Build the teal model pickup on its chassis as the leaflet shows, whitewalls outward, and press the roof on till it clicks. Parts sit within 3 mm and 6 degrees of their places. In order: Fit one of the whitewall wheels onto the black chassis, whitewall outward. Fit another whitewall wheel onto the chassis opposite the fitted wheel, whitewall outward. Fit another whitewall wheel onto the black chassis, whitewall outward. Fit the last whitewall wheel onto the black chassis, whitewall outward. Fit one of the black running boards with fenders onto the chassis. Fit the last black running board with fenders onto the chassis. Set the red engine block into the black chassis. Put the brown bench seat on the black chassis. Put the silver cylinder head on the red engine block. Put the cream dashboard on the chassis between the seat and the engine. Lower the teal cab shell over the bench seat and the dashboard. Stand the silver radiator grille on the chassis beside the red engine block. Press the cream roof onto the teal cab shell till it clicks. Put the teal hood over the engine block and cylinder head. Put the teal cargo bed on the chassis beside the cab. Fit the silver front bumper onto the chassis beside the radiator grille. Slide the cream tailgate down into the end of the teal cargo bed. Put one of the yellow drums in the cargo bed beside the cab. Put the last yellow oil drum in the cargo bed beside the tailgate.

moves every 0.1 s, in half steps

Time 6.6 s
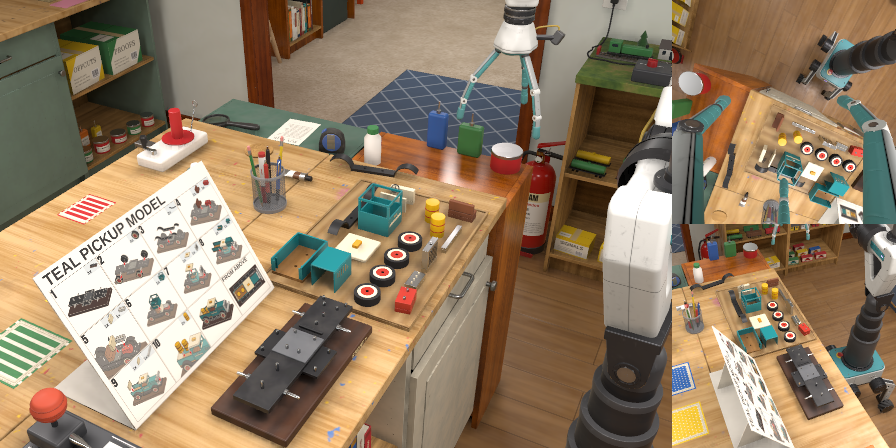C533 R585665603500600500444500417175t500404700i583548700m417548700e675587602

R500498496
B501504501
B503514504
B506529507
B508544510
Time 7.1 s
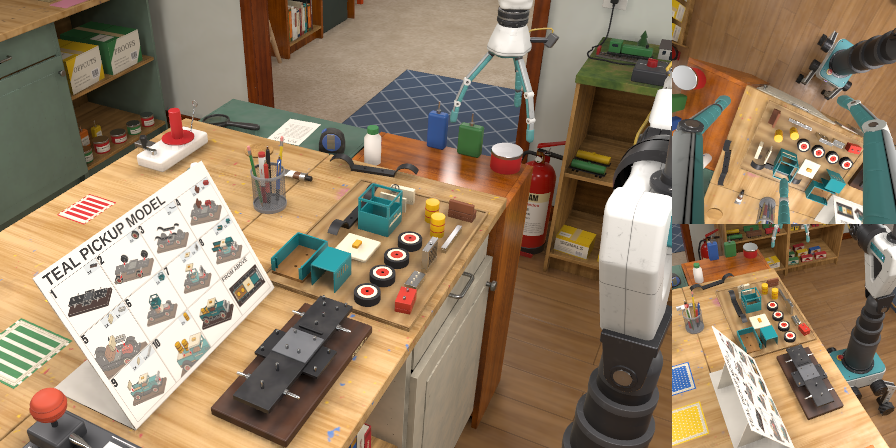C533 R580666599499600499445499417175t500404700i583548700m417548700e669587599

B510555513
B512561515
B513562516
B512559515
B510553514
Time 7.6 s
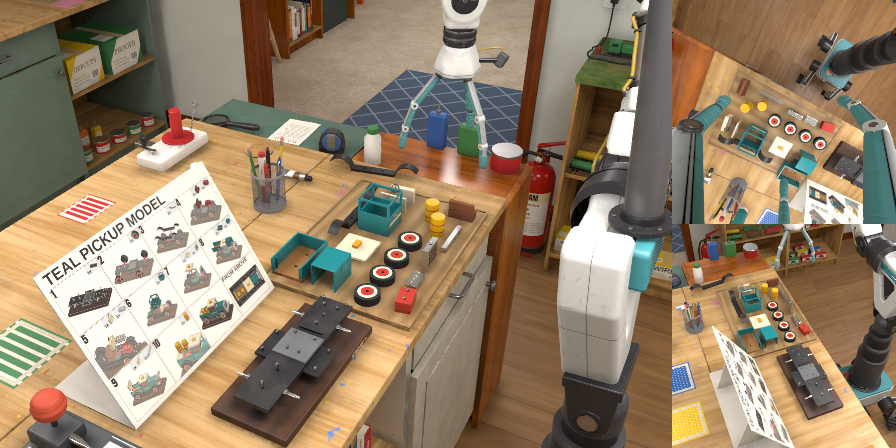C533 R550665570501600500449501414175t500404700i583548700m417548700e641586578

B509544511
B506531508
B503517505
hold
hold
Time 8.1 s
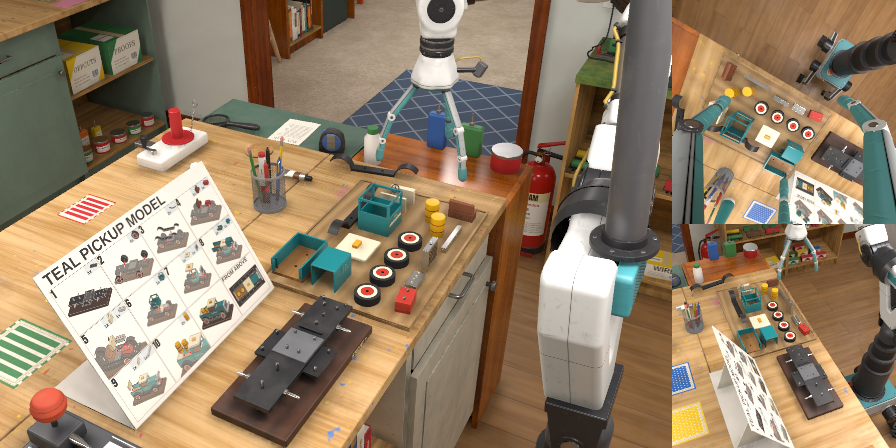C533 R541665561500600500451500413175t500404700i583548700m417548700e631588569

hold
hold
hold
hold
hold
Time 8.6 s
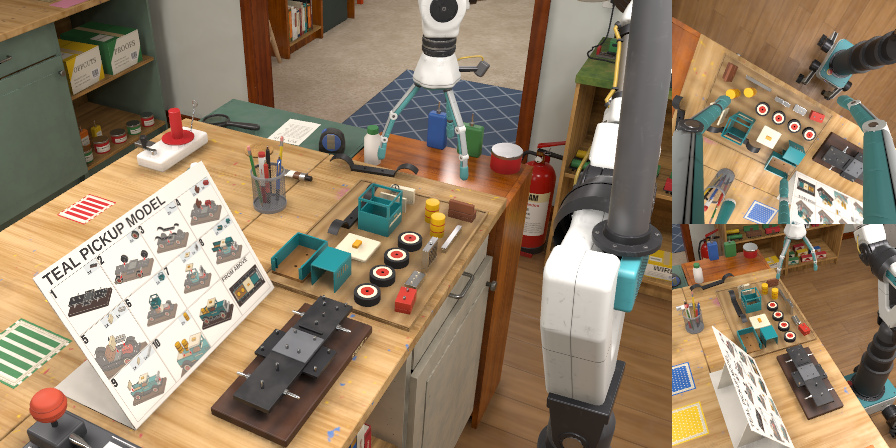C533 R541665562500600500451500413175t500404700i583548700m417548700e630587569

hold
hold
hold
hold
R502498498
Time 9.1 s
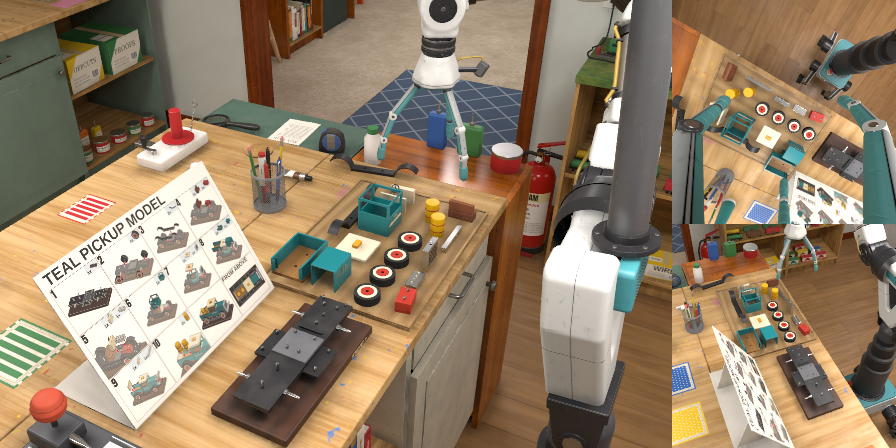C533 R541665562500600500451500413175t500404700i583548700m417548700e630587569

R504496500500502500500
R510496504500504502500
R514494509498506502500
R521494513498508504500
R527494519498510504500e538520506
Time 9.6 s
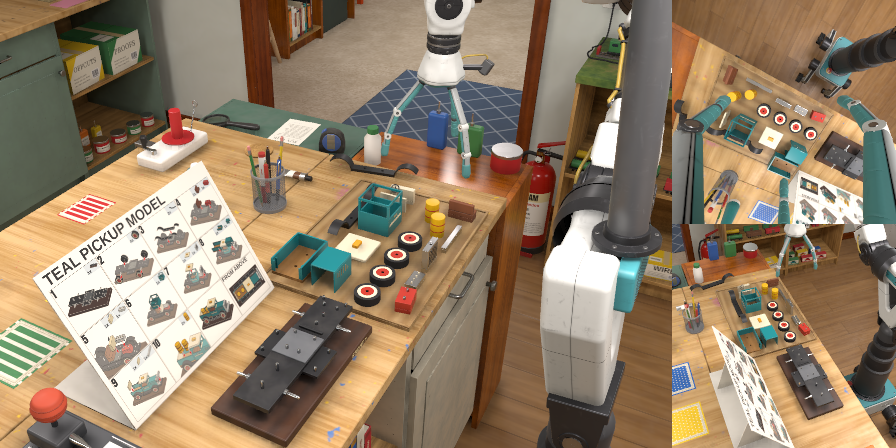C533 R544665564498600499448498415175t500404700i583548700m417548700e633589570

R531494521496512504500e544524504
R535494522496512504500e550528506
R539496522494514506500e553538510
R541500524494516506500e559542511
R545504522492516506500e561548511
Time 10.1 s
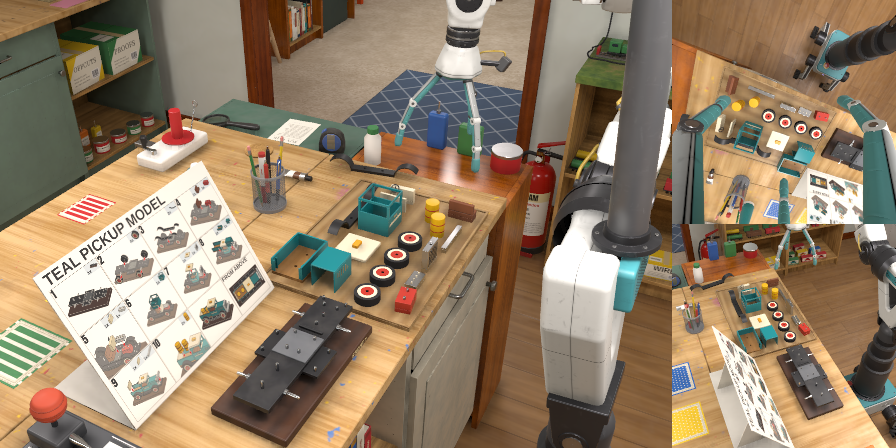C533 R551665569494600495440492420175t500404700i583548700m417548700e644595570

R545506522490516506500e561554511
R545510520488516507500e561562513
R545514518486514507500
R543520512486514507500
R536524506484512507500
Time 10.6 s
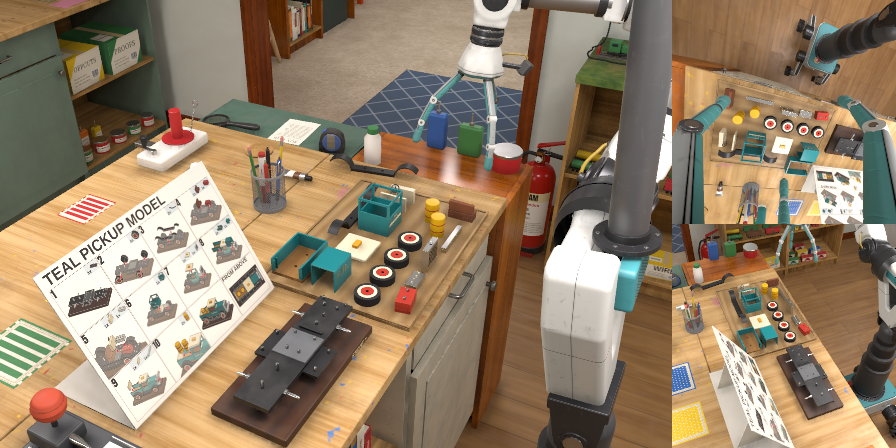C533 R560668573487598487432482429175t500404700i583548700m417548700e656607573

R530530501482510507500e543590524
R524532495482506507500e535596526
R518536489482504507500e525602531
R511536483482500505500e516600531
R501536478482498505500e504600534
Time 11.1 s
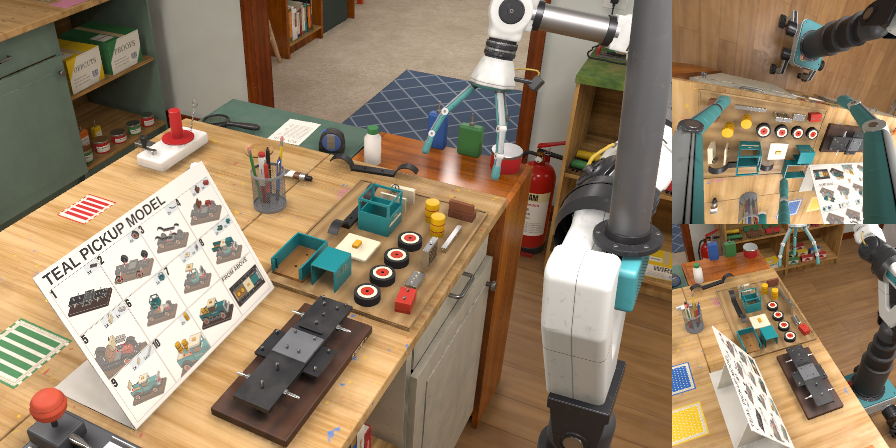C533 R564675571481595475431469435175t500404700i583548700m417548700e663626578

R493536472482494503500e490592535
R484536467484492503500e478590535
R478534461486488501500e468580536
R472530457488486501500e458578538
R464528454490482498500e444566541
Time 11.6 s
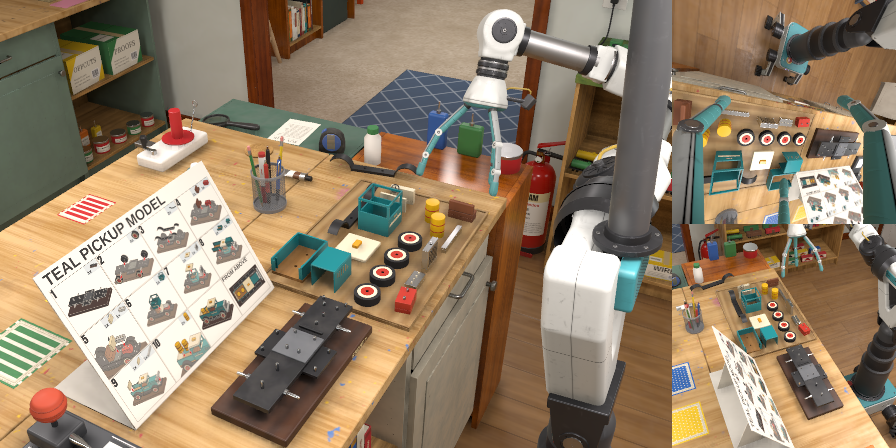C533 R560683564482591463436460434175t500404700i583548700m417548700e658645586

R456526452494482498500
R449524448498480496500
R447522448502480496500
R443518447504480496500e410524534
R443518449508482496500e415492526
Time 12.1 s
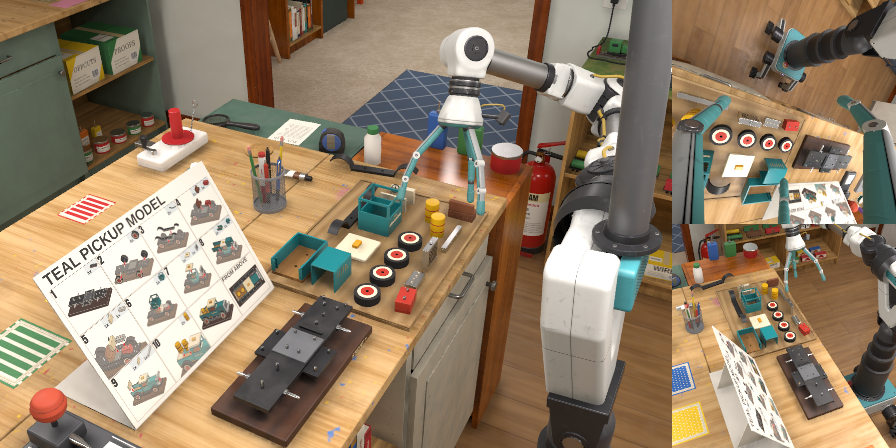C533 R550688554490591460445461426175t500404700i583548700m417548700e639657595

R443514449512482495500e417472522
R447512448516482495500e413466518
R452510454520482493500e415466516
R458508460522484493500e416460510
R462504464524486493500e422454506
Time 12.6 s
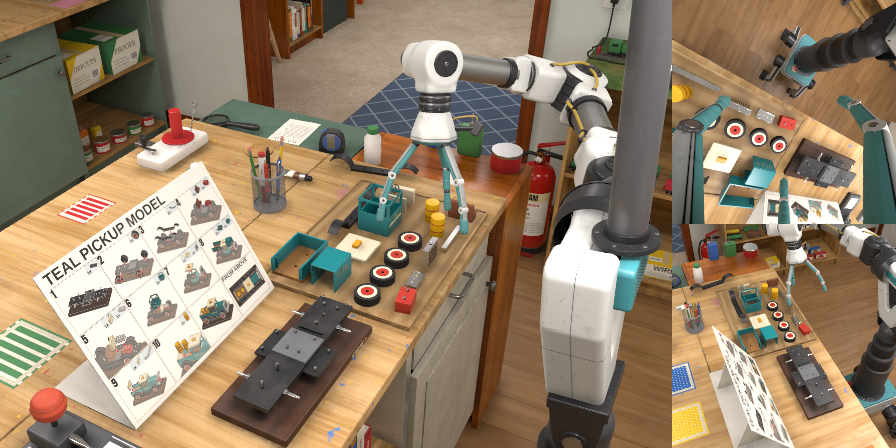C533 R540691545499596471454474415175t500404700i583548700m417548700e619650599

R467502472526488495500e428444499
R471502477528490495500
R477500483530490495500
R481500489530492495500e451432486
R484496495530494495500e459422482
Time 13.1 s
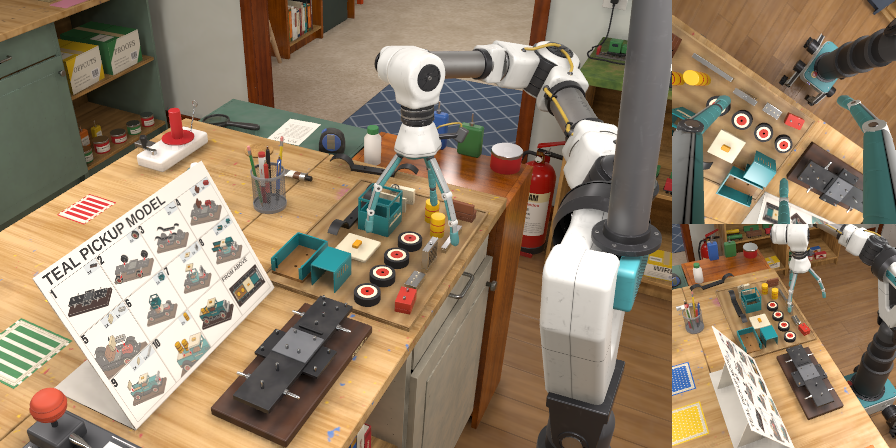C533 R534692543505599491460494409175t500404700i583548700m417548700e603639599

R486494501528496497500e473418479
R490492502528498497500e473436481
R490494508526498497500e477444481
R492492508524500497500e481448481
R494490508522500497500e487456485
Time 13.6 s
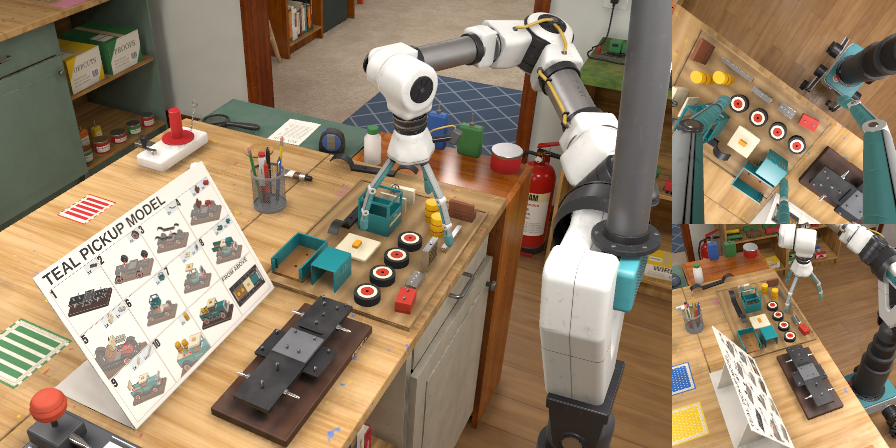C533 R532691546508599510461512409175t500404700i583548700m417548700e596623594

R496490508518500499500e491460482
R496492508516500499500e495470488
R498492508514500499500e498476490
R498494506510500500500e500482492
R500494502506500500500
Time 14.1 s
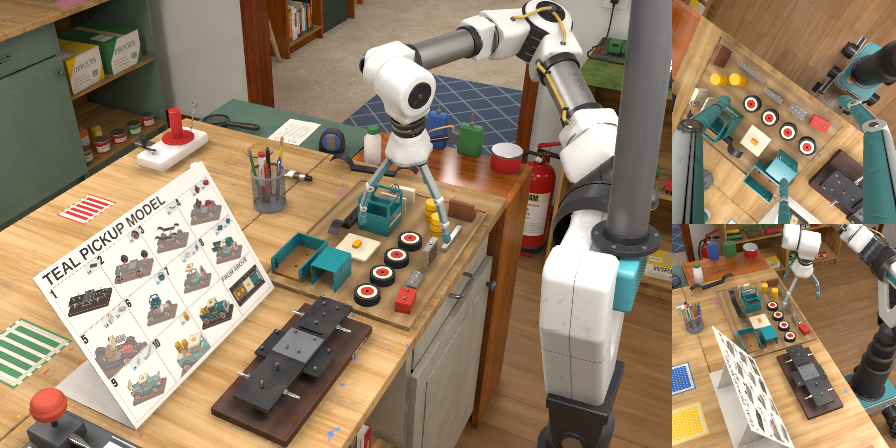C533 R532690549509598520461522410175t500404700i583548700m417548700e594616591

hold
hold
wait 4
R500496494
R500496492
hold
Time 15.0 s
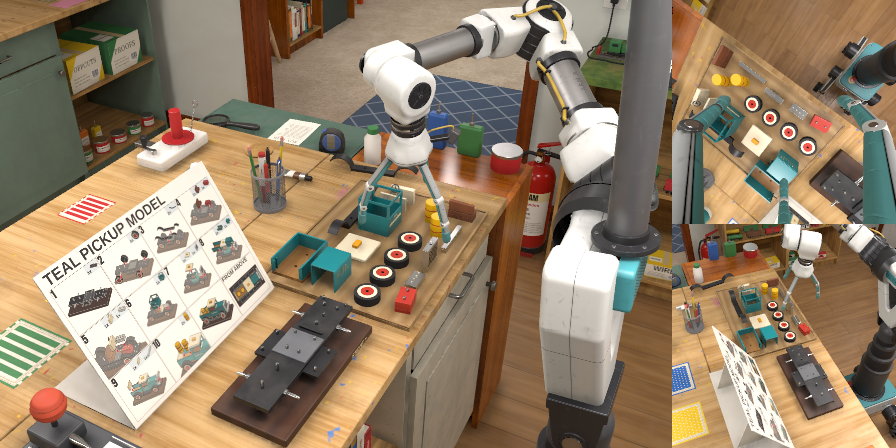C533 R532689549509597521461522411175t500404700i583548700m417548700e593615590

hold
hold
R502498496502500500500
R496500494504500498500
R490500490510500496500
R475504481518500493500
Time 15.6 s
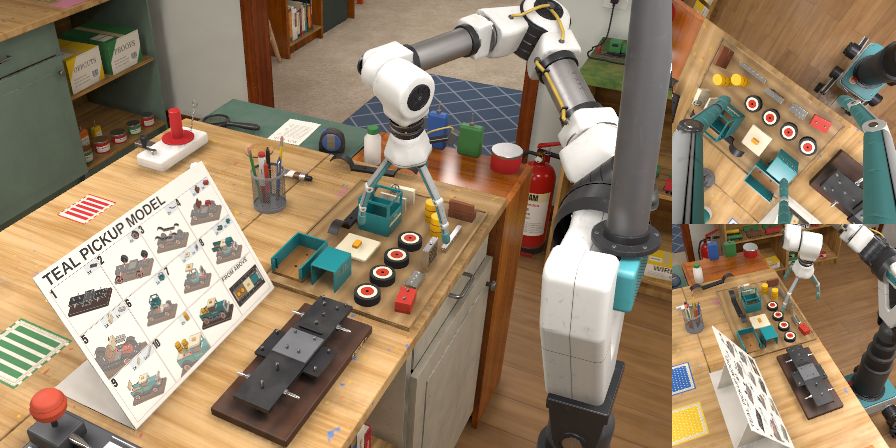C533 R531690549510597522461524411175t500404700i583548700m417548700e591614589

R463508474526500491500
R448512464533500486500e379456432
R440516461539500484500e365440402
R436518457543500482500e358442383
R438516459543500482500e366452372
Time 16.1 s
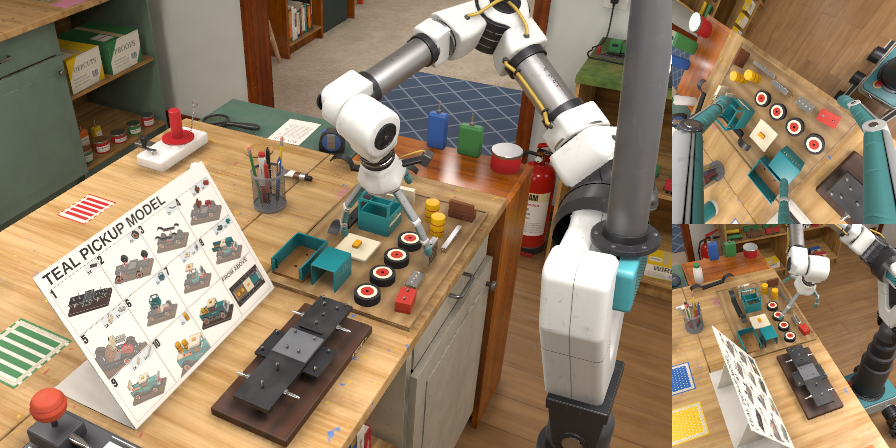C533 R521692544520588544465548420175t500404700i583548700m417548700e566603573

R444518463539500484500e384466375
R452520468533500488500e403486391
R465526476526500491500e426504421
R477532483516498495500
R488530493508498498500
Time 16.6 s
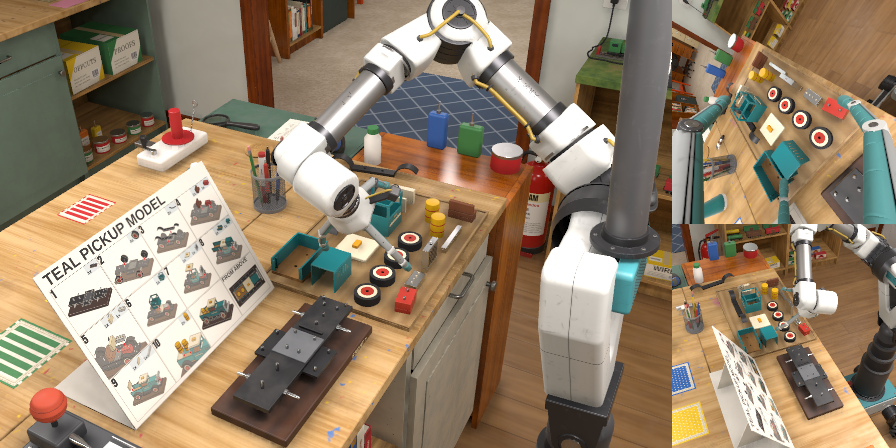C533 R512696539528573563471569433175t500404700i583548700m417548700e545601552

R496524496
R502514498502500500500
hold
hold
hold
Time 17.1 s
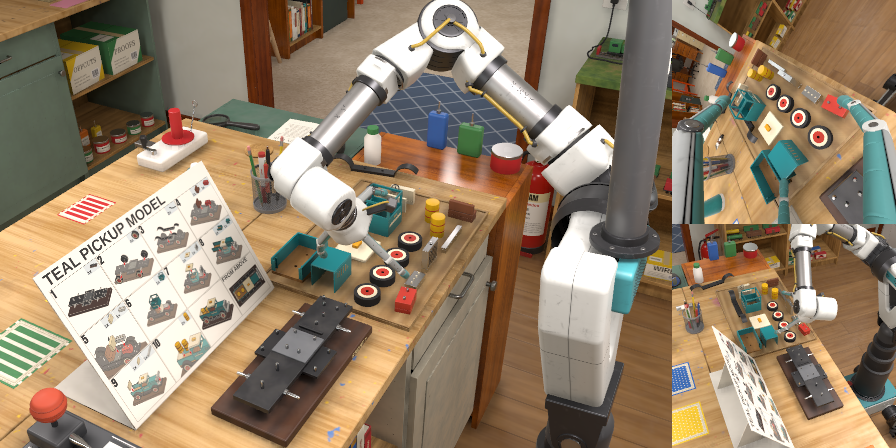C533 R511700539528572564471570434175t500404700i583548700m417548700e543603550

R500502496t500503500i498499500m502499500
R500504496t500508500i493496500m507496500
R500508496t500512500i490494500m510494500
R500508496t500511500i490495500m510495500
R500508496t500511500i491495500m509495500
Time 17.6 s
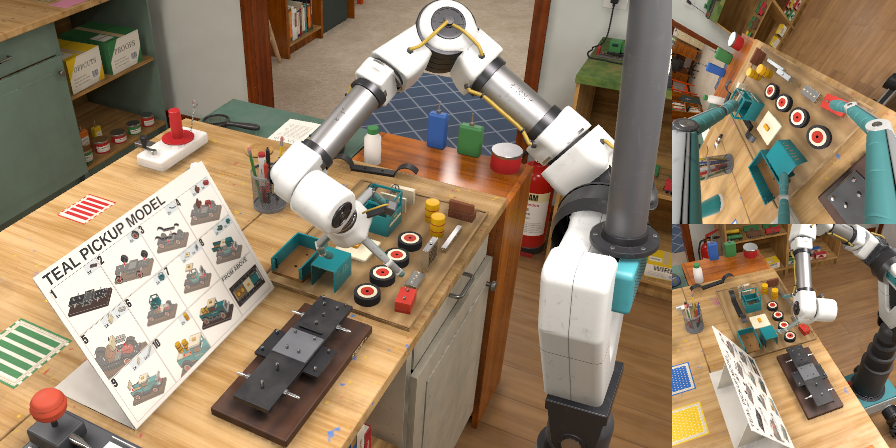C533 R511701539528572564471570434150t500418700i571541700m429541700e542603550

R500508498t500511500i491495500m509495500
R500508498t500511500i491494500m509494500
R502508498t500511500i491494500m509494500
R502508496t500511500i490494500m510494500
R502508496t500511500i490495500m510495500
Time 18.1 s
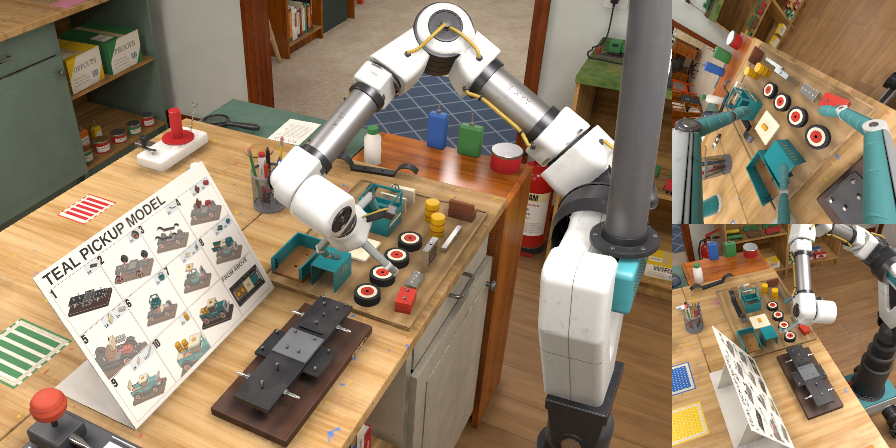C533 R511703539528572564471570434114t500438700i555532700m445532700e541605550

R500510496t500511500i490495500m510495500
R500510496t500511500i490494500m510494500
R500508496t500511500i490494500m510494500
R500508496t500510500i490494500m510494500
R500510498t500504499i496497499m504497499
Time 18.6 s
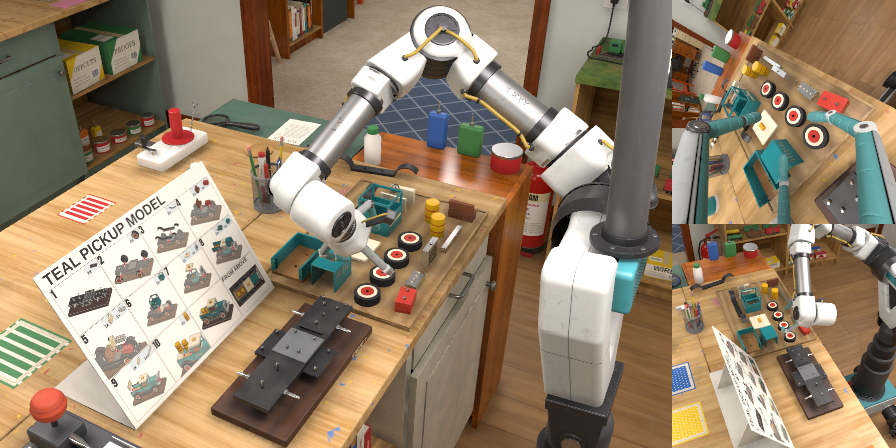C533 R511706539528572564471570434077t500455700i539523700m461523700e540606550

R500516498t500509499i489494499m511494499
R502534498t500501500i499500500m501500500
R502552496t500506500i493496500m507496500
R502570498t500498500i503502500m497502500
R500576498t500498500i502501500m498501500
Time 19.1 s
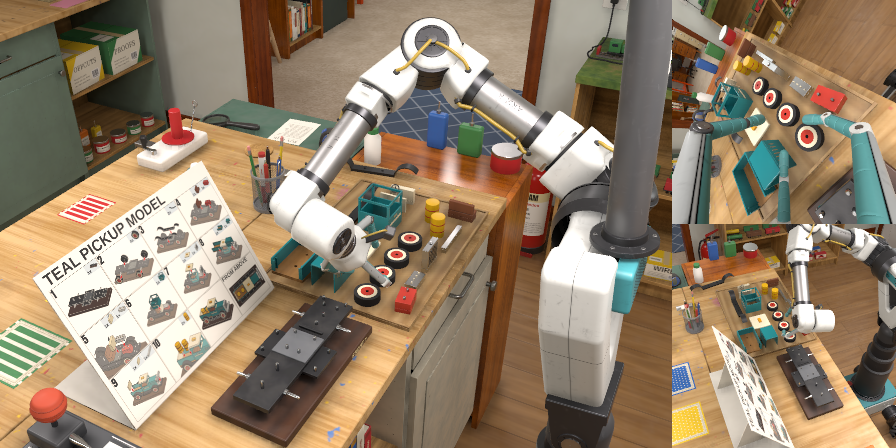C533 R511715539528571564472570434067t500460699i534520699m466520699e536611550

R500572498
R500560498
R502542496
R502526496
R502514498
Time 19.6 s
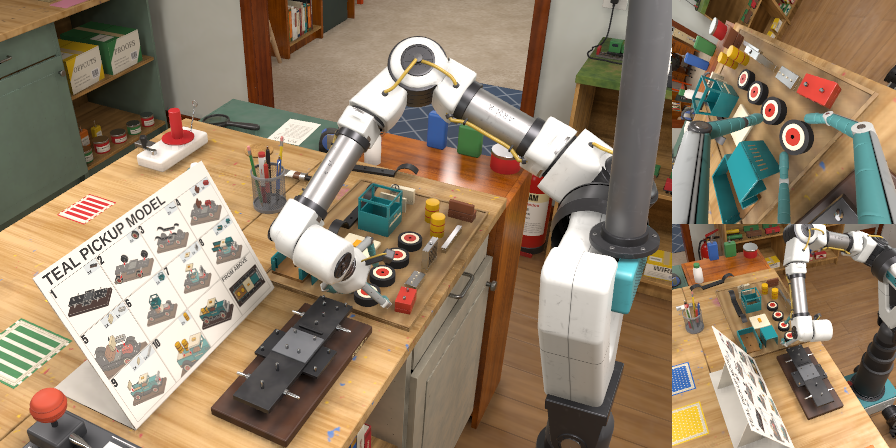C533 R511726539528571564471570434071t500458699i536521699m464521699e532618549

R502508498
hold
hold
hold
R500498498t500507500m506497500
Rt500504501i494497500
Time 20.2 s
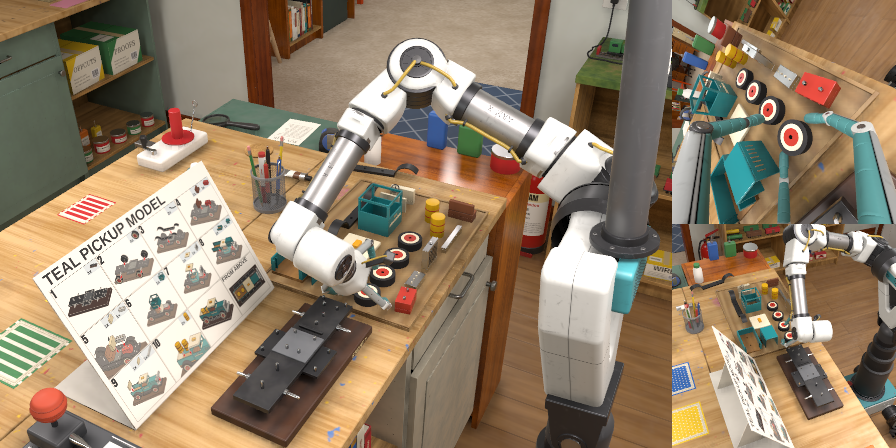C533 R511727539528572564471570434066t500462699i536521699m467519699e531619549

Rt500504501m506497500
Rt500505501m506497500
Rt500506500m506497500
Rt500506500m506497500
Rt500506500i497499500m507497500
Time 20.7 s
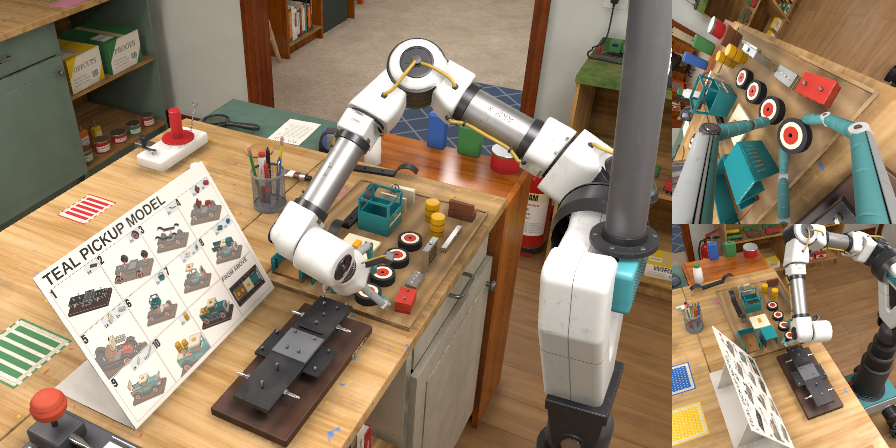C533 R511727539528572564471570434055t500470700i533518700m471516700e531619549

Rt500506500m508497499
Rt500506500m509498498
Rt500506500m508500499
hold
hold
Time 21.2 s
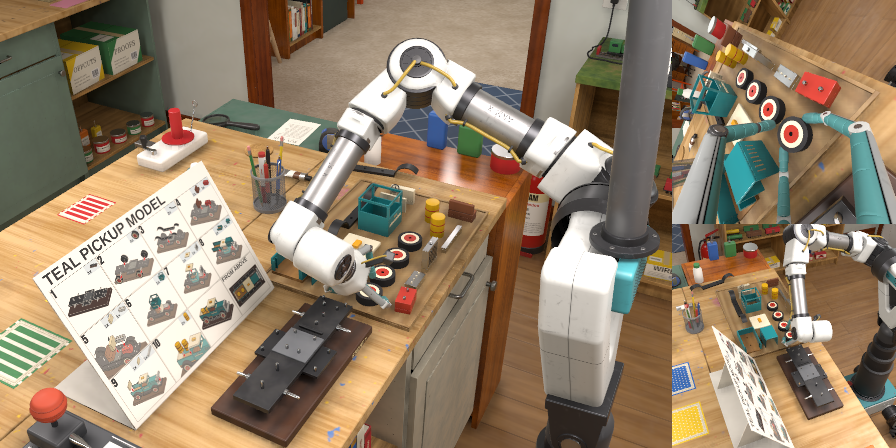C533 R511727539528572564471570434048t500479700i535518700m473515700e531619549

hold
Rt500506499i491497499m499501499
Ri490498498
Ri489499498m498502498
Ri489500498m503501498
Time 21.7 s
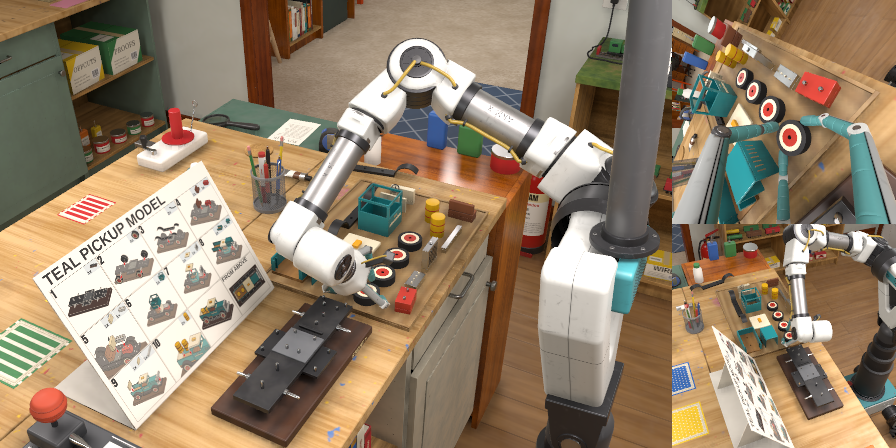C533 R511727539528572564471570434045t500485699i529518699m467518699e531619549

Ri491499499m508499498
Ri493498500m510499499
hold
hold
hold
R502486498
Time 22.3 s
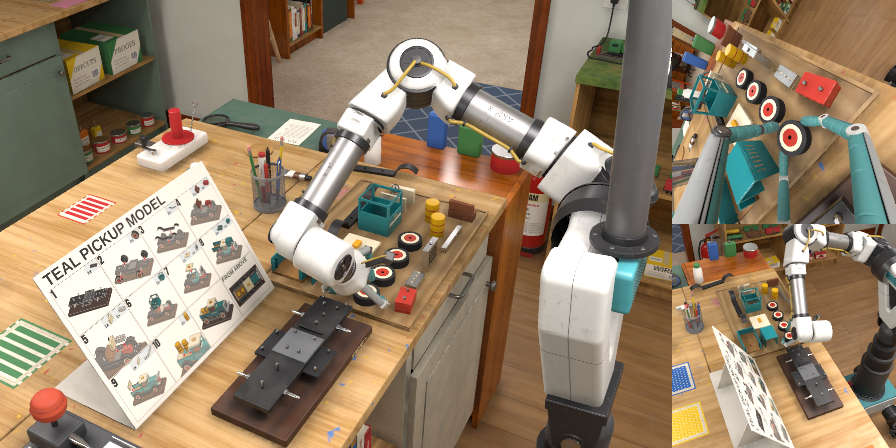C533 R511727539528572564471570434045t500485699i529518700m468518699e531619549

R502472496
R500444494498498500500
R495422488496496496500
R485418471486488491500
R474430453477480485500
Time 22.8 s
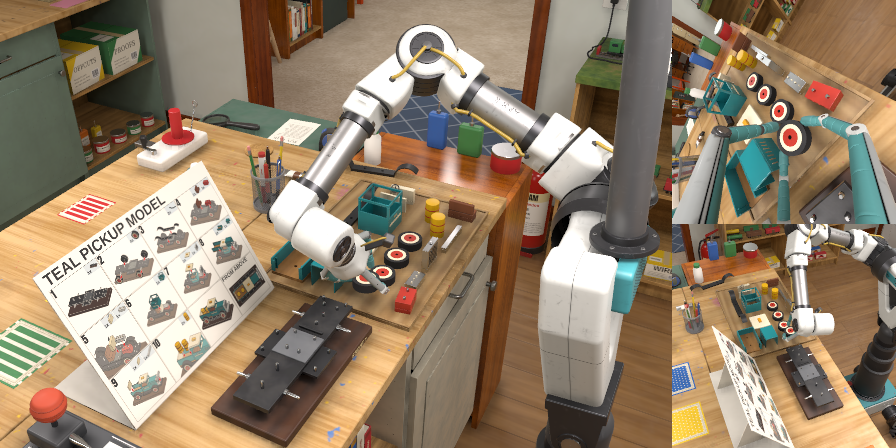C533 R510716537527573563474568432045t500485699i530518700m468518699e535613550

R465448440469474481500
R463462436467470480500
R463472434467468480500e496504498
R465478434467468482500
R465480434467466484500
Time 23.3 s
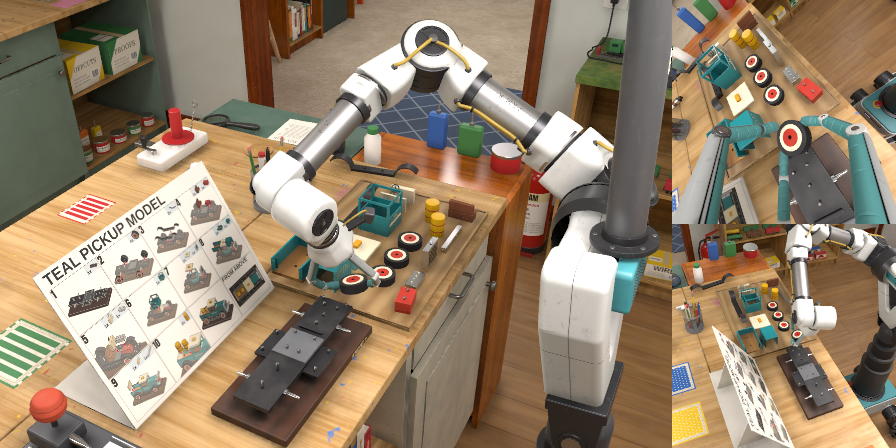C533 R503709524526583550499552415045t500485699i530518700m468518699e536612550

R463484434465466486500
R463486436465464486500
R463490436465464488500
R463492436467464490500
R465494434467464490500
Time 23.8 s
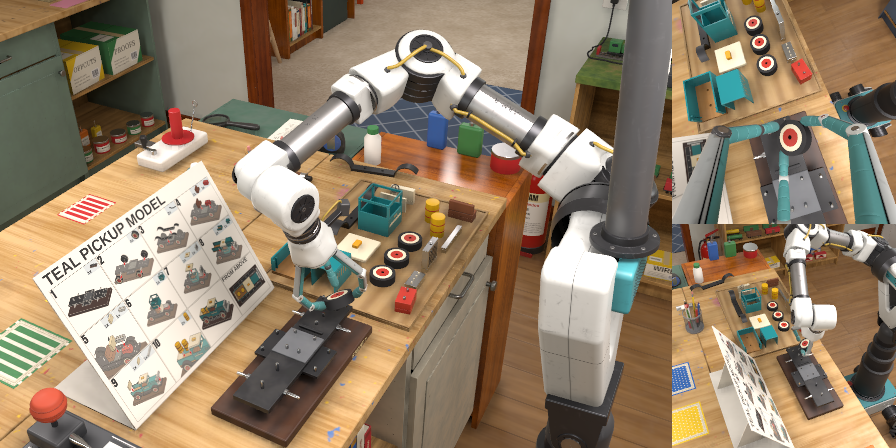C533 R494707509524591535526528408045t500485699i530518700m468518699e533617549

R465494434468464492500
R463494436468462492500
R463494436468462494500
R465494436468462496500
R465496434468462498500
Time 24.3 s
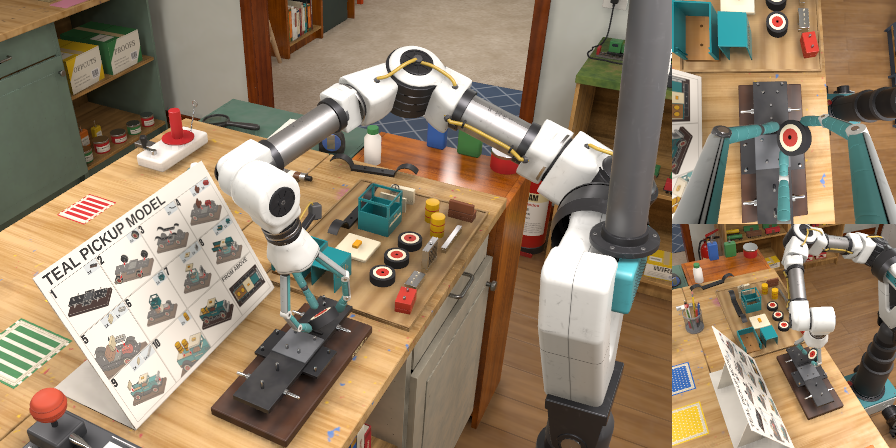C533 R486707495523595519552504415045t500485699i530518700m468518699e529623547

R465494434468462500500
R463496436468462500500
R463494436468462502500
R465496436468460504500
R465498436468462504500
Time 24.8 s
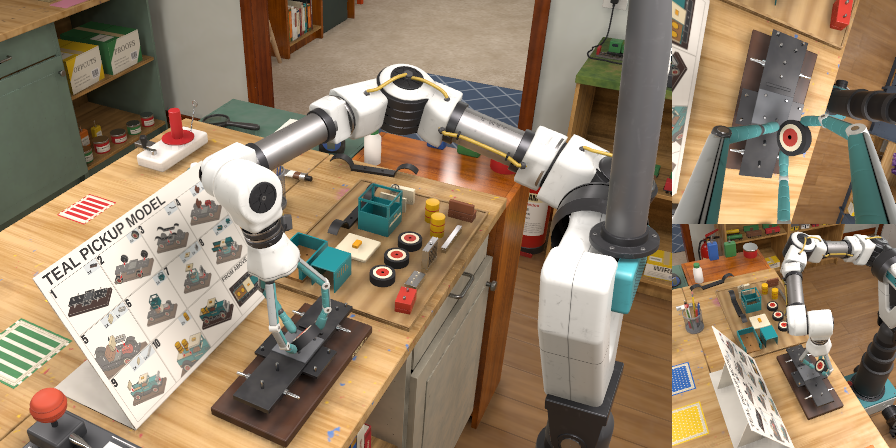C533 R478706481520598502574486434045t500485699i530518700m468518699e525630544

R469506441472464505500
R472518451476470505500
R480534467484480505500
R489544482
R490538496
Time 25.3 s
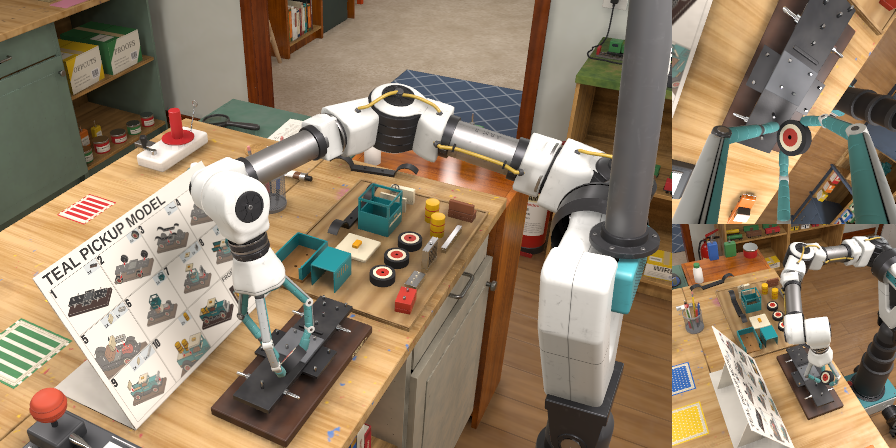C533 R472711471518598491585479452045t500485699i530518700m468518699e522637542

R488526505
R482510509
R482500509500500502500
R482492509502500506500
R486488507507500512500
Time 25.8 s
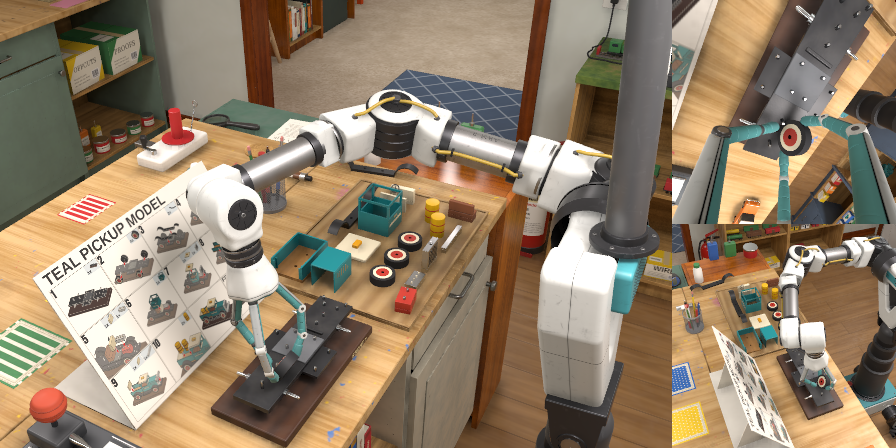C533 R469714473517598490586480452045t500485699i529519700m468518699e521639541

R486486507509500516500
R486486505509500516500
R488476505507500512500
R492468506504500508500
R495468528
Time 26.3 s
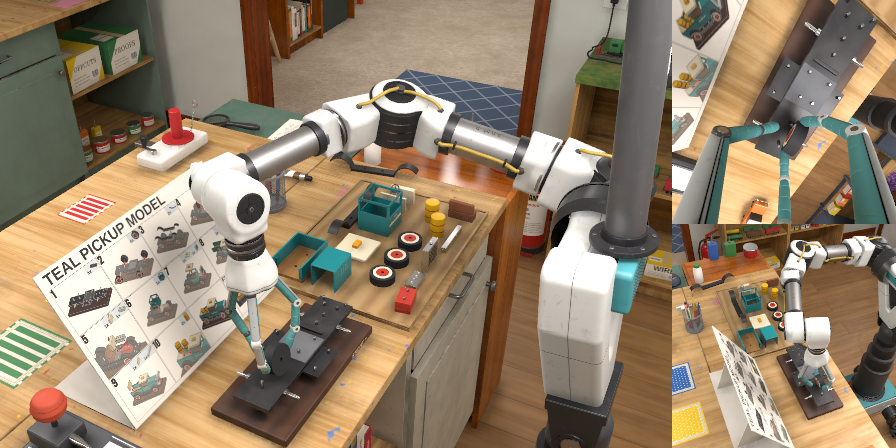C533 R466710475508600495587491452043t500485699i529518700m470518699e523634542

R499476556
R500488592
R500494616
R502498630e544502576
R500500636e545500572
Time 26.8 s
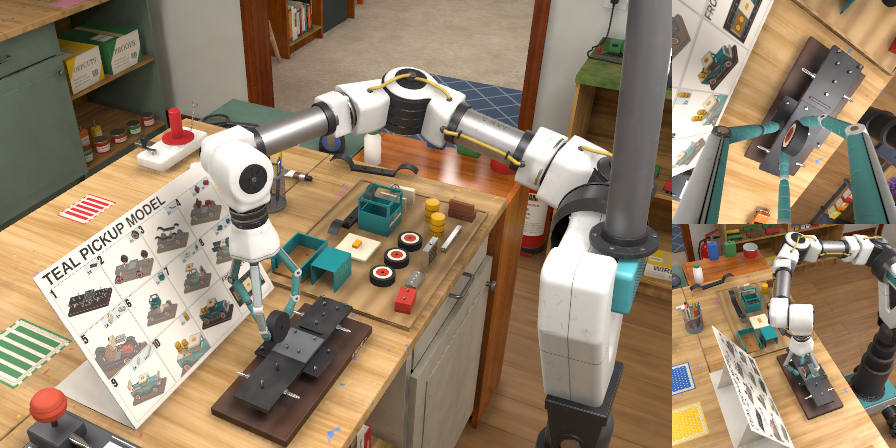C533 R465708494507600496587491452043t500485699i529518700m469518699e529633554

R500502636e545506568
R500508628e541512560
R503532600
R503554566
R503564530
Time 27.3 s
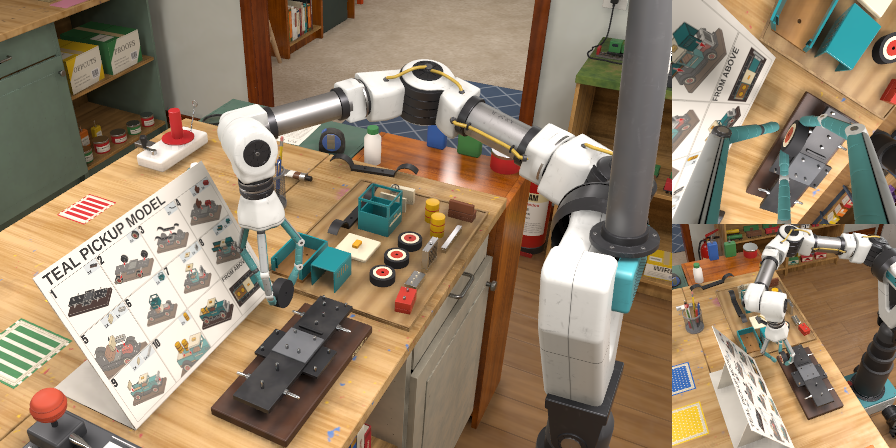C533 R466712519507600495587491452043t500485699i529518700m469518699e538636566

R502560508
R504544500502500500500
R504530498
R502514496
R502506496
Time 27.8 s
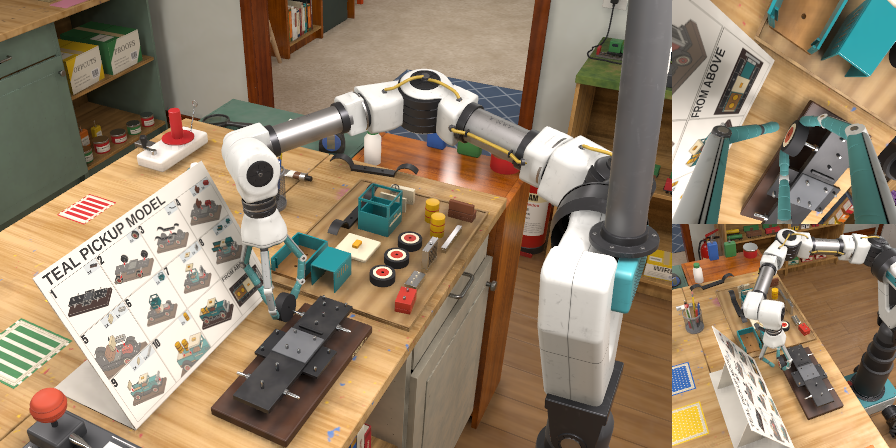C533 R466722520508600496587491452043t500485699i529518700m469518699e538640567

hold
hold
hold
R502498498500500502500
R506494494504500510500
R510492492509500518500
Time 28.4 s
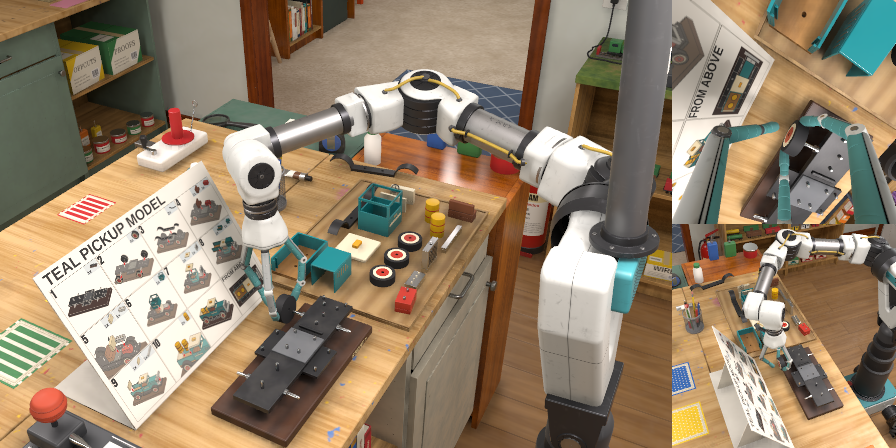C533 R466722520506600496587493452043t500485699i529518700m469518699e538640568

R512490489509500518500
R512494489
R512498491
R510500494
R512498491
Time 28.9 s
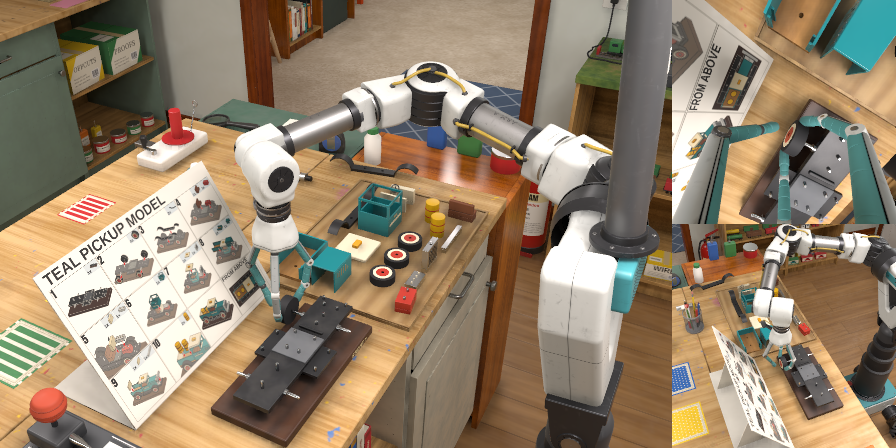C533 R468722519499600500587501451043t500485699i529518700m469518699e541638570

R514496489
R514496489
R514498491
R514498491
R514498491
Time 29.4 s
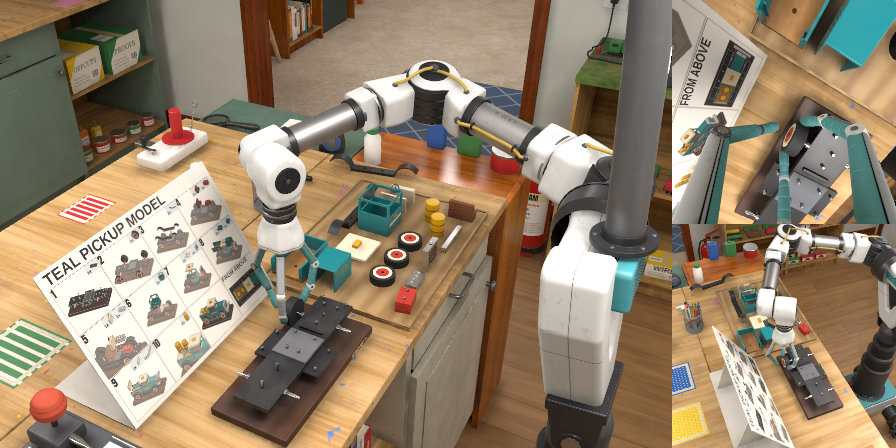C533 R470721517499600500587501451043t500485699i529518700m469518699e542637571

R514498491
R514498491
R512498491
R510498492
hold
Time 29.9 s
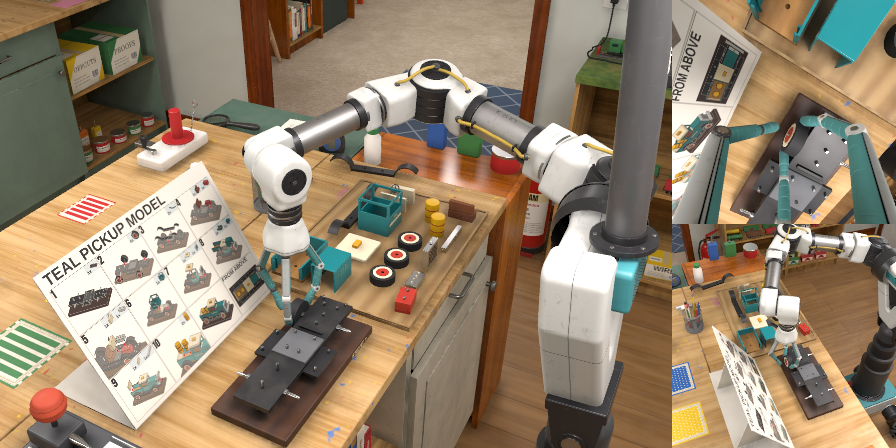C533 R473721516499600500587501451043t500485699i529518700m469518699e542637571

hold
R504498496
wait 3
Ri507504500m493504500
Rm492505500
Ri508505501m491505501
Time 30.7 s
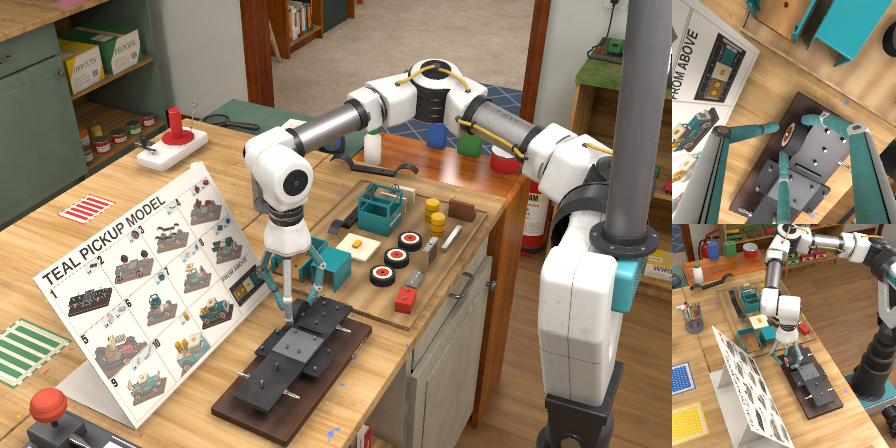C533 R473721516499600500587501451050t500485699i533520700m464520699e543637571

Ri504502500m495503500
Rm499501500
Ri500500499
Rm501500500
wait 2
R500486498t500480500i494496500m509495500
R500472498t500474500i499499500m504498500
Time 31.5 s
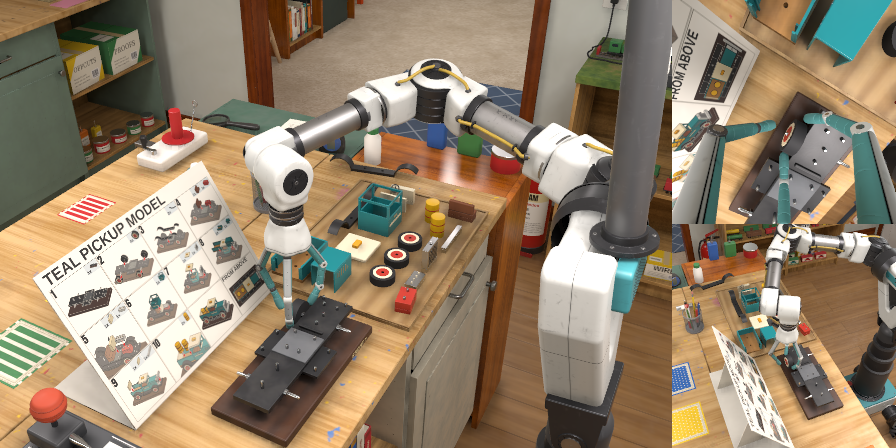C533 R473721516499600500587501451059t500472700i534520700m465520700e543637571

R502446498500502500500t500478500i501501500m501500500
R508428502500504496500t500491500m497502500
R525428517499512488500m498501500
R542442532497520478500
R556468547497528470500e523492519
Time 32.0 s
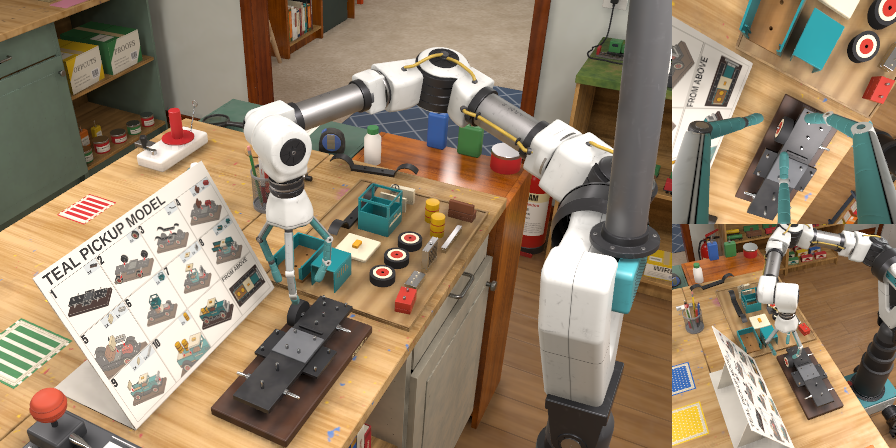C533 R478708519506600499583494445072t500457700i536521700m463521700e545632572

R563488553496530466500
R567500555500530464500
R567506553500530464500
R567506553502532464500
R567506553504532464500
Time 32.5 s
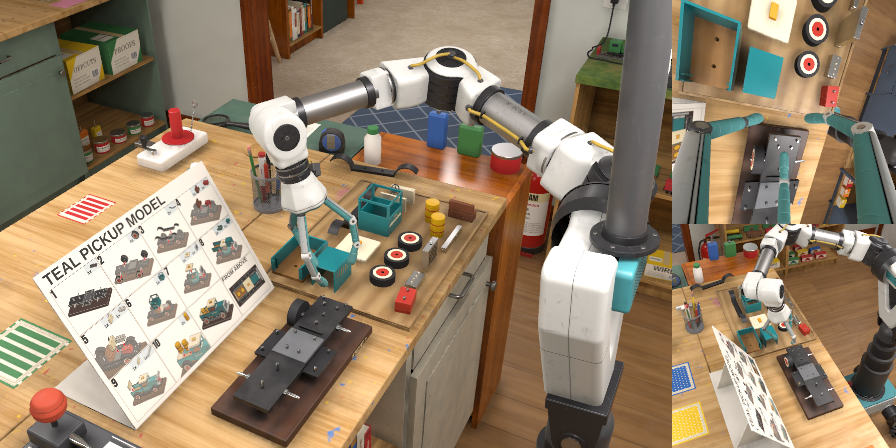C533 R493708531530595494565475428072t500457700i536521700m463521700e550633577

R567506555506530464500
R567508553508528462500e517514515
R567514553508528462500e512500509
R567516553510528461500e512496507
R567520553512526463500e508502508
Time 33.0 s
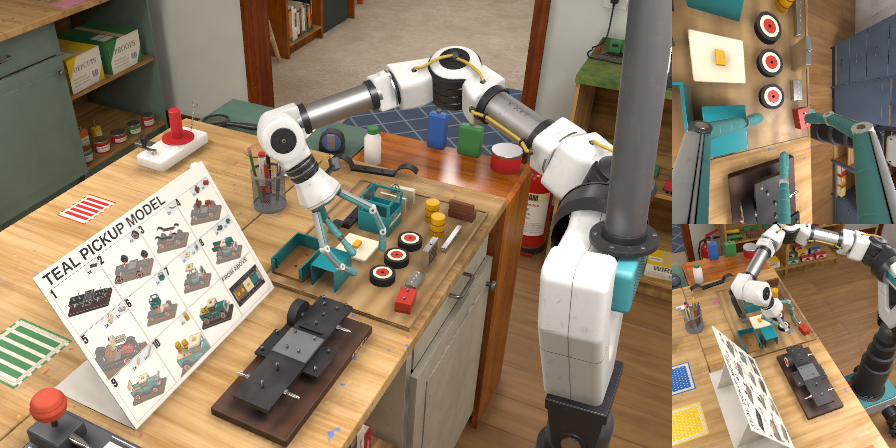C533 R509711542553584490540465415072t500457700i536521700m463521700e553634580

R564522551512524465500
R558528545512522467500
R550532538511518471500
R535538526507512480500
R521540515505506488500
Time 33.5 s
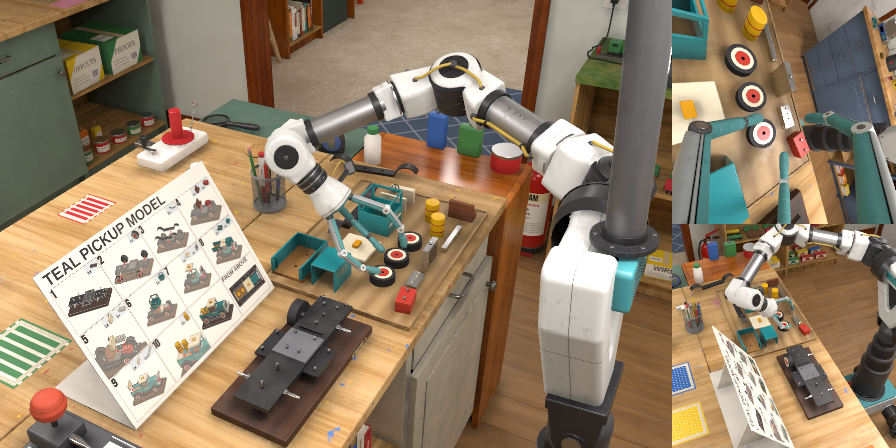C533 R520717551567573487520465409072t500457700i536521700m463521700e555639582

R510534506
R504526498
R502514496
hold
hold
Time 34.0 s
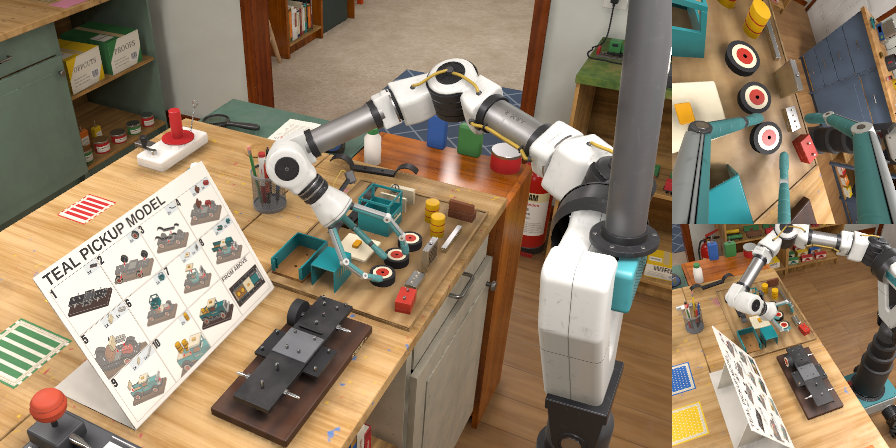C533 R521721551568572488519466408072t500457700i536521700m463521700e554642582

hold
R500506496
R498514496
R498524496
R498526496
R500522498
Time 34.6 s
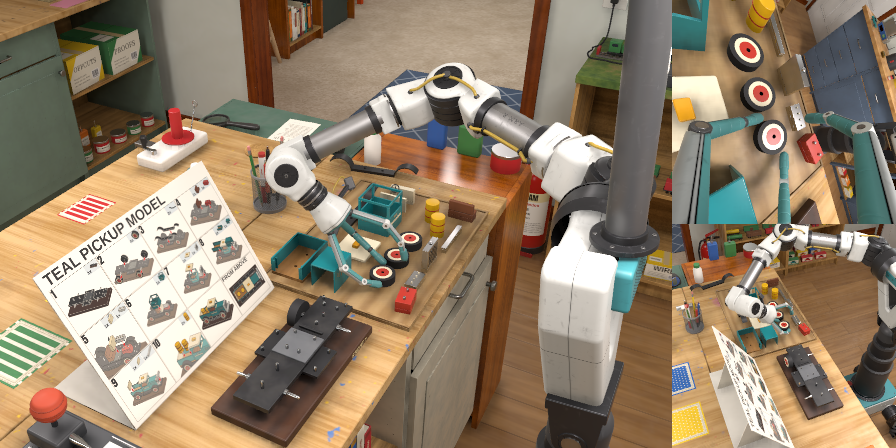C533 R521725551569572487519465408072t500457700i536521700m463521700e553644582

R500514498
R502508498
hold
hold
hold
Rt500508500i495497501m507496500
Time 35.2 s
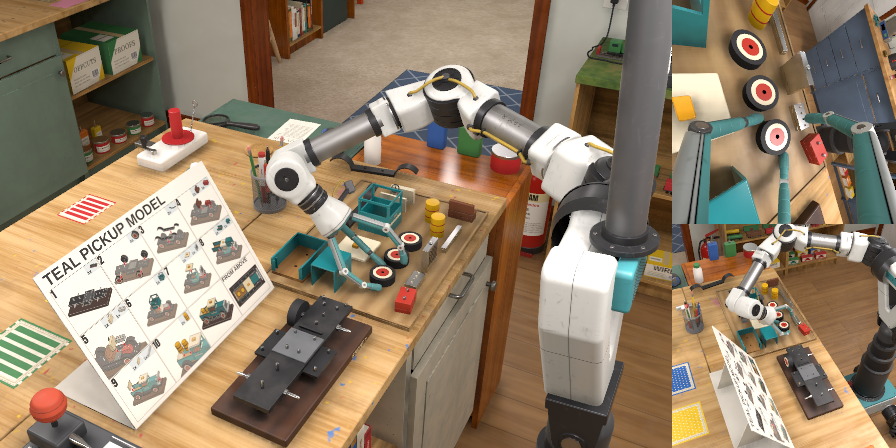C533 R521727551568572488520466408071t500458700i536521700m464521700e553645582

Rm507495500
Ri495497501
Ri494496500
Rt500502500i494496500
Rt500504500i494496500
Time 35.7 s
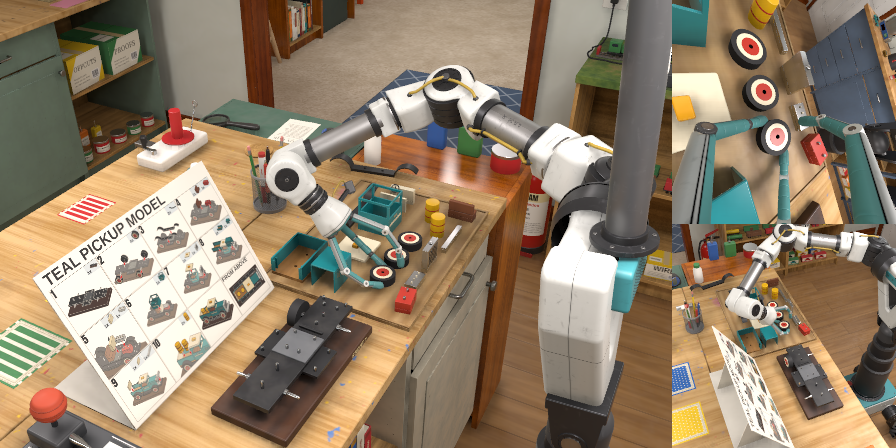C533 R521727551568572488519466408054t500465700i527515701m469518700e553645582

Rt500505500i494496500
Ri494496499m502498499
Ri493496499m503497499
Ri494497499
hold
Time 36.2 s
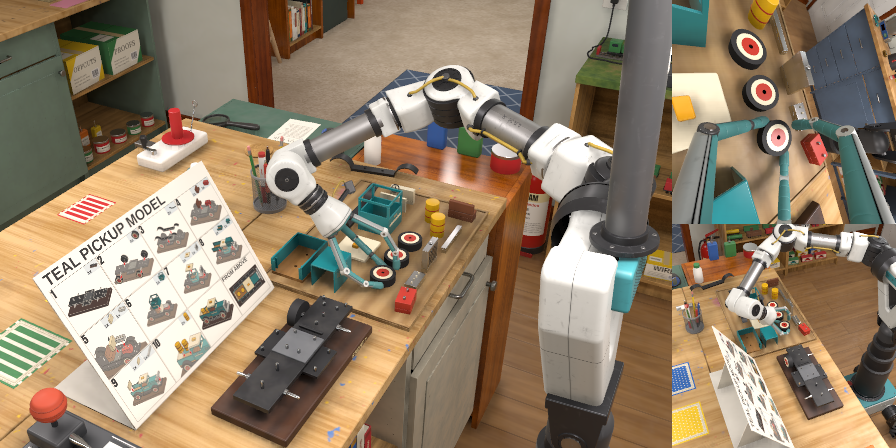C533 R521727551568572488519466408046t500467700i516509700m469518700e553645582

hold
Rt500497500i497498500m505496500
Rt500495500m506496500
Rt500494500m506495500
Rt500497500m506495499
Rt500502500m505495499
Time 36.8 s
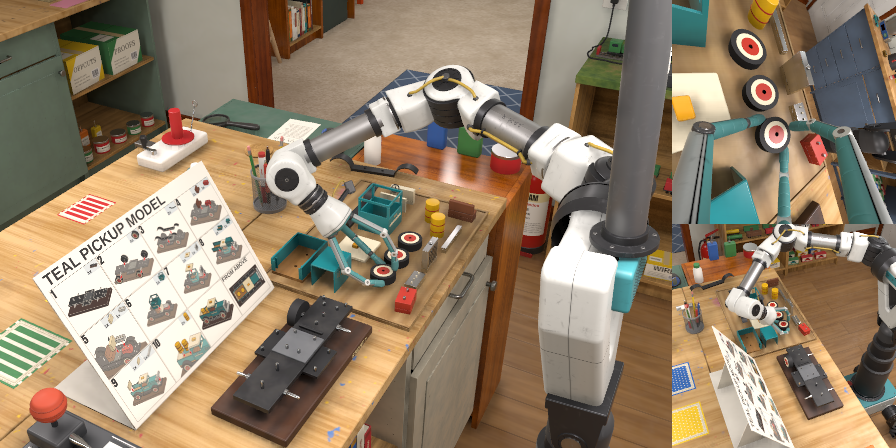C533 R521727551568572488519466408044t500460700i514508699m474515700e553645582

Rt500507499
hold
hold
Rt500504500m498500500
Rt500506500m497500499
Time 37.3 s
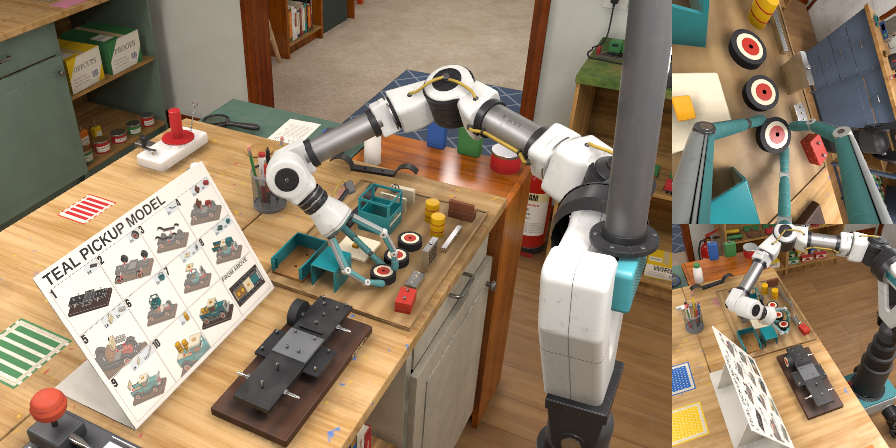C533 R521727551568572488519466408043t500463700i514508699m473516700e553645582

Rm497499499
Rt500505500m500496498
Rt500503500m504494499
Rt500501500m506493499
Rt500503499m506495500
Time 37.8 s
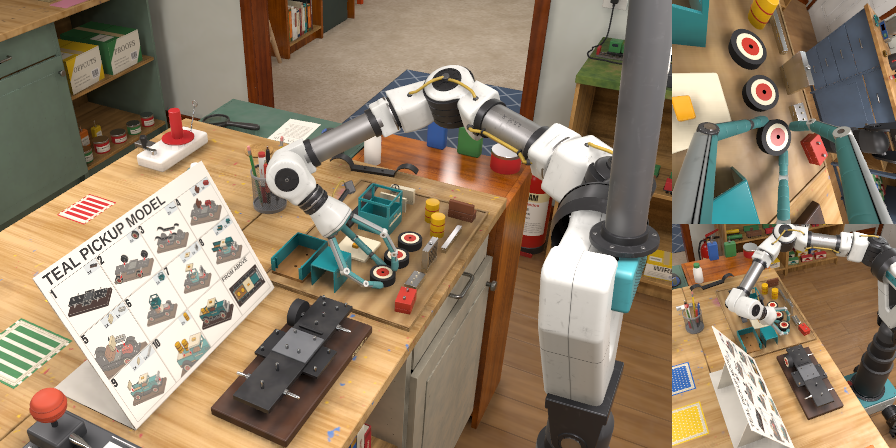C533 R521727551568572488519466408043t500466700i514508699m470516699e553645582

Rm506496500
Rt500504498m507497500
Rm508496499
Rm508495498
Rt500505499m506493498
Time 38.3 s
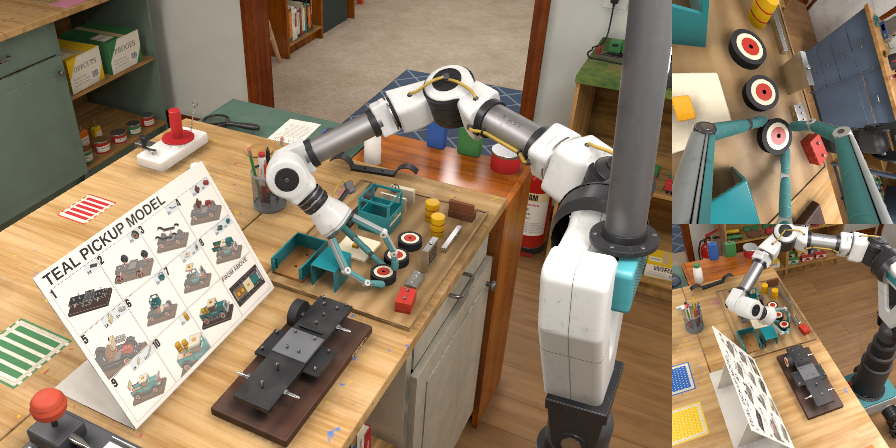C533 R521727551568572488519466408042t500465699i514508699m474518700e553645582

hold
hold
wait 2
R500486496
R500472496
R496444490500502502500
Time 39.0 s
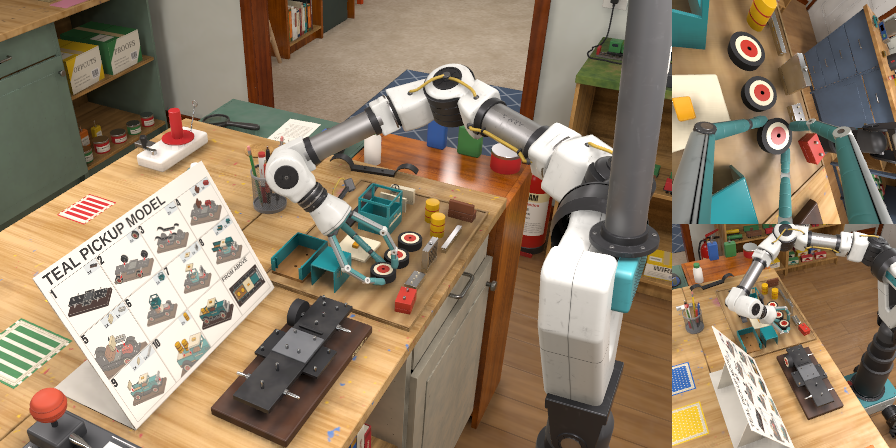C533 R521725551568572488519466408042t500465699i514508699m474518700e553644582

R489424479502502506500
R470420449509504518500
R450432418513506525500e487444477
R435448393516508533500e472444465
R428460383518510537500
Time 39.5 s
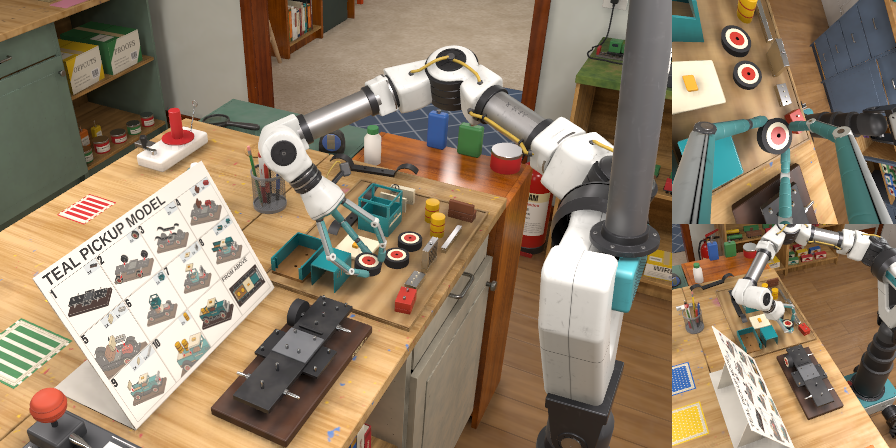C533 R511712538556582491521476405042t500465699i514508699m474518700e552634579

R426466381516510539500
R426470381516512541500
R426476381514512541500
R426482381514512541500
R426484379514512541500
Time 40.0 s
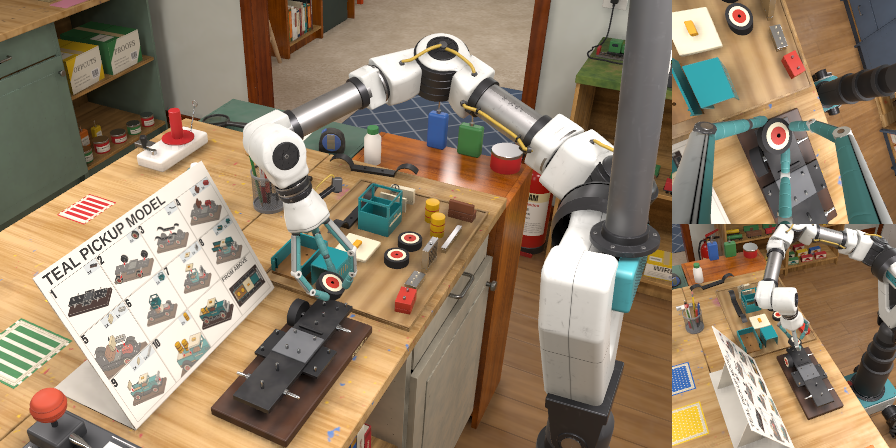C533 R493708514530595498517493402042t500465699i514508699m474518700e544624568

R426486379512512541500
R426488379512512543500
R426490381512514543500e464458424
R426490381510514544500e464456414
R428492381510512542500
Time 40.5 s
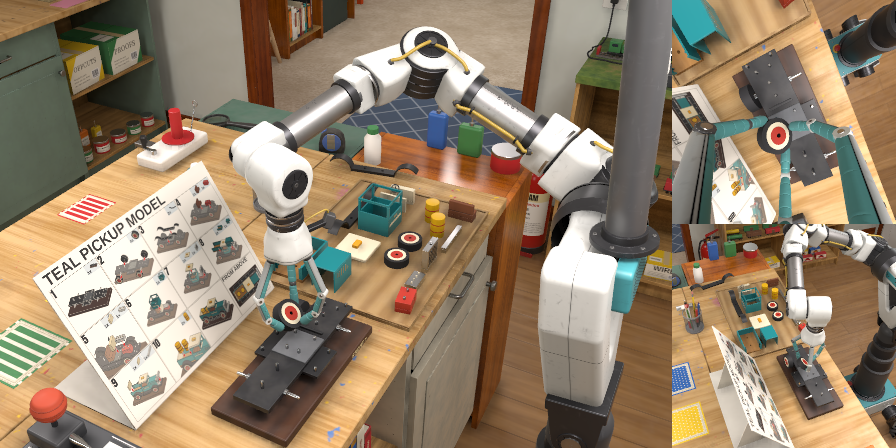C533 R475706490500600506508506401042t500465699i514508699m474518700e535616552

R433498389508510540500
R441510403506510536500
R461528434503508526500
R480544463
R499544484
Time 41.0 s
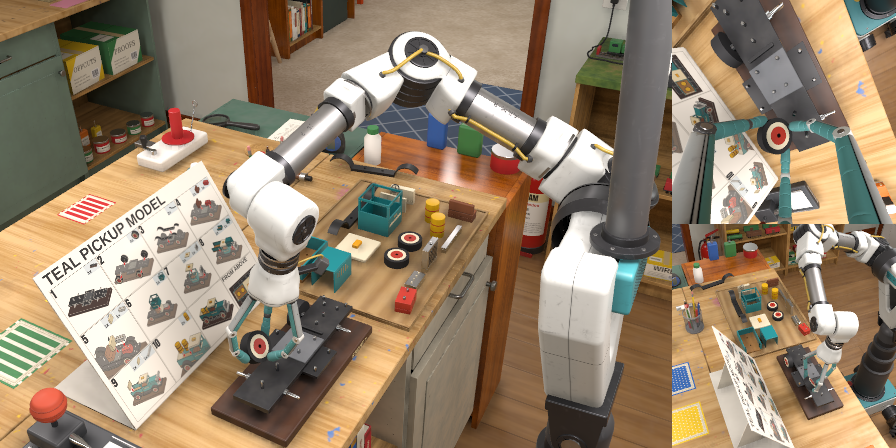C533 R464711475481598511501511401042t500465699i514508699m474518700e529612536

R512534489
R520514489
R521502487
R519494487498500496500
R518490489494500490500
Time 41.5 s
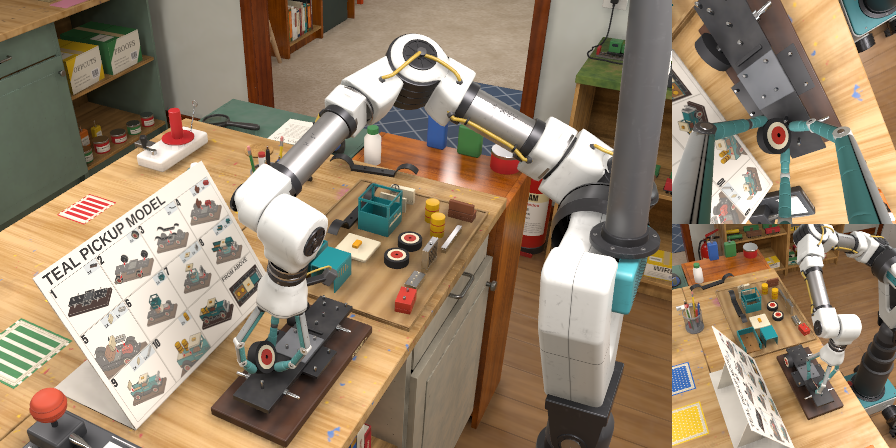C533 R468714473482598510501510401042t500465699i514508699m473517700e528613535

R518488489491498484500
R516486489491500482500
R514478491493500484500
R514470493495500488500
R526468507
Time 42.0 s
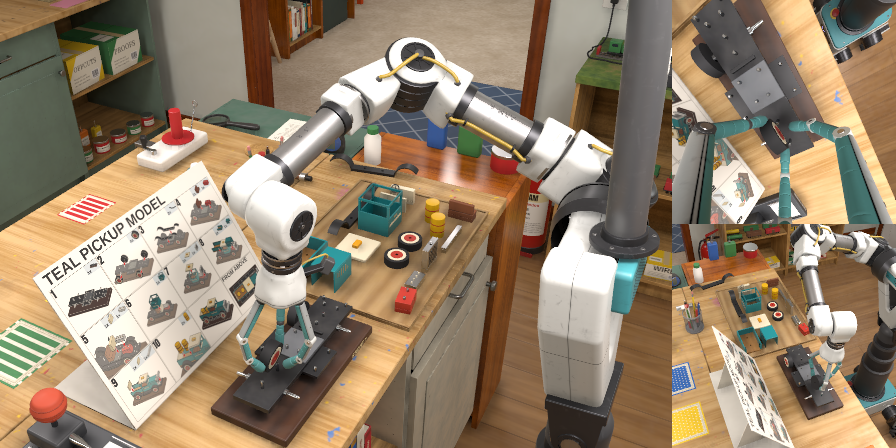C533 R471710471492600505502505400042t500465699i514508699m474517700e528615538

R545474522
R574484543
R599492559
R613498569
R620500574
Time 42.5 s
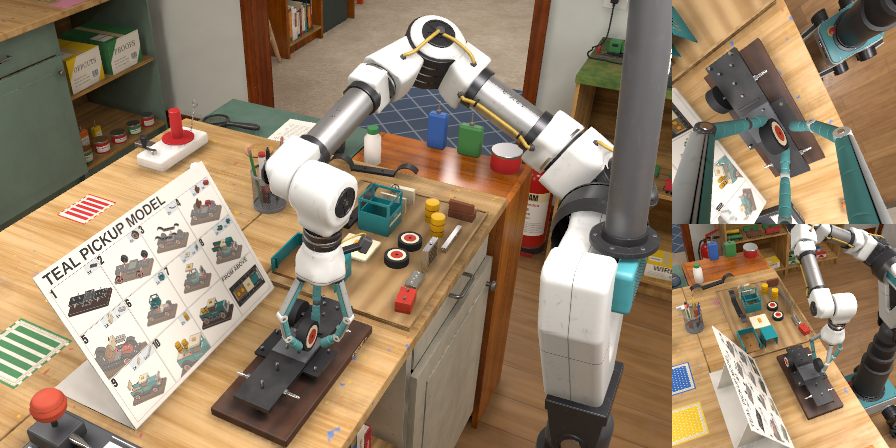C533 R489708482492600504502505400042t500465699i514508699m474517700e537610550

R620502572
R613508571
R591530556e555502559
R562554539
R531564519
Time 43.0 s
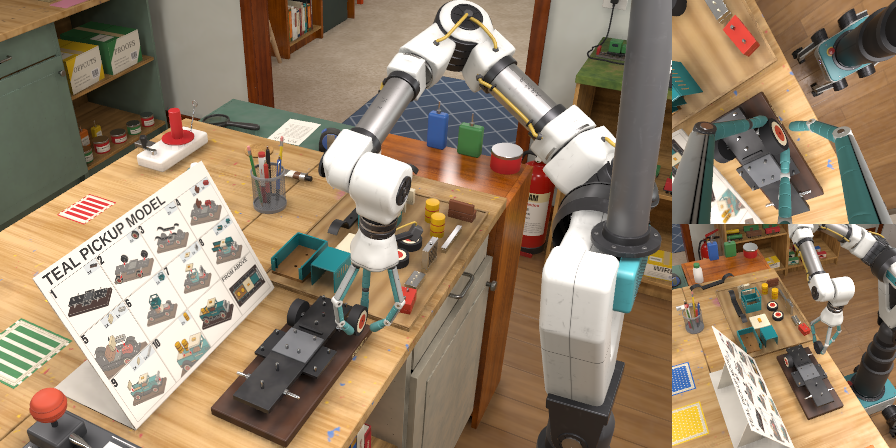C533 R508714495492600504502504400042t500465699i514508699m474517700e551609565

R512562505
R502546498
R500530498
R500516498
R500508498
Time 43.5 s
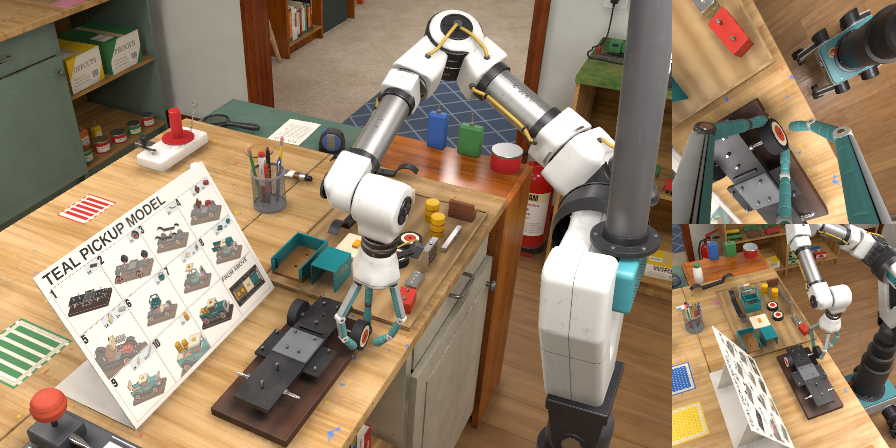C533 R509722496493600505502505400042t500465699i514508699m474517700e548613566

hold
hold
hold
hold
R498496498500506502500
R494496500500512502500
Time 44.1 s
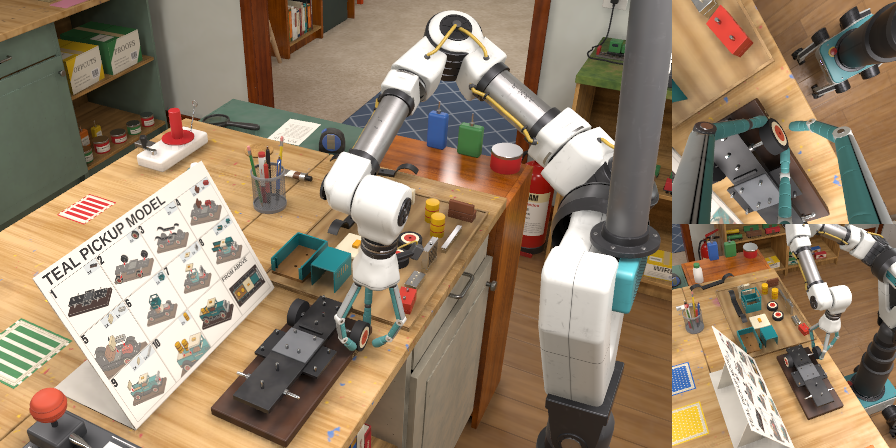C533 R509722496492600505500505400042t500465699i514508699m474517700e548613566

R492496500
R490498500
R490498502
R490498502
R490498504
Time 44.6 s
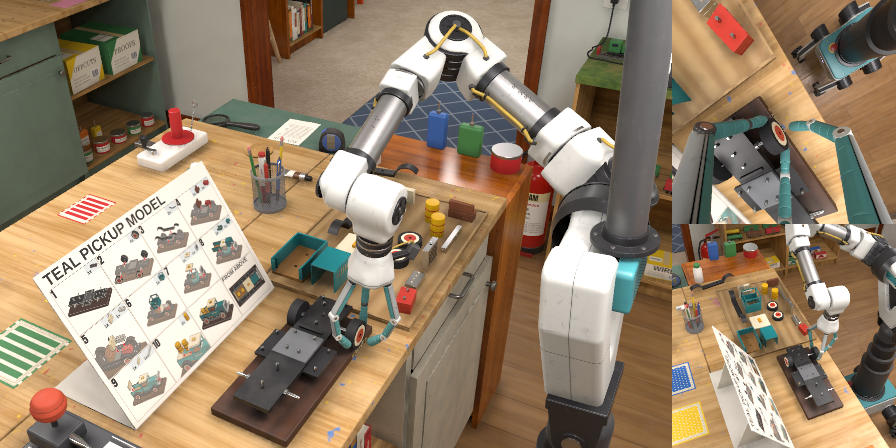C533 R506722497492600505497505400042t500465699i514508699m474517700e548613566

R488498505
R488498505
R488498505
R488498505
R488498505
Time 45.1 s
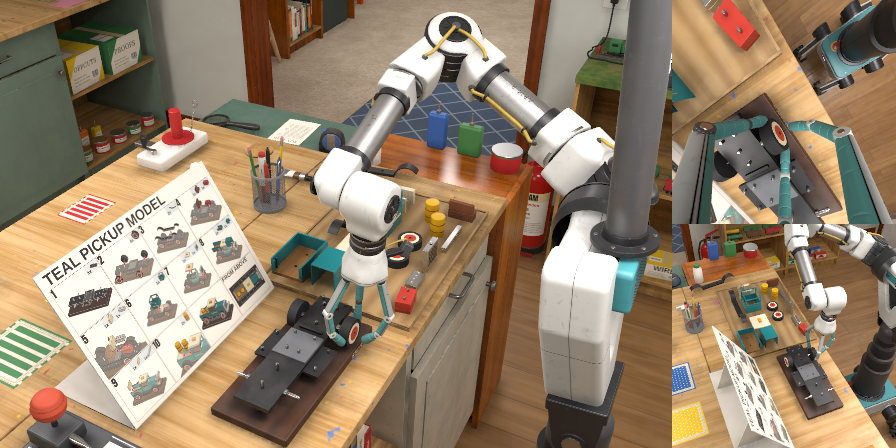C533 R504722498492600505497505400042t500465699i514508699m474517700e548614566

R488498505
R490498502
R490498502
hold
R496498500
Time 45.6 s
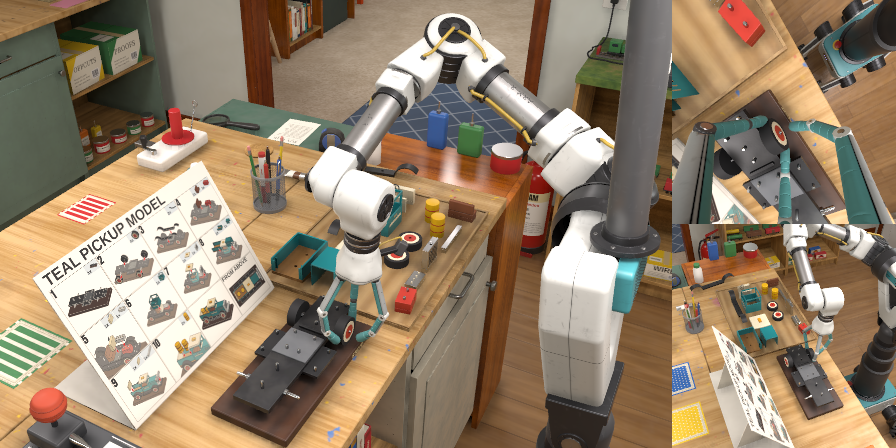C533 R502722499492600505497505400042t500465699i514508699m474518700e548615567

R498498500
hold
hold
R498498498
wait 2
Rt500493500i502501500m493504500
Rt500492500
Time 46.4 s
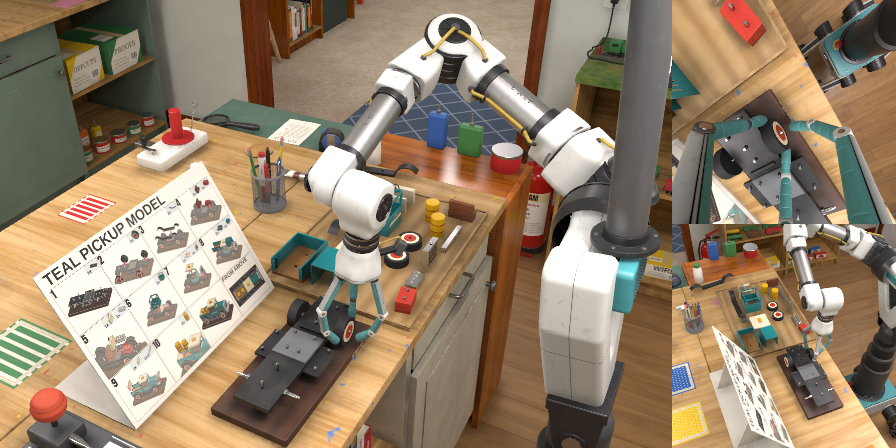C533 R501722499492600505497505400046t500462699i514508700m472520699e548615567

Rt500492501m492504501
Rt500497500m495501500
Rt500500501m498499500
Rt500502500m498497499
Rm497496499
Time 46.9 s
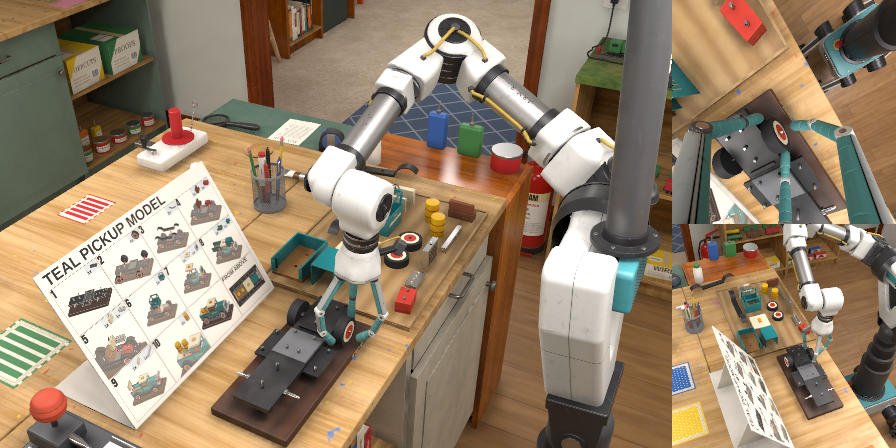C533 R501722499492600505497505400053t500458700i515509700m467521699e548615567

Rm497495499
Rm496495500
Rm495496501
Rm496497501
Rm496498501
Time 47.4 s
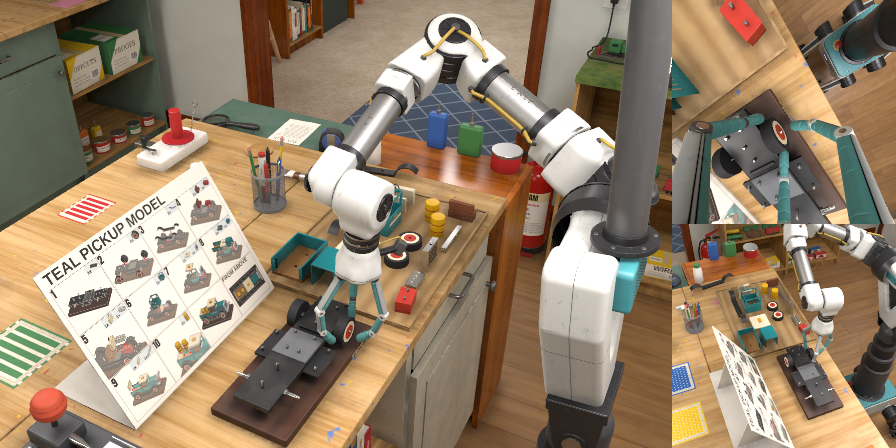C533 R501722499492600505497505400052t500459699i515509700m467519699e548615567

Rm496499501
hold
Rm496500501
Rt500499500m494501501
Rm492502501
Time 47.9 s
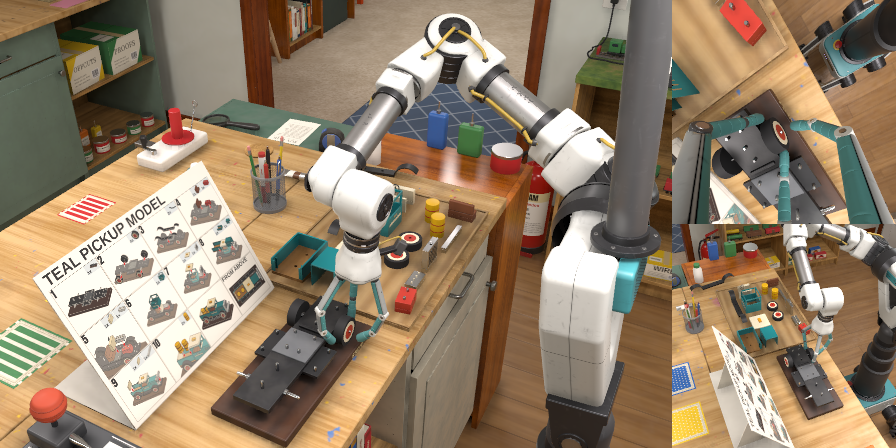C533 R501722499492600505497505400052t500458699i515509700m467520700e548615567

Rm491502500
Rm492501500
Rm492500499
Rm492499499
hold
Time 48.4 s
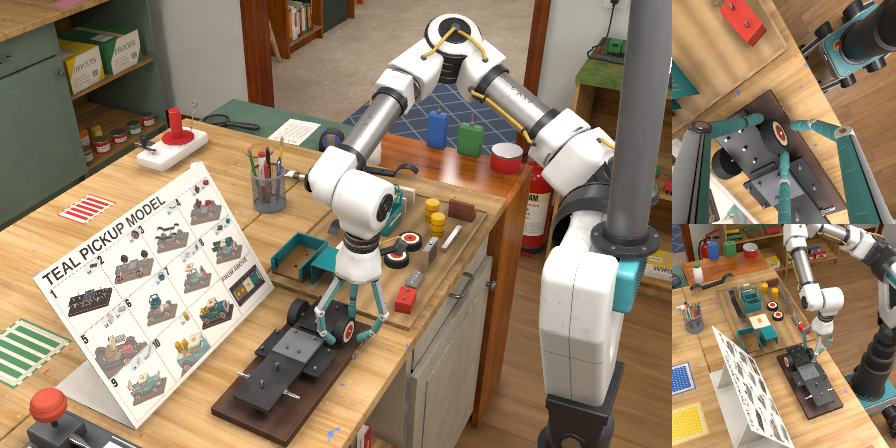C533 R502722499492600505497505400053t500458699i515509700m466521699e548615567

Rm491498501
Rm492497501
Rm494497501
Rm494497501
Rm495497501
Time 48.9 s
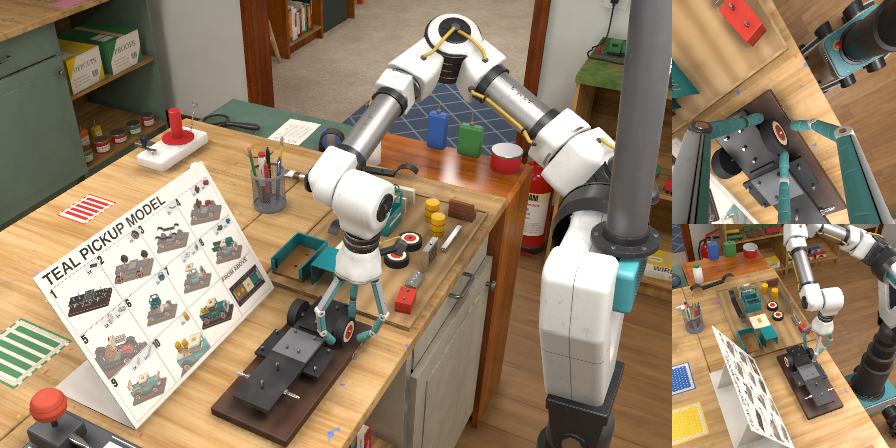C533 R502722499492600505497505400053t500458699i515509700m466520699e548615567

hold
Rm494497501
Rm493498501
Rm490500501
Rm489501500
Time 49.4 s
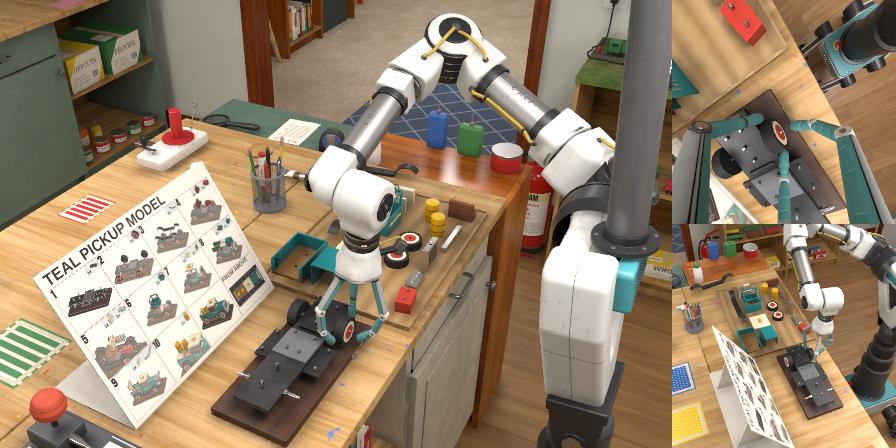C533 R502722499492600505497504400053t500458699i515509700m466520700e548615567

hold
hold
Rm489501500
Rm488501500
hold
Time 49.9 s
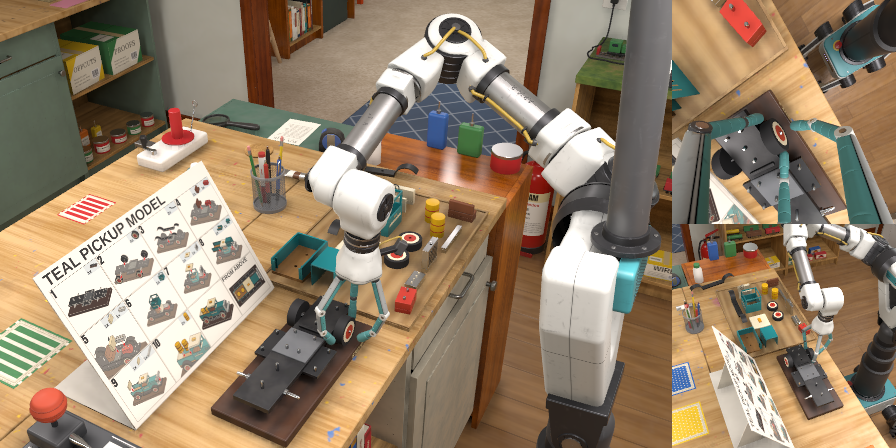C533 R502722499492600505497505400054t500458699i515509700m465521699e548615567

hold
hold
hold
hold
R496488498t500502500i519511500m501499500
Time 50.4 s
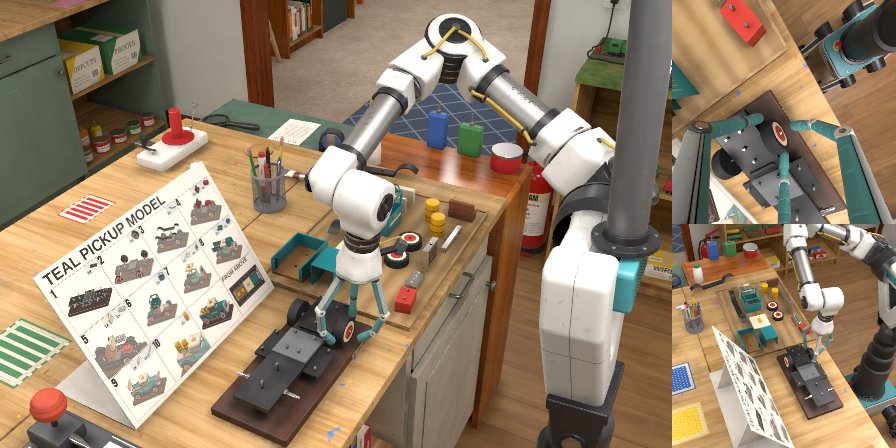C533 R502722499492600505497505400055t500458699i516509700m465521699e548615567

R496474498t500499500i522513500m499500500
R498448500t500499500i517510500m498500500
R504430506500500498500m496500500
R516428533499494488500m498500500e545482530
R525444567497488478500e554502545
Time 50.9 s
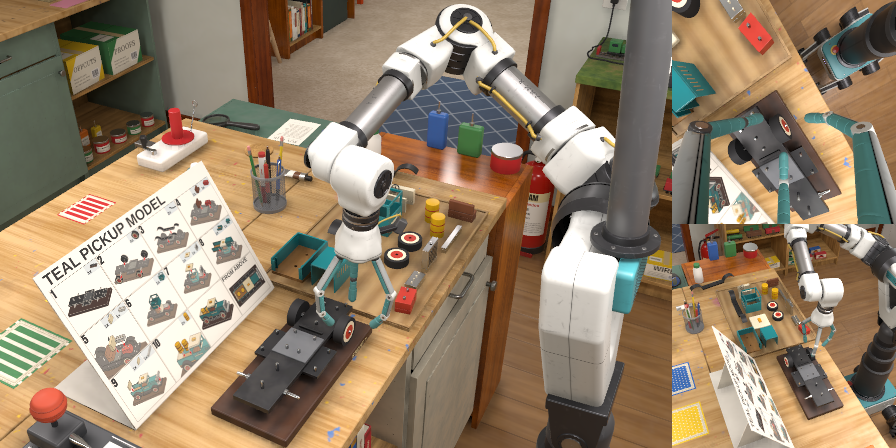C533 R503711502495600505499505400072t500458699i537521700m463521699e552611568

R535470598496482468500
R541494614494478464500
R544508620492476462500m501500500
R544514620492476462500
R544516620490476462500
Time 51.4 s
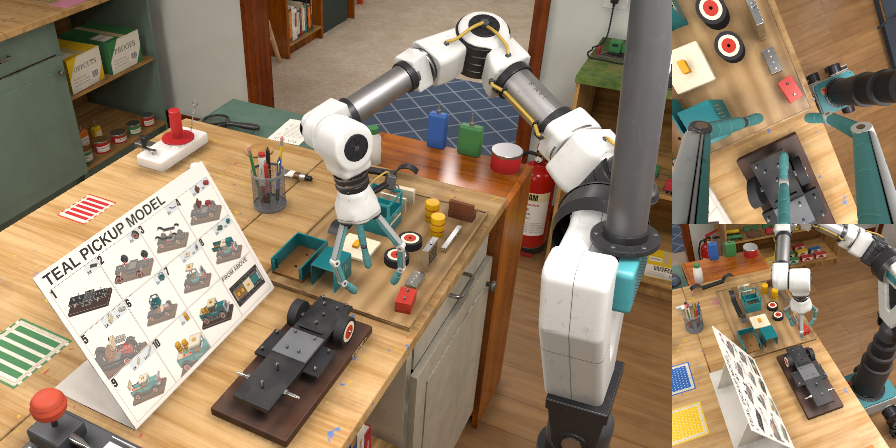C533 R513710527520598500515497401072t500458699i537521700m463521699e564619581

R544516618490478462500
R544514618490478464500
R546514618488478465500e523534523
R544514616488478465500
R541516612486480467500
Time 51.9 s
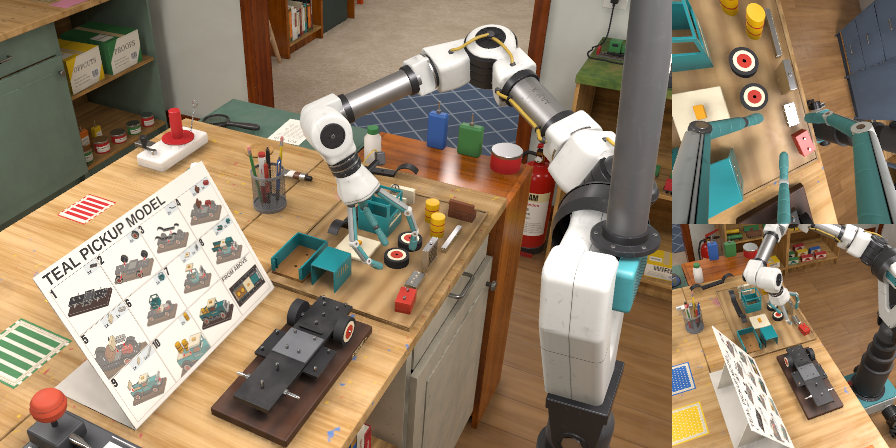C533 R524713552545589496528482406072t500458699i537521700m463521699e571627588

R537518598489482471500
R532520585489484475500
R523524557493488482500
R516530535495494488500
R507528516
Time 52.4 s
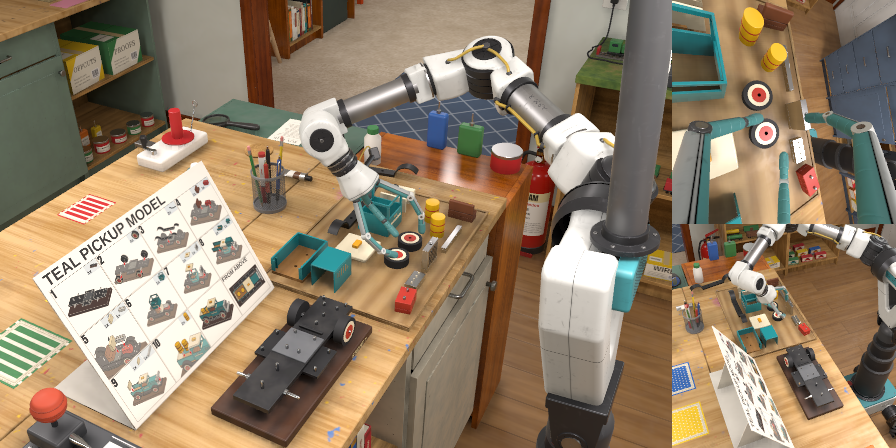C533 R530718566558581494532470410072t500458699i537521700m463521699e572633590

R504520504
R500510498
R502506496
hold
hold
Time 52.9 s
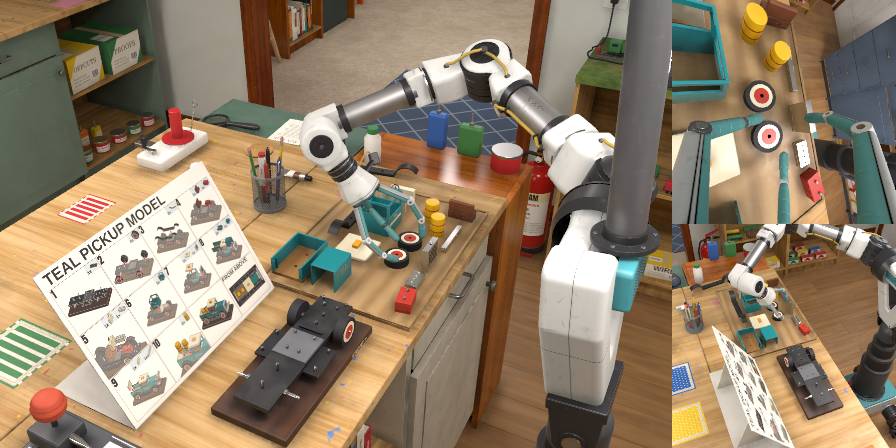C533 R530721567559581494532470410072t500458699i537521700m463521699e571635590

hold
hold
hold
hold
hold
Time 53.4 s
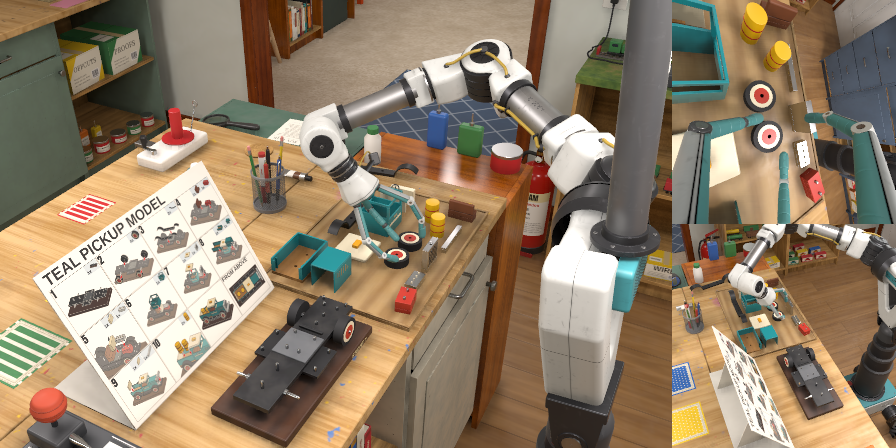C533 R530721567559581494532471410072t500458699i537521700m463521699e571635590

hold
R498506496
R498514496
R498526496
R500530496
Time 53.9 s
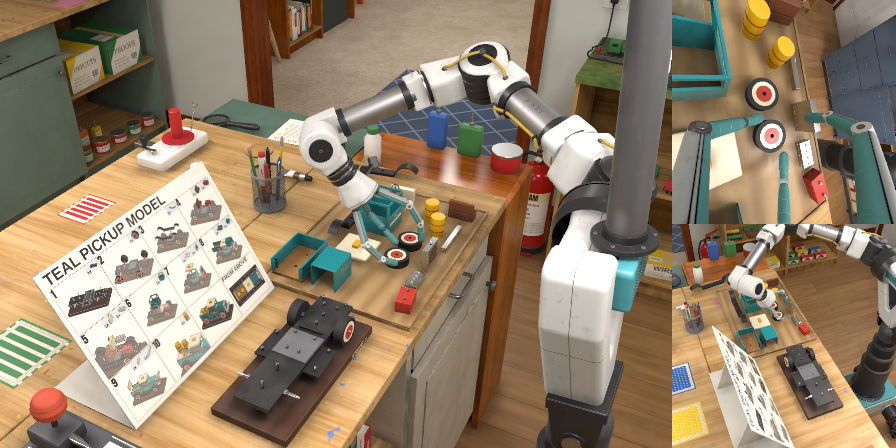C533 R530724567559581494532470410072t500458699i537521700m463521699e570636590

R500526496
R500518496
R500510498
hold
hold
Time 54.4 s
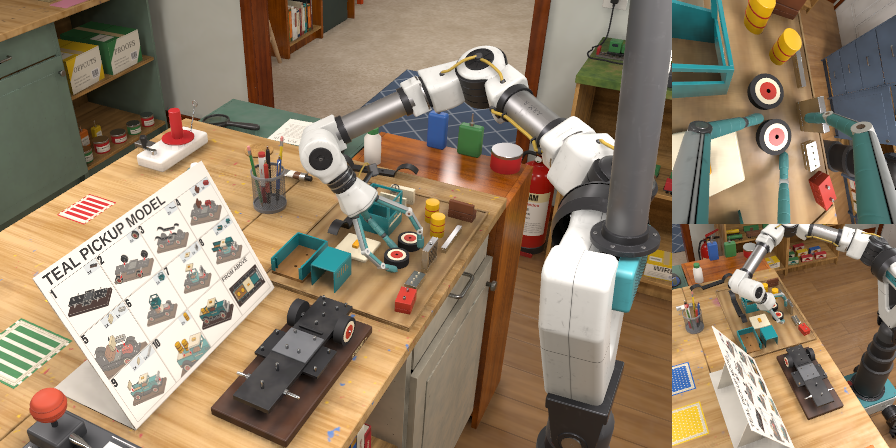C533 R530727567559581494532471410072t500458699i537521700m463521699e569638590

hold
Ri494497500m506497500
Rt500507500i495497501
Ri495497501m506497500
Ri494497500m505497500
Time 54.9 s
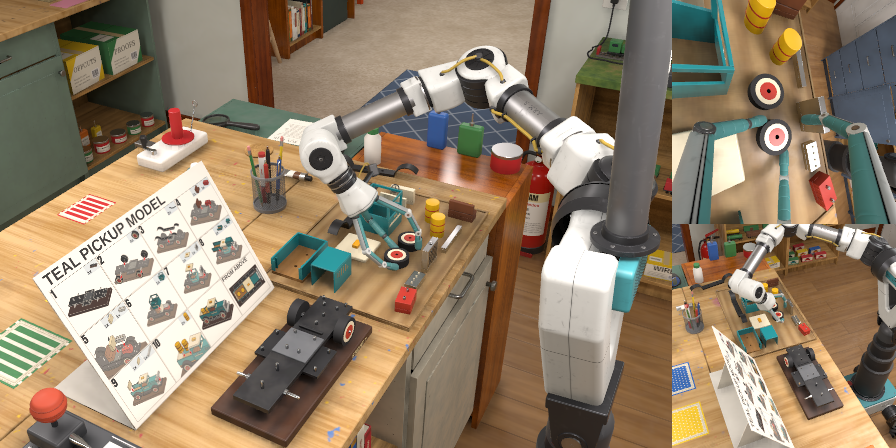C533 R530727567558581494532471410058t500464699i531518701m470518699e569638590

Ri494496500
Rt500502500i494496500m505497500
Rt500503500i494497500m506496500
Rt500504500i494497500m505495500
Ri494497499m505494499
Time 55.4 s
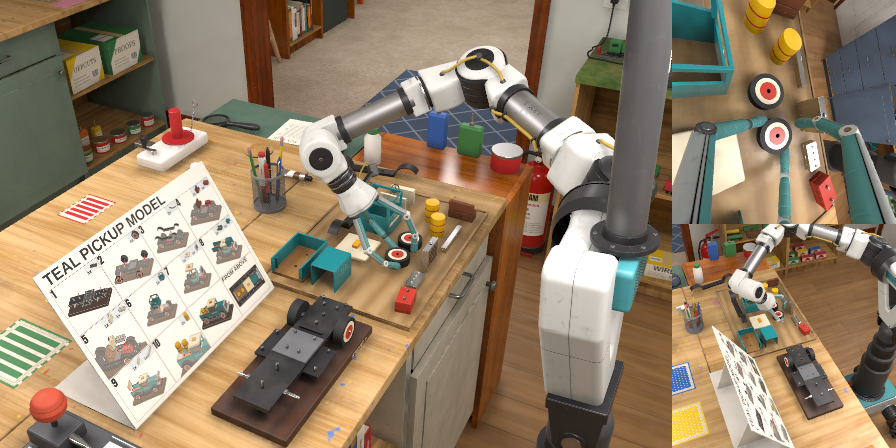C533 R530727567559581494532471410048t500464700i521512700m473517700e569638590

Ri494496499m505493498
Ri494496499m503492498
hold
hold
hold
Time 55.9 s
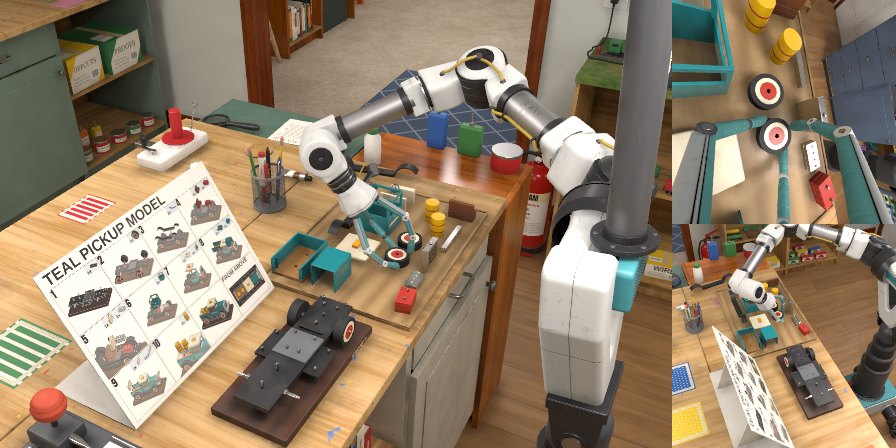C533 R530727567559581494532471410044t500464700i514508699m472515700e569638590

hold
hold
hold
hold
R502486496
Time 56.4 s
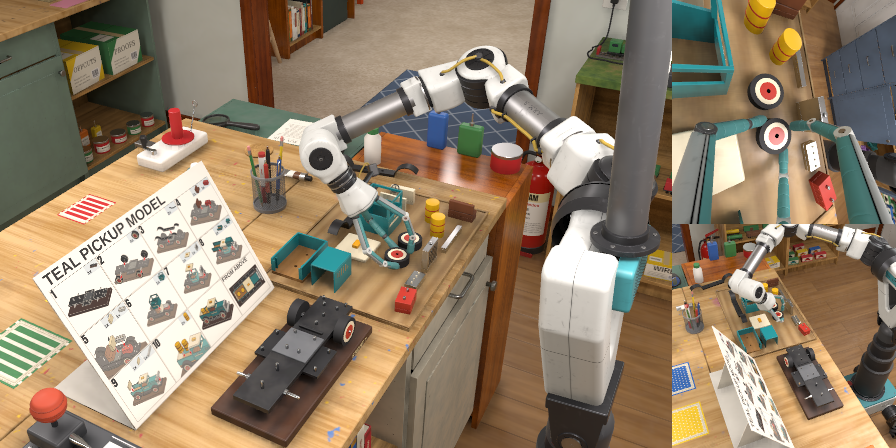C533 R530727567559581494532471410044t500464700i514508699m472515700e569638590

R500472494e504484498
R491448482502500504500
R480432467504502508500
R463434436509504518500
R446446408511508523500
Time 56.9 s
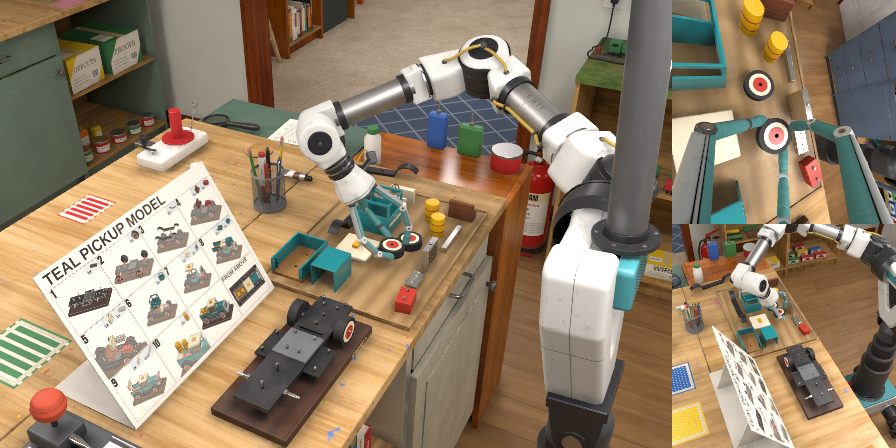C533 R525717561553584496533475409044t500464700i514508699m472515700e569632589

R433460389513510529500
R428468381514512531500e460464468
R426472379514512533500e456462462
R428472379512514533500e454458456
R428472379512514533500e452464454
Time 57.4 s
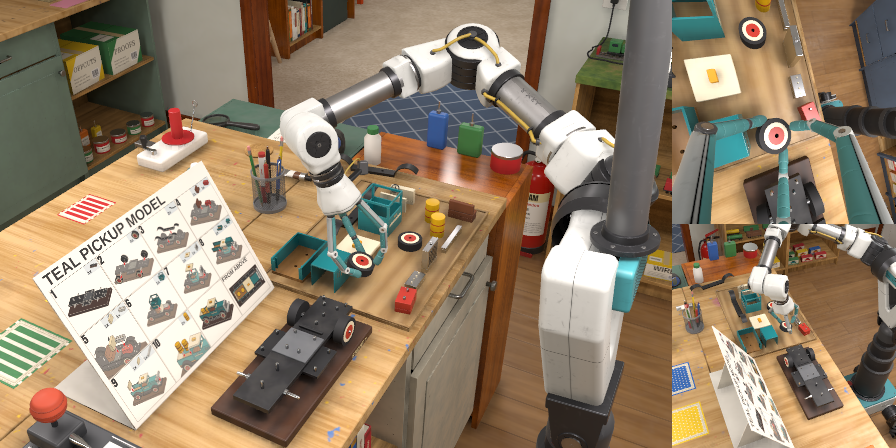C533 R509712537533594502528492404044t500464700i514508699m472515700e560624581

R428472379510514534500e452464450
R428476379510512534500
R426478379510514536500
R426482379510514536500
R428486379508514536500
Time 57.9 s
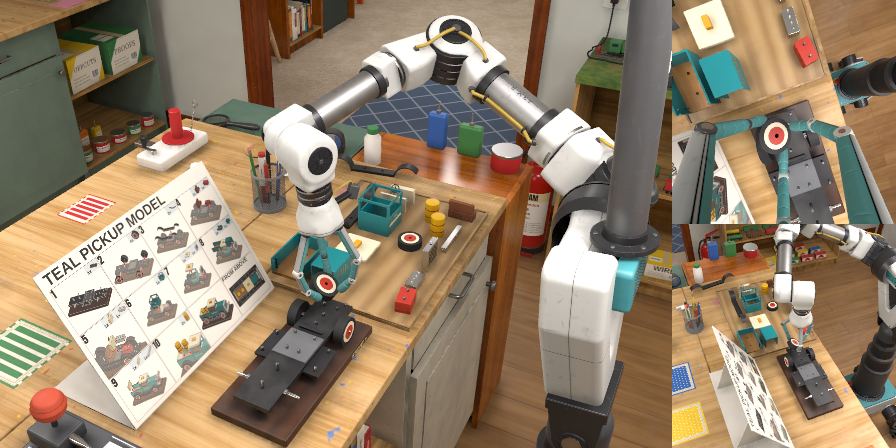C533 R491708513509599508519506402044t500464700i514508699m472515700e548616568

R428488379508512536500
R428492379506512536500
R428492379506512536500
R428494379506514536500e453470402
R430496383504514536500e457472398
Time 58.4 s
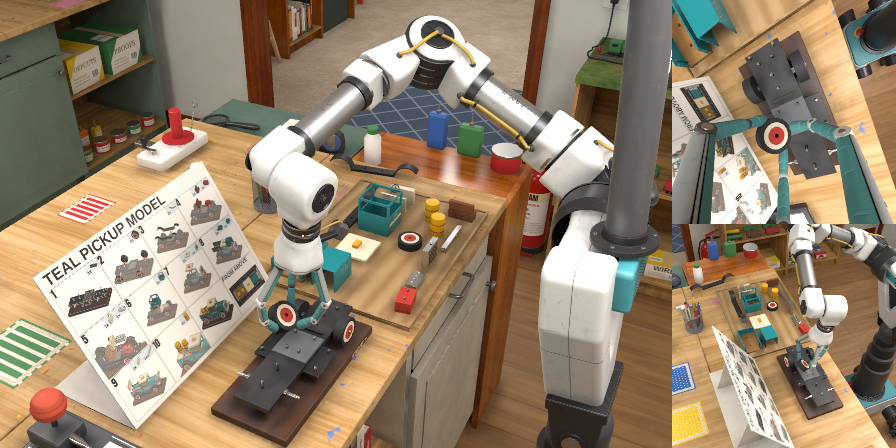C533 R474706488486598513507514401044t500464700i514508699m472515700e537610549

R435502391504512534500
R450520416503508526500
R469540445501504518500
R489548473500502510500
R505542486
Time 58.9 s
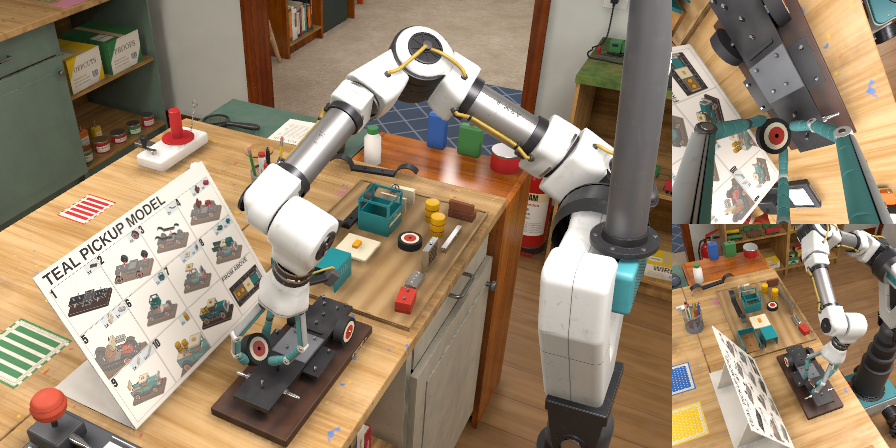C533 R465712475472595516500517401044t500464700i514508699m472515700e529609533

R515524487
R519508487500500500500
R518496489498500496500
R516490491494500490500
R514488491489500482500
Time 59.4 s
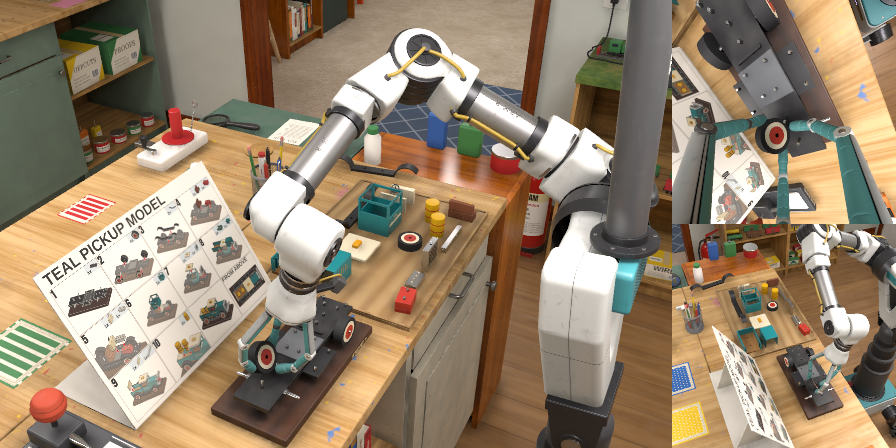C533 R468714473474596514500515401044t500464700i514508699m471515700e529610533

R514486491487500475500
R510486492485500473500
R508484494487500473500
R508476494489500480500
R512470491
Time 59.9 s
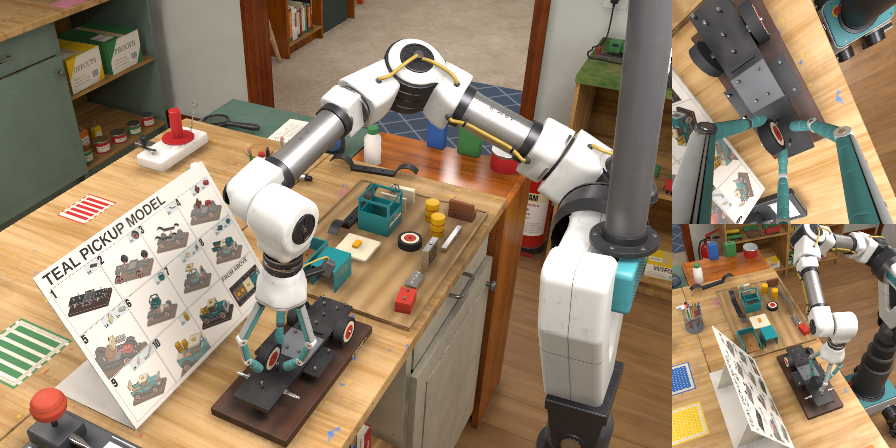C533 R471711471491600505502505400044t500464700i514508699m471515700e527616537

R527470477498500496500
R546478458
R569490433
R582504420
R575530428
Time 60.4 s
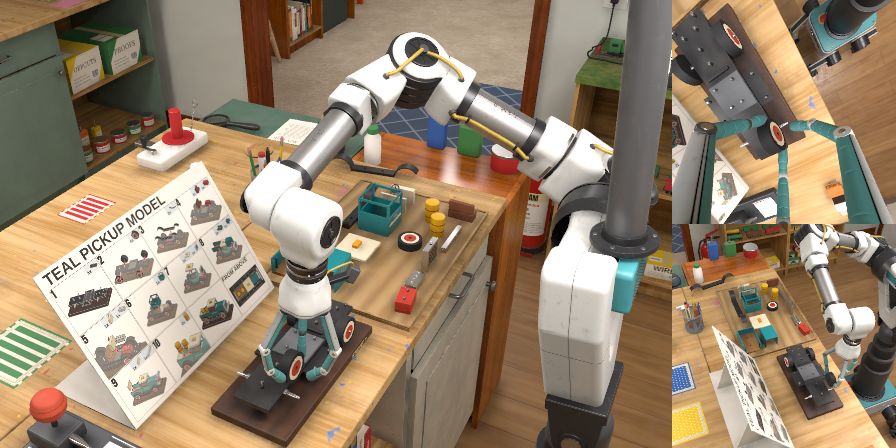C533 R483708460492600505502505400044t500464700i514508699m471515700e528612534

R554554447
R527566473
R509562488
R504546496
R502530498
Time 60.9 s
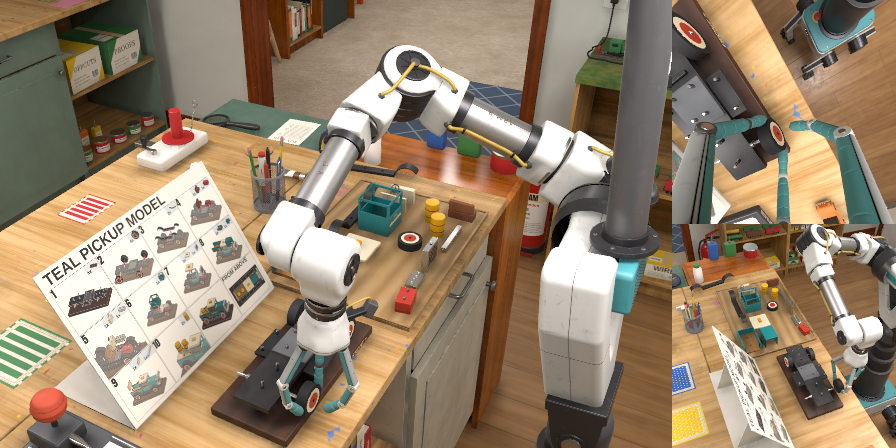C533 R487720456492600504502505400044t500464700i514508699m471515700e525615529

R500516500
R500508500
R500504498
hold
hold
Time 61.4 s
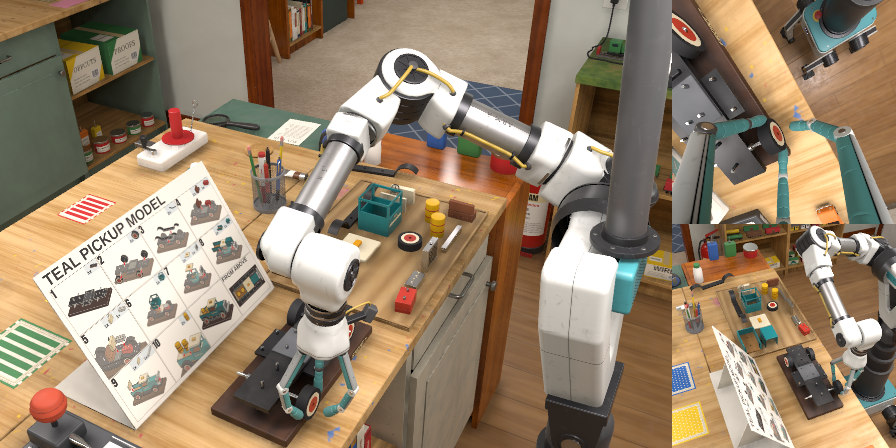C533 R487722456492600504502505400044t500464700i514508699m471515700e524617529

hold
hold
R502496498500502502500
R500496500
R498496500502502504500
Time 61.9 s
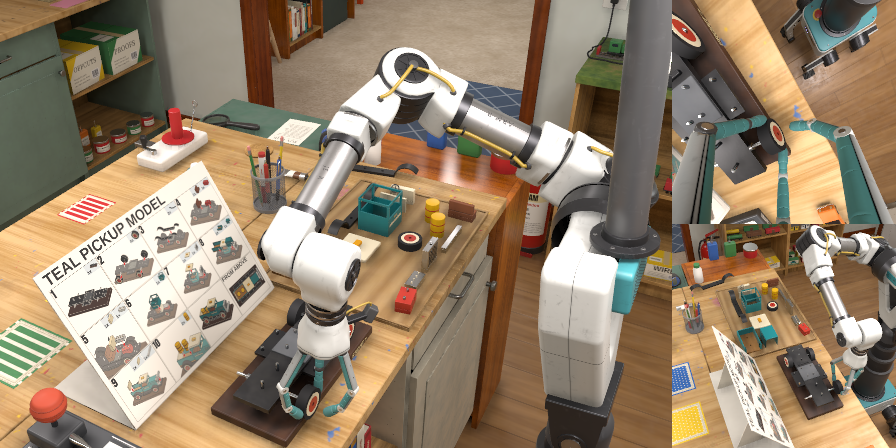C533 R487722456492600504501504400044t500464700i514508699m471515700e524616529

R494498502
R492498502
R490498502500500500500
R488498505
R488498505
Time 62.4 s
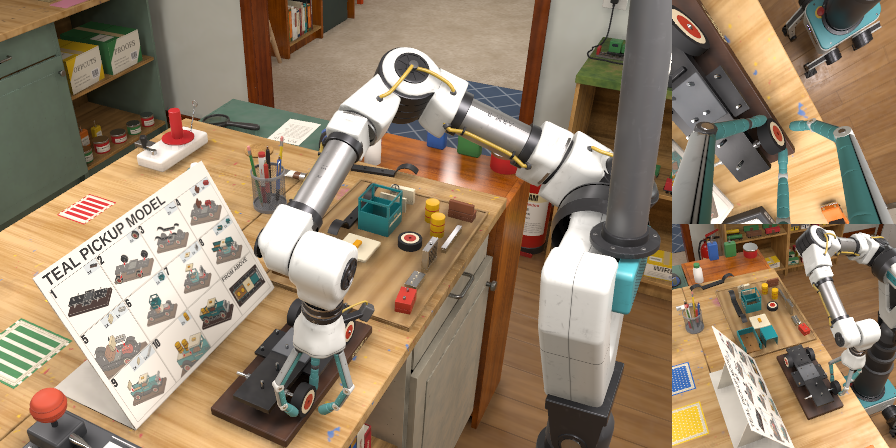C533 R485722457491599505501505400044t500464700i514508699m471515700e524616529

R488498505
R488498505
R488498505
R488498505
R488498505
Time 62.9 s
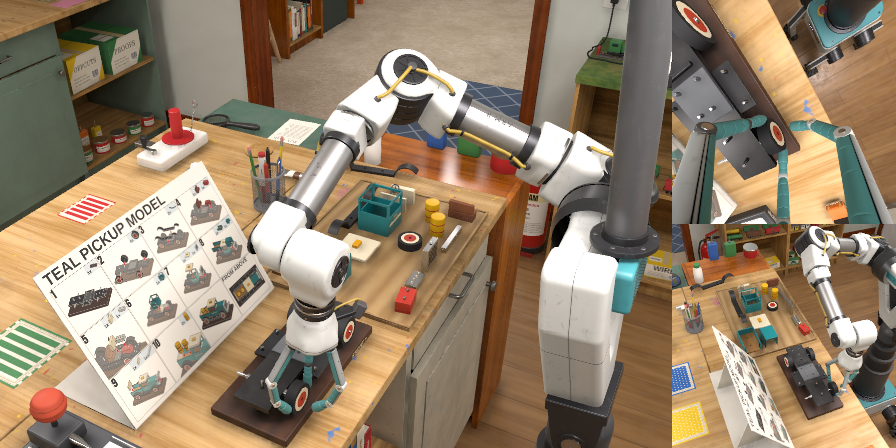C533 R482722458491599505501505400044t500464700i514508699m471515700e524617530

R490498504
R492498504
R494498502
R494498500
R496498500
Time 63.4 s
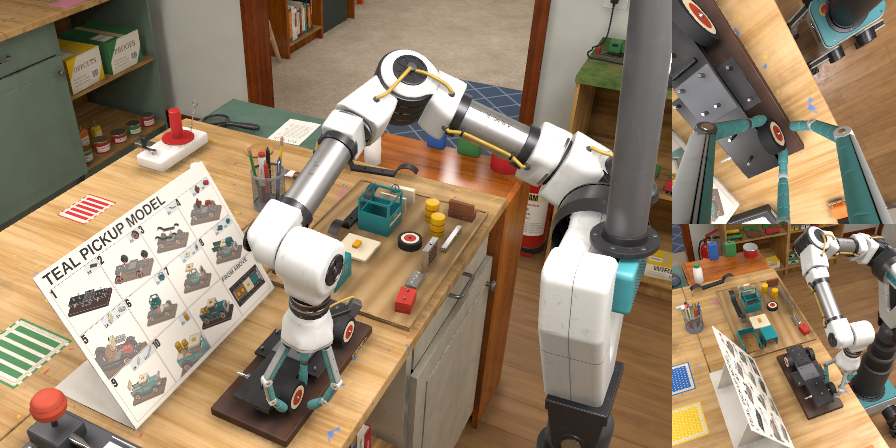C533 R481722459491599505501505400044t500464700i514508699m472515700e524618531

hold
hold
hold
Rt500498500i501501500m498501500
Rt500491500m492504500
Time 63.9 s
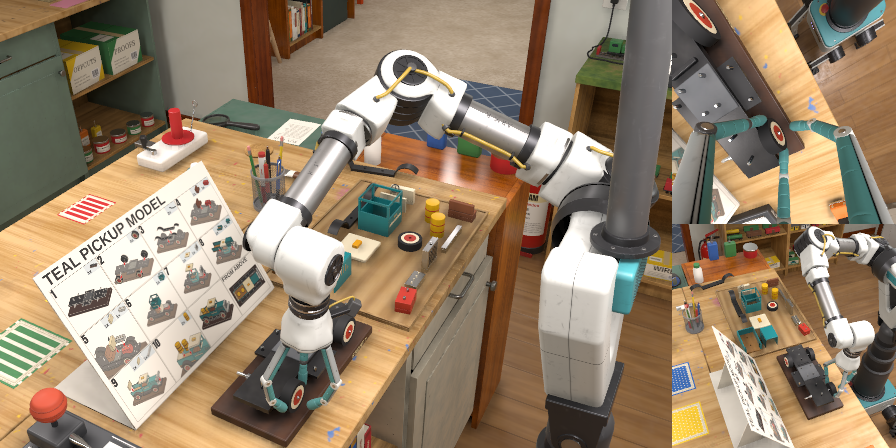C533 R481722459491599505501505400046t500462700i515508699m471517700e524618531

Rt500490501m491504501
Rt500491500m492505500
Rt500496500m495504500
Rt500500499m498502499
hold
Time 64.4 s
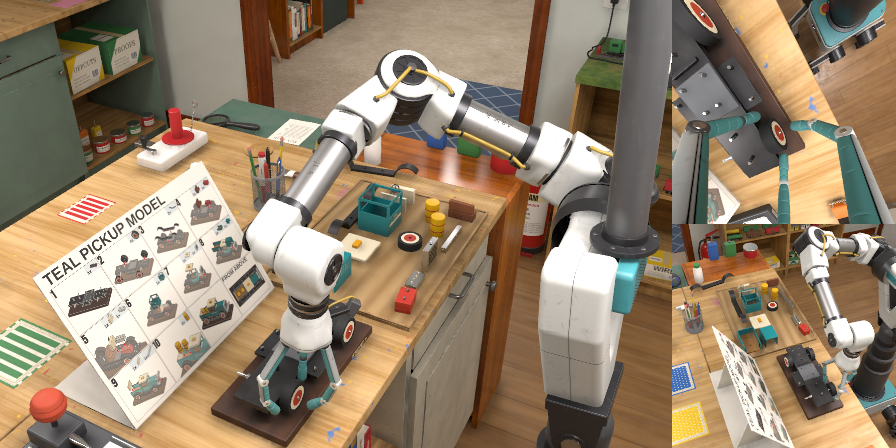C533 R480722460491599505501505400060t500453700i515509699m461522700e524618531

hold
hold
hold
hold
hold
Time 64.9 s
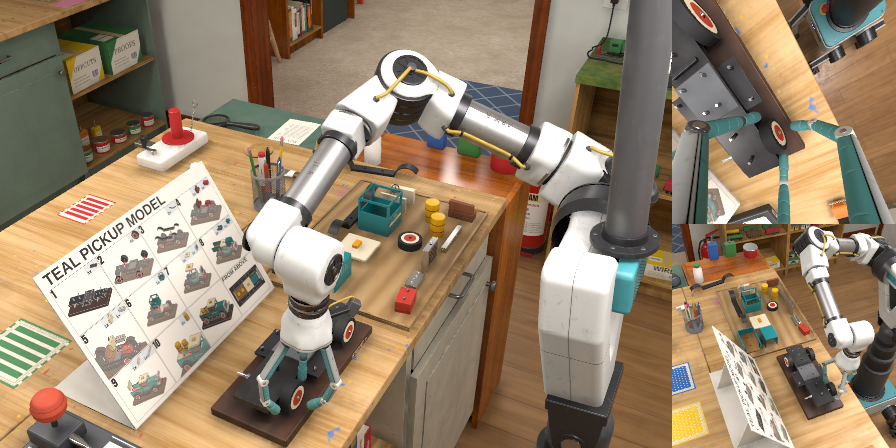C533 R480722460491599505501505400060t500453700i515509699m461522699e524618531

R502488498t500506500i515509500m504498500
R502472498t500504500i522513500m502499500
R502444502i518510500
R509424512502500500500
R522428545508498502500
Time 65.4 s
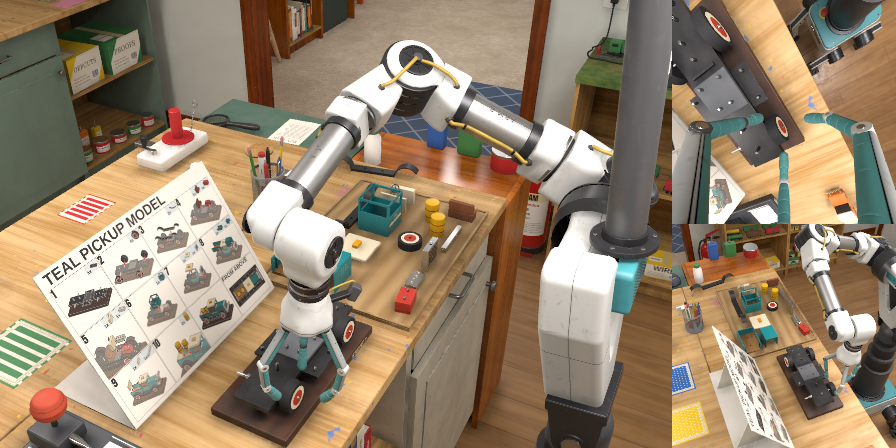C533 R481713461491599505501505400071t500458700i536521700m463521699e526614532

R538446580514496501500
R551472608520494501500e551454558
R556488619522494501500e553460560
R558498621522494501500e555464559
R558500623522496501500
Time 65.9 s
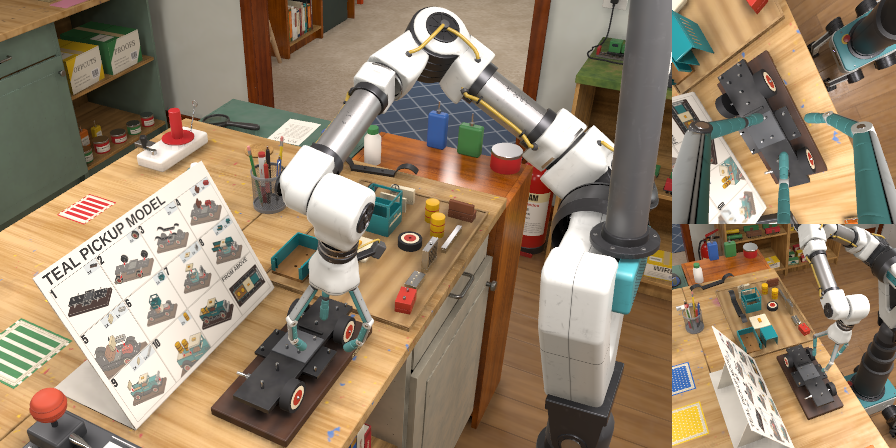C533 R491708485488598518505519402072t500458700i537521699m463521699e537605543

R558502623524496501500
R556500623524496501500
R556500621524494499500
R556500621522494499500
R558500621522494499500
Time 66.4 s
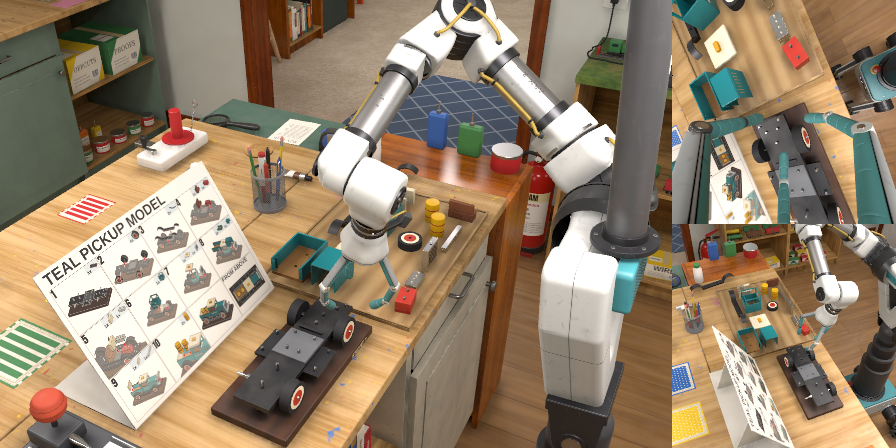C533 R503708512487594533508534406072t500458700i537521699m463521699e550600556

R558500621524496499500e566484551
R558500621524496499500e568486547
R556502621524496499500e570488547
R556502621524494499500e572496551
R556502621524496499500e575504557
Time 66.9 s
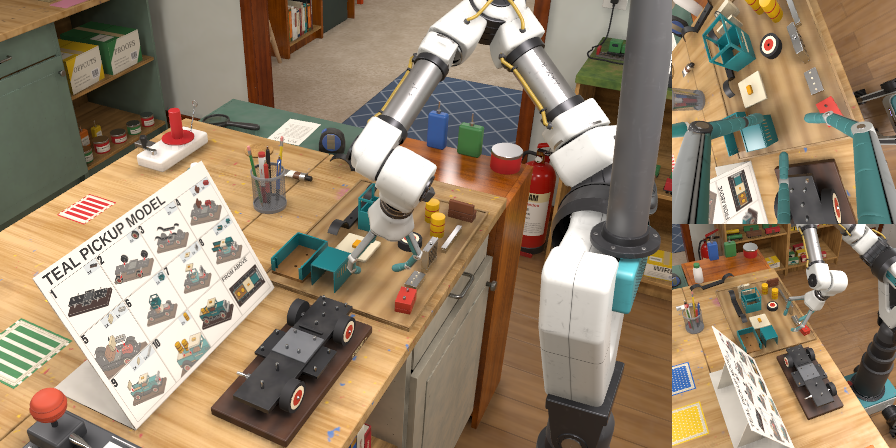C533 R515709539486587547512548413072t500458700i537521699m463521699e565597567

R558500621524496499500e580532574
R558500621522496499500e586562588
R558502623522496499500e599580597
R556502623524496499500e604578587
R556502621524496499500e609568569
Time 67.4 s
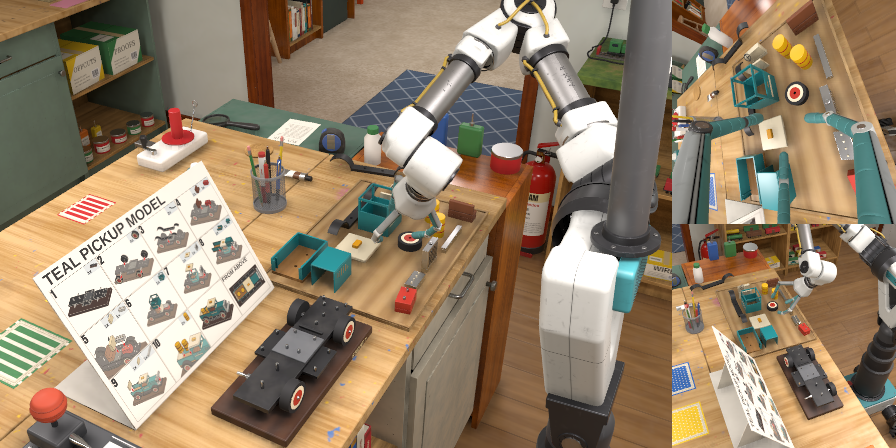C533 R527709567484579559515561422072t500458700i537521699m463521699e584608584

R554506616524496499500e609574559
R545524596520498499500e588570548
R535546570516498499500e560576541
R520556541e523570527
R509556516e499558518
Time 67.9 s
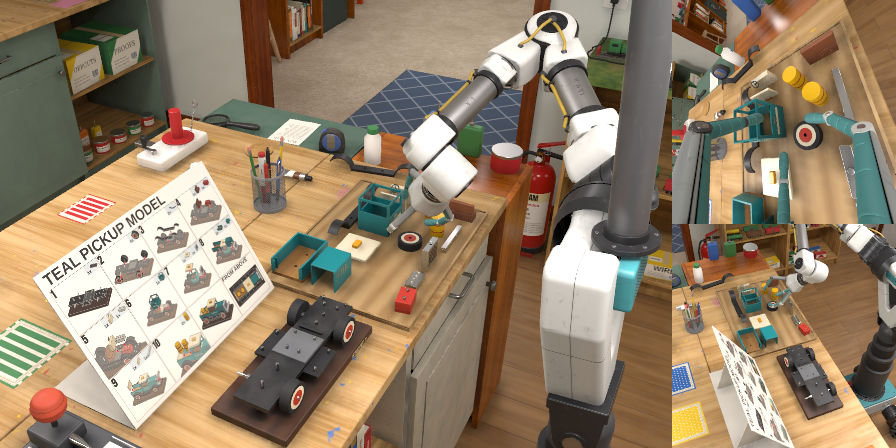C533 R535716585483572567517569430072t500458700i537521699m463521699e600622594

R502542502e495538512
R500528496502500500500
R500514496
R502506496
hold
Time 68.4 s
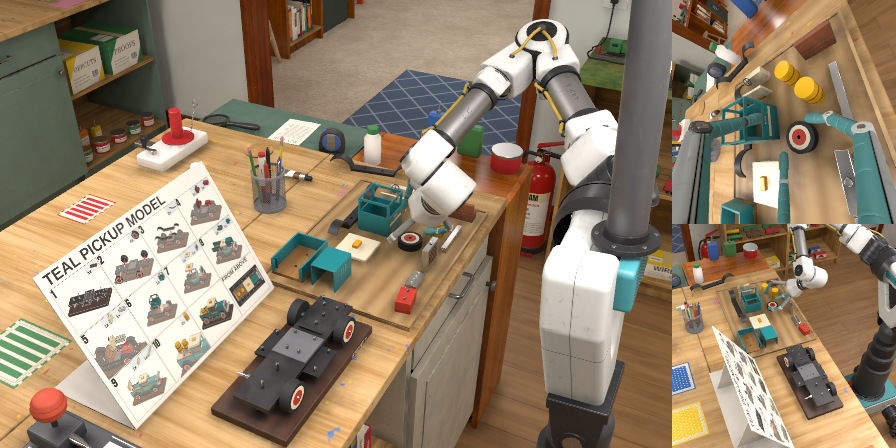C533 R535721585484572568517570430072t500458700i537521699m463521699e597627595

hold
hold
hold
hold
hold
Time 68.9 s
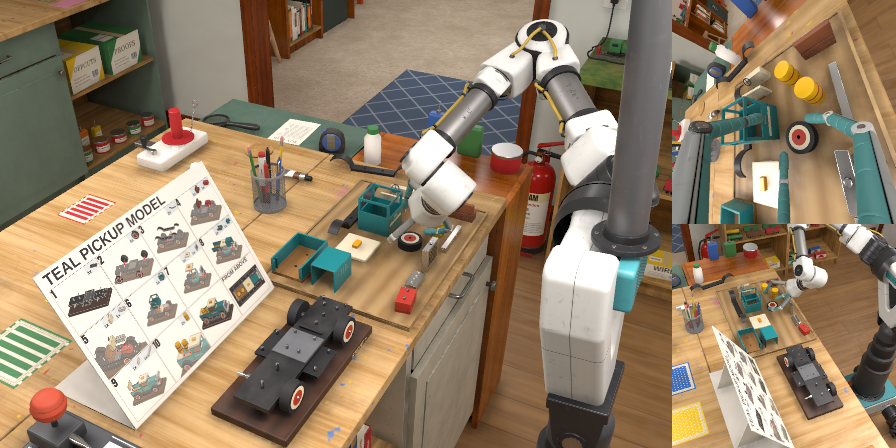C533 R535721585484572568517570430072t500458700i537521699m463521699e597627595

hold
hold
hold
hold
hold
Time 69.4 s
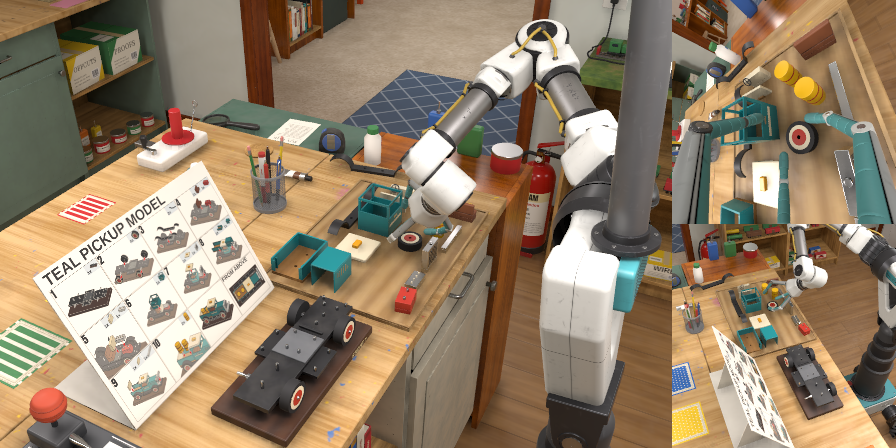C533 R535721585484572568517570430072t500458700i537521699m463521699e598627595

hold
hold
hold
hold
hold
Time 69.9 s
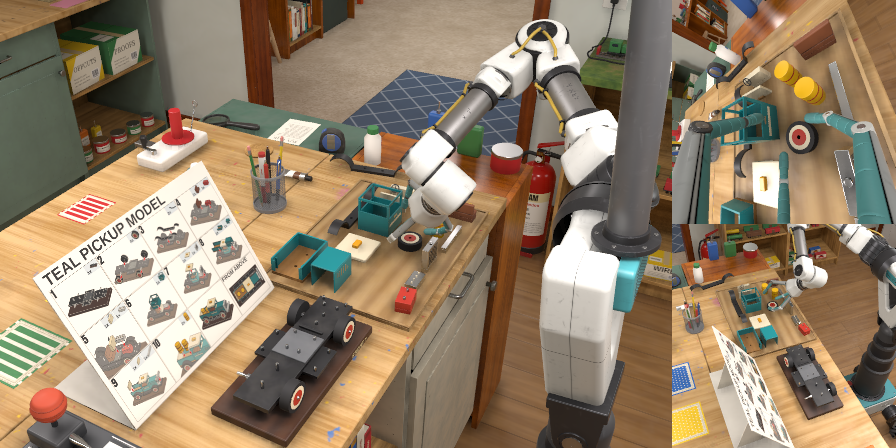C533 R535721585484572568517570430072t500458700i537521699m463521699e598627595

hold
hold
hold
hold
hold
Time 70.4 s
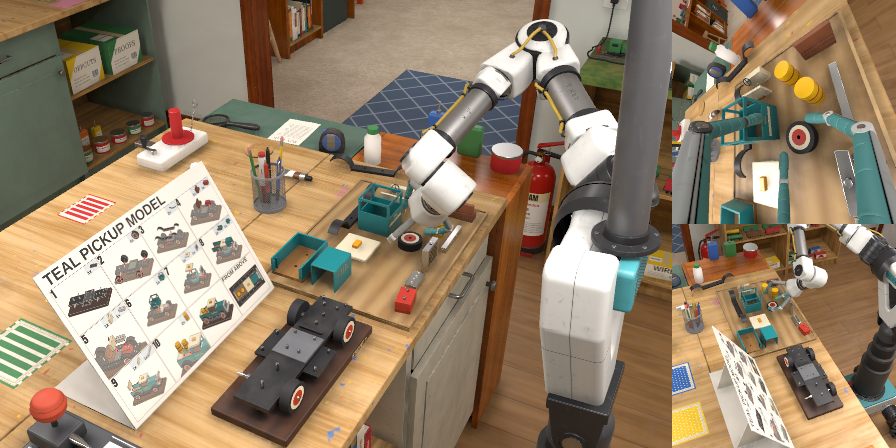C533 R535721585484572568517570430072t500458700i537521699m463521699e598627595

R500506496
R500514494
R500522494
R500524496
R502520498
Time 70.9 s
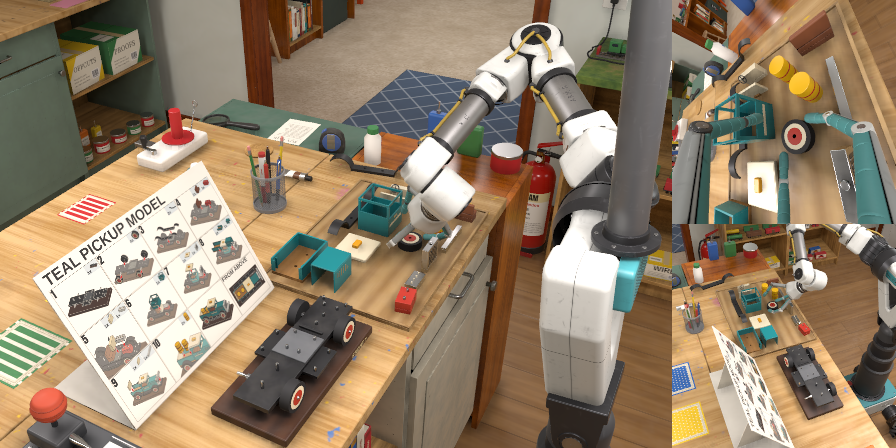C533 R535725585484572568517570430072t500458700i537521699m463521699e595629596

R502514498
R502508498
hold
R500500496
hold
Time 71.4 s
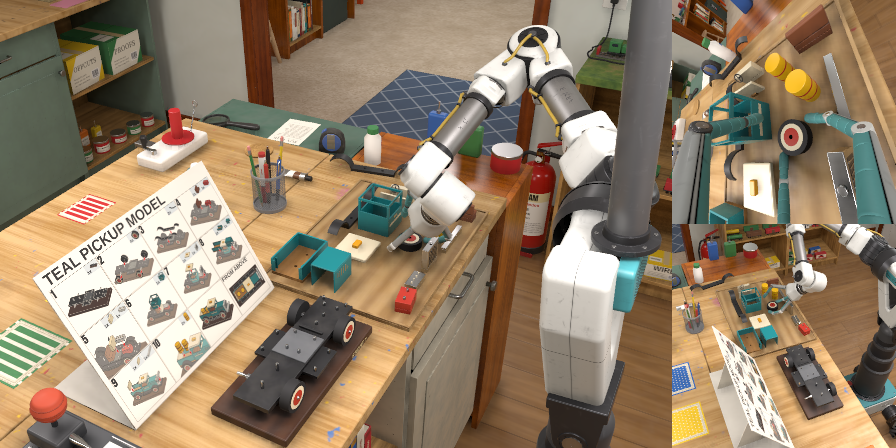C533 R535727585484572568517570430072t500458700i537521699m463521699e594630596

hold
hold
hold
hold
hold
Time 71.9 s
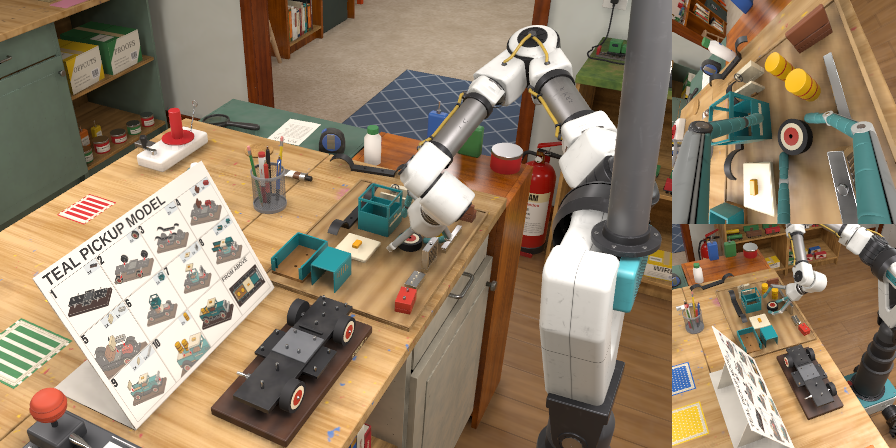C533 R535727585484572568517570430072t500458700i537521699m463521699e594630596

hold
hold
hold
hold
Rt500507500i493497500m506497500
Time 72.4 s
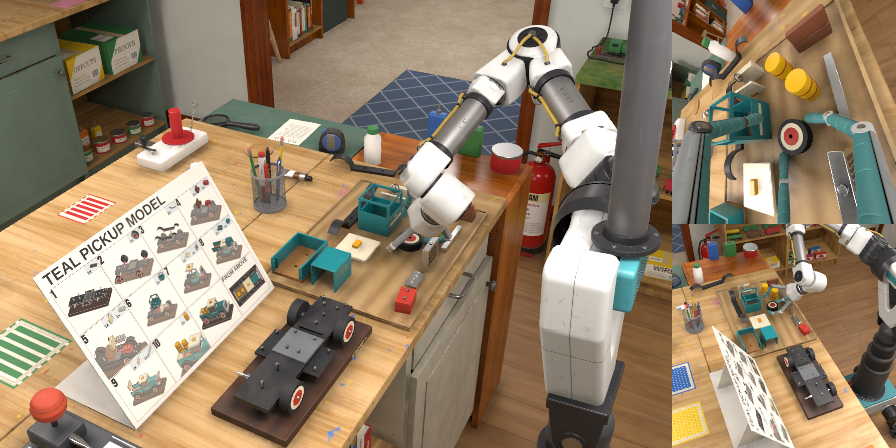C533 R535727585484572568517570430071t500458700i537521700m463521699e594630596

Rt500505501
Rt500505501i493496500m506497500
Rt500506500i494496500m506497500
Rt500507500i493496500m506497500
Rt500507500i492497499m507497500
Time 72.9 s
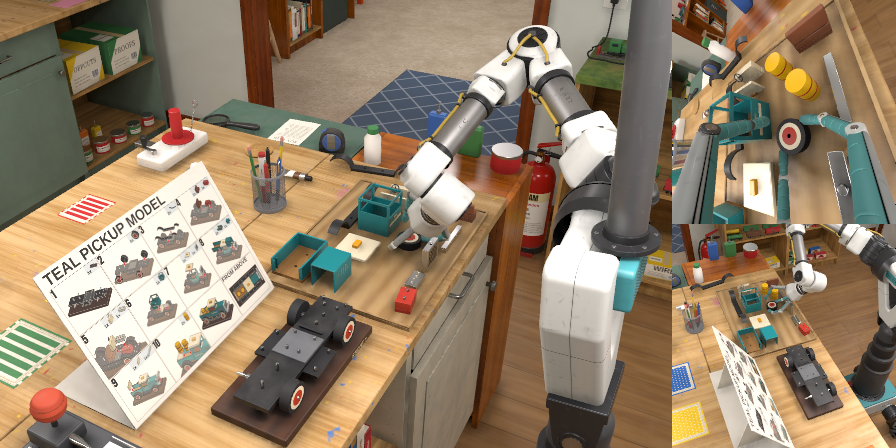C533 R535727585484572568517570430054t500469700i531516700m468517700e594630596

Rt500506500i490498498m509497499
Rt500506500i489499498m510498498
Rt500507499i488500498m511499498
Rt500507499i488501498m512500498
hold
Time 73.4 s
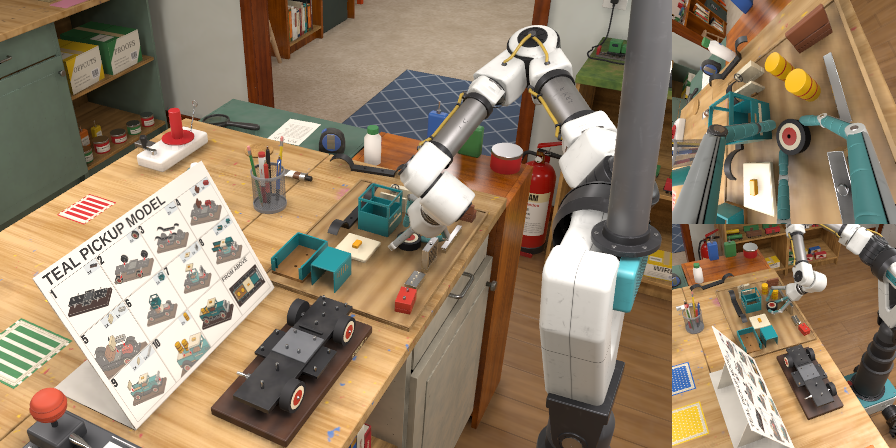C533 R535727585484572568517570430047t500480700i529517700m468518700e594630596

hold
hold
hold
hold
hold
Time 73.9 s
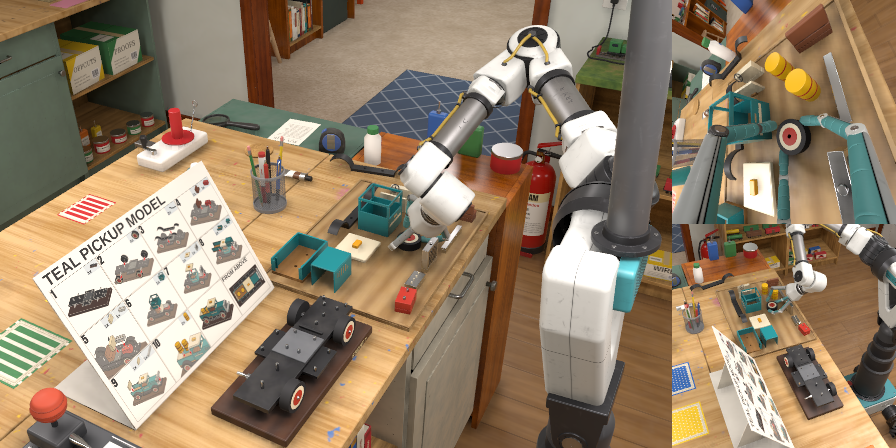C533 R535727585484572568517570430046t500481699i530517700m468518700e594630596

hold
hold
R502486498
R502472498
R500444496e534474498
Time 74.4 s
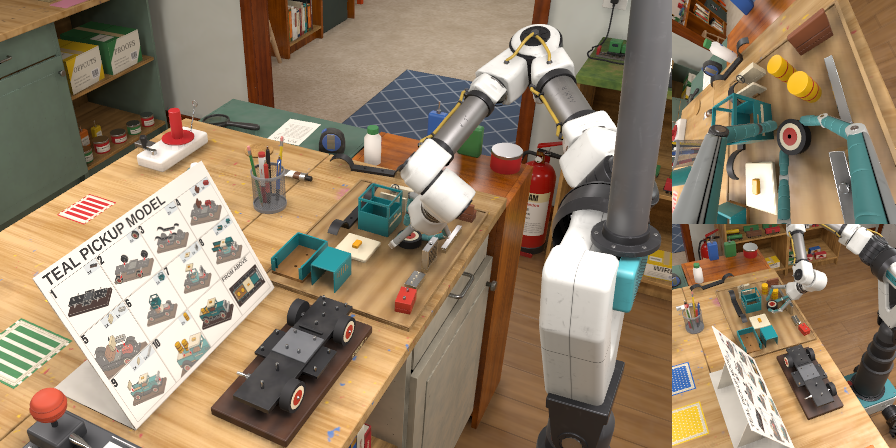C533 R535725585484572568517570430047t500481699i530517700m469518700e595630596

R495422488498498498500e538466494
R480414463494496492500e507452486
R463420432489490484500e469448477
R445442404483486479500e428450467
R437464389481484475500e408460464
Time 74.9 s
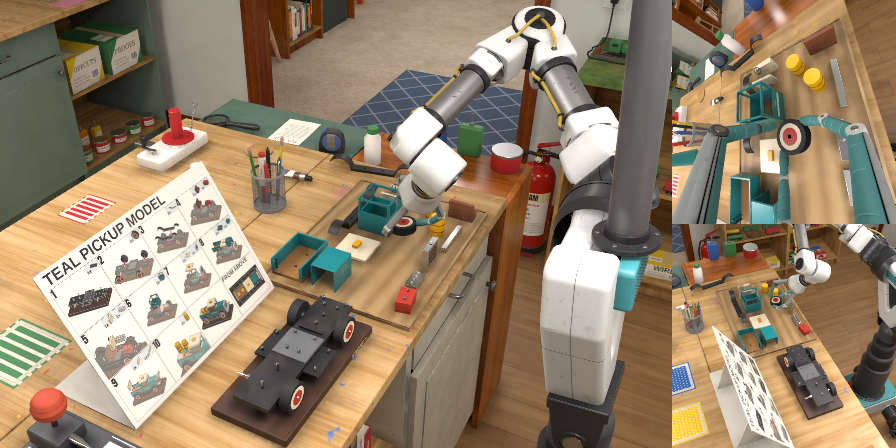C533 R529710574486578562527563427047t500481699i530517700m469518700e592620592

R434480383477482475500e404472461
R432484381477482475500
R432486381475480475500
R432486379475480477500
R432486381475478477500e416500456
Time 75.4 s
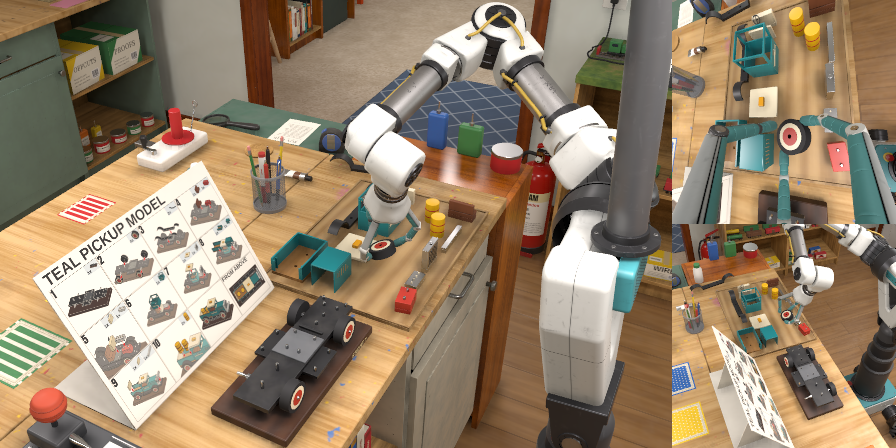C533 R515708548494589546547543423047t500481699i530517700m469518700e571615583

R432486381475478479500e420504456
R432486381473478479500e424508456
R434486381473478481500
R434488381473478481500
R432488381473476483500
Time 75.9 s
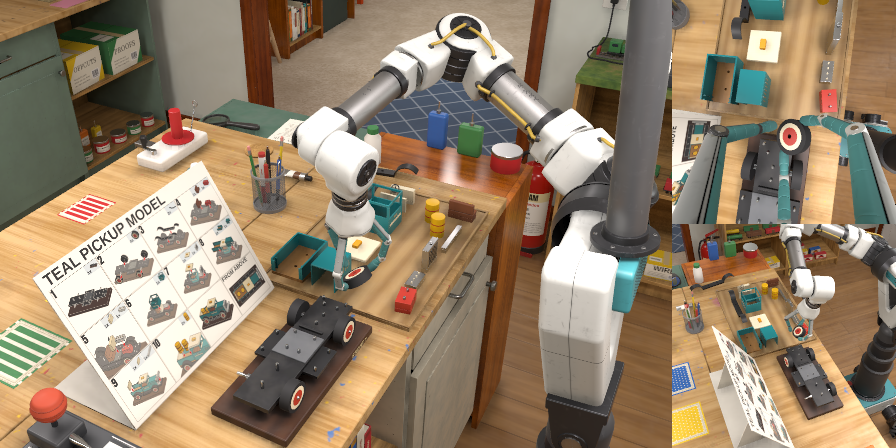C533 R501706522503596529564520426047t500481699i530517700m469518700e553616572

R432488381473476483500
R432488381471476485500
R432488383471476485500
R432488383471476487500
R432488383471476487500
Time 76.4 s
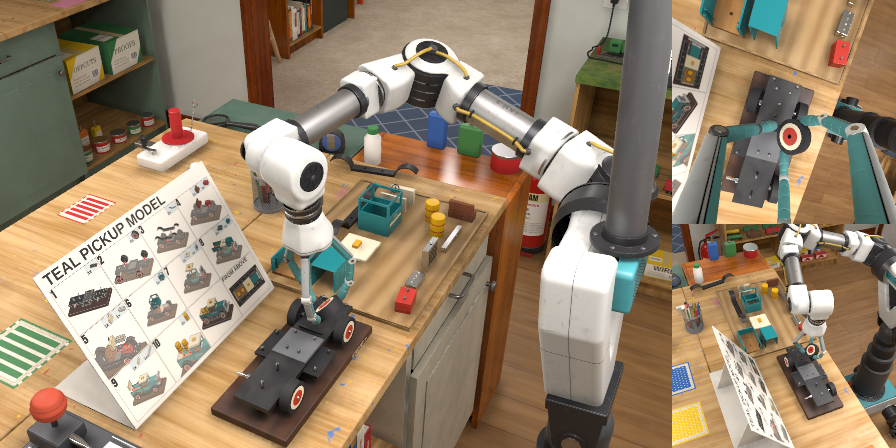C533 R486704497511599510577498436047t500481699i530517700m469518700e537623559

R434490381469478489500e437538431
R434492383469478489500
R439500389472478491500
R452522412478482495500
R467546439484488497500
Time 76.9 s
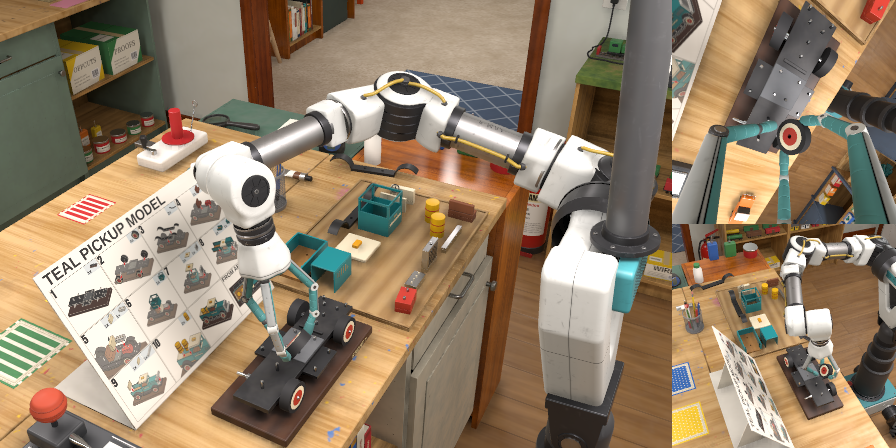C533 R474705474518598493585481451046t500481699i530517700m469518700e524632544

R482556469
R489552488
R488536501
R486520507500500502500
R482504509500500504500
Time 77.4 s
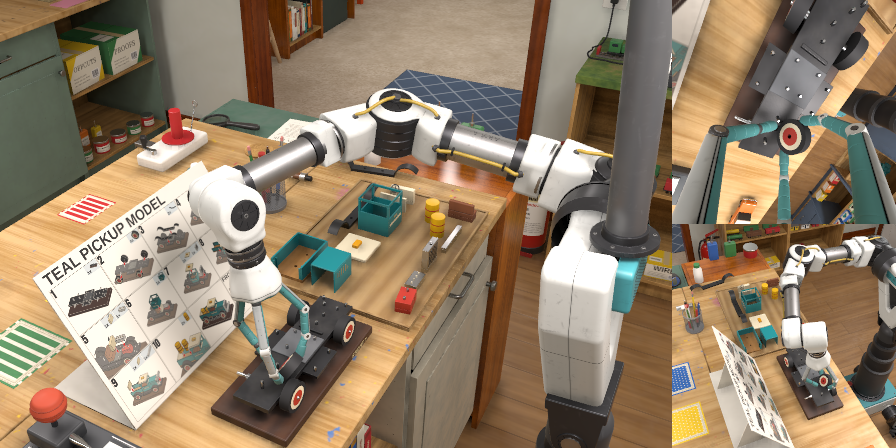C533 R471714472519598490586479453047t500481699i530517700m469518700e522639541

R482496509502500506500
R484490507504500510500
R484488505507500512500
R486486505509500516500
R486484505509500516500
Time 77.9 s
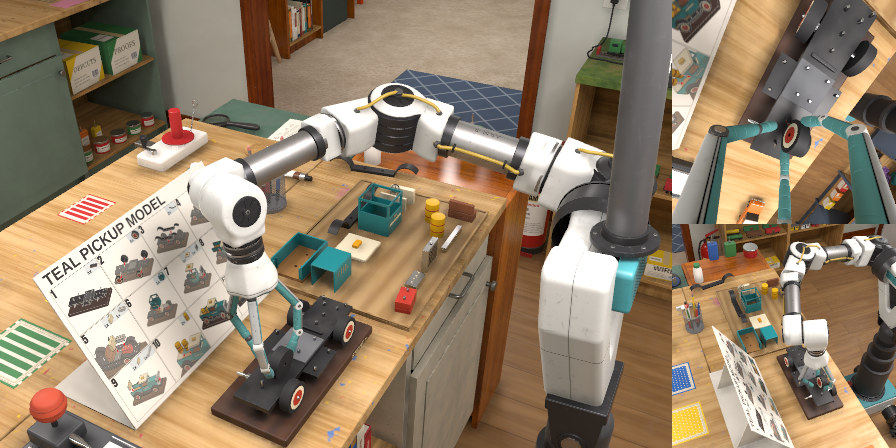C533 R467712474511599494587487452046t500481699i529519700m470519700e522636541

R490474504
R486466503504500506500
R464470508
R435482513
R405496523
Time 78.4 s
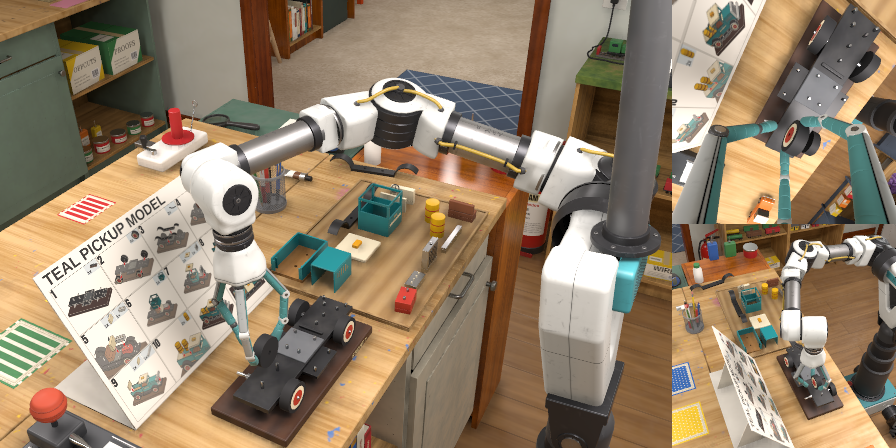C533 R459707477508600496587491452046t500481699i528519700m470519700e522633539

R393510525
R411534520
R440556511
R472566503
R490560500
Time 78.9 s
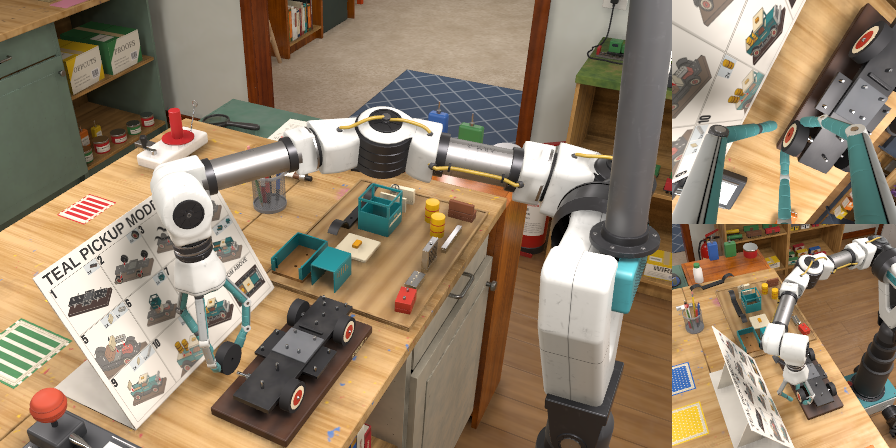C533 R444717480508600496587491452045t500481699i528518700m470519700e516641527

R500542498
R504526498
R502514498
R502508498
hold
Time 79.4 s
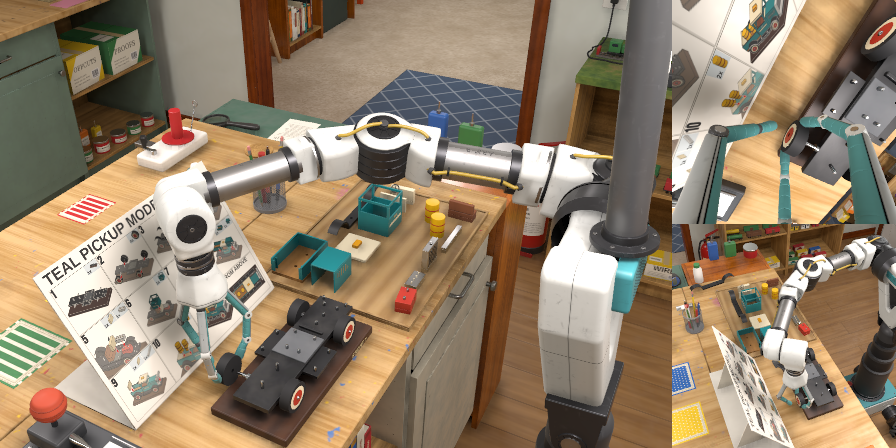C533 R444722480508600496587491452045t500481699i528518700m471518700e516644528

R502500498
hold
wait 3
R506496498500500502500
R510494498500502506500
R512494495
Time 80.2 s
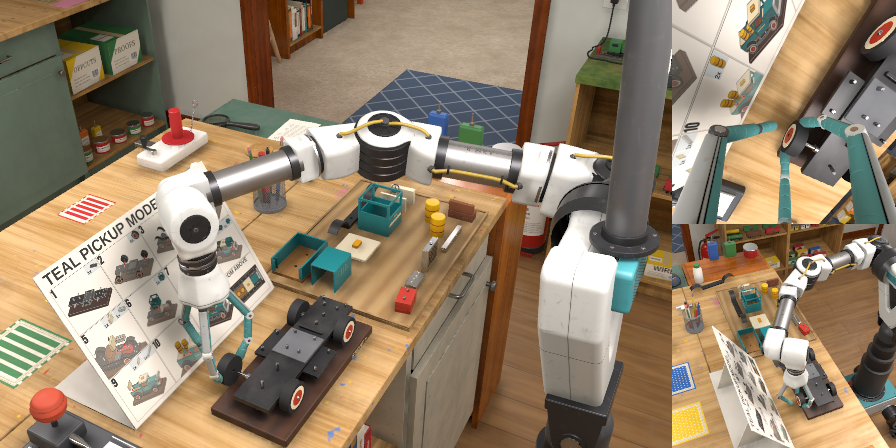C533 R445722480506600496587493452044t500481699i527518700m471518700e517644529

R512496493
R512498493
R512498491
R514498491
R514498489
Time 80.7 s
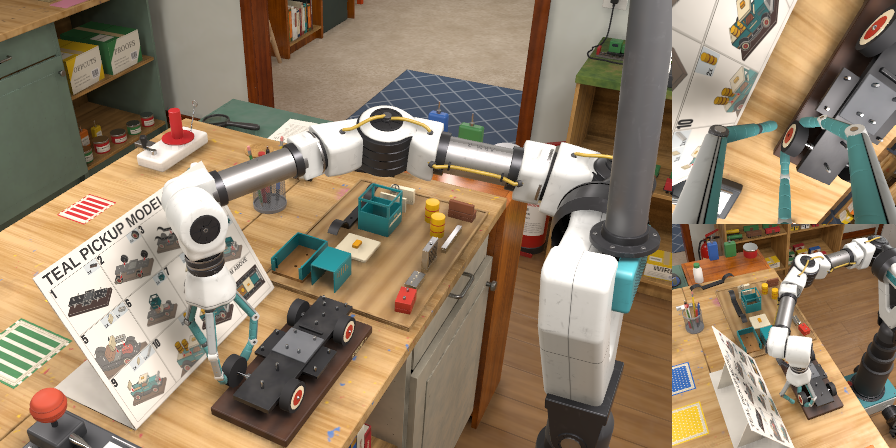C533 R447721479505600496587494451044t500481699i527518700m471518700e517643532

R514498489
R514498491
R514498491
R514498491
R514498491
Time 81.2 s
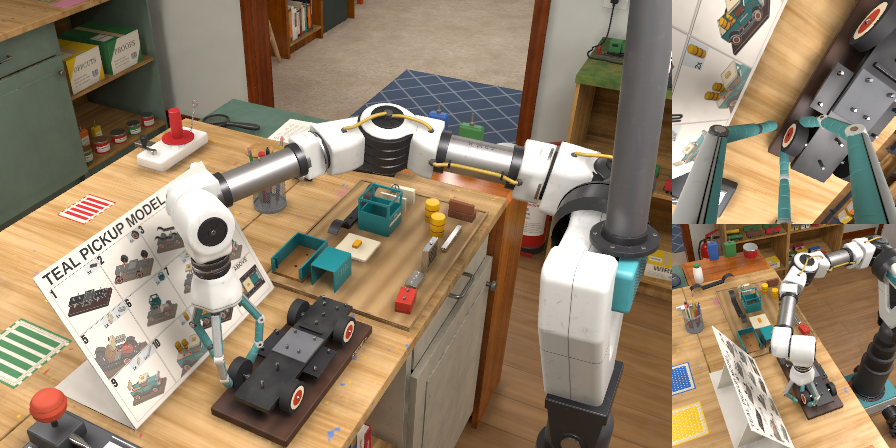C533 R450722478505600496587494451045t500481699i528518700m470518700e518642533

R514498491
R512498491
R510498494
hold
R506498496
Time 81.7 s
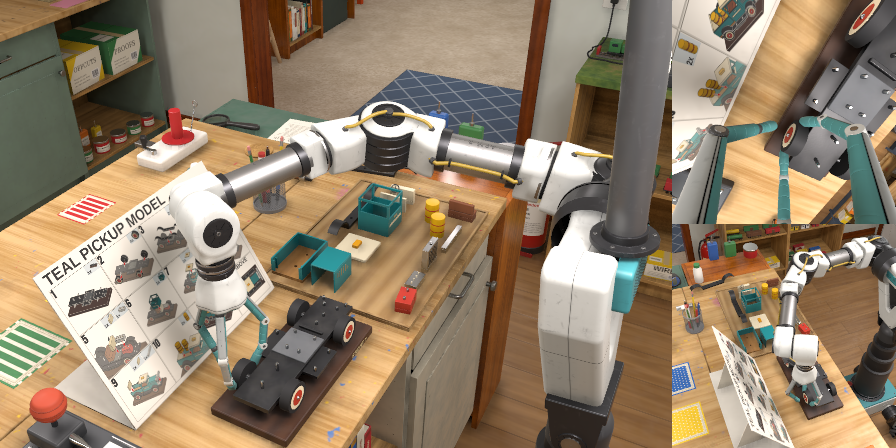C533 R451722477505600496587494451045t500481699i528517700m469518700e518642534

hold
hold
hold
hold
hold
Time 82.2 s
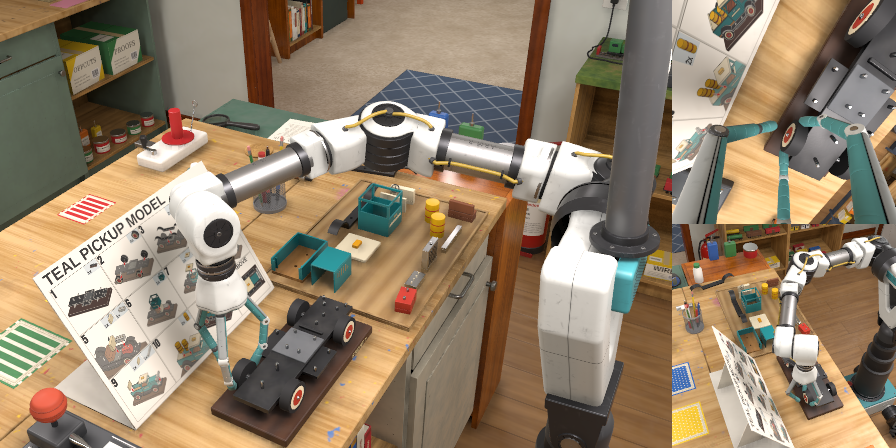C533 R451722477505600496587494451045t500481699i528517700m469517700e518642534

hold
Rt500499500i507504500m493504500
hold
Ri508505501m492505501
Ri506503500m495503500
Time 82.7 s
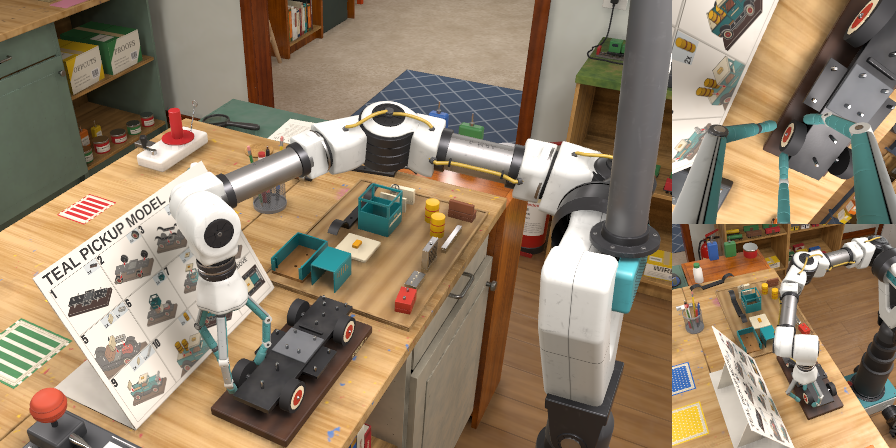C533 R452722477505600496587494451057t500480699i535521700m461522701e518642534

Ri503501499m499501499
Ri501500499m501500499
hold
hold
Ri500499500
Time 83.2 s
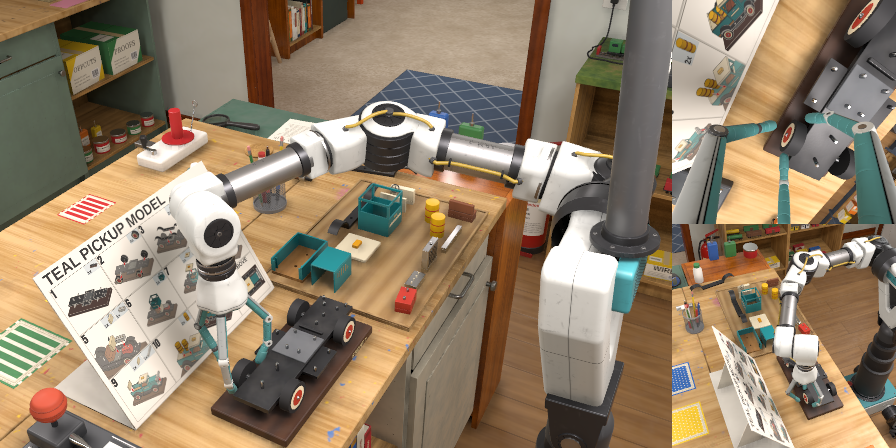C533 R452722477505600496587494451059t500480699i537522699m461522700e518642534

hold
hold
Ri499500500
hold
R502494498
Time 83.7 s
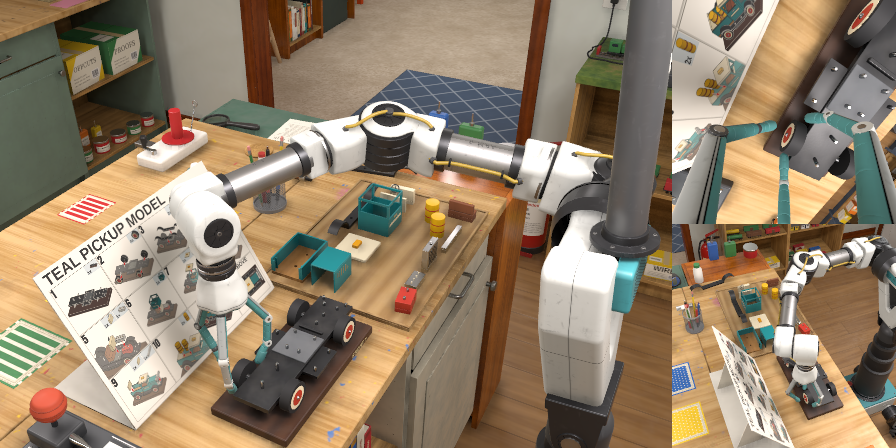C533 R452722477505600496587494451058t500480699i537521699m461522700e518642534

R502484498
R502464500
R502438504
R507424522502498502500
R519434561502498504500
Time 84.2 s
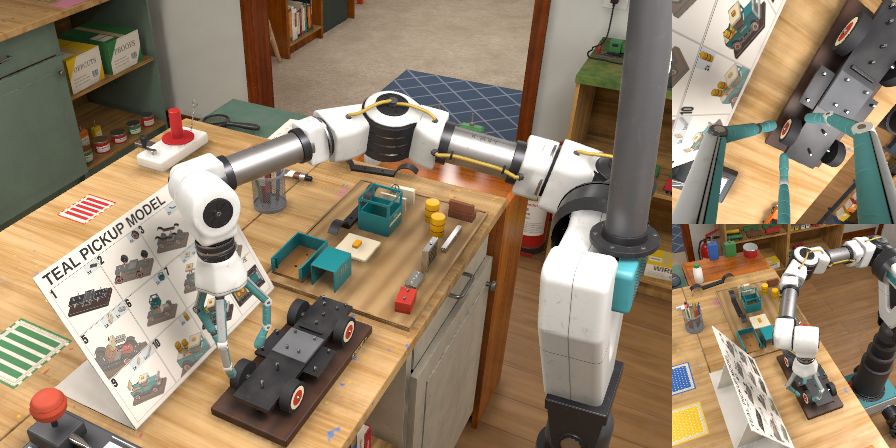C533 R452712479504600497587495452058t500480699i537521699m461522700e519637535

R529458599502496506500
R536482624502496508500
R538496632504496508500e563486609
R540502632504498508500e569486605
R540504634504498508500e573492601
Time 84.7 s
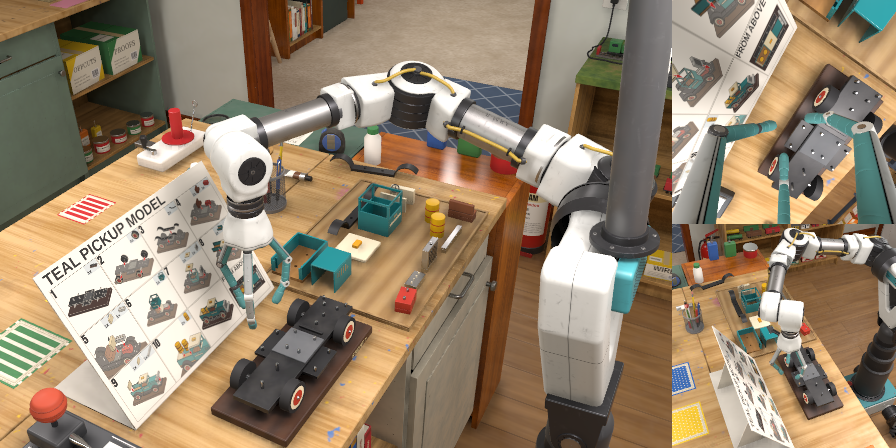C533 R459709505498600499589501454058t500480699i537521699m461522700e531632556

R538504632504496508500
R538504632504496508500
R538504632504496508500
R538504632504496508500
R538506632504496508500
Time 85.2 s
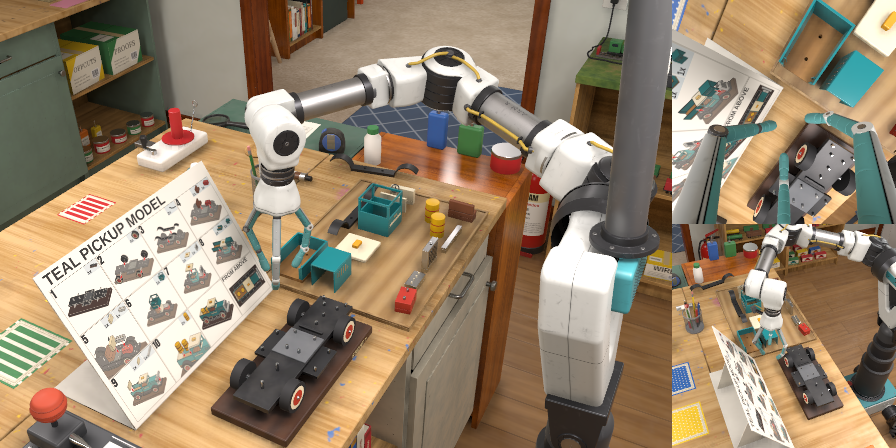C533 R467710534492600501590508456058t500480699i537521699m461522700e548632575

R538506632504496508500
R538506632504498508500
R538504632504498508500e589512556
R538504632504498508500e588512550
R538504632504496508500e586512544
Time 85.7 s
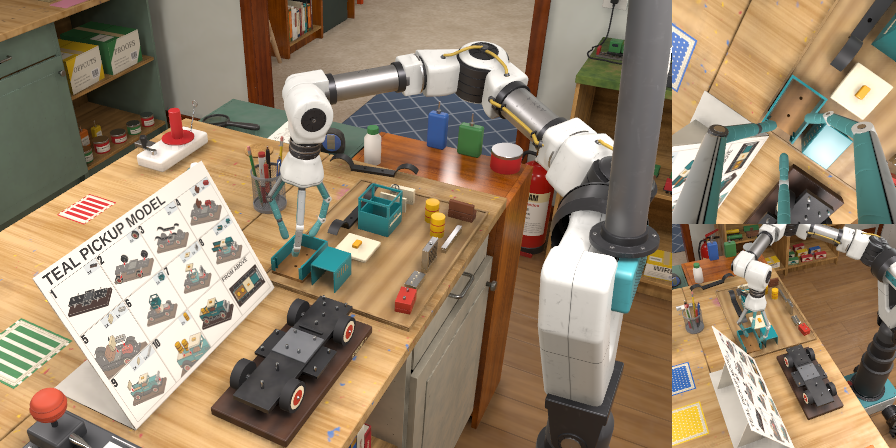C533 R474712562486599503590514458058t500480699i537521699m461522700e567635588

R538502632506496510500
R538504632506496510500
R538504632506498510500
R538504632504498508500
R538504632504498508500
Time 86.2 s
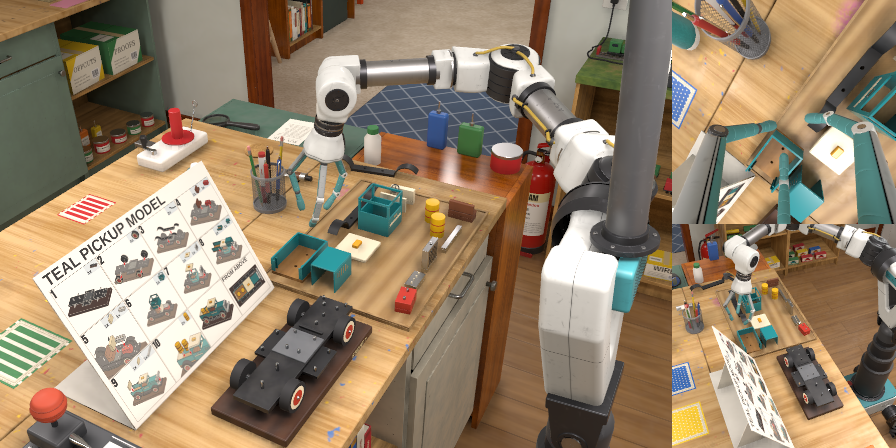C533 R482713591479598506590522461058t500480699i537521699m461522700e584639596

R538504632504496508500
R538504632506496510500
R538504632506496510500e555516511
R538504632506498510500
R538504632504498508500
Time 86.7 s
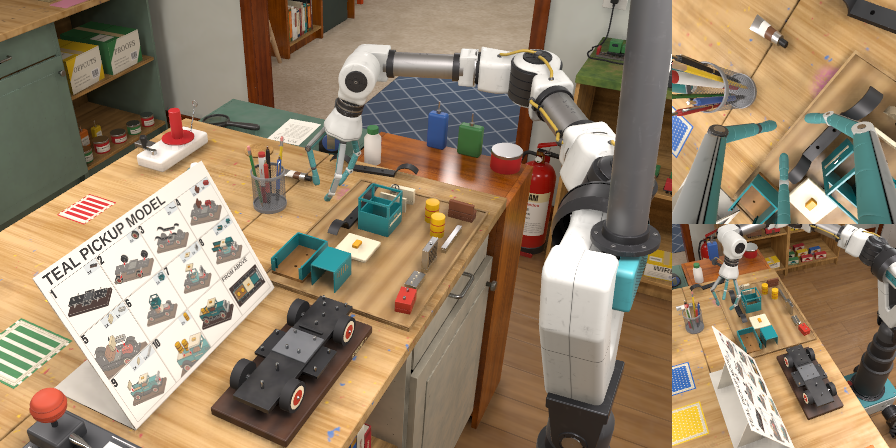C533 R489714620473596509589528464058t500480699i537521699m461522700e597643599

R538504632504498508500
R538504634506496510500
R538504632506496510500
R538502632506496510500
R538504632506498510500
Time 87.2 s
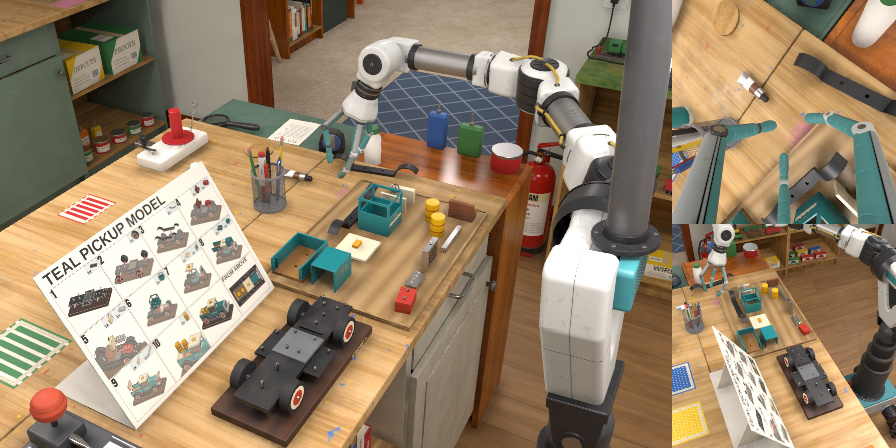C533 R497716649467594510588535468058t500480699i537521699m461522700e601647599

R538504628506498508500
R536506618506498508500
R531510601506498508500
R521520573
R514528547504500504500
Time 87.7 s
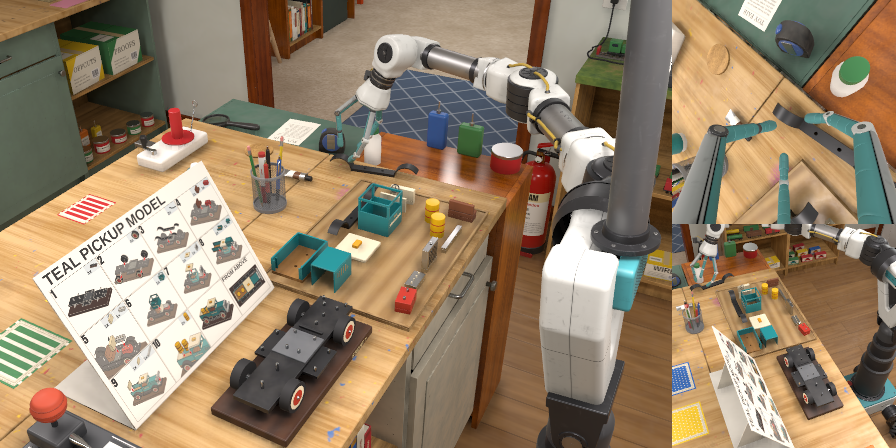C533 R503719671462592512587540470058t500480699i537521699m461522700e597652599

R509528522
R504520506
hold
hold
hold
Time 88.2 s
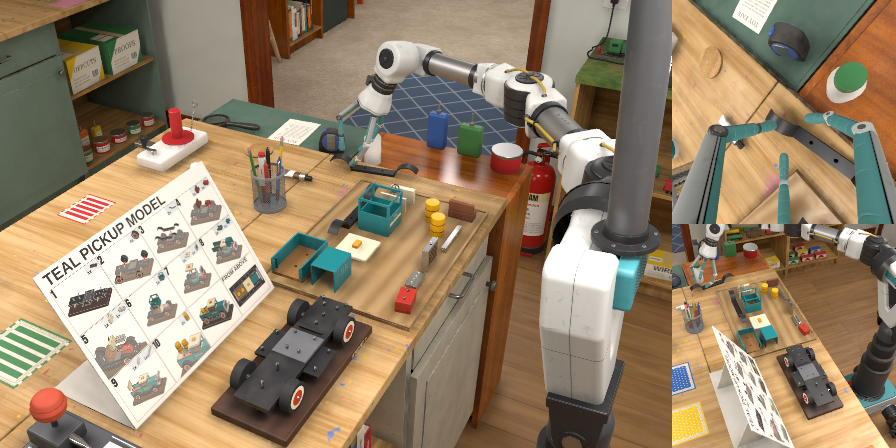C533 R504723673462591513586541470058t500480699i537521699m461522700e595655599

hold
hold
hold
hold
hold
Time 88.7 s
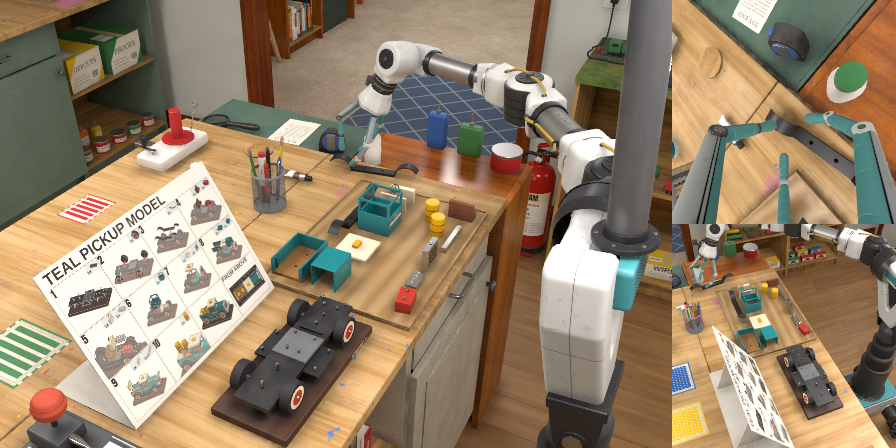C533 R504723673462591513586541470058t500480699i537521699m461522700e595655599

hold
Rt500494500i494496500m507496500
Rt500490502
Rt500490502i494496500m507496500
Rt500491501i494497500m506496500
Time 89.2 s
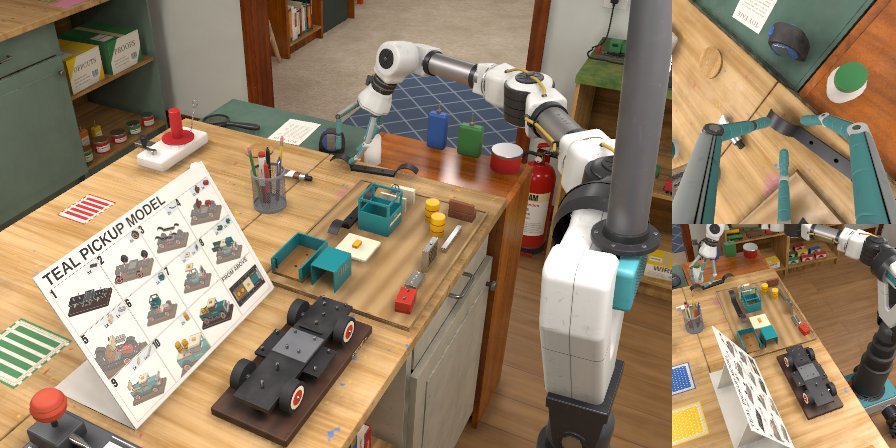C533 R504723673462591513586541470055t500469701i530517699m469518700e595655599

Rt500493500i494497500m506496500
Rt500493500i494497500m506497500
Rt500493500m505497500
Rt500493500
Rt500494500
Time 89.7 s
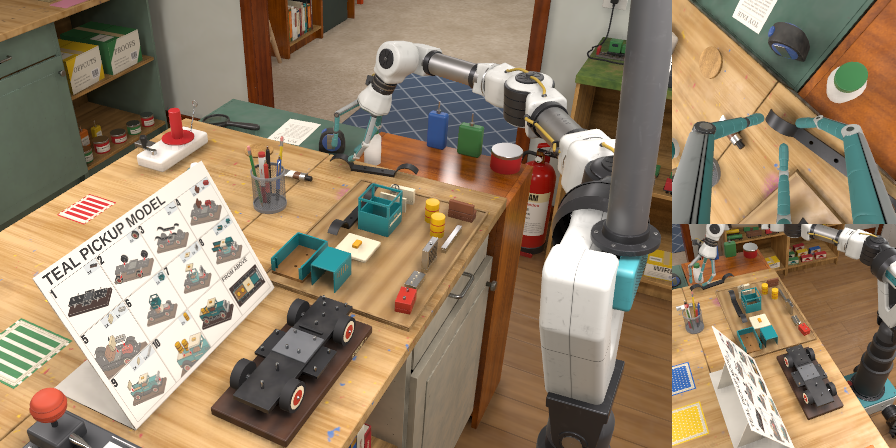C533 R504723673462591513586541470051t500457701i523514699m477513700e595655599

Rt500494499
Rt500494499
Rt500494499
Rt500493499
Rt500494499
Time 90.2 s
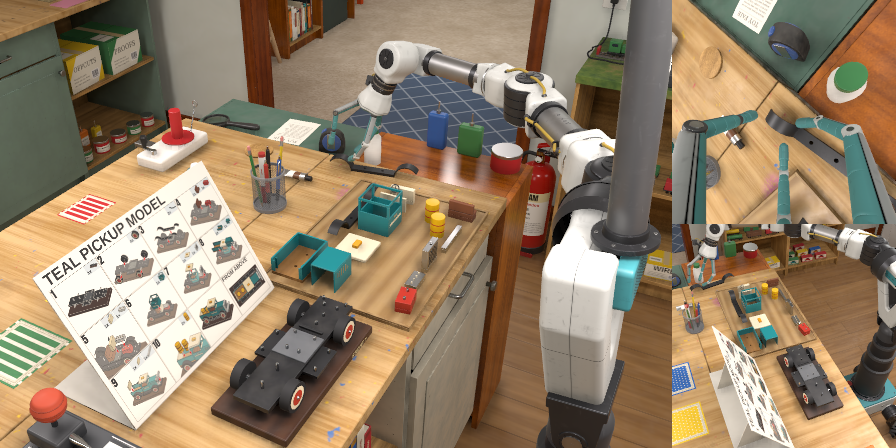C533 R504723673462591513586541470058t500447700i523514699m477513700e595655599

hold
hold
hold
hold
hold
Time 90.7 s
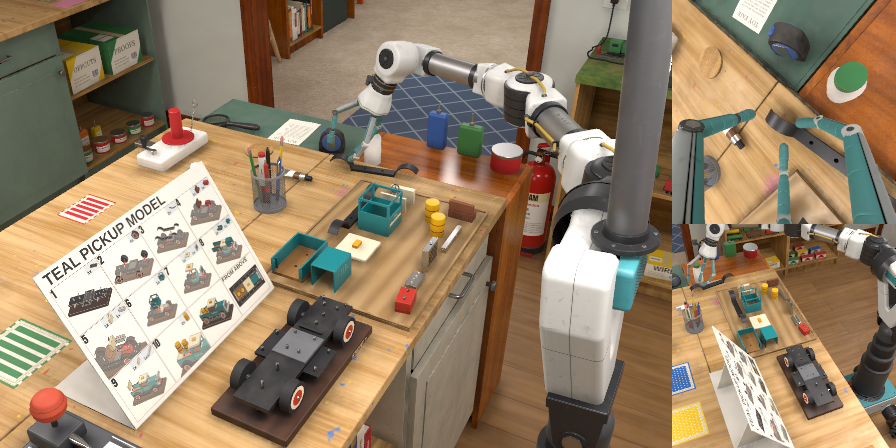C533 R504723673462591513586541470060t500444699i523514699m477513700e595655599

hold
hold
hold
hold
hold
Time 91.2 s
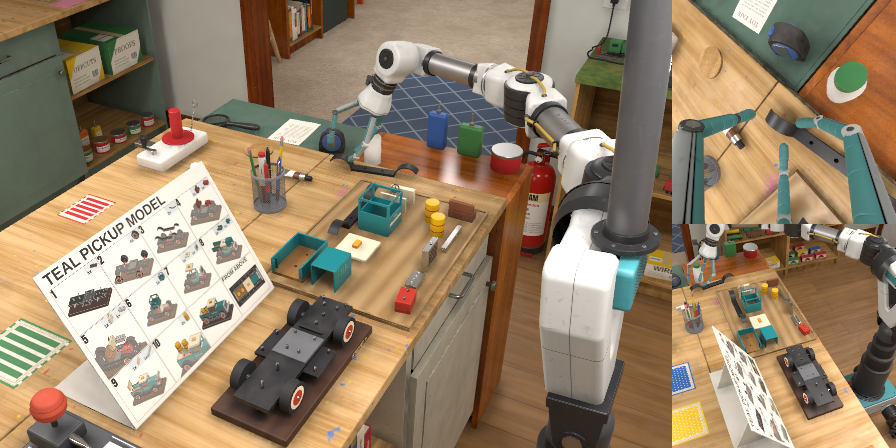C533 R504723673462591513586541470060t500445699i523514699m477513700e595655599

hold
hold
hold
hold
hold
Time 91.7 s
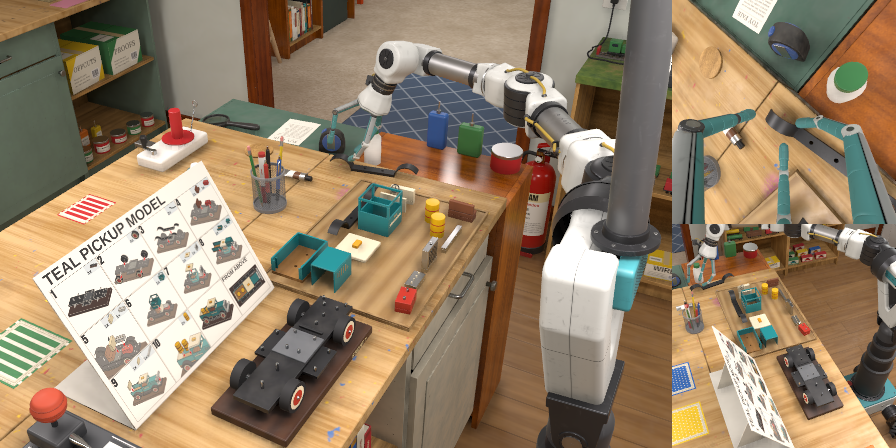C533 R504723673462591513586541470060t500445699i523514699m477513700e595655599

hold
hold
hold
hold
R502506492
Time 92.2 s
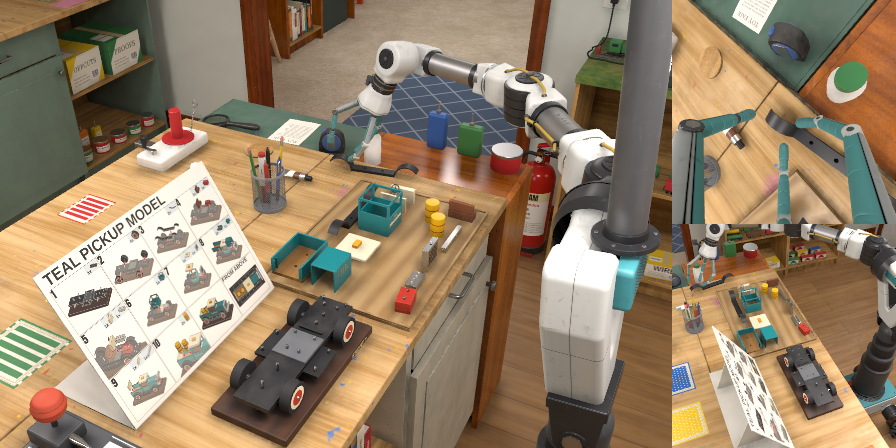C533 R504723673462591513586541470060t500444699i523514699m477513700e595655599

R502516490
R502528490
R502534492
R502530494
R502522496
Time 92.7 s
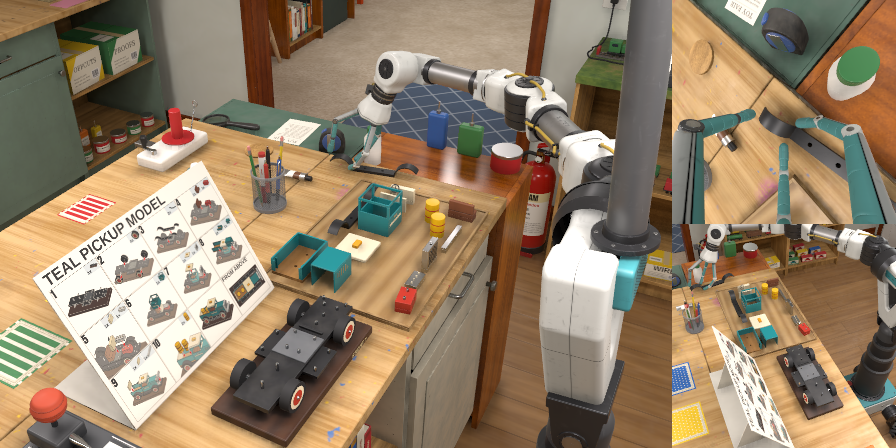C533 R504729673462591513586541470060t500444699i523514699m477513700e596657599

R502512496
hold
hold
hold
hold
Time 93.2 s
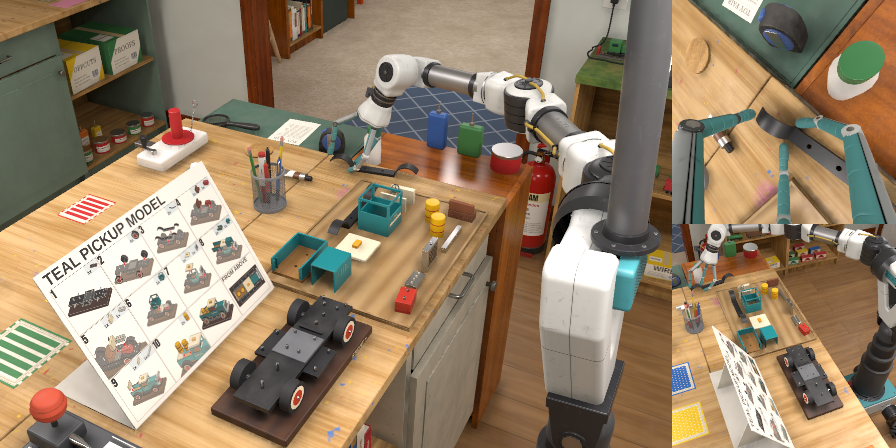C533 R504730673462591513586541470060t500444699i523514699m477513700e596658599

hold
hold
hold
Rt500506500i496497500m505498500
Ri496497500
Ri496497500m505497500
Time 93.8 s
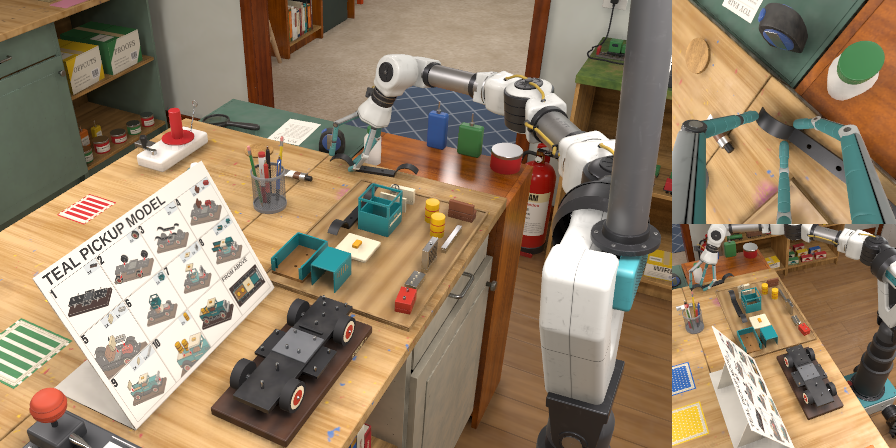C533 R504730673462591513586541470050t500450699i520511699m481511700e596658599

Ri495498500m505497500
Ri495498500m505497500
Ri495498500
Ri495498500m507497499
Ri494498500m508497498
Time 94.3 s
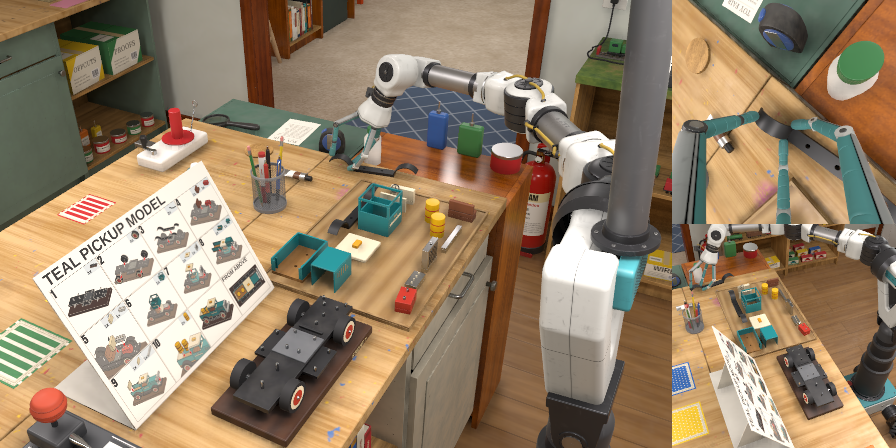C533 R504730673462591513586541470045t500450699i518509701m484508700e596658599

Ri493498499m509497497
Ri490498498m510498497
Ri489499497m510499497
Ri489500497m510501497
hold
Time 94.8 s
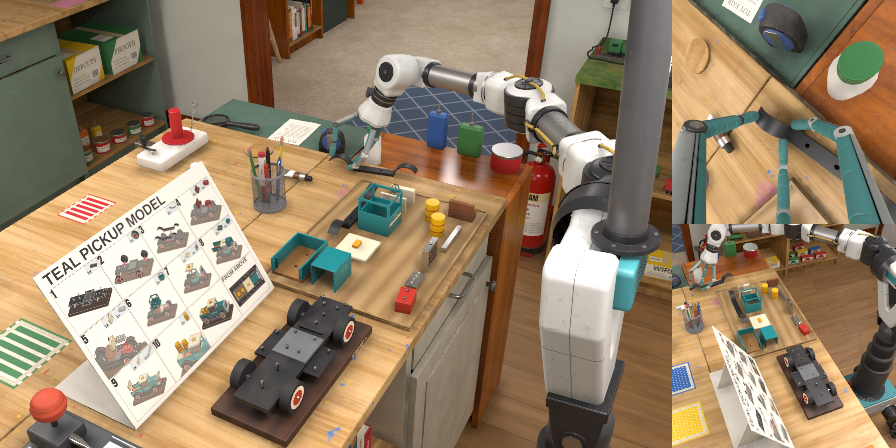C533 R504730673462591513586541470044t500450699i517509701m485508700e596658599

hold
R502486496
R502472494
R499448482500498500500
R494430464500494498500e508466500
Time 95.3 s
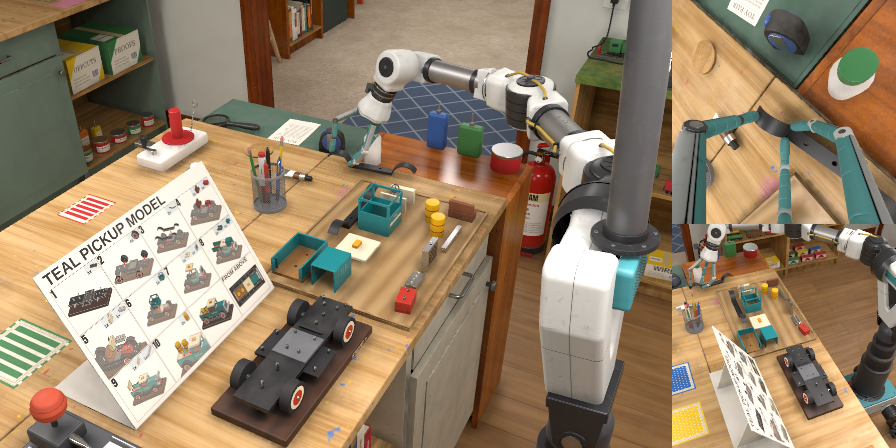C533 R503726672461591513587541471043t500450699i515510700m487509699e597656599

R487426431502486496500
R479434401502480494500
R472446377502476494500
R472452369500474494500
R470454367500472494500
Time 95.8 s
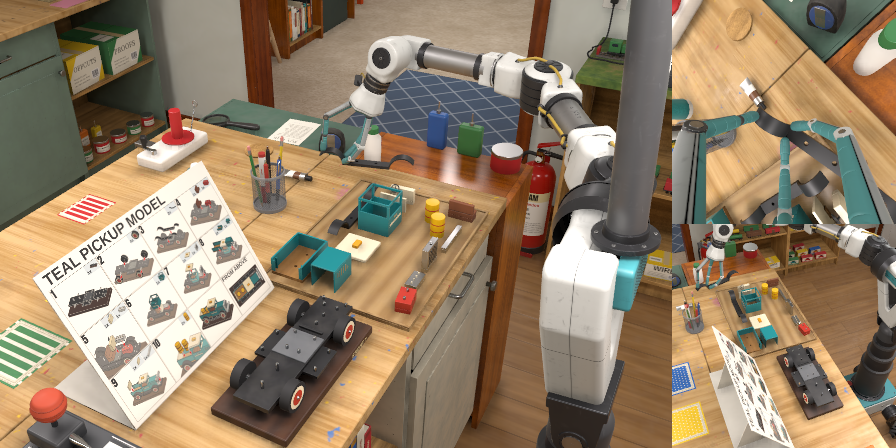C533 R498714650463593509591538485043t500450699i515510700m487509699e604649600

R470456367500472494500
R470456367500472494500
R470458365500472496500
R470464365500472496500e486482499
R470472365500472496500e484482497
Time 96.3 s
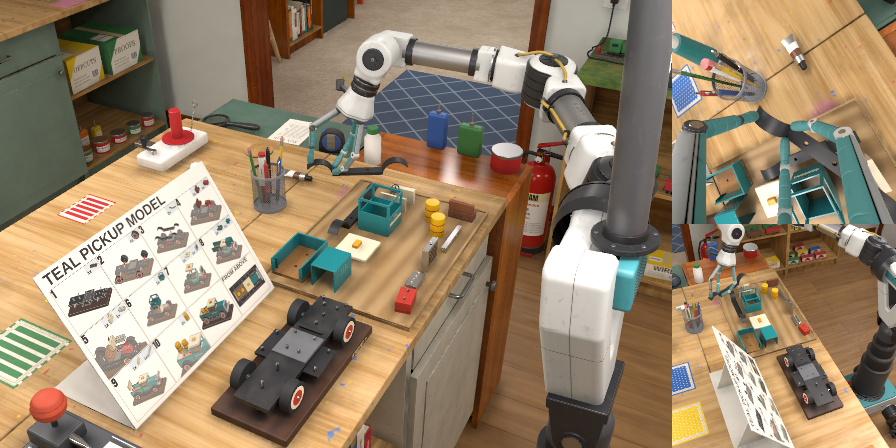C533 R492706622465594503594535504043t500450699i515510700m487509699e604645599

R469480363500472496500
R469486363498472496500
R469492361498470496500
R467496363498470496500
R467496361500470498500
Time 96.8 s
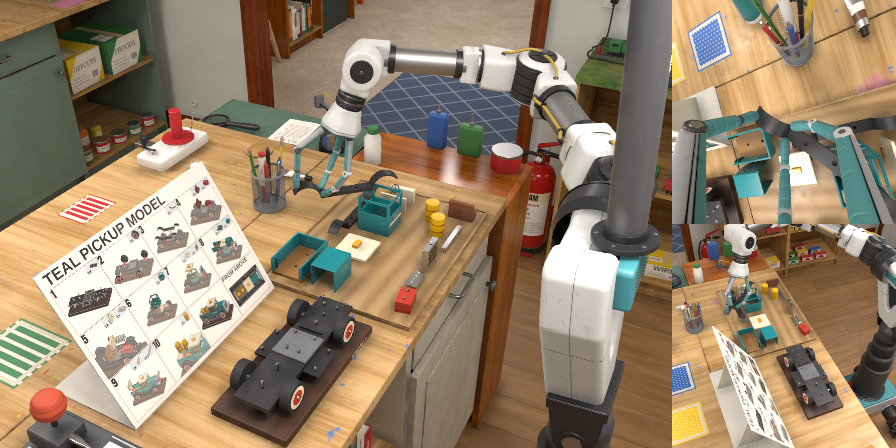C533 R485704594468595495592532523043t500450699i515510700m487509699e598642599

R469496361500472498500e456492492
R469496361500472500500e451490490
R469498363498472498500e447492488
R467498363498470500500e439492485
R467498363498470500500
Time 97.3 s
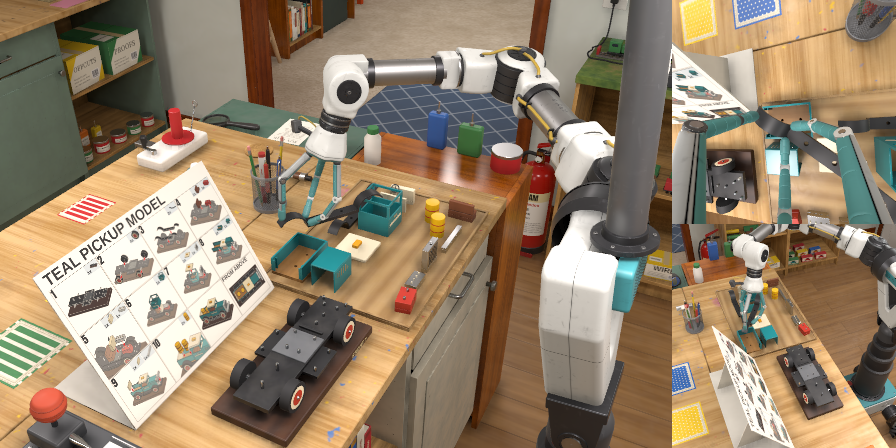C533 R478704565470595489585532542043t500450699i515510700m487509699e587640596

R469498361498470500500
R469498361498472500500
R469500361498472500500
R467498363498472502500
R469498363498472502500e422496464
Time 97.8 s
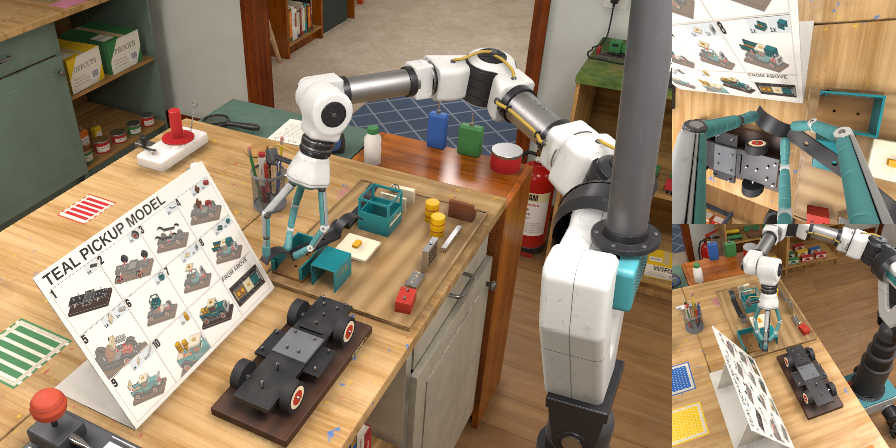C533 R471705536473594482575533558043t500450699i515510700m487509699e571639591

R469496363498472504500e422496460
R469498363498472504500e422496456
R469498363498472504500
R469498363496472504500
R469498363496472504500
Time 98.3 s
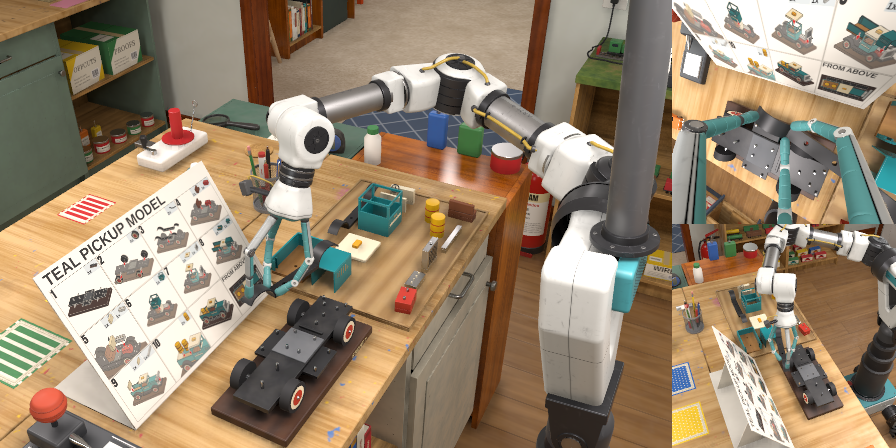C533 R464705507475594475560535572043t500450699i515510700m487509699e554638581

R469500363496472504500
R470502367498472506500
R472510381498476506500
R477522403498480504500e447514448
R487536437498486502500
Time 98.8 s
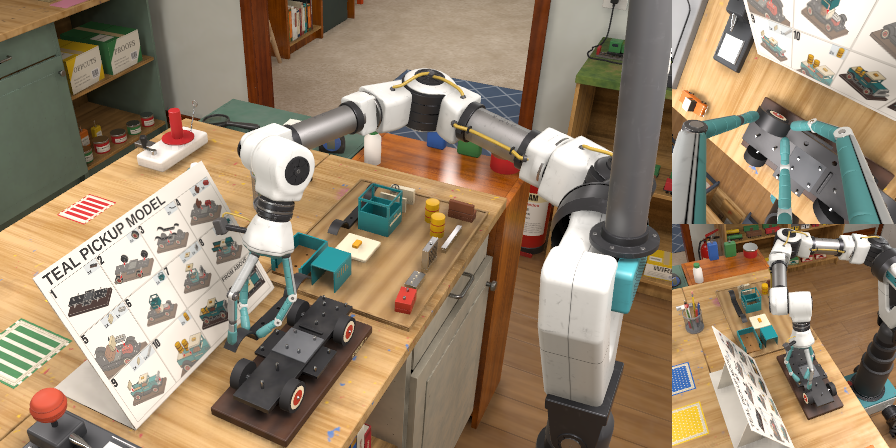C533 R458707482478593469546538581043t500450699i515510700m487509699e539640568

R494544468
R499538488
R502528496500500502500
R502516498
R502508498
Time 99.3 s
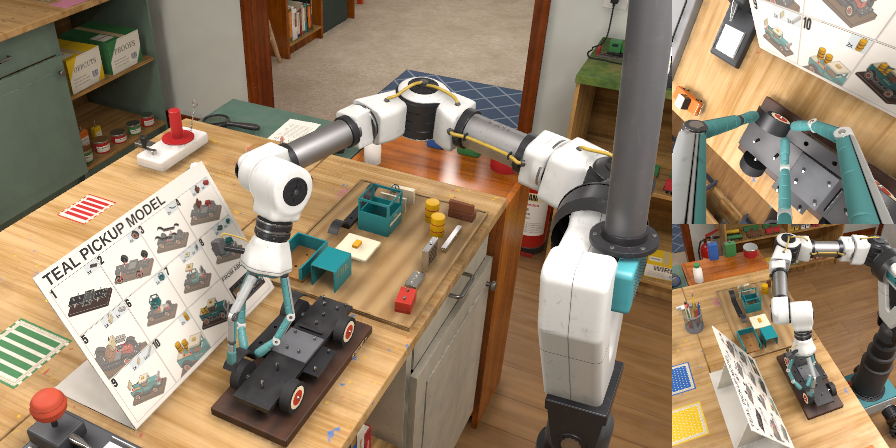C533 R458714480477592468544539581043t500450699i515510700m487509699e536644566

R502502498
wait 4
R500500498
hold
hold
R502498500502500498500
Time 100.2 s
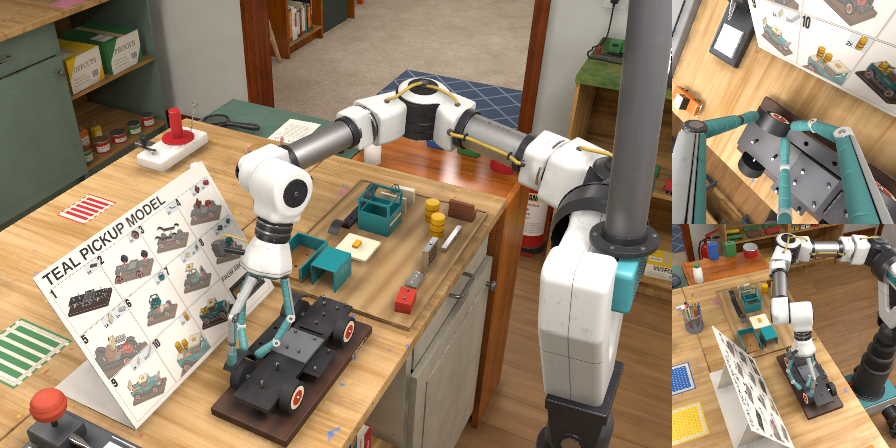C533 R458715480477592468544539581043t500450699i515510700m487509699e536644566

R502498502506500496500
R502498502
R502502500
R502506498502500498500
R502510498
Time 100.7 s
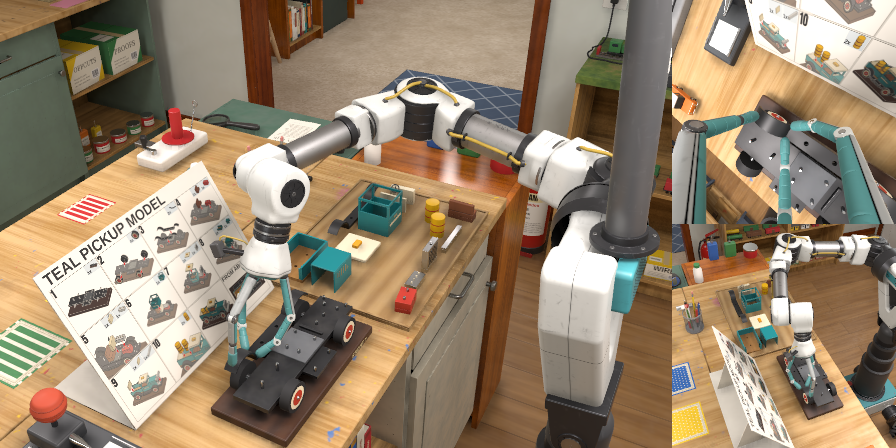C533 R458715481479593471544536582043t500450699i515510700m487509699e536643565

R500510498
R500510498
R500508498
R502506498
hold
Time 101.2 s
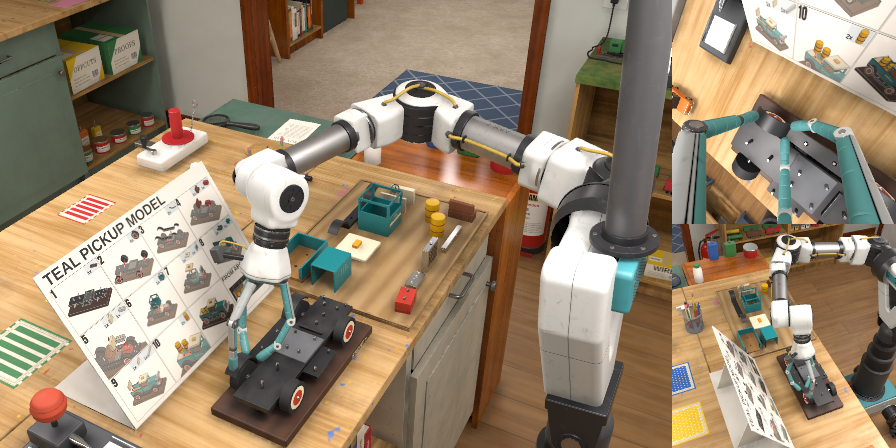C533 R458718481480593471545535582043t500450699i515510700m487509699e535645565

R502502498
hold
hold
Rt500494501i505503500m496503500
Rt500494500i504503499m497503499
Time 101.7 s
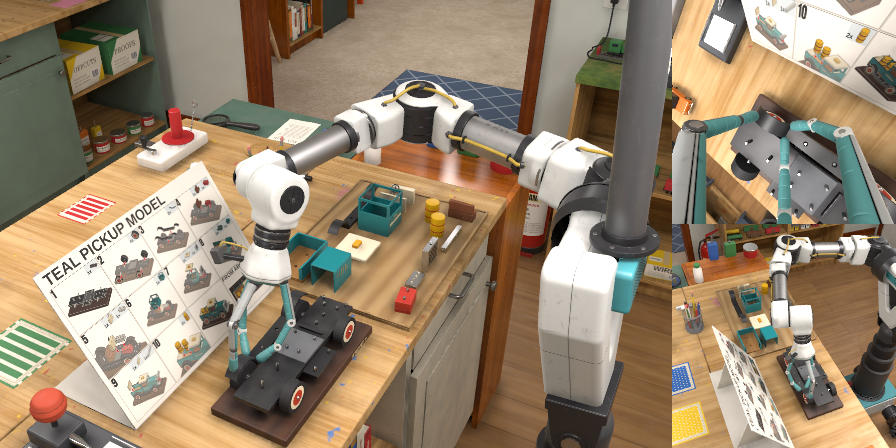C533 R458718481480593471545535582044t500449700i515509700m487509699e535645565

hold
Ri505504500m495503500
Ri503502501m493504501
Rm491504502
Ri500499501m491504502
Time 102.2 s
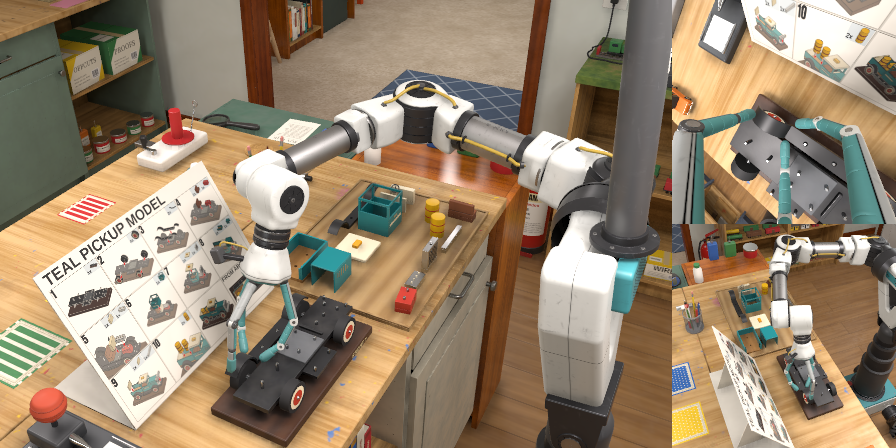C533 R458718481480593471545535582056t500444699i522514700m482512698e535645565

Ri499499500m491504502
hold
hold
R502500496i502500499m492503501
Rm493503500
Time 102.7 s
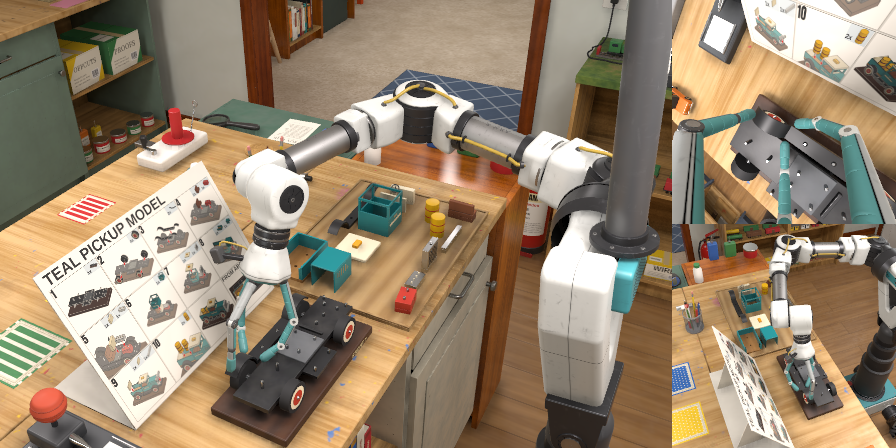C533 R458718481480594471545535582056t500444699i521513700m481512698e535645565

hold
Rm492504501
Rm491505502
hold
Rm492506502
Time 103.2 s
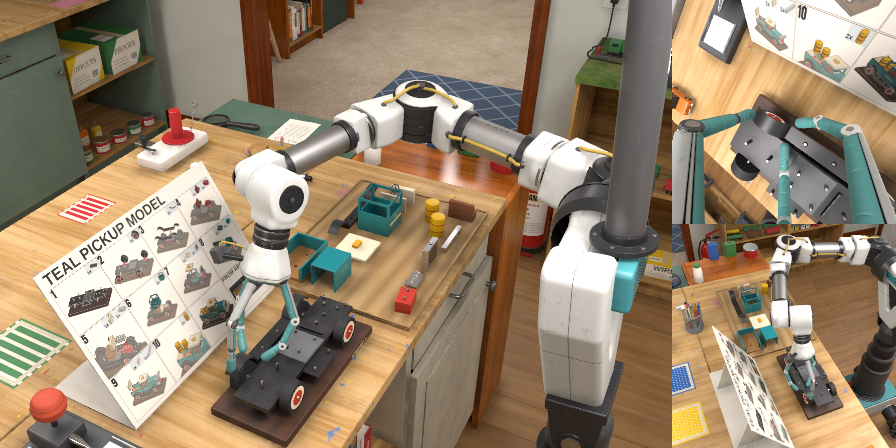C533 R458718481480593471545535582058t500444699i523513699m479513697e535645565

hold
Rm492506502
Rm493507502
hold
hold
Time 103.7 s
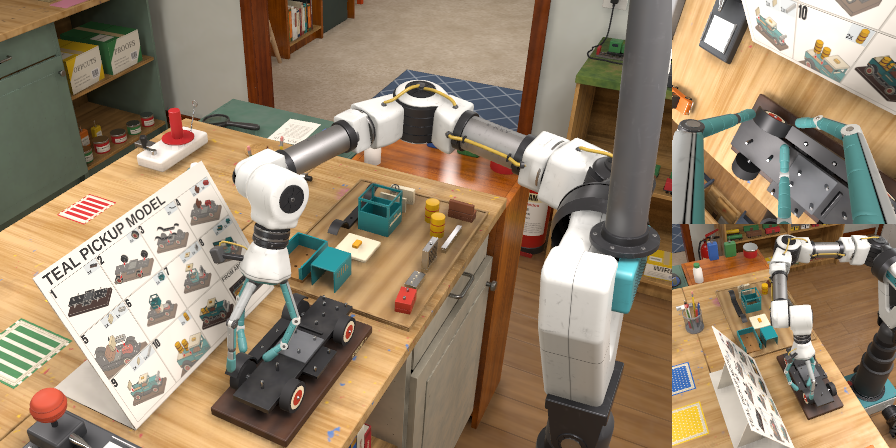C533 R458718481480593471545535582060t500444699i523513699m477514697e535645565

R502490498t500506500i498499500m499499503
R502476500t500512500
R504450508t500512500i498499500m500499502
R507430522502502500500t500512500m503498500
R519436557504500498500t500512500
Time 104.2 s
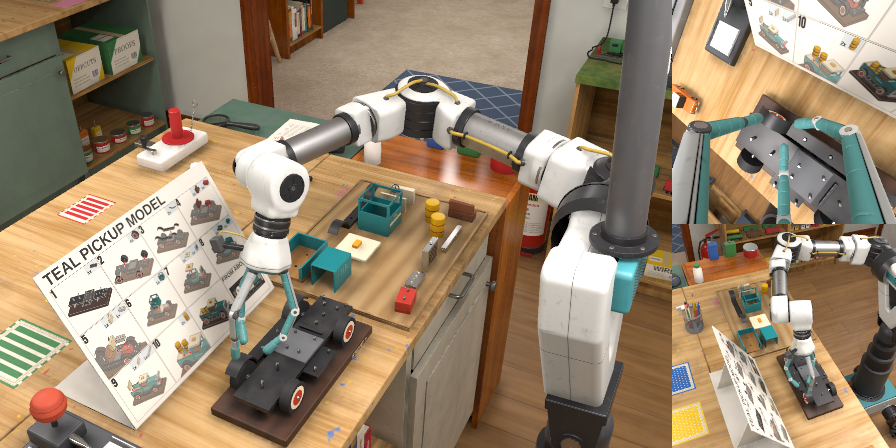C533 R459711482480594471545535582048t500459699i521512699m477513700e537642566

R530460591506500496500t500512500m502499500
R540484618508500494500t500512500
R544496628510500494500t500502499i496498499m504498499e569494563
R544500628510500494500t500504498i490495497m510494497
R544502628510500494500t500500501i500501500m500500501
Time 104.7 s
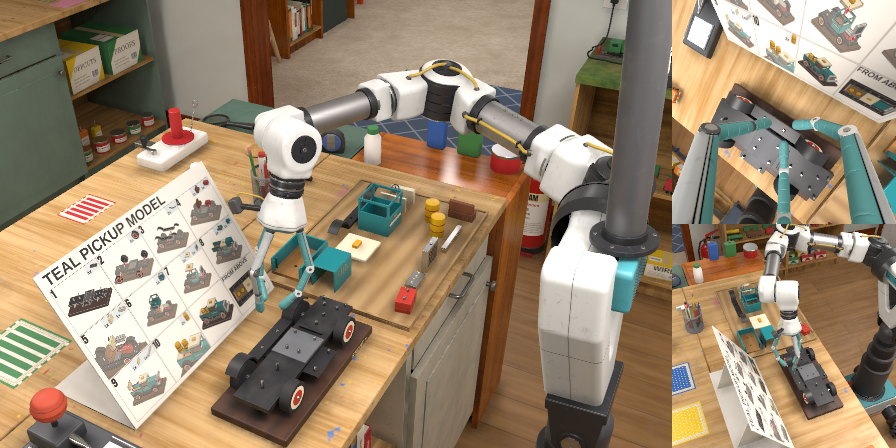C533 R466707506483596476546529584031t500472698i516510698m483510698e549639578

R544504628510500494500t500506500i497498500m503498500
R542504630510500494500t500499501i506503502m494503501
R542504628510500492500t500501500i502501501m498501500
R542502628510500492500i504502501m496503501
R542502628510500492500i502501500e564498533
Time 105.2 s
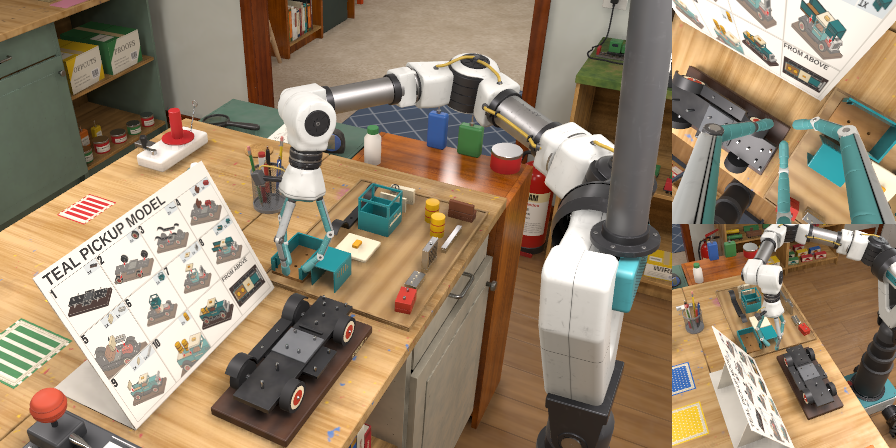C533 R476708534487598482547522585033t500475699i519511699m481511699e564640588

R544502628510500494500
R544502628510500494500
R544502628510498494500
R542502630510500494500
R542502628510500494500
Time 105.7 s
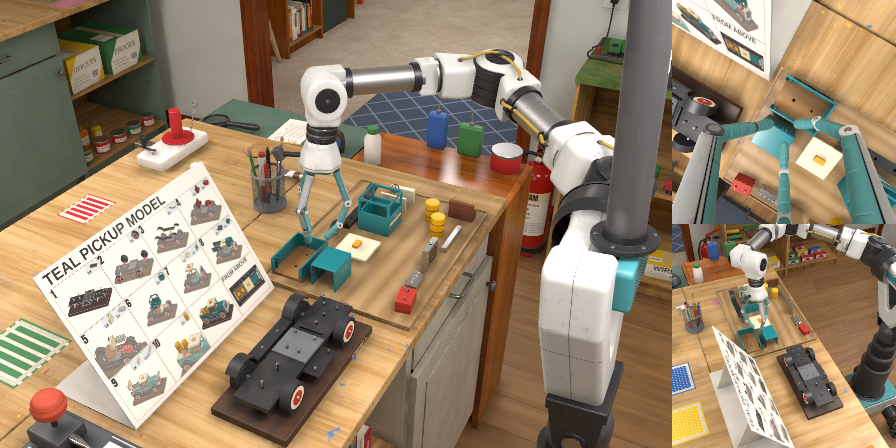C533 R485709562492599488548515587035t500476699i521512699m480512700e577641594

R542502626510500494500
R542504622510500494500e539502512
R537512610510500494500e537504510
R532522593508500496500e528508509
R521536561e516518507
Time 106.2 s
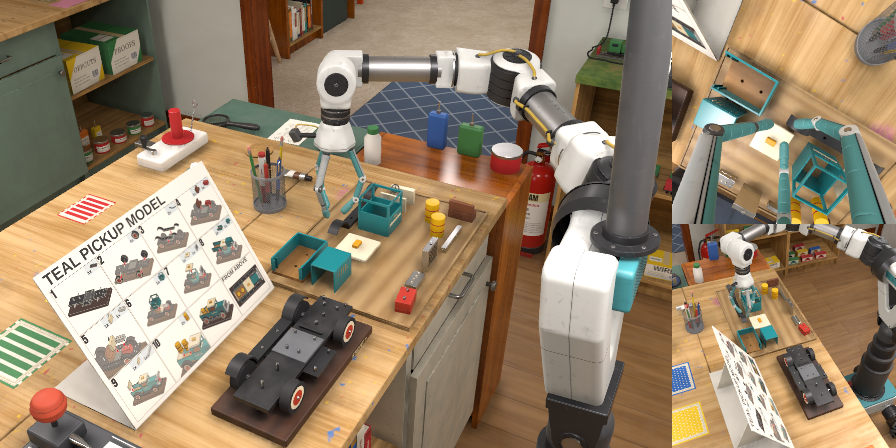C533 R494711587496600493548508587035t500476699i521512699m480512700e586641596

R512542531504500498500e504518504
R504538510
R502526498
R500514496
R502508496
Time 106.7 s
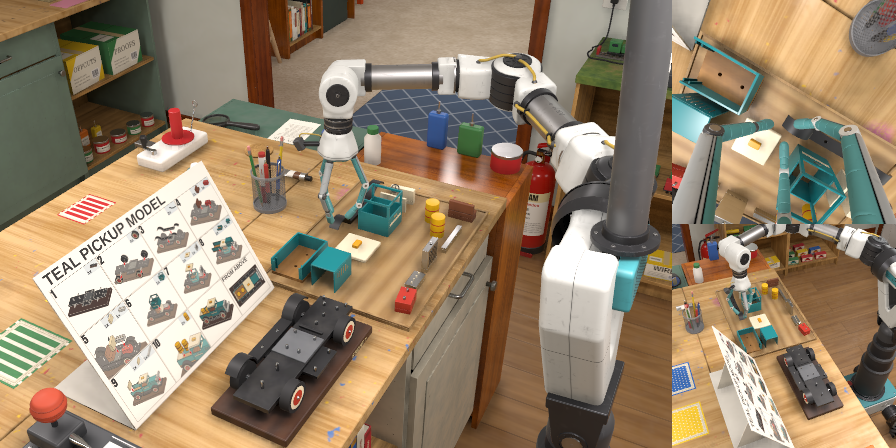C533 R495719592497600495548506587035t500475699i521512699m480512700e587644597

hold
hold
hold
R500486498
R500472498
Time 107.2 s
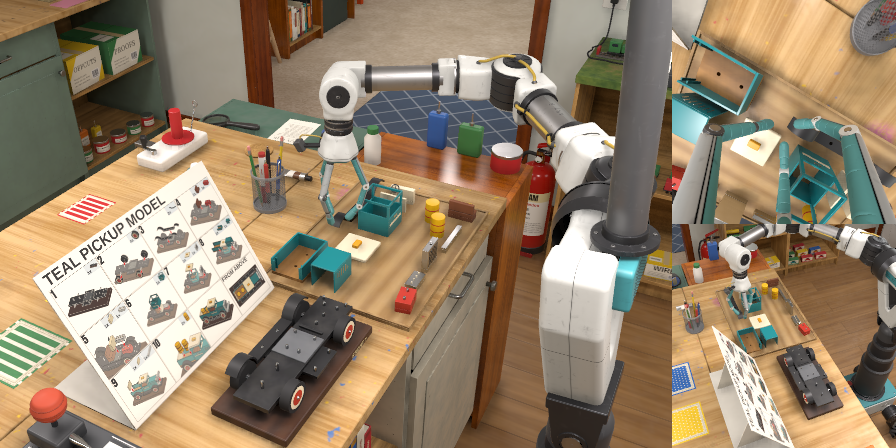C533 R495719592497600495548506587035t500475699i521512699m480512700e587644597

R500446498
R502426500500502500500
R511420518502514498500
R522430539502526498500
R533456559504538496500
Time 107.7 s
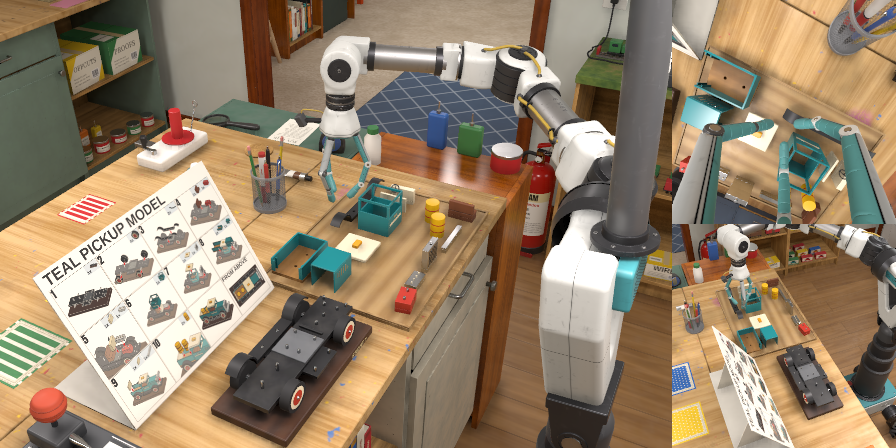C533 R497705596497600496556505583035t500475699i521512699m480512700e588640596

R537480568504544496500
R537496570504546496500
R537502570504548496500e522500505
R537504570506546496500e522498503
R537504570506548496500
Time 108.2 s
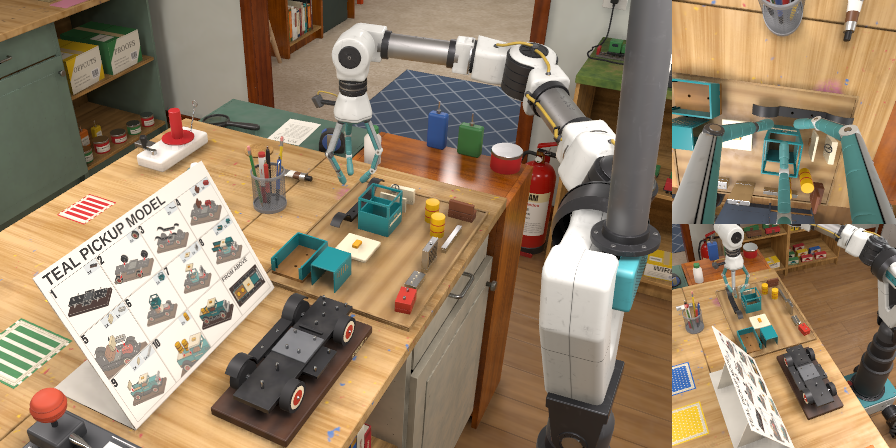C533 R505705612499600499580501560035t500475699i521512699m480512700e593639597

R537506570506546498500
R539510570506546498500
R539514570506546498500
R537518570506546498500
R535522568506546498500
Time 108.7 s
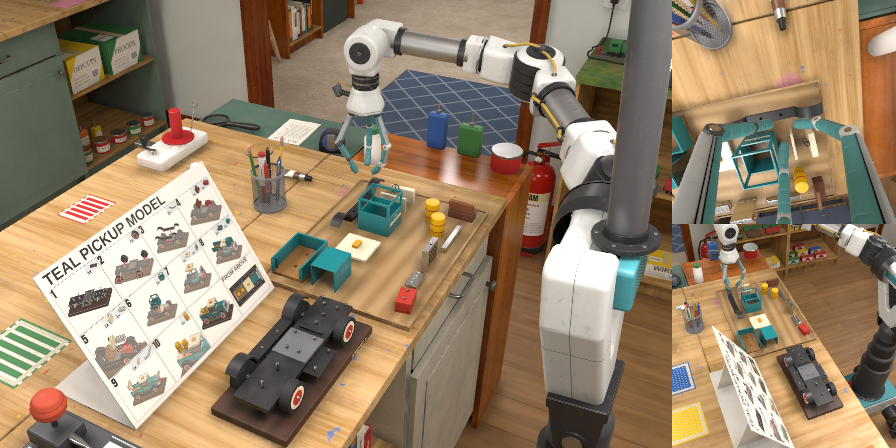C533 R513708627501600502596498529035t500475699i521512699m480512700e597640598

R535526566508544500500
R533528561508540500500
R528528551506534500500
R522532537504526500500
R513536523502518500500
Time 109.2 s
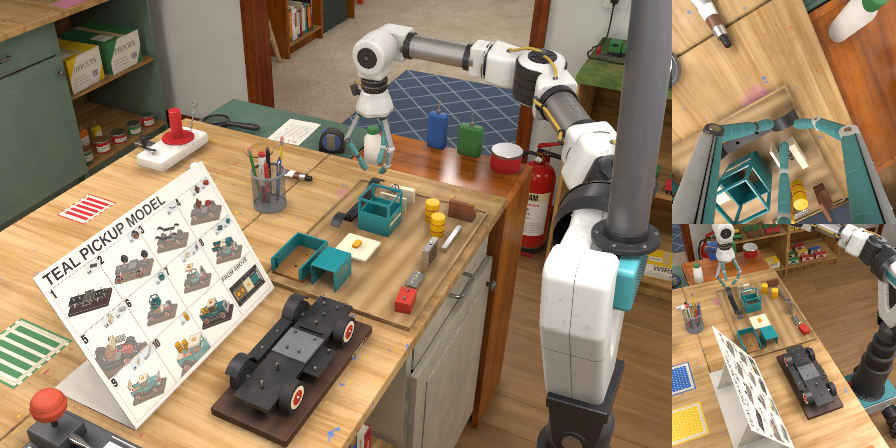C533 R519715639503600505600497504035t500475699i521512699m480512700e599643599

R508530510
R504522502
R502512498
R500506496
R500500496
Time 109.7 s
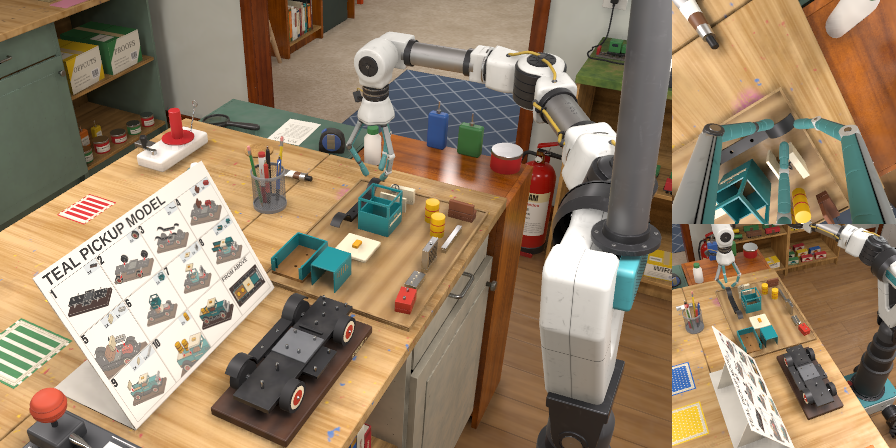C533 R520719641503600505600497501035t500475699i521512699m480512700e599645599

hold
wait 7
R502500494
R502506494
R502516494
R502520496
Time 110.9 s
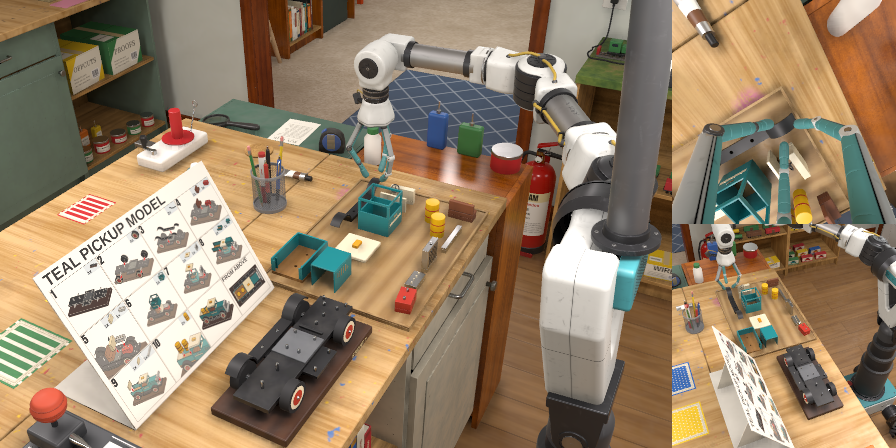C533 R520721640503600505600497501035t500475699i521512699m480512700e600645599

R500518496
R500512496
R502506496
hold
R502498496
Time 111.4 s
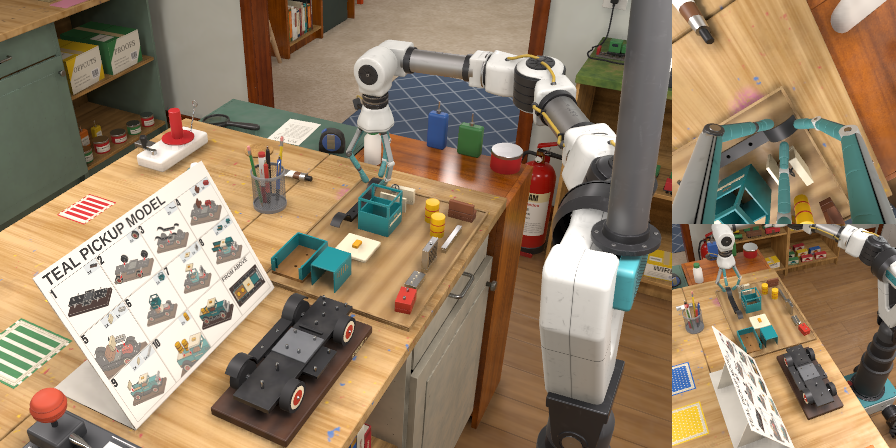C533 R520724640503600505600497501035t500475699i521512699m480512700e600646599

hold
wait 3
R500500498
R500502498
hold
hold
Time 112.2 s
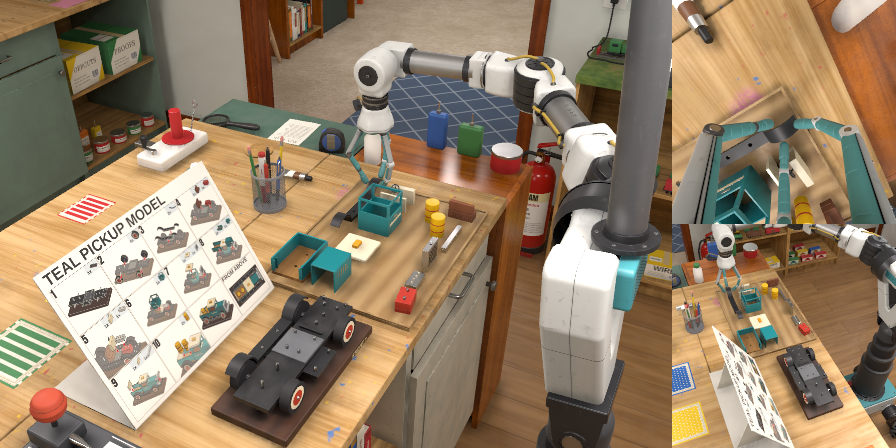C533 R520725640503600505600497501035t500475699i521512699m480512700e599647599

hold
Rt500505501i497498500m505497500
hold
Rt500505500
Rt500504499i498499500m503498499
Rt500506498i497498500m504497499
Rt500508498i496497500m505496498
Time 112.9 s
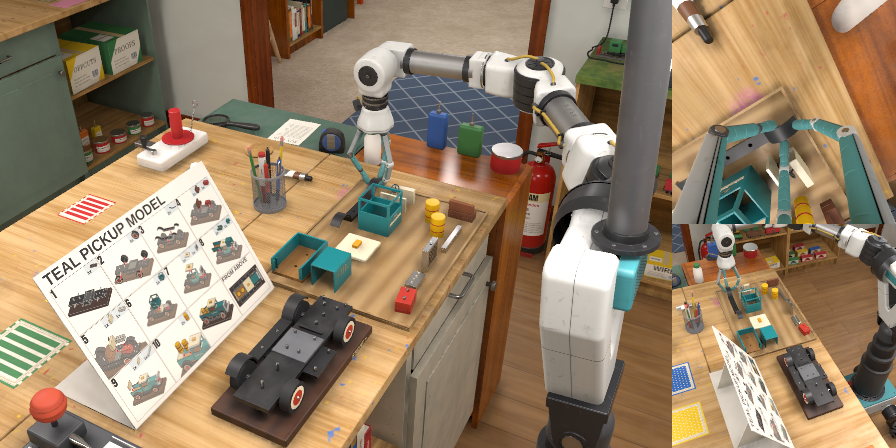C533 R520725640503600505600497501027t500481700i518511700m483510700e599647599

Rt500509498i495497500m506494498
hold
Rt500507498i495497498m506492497
hold
hold
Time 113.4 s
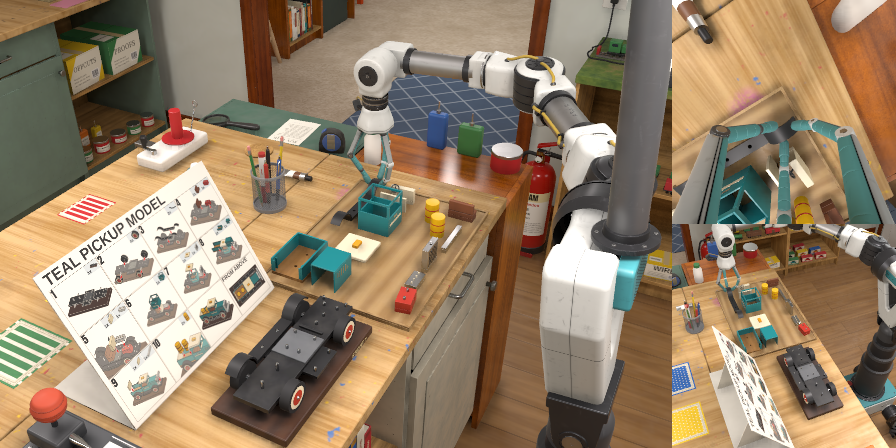C533 R520725640503600505600497501024t500483699i516510700m483510700e599647599

R500486498
R500472498e494488498
R500446498
R502420496
R502392494
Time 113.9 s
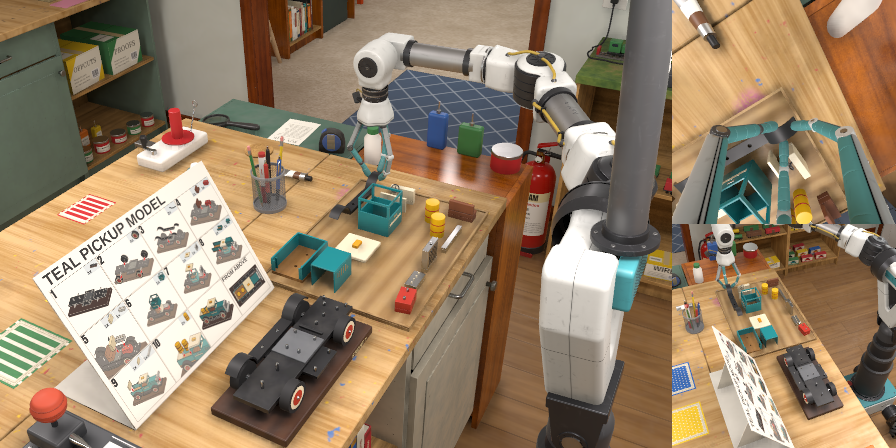C533 R519718640503600505600497501024t500483699i516510699m482510700e599643599

R501378488
R496388460
R490410426
R487446395
R484474375500500498500e510486498
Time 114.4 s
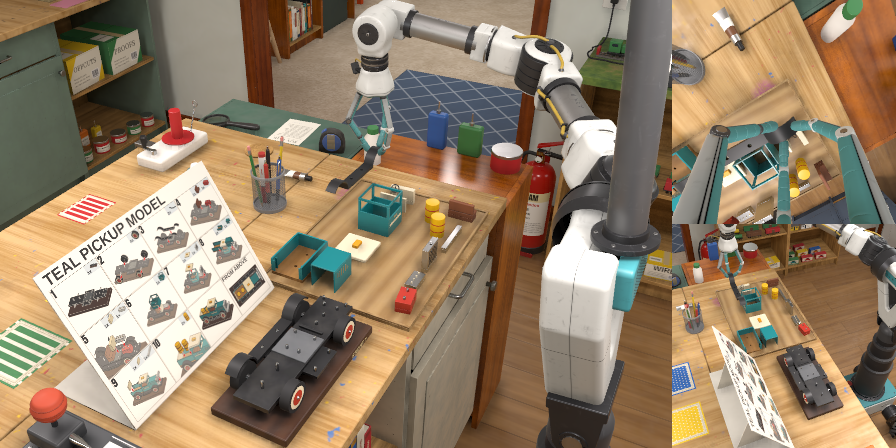C533 R518698631503600506600497501024t500483699i516510699m482510700e600636598

R484494367
R483500363
R481500363
R483500363
R483500363
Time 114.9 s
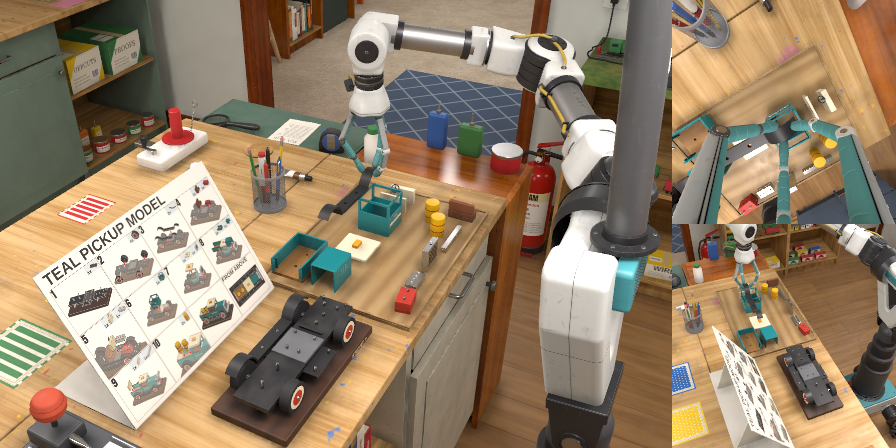C533 R514697603503600507600497501024t500483699i516510699m482510700e600635598

R483502361
R481500363e468488494
R481502363e459482490
R481502363e451486488
R483502363e443488485
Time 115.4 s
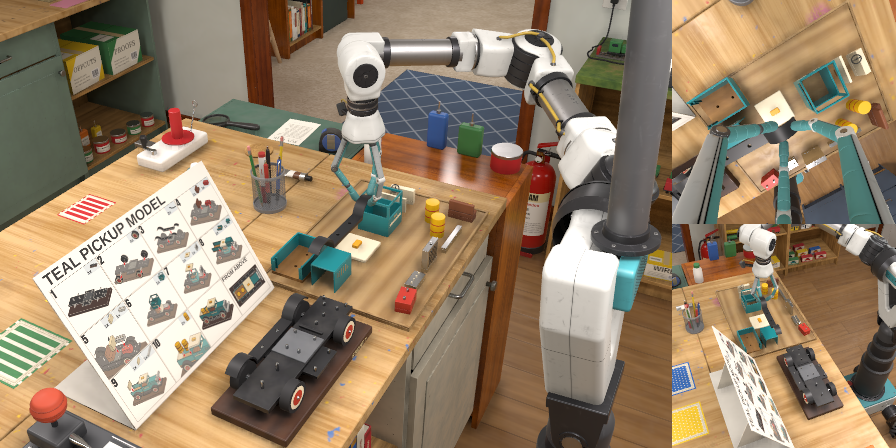C533 R510698575504600506600496501024t500483699i516510699m482510700e592632596

R483500363e437488481
R483500363e433486477
R483500363e429486473
R483502363e424488470
R483502363498500498500e418484462
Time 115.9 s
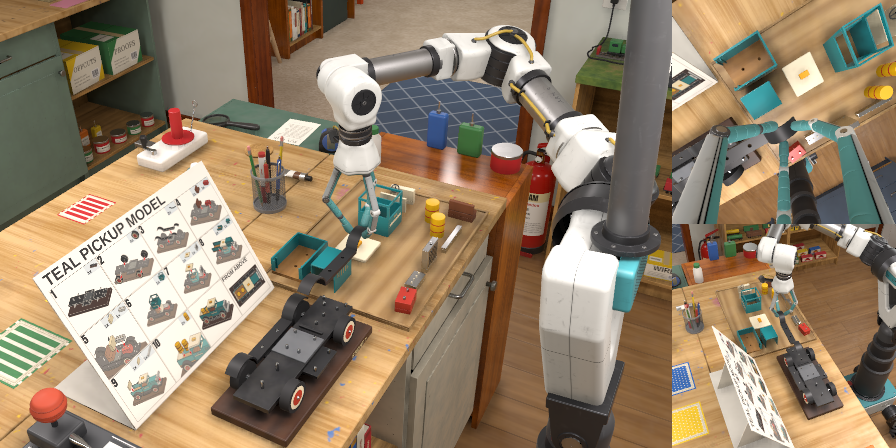C533 R506699547504600506600496501024t500483699i516510699m482510700e577628591

R483502363
R483502363
R482502365500500500500
R484502367
R484504373
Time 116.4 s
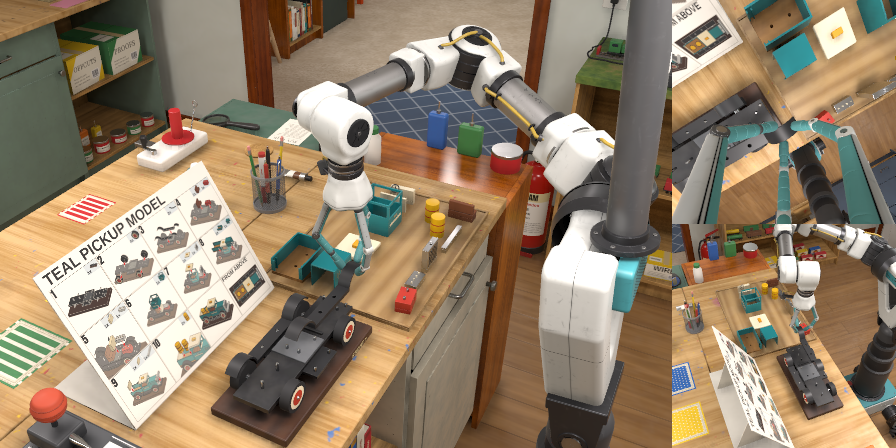C533 R502700518505600507600495501024t500483699i516510699m482510700e558624579

R487516389e431496445
R490528410e444502453
R493540444
R499542472
R500536490
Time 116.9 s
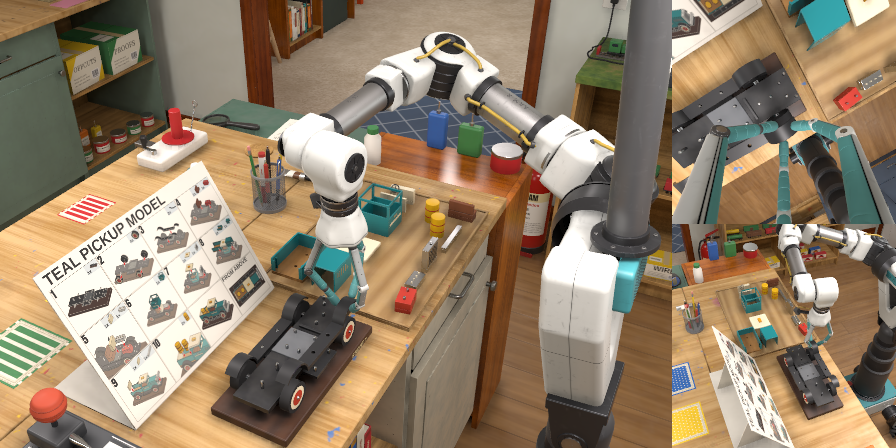C533 R500706501505600507600495501024t500483699i516510699m482510700e546624570

R502524498
R502514498
hold
hold
R500500498
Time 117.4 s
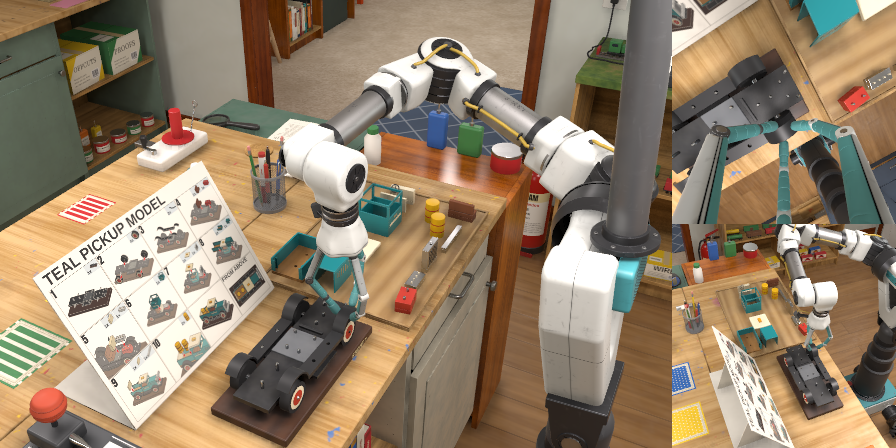C533 R500710501505600506600495501024t500483699i516510699m482510700e545626570

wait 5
R502500496
hold
hold
R500498498500498500500
R500500500500496502500
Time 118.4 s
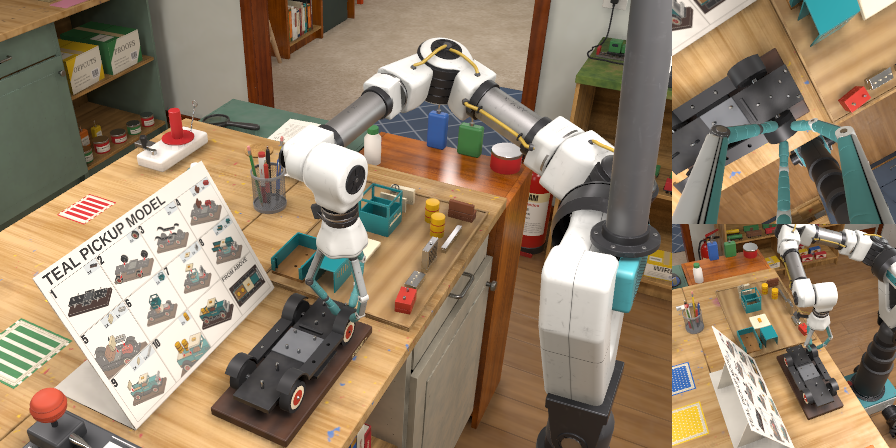C533 R500710501505600506600495501024t500483699i516510699m482510700e545627570

R500502500500494502500
R500506498
R500508498
R500508496
R502508498
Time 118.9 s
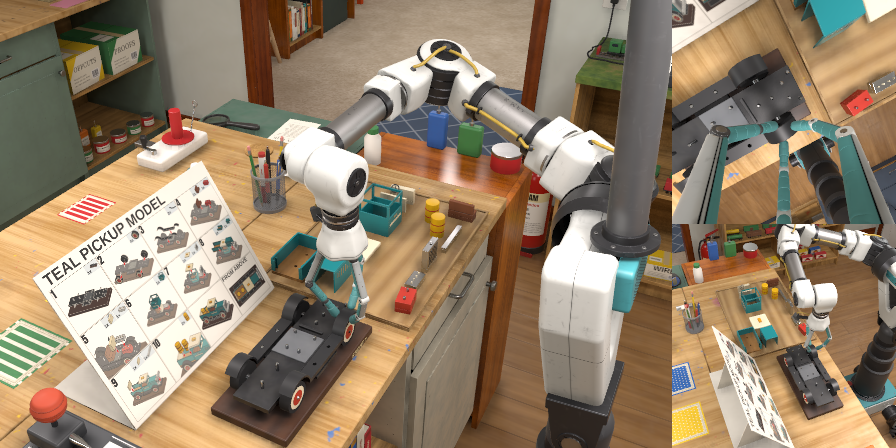C533 R499712502504600506600496504024t500483699i516510699m482510700e545628570

R502508498
R502508496
R500508496
hold
R500502496
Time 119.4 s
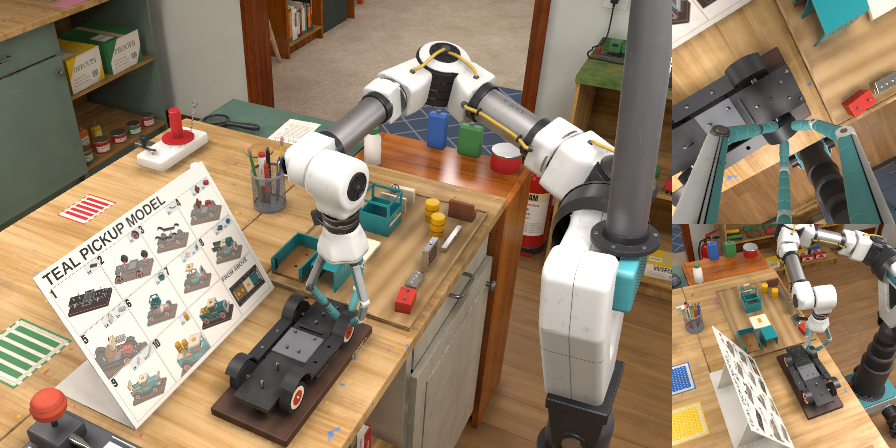C533 R500714502504600506600496504024t500483699i516509699m483511700e545628571

hold
hold
R500492496
R500484496
R500476494500502500500
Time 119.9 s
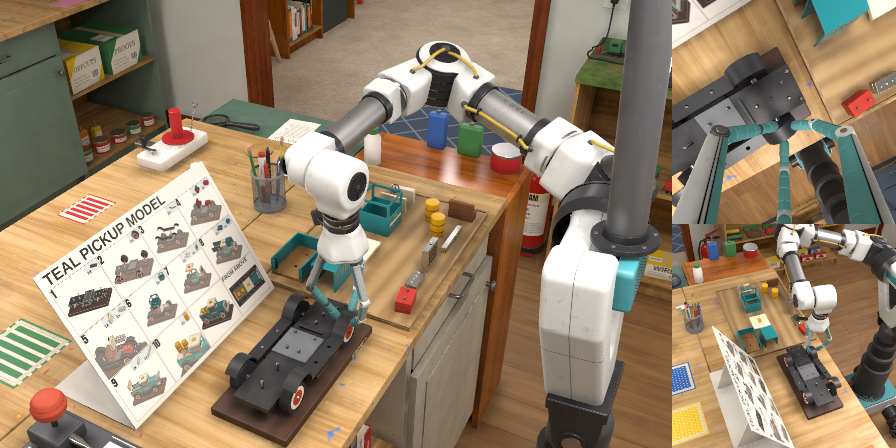C533 R500713502504600506600496504024t500483699i516509699m483510700e545628571

R500476496
R502480496500504500500
R502486496500504500500
hold
hold
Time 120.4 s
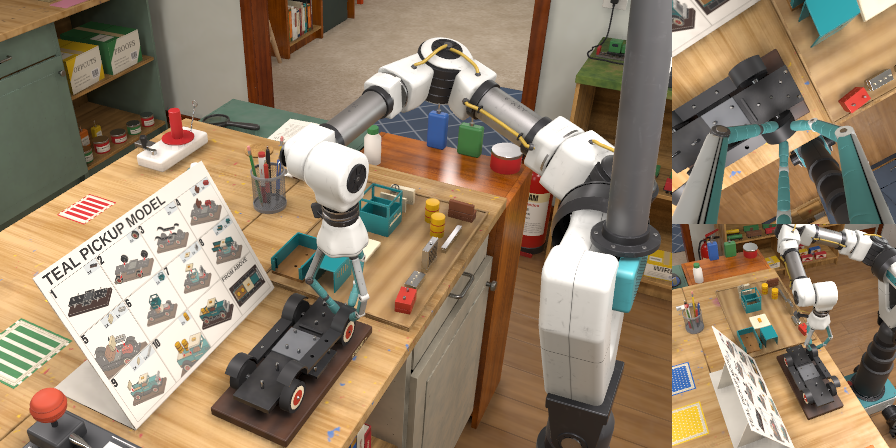C533 R500710501504600506600496502023t500483699i516509699m482510700e545627570

hold
R500498498500500496500
R498498498500500492500
R496500498501500488500
R496500498501500484500
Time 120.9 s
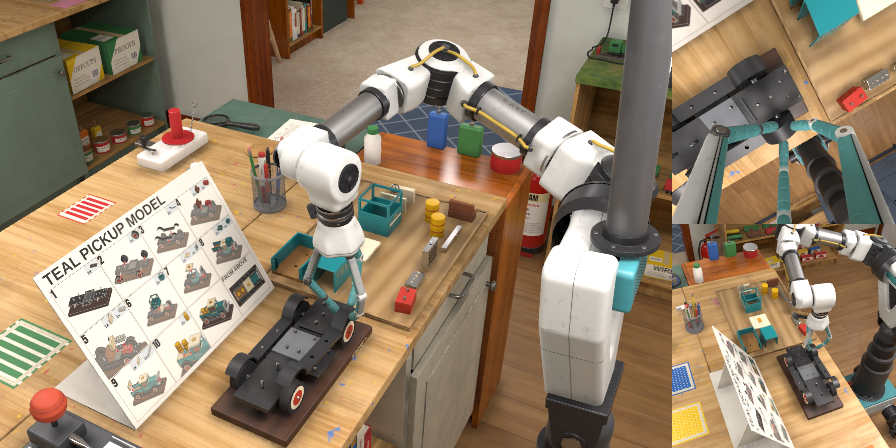C533 R499710502509599506600491501023t500483699i516509699m482510700e544627569

R496500498501498484500
R496498498501498484500
R498498498501500488500
R498498498502500492500
hold
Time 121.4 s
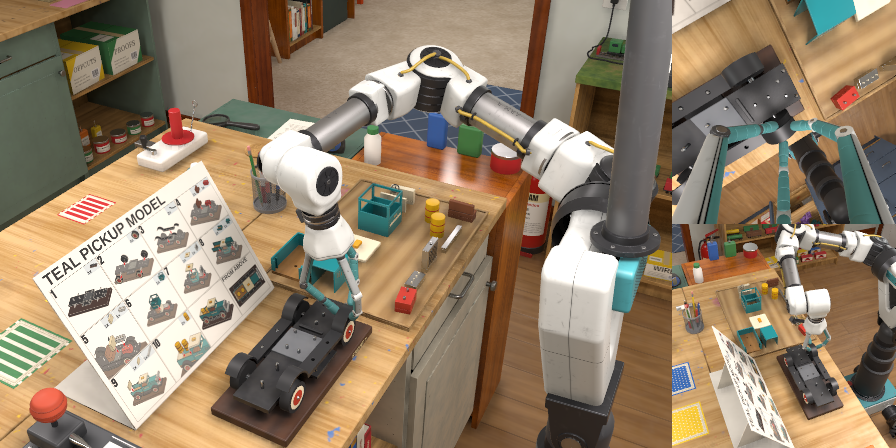C533 R499710502518598507598481502023t500483699i515509699m482510700e540629566

hold
hold
R502500498
R502502498500498498500
R502506498500496496500
R500510498500496496500
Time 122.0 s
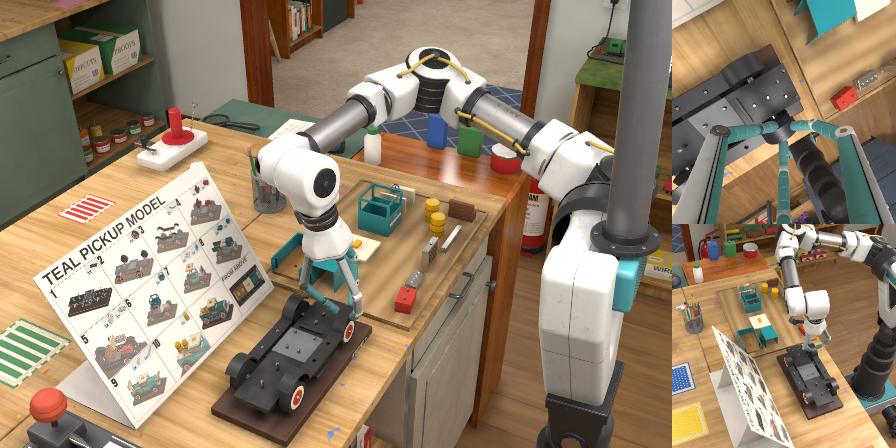C533 R499711502520598508598480503023t500483699i515509699m482509700e540629566

R500512496
R500512496
R502510496
R502508498
R502506498
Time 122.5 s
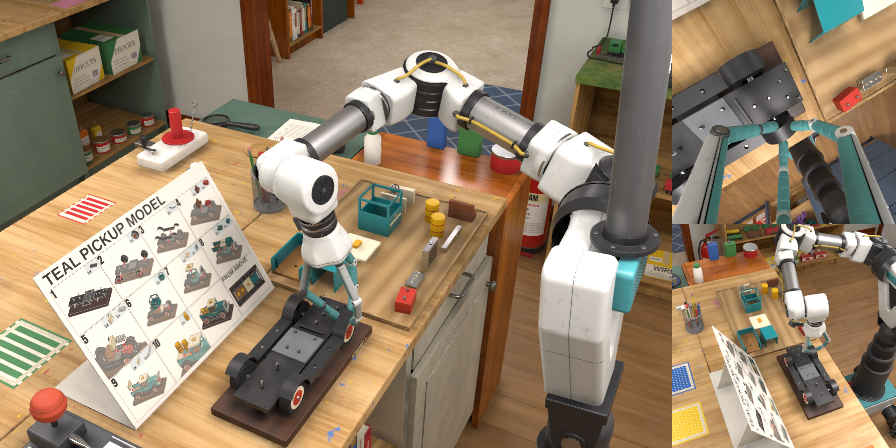C533 R499713502520598508598479504023t500484699i515509699m482510700e539631566

hold
R502504498t500498501i504502501
R500498498t500496501i505503501
Ri506503501
Rt500499501m504497499
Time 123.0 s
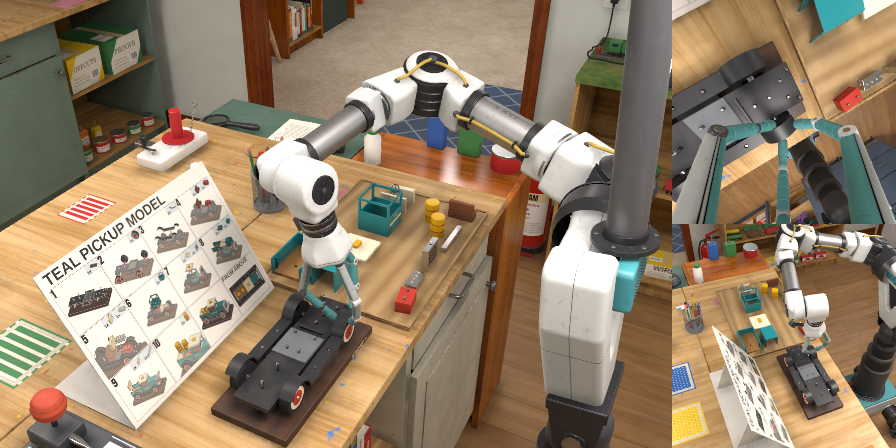C533 R499713502520598508598479504029t500479700i521512700m484507699e539631566

Rt500503500i499499500m502499500
Rt500502500i497498500m501499500
hold
hold
R502498496
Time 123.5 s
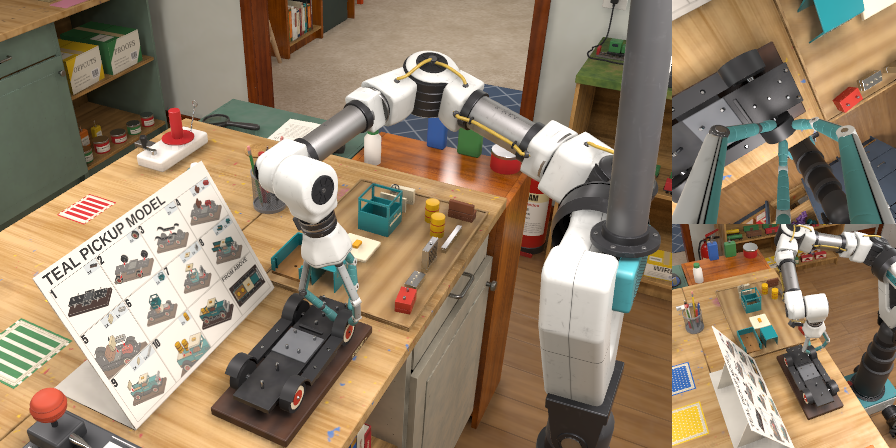C533 R499713502520598508598479504027t500480701i518510700m483508700e539631566

hold
hold
Rt500496500i503502500m498501500
Rt500496499i504503499m496503499
Ri504503500m496502499
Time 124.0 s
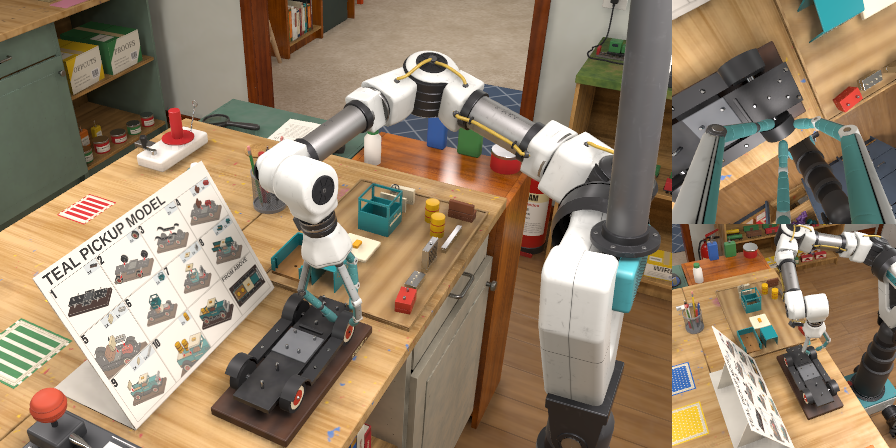C533 R499713502520598508598479504034t500476700i521512699m480510699e539631566

Rt500495500i505503500m495503500
Rt500494500i506503500m494504501
Rt500494500i506503500m494504501
Ri506503500
Rm499502500
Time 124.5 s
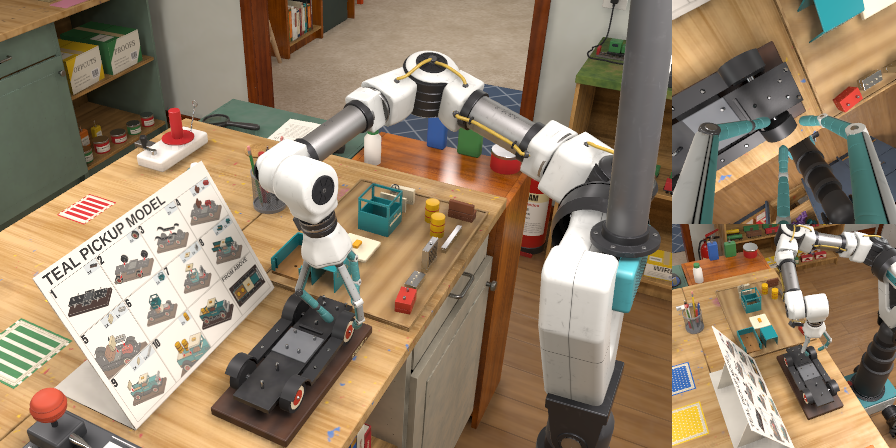C533 R499713502520598508598479504051t500469700i530517700m473515700e539631566

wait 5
R502498498
hold
hold
R500488498t500501500i495498500m501499500
R502476500
R506456504502504502500t500502499i498499499m502499499
R514446509502510504500t500501500i499499500m500500499
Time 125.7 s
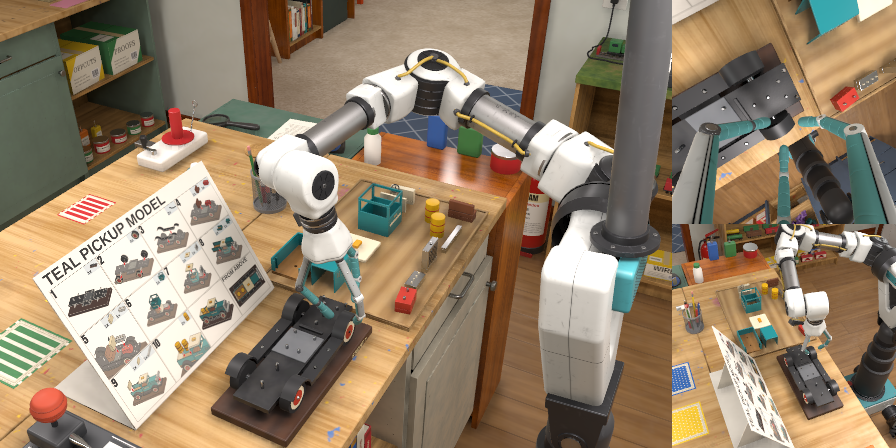C533 R500710502520598508598479503047t500470700i527516699m474515699e540630566

R527458521502522506500m499500500
R540482532502532510500t500499500
R550504542502540510500
R552514544503544512500
R554518543503544512500
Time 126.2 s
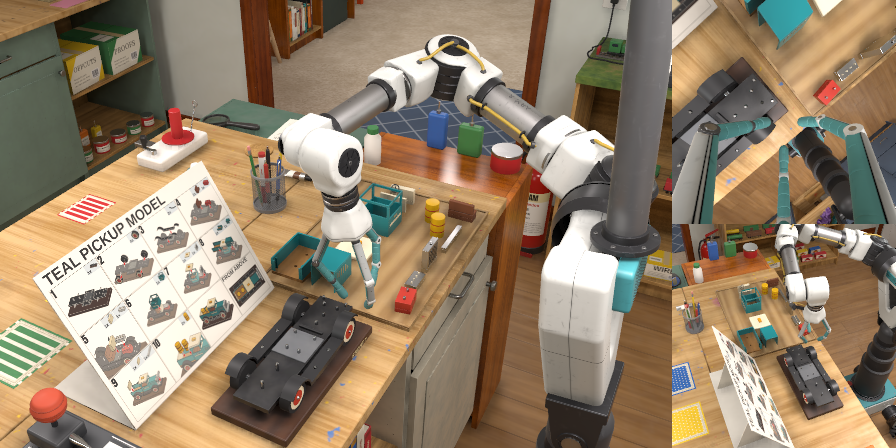C533 R507707509515599506597486481048t500470699i526515700m473515699e550626575

R552518544503544512500m501500500
R552518546503544512500
R552518546502544510500e578504550
R552520544500544510500e582506548
R552518544500544510500
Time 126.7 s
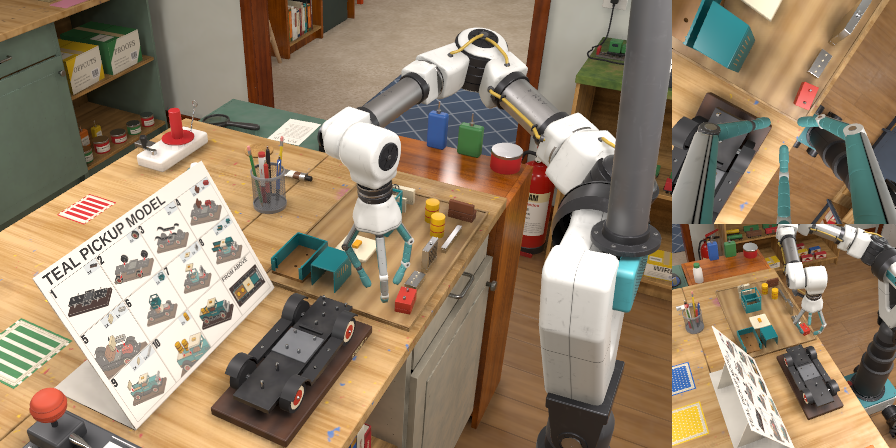C533 R517711519508600503587495451047t500470699i526515700m474515699e566627585

R552518542498542510500
R548518542498540510500
R544520536498536508500
R537524530498532506500
R527530519500522504500
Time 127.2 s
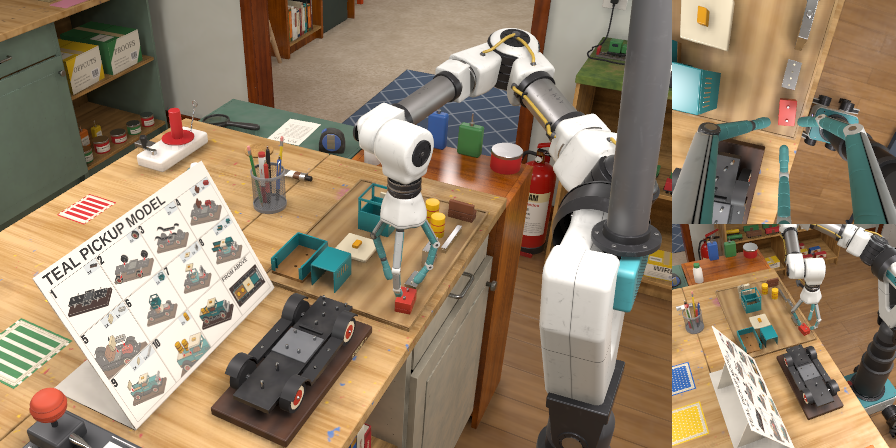C533 R527716527501600501570500429047t500470699i526515700m474515699e583631593

R515534511500514502500
R506530502
R502522500
R502512498
hold
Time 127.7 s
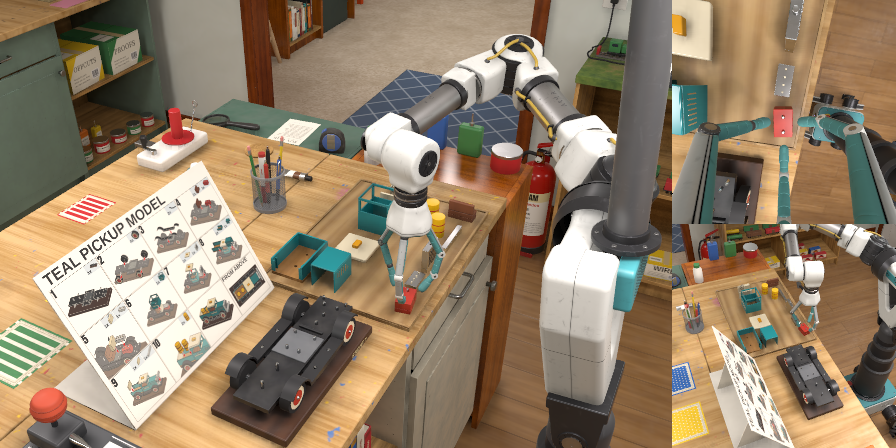C533 R529722529500600500565500424047t500470699i526515700m474515699e585634595

hold
hold
R500506498
R498514498
R498524498
R500526498e502506504
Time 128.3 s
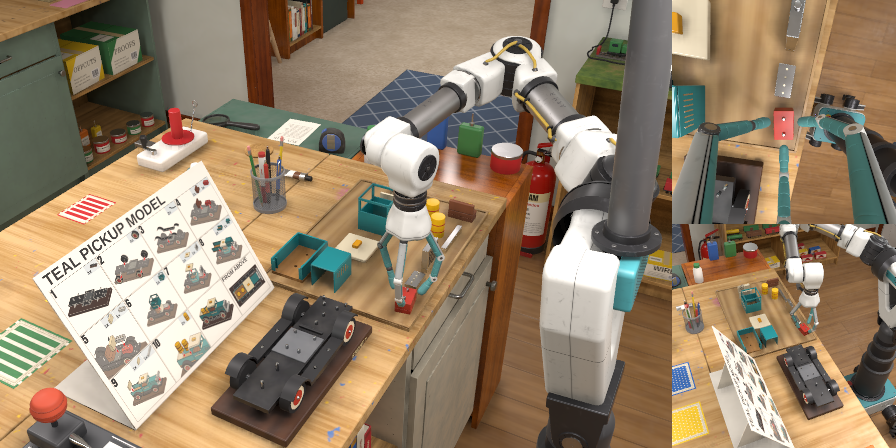C533 R528724529500600500565500424047t500470699i526515700m474515699e585635595

R500522496e504508502
R502514498
R500508496
hold
hold
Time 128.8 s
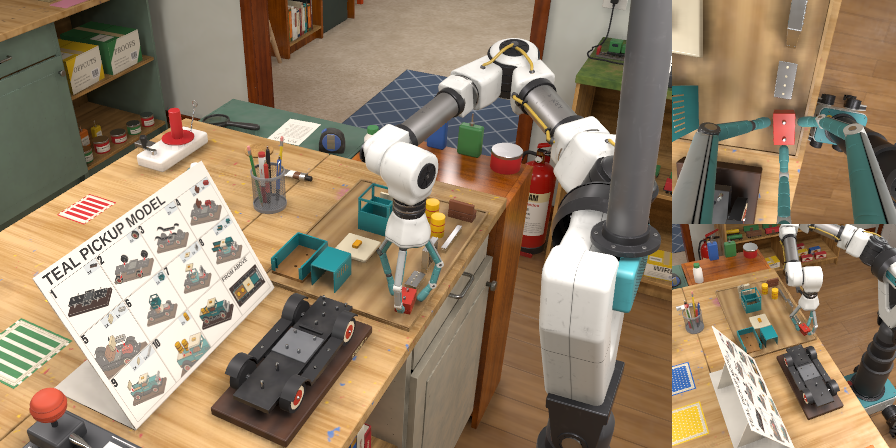C533 R528728529500600500565500424047t500470699i526515700m474515699e584636595

hold
Rt500505500i494497500m505497500
hold
Rt500505500i494497500
Rt500504500
Ri496497499
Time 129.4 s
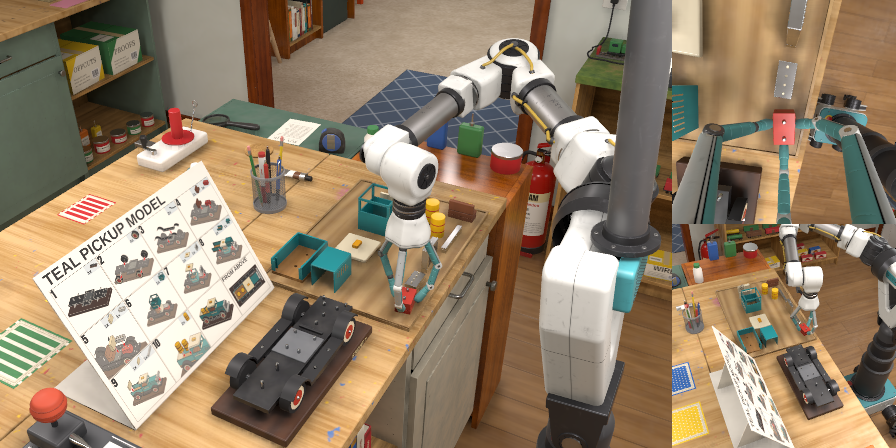C533 R528728529500600500565500424036t500476700i521513700m479512699e584636595

Rt500505500i495495499
Rt500505500i494494499
Rt500506500i494494498
Rt500506499i494493498
Rt500507498
Rt500506498i494492498
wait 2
R502488498
R500476496
R490454490
R475438483500502500500
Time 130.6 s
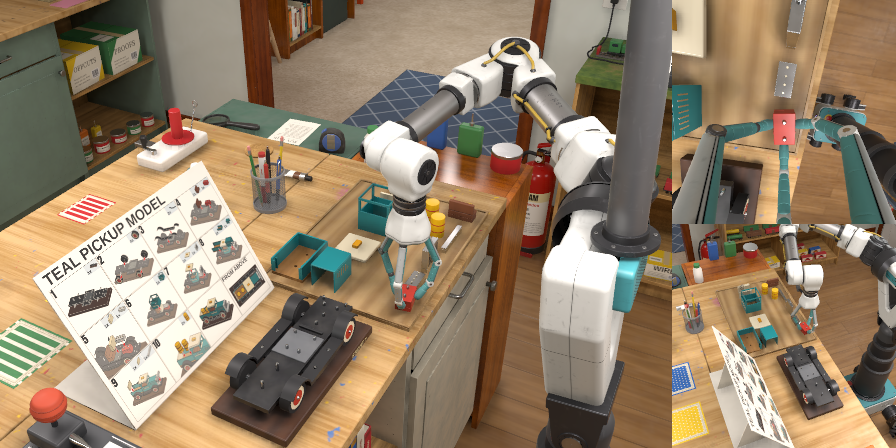C533 R528725529500600500565500424035t500477700i520512700m478512700e584635595

R448430468500506500500
R426430453500510500500e432458465
R409436442502512500500e410454450
R399438437502512500500
R397444435502512500500
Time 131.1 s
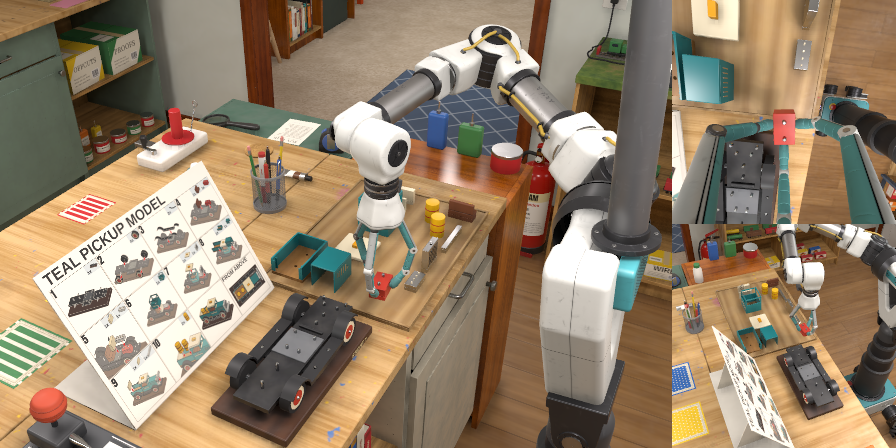C533 R513711520501600501561500420035t500477700i520512700m478512700e569626586

R397448435500512500500
R397458437500512500500
R401470439500512502500
R417494448500510502500
R436518459500508502500
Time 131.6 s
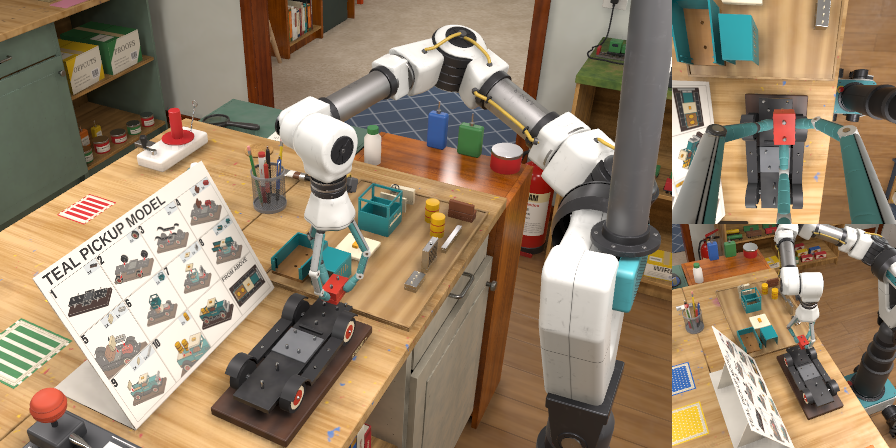C533 R492704508502600501554500416035t500477700i520512700m478512700e550622573

R463534476
R483540487
R496532494
R502522498
R502512498
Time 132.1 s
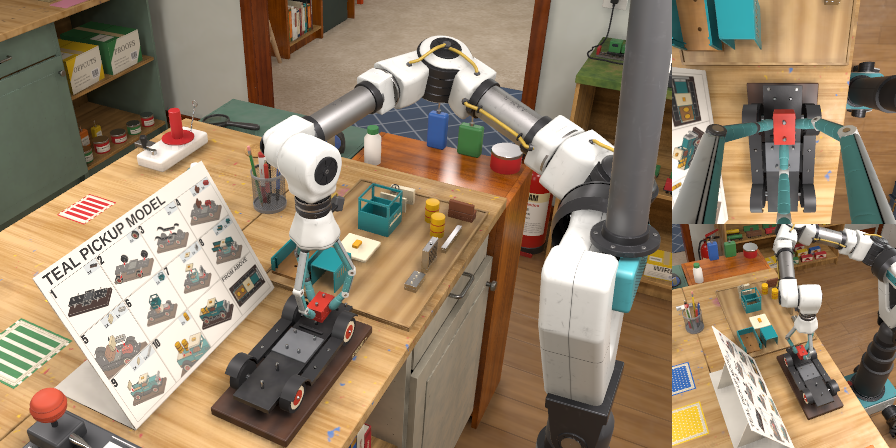C533 R487711505501600501552500415035t500477700i520512700m478512700e545626570

hold
R502502498
hold
hold
R500498498
R498502500498502502500
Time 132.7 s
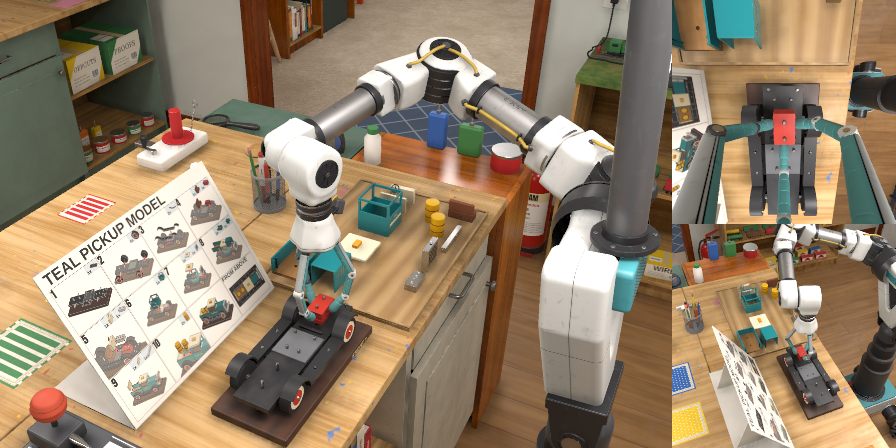C533 R487712505501600501552500415035t500477700i520512700m478512700e545626570

R498504502496504502500
R500508502
R502508500
R502508496
R500508496
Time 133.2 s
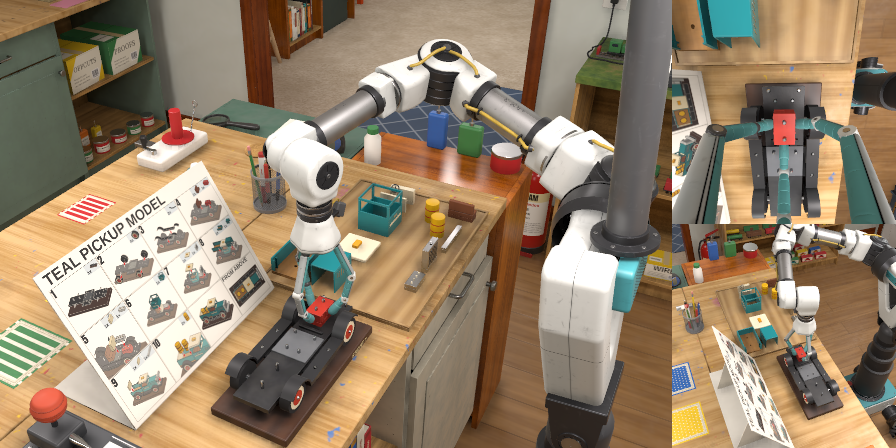C533 R487714506500600499550499414035t500477700i520512700m478512700e546628571

R500508496
R500508498e500502502
R502506498
R502504498
hold
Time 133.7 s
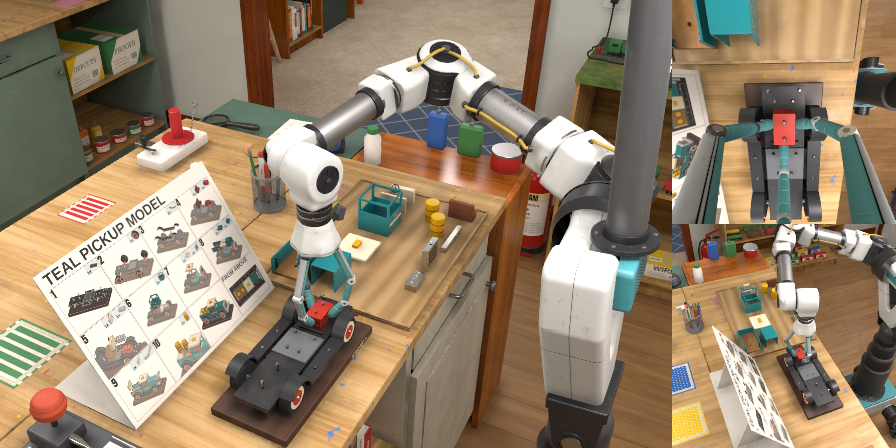C533 R486716506500600499550499414035t500477700i520512700m478512700e546628571

hold
hold
hold
hold
hold
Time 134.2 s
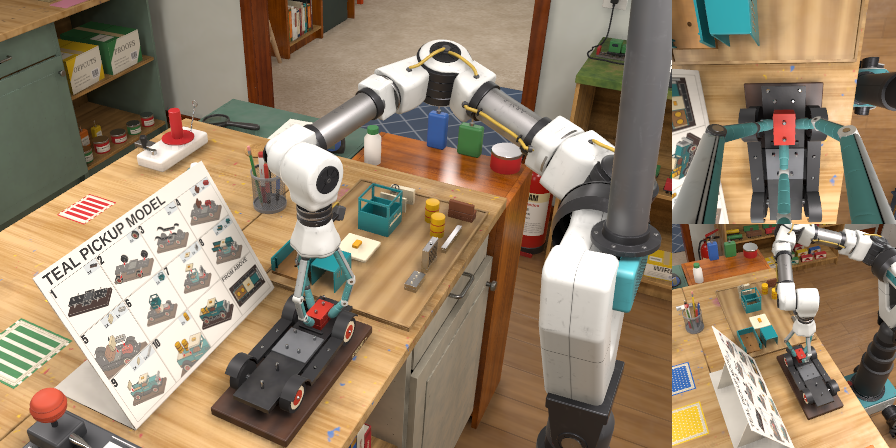C533 R486716506500600499550499414034t500477700i520512700m478512700e546628571

hold
hold
Rt500495500i506503500m494503500
Ri505503500
Rt500495500i505503500m494503500
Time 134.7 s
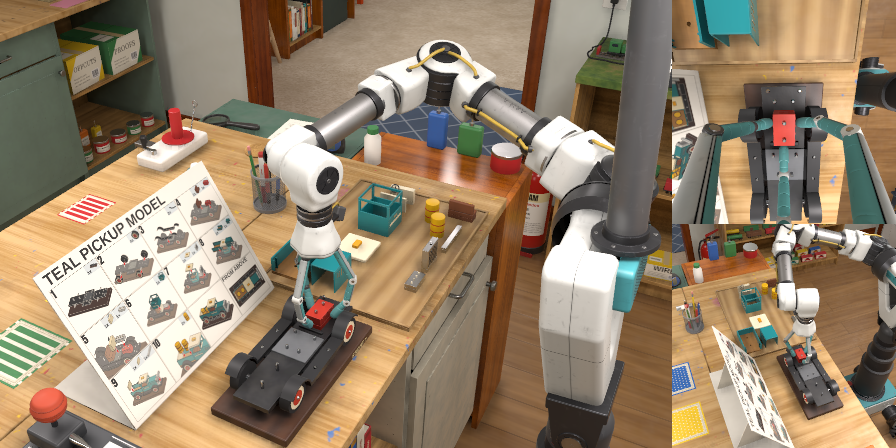C533 R487716506500600499550499414045t500473700i525515700m473515700e545628571

Ri504503500m495503500
R500498496t500500499i502501500m497502500
Rt500501500
Rt500501500
Rt500501500
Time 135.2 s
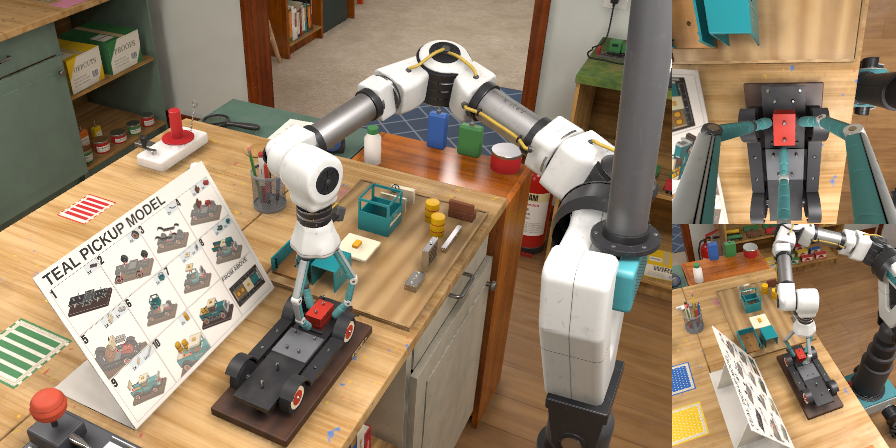C533 R486716506500600499550499414050t500472700i527516700m470517700e545628571

hold
Ri500500499
hold
hold
hold
R502488498
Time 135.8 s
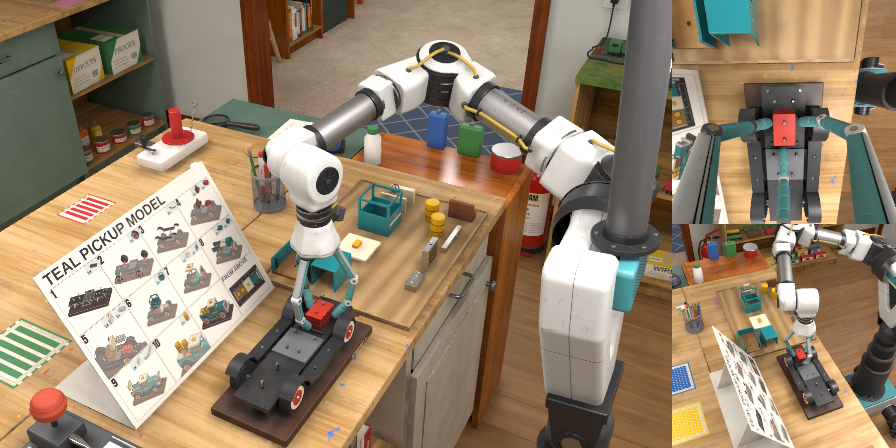C533 R486716506500600499550499414049t500473699i527516699m470517700e545628571

R502472498
R508446506500498500500
R517430519500496500500
R540440550500492500500
R562464581500488500500
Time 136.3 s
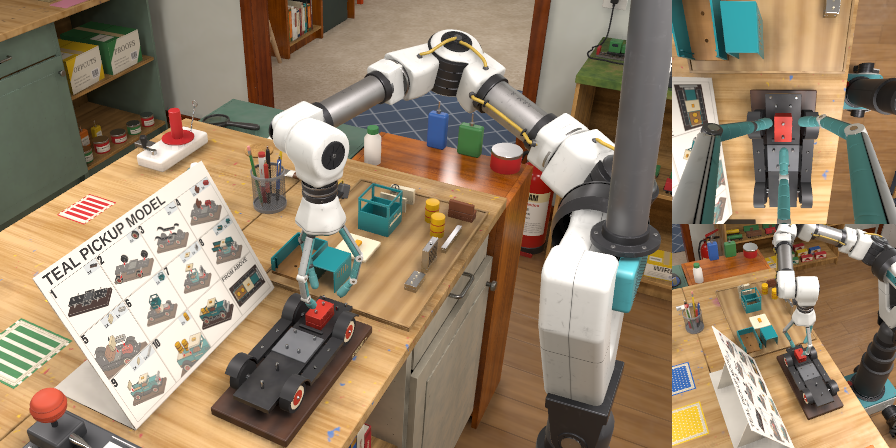C533 R490706511500600499553499415049t500473699i527516699m470517700e550624574

R579488600500486500500e604508575
R583500610500484500500e616514577
R585504610502484500500
R585506610502482498500
R585506608502482498500
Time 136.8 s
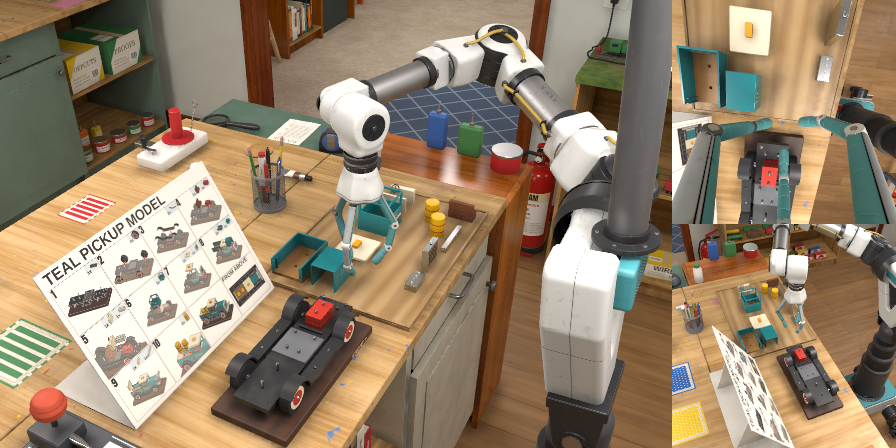C533 R508706534499600499563500422049t500473699i527516699m470517700e574627589

R583506610502484498500
R583506610502484500500
R585506610502484500500e636538532
R585506608502482498500e635536524
R583506610502484498500e631536514
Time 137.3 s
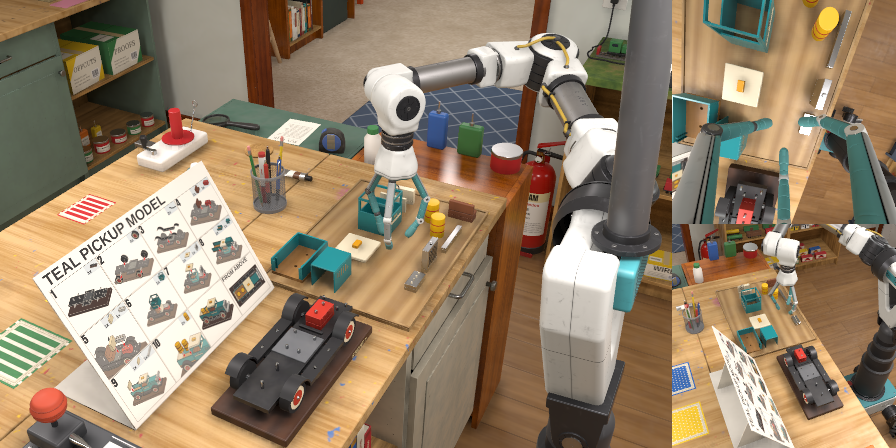C533 R525708558500600499572500430049t500473699i527516699m470517700e602635598

R583504608502484498500
R583504610502484500500
R585504610502484500500
R585506610502484498500
R583506610502484498500
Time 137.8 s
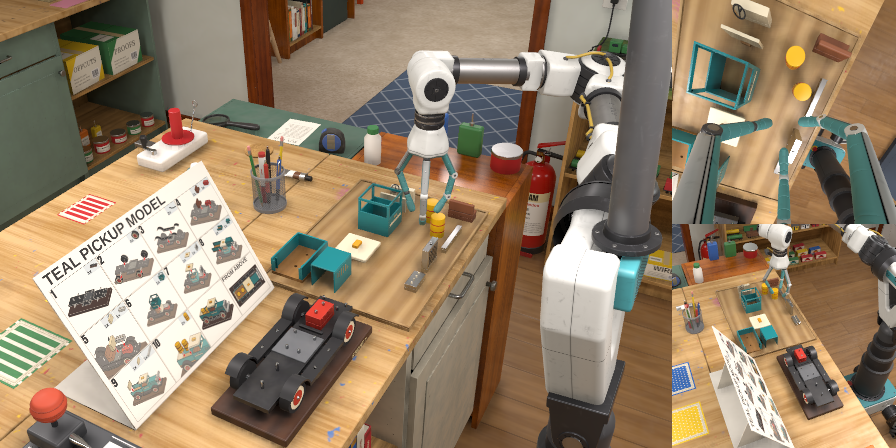C533 R543709582500600499579500439049t500473699i527516699m470517700e628644597

R583506610502484498500
R583504608502484500500
R581504606502484500500
R575506597502484500500
R566510585502486498500
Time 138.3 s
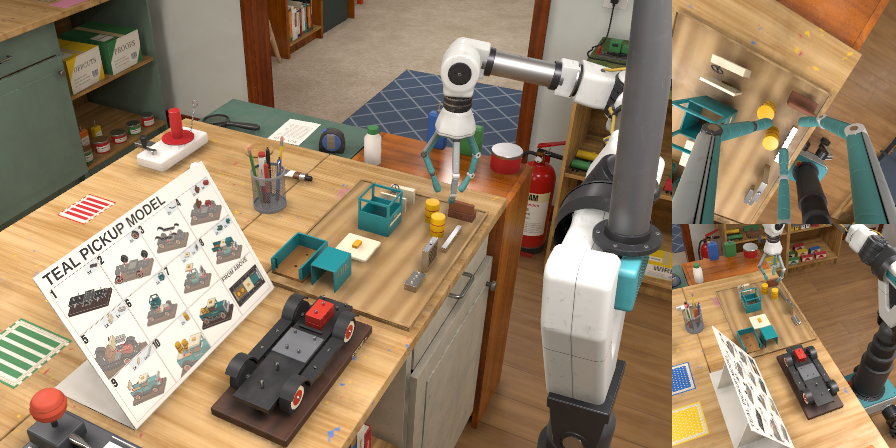C533 R560711604500600499586500449049t500473699i527516699m470517700e646652593

R549520562502490498500
R532526541
R515528517
R506522506502498500500
R502514498
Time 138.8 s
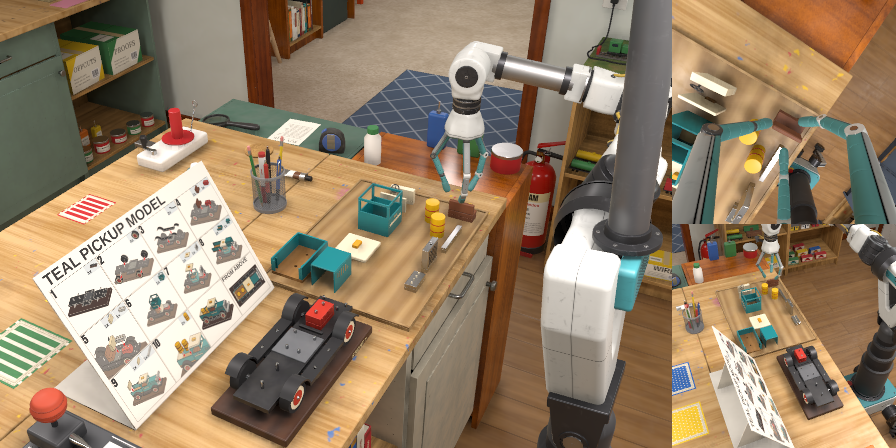C533 R566716612501600500588499452049t500473699i527516699m470517700e651654590

hold
hold
R500498498
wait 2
R500506496t500499500i497498500m505498500
R500516494
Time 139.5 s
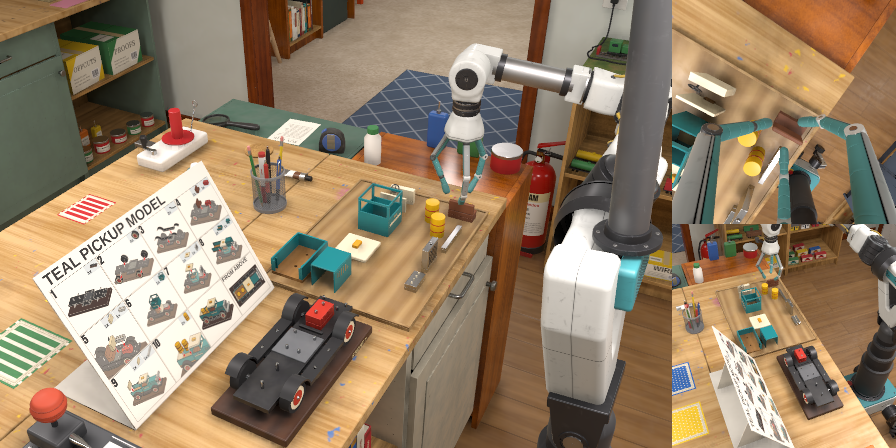C533 R566718612500600500588500452047t500472699i526515699m472516700e651655590

R500534494500502500500m504497500
R502544496t500503499i497498499m503498499
R502546496t500501500i500499500m502499500
R502540498t500499500
R502528496i501501501
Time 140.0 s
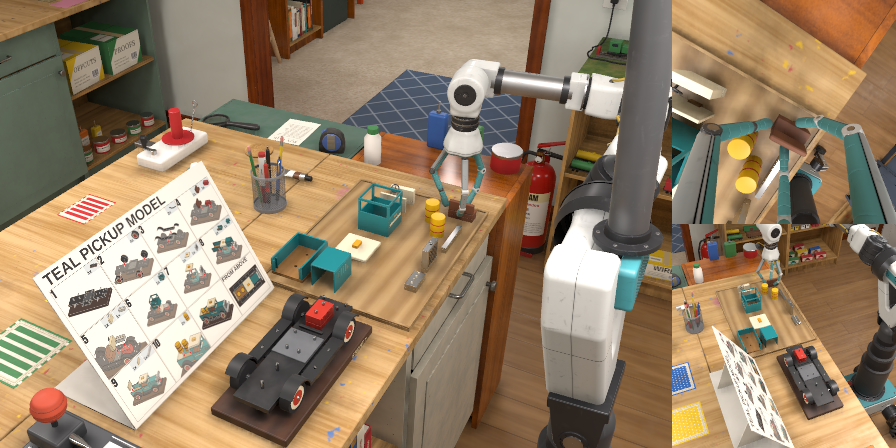C533 R566727611501600500588500452042t500472699i524513699m476514699e652655590

R500518498t500499500
hold
R500504498
hold
hold
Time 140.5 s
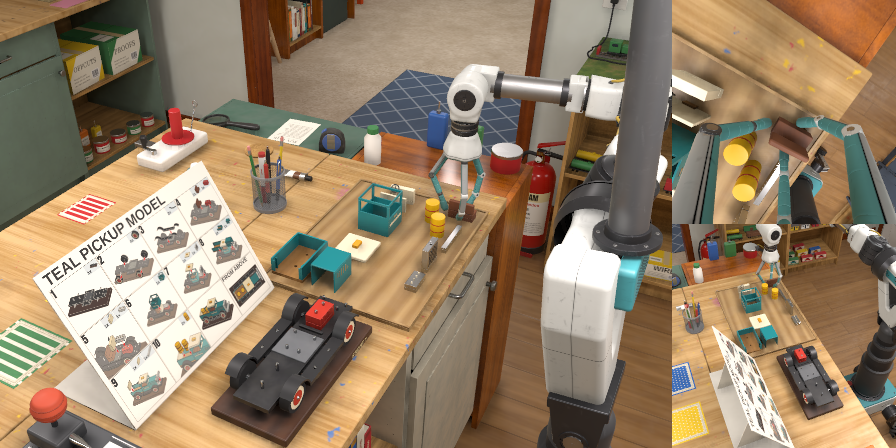C533 R565729611500600500588500452043t500472699i524514700m476514700e652656590

hold
Rt500505500i495497500m505497500
hold
Rt500504500i494497500m505497500
Ri497498500
Ri496497500m504498500
Rt500502501i494496499m505497500
Ri492496498m507496499
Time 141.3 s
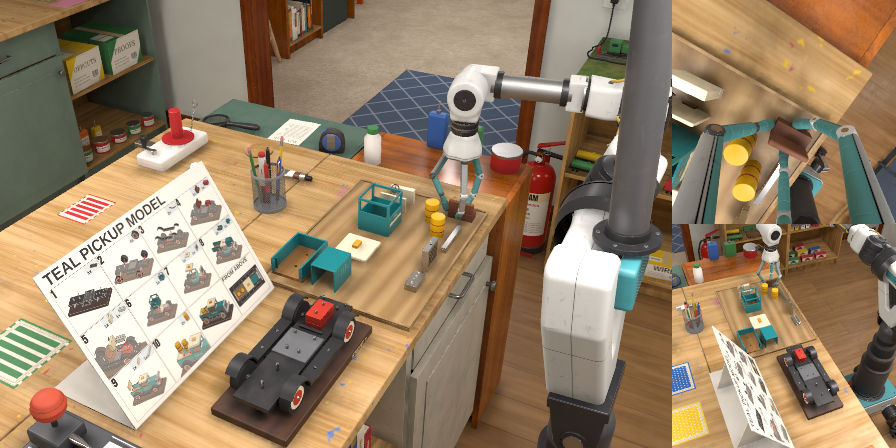C533 R566729611500600500588500452031t500477700i519510700m481510700e652656590

Rt500504500m507497498
Rt500505499i492497498
Rt500505498i492498498m507499498
hold
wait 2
R502486496
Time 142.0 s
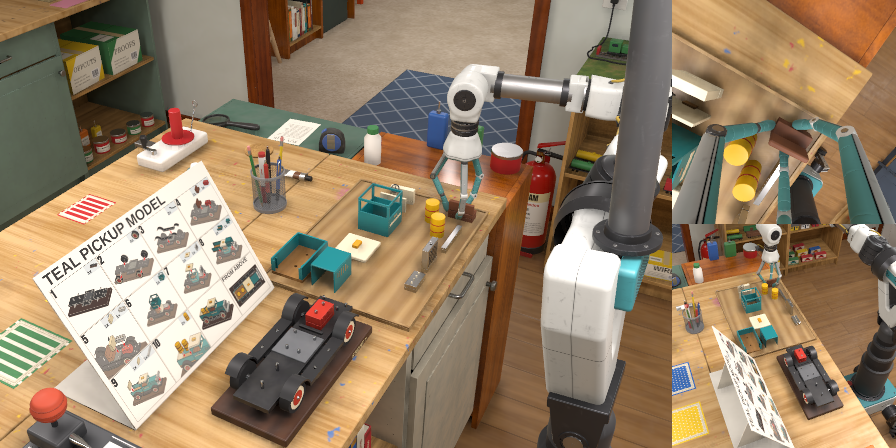C533 R566729611500600500588500452030t500478699i518511700m481511700e652656590

R502472496
R500444496
R498420494
R485404477
R468402453
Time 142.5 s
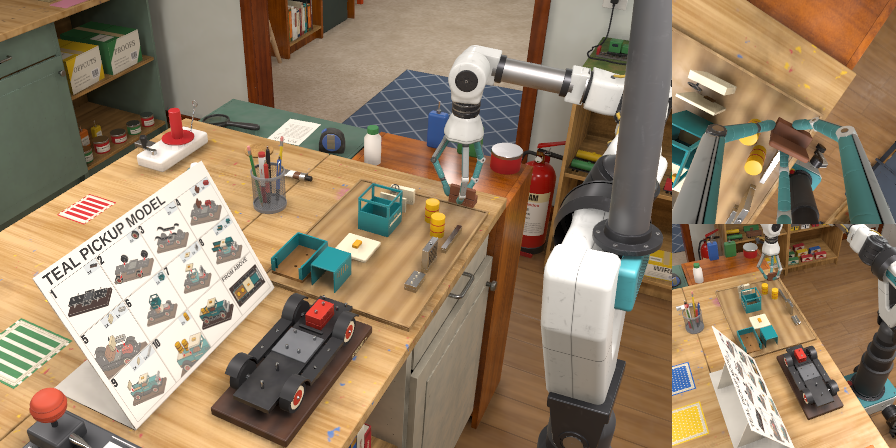C533 R564716610500600500588500452030t500479699i518511700m481511700e651655590

R446426424
R431456405
R423480392
R420490386
R420492384
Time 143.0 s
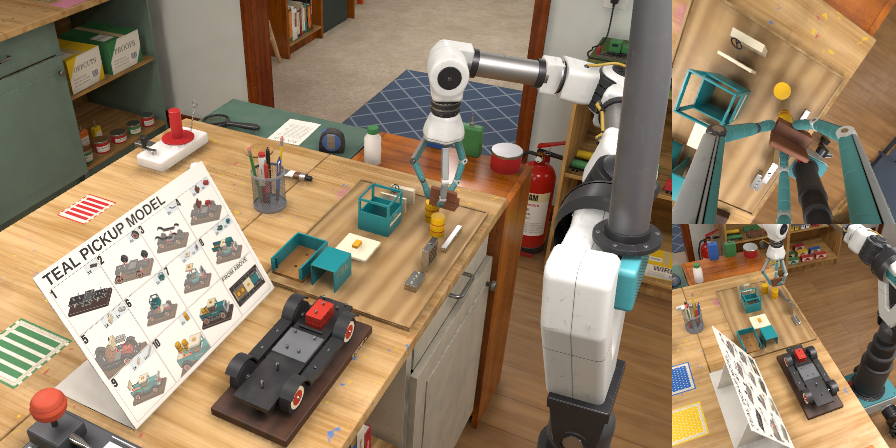C533 R550708590501600501588500452030t500479699i518511700m481511700e638650595

R418492386
R418492386
R420492386
R420492386
R420492384
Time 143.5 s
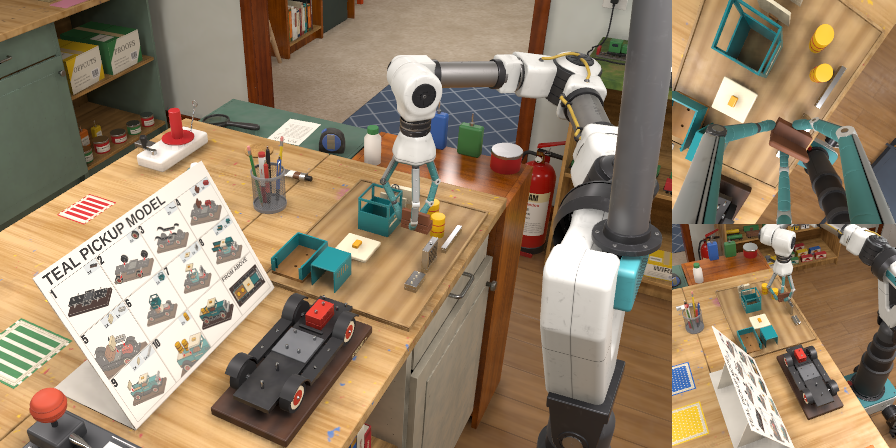C533 R532707567501600501588500452030t500479699i518511700m481511700e616645599

R420492386500500500500
R418492386
R418492386
R420492386
R420492386
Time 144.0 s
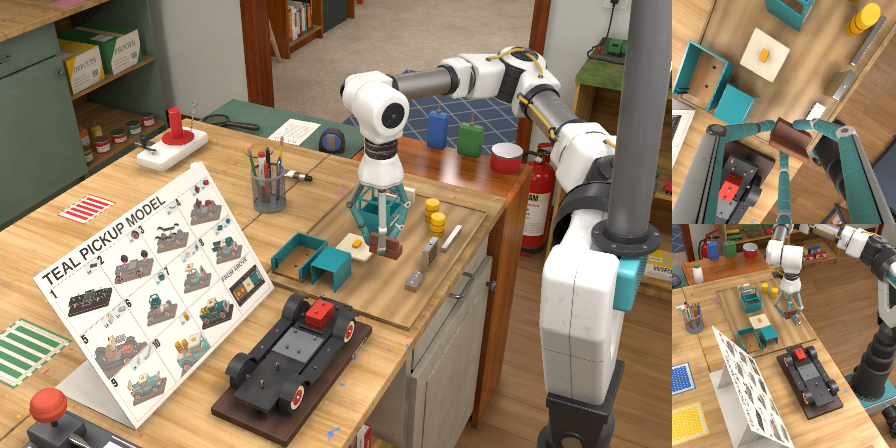C533 R515706543501600501588500452030t500479699i518511700m481511700e587640596

R420492386
R420492386
R420492386
R420492386
R420494386
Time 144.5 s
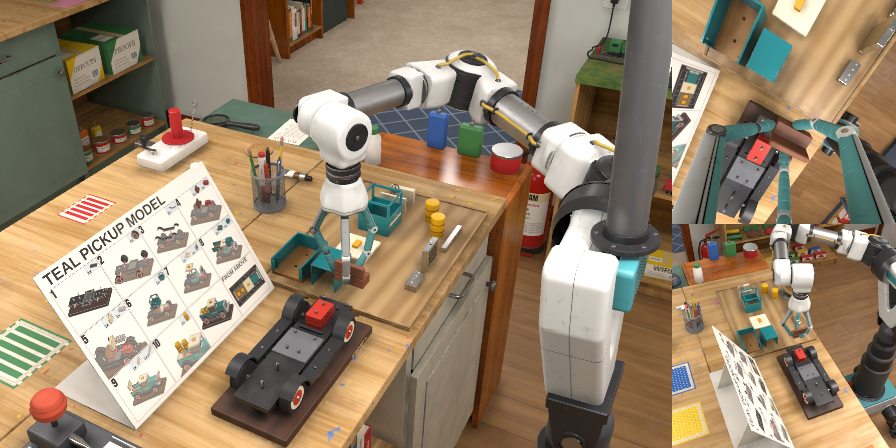C533 R498705520501600501588499452030t500479699i518511700m481511700e560638585

R420496386
R420500386500502500500
R421500388
R423502392
R431506401
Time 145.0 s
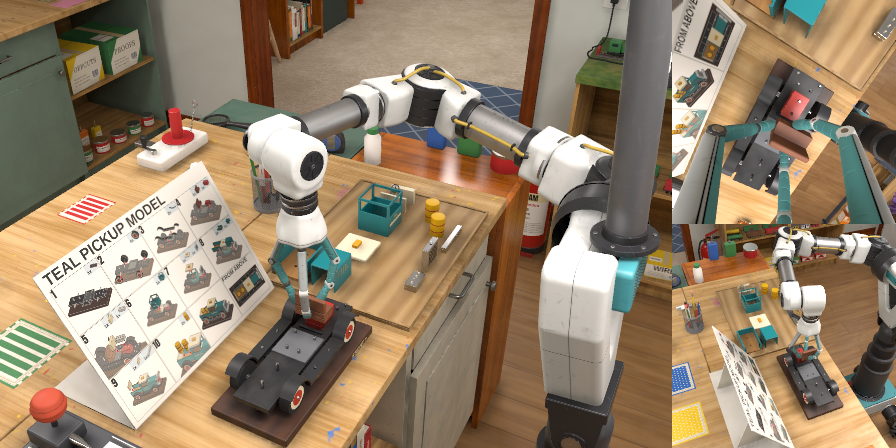C533 R480705497502600501587499451030t500479699i518511700m481511700e538637566

R444514417
R461526442
R476534465e494420458
R489532484
R496520496
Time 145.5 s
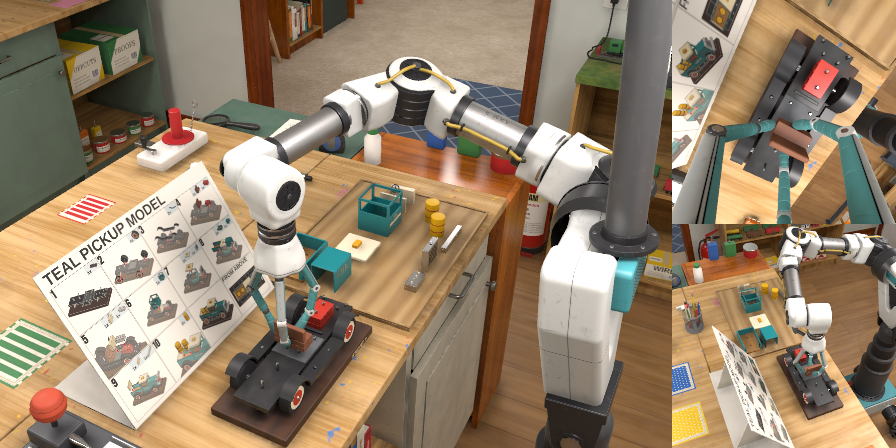C533 R473711487502600501587499451030t500479699i518511700m481511700e530629553

R502512498
R500508500
hold
hold
hold
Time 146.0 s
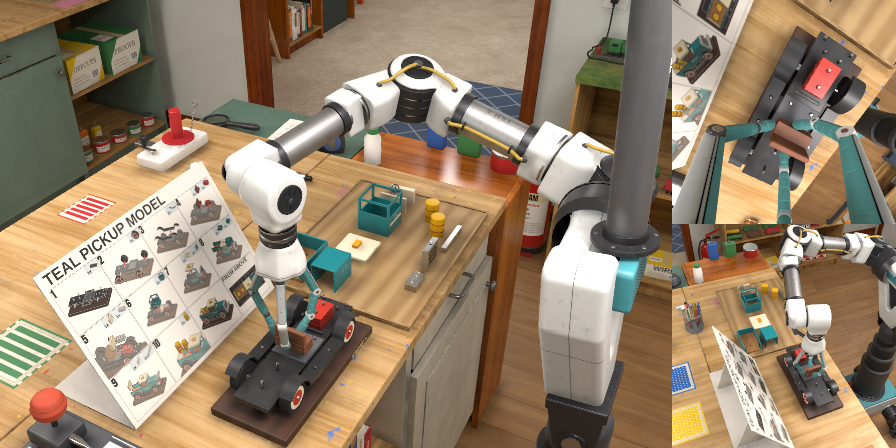C533 R473712487501600501587499451030t500479699i518511700m481511700e531628553

hold
R500500500
R496502502498498498500
R496504502496498496500
R496506500
R500508498
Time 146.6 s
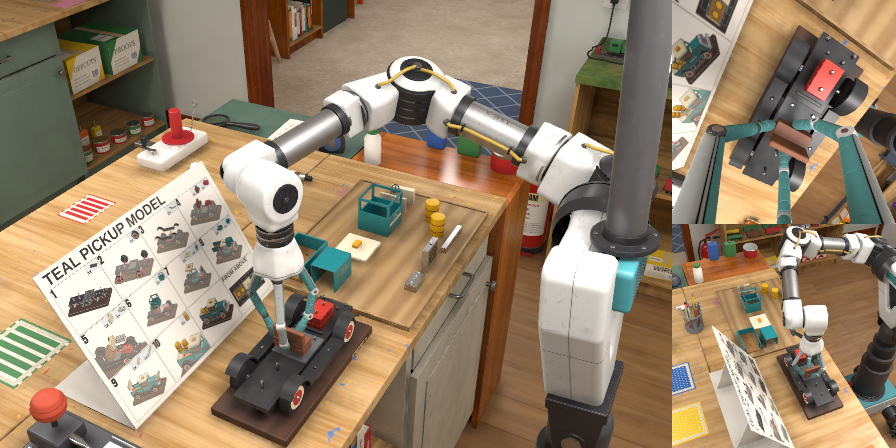C533 R473713488503600499588497452030t500479699i518511700m481511700e531629554

R500508498
R502508498
R500508498
R502508498
R502508496
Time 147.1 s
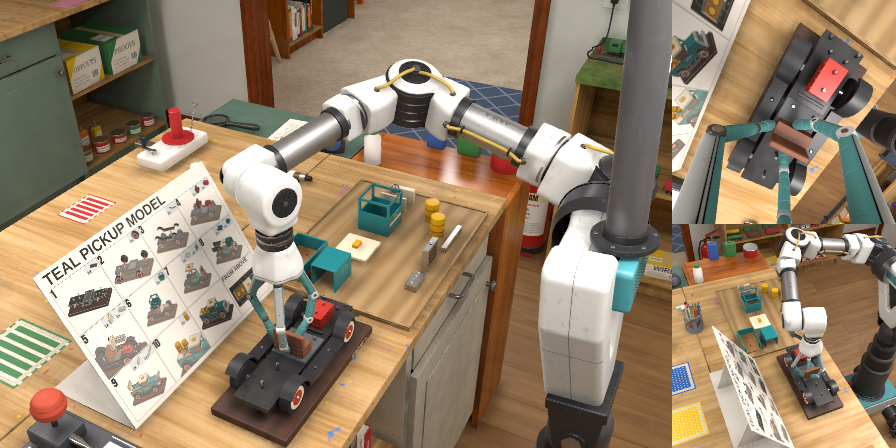C533 R473715488503600499588497452030t500479699i518511700m481511700e530631554

R502506496
hold
R500502498
hold
hold
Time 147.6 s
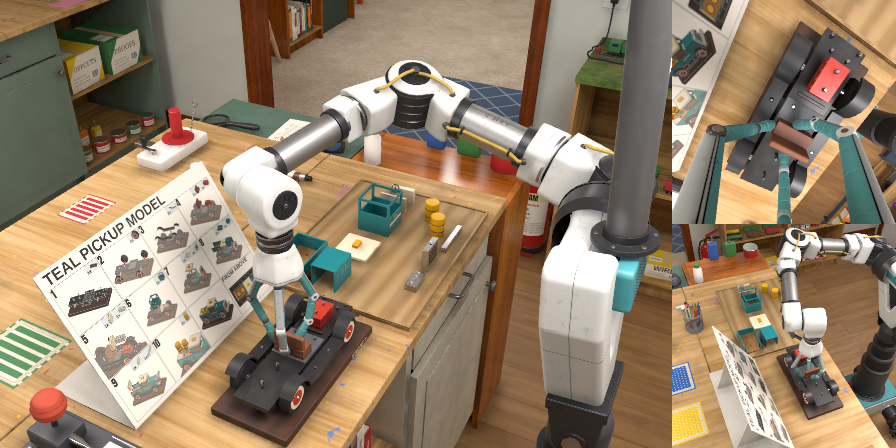C533 R473716488503600499588497452030t500479699i518511700m481511700e530631554

hold
hold
hold
hold
Rt500495500i505503500m495503500
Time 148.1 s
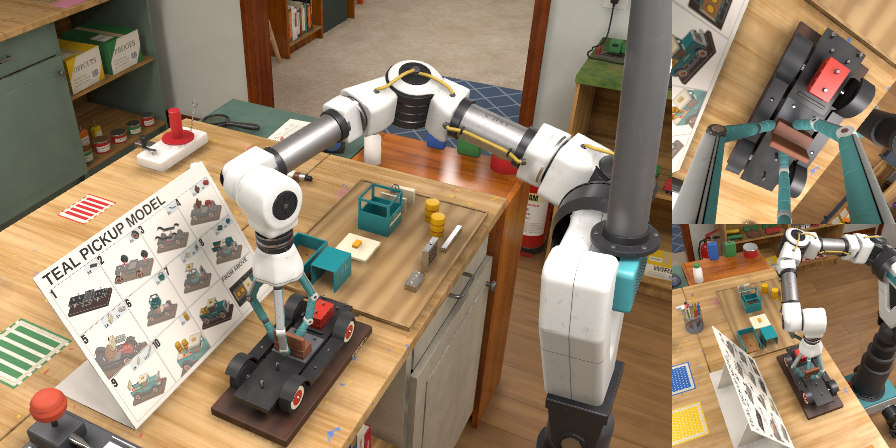C533 R473716488503600499588497452030t500479699i518511700m481511700e530631554

hold
Rt500495499
Rt500494500i505503500m495503500
Rt500493500m495503499
Ri503501499m495502499
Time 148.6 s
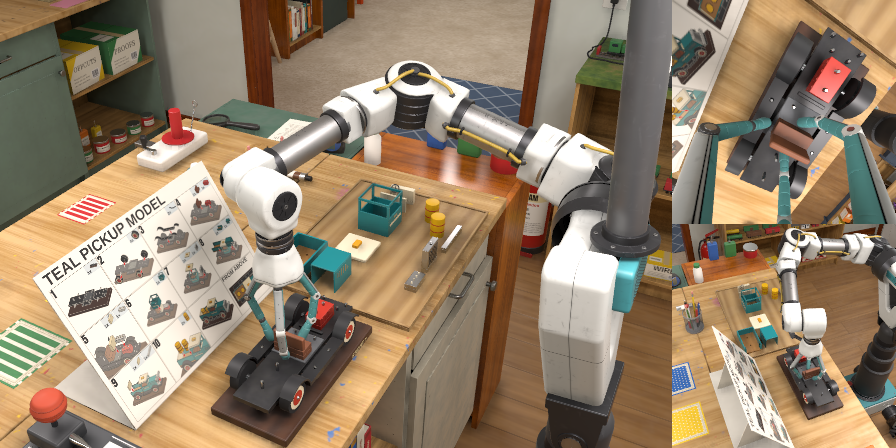C533 R473716488503600499588497452048t500469699i526516700m474516700e530631554

Rt500497501
hold
hold
R502488498t500502500i498499500m502499500
R502474498t500507498i492495498m508495498
R502446498t500502500i498499500m502499500
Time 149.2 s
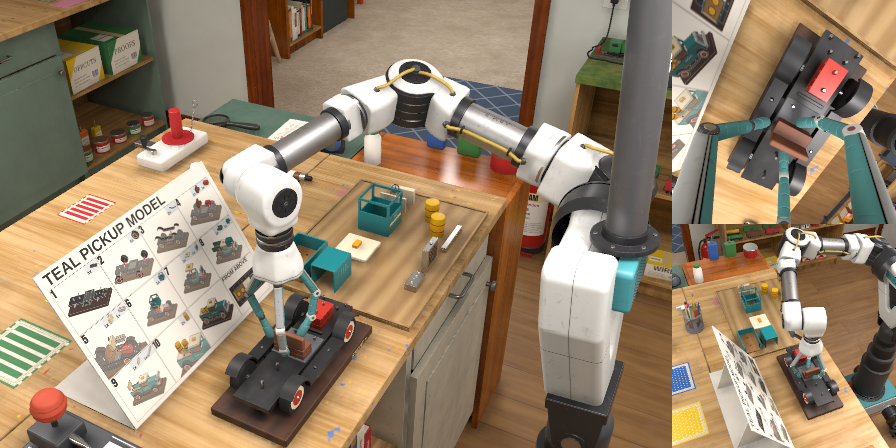C533 R473714488503600499588497452042t500471699i522513698m476514698e530631554

R506426502500498500500i503502501
R527424523500488500500i505503501
R554442549500474500500
R578474572500462502500
R590502586500456502500
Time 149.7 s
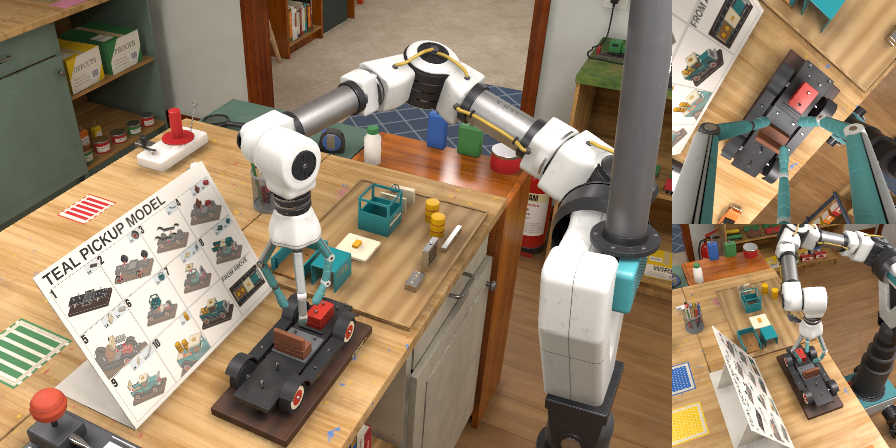C533 R482703496502600499594498465049t500469700i527515699m473515699e538625562

R594520590500454500500
R594526592500454500500e590518590
R594528590500452500500e596524588
R594528590500452500500e604526585
R596528590502452500500e608532581
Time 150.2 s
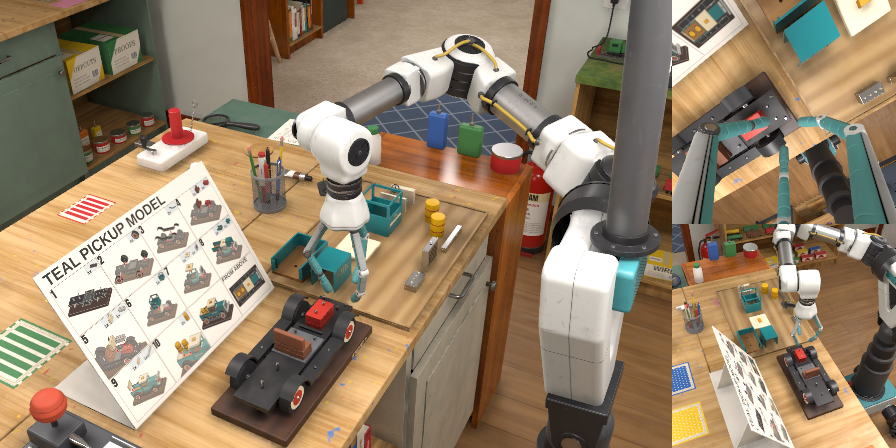C533 R501709516501600499600499499049t500469700i527516699m473515699e558629581

R596528592502454500500e616532575
R596526590502454500500e621532566
R594526590502454500500
R592526588502454500500
R588526586500456500500
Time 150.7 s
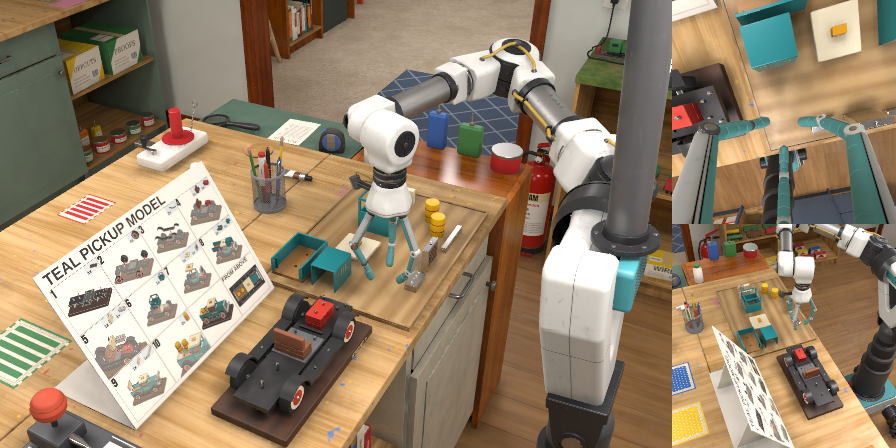C533 R521715536500600500595500532049t500469700i527516699m473515699e583636595

R582526576500460500500
R571528565502466498500
R550532546502474498500
R531534527502484498500
R515528511e528514505
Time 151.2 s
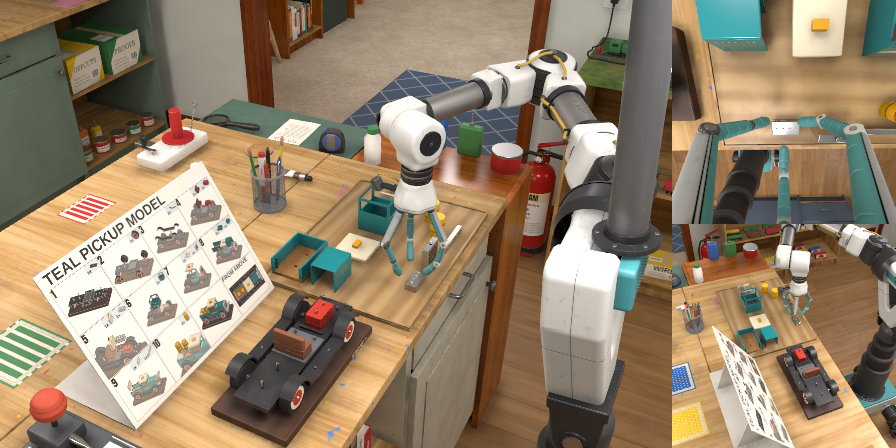C533 R533722547500600500586500551049t500469700i527516699m473515699e604643599

R506522502e512508501
R502512500e510502502
R500506498
hold
hold
hold
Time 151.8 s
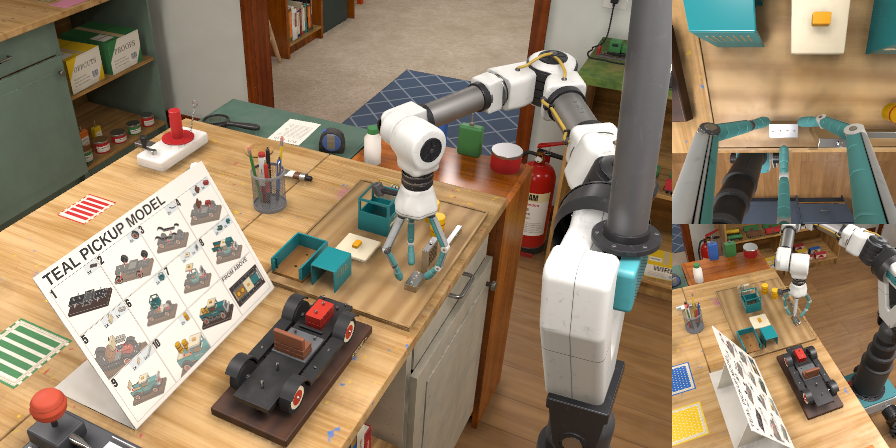C533 R534724548501600500586499551049t500469700i527516699m473515699e604643599

hold
R500506496
R500514494500498502500
R500522494
R500522496
R502518498500500500500
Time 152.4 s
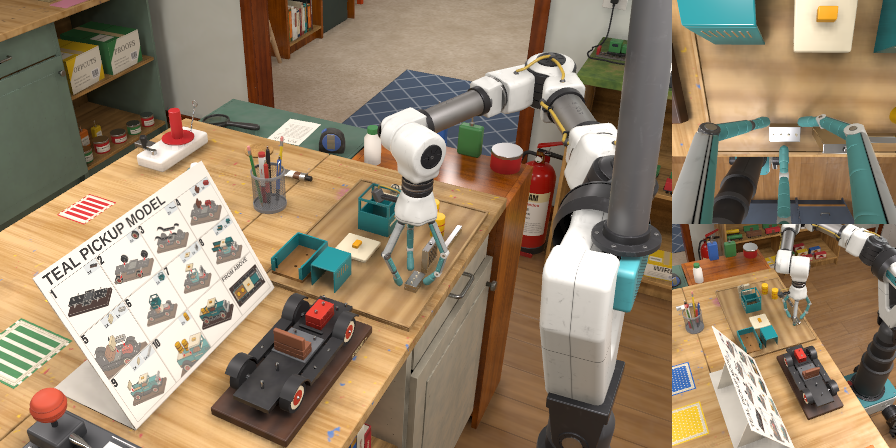C533 R534728547500600500585500552049t500469700i527516699m473515699e604645599

R500514498
R500508498
R500504496
hold
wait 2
Rt500506500i495497500m505497500
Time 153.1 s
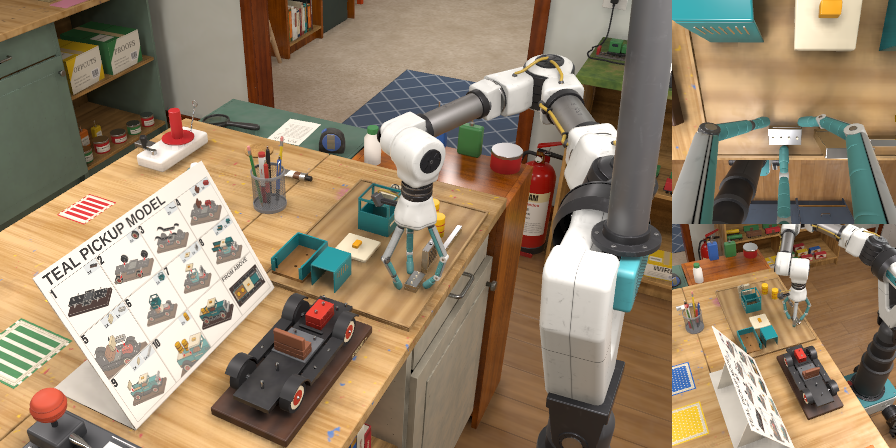C533 R533730547500600500585500552049t500469700i527516699m473515699e604646600

hold
Rt500506500
Rt500506500i495497500
Rt500506500i495497500
Rt500506499i495497500m502499500
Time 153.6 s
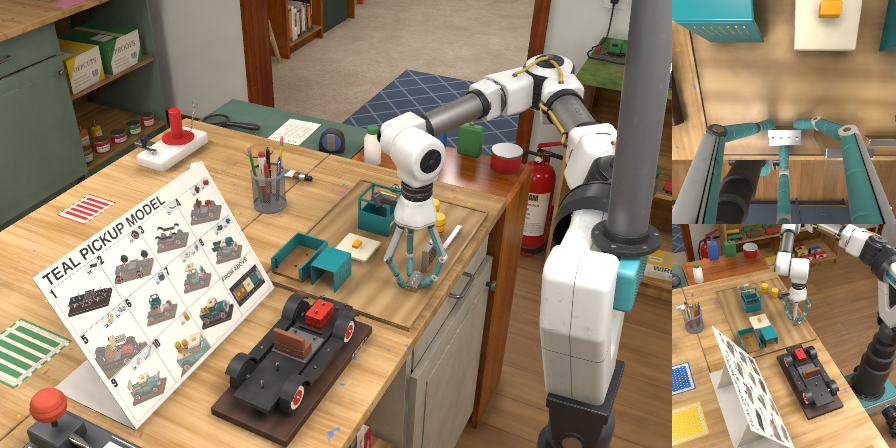C533 R533730547500600500585500552033t500479700i519511700m477513700e604646600

Rt500507499i495498500m503498500
Rt500507499i495498500m505497500
Ri494499500m506496499
Ri494499499m508496498
Rt500501500i494500499m508495498
Rt500500499i494500498
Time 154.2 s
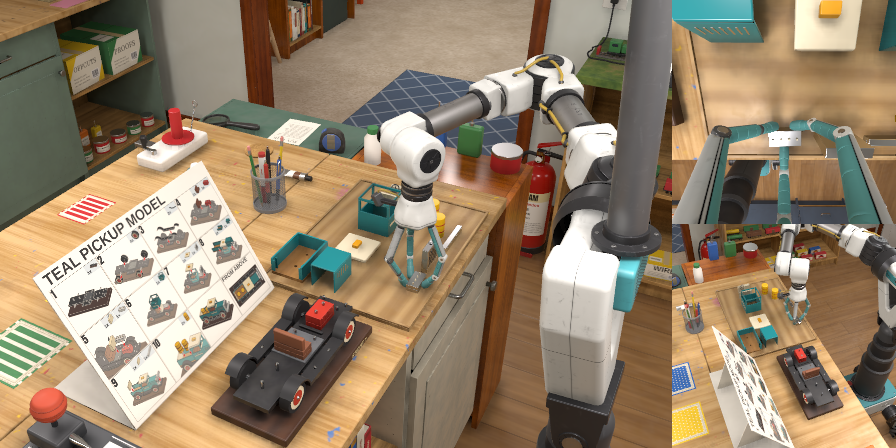C533 R533730547500600500585500552027t500484700i515508700m477514700e604646600

hold
hold
R502488498
R500476496t500499501i501502500m504499498
R489456488t500498502i502503500m505499498
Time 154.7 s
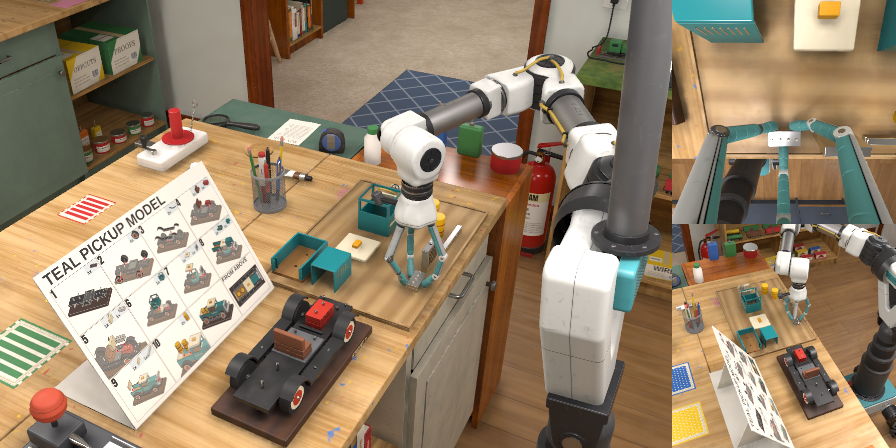C533 R534729547500600500585500552028t500483699i515508700m477513700e604645599

R477442477i502504500m506499498
R452438456m508497498e437462489
R429442437500502500500t500501499i498502499m507495498e405460480
R412448422t500502498i495500499m506494499e383458472
R404452416500504500500
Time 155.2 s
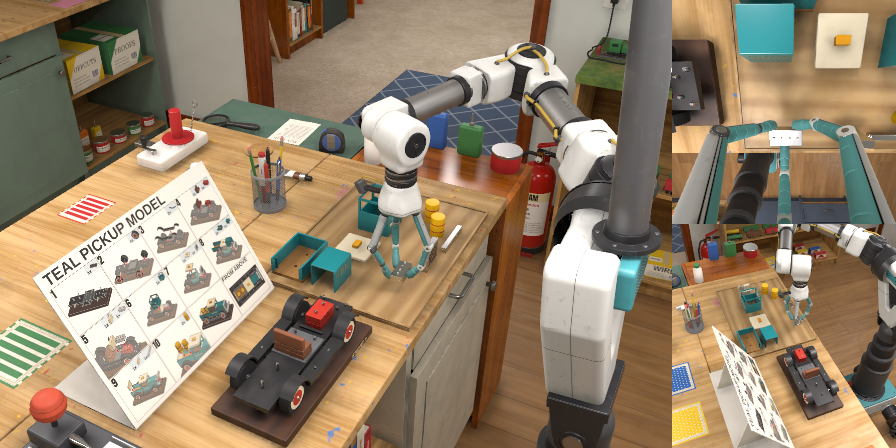C533 R523717539500600500586500551030t500481700i517510699m478513699e589638597

R404456416
R406456416
R408456416500502502500
R408456416
R408456418500502502500
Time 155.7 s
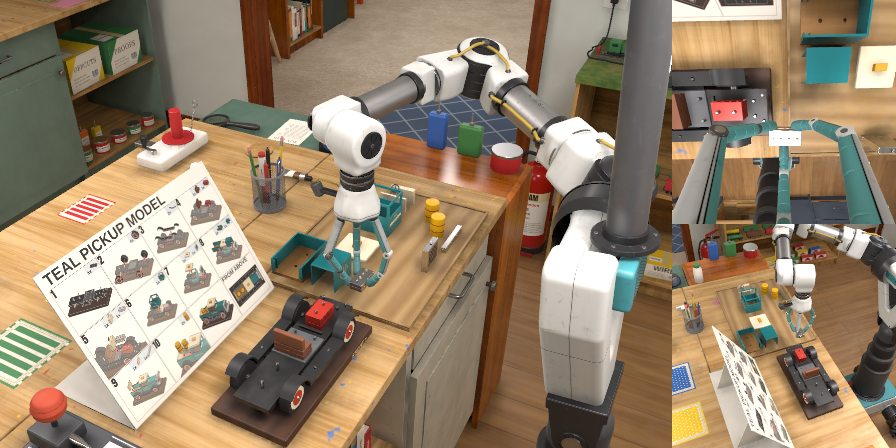C533 R503708522500600500587500550030t500481699i516510699m477513700e563632586

R412460422e413476432
R421470432500502502500e425482437
R433482441500502502500e439486445
R454504458
R475522475
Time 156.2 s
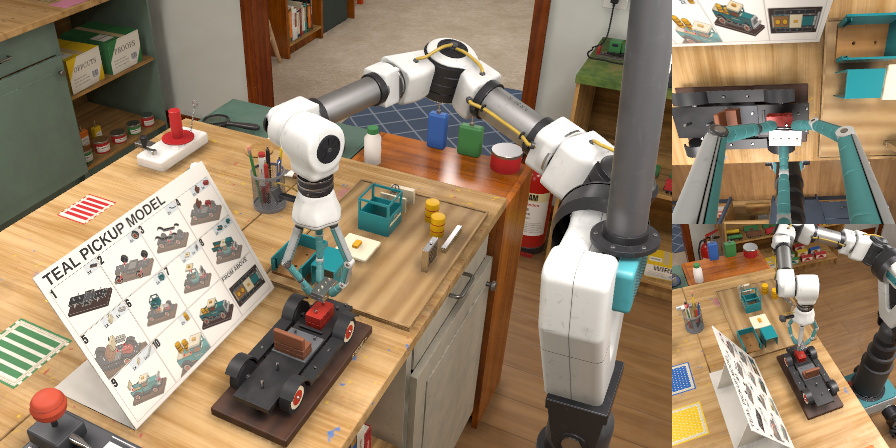C533 R487703508500600501587499549030t500481699i516510699m477513700e547628573

R491526488
R500520496
R502512498
hold
hold
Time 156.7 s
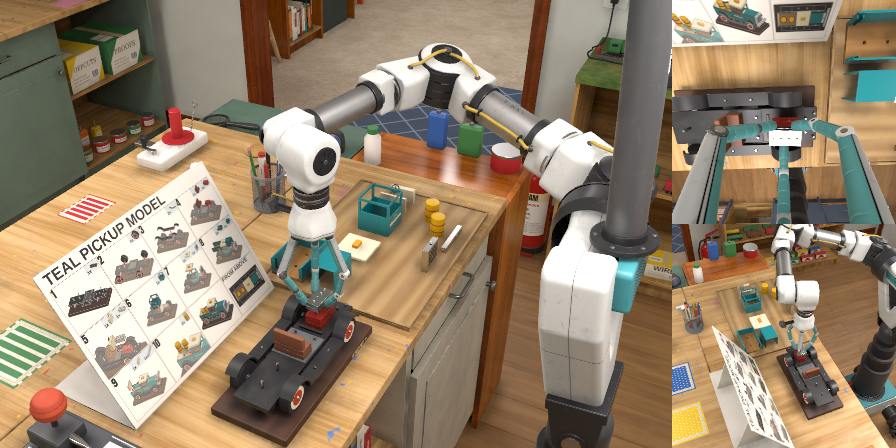C533 R485708507500600500587500549030t500481699i516510699m477513700e546630572

hold
hold
R502500498500498500500
R500504500498494502500
R500506500496492502500
R500510500
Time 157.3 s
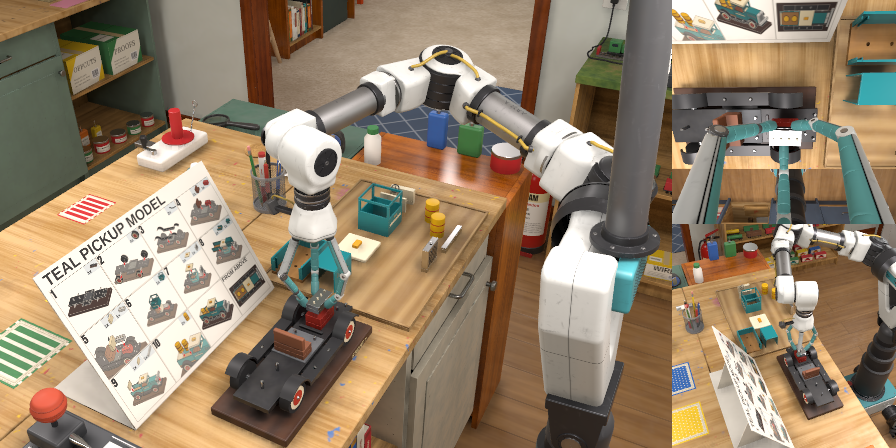C533 R485709508499600499586502551030t500481699i516510699m477513700e546631573

R500510498498496500500
R500512496
R500510496
R502510498
R502506498
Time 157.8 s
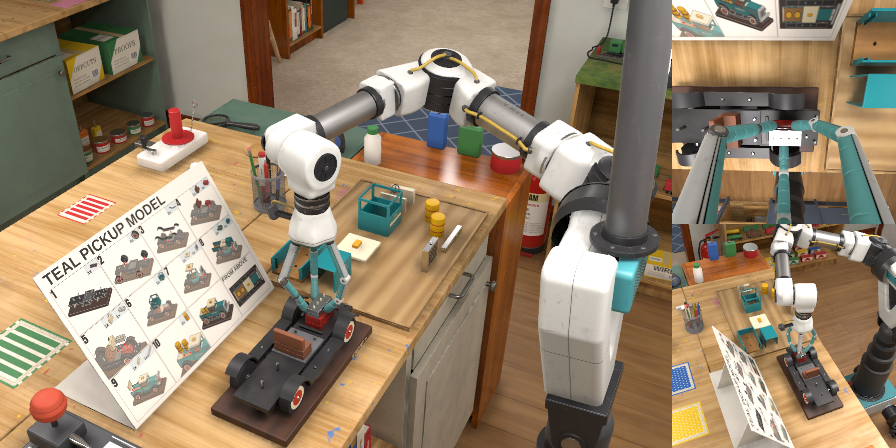C533 R485711508499600498585502553030t500481699i516510699m477513700e546633574

hold
hold
hold
hold
Rt500495499i505503499m494503500
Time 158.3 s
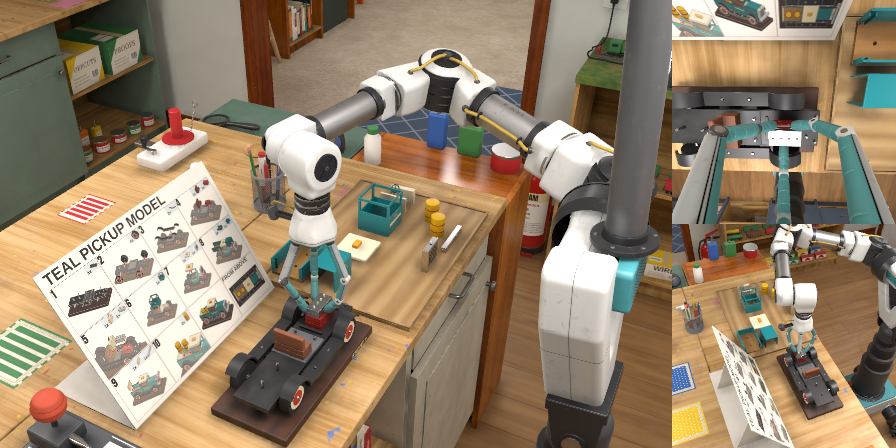C533 R485711508499600498585502552030t500481699i516510699m477513700e546633574

Rt500496499i504502499
Rt500496499i504502499m494504500
R502500496t500493501i506504501m494504500
Rt500492501i507504501m495503500
hold
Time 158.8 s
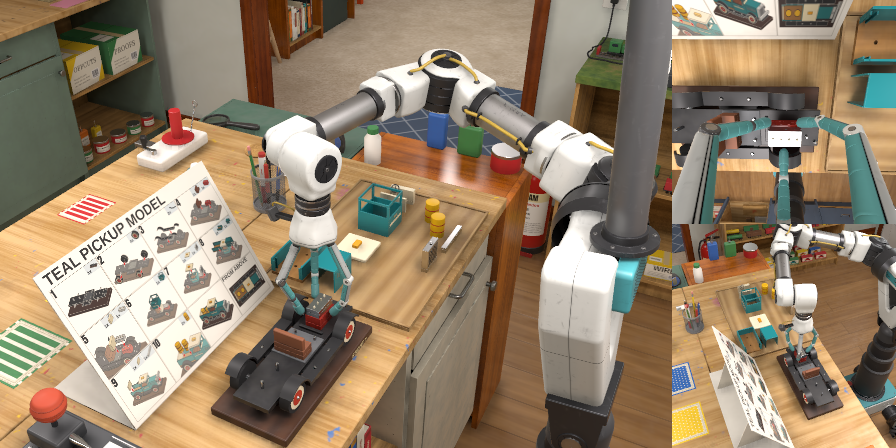C533 R485712508499600498585502552052t500470699i526515699m468518700e546633574

R500498498
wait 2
R500488498
R502474498
R506452508
R513440523500496500500
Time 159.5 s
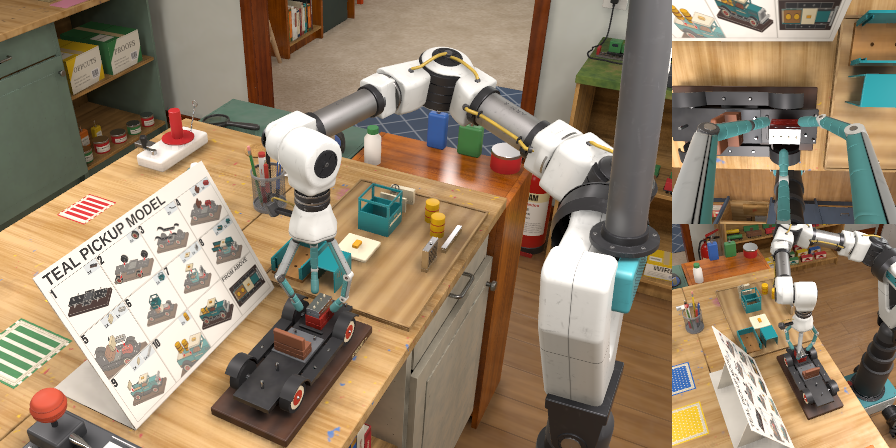C533 R485709508499600498585502552054t500469699i527516699m467518700e547632574

R527446557500492500500
R538466590502488500500
R549486614502484500500
R552496622502484500500e599512567
R554498622500484500500
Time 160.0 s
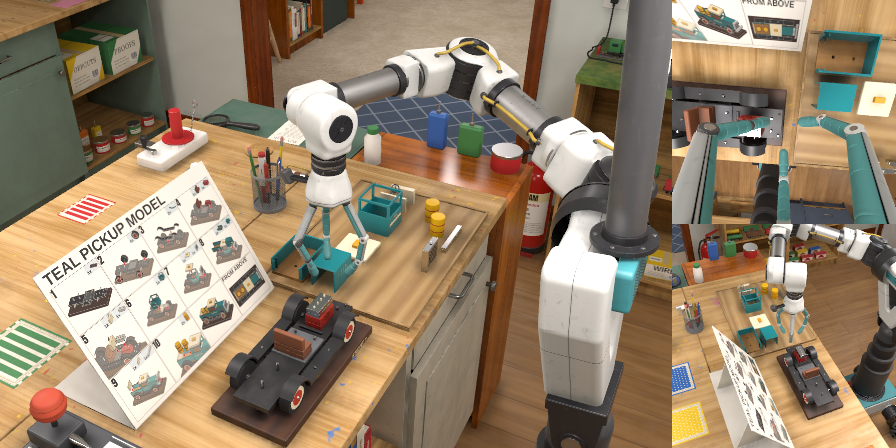C533 R493702526499600499580502560054t500469699i527516699m467518700e562631584

R554498620502484498500
R554498622502482498500
R552500622502482498500
R552500622502484500500
R554500620502484500500e600520531
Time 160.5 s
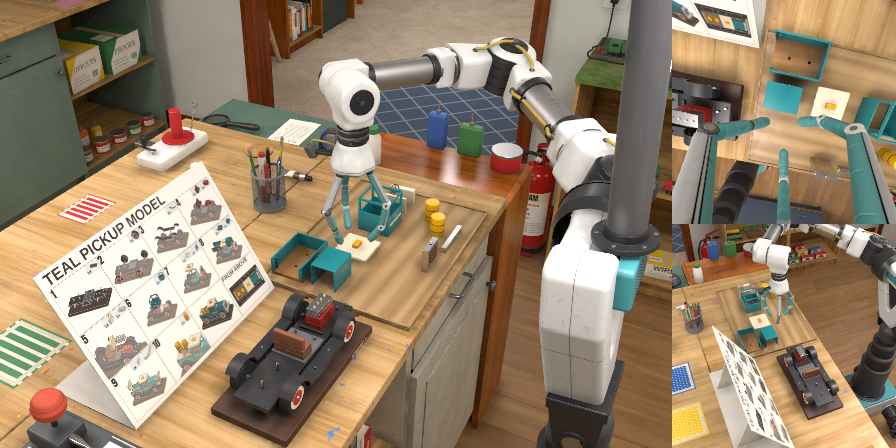C533 R504702552499600499572502569054t500469699i527516699m467518700e583635595

R554498620502484500500e597518523
R552498620502484498500e589514520
R552498622502484498500
R552498622502484498500
R554498622502482500500
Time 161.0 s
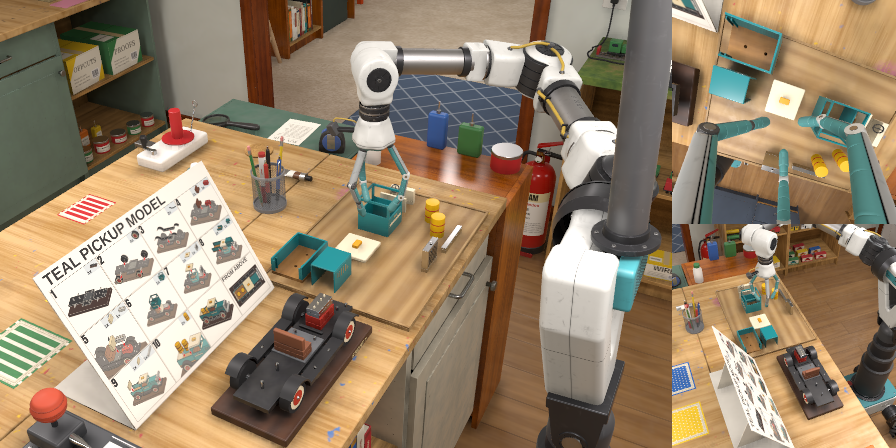C533 R515703578500600499564501577054t500469699i527516699m467518700e602639598

R554498622502482500500
R554498622502482500500
R552498622502484500500e554514503
R552498622502484500500e548510500
R552498620502484500500e540508498
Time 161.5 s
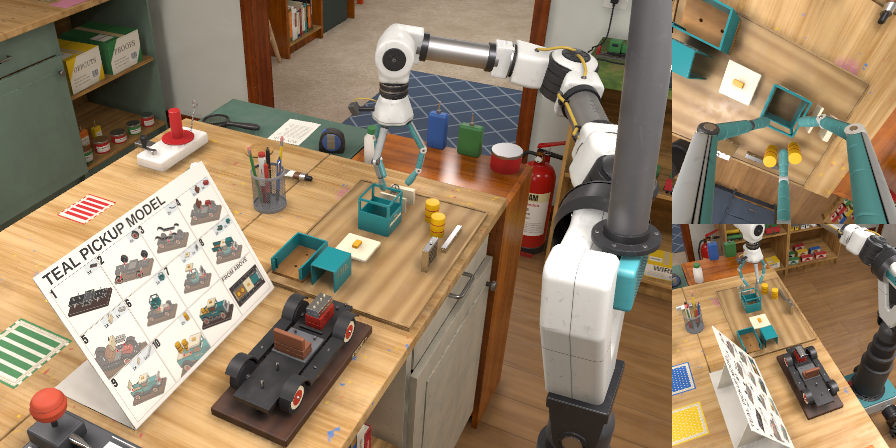C533 R526703605500600499554501584054t500469699i527516699m467518700e615643599

R552502618504484500500e532510498
R549510610504484498500e524510499
R540528588502488498500e518512499
R529546561502492500500
R516554531502496500500
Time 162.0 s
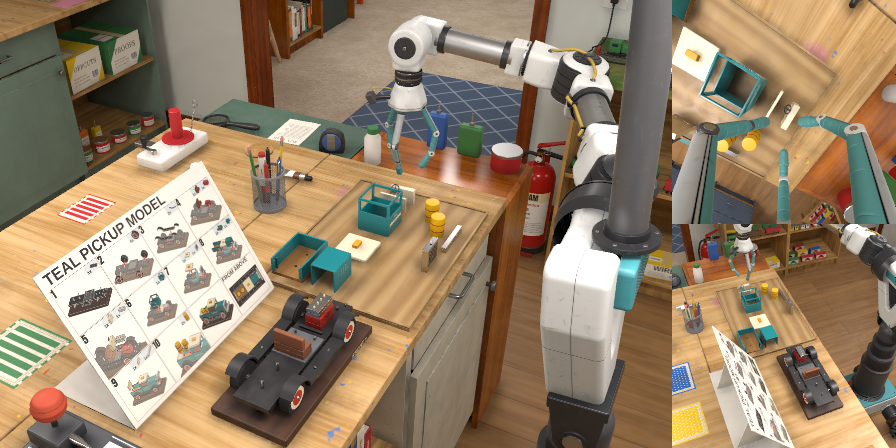C533 R536707626500600499545500589054t500469699i527516699m467518700e620644599

R507550512
R502538500
R500524496
R500512496
R500506496
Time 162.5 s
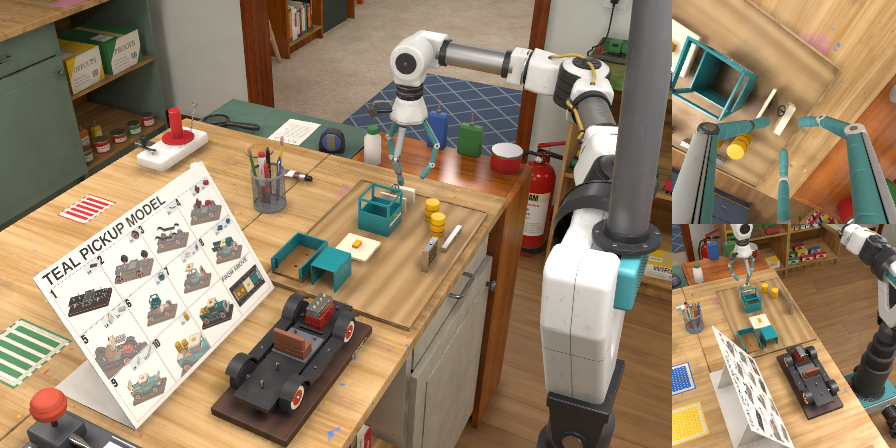C533 R537715628500600500544500590054t500469699i527516699m467518700e621647599

hold
hold
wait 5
R502494498
hold
hold
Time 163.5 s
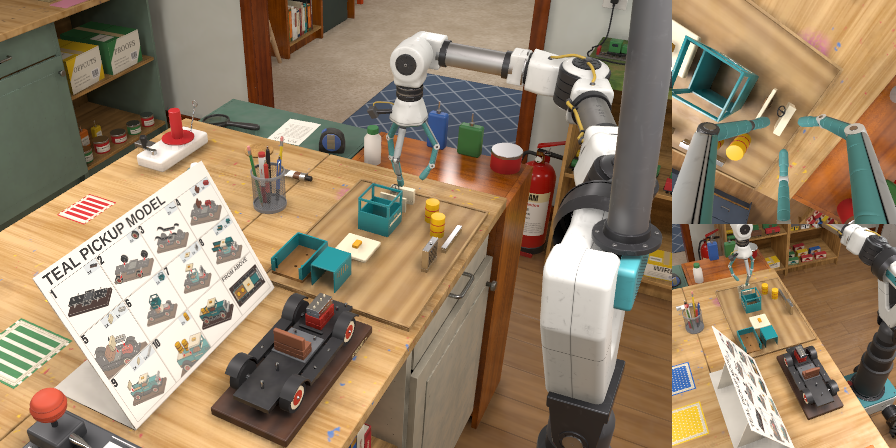C533 R537716628500600500544500590054t500469699i527516699m467518700e621647599

R500496496
hold
R500498496t500502500i498499500m503499499
R502502496t500504500i496498500m508496499
R504510496t500504500i496498500m511494500
R504522496t500504500i496498500
R504532496t500504499i495497499m503499499
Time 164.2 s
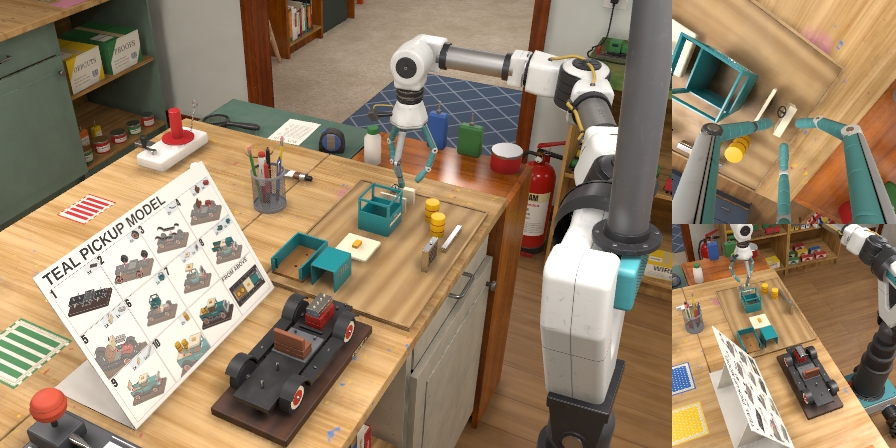C533 R537718628500600500544500590038t500474699i522513699m478513700e621647599

R502536496t500501500i499499500m501499500
R502534496500498500500t500503499i497498499m505497499
R502524498t500508498i491495497m512493497
R502514498t500501500i499499500m501499500
R502508498t500496502i504502502m495503502
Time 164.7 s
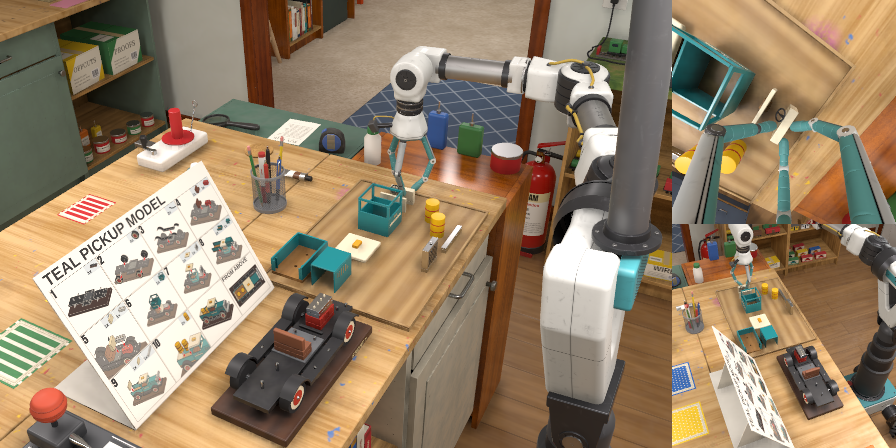C533 R537724628501600500543500590026t500479698i516510698m484509698e622649599

Rt500495502m493504502
Ri503502501
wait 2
Rt500504501i495497501m505498501
hold
Rt500505500i495497500m505497500
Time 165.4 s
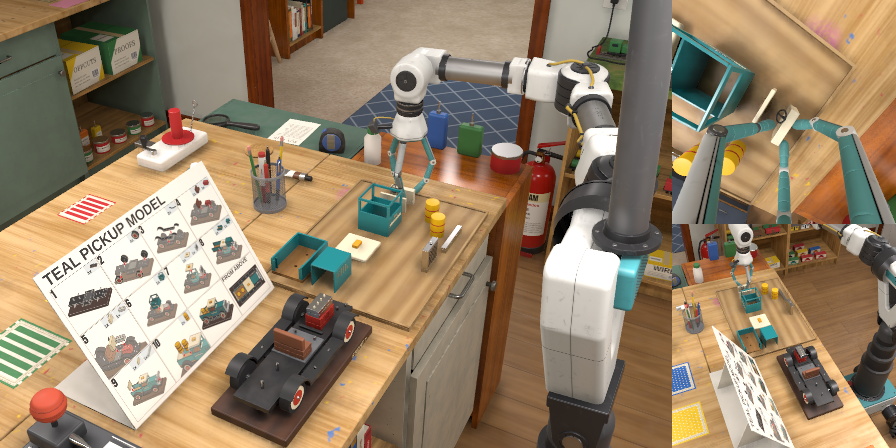C533 R537725628500600500543500590028t500479700i517510700m482511700e622650599

Rt500507499i496498499m504497499
Rt500507499
hold
Rt500506500i498498500m502498500
Rt500507499i498496499m503497499
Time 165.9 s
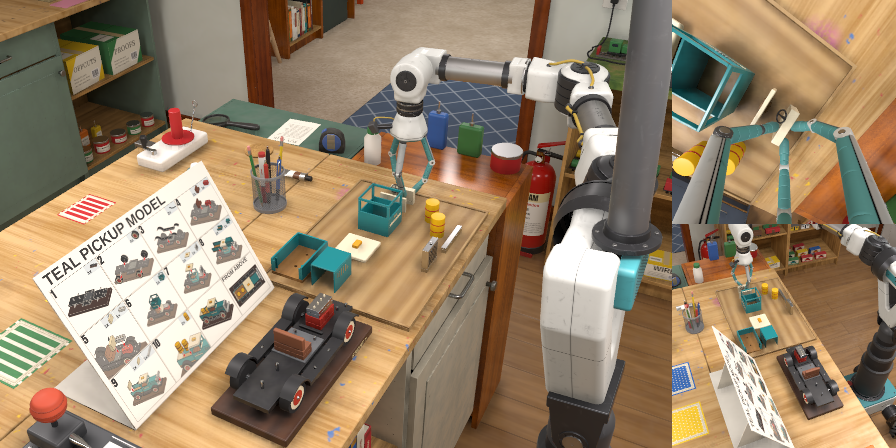C533 R537725628500600500543500590019t500486700i514509700m486509700e622650599

Ri497495499m504496499
Rt500507497i496493498m505494498
Rt500506498i496492498m505493499
Ri496491497m504493498
hold
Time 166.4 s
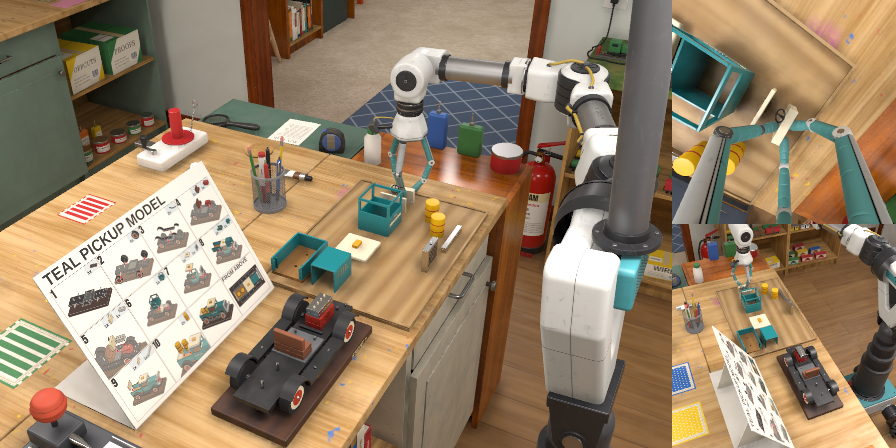C533 R537725628500600500543500590017t500485701i514507699m487508700e622650599

hold
R500486496
R500472496
R500446496
R500422492
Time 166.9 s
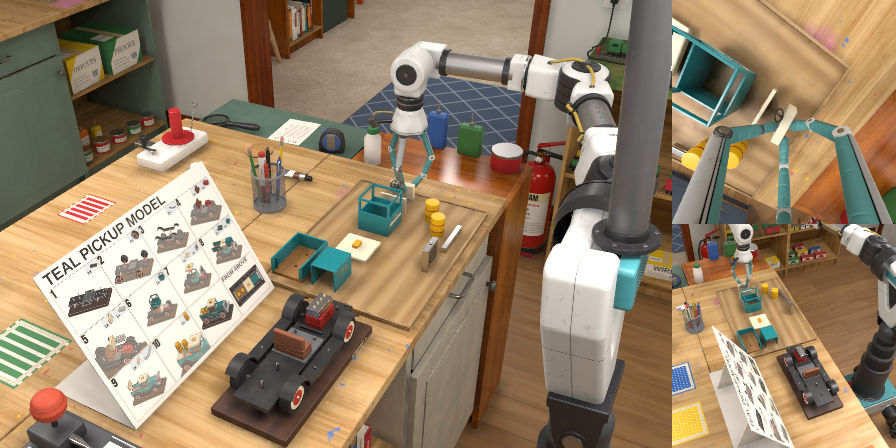C533 R537720628500600500543500590017t500484701i514506699m488507700e622649599

R493402476
R484392455500502500500e488470501
R472406423e480470501
R461426400e472472497
R456452382e468478500
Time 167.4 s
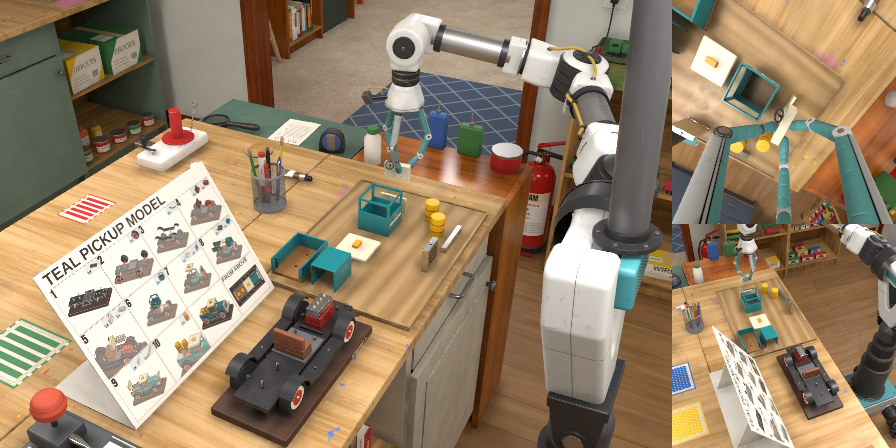C533 R532701616500600501544500590017t500484701i514506699m488507699e619643599

R452468376500502498500
R452480372
R452486370
R452492370498502500500
R452492370
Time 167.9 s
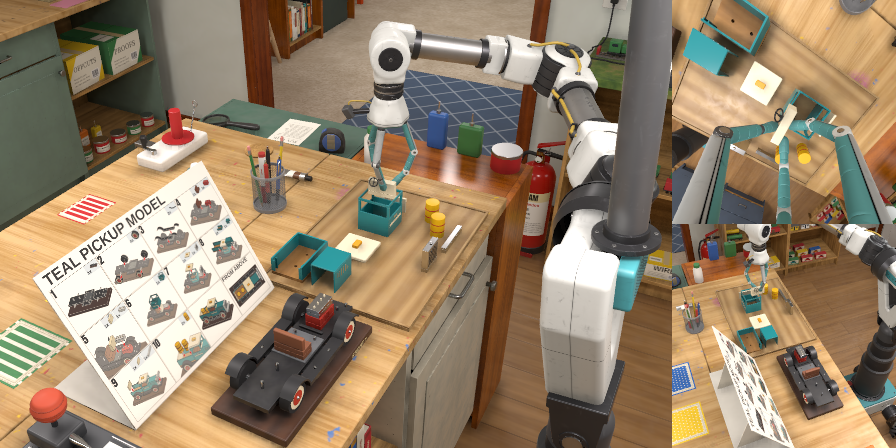C533 R521698589501600501545499589017t500484701i514506699m488507699e609639599

R450492372e438484495
R452492370498502500500e432480491
R452492370e425478488
R452494370500504500500e419480484
R452494372e415482480
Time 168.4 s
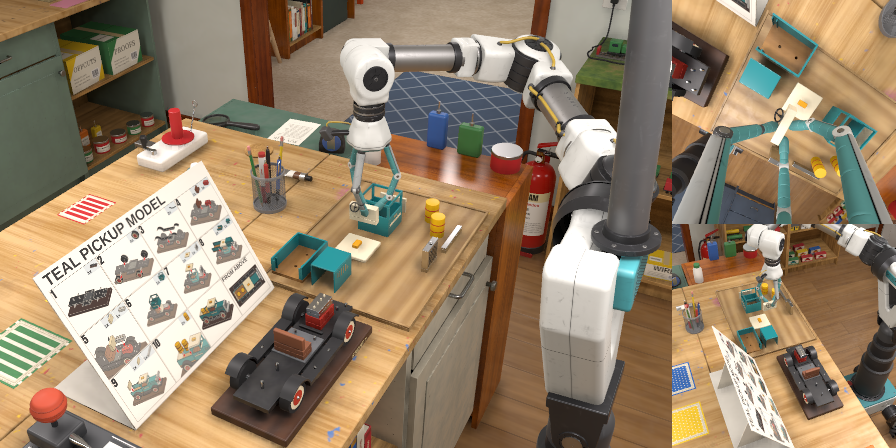C533 R511697563501600501547499588017t500484701i514506699m488507699e593635597

R452494372e415480476
R452492370
R452492370498502500500
R450492372
R452492372
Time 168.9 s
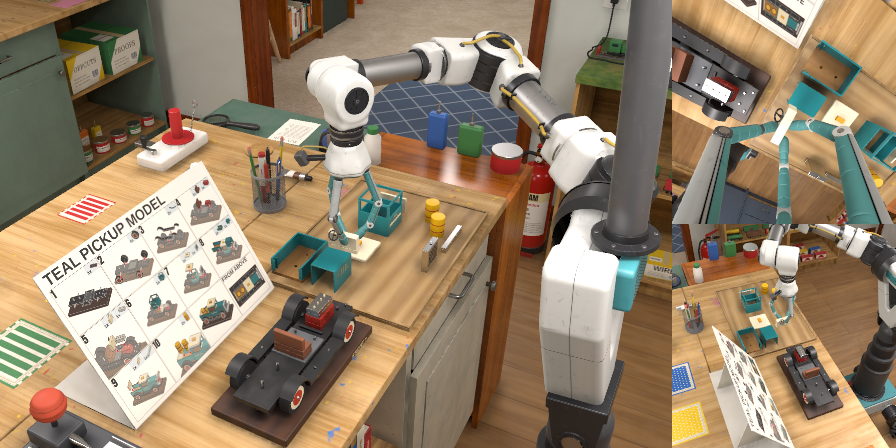C533 R500696536501600500548499588017t500484701i514506699m488507699e572630589

R452494370498502502500e409478446
R452494370e409478438
R452494372500502502500
R452494372500502500500
R452498376
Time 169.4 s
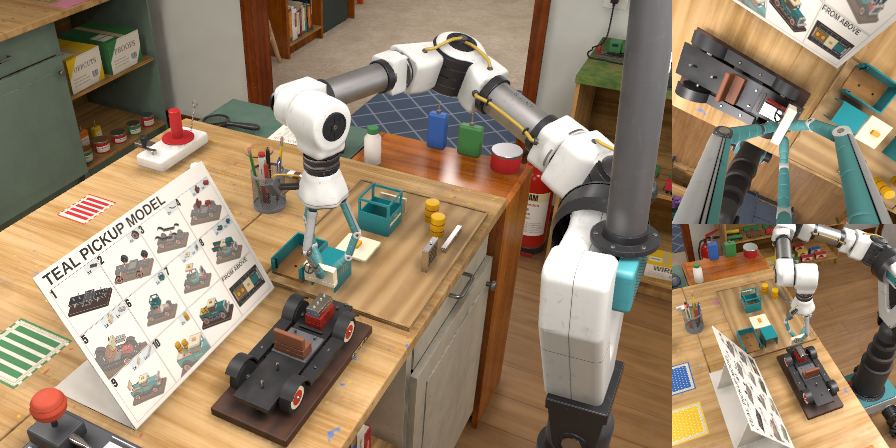C533 R489695510501600500549499587017t500484701i514506699m488507699e552626576

R456506382
R467528405500502502500
R477548435
R488558467
R497554486
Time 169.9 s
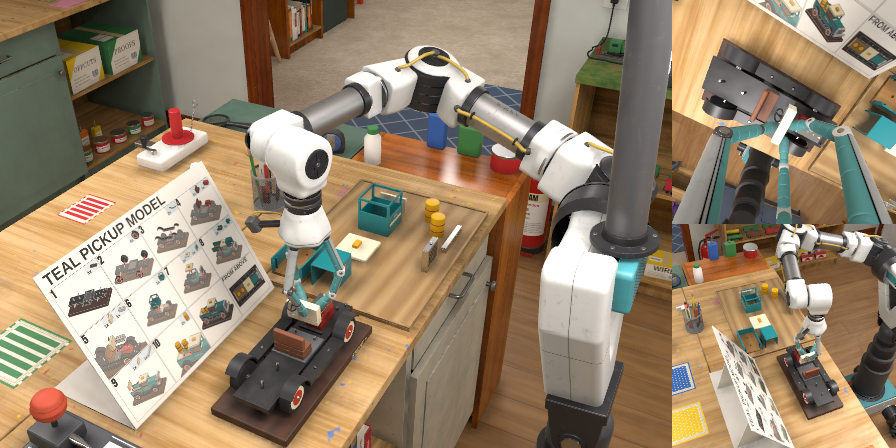C533 R483703494501600501550499587017t500484701i514506699m488507699e538628564

R500540496
R502526498
R500514498
R502506498
R502502498
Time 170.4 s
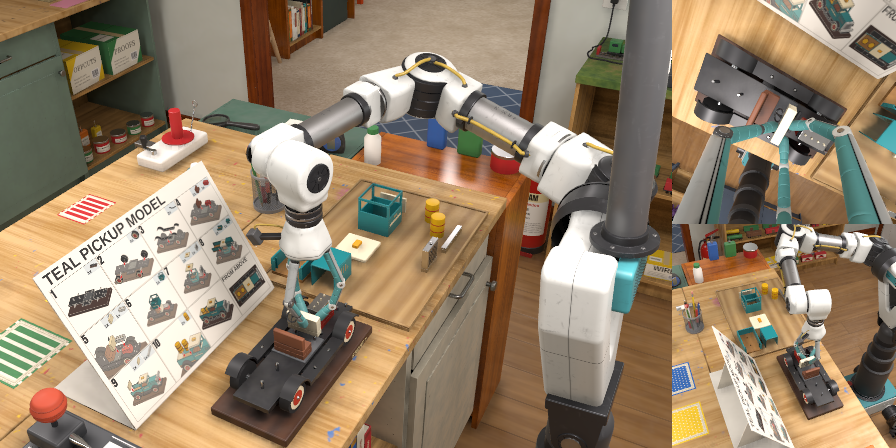C533 R483708494500600500550500587017t500484701i514506699m488507699e538631564

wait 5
R502500496
hold
hold
R502500500494502502500
R502502506486506505500
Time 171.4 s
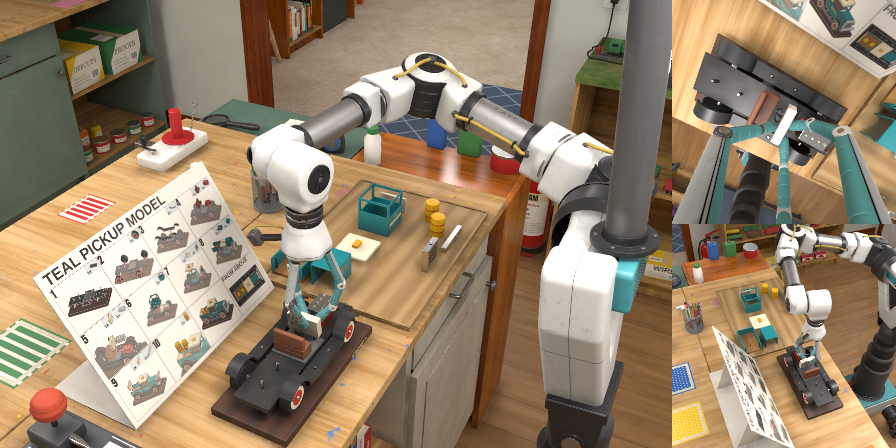C533 R483708494500600500550500587017t500484701i514506699m488507699e538631564

R502506508482506507500
R502508506486504505500
R502508500
R502508496
R502510496
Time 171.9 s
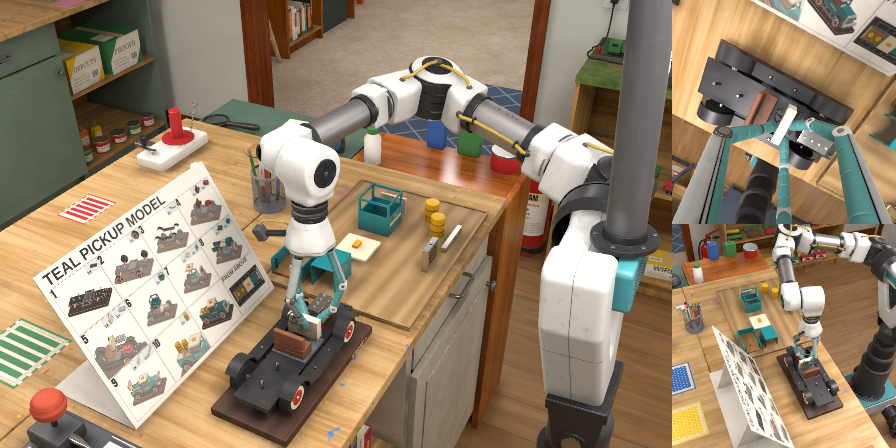C533 R483710495497600491552509585017t500484701i514506699m488507699e542635570

R502510496e502500502
R500508498
R500506496
hold
R502504498
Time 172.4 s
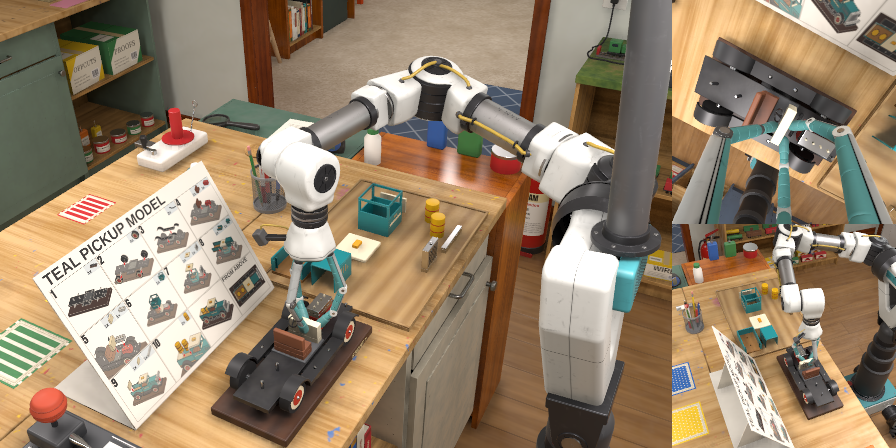C533 R483712495497600491552509585017t500484701i514506699m488507699e541635570

hold
hold
Rt500496499i505503500m496502500
Rt500497499i504502499m497502499
Rt500497499m497502499
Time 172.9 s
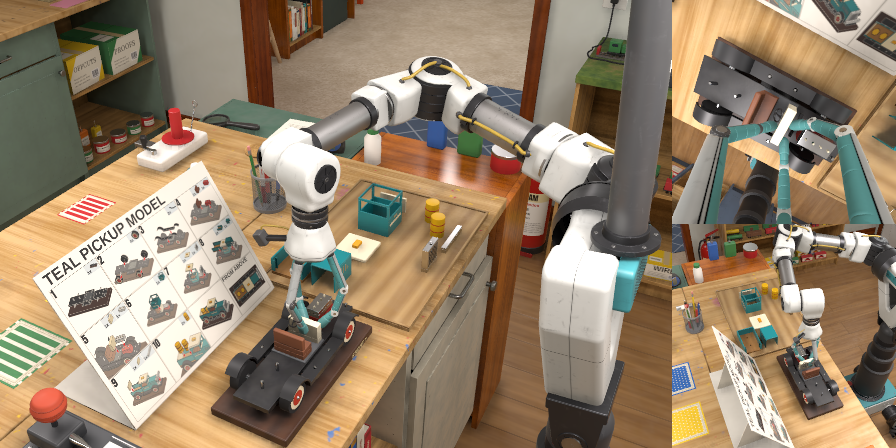C533 R483713495497600491552509585023t500481700i517507698m486508699e542635570

Rt500495500i504502500m495503500
Rt500494500i503503501m494503501
Rt500494500i501502501m493504501
Ri500502501m494503501
hold
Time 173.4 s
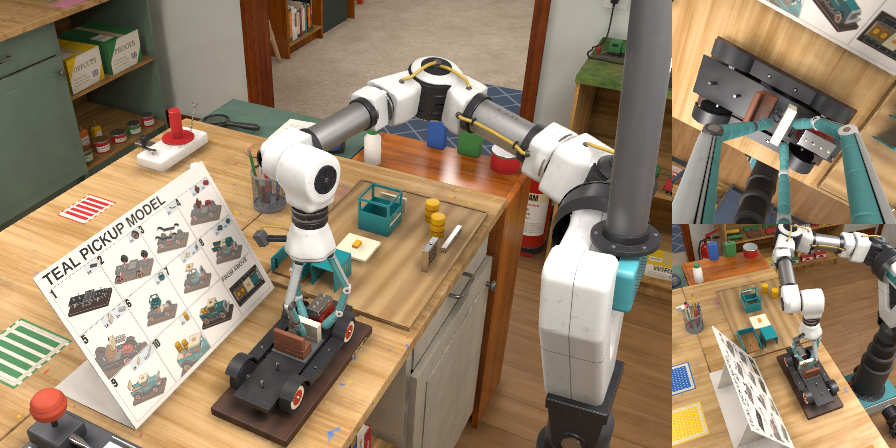C533 R483713495497600491552509585037t500473700i520511699m477513699e542635570

hold
hold
R500488496t500495500i507505500m497502500
R500474498t500490500i512507500m492505500
R502448502t500486500i516509500m488507500
R507432514502498500500t500484500i515509500m486508500
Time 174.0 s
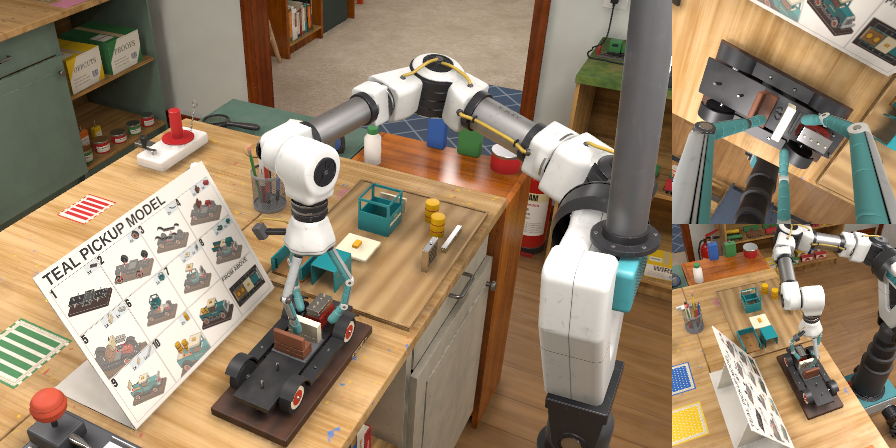C533 R483708496497600492552509585066t500460700i534520700m466520700e542634570

R518434545502492500500t500484500i515509500m485508500
R530452583502486500500t500489500m490506500
R541476610502482500500i506503500
R546490624504482500500
R548498624504480500500e589512566
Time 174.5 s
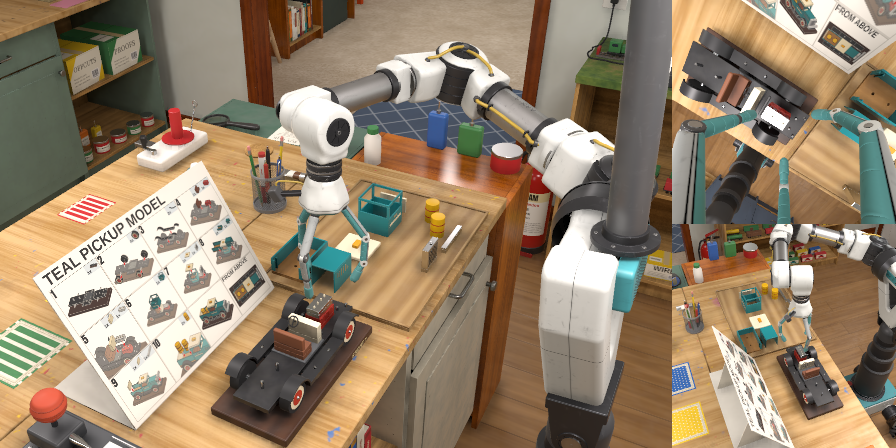C533 R490700515497600493543508590095t500446700i547527700m454527700e554632580

R546502624504480500500e595512562
R546502624504480500500
R544500624504480500500
R546502624506480500500
R546502624506480498500
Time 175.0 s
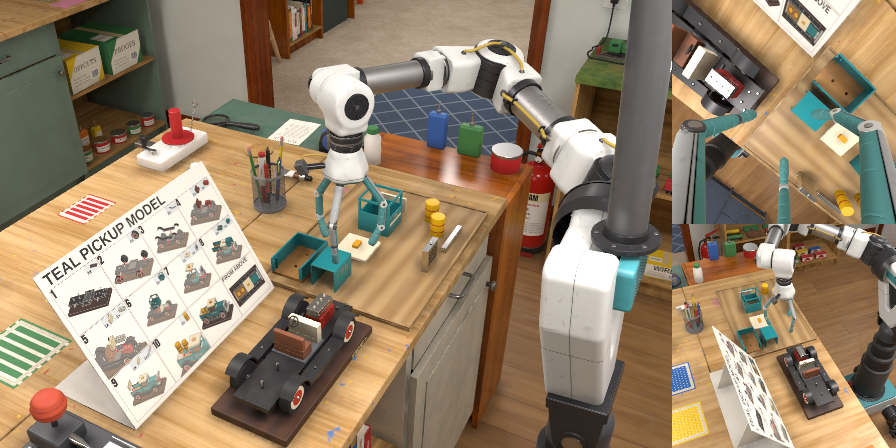C533 R500701542498600495529505595095t500446700i547527700m454527700e574635592

R546502624506480498500
R544500624504480498500e587514528
R544500624504482500500
R546500624504482500500
R546500624504480500500
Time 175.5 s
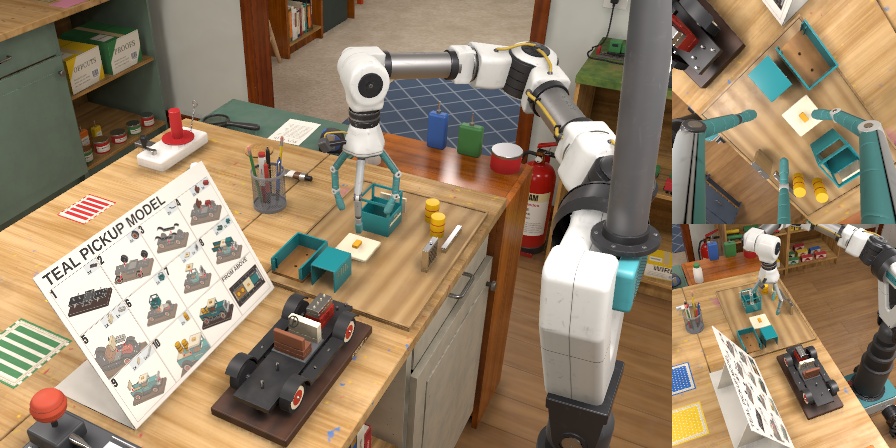C533 R510702569499600497516503599095t500446700i547527700m454527700e593638597

R544500624504480500500
R544500622504480498500
R544500618506482498500
R539504604506484500500e548508504
R534508588504486500500
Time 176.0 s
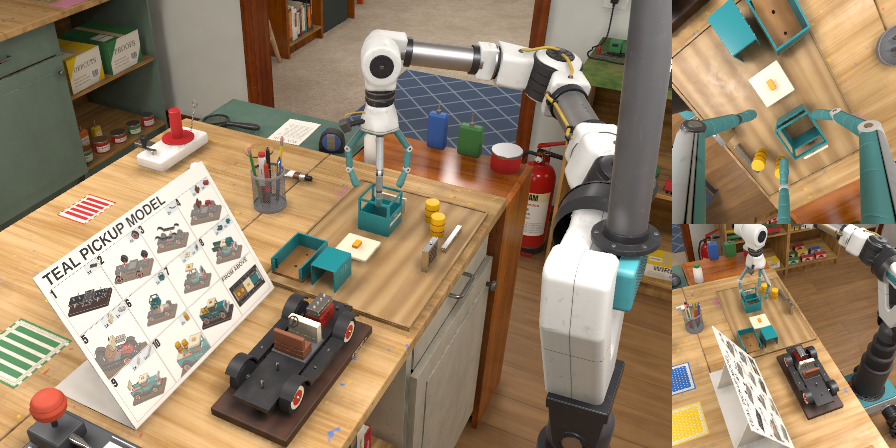C533 R519703594500600499502501600095t500446700i547527700m454527700e606642599

R525516563504490500500
R516524541502492500500
R507526520
R502520506
R502510498
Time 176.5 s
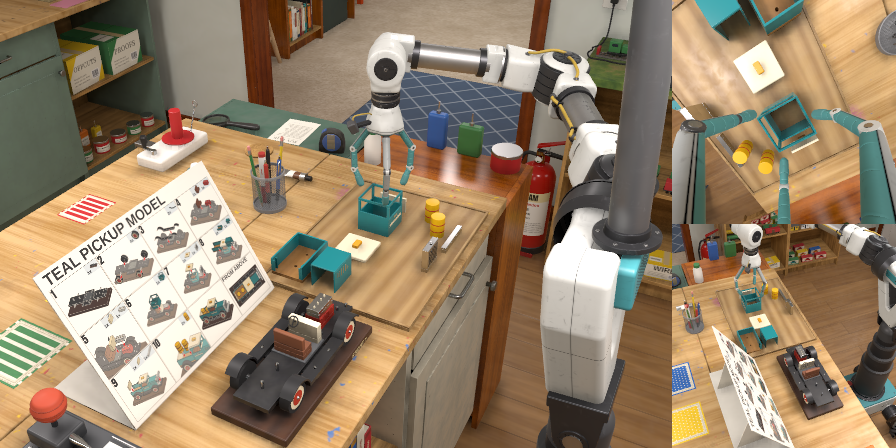C533 R521708602500600500497500600095t500446700i547527700m454527700e610644599

R500504496
hold
hold
hold
R504508496
R504520496
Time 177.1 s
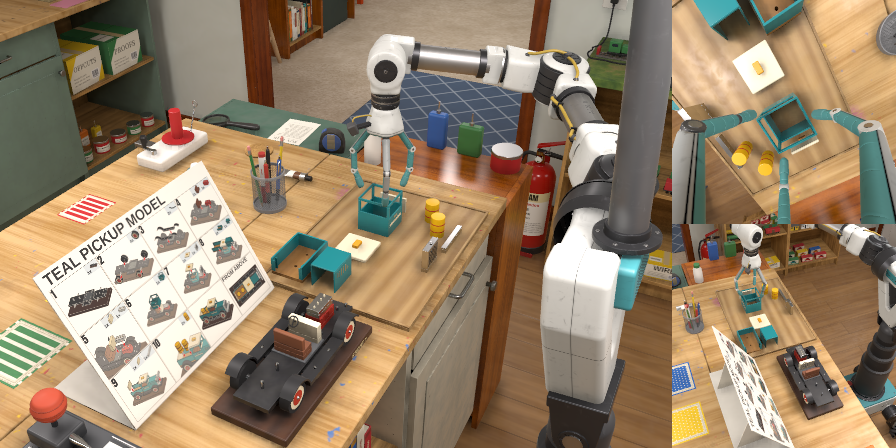C533 R521708601500600500498500600095t500446700i547527700m454527700e610644599

R504542498
R502556498
R502560498
R502552496
R502536496
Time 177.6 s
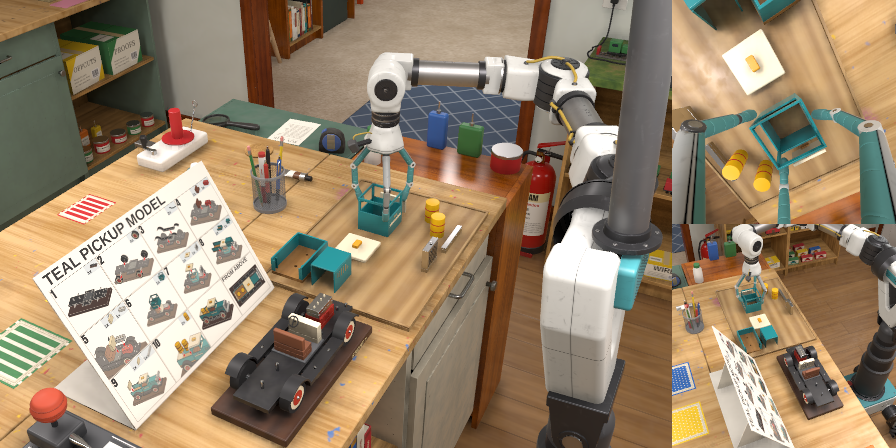C533 R522719602500600500498500600095t500446700i547527700m454527700e611648600

R502524496
R500512498
R500506498
hold
hold
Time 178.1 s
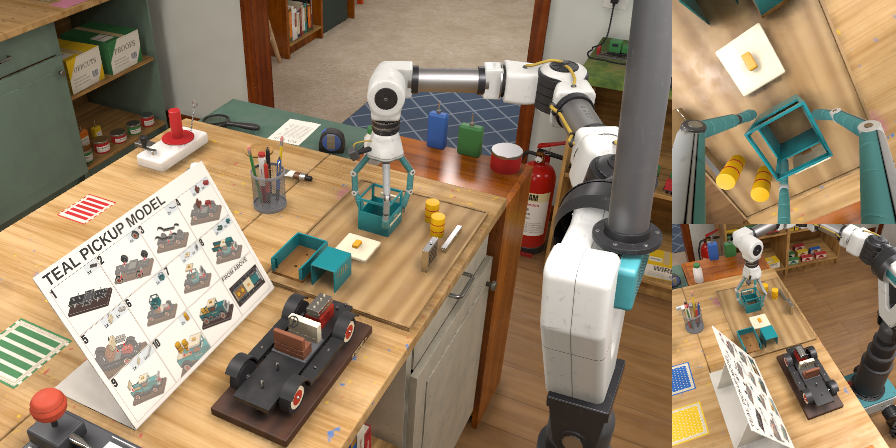C533 R522723601500600500498500600095t500446700i547527700m454527700e611649600

hold
Rt500507500i494496500m506496500
hold
Ri495497500
Rt500503500i495498500m503498500
Rt500504499i493497499m505497499
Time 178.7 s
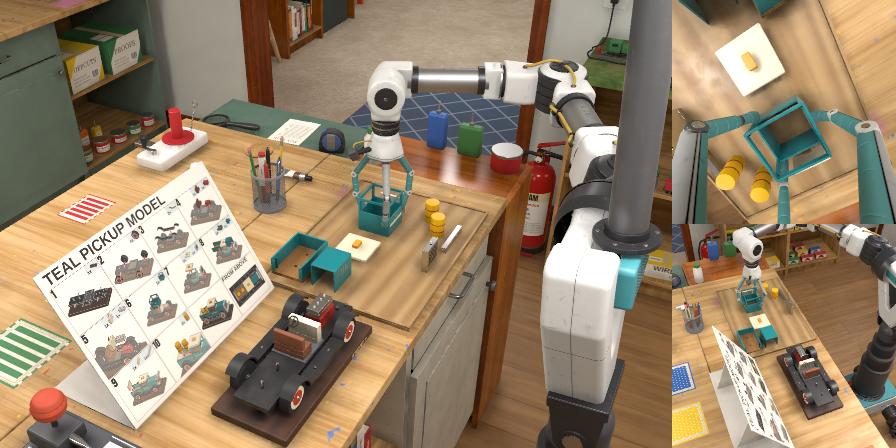C533 R522723601500600500498500600085t500452700i543525700m457525700e611649600

Rt500506499i492496499m506497499
Rt500506499i492496499m506496499
Rt500506500m507495500
Rt500506500i494496500m508494499
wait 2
R502486496
R500474494
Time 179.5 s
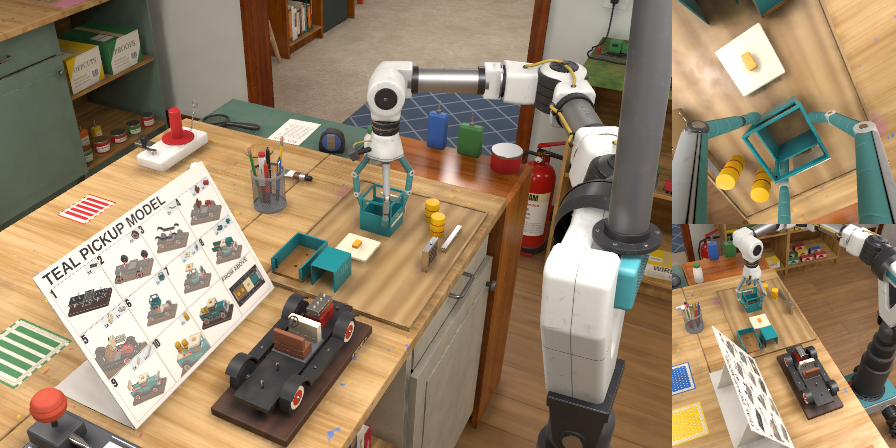C533 R522723601500600500498500600081t500453699i540523700m458525699e611649600

R497450486
R491434472e488476499
R479432441e472470497
R468442409
R461458388
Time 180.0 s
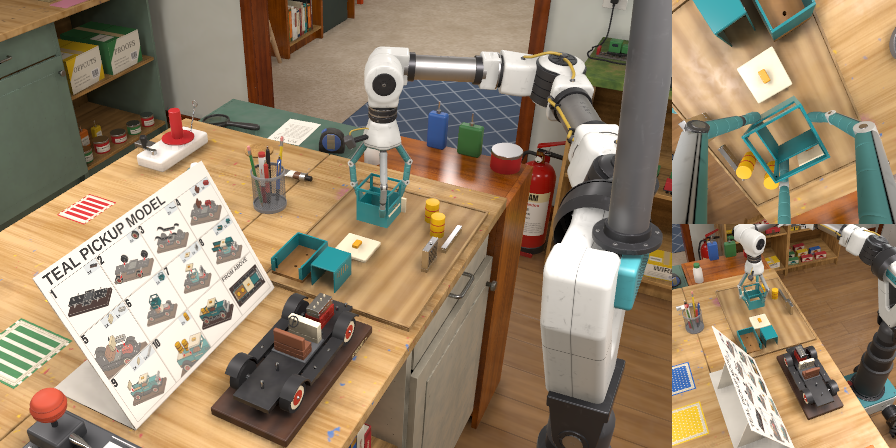C533 R519712594500600500498500600081t500453699i540523700m458525699e608644599

R456464376
R456470374
R454470374e425476488
R456470374
R456470374
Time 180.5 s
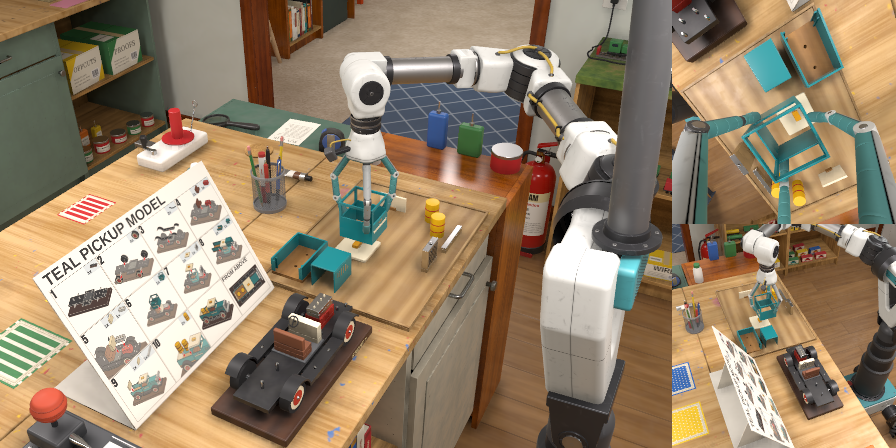C533 R509706568500600501498499600081t500453699i540523700m459525699e592639597

R456468374
R456470374
R454470374
R456470374e412472460
R456470374
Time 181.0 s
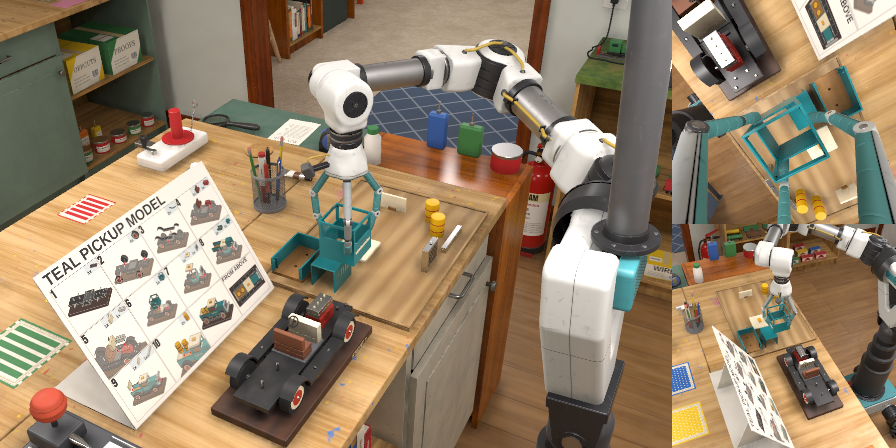C533 R499700543500600500498500600081t500453699i540523700m459525699e573634591

R456470376
R456472374
R454474374
R456476374e415476430
R456478374
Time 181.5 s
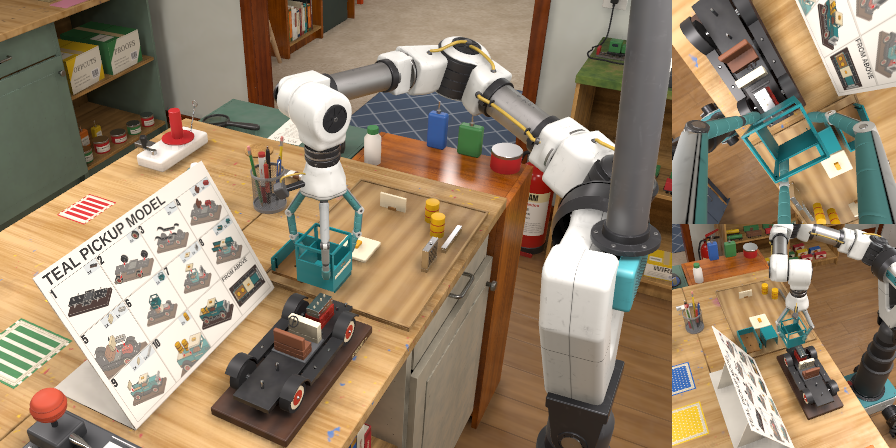C533 R489695517500600500498500600081t500453699i540523700m459525699e553628577

R456480376
R458482380
R463488392
R470498407
R479514437
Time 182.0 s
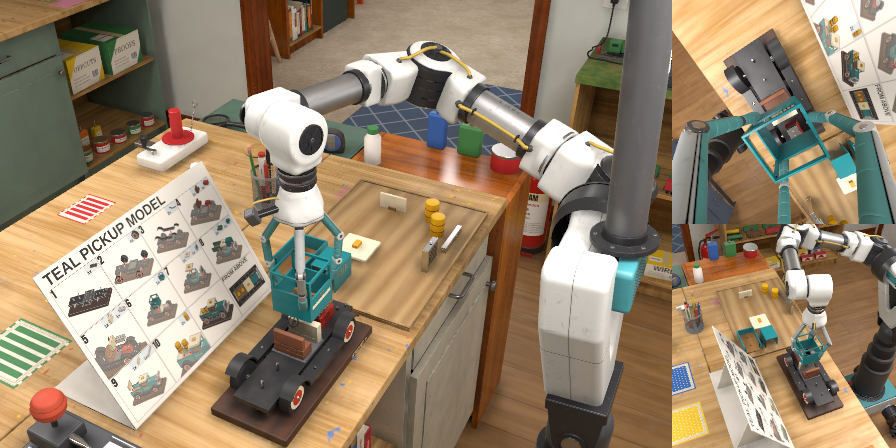C533 R480692493500600501498499600081t500453699i540523700m459525699e537625561

R488528465
R495530486
R500522494
R502512496
hold
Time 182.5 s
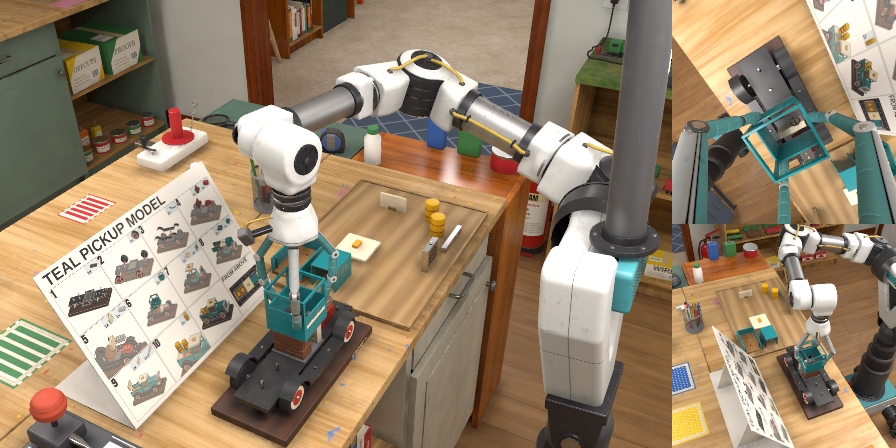C533 R479697489500600500498500600081t500453699i540523700m459525699e534628558

R502502498
hold
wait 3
R500498498
R498500500500502502500
R498504500
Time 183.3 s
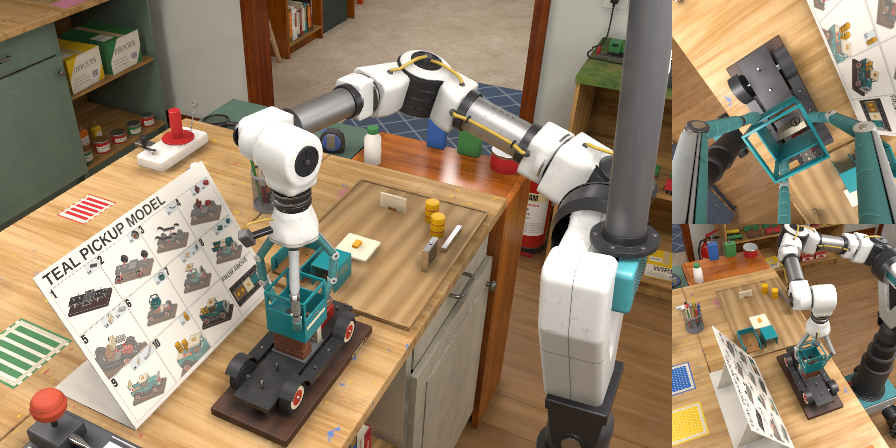C533 R479698489500600500498500600081t500453699i540523700m459525699e534628558

R500508500
R500510498
R502510498
R502510496
R502512496
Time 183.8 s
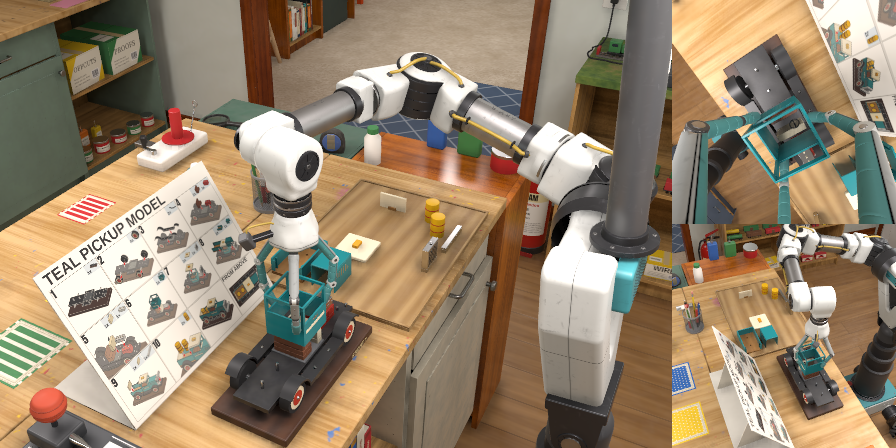C533 R478700489499600500498500600081t500453699i540523700m459525699e534629559

R502512498
R500512498
R500512498
R500512498
R502512496
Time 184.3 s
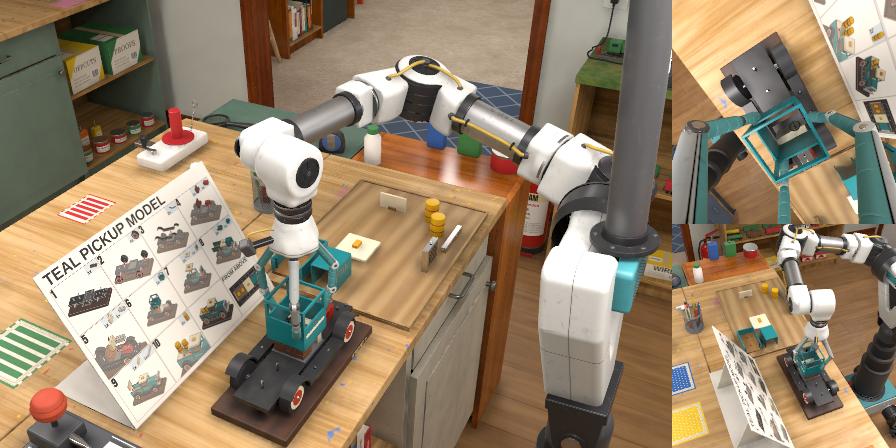C533 R478703489499600500498500600081t500453699i540523700m459525699e534631559

R502512496
R502510496
R500510498
R500510498e500500500
R502512498
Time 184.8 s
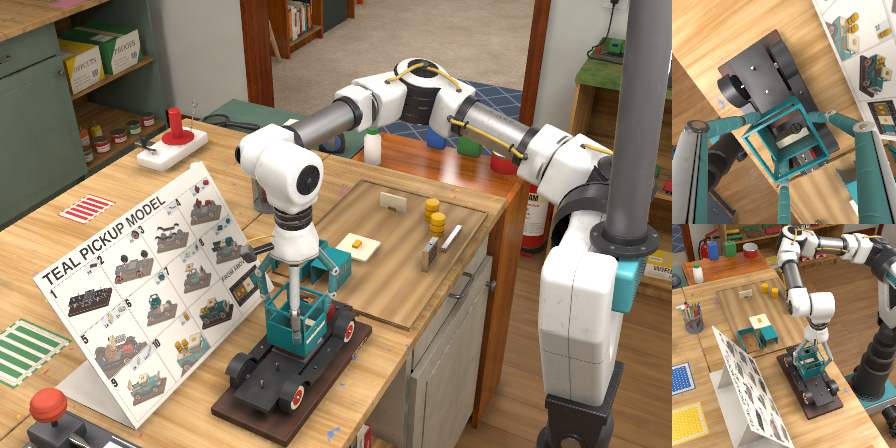C533 R478706489499600500498500600081t500453699i540523700m459525699e534632559

R502512498
R502512498
R500512498
R500512498
R502512496
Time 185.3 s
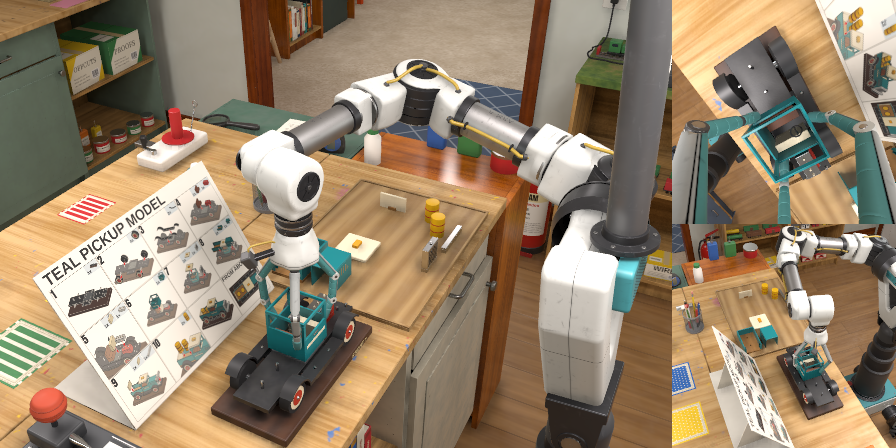C533 R478709489499600500498500600081t500453699i540523700m459525699e534633560

R502510496
R502508496
R502506498
R502504498
R500502498
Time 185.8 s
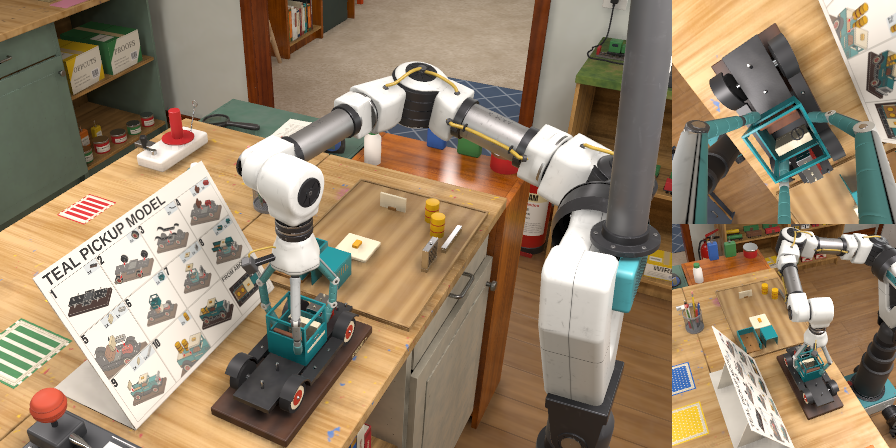C533 R479711489499600500498500600081t500453699i540523700m459525699e533634560

hold
hold
hold
hold
Rt500490500i509505500m491505500
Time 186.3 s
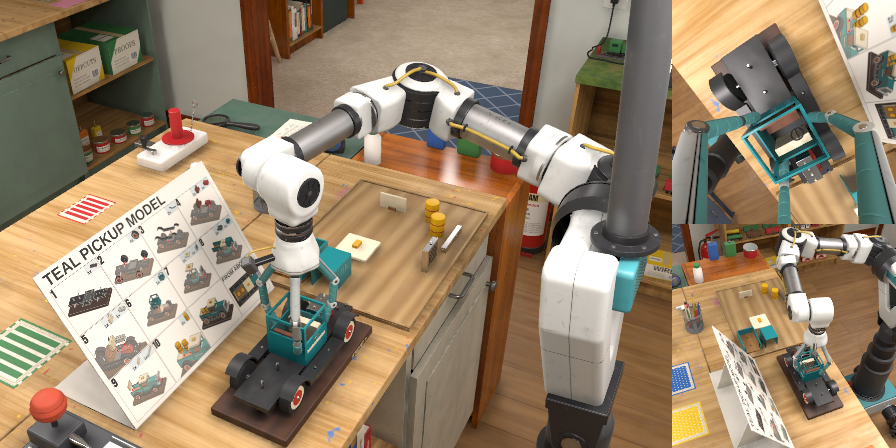C533 R478711489499600500498500600081t500453699i540523700m459525699e533634560

hold
Rt500490500i509505500m491505500
Rt500494500i506504500m495502500
Rt500498500i503502500m499500500
hold
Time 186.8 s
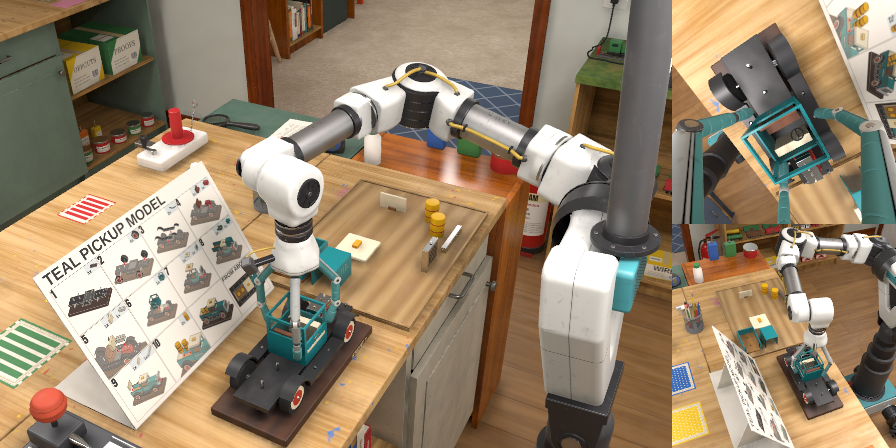C533 R478711489499600500498500600104t500441700i550530700m449530699e533634560

Rt500501500
Rt500501500i499500500
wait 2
R502488498
R502474498
R502444496
R504420500500502500500
R519406517500508500500
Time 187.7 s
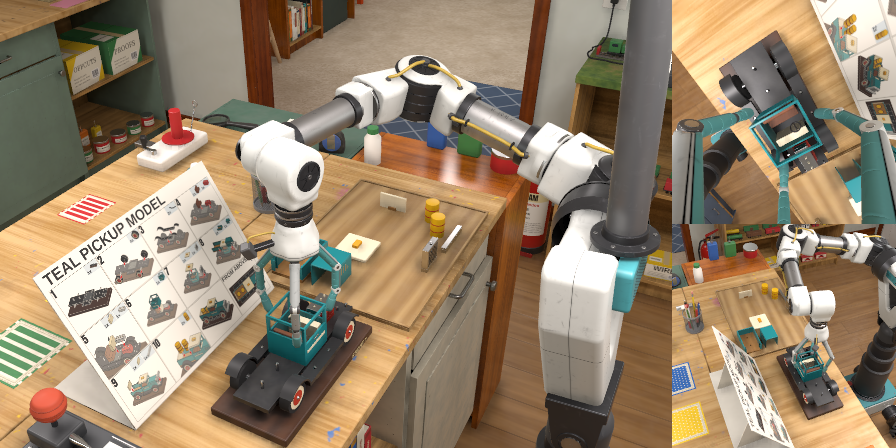C533 R479702489499600500499500600104t500441700i550530700m449530699e534630559

R538410540500518500500
R561442567500528498500
R578476586500536498500
R589502598500540498500e592500588
R593512602500542498500e604502589
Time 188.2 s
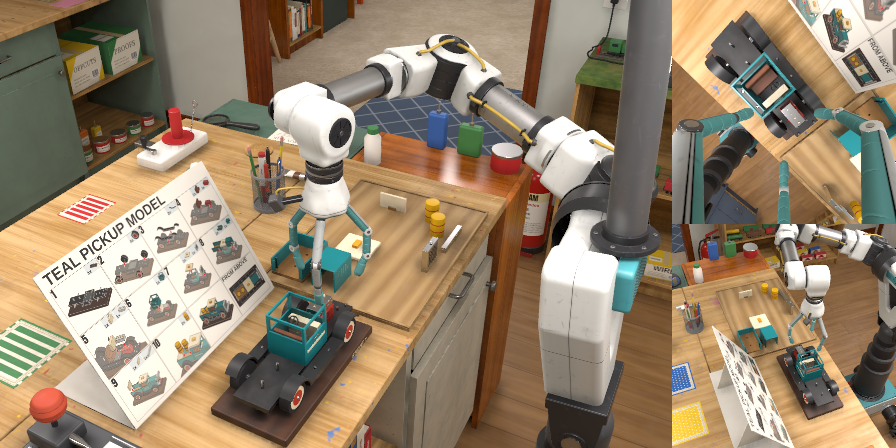C533 R493694505499600500521500598104t500441700i550530700m449530699e548625572

R593512602502542498500e610508587
R593512602502542498500e616516583
R591512602502542498500e620520574
R591514600500542498500e627522568
R591514600500542498500
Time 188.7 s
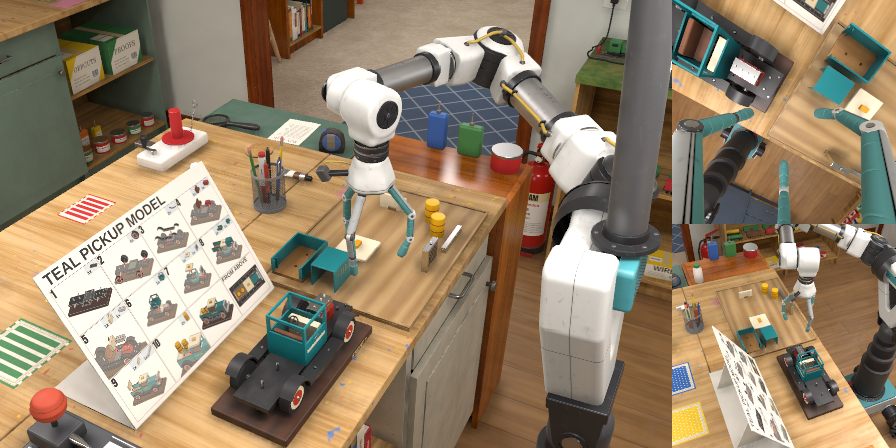C533 R512697527499600500550501587104t500441700i550530700m449530699e572628589

R591514600500542498500
R593512602502542498500
R593512602502540498500
R591512600502540498500
R587514596500540498500e643540515
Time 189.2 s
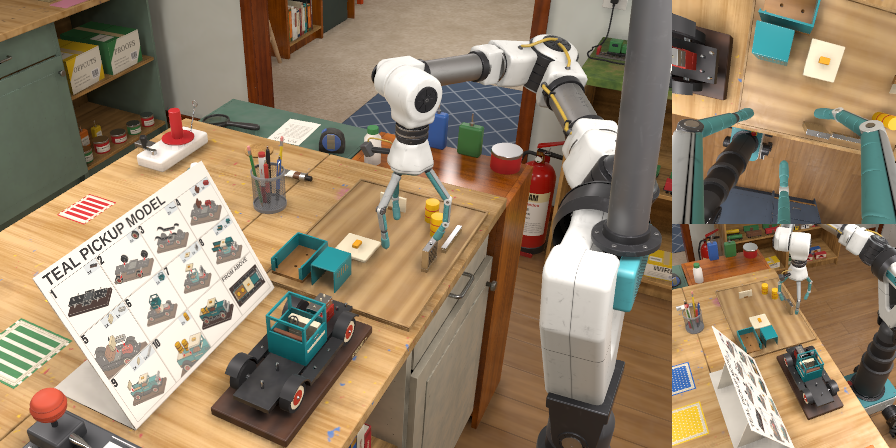C533 R531700549500600500573500568104t500441700i550530700m449530699e602635598

R580514586500536498500e630536506
R570516575502532498500
R551522554502524498500
R534530534502516500500
R517528517
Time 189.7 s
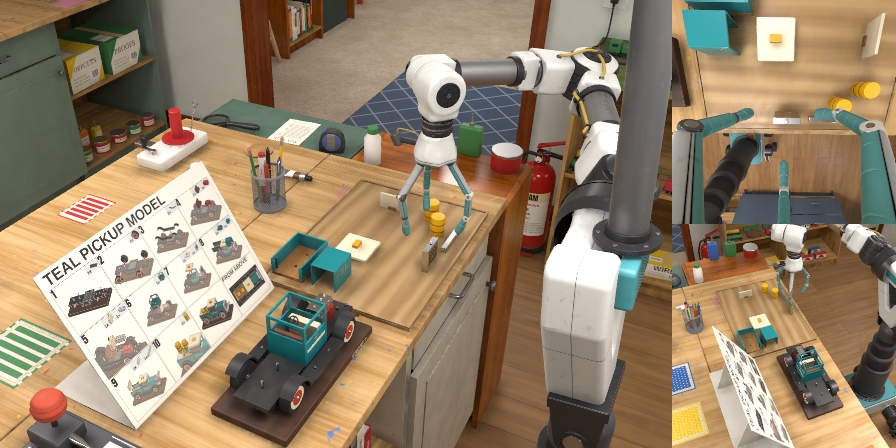C533 R543705563500600500585500553104t500441700i550530700m449530699e623642598

R506522506
R502512500
R500506498
R500502496
hold
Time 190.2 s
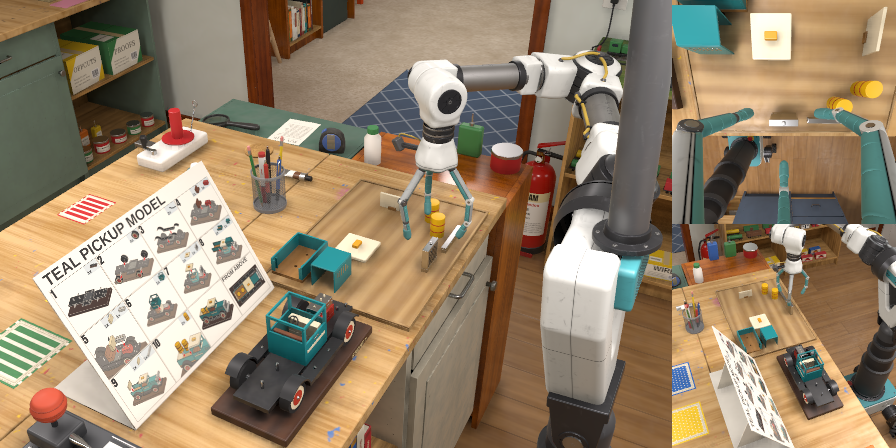C533 R544708563500600500585500552104t500441700i550530700m449530699e625644598

R500498496
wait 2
R500502498t500506500i496497500m505497500
R500506496t500511500i491494500m510494500
R500510496t500512500i490494500m511494500
R502510496t500512500i490494500m510494500
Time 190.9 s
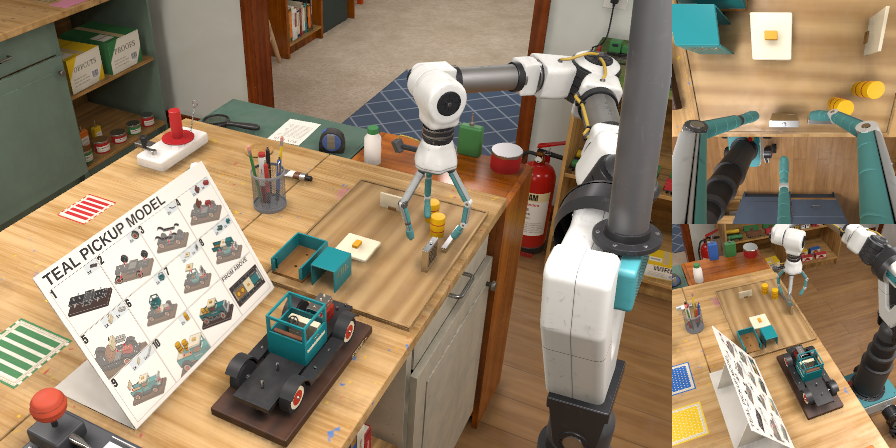C533 R544709563500600500585500552084t500452700i542524700m458524699e625644598

R502512496t500512500i490494500m510494500
R502512496t500512500i489494500m510494500
R500512496t500512500i489494500m510494500
R500512498500502500500t500505500i490494500m510494500
R500514498t500505500i495497500m504498500
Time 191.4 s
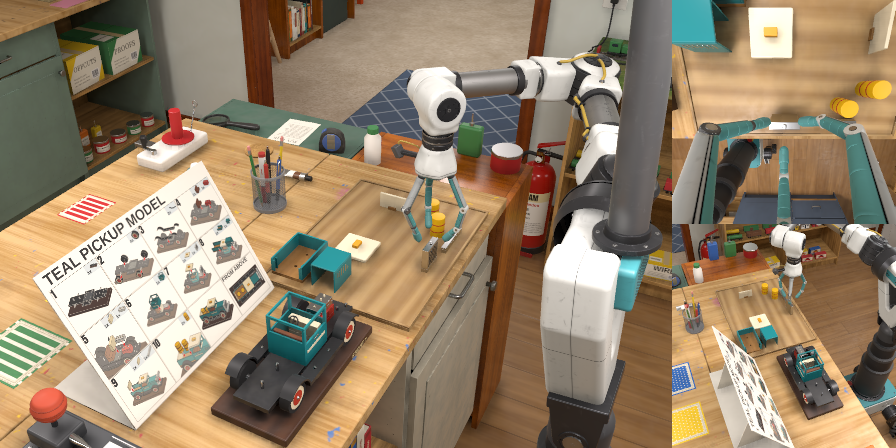C533 R544712563500600500585500552047t500470700i526515700m474515699e625645598

R500518498t500504500i497498500m504498500
R500526496t500506499i495497498m505497499
R502532496t500501500i499499500m502499500
R502528496
R502520498
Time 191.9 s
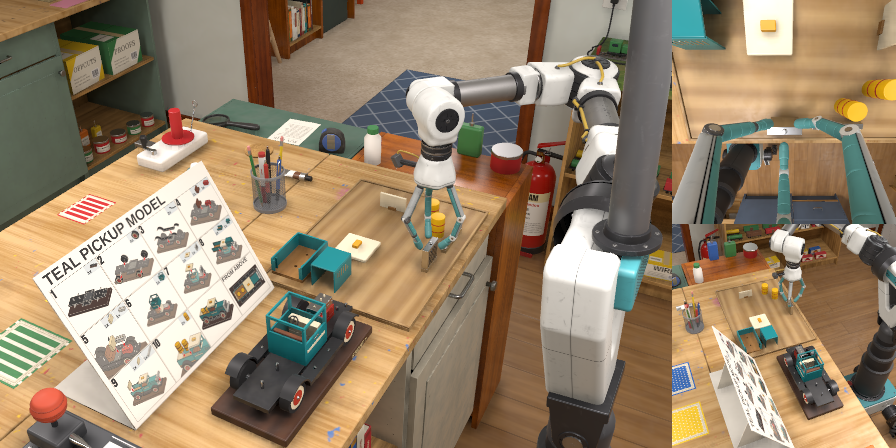C533 R544718563500600500586500551037t500474699i522512700m478513699e625646598

R500510496
R500506498
hold
hold
hold
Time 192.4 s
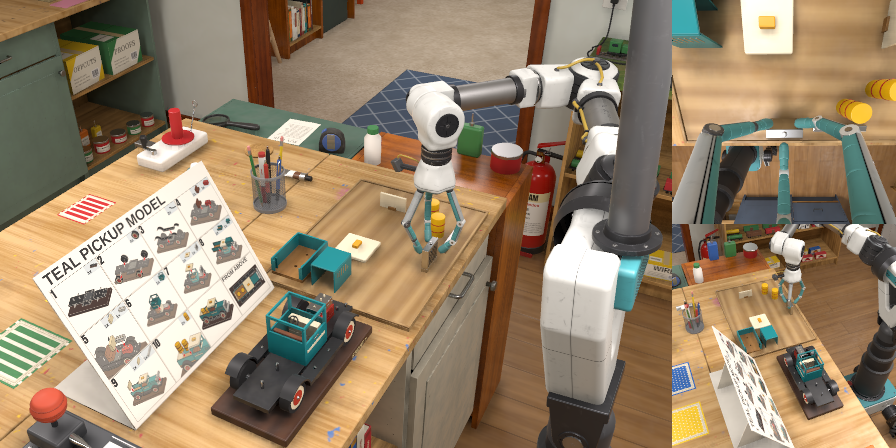C533 R544720563500600500586500551038t500474700i522513700m478513699e625647598

hold
Rt500505500i495497500m504498501
hold
Rt500505500i495497500m504497500
Rt500505500i495497500m506497500
Rt500505500m506497500
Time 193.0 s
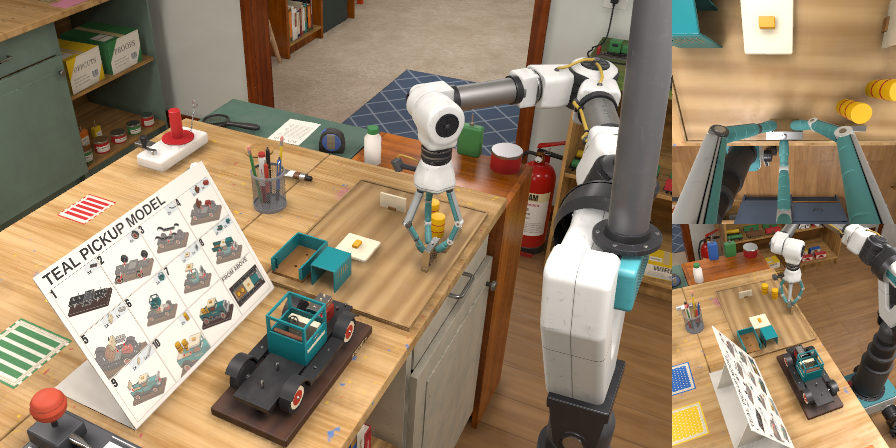C533 R544720563500600500586500551022t500482700i515508700m485509700e625647598

Rm505497500
Rt500502500m504497499
Rt500503500i498500499m506496498
Ri497500498m508495497
Rt500504499i496500498m508494497
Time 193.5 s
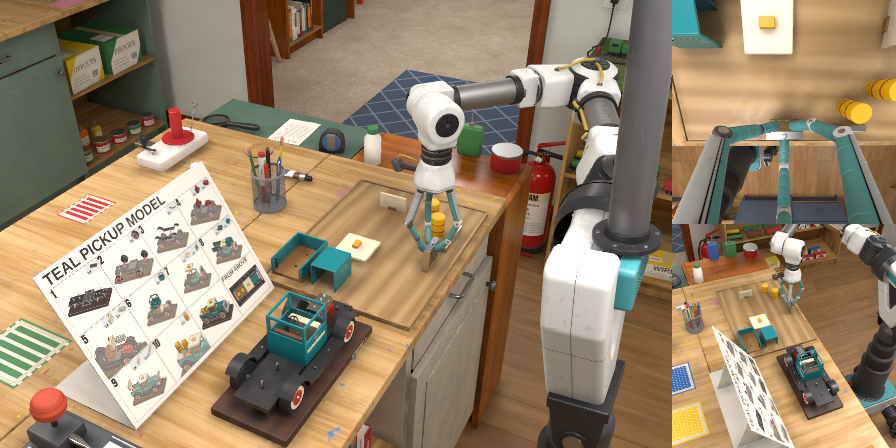C533 R544720563500600500586500551018t500484700i514507699m487508700e625647598

Ri495501499
Rt500504498i494501500
hold
hold
R500486496
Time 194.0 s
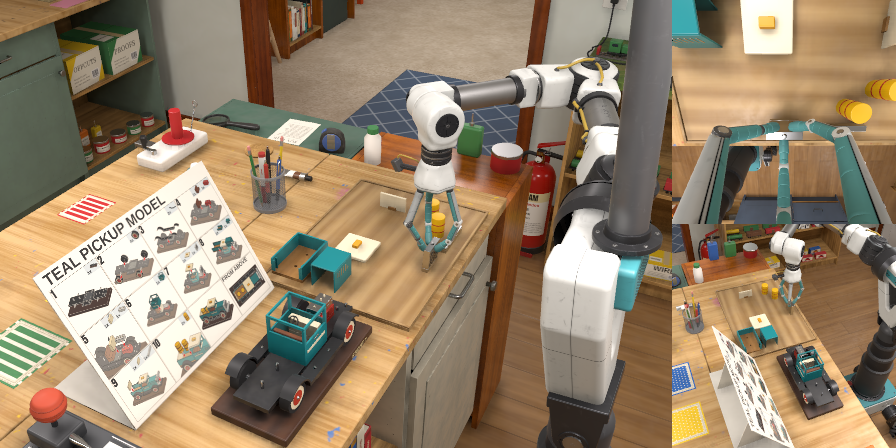C533 R544720563500600500586500551017t500486699i513507700m486508700e625647598

R498472494500498500500
R491452486500492500500
R481440477500482500500
R466446464502470498500e452470502
R454458452502460498500e432466503
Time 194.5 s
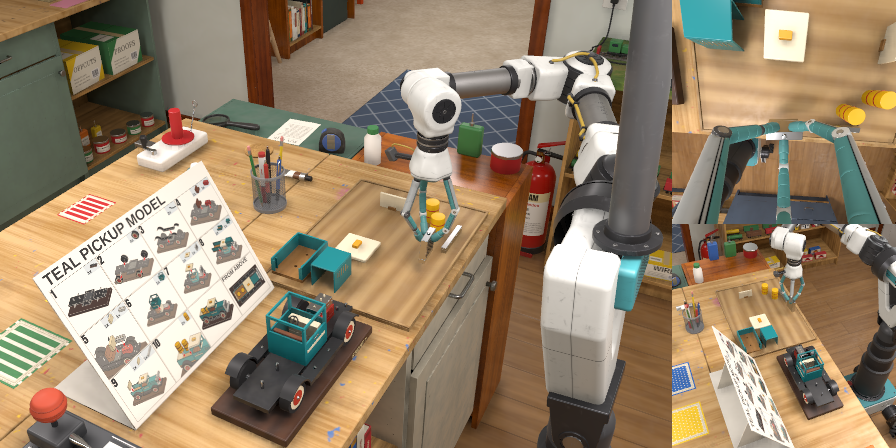C533 R540710560500600500579500561017t500486699i513508700m486508700e621644599

R447468446502454498500e420466500
R445472443500452500500
R445474443500452500500
R445476443500450500500
R443476443500450500500
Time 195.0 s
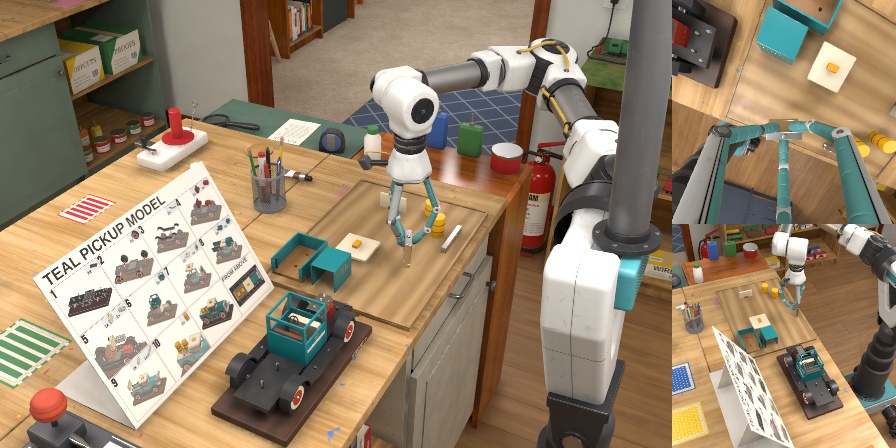C533 R528705549501600501553499584017t500486699i513508700m486508700e602637598

R445476443500450500500
R445474443500452500500e423476480
R447474442502452500500
R445474443502452500500
R445474443500452500500
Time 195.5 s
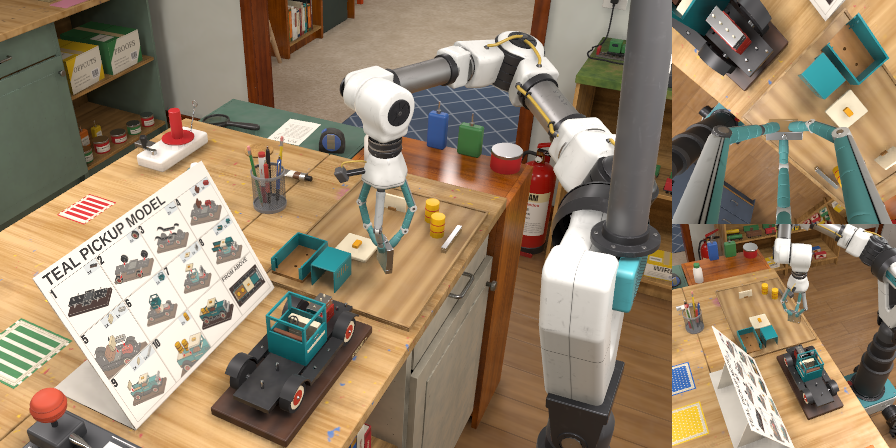C533 R516700537501600502520497598017t500486699i513508700m486508700e584632594

R445474443500452500500
R445476445500452500500
R445476445500450500500
R445476445500450498500
R445474443500452498500e434484461
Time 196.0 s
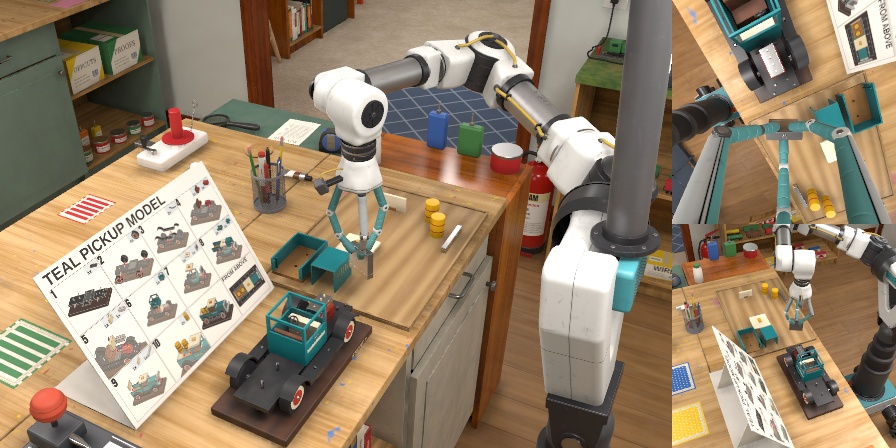C533 R505696526501600502485498599017t500486699i513508700m486507700e568629587

R445474443502452500500
R445476443502452500500
R449484446502454500500
R456510454500462498500
R468536465500470500500
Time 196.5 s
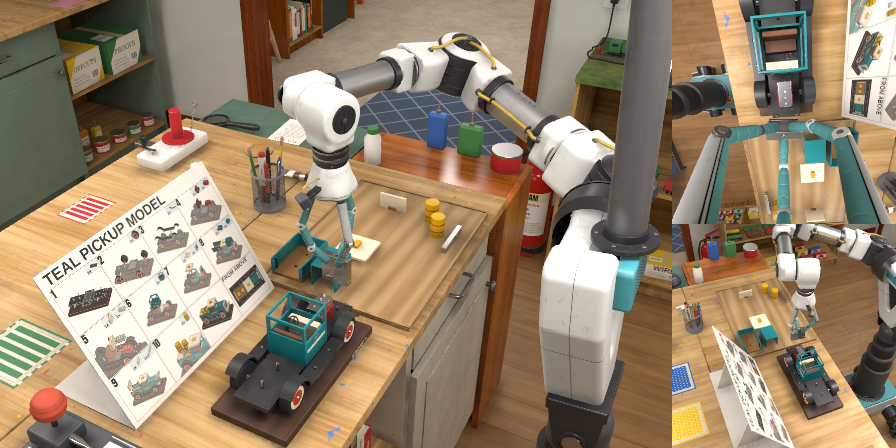C533 R494694516502600504454498589017t500486699i513508700m486507700e554627578

R483552479500482500500
R492554490
R498542494
R500528498
R502516498
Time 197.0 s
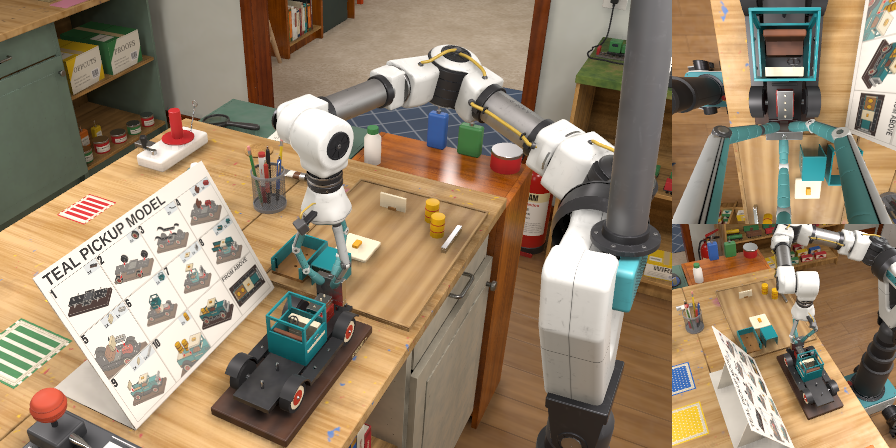C533 R492703514502600504449498586017t500486699i513508700m486507700e550632577

R502508498
hold
hold
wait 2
R500498498502498502500
R500500498502498504500
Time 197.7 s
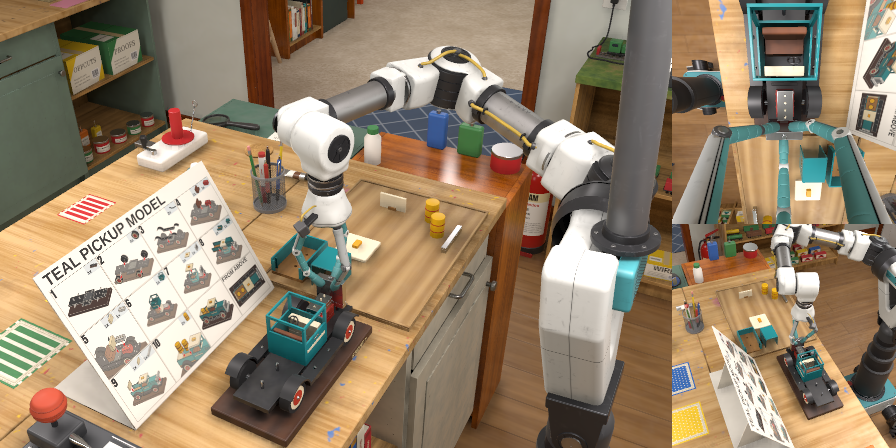C533 R492704514501600504449497586017t500486699i513508700m486507700e551633577

R500504498
R500506498502500502500
R502508498
R500508496
R502508496
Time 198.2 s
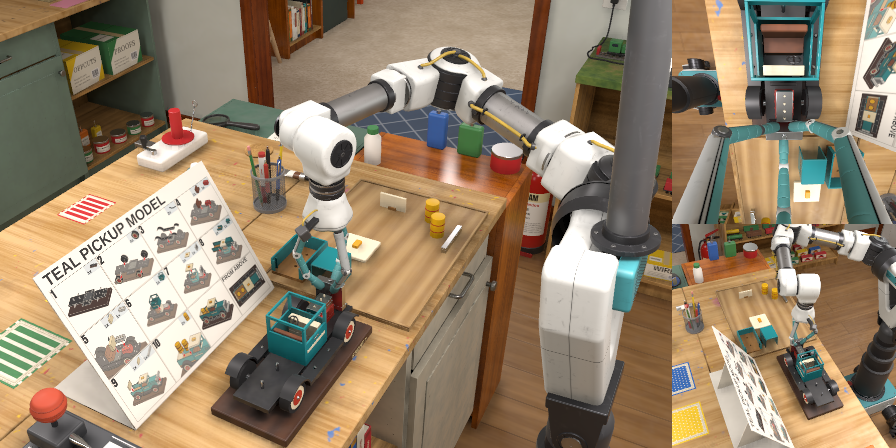C533 R492706514500600505449496586017t500486699i513508700m486507700e550633577

R500508496
R502508498
R500506498
hold
hold
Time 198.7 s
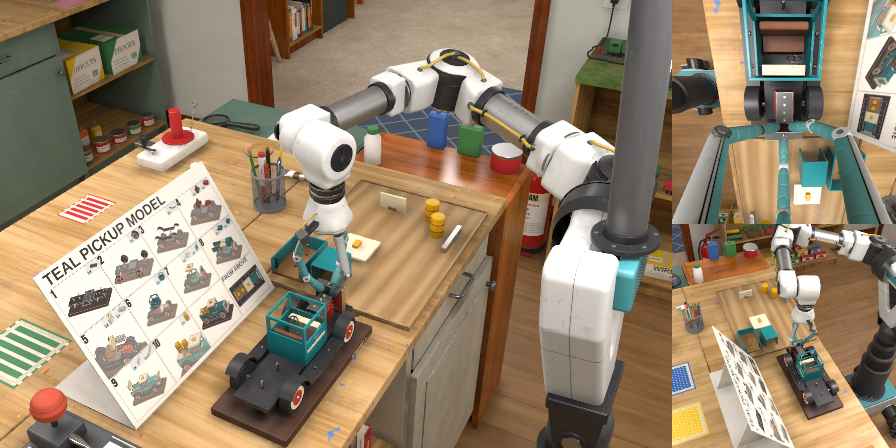C533 R492708514500600505449495586017t500486699i512507700m486507700e550634577

R502500496
hold
hold
Rt500498501i501500500
Rt500497502i502500500
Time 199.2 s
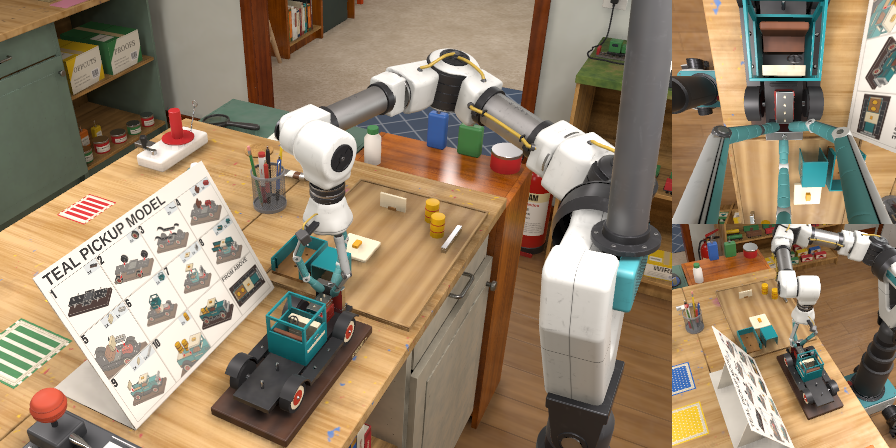C533 R492708514500600505449495586018t500484699i513507700m486507700e550634577

Rt500497502i503500499
Ri501501499m506496498
Rt500502499i499503499m505497498
Rt500496499i504503499m496502499
Rt500497499
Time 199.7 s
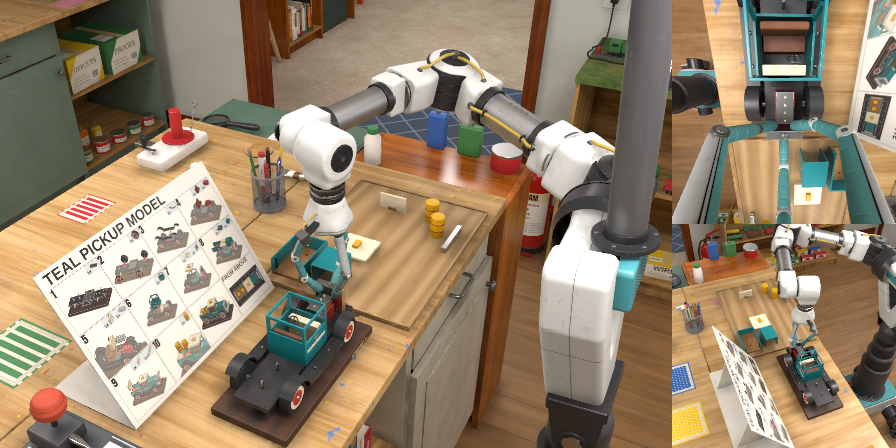C533 R492708514500600505449495586024t500480700i517509698m486508699e550634577

Rt500497499i506502500m496502499
R500498498t500494500i508503501m494503500
Ri506504501m493504501
Rt500494500i503503501
hold
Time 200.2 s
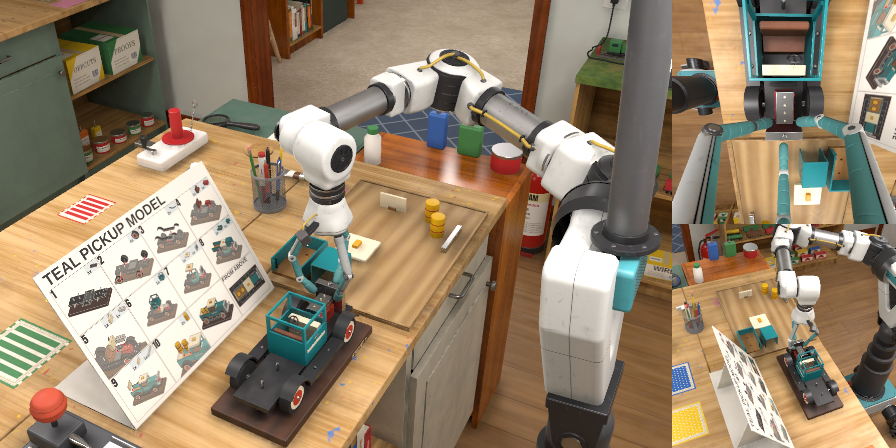C533 R492708514500600505449495586042t500472700i525513699m477512700e550634577

Ri500501500
Rm500501500
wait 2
R502488496
R502476498
R502452506500504500500
R505440518500510500500e522470509
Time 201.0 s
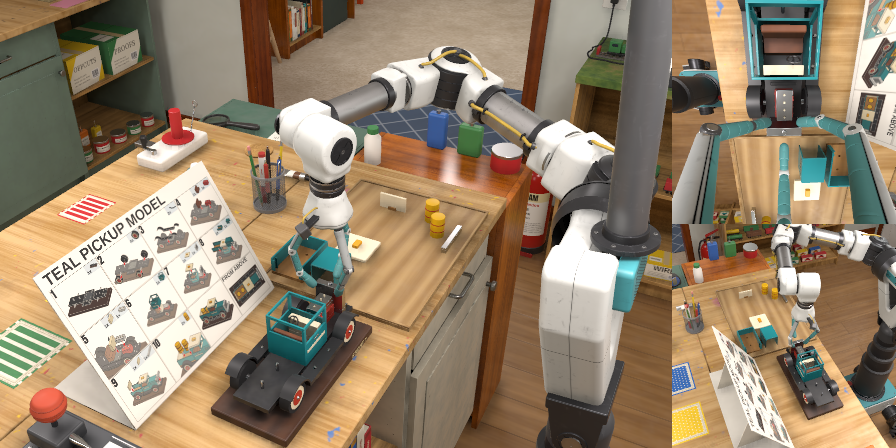C533 R492704515500600505449495586043t500471700i525514699m477513700e551633577

R510452544500522500500
R517478567498532502500
R522502587498542502500
R522514593498546502500
R522518593498546500500
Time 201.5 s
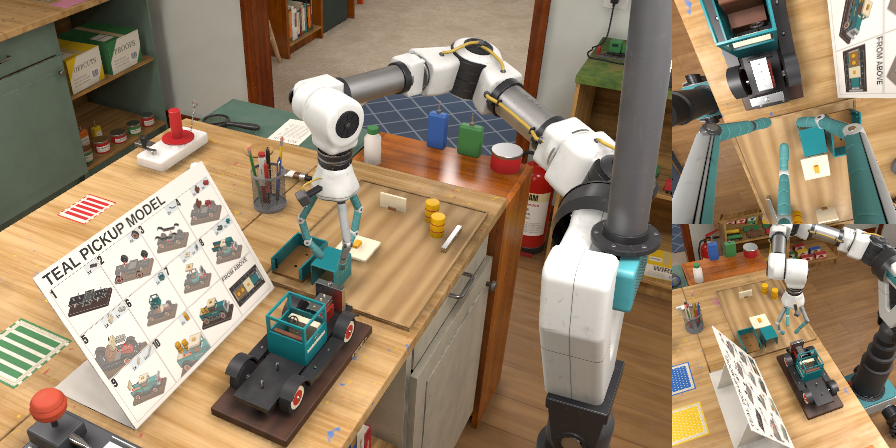C533 R495701531500600504473496596043t500471700i525514699m477513700e562632585

R522520593498546500500
R522520593498546500500e568516537
R522520593500546502500
R522520593500546502500
R522518593500546502500
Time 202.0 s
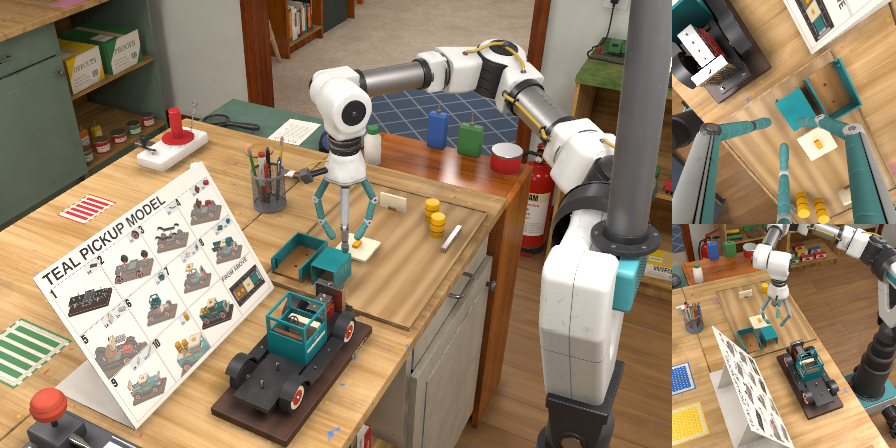C533 R500706551500600502506498600043t500471700i525514699m477513700e576635592

R522520593498546500500
R522520593498546500500
R520520589498546500500
R520522585500544500500
R518532573500536500500
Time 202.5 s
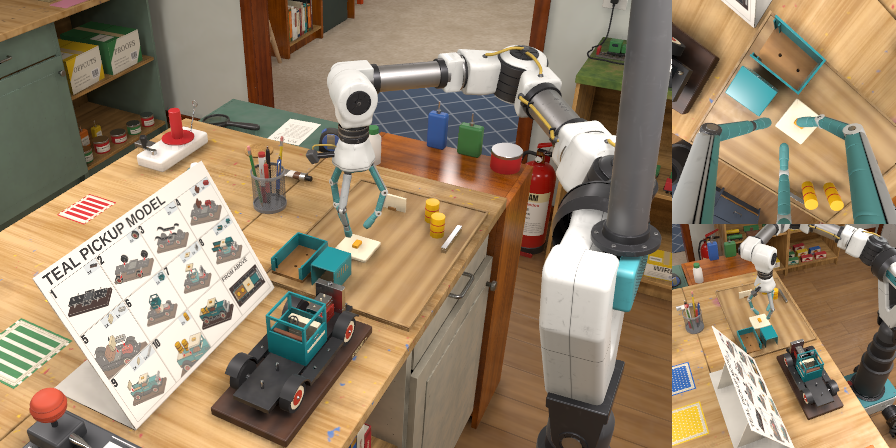C533 R505710570500600500539500592043t500471700i525514699m477513700e588640597

R515544557500528500500e530516509
R510550534500518500500e522518507
R505548514
R502536502
R500524498
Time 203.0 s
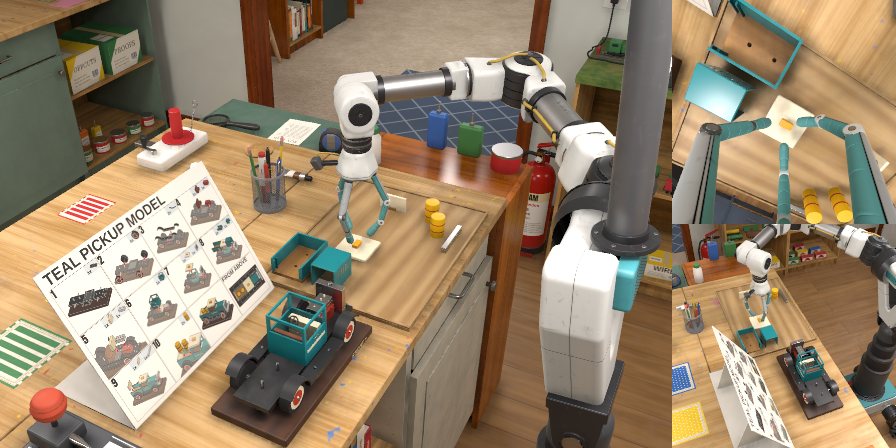C533 R506720576500600500548500588043t500471700i525514699m477513700e592643598

R500510498
R500504496
hold
R502500496
hold
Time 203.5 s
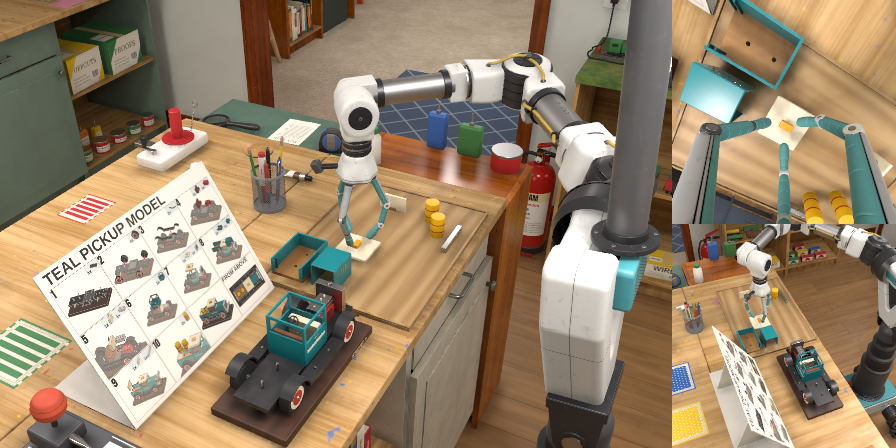C533 R506722576500600500548500588043t500471700i525514699m477513700e592644598

R502498498
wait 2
R502504498t500505500i496498500m504497500
R502512498i491496500
R502522498t500505500i496498500m504497500
R502524498t500505500i496498500m503498500
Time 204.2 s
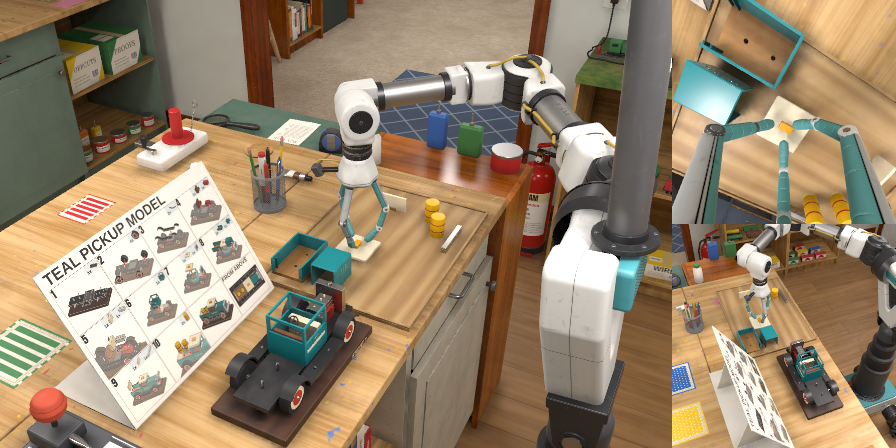C533 R506724576500600500548500588031t500477700i519511699m482510700e592645598

R502520496t500503499i497498499m504498499
R502514496t500507498i491494498m510495497
R500508496t500501500i500500501m501500500
R500504498t500505499i496498499m505497499
Rt500498501i503502501m495503502
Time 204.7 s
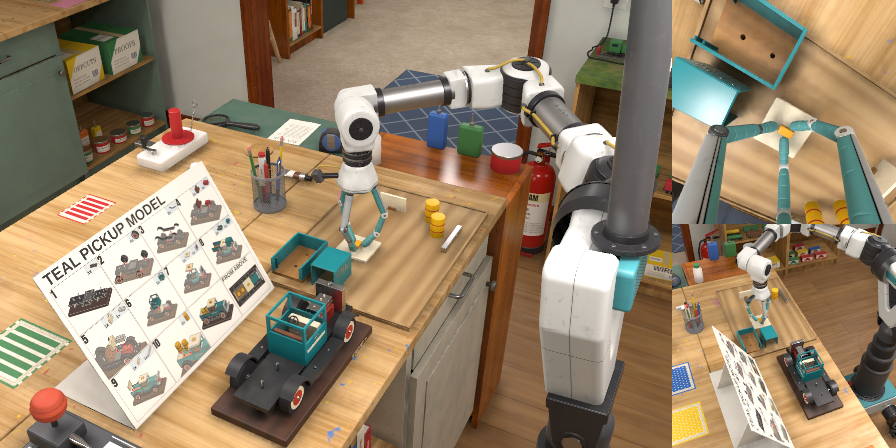C533 R506727576500600500548500588018t500484698i514508698m488507698e592646598

hold
Rm495503501
Rm496503501
Rm496502501
Ri502501501
Rm497502501
Rm497502501
R502496498
Ri502501501
hold
R500498496
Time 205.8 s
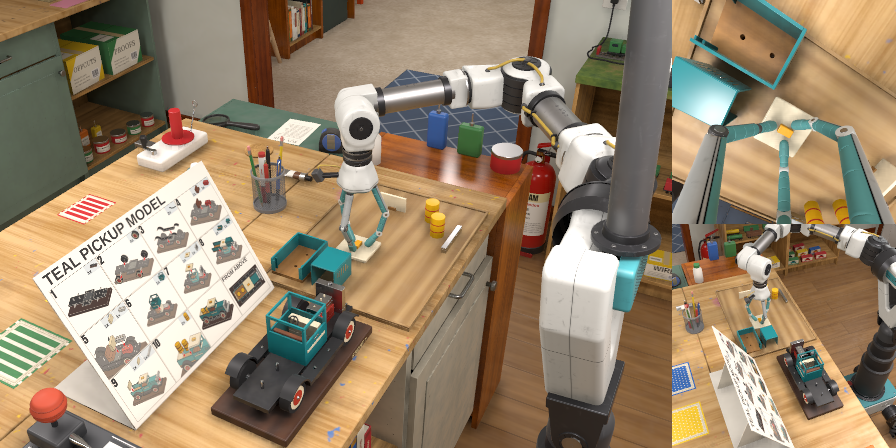C533 R506727576500600500548500588028t500481699i517510700m481511700e592646598

Ri501501500m500499500
Rm501499500
Rt500505500i495497500m505497500
Ri495497500m504497500
Rt500505500
Ri495497500m501499501
Rt500504500m502499501
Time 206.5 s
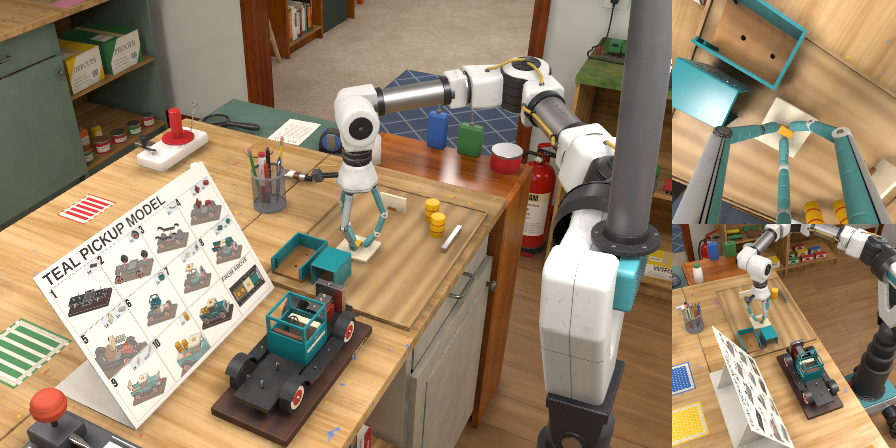C533 R506727576500600500548500588018t500486700i513508701m485508701e592646598

Rt500505500i495497500
Ri493496498
Rt500505498i492495497
Ri492494497
Rt500503498
hold
hold
R502500498
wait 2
R502490498
R502474498
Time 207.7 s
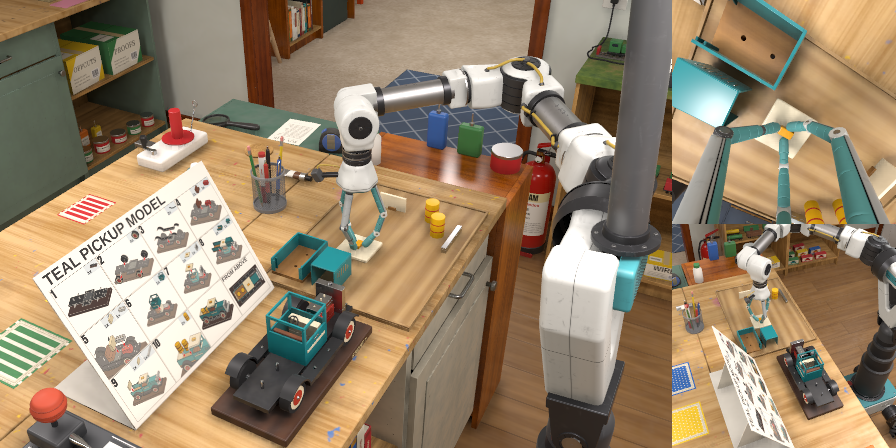C533 R506726576501600500548500588013t500488699i509504700m485508701e592646598

R502446498
R500418494t500498501i501503500
R495396480t500497501i502505499e496460494
R490390458t500497501i502506499
R479406427t500500501i500503499
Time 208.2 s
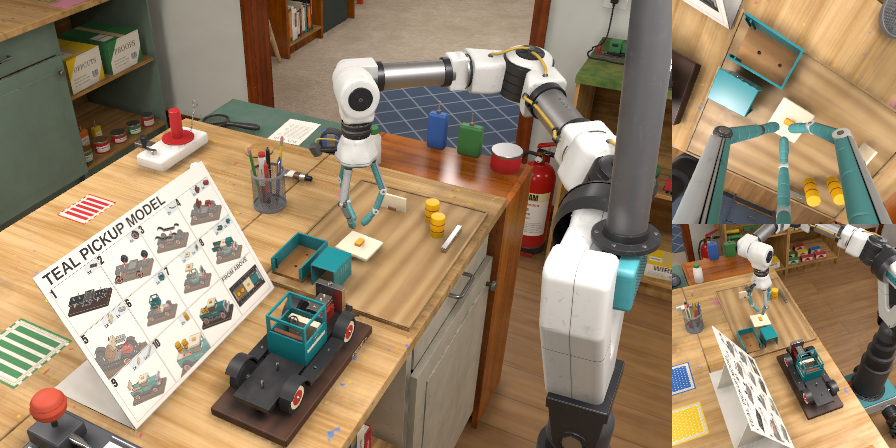C533 R505709573500600500548500588017t500485700i511509699m486508701e591640597

R469432397t500501500i499498501
R464456382t500502499
R474474409i499497500
R488484449
R497494484i500499500
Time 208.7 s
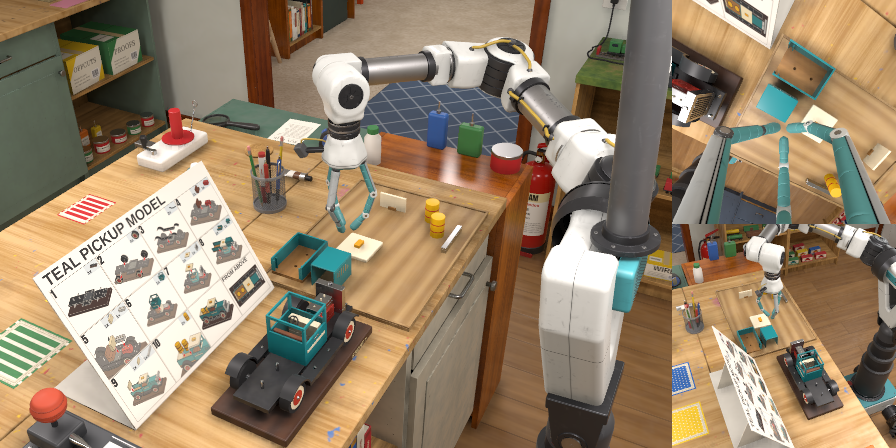C533 R500701555500600501548499588013t500487699i509506699m487508701e580635593

hold
hold
R502498498
hold
R502496496
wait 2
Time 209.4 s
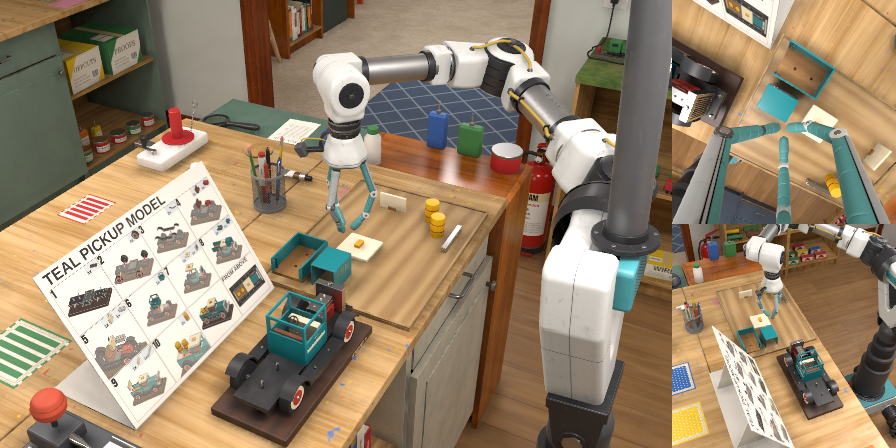C533 R500701556500600500548500588013t500487699i510506700m487508701e580635593

R504502506t500497500i504502500m500500498
R507508518t500494500i507504500m497502498
R516520539500502500500
R523530559t500497500m497502500
R530540579500504500500
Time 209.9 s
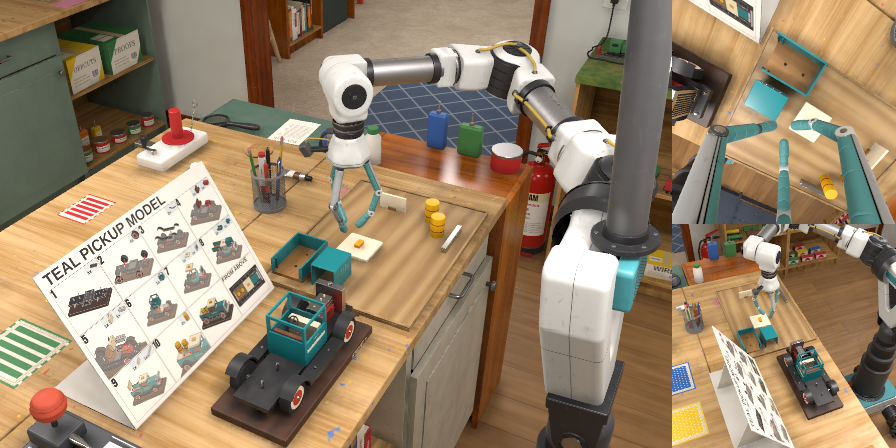C533 R502705563500600500549500587025t500481699i516509700m484509699e583637595

R532548589500504500500
R528558577
R523562557
R512558531
R507550512e510514504
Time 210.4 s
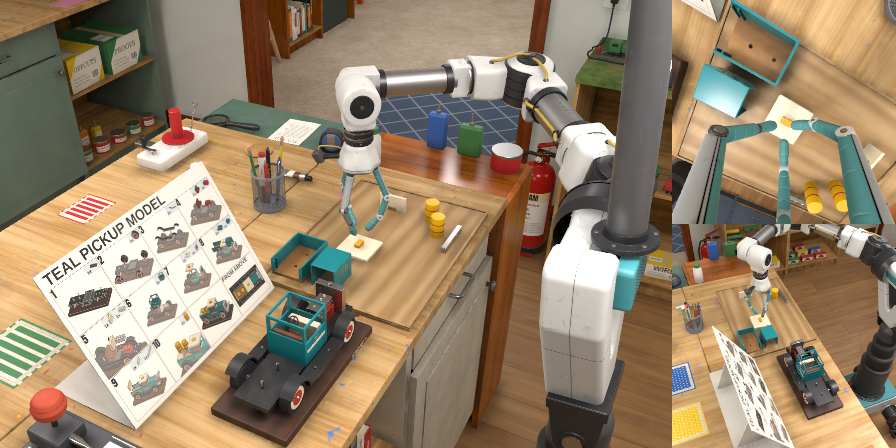C533 R507717576500600499550500586025t500481699i517510700m483510699e593644598

R502536502e504510502
R502524498
R500512496500502502500
hold
hold
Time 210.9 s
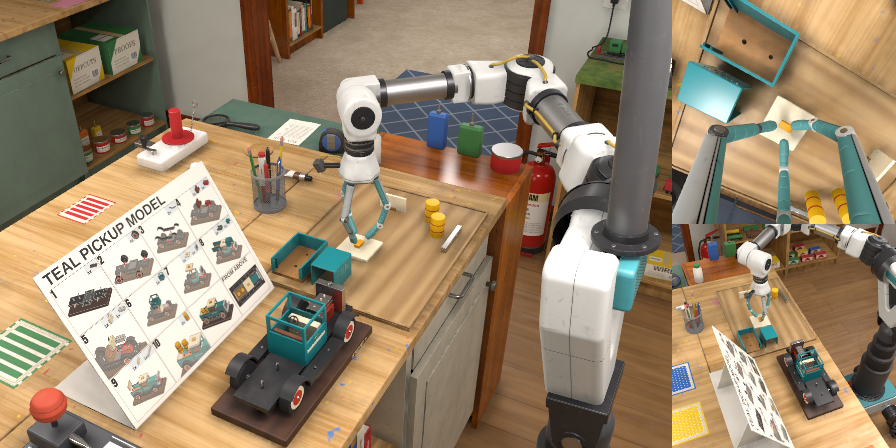C533 R507722577500600500551500586025t500481699i517510700m483510699e593645598

R500498496
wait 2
R502506498
R502514496
R502522496
R500524496
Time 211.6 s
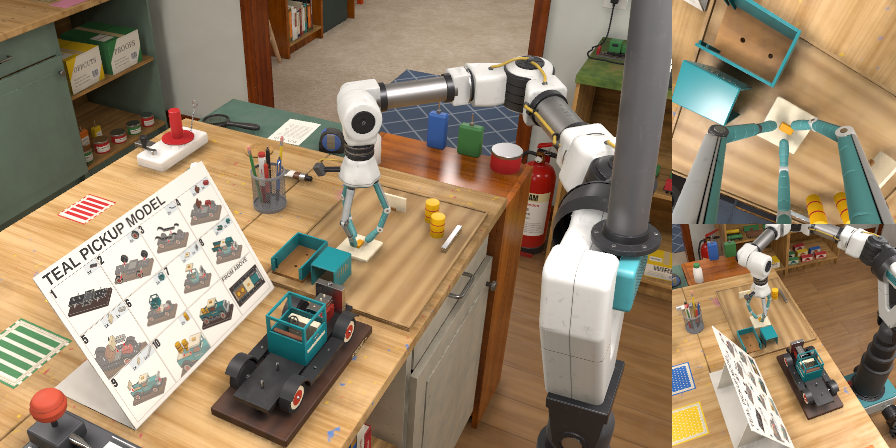C533 R507724576500600500551501586025t500481699i517510700m483510699e593646598

R500520498
R502514498
R502508498
hold
hold
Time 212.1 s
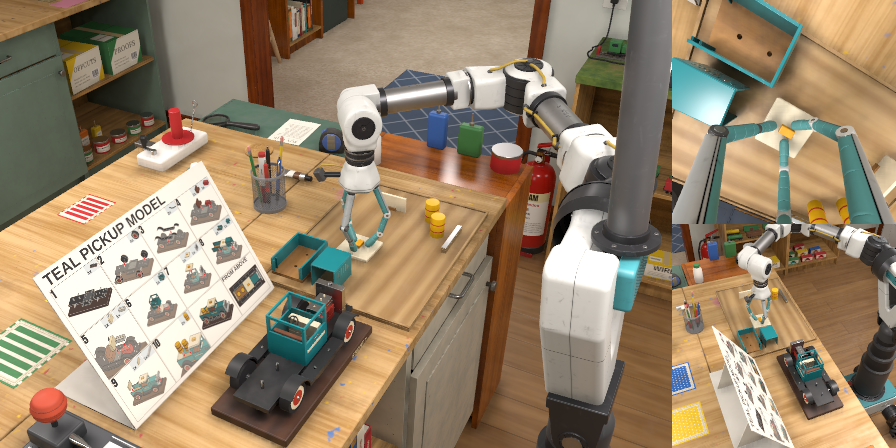C533 R507727576500600500551500586025t500481699i517509699m484510699e593647598

R500500498
R500498498
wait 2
Rt500505500i496498501m503498501
hold
Rt500505500
Ri496498501m504498501
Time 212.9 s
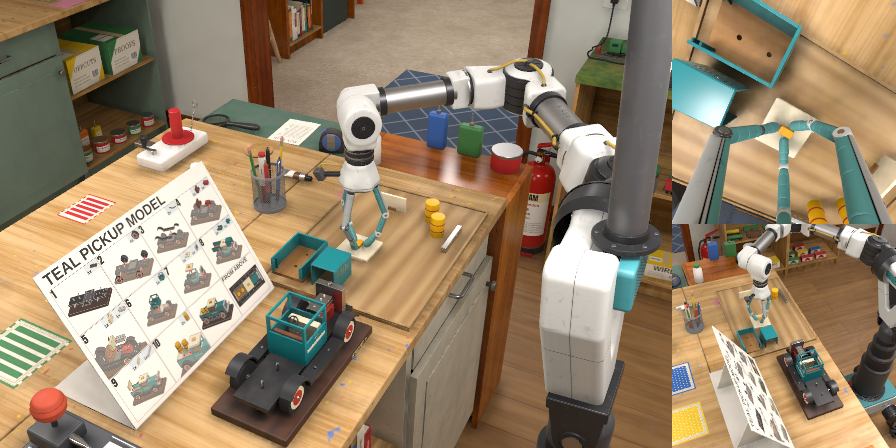C533 R507727577500600500551500586018t500486700i514508700m486508700e593647598

R502500496i495498500m504498500
Ri495497500m505498500
Rt500502500i492495498m507497498
Rt500503500i492495497m508496497
Ri492495497m508496497
Rt500503499
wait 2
R502490496
R502476496
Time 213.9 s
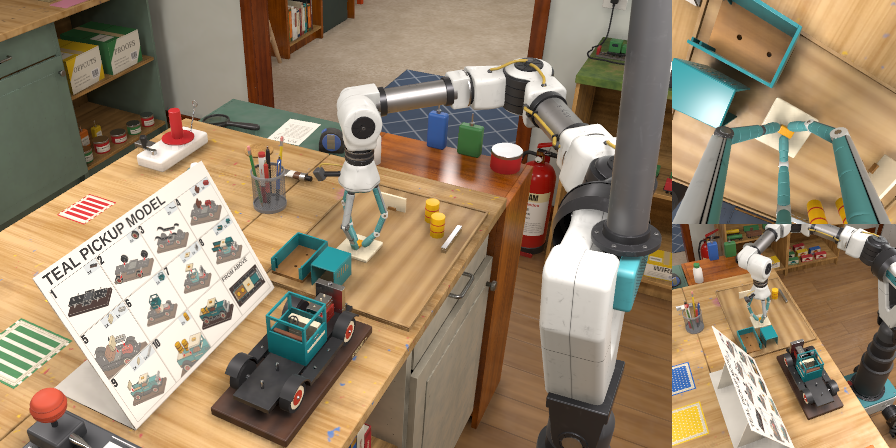C533 R507727576500600500551500586013t500487700i512506701m489506700e593647598

R500446496
R500418494t500501500m503499499
R495396480t500501499m504499498
R490388460i493496498e482456491
R479406427t500502498m506499498e461456486
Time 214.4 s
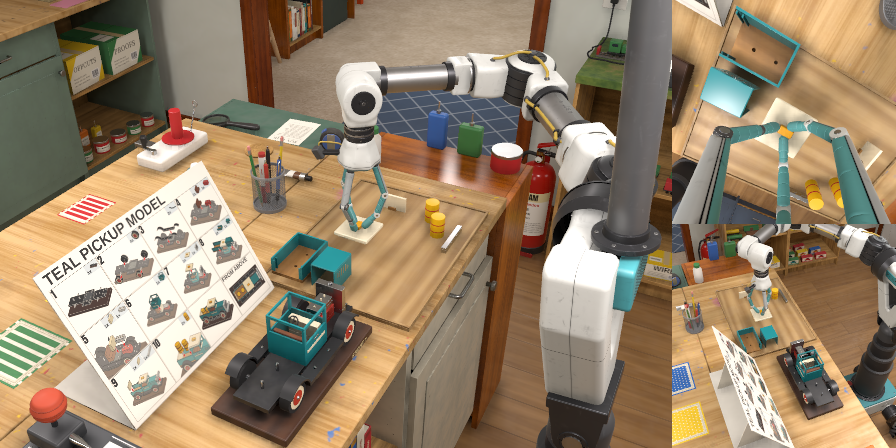C533 R506711574499600500551501586014t500486700i512506700m488506700e592642598

R469428399t500503499m508499498e443460481
R462452378500498500500t500504499m510499497e425468476
R458462372
R460466370
R460468370
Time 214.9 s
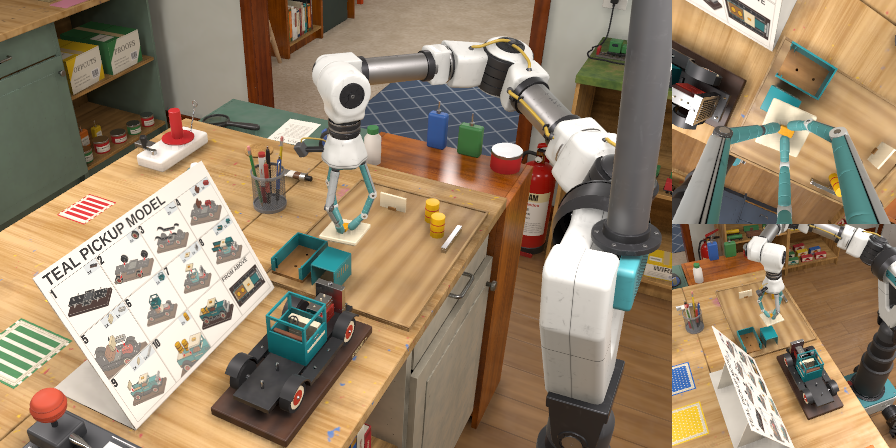C533 R498700551499600500550500586013t500487699i513505701m490507700e577634592

R460468370
R460466368498498500500e413472448
R460466370
R460466370
R460466370
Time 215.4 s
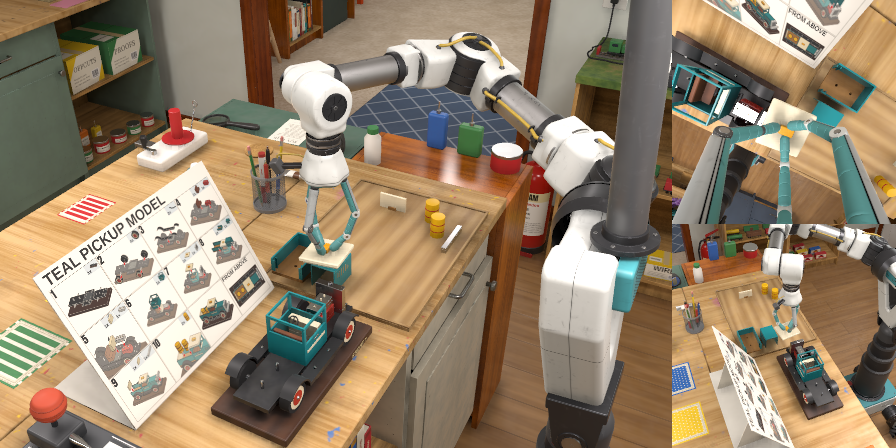C533 R489693524500600499549501587013t500487699i513505701m490507700e558628581

R462468370
R462468372500498502500
R462470376e432474423
R465476386
R469484399
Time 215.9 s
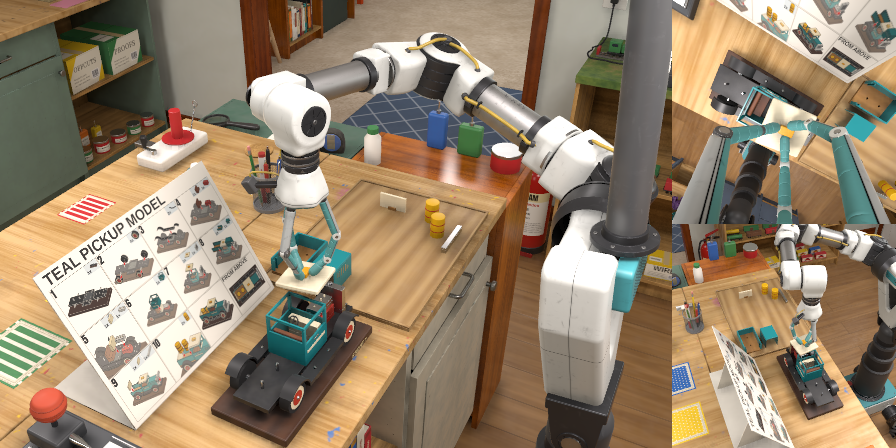C533 R481687498499600500549501587013t500487699i513505701m490507700e541622564

R481506429498500502500
R488522457
R495528480
R500524492
R500514496
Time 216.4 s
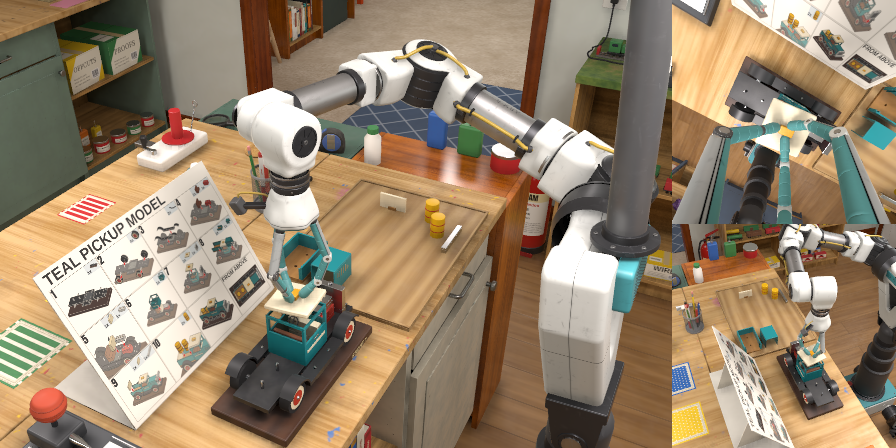C533 R478691489499600499549502587013t500487699i513505701m490507700e536623558

R502508498
hold
hold
hold
R502498496502502500500
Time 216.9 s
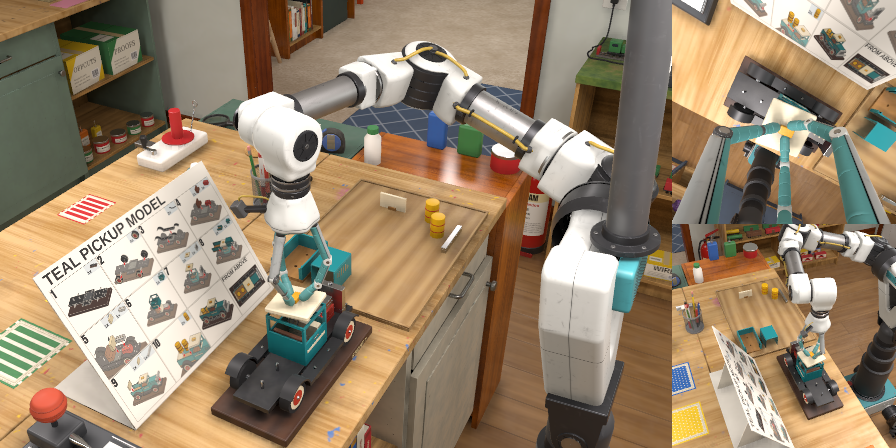C533 R478692489498600499549502587013t500487699i513505701m490507700e536624558

R500500496506512500500
R500504496510522502500
R500508496510520502500
R502510496
R502510496
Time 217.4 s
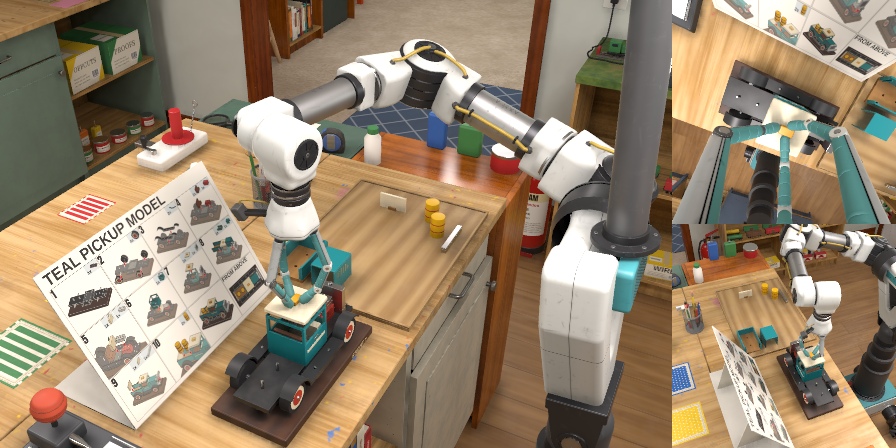C533 R478693489498600504557498582013t500487699i513505701m490507700e535622556

R500510498
R500508498
R500508498t500500501i494497499m501497500
Rt500501501i494498498m501496500
Rm502494499
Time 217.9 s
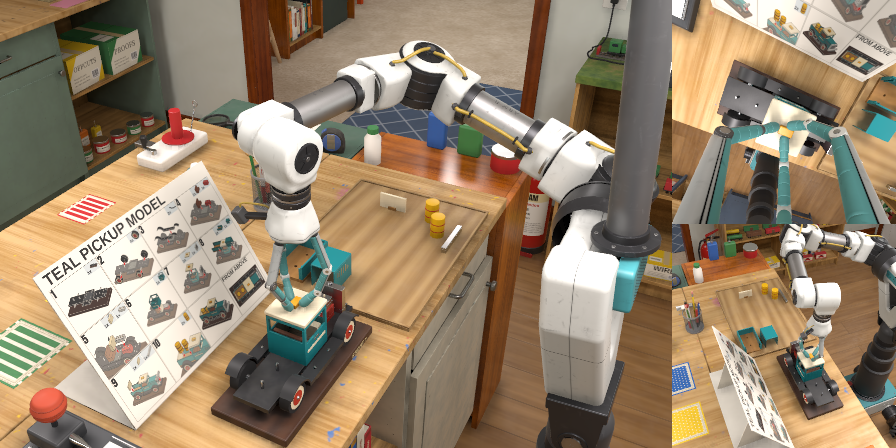C533 R478695489498600504557498582014t500486700i512505701m489506700e534623556

Rt500503500m503495499
Rt500503499
Rt500504498m504496499
hold
Rt500501499
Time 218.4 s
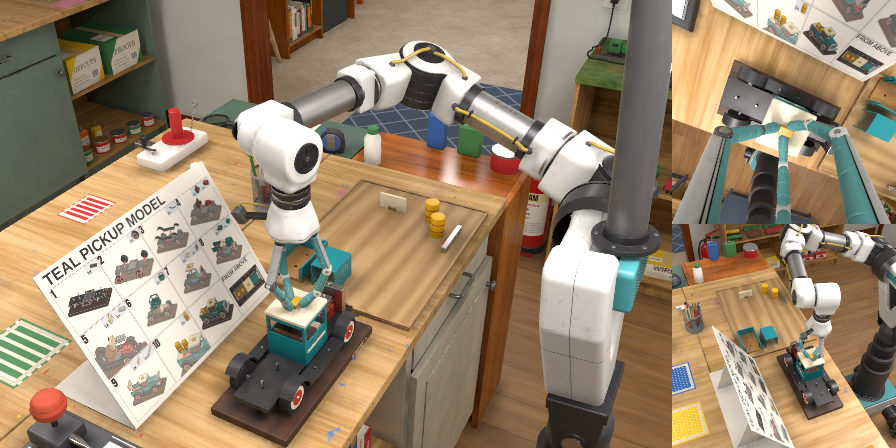C533 R478695489498600504557498582013t500486699i513505701m489505700e534623556

Rm503497499
R502506496
R502510496t500503500m503498500
R500516496t500504500
R500522496t500505500m502498500
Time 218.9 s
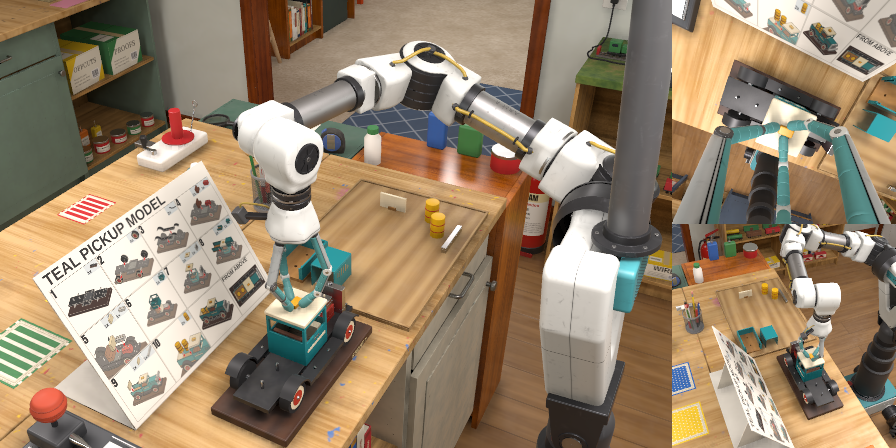C533 R478695489498600504558498582013t500487700i513505700m489505700e534623556

R500526498
R500528498t500500499
R502530500
R500530498502500498500
R500530498
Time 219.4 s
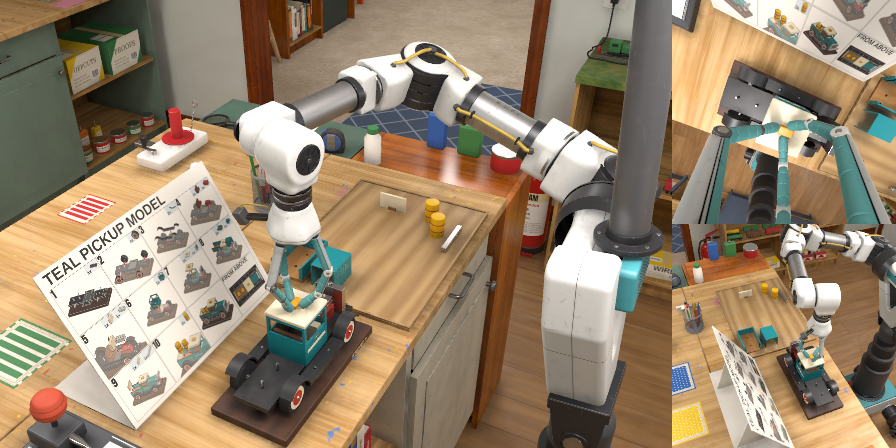C533 R478695489497600504558499582013t500486699i513505700m489505699e534624556

Rt500500499i496499500m501499501
hold
hold
hold
hold
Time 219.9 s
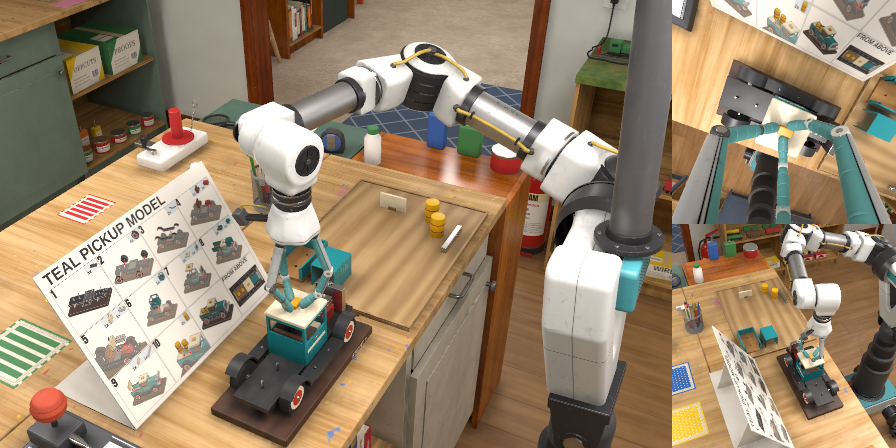C533 R478695489498600504558498582014t500485698i513504699m489505698e534624555

R500510496i497500500
R500494496t500500499
R500492496
Ri497499500
hold
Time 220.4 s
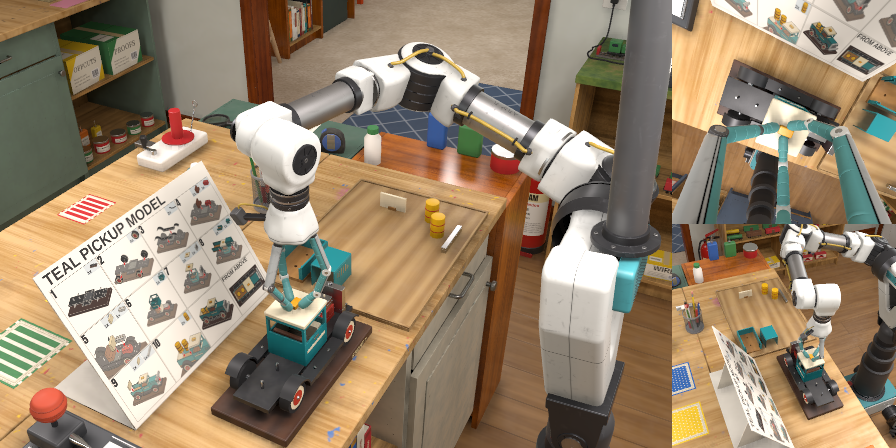C533 R478695489499600504558497582015t500485697i513505700m488505700e534623555

hold
R502496498
Ri498500500
Rm501499500
hold
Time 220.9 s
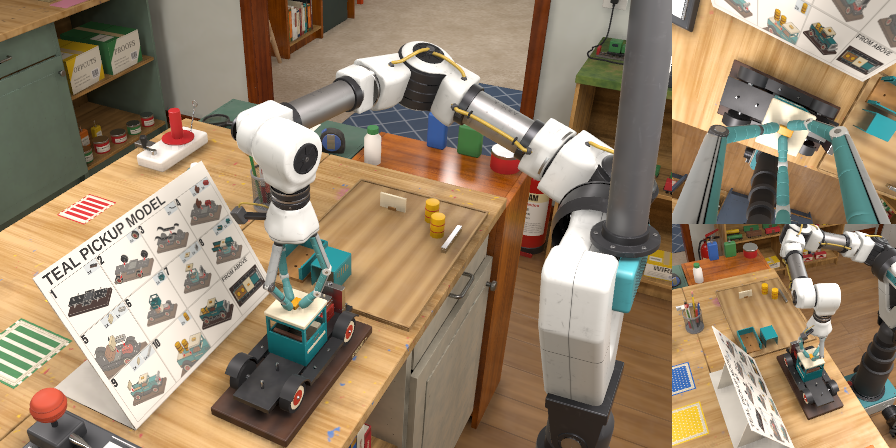C533 R478695489498600504558498582015t500485697i513505701m488505701e534623556

Rt500490502i504503499m496502499
Ri503502499m497502499
Rt500491502i504502499m497502499
Ri505504500m496504500
Ri505504500m495504500
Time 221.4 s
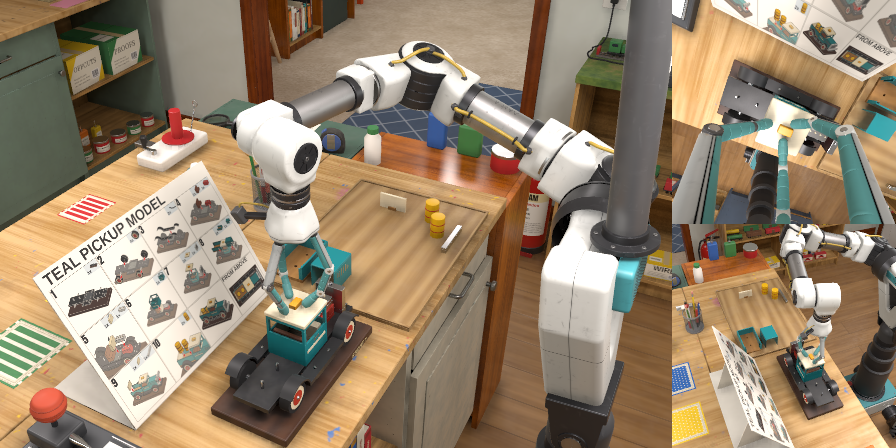C533 R478694489498600504558498582031t500474700i519509700m483509700e534623556

Ri503504500m495504500
Rm497503500
hold
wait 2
R502490498t500496500i506504500m495503500
R502476500t500490500i511506500m490506500
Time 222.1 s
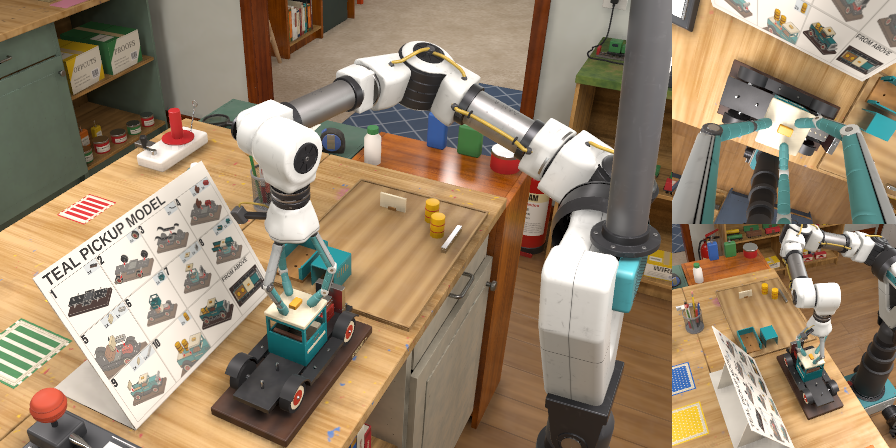C533 R478694489498600504558498582044t500471700i524514700m476514700e534623556

R504458510500506500500t500486500i514508500m486508500
R507448526500512500500t500488500i511507500m488507500
R515464555498524500500t500493500e538484540
R522490583498534500500i503502500
R527516605498542500500
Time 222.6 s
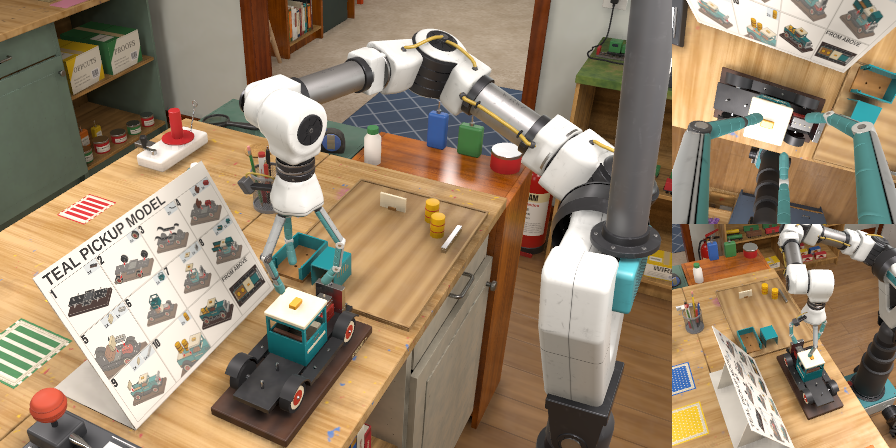C533 R480688499499600503569498573074t500457700i538522700m462522700e540619561

R529530611498544500500
R529536613498546500500
R529538611498546500500
R529540611498546500500
R529542611498546500500e575526564
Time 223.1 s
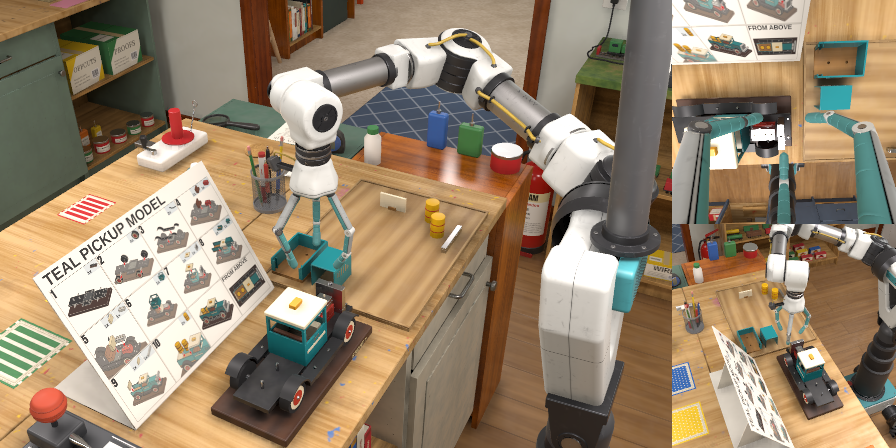C533 R486696523499600502589500546074t500457700i538522700m462522700e554625577

R529544613498546500500
R529544611498546500500
R529544609500544498500
R527544603500542498500
R524540591500536498500
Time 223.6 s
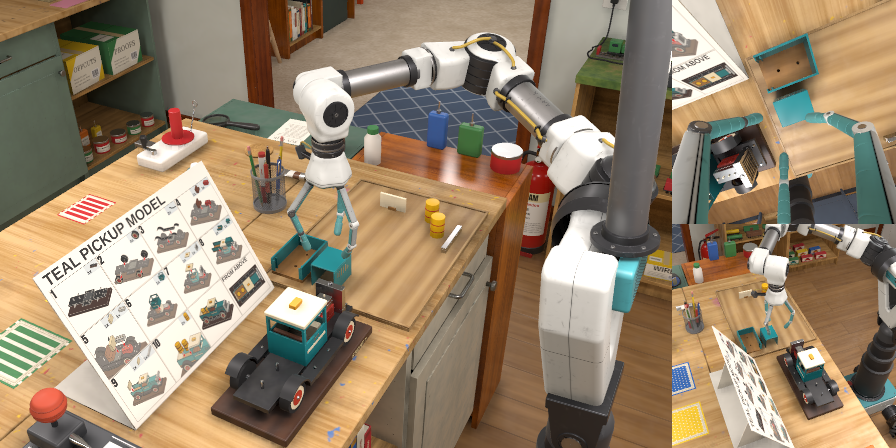C533 R492705546500600500599500515074t500457700i538522700m462522700e569631588

R520538577500532500500
R515540553500522500500
R510538532500514500500
R505530512
R502520502
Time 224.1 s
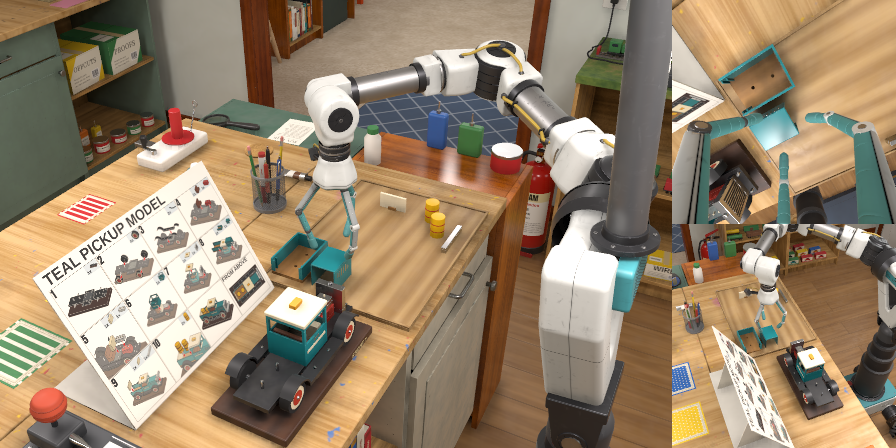C533 R495713556500600500600500502074t500457700i538522700m462522700e576636592

R500512498e504502502
hold
hold
hold
hold
R500506496
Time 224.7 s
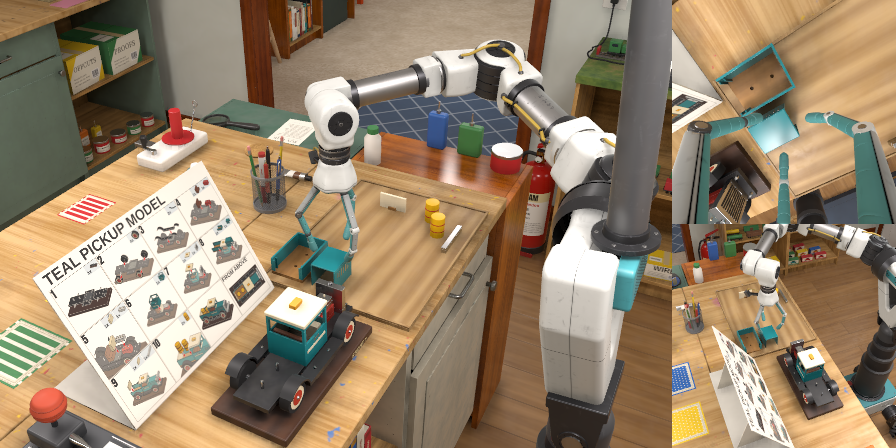C533 R495715556500600500600500502074t500457700i538522700m462522700e576636592

R500514496
R500522496
R500524496
R502518496
R502514496
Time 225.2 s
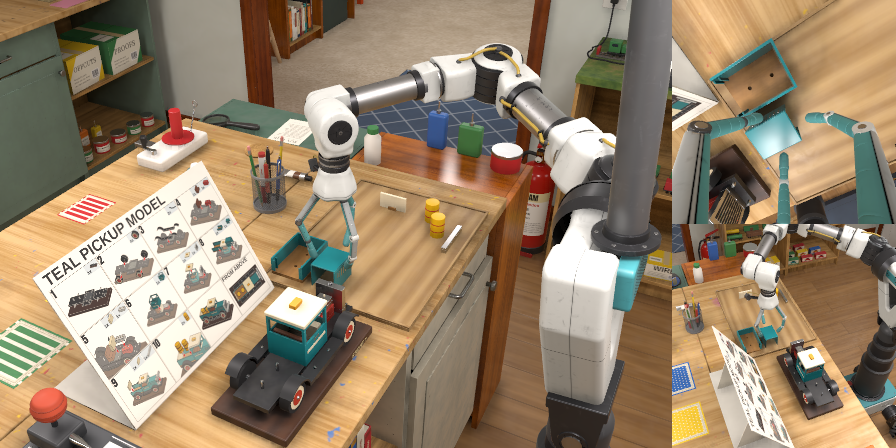C533 R495719556500600500600500502074t500457700i538522700m462522700e575637592

hold
R500504498
hold
hold
hold
Rt500508500i501500500m507496500
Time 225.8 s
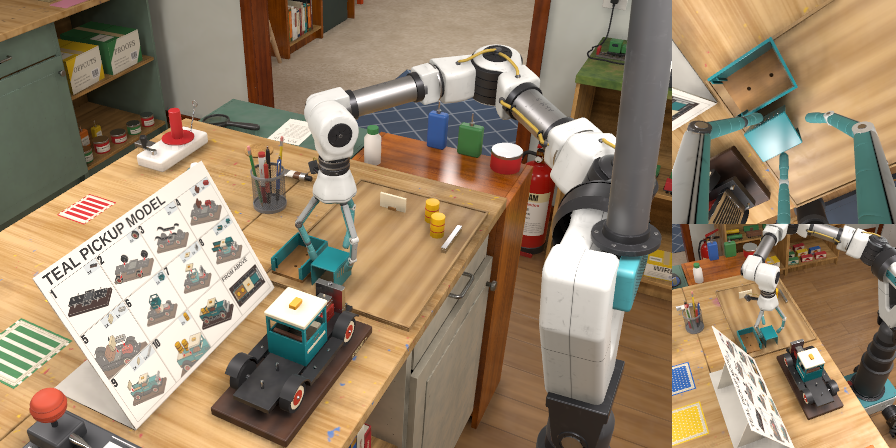C533 R495720556500600500600500502074t500457700i538522700m462522700e575638592

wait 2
Rt500504500m504497500
Rt500505499m506495499
Rt500506499m508493499
Rt500507498
Rm506492499
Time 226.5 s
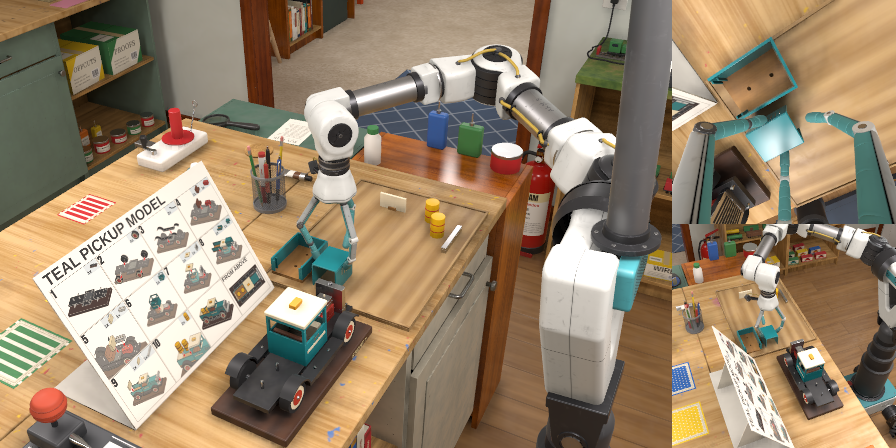C533 R495720556500600500600500502066t500464699i538522700m468520700e575638592

Rt500507499m505491499
hold
hold
R502488498
R502474496
R499450488
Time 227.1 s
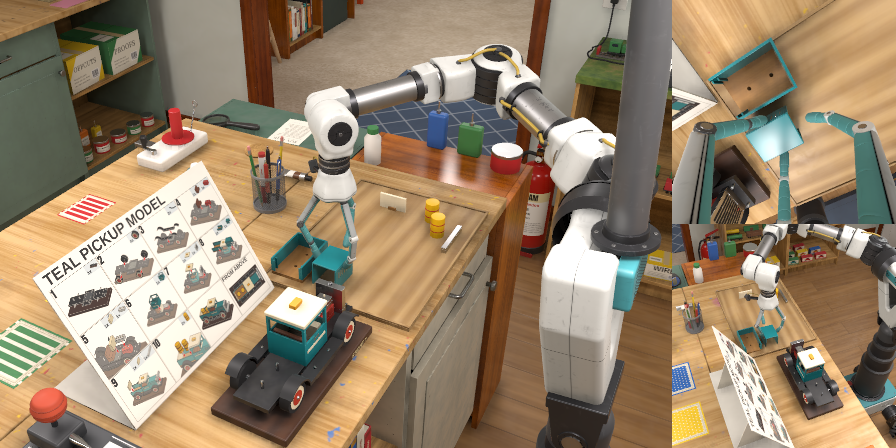C533 R495719556500600500600500502066t500465699i538522700m467520700e575638592

R499428476498500502500
R498410454496500502500
R499402432492500502500e491460486
R498400416490500502500
R498404406490500504500
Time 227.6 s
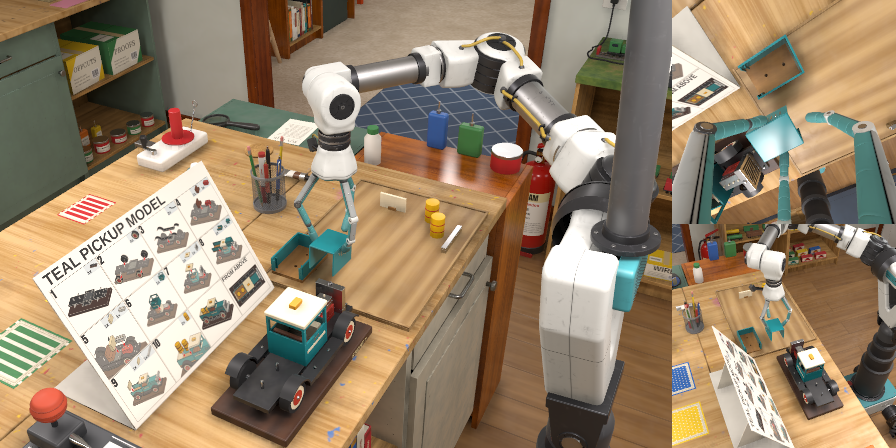C533 R494702546498600496600502502066t500465699i538522700m467520700e574630590

R495410398488500505500
R497420392488500505500
R495434388488500505500
R495450390488500505500
R498480406488500505500
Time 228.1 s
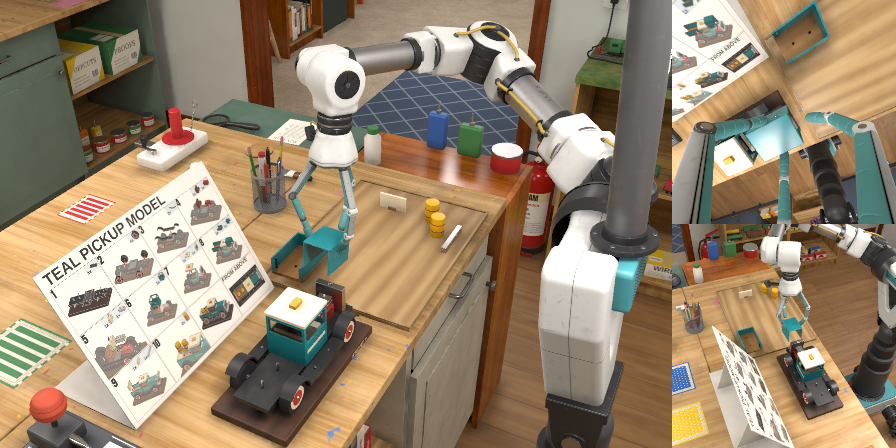C533 R492686524495599488600506502066t500465699i538522700m467520700e567624585

R499510428e482504493
R496532450494500502500e484514497
R492536466e486512497
R491528476
R493518484
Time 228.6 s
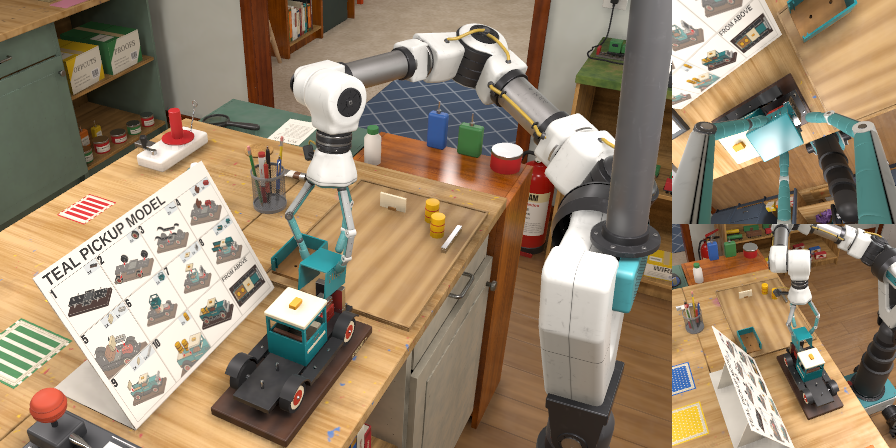C533 R491691513493599485600507502066t500465699i538522700m467520700e562625583

R495508488
hold
R500500494
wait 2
R500498498
R498500496498500502500
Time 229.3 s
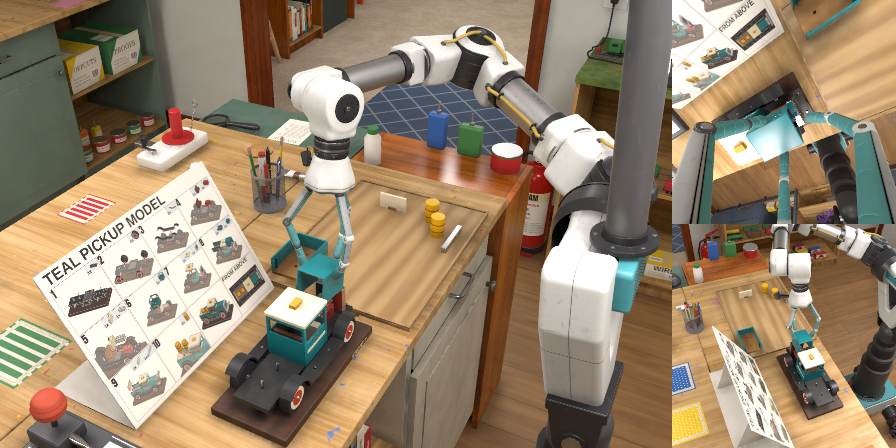C533 R490692512493599484600507502066t500465699i538522700m467520700e561625582

R496502496498498502500
R496504494
R498504496
R498504494500498500500
R500504496502498500500
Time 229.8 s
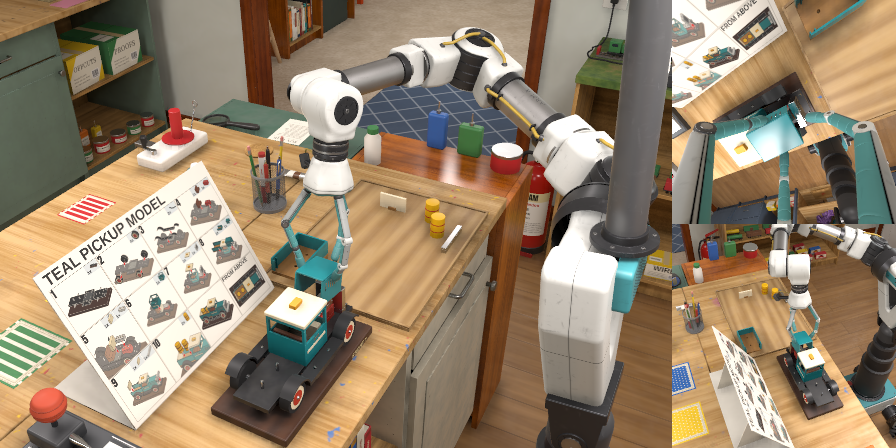C533 R489693511492598483600508503066t500465699i538522700m467520700e561626582

R500506496
R500506494504500498500
R500506492508500496500
R498506492510500496500
R498508490512500495500
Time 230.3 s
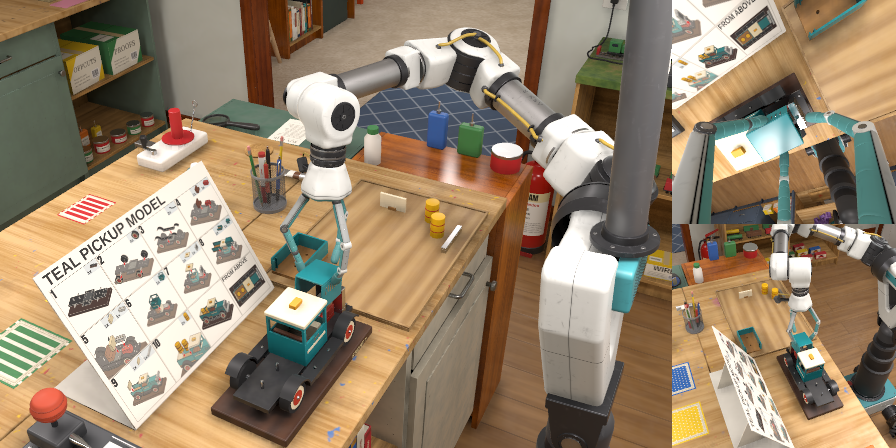C533 R489695511494599487600506504066t500465699i538522700m467520700e559625580

R498508492512500495500
R500510492510500496500
R498510494508500496500
R500510494
R500510496504500498500
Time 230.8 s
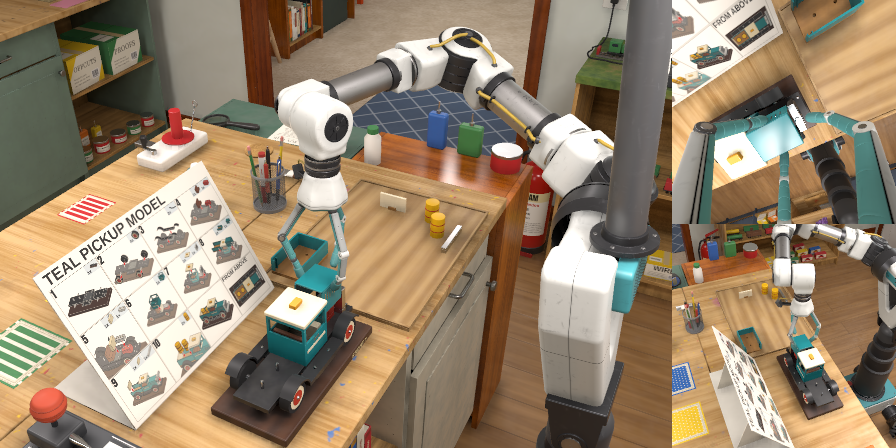C533 R489698511498600493600503504066t500465699i538522700m467520700e554624577

R500510496
R500510496
R500510494502500500500
R500510494504500498500
R500510494
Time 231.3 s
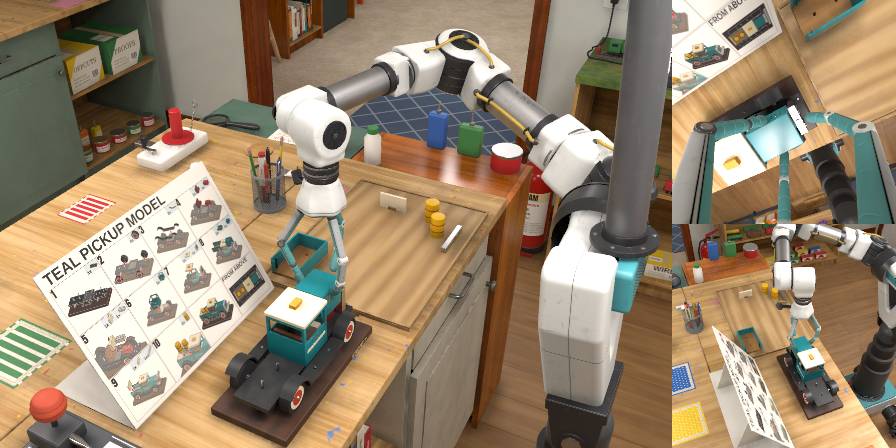C533 R489700510498600495600502504066t500465699i538522700m467520700e553625576

R500510494504500498500
R500512496504500498500
R502512496
R500512496
R500510496502500500500
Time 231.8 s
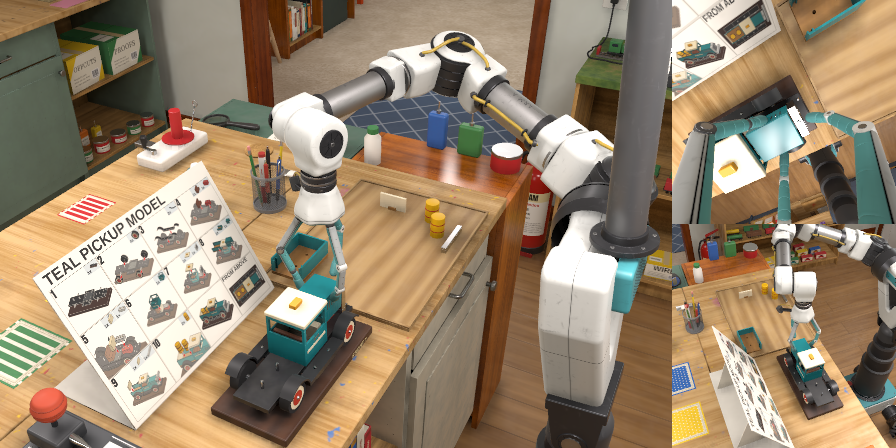C533 R488703510500600497600500504066t500465699i538522700m467520700e551625575

R500510496
R502510494502500500500
R502510494
R502510496
R500510498
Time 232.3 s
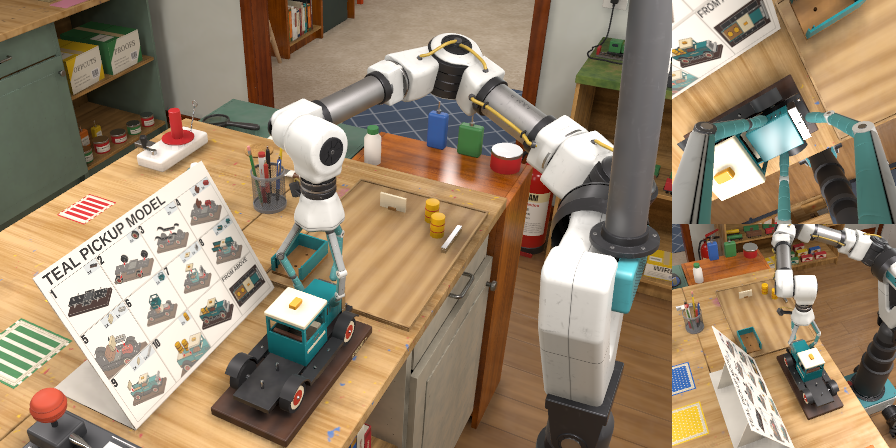C533 R488706510500600498600500504066t500465699i538522700m467520700e550626575

R500510498
R500510496
R500508496
R502508496
R500498496
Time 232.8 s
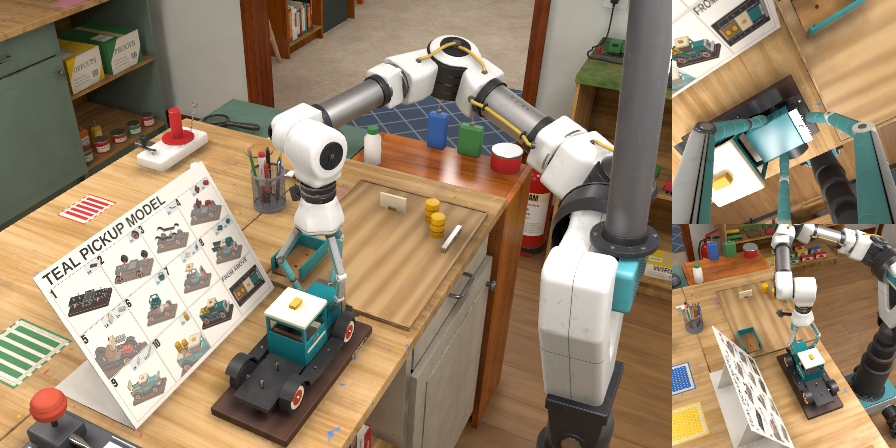C533 R488708510500600498600500504066t500465699i538522700m467520700e550627575

R500494498
hold
hold
hold
hold
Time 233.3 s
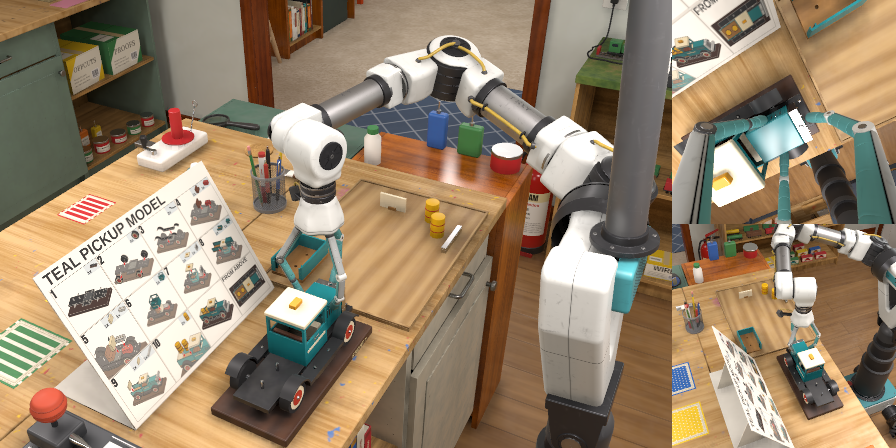C533 R488708510500600498600500504066t500465699i538522700m467520700e550627575

hold
hold
R502496494506500498500
R500494492512500495500
R500494490514500495500
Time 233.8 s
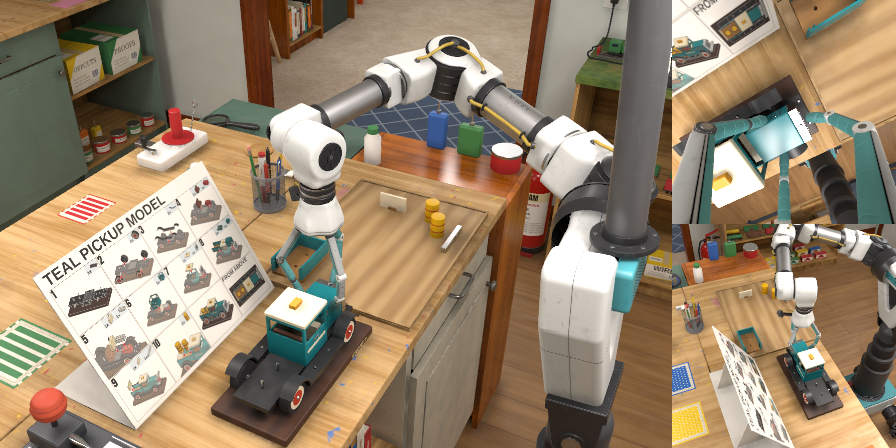C533 R488707510501600500600499504066t500465699i538522700m467520700e548626573

R500500492510500496500
hold
R502504498
R502502498
R502504498
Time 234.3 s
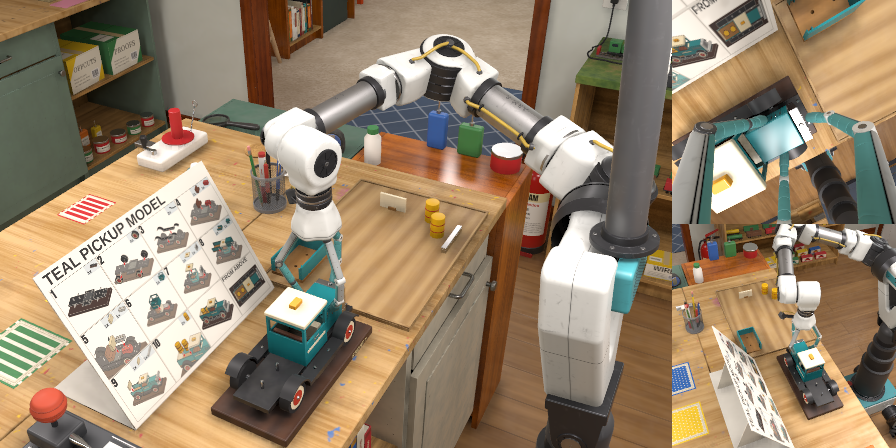C533 R488708509503600505600497504066t500465699i538522700m467520700e546625571

hold
R500502498
hold
hold
Rt500492500m492505500
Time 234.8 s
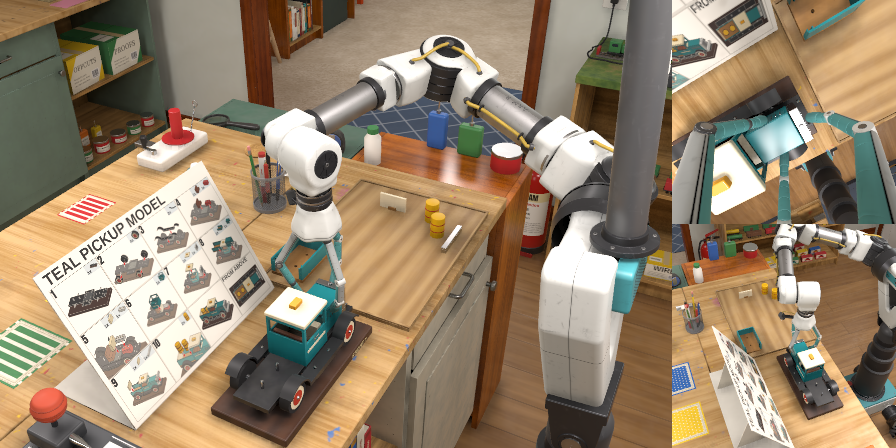C533 R488708509503600504600497504066t500465699i538522700m467520700e546626571

Rt500490501m491505501
Rt500490501m491505501
Rt500494500m495503499
R502498496t500498500m499501499
Rm500500499
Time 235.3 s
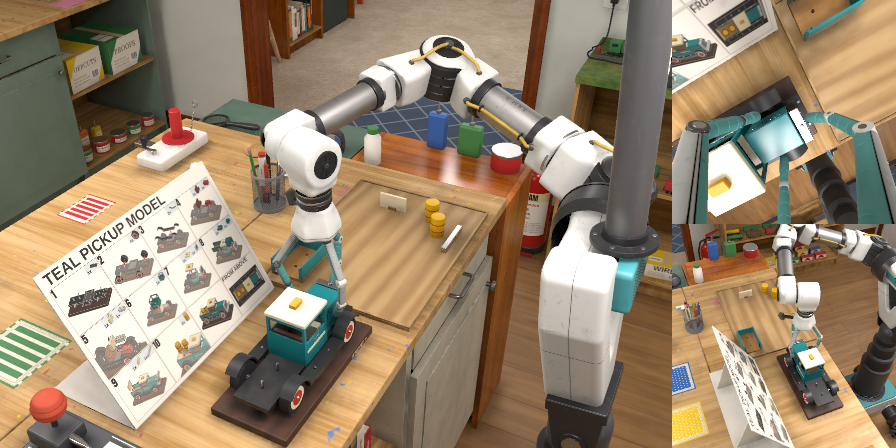C533 R488709510503600504600497504081t500453700i538522700m457525700e546626571

hold
Rt500500499
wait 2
R500486498t500494500i507504500m497501499
R500474500t500489500i512507500m493504499
R498452508500502500500t500485500i515509500m488506500
R497438524500508500500t500484500i515509500m486508500
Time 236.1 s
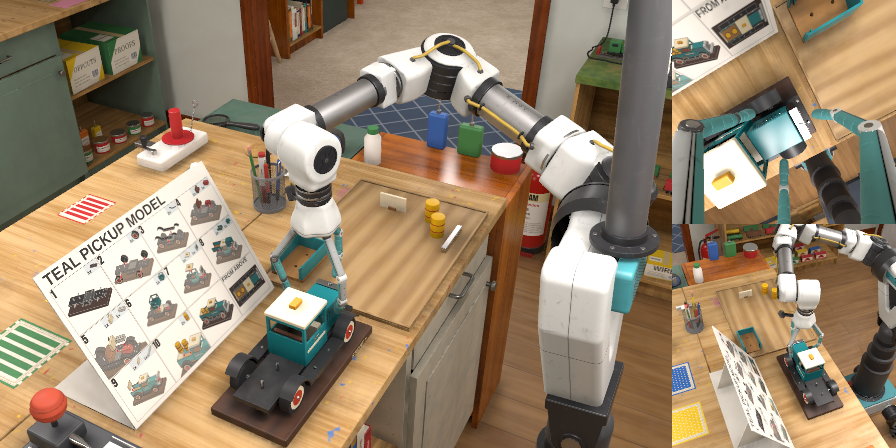C533 R488705510503600504600497504103t500441699i550529700m450529699e547624571

R493448560500518502500t500488500i511507500m489506500
R489468597498528504500
R486494623498536504500
R484510633498538502500
R484522631498538502500e552520544
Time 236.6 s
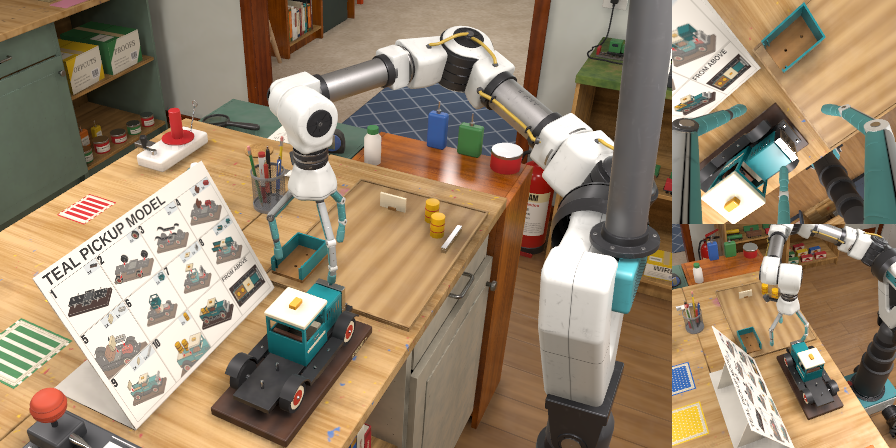C533 R486699529502600502599499485128t500430699i561535700m439535699e557625579

R484532627498538502500e546528540
R484540621500536504500e542530536
R485546615500534502500e531536531
R487548603500530502500e525534525
R490548587500526502500e519530519
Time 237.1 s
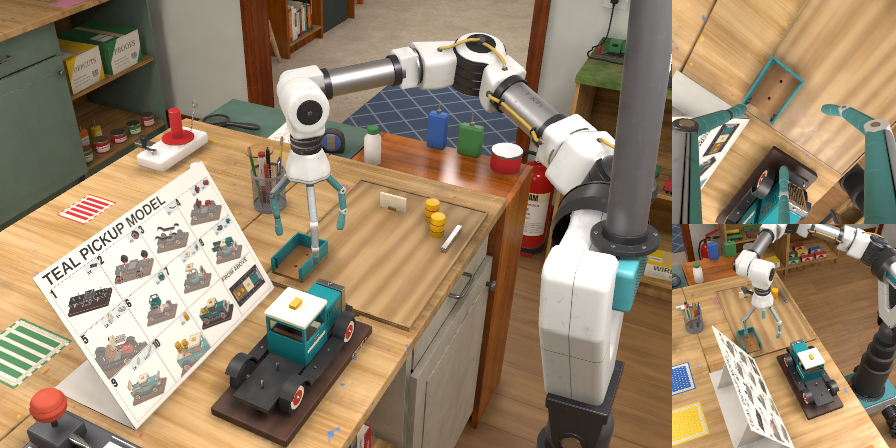C533 R482708555501600500592499460128t500430699i561535700m439535699e565630586

R493544560500518502500
R496540536500512502500
R499532514
R500524502
R500514498
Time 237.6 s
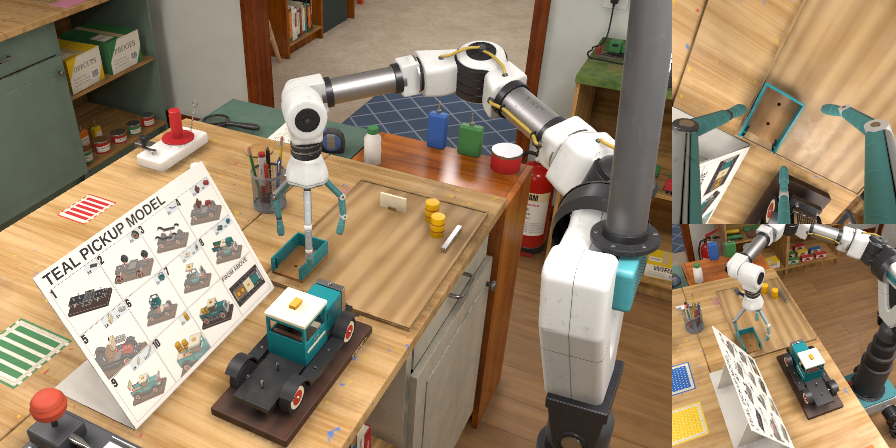C533 R481717564500600500588500452128t500430699i561535700m439535699e567635588

hold
hold
hold
R500506496
R498514496
R498522496
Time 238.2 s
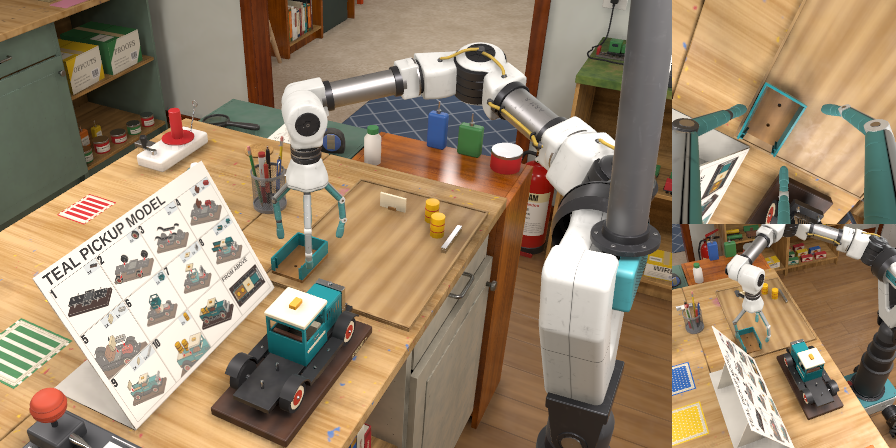C533 R481719564500600500588500452128t500430699i561535700m439535699e566636588

R498524498
R500520498
R502514498
hold
R502502498
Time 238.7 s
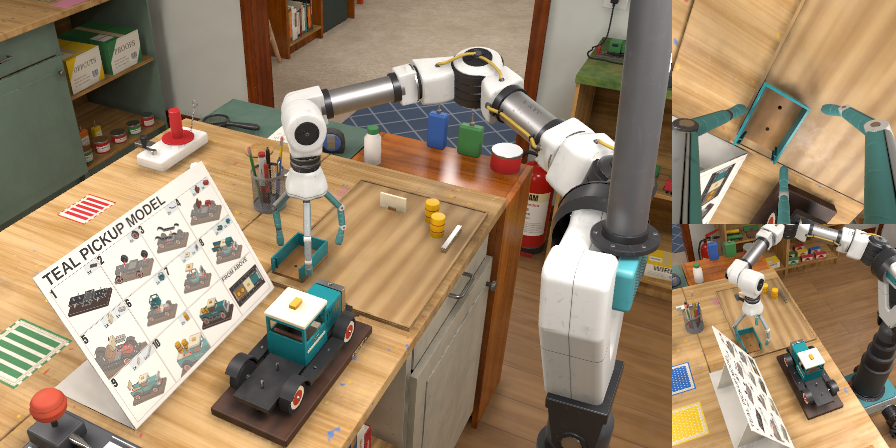C533 R481723564500600500588500452128t500430699i561535700m439535699e566638588

hold
hold
R500498496t500507500i491495501m509495501
hold
Rt500506500i491495501m509495501
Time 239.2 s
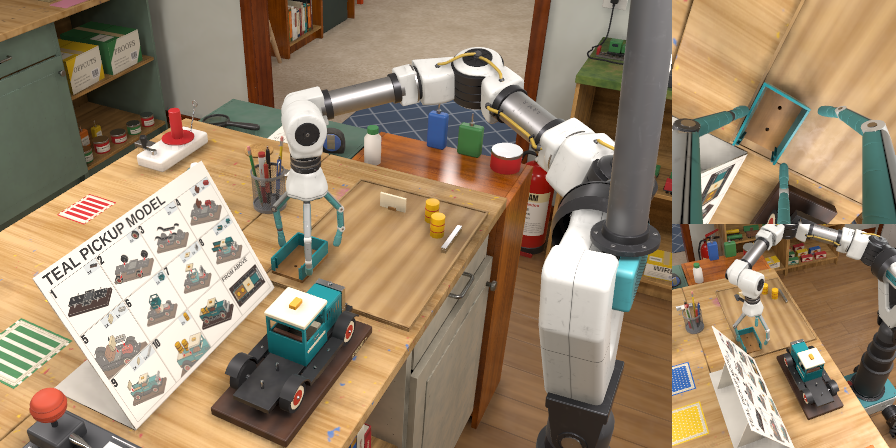C533 R481723564500600500588500452114t500435699i554532701m446531700e566638588

Rt500504500i491495500m509495500
Rt500505500i491495500m509495500
Rt500504501i491495500m509495500
Ri491495500m509495500
Rt500501501i491494499m509494499
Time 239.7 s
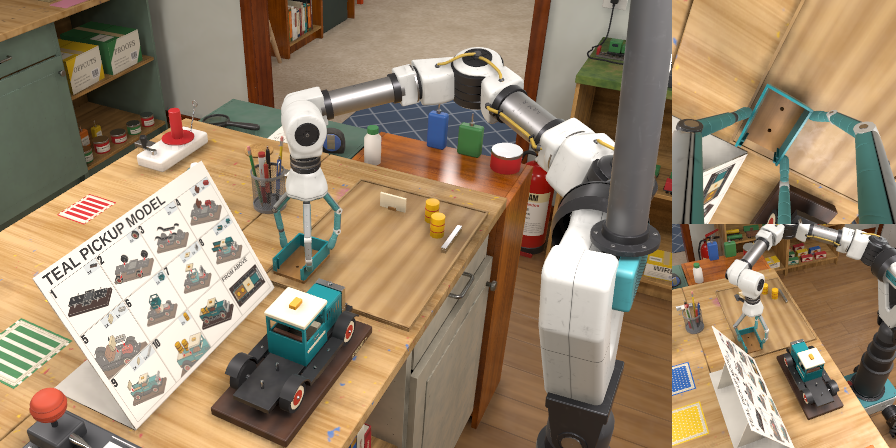C533 R481723564500600500588500452093t500439700i541525701m458525701e566638588

Rt500499500i492493499
Ri493492499
Rt500501499i493491499
Rt500503499i494491499
Rm503497500
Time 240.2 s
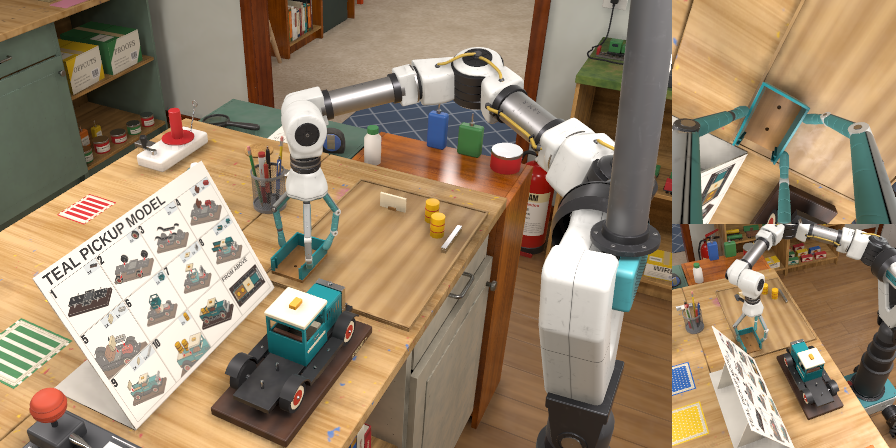C533 R481723564500600500588500452084t500434699i533519700m464521700e566638588

hold
Rt500506501i499501499m505497500
Rm505496499
Ri499502498m506495499
Rt500507501i499499499m505493499
Rt500508501i499497500m504492499
Rt500509501i500495501m503491499
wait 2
Rt500504500i500498501m499499500
Rt500505499i501498500m498498499
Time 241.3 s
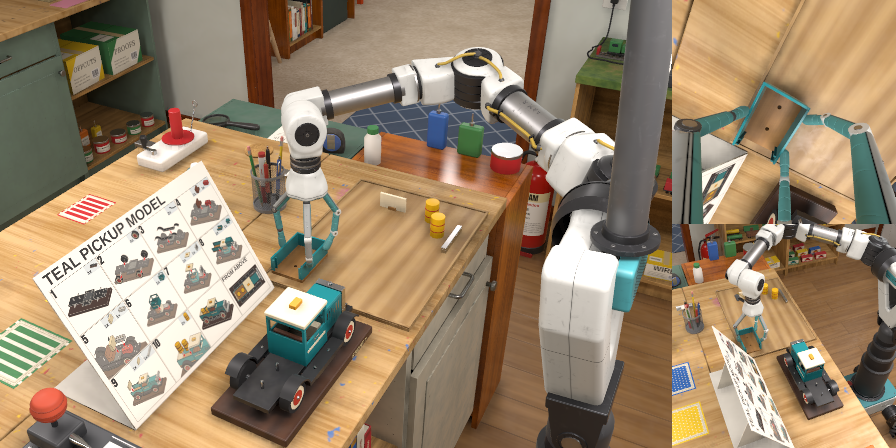C533 R481723564500600500588500452082t500435699i533520700m467520700e566638588

Ri501497500
Rt500507500i501496499m498495499
Rt500509501i501495499m499494500
Rt500508501i501494499m500493501
hold
R502486498
R502472498
R500444498
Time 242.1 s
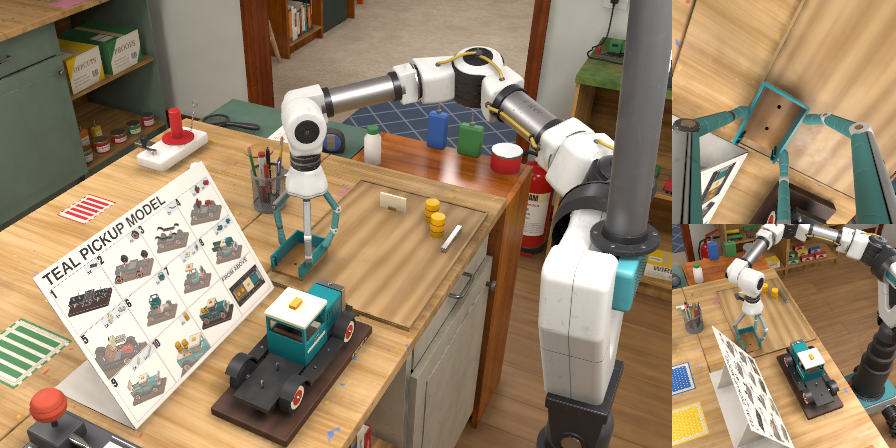C533 R481721564500600500588500452082t500434699i533519699m467519700e566637588

R500420494
R499394488
R499382474
R495390444
R492408410e475450469
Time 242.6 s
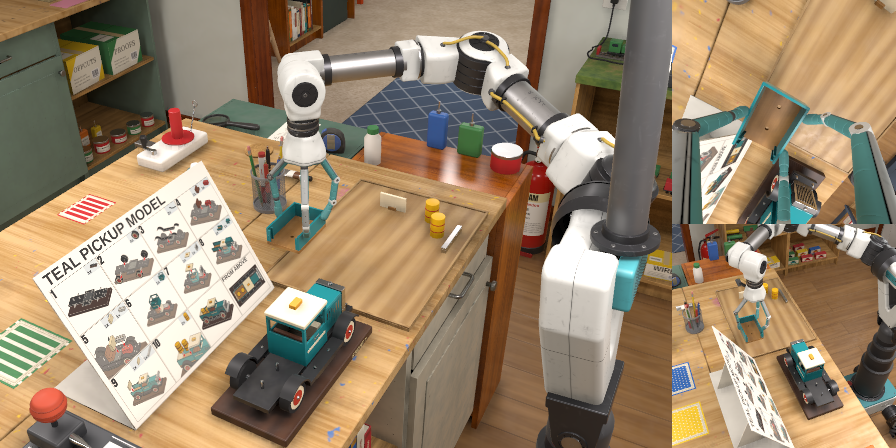C533 R480700559500600500588500452082t500434699i533519699m467519700e566629586

R491432386
R488444372
R490450368
R488452368
R490454366
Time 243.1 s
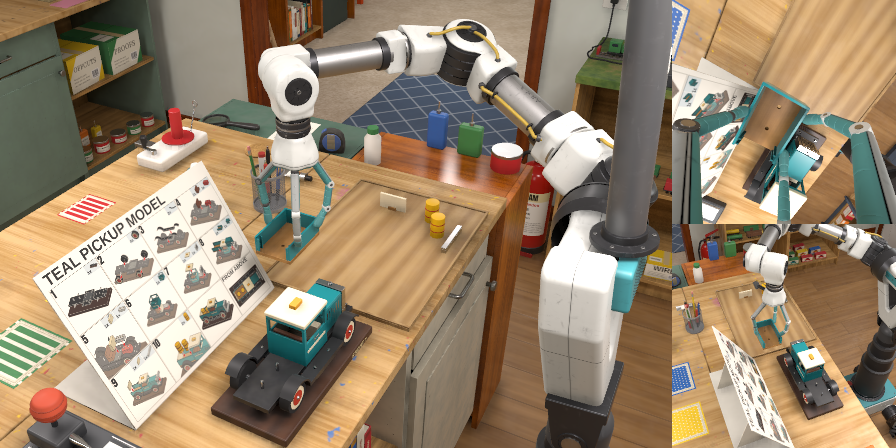C533 R477689533500600500588500452082t500434699i533519699m467519700e556620577

R488458366
R488462364
R488468364e445474431
R490474364500502500500e446474426
R489478362e446476420
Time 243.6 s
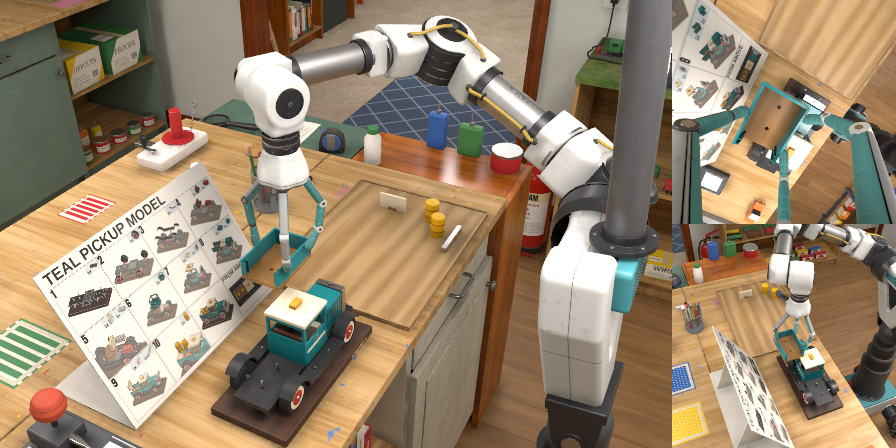C533 R474682505500600501587500451082t500434699i533519699m467519700e544614562

R489482362
R487486362
R487488362
R487492362
R490506368
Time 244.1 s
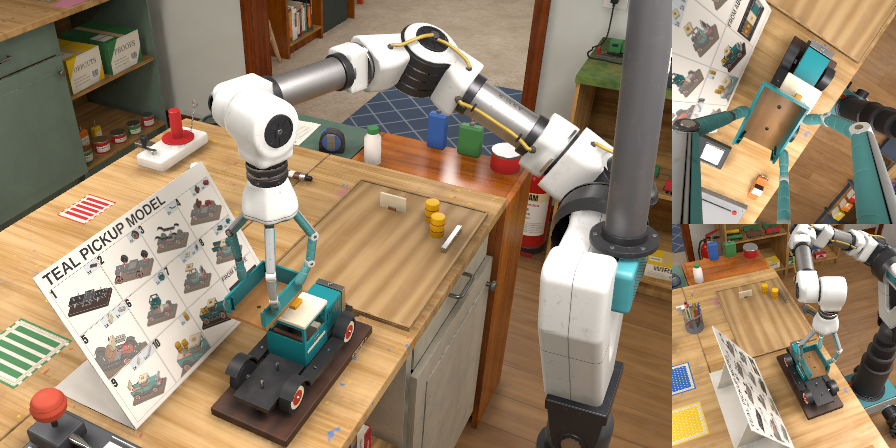C533 R471680476501600501587500451082t500434699i533519699m467519700e533611543

R490526380
R494558414
R498586452
R499598482
R502594498
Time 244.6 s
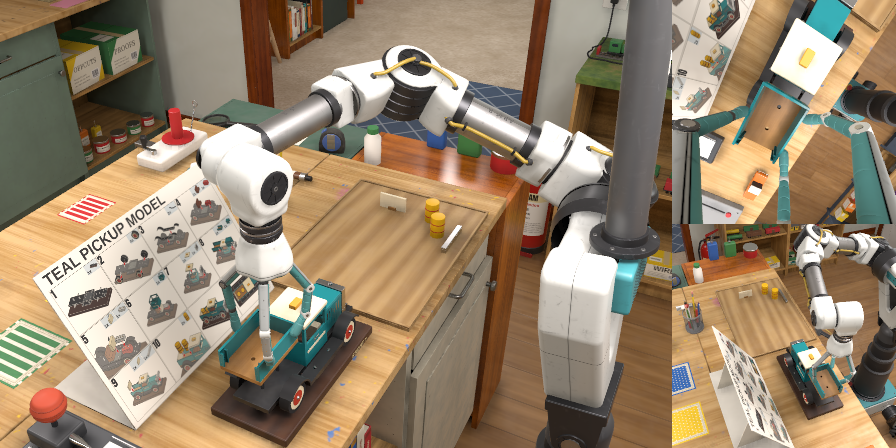C533 R470695463501600501587500451082t500434699i533519699m467519700e525616532

R506576506
R511556512
R511534516
R509520514
R506510508
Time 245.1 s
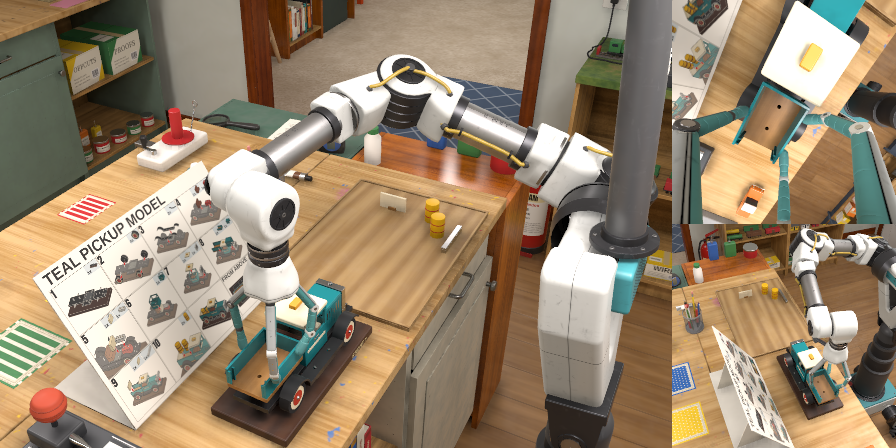C533 R471705465500600500587500451082t500434699i533519699m467519700e524622536

R504504504
hold
hold
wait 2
R502498498
R504500502498500500500
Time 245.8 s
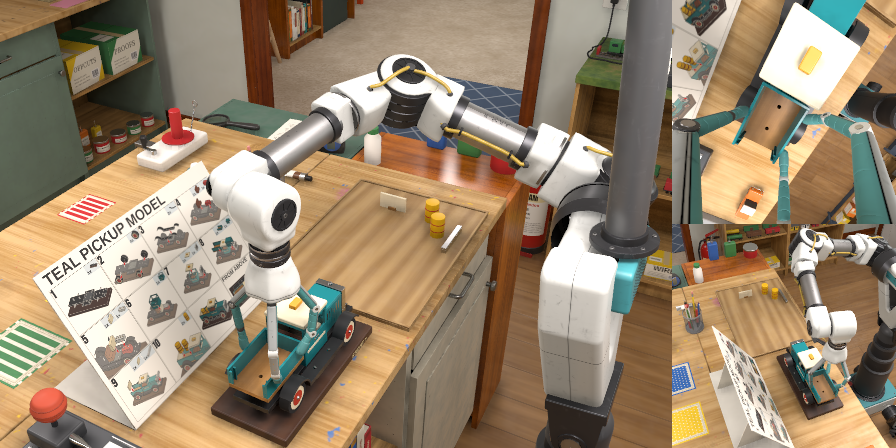C533 R472706466500600500587500451082t500434699i533519699m467519700e524622537

R504502504496500502500
R504506504
R502510502
R500512498
R500512498e498506500
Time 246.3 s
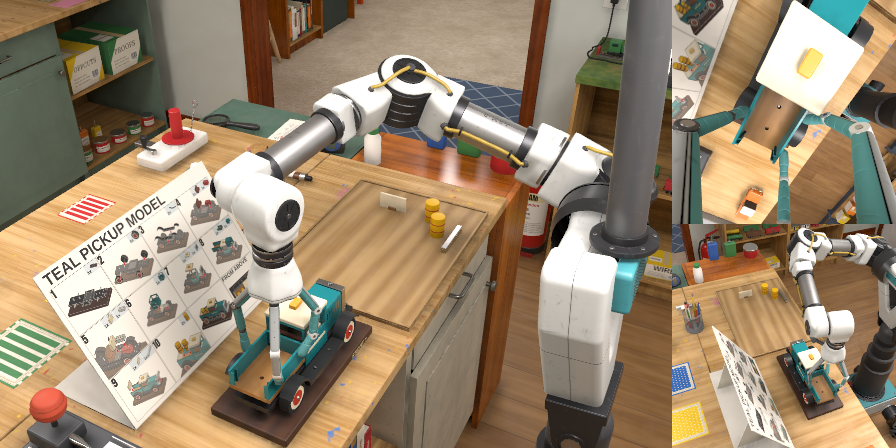C533 R472708467499600498587500451082t500434699i533519699m467519700e525623539

R500512496e498504498
R502512498e498504498
R502512496
R502512498
R502508498
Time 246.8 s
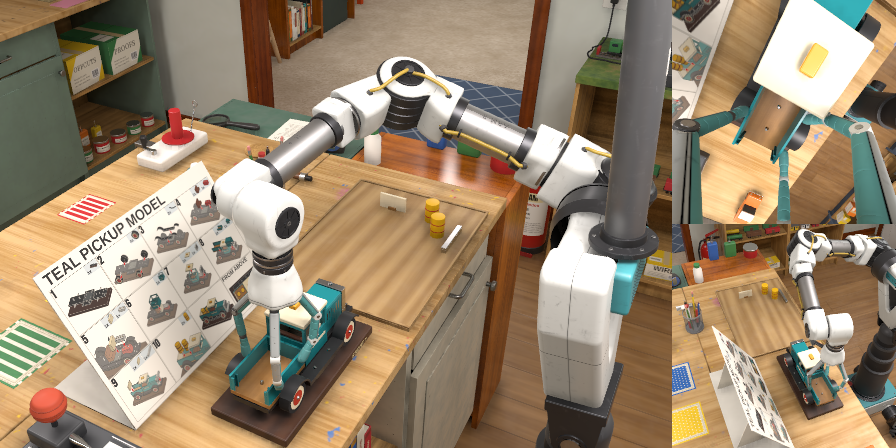C533 R472711467499600498587500451082t500434699i533519699m467519700e525624539

R502506498
hold
hold
hold
Rt500493500i509505501m491505501
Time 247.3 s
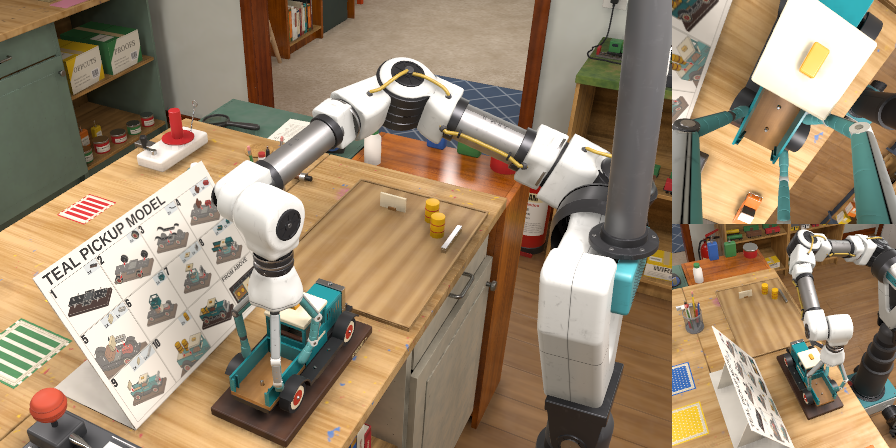C533 R472711467499600498587500451082t500434699i533519699m466519700e525624539

Rt500492500
Rt500490499i509505501m491505501
R500500496t500498500i506504500m495504499
Rt500503500i503502499
Rt500505500i501501499m499501498
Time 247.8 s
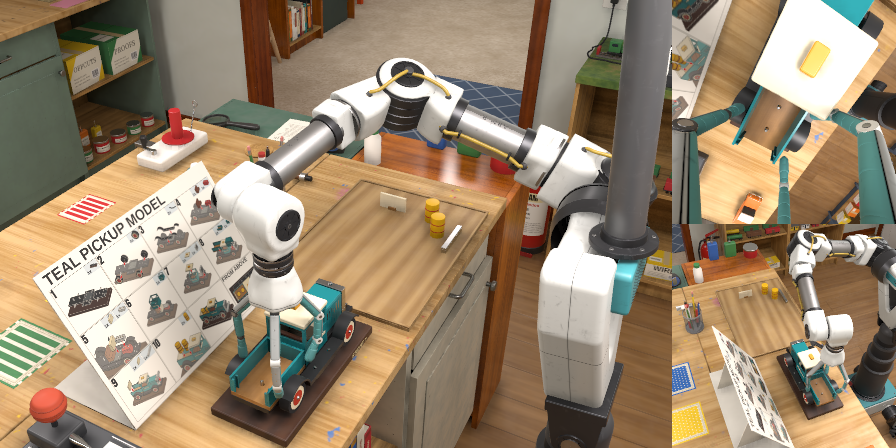C533 R472712467499600498587500451104t500428699i545525700m455526700e524624539

R502500498t500504500
hold
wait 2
R500486498t500507500i509506500m490505500
R500472498t500501500i514509500m486508500
R500442496t500498500i513508500m487508500
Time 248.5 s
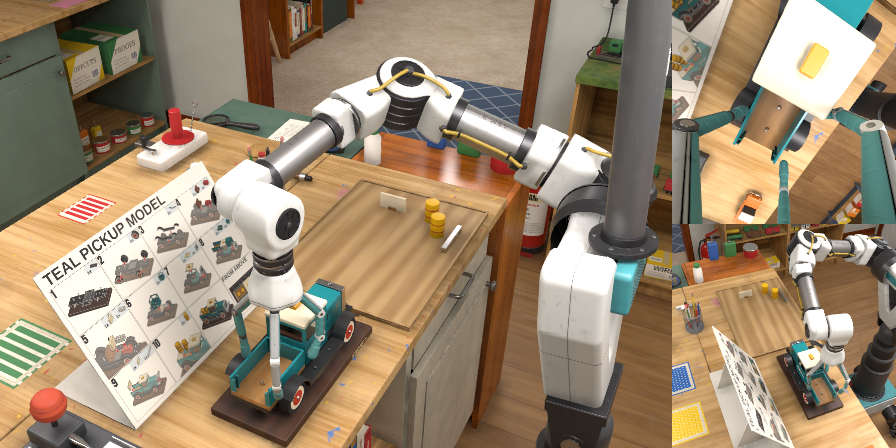C533 R472710467499600498587500451113t500434699i553531700m446531700e525624539

R504418498
R512396509500502500500
R525394527500508500500
R549420556500516498500
R570458583502522498500
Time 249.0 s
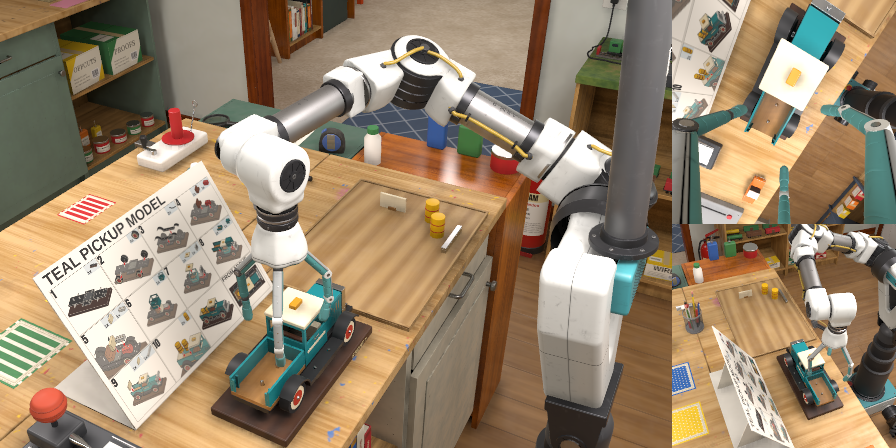C533 R475692471499600498585500448126t500431699i560535699m440535699e531615543

R585490600500526498500
R589506606500528498500e581488606
R591512606500528498500
R589516604502528498500
R589518602502528498500
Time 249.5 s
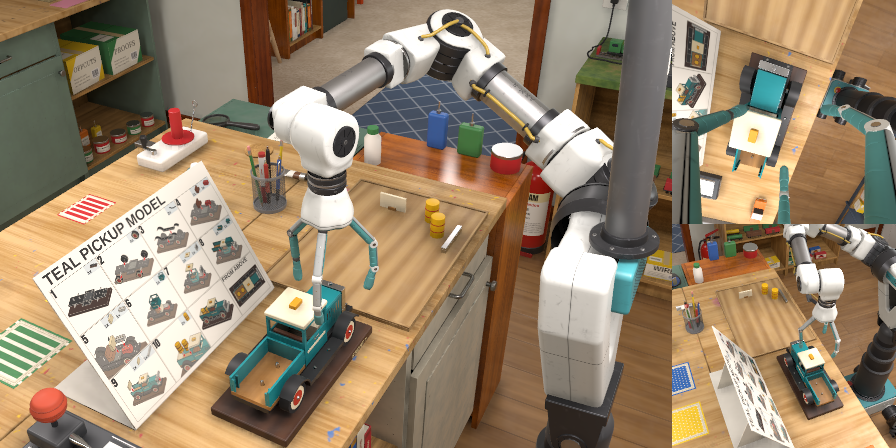C533 R494692493499600498573500432126t500431699i560535699m440535699e548612565

R587520602502528498500
R587520602502528498500
R587520602502528498500
R589522604502528498500e618526576
R589522604502528498500e625528570
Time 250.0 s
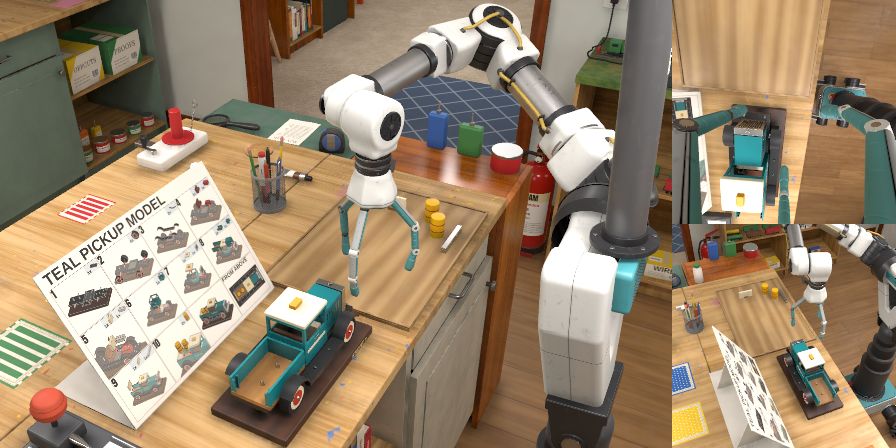C533 R512697515499600499558500418126t500431699i560535699m440535699e570616583

R589522604502528498500e631534564
R587522602502526498500e633544558
R587522602500528498500e643552551
R587522602500528498500e646556541
R589522602502528498500
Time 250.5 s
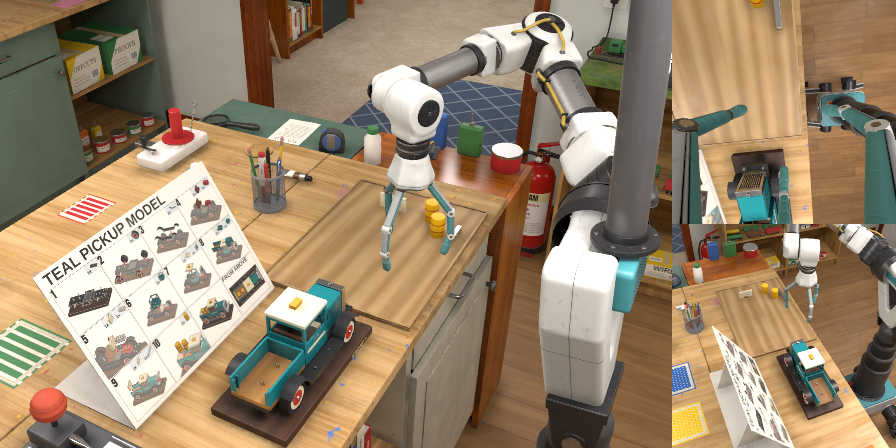C533 R531702538499600499540499408126t500431699i560535699m440535699e600624595

R589522604502528498500
R587522602502528498500
R587522604502528498500
R587522602502528498500
R587522602502528498500
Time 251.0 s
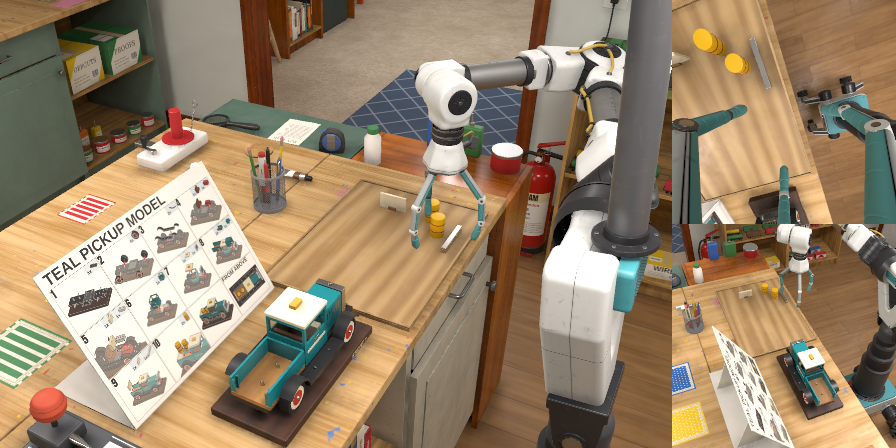C533 R549707560500600499521499402126t500431699i560535699m440535699e630640597

R587524600502526498500
R583528596504526498500
R566544579504522498500
R547558556502516500500
R525562529502508500500
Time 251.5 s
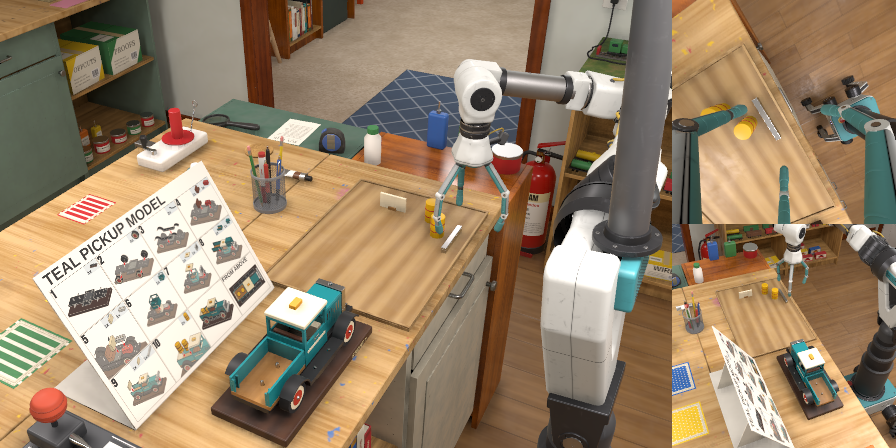C533 R565715579500600499503499400126t500431699i560535699m440535699e652656590

R513556511
R504542500
R502528498
R500514498
R500506498
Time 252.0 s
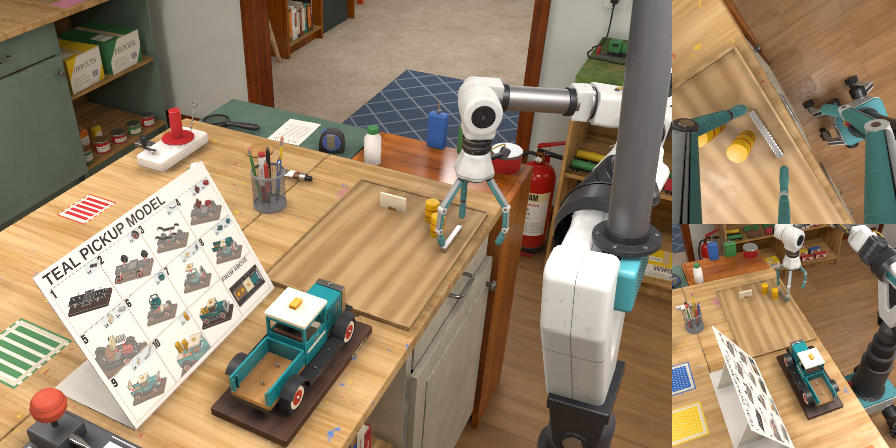C533 R567724581500600500502500400126t500431699i560535699m440535699e655658588

hold
R500500496
hold
hold
R498504498
R496512498
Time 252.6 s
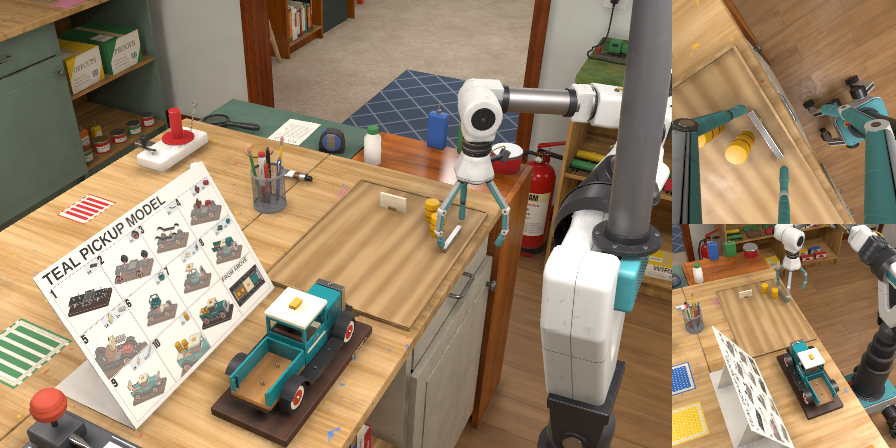C533 R566725581500600500502500400126t500431699i560535699m440535699e655658588

R496520498
R498524498
R500520498
R500514498
R500506498
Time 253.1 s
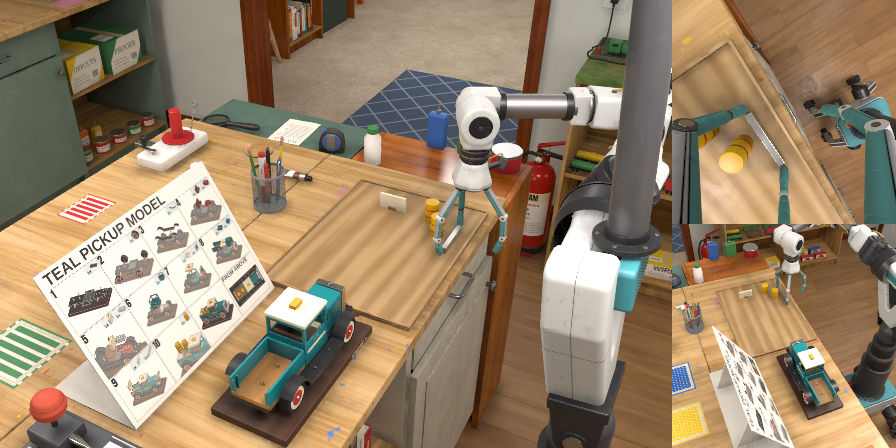C533 R566730581500600500502500400126t500431699i560535699m440535699e654658589

R500502498
hold
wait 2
Rt500509500i496498500m507496500
hold
Ri497498500m506496500
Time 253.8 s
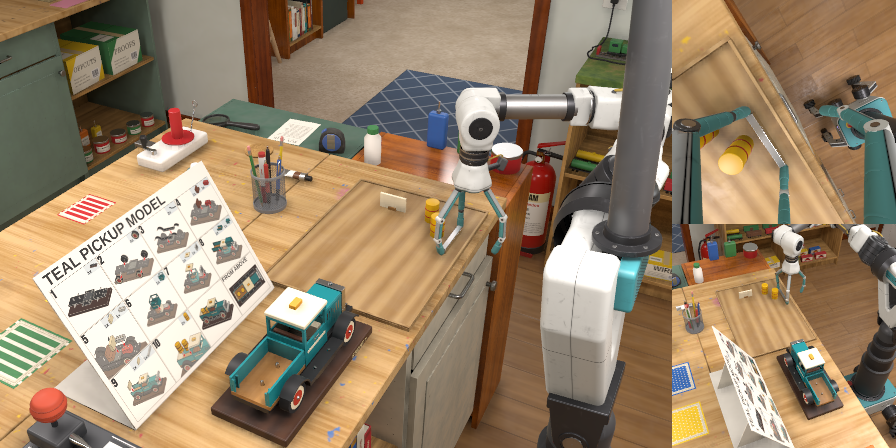C533 R566730581500600500502500400116t500437699i557533699m444533699e654658589

Rt500504501m505496500
Rt500506501m507494500
Rt500507501m508492500
Rm507491500
Rt500508500m506490500
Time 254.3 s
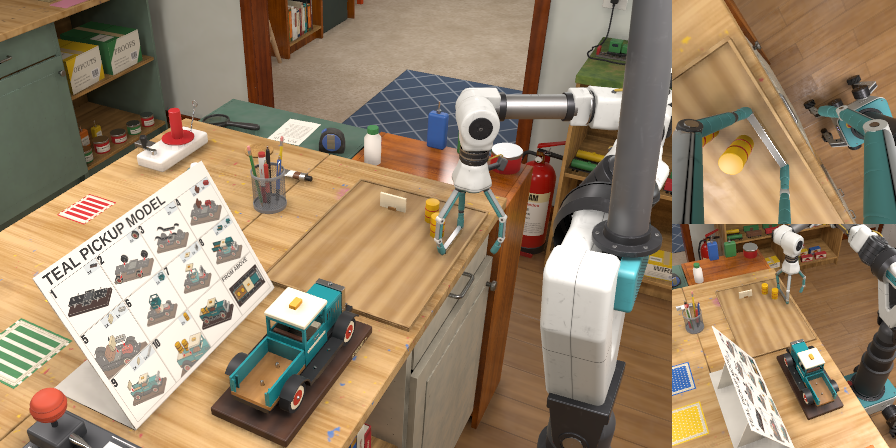C533 R566730581500600500502500400113t500439700i556533699m446533699e654658589

Rm505490500
hold
hold
R502488496
R502472496
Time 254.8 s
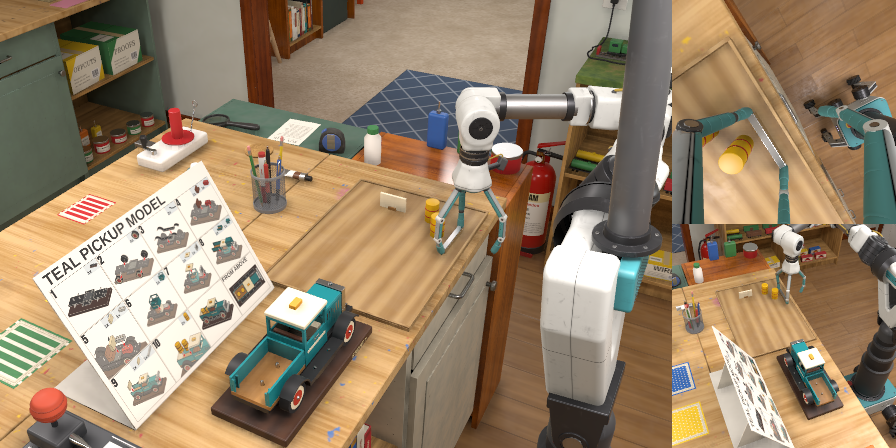C533 R566729581500600500502500400114t500439700i556533699m444532699e654658589

R500444496
R498420496500498500500
R485402487500490500500
R469402471500478498500
R452426456500466498500
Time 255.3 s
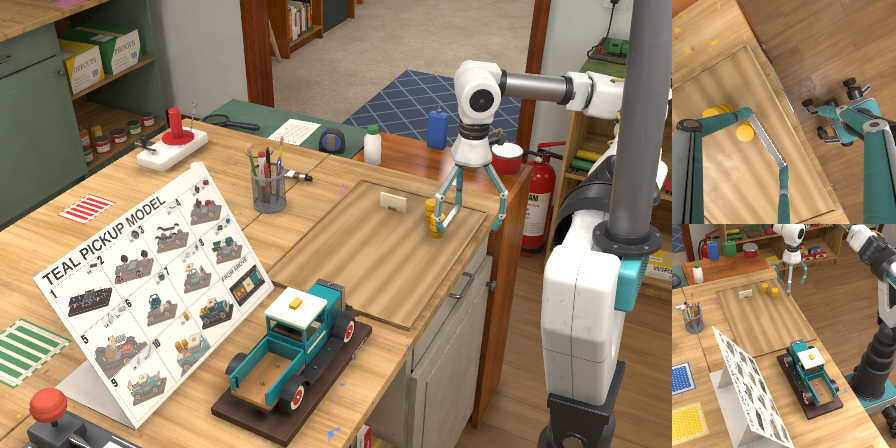C533 R563713579500600500509500400114t500439700i556533699m444532699e651655590

R439458447500458498500
R433482443500454500500
R431490441500452500500
R429490441500452502500e425438514
R431490441500452500500
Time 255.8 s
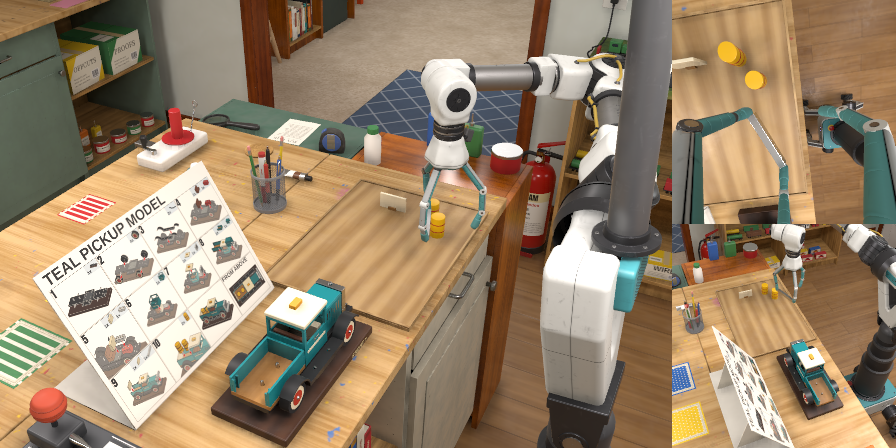C533 R549709567501600500542500409114t500439700i556533699m444532699e633645596

R431488441500452502500
R433490441500452500500
R431492441498452502500
R431492441498452502500
R431490441498452502500
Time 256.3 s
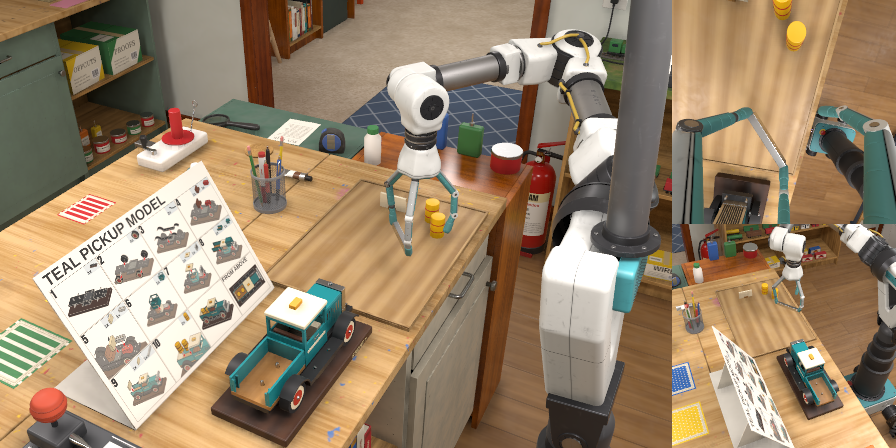C533 R534708556501600500571500429114t500439700i556533699m444532699e613633597

R431490441500450502500e413468490
R431490441500452500500
R431492439500452500500
R431492441500452500500
R431490441500452502500
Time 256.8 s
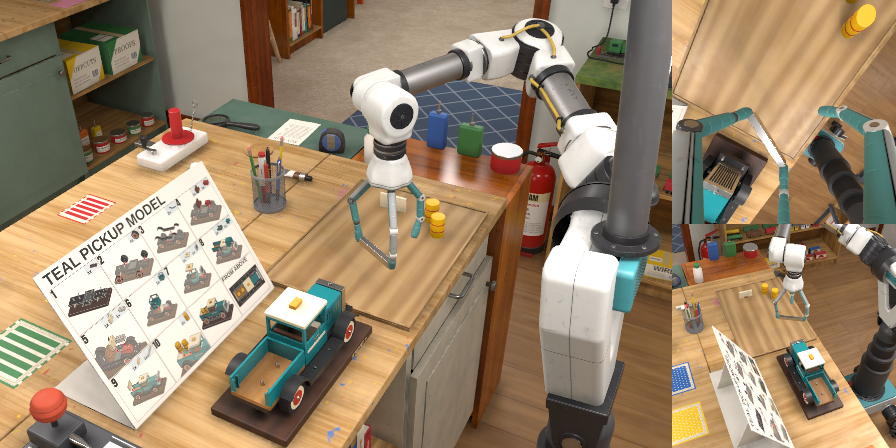C533 R519706544501600500591499458114t500439700i556533699m444532699e593626594

R431490441498452502500
R433490441498452502500e425486474
R433492441500452502500e422488470
R435496445500454502500
R444512451500460502500
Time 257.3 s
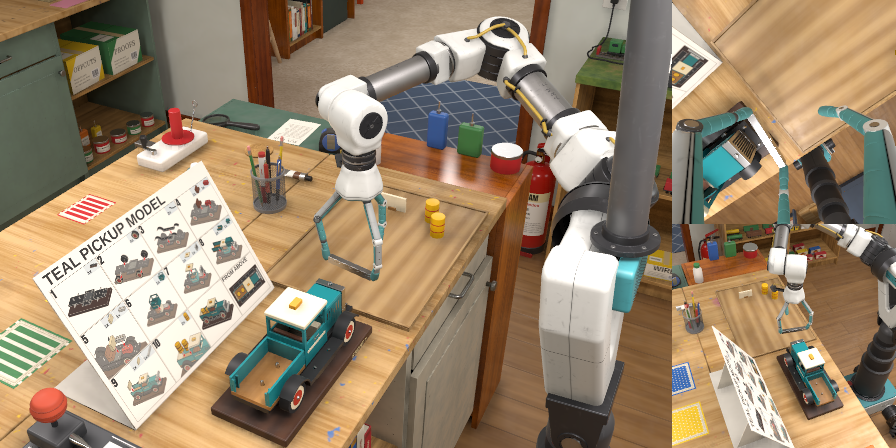C533 R505705533501600500600500492114t500439700i556533699m444532699e575623588

R456530460500470500500
R471544469500482500500
R483544475
R489534480
R493520482
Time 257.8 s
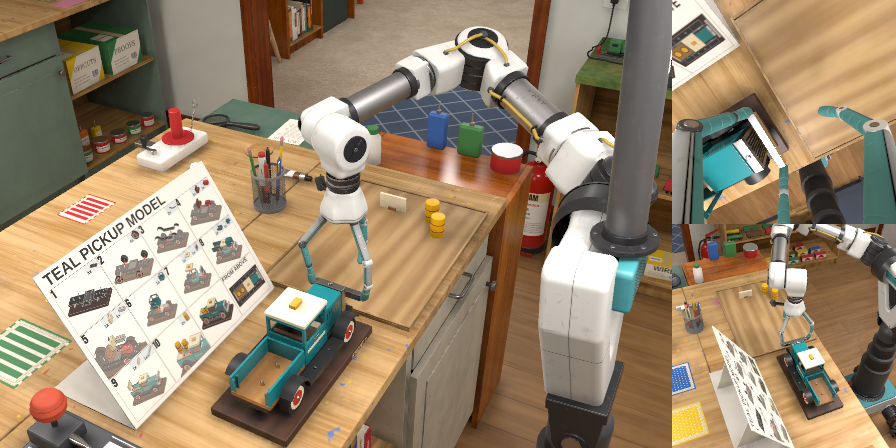C533 R499713527501600500600499503114t500439700i556533699m444532699e565627585

R495510488500500502500
R498504492
hold
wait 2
R500498496
R498498494502498500500
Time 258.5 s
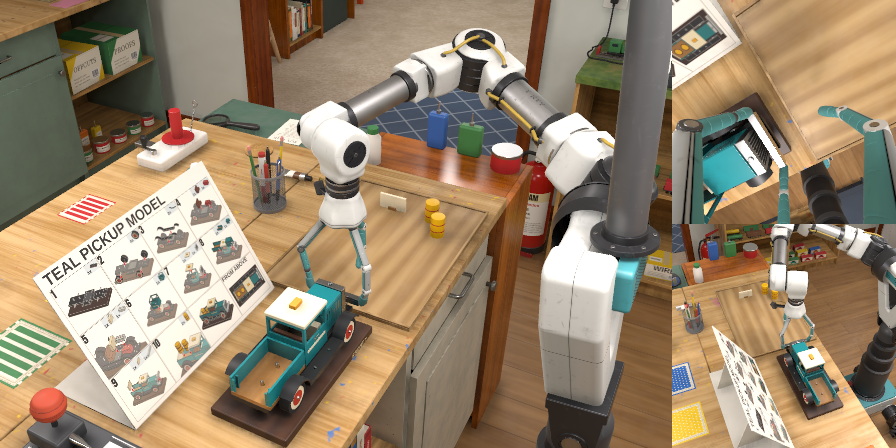C533 R498715526500600500600500503114t500439700i556533699m444532699e564627584

R496498494
R494500494504496502500
R496502494504498502500
R498504496
R500506496
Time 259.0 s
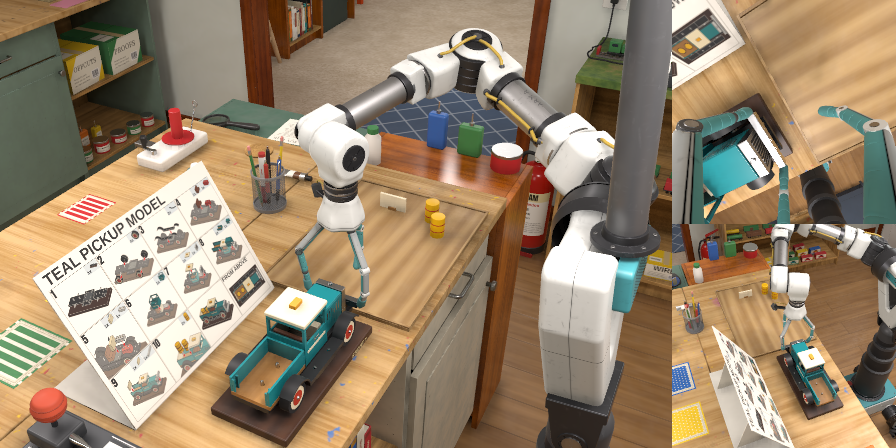C533 R497715526499600502600500504114t500439700i556533699m444532699e562627583

R500508498
R502508498
R502508496
R502508496
R500506496
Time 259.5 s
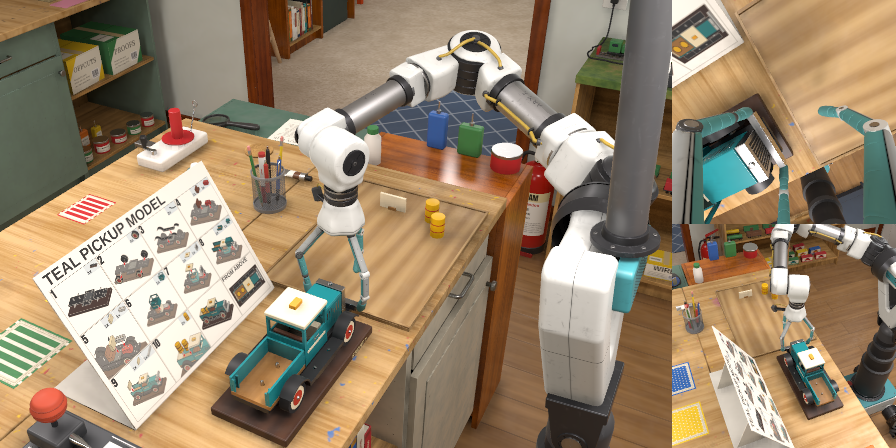C533 R497717526499600503600501504114t500439700i556533699m444532699e561628583

R500504498
R500502498
hold
hold
R502500496
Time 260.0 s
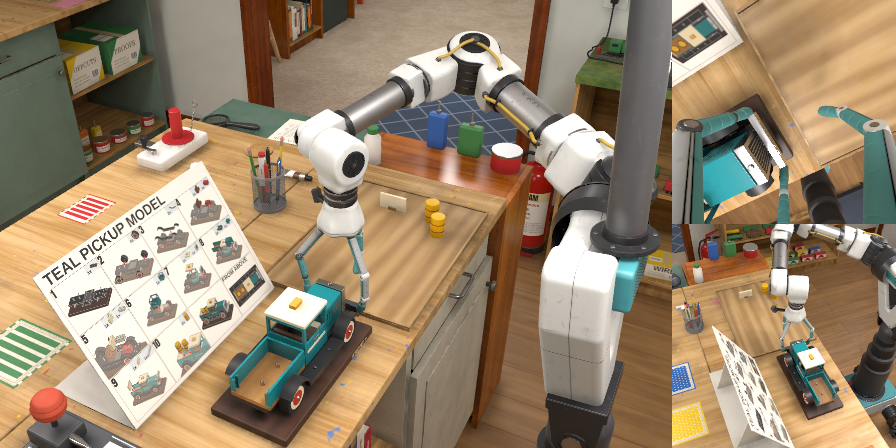C533 R497718526499600502600500504114t500439700i556533699m444532699e561628583

hold
hold
Rt500490499m492504499
Rm491505499
Rt500490499m491506499
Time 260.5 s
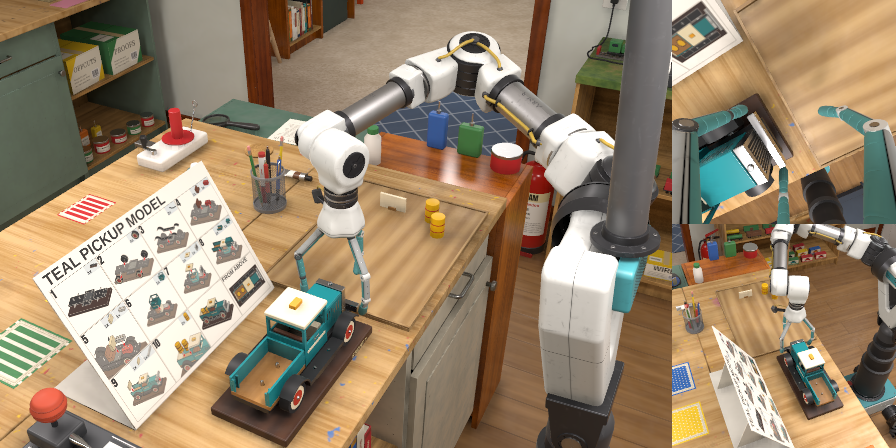C533 R497718525499600502600500504125t500430699i556533699m437536698e561629583

Rt500495500m497503500
Rt500498501m499501501
Rt500500501m501500501
Rt500501500m501499501
Rt500501500
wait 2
R500488498
R500474500
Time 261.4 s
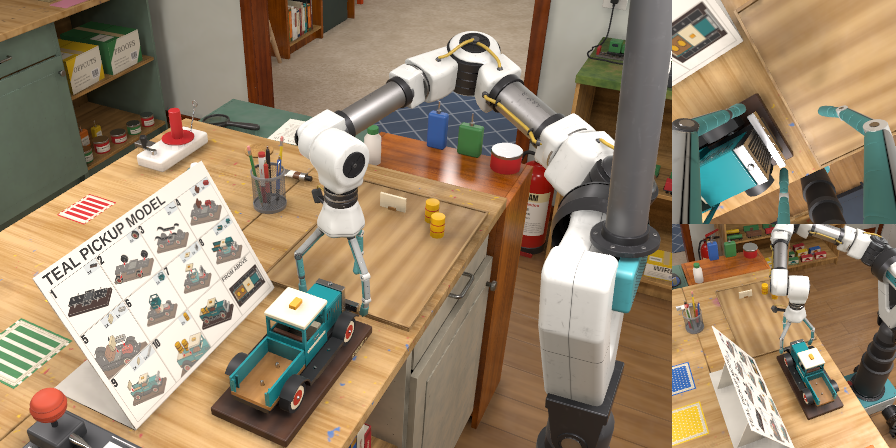C533 R497718526499600502600500504128t500428700i556533699m436537699e561628583

R502450504e514478499
R507434516e528474507
R518438547e553480521
R530454583e580498540
R539476610e594512548
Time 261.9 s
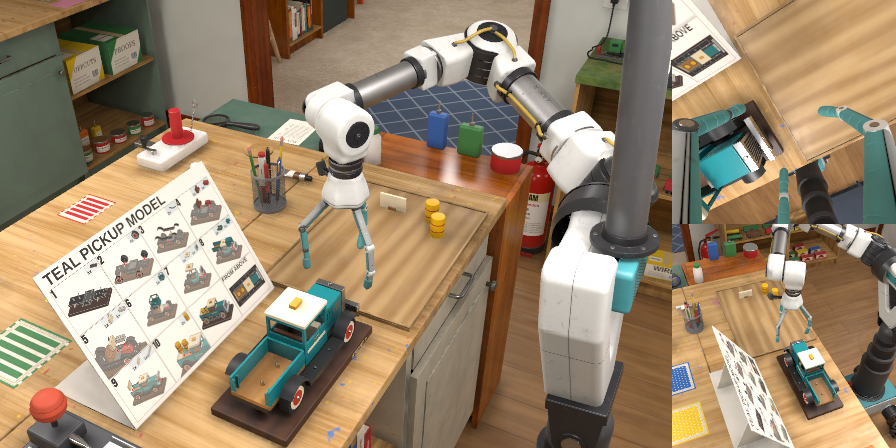C533 R500707535499600502600501504128t500428700i556533699m436537699e569624586

R542490622e598522547
R542496624e596526541
R542496622500502498500e596528537
R544496622e592530532
R542496622e587528526
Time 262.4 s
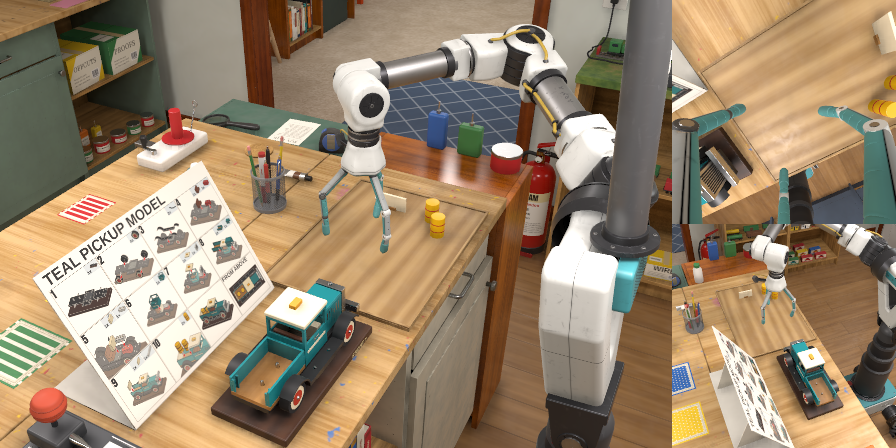C533 R509706561500600501600500503128t500428700i556533699m436537699e589629594

R542496622e581526520
R542498622500500500500e579526516
R542496622e573524513
R542496624500502500500e564522509
R542496622
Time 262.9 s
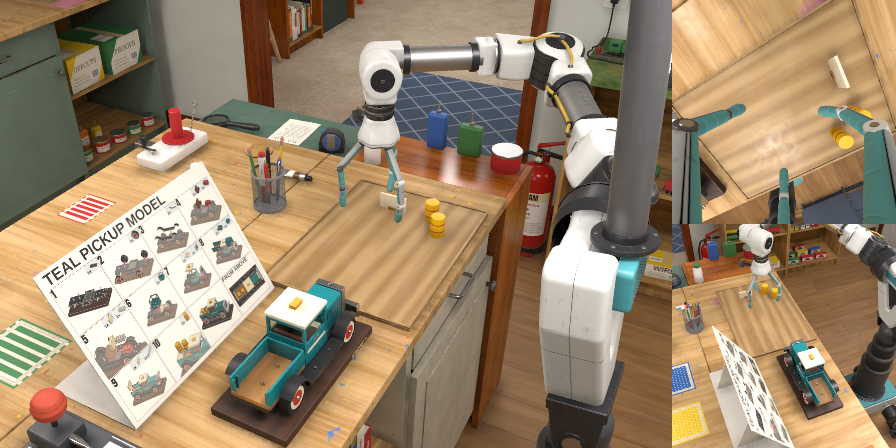C533 R518706588500600500600500503128t500428700i556533699m436537699e605634598

R542496622
R542496620
R539496614
R537500602500500500500
R530506587
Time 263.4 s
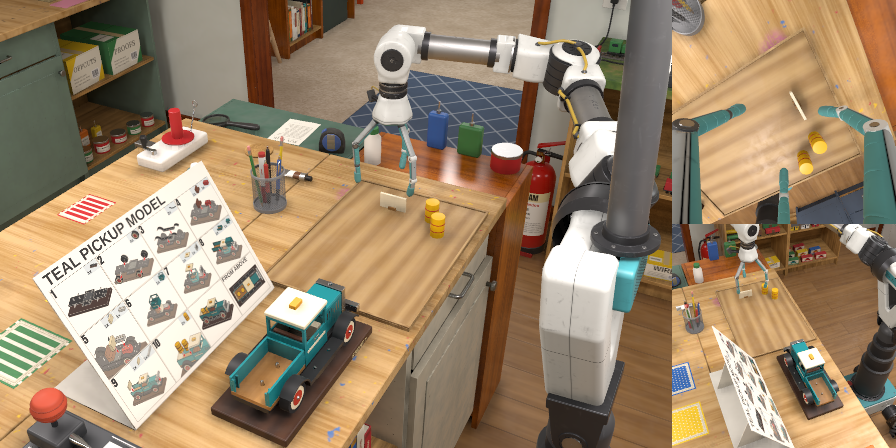C533 R526706612500600500600500503128t500428700i556533699m436537699e614638598

R521516561
R514524537
R507524516e502502500
R502518504502502500500
R502508498
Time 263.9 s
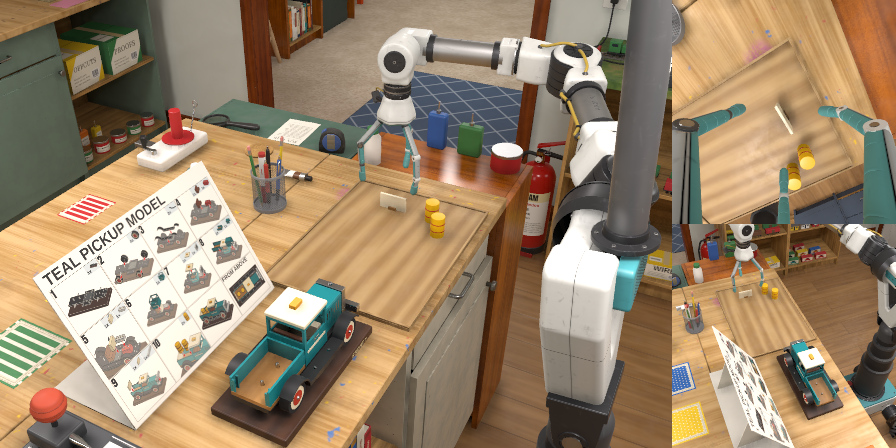C533 R529711619500600500600500502128t500428700i556533699m436537699e616640599

R500504494
hold
hold
hold
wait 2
R502500498t500506500i495497500m506497500
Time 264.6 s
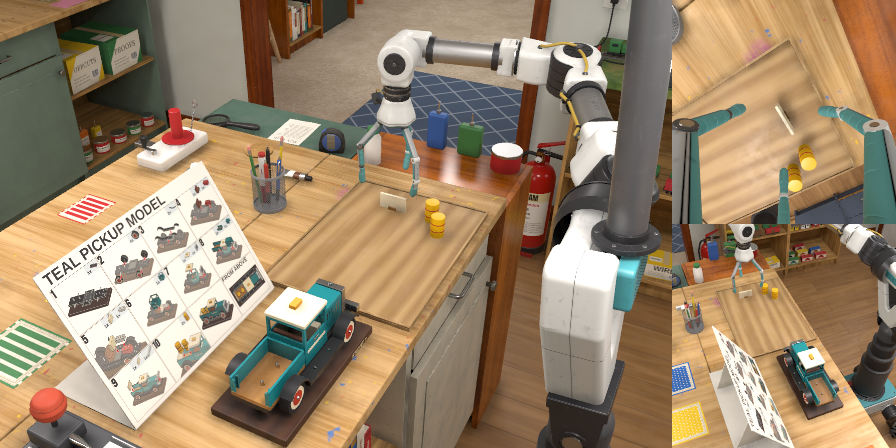C533 R529711619500600500600500502127t500428700i556532699m436537699e616640599

R502504498t500511500i490494500m510494500
R502506498t500512500i489494500m511494500
R502508498t500512500i489494500m511494500
R500506496t500512500i490494500m511494500
R500508496t500512500i490494500m511494500
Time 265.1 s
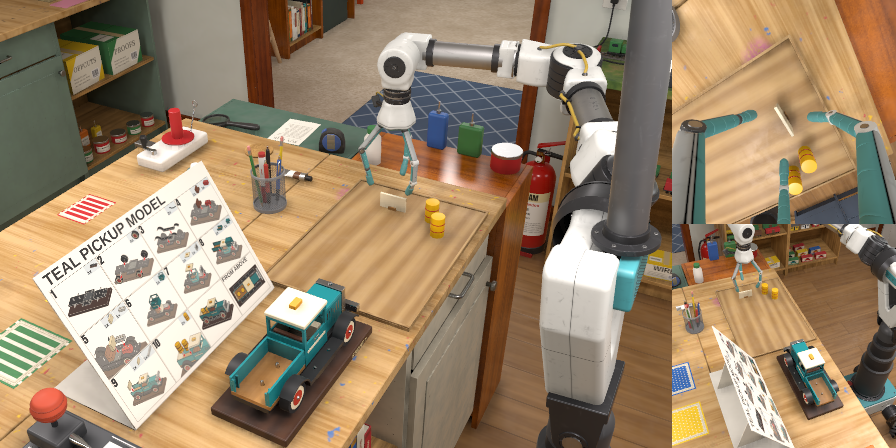C533 R529713619500600500600500502086t500449700i539523699m454527699e616640599

R500506496t500512500i490494500m511494500
R502508496t500512500i490494500m510494500
R502508498t500512500i490494500m510494500
R502508498t500512500i490494500m510494500
R500508498t500512500i490494500m510494500
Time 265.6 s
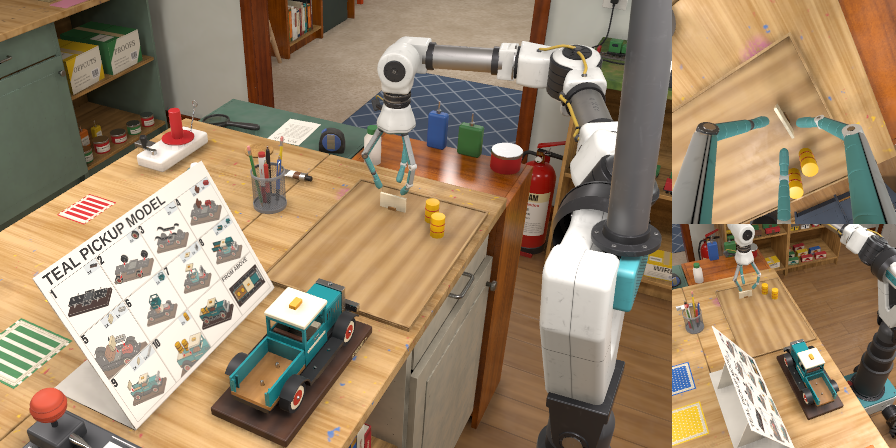C533 R529716619500600500600500502047t500469700i523513699m471517699e616641599

R500508496t500512500i496498500m510494500
R500508496t500505500i497498500m510494500
R502506496t500504500m504498500
R502508498t500501500i499500500m499500500
R502512498t500506499i494497499m504497499
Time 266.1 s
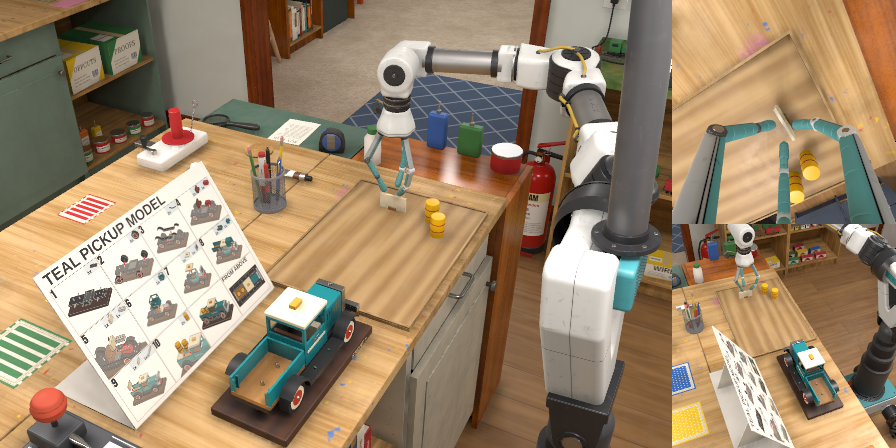C533 R529718619500600500600500502031t500479700i518511699m479512699e616642599

R502522496t500501500i499500500m502499500
R500530496t500503499i496497499m504498499
R500530496t500498501i503501501m500500501
R500522498
R500512498
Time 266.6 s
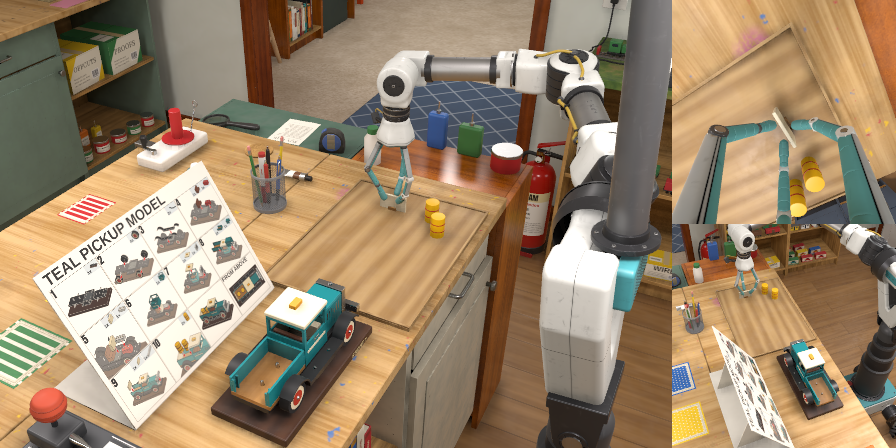C533 R529724619500600500600500502027t500480700i518510700m482510700e616643599

Rt500499500
R502502496
hold
hold
hold
Rt500505500i496498500m505497500
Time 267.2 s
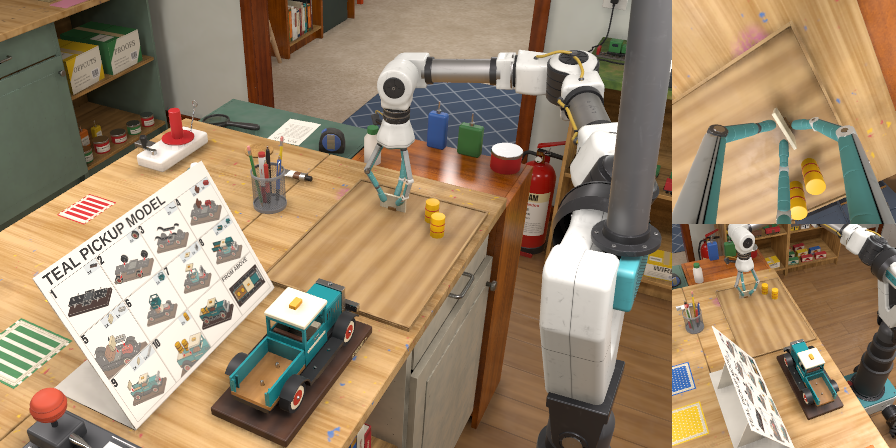C533 R529725619500600500600500502028t500479700i518510700m483510700e616644599

hold
Rt500505500i496498500m505497500
Rt500506500i495497500m504498500
Ri495497500
Ri495497500
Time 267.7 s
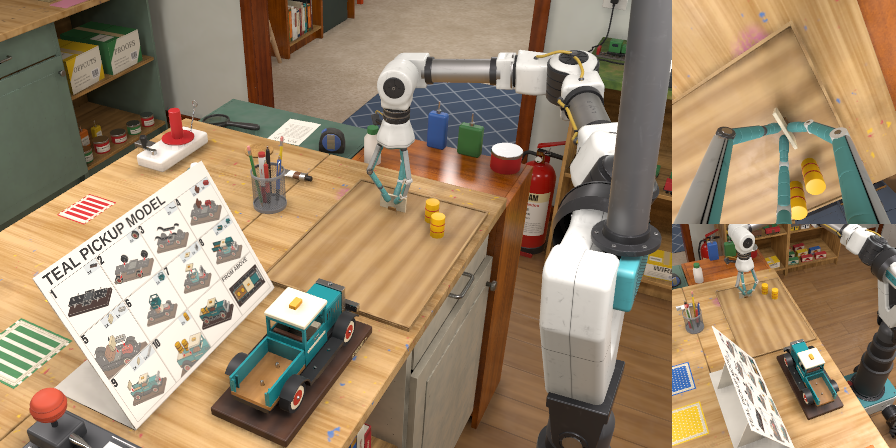C533 R529725619500600500600500502010t500489700i510506700m490506700e616644599

hold
Rt500501499i495497499
Ri493496498
Ri492496497m502500500
Rt500502499m503500499
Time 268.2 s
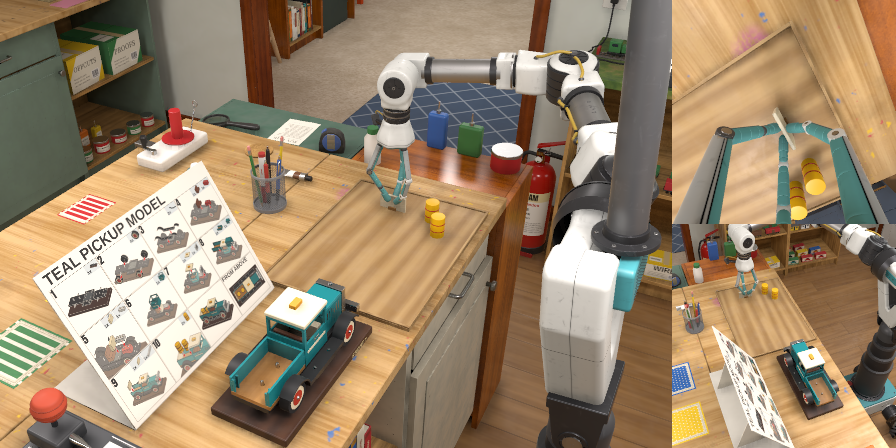C533 R529725619500600500600500502009t500489699i508505700m489505700e616644599

Rm504500499
Rt500503499i493496497m505500498
hold
R500490498
R502478498
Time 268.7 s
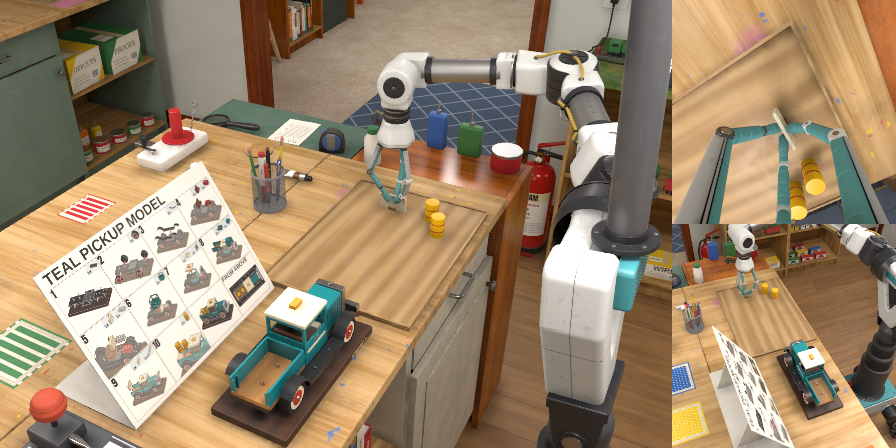C533 R529724619500600500600500502008t500489699i508505700m490505699e616644599

R497460488
R491440472
R477432443500498500500
R464438412
R457452386e462470496
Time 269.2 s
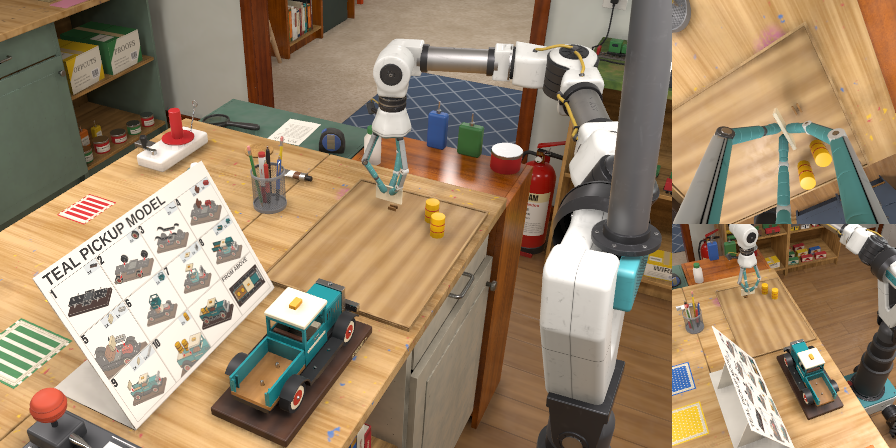C533 R525713609500600500600500503008t500489699i508505700m490505699e614641599

R450460374
R450462370
R448462370
R450462370
R450464370498498500500
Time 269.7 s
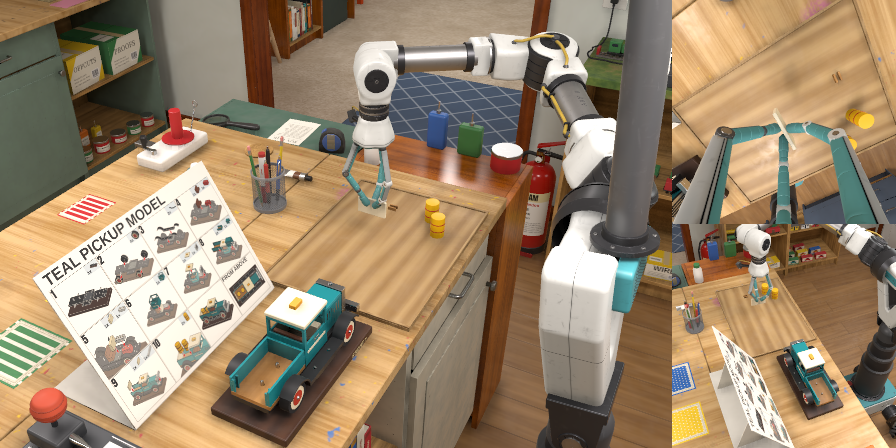C533 R513706583500600501600500503008t500489699i508505700m490505699e603634597

R450464370e429466483
R450464368
R448462370
R448464368
R448466370
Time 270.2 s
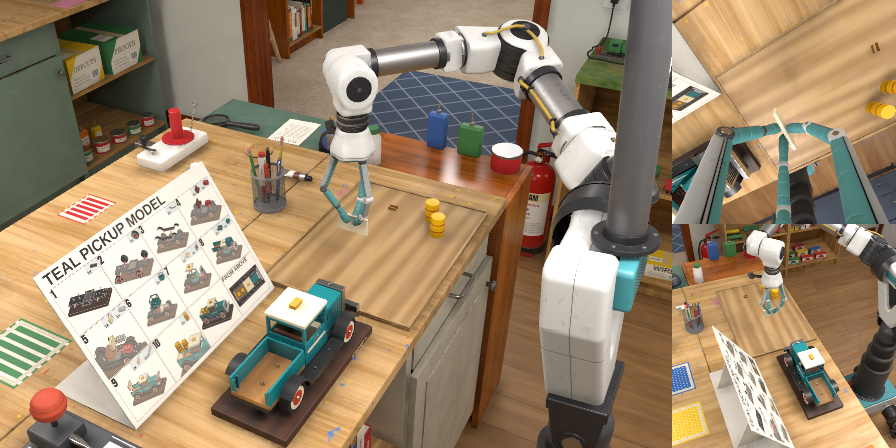C533 R502699556500600500600500503008t500489699i508505700m490505699e585626593

R448464370e412468458
R450464370498498500500e414464452
R450462370
R450464370
R450464370
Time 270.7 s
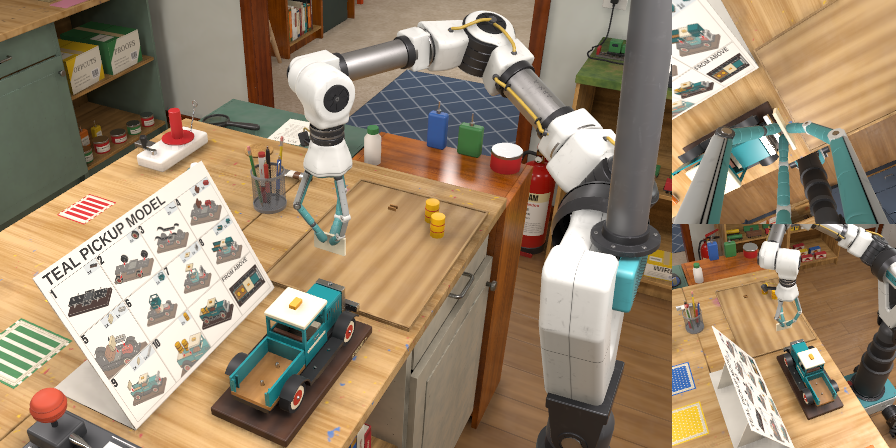C533 R491691529500600500600500504008t500489699i508505700m490505699e566618582

R450466370
R448464370e418474424
R450464370e422474418
R448464370e426474411
R450470370498498502500
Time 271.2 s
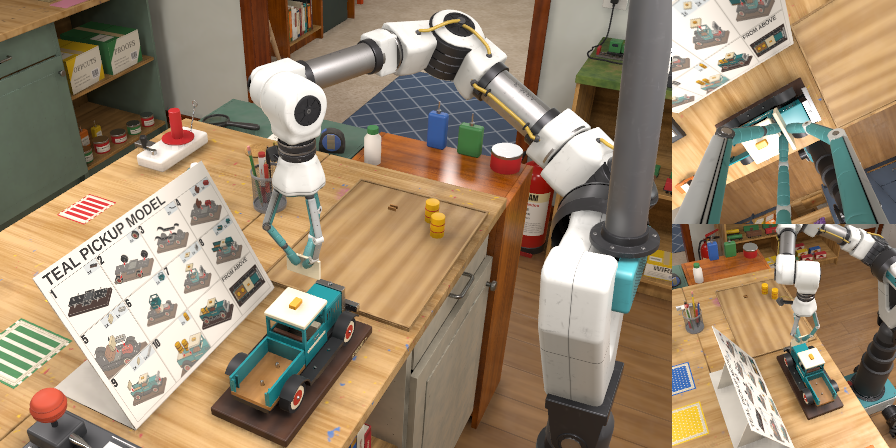C533 R480685503501600500600499504008t500489699i508505700m490505699e547612564

R448480368
R450498368
R450516370
R450532372
R450540374500498500500
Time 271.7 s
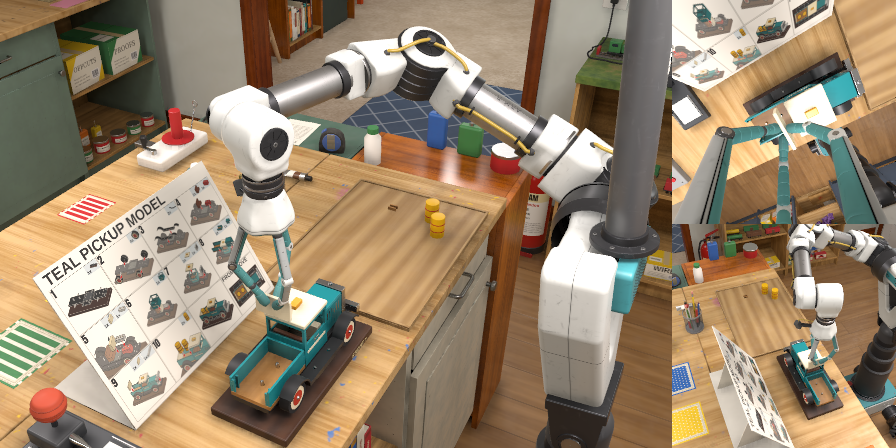C533 R469686476500600499600500505008t500489699i508505700m490505699e532613543

R454546384
R459546396
R470548421
R482548449
R493544472e489518482
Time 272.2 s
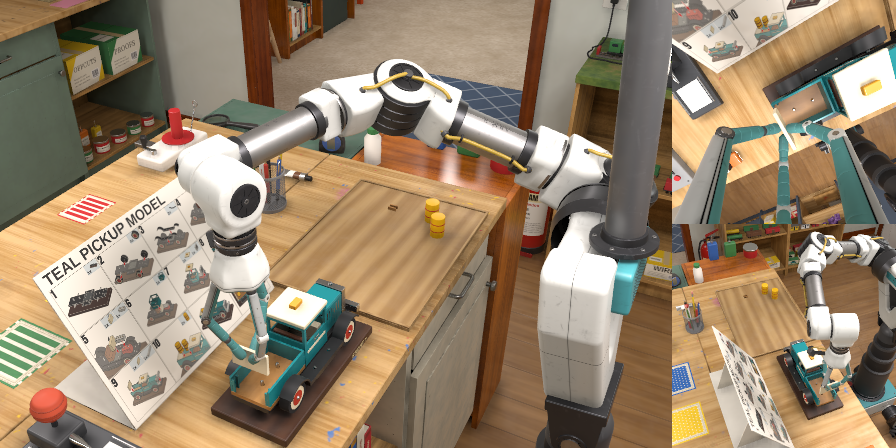C533 R461697458501600499600499506008t500489699i508505700m490505699e522620525

R497534488e496510494
R500520496e498506500
R502510498498500502500e498508506
hold
hold
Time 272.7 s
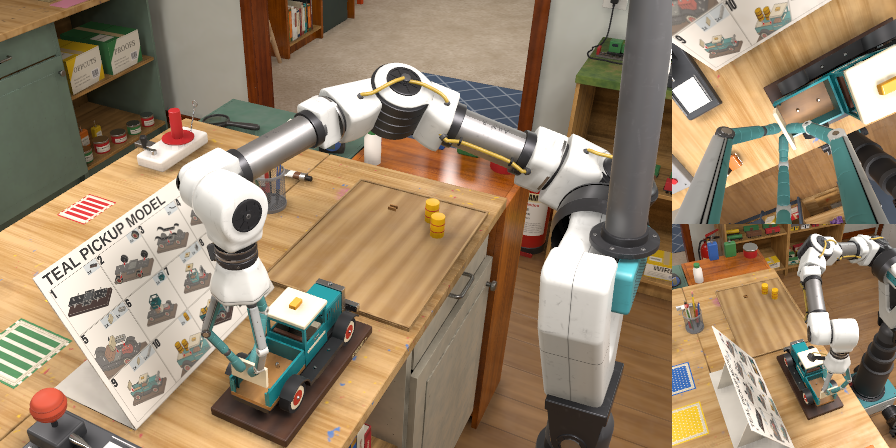C533 R461701457500600498600500506008t500489699i508505700m490505699e521621525

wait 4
R502498500502500500500
hold
R502498500
hold
hold
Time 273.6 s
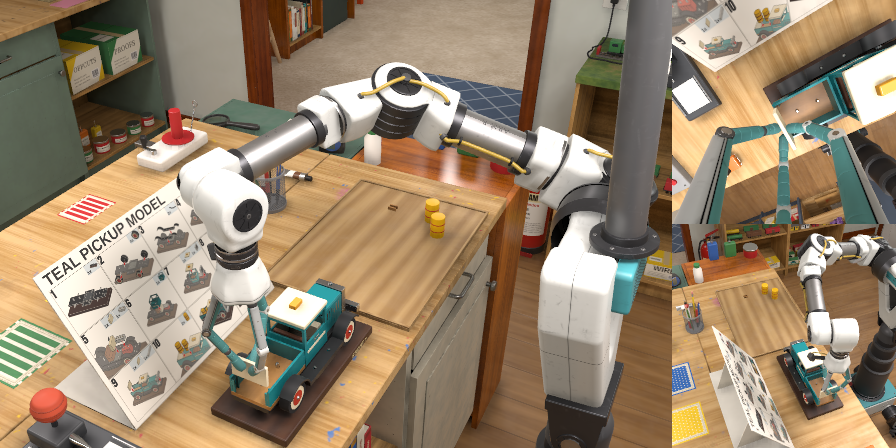C533 R461701458500600499600500506008t500489699i508505700m490505699e521621525

R500500498502500496500
R498500498504500490500
R496504498505500486500
R496506496
R498508498
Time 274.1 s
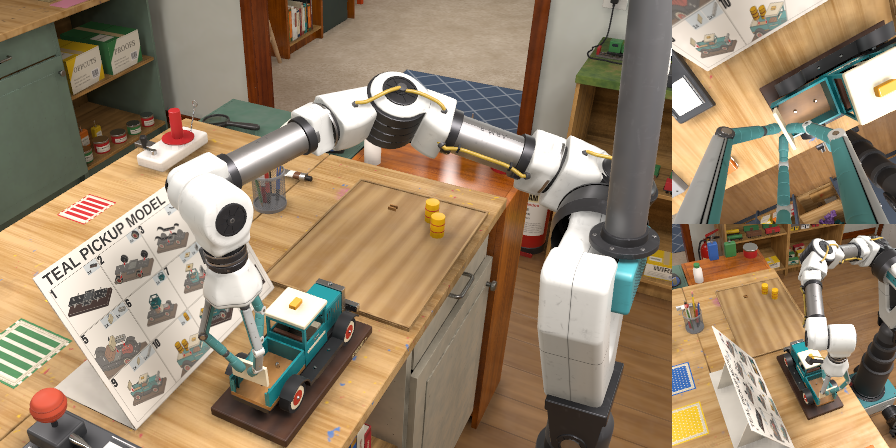C533 R461702458507600501600493506008t500489699i508505700m490505699e519623521

R502506498
R502506500
R500504500
R498502500
hold
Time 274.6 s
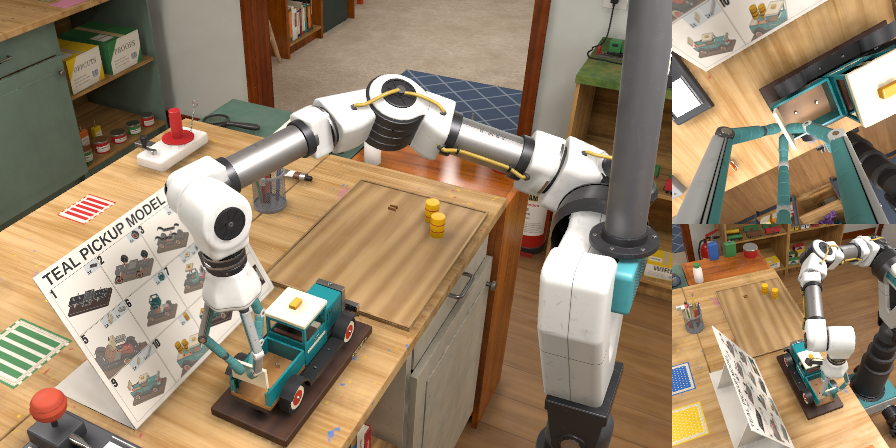C533 R460703458507600501600493506008t500489699i508505700m490505699e519624520

hold
hold
R500498498
R500498496502500498500
R500500496
R500502496
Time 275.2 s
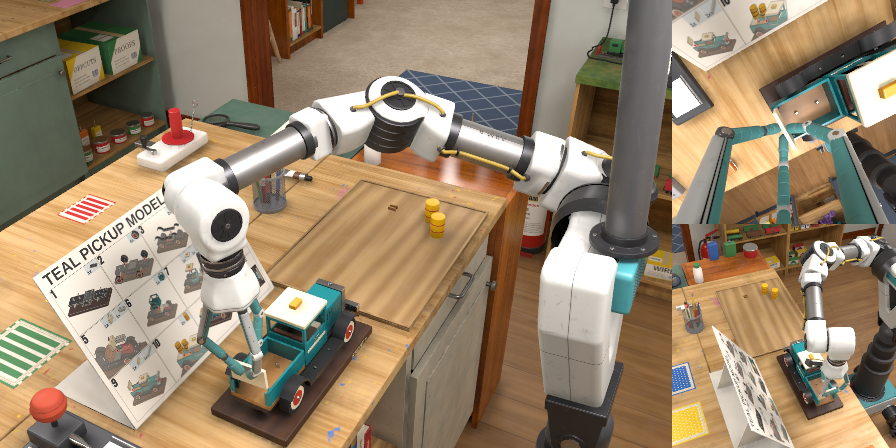C533 R460703458508600502600492506008t500489699i508505700m490505699e519624519

R500506498
R502508500
R502510498500500502500
R504510498502500506500
R506512498504500508500
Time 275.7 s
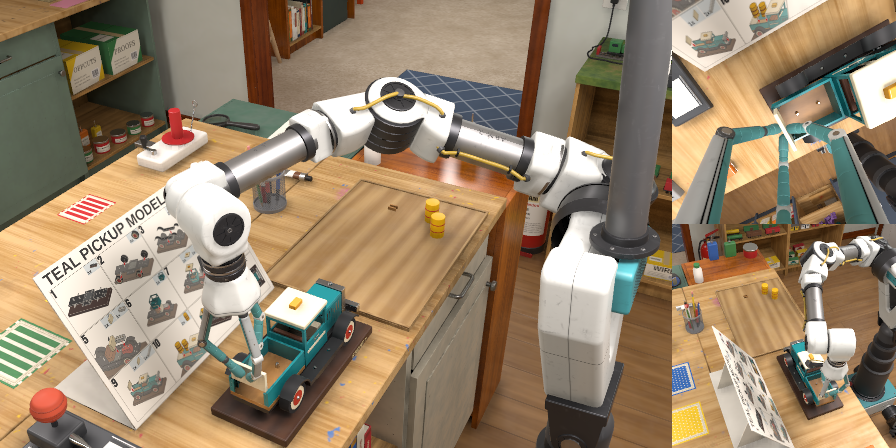C533 R460705458506600503600494506007t500490699i508506700m491504699e519625519

R508512496504500508500
R508510496504500506500
R504512496
R502512498
R502512498
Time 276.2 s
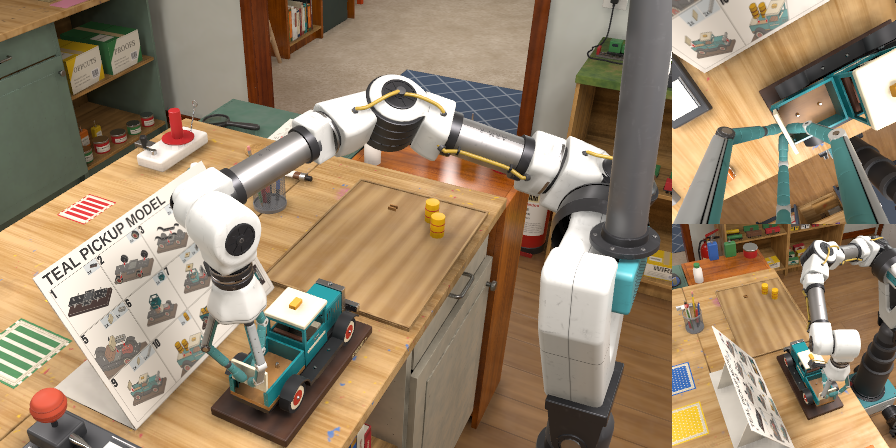C533 R461707458503600505600497506006t500490699i508505700m491504698e519624520

R502512498
R502510498500500502500
R502510498
R500510500
R500510500
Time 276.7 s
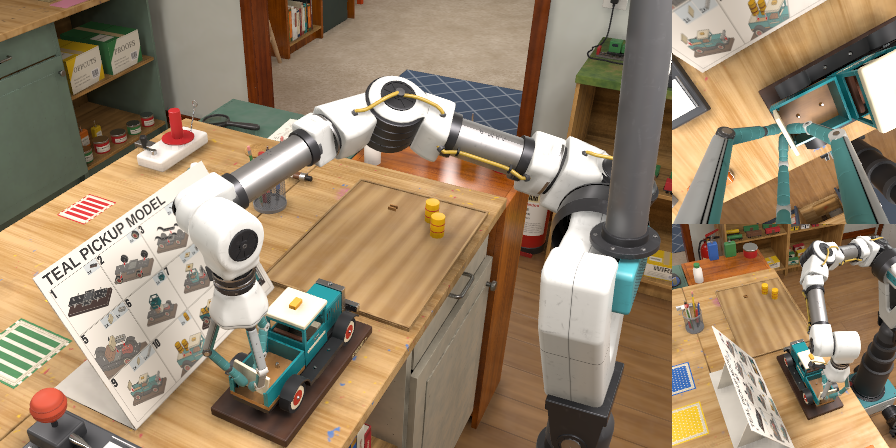C533 R461709458502600505600498506006t500490699i508506700m491504699e519625520

R500512498
R502510498
hold
hold
hold
R500502500502500498500
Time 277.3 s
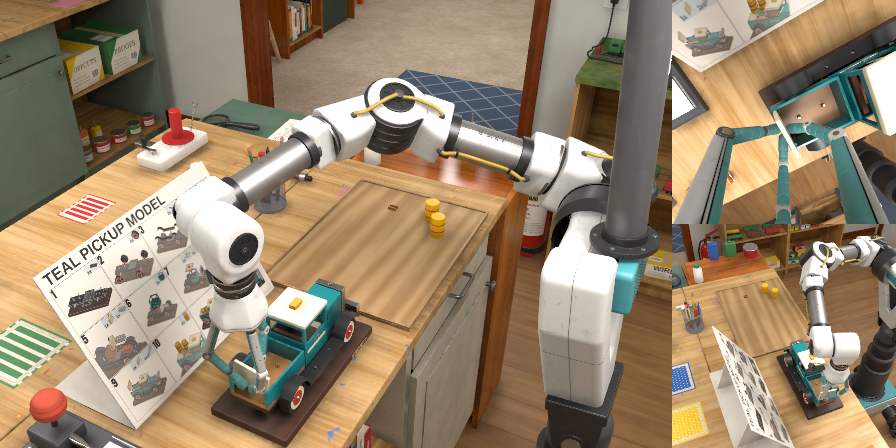C533 R461711458502600505600498506006t500490699i508505700m491504698e518625520

R500500498506500492500
R498500498509502486500
R498502498509502488500
R500504498
R502508498
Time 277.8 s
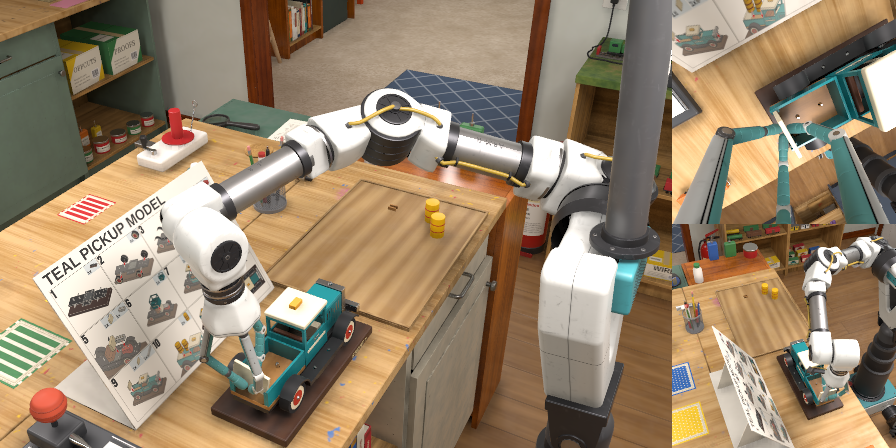C533 R460711458509599509599491505006t500491699i508506700m491504698e517627514

R502512500
R502514500
R502514500
R502514500
R502514500
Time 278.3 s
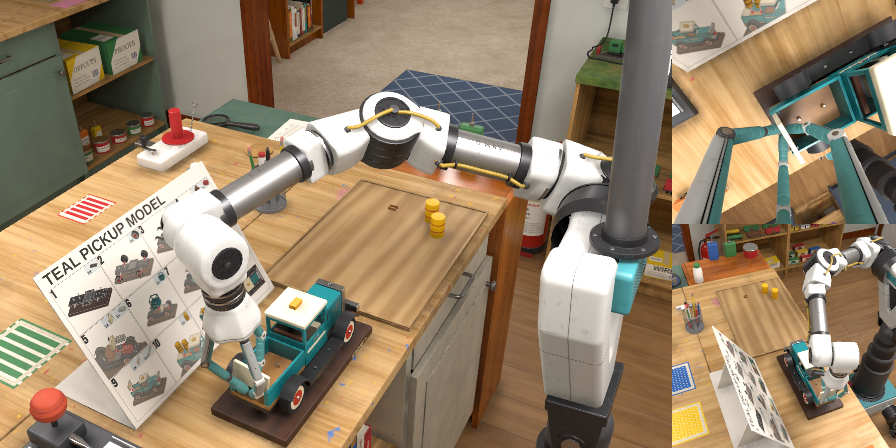C533 R460714458509599510599491505002t500491698i504503698m492505698e517629514

R502512500t500497501i501499500m499503502
R502508498t500498501i505502502m497502502
Ri504502502m498500501
R502502498
R502500500
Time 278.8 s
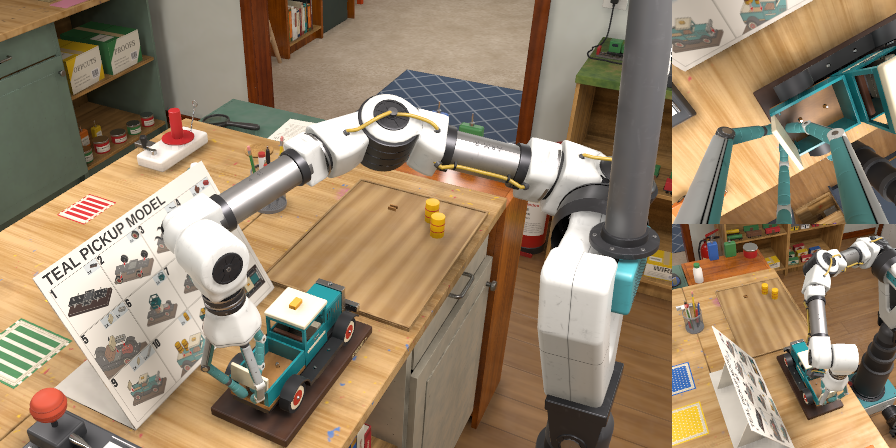C533 R460716458509599509599491505008t500489699i508504700m490506700e516630514

Ri499500499
hold
R502498498
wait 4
Rt500496499i505503500m497502499
hold
Rt500495499i505503500m496502499
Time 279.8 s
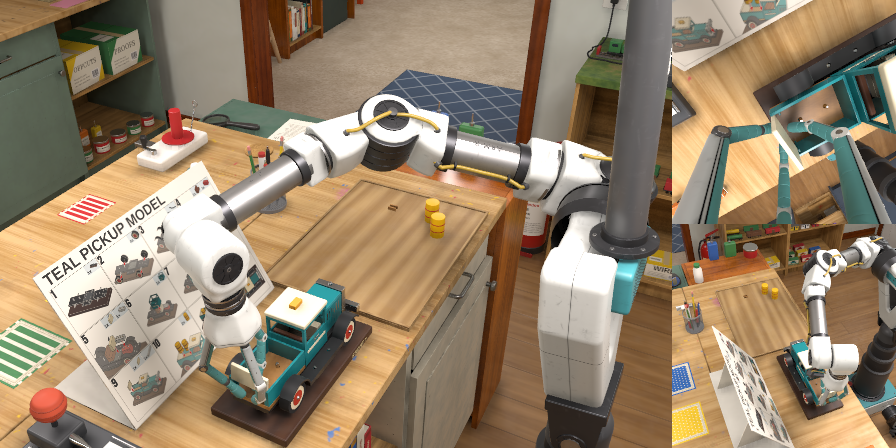C533 R460716458509599509599491505015t500485698i512507699m487507699e516630514

Rt500494501m495503500
Rt500493501m495503500
Rt500493501m494503501
Rt500494500m494503500
Rt500496500m495503500
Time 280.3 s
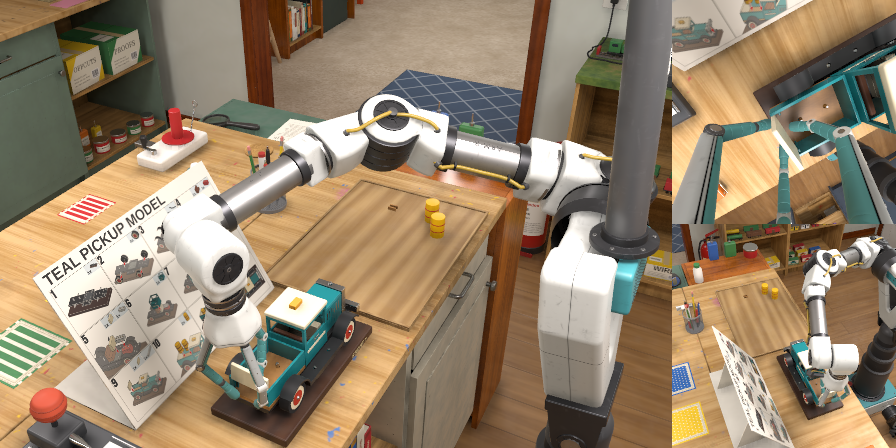C533 R460716458509599509599491505030t500475699i513508699m479512699e516630514

hold
hold
hold
R504490498500500504500
R504480498502498508500
R508466496503498514500
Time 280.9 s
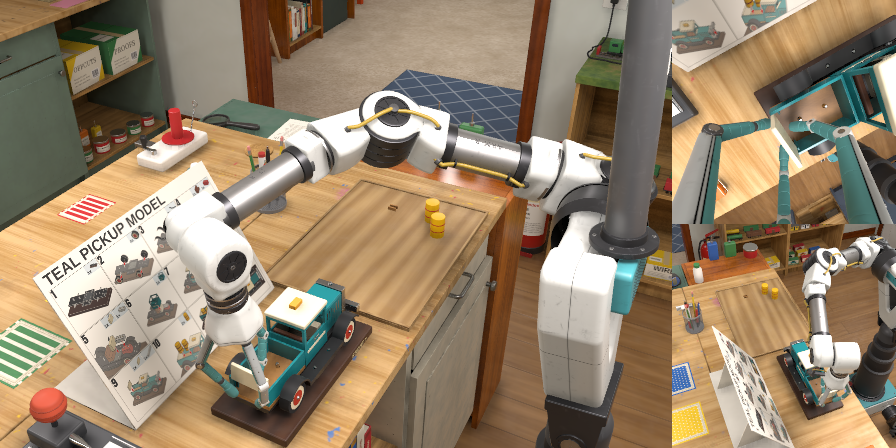C533 R461714458506599510600493505032t500474699i513508699m477513699e517629515

R508456496503498520500
R508454494503498522500
R508456496505498520500
R506466496505498514500
R504476496502498510500
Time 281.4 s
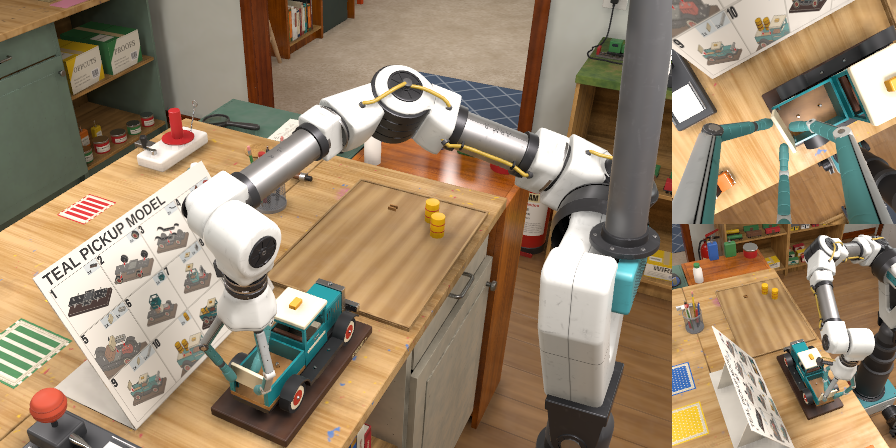C533 R461706457493599513600507507032t500474699i513508699m477513699e520619517

R504486496
R504492498500500504500
hold
hold
hold
Rt500504501i495497500m504498501
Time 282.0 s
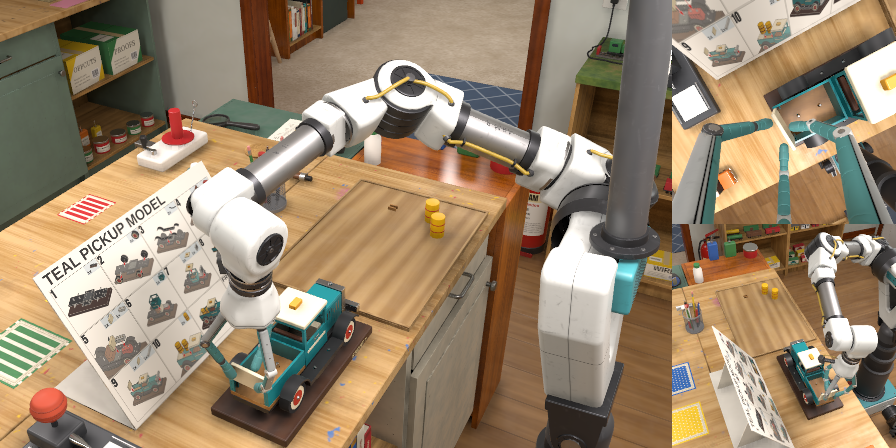C533 R461705457490599513599509507032t500474699i513508699m477513699e521617518

hold
Rt500505500i495497499m505497500
Rt500507500i494497499m506497500
Rt500506499i494497499m506497499
Ri494497499
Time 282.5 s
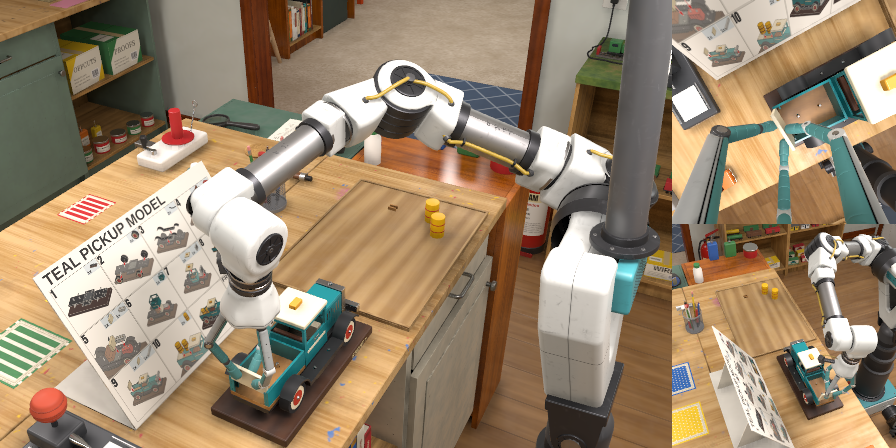C533 R461705457490599513599509507016t500482700i507504699m484509700e521617518

Rt500504499i493496498m504498499
Rt500506499i492495497m505497499
Rt500507499m506497499
Rm506498499
Rt500505498m505500499
Rt500504498m504502499
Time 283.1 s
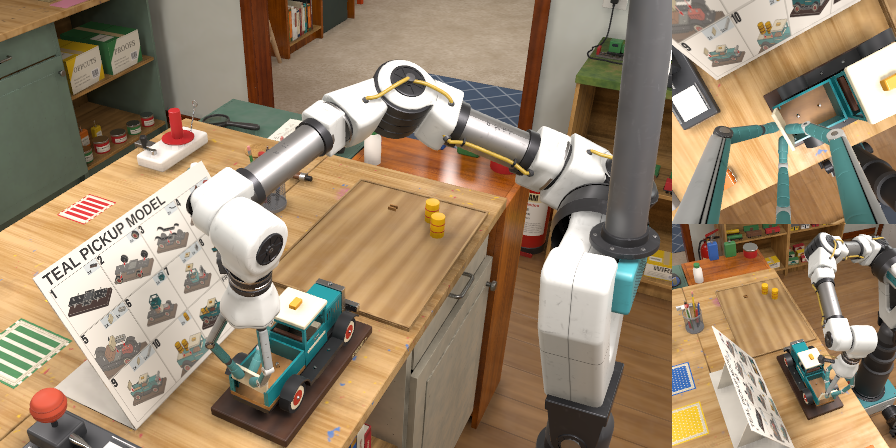C533 R461705457490599513599509507010t500486700i506504699m488506699e521617518

hold
hold
R500496500498500500500
R500496502494502498500
R500496504490504496500
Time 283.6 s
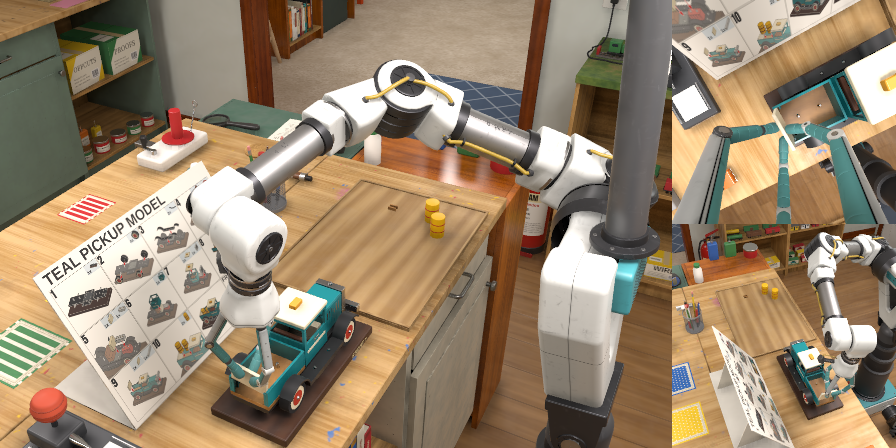C533 R461705457491599512599509506010t500487699i506504699m487506699e521617518

R500496506488504497500
R500496506488504497500
R500496504490504496500
R500498504490504494500
R498500502490500494500
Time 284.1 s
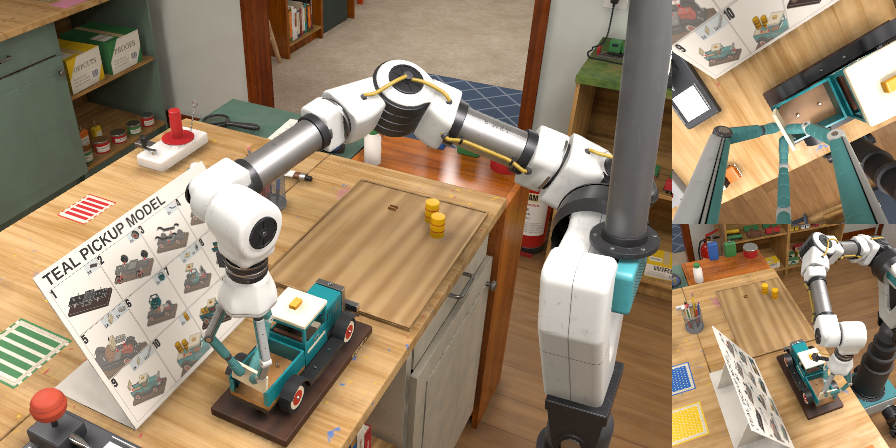C533 R461704458494600504600506503010t500487699i506504699m487506699e521619524

R498502502492500494500
hold
R502500500498500498500
R502498498
hold
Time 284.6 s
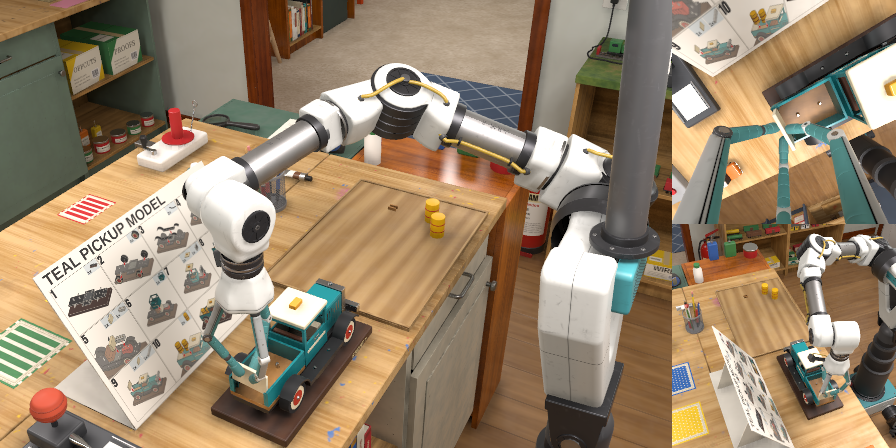C533 R461705459496600500600504503010t500487699i506504699m487506699e521622526

hold
hold
hold
R502498496
hold
hold
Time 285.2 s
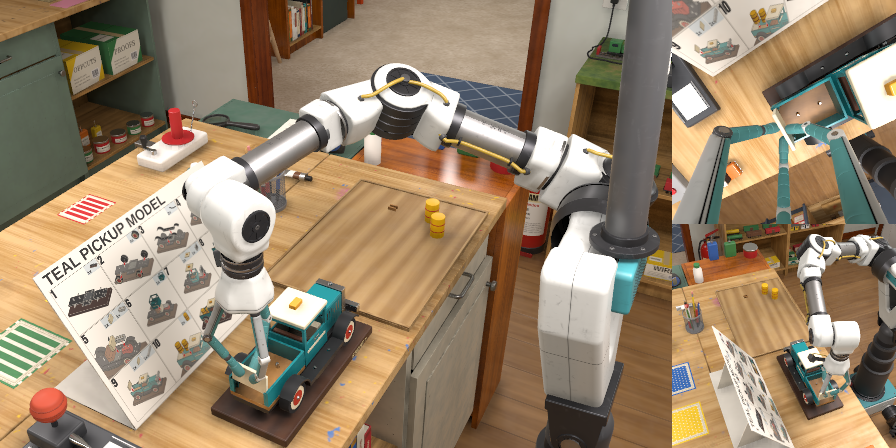C533 R461705458497600500600503503010t500487699i506504699m487507699e521622526

R500500496500498498500
R498502498500498494500
R496506498500498490500
R496510498500498490500
R498512498500500492500
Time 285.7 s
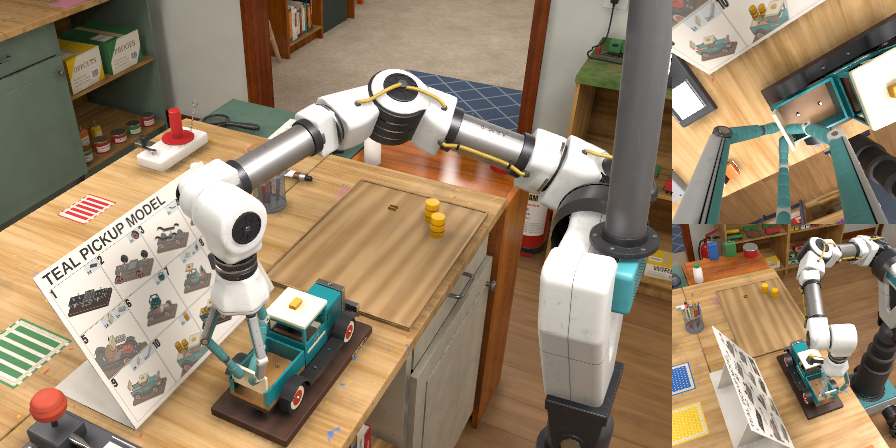C533 R460706458501600500600499504010t500487699i506504699m487506699e520624524

R500512498
R502512498
R500512498
R502512498
R502512498
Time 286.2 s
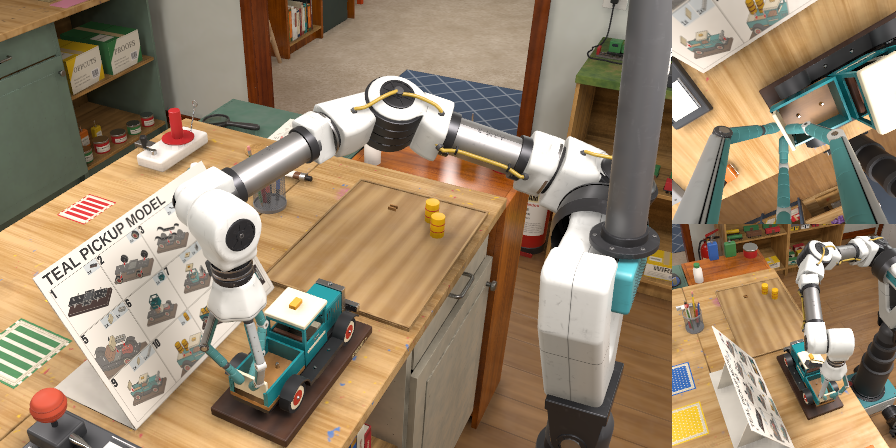C533 R460709458503600500600497504010t500487699i506504699m487506699e519626523

R502512498
R500510498
R500508498
hold
R502502498
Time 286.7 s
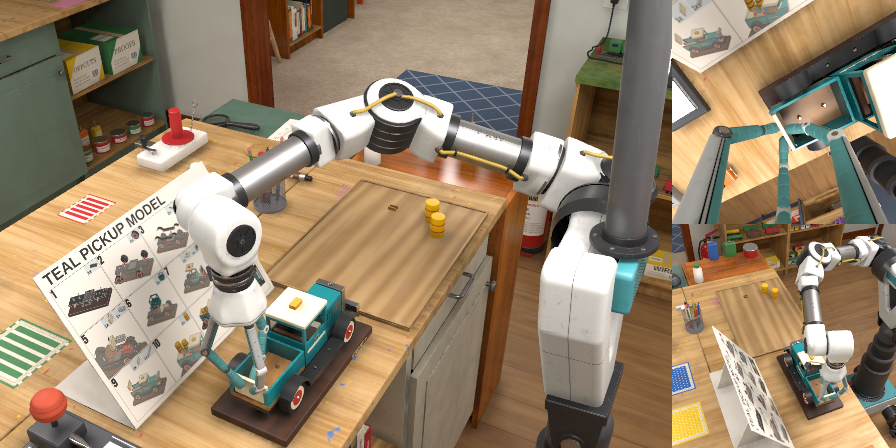C533 R460711458503600500600497504010t500487699i506504699m488506699e519627524

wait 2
Rt500497499i503502499m496502499
Rm497502499
Rt500497499i503502499m497502499
Rt500495500i505503500m494503500
Rt500492501i506503501m493504501
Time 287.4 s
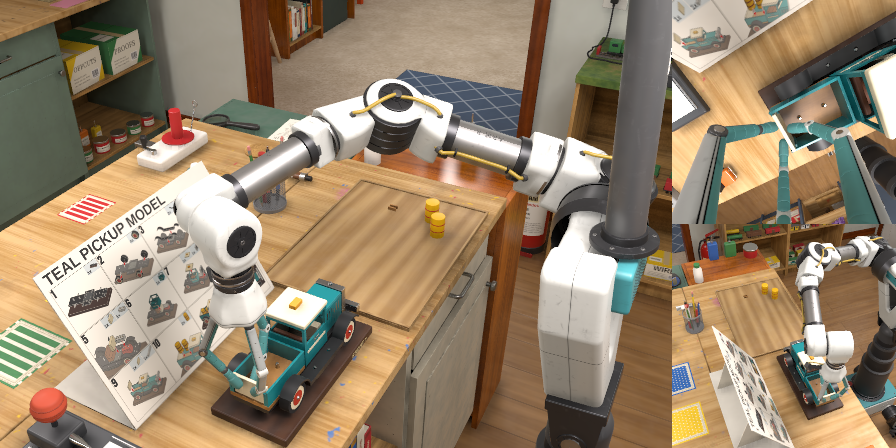C533 R460711458503600500600497504020t500482697i511507698m483509698e519627524

Rt500491502m494504501
hold
hold
hold
R502486498t500499500i509505500m499501500
R502472498
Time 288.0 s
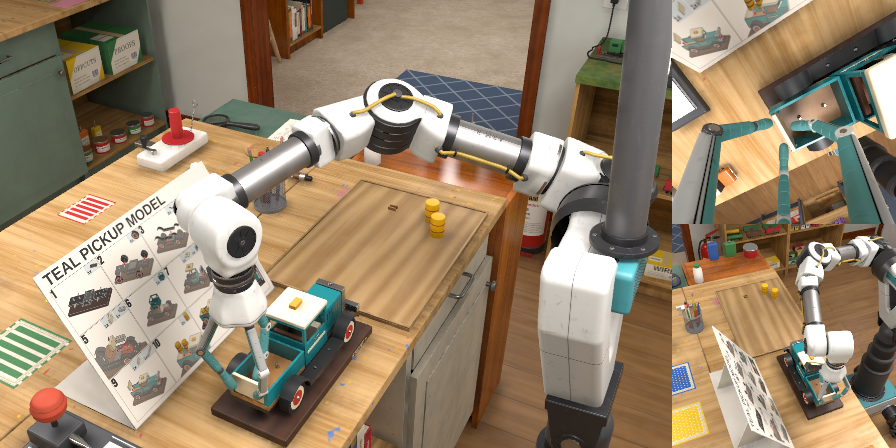C533 R460711458503600500600497504036t500473699i517510699m477513699e519627524

R502444500t500499500
R508420508502498500500
R524410533502492500500
R545414562504486498500
R562432589504482498500
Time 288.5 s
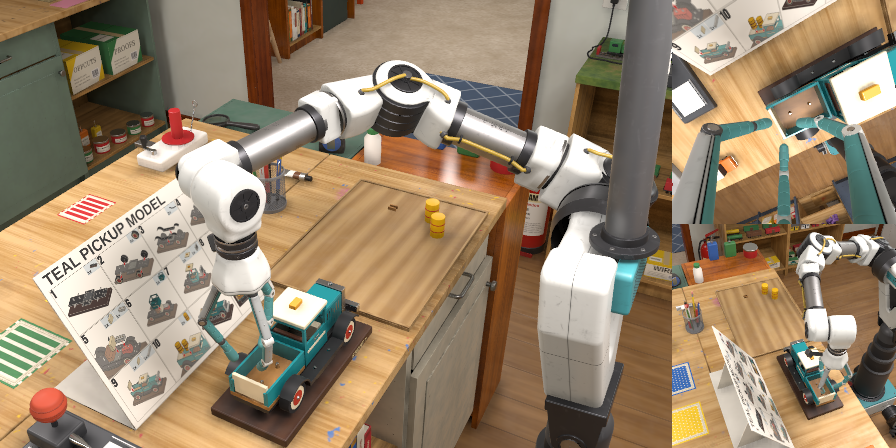C533 R463697463503600501600497507042t500473699i524514699m476514699e522619528

R573448603504478496500
R577466610504476496500e559468603
R579476612506476494500e561478601
R579486612506476494500e563488599
R579494612506476494500e567494597
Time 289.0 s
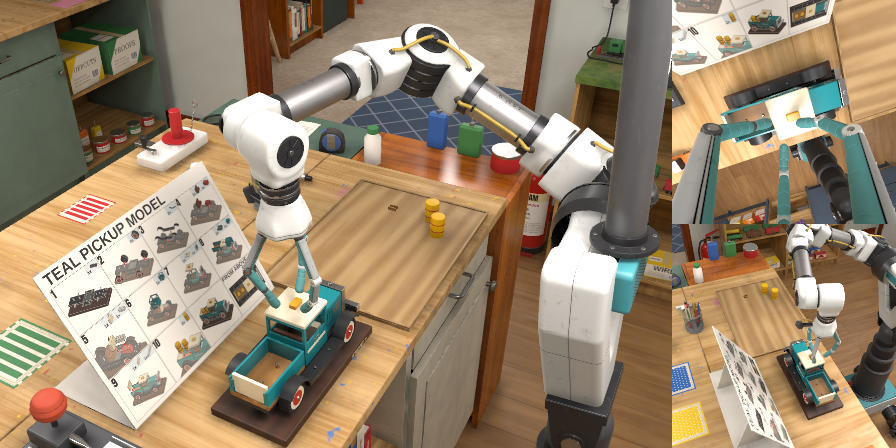C533 R479689486505600504597495524042t500473699i524514699m476514699e535613549

R579504612506476494500e571502597
R579512612506476494500
R579518610506476494500
R577522610506478494500
R577522610506478492500
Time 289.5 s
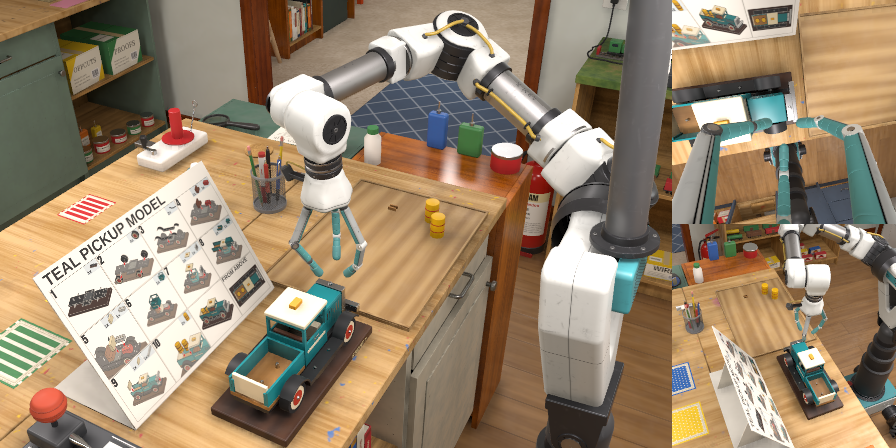C533 R496692510506599509591491540042t500473699i524514699m476514699e551614570

R579524610506478492500
R579524610506476492500e592522572
R577524608504476494500
R577522610506476494500
R577522610504476492500
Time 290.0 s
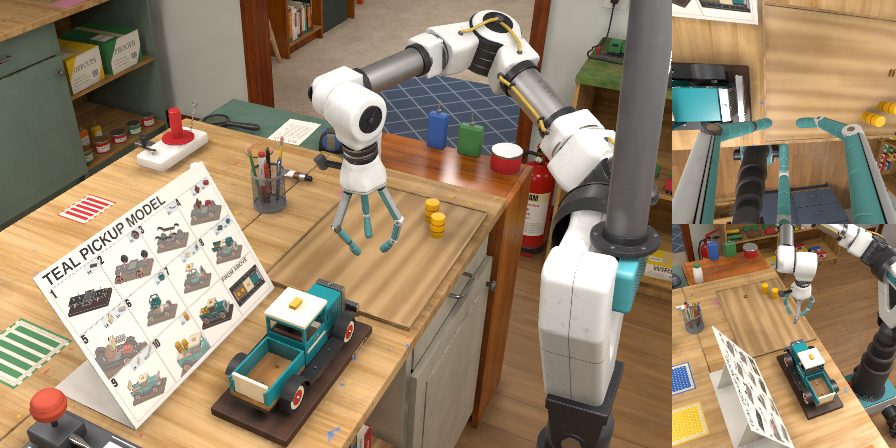C533 R512697535509599513583485554042t500473699i524514699m476514699e571619585

R577524610506478492500
R577524610504478492500e612534547
R579524608506478492500
R579522608504476492500
R577522610506476492500
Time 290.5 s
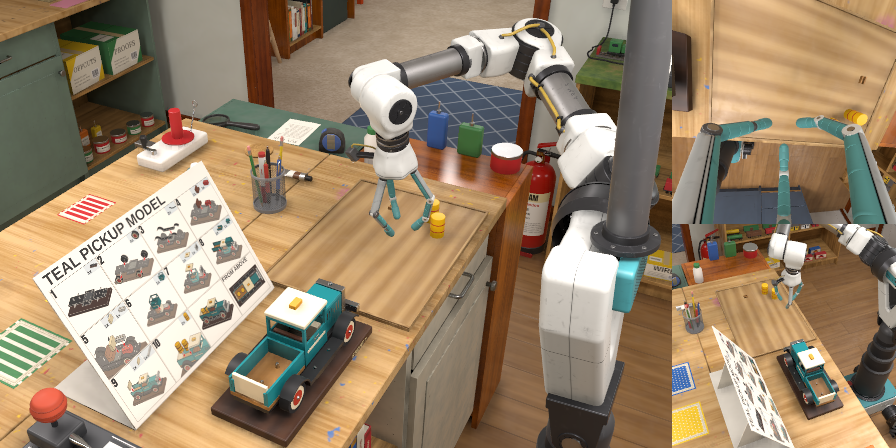C533 R529702559512598517571480567042t500473699i524514699m476514699e595627595

R575522611504476492500
R577522610504478492500
R575522607504478492500e615546509
R571522597504480494500e604542501
R560524583504482494500
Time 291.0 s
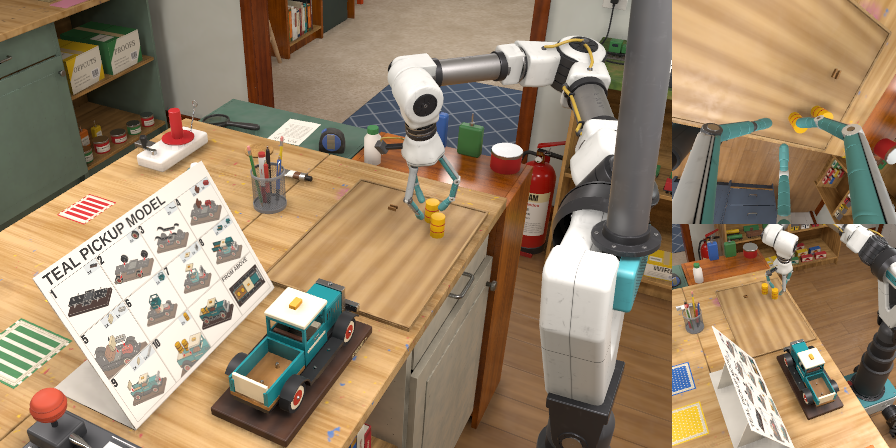C533 R545707582514597520558475577042t500473699i524514699m476514699e618637598

R545528560504488494500
R528532541504492496500
R515528519
R506522506
R502514498
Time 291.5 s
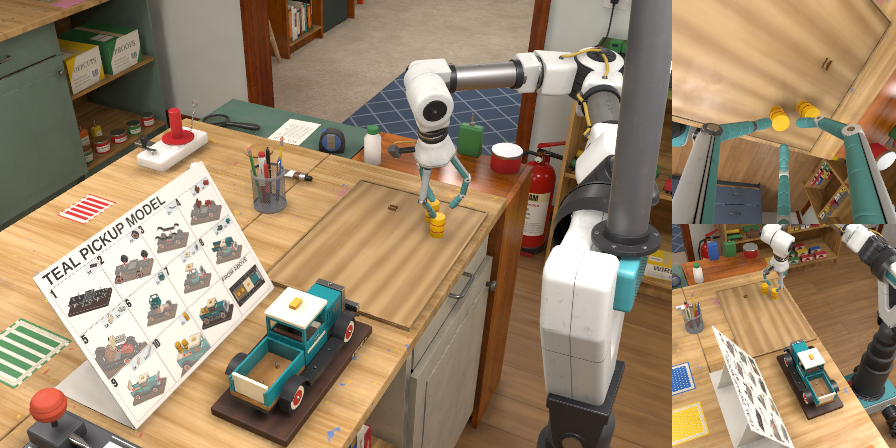C533 R552714592515596523553473580042t500473699i524514699m476514699e627642598

R500508496
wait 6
R500496498
hold
hold
R500506496
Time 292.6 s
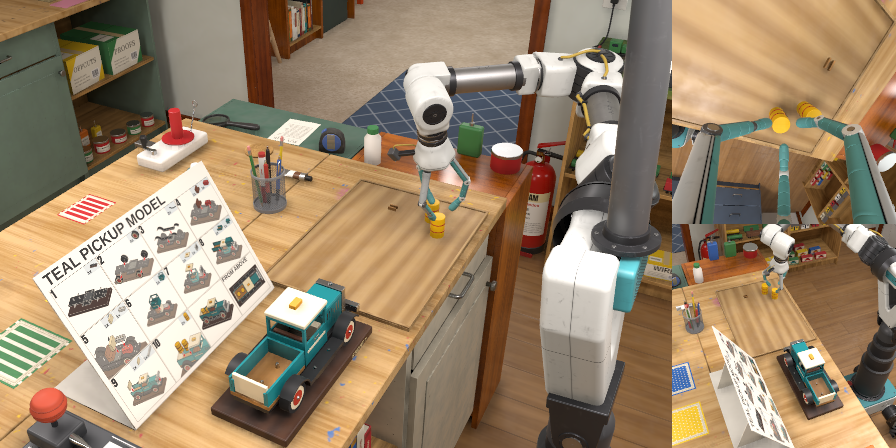C533 R552715592515596523553473580042t500473699i524514699m476514699e626642598

R500516496
R502526496
R502530496
R502526498
R500518498
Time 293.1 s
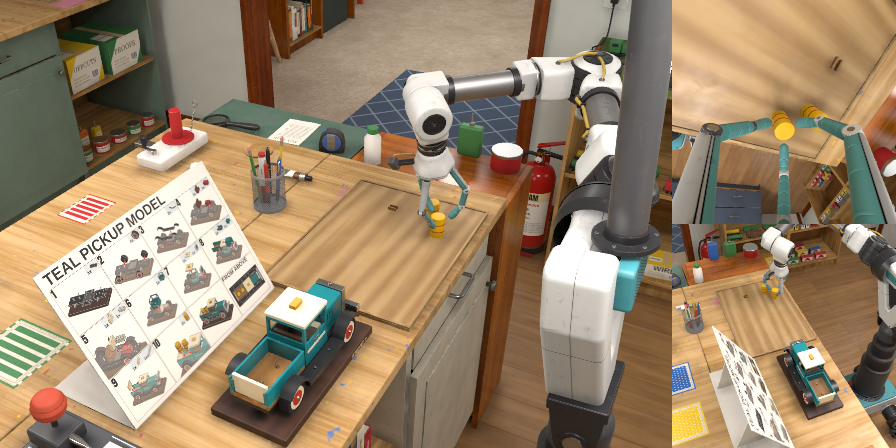C533 R552721592515596523553472580042t500473699i524514699m476514699e626644598

R500508498
R500504496
hold
hold
hold
Rt500505500i495497500m504497500
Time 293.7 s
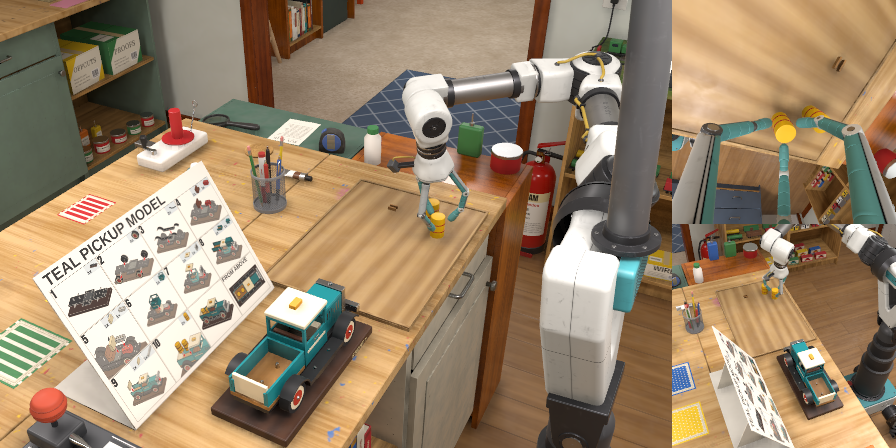C533 R551722591515596523553473580042t500473699i524514699m477514699e626644598

hold
Rt500505500i495497500m505497500
Rt500503500i497498500
hold
Rt500503500i497498500m504499501
Rt500504500i496497500
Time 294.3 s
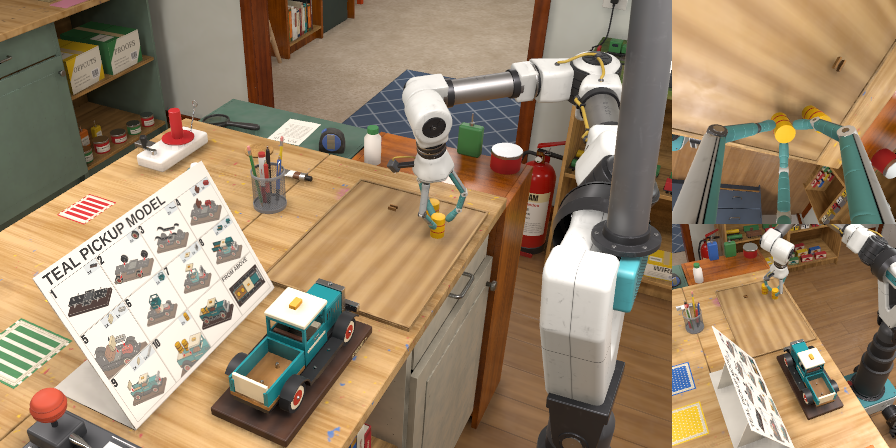C533 R551722591515596523553473580030t500479700i519511700m481511700e626644598

Rt500505500i495496500m505498501
Rt500505499i494495499m506497499
R502498498i494495498m506497498
Rt500504498i495496498m503498498
hold
hold
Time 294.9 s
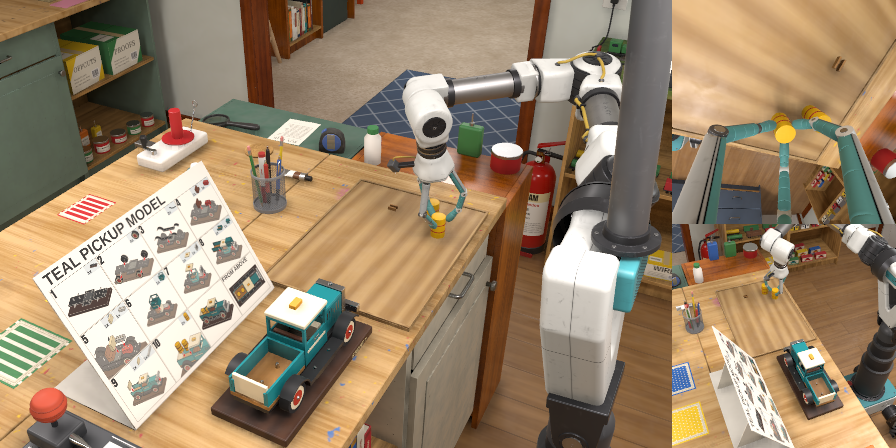C533 R552722591515596523553473580029t500480699i518510700m481511700e626644598

hold
R500486498
R498472494
R489452482
R478438463500498500500e472470499
R459438436
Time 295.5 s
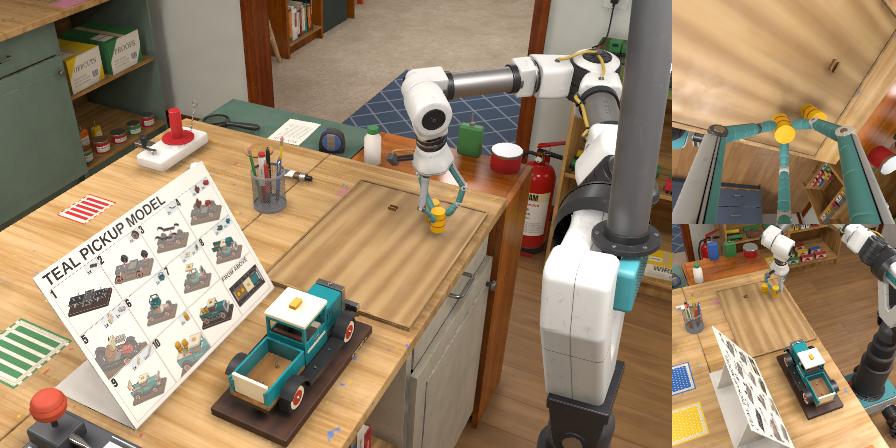C533 R550716590515596523553473580028t500480699i518510700m481511700e624642598

R442444411
R431454395500498500500
R425458387500498500500e385446489
R425458387500496500500
R426458385
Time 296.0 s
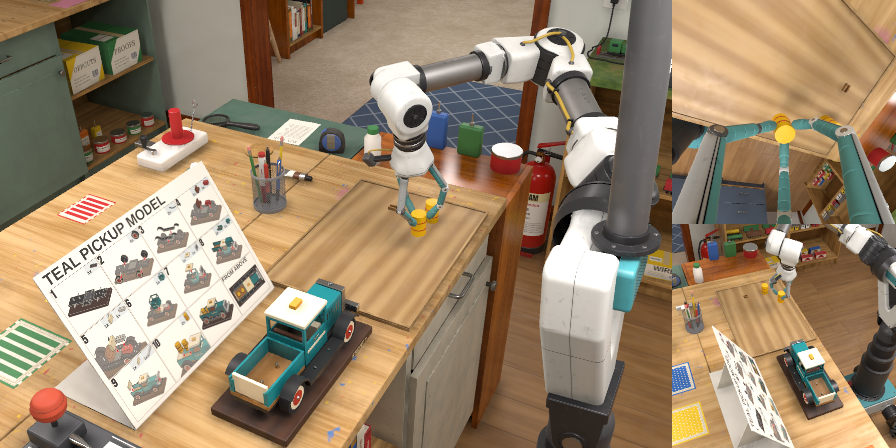C533 R536706570514596524551472581028t500480699i518510700m481511700e602630597

R427458387
R427460387498498500500
R427460387498498502500e390460453
R427460387e393460447
R427460387500496502500e395460439
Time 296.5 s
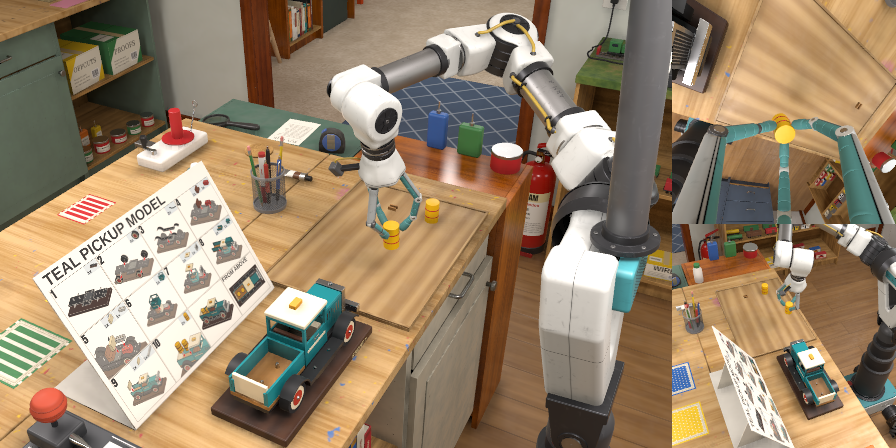C533 R520698547514596524550473582028t500480699i518510700m481511700e576621588

R427460387e399466435
R427462387e400472429
R427460387498498502500e406474422
R427460387
R427458387498496502500
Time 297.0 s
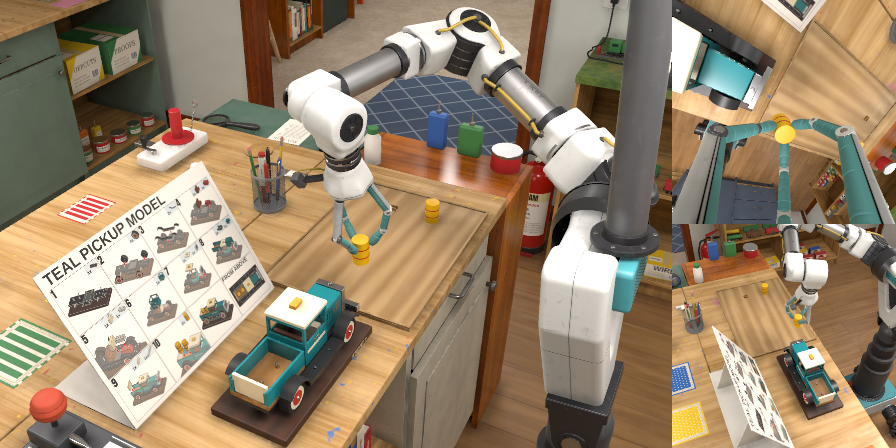C533 R504690524513596524548473583028t500480699i518510700m481511700e554614571

R427460387
R425460387500496502500
R427462387
R424464385e433486391
R424468385500498502500e439490387
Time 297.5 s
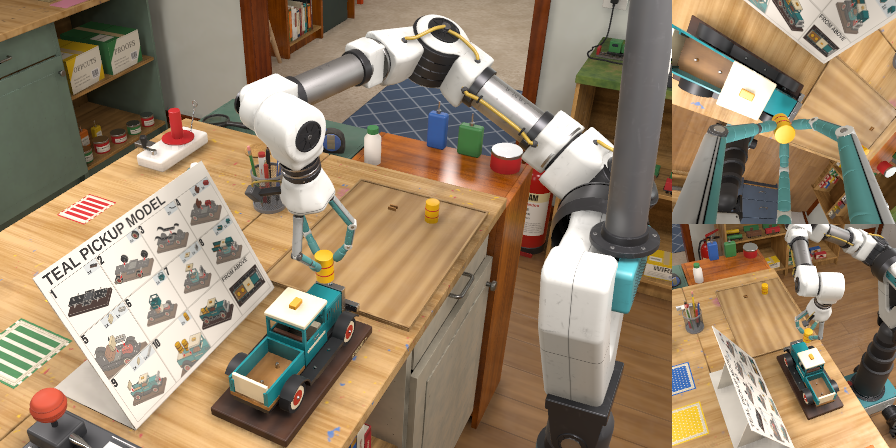C533 R488682500512596524547473584028t500480699i518510700m481511700e537610550

R424474385500496502500e442494381
R424486385
R429502389500496502500
R444540413
R463576440
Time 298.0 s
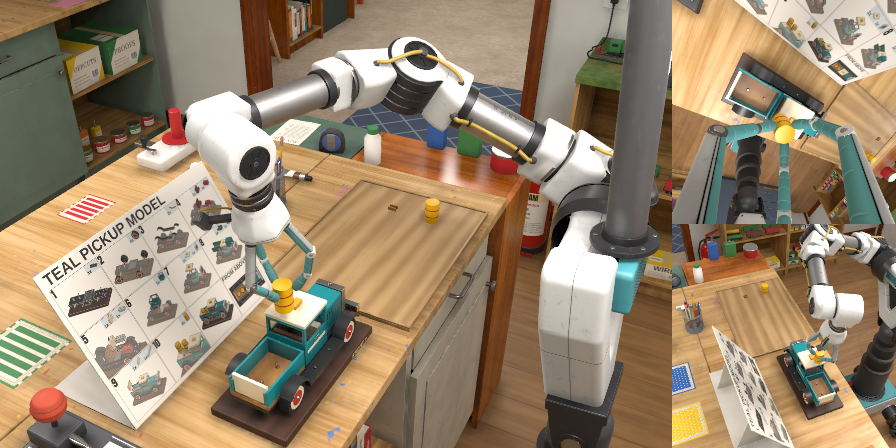C533 R472680478512596524545473585028t500480699i518510700m481511700e525612525

R483598471
R493598488
R500582496
R502564498
R502544500
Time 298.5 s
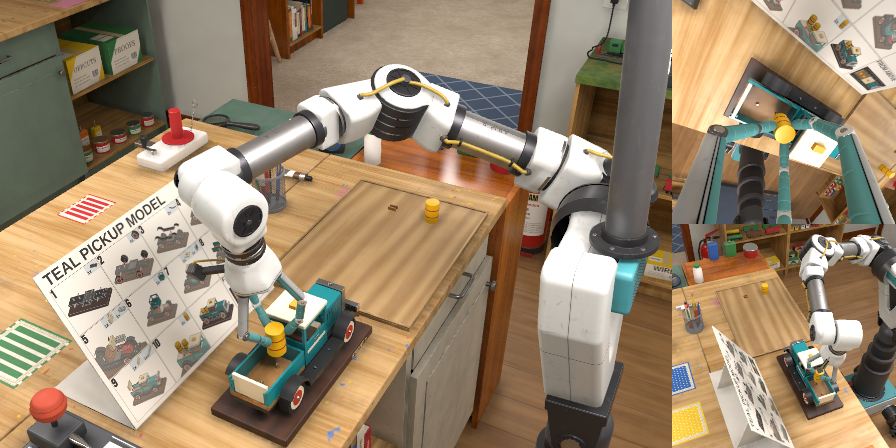C533 R469699474511596524545473585028t500480699i518510700m481511700e520621523

R504528500
R502516500
hold
hold
hold
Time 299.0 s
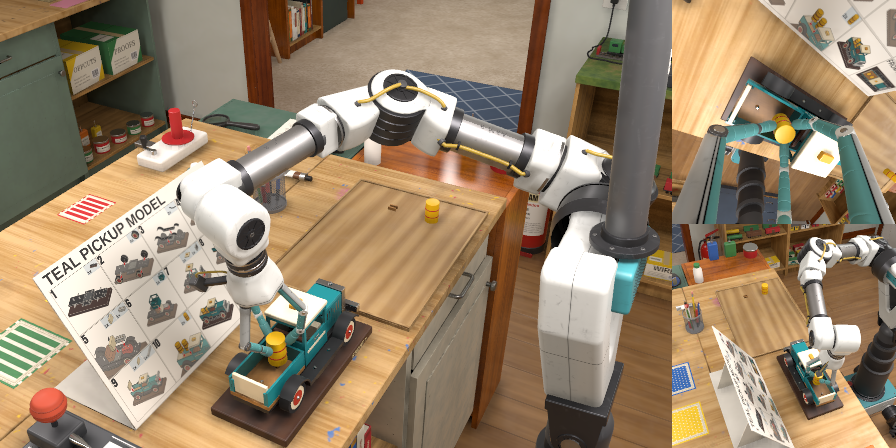C533 R470704474511596524545474585028t500480699i518510700m481511700e520623524

R502498498
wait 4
R502500498
hold
hold
R502500500498500502500
R500502502494500502500
R500504502492500502500
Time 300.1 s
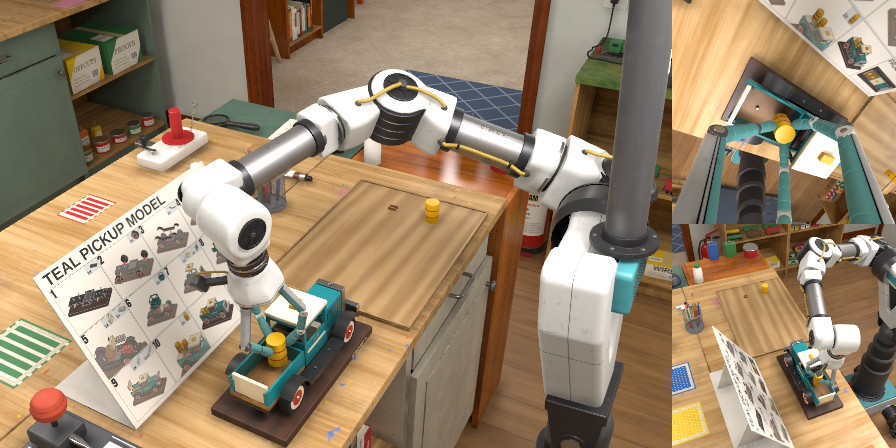C533 R470704474510597523545475586028t500480699i518510700m481511700e520624525

R500506500
R502508498
R502510498
R502510498
R500510498
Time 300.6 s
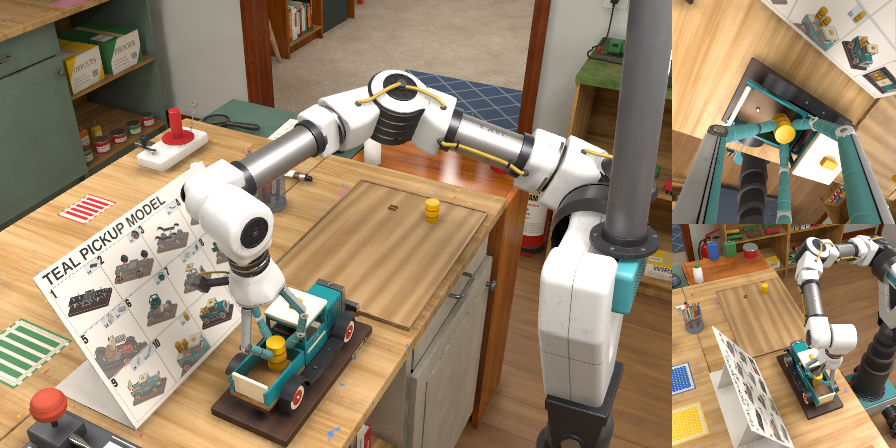C533 R469706475510597520545477586028t500480699i518510700m481511700e520625527

R502510498
R502508496
R502506498
hold
hold
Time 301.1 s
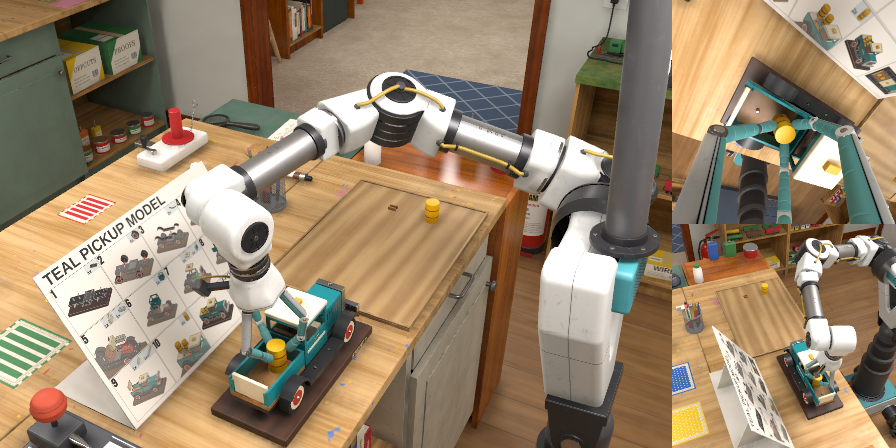C533 R469708475510597520545477586028t500481699i518510700m481512700e520626527

hold
Rt500495500i505503500m495503500
Rt500496499
Rm495503500
Rt500494500i505503500m495502500
Rt500492501i504503499m497501499
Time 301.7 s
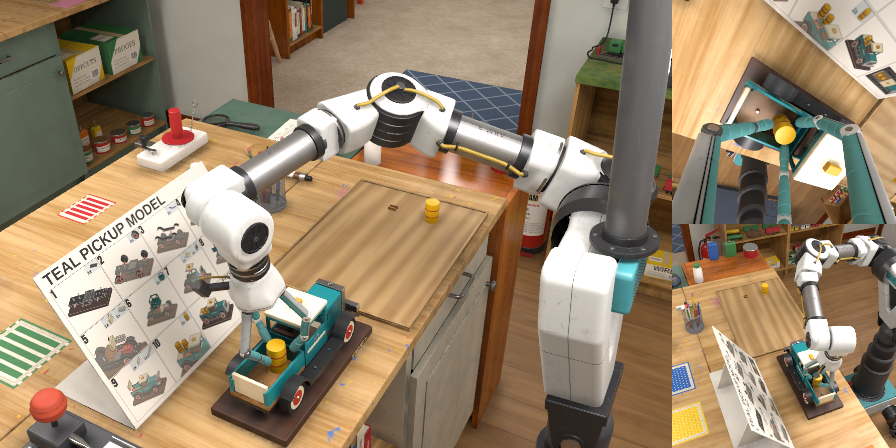C533 R469708475510597520545477586044t500473699i525514700m474515700e520626527

hold
hold
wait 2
R502488498i499500500m501499500
R502474498t500505499i494496498m507496498
R502444498t500501500i499499500m502499500
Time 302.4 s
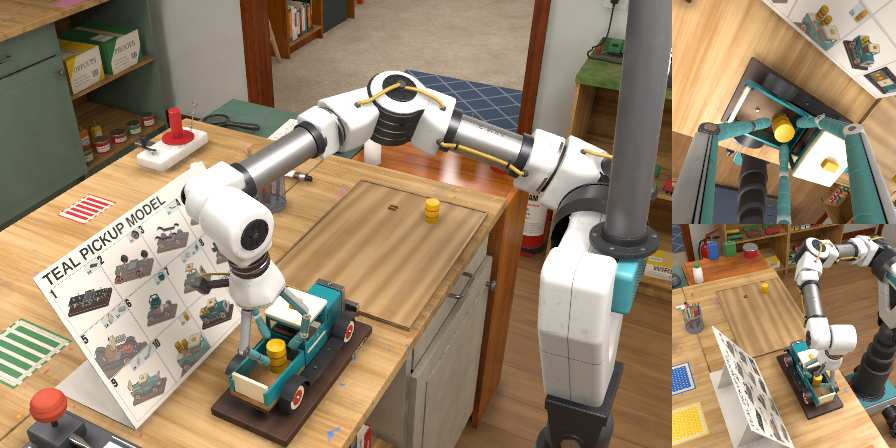C533 R469706475510597520545477586041t500472699i523513698m477513698e520625527

R502420500t500502500i497498500m503498500
R513402515502506502500t500507499i492495498m508495498
R526400539502512504500t500501500i498499500m502499500
R547426570502522508500t500498501i503502501m496502501e547446572
R563458597504528510500e559456599
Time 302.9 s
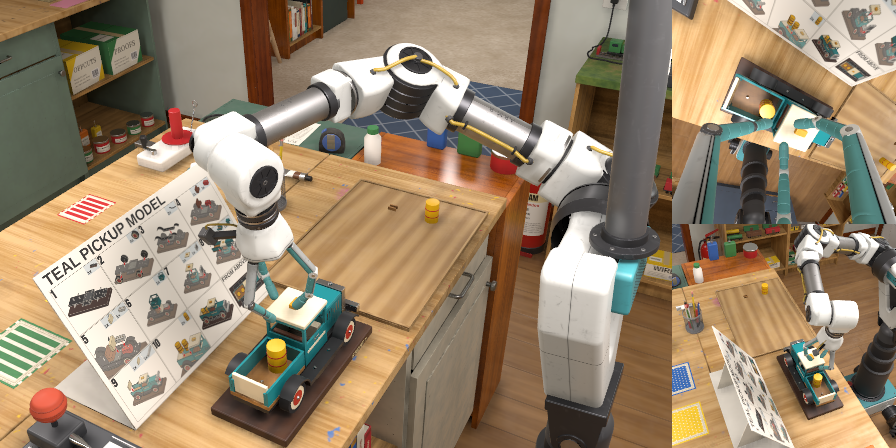C533 R474688482508597521553478582039t500473699i522513699m478513699e526615532

R571488613504532510500i503502501e565468611
R574500619504534510500
R574508617504534510500
R576512615504534510500
R574516615504534510500
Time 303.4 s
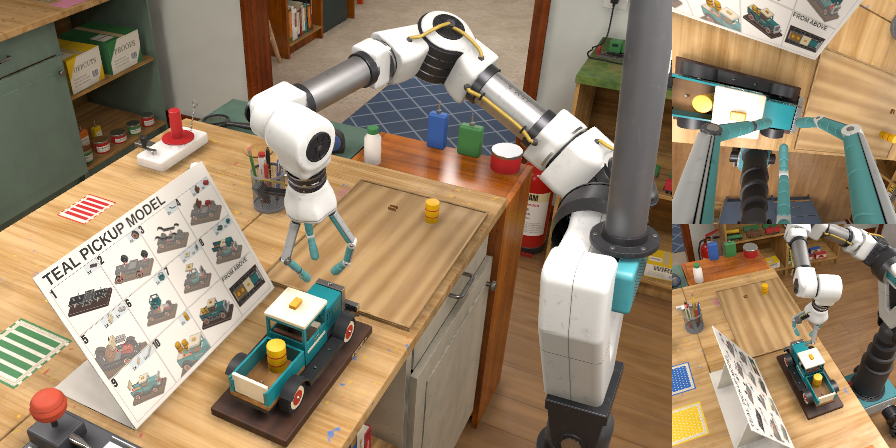C533 R489689507505597522572481566042t500472700i524514700m476513699e541610556

R574518615504536510500
R573520613505534512500e595508594
R573522613503534512500e602508587
R573522613503534512500
R573522613502534510500
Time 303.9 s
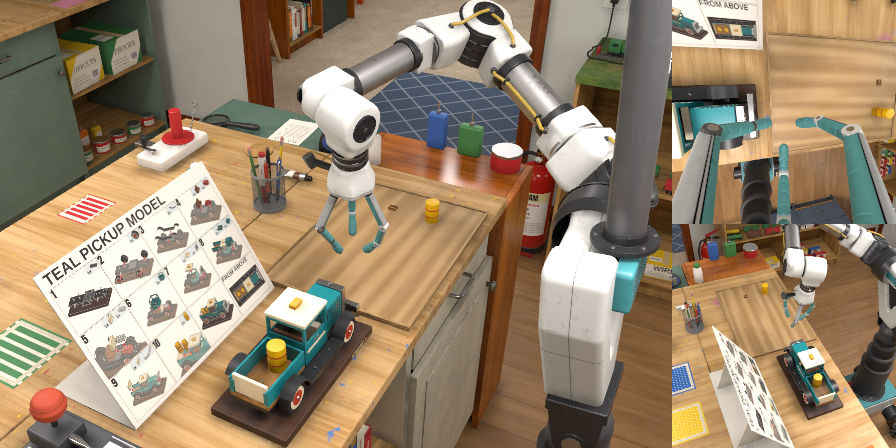C533 R504694532502597523588487546042t500472700i524514700m476513699e562611576

R573522613502534510500
R571522613504534510500
R571520613503534512500e625534560
R571522613503534512500
R574522615503534512500
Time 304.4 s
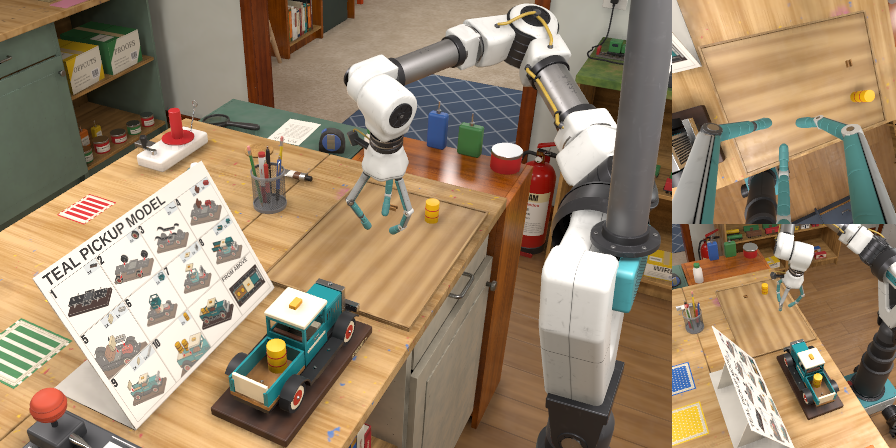C533 R519699556499597524597495522042t500472700i524514700m476513699e588618590

R574522615503534512500
R573522613503534512500
R573522613503534512500e637560521
R573522613503534512500
R571520613503534512500
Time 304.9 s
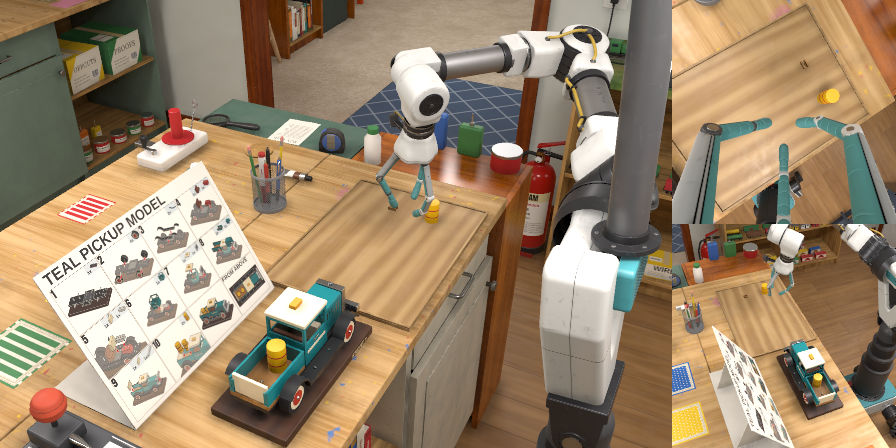C533 R535704581496597525600504498042t500472700i524514700m476513699e616630597

R571520611503534512500
R569520609503532512500
R563520599503530512500
R554522586500526510500
R541528562500518506500
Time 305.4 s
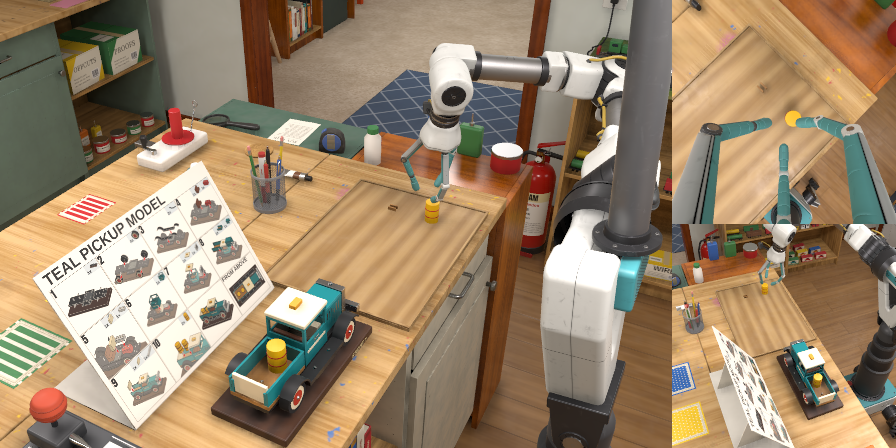C533 R548709603494596526596513476042t500472700i524514700m476513699e639645595

R526532539500512504500
R513528517502506502500
R504522504
R502512500
R500506498
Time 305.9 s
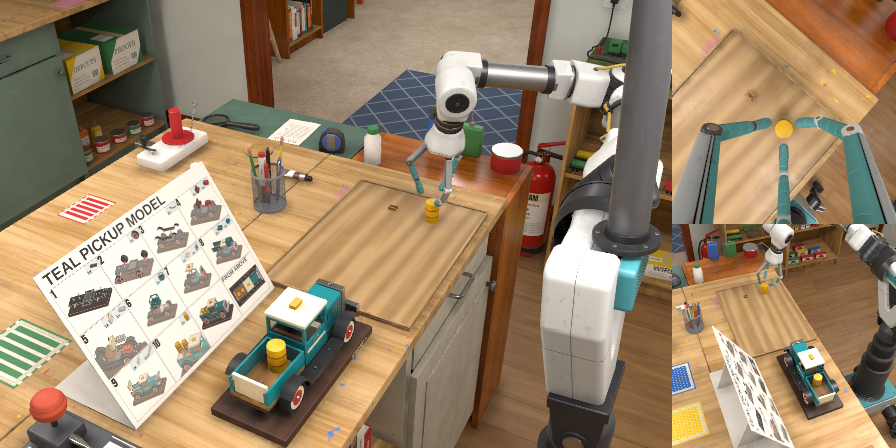C533 R550715607494596527595514472042t500472700i524514700m476513699e643649594

hold
hold
R502498496
R502498496
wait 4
R500496496
hold
hold
R500506496
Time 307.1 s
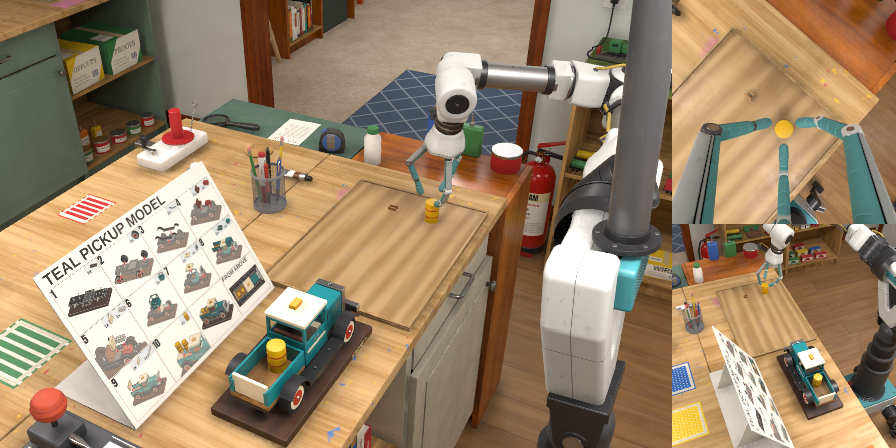C533 R550715607494596527595514472042t500472700i524514700m476513699e643650594

R498516496
R498526496
R500530496
R500524496
R502518496
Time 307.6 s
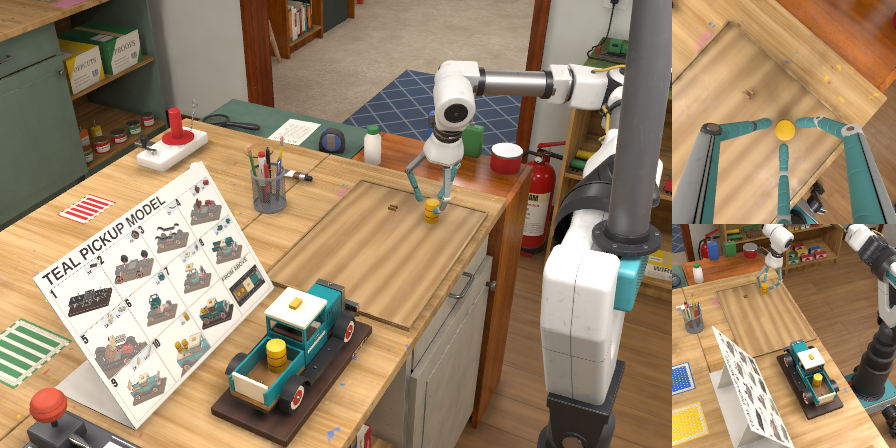C533 R550720606494596527595514472042t500472700i524514700m476513699e643650594

hold
R500504498
R500500498
hold
hold
hold
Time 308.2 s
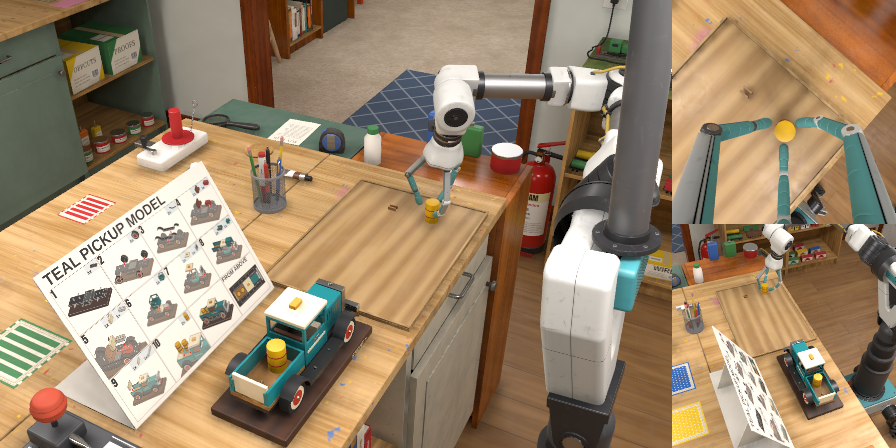C533 R550722606494596527595514472042t500472700i524514700m476513699e643650594

Rt500506500i495497500m505497500
hold
Rt500506500i495497500m505497500
Rm503499500
Rt500503500i497499500m502499500
Rt500504500i496498500m504499500
Rt500505499i494497499m505498500
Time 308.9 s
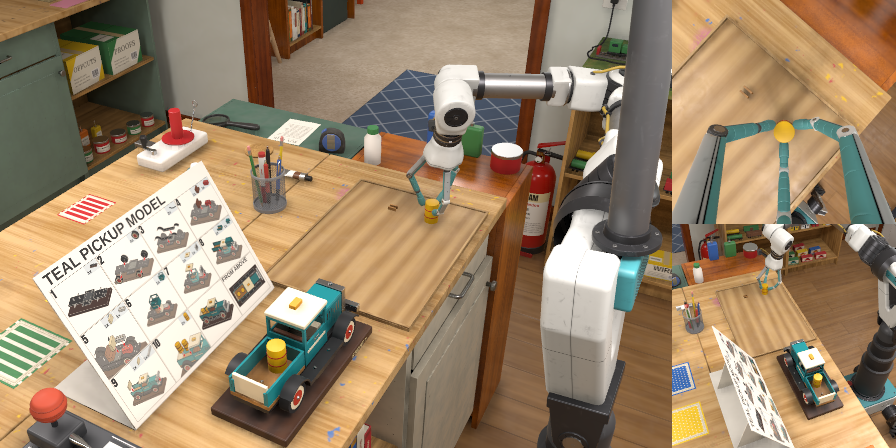C533 R550722606494596527595514472030t500479700i519511700m481511700e643650594

Rt500505498i493496498m506497499
Rt500506498i493495498m506496499
Rm507495498
hold
hold
R502486498
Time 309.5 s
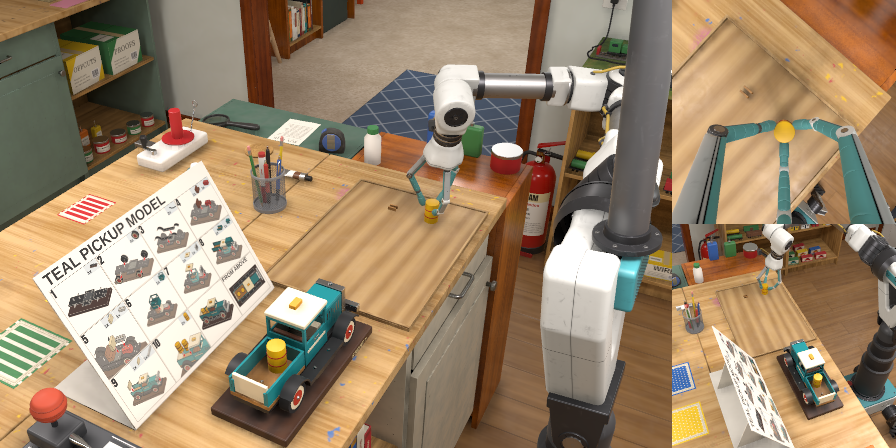C533 R550722606494596527595514472028t500480700i518511700m482511700e643650594

R500474494
R491452480500494500500
R478438461498488498500
R461438432498476496500e460460510
R445446406496468494500e441446513
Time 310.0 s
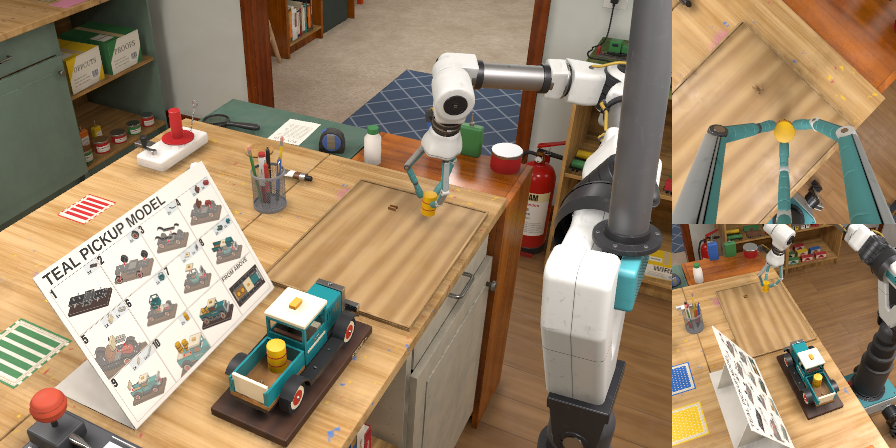C533 R547713601493596526597513478028t500480700i518511700m482511700e640647595

R437456389496462494500e429440513
R432458381494460494500e416440510
R432460381494460494500e418442508
R432460381494460496500e414442502
R432462381494460498500e412446496
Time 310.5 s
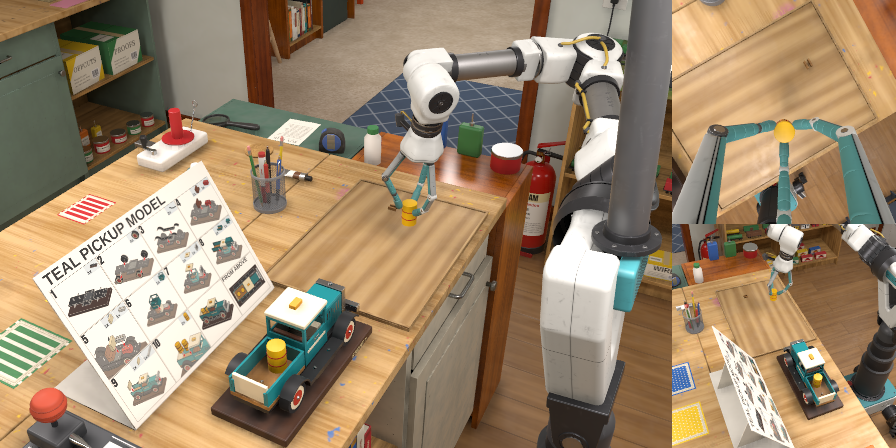C533 R533705578490598520599509506028t500480700i518511700m482511700e621633597

R434462383494460498500e409446490
R432462383496460498500
R432460383496460498500
R432462381496458498500
R434462381496458500500
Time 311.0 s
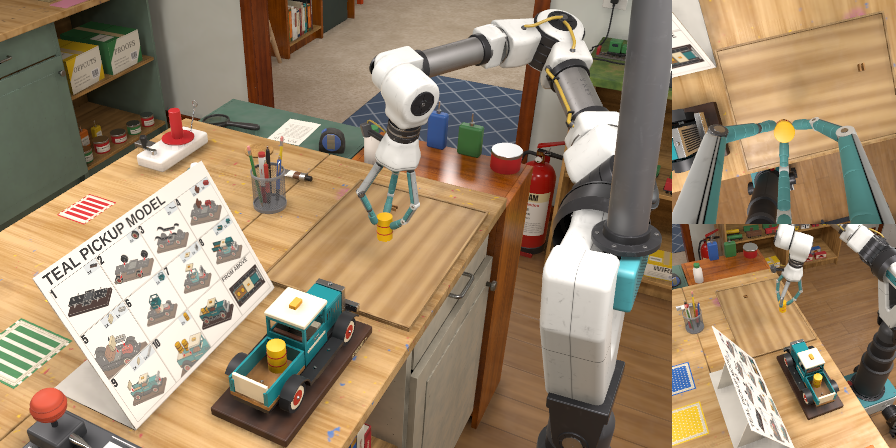C533 R518697553488598514594507534028t500480700i518511700m482511700e599621593

R432462383496458500500e408462468
R432462381496460502500e410462462
R432462381496460500500e410464458
R432460381496460502500e410472454
R434462383496460502500e412478452
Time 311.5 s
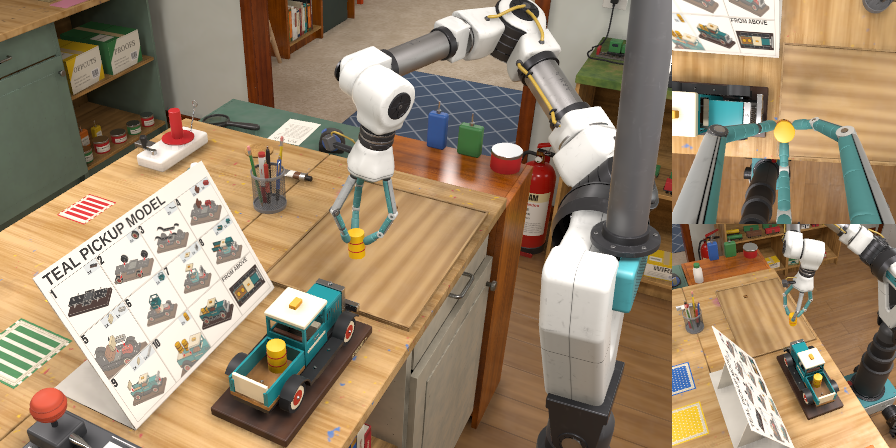C533 R503689528484598508580508560028t500480700i518511700m482511700e578612584

R434462383496458504500e413484448
R434462383498458504500e415484444
R432462383498458504500e417486440
R432464381498460504500e419488436
R432468381498460506500
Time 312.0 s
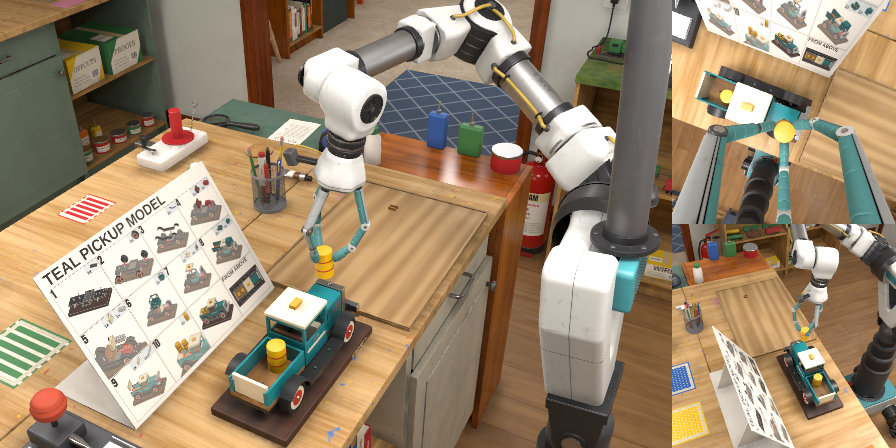C533 R488682504481598501558510581028t500480700i518511700m482511700e559608571

R432480381498460506500
R430490379498458508500
R432510379498458508500
R432526383500460508500e422526426
R437546391500462508500e429532429
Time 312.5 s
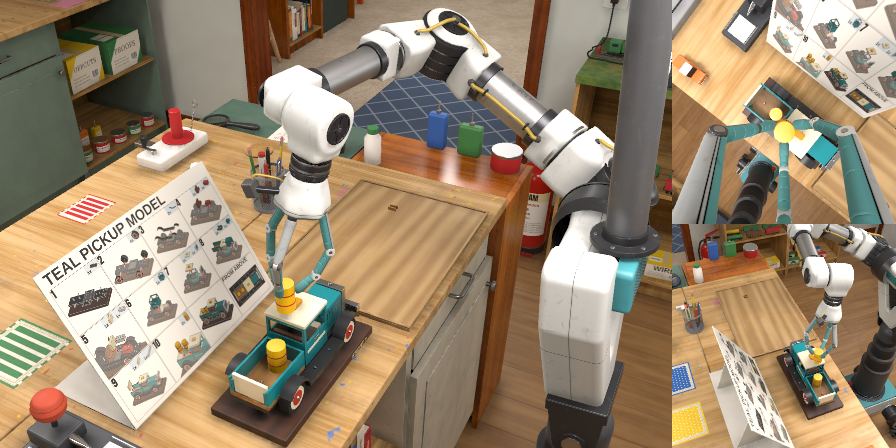C533 R473681479478597494531512594028t500480700i518511700m482511700e541610555

R443560401500466508500e437538437
R461576428498476506500e450546458
R476584455498486504500e465546480
R491578480
R500564492500496502500
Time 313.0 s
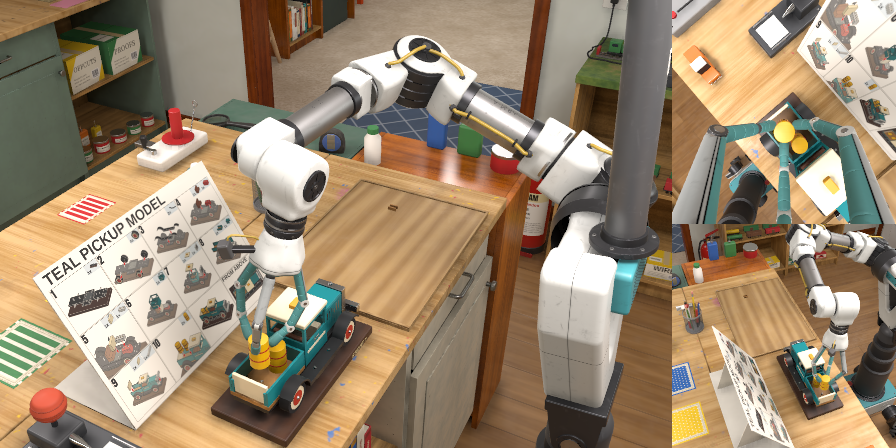C533 R465696465477597490515513598028t500480700i518511700m482511700e530618546

R502546496
R502530498
R502516498
R502508498
hold
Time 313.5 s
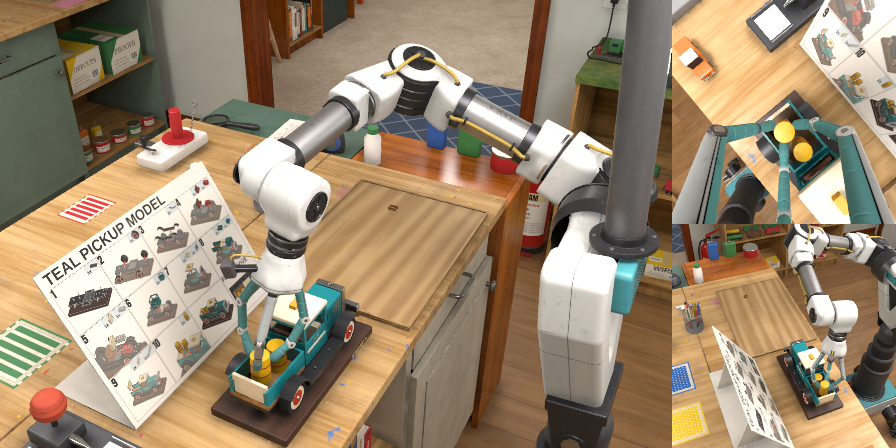C533 R465703465476597490514513598028t500480700i518511700m482511700e529621546

hold
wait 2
R500500496504500500500
R498504496506500498500
R498506496508500498500
R500508498
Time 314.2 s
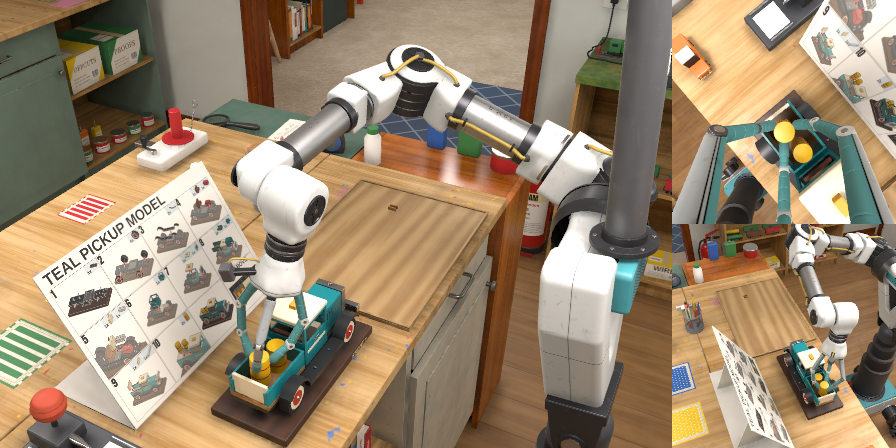C533 R464704465477597493514511598028t500480700i518511700m482511700e528621544

R502510500
R502510498
R502510498
R500510496
R500508498
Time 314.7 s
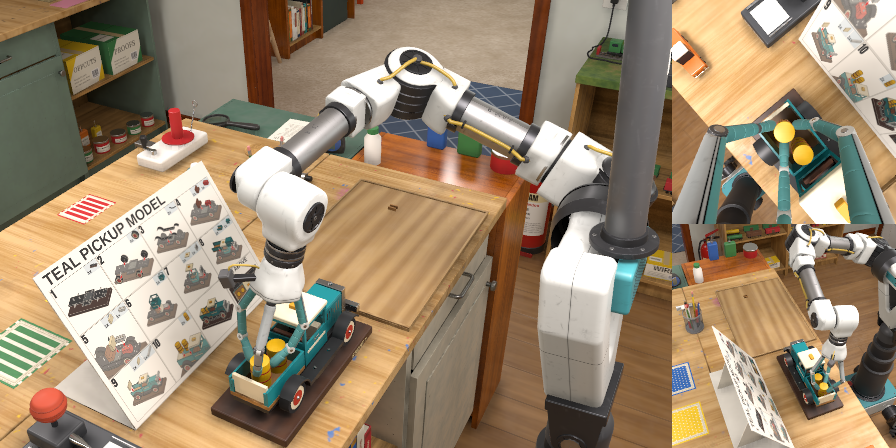C533 R464707465477597494514510599028t500480700i518511700m482511700e528621544

R502506498
R502504498
hold
hold
Rt500494500i505503500m495503500
R500500496t500495500
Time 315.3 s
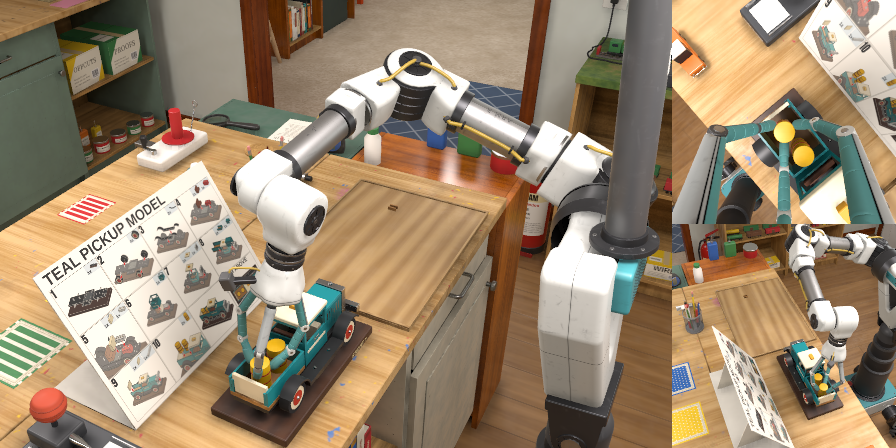C533 R465708465477597494514510599030t500479699i519511700m482511700e528622544

Rt500495499i504503499
Rt500498500i505503500m495503500
Rt500500501m495503500
Rt500501501m495503500
Rt500502501
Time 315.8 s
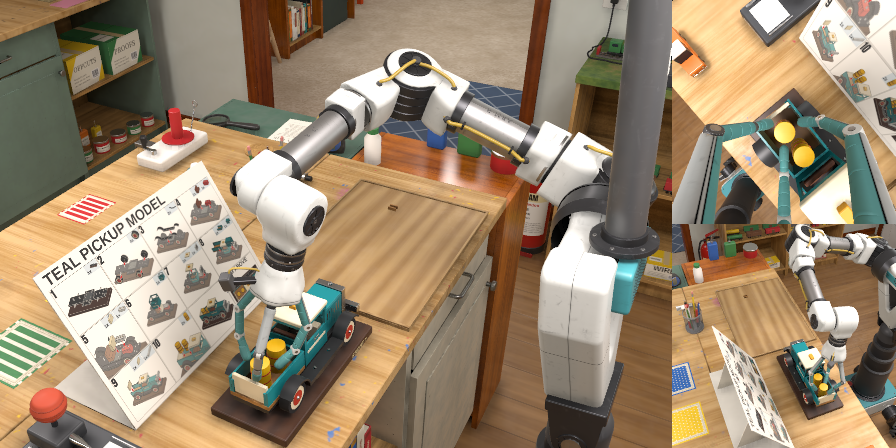C533 R464708465477597494514510599045t500475700i526515700m473516700e527622544

Rt500502500
Rt500501500
Rt500499499m500500499
hold
Rt500499500
Rm499500500
Ri501500499
R502492498t500491500i503501499
R502482498t500485500i507504500m495503500
R502460498t500479500i511507500m490506500
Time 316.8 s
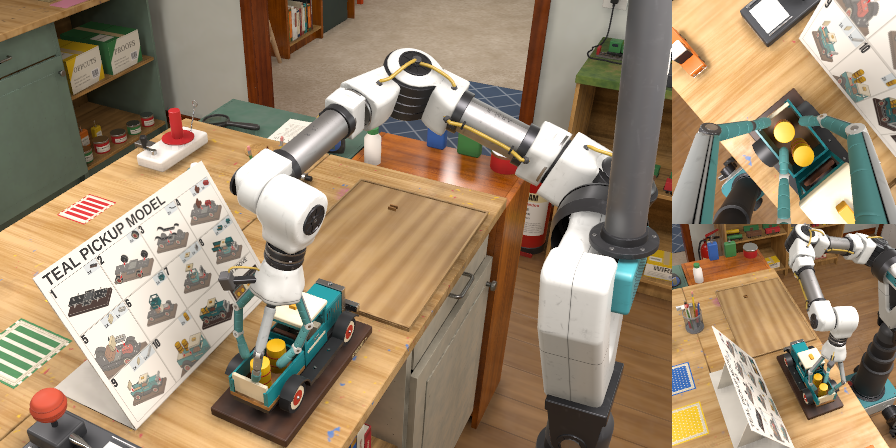C533 R465707465477597494514510599055t500467700i530517699m470517700e528622544

R502436498t500481500i514508500m486508500
R504408498t500484500i515509500m485509500
R510386500500500498500t500486500i514508500m486508500
R528380503502502492500t500492500
R554390507505500484500
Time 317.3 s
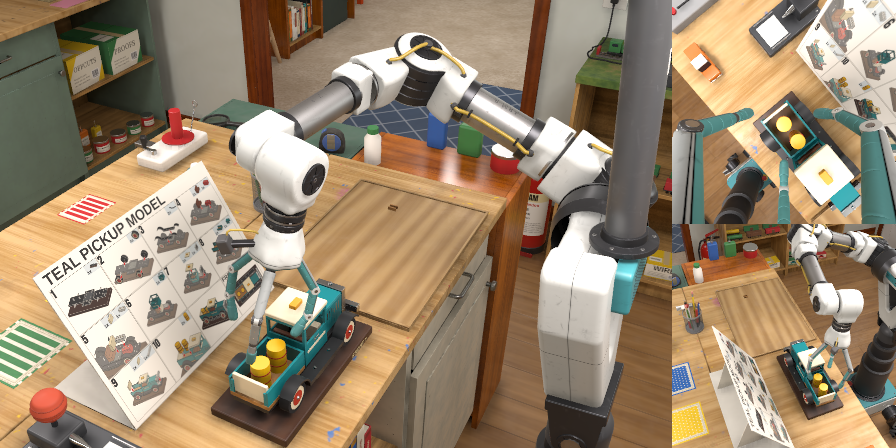C533 R466689465478597494514509599105t500440700i551529700m449529700e531614544

R573412511507500478500e524456499
R581436512509500474500
R577456512507500476500
R565470511507500478500
R548480508505500484500
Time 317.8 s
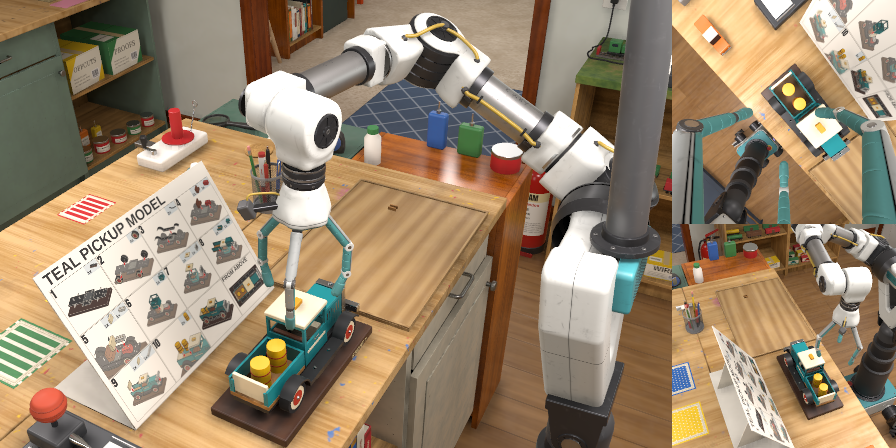C533 R482675468494600498515503599107t500440700i552530699m448530700e536607544

R532486504503500488500
R520492501
R510494500502500496500
hold
hold
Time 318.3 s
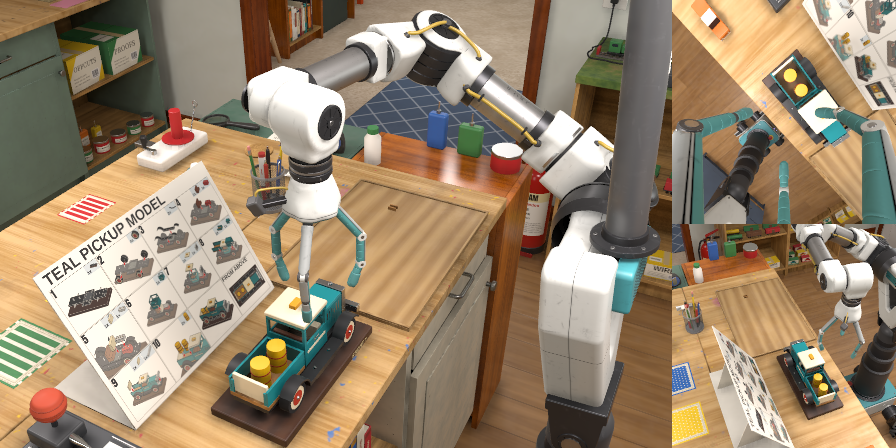C533 R487673470500600500515500599107t500440700i552530699m448530700e536606544

R502498496
hold
hold
hold
hold
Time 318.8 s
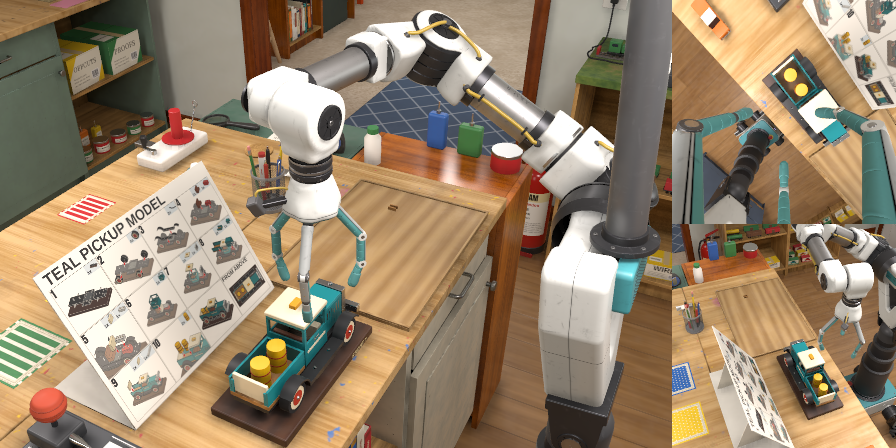C533 R487673470500600500515500599107t500440700i552530699m448530700e536606544

hold
hold
hold
hold
hold
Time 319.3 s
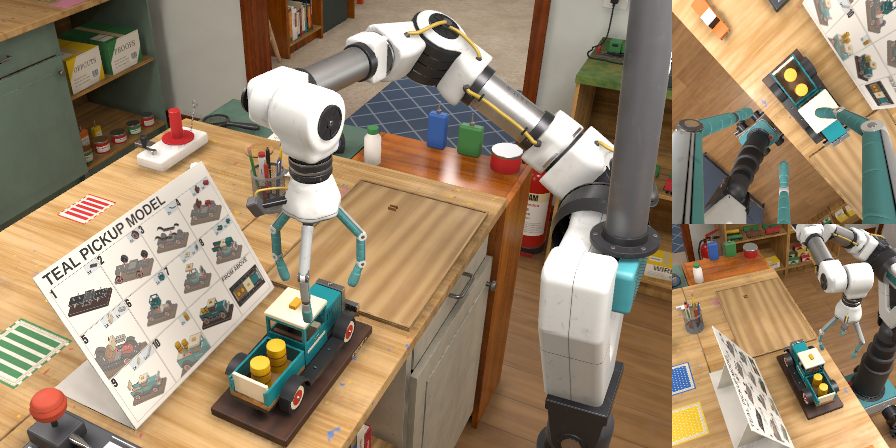C533 R487673470500600500515500599107t500440700i552530699m448530700e536606544

done
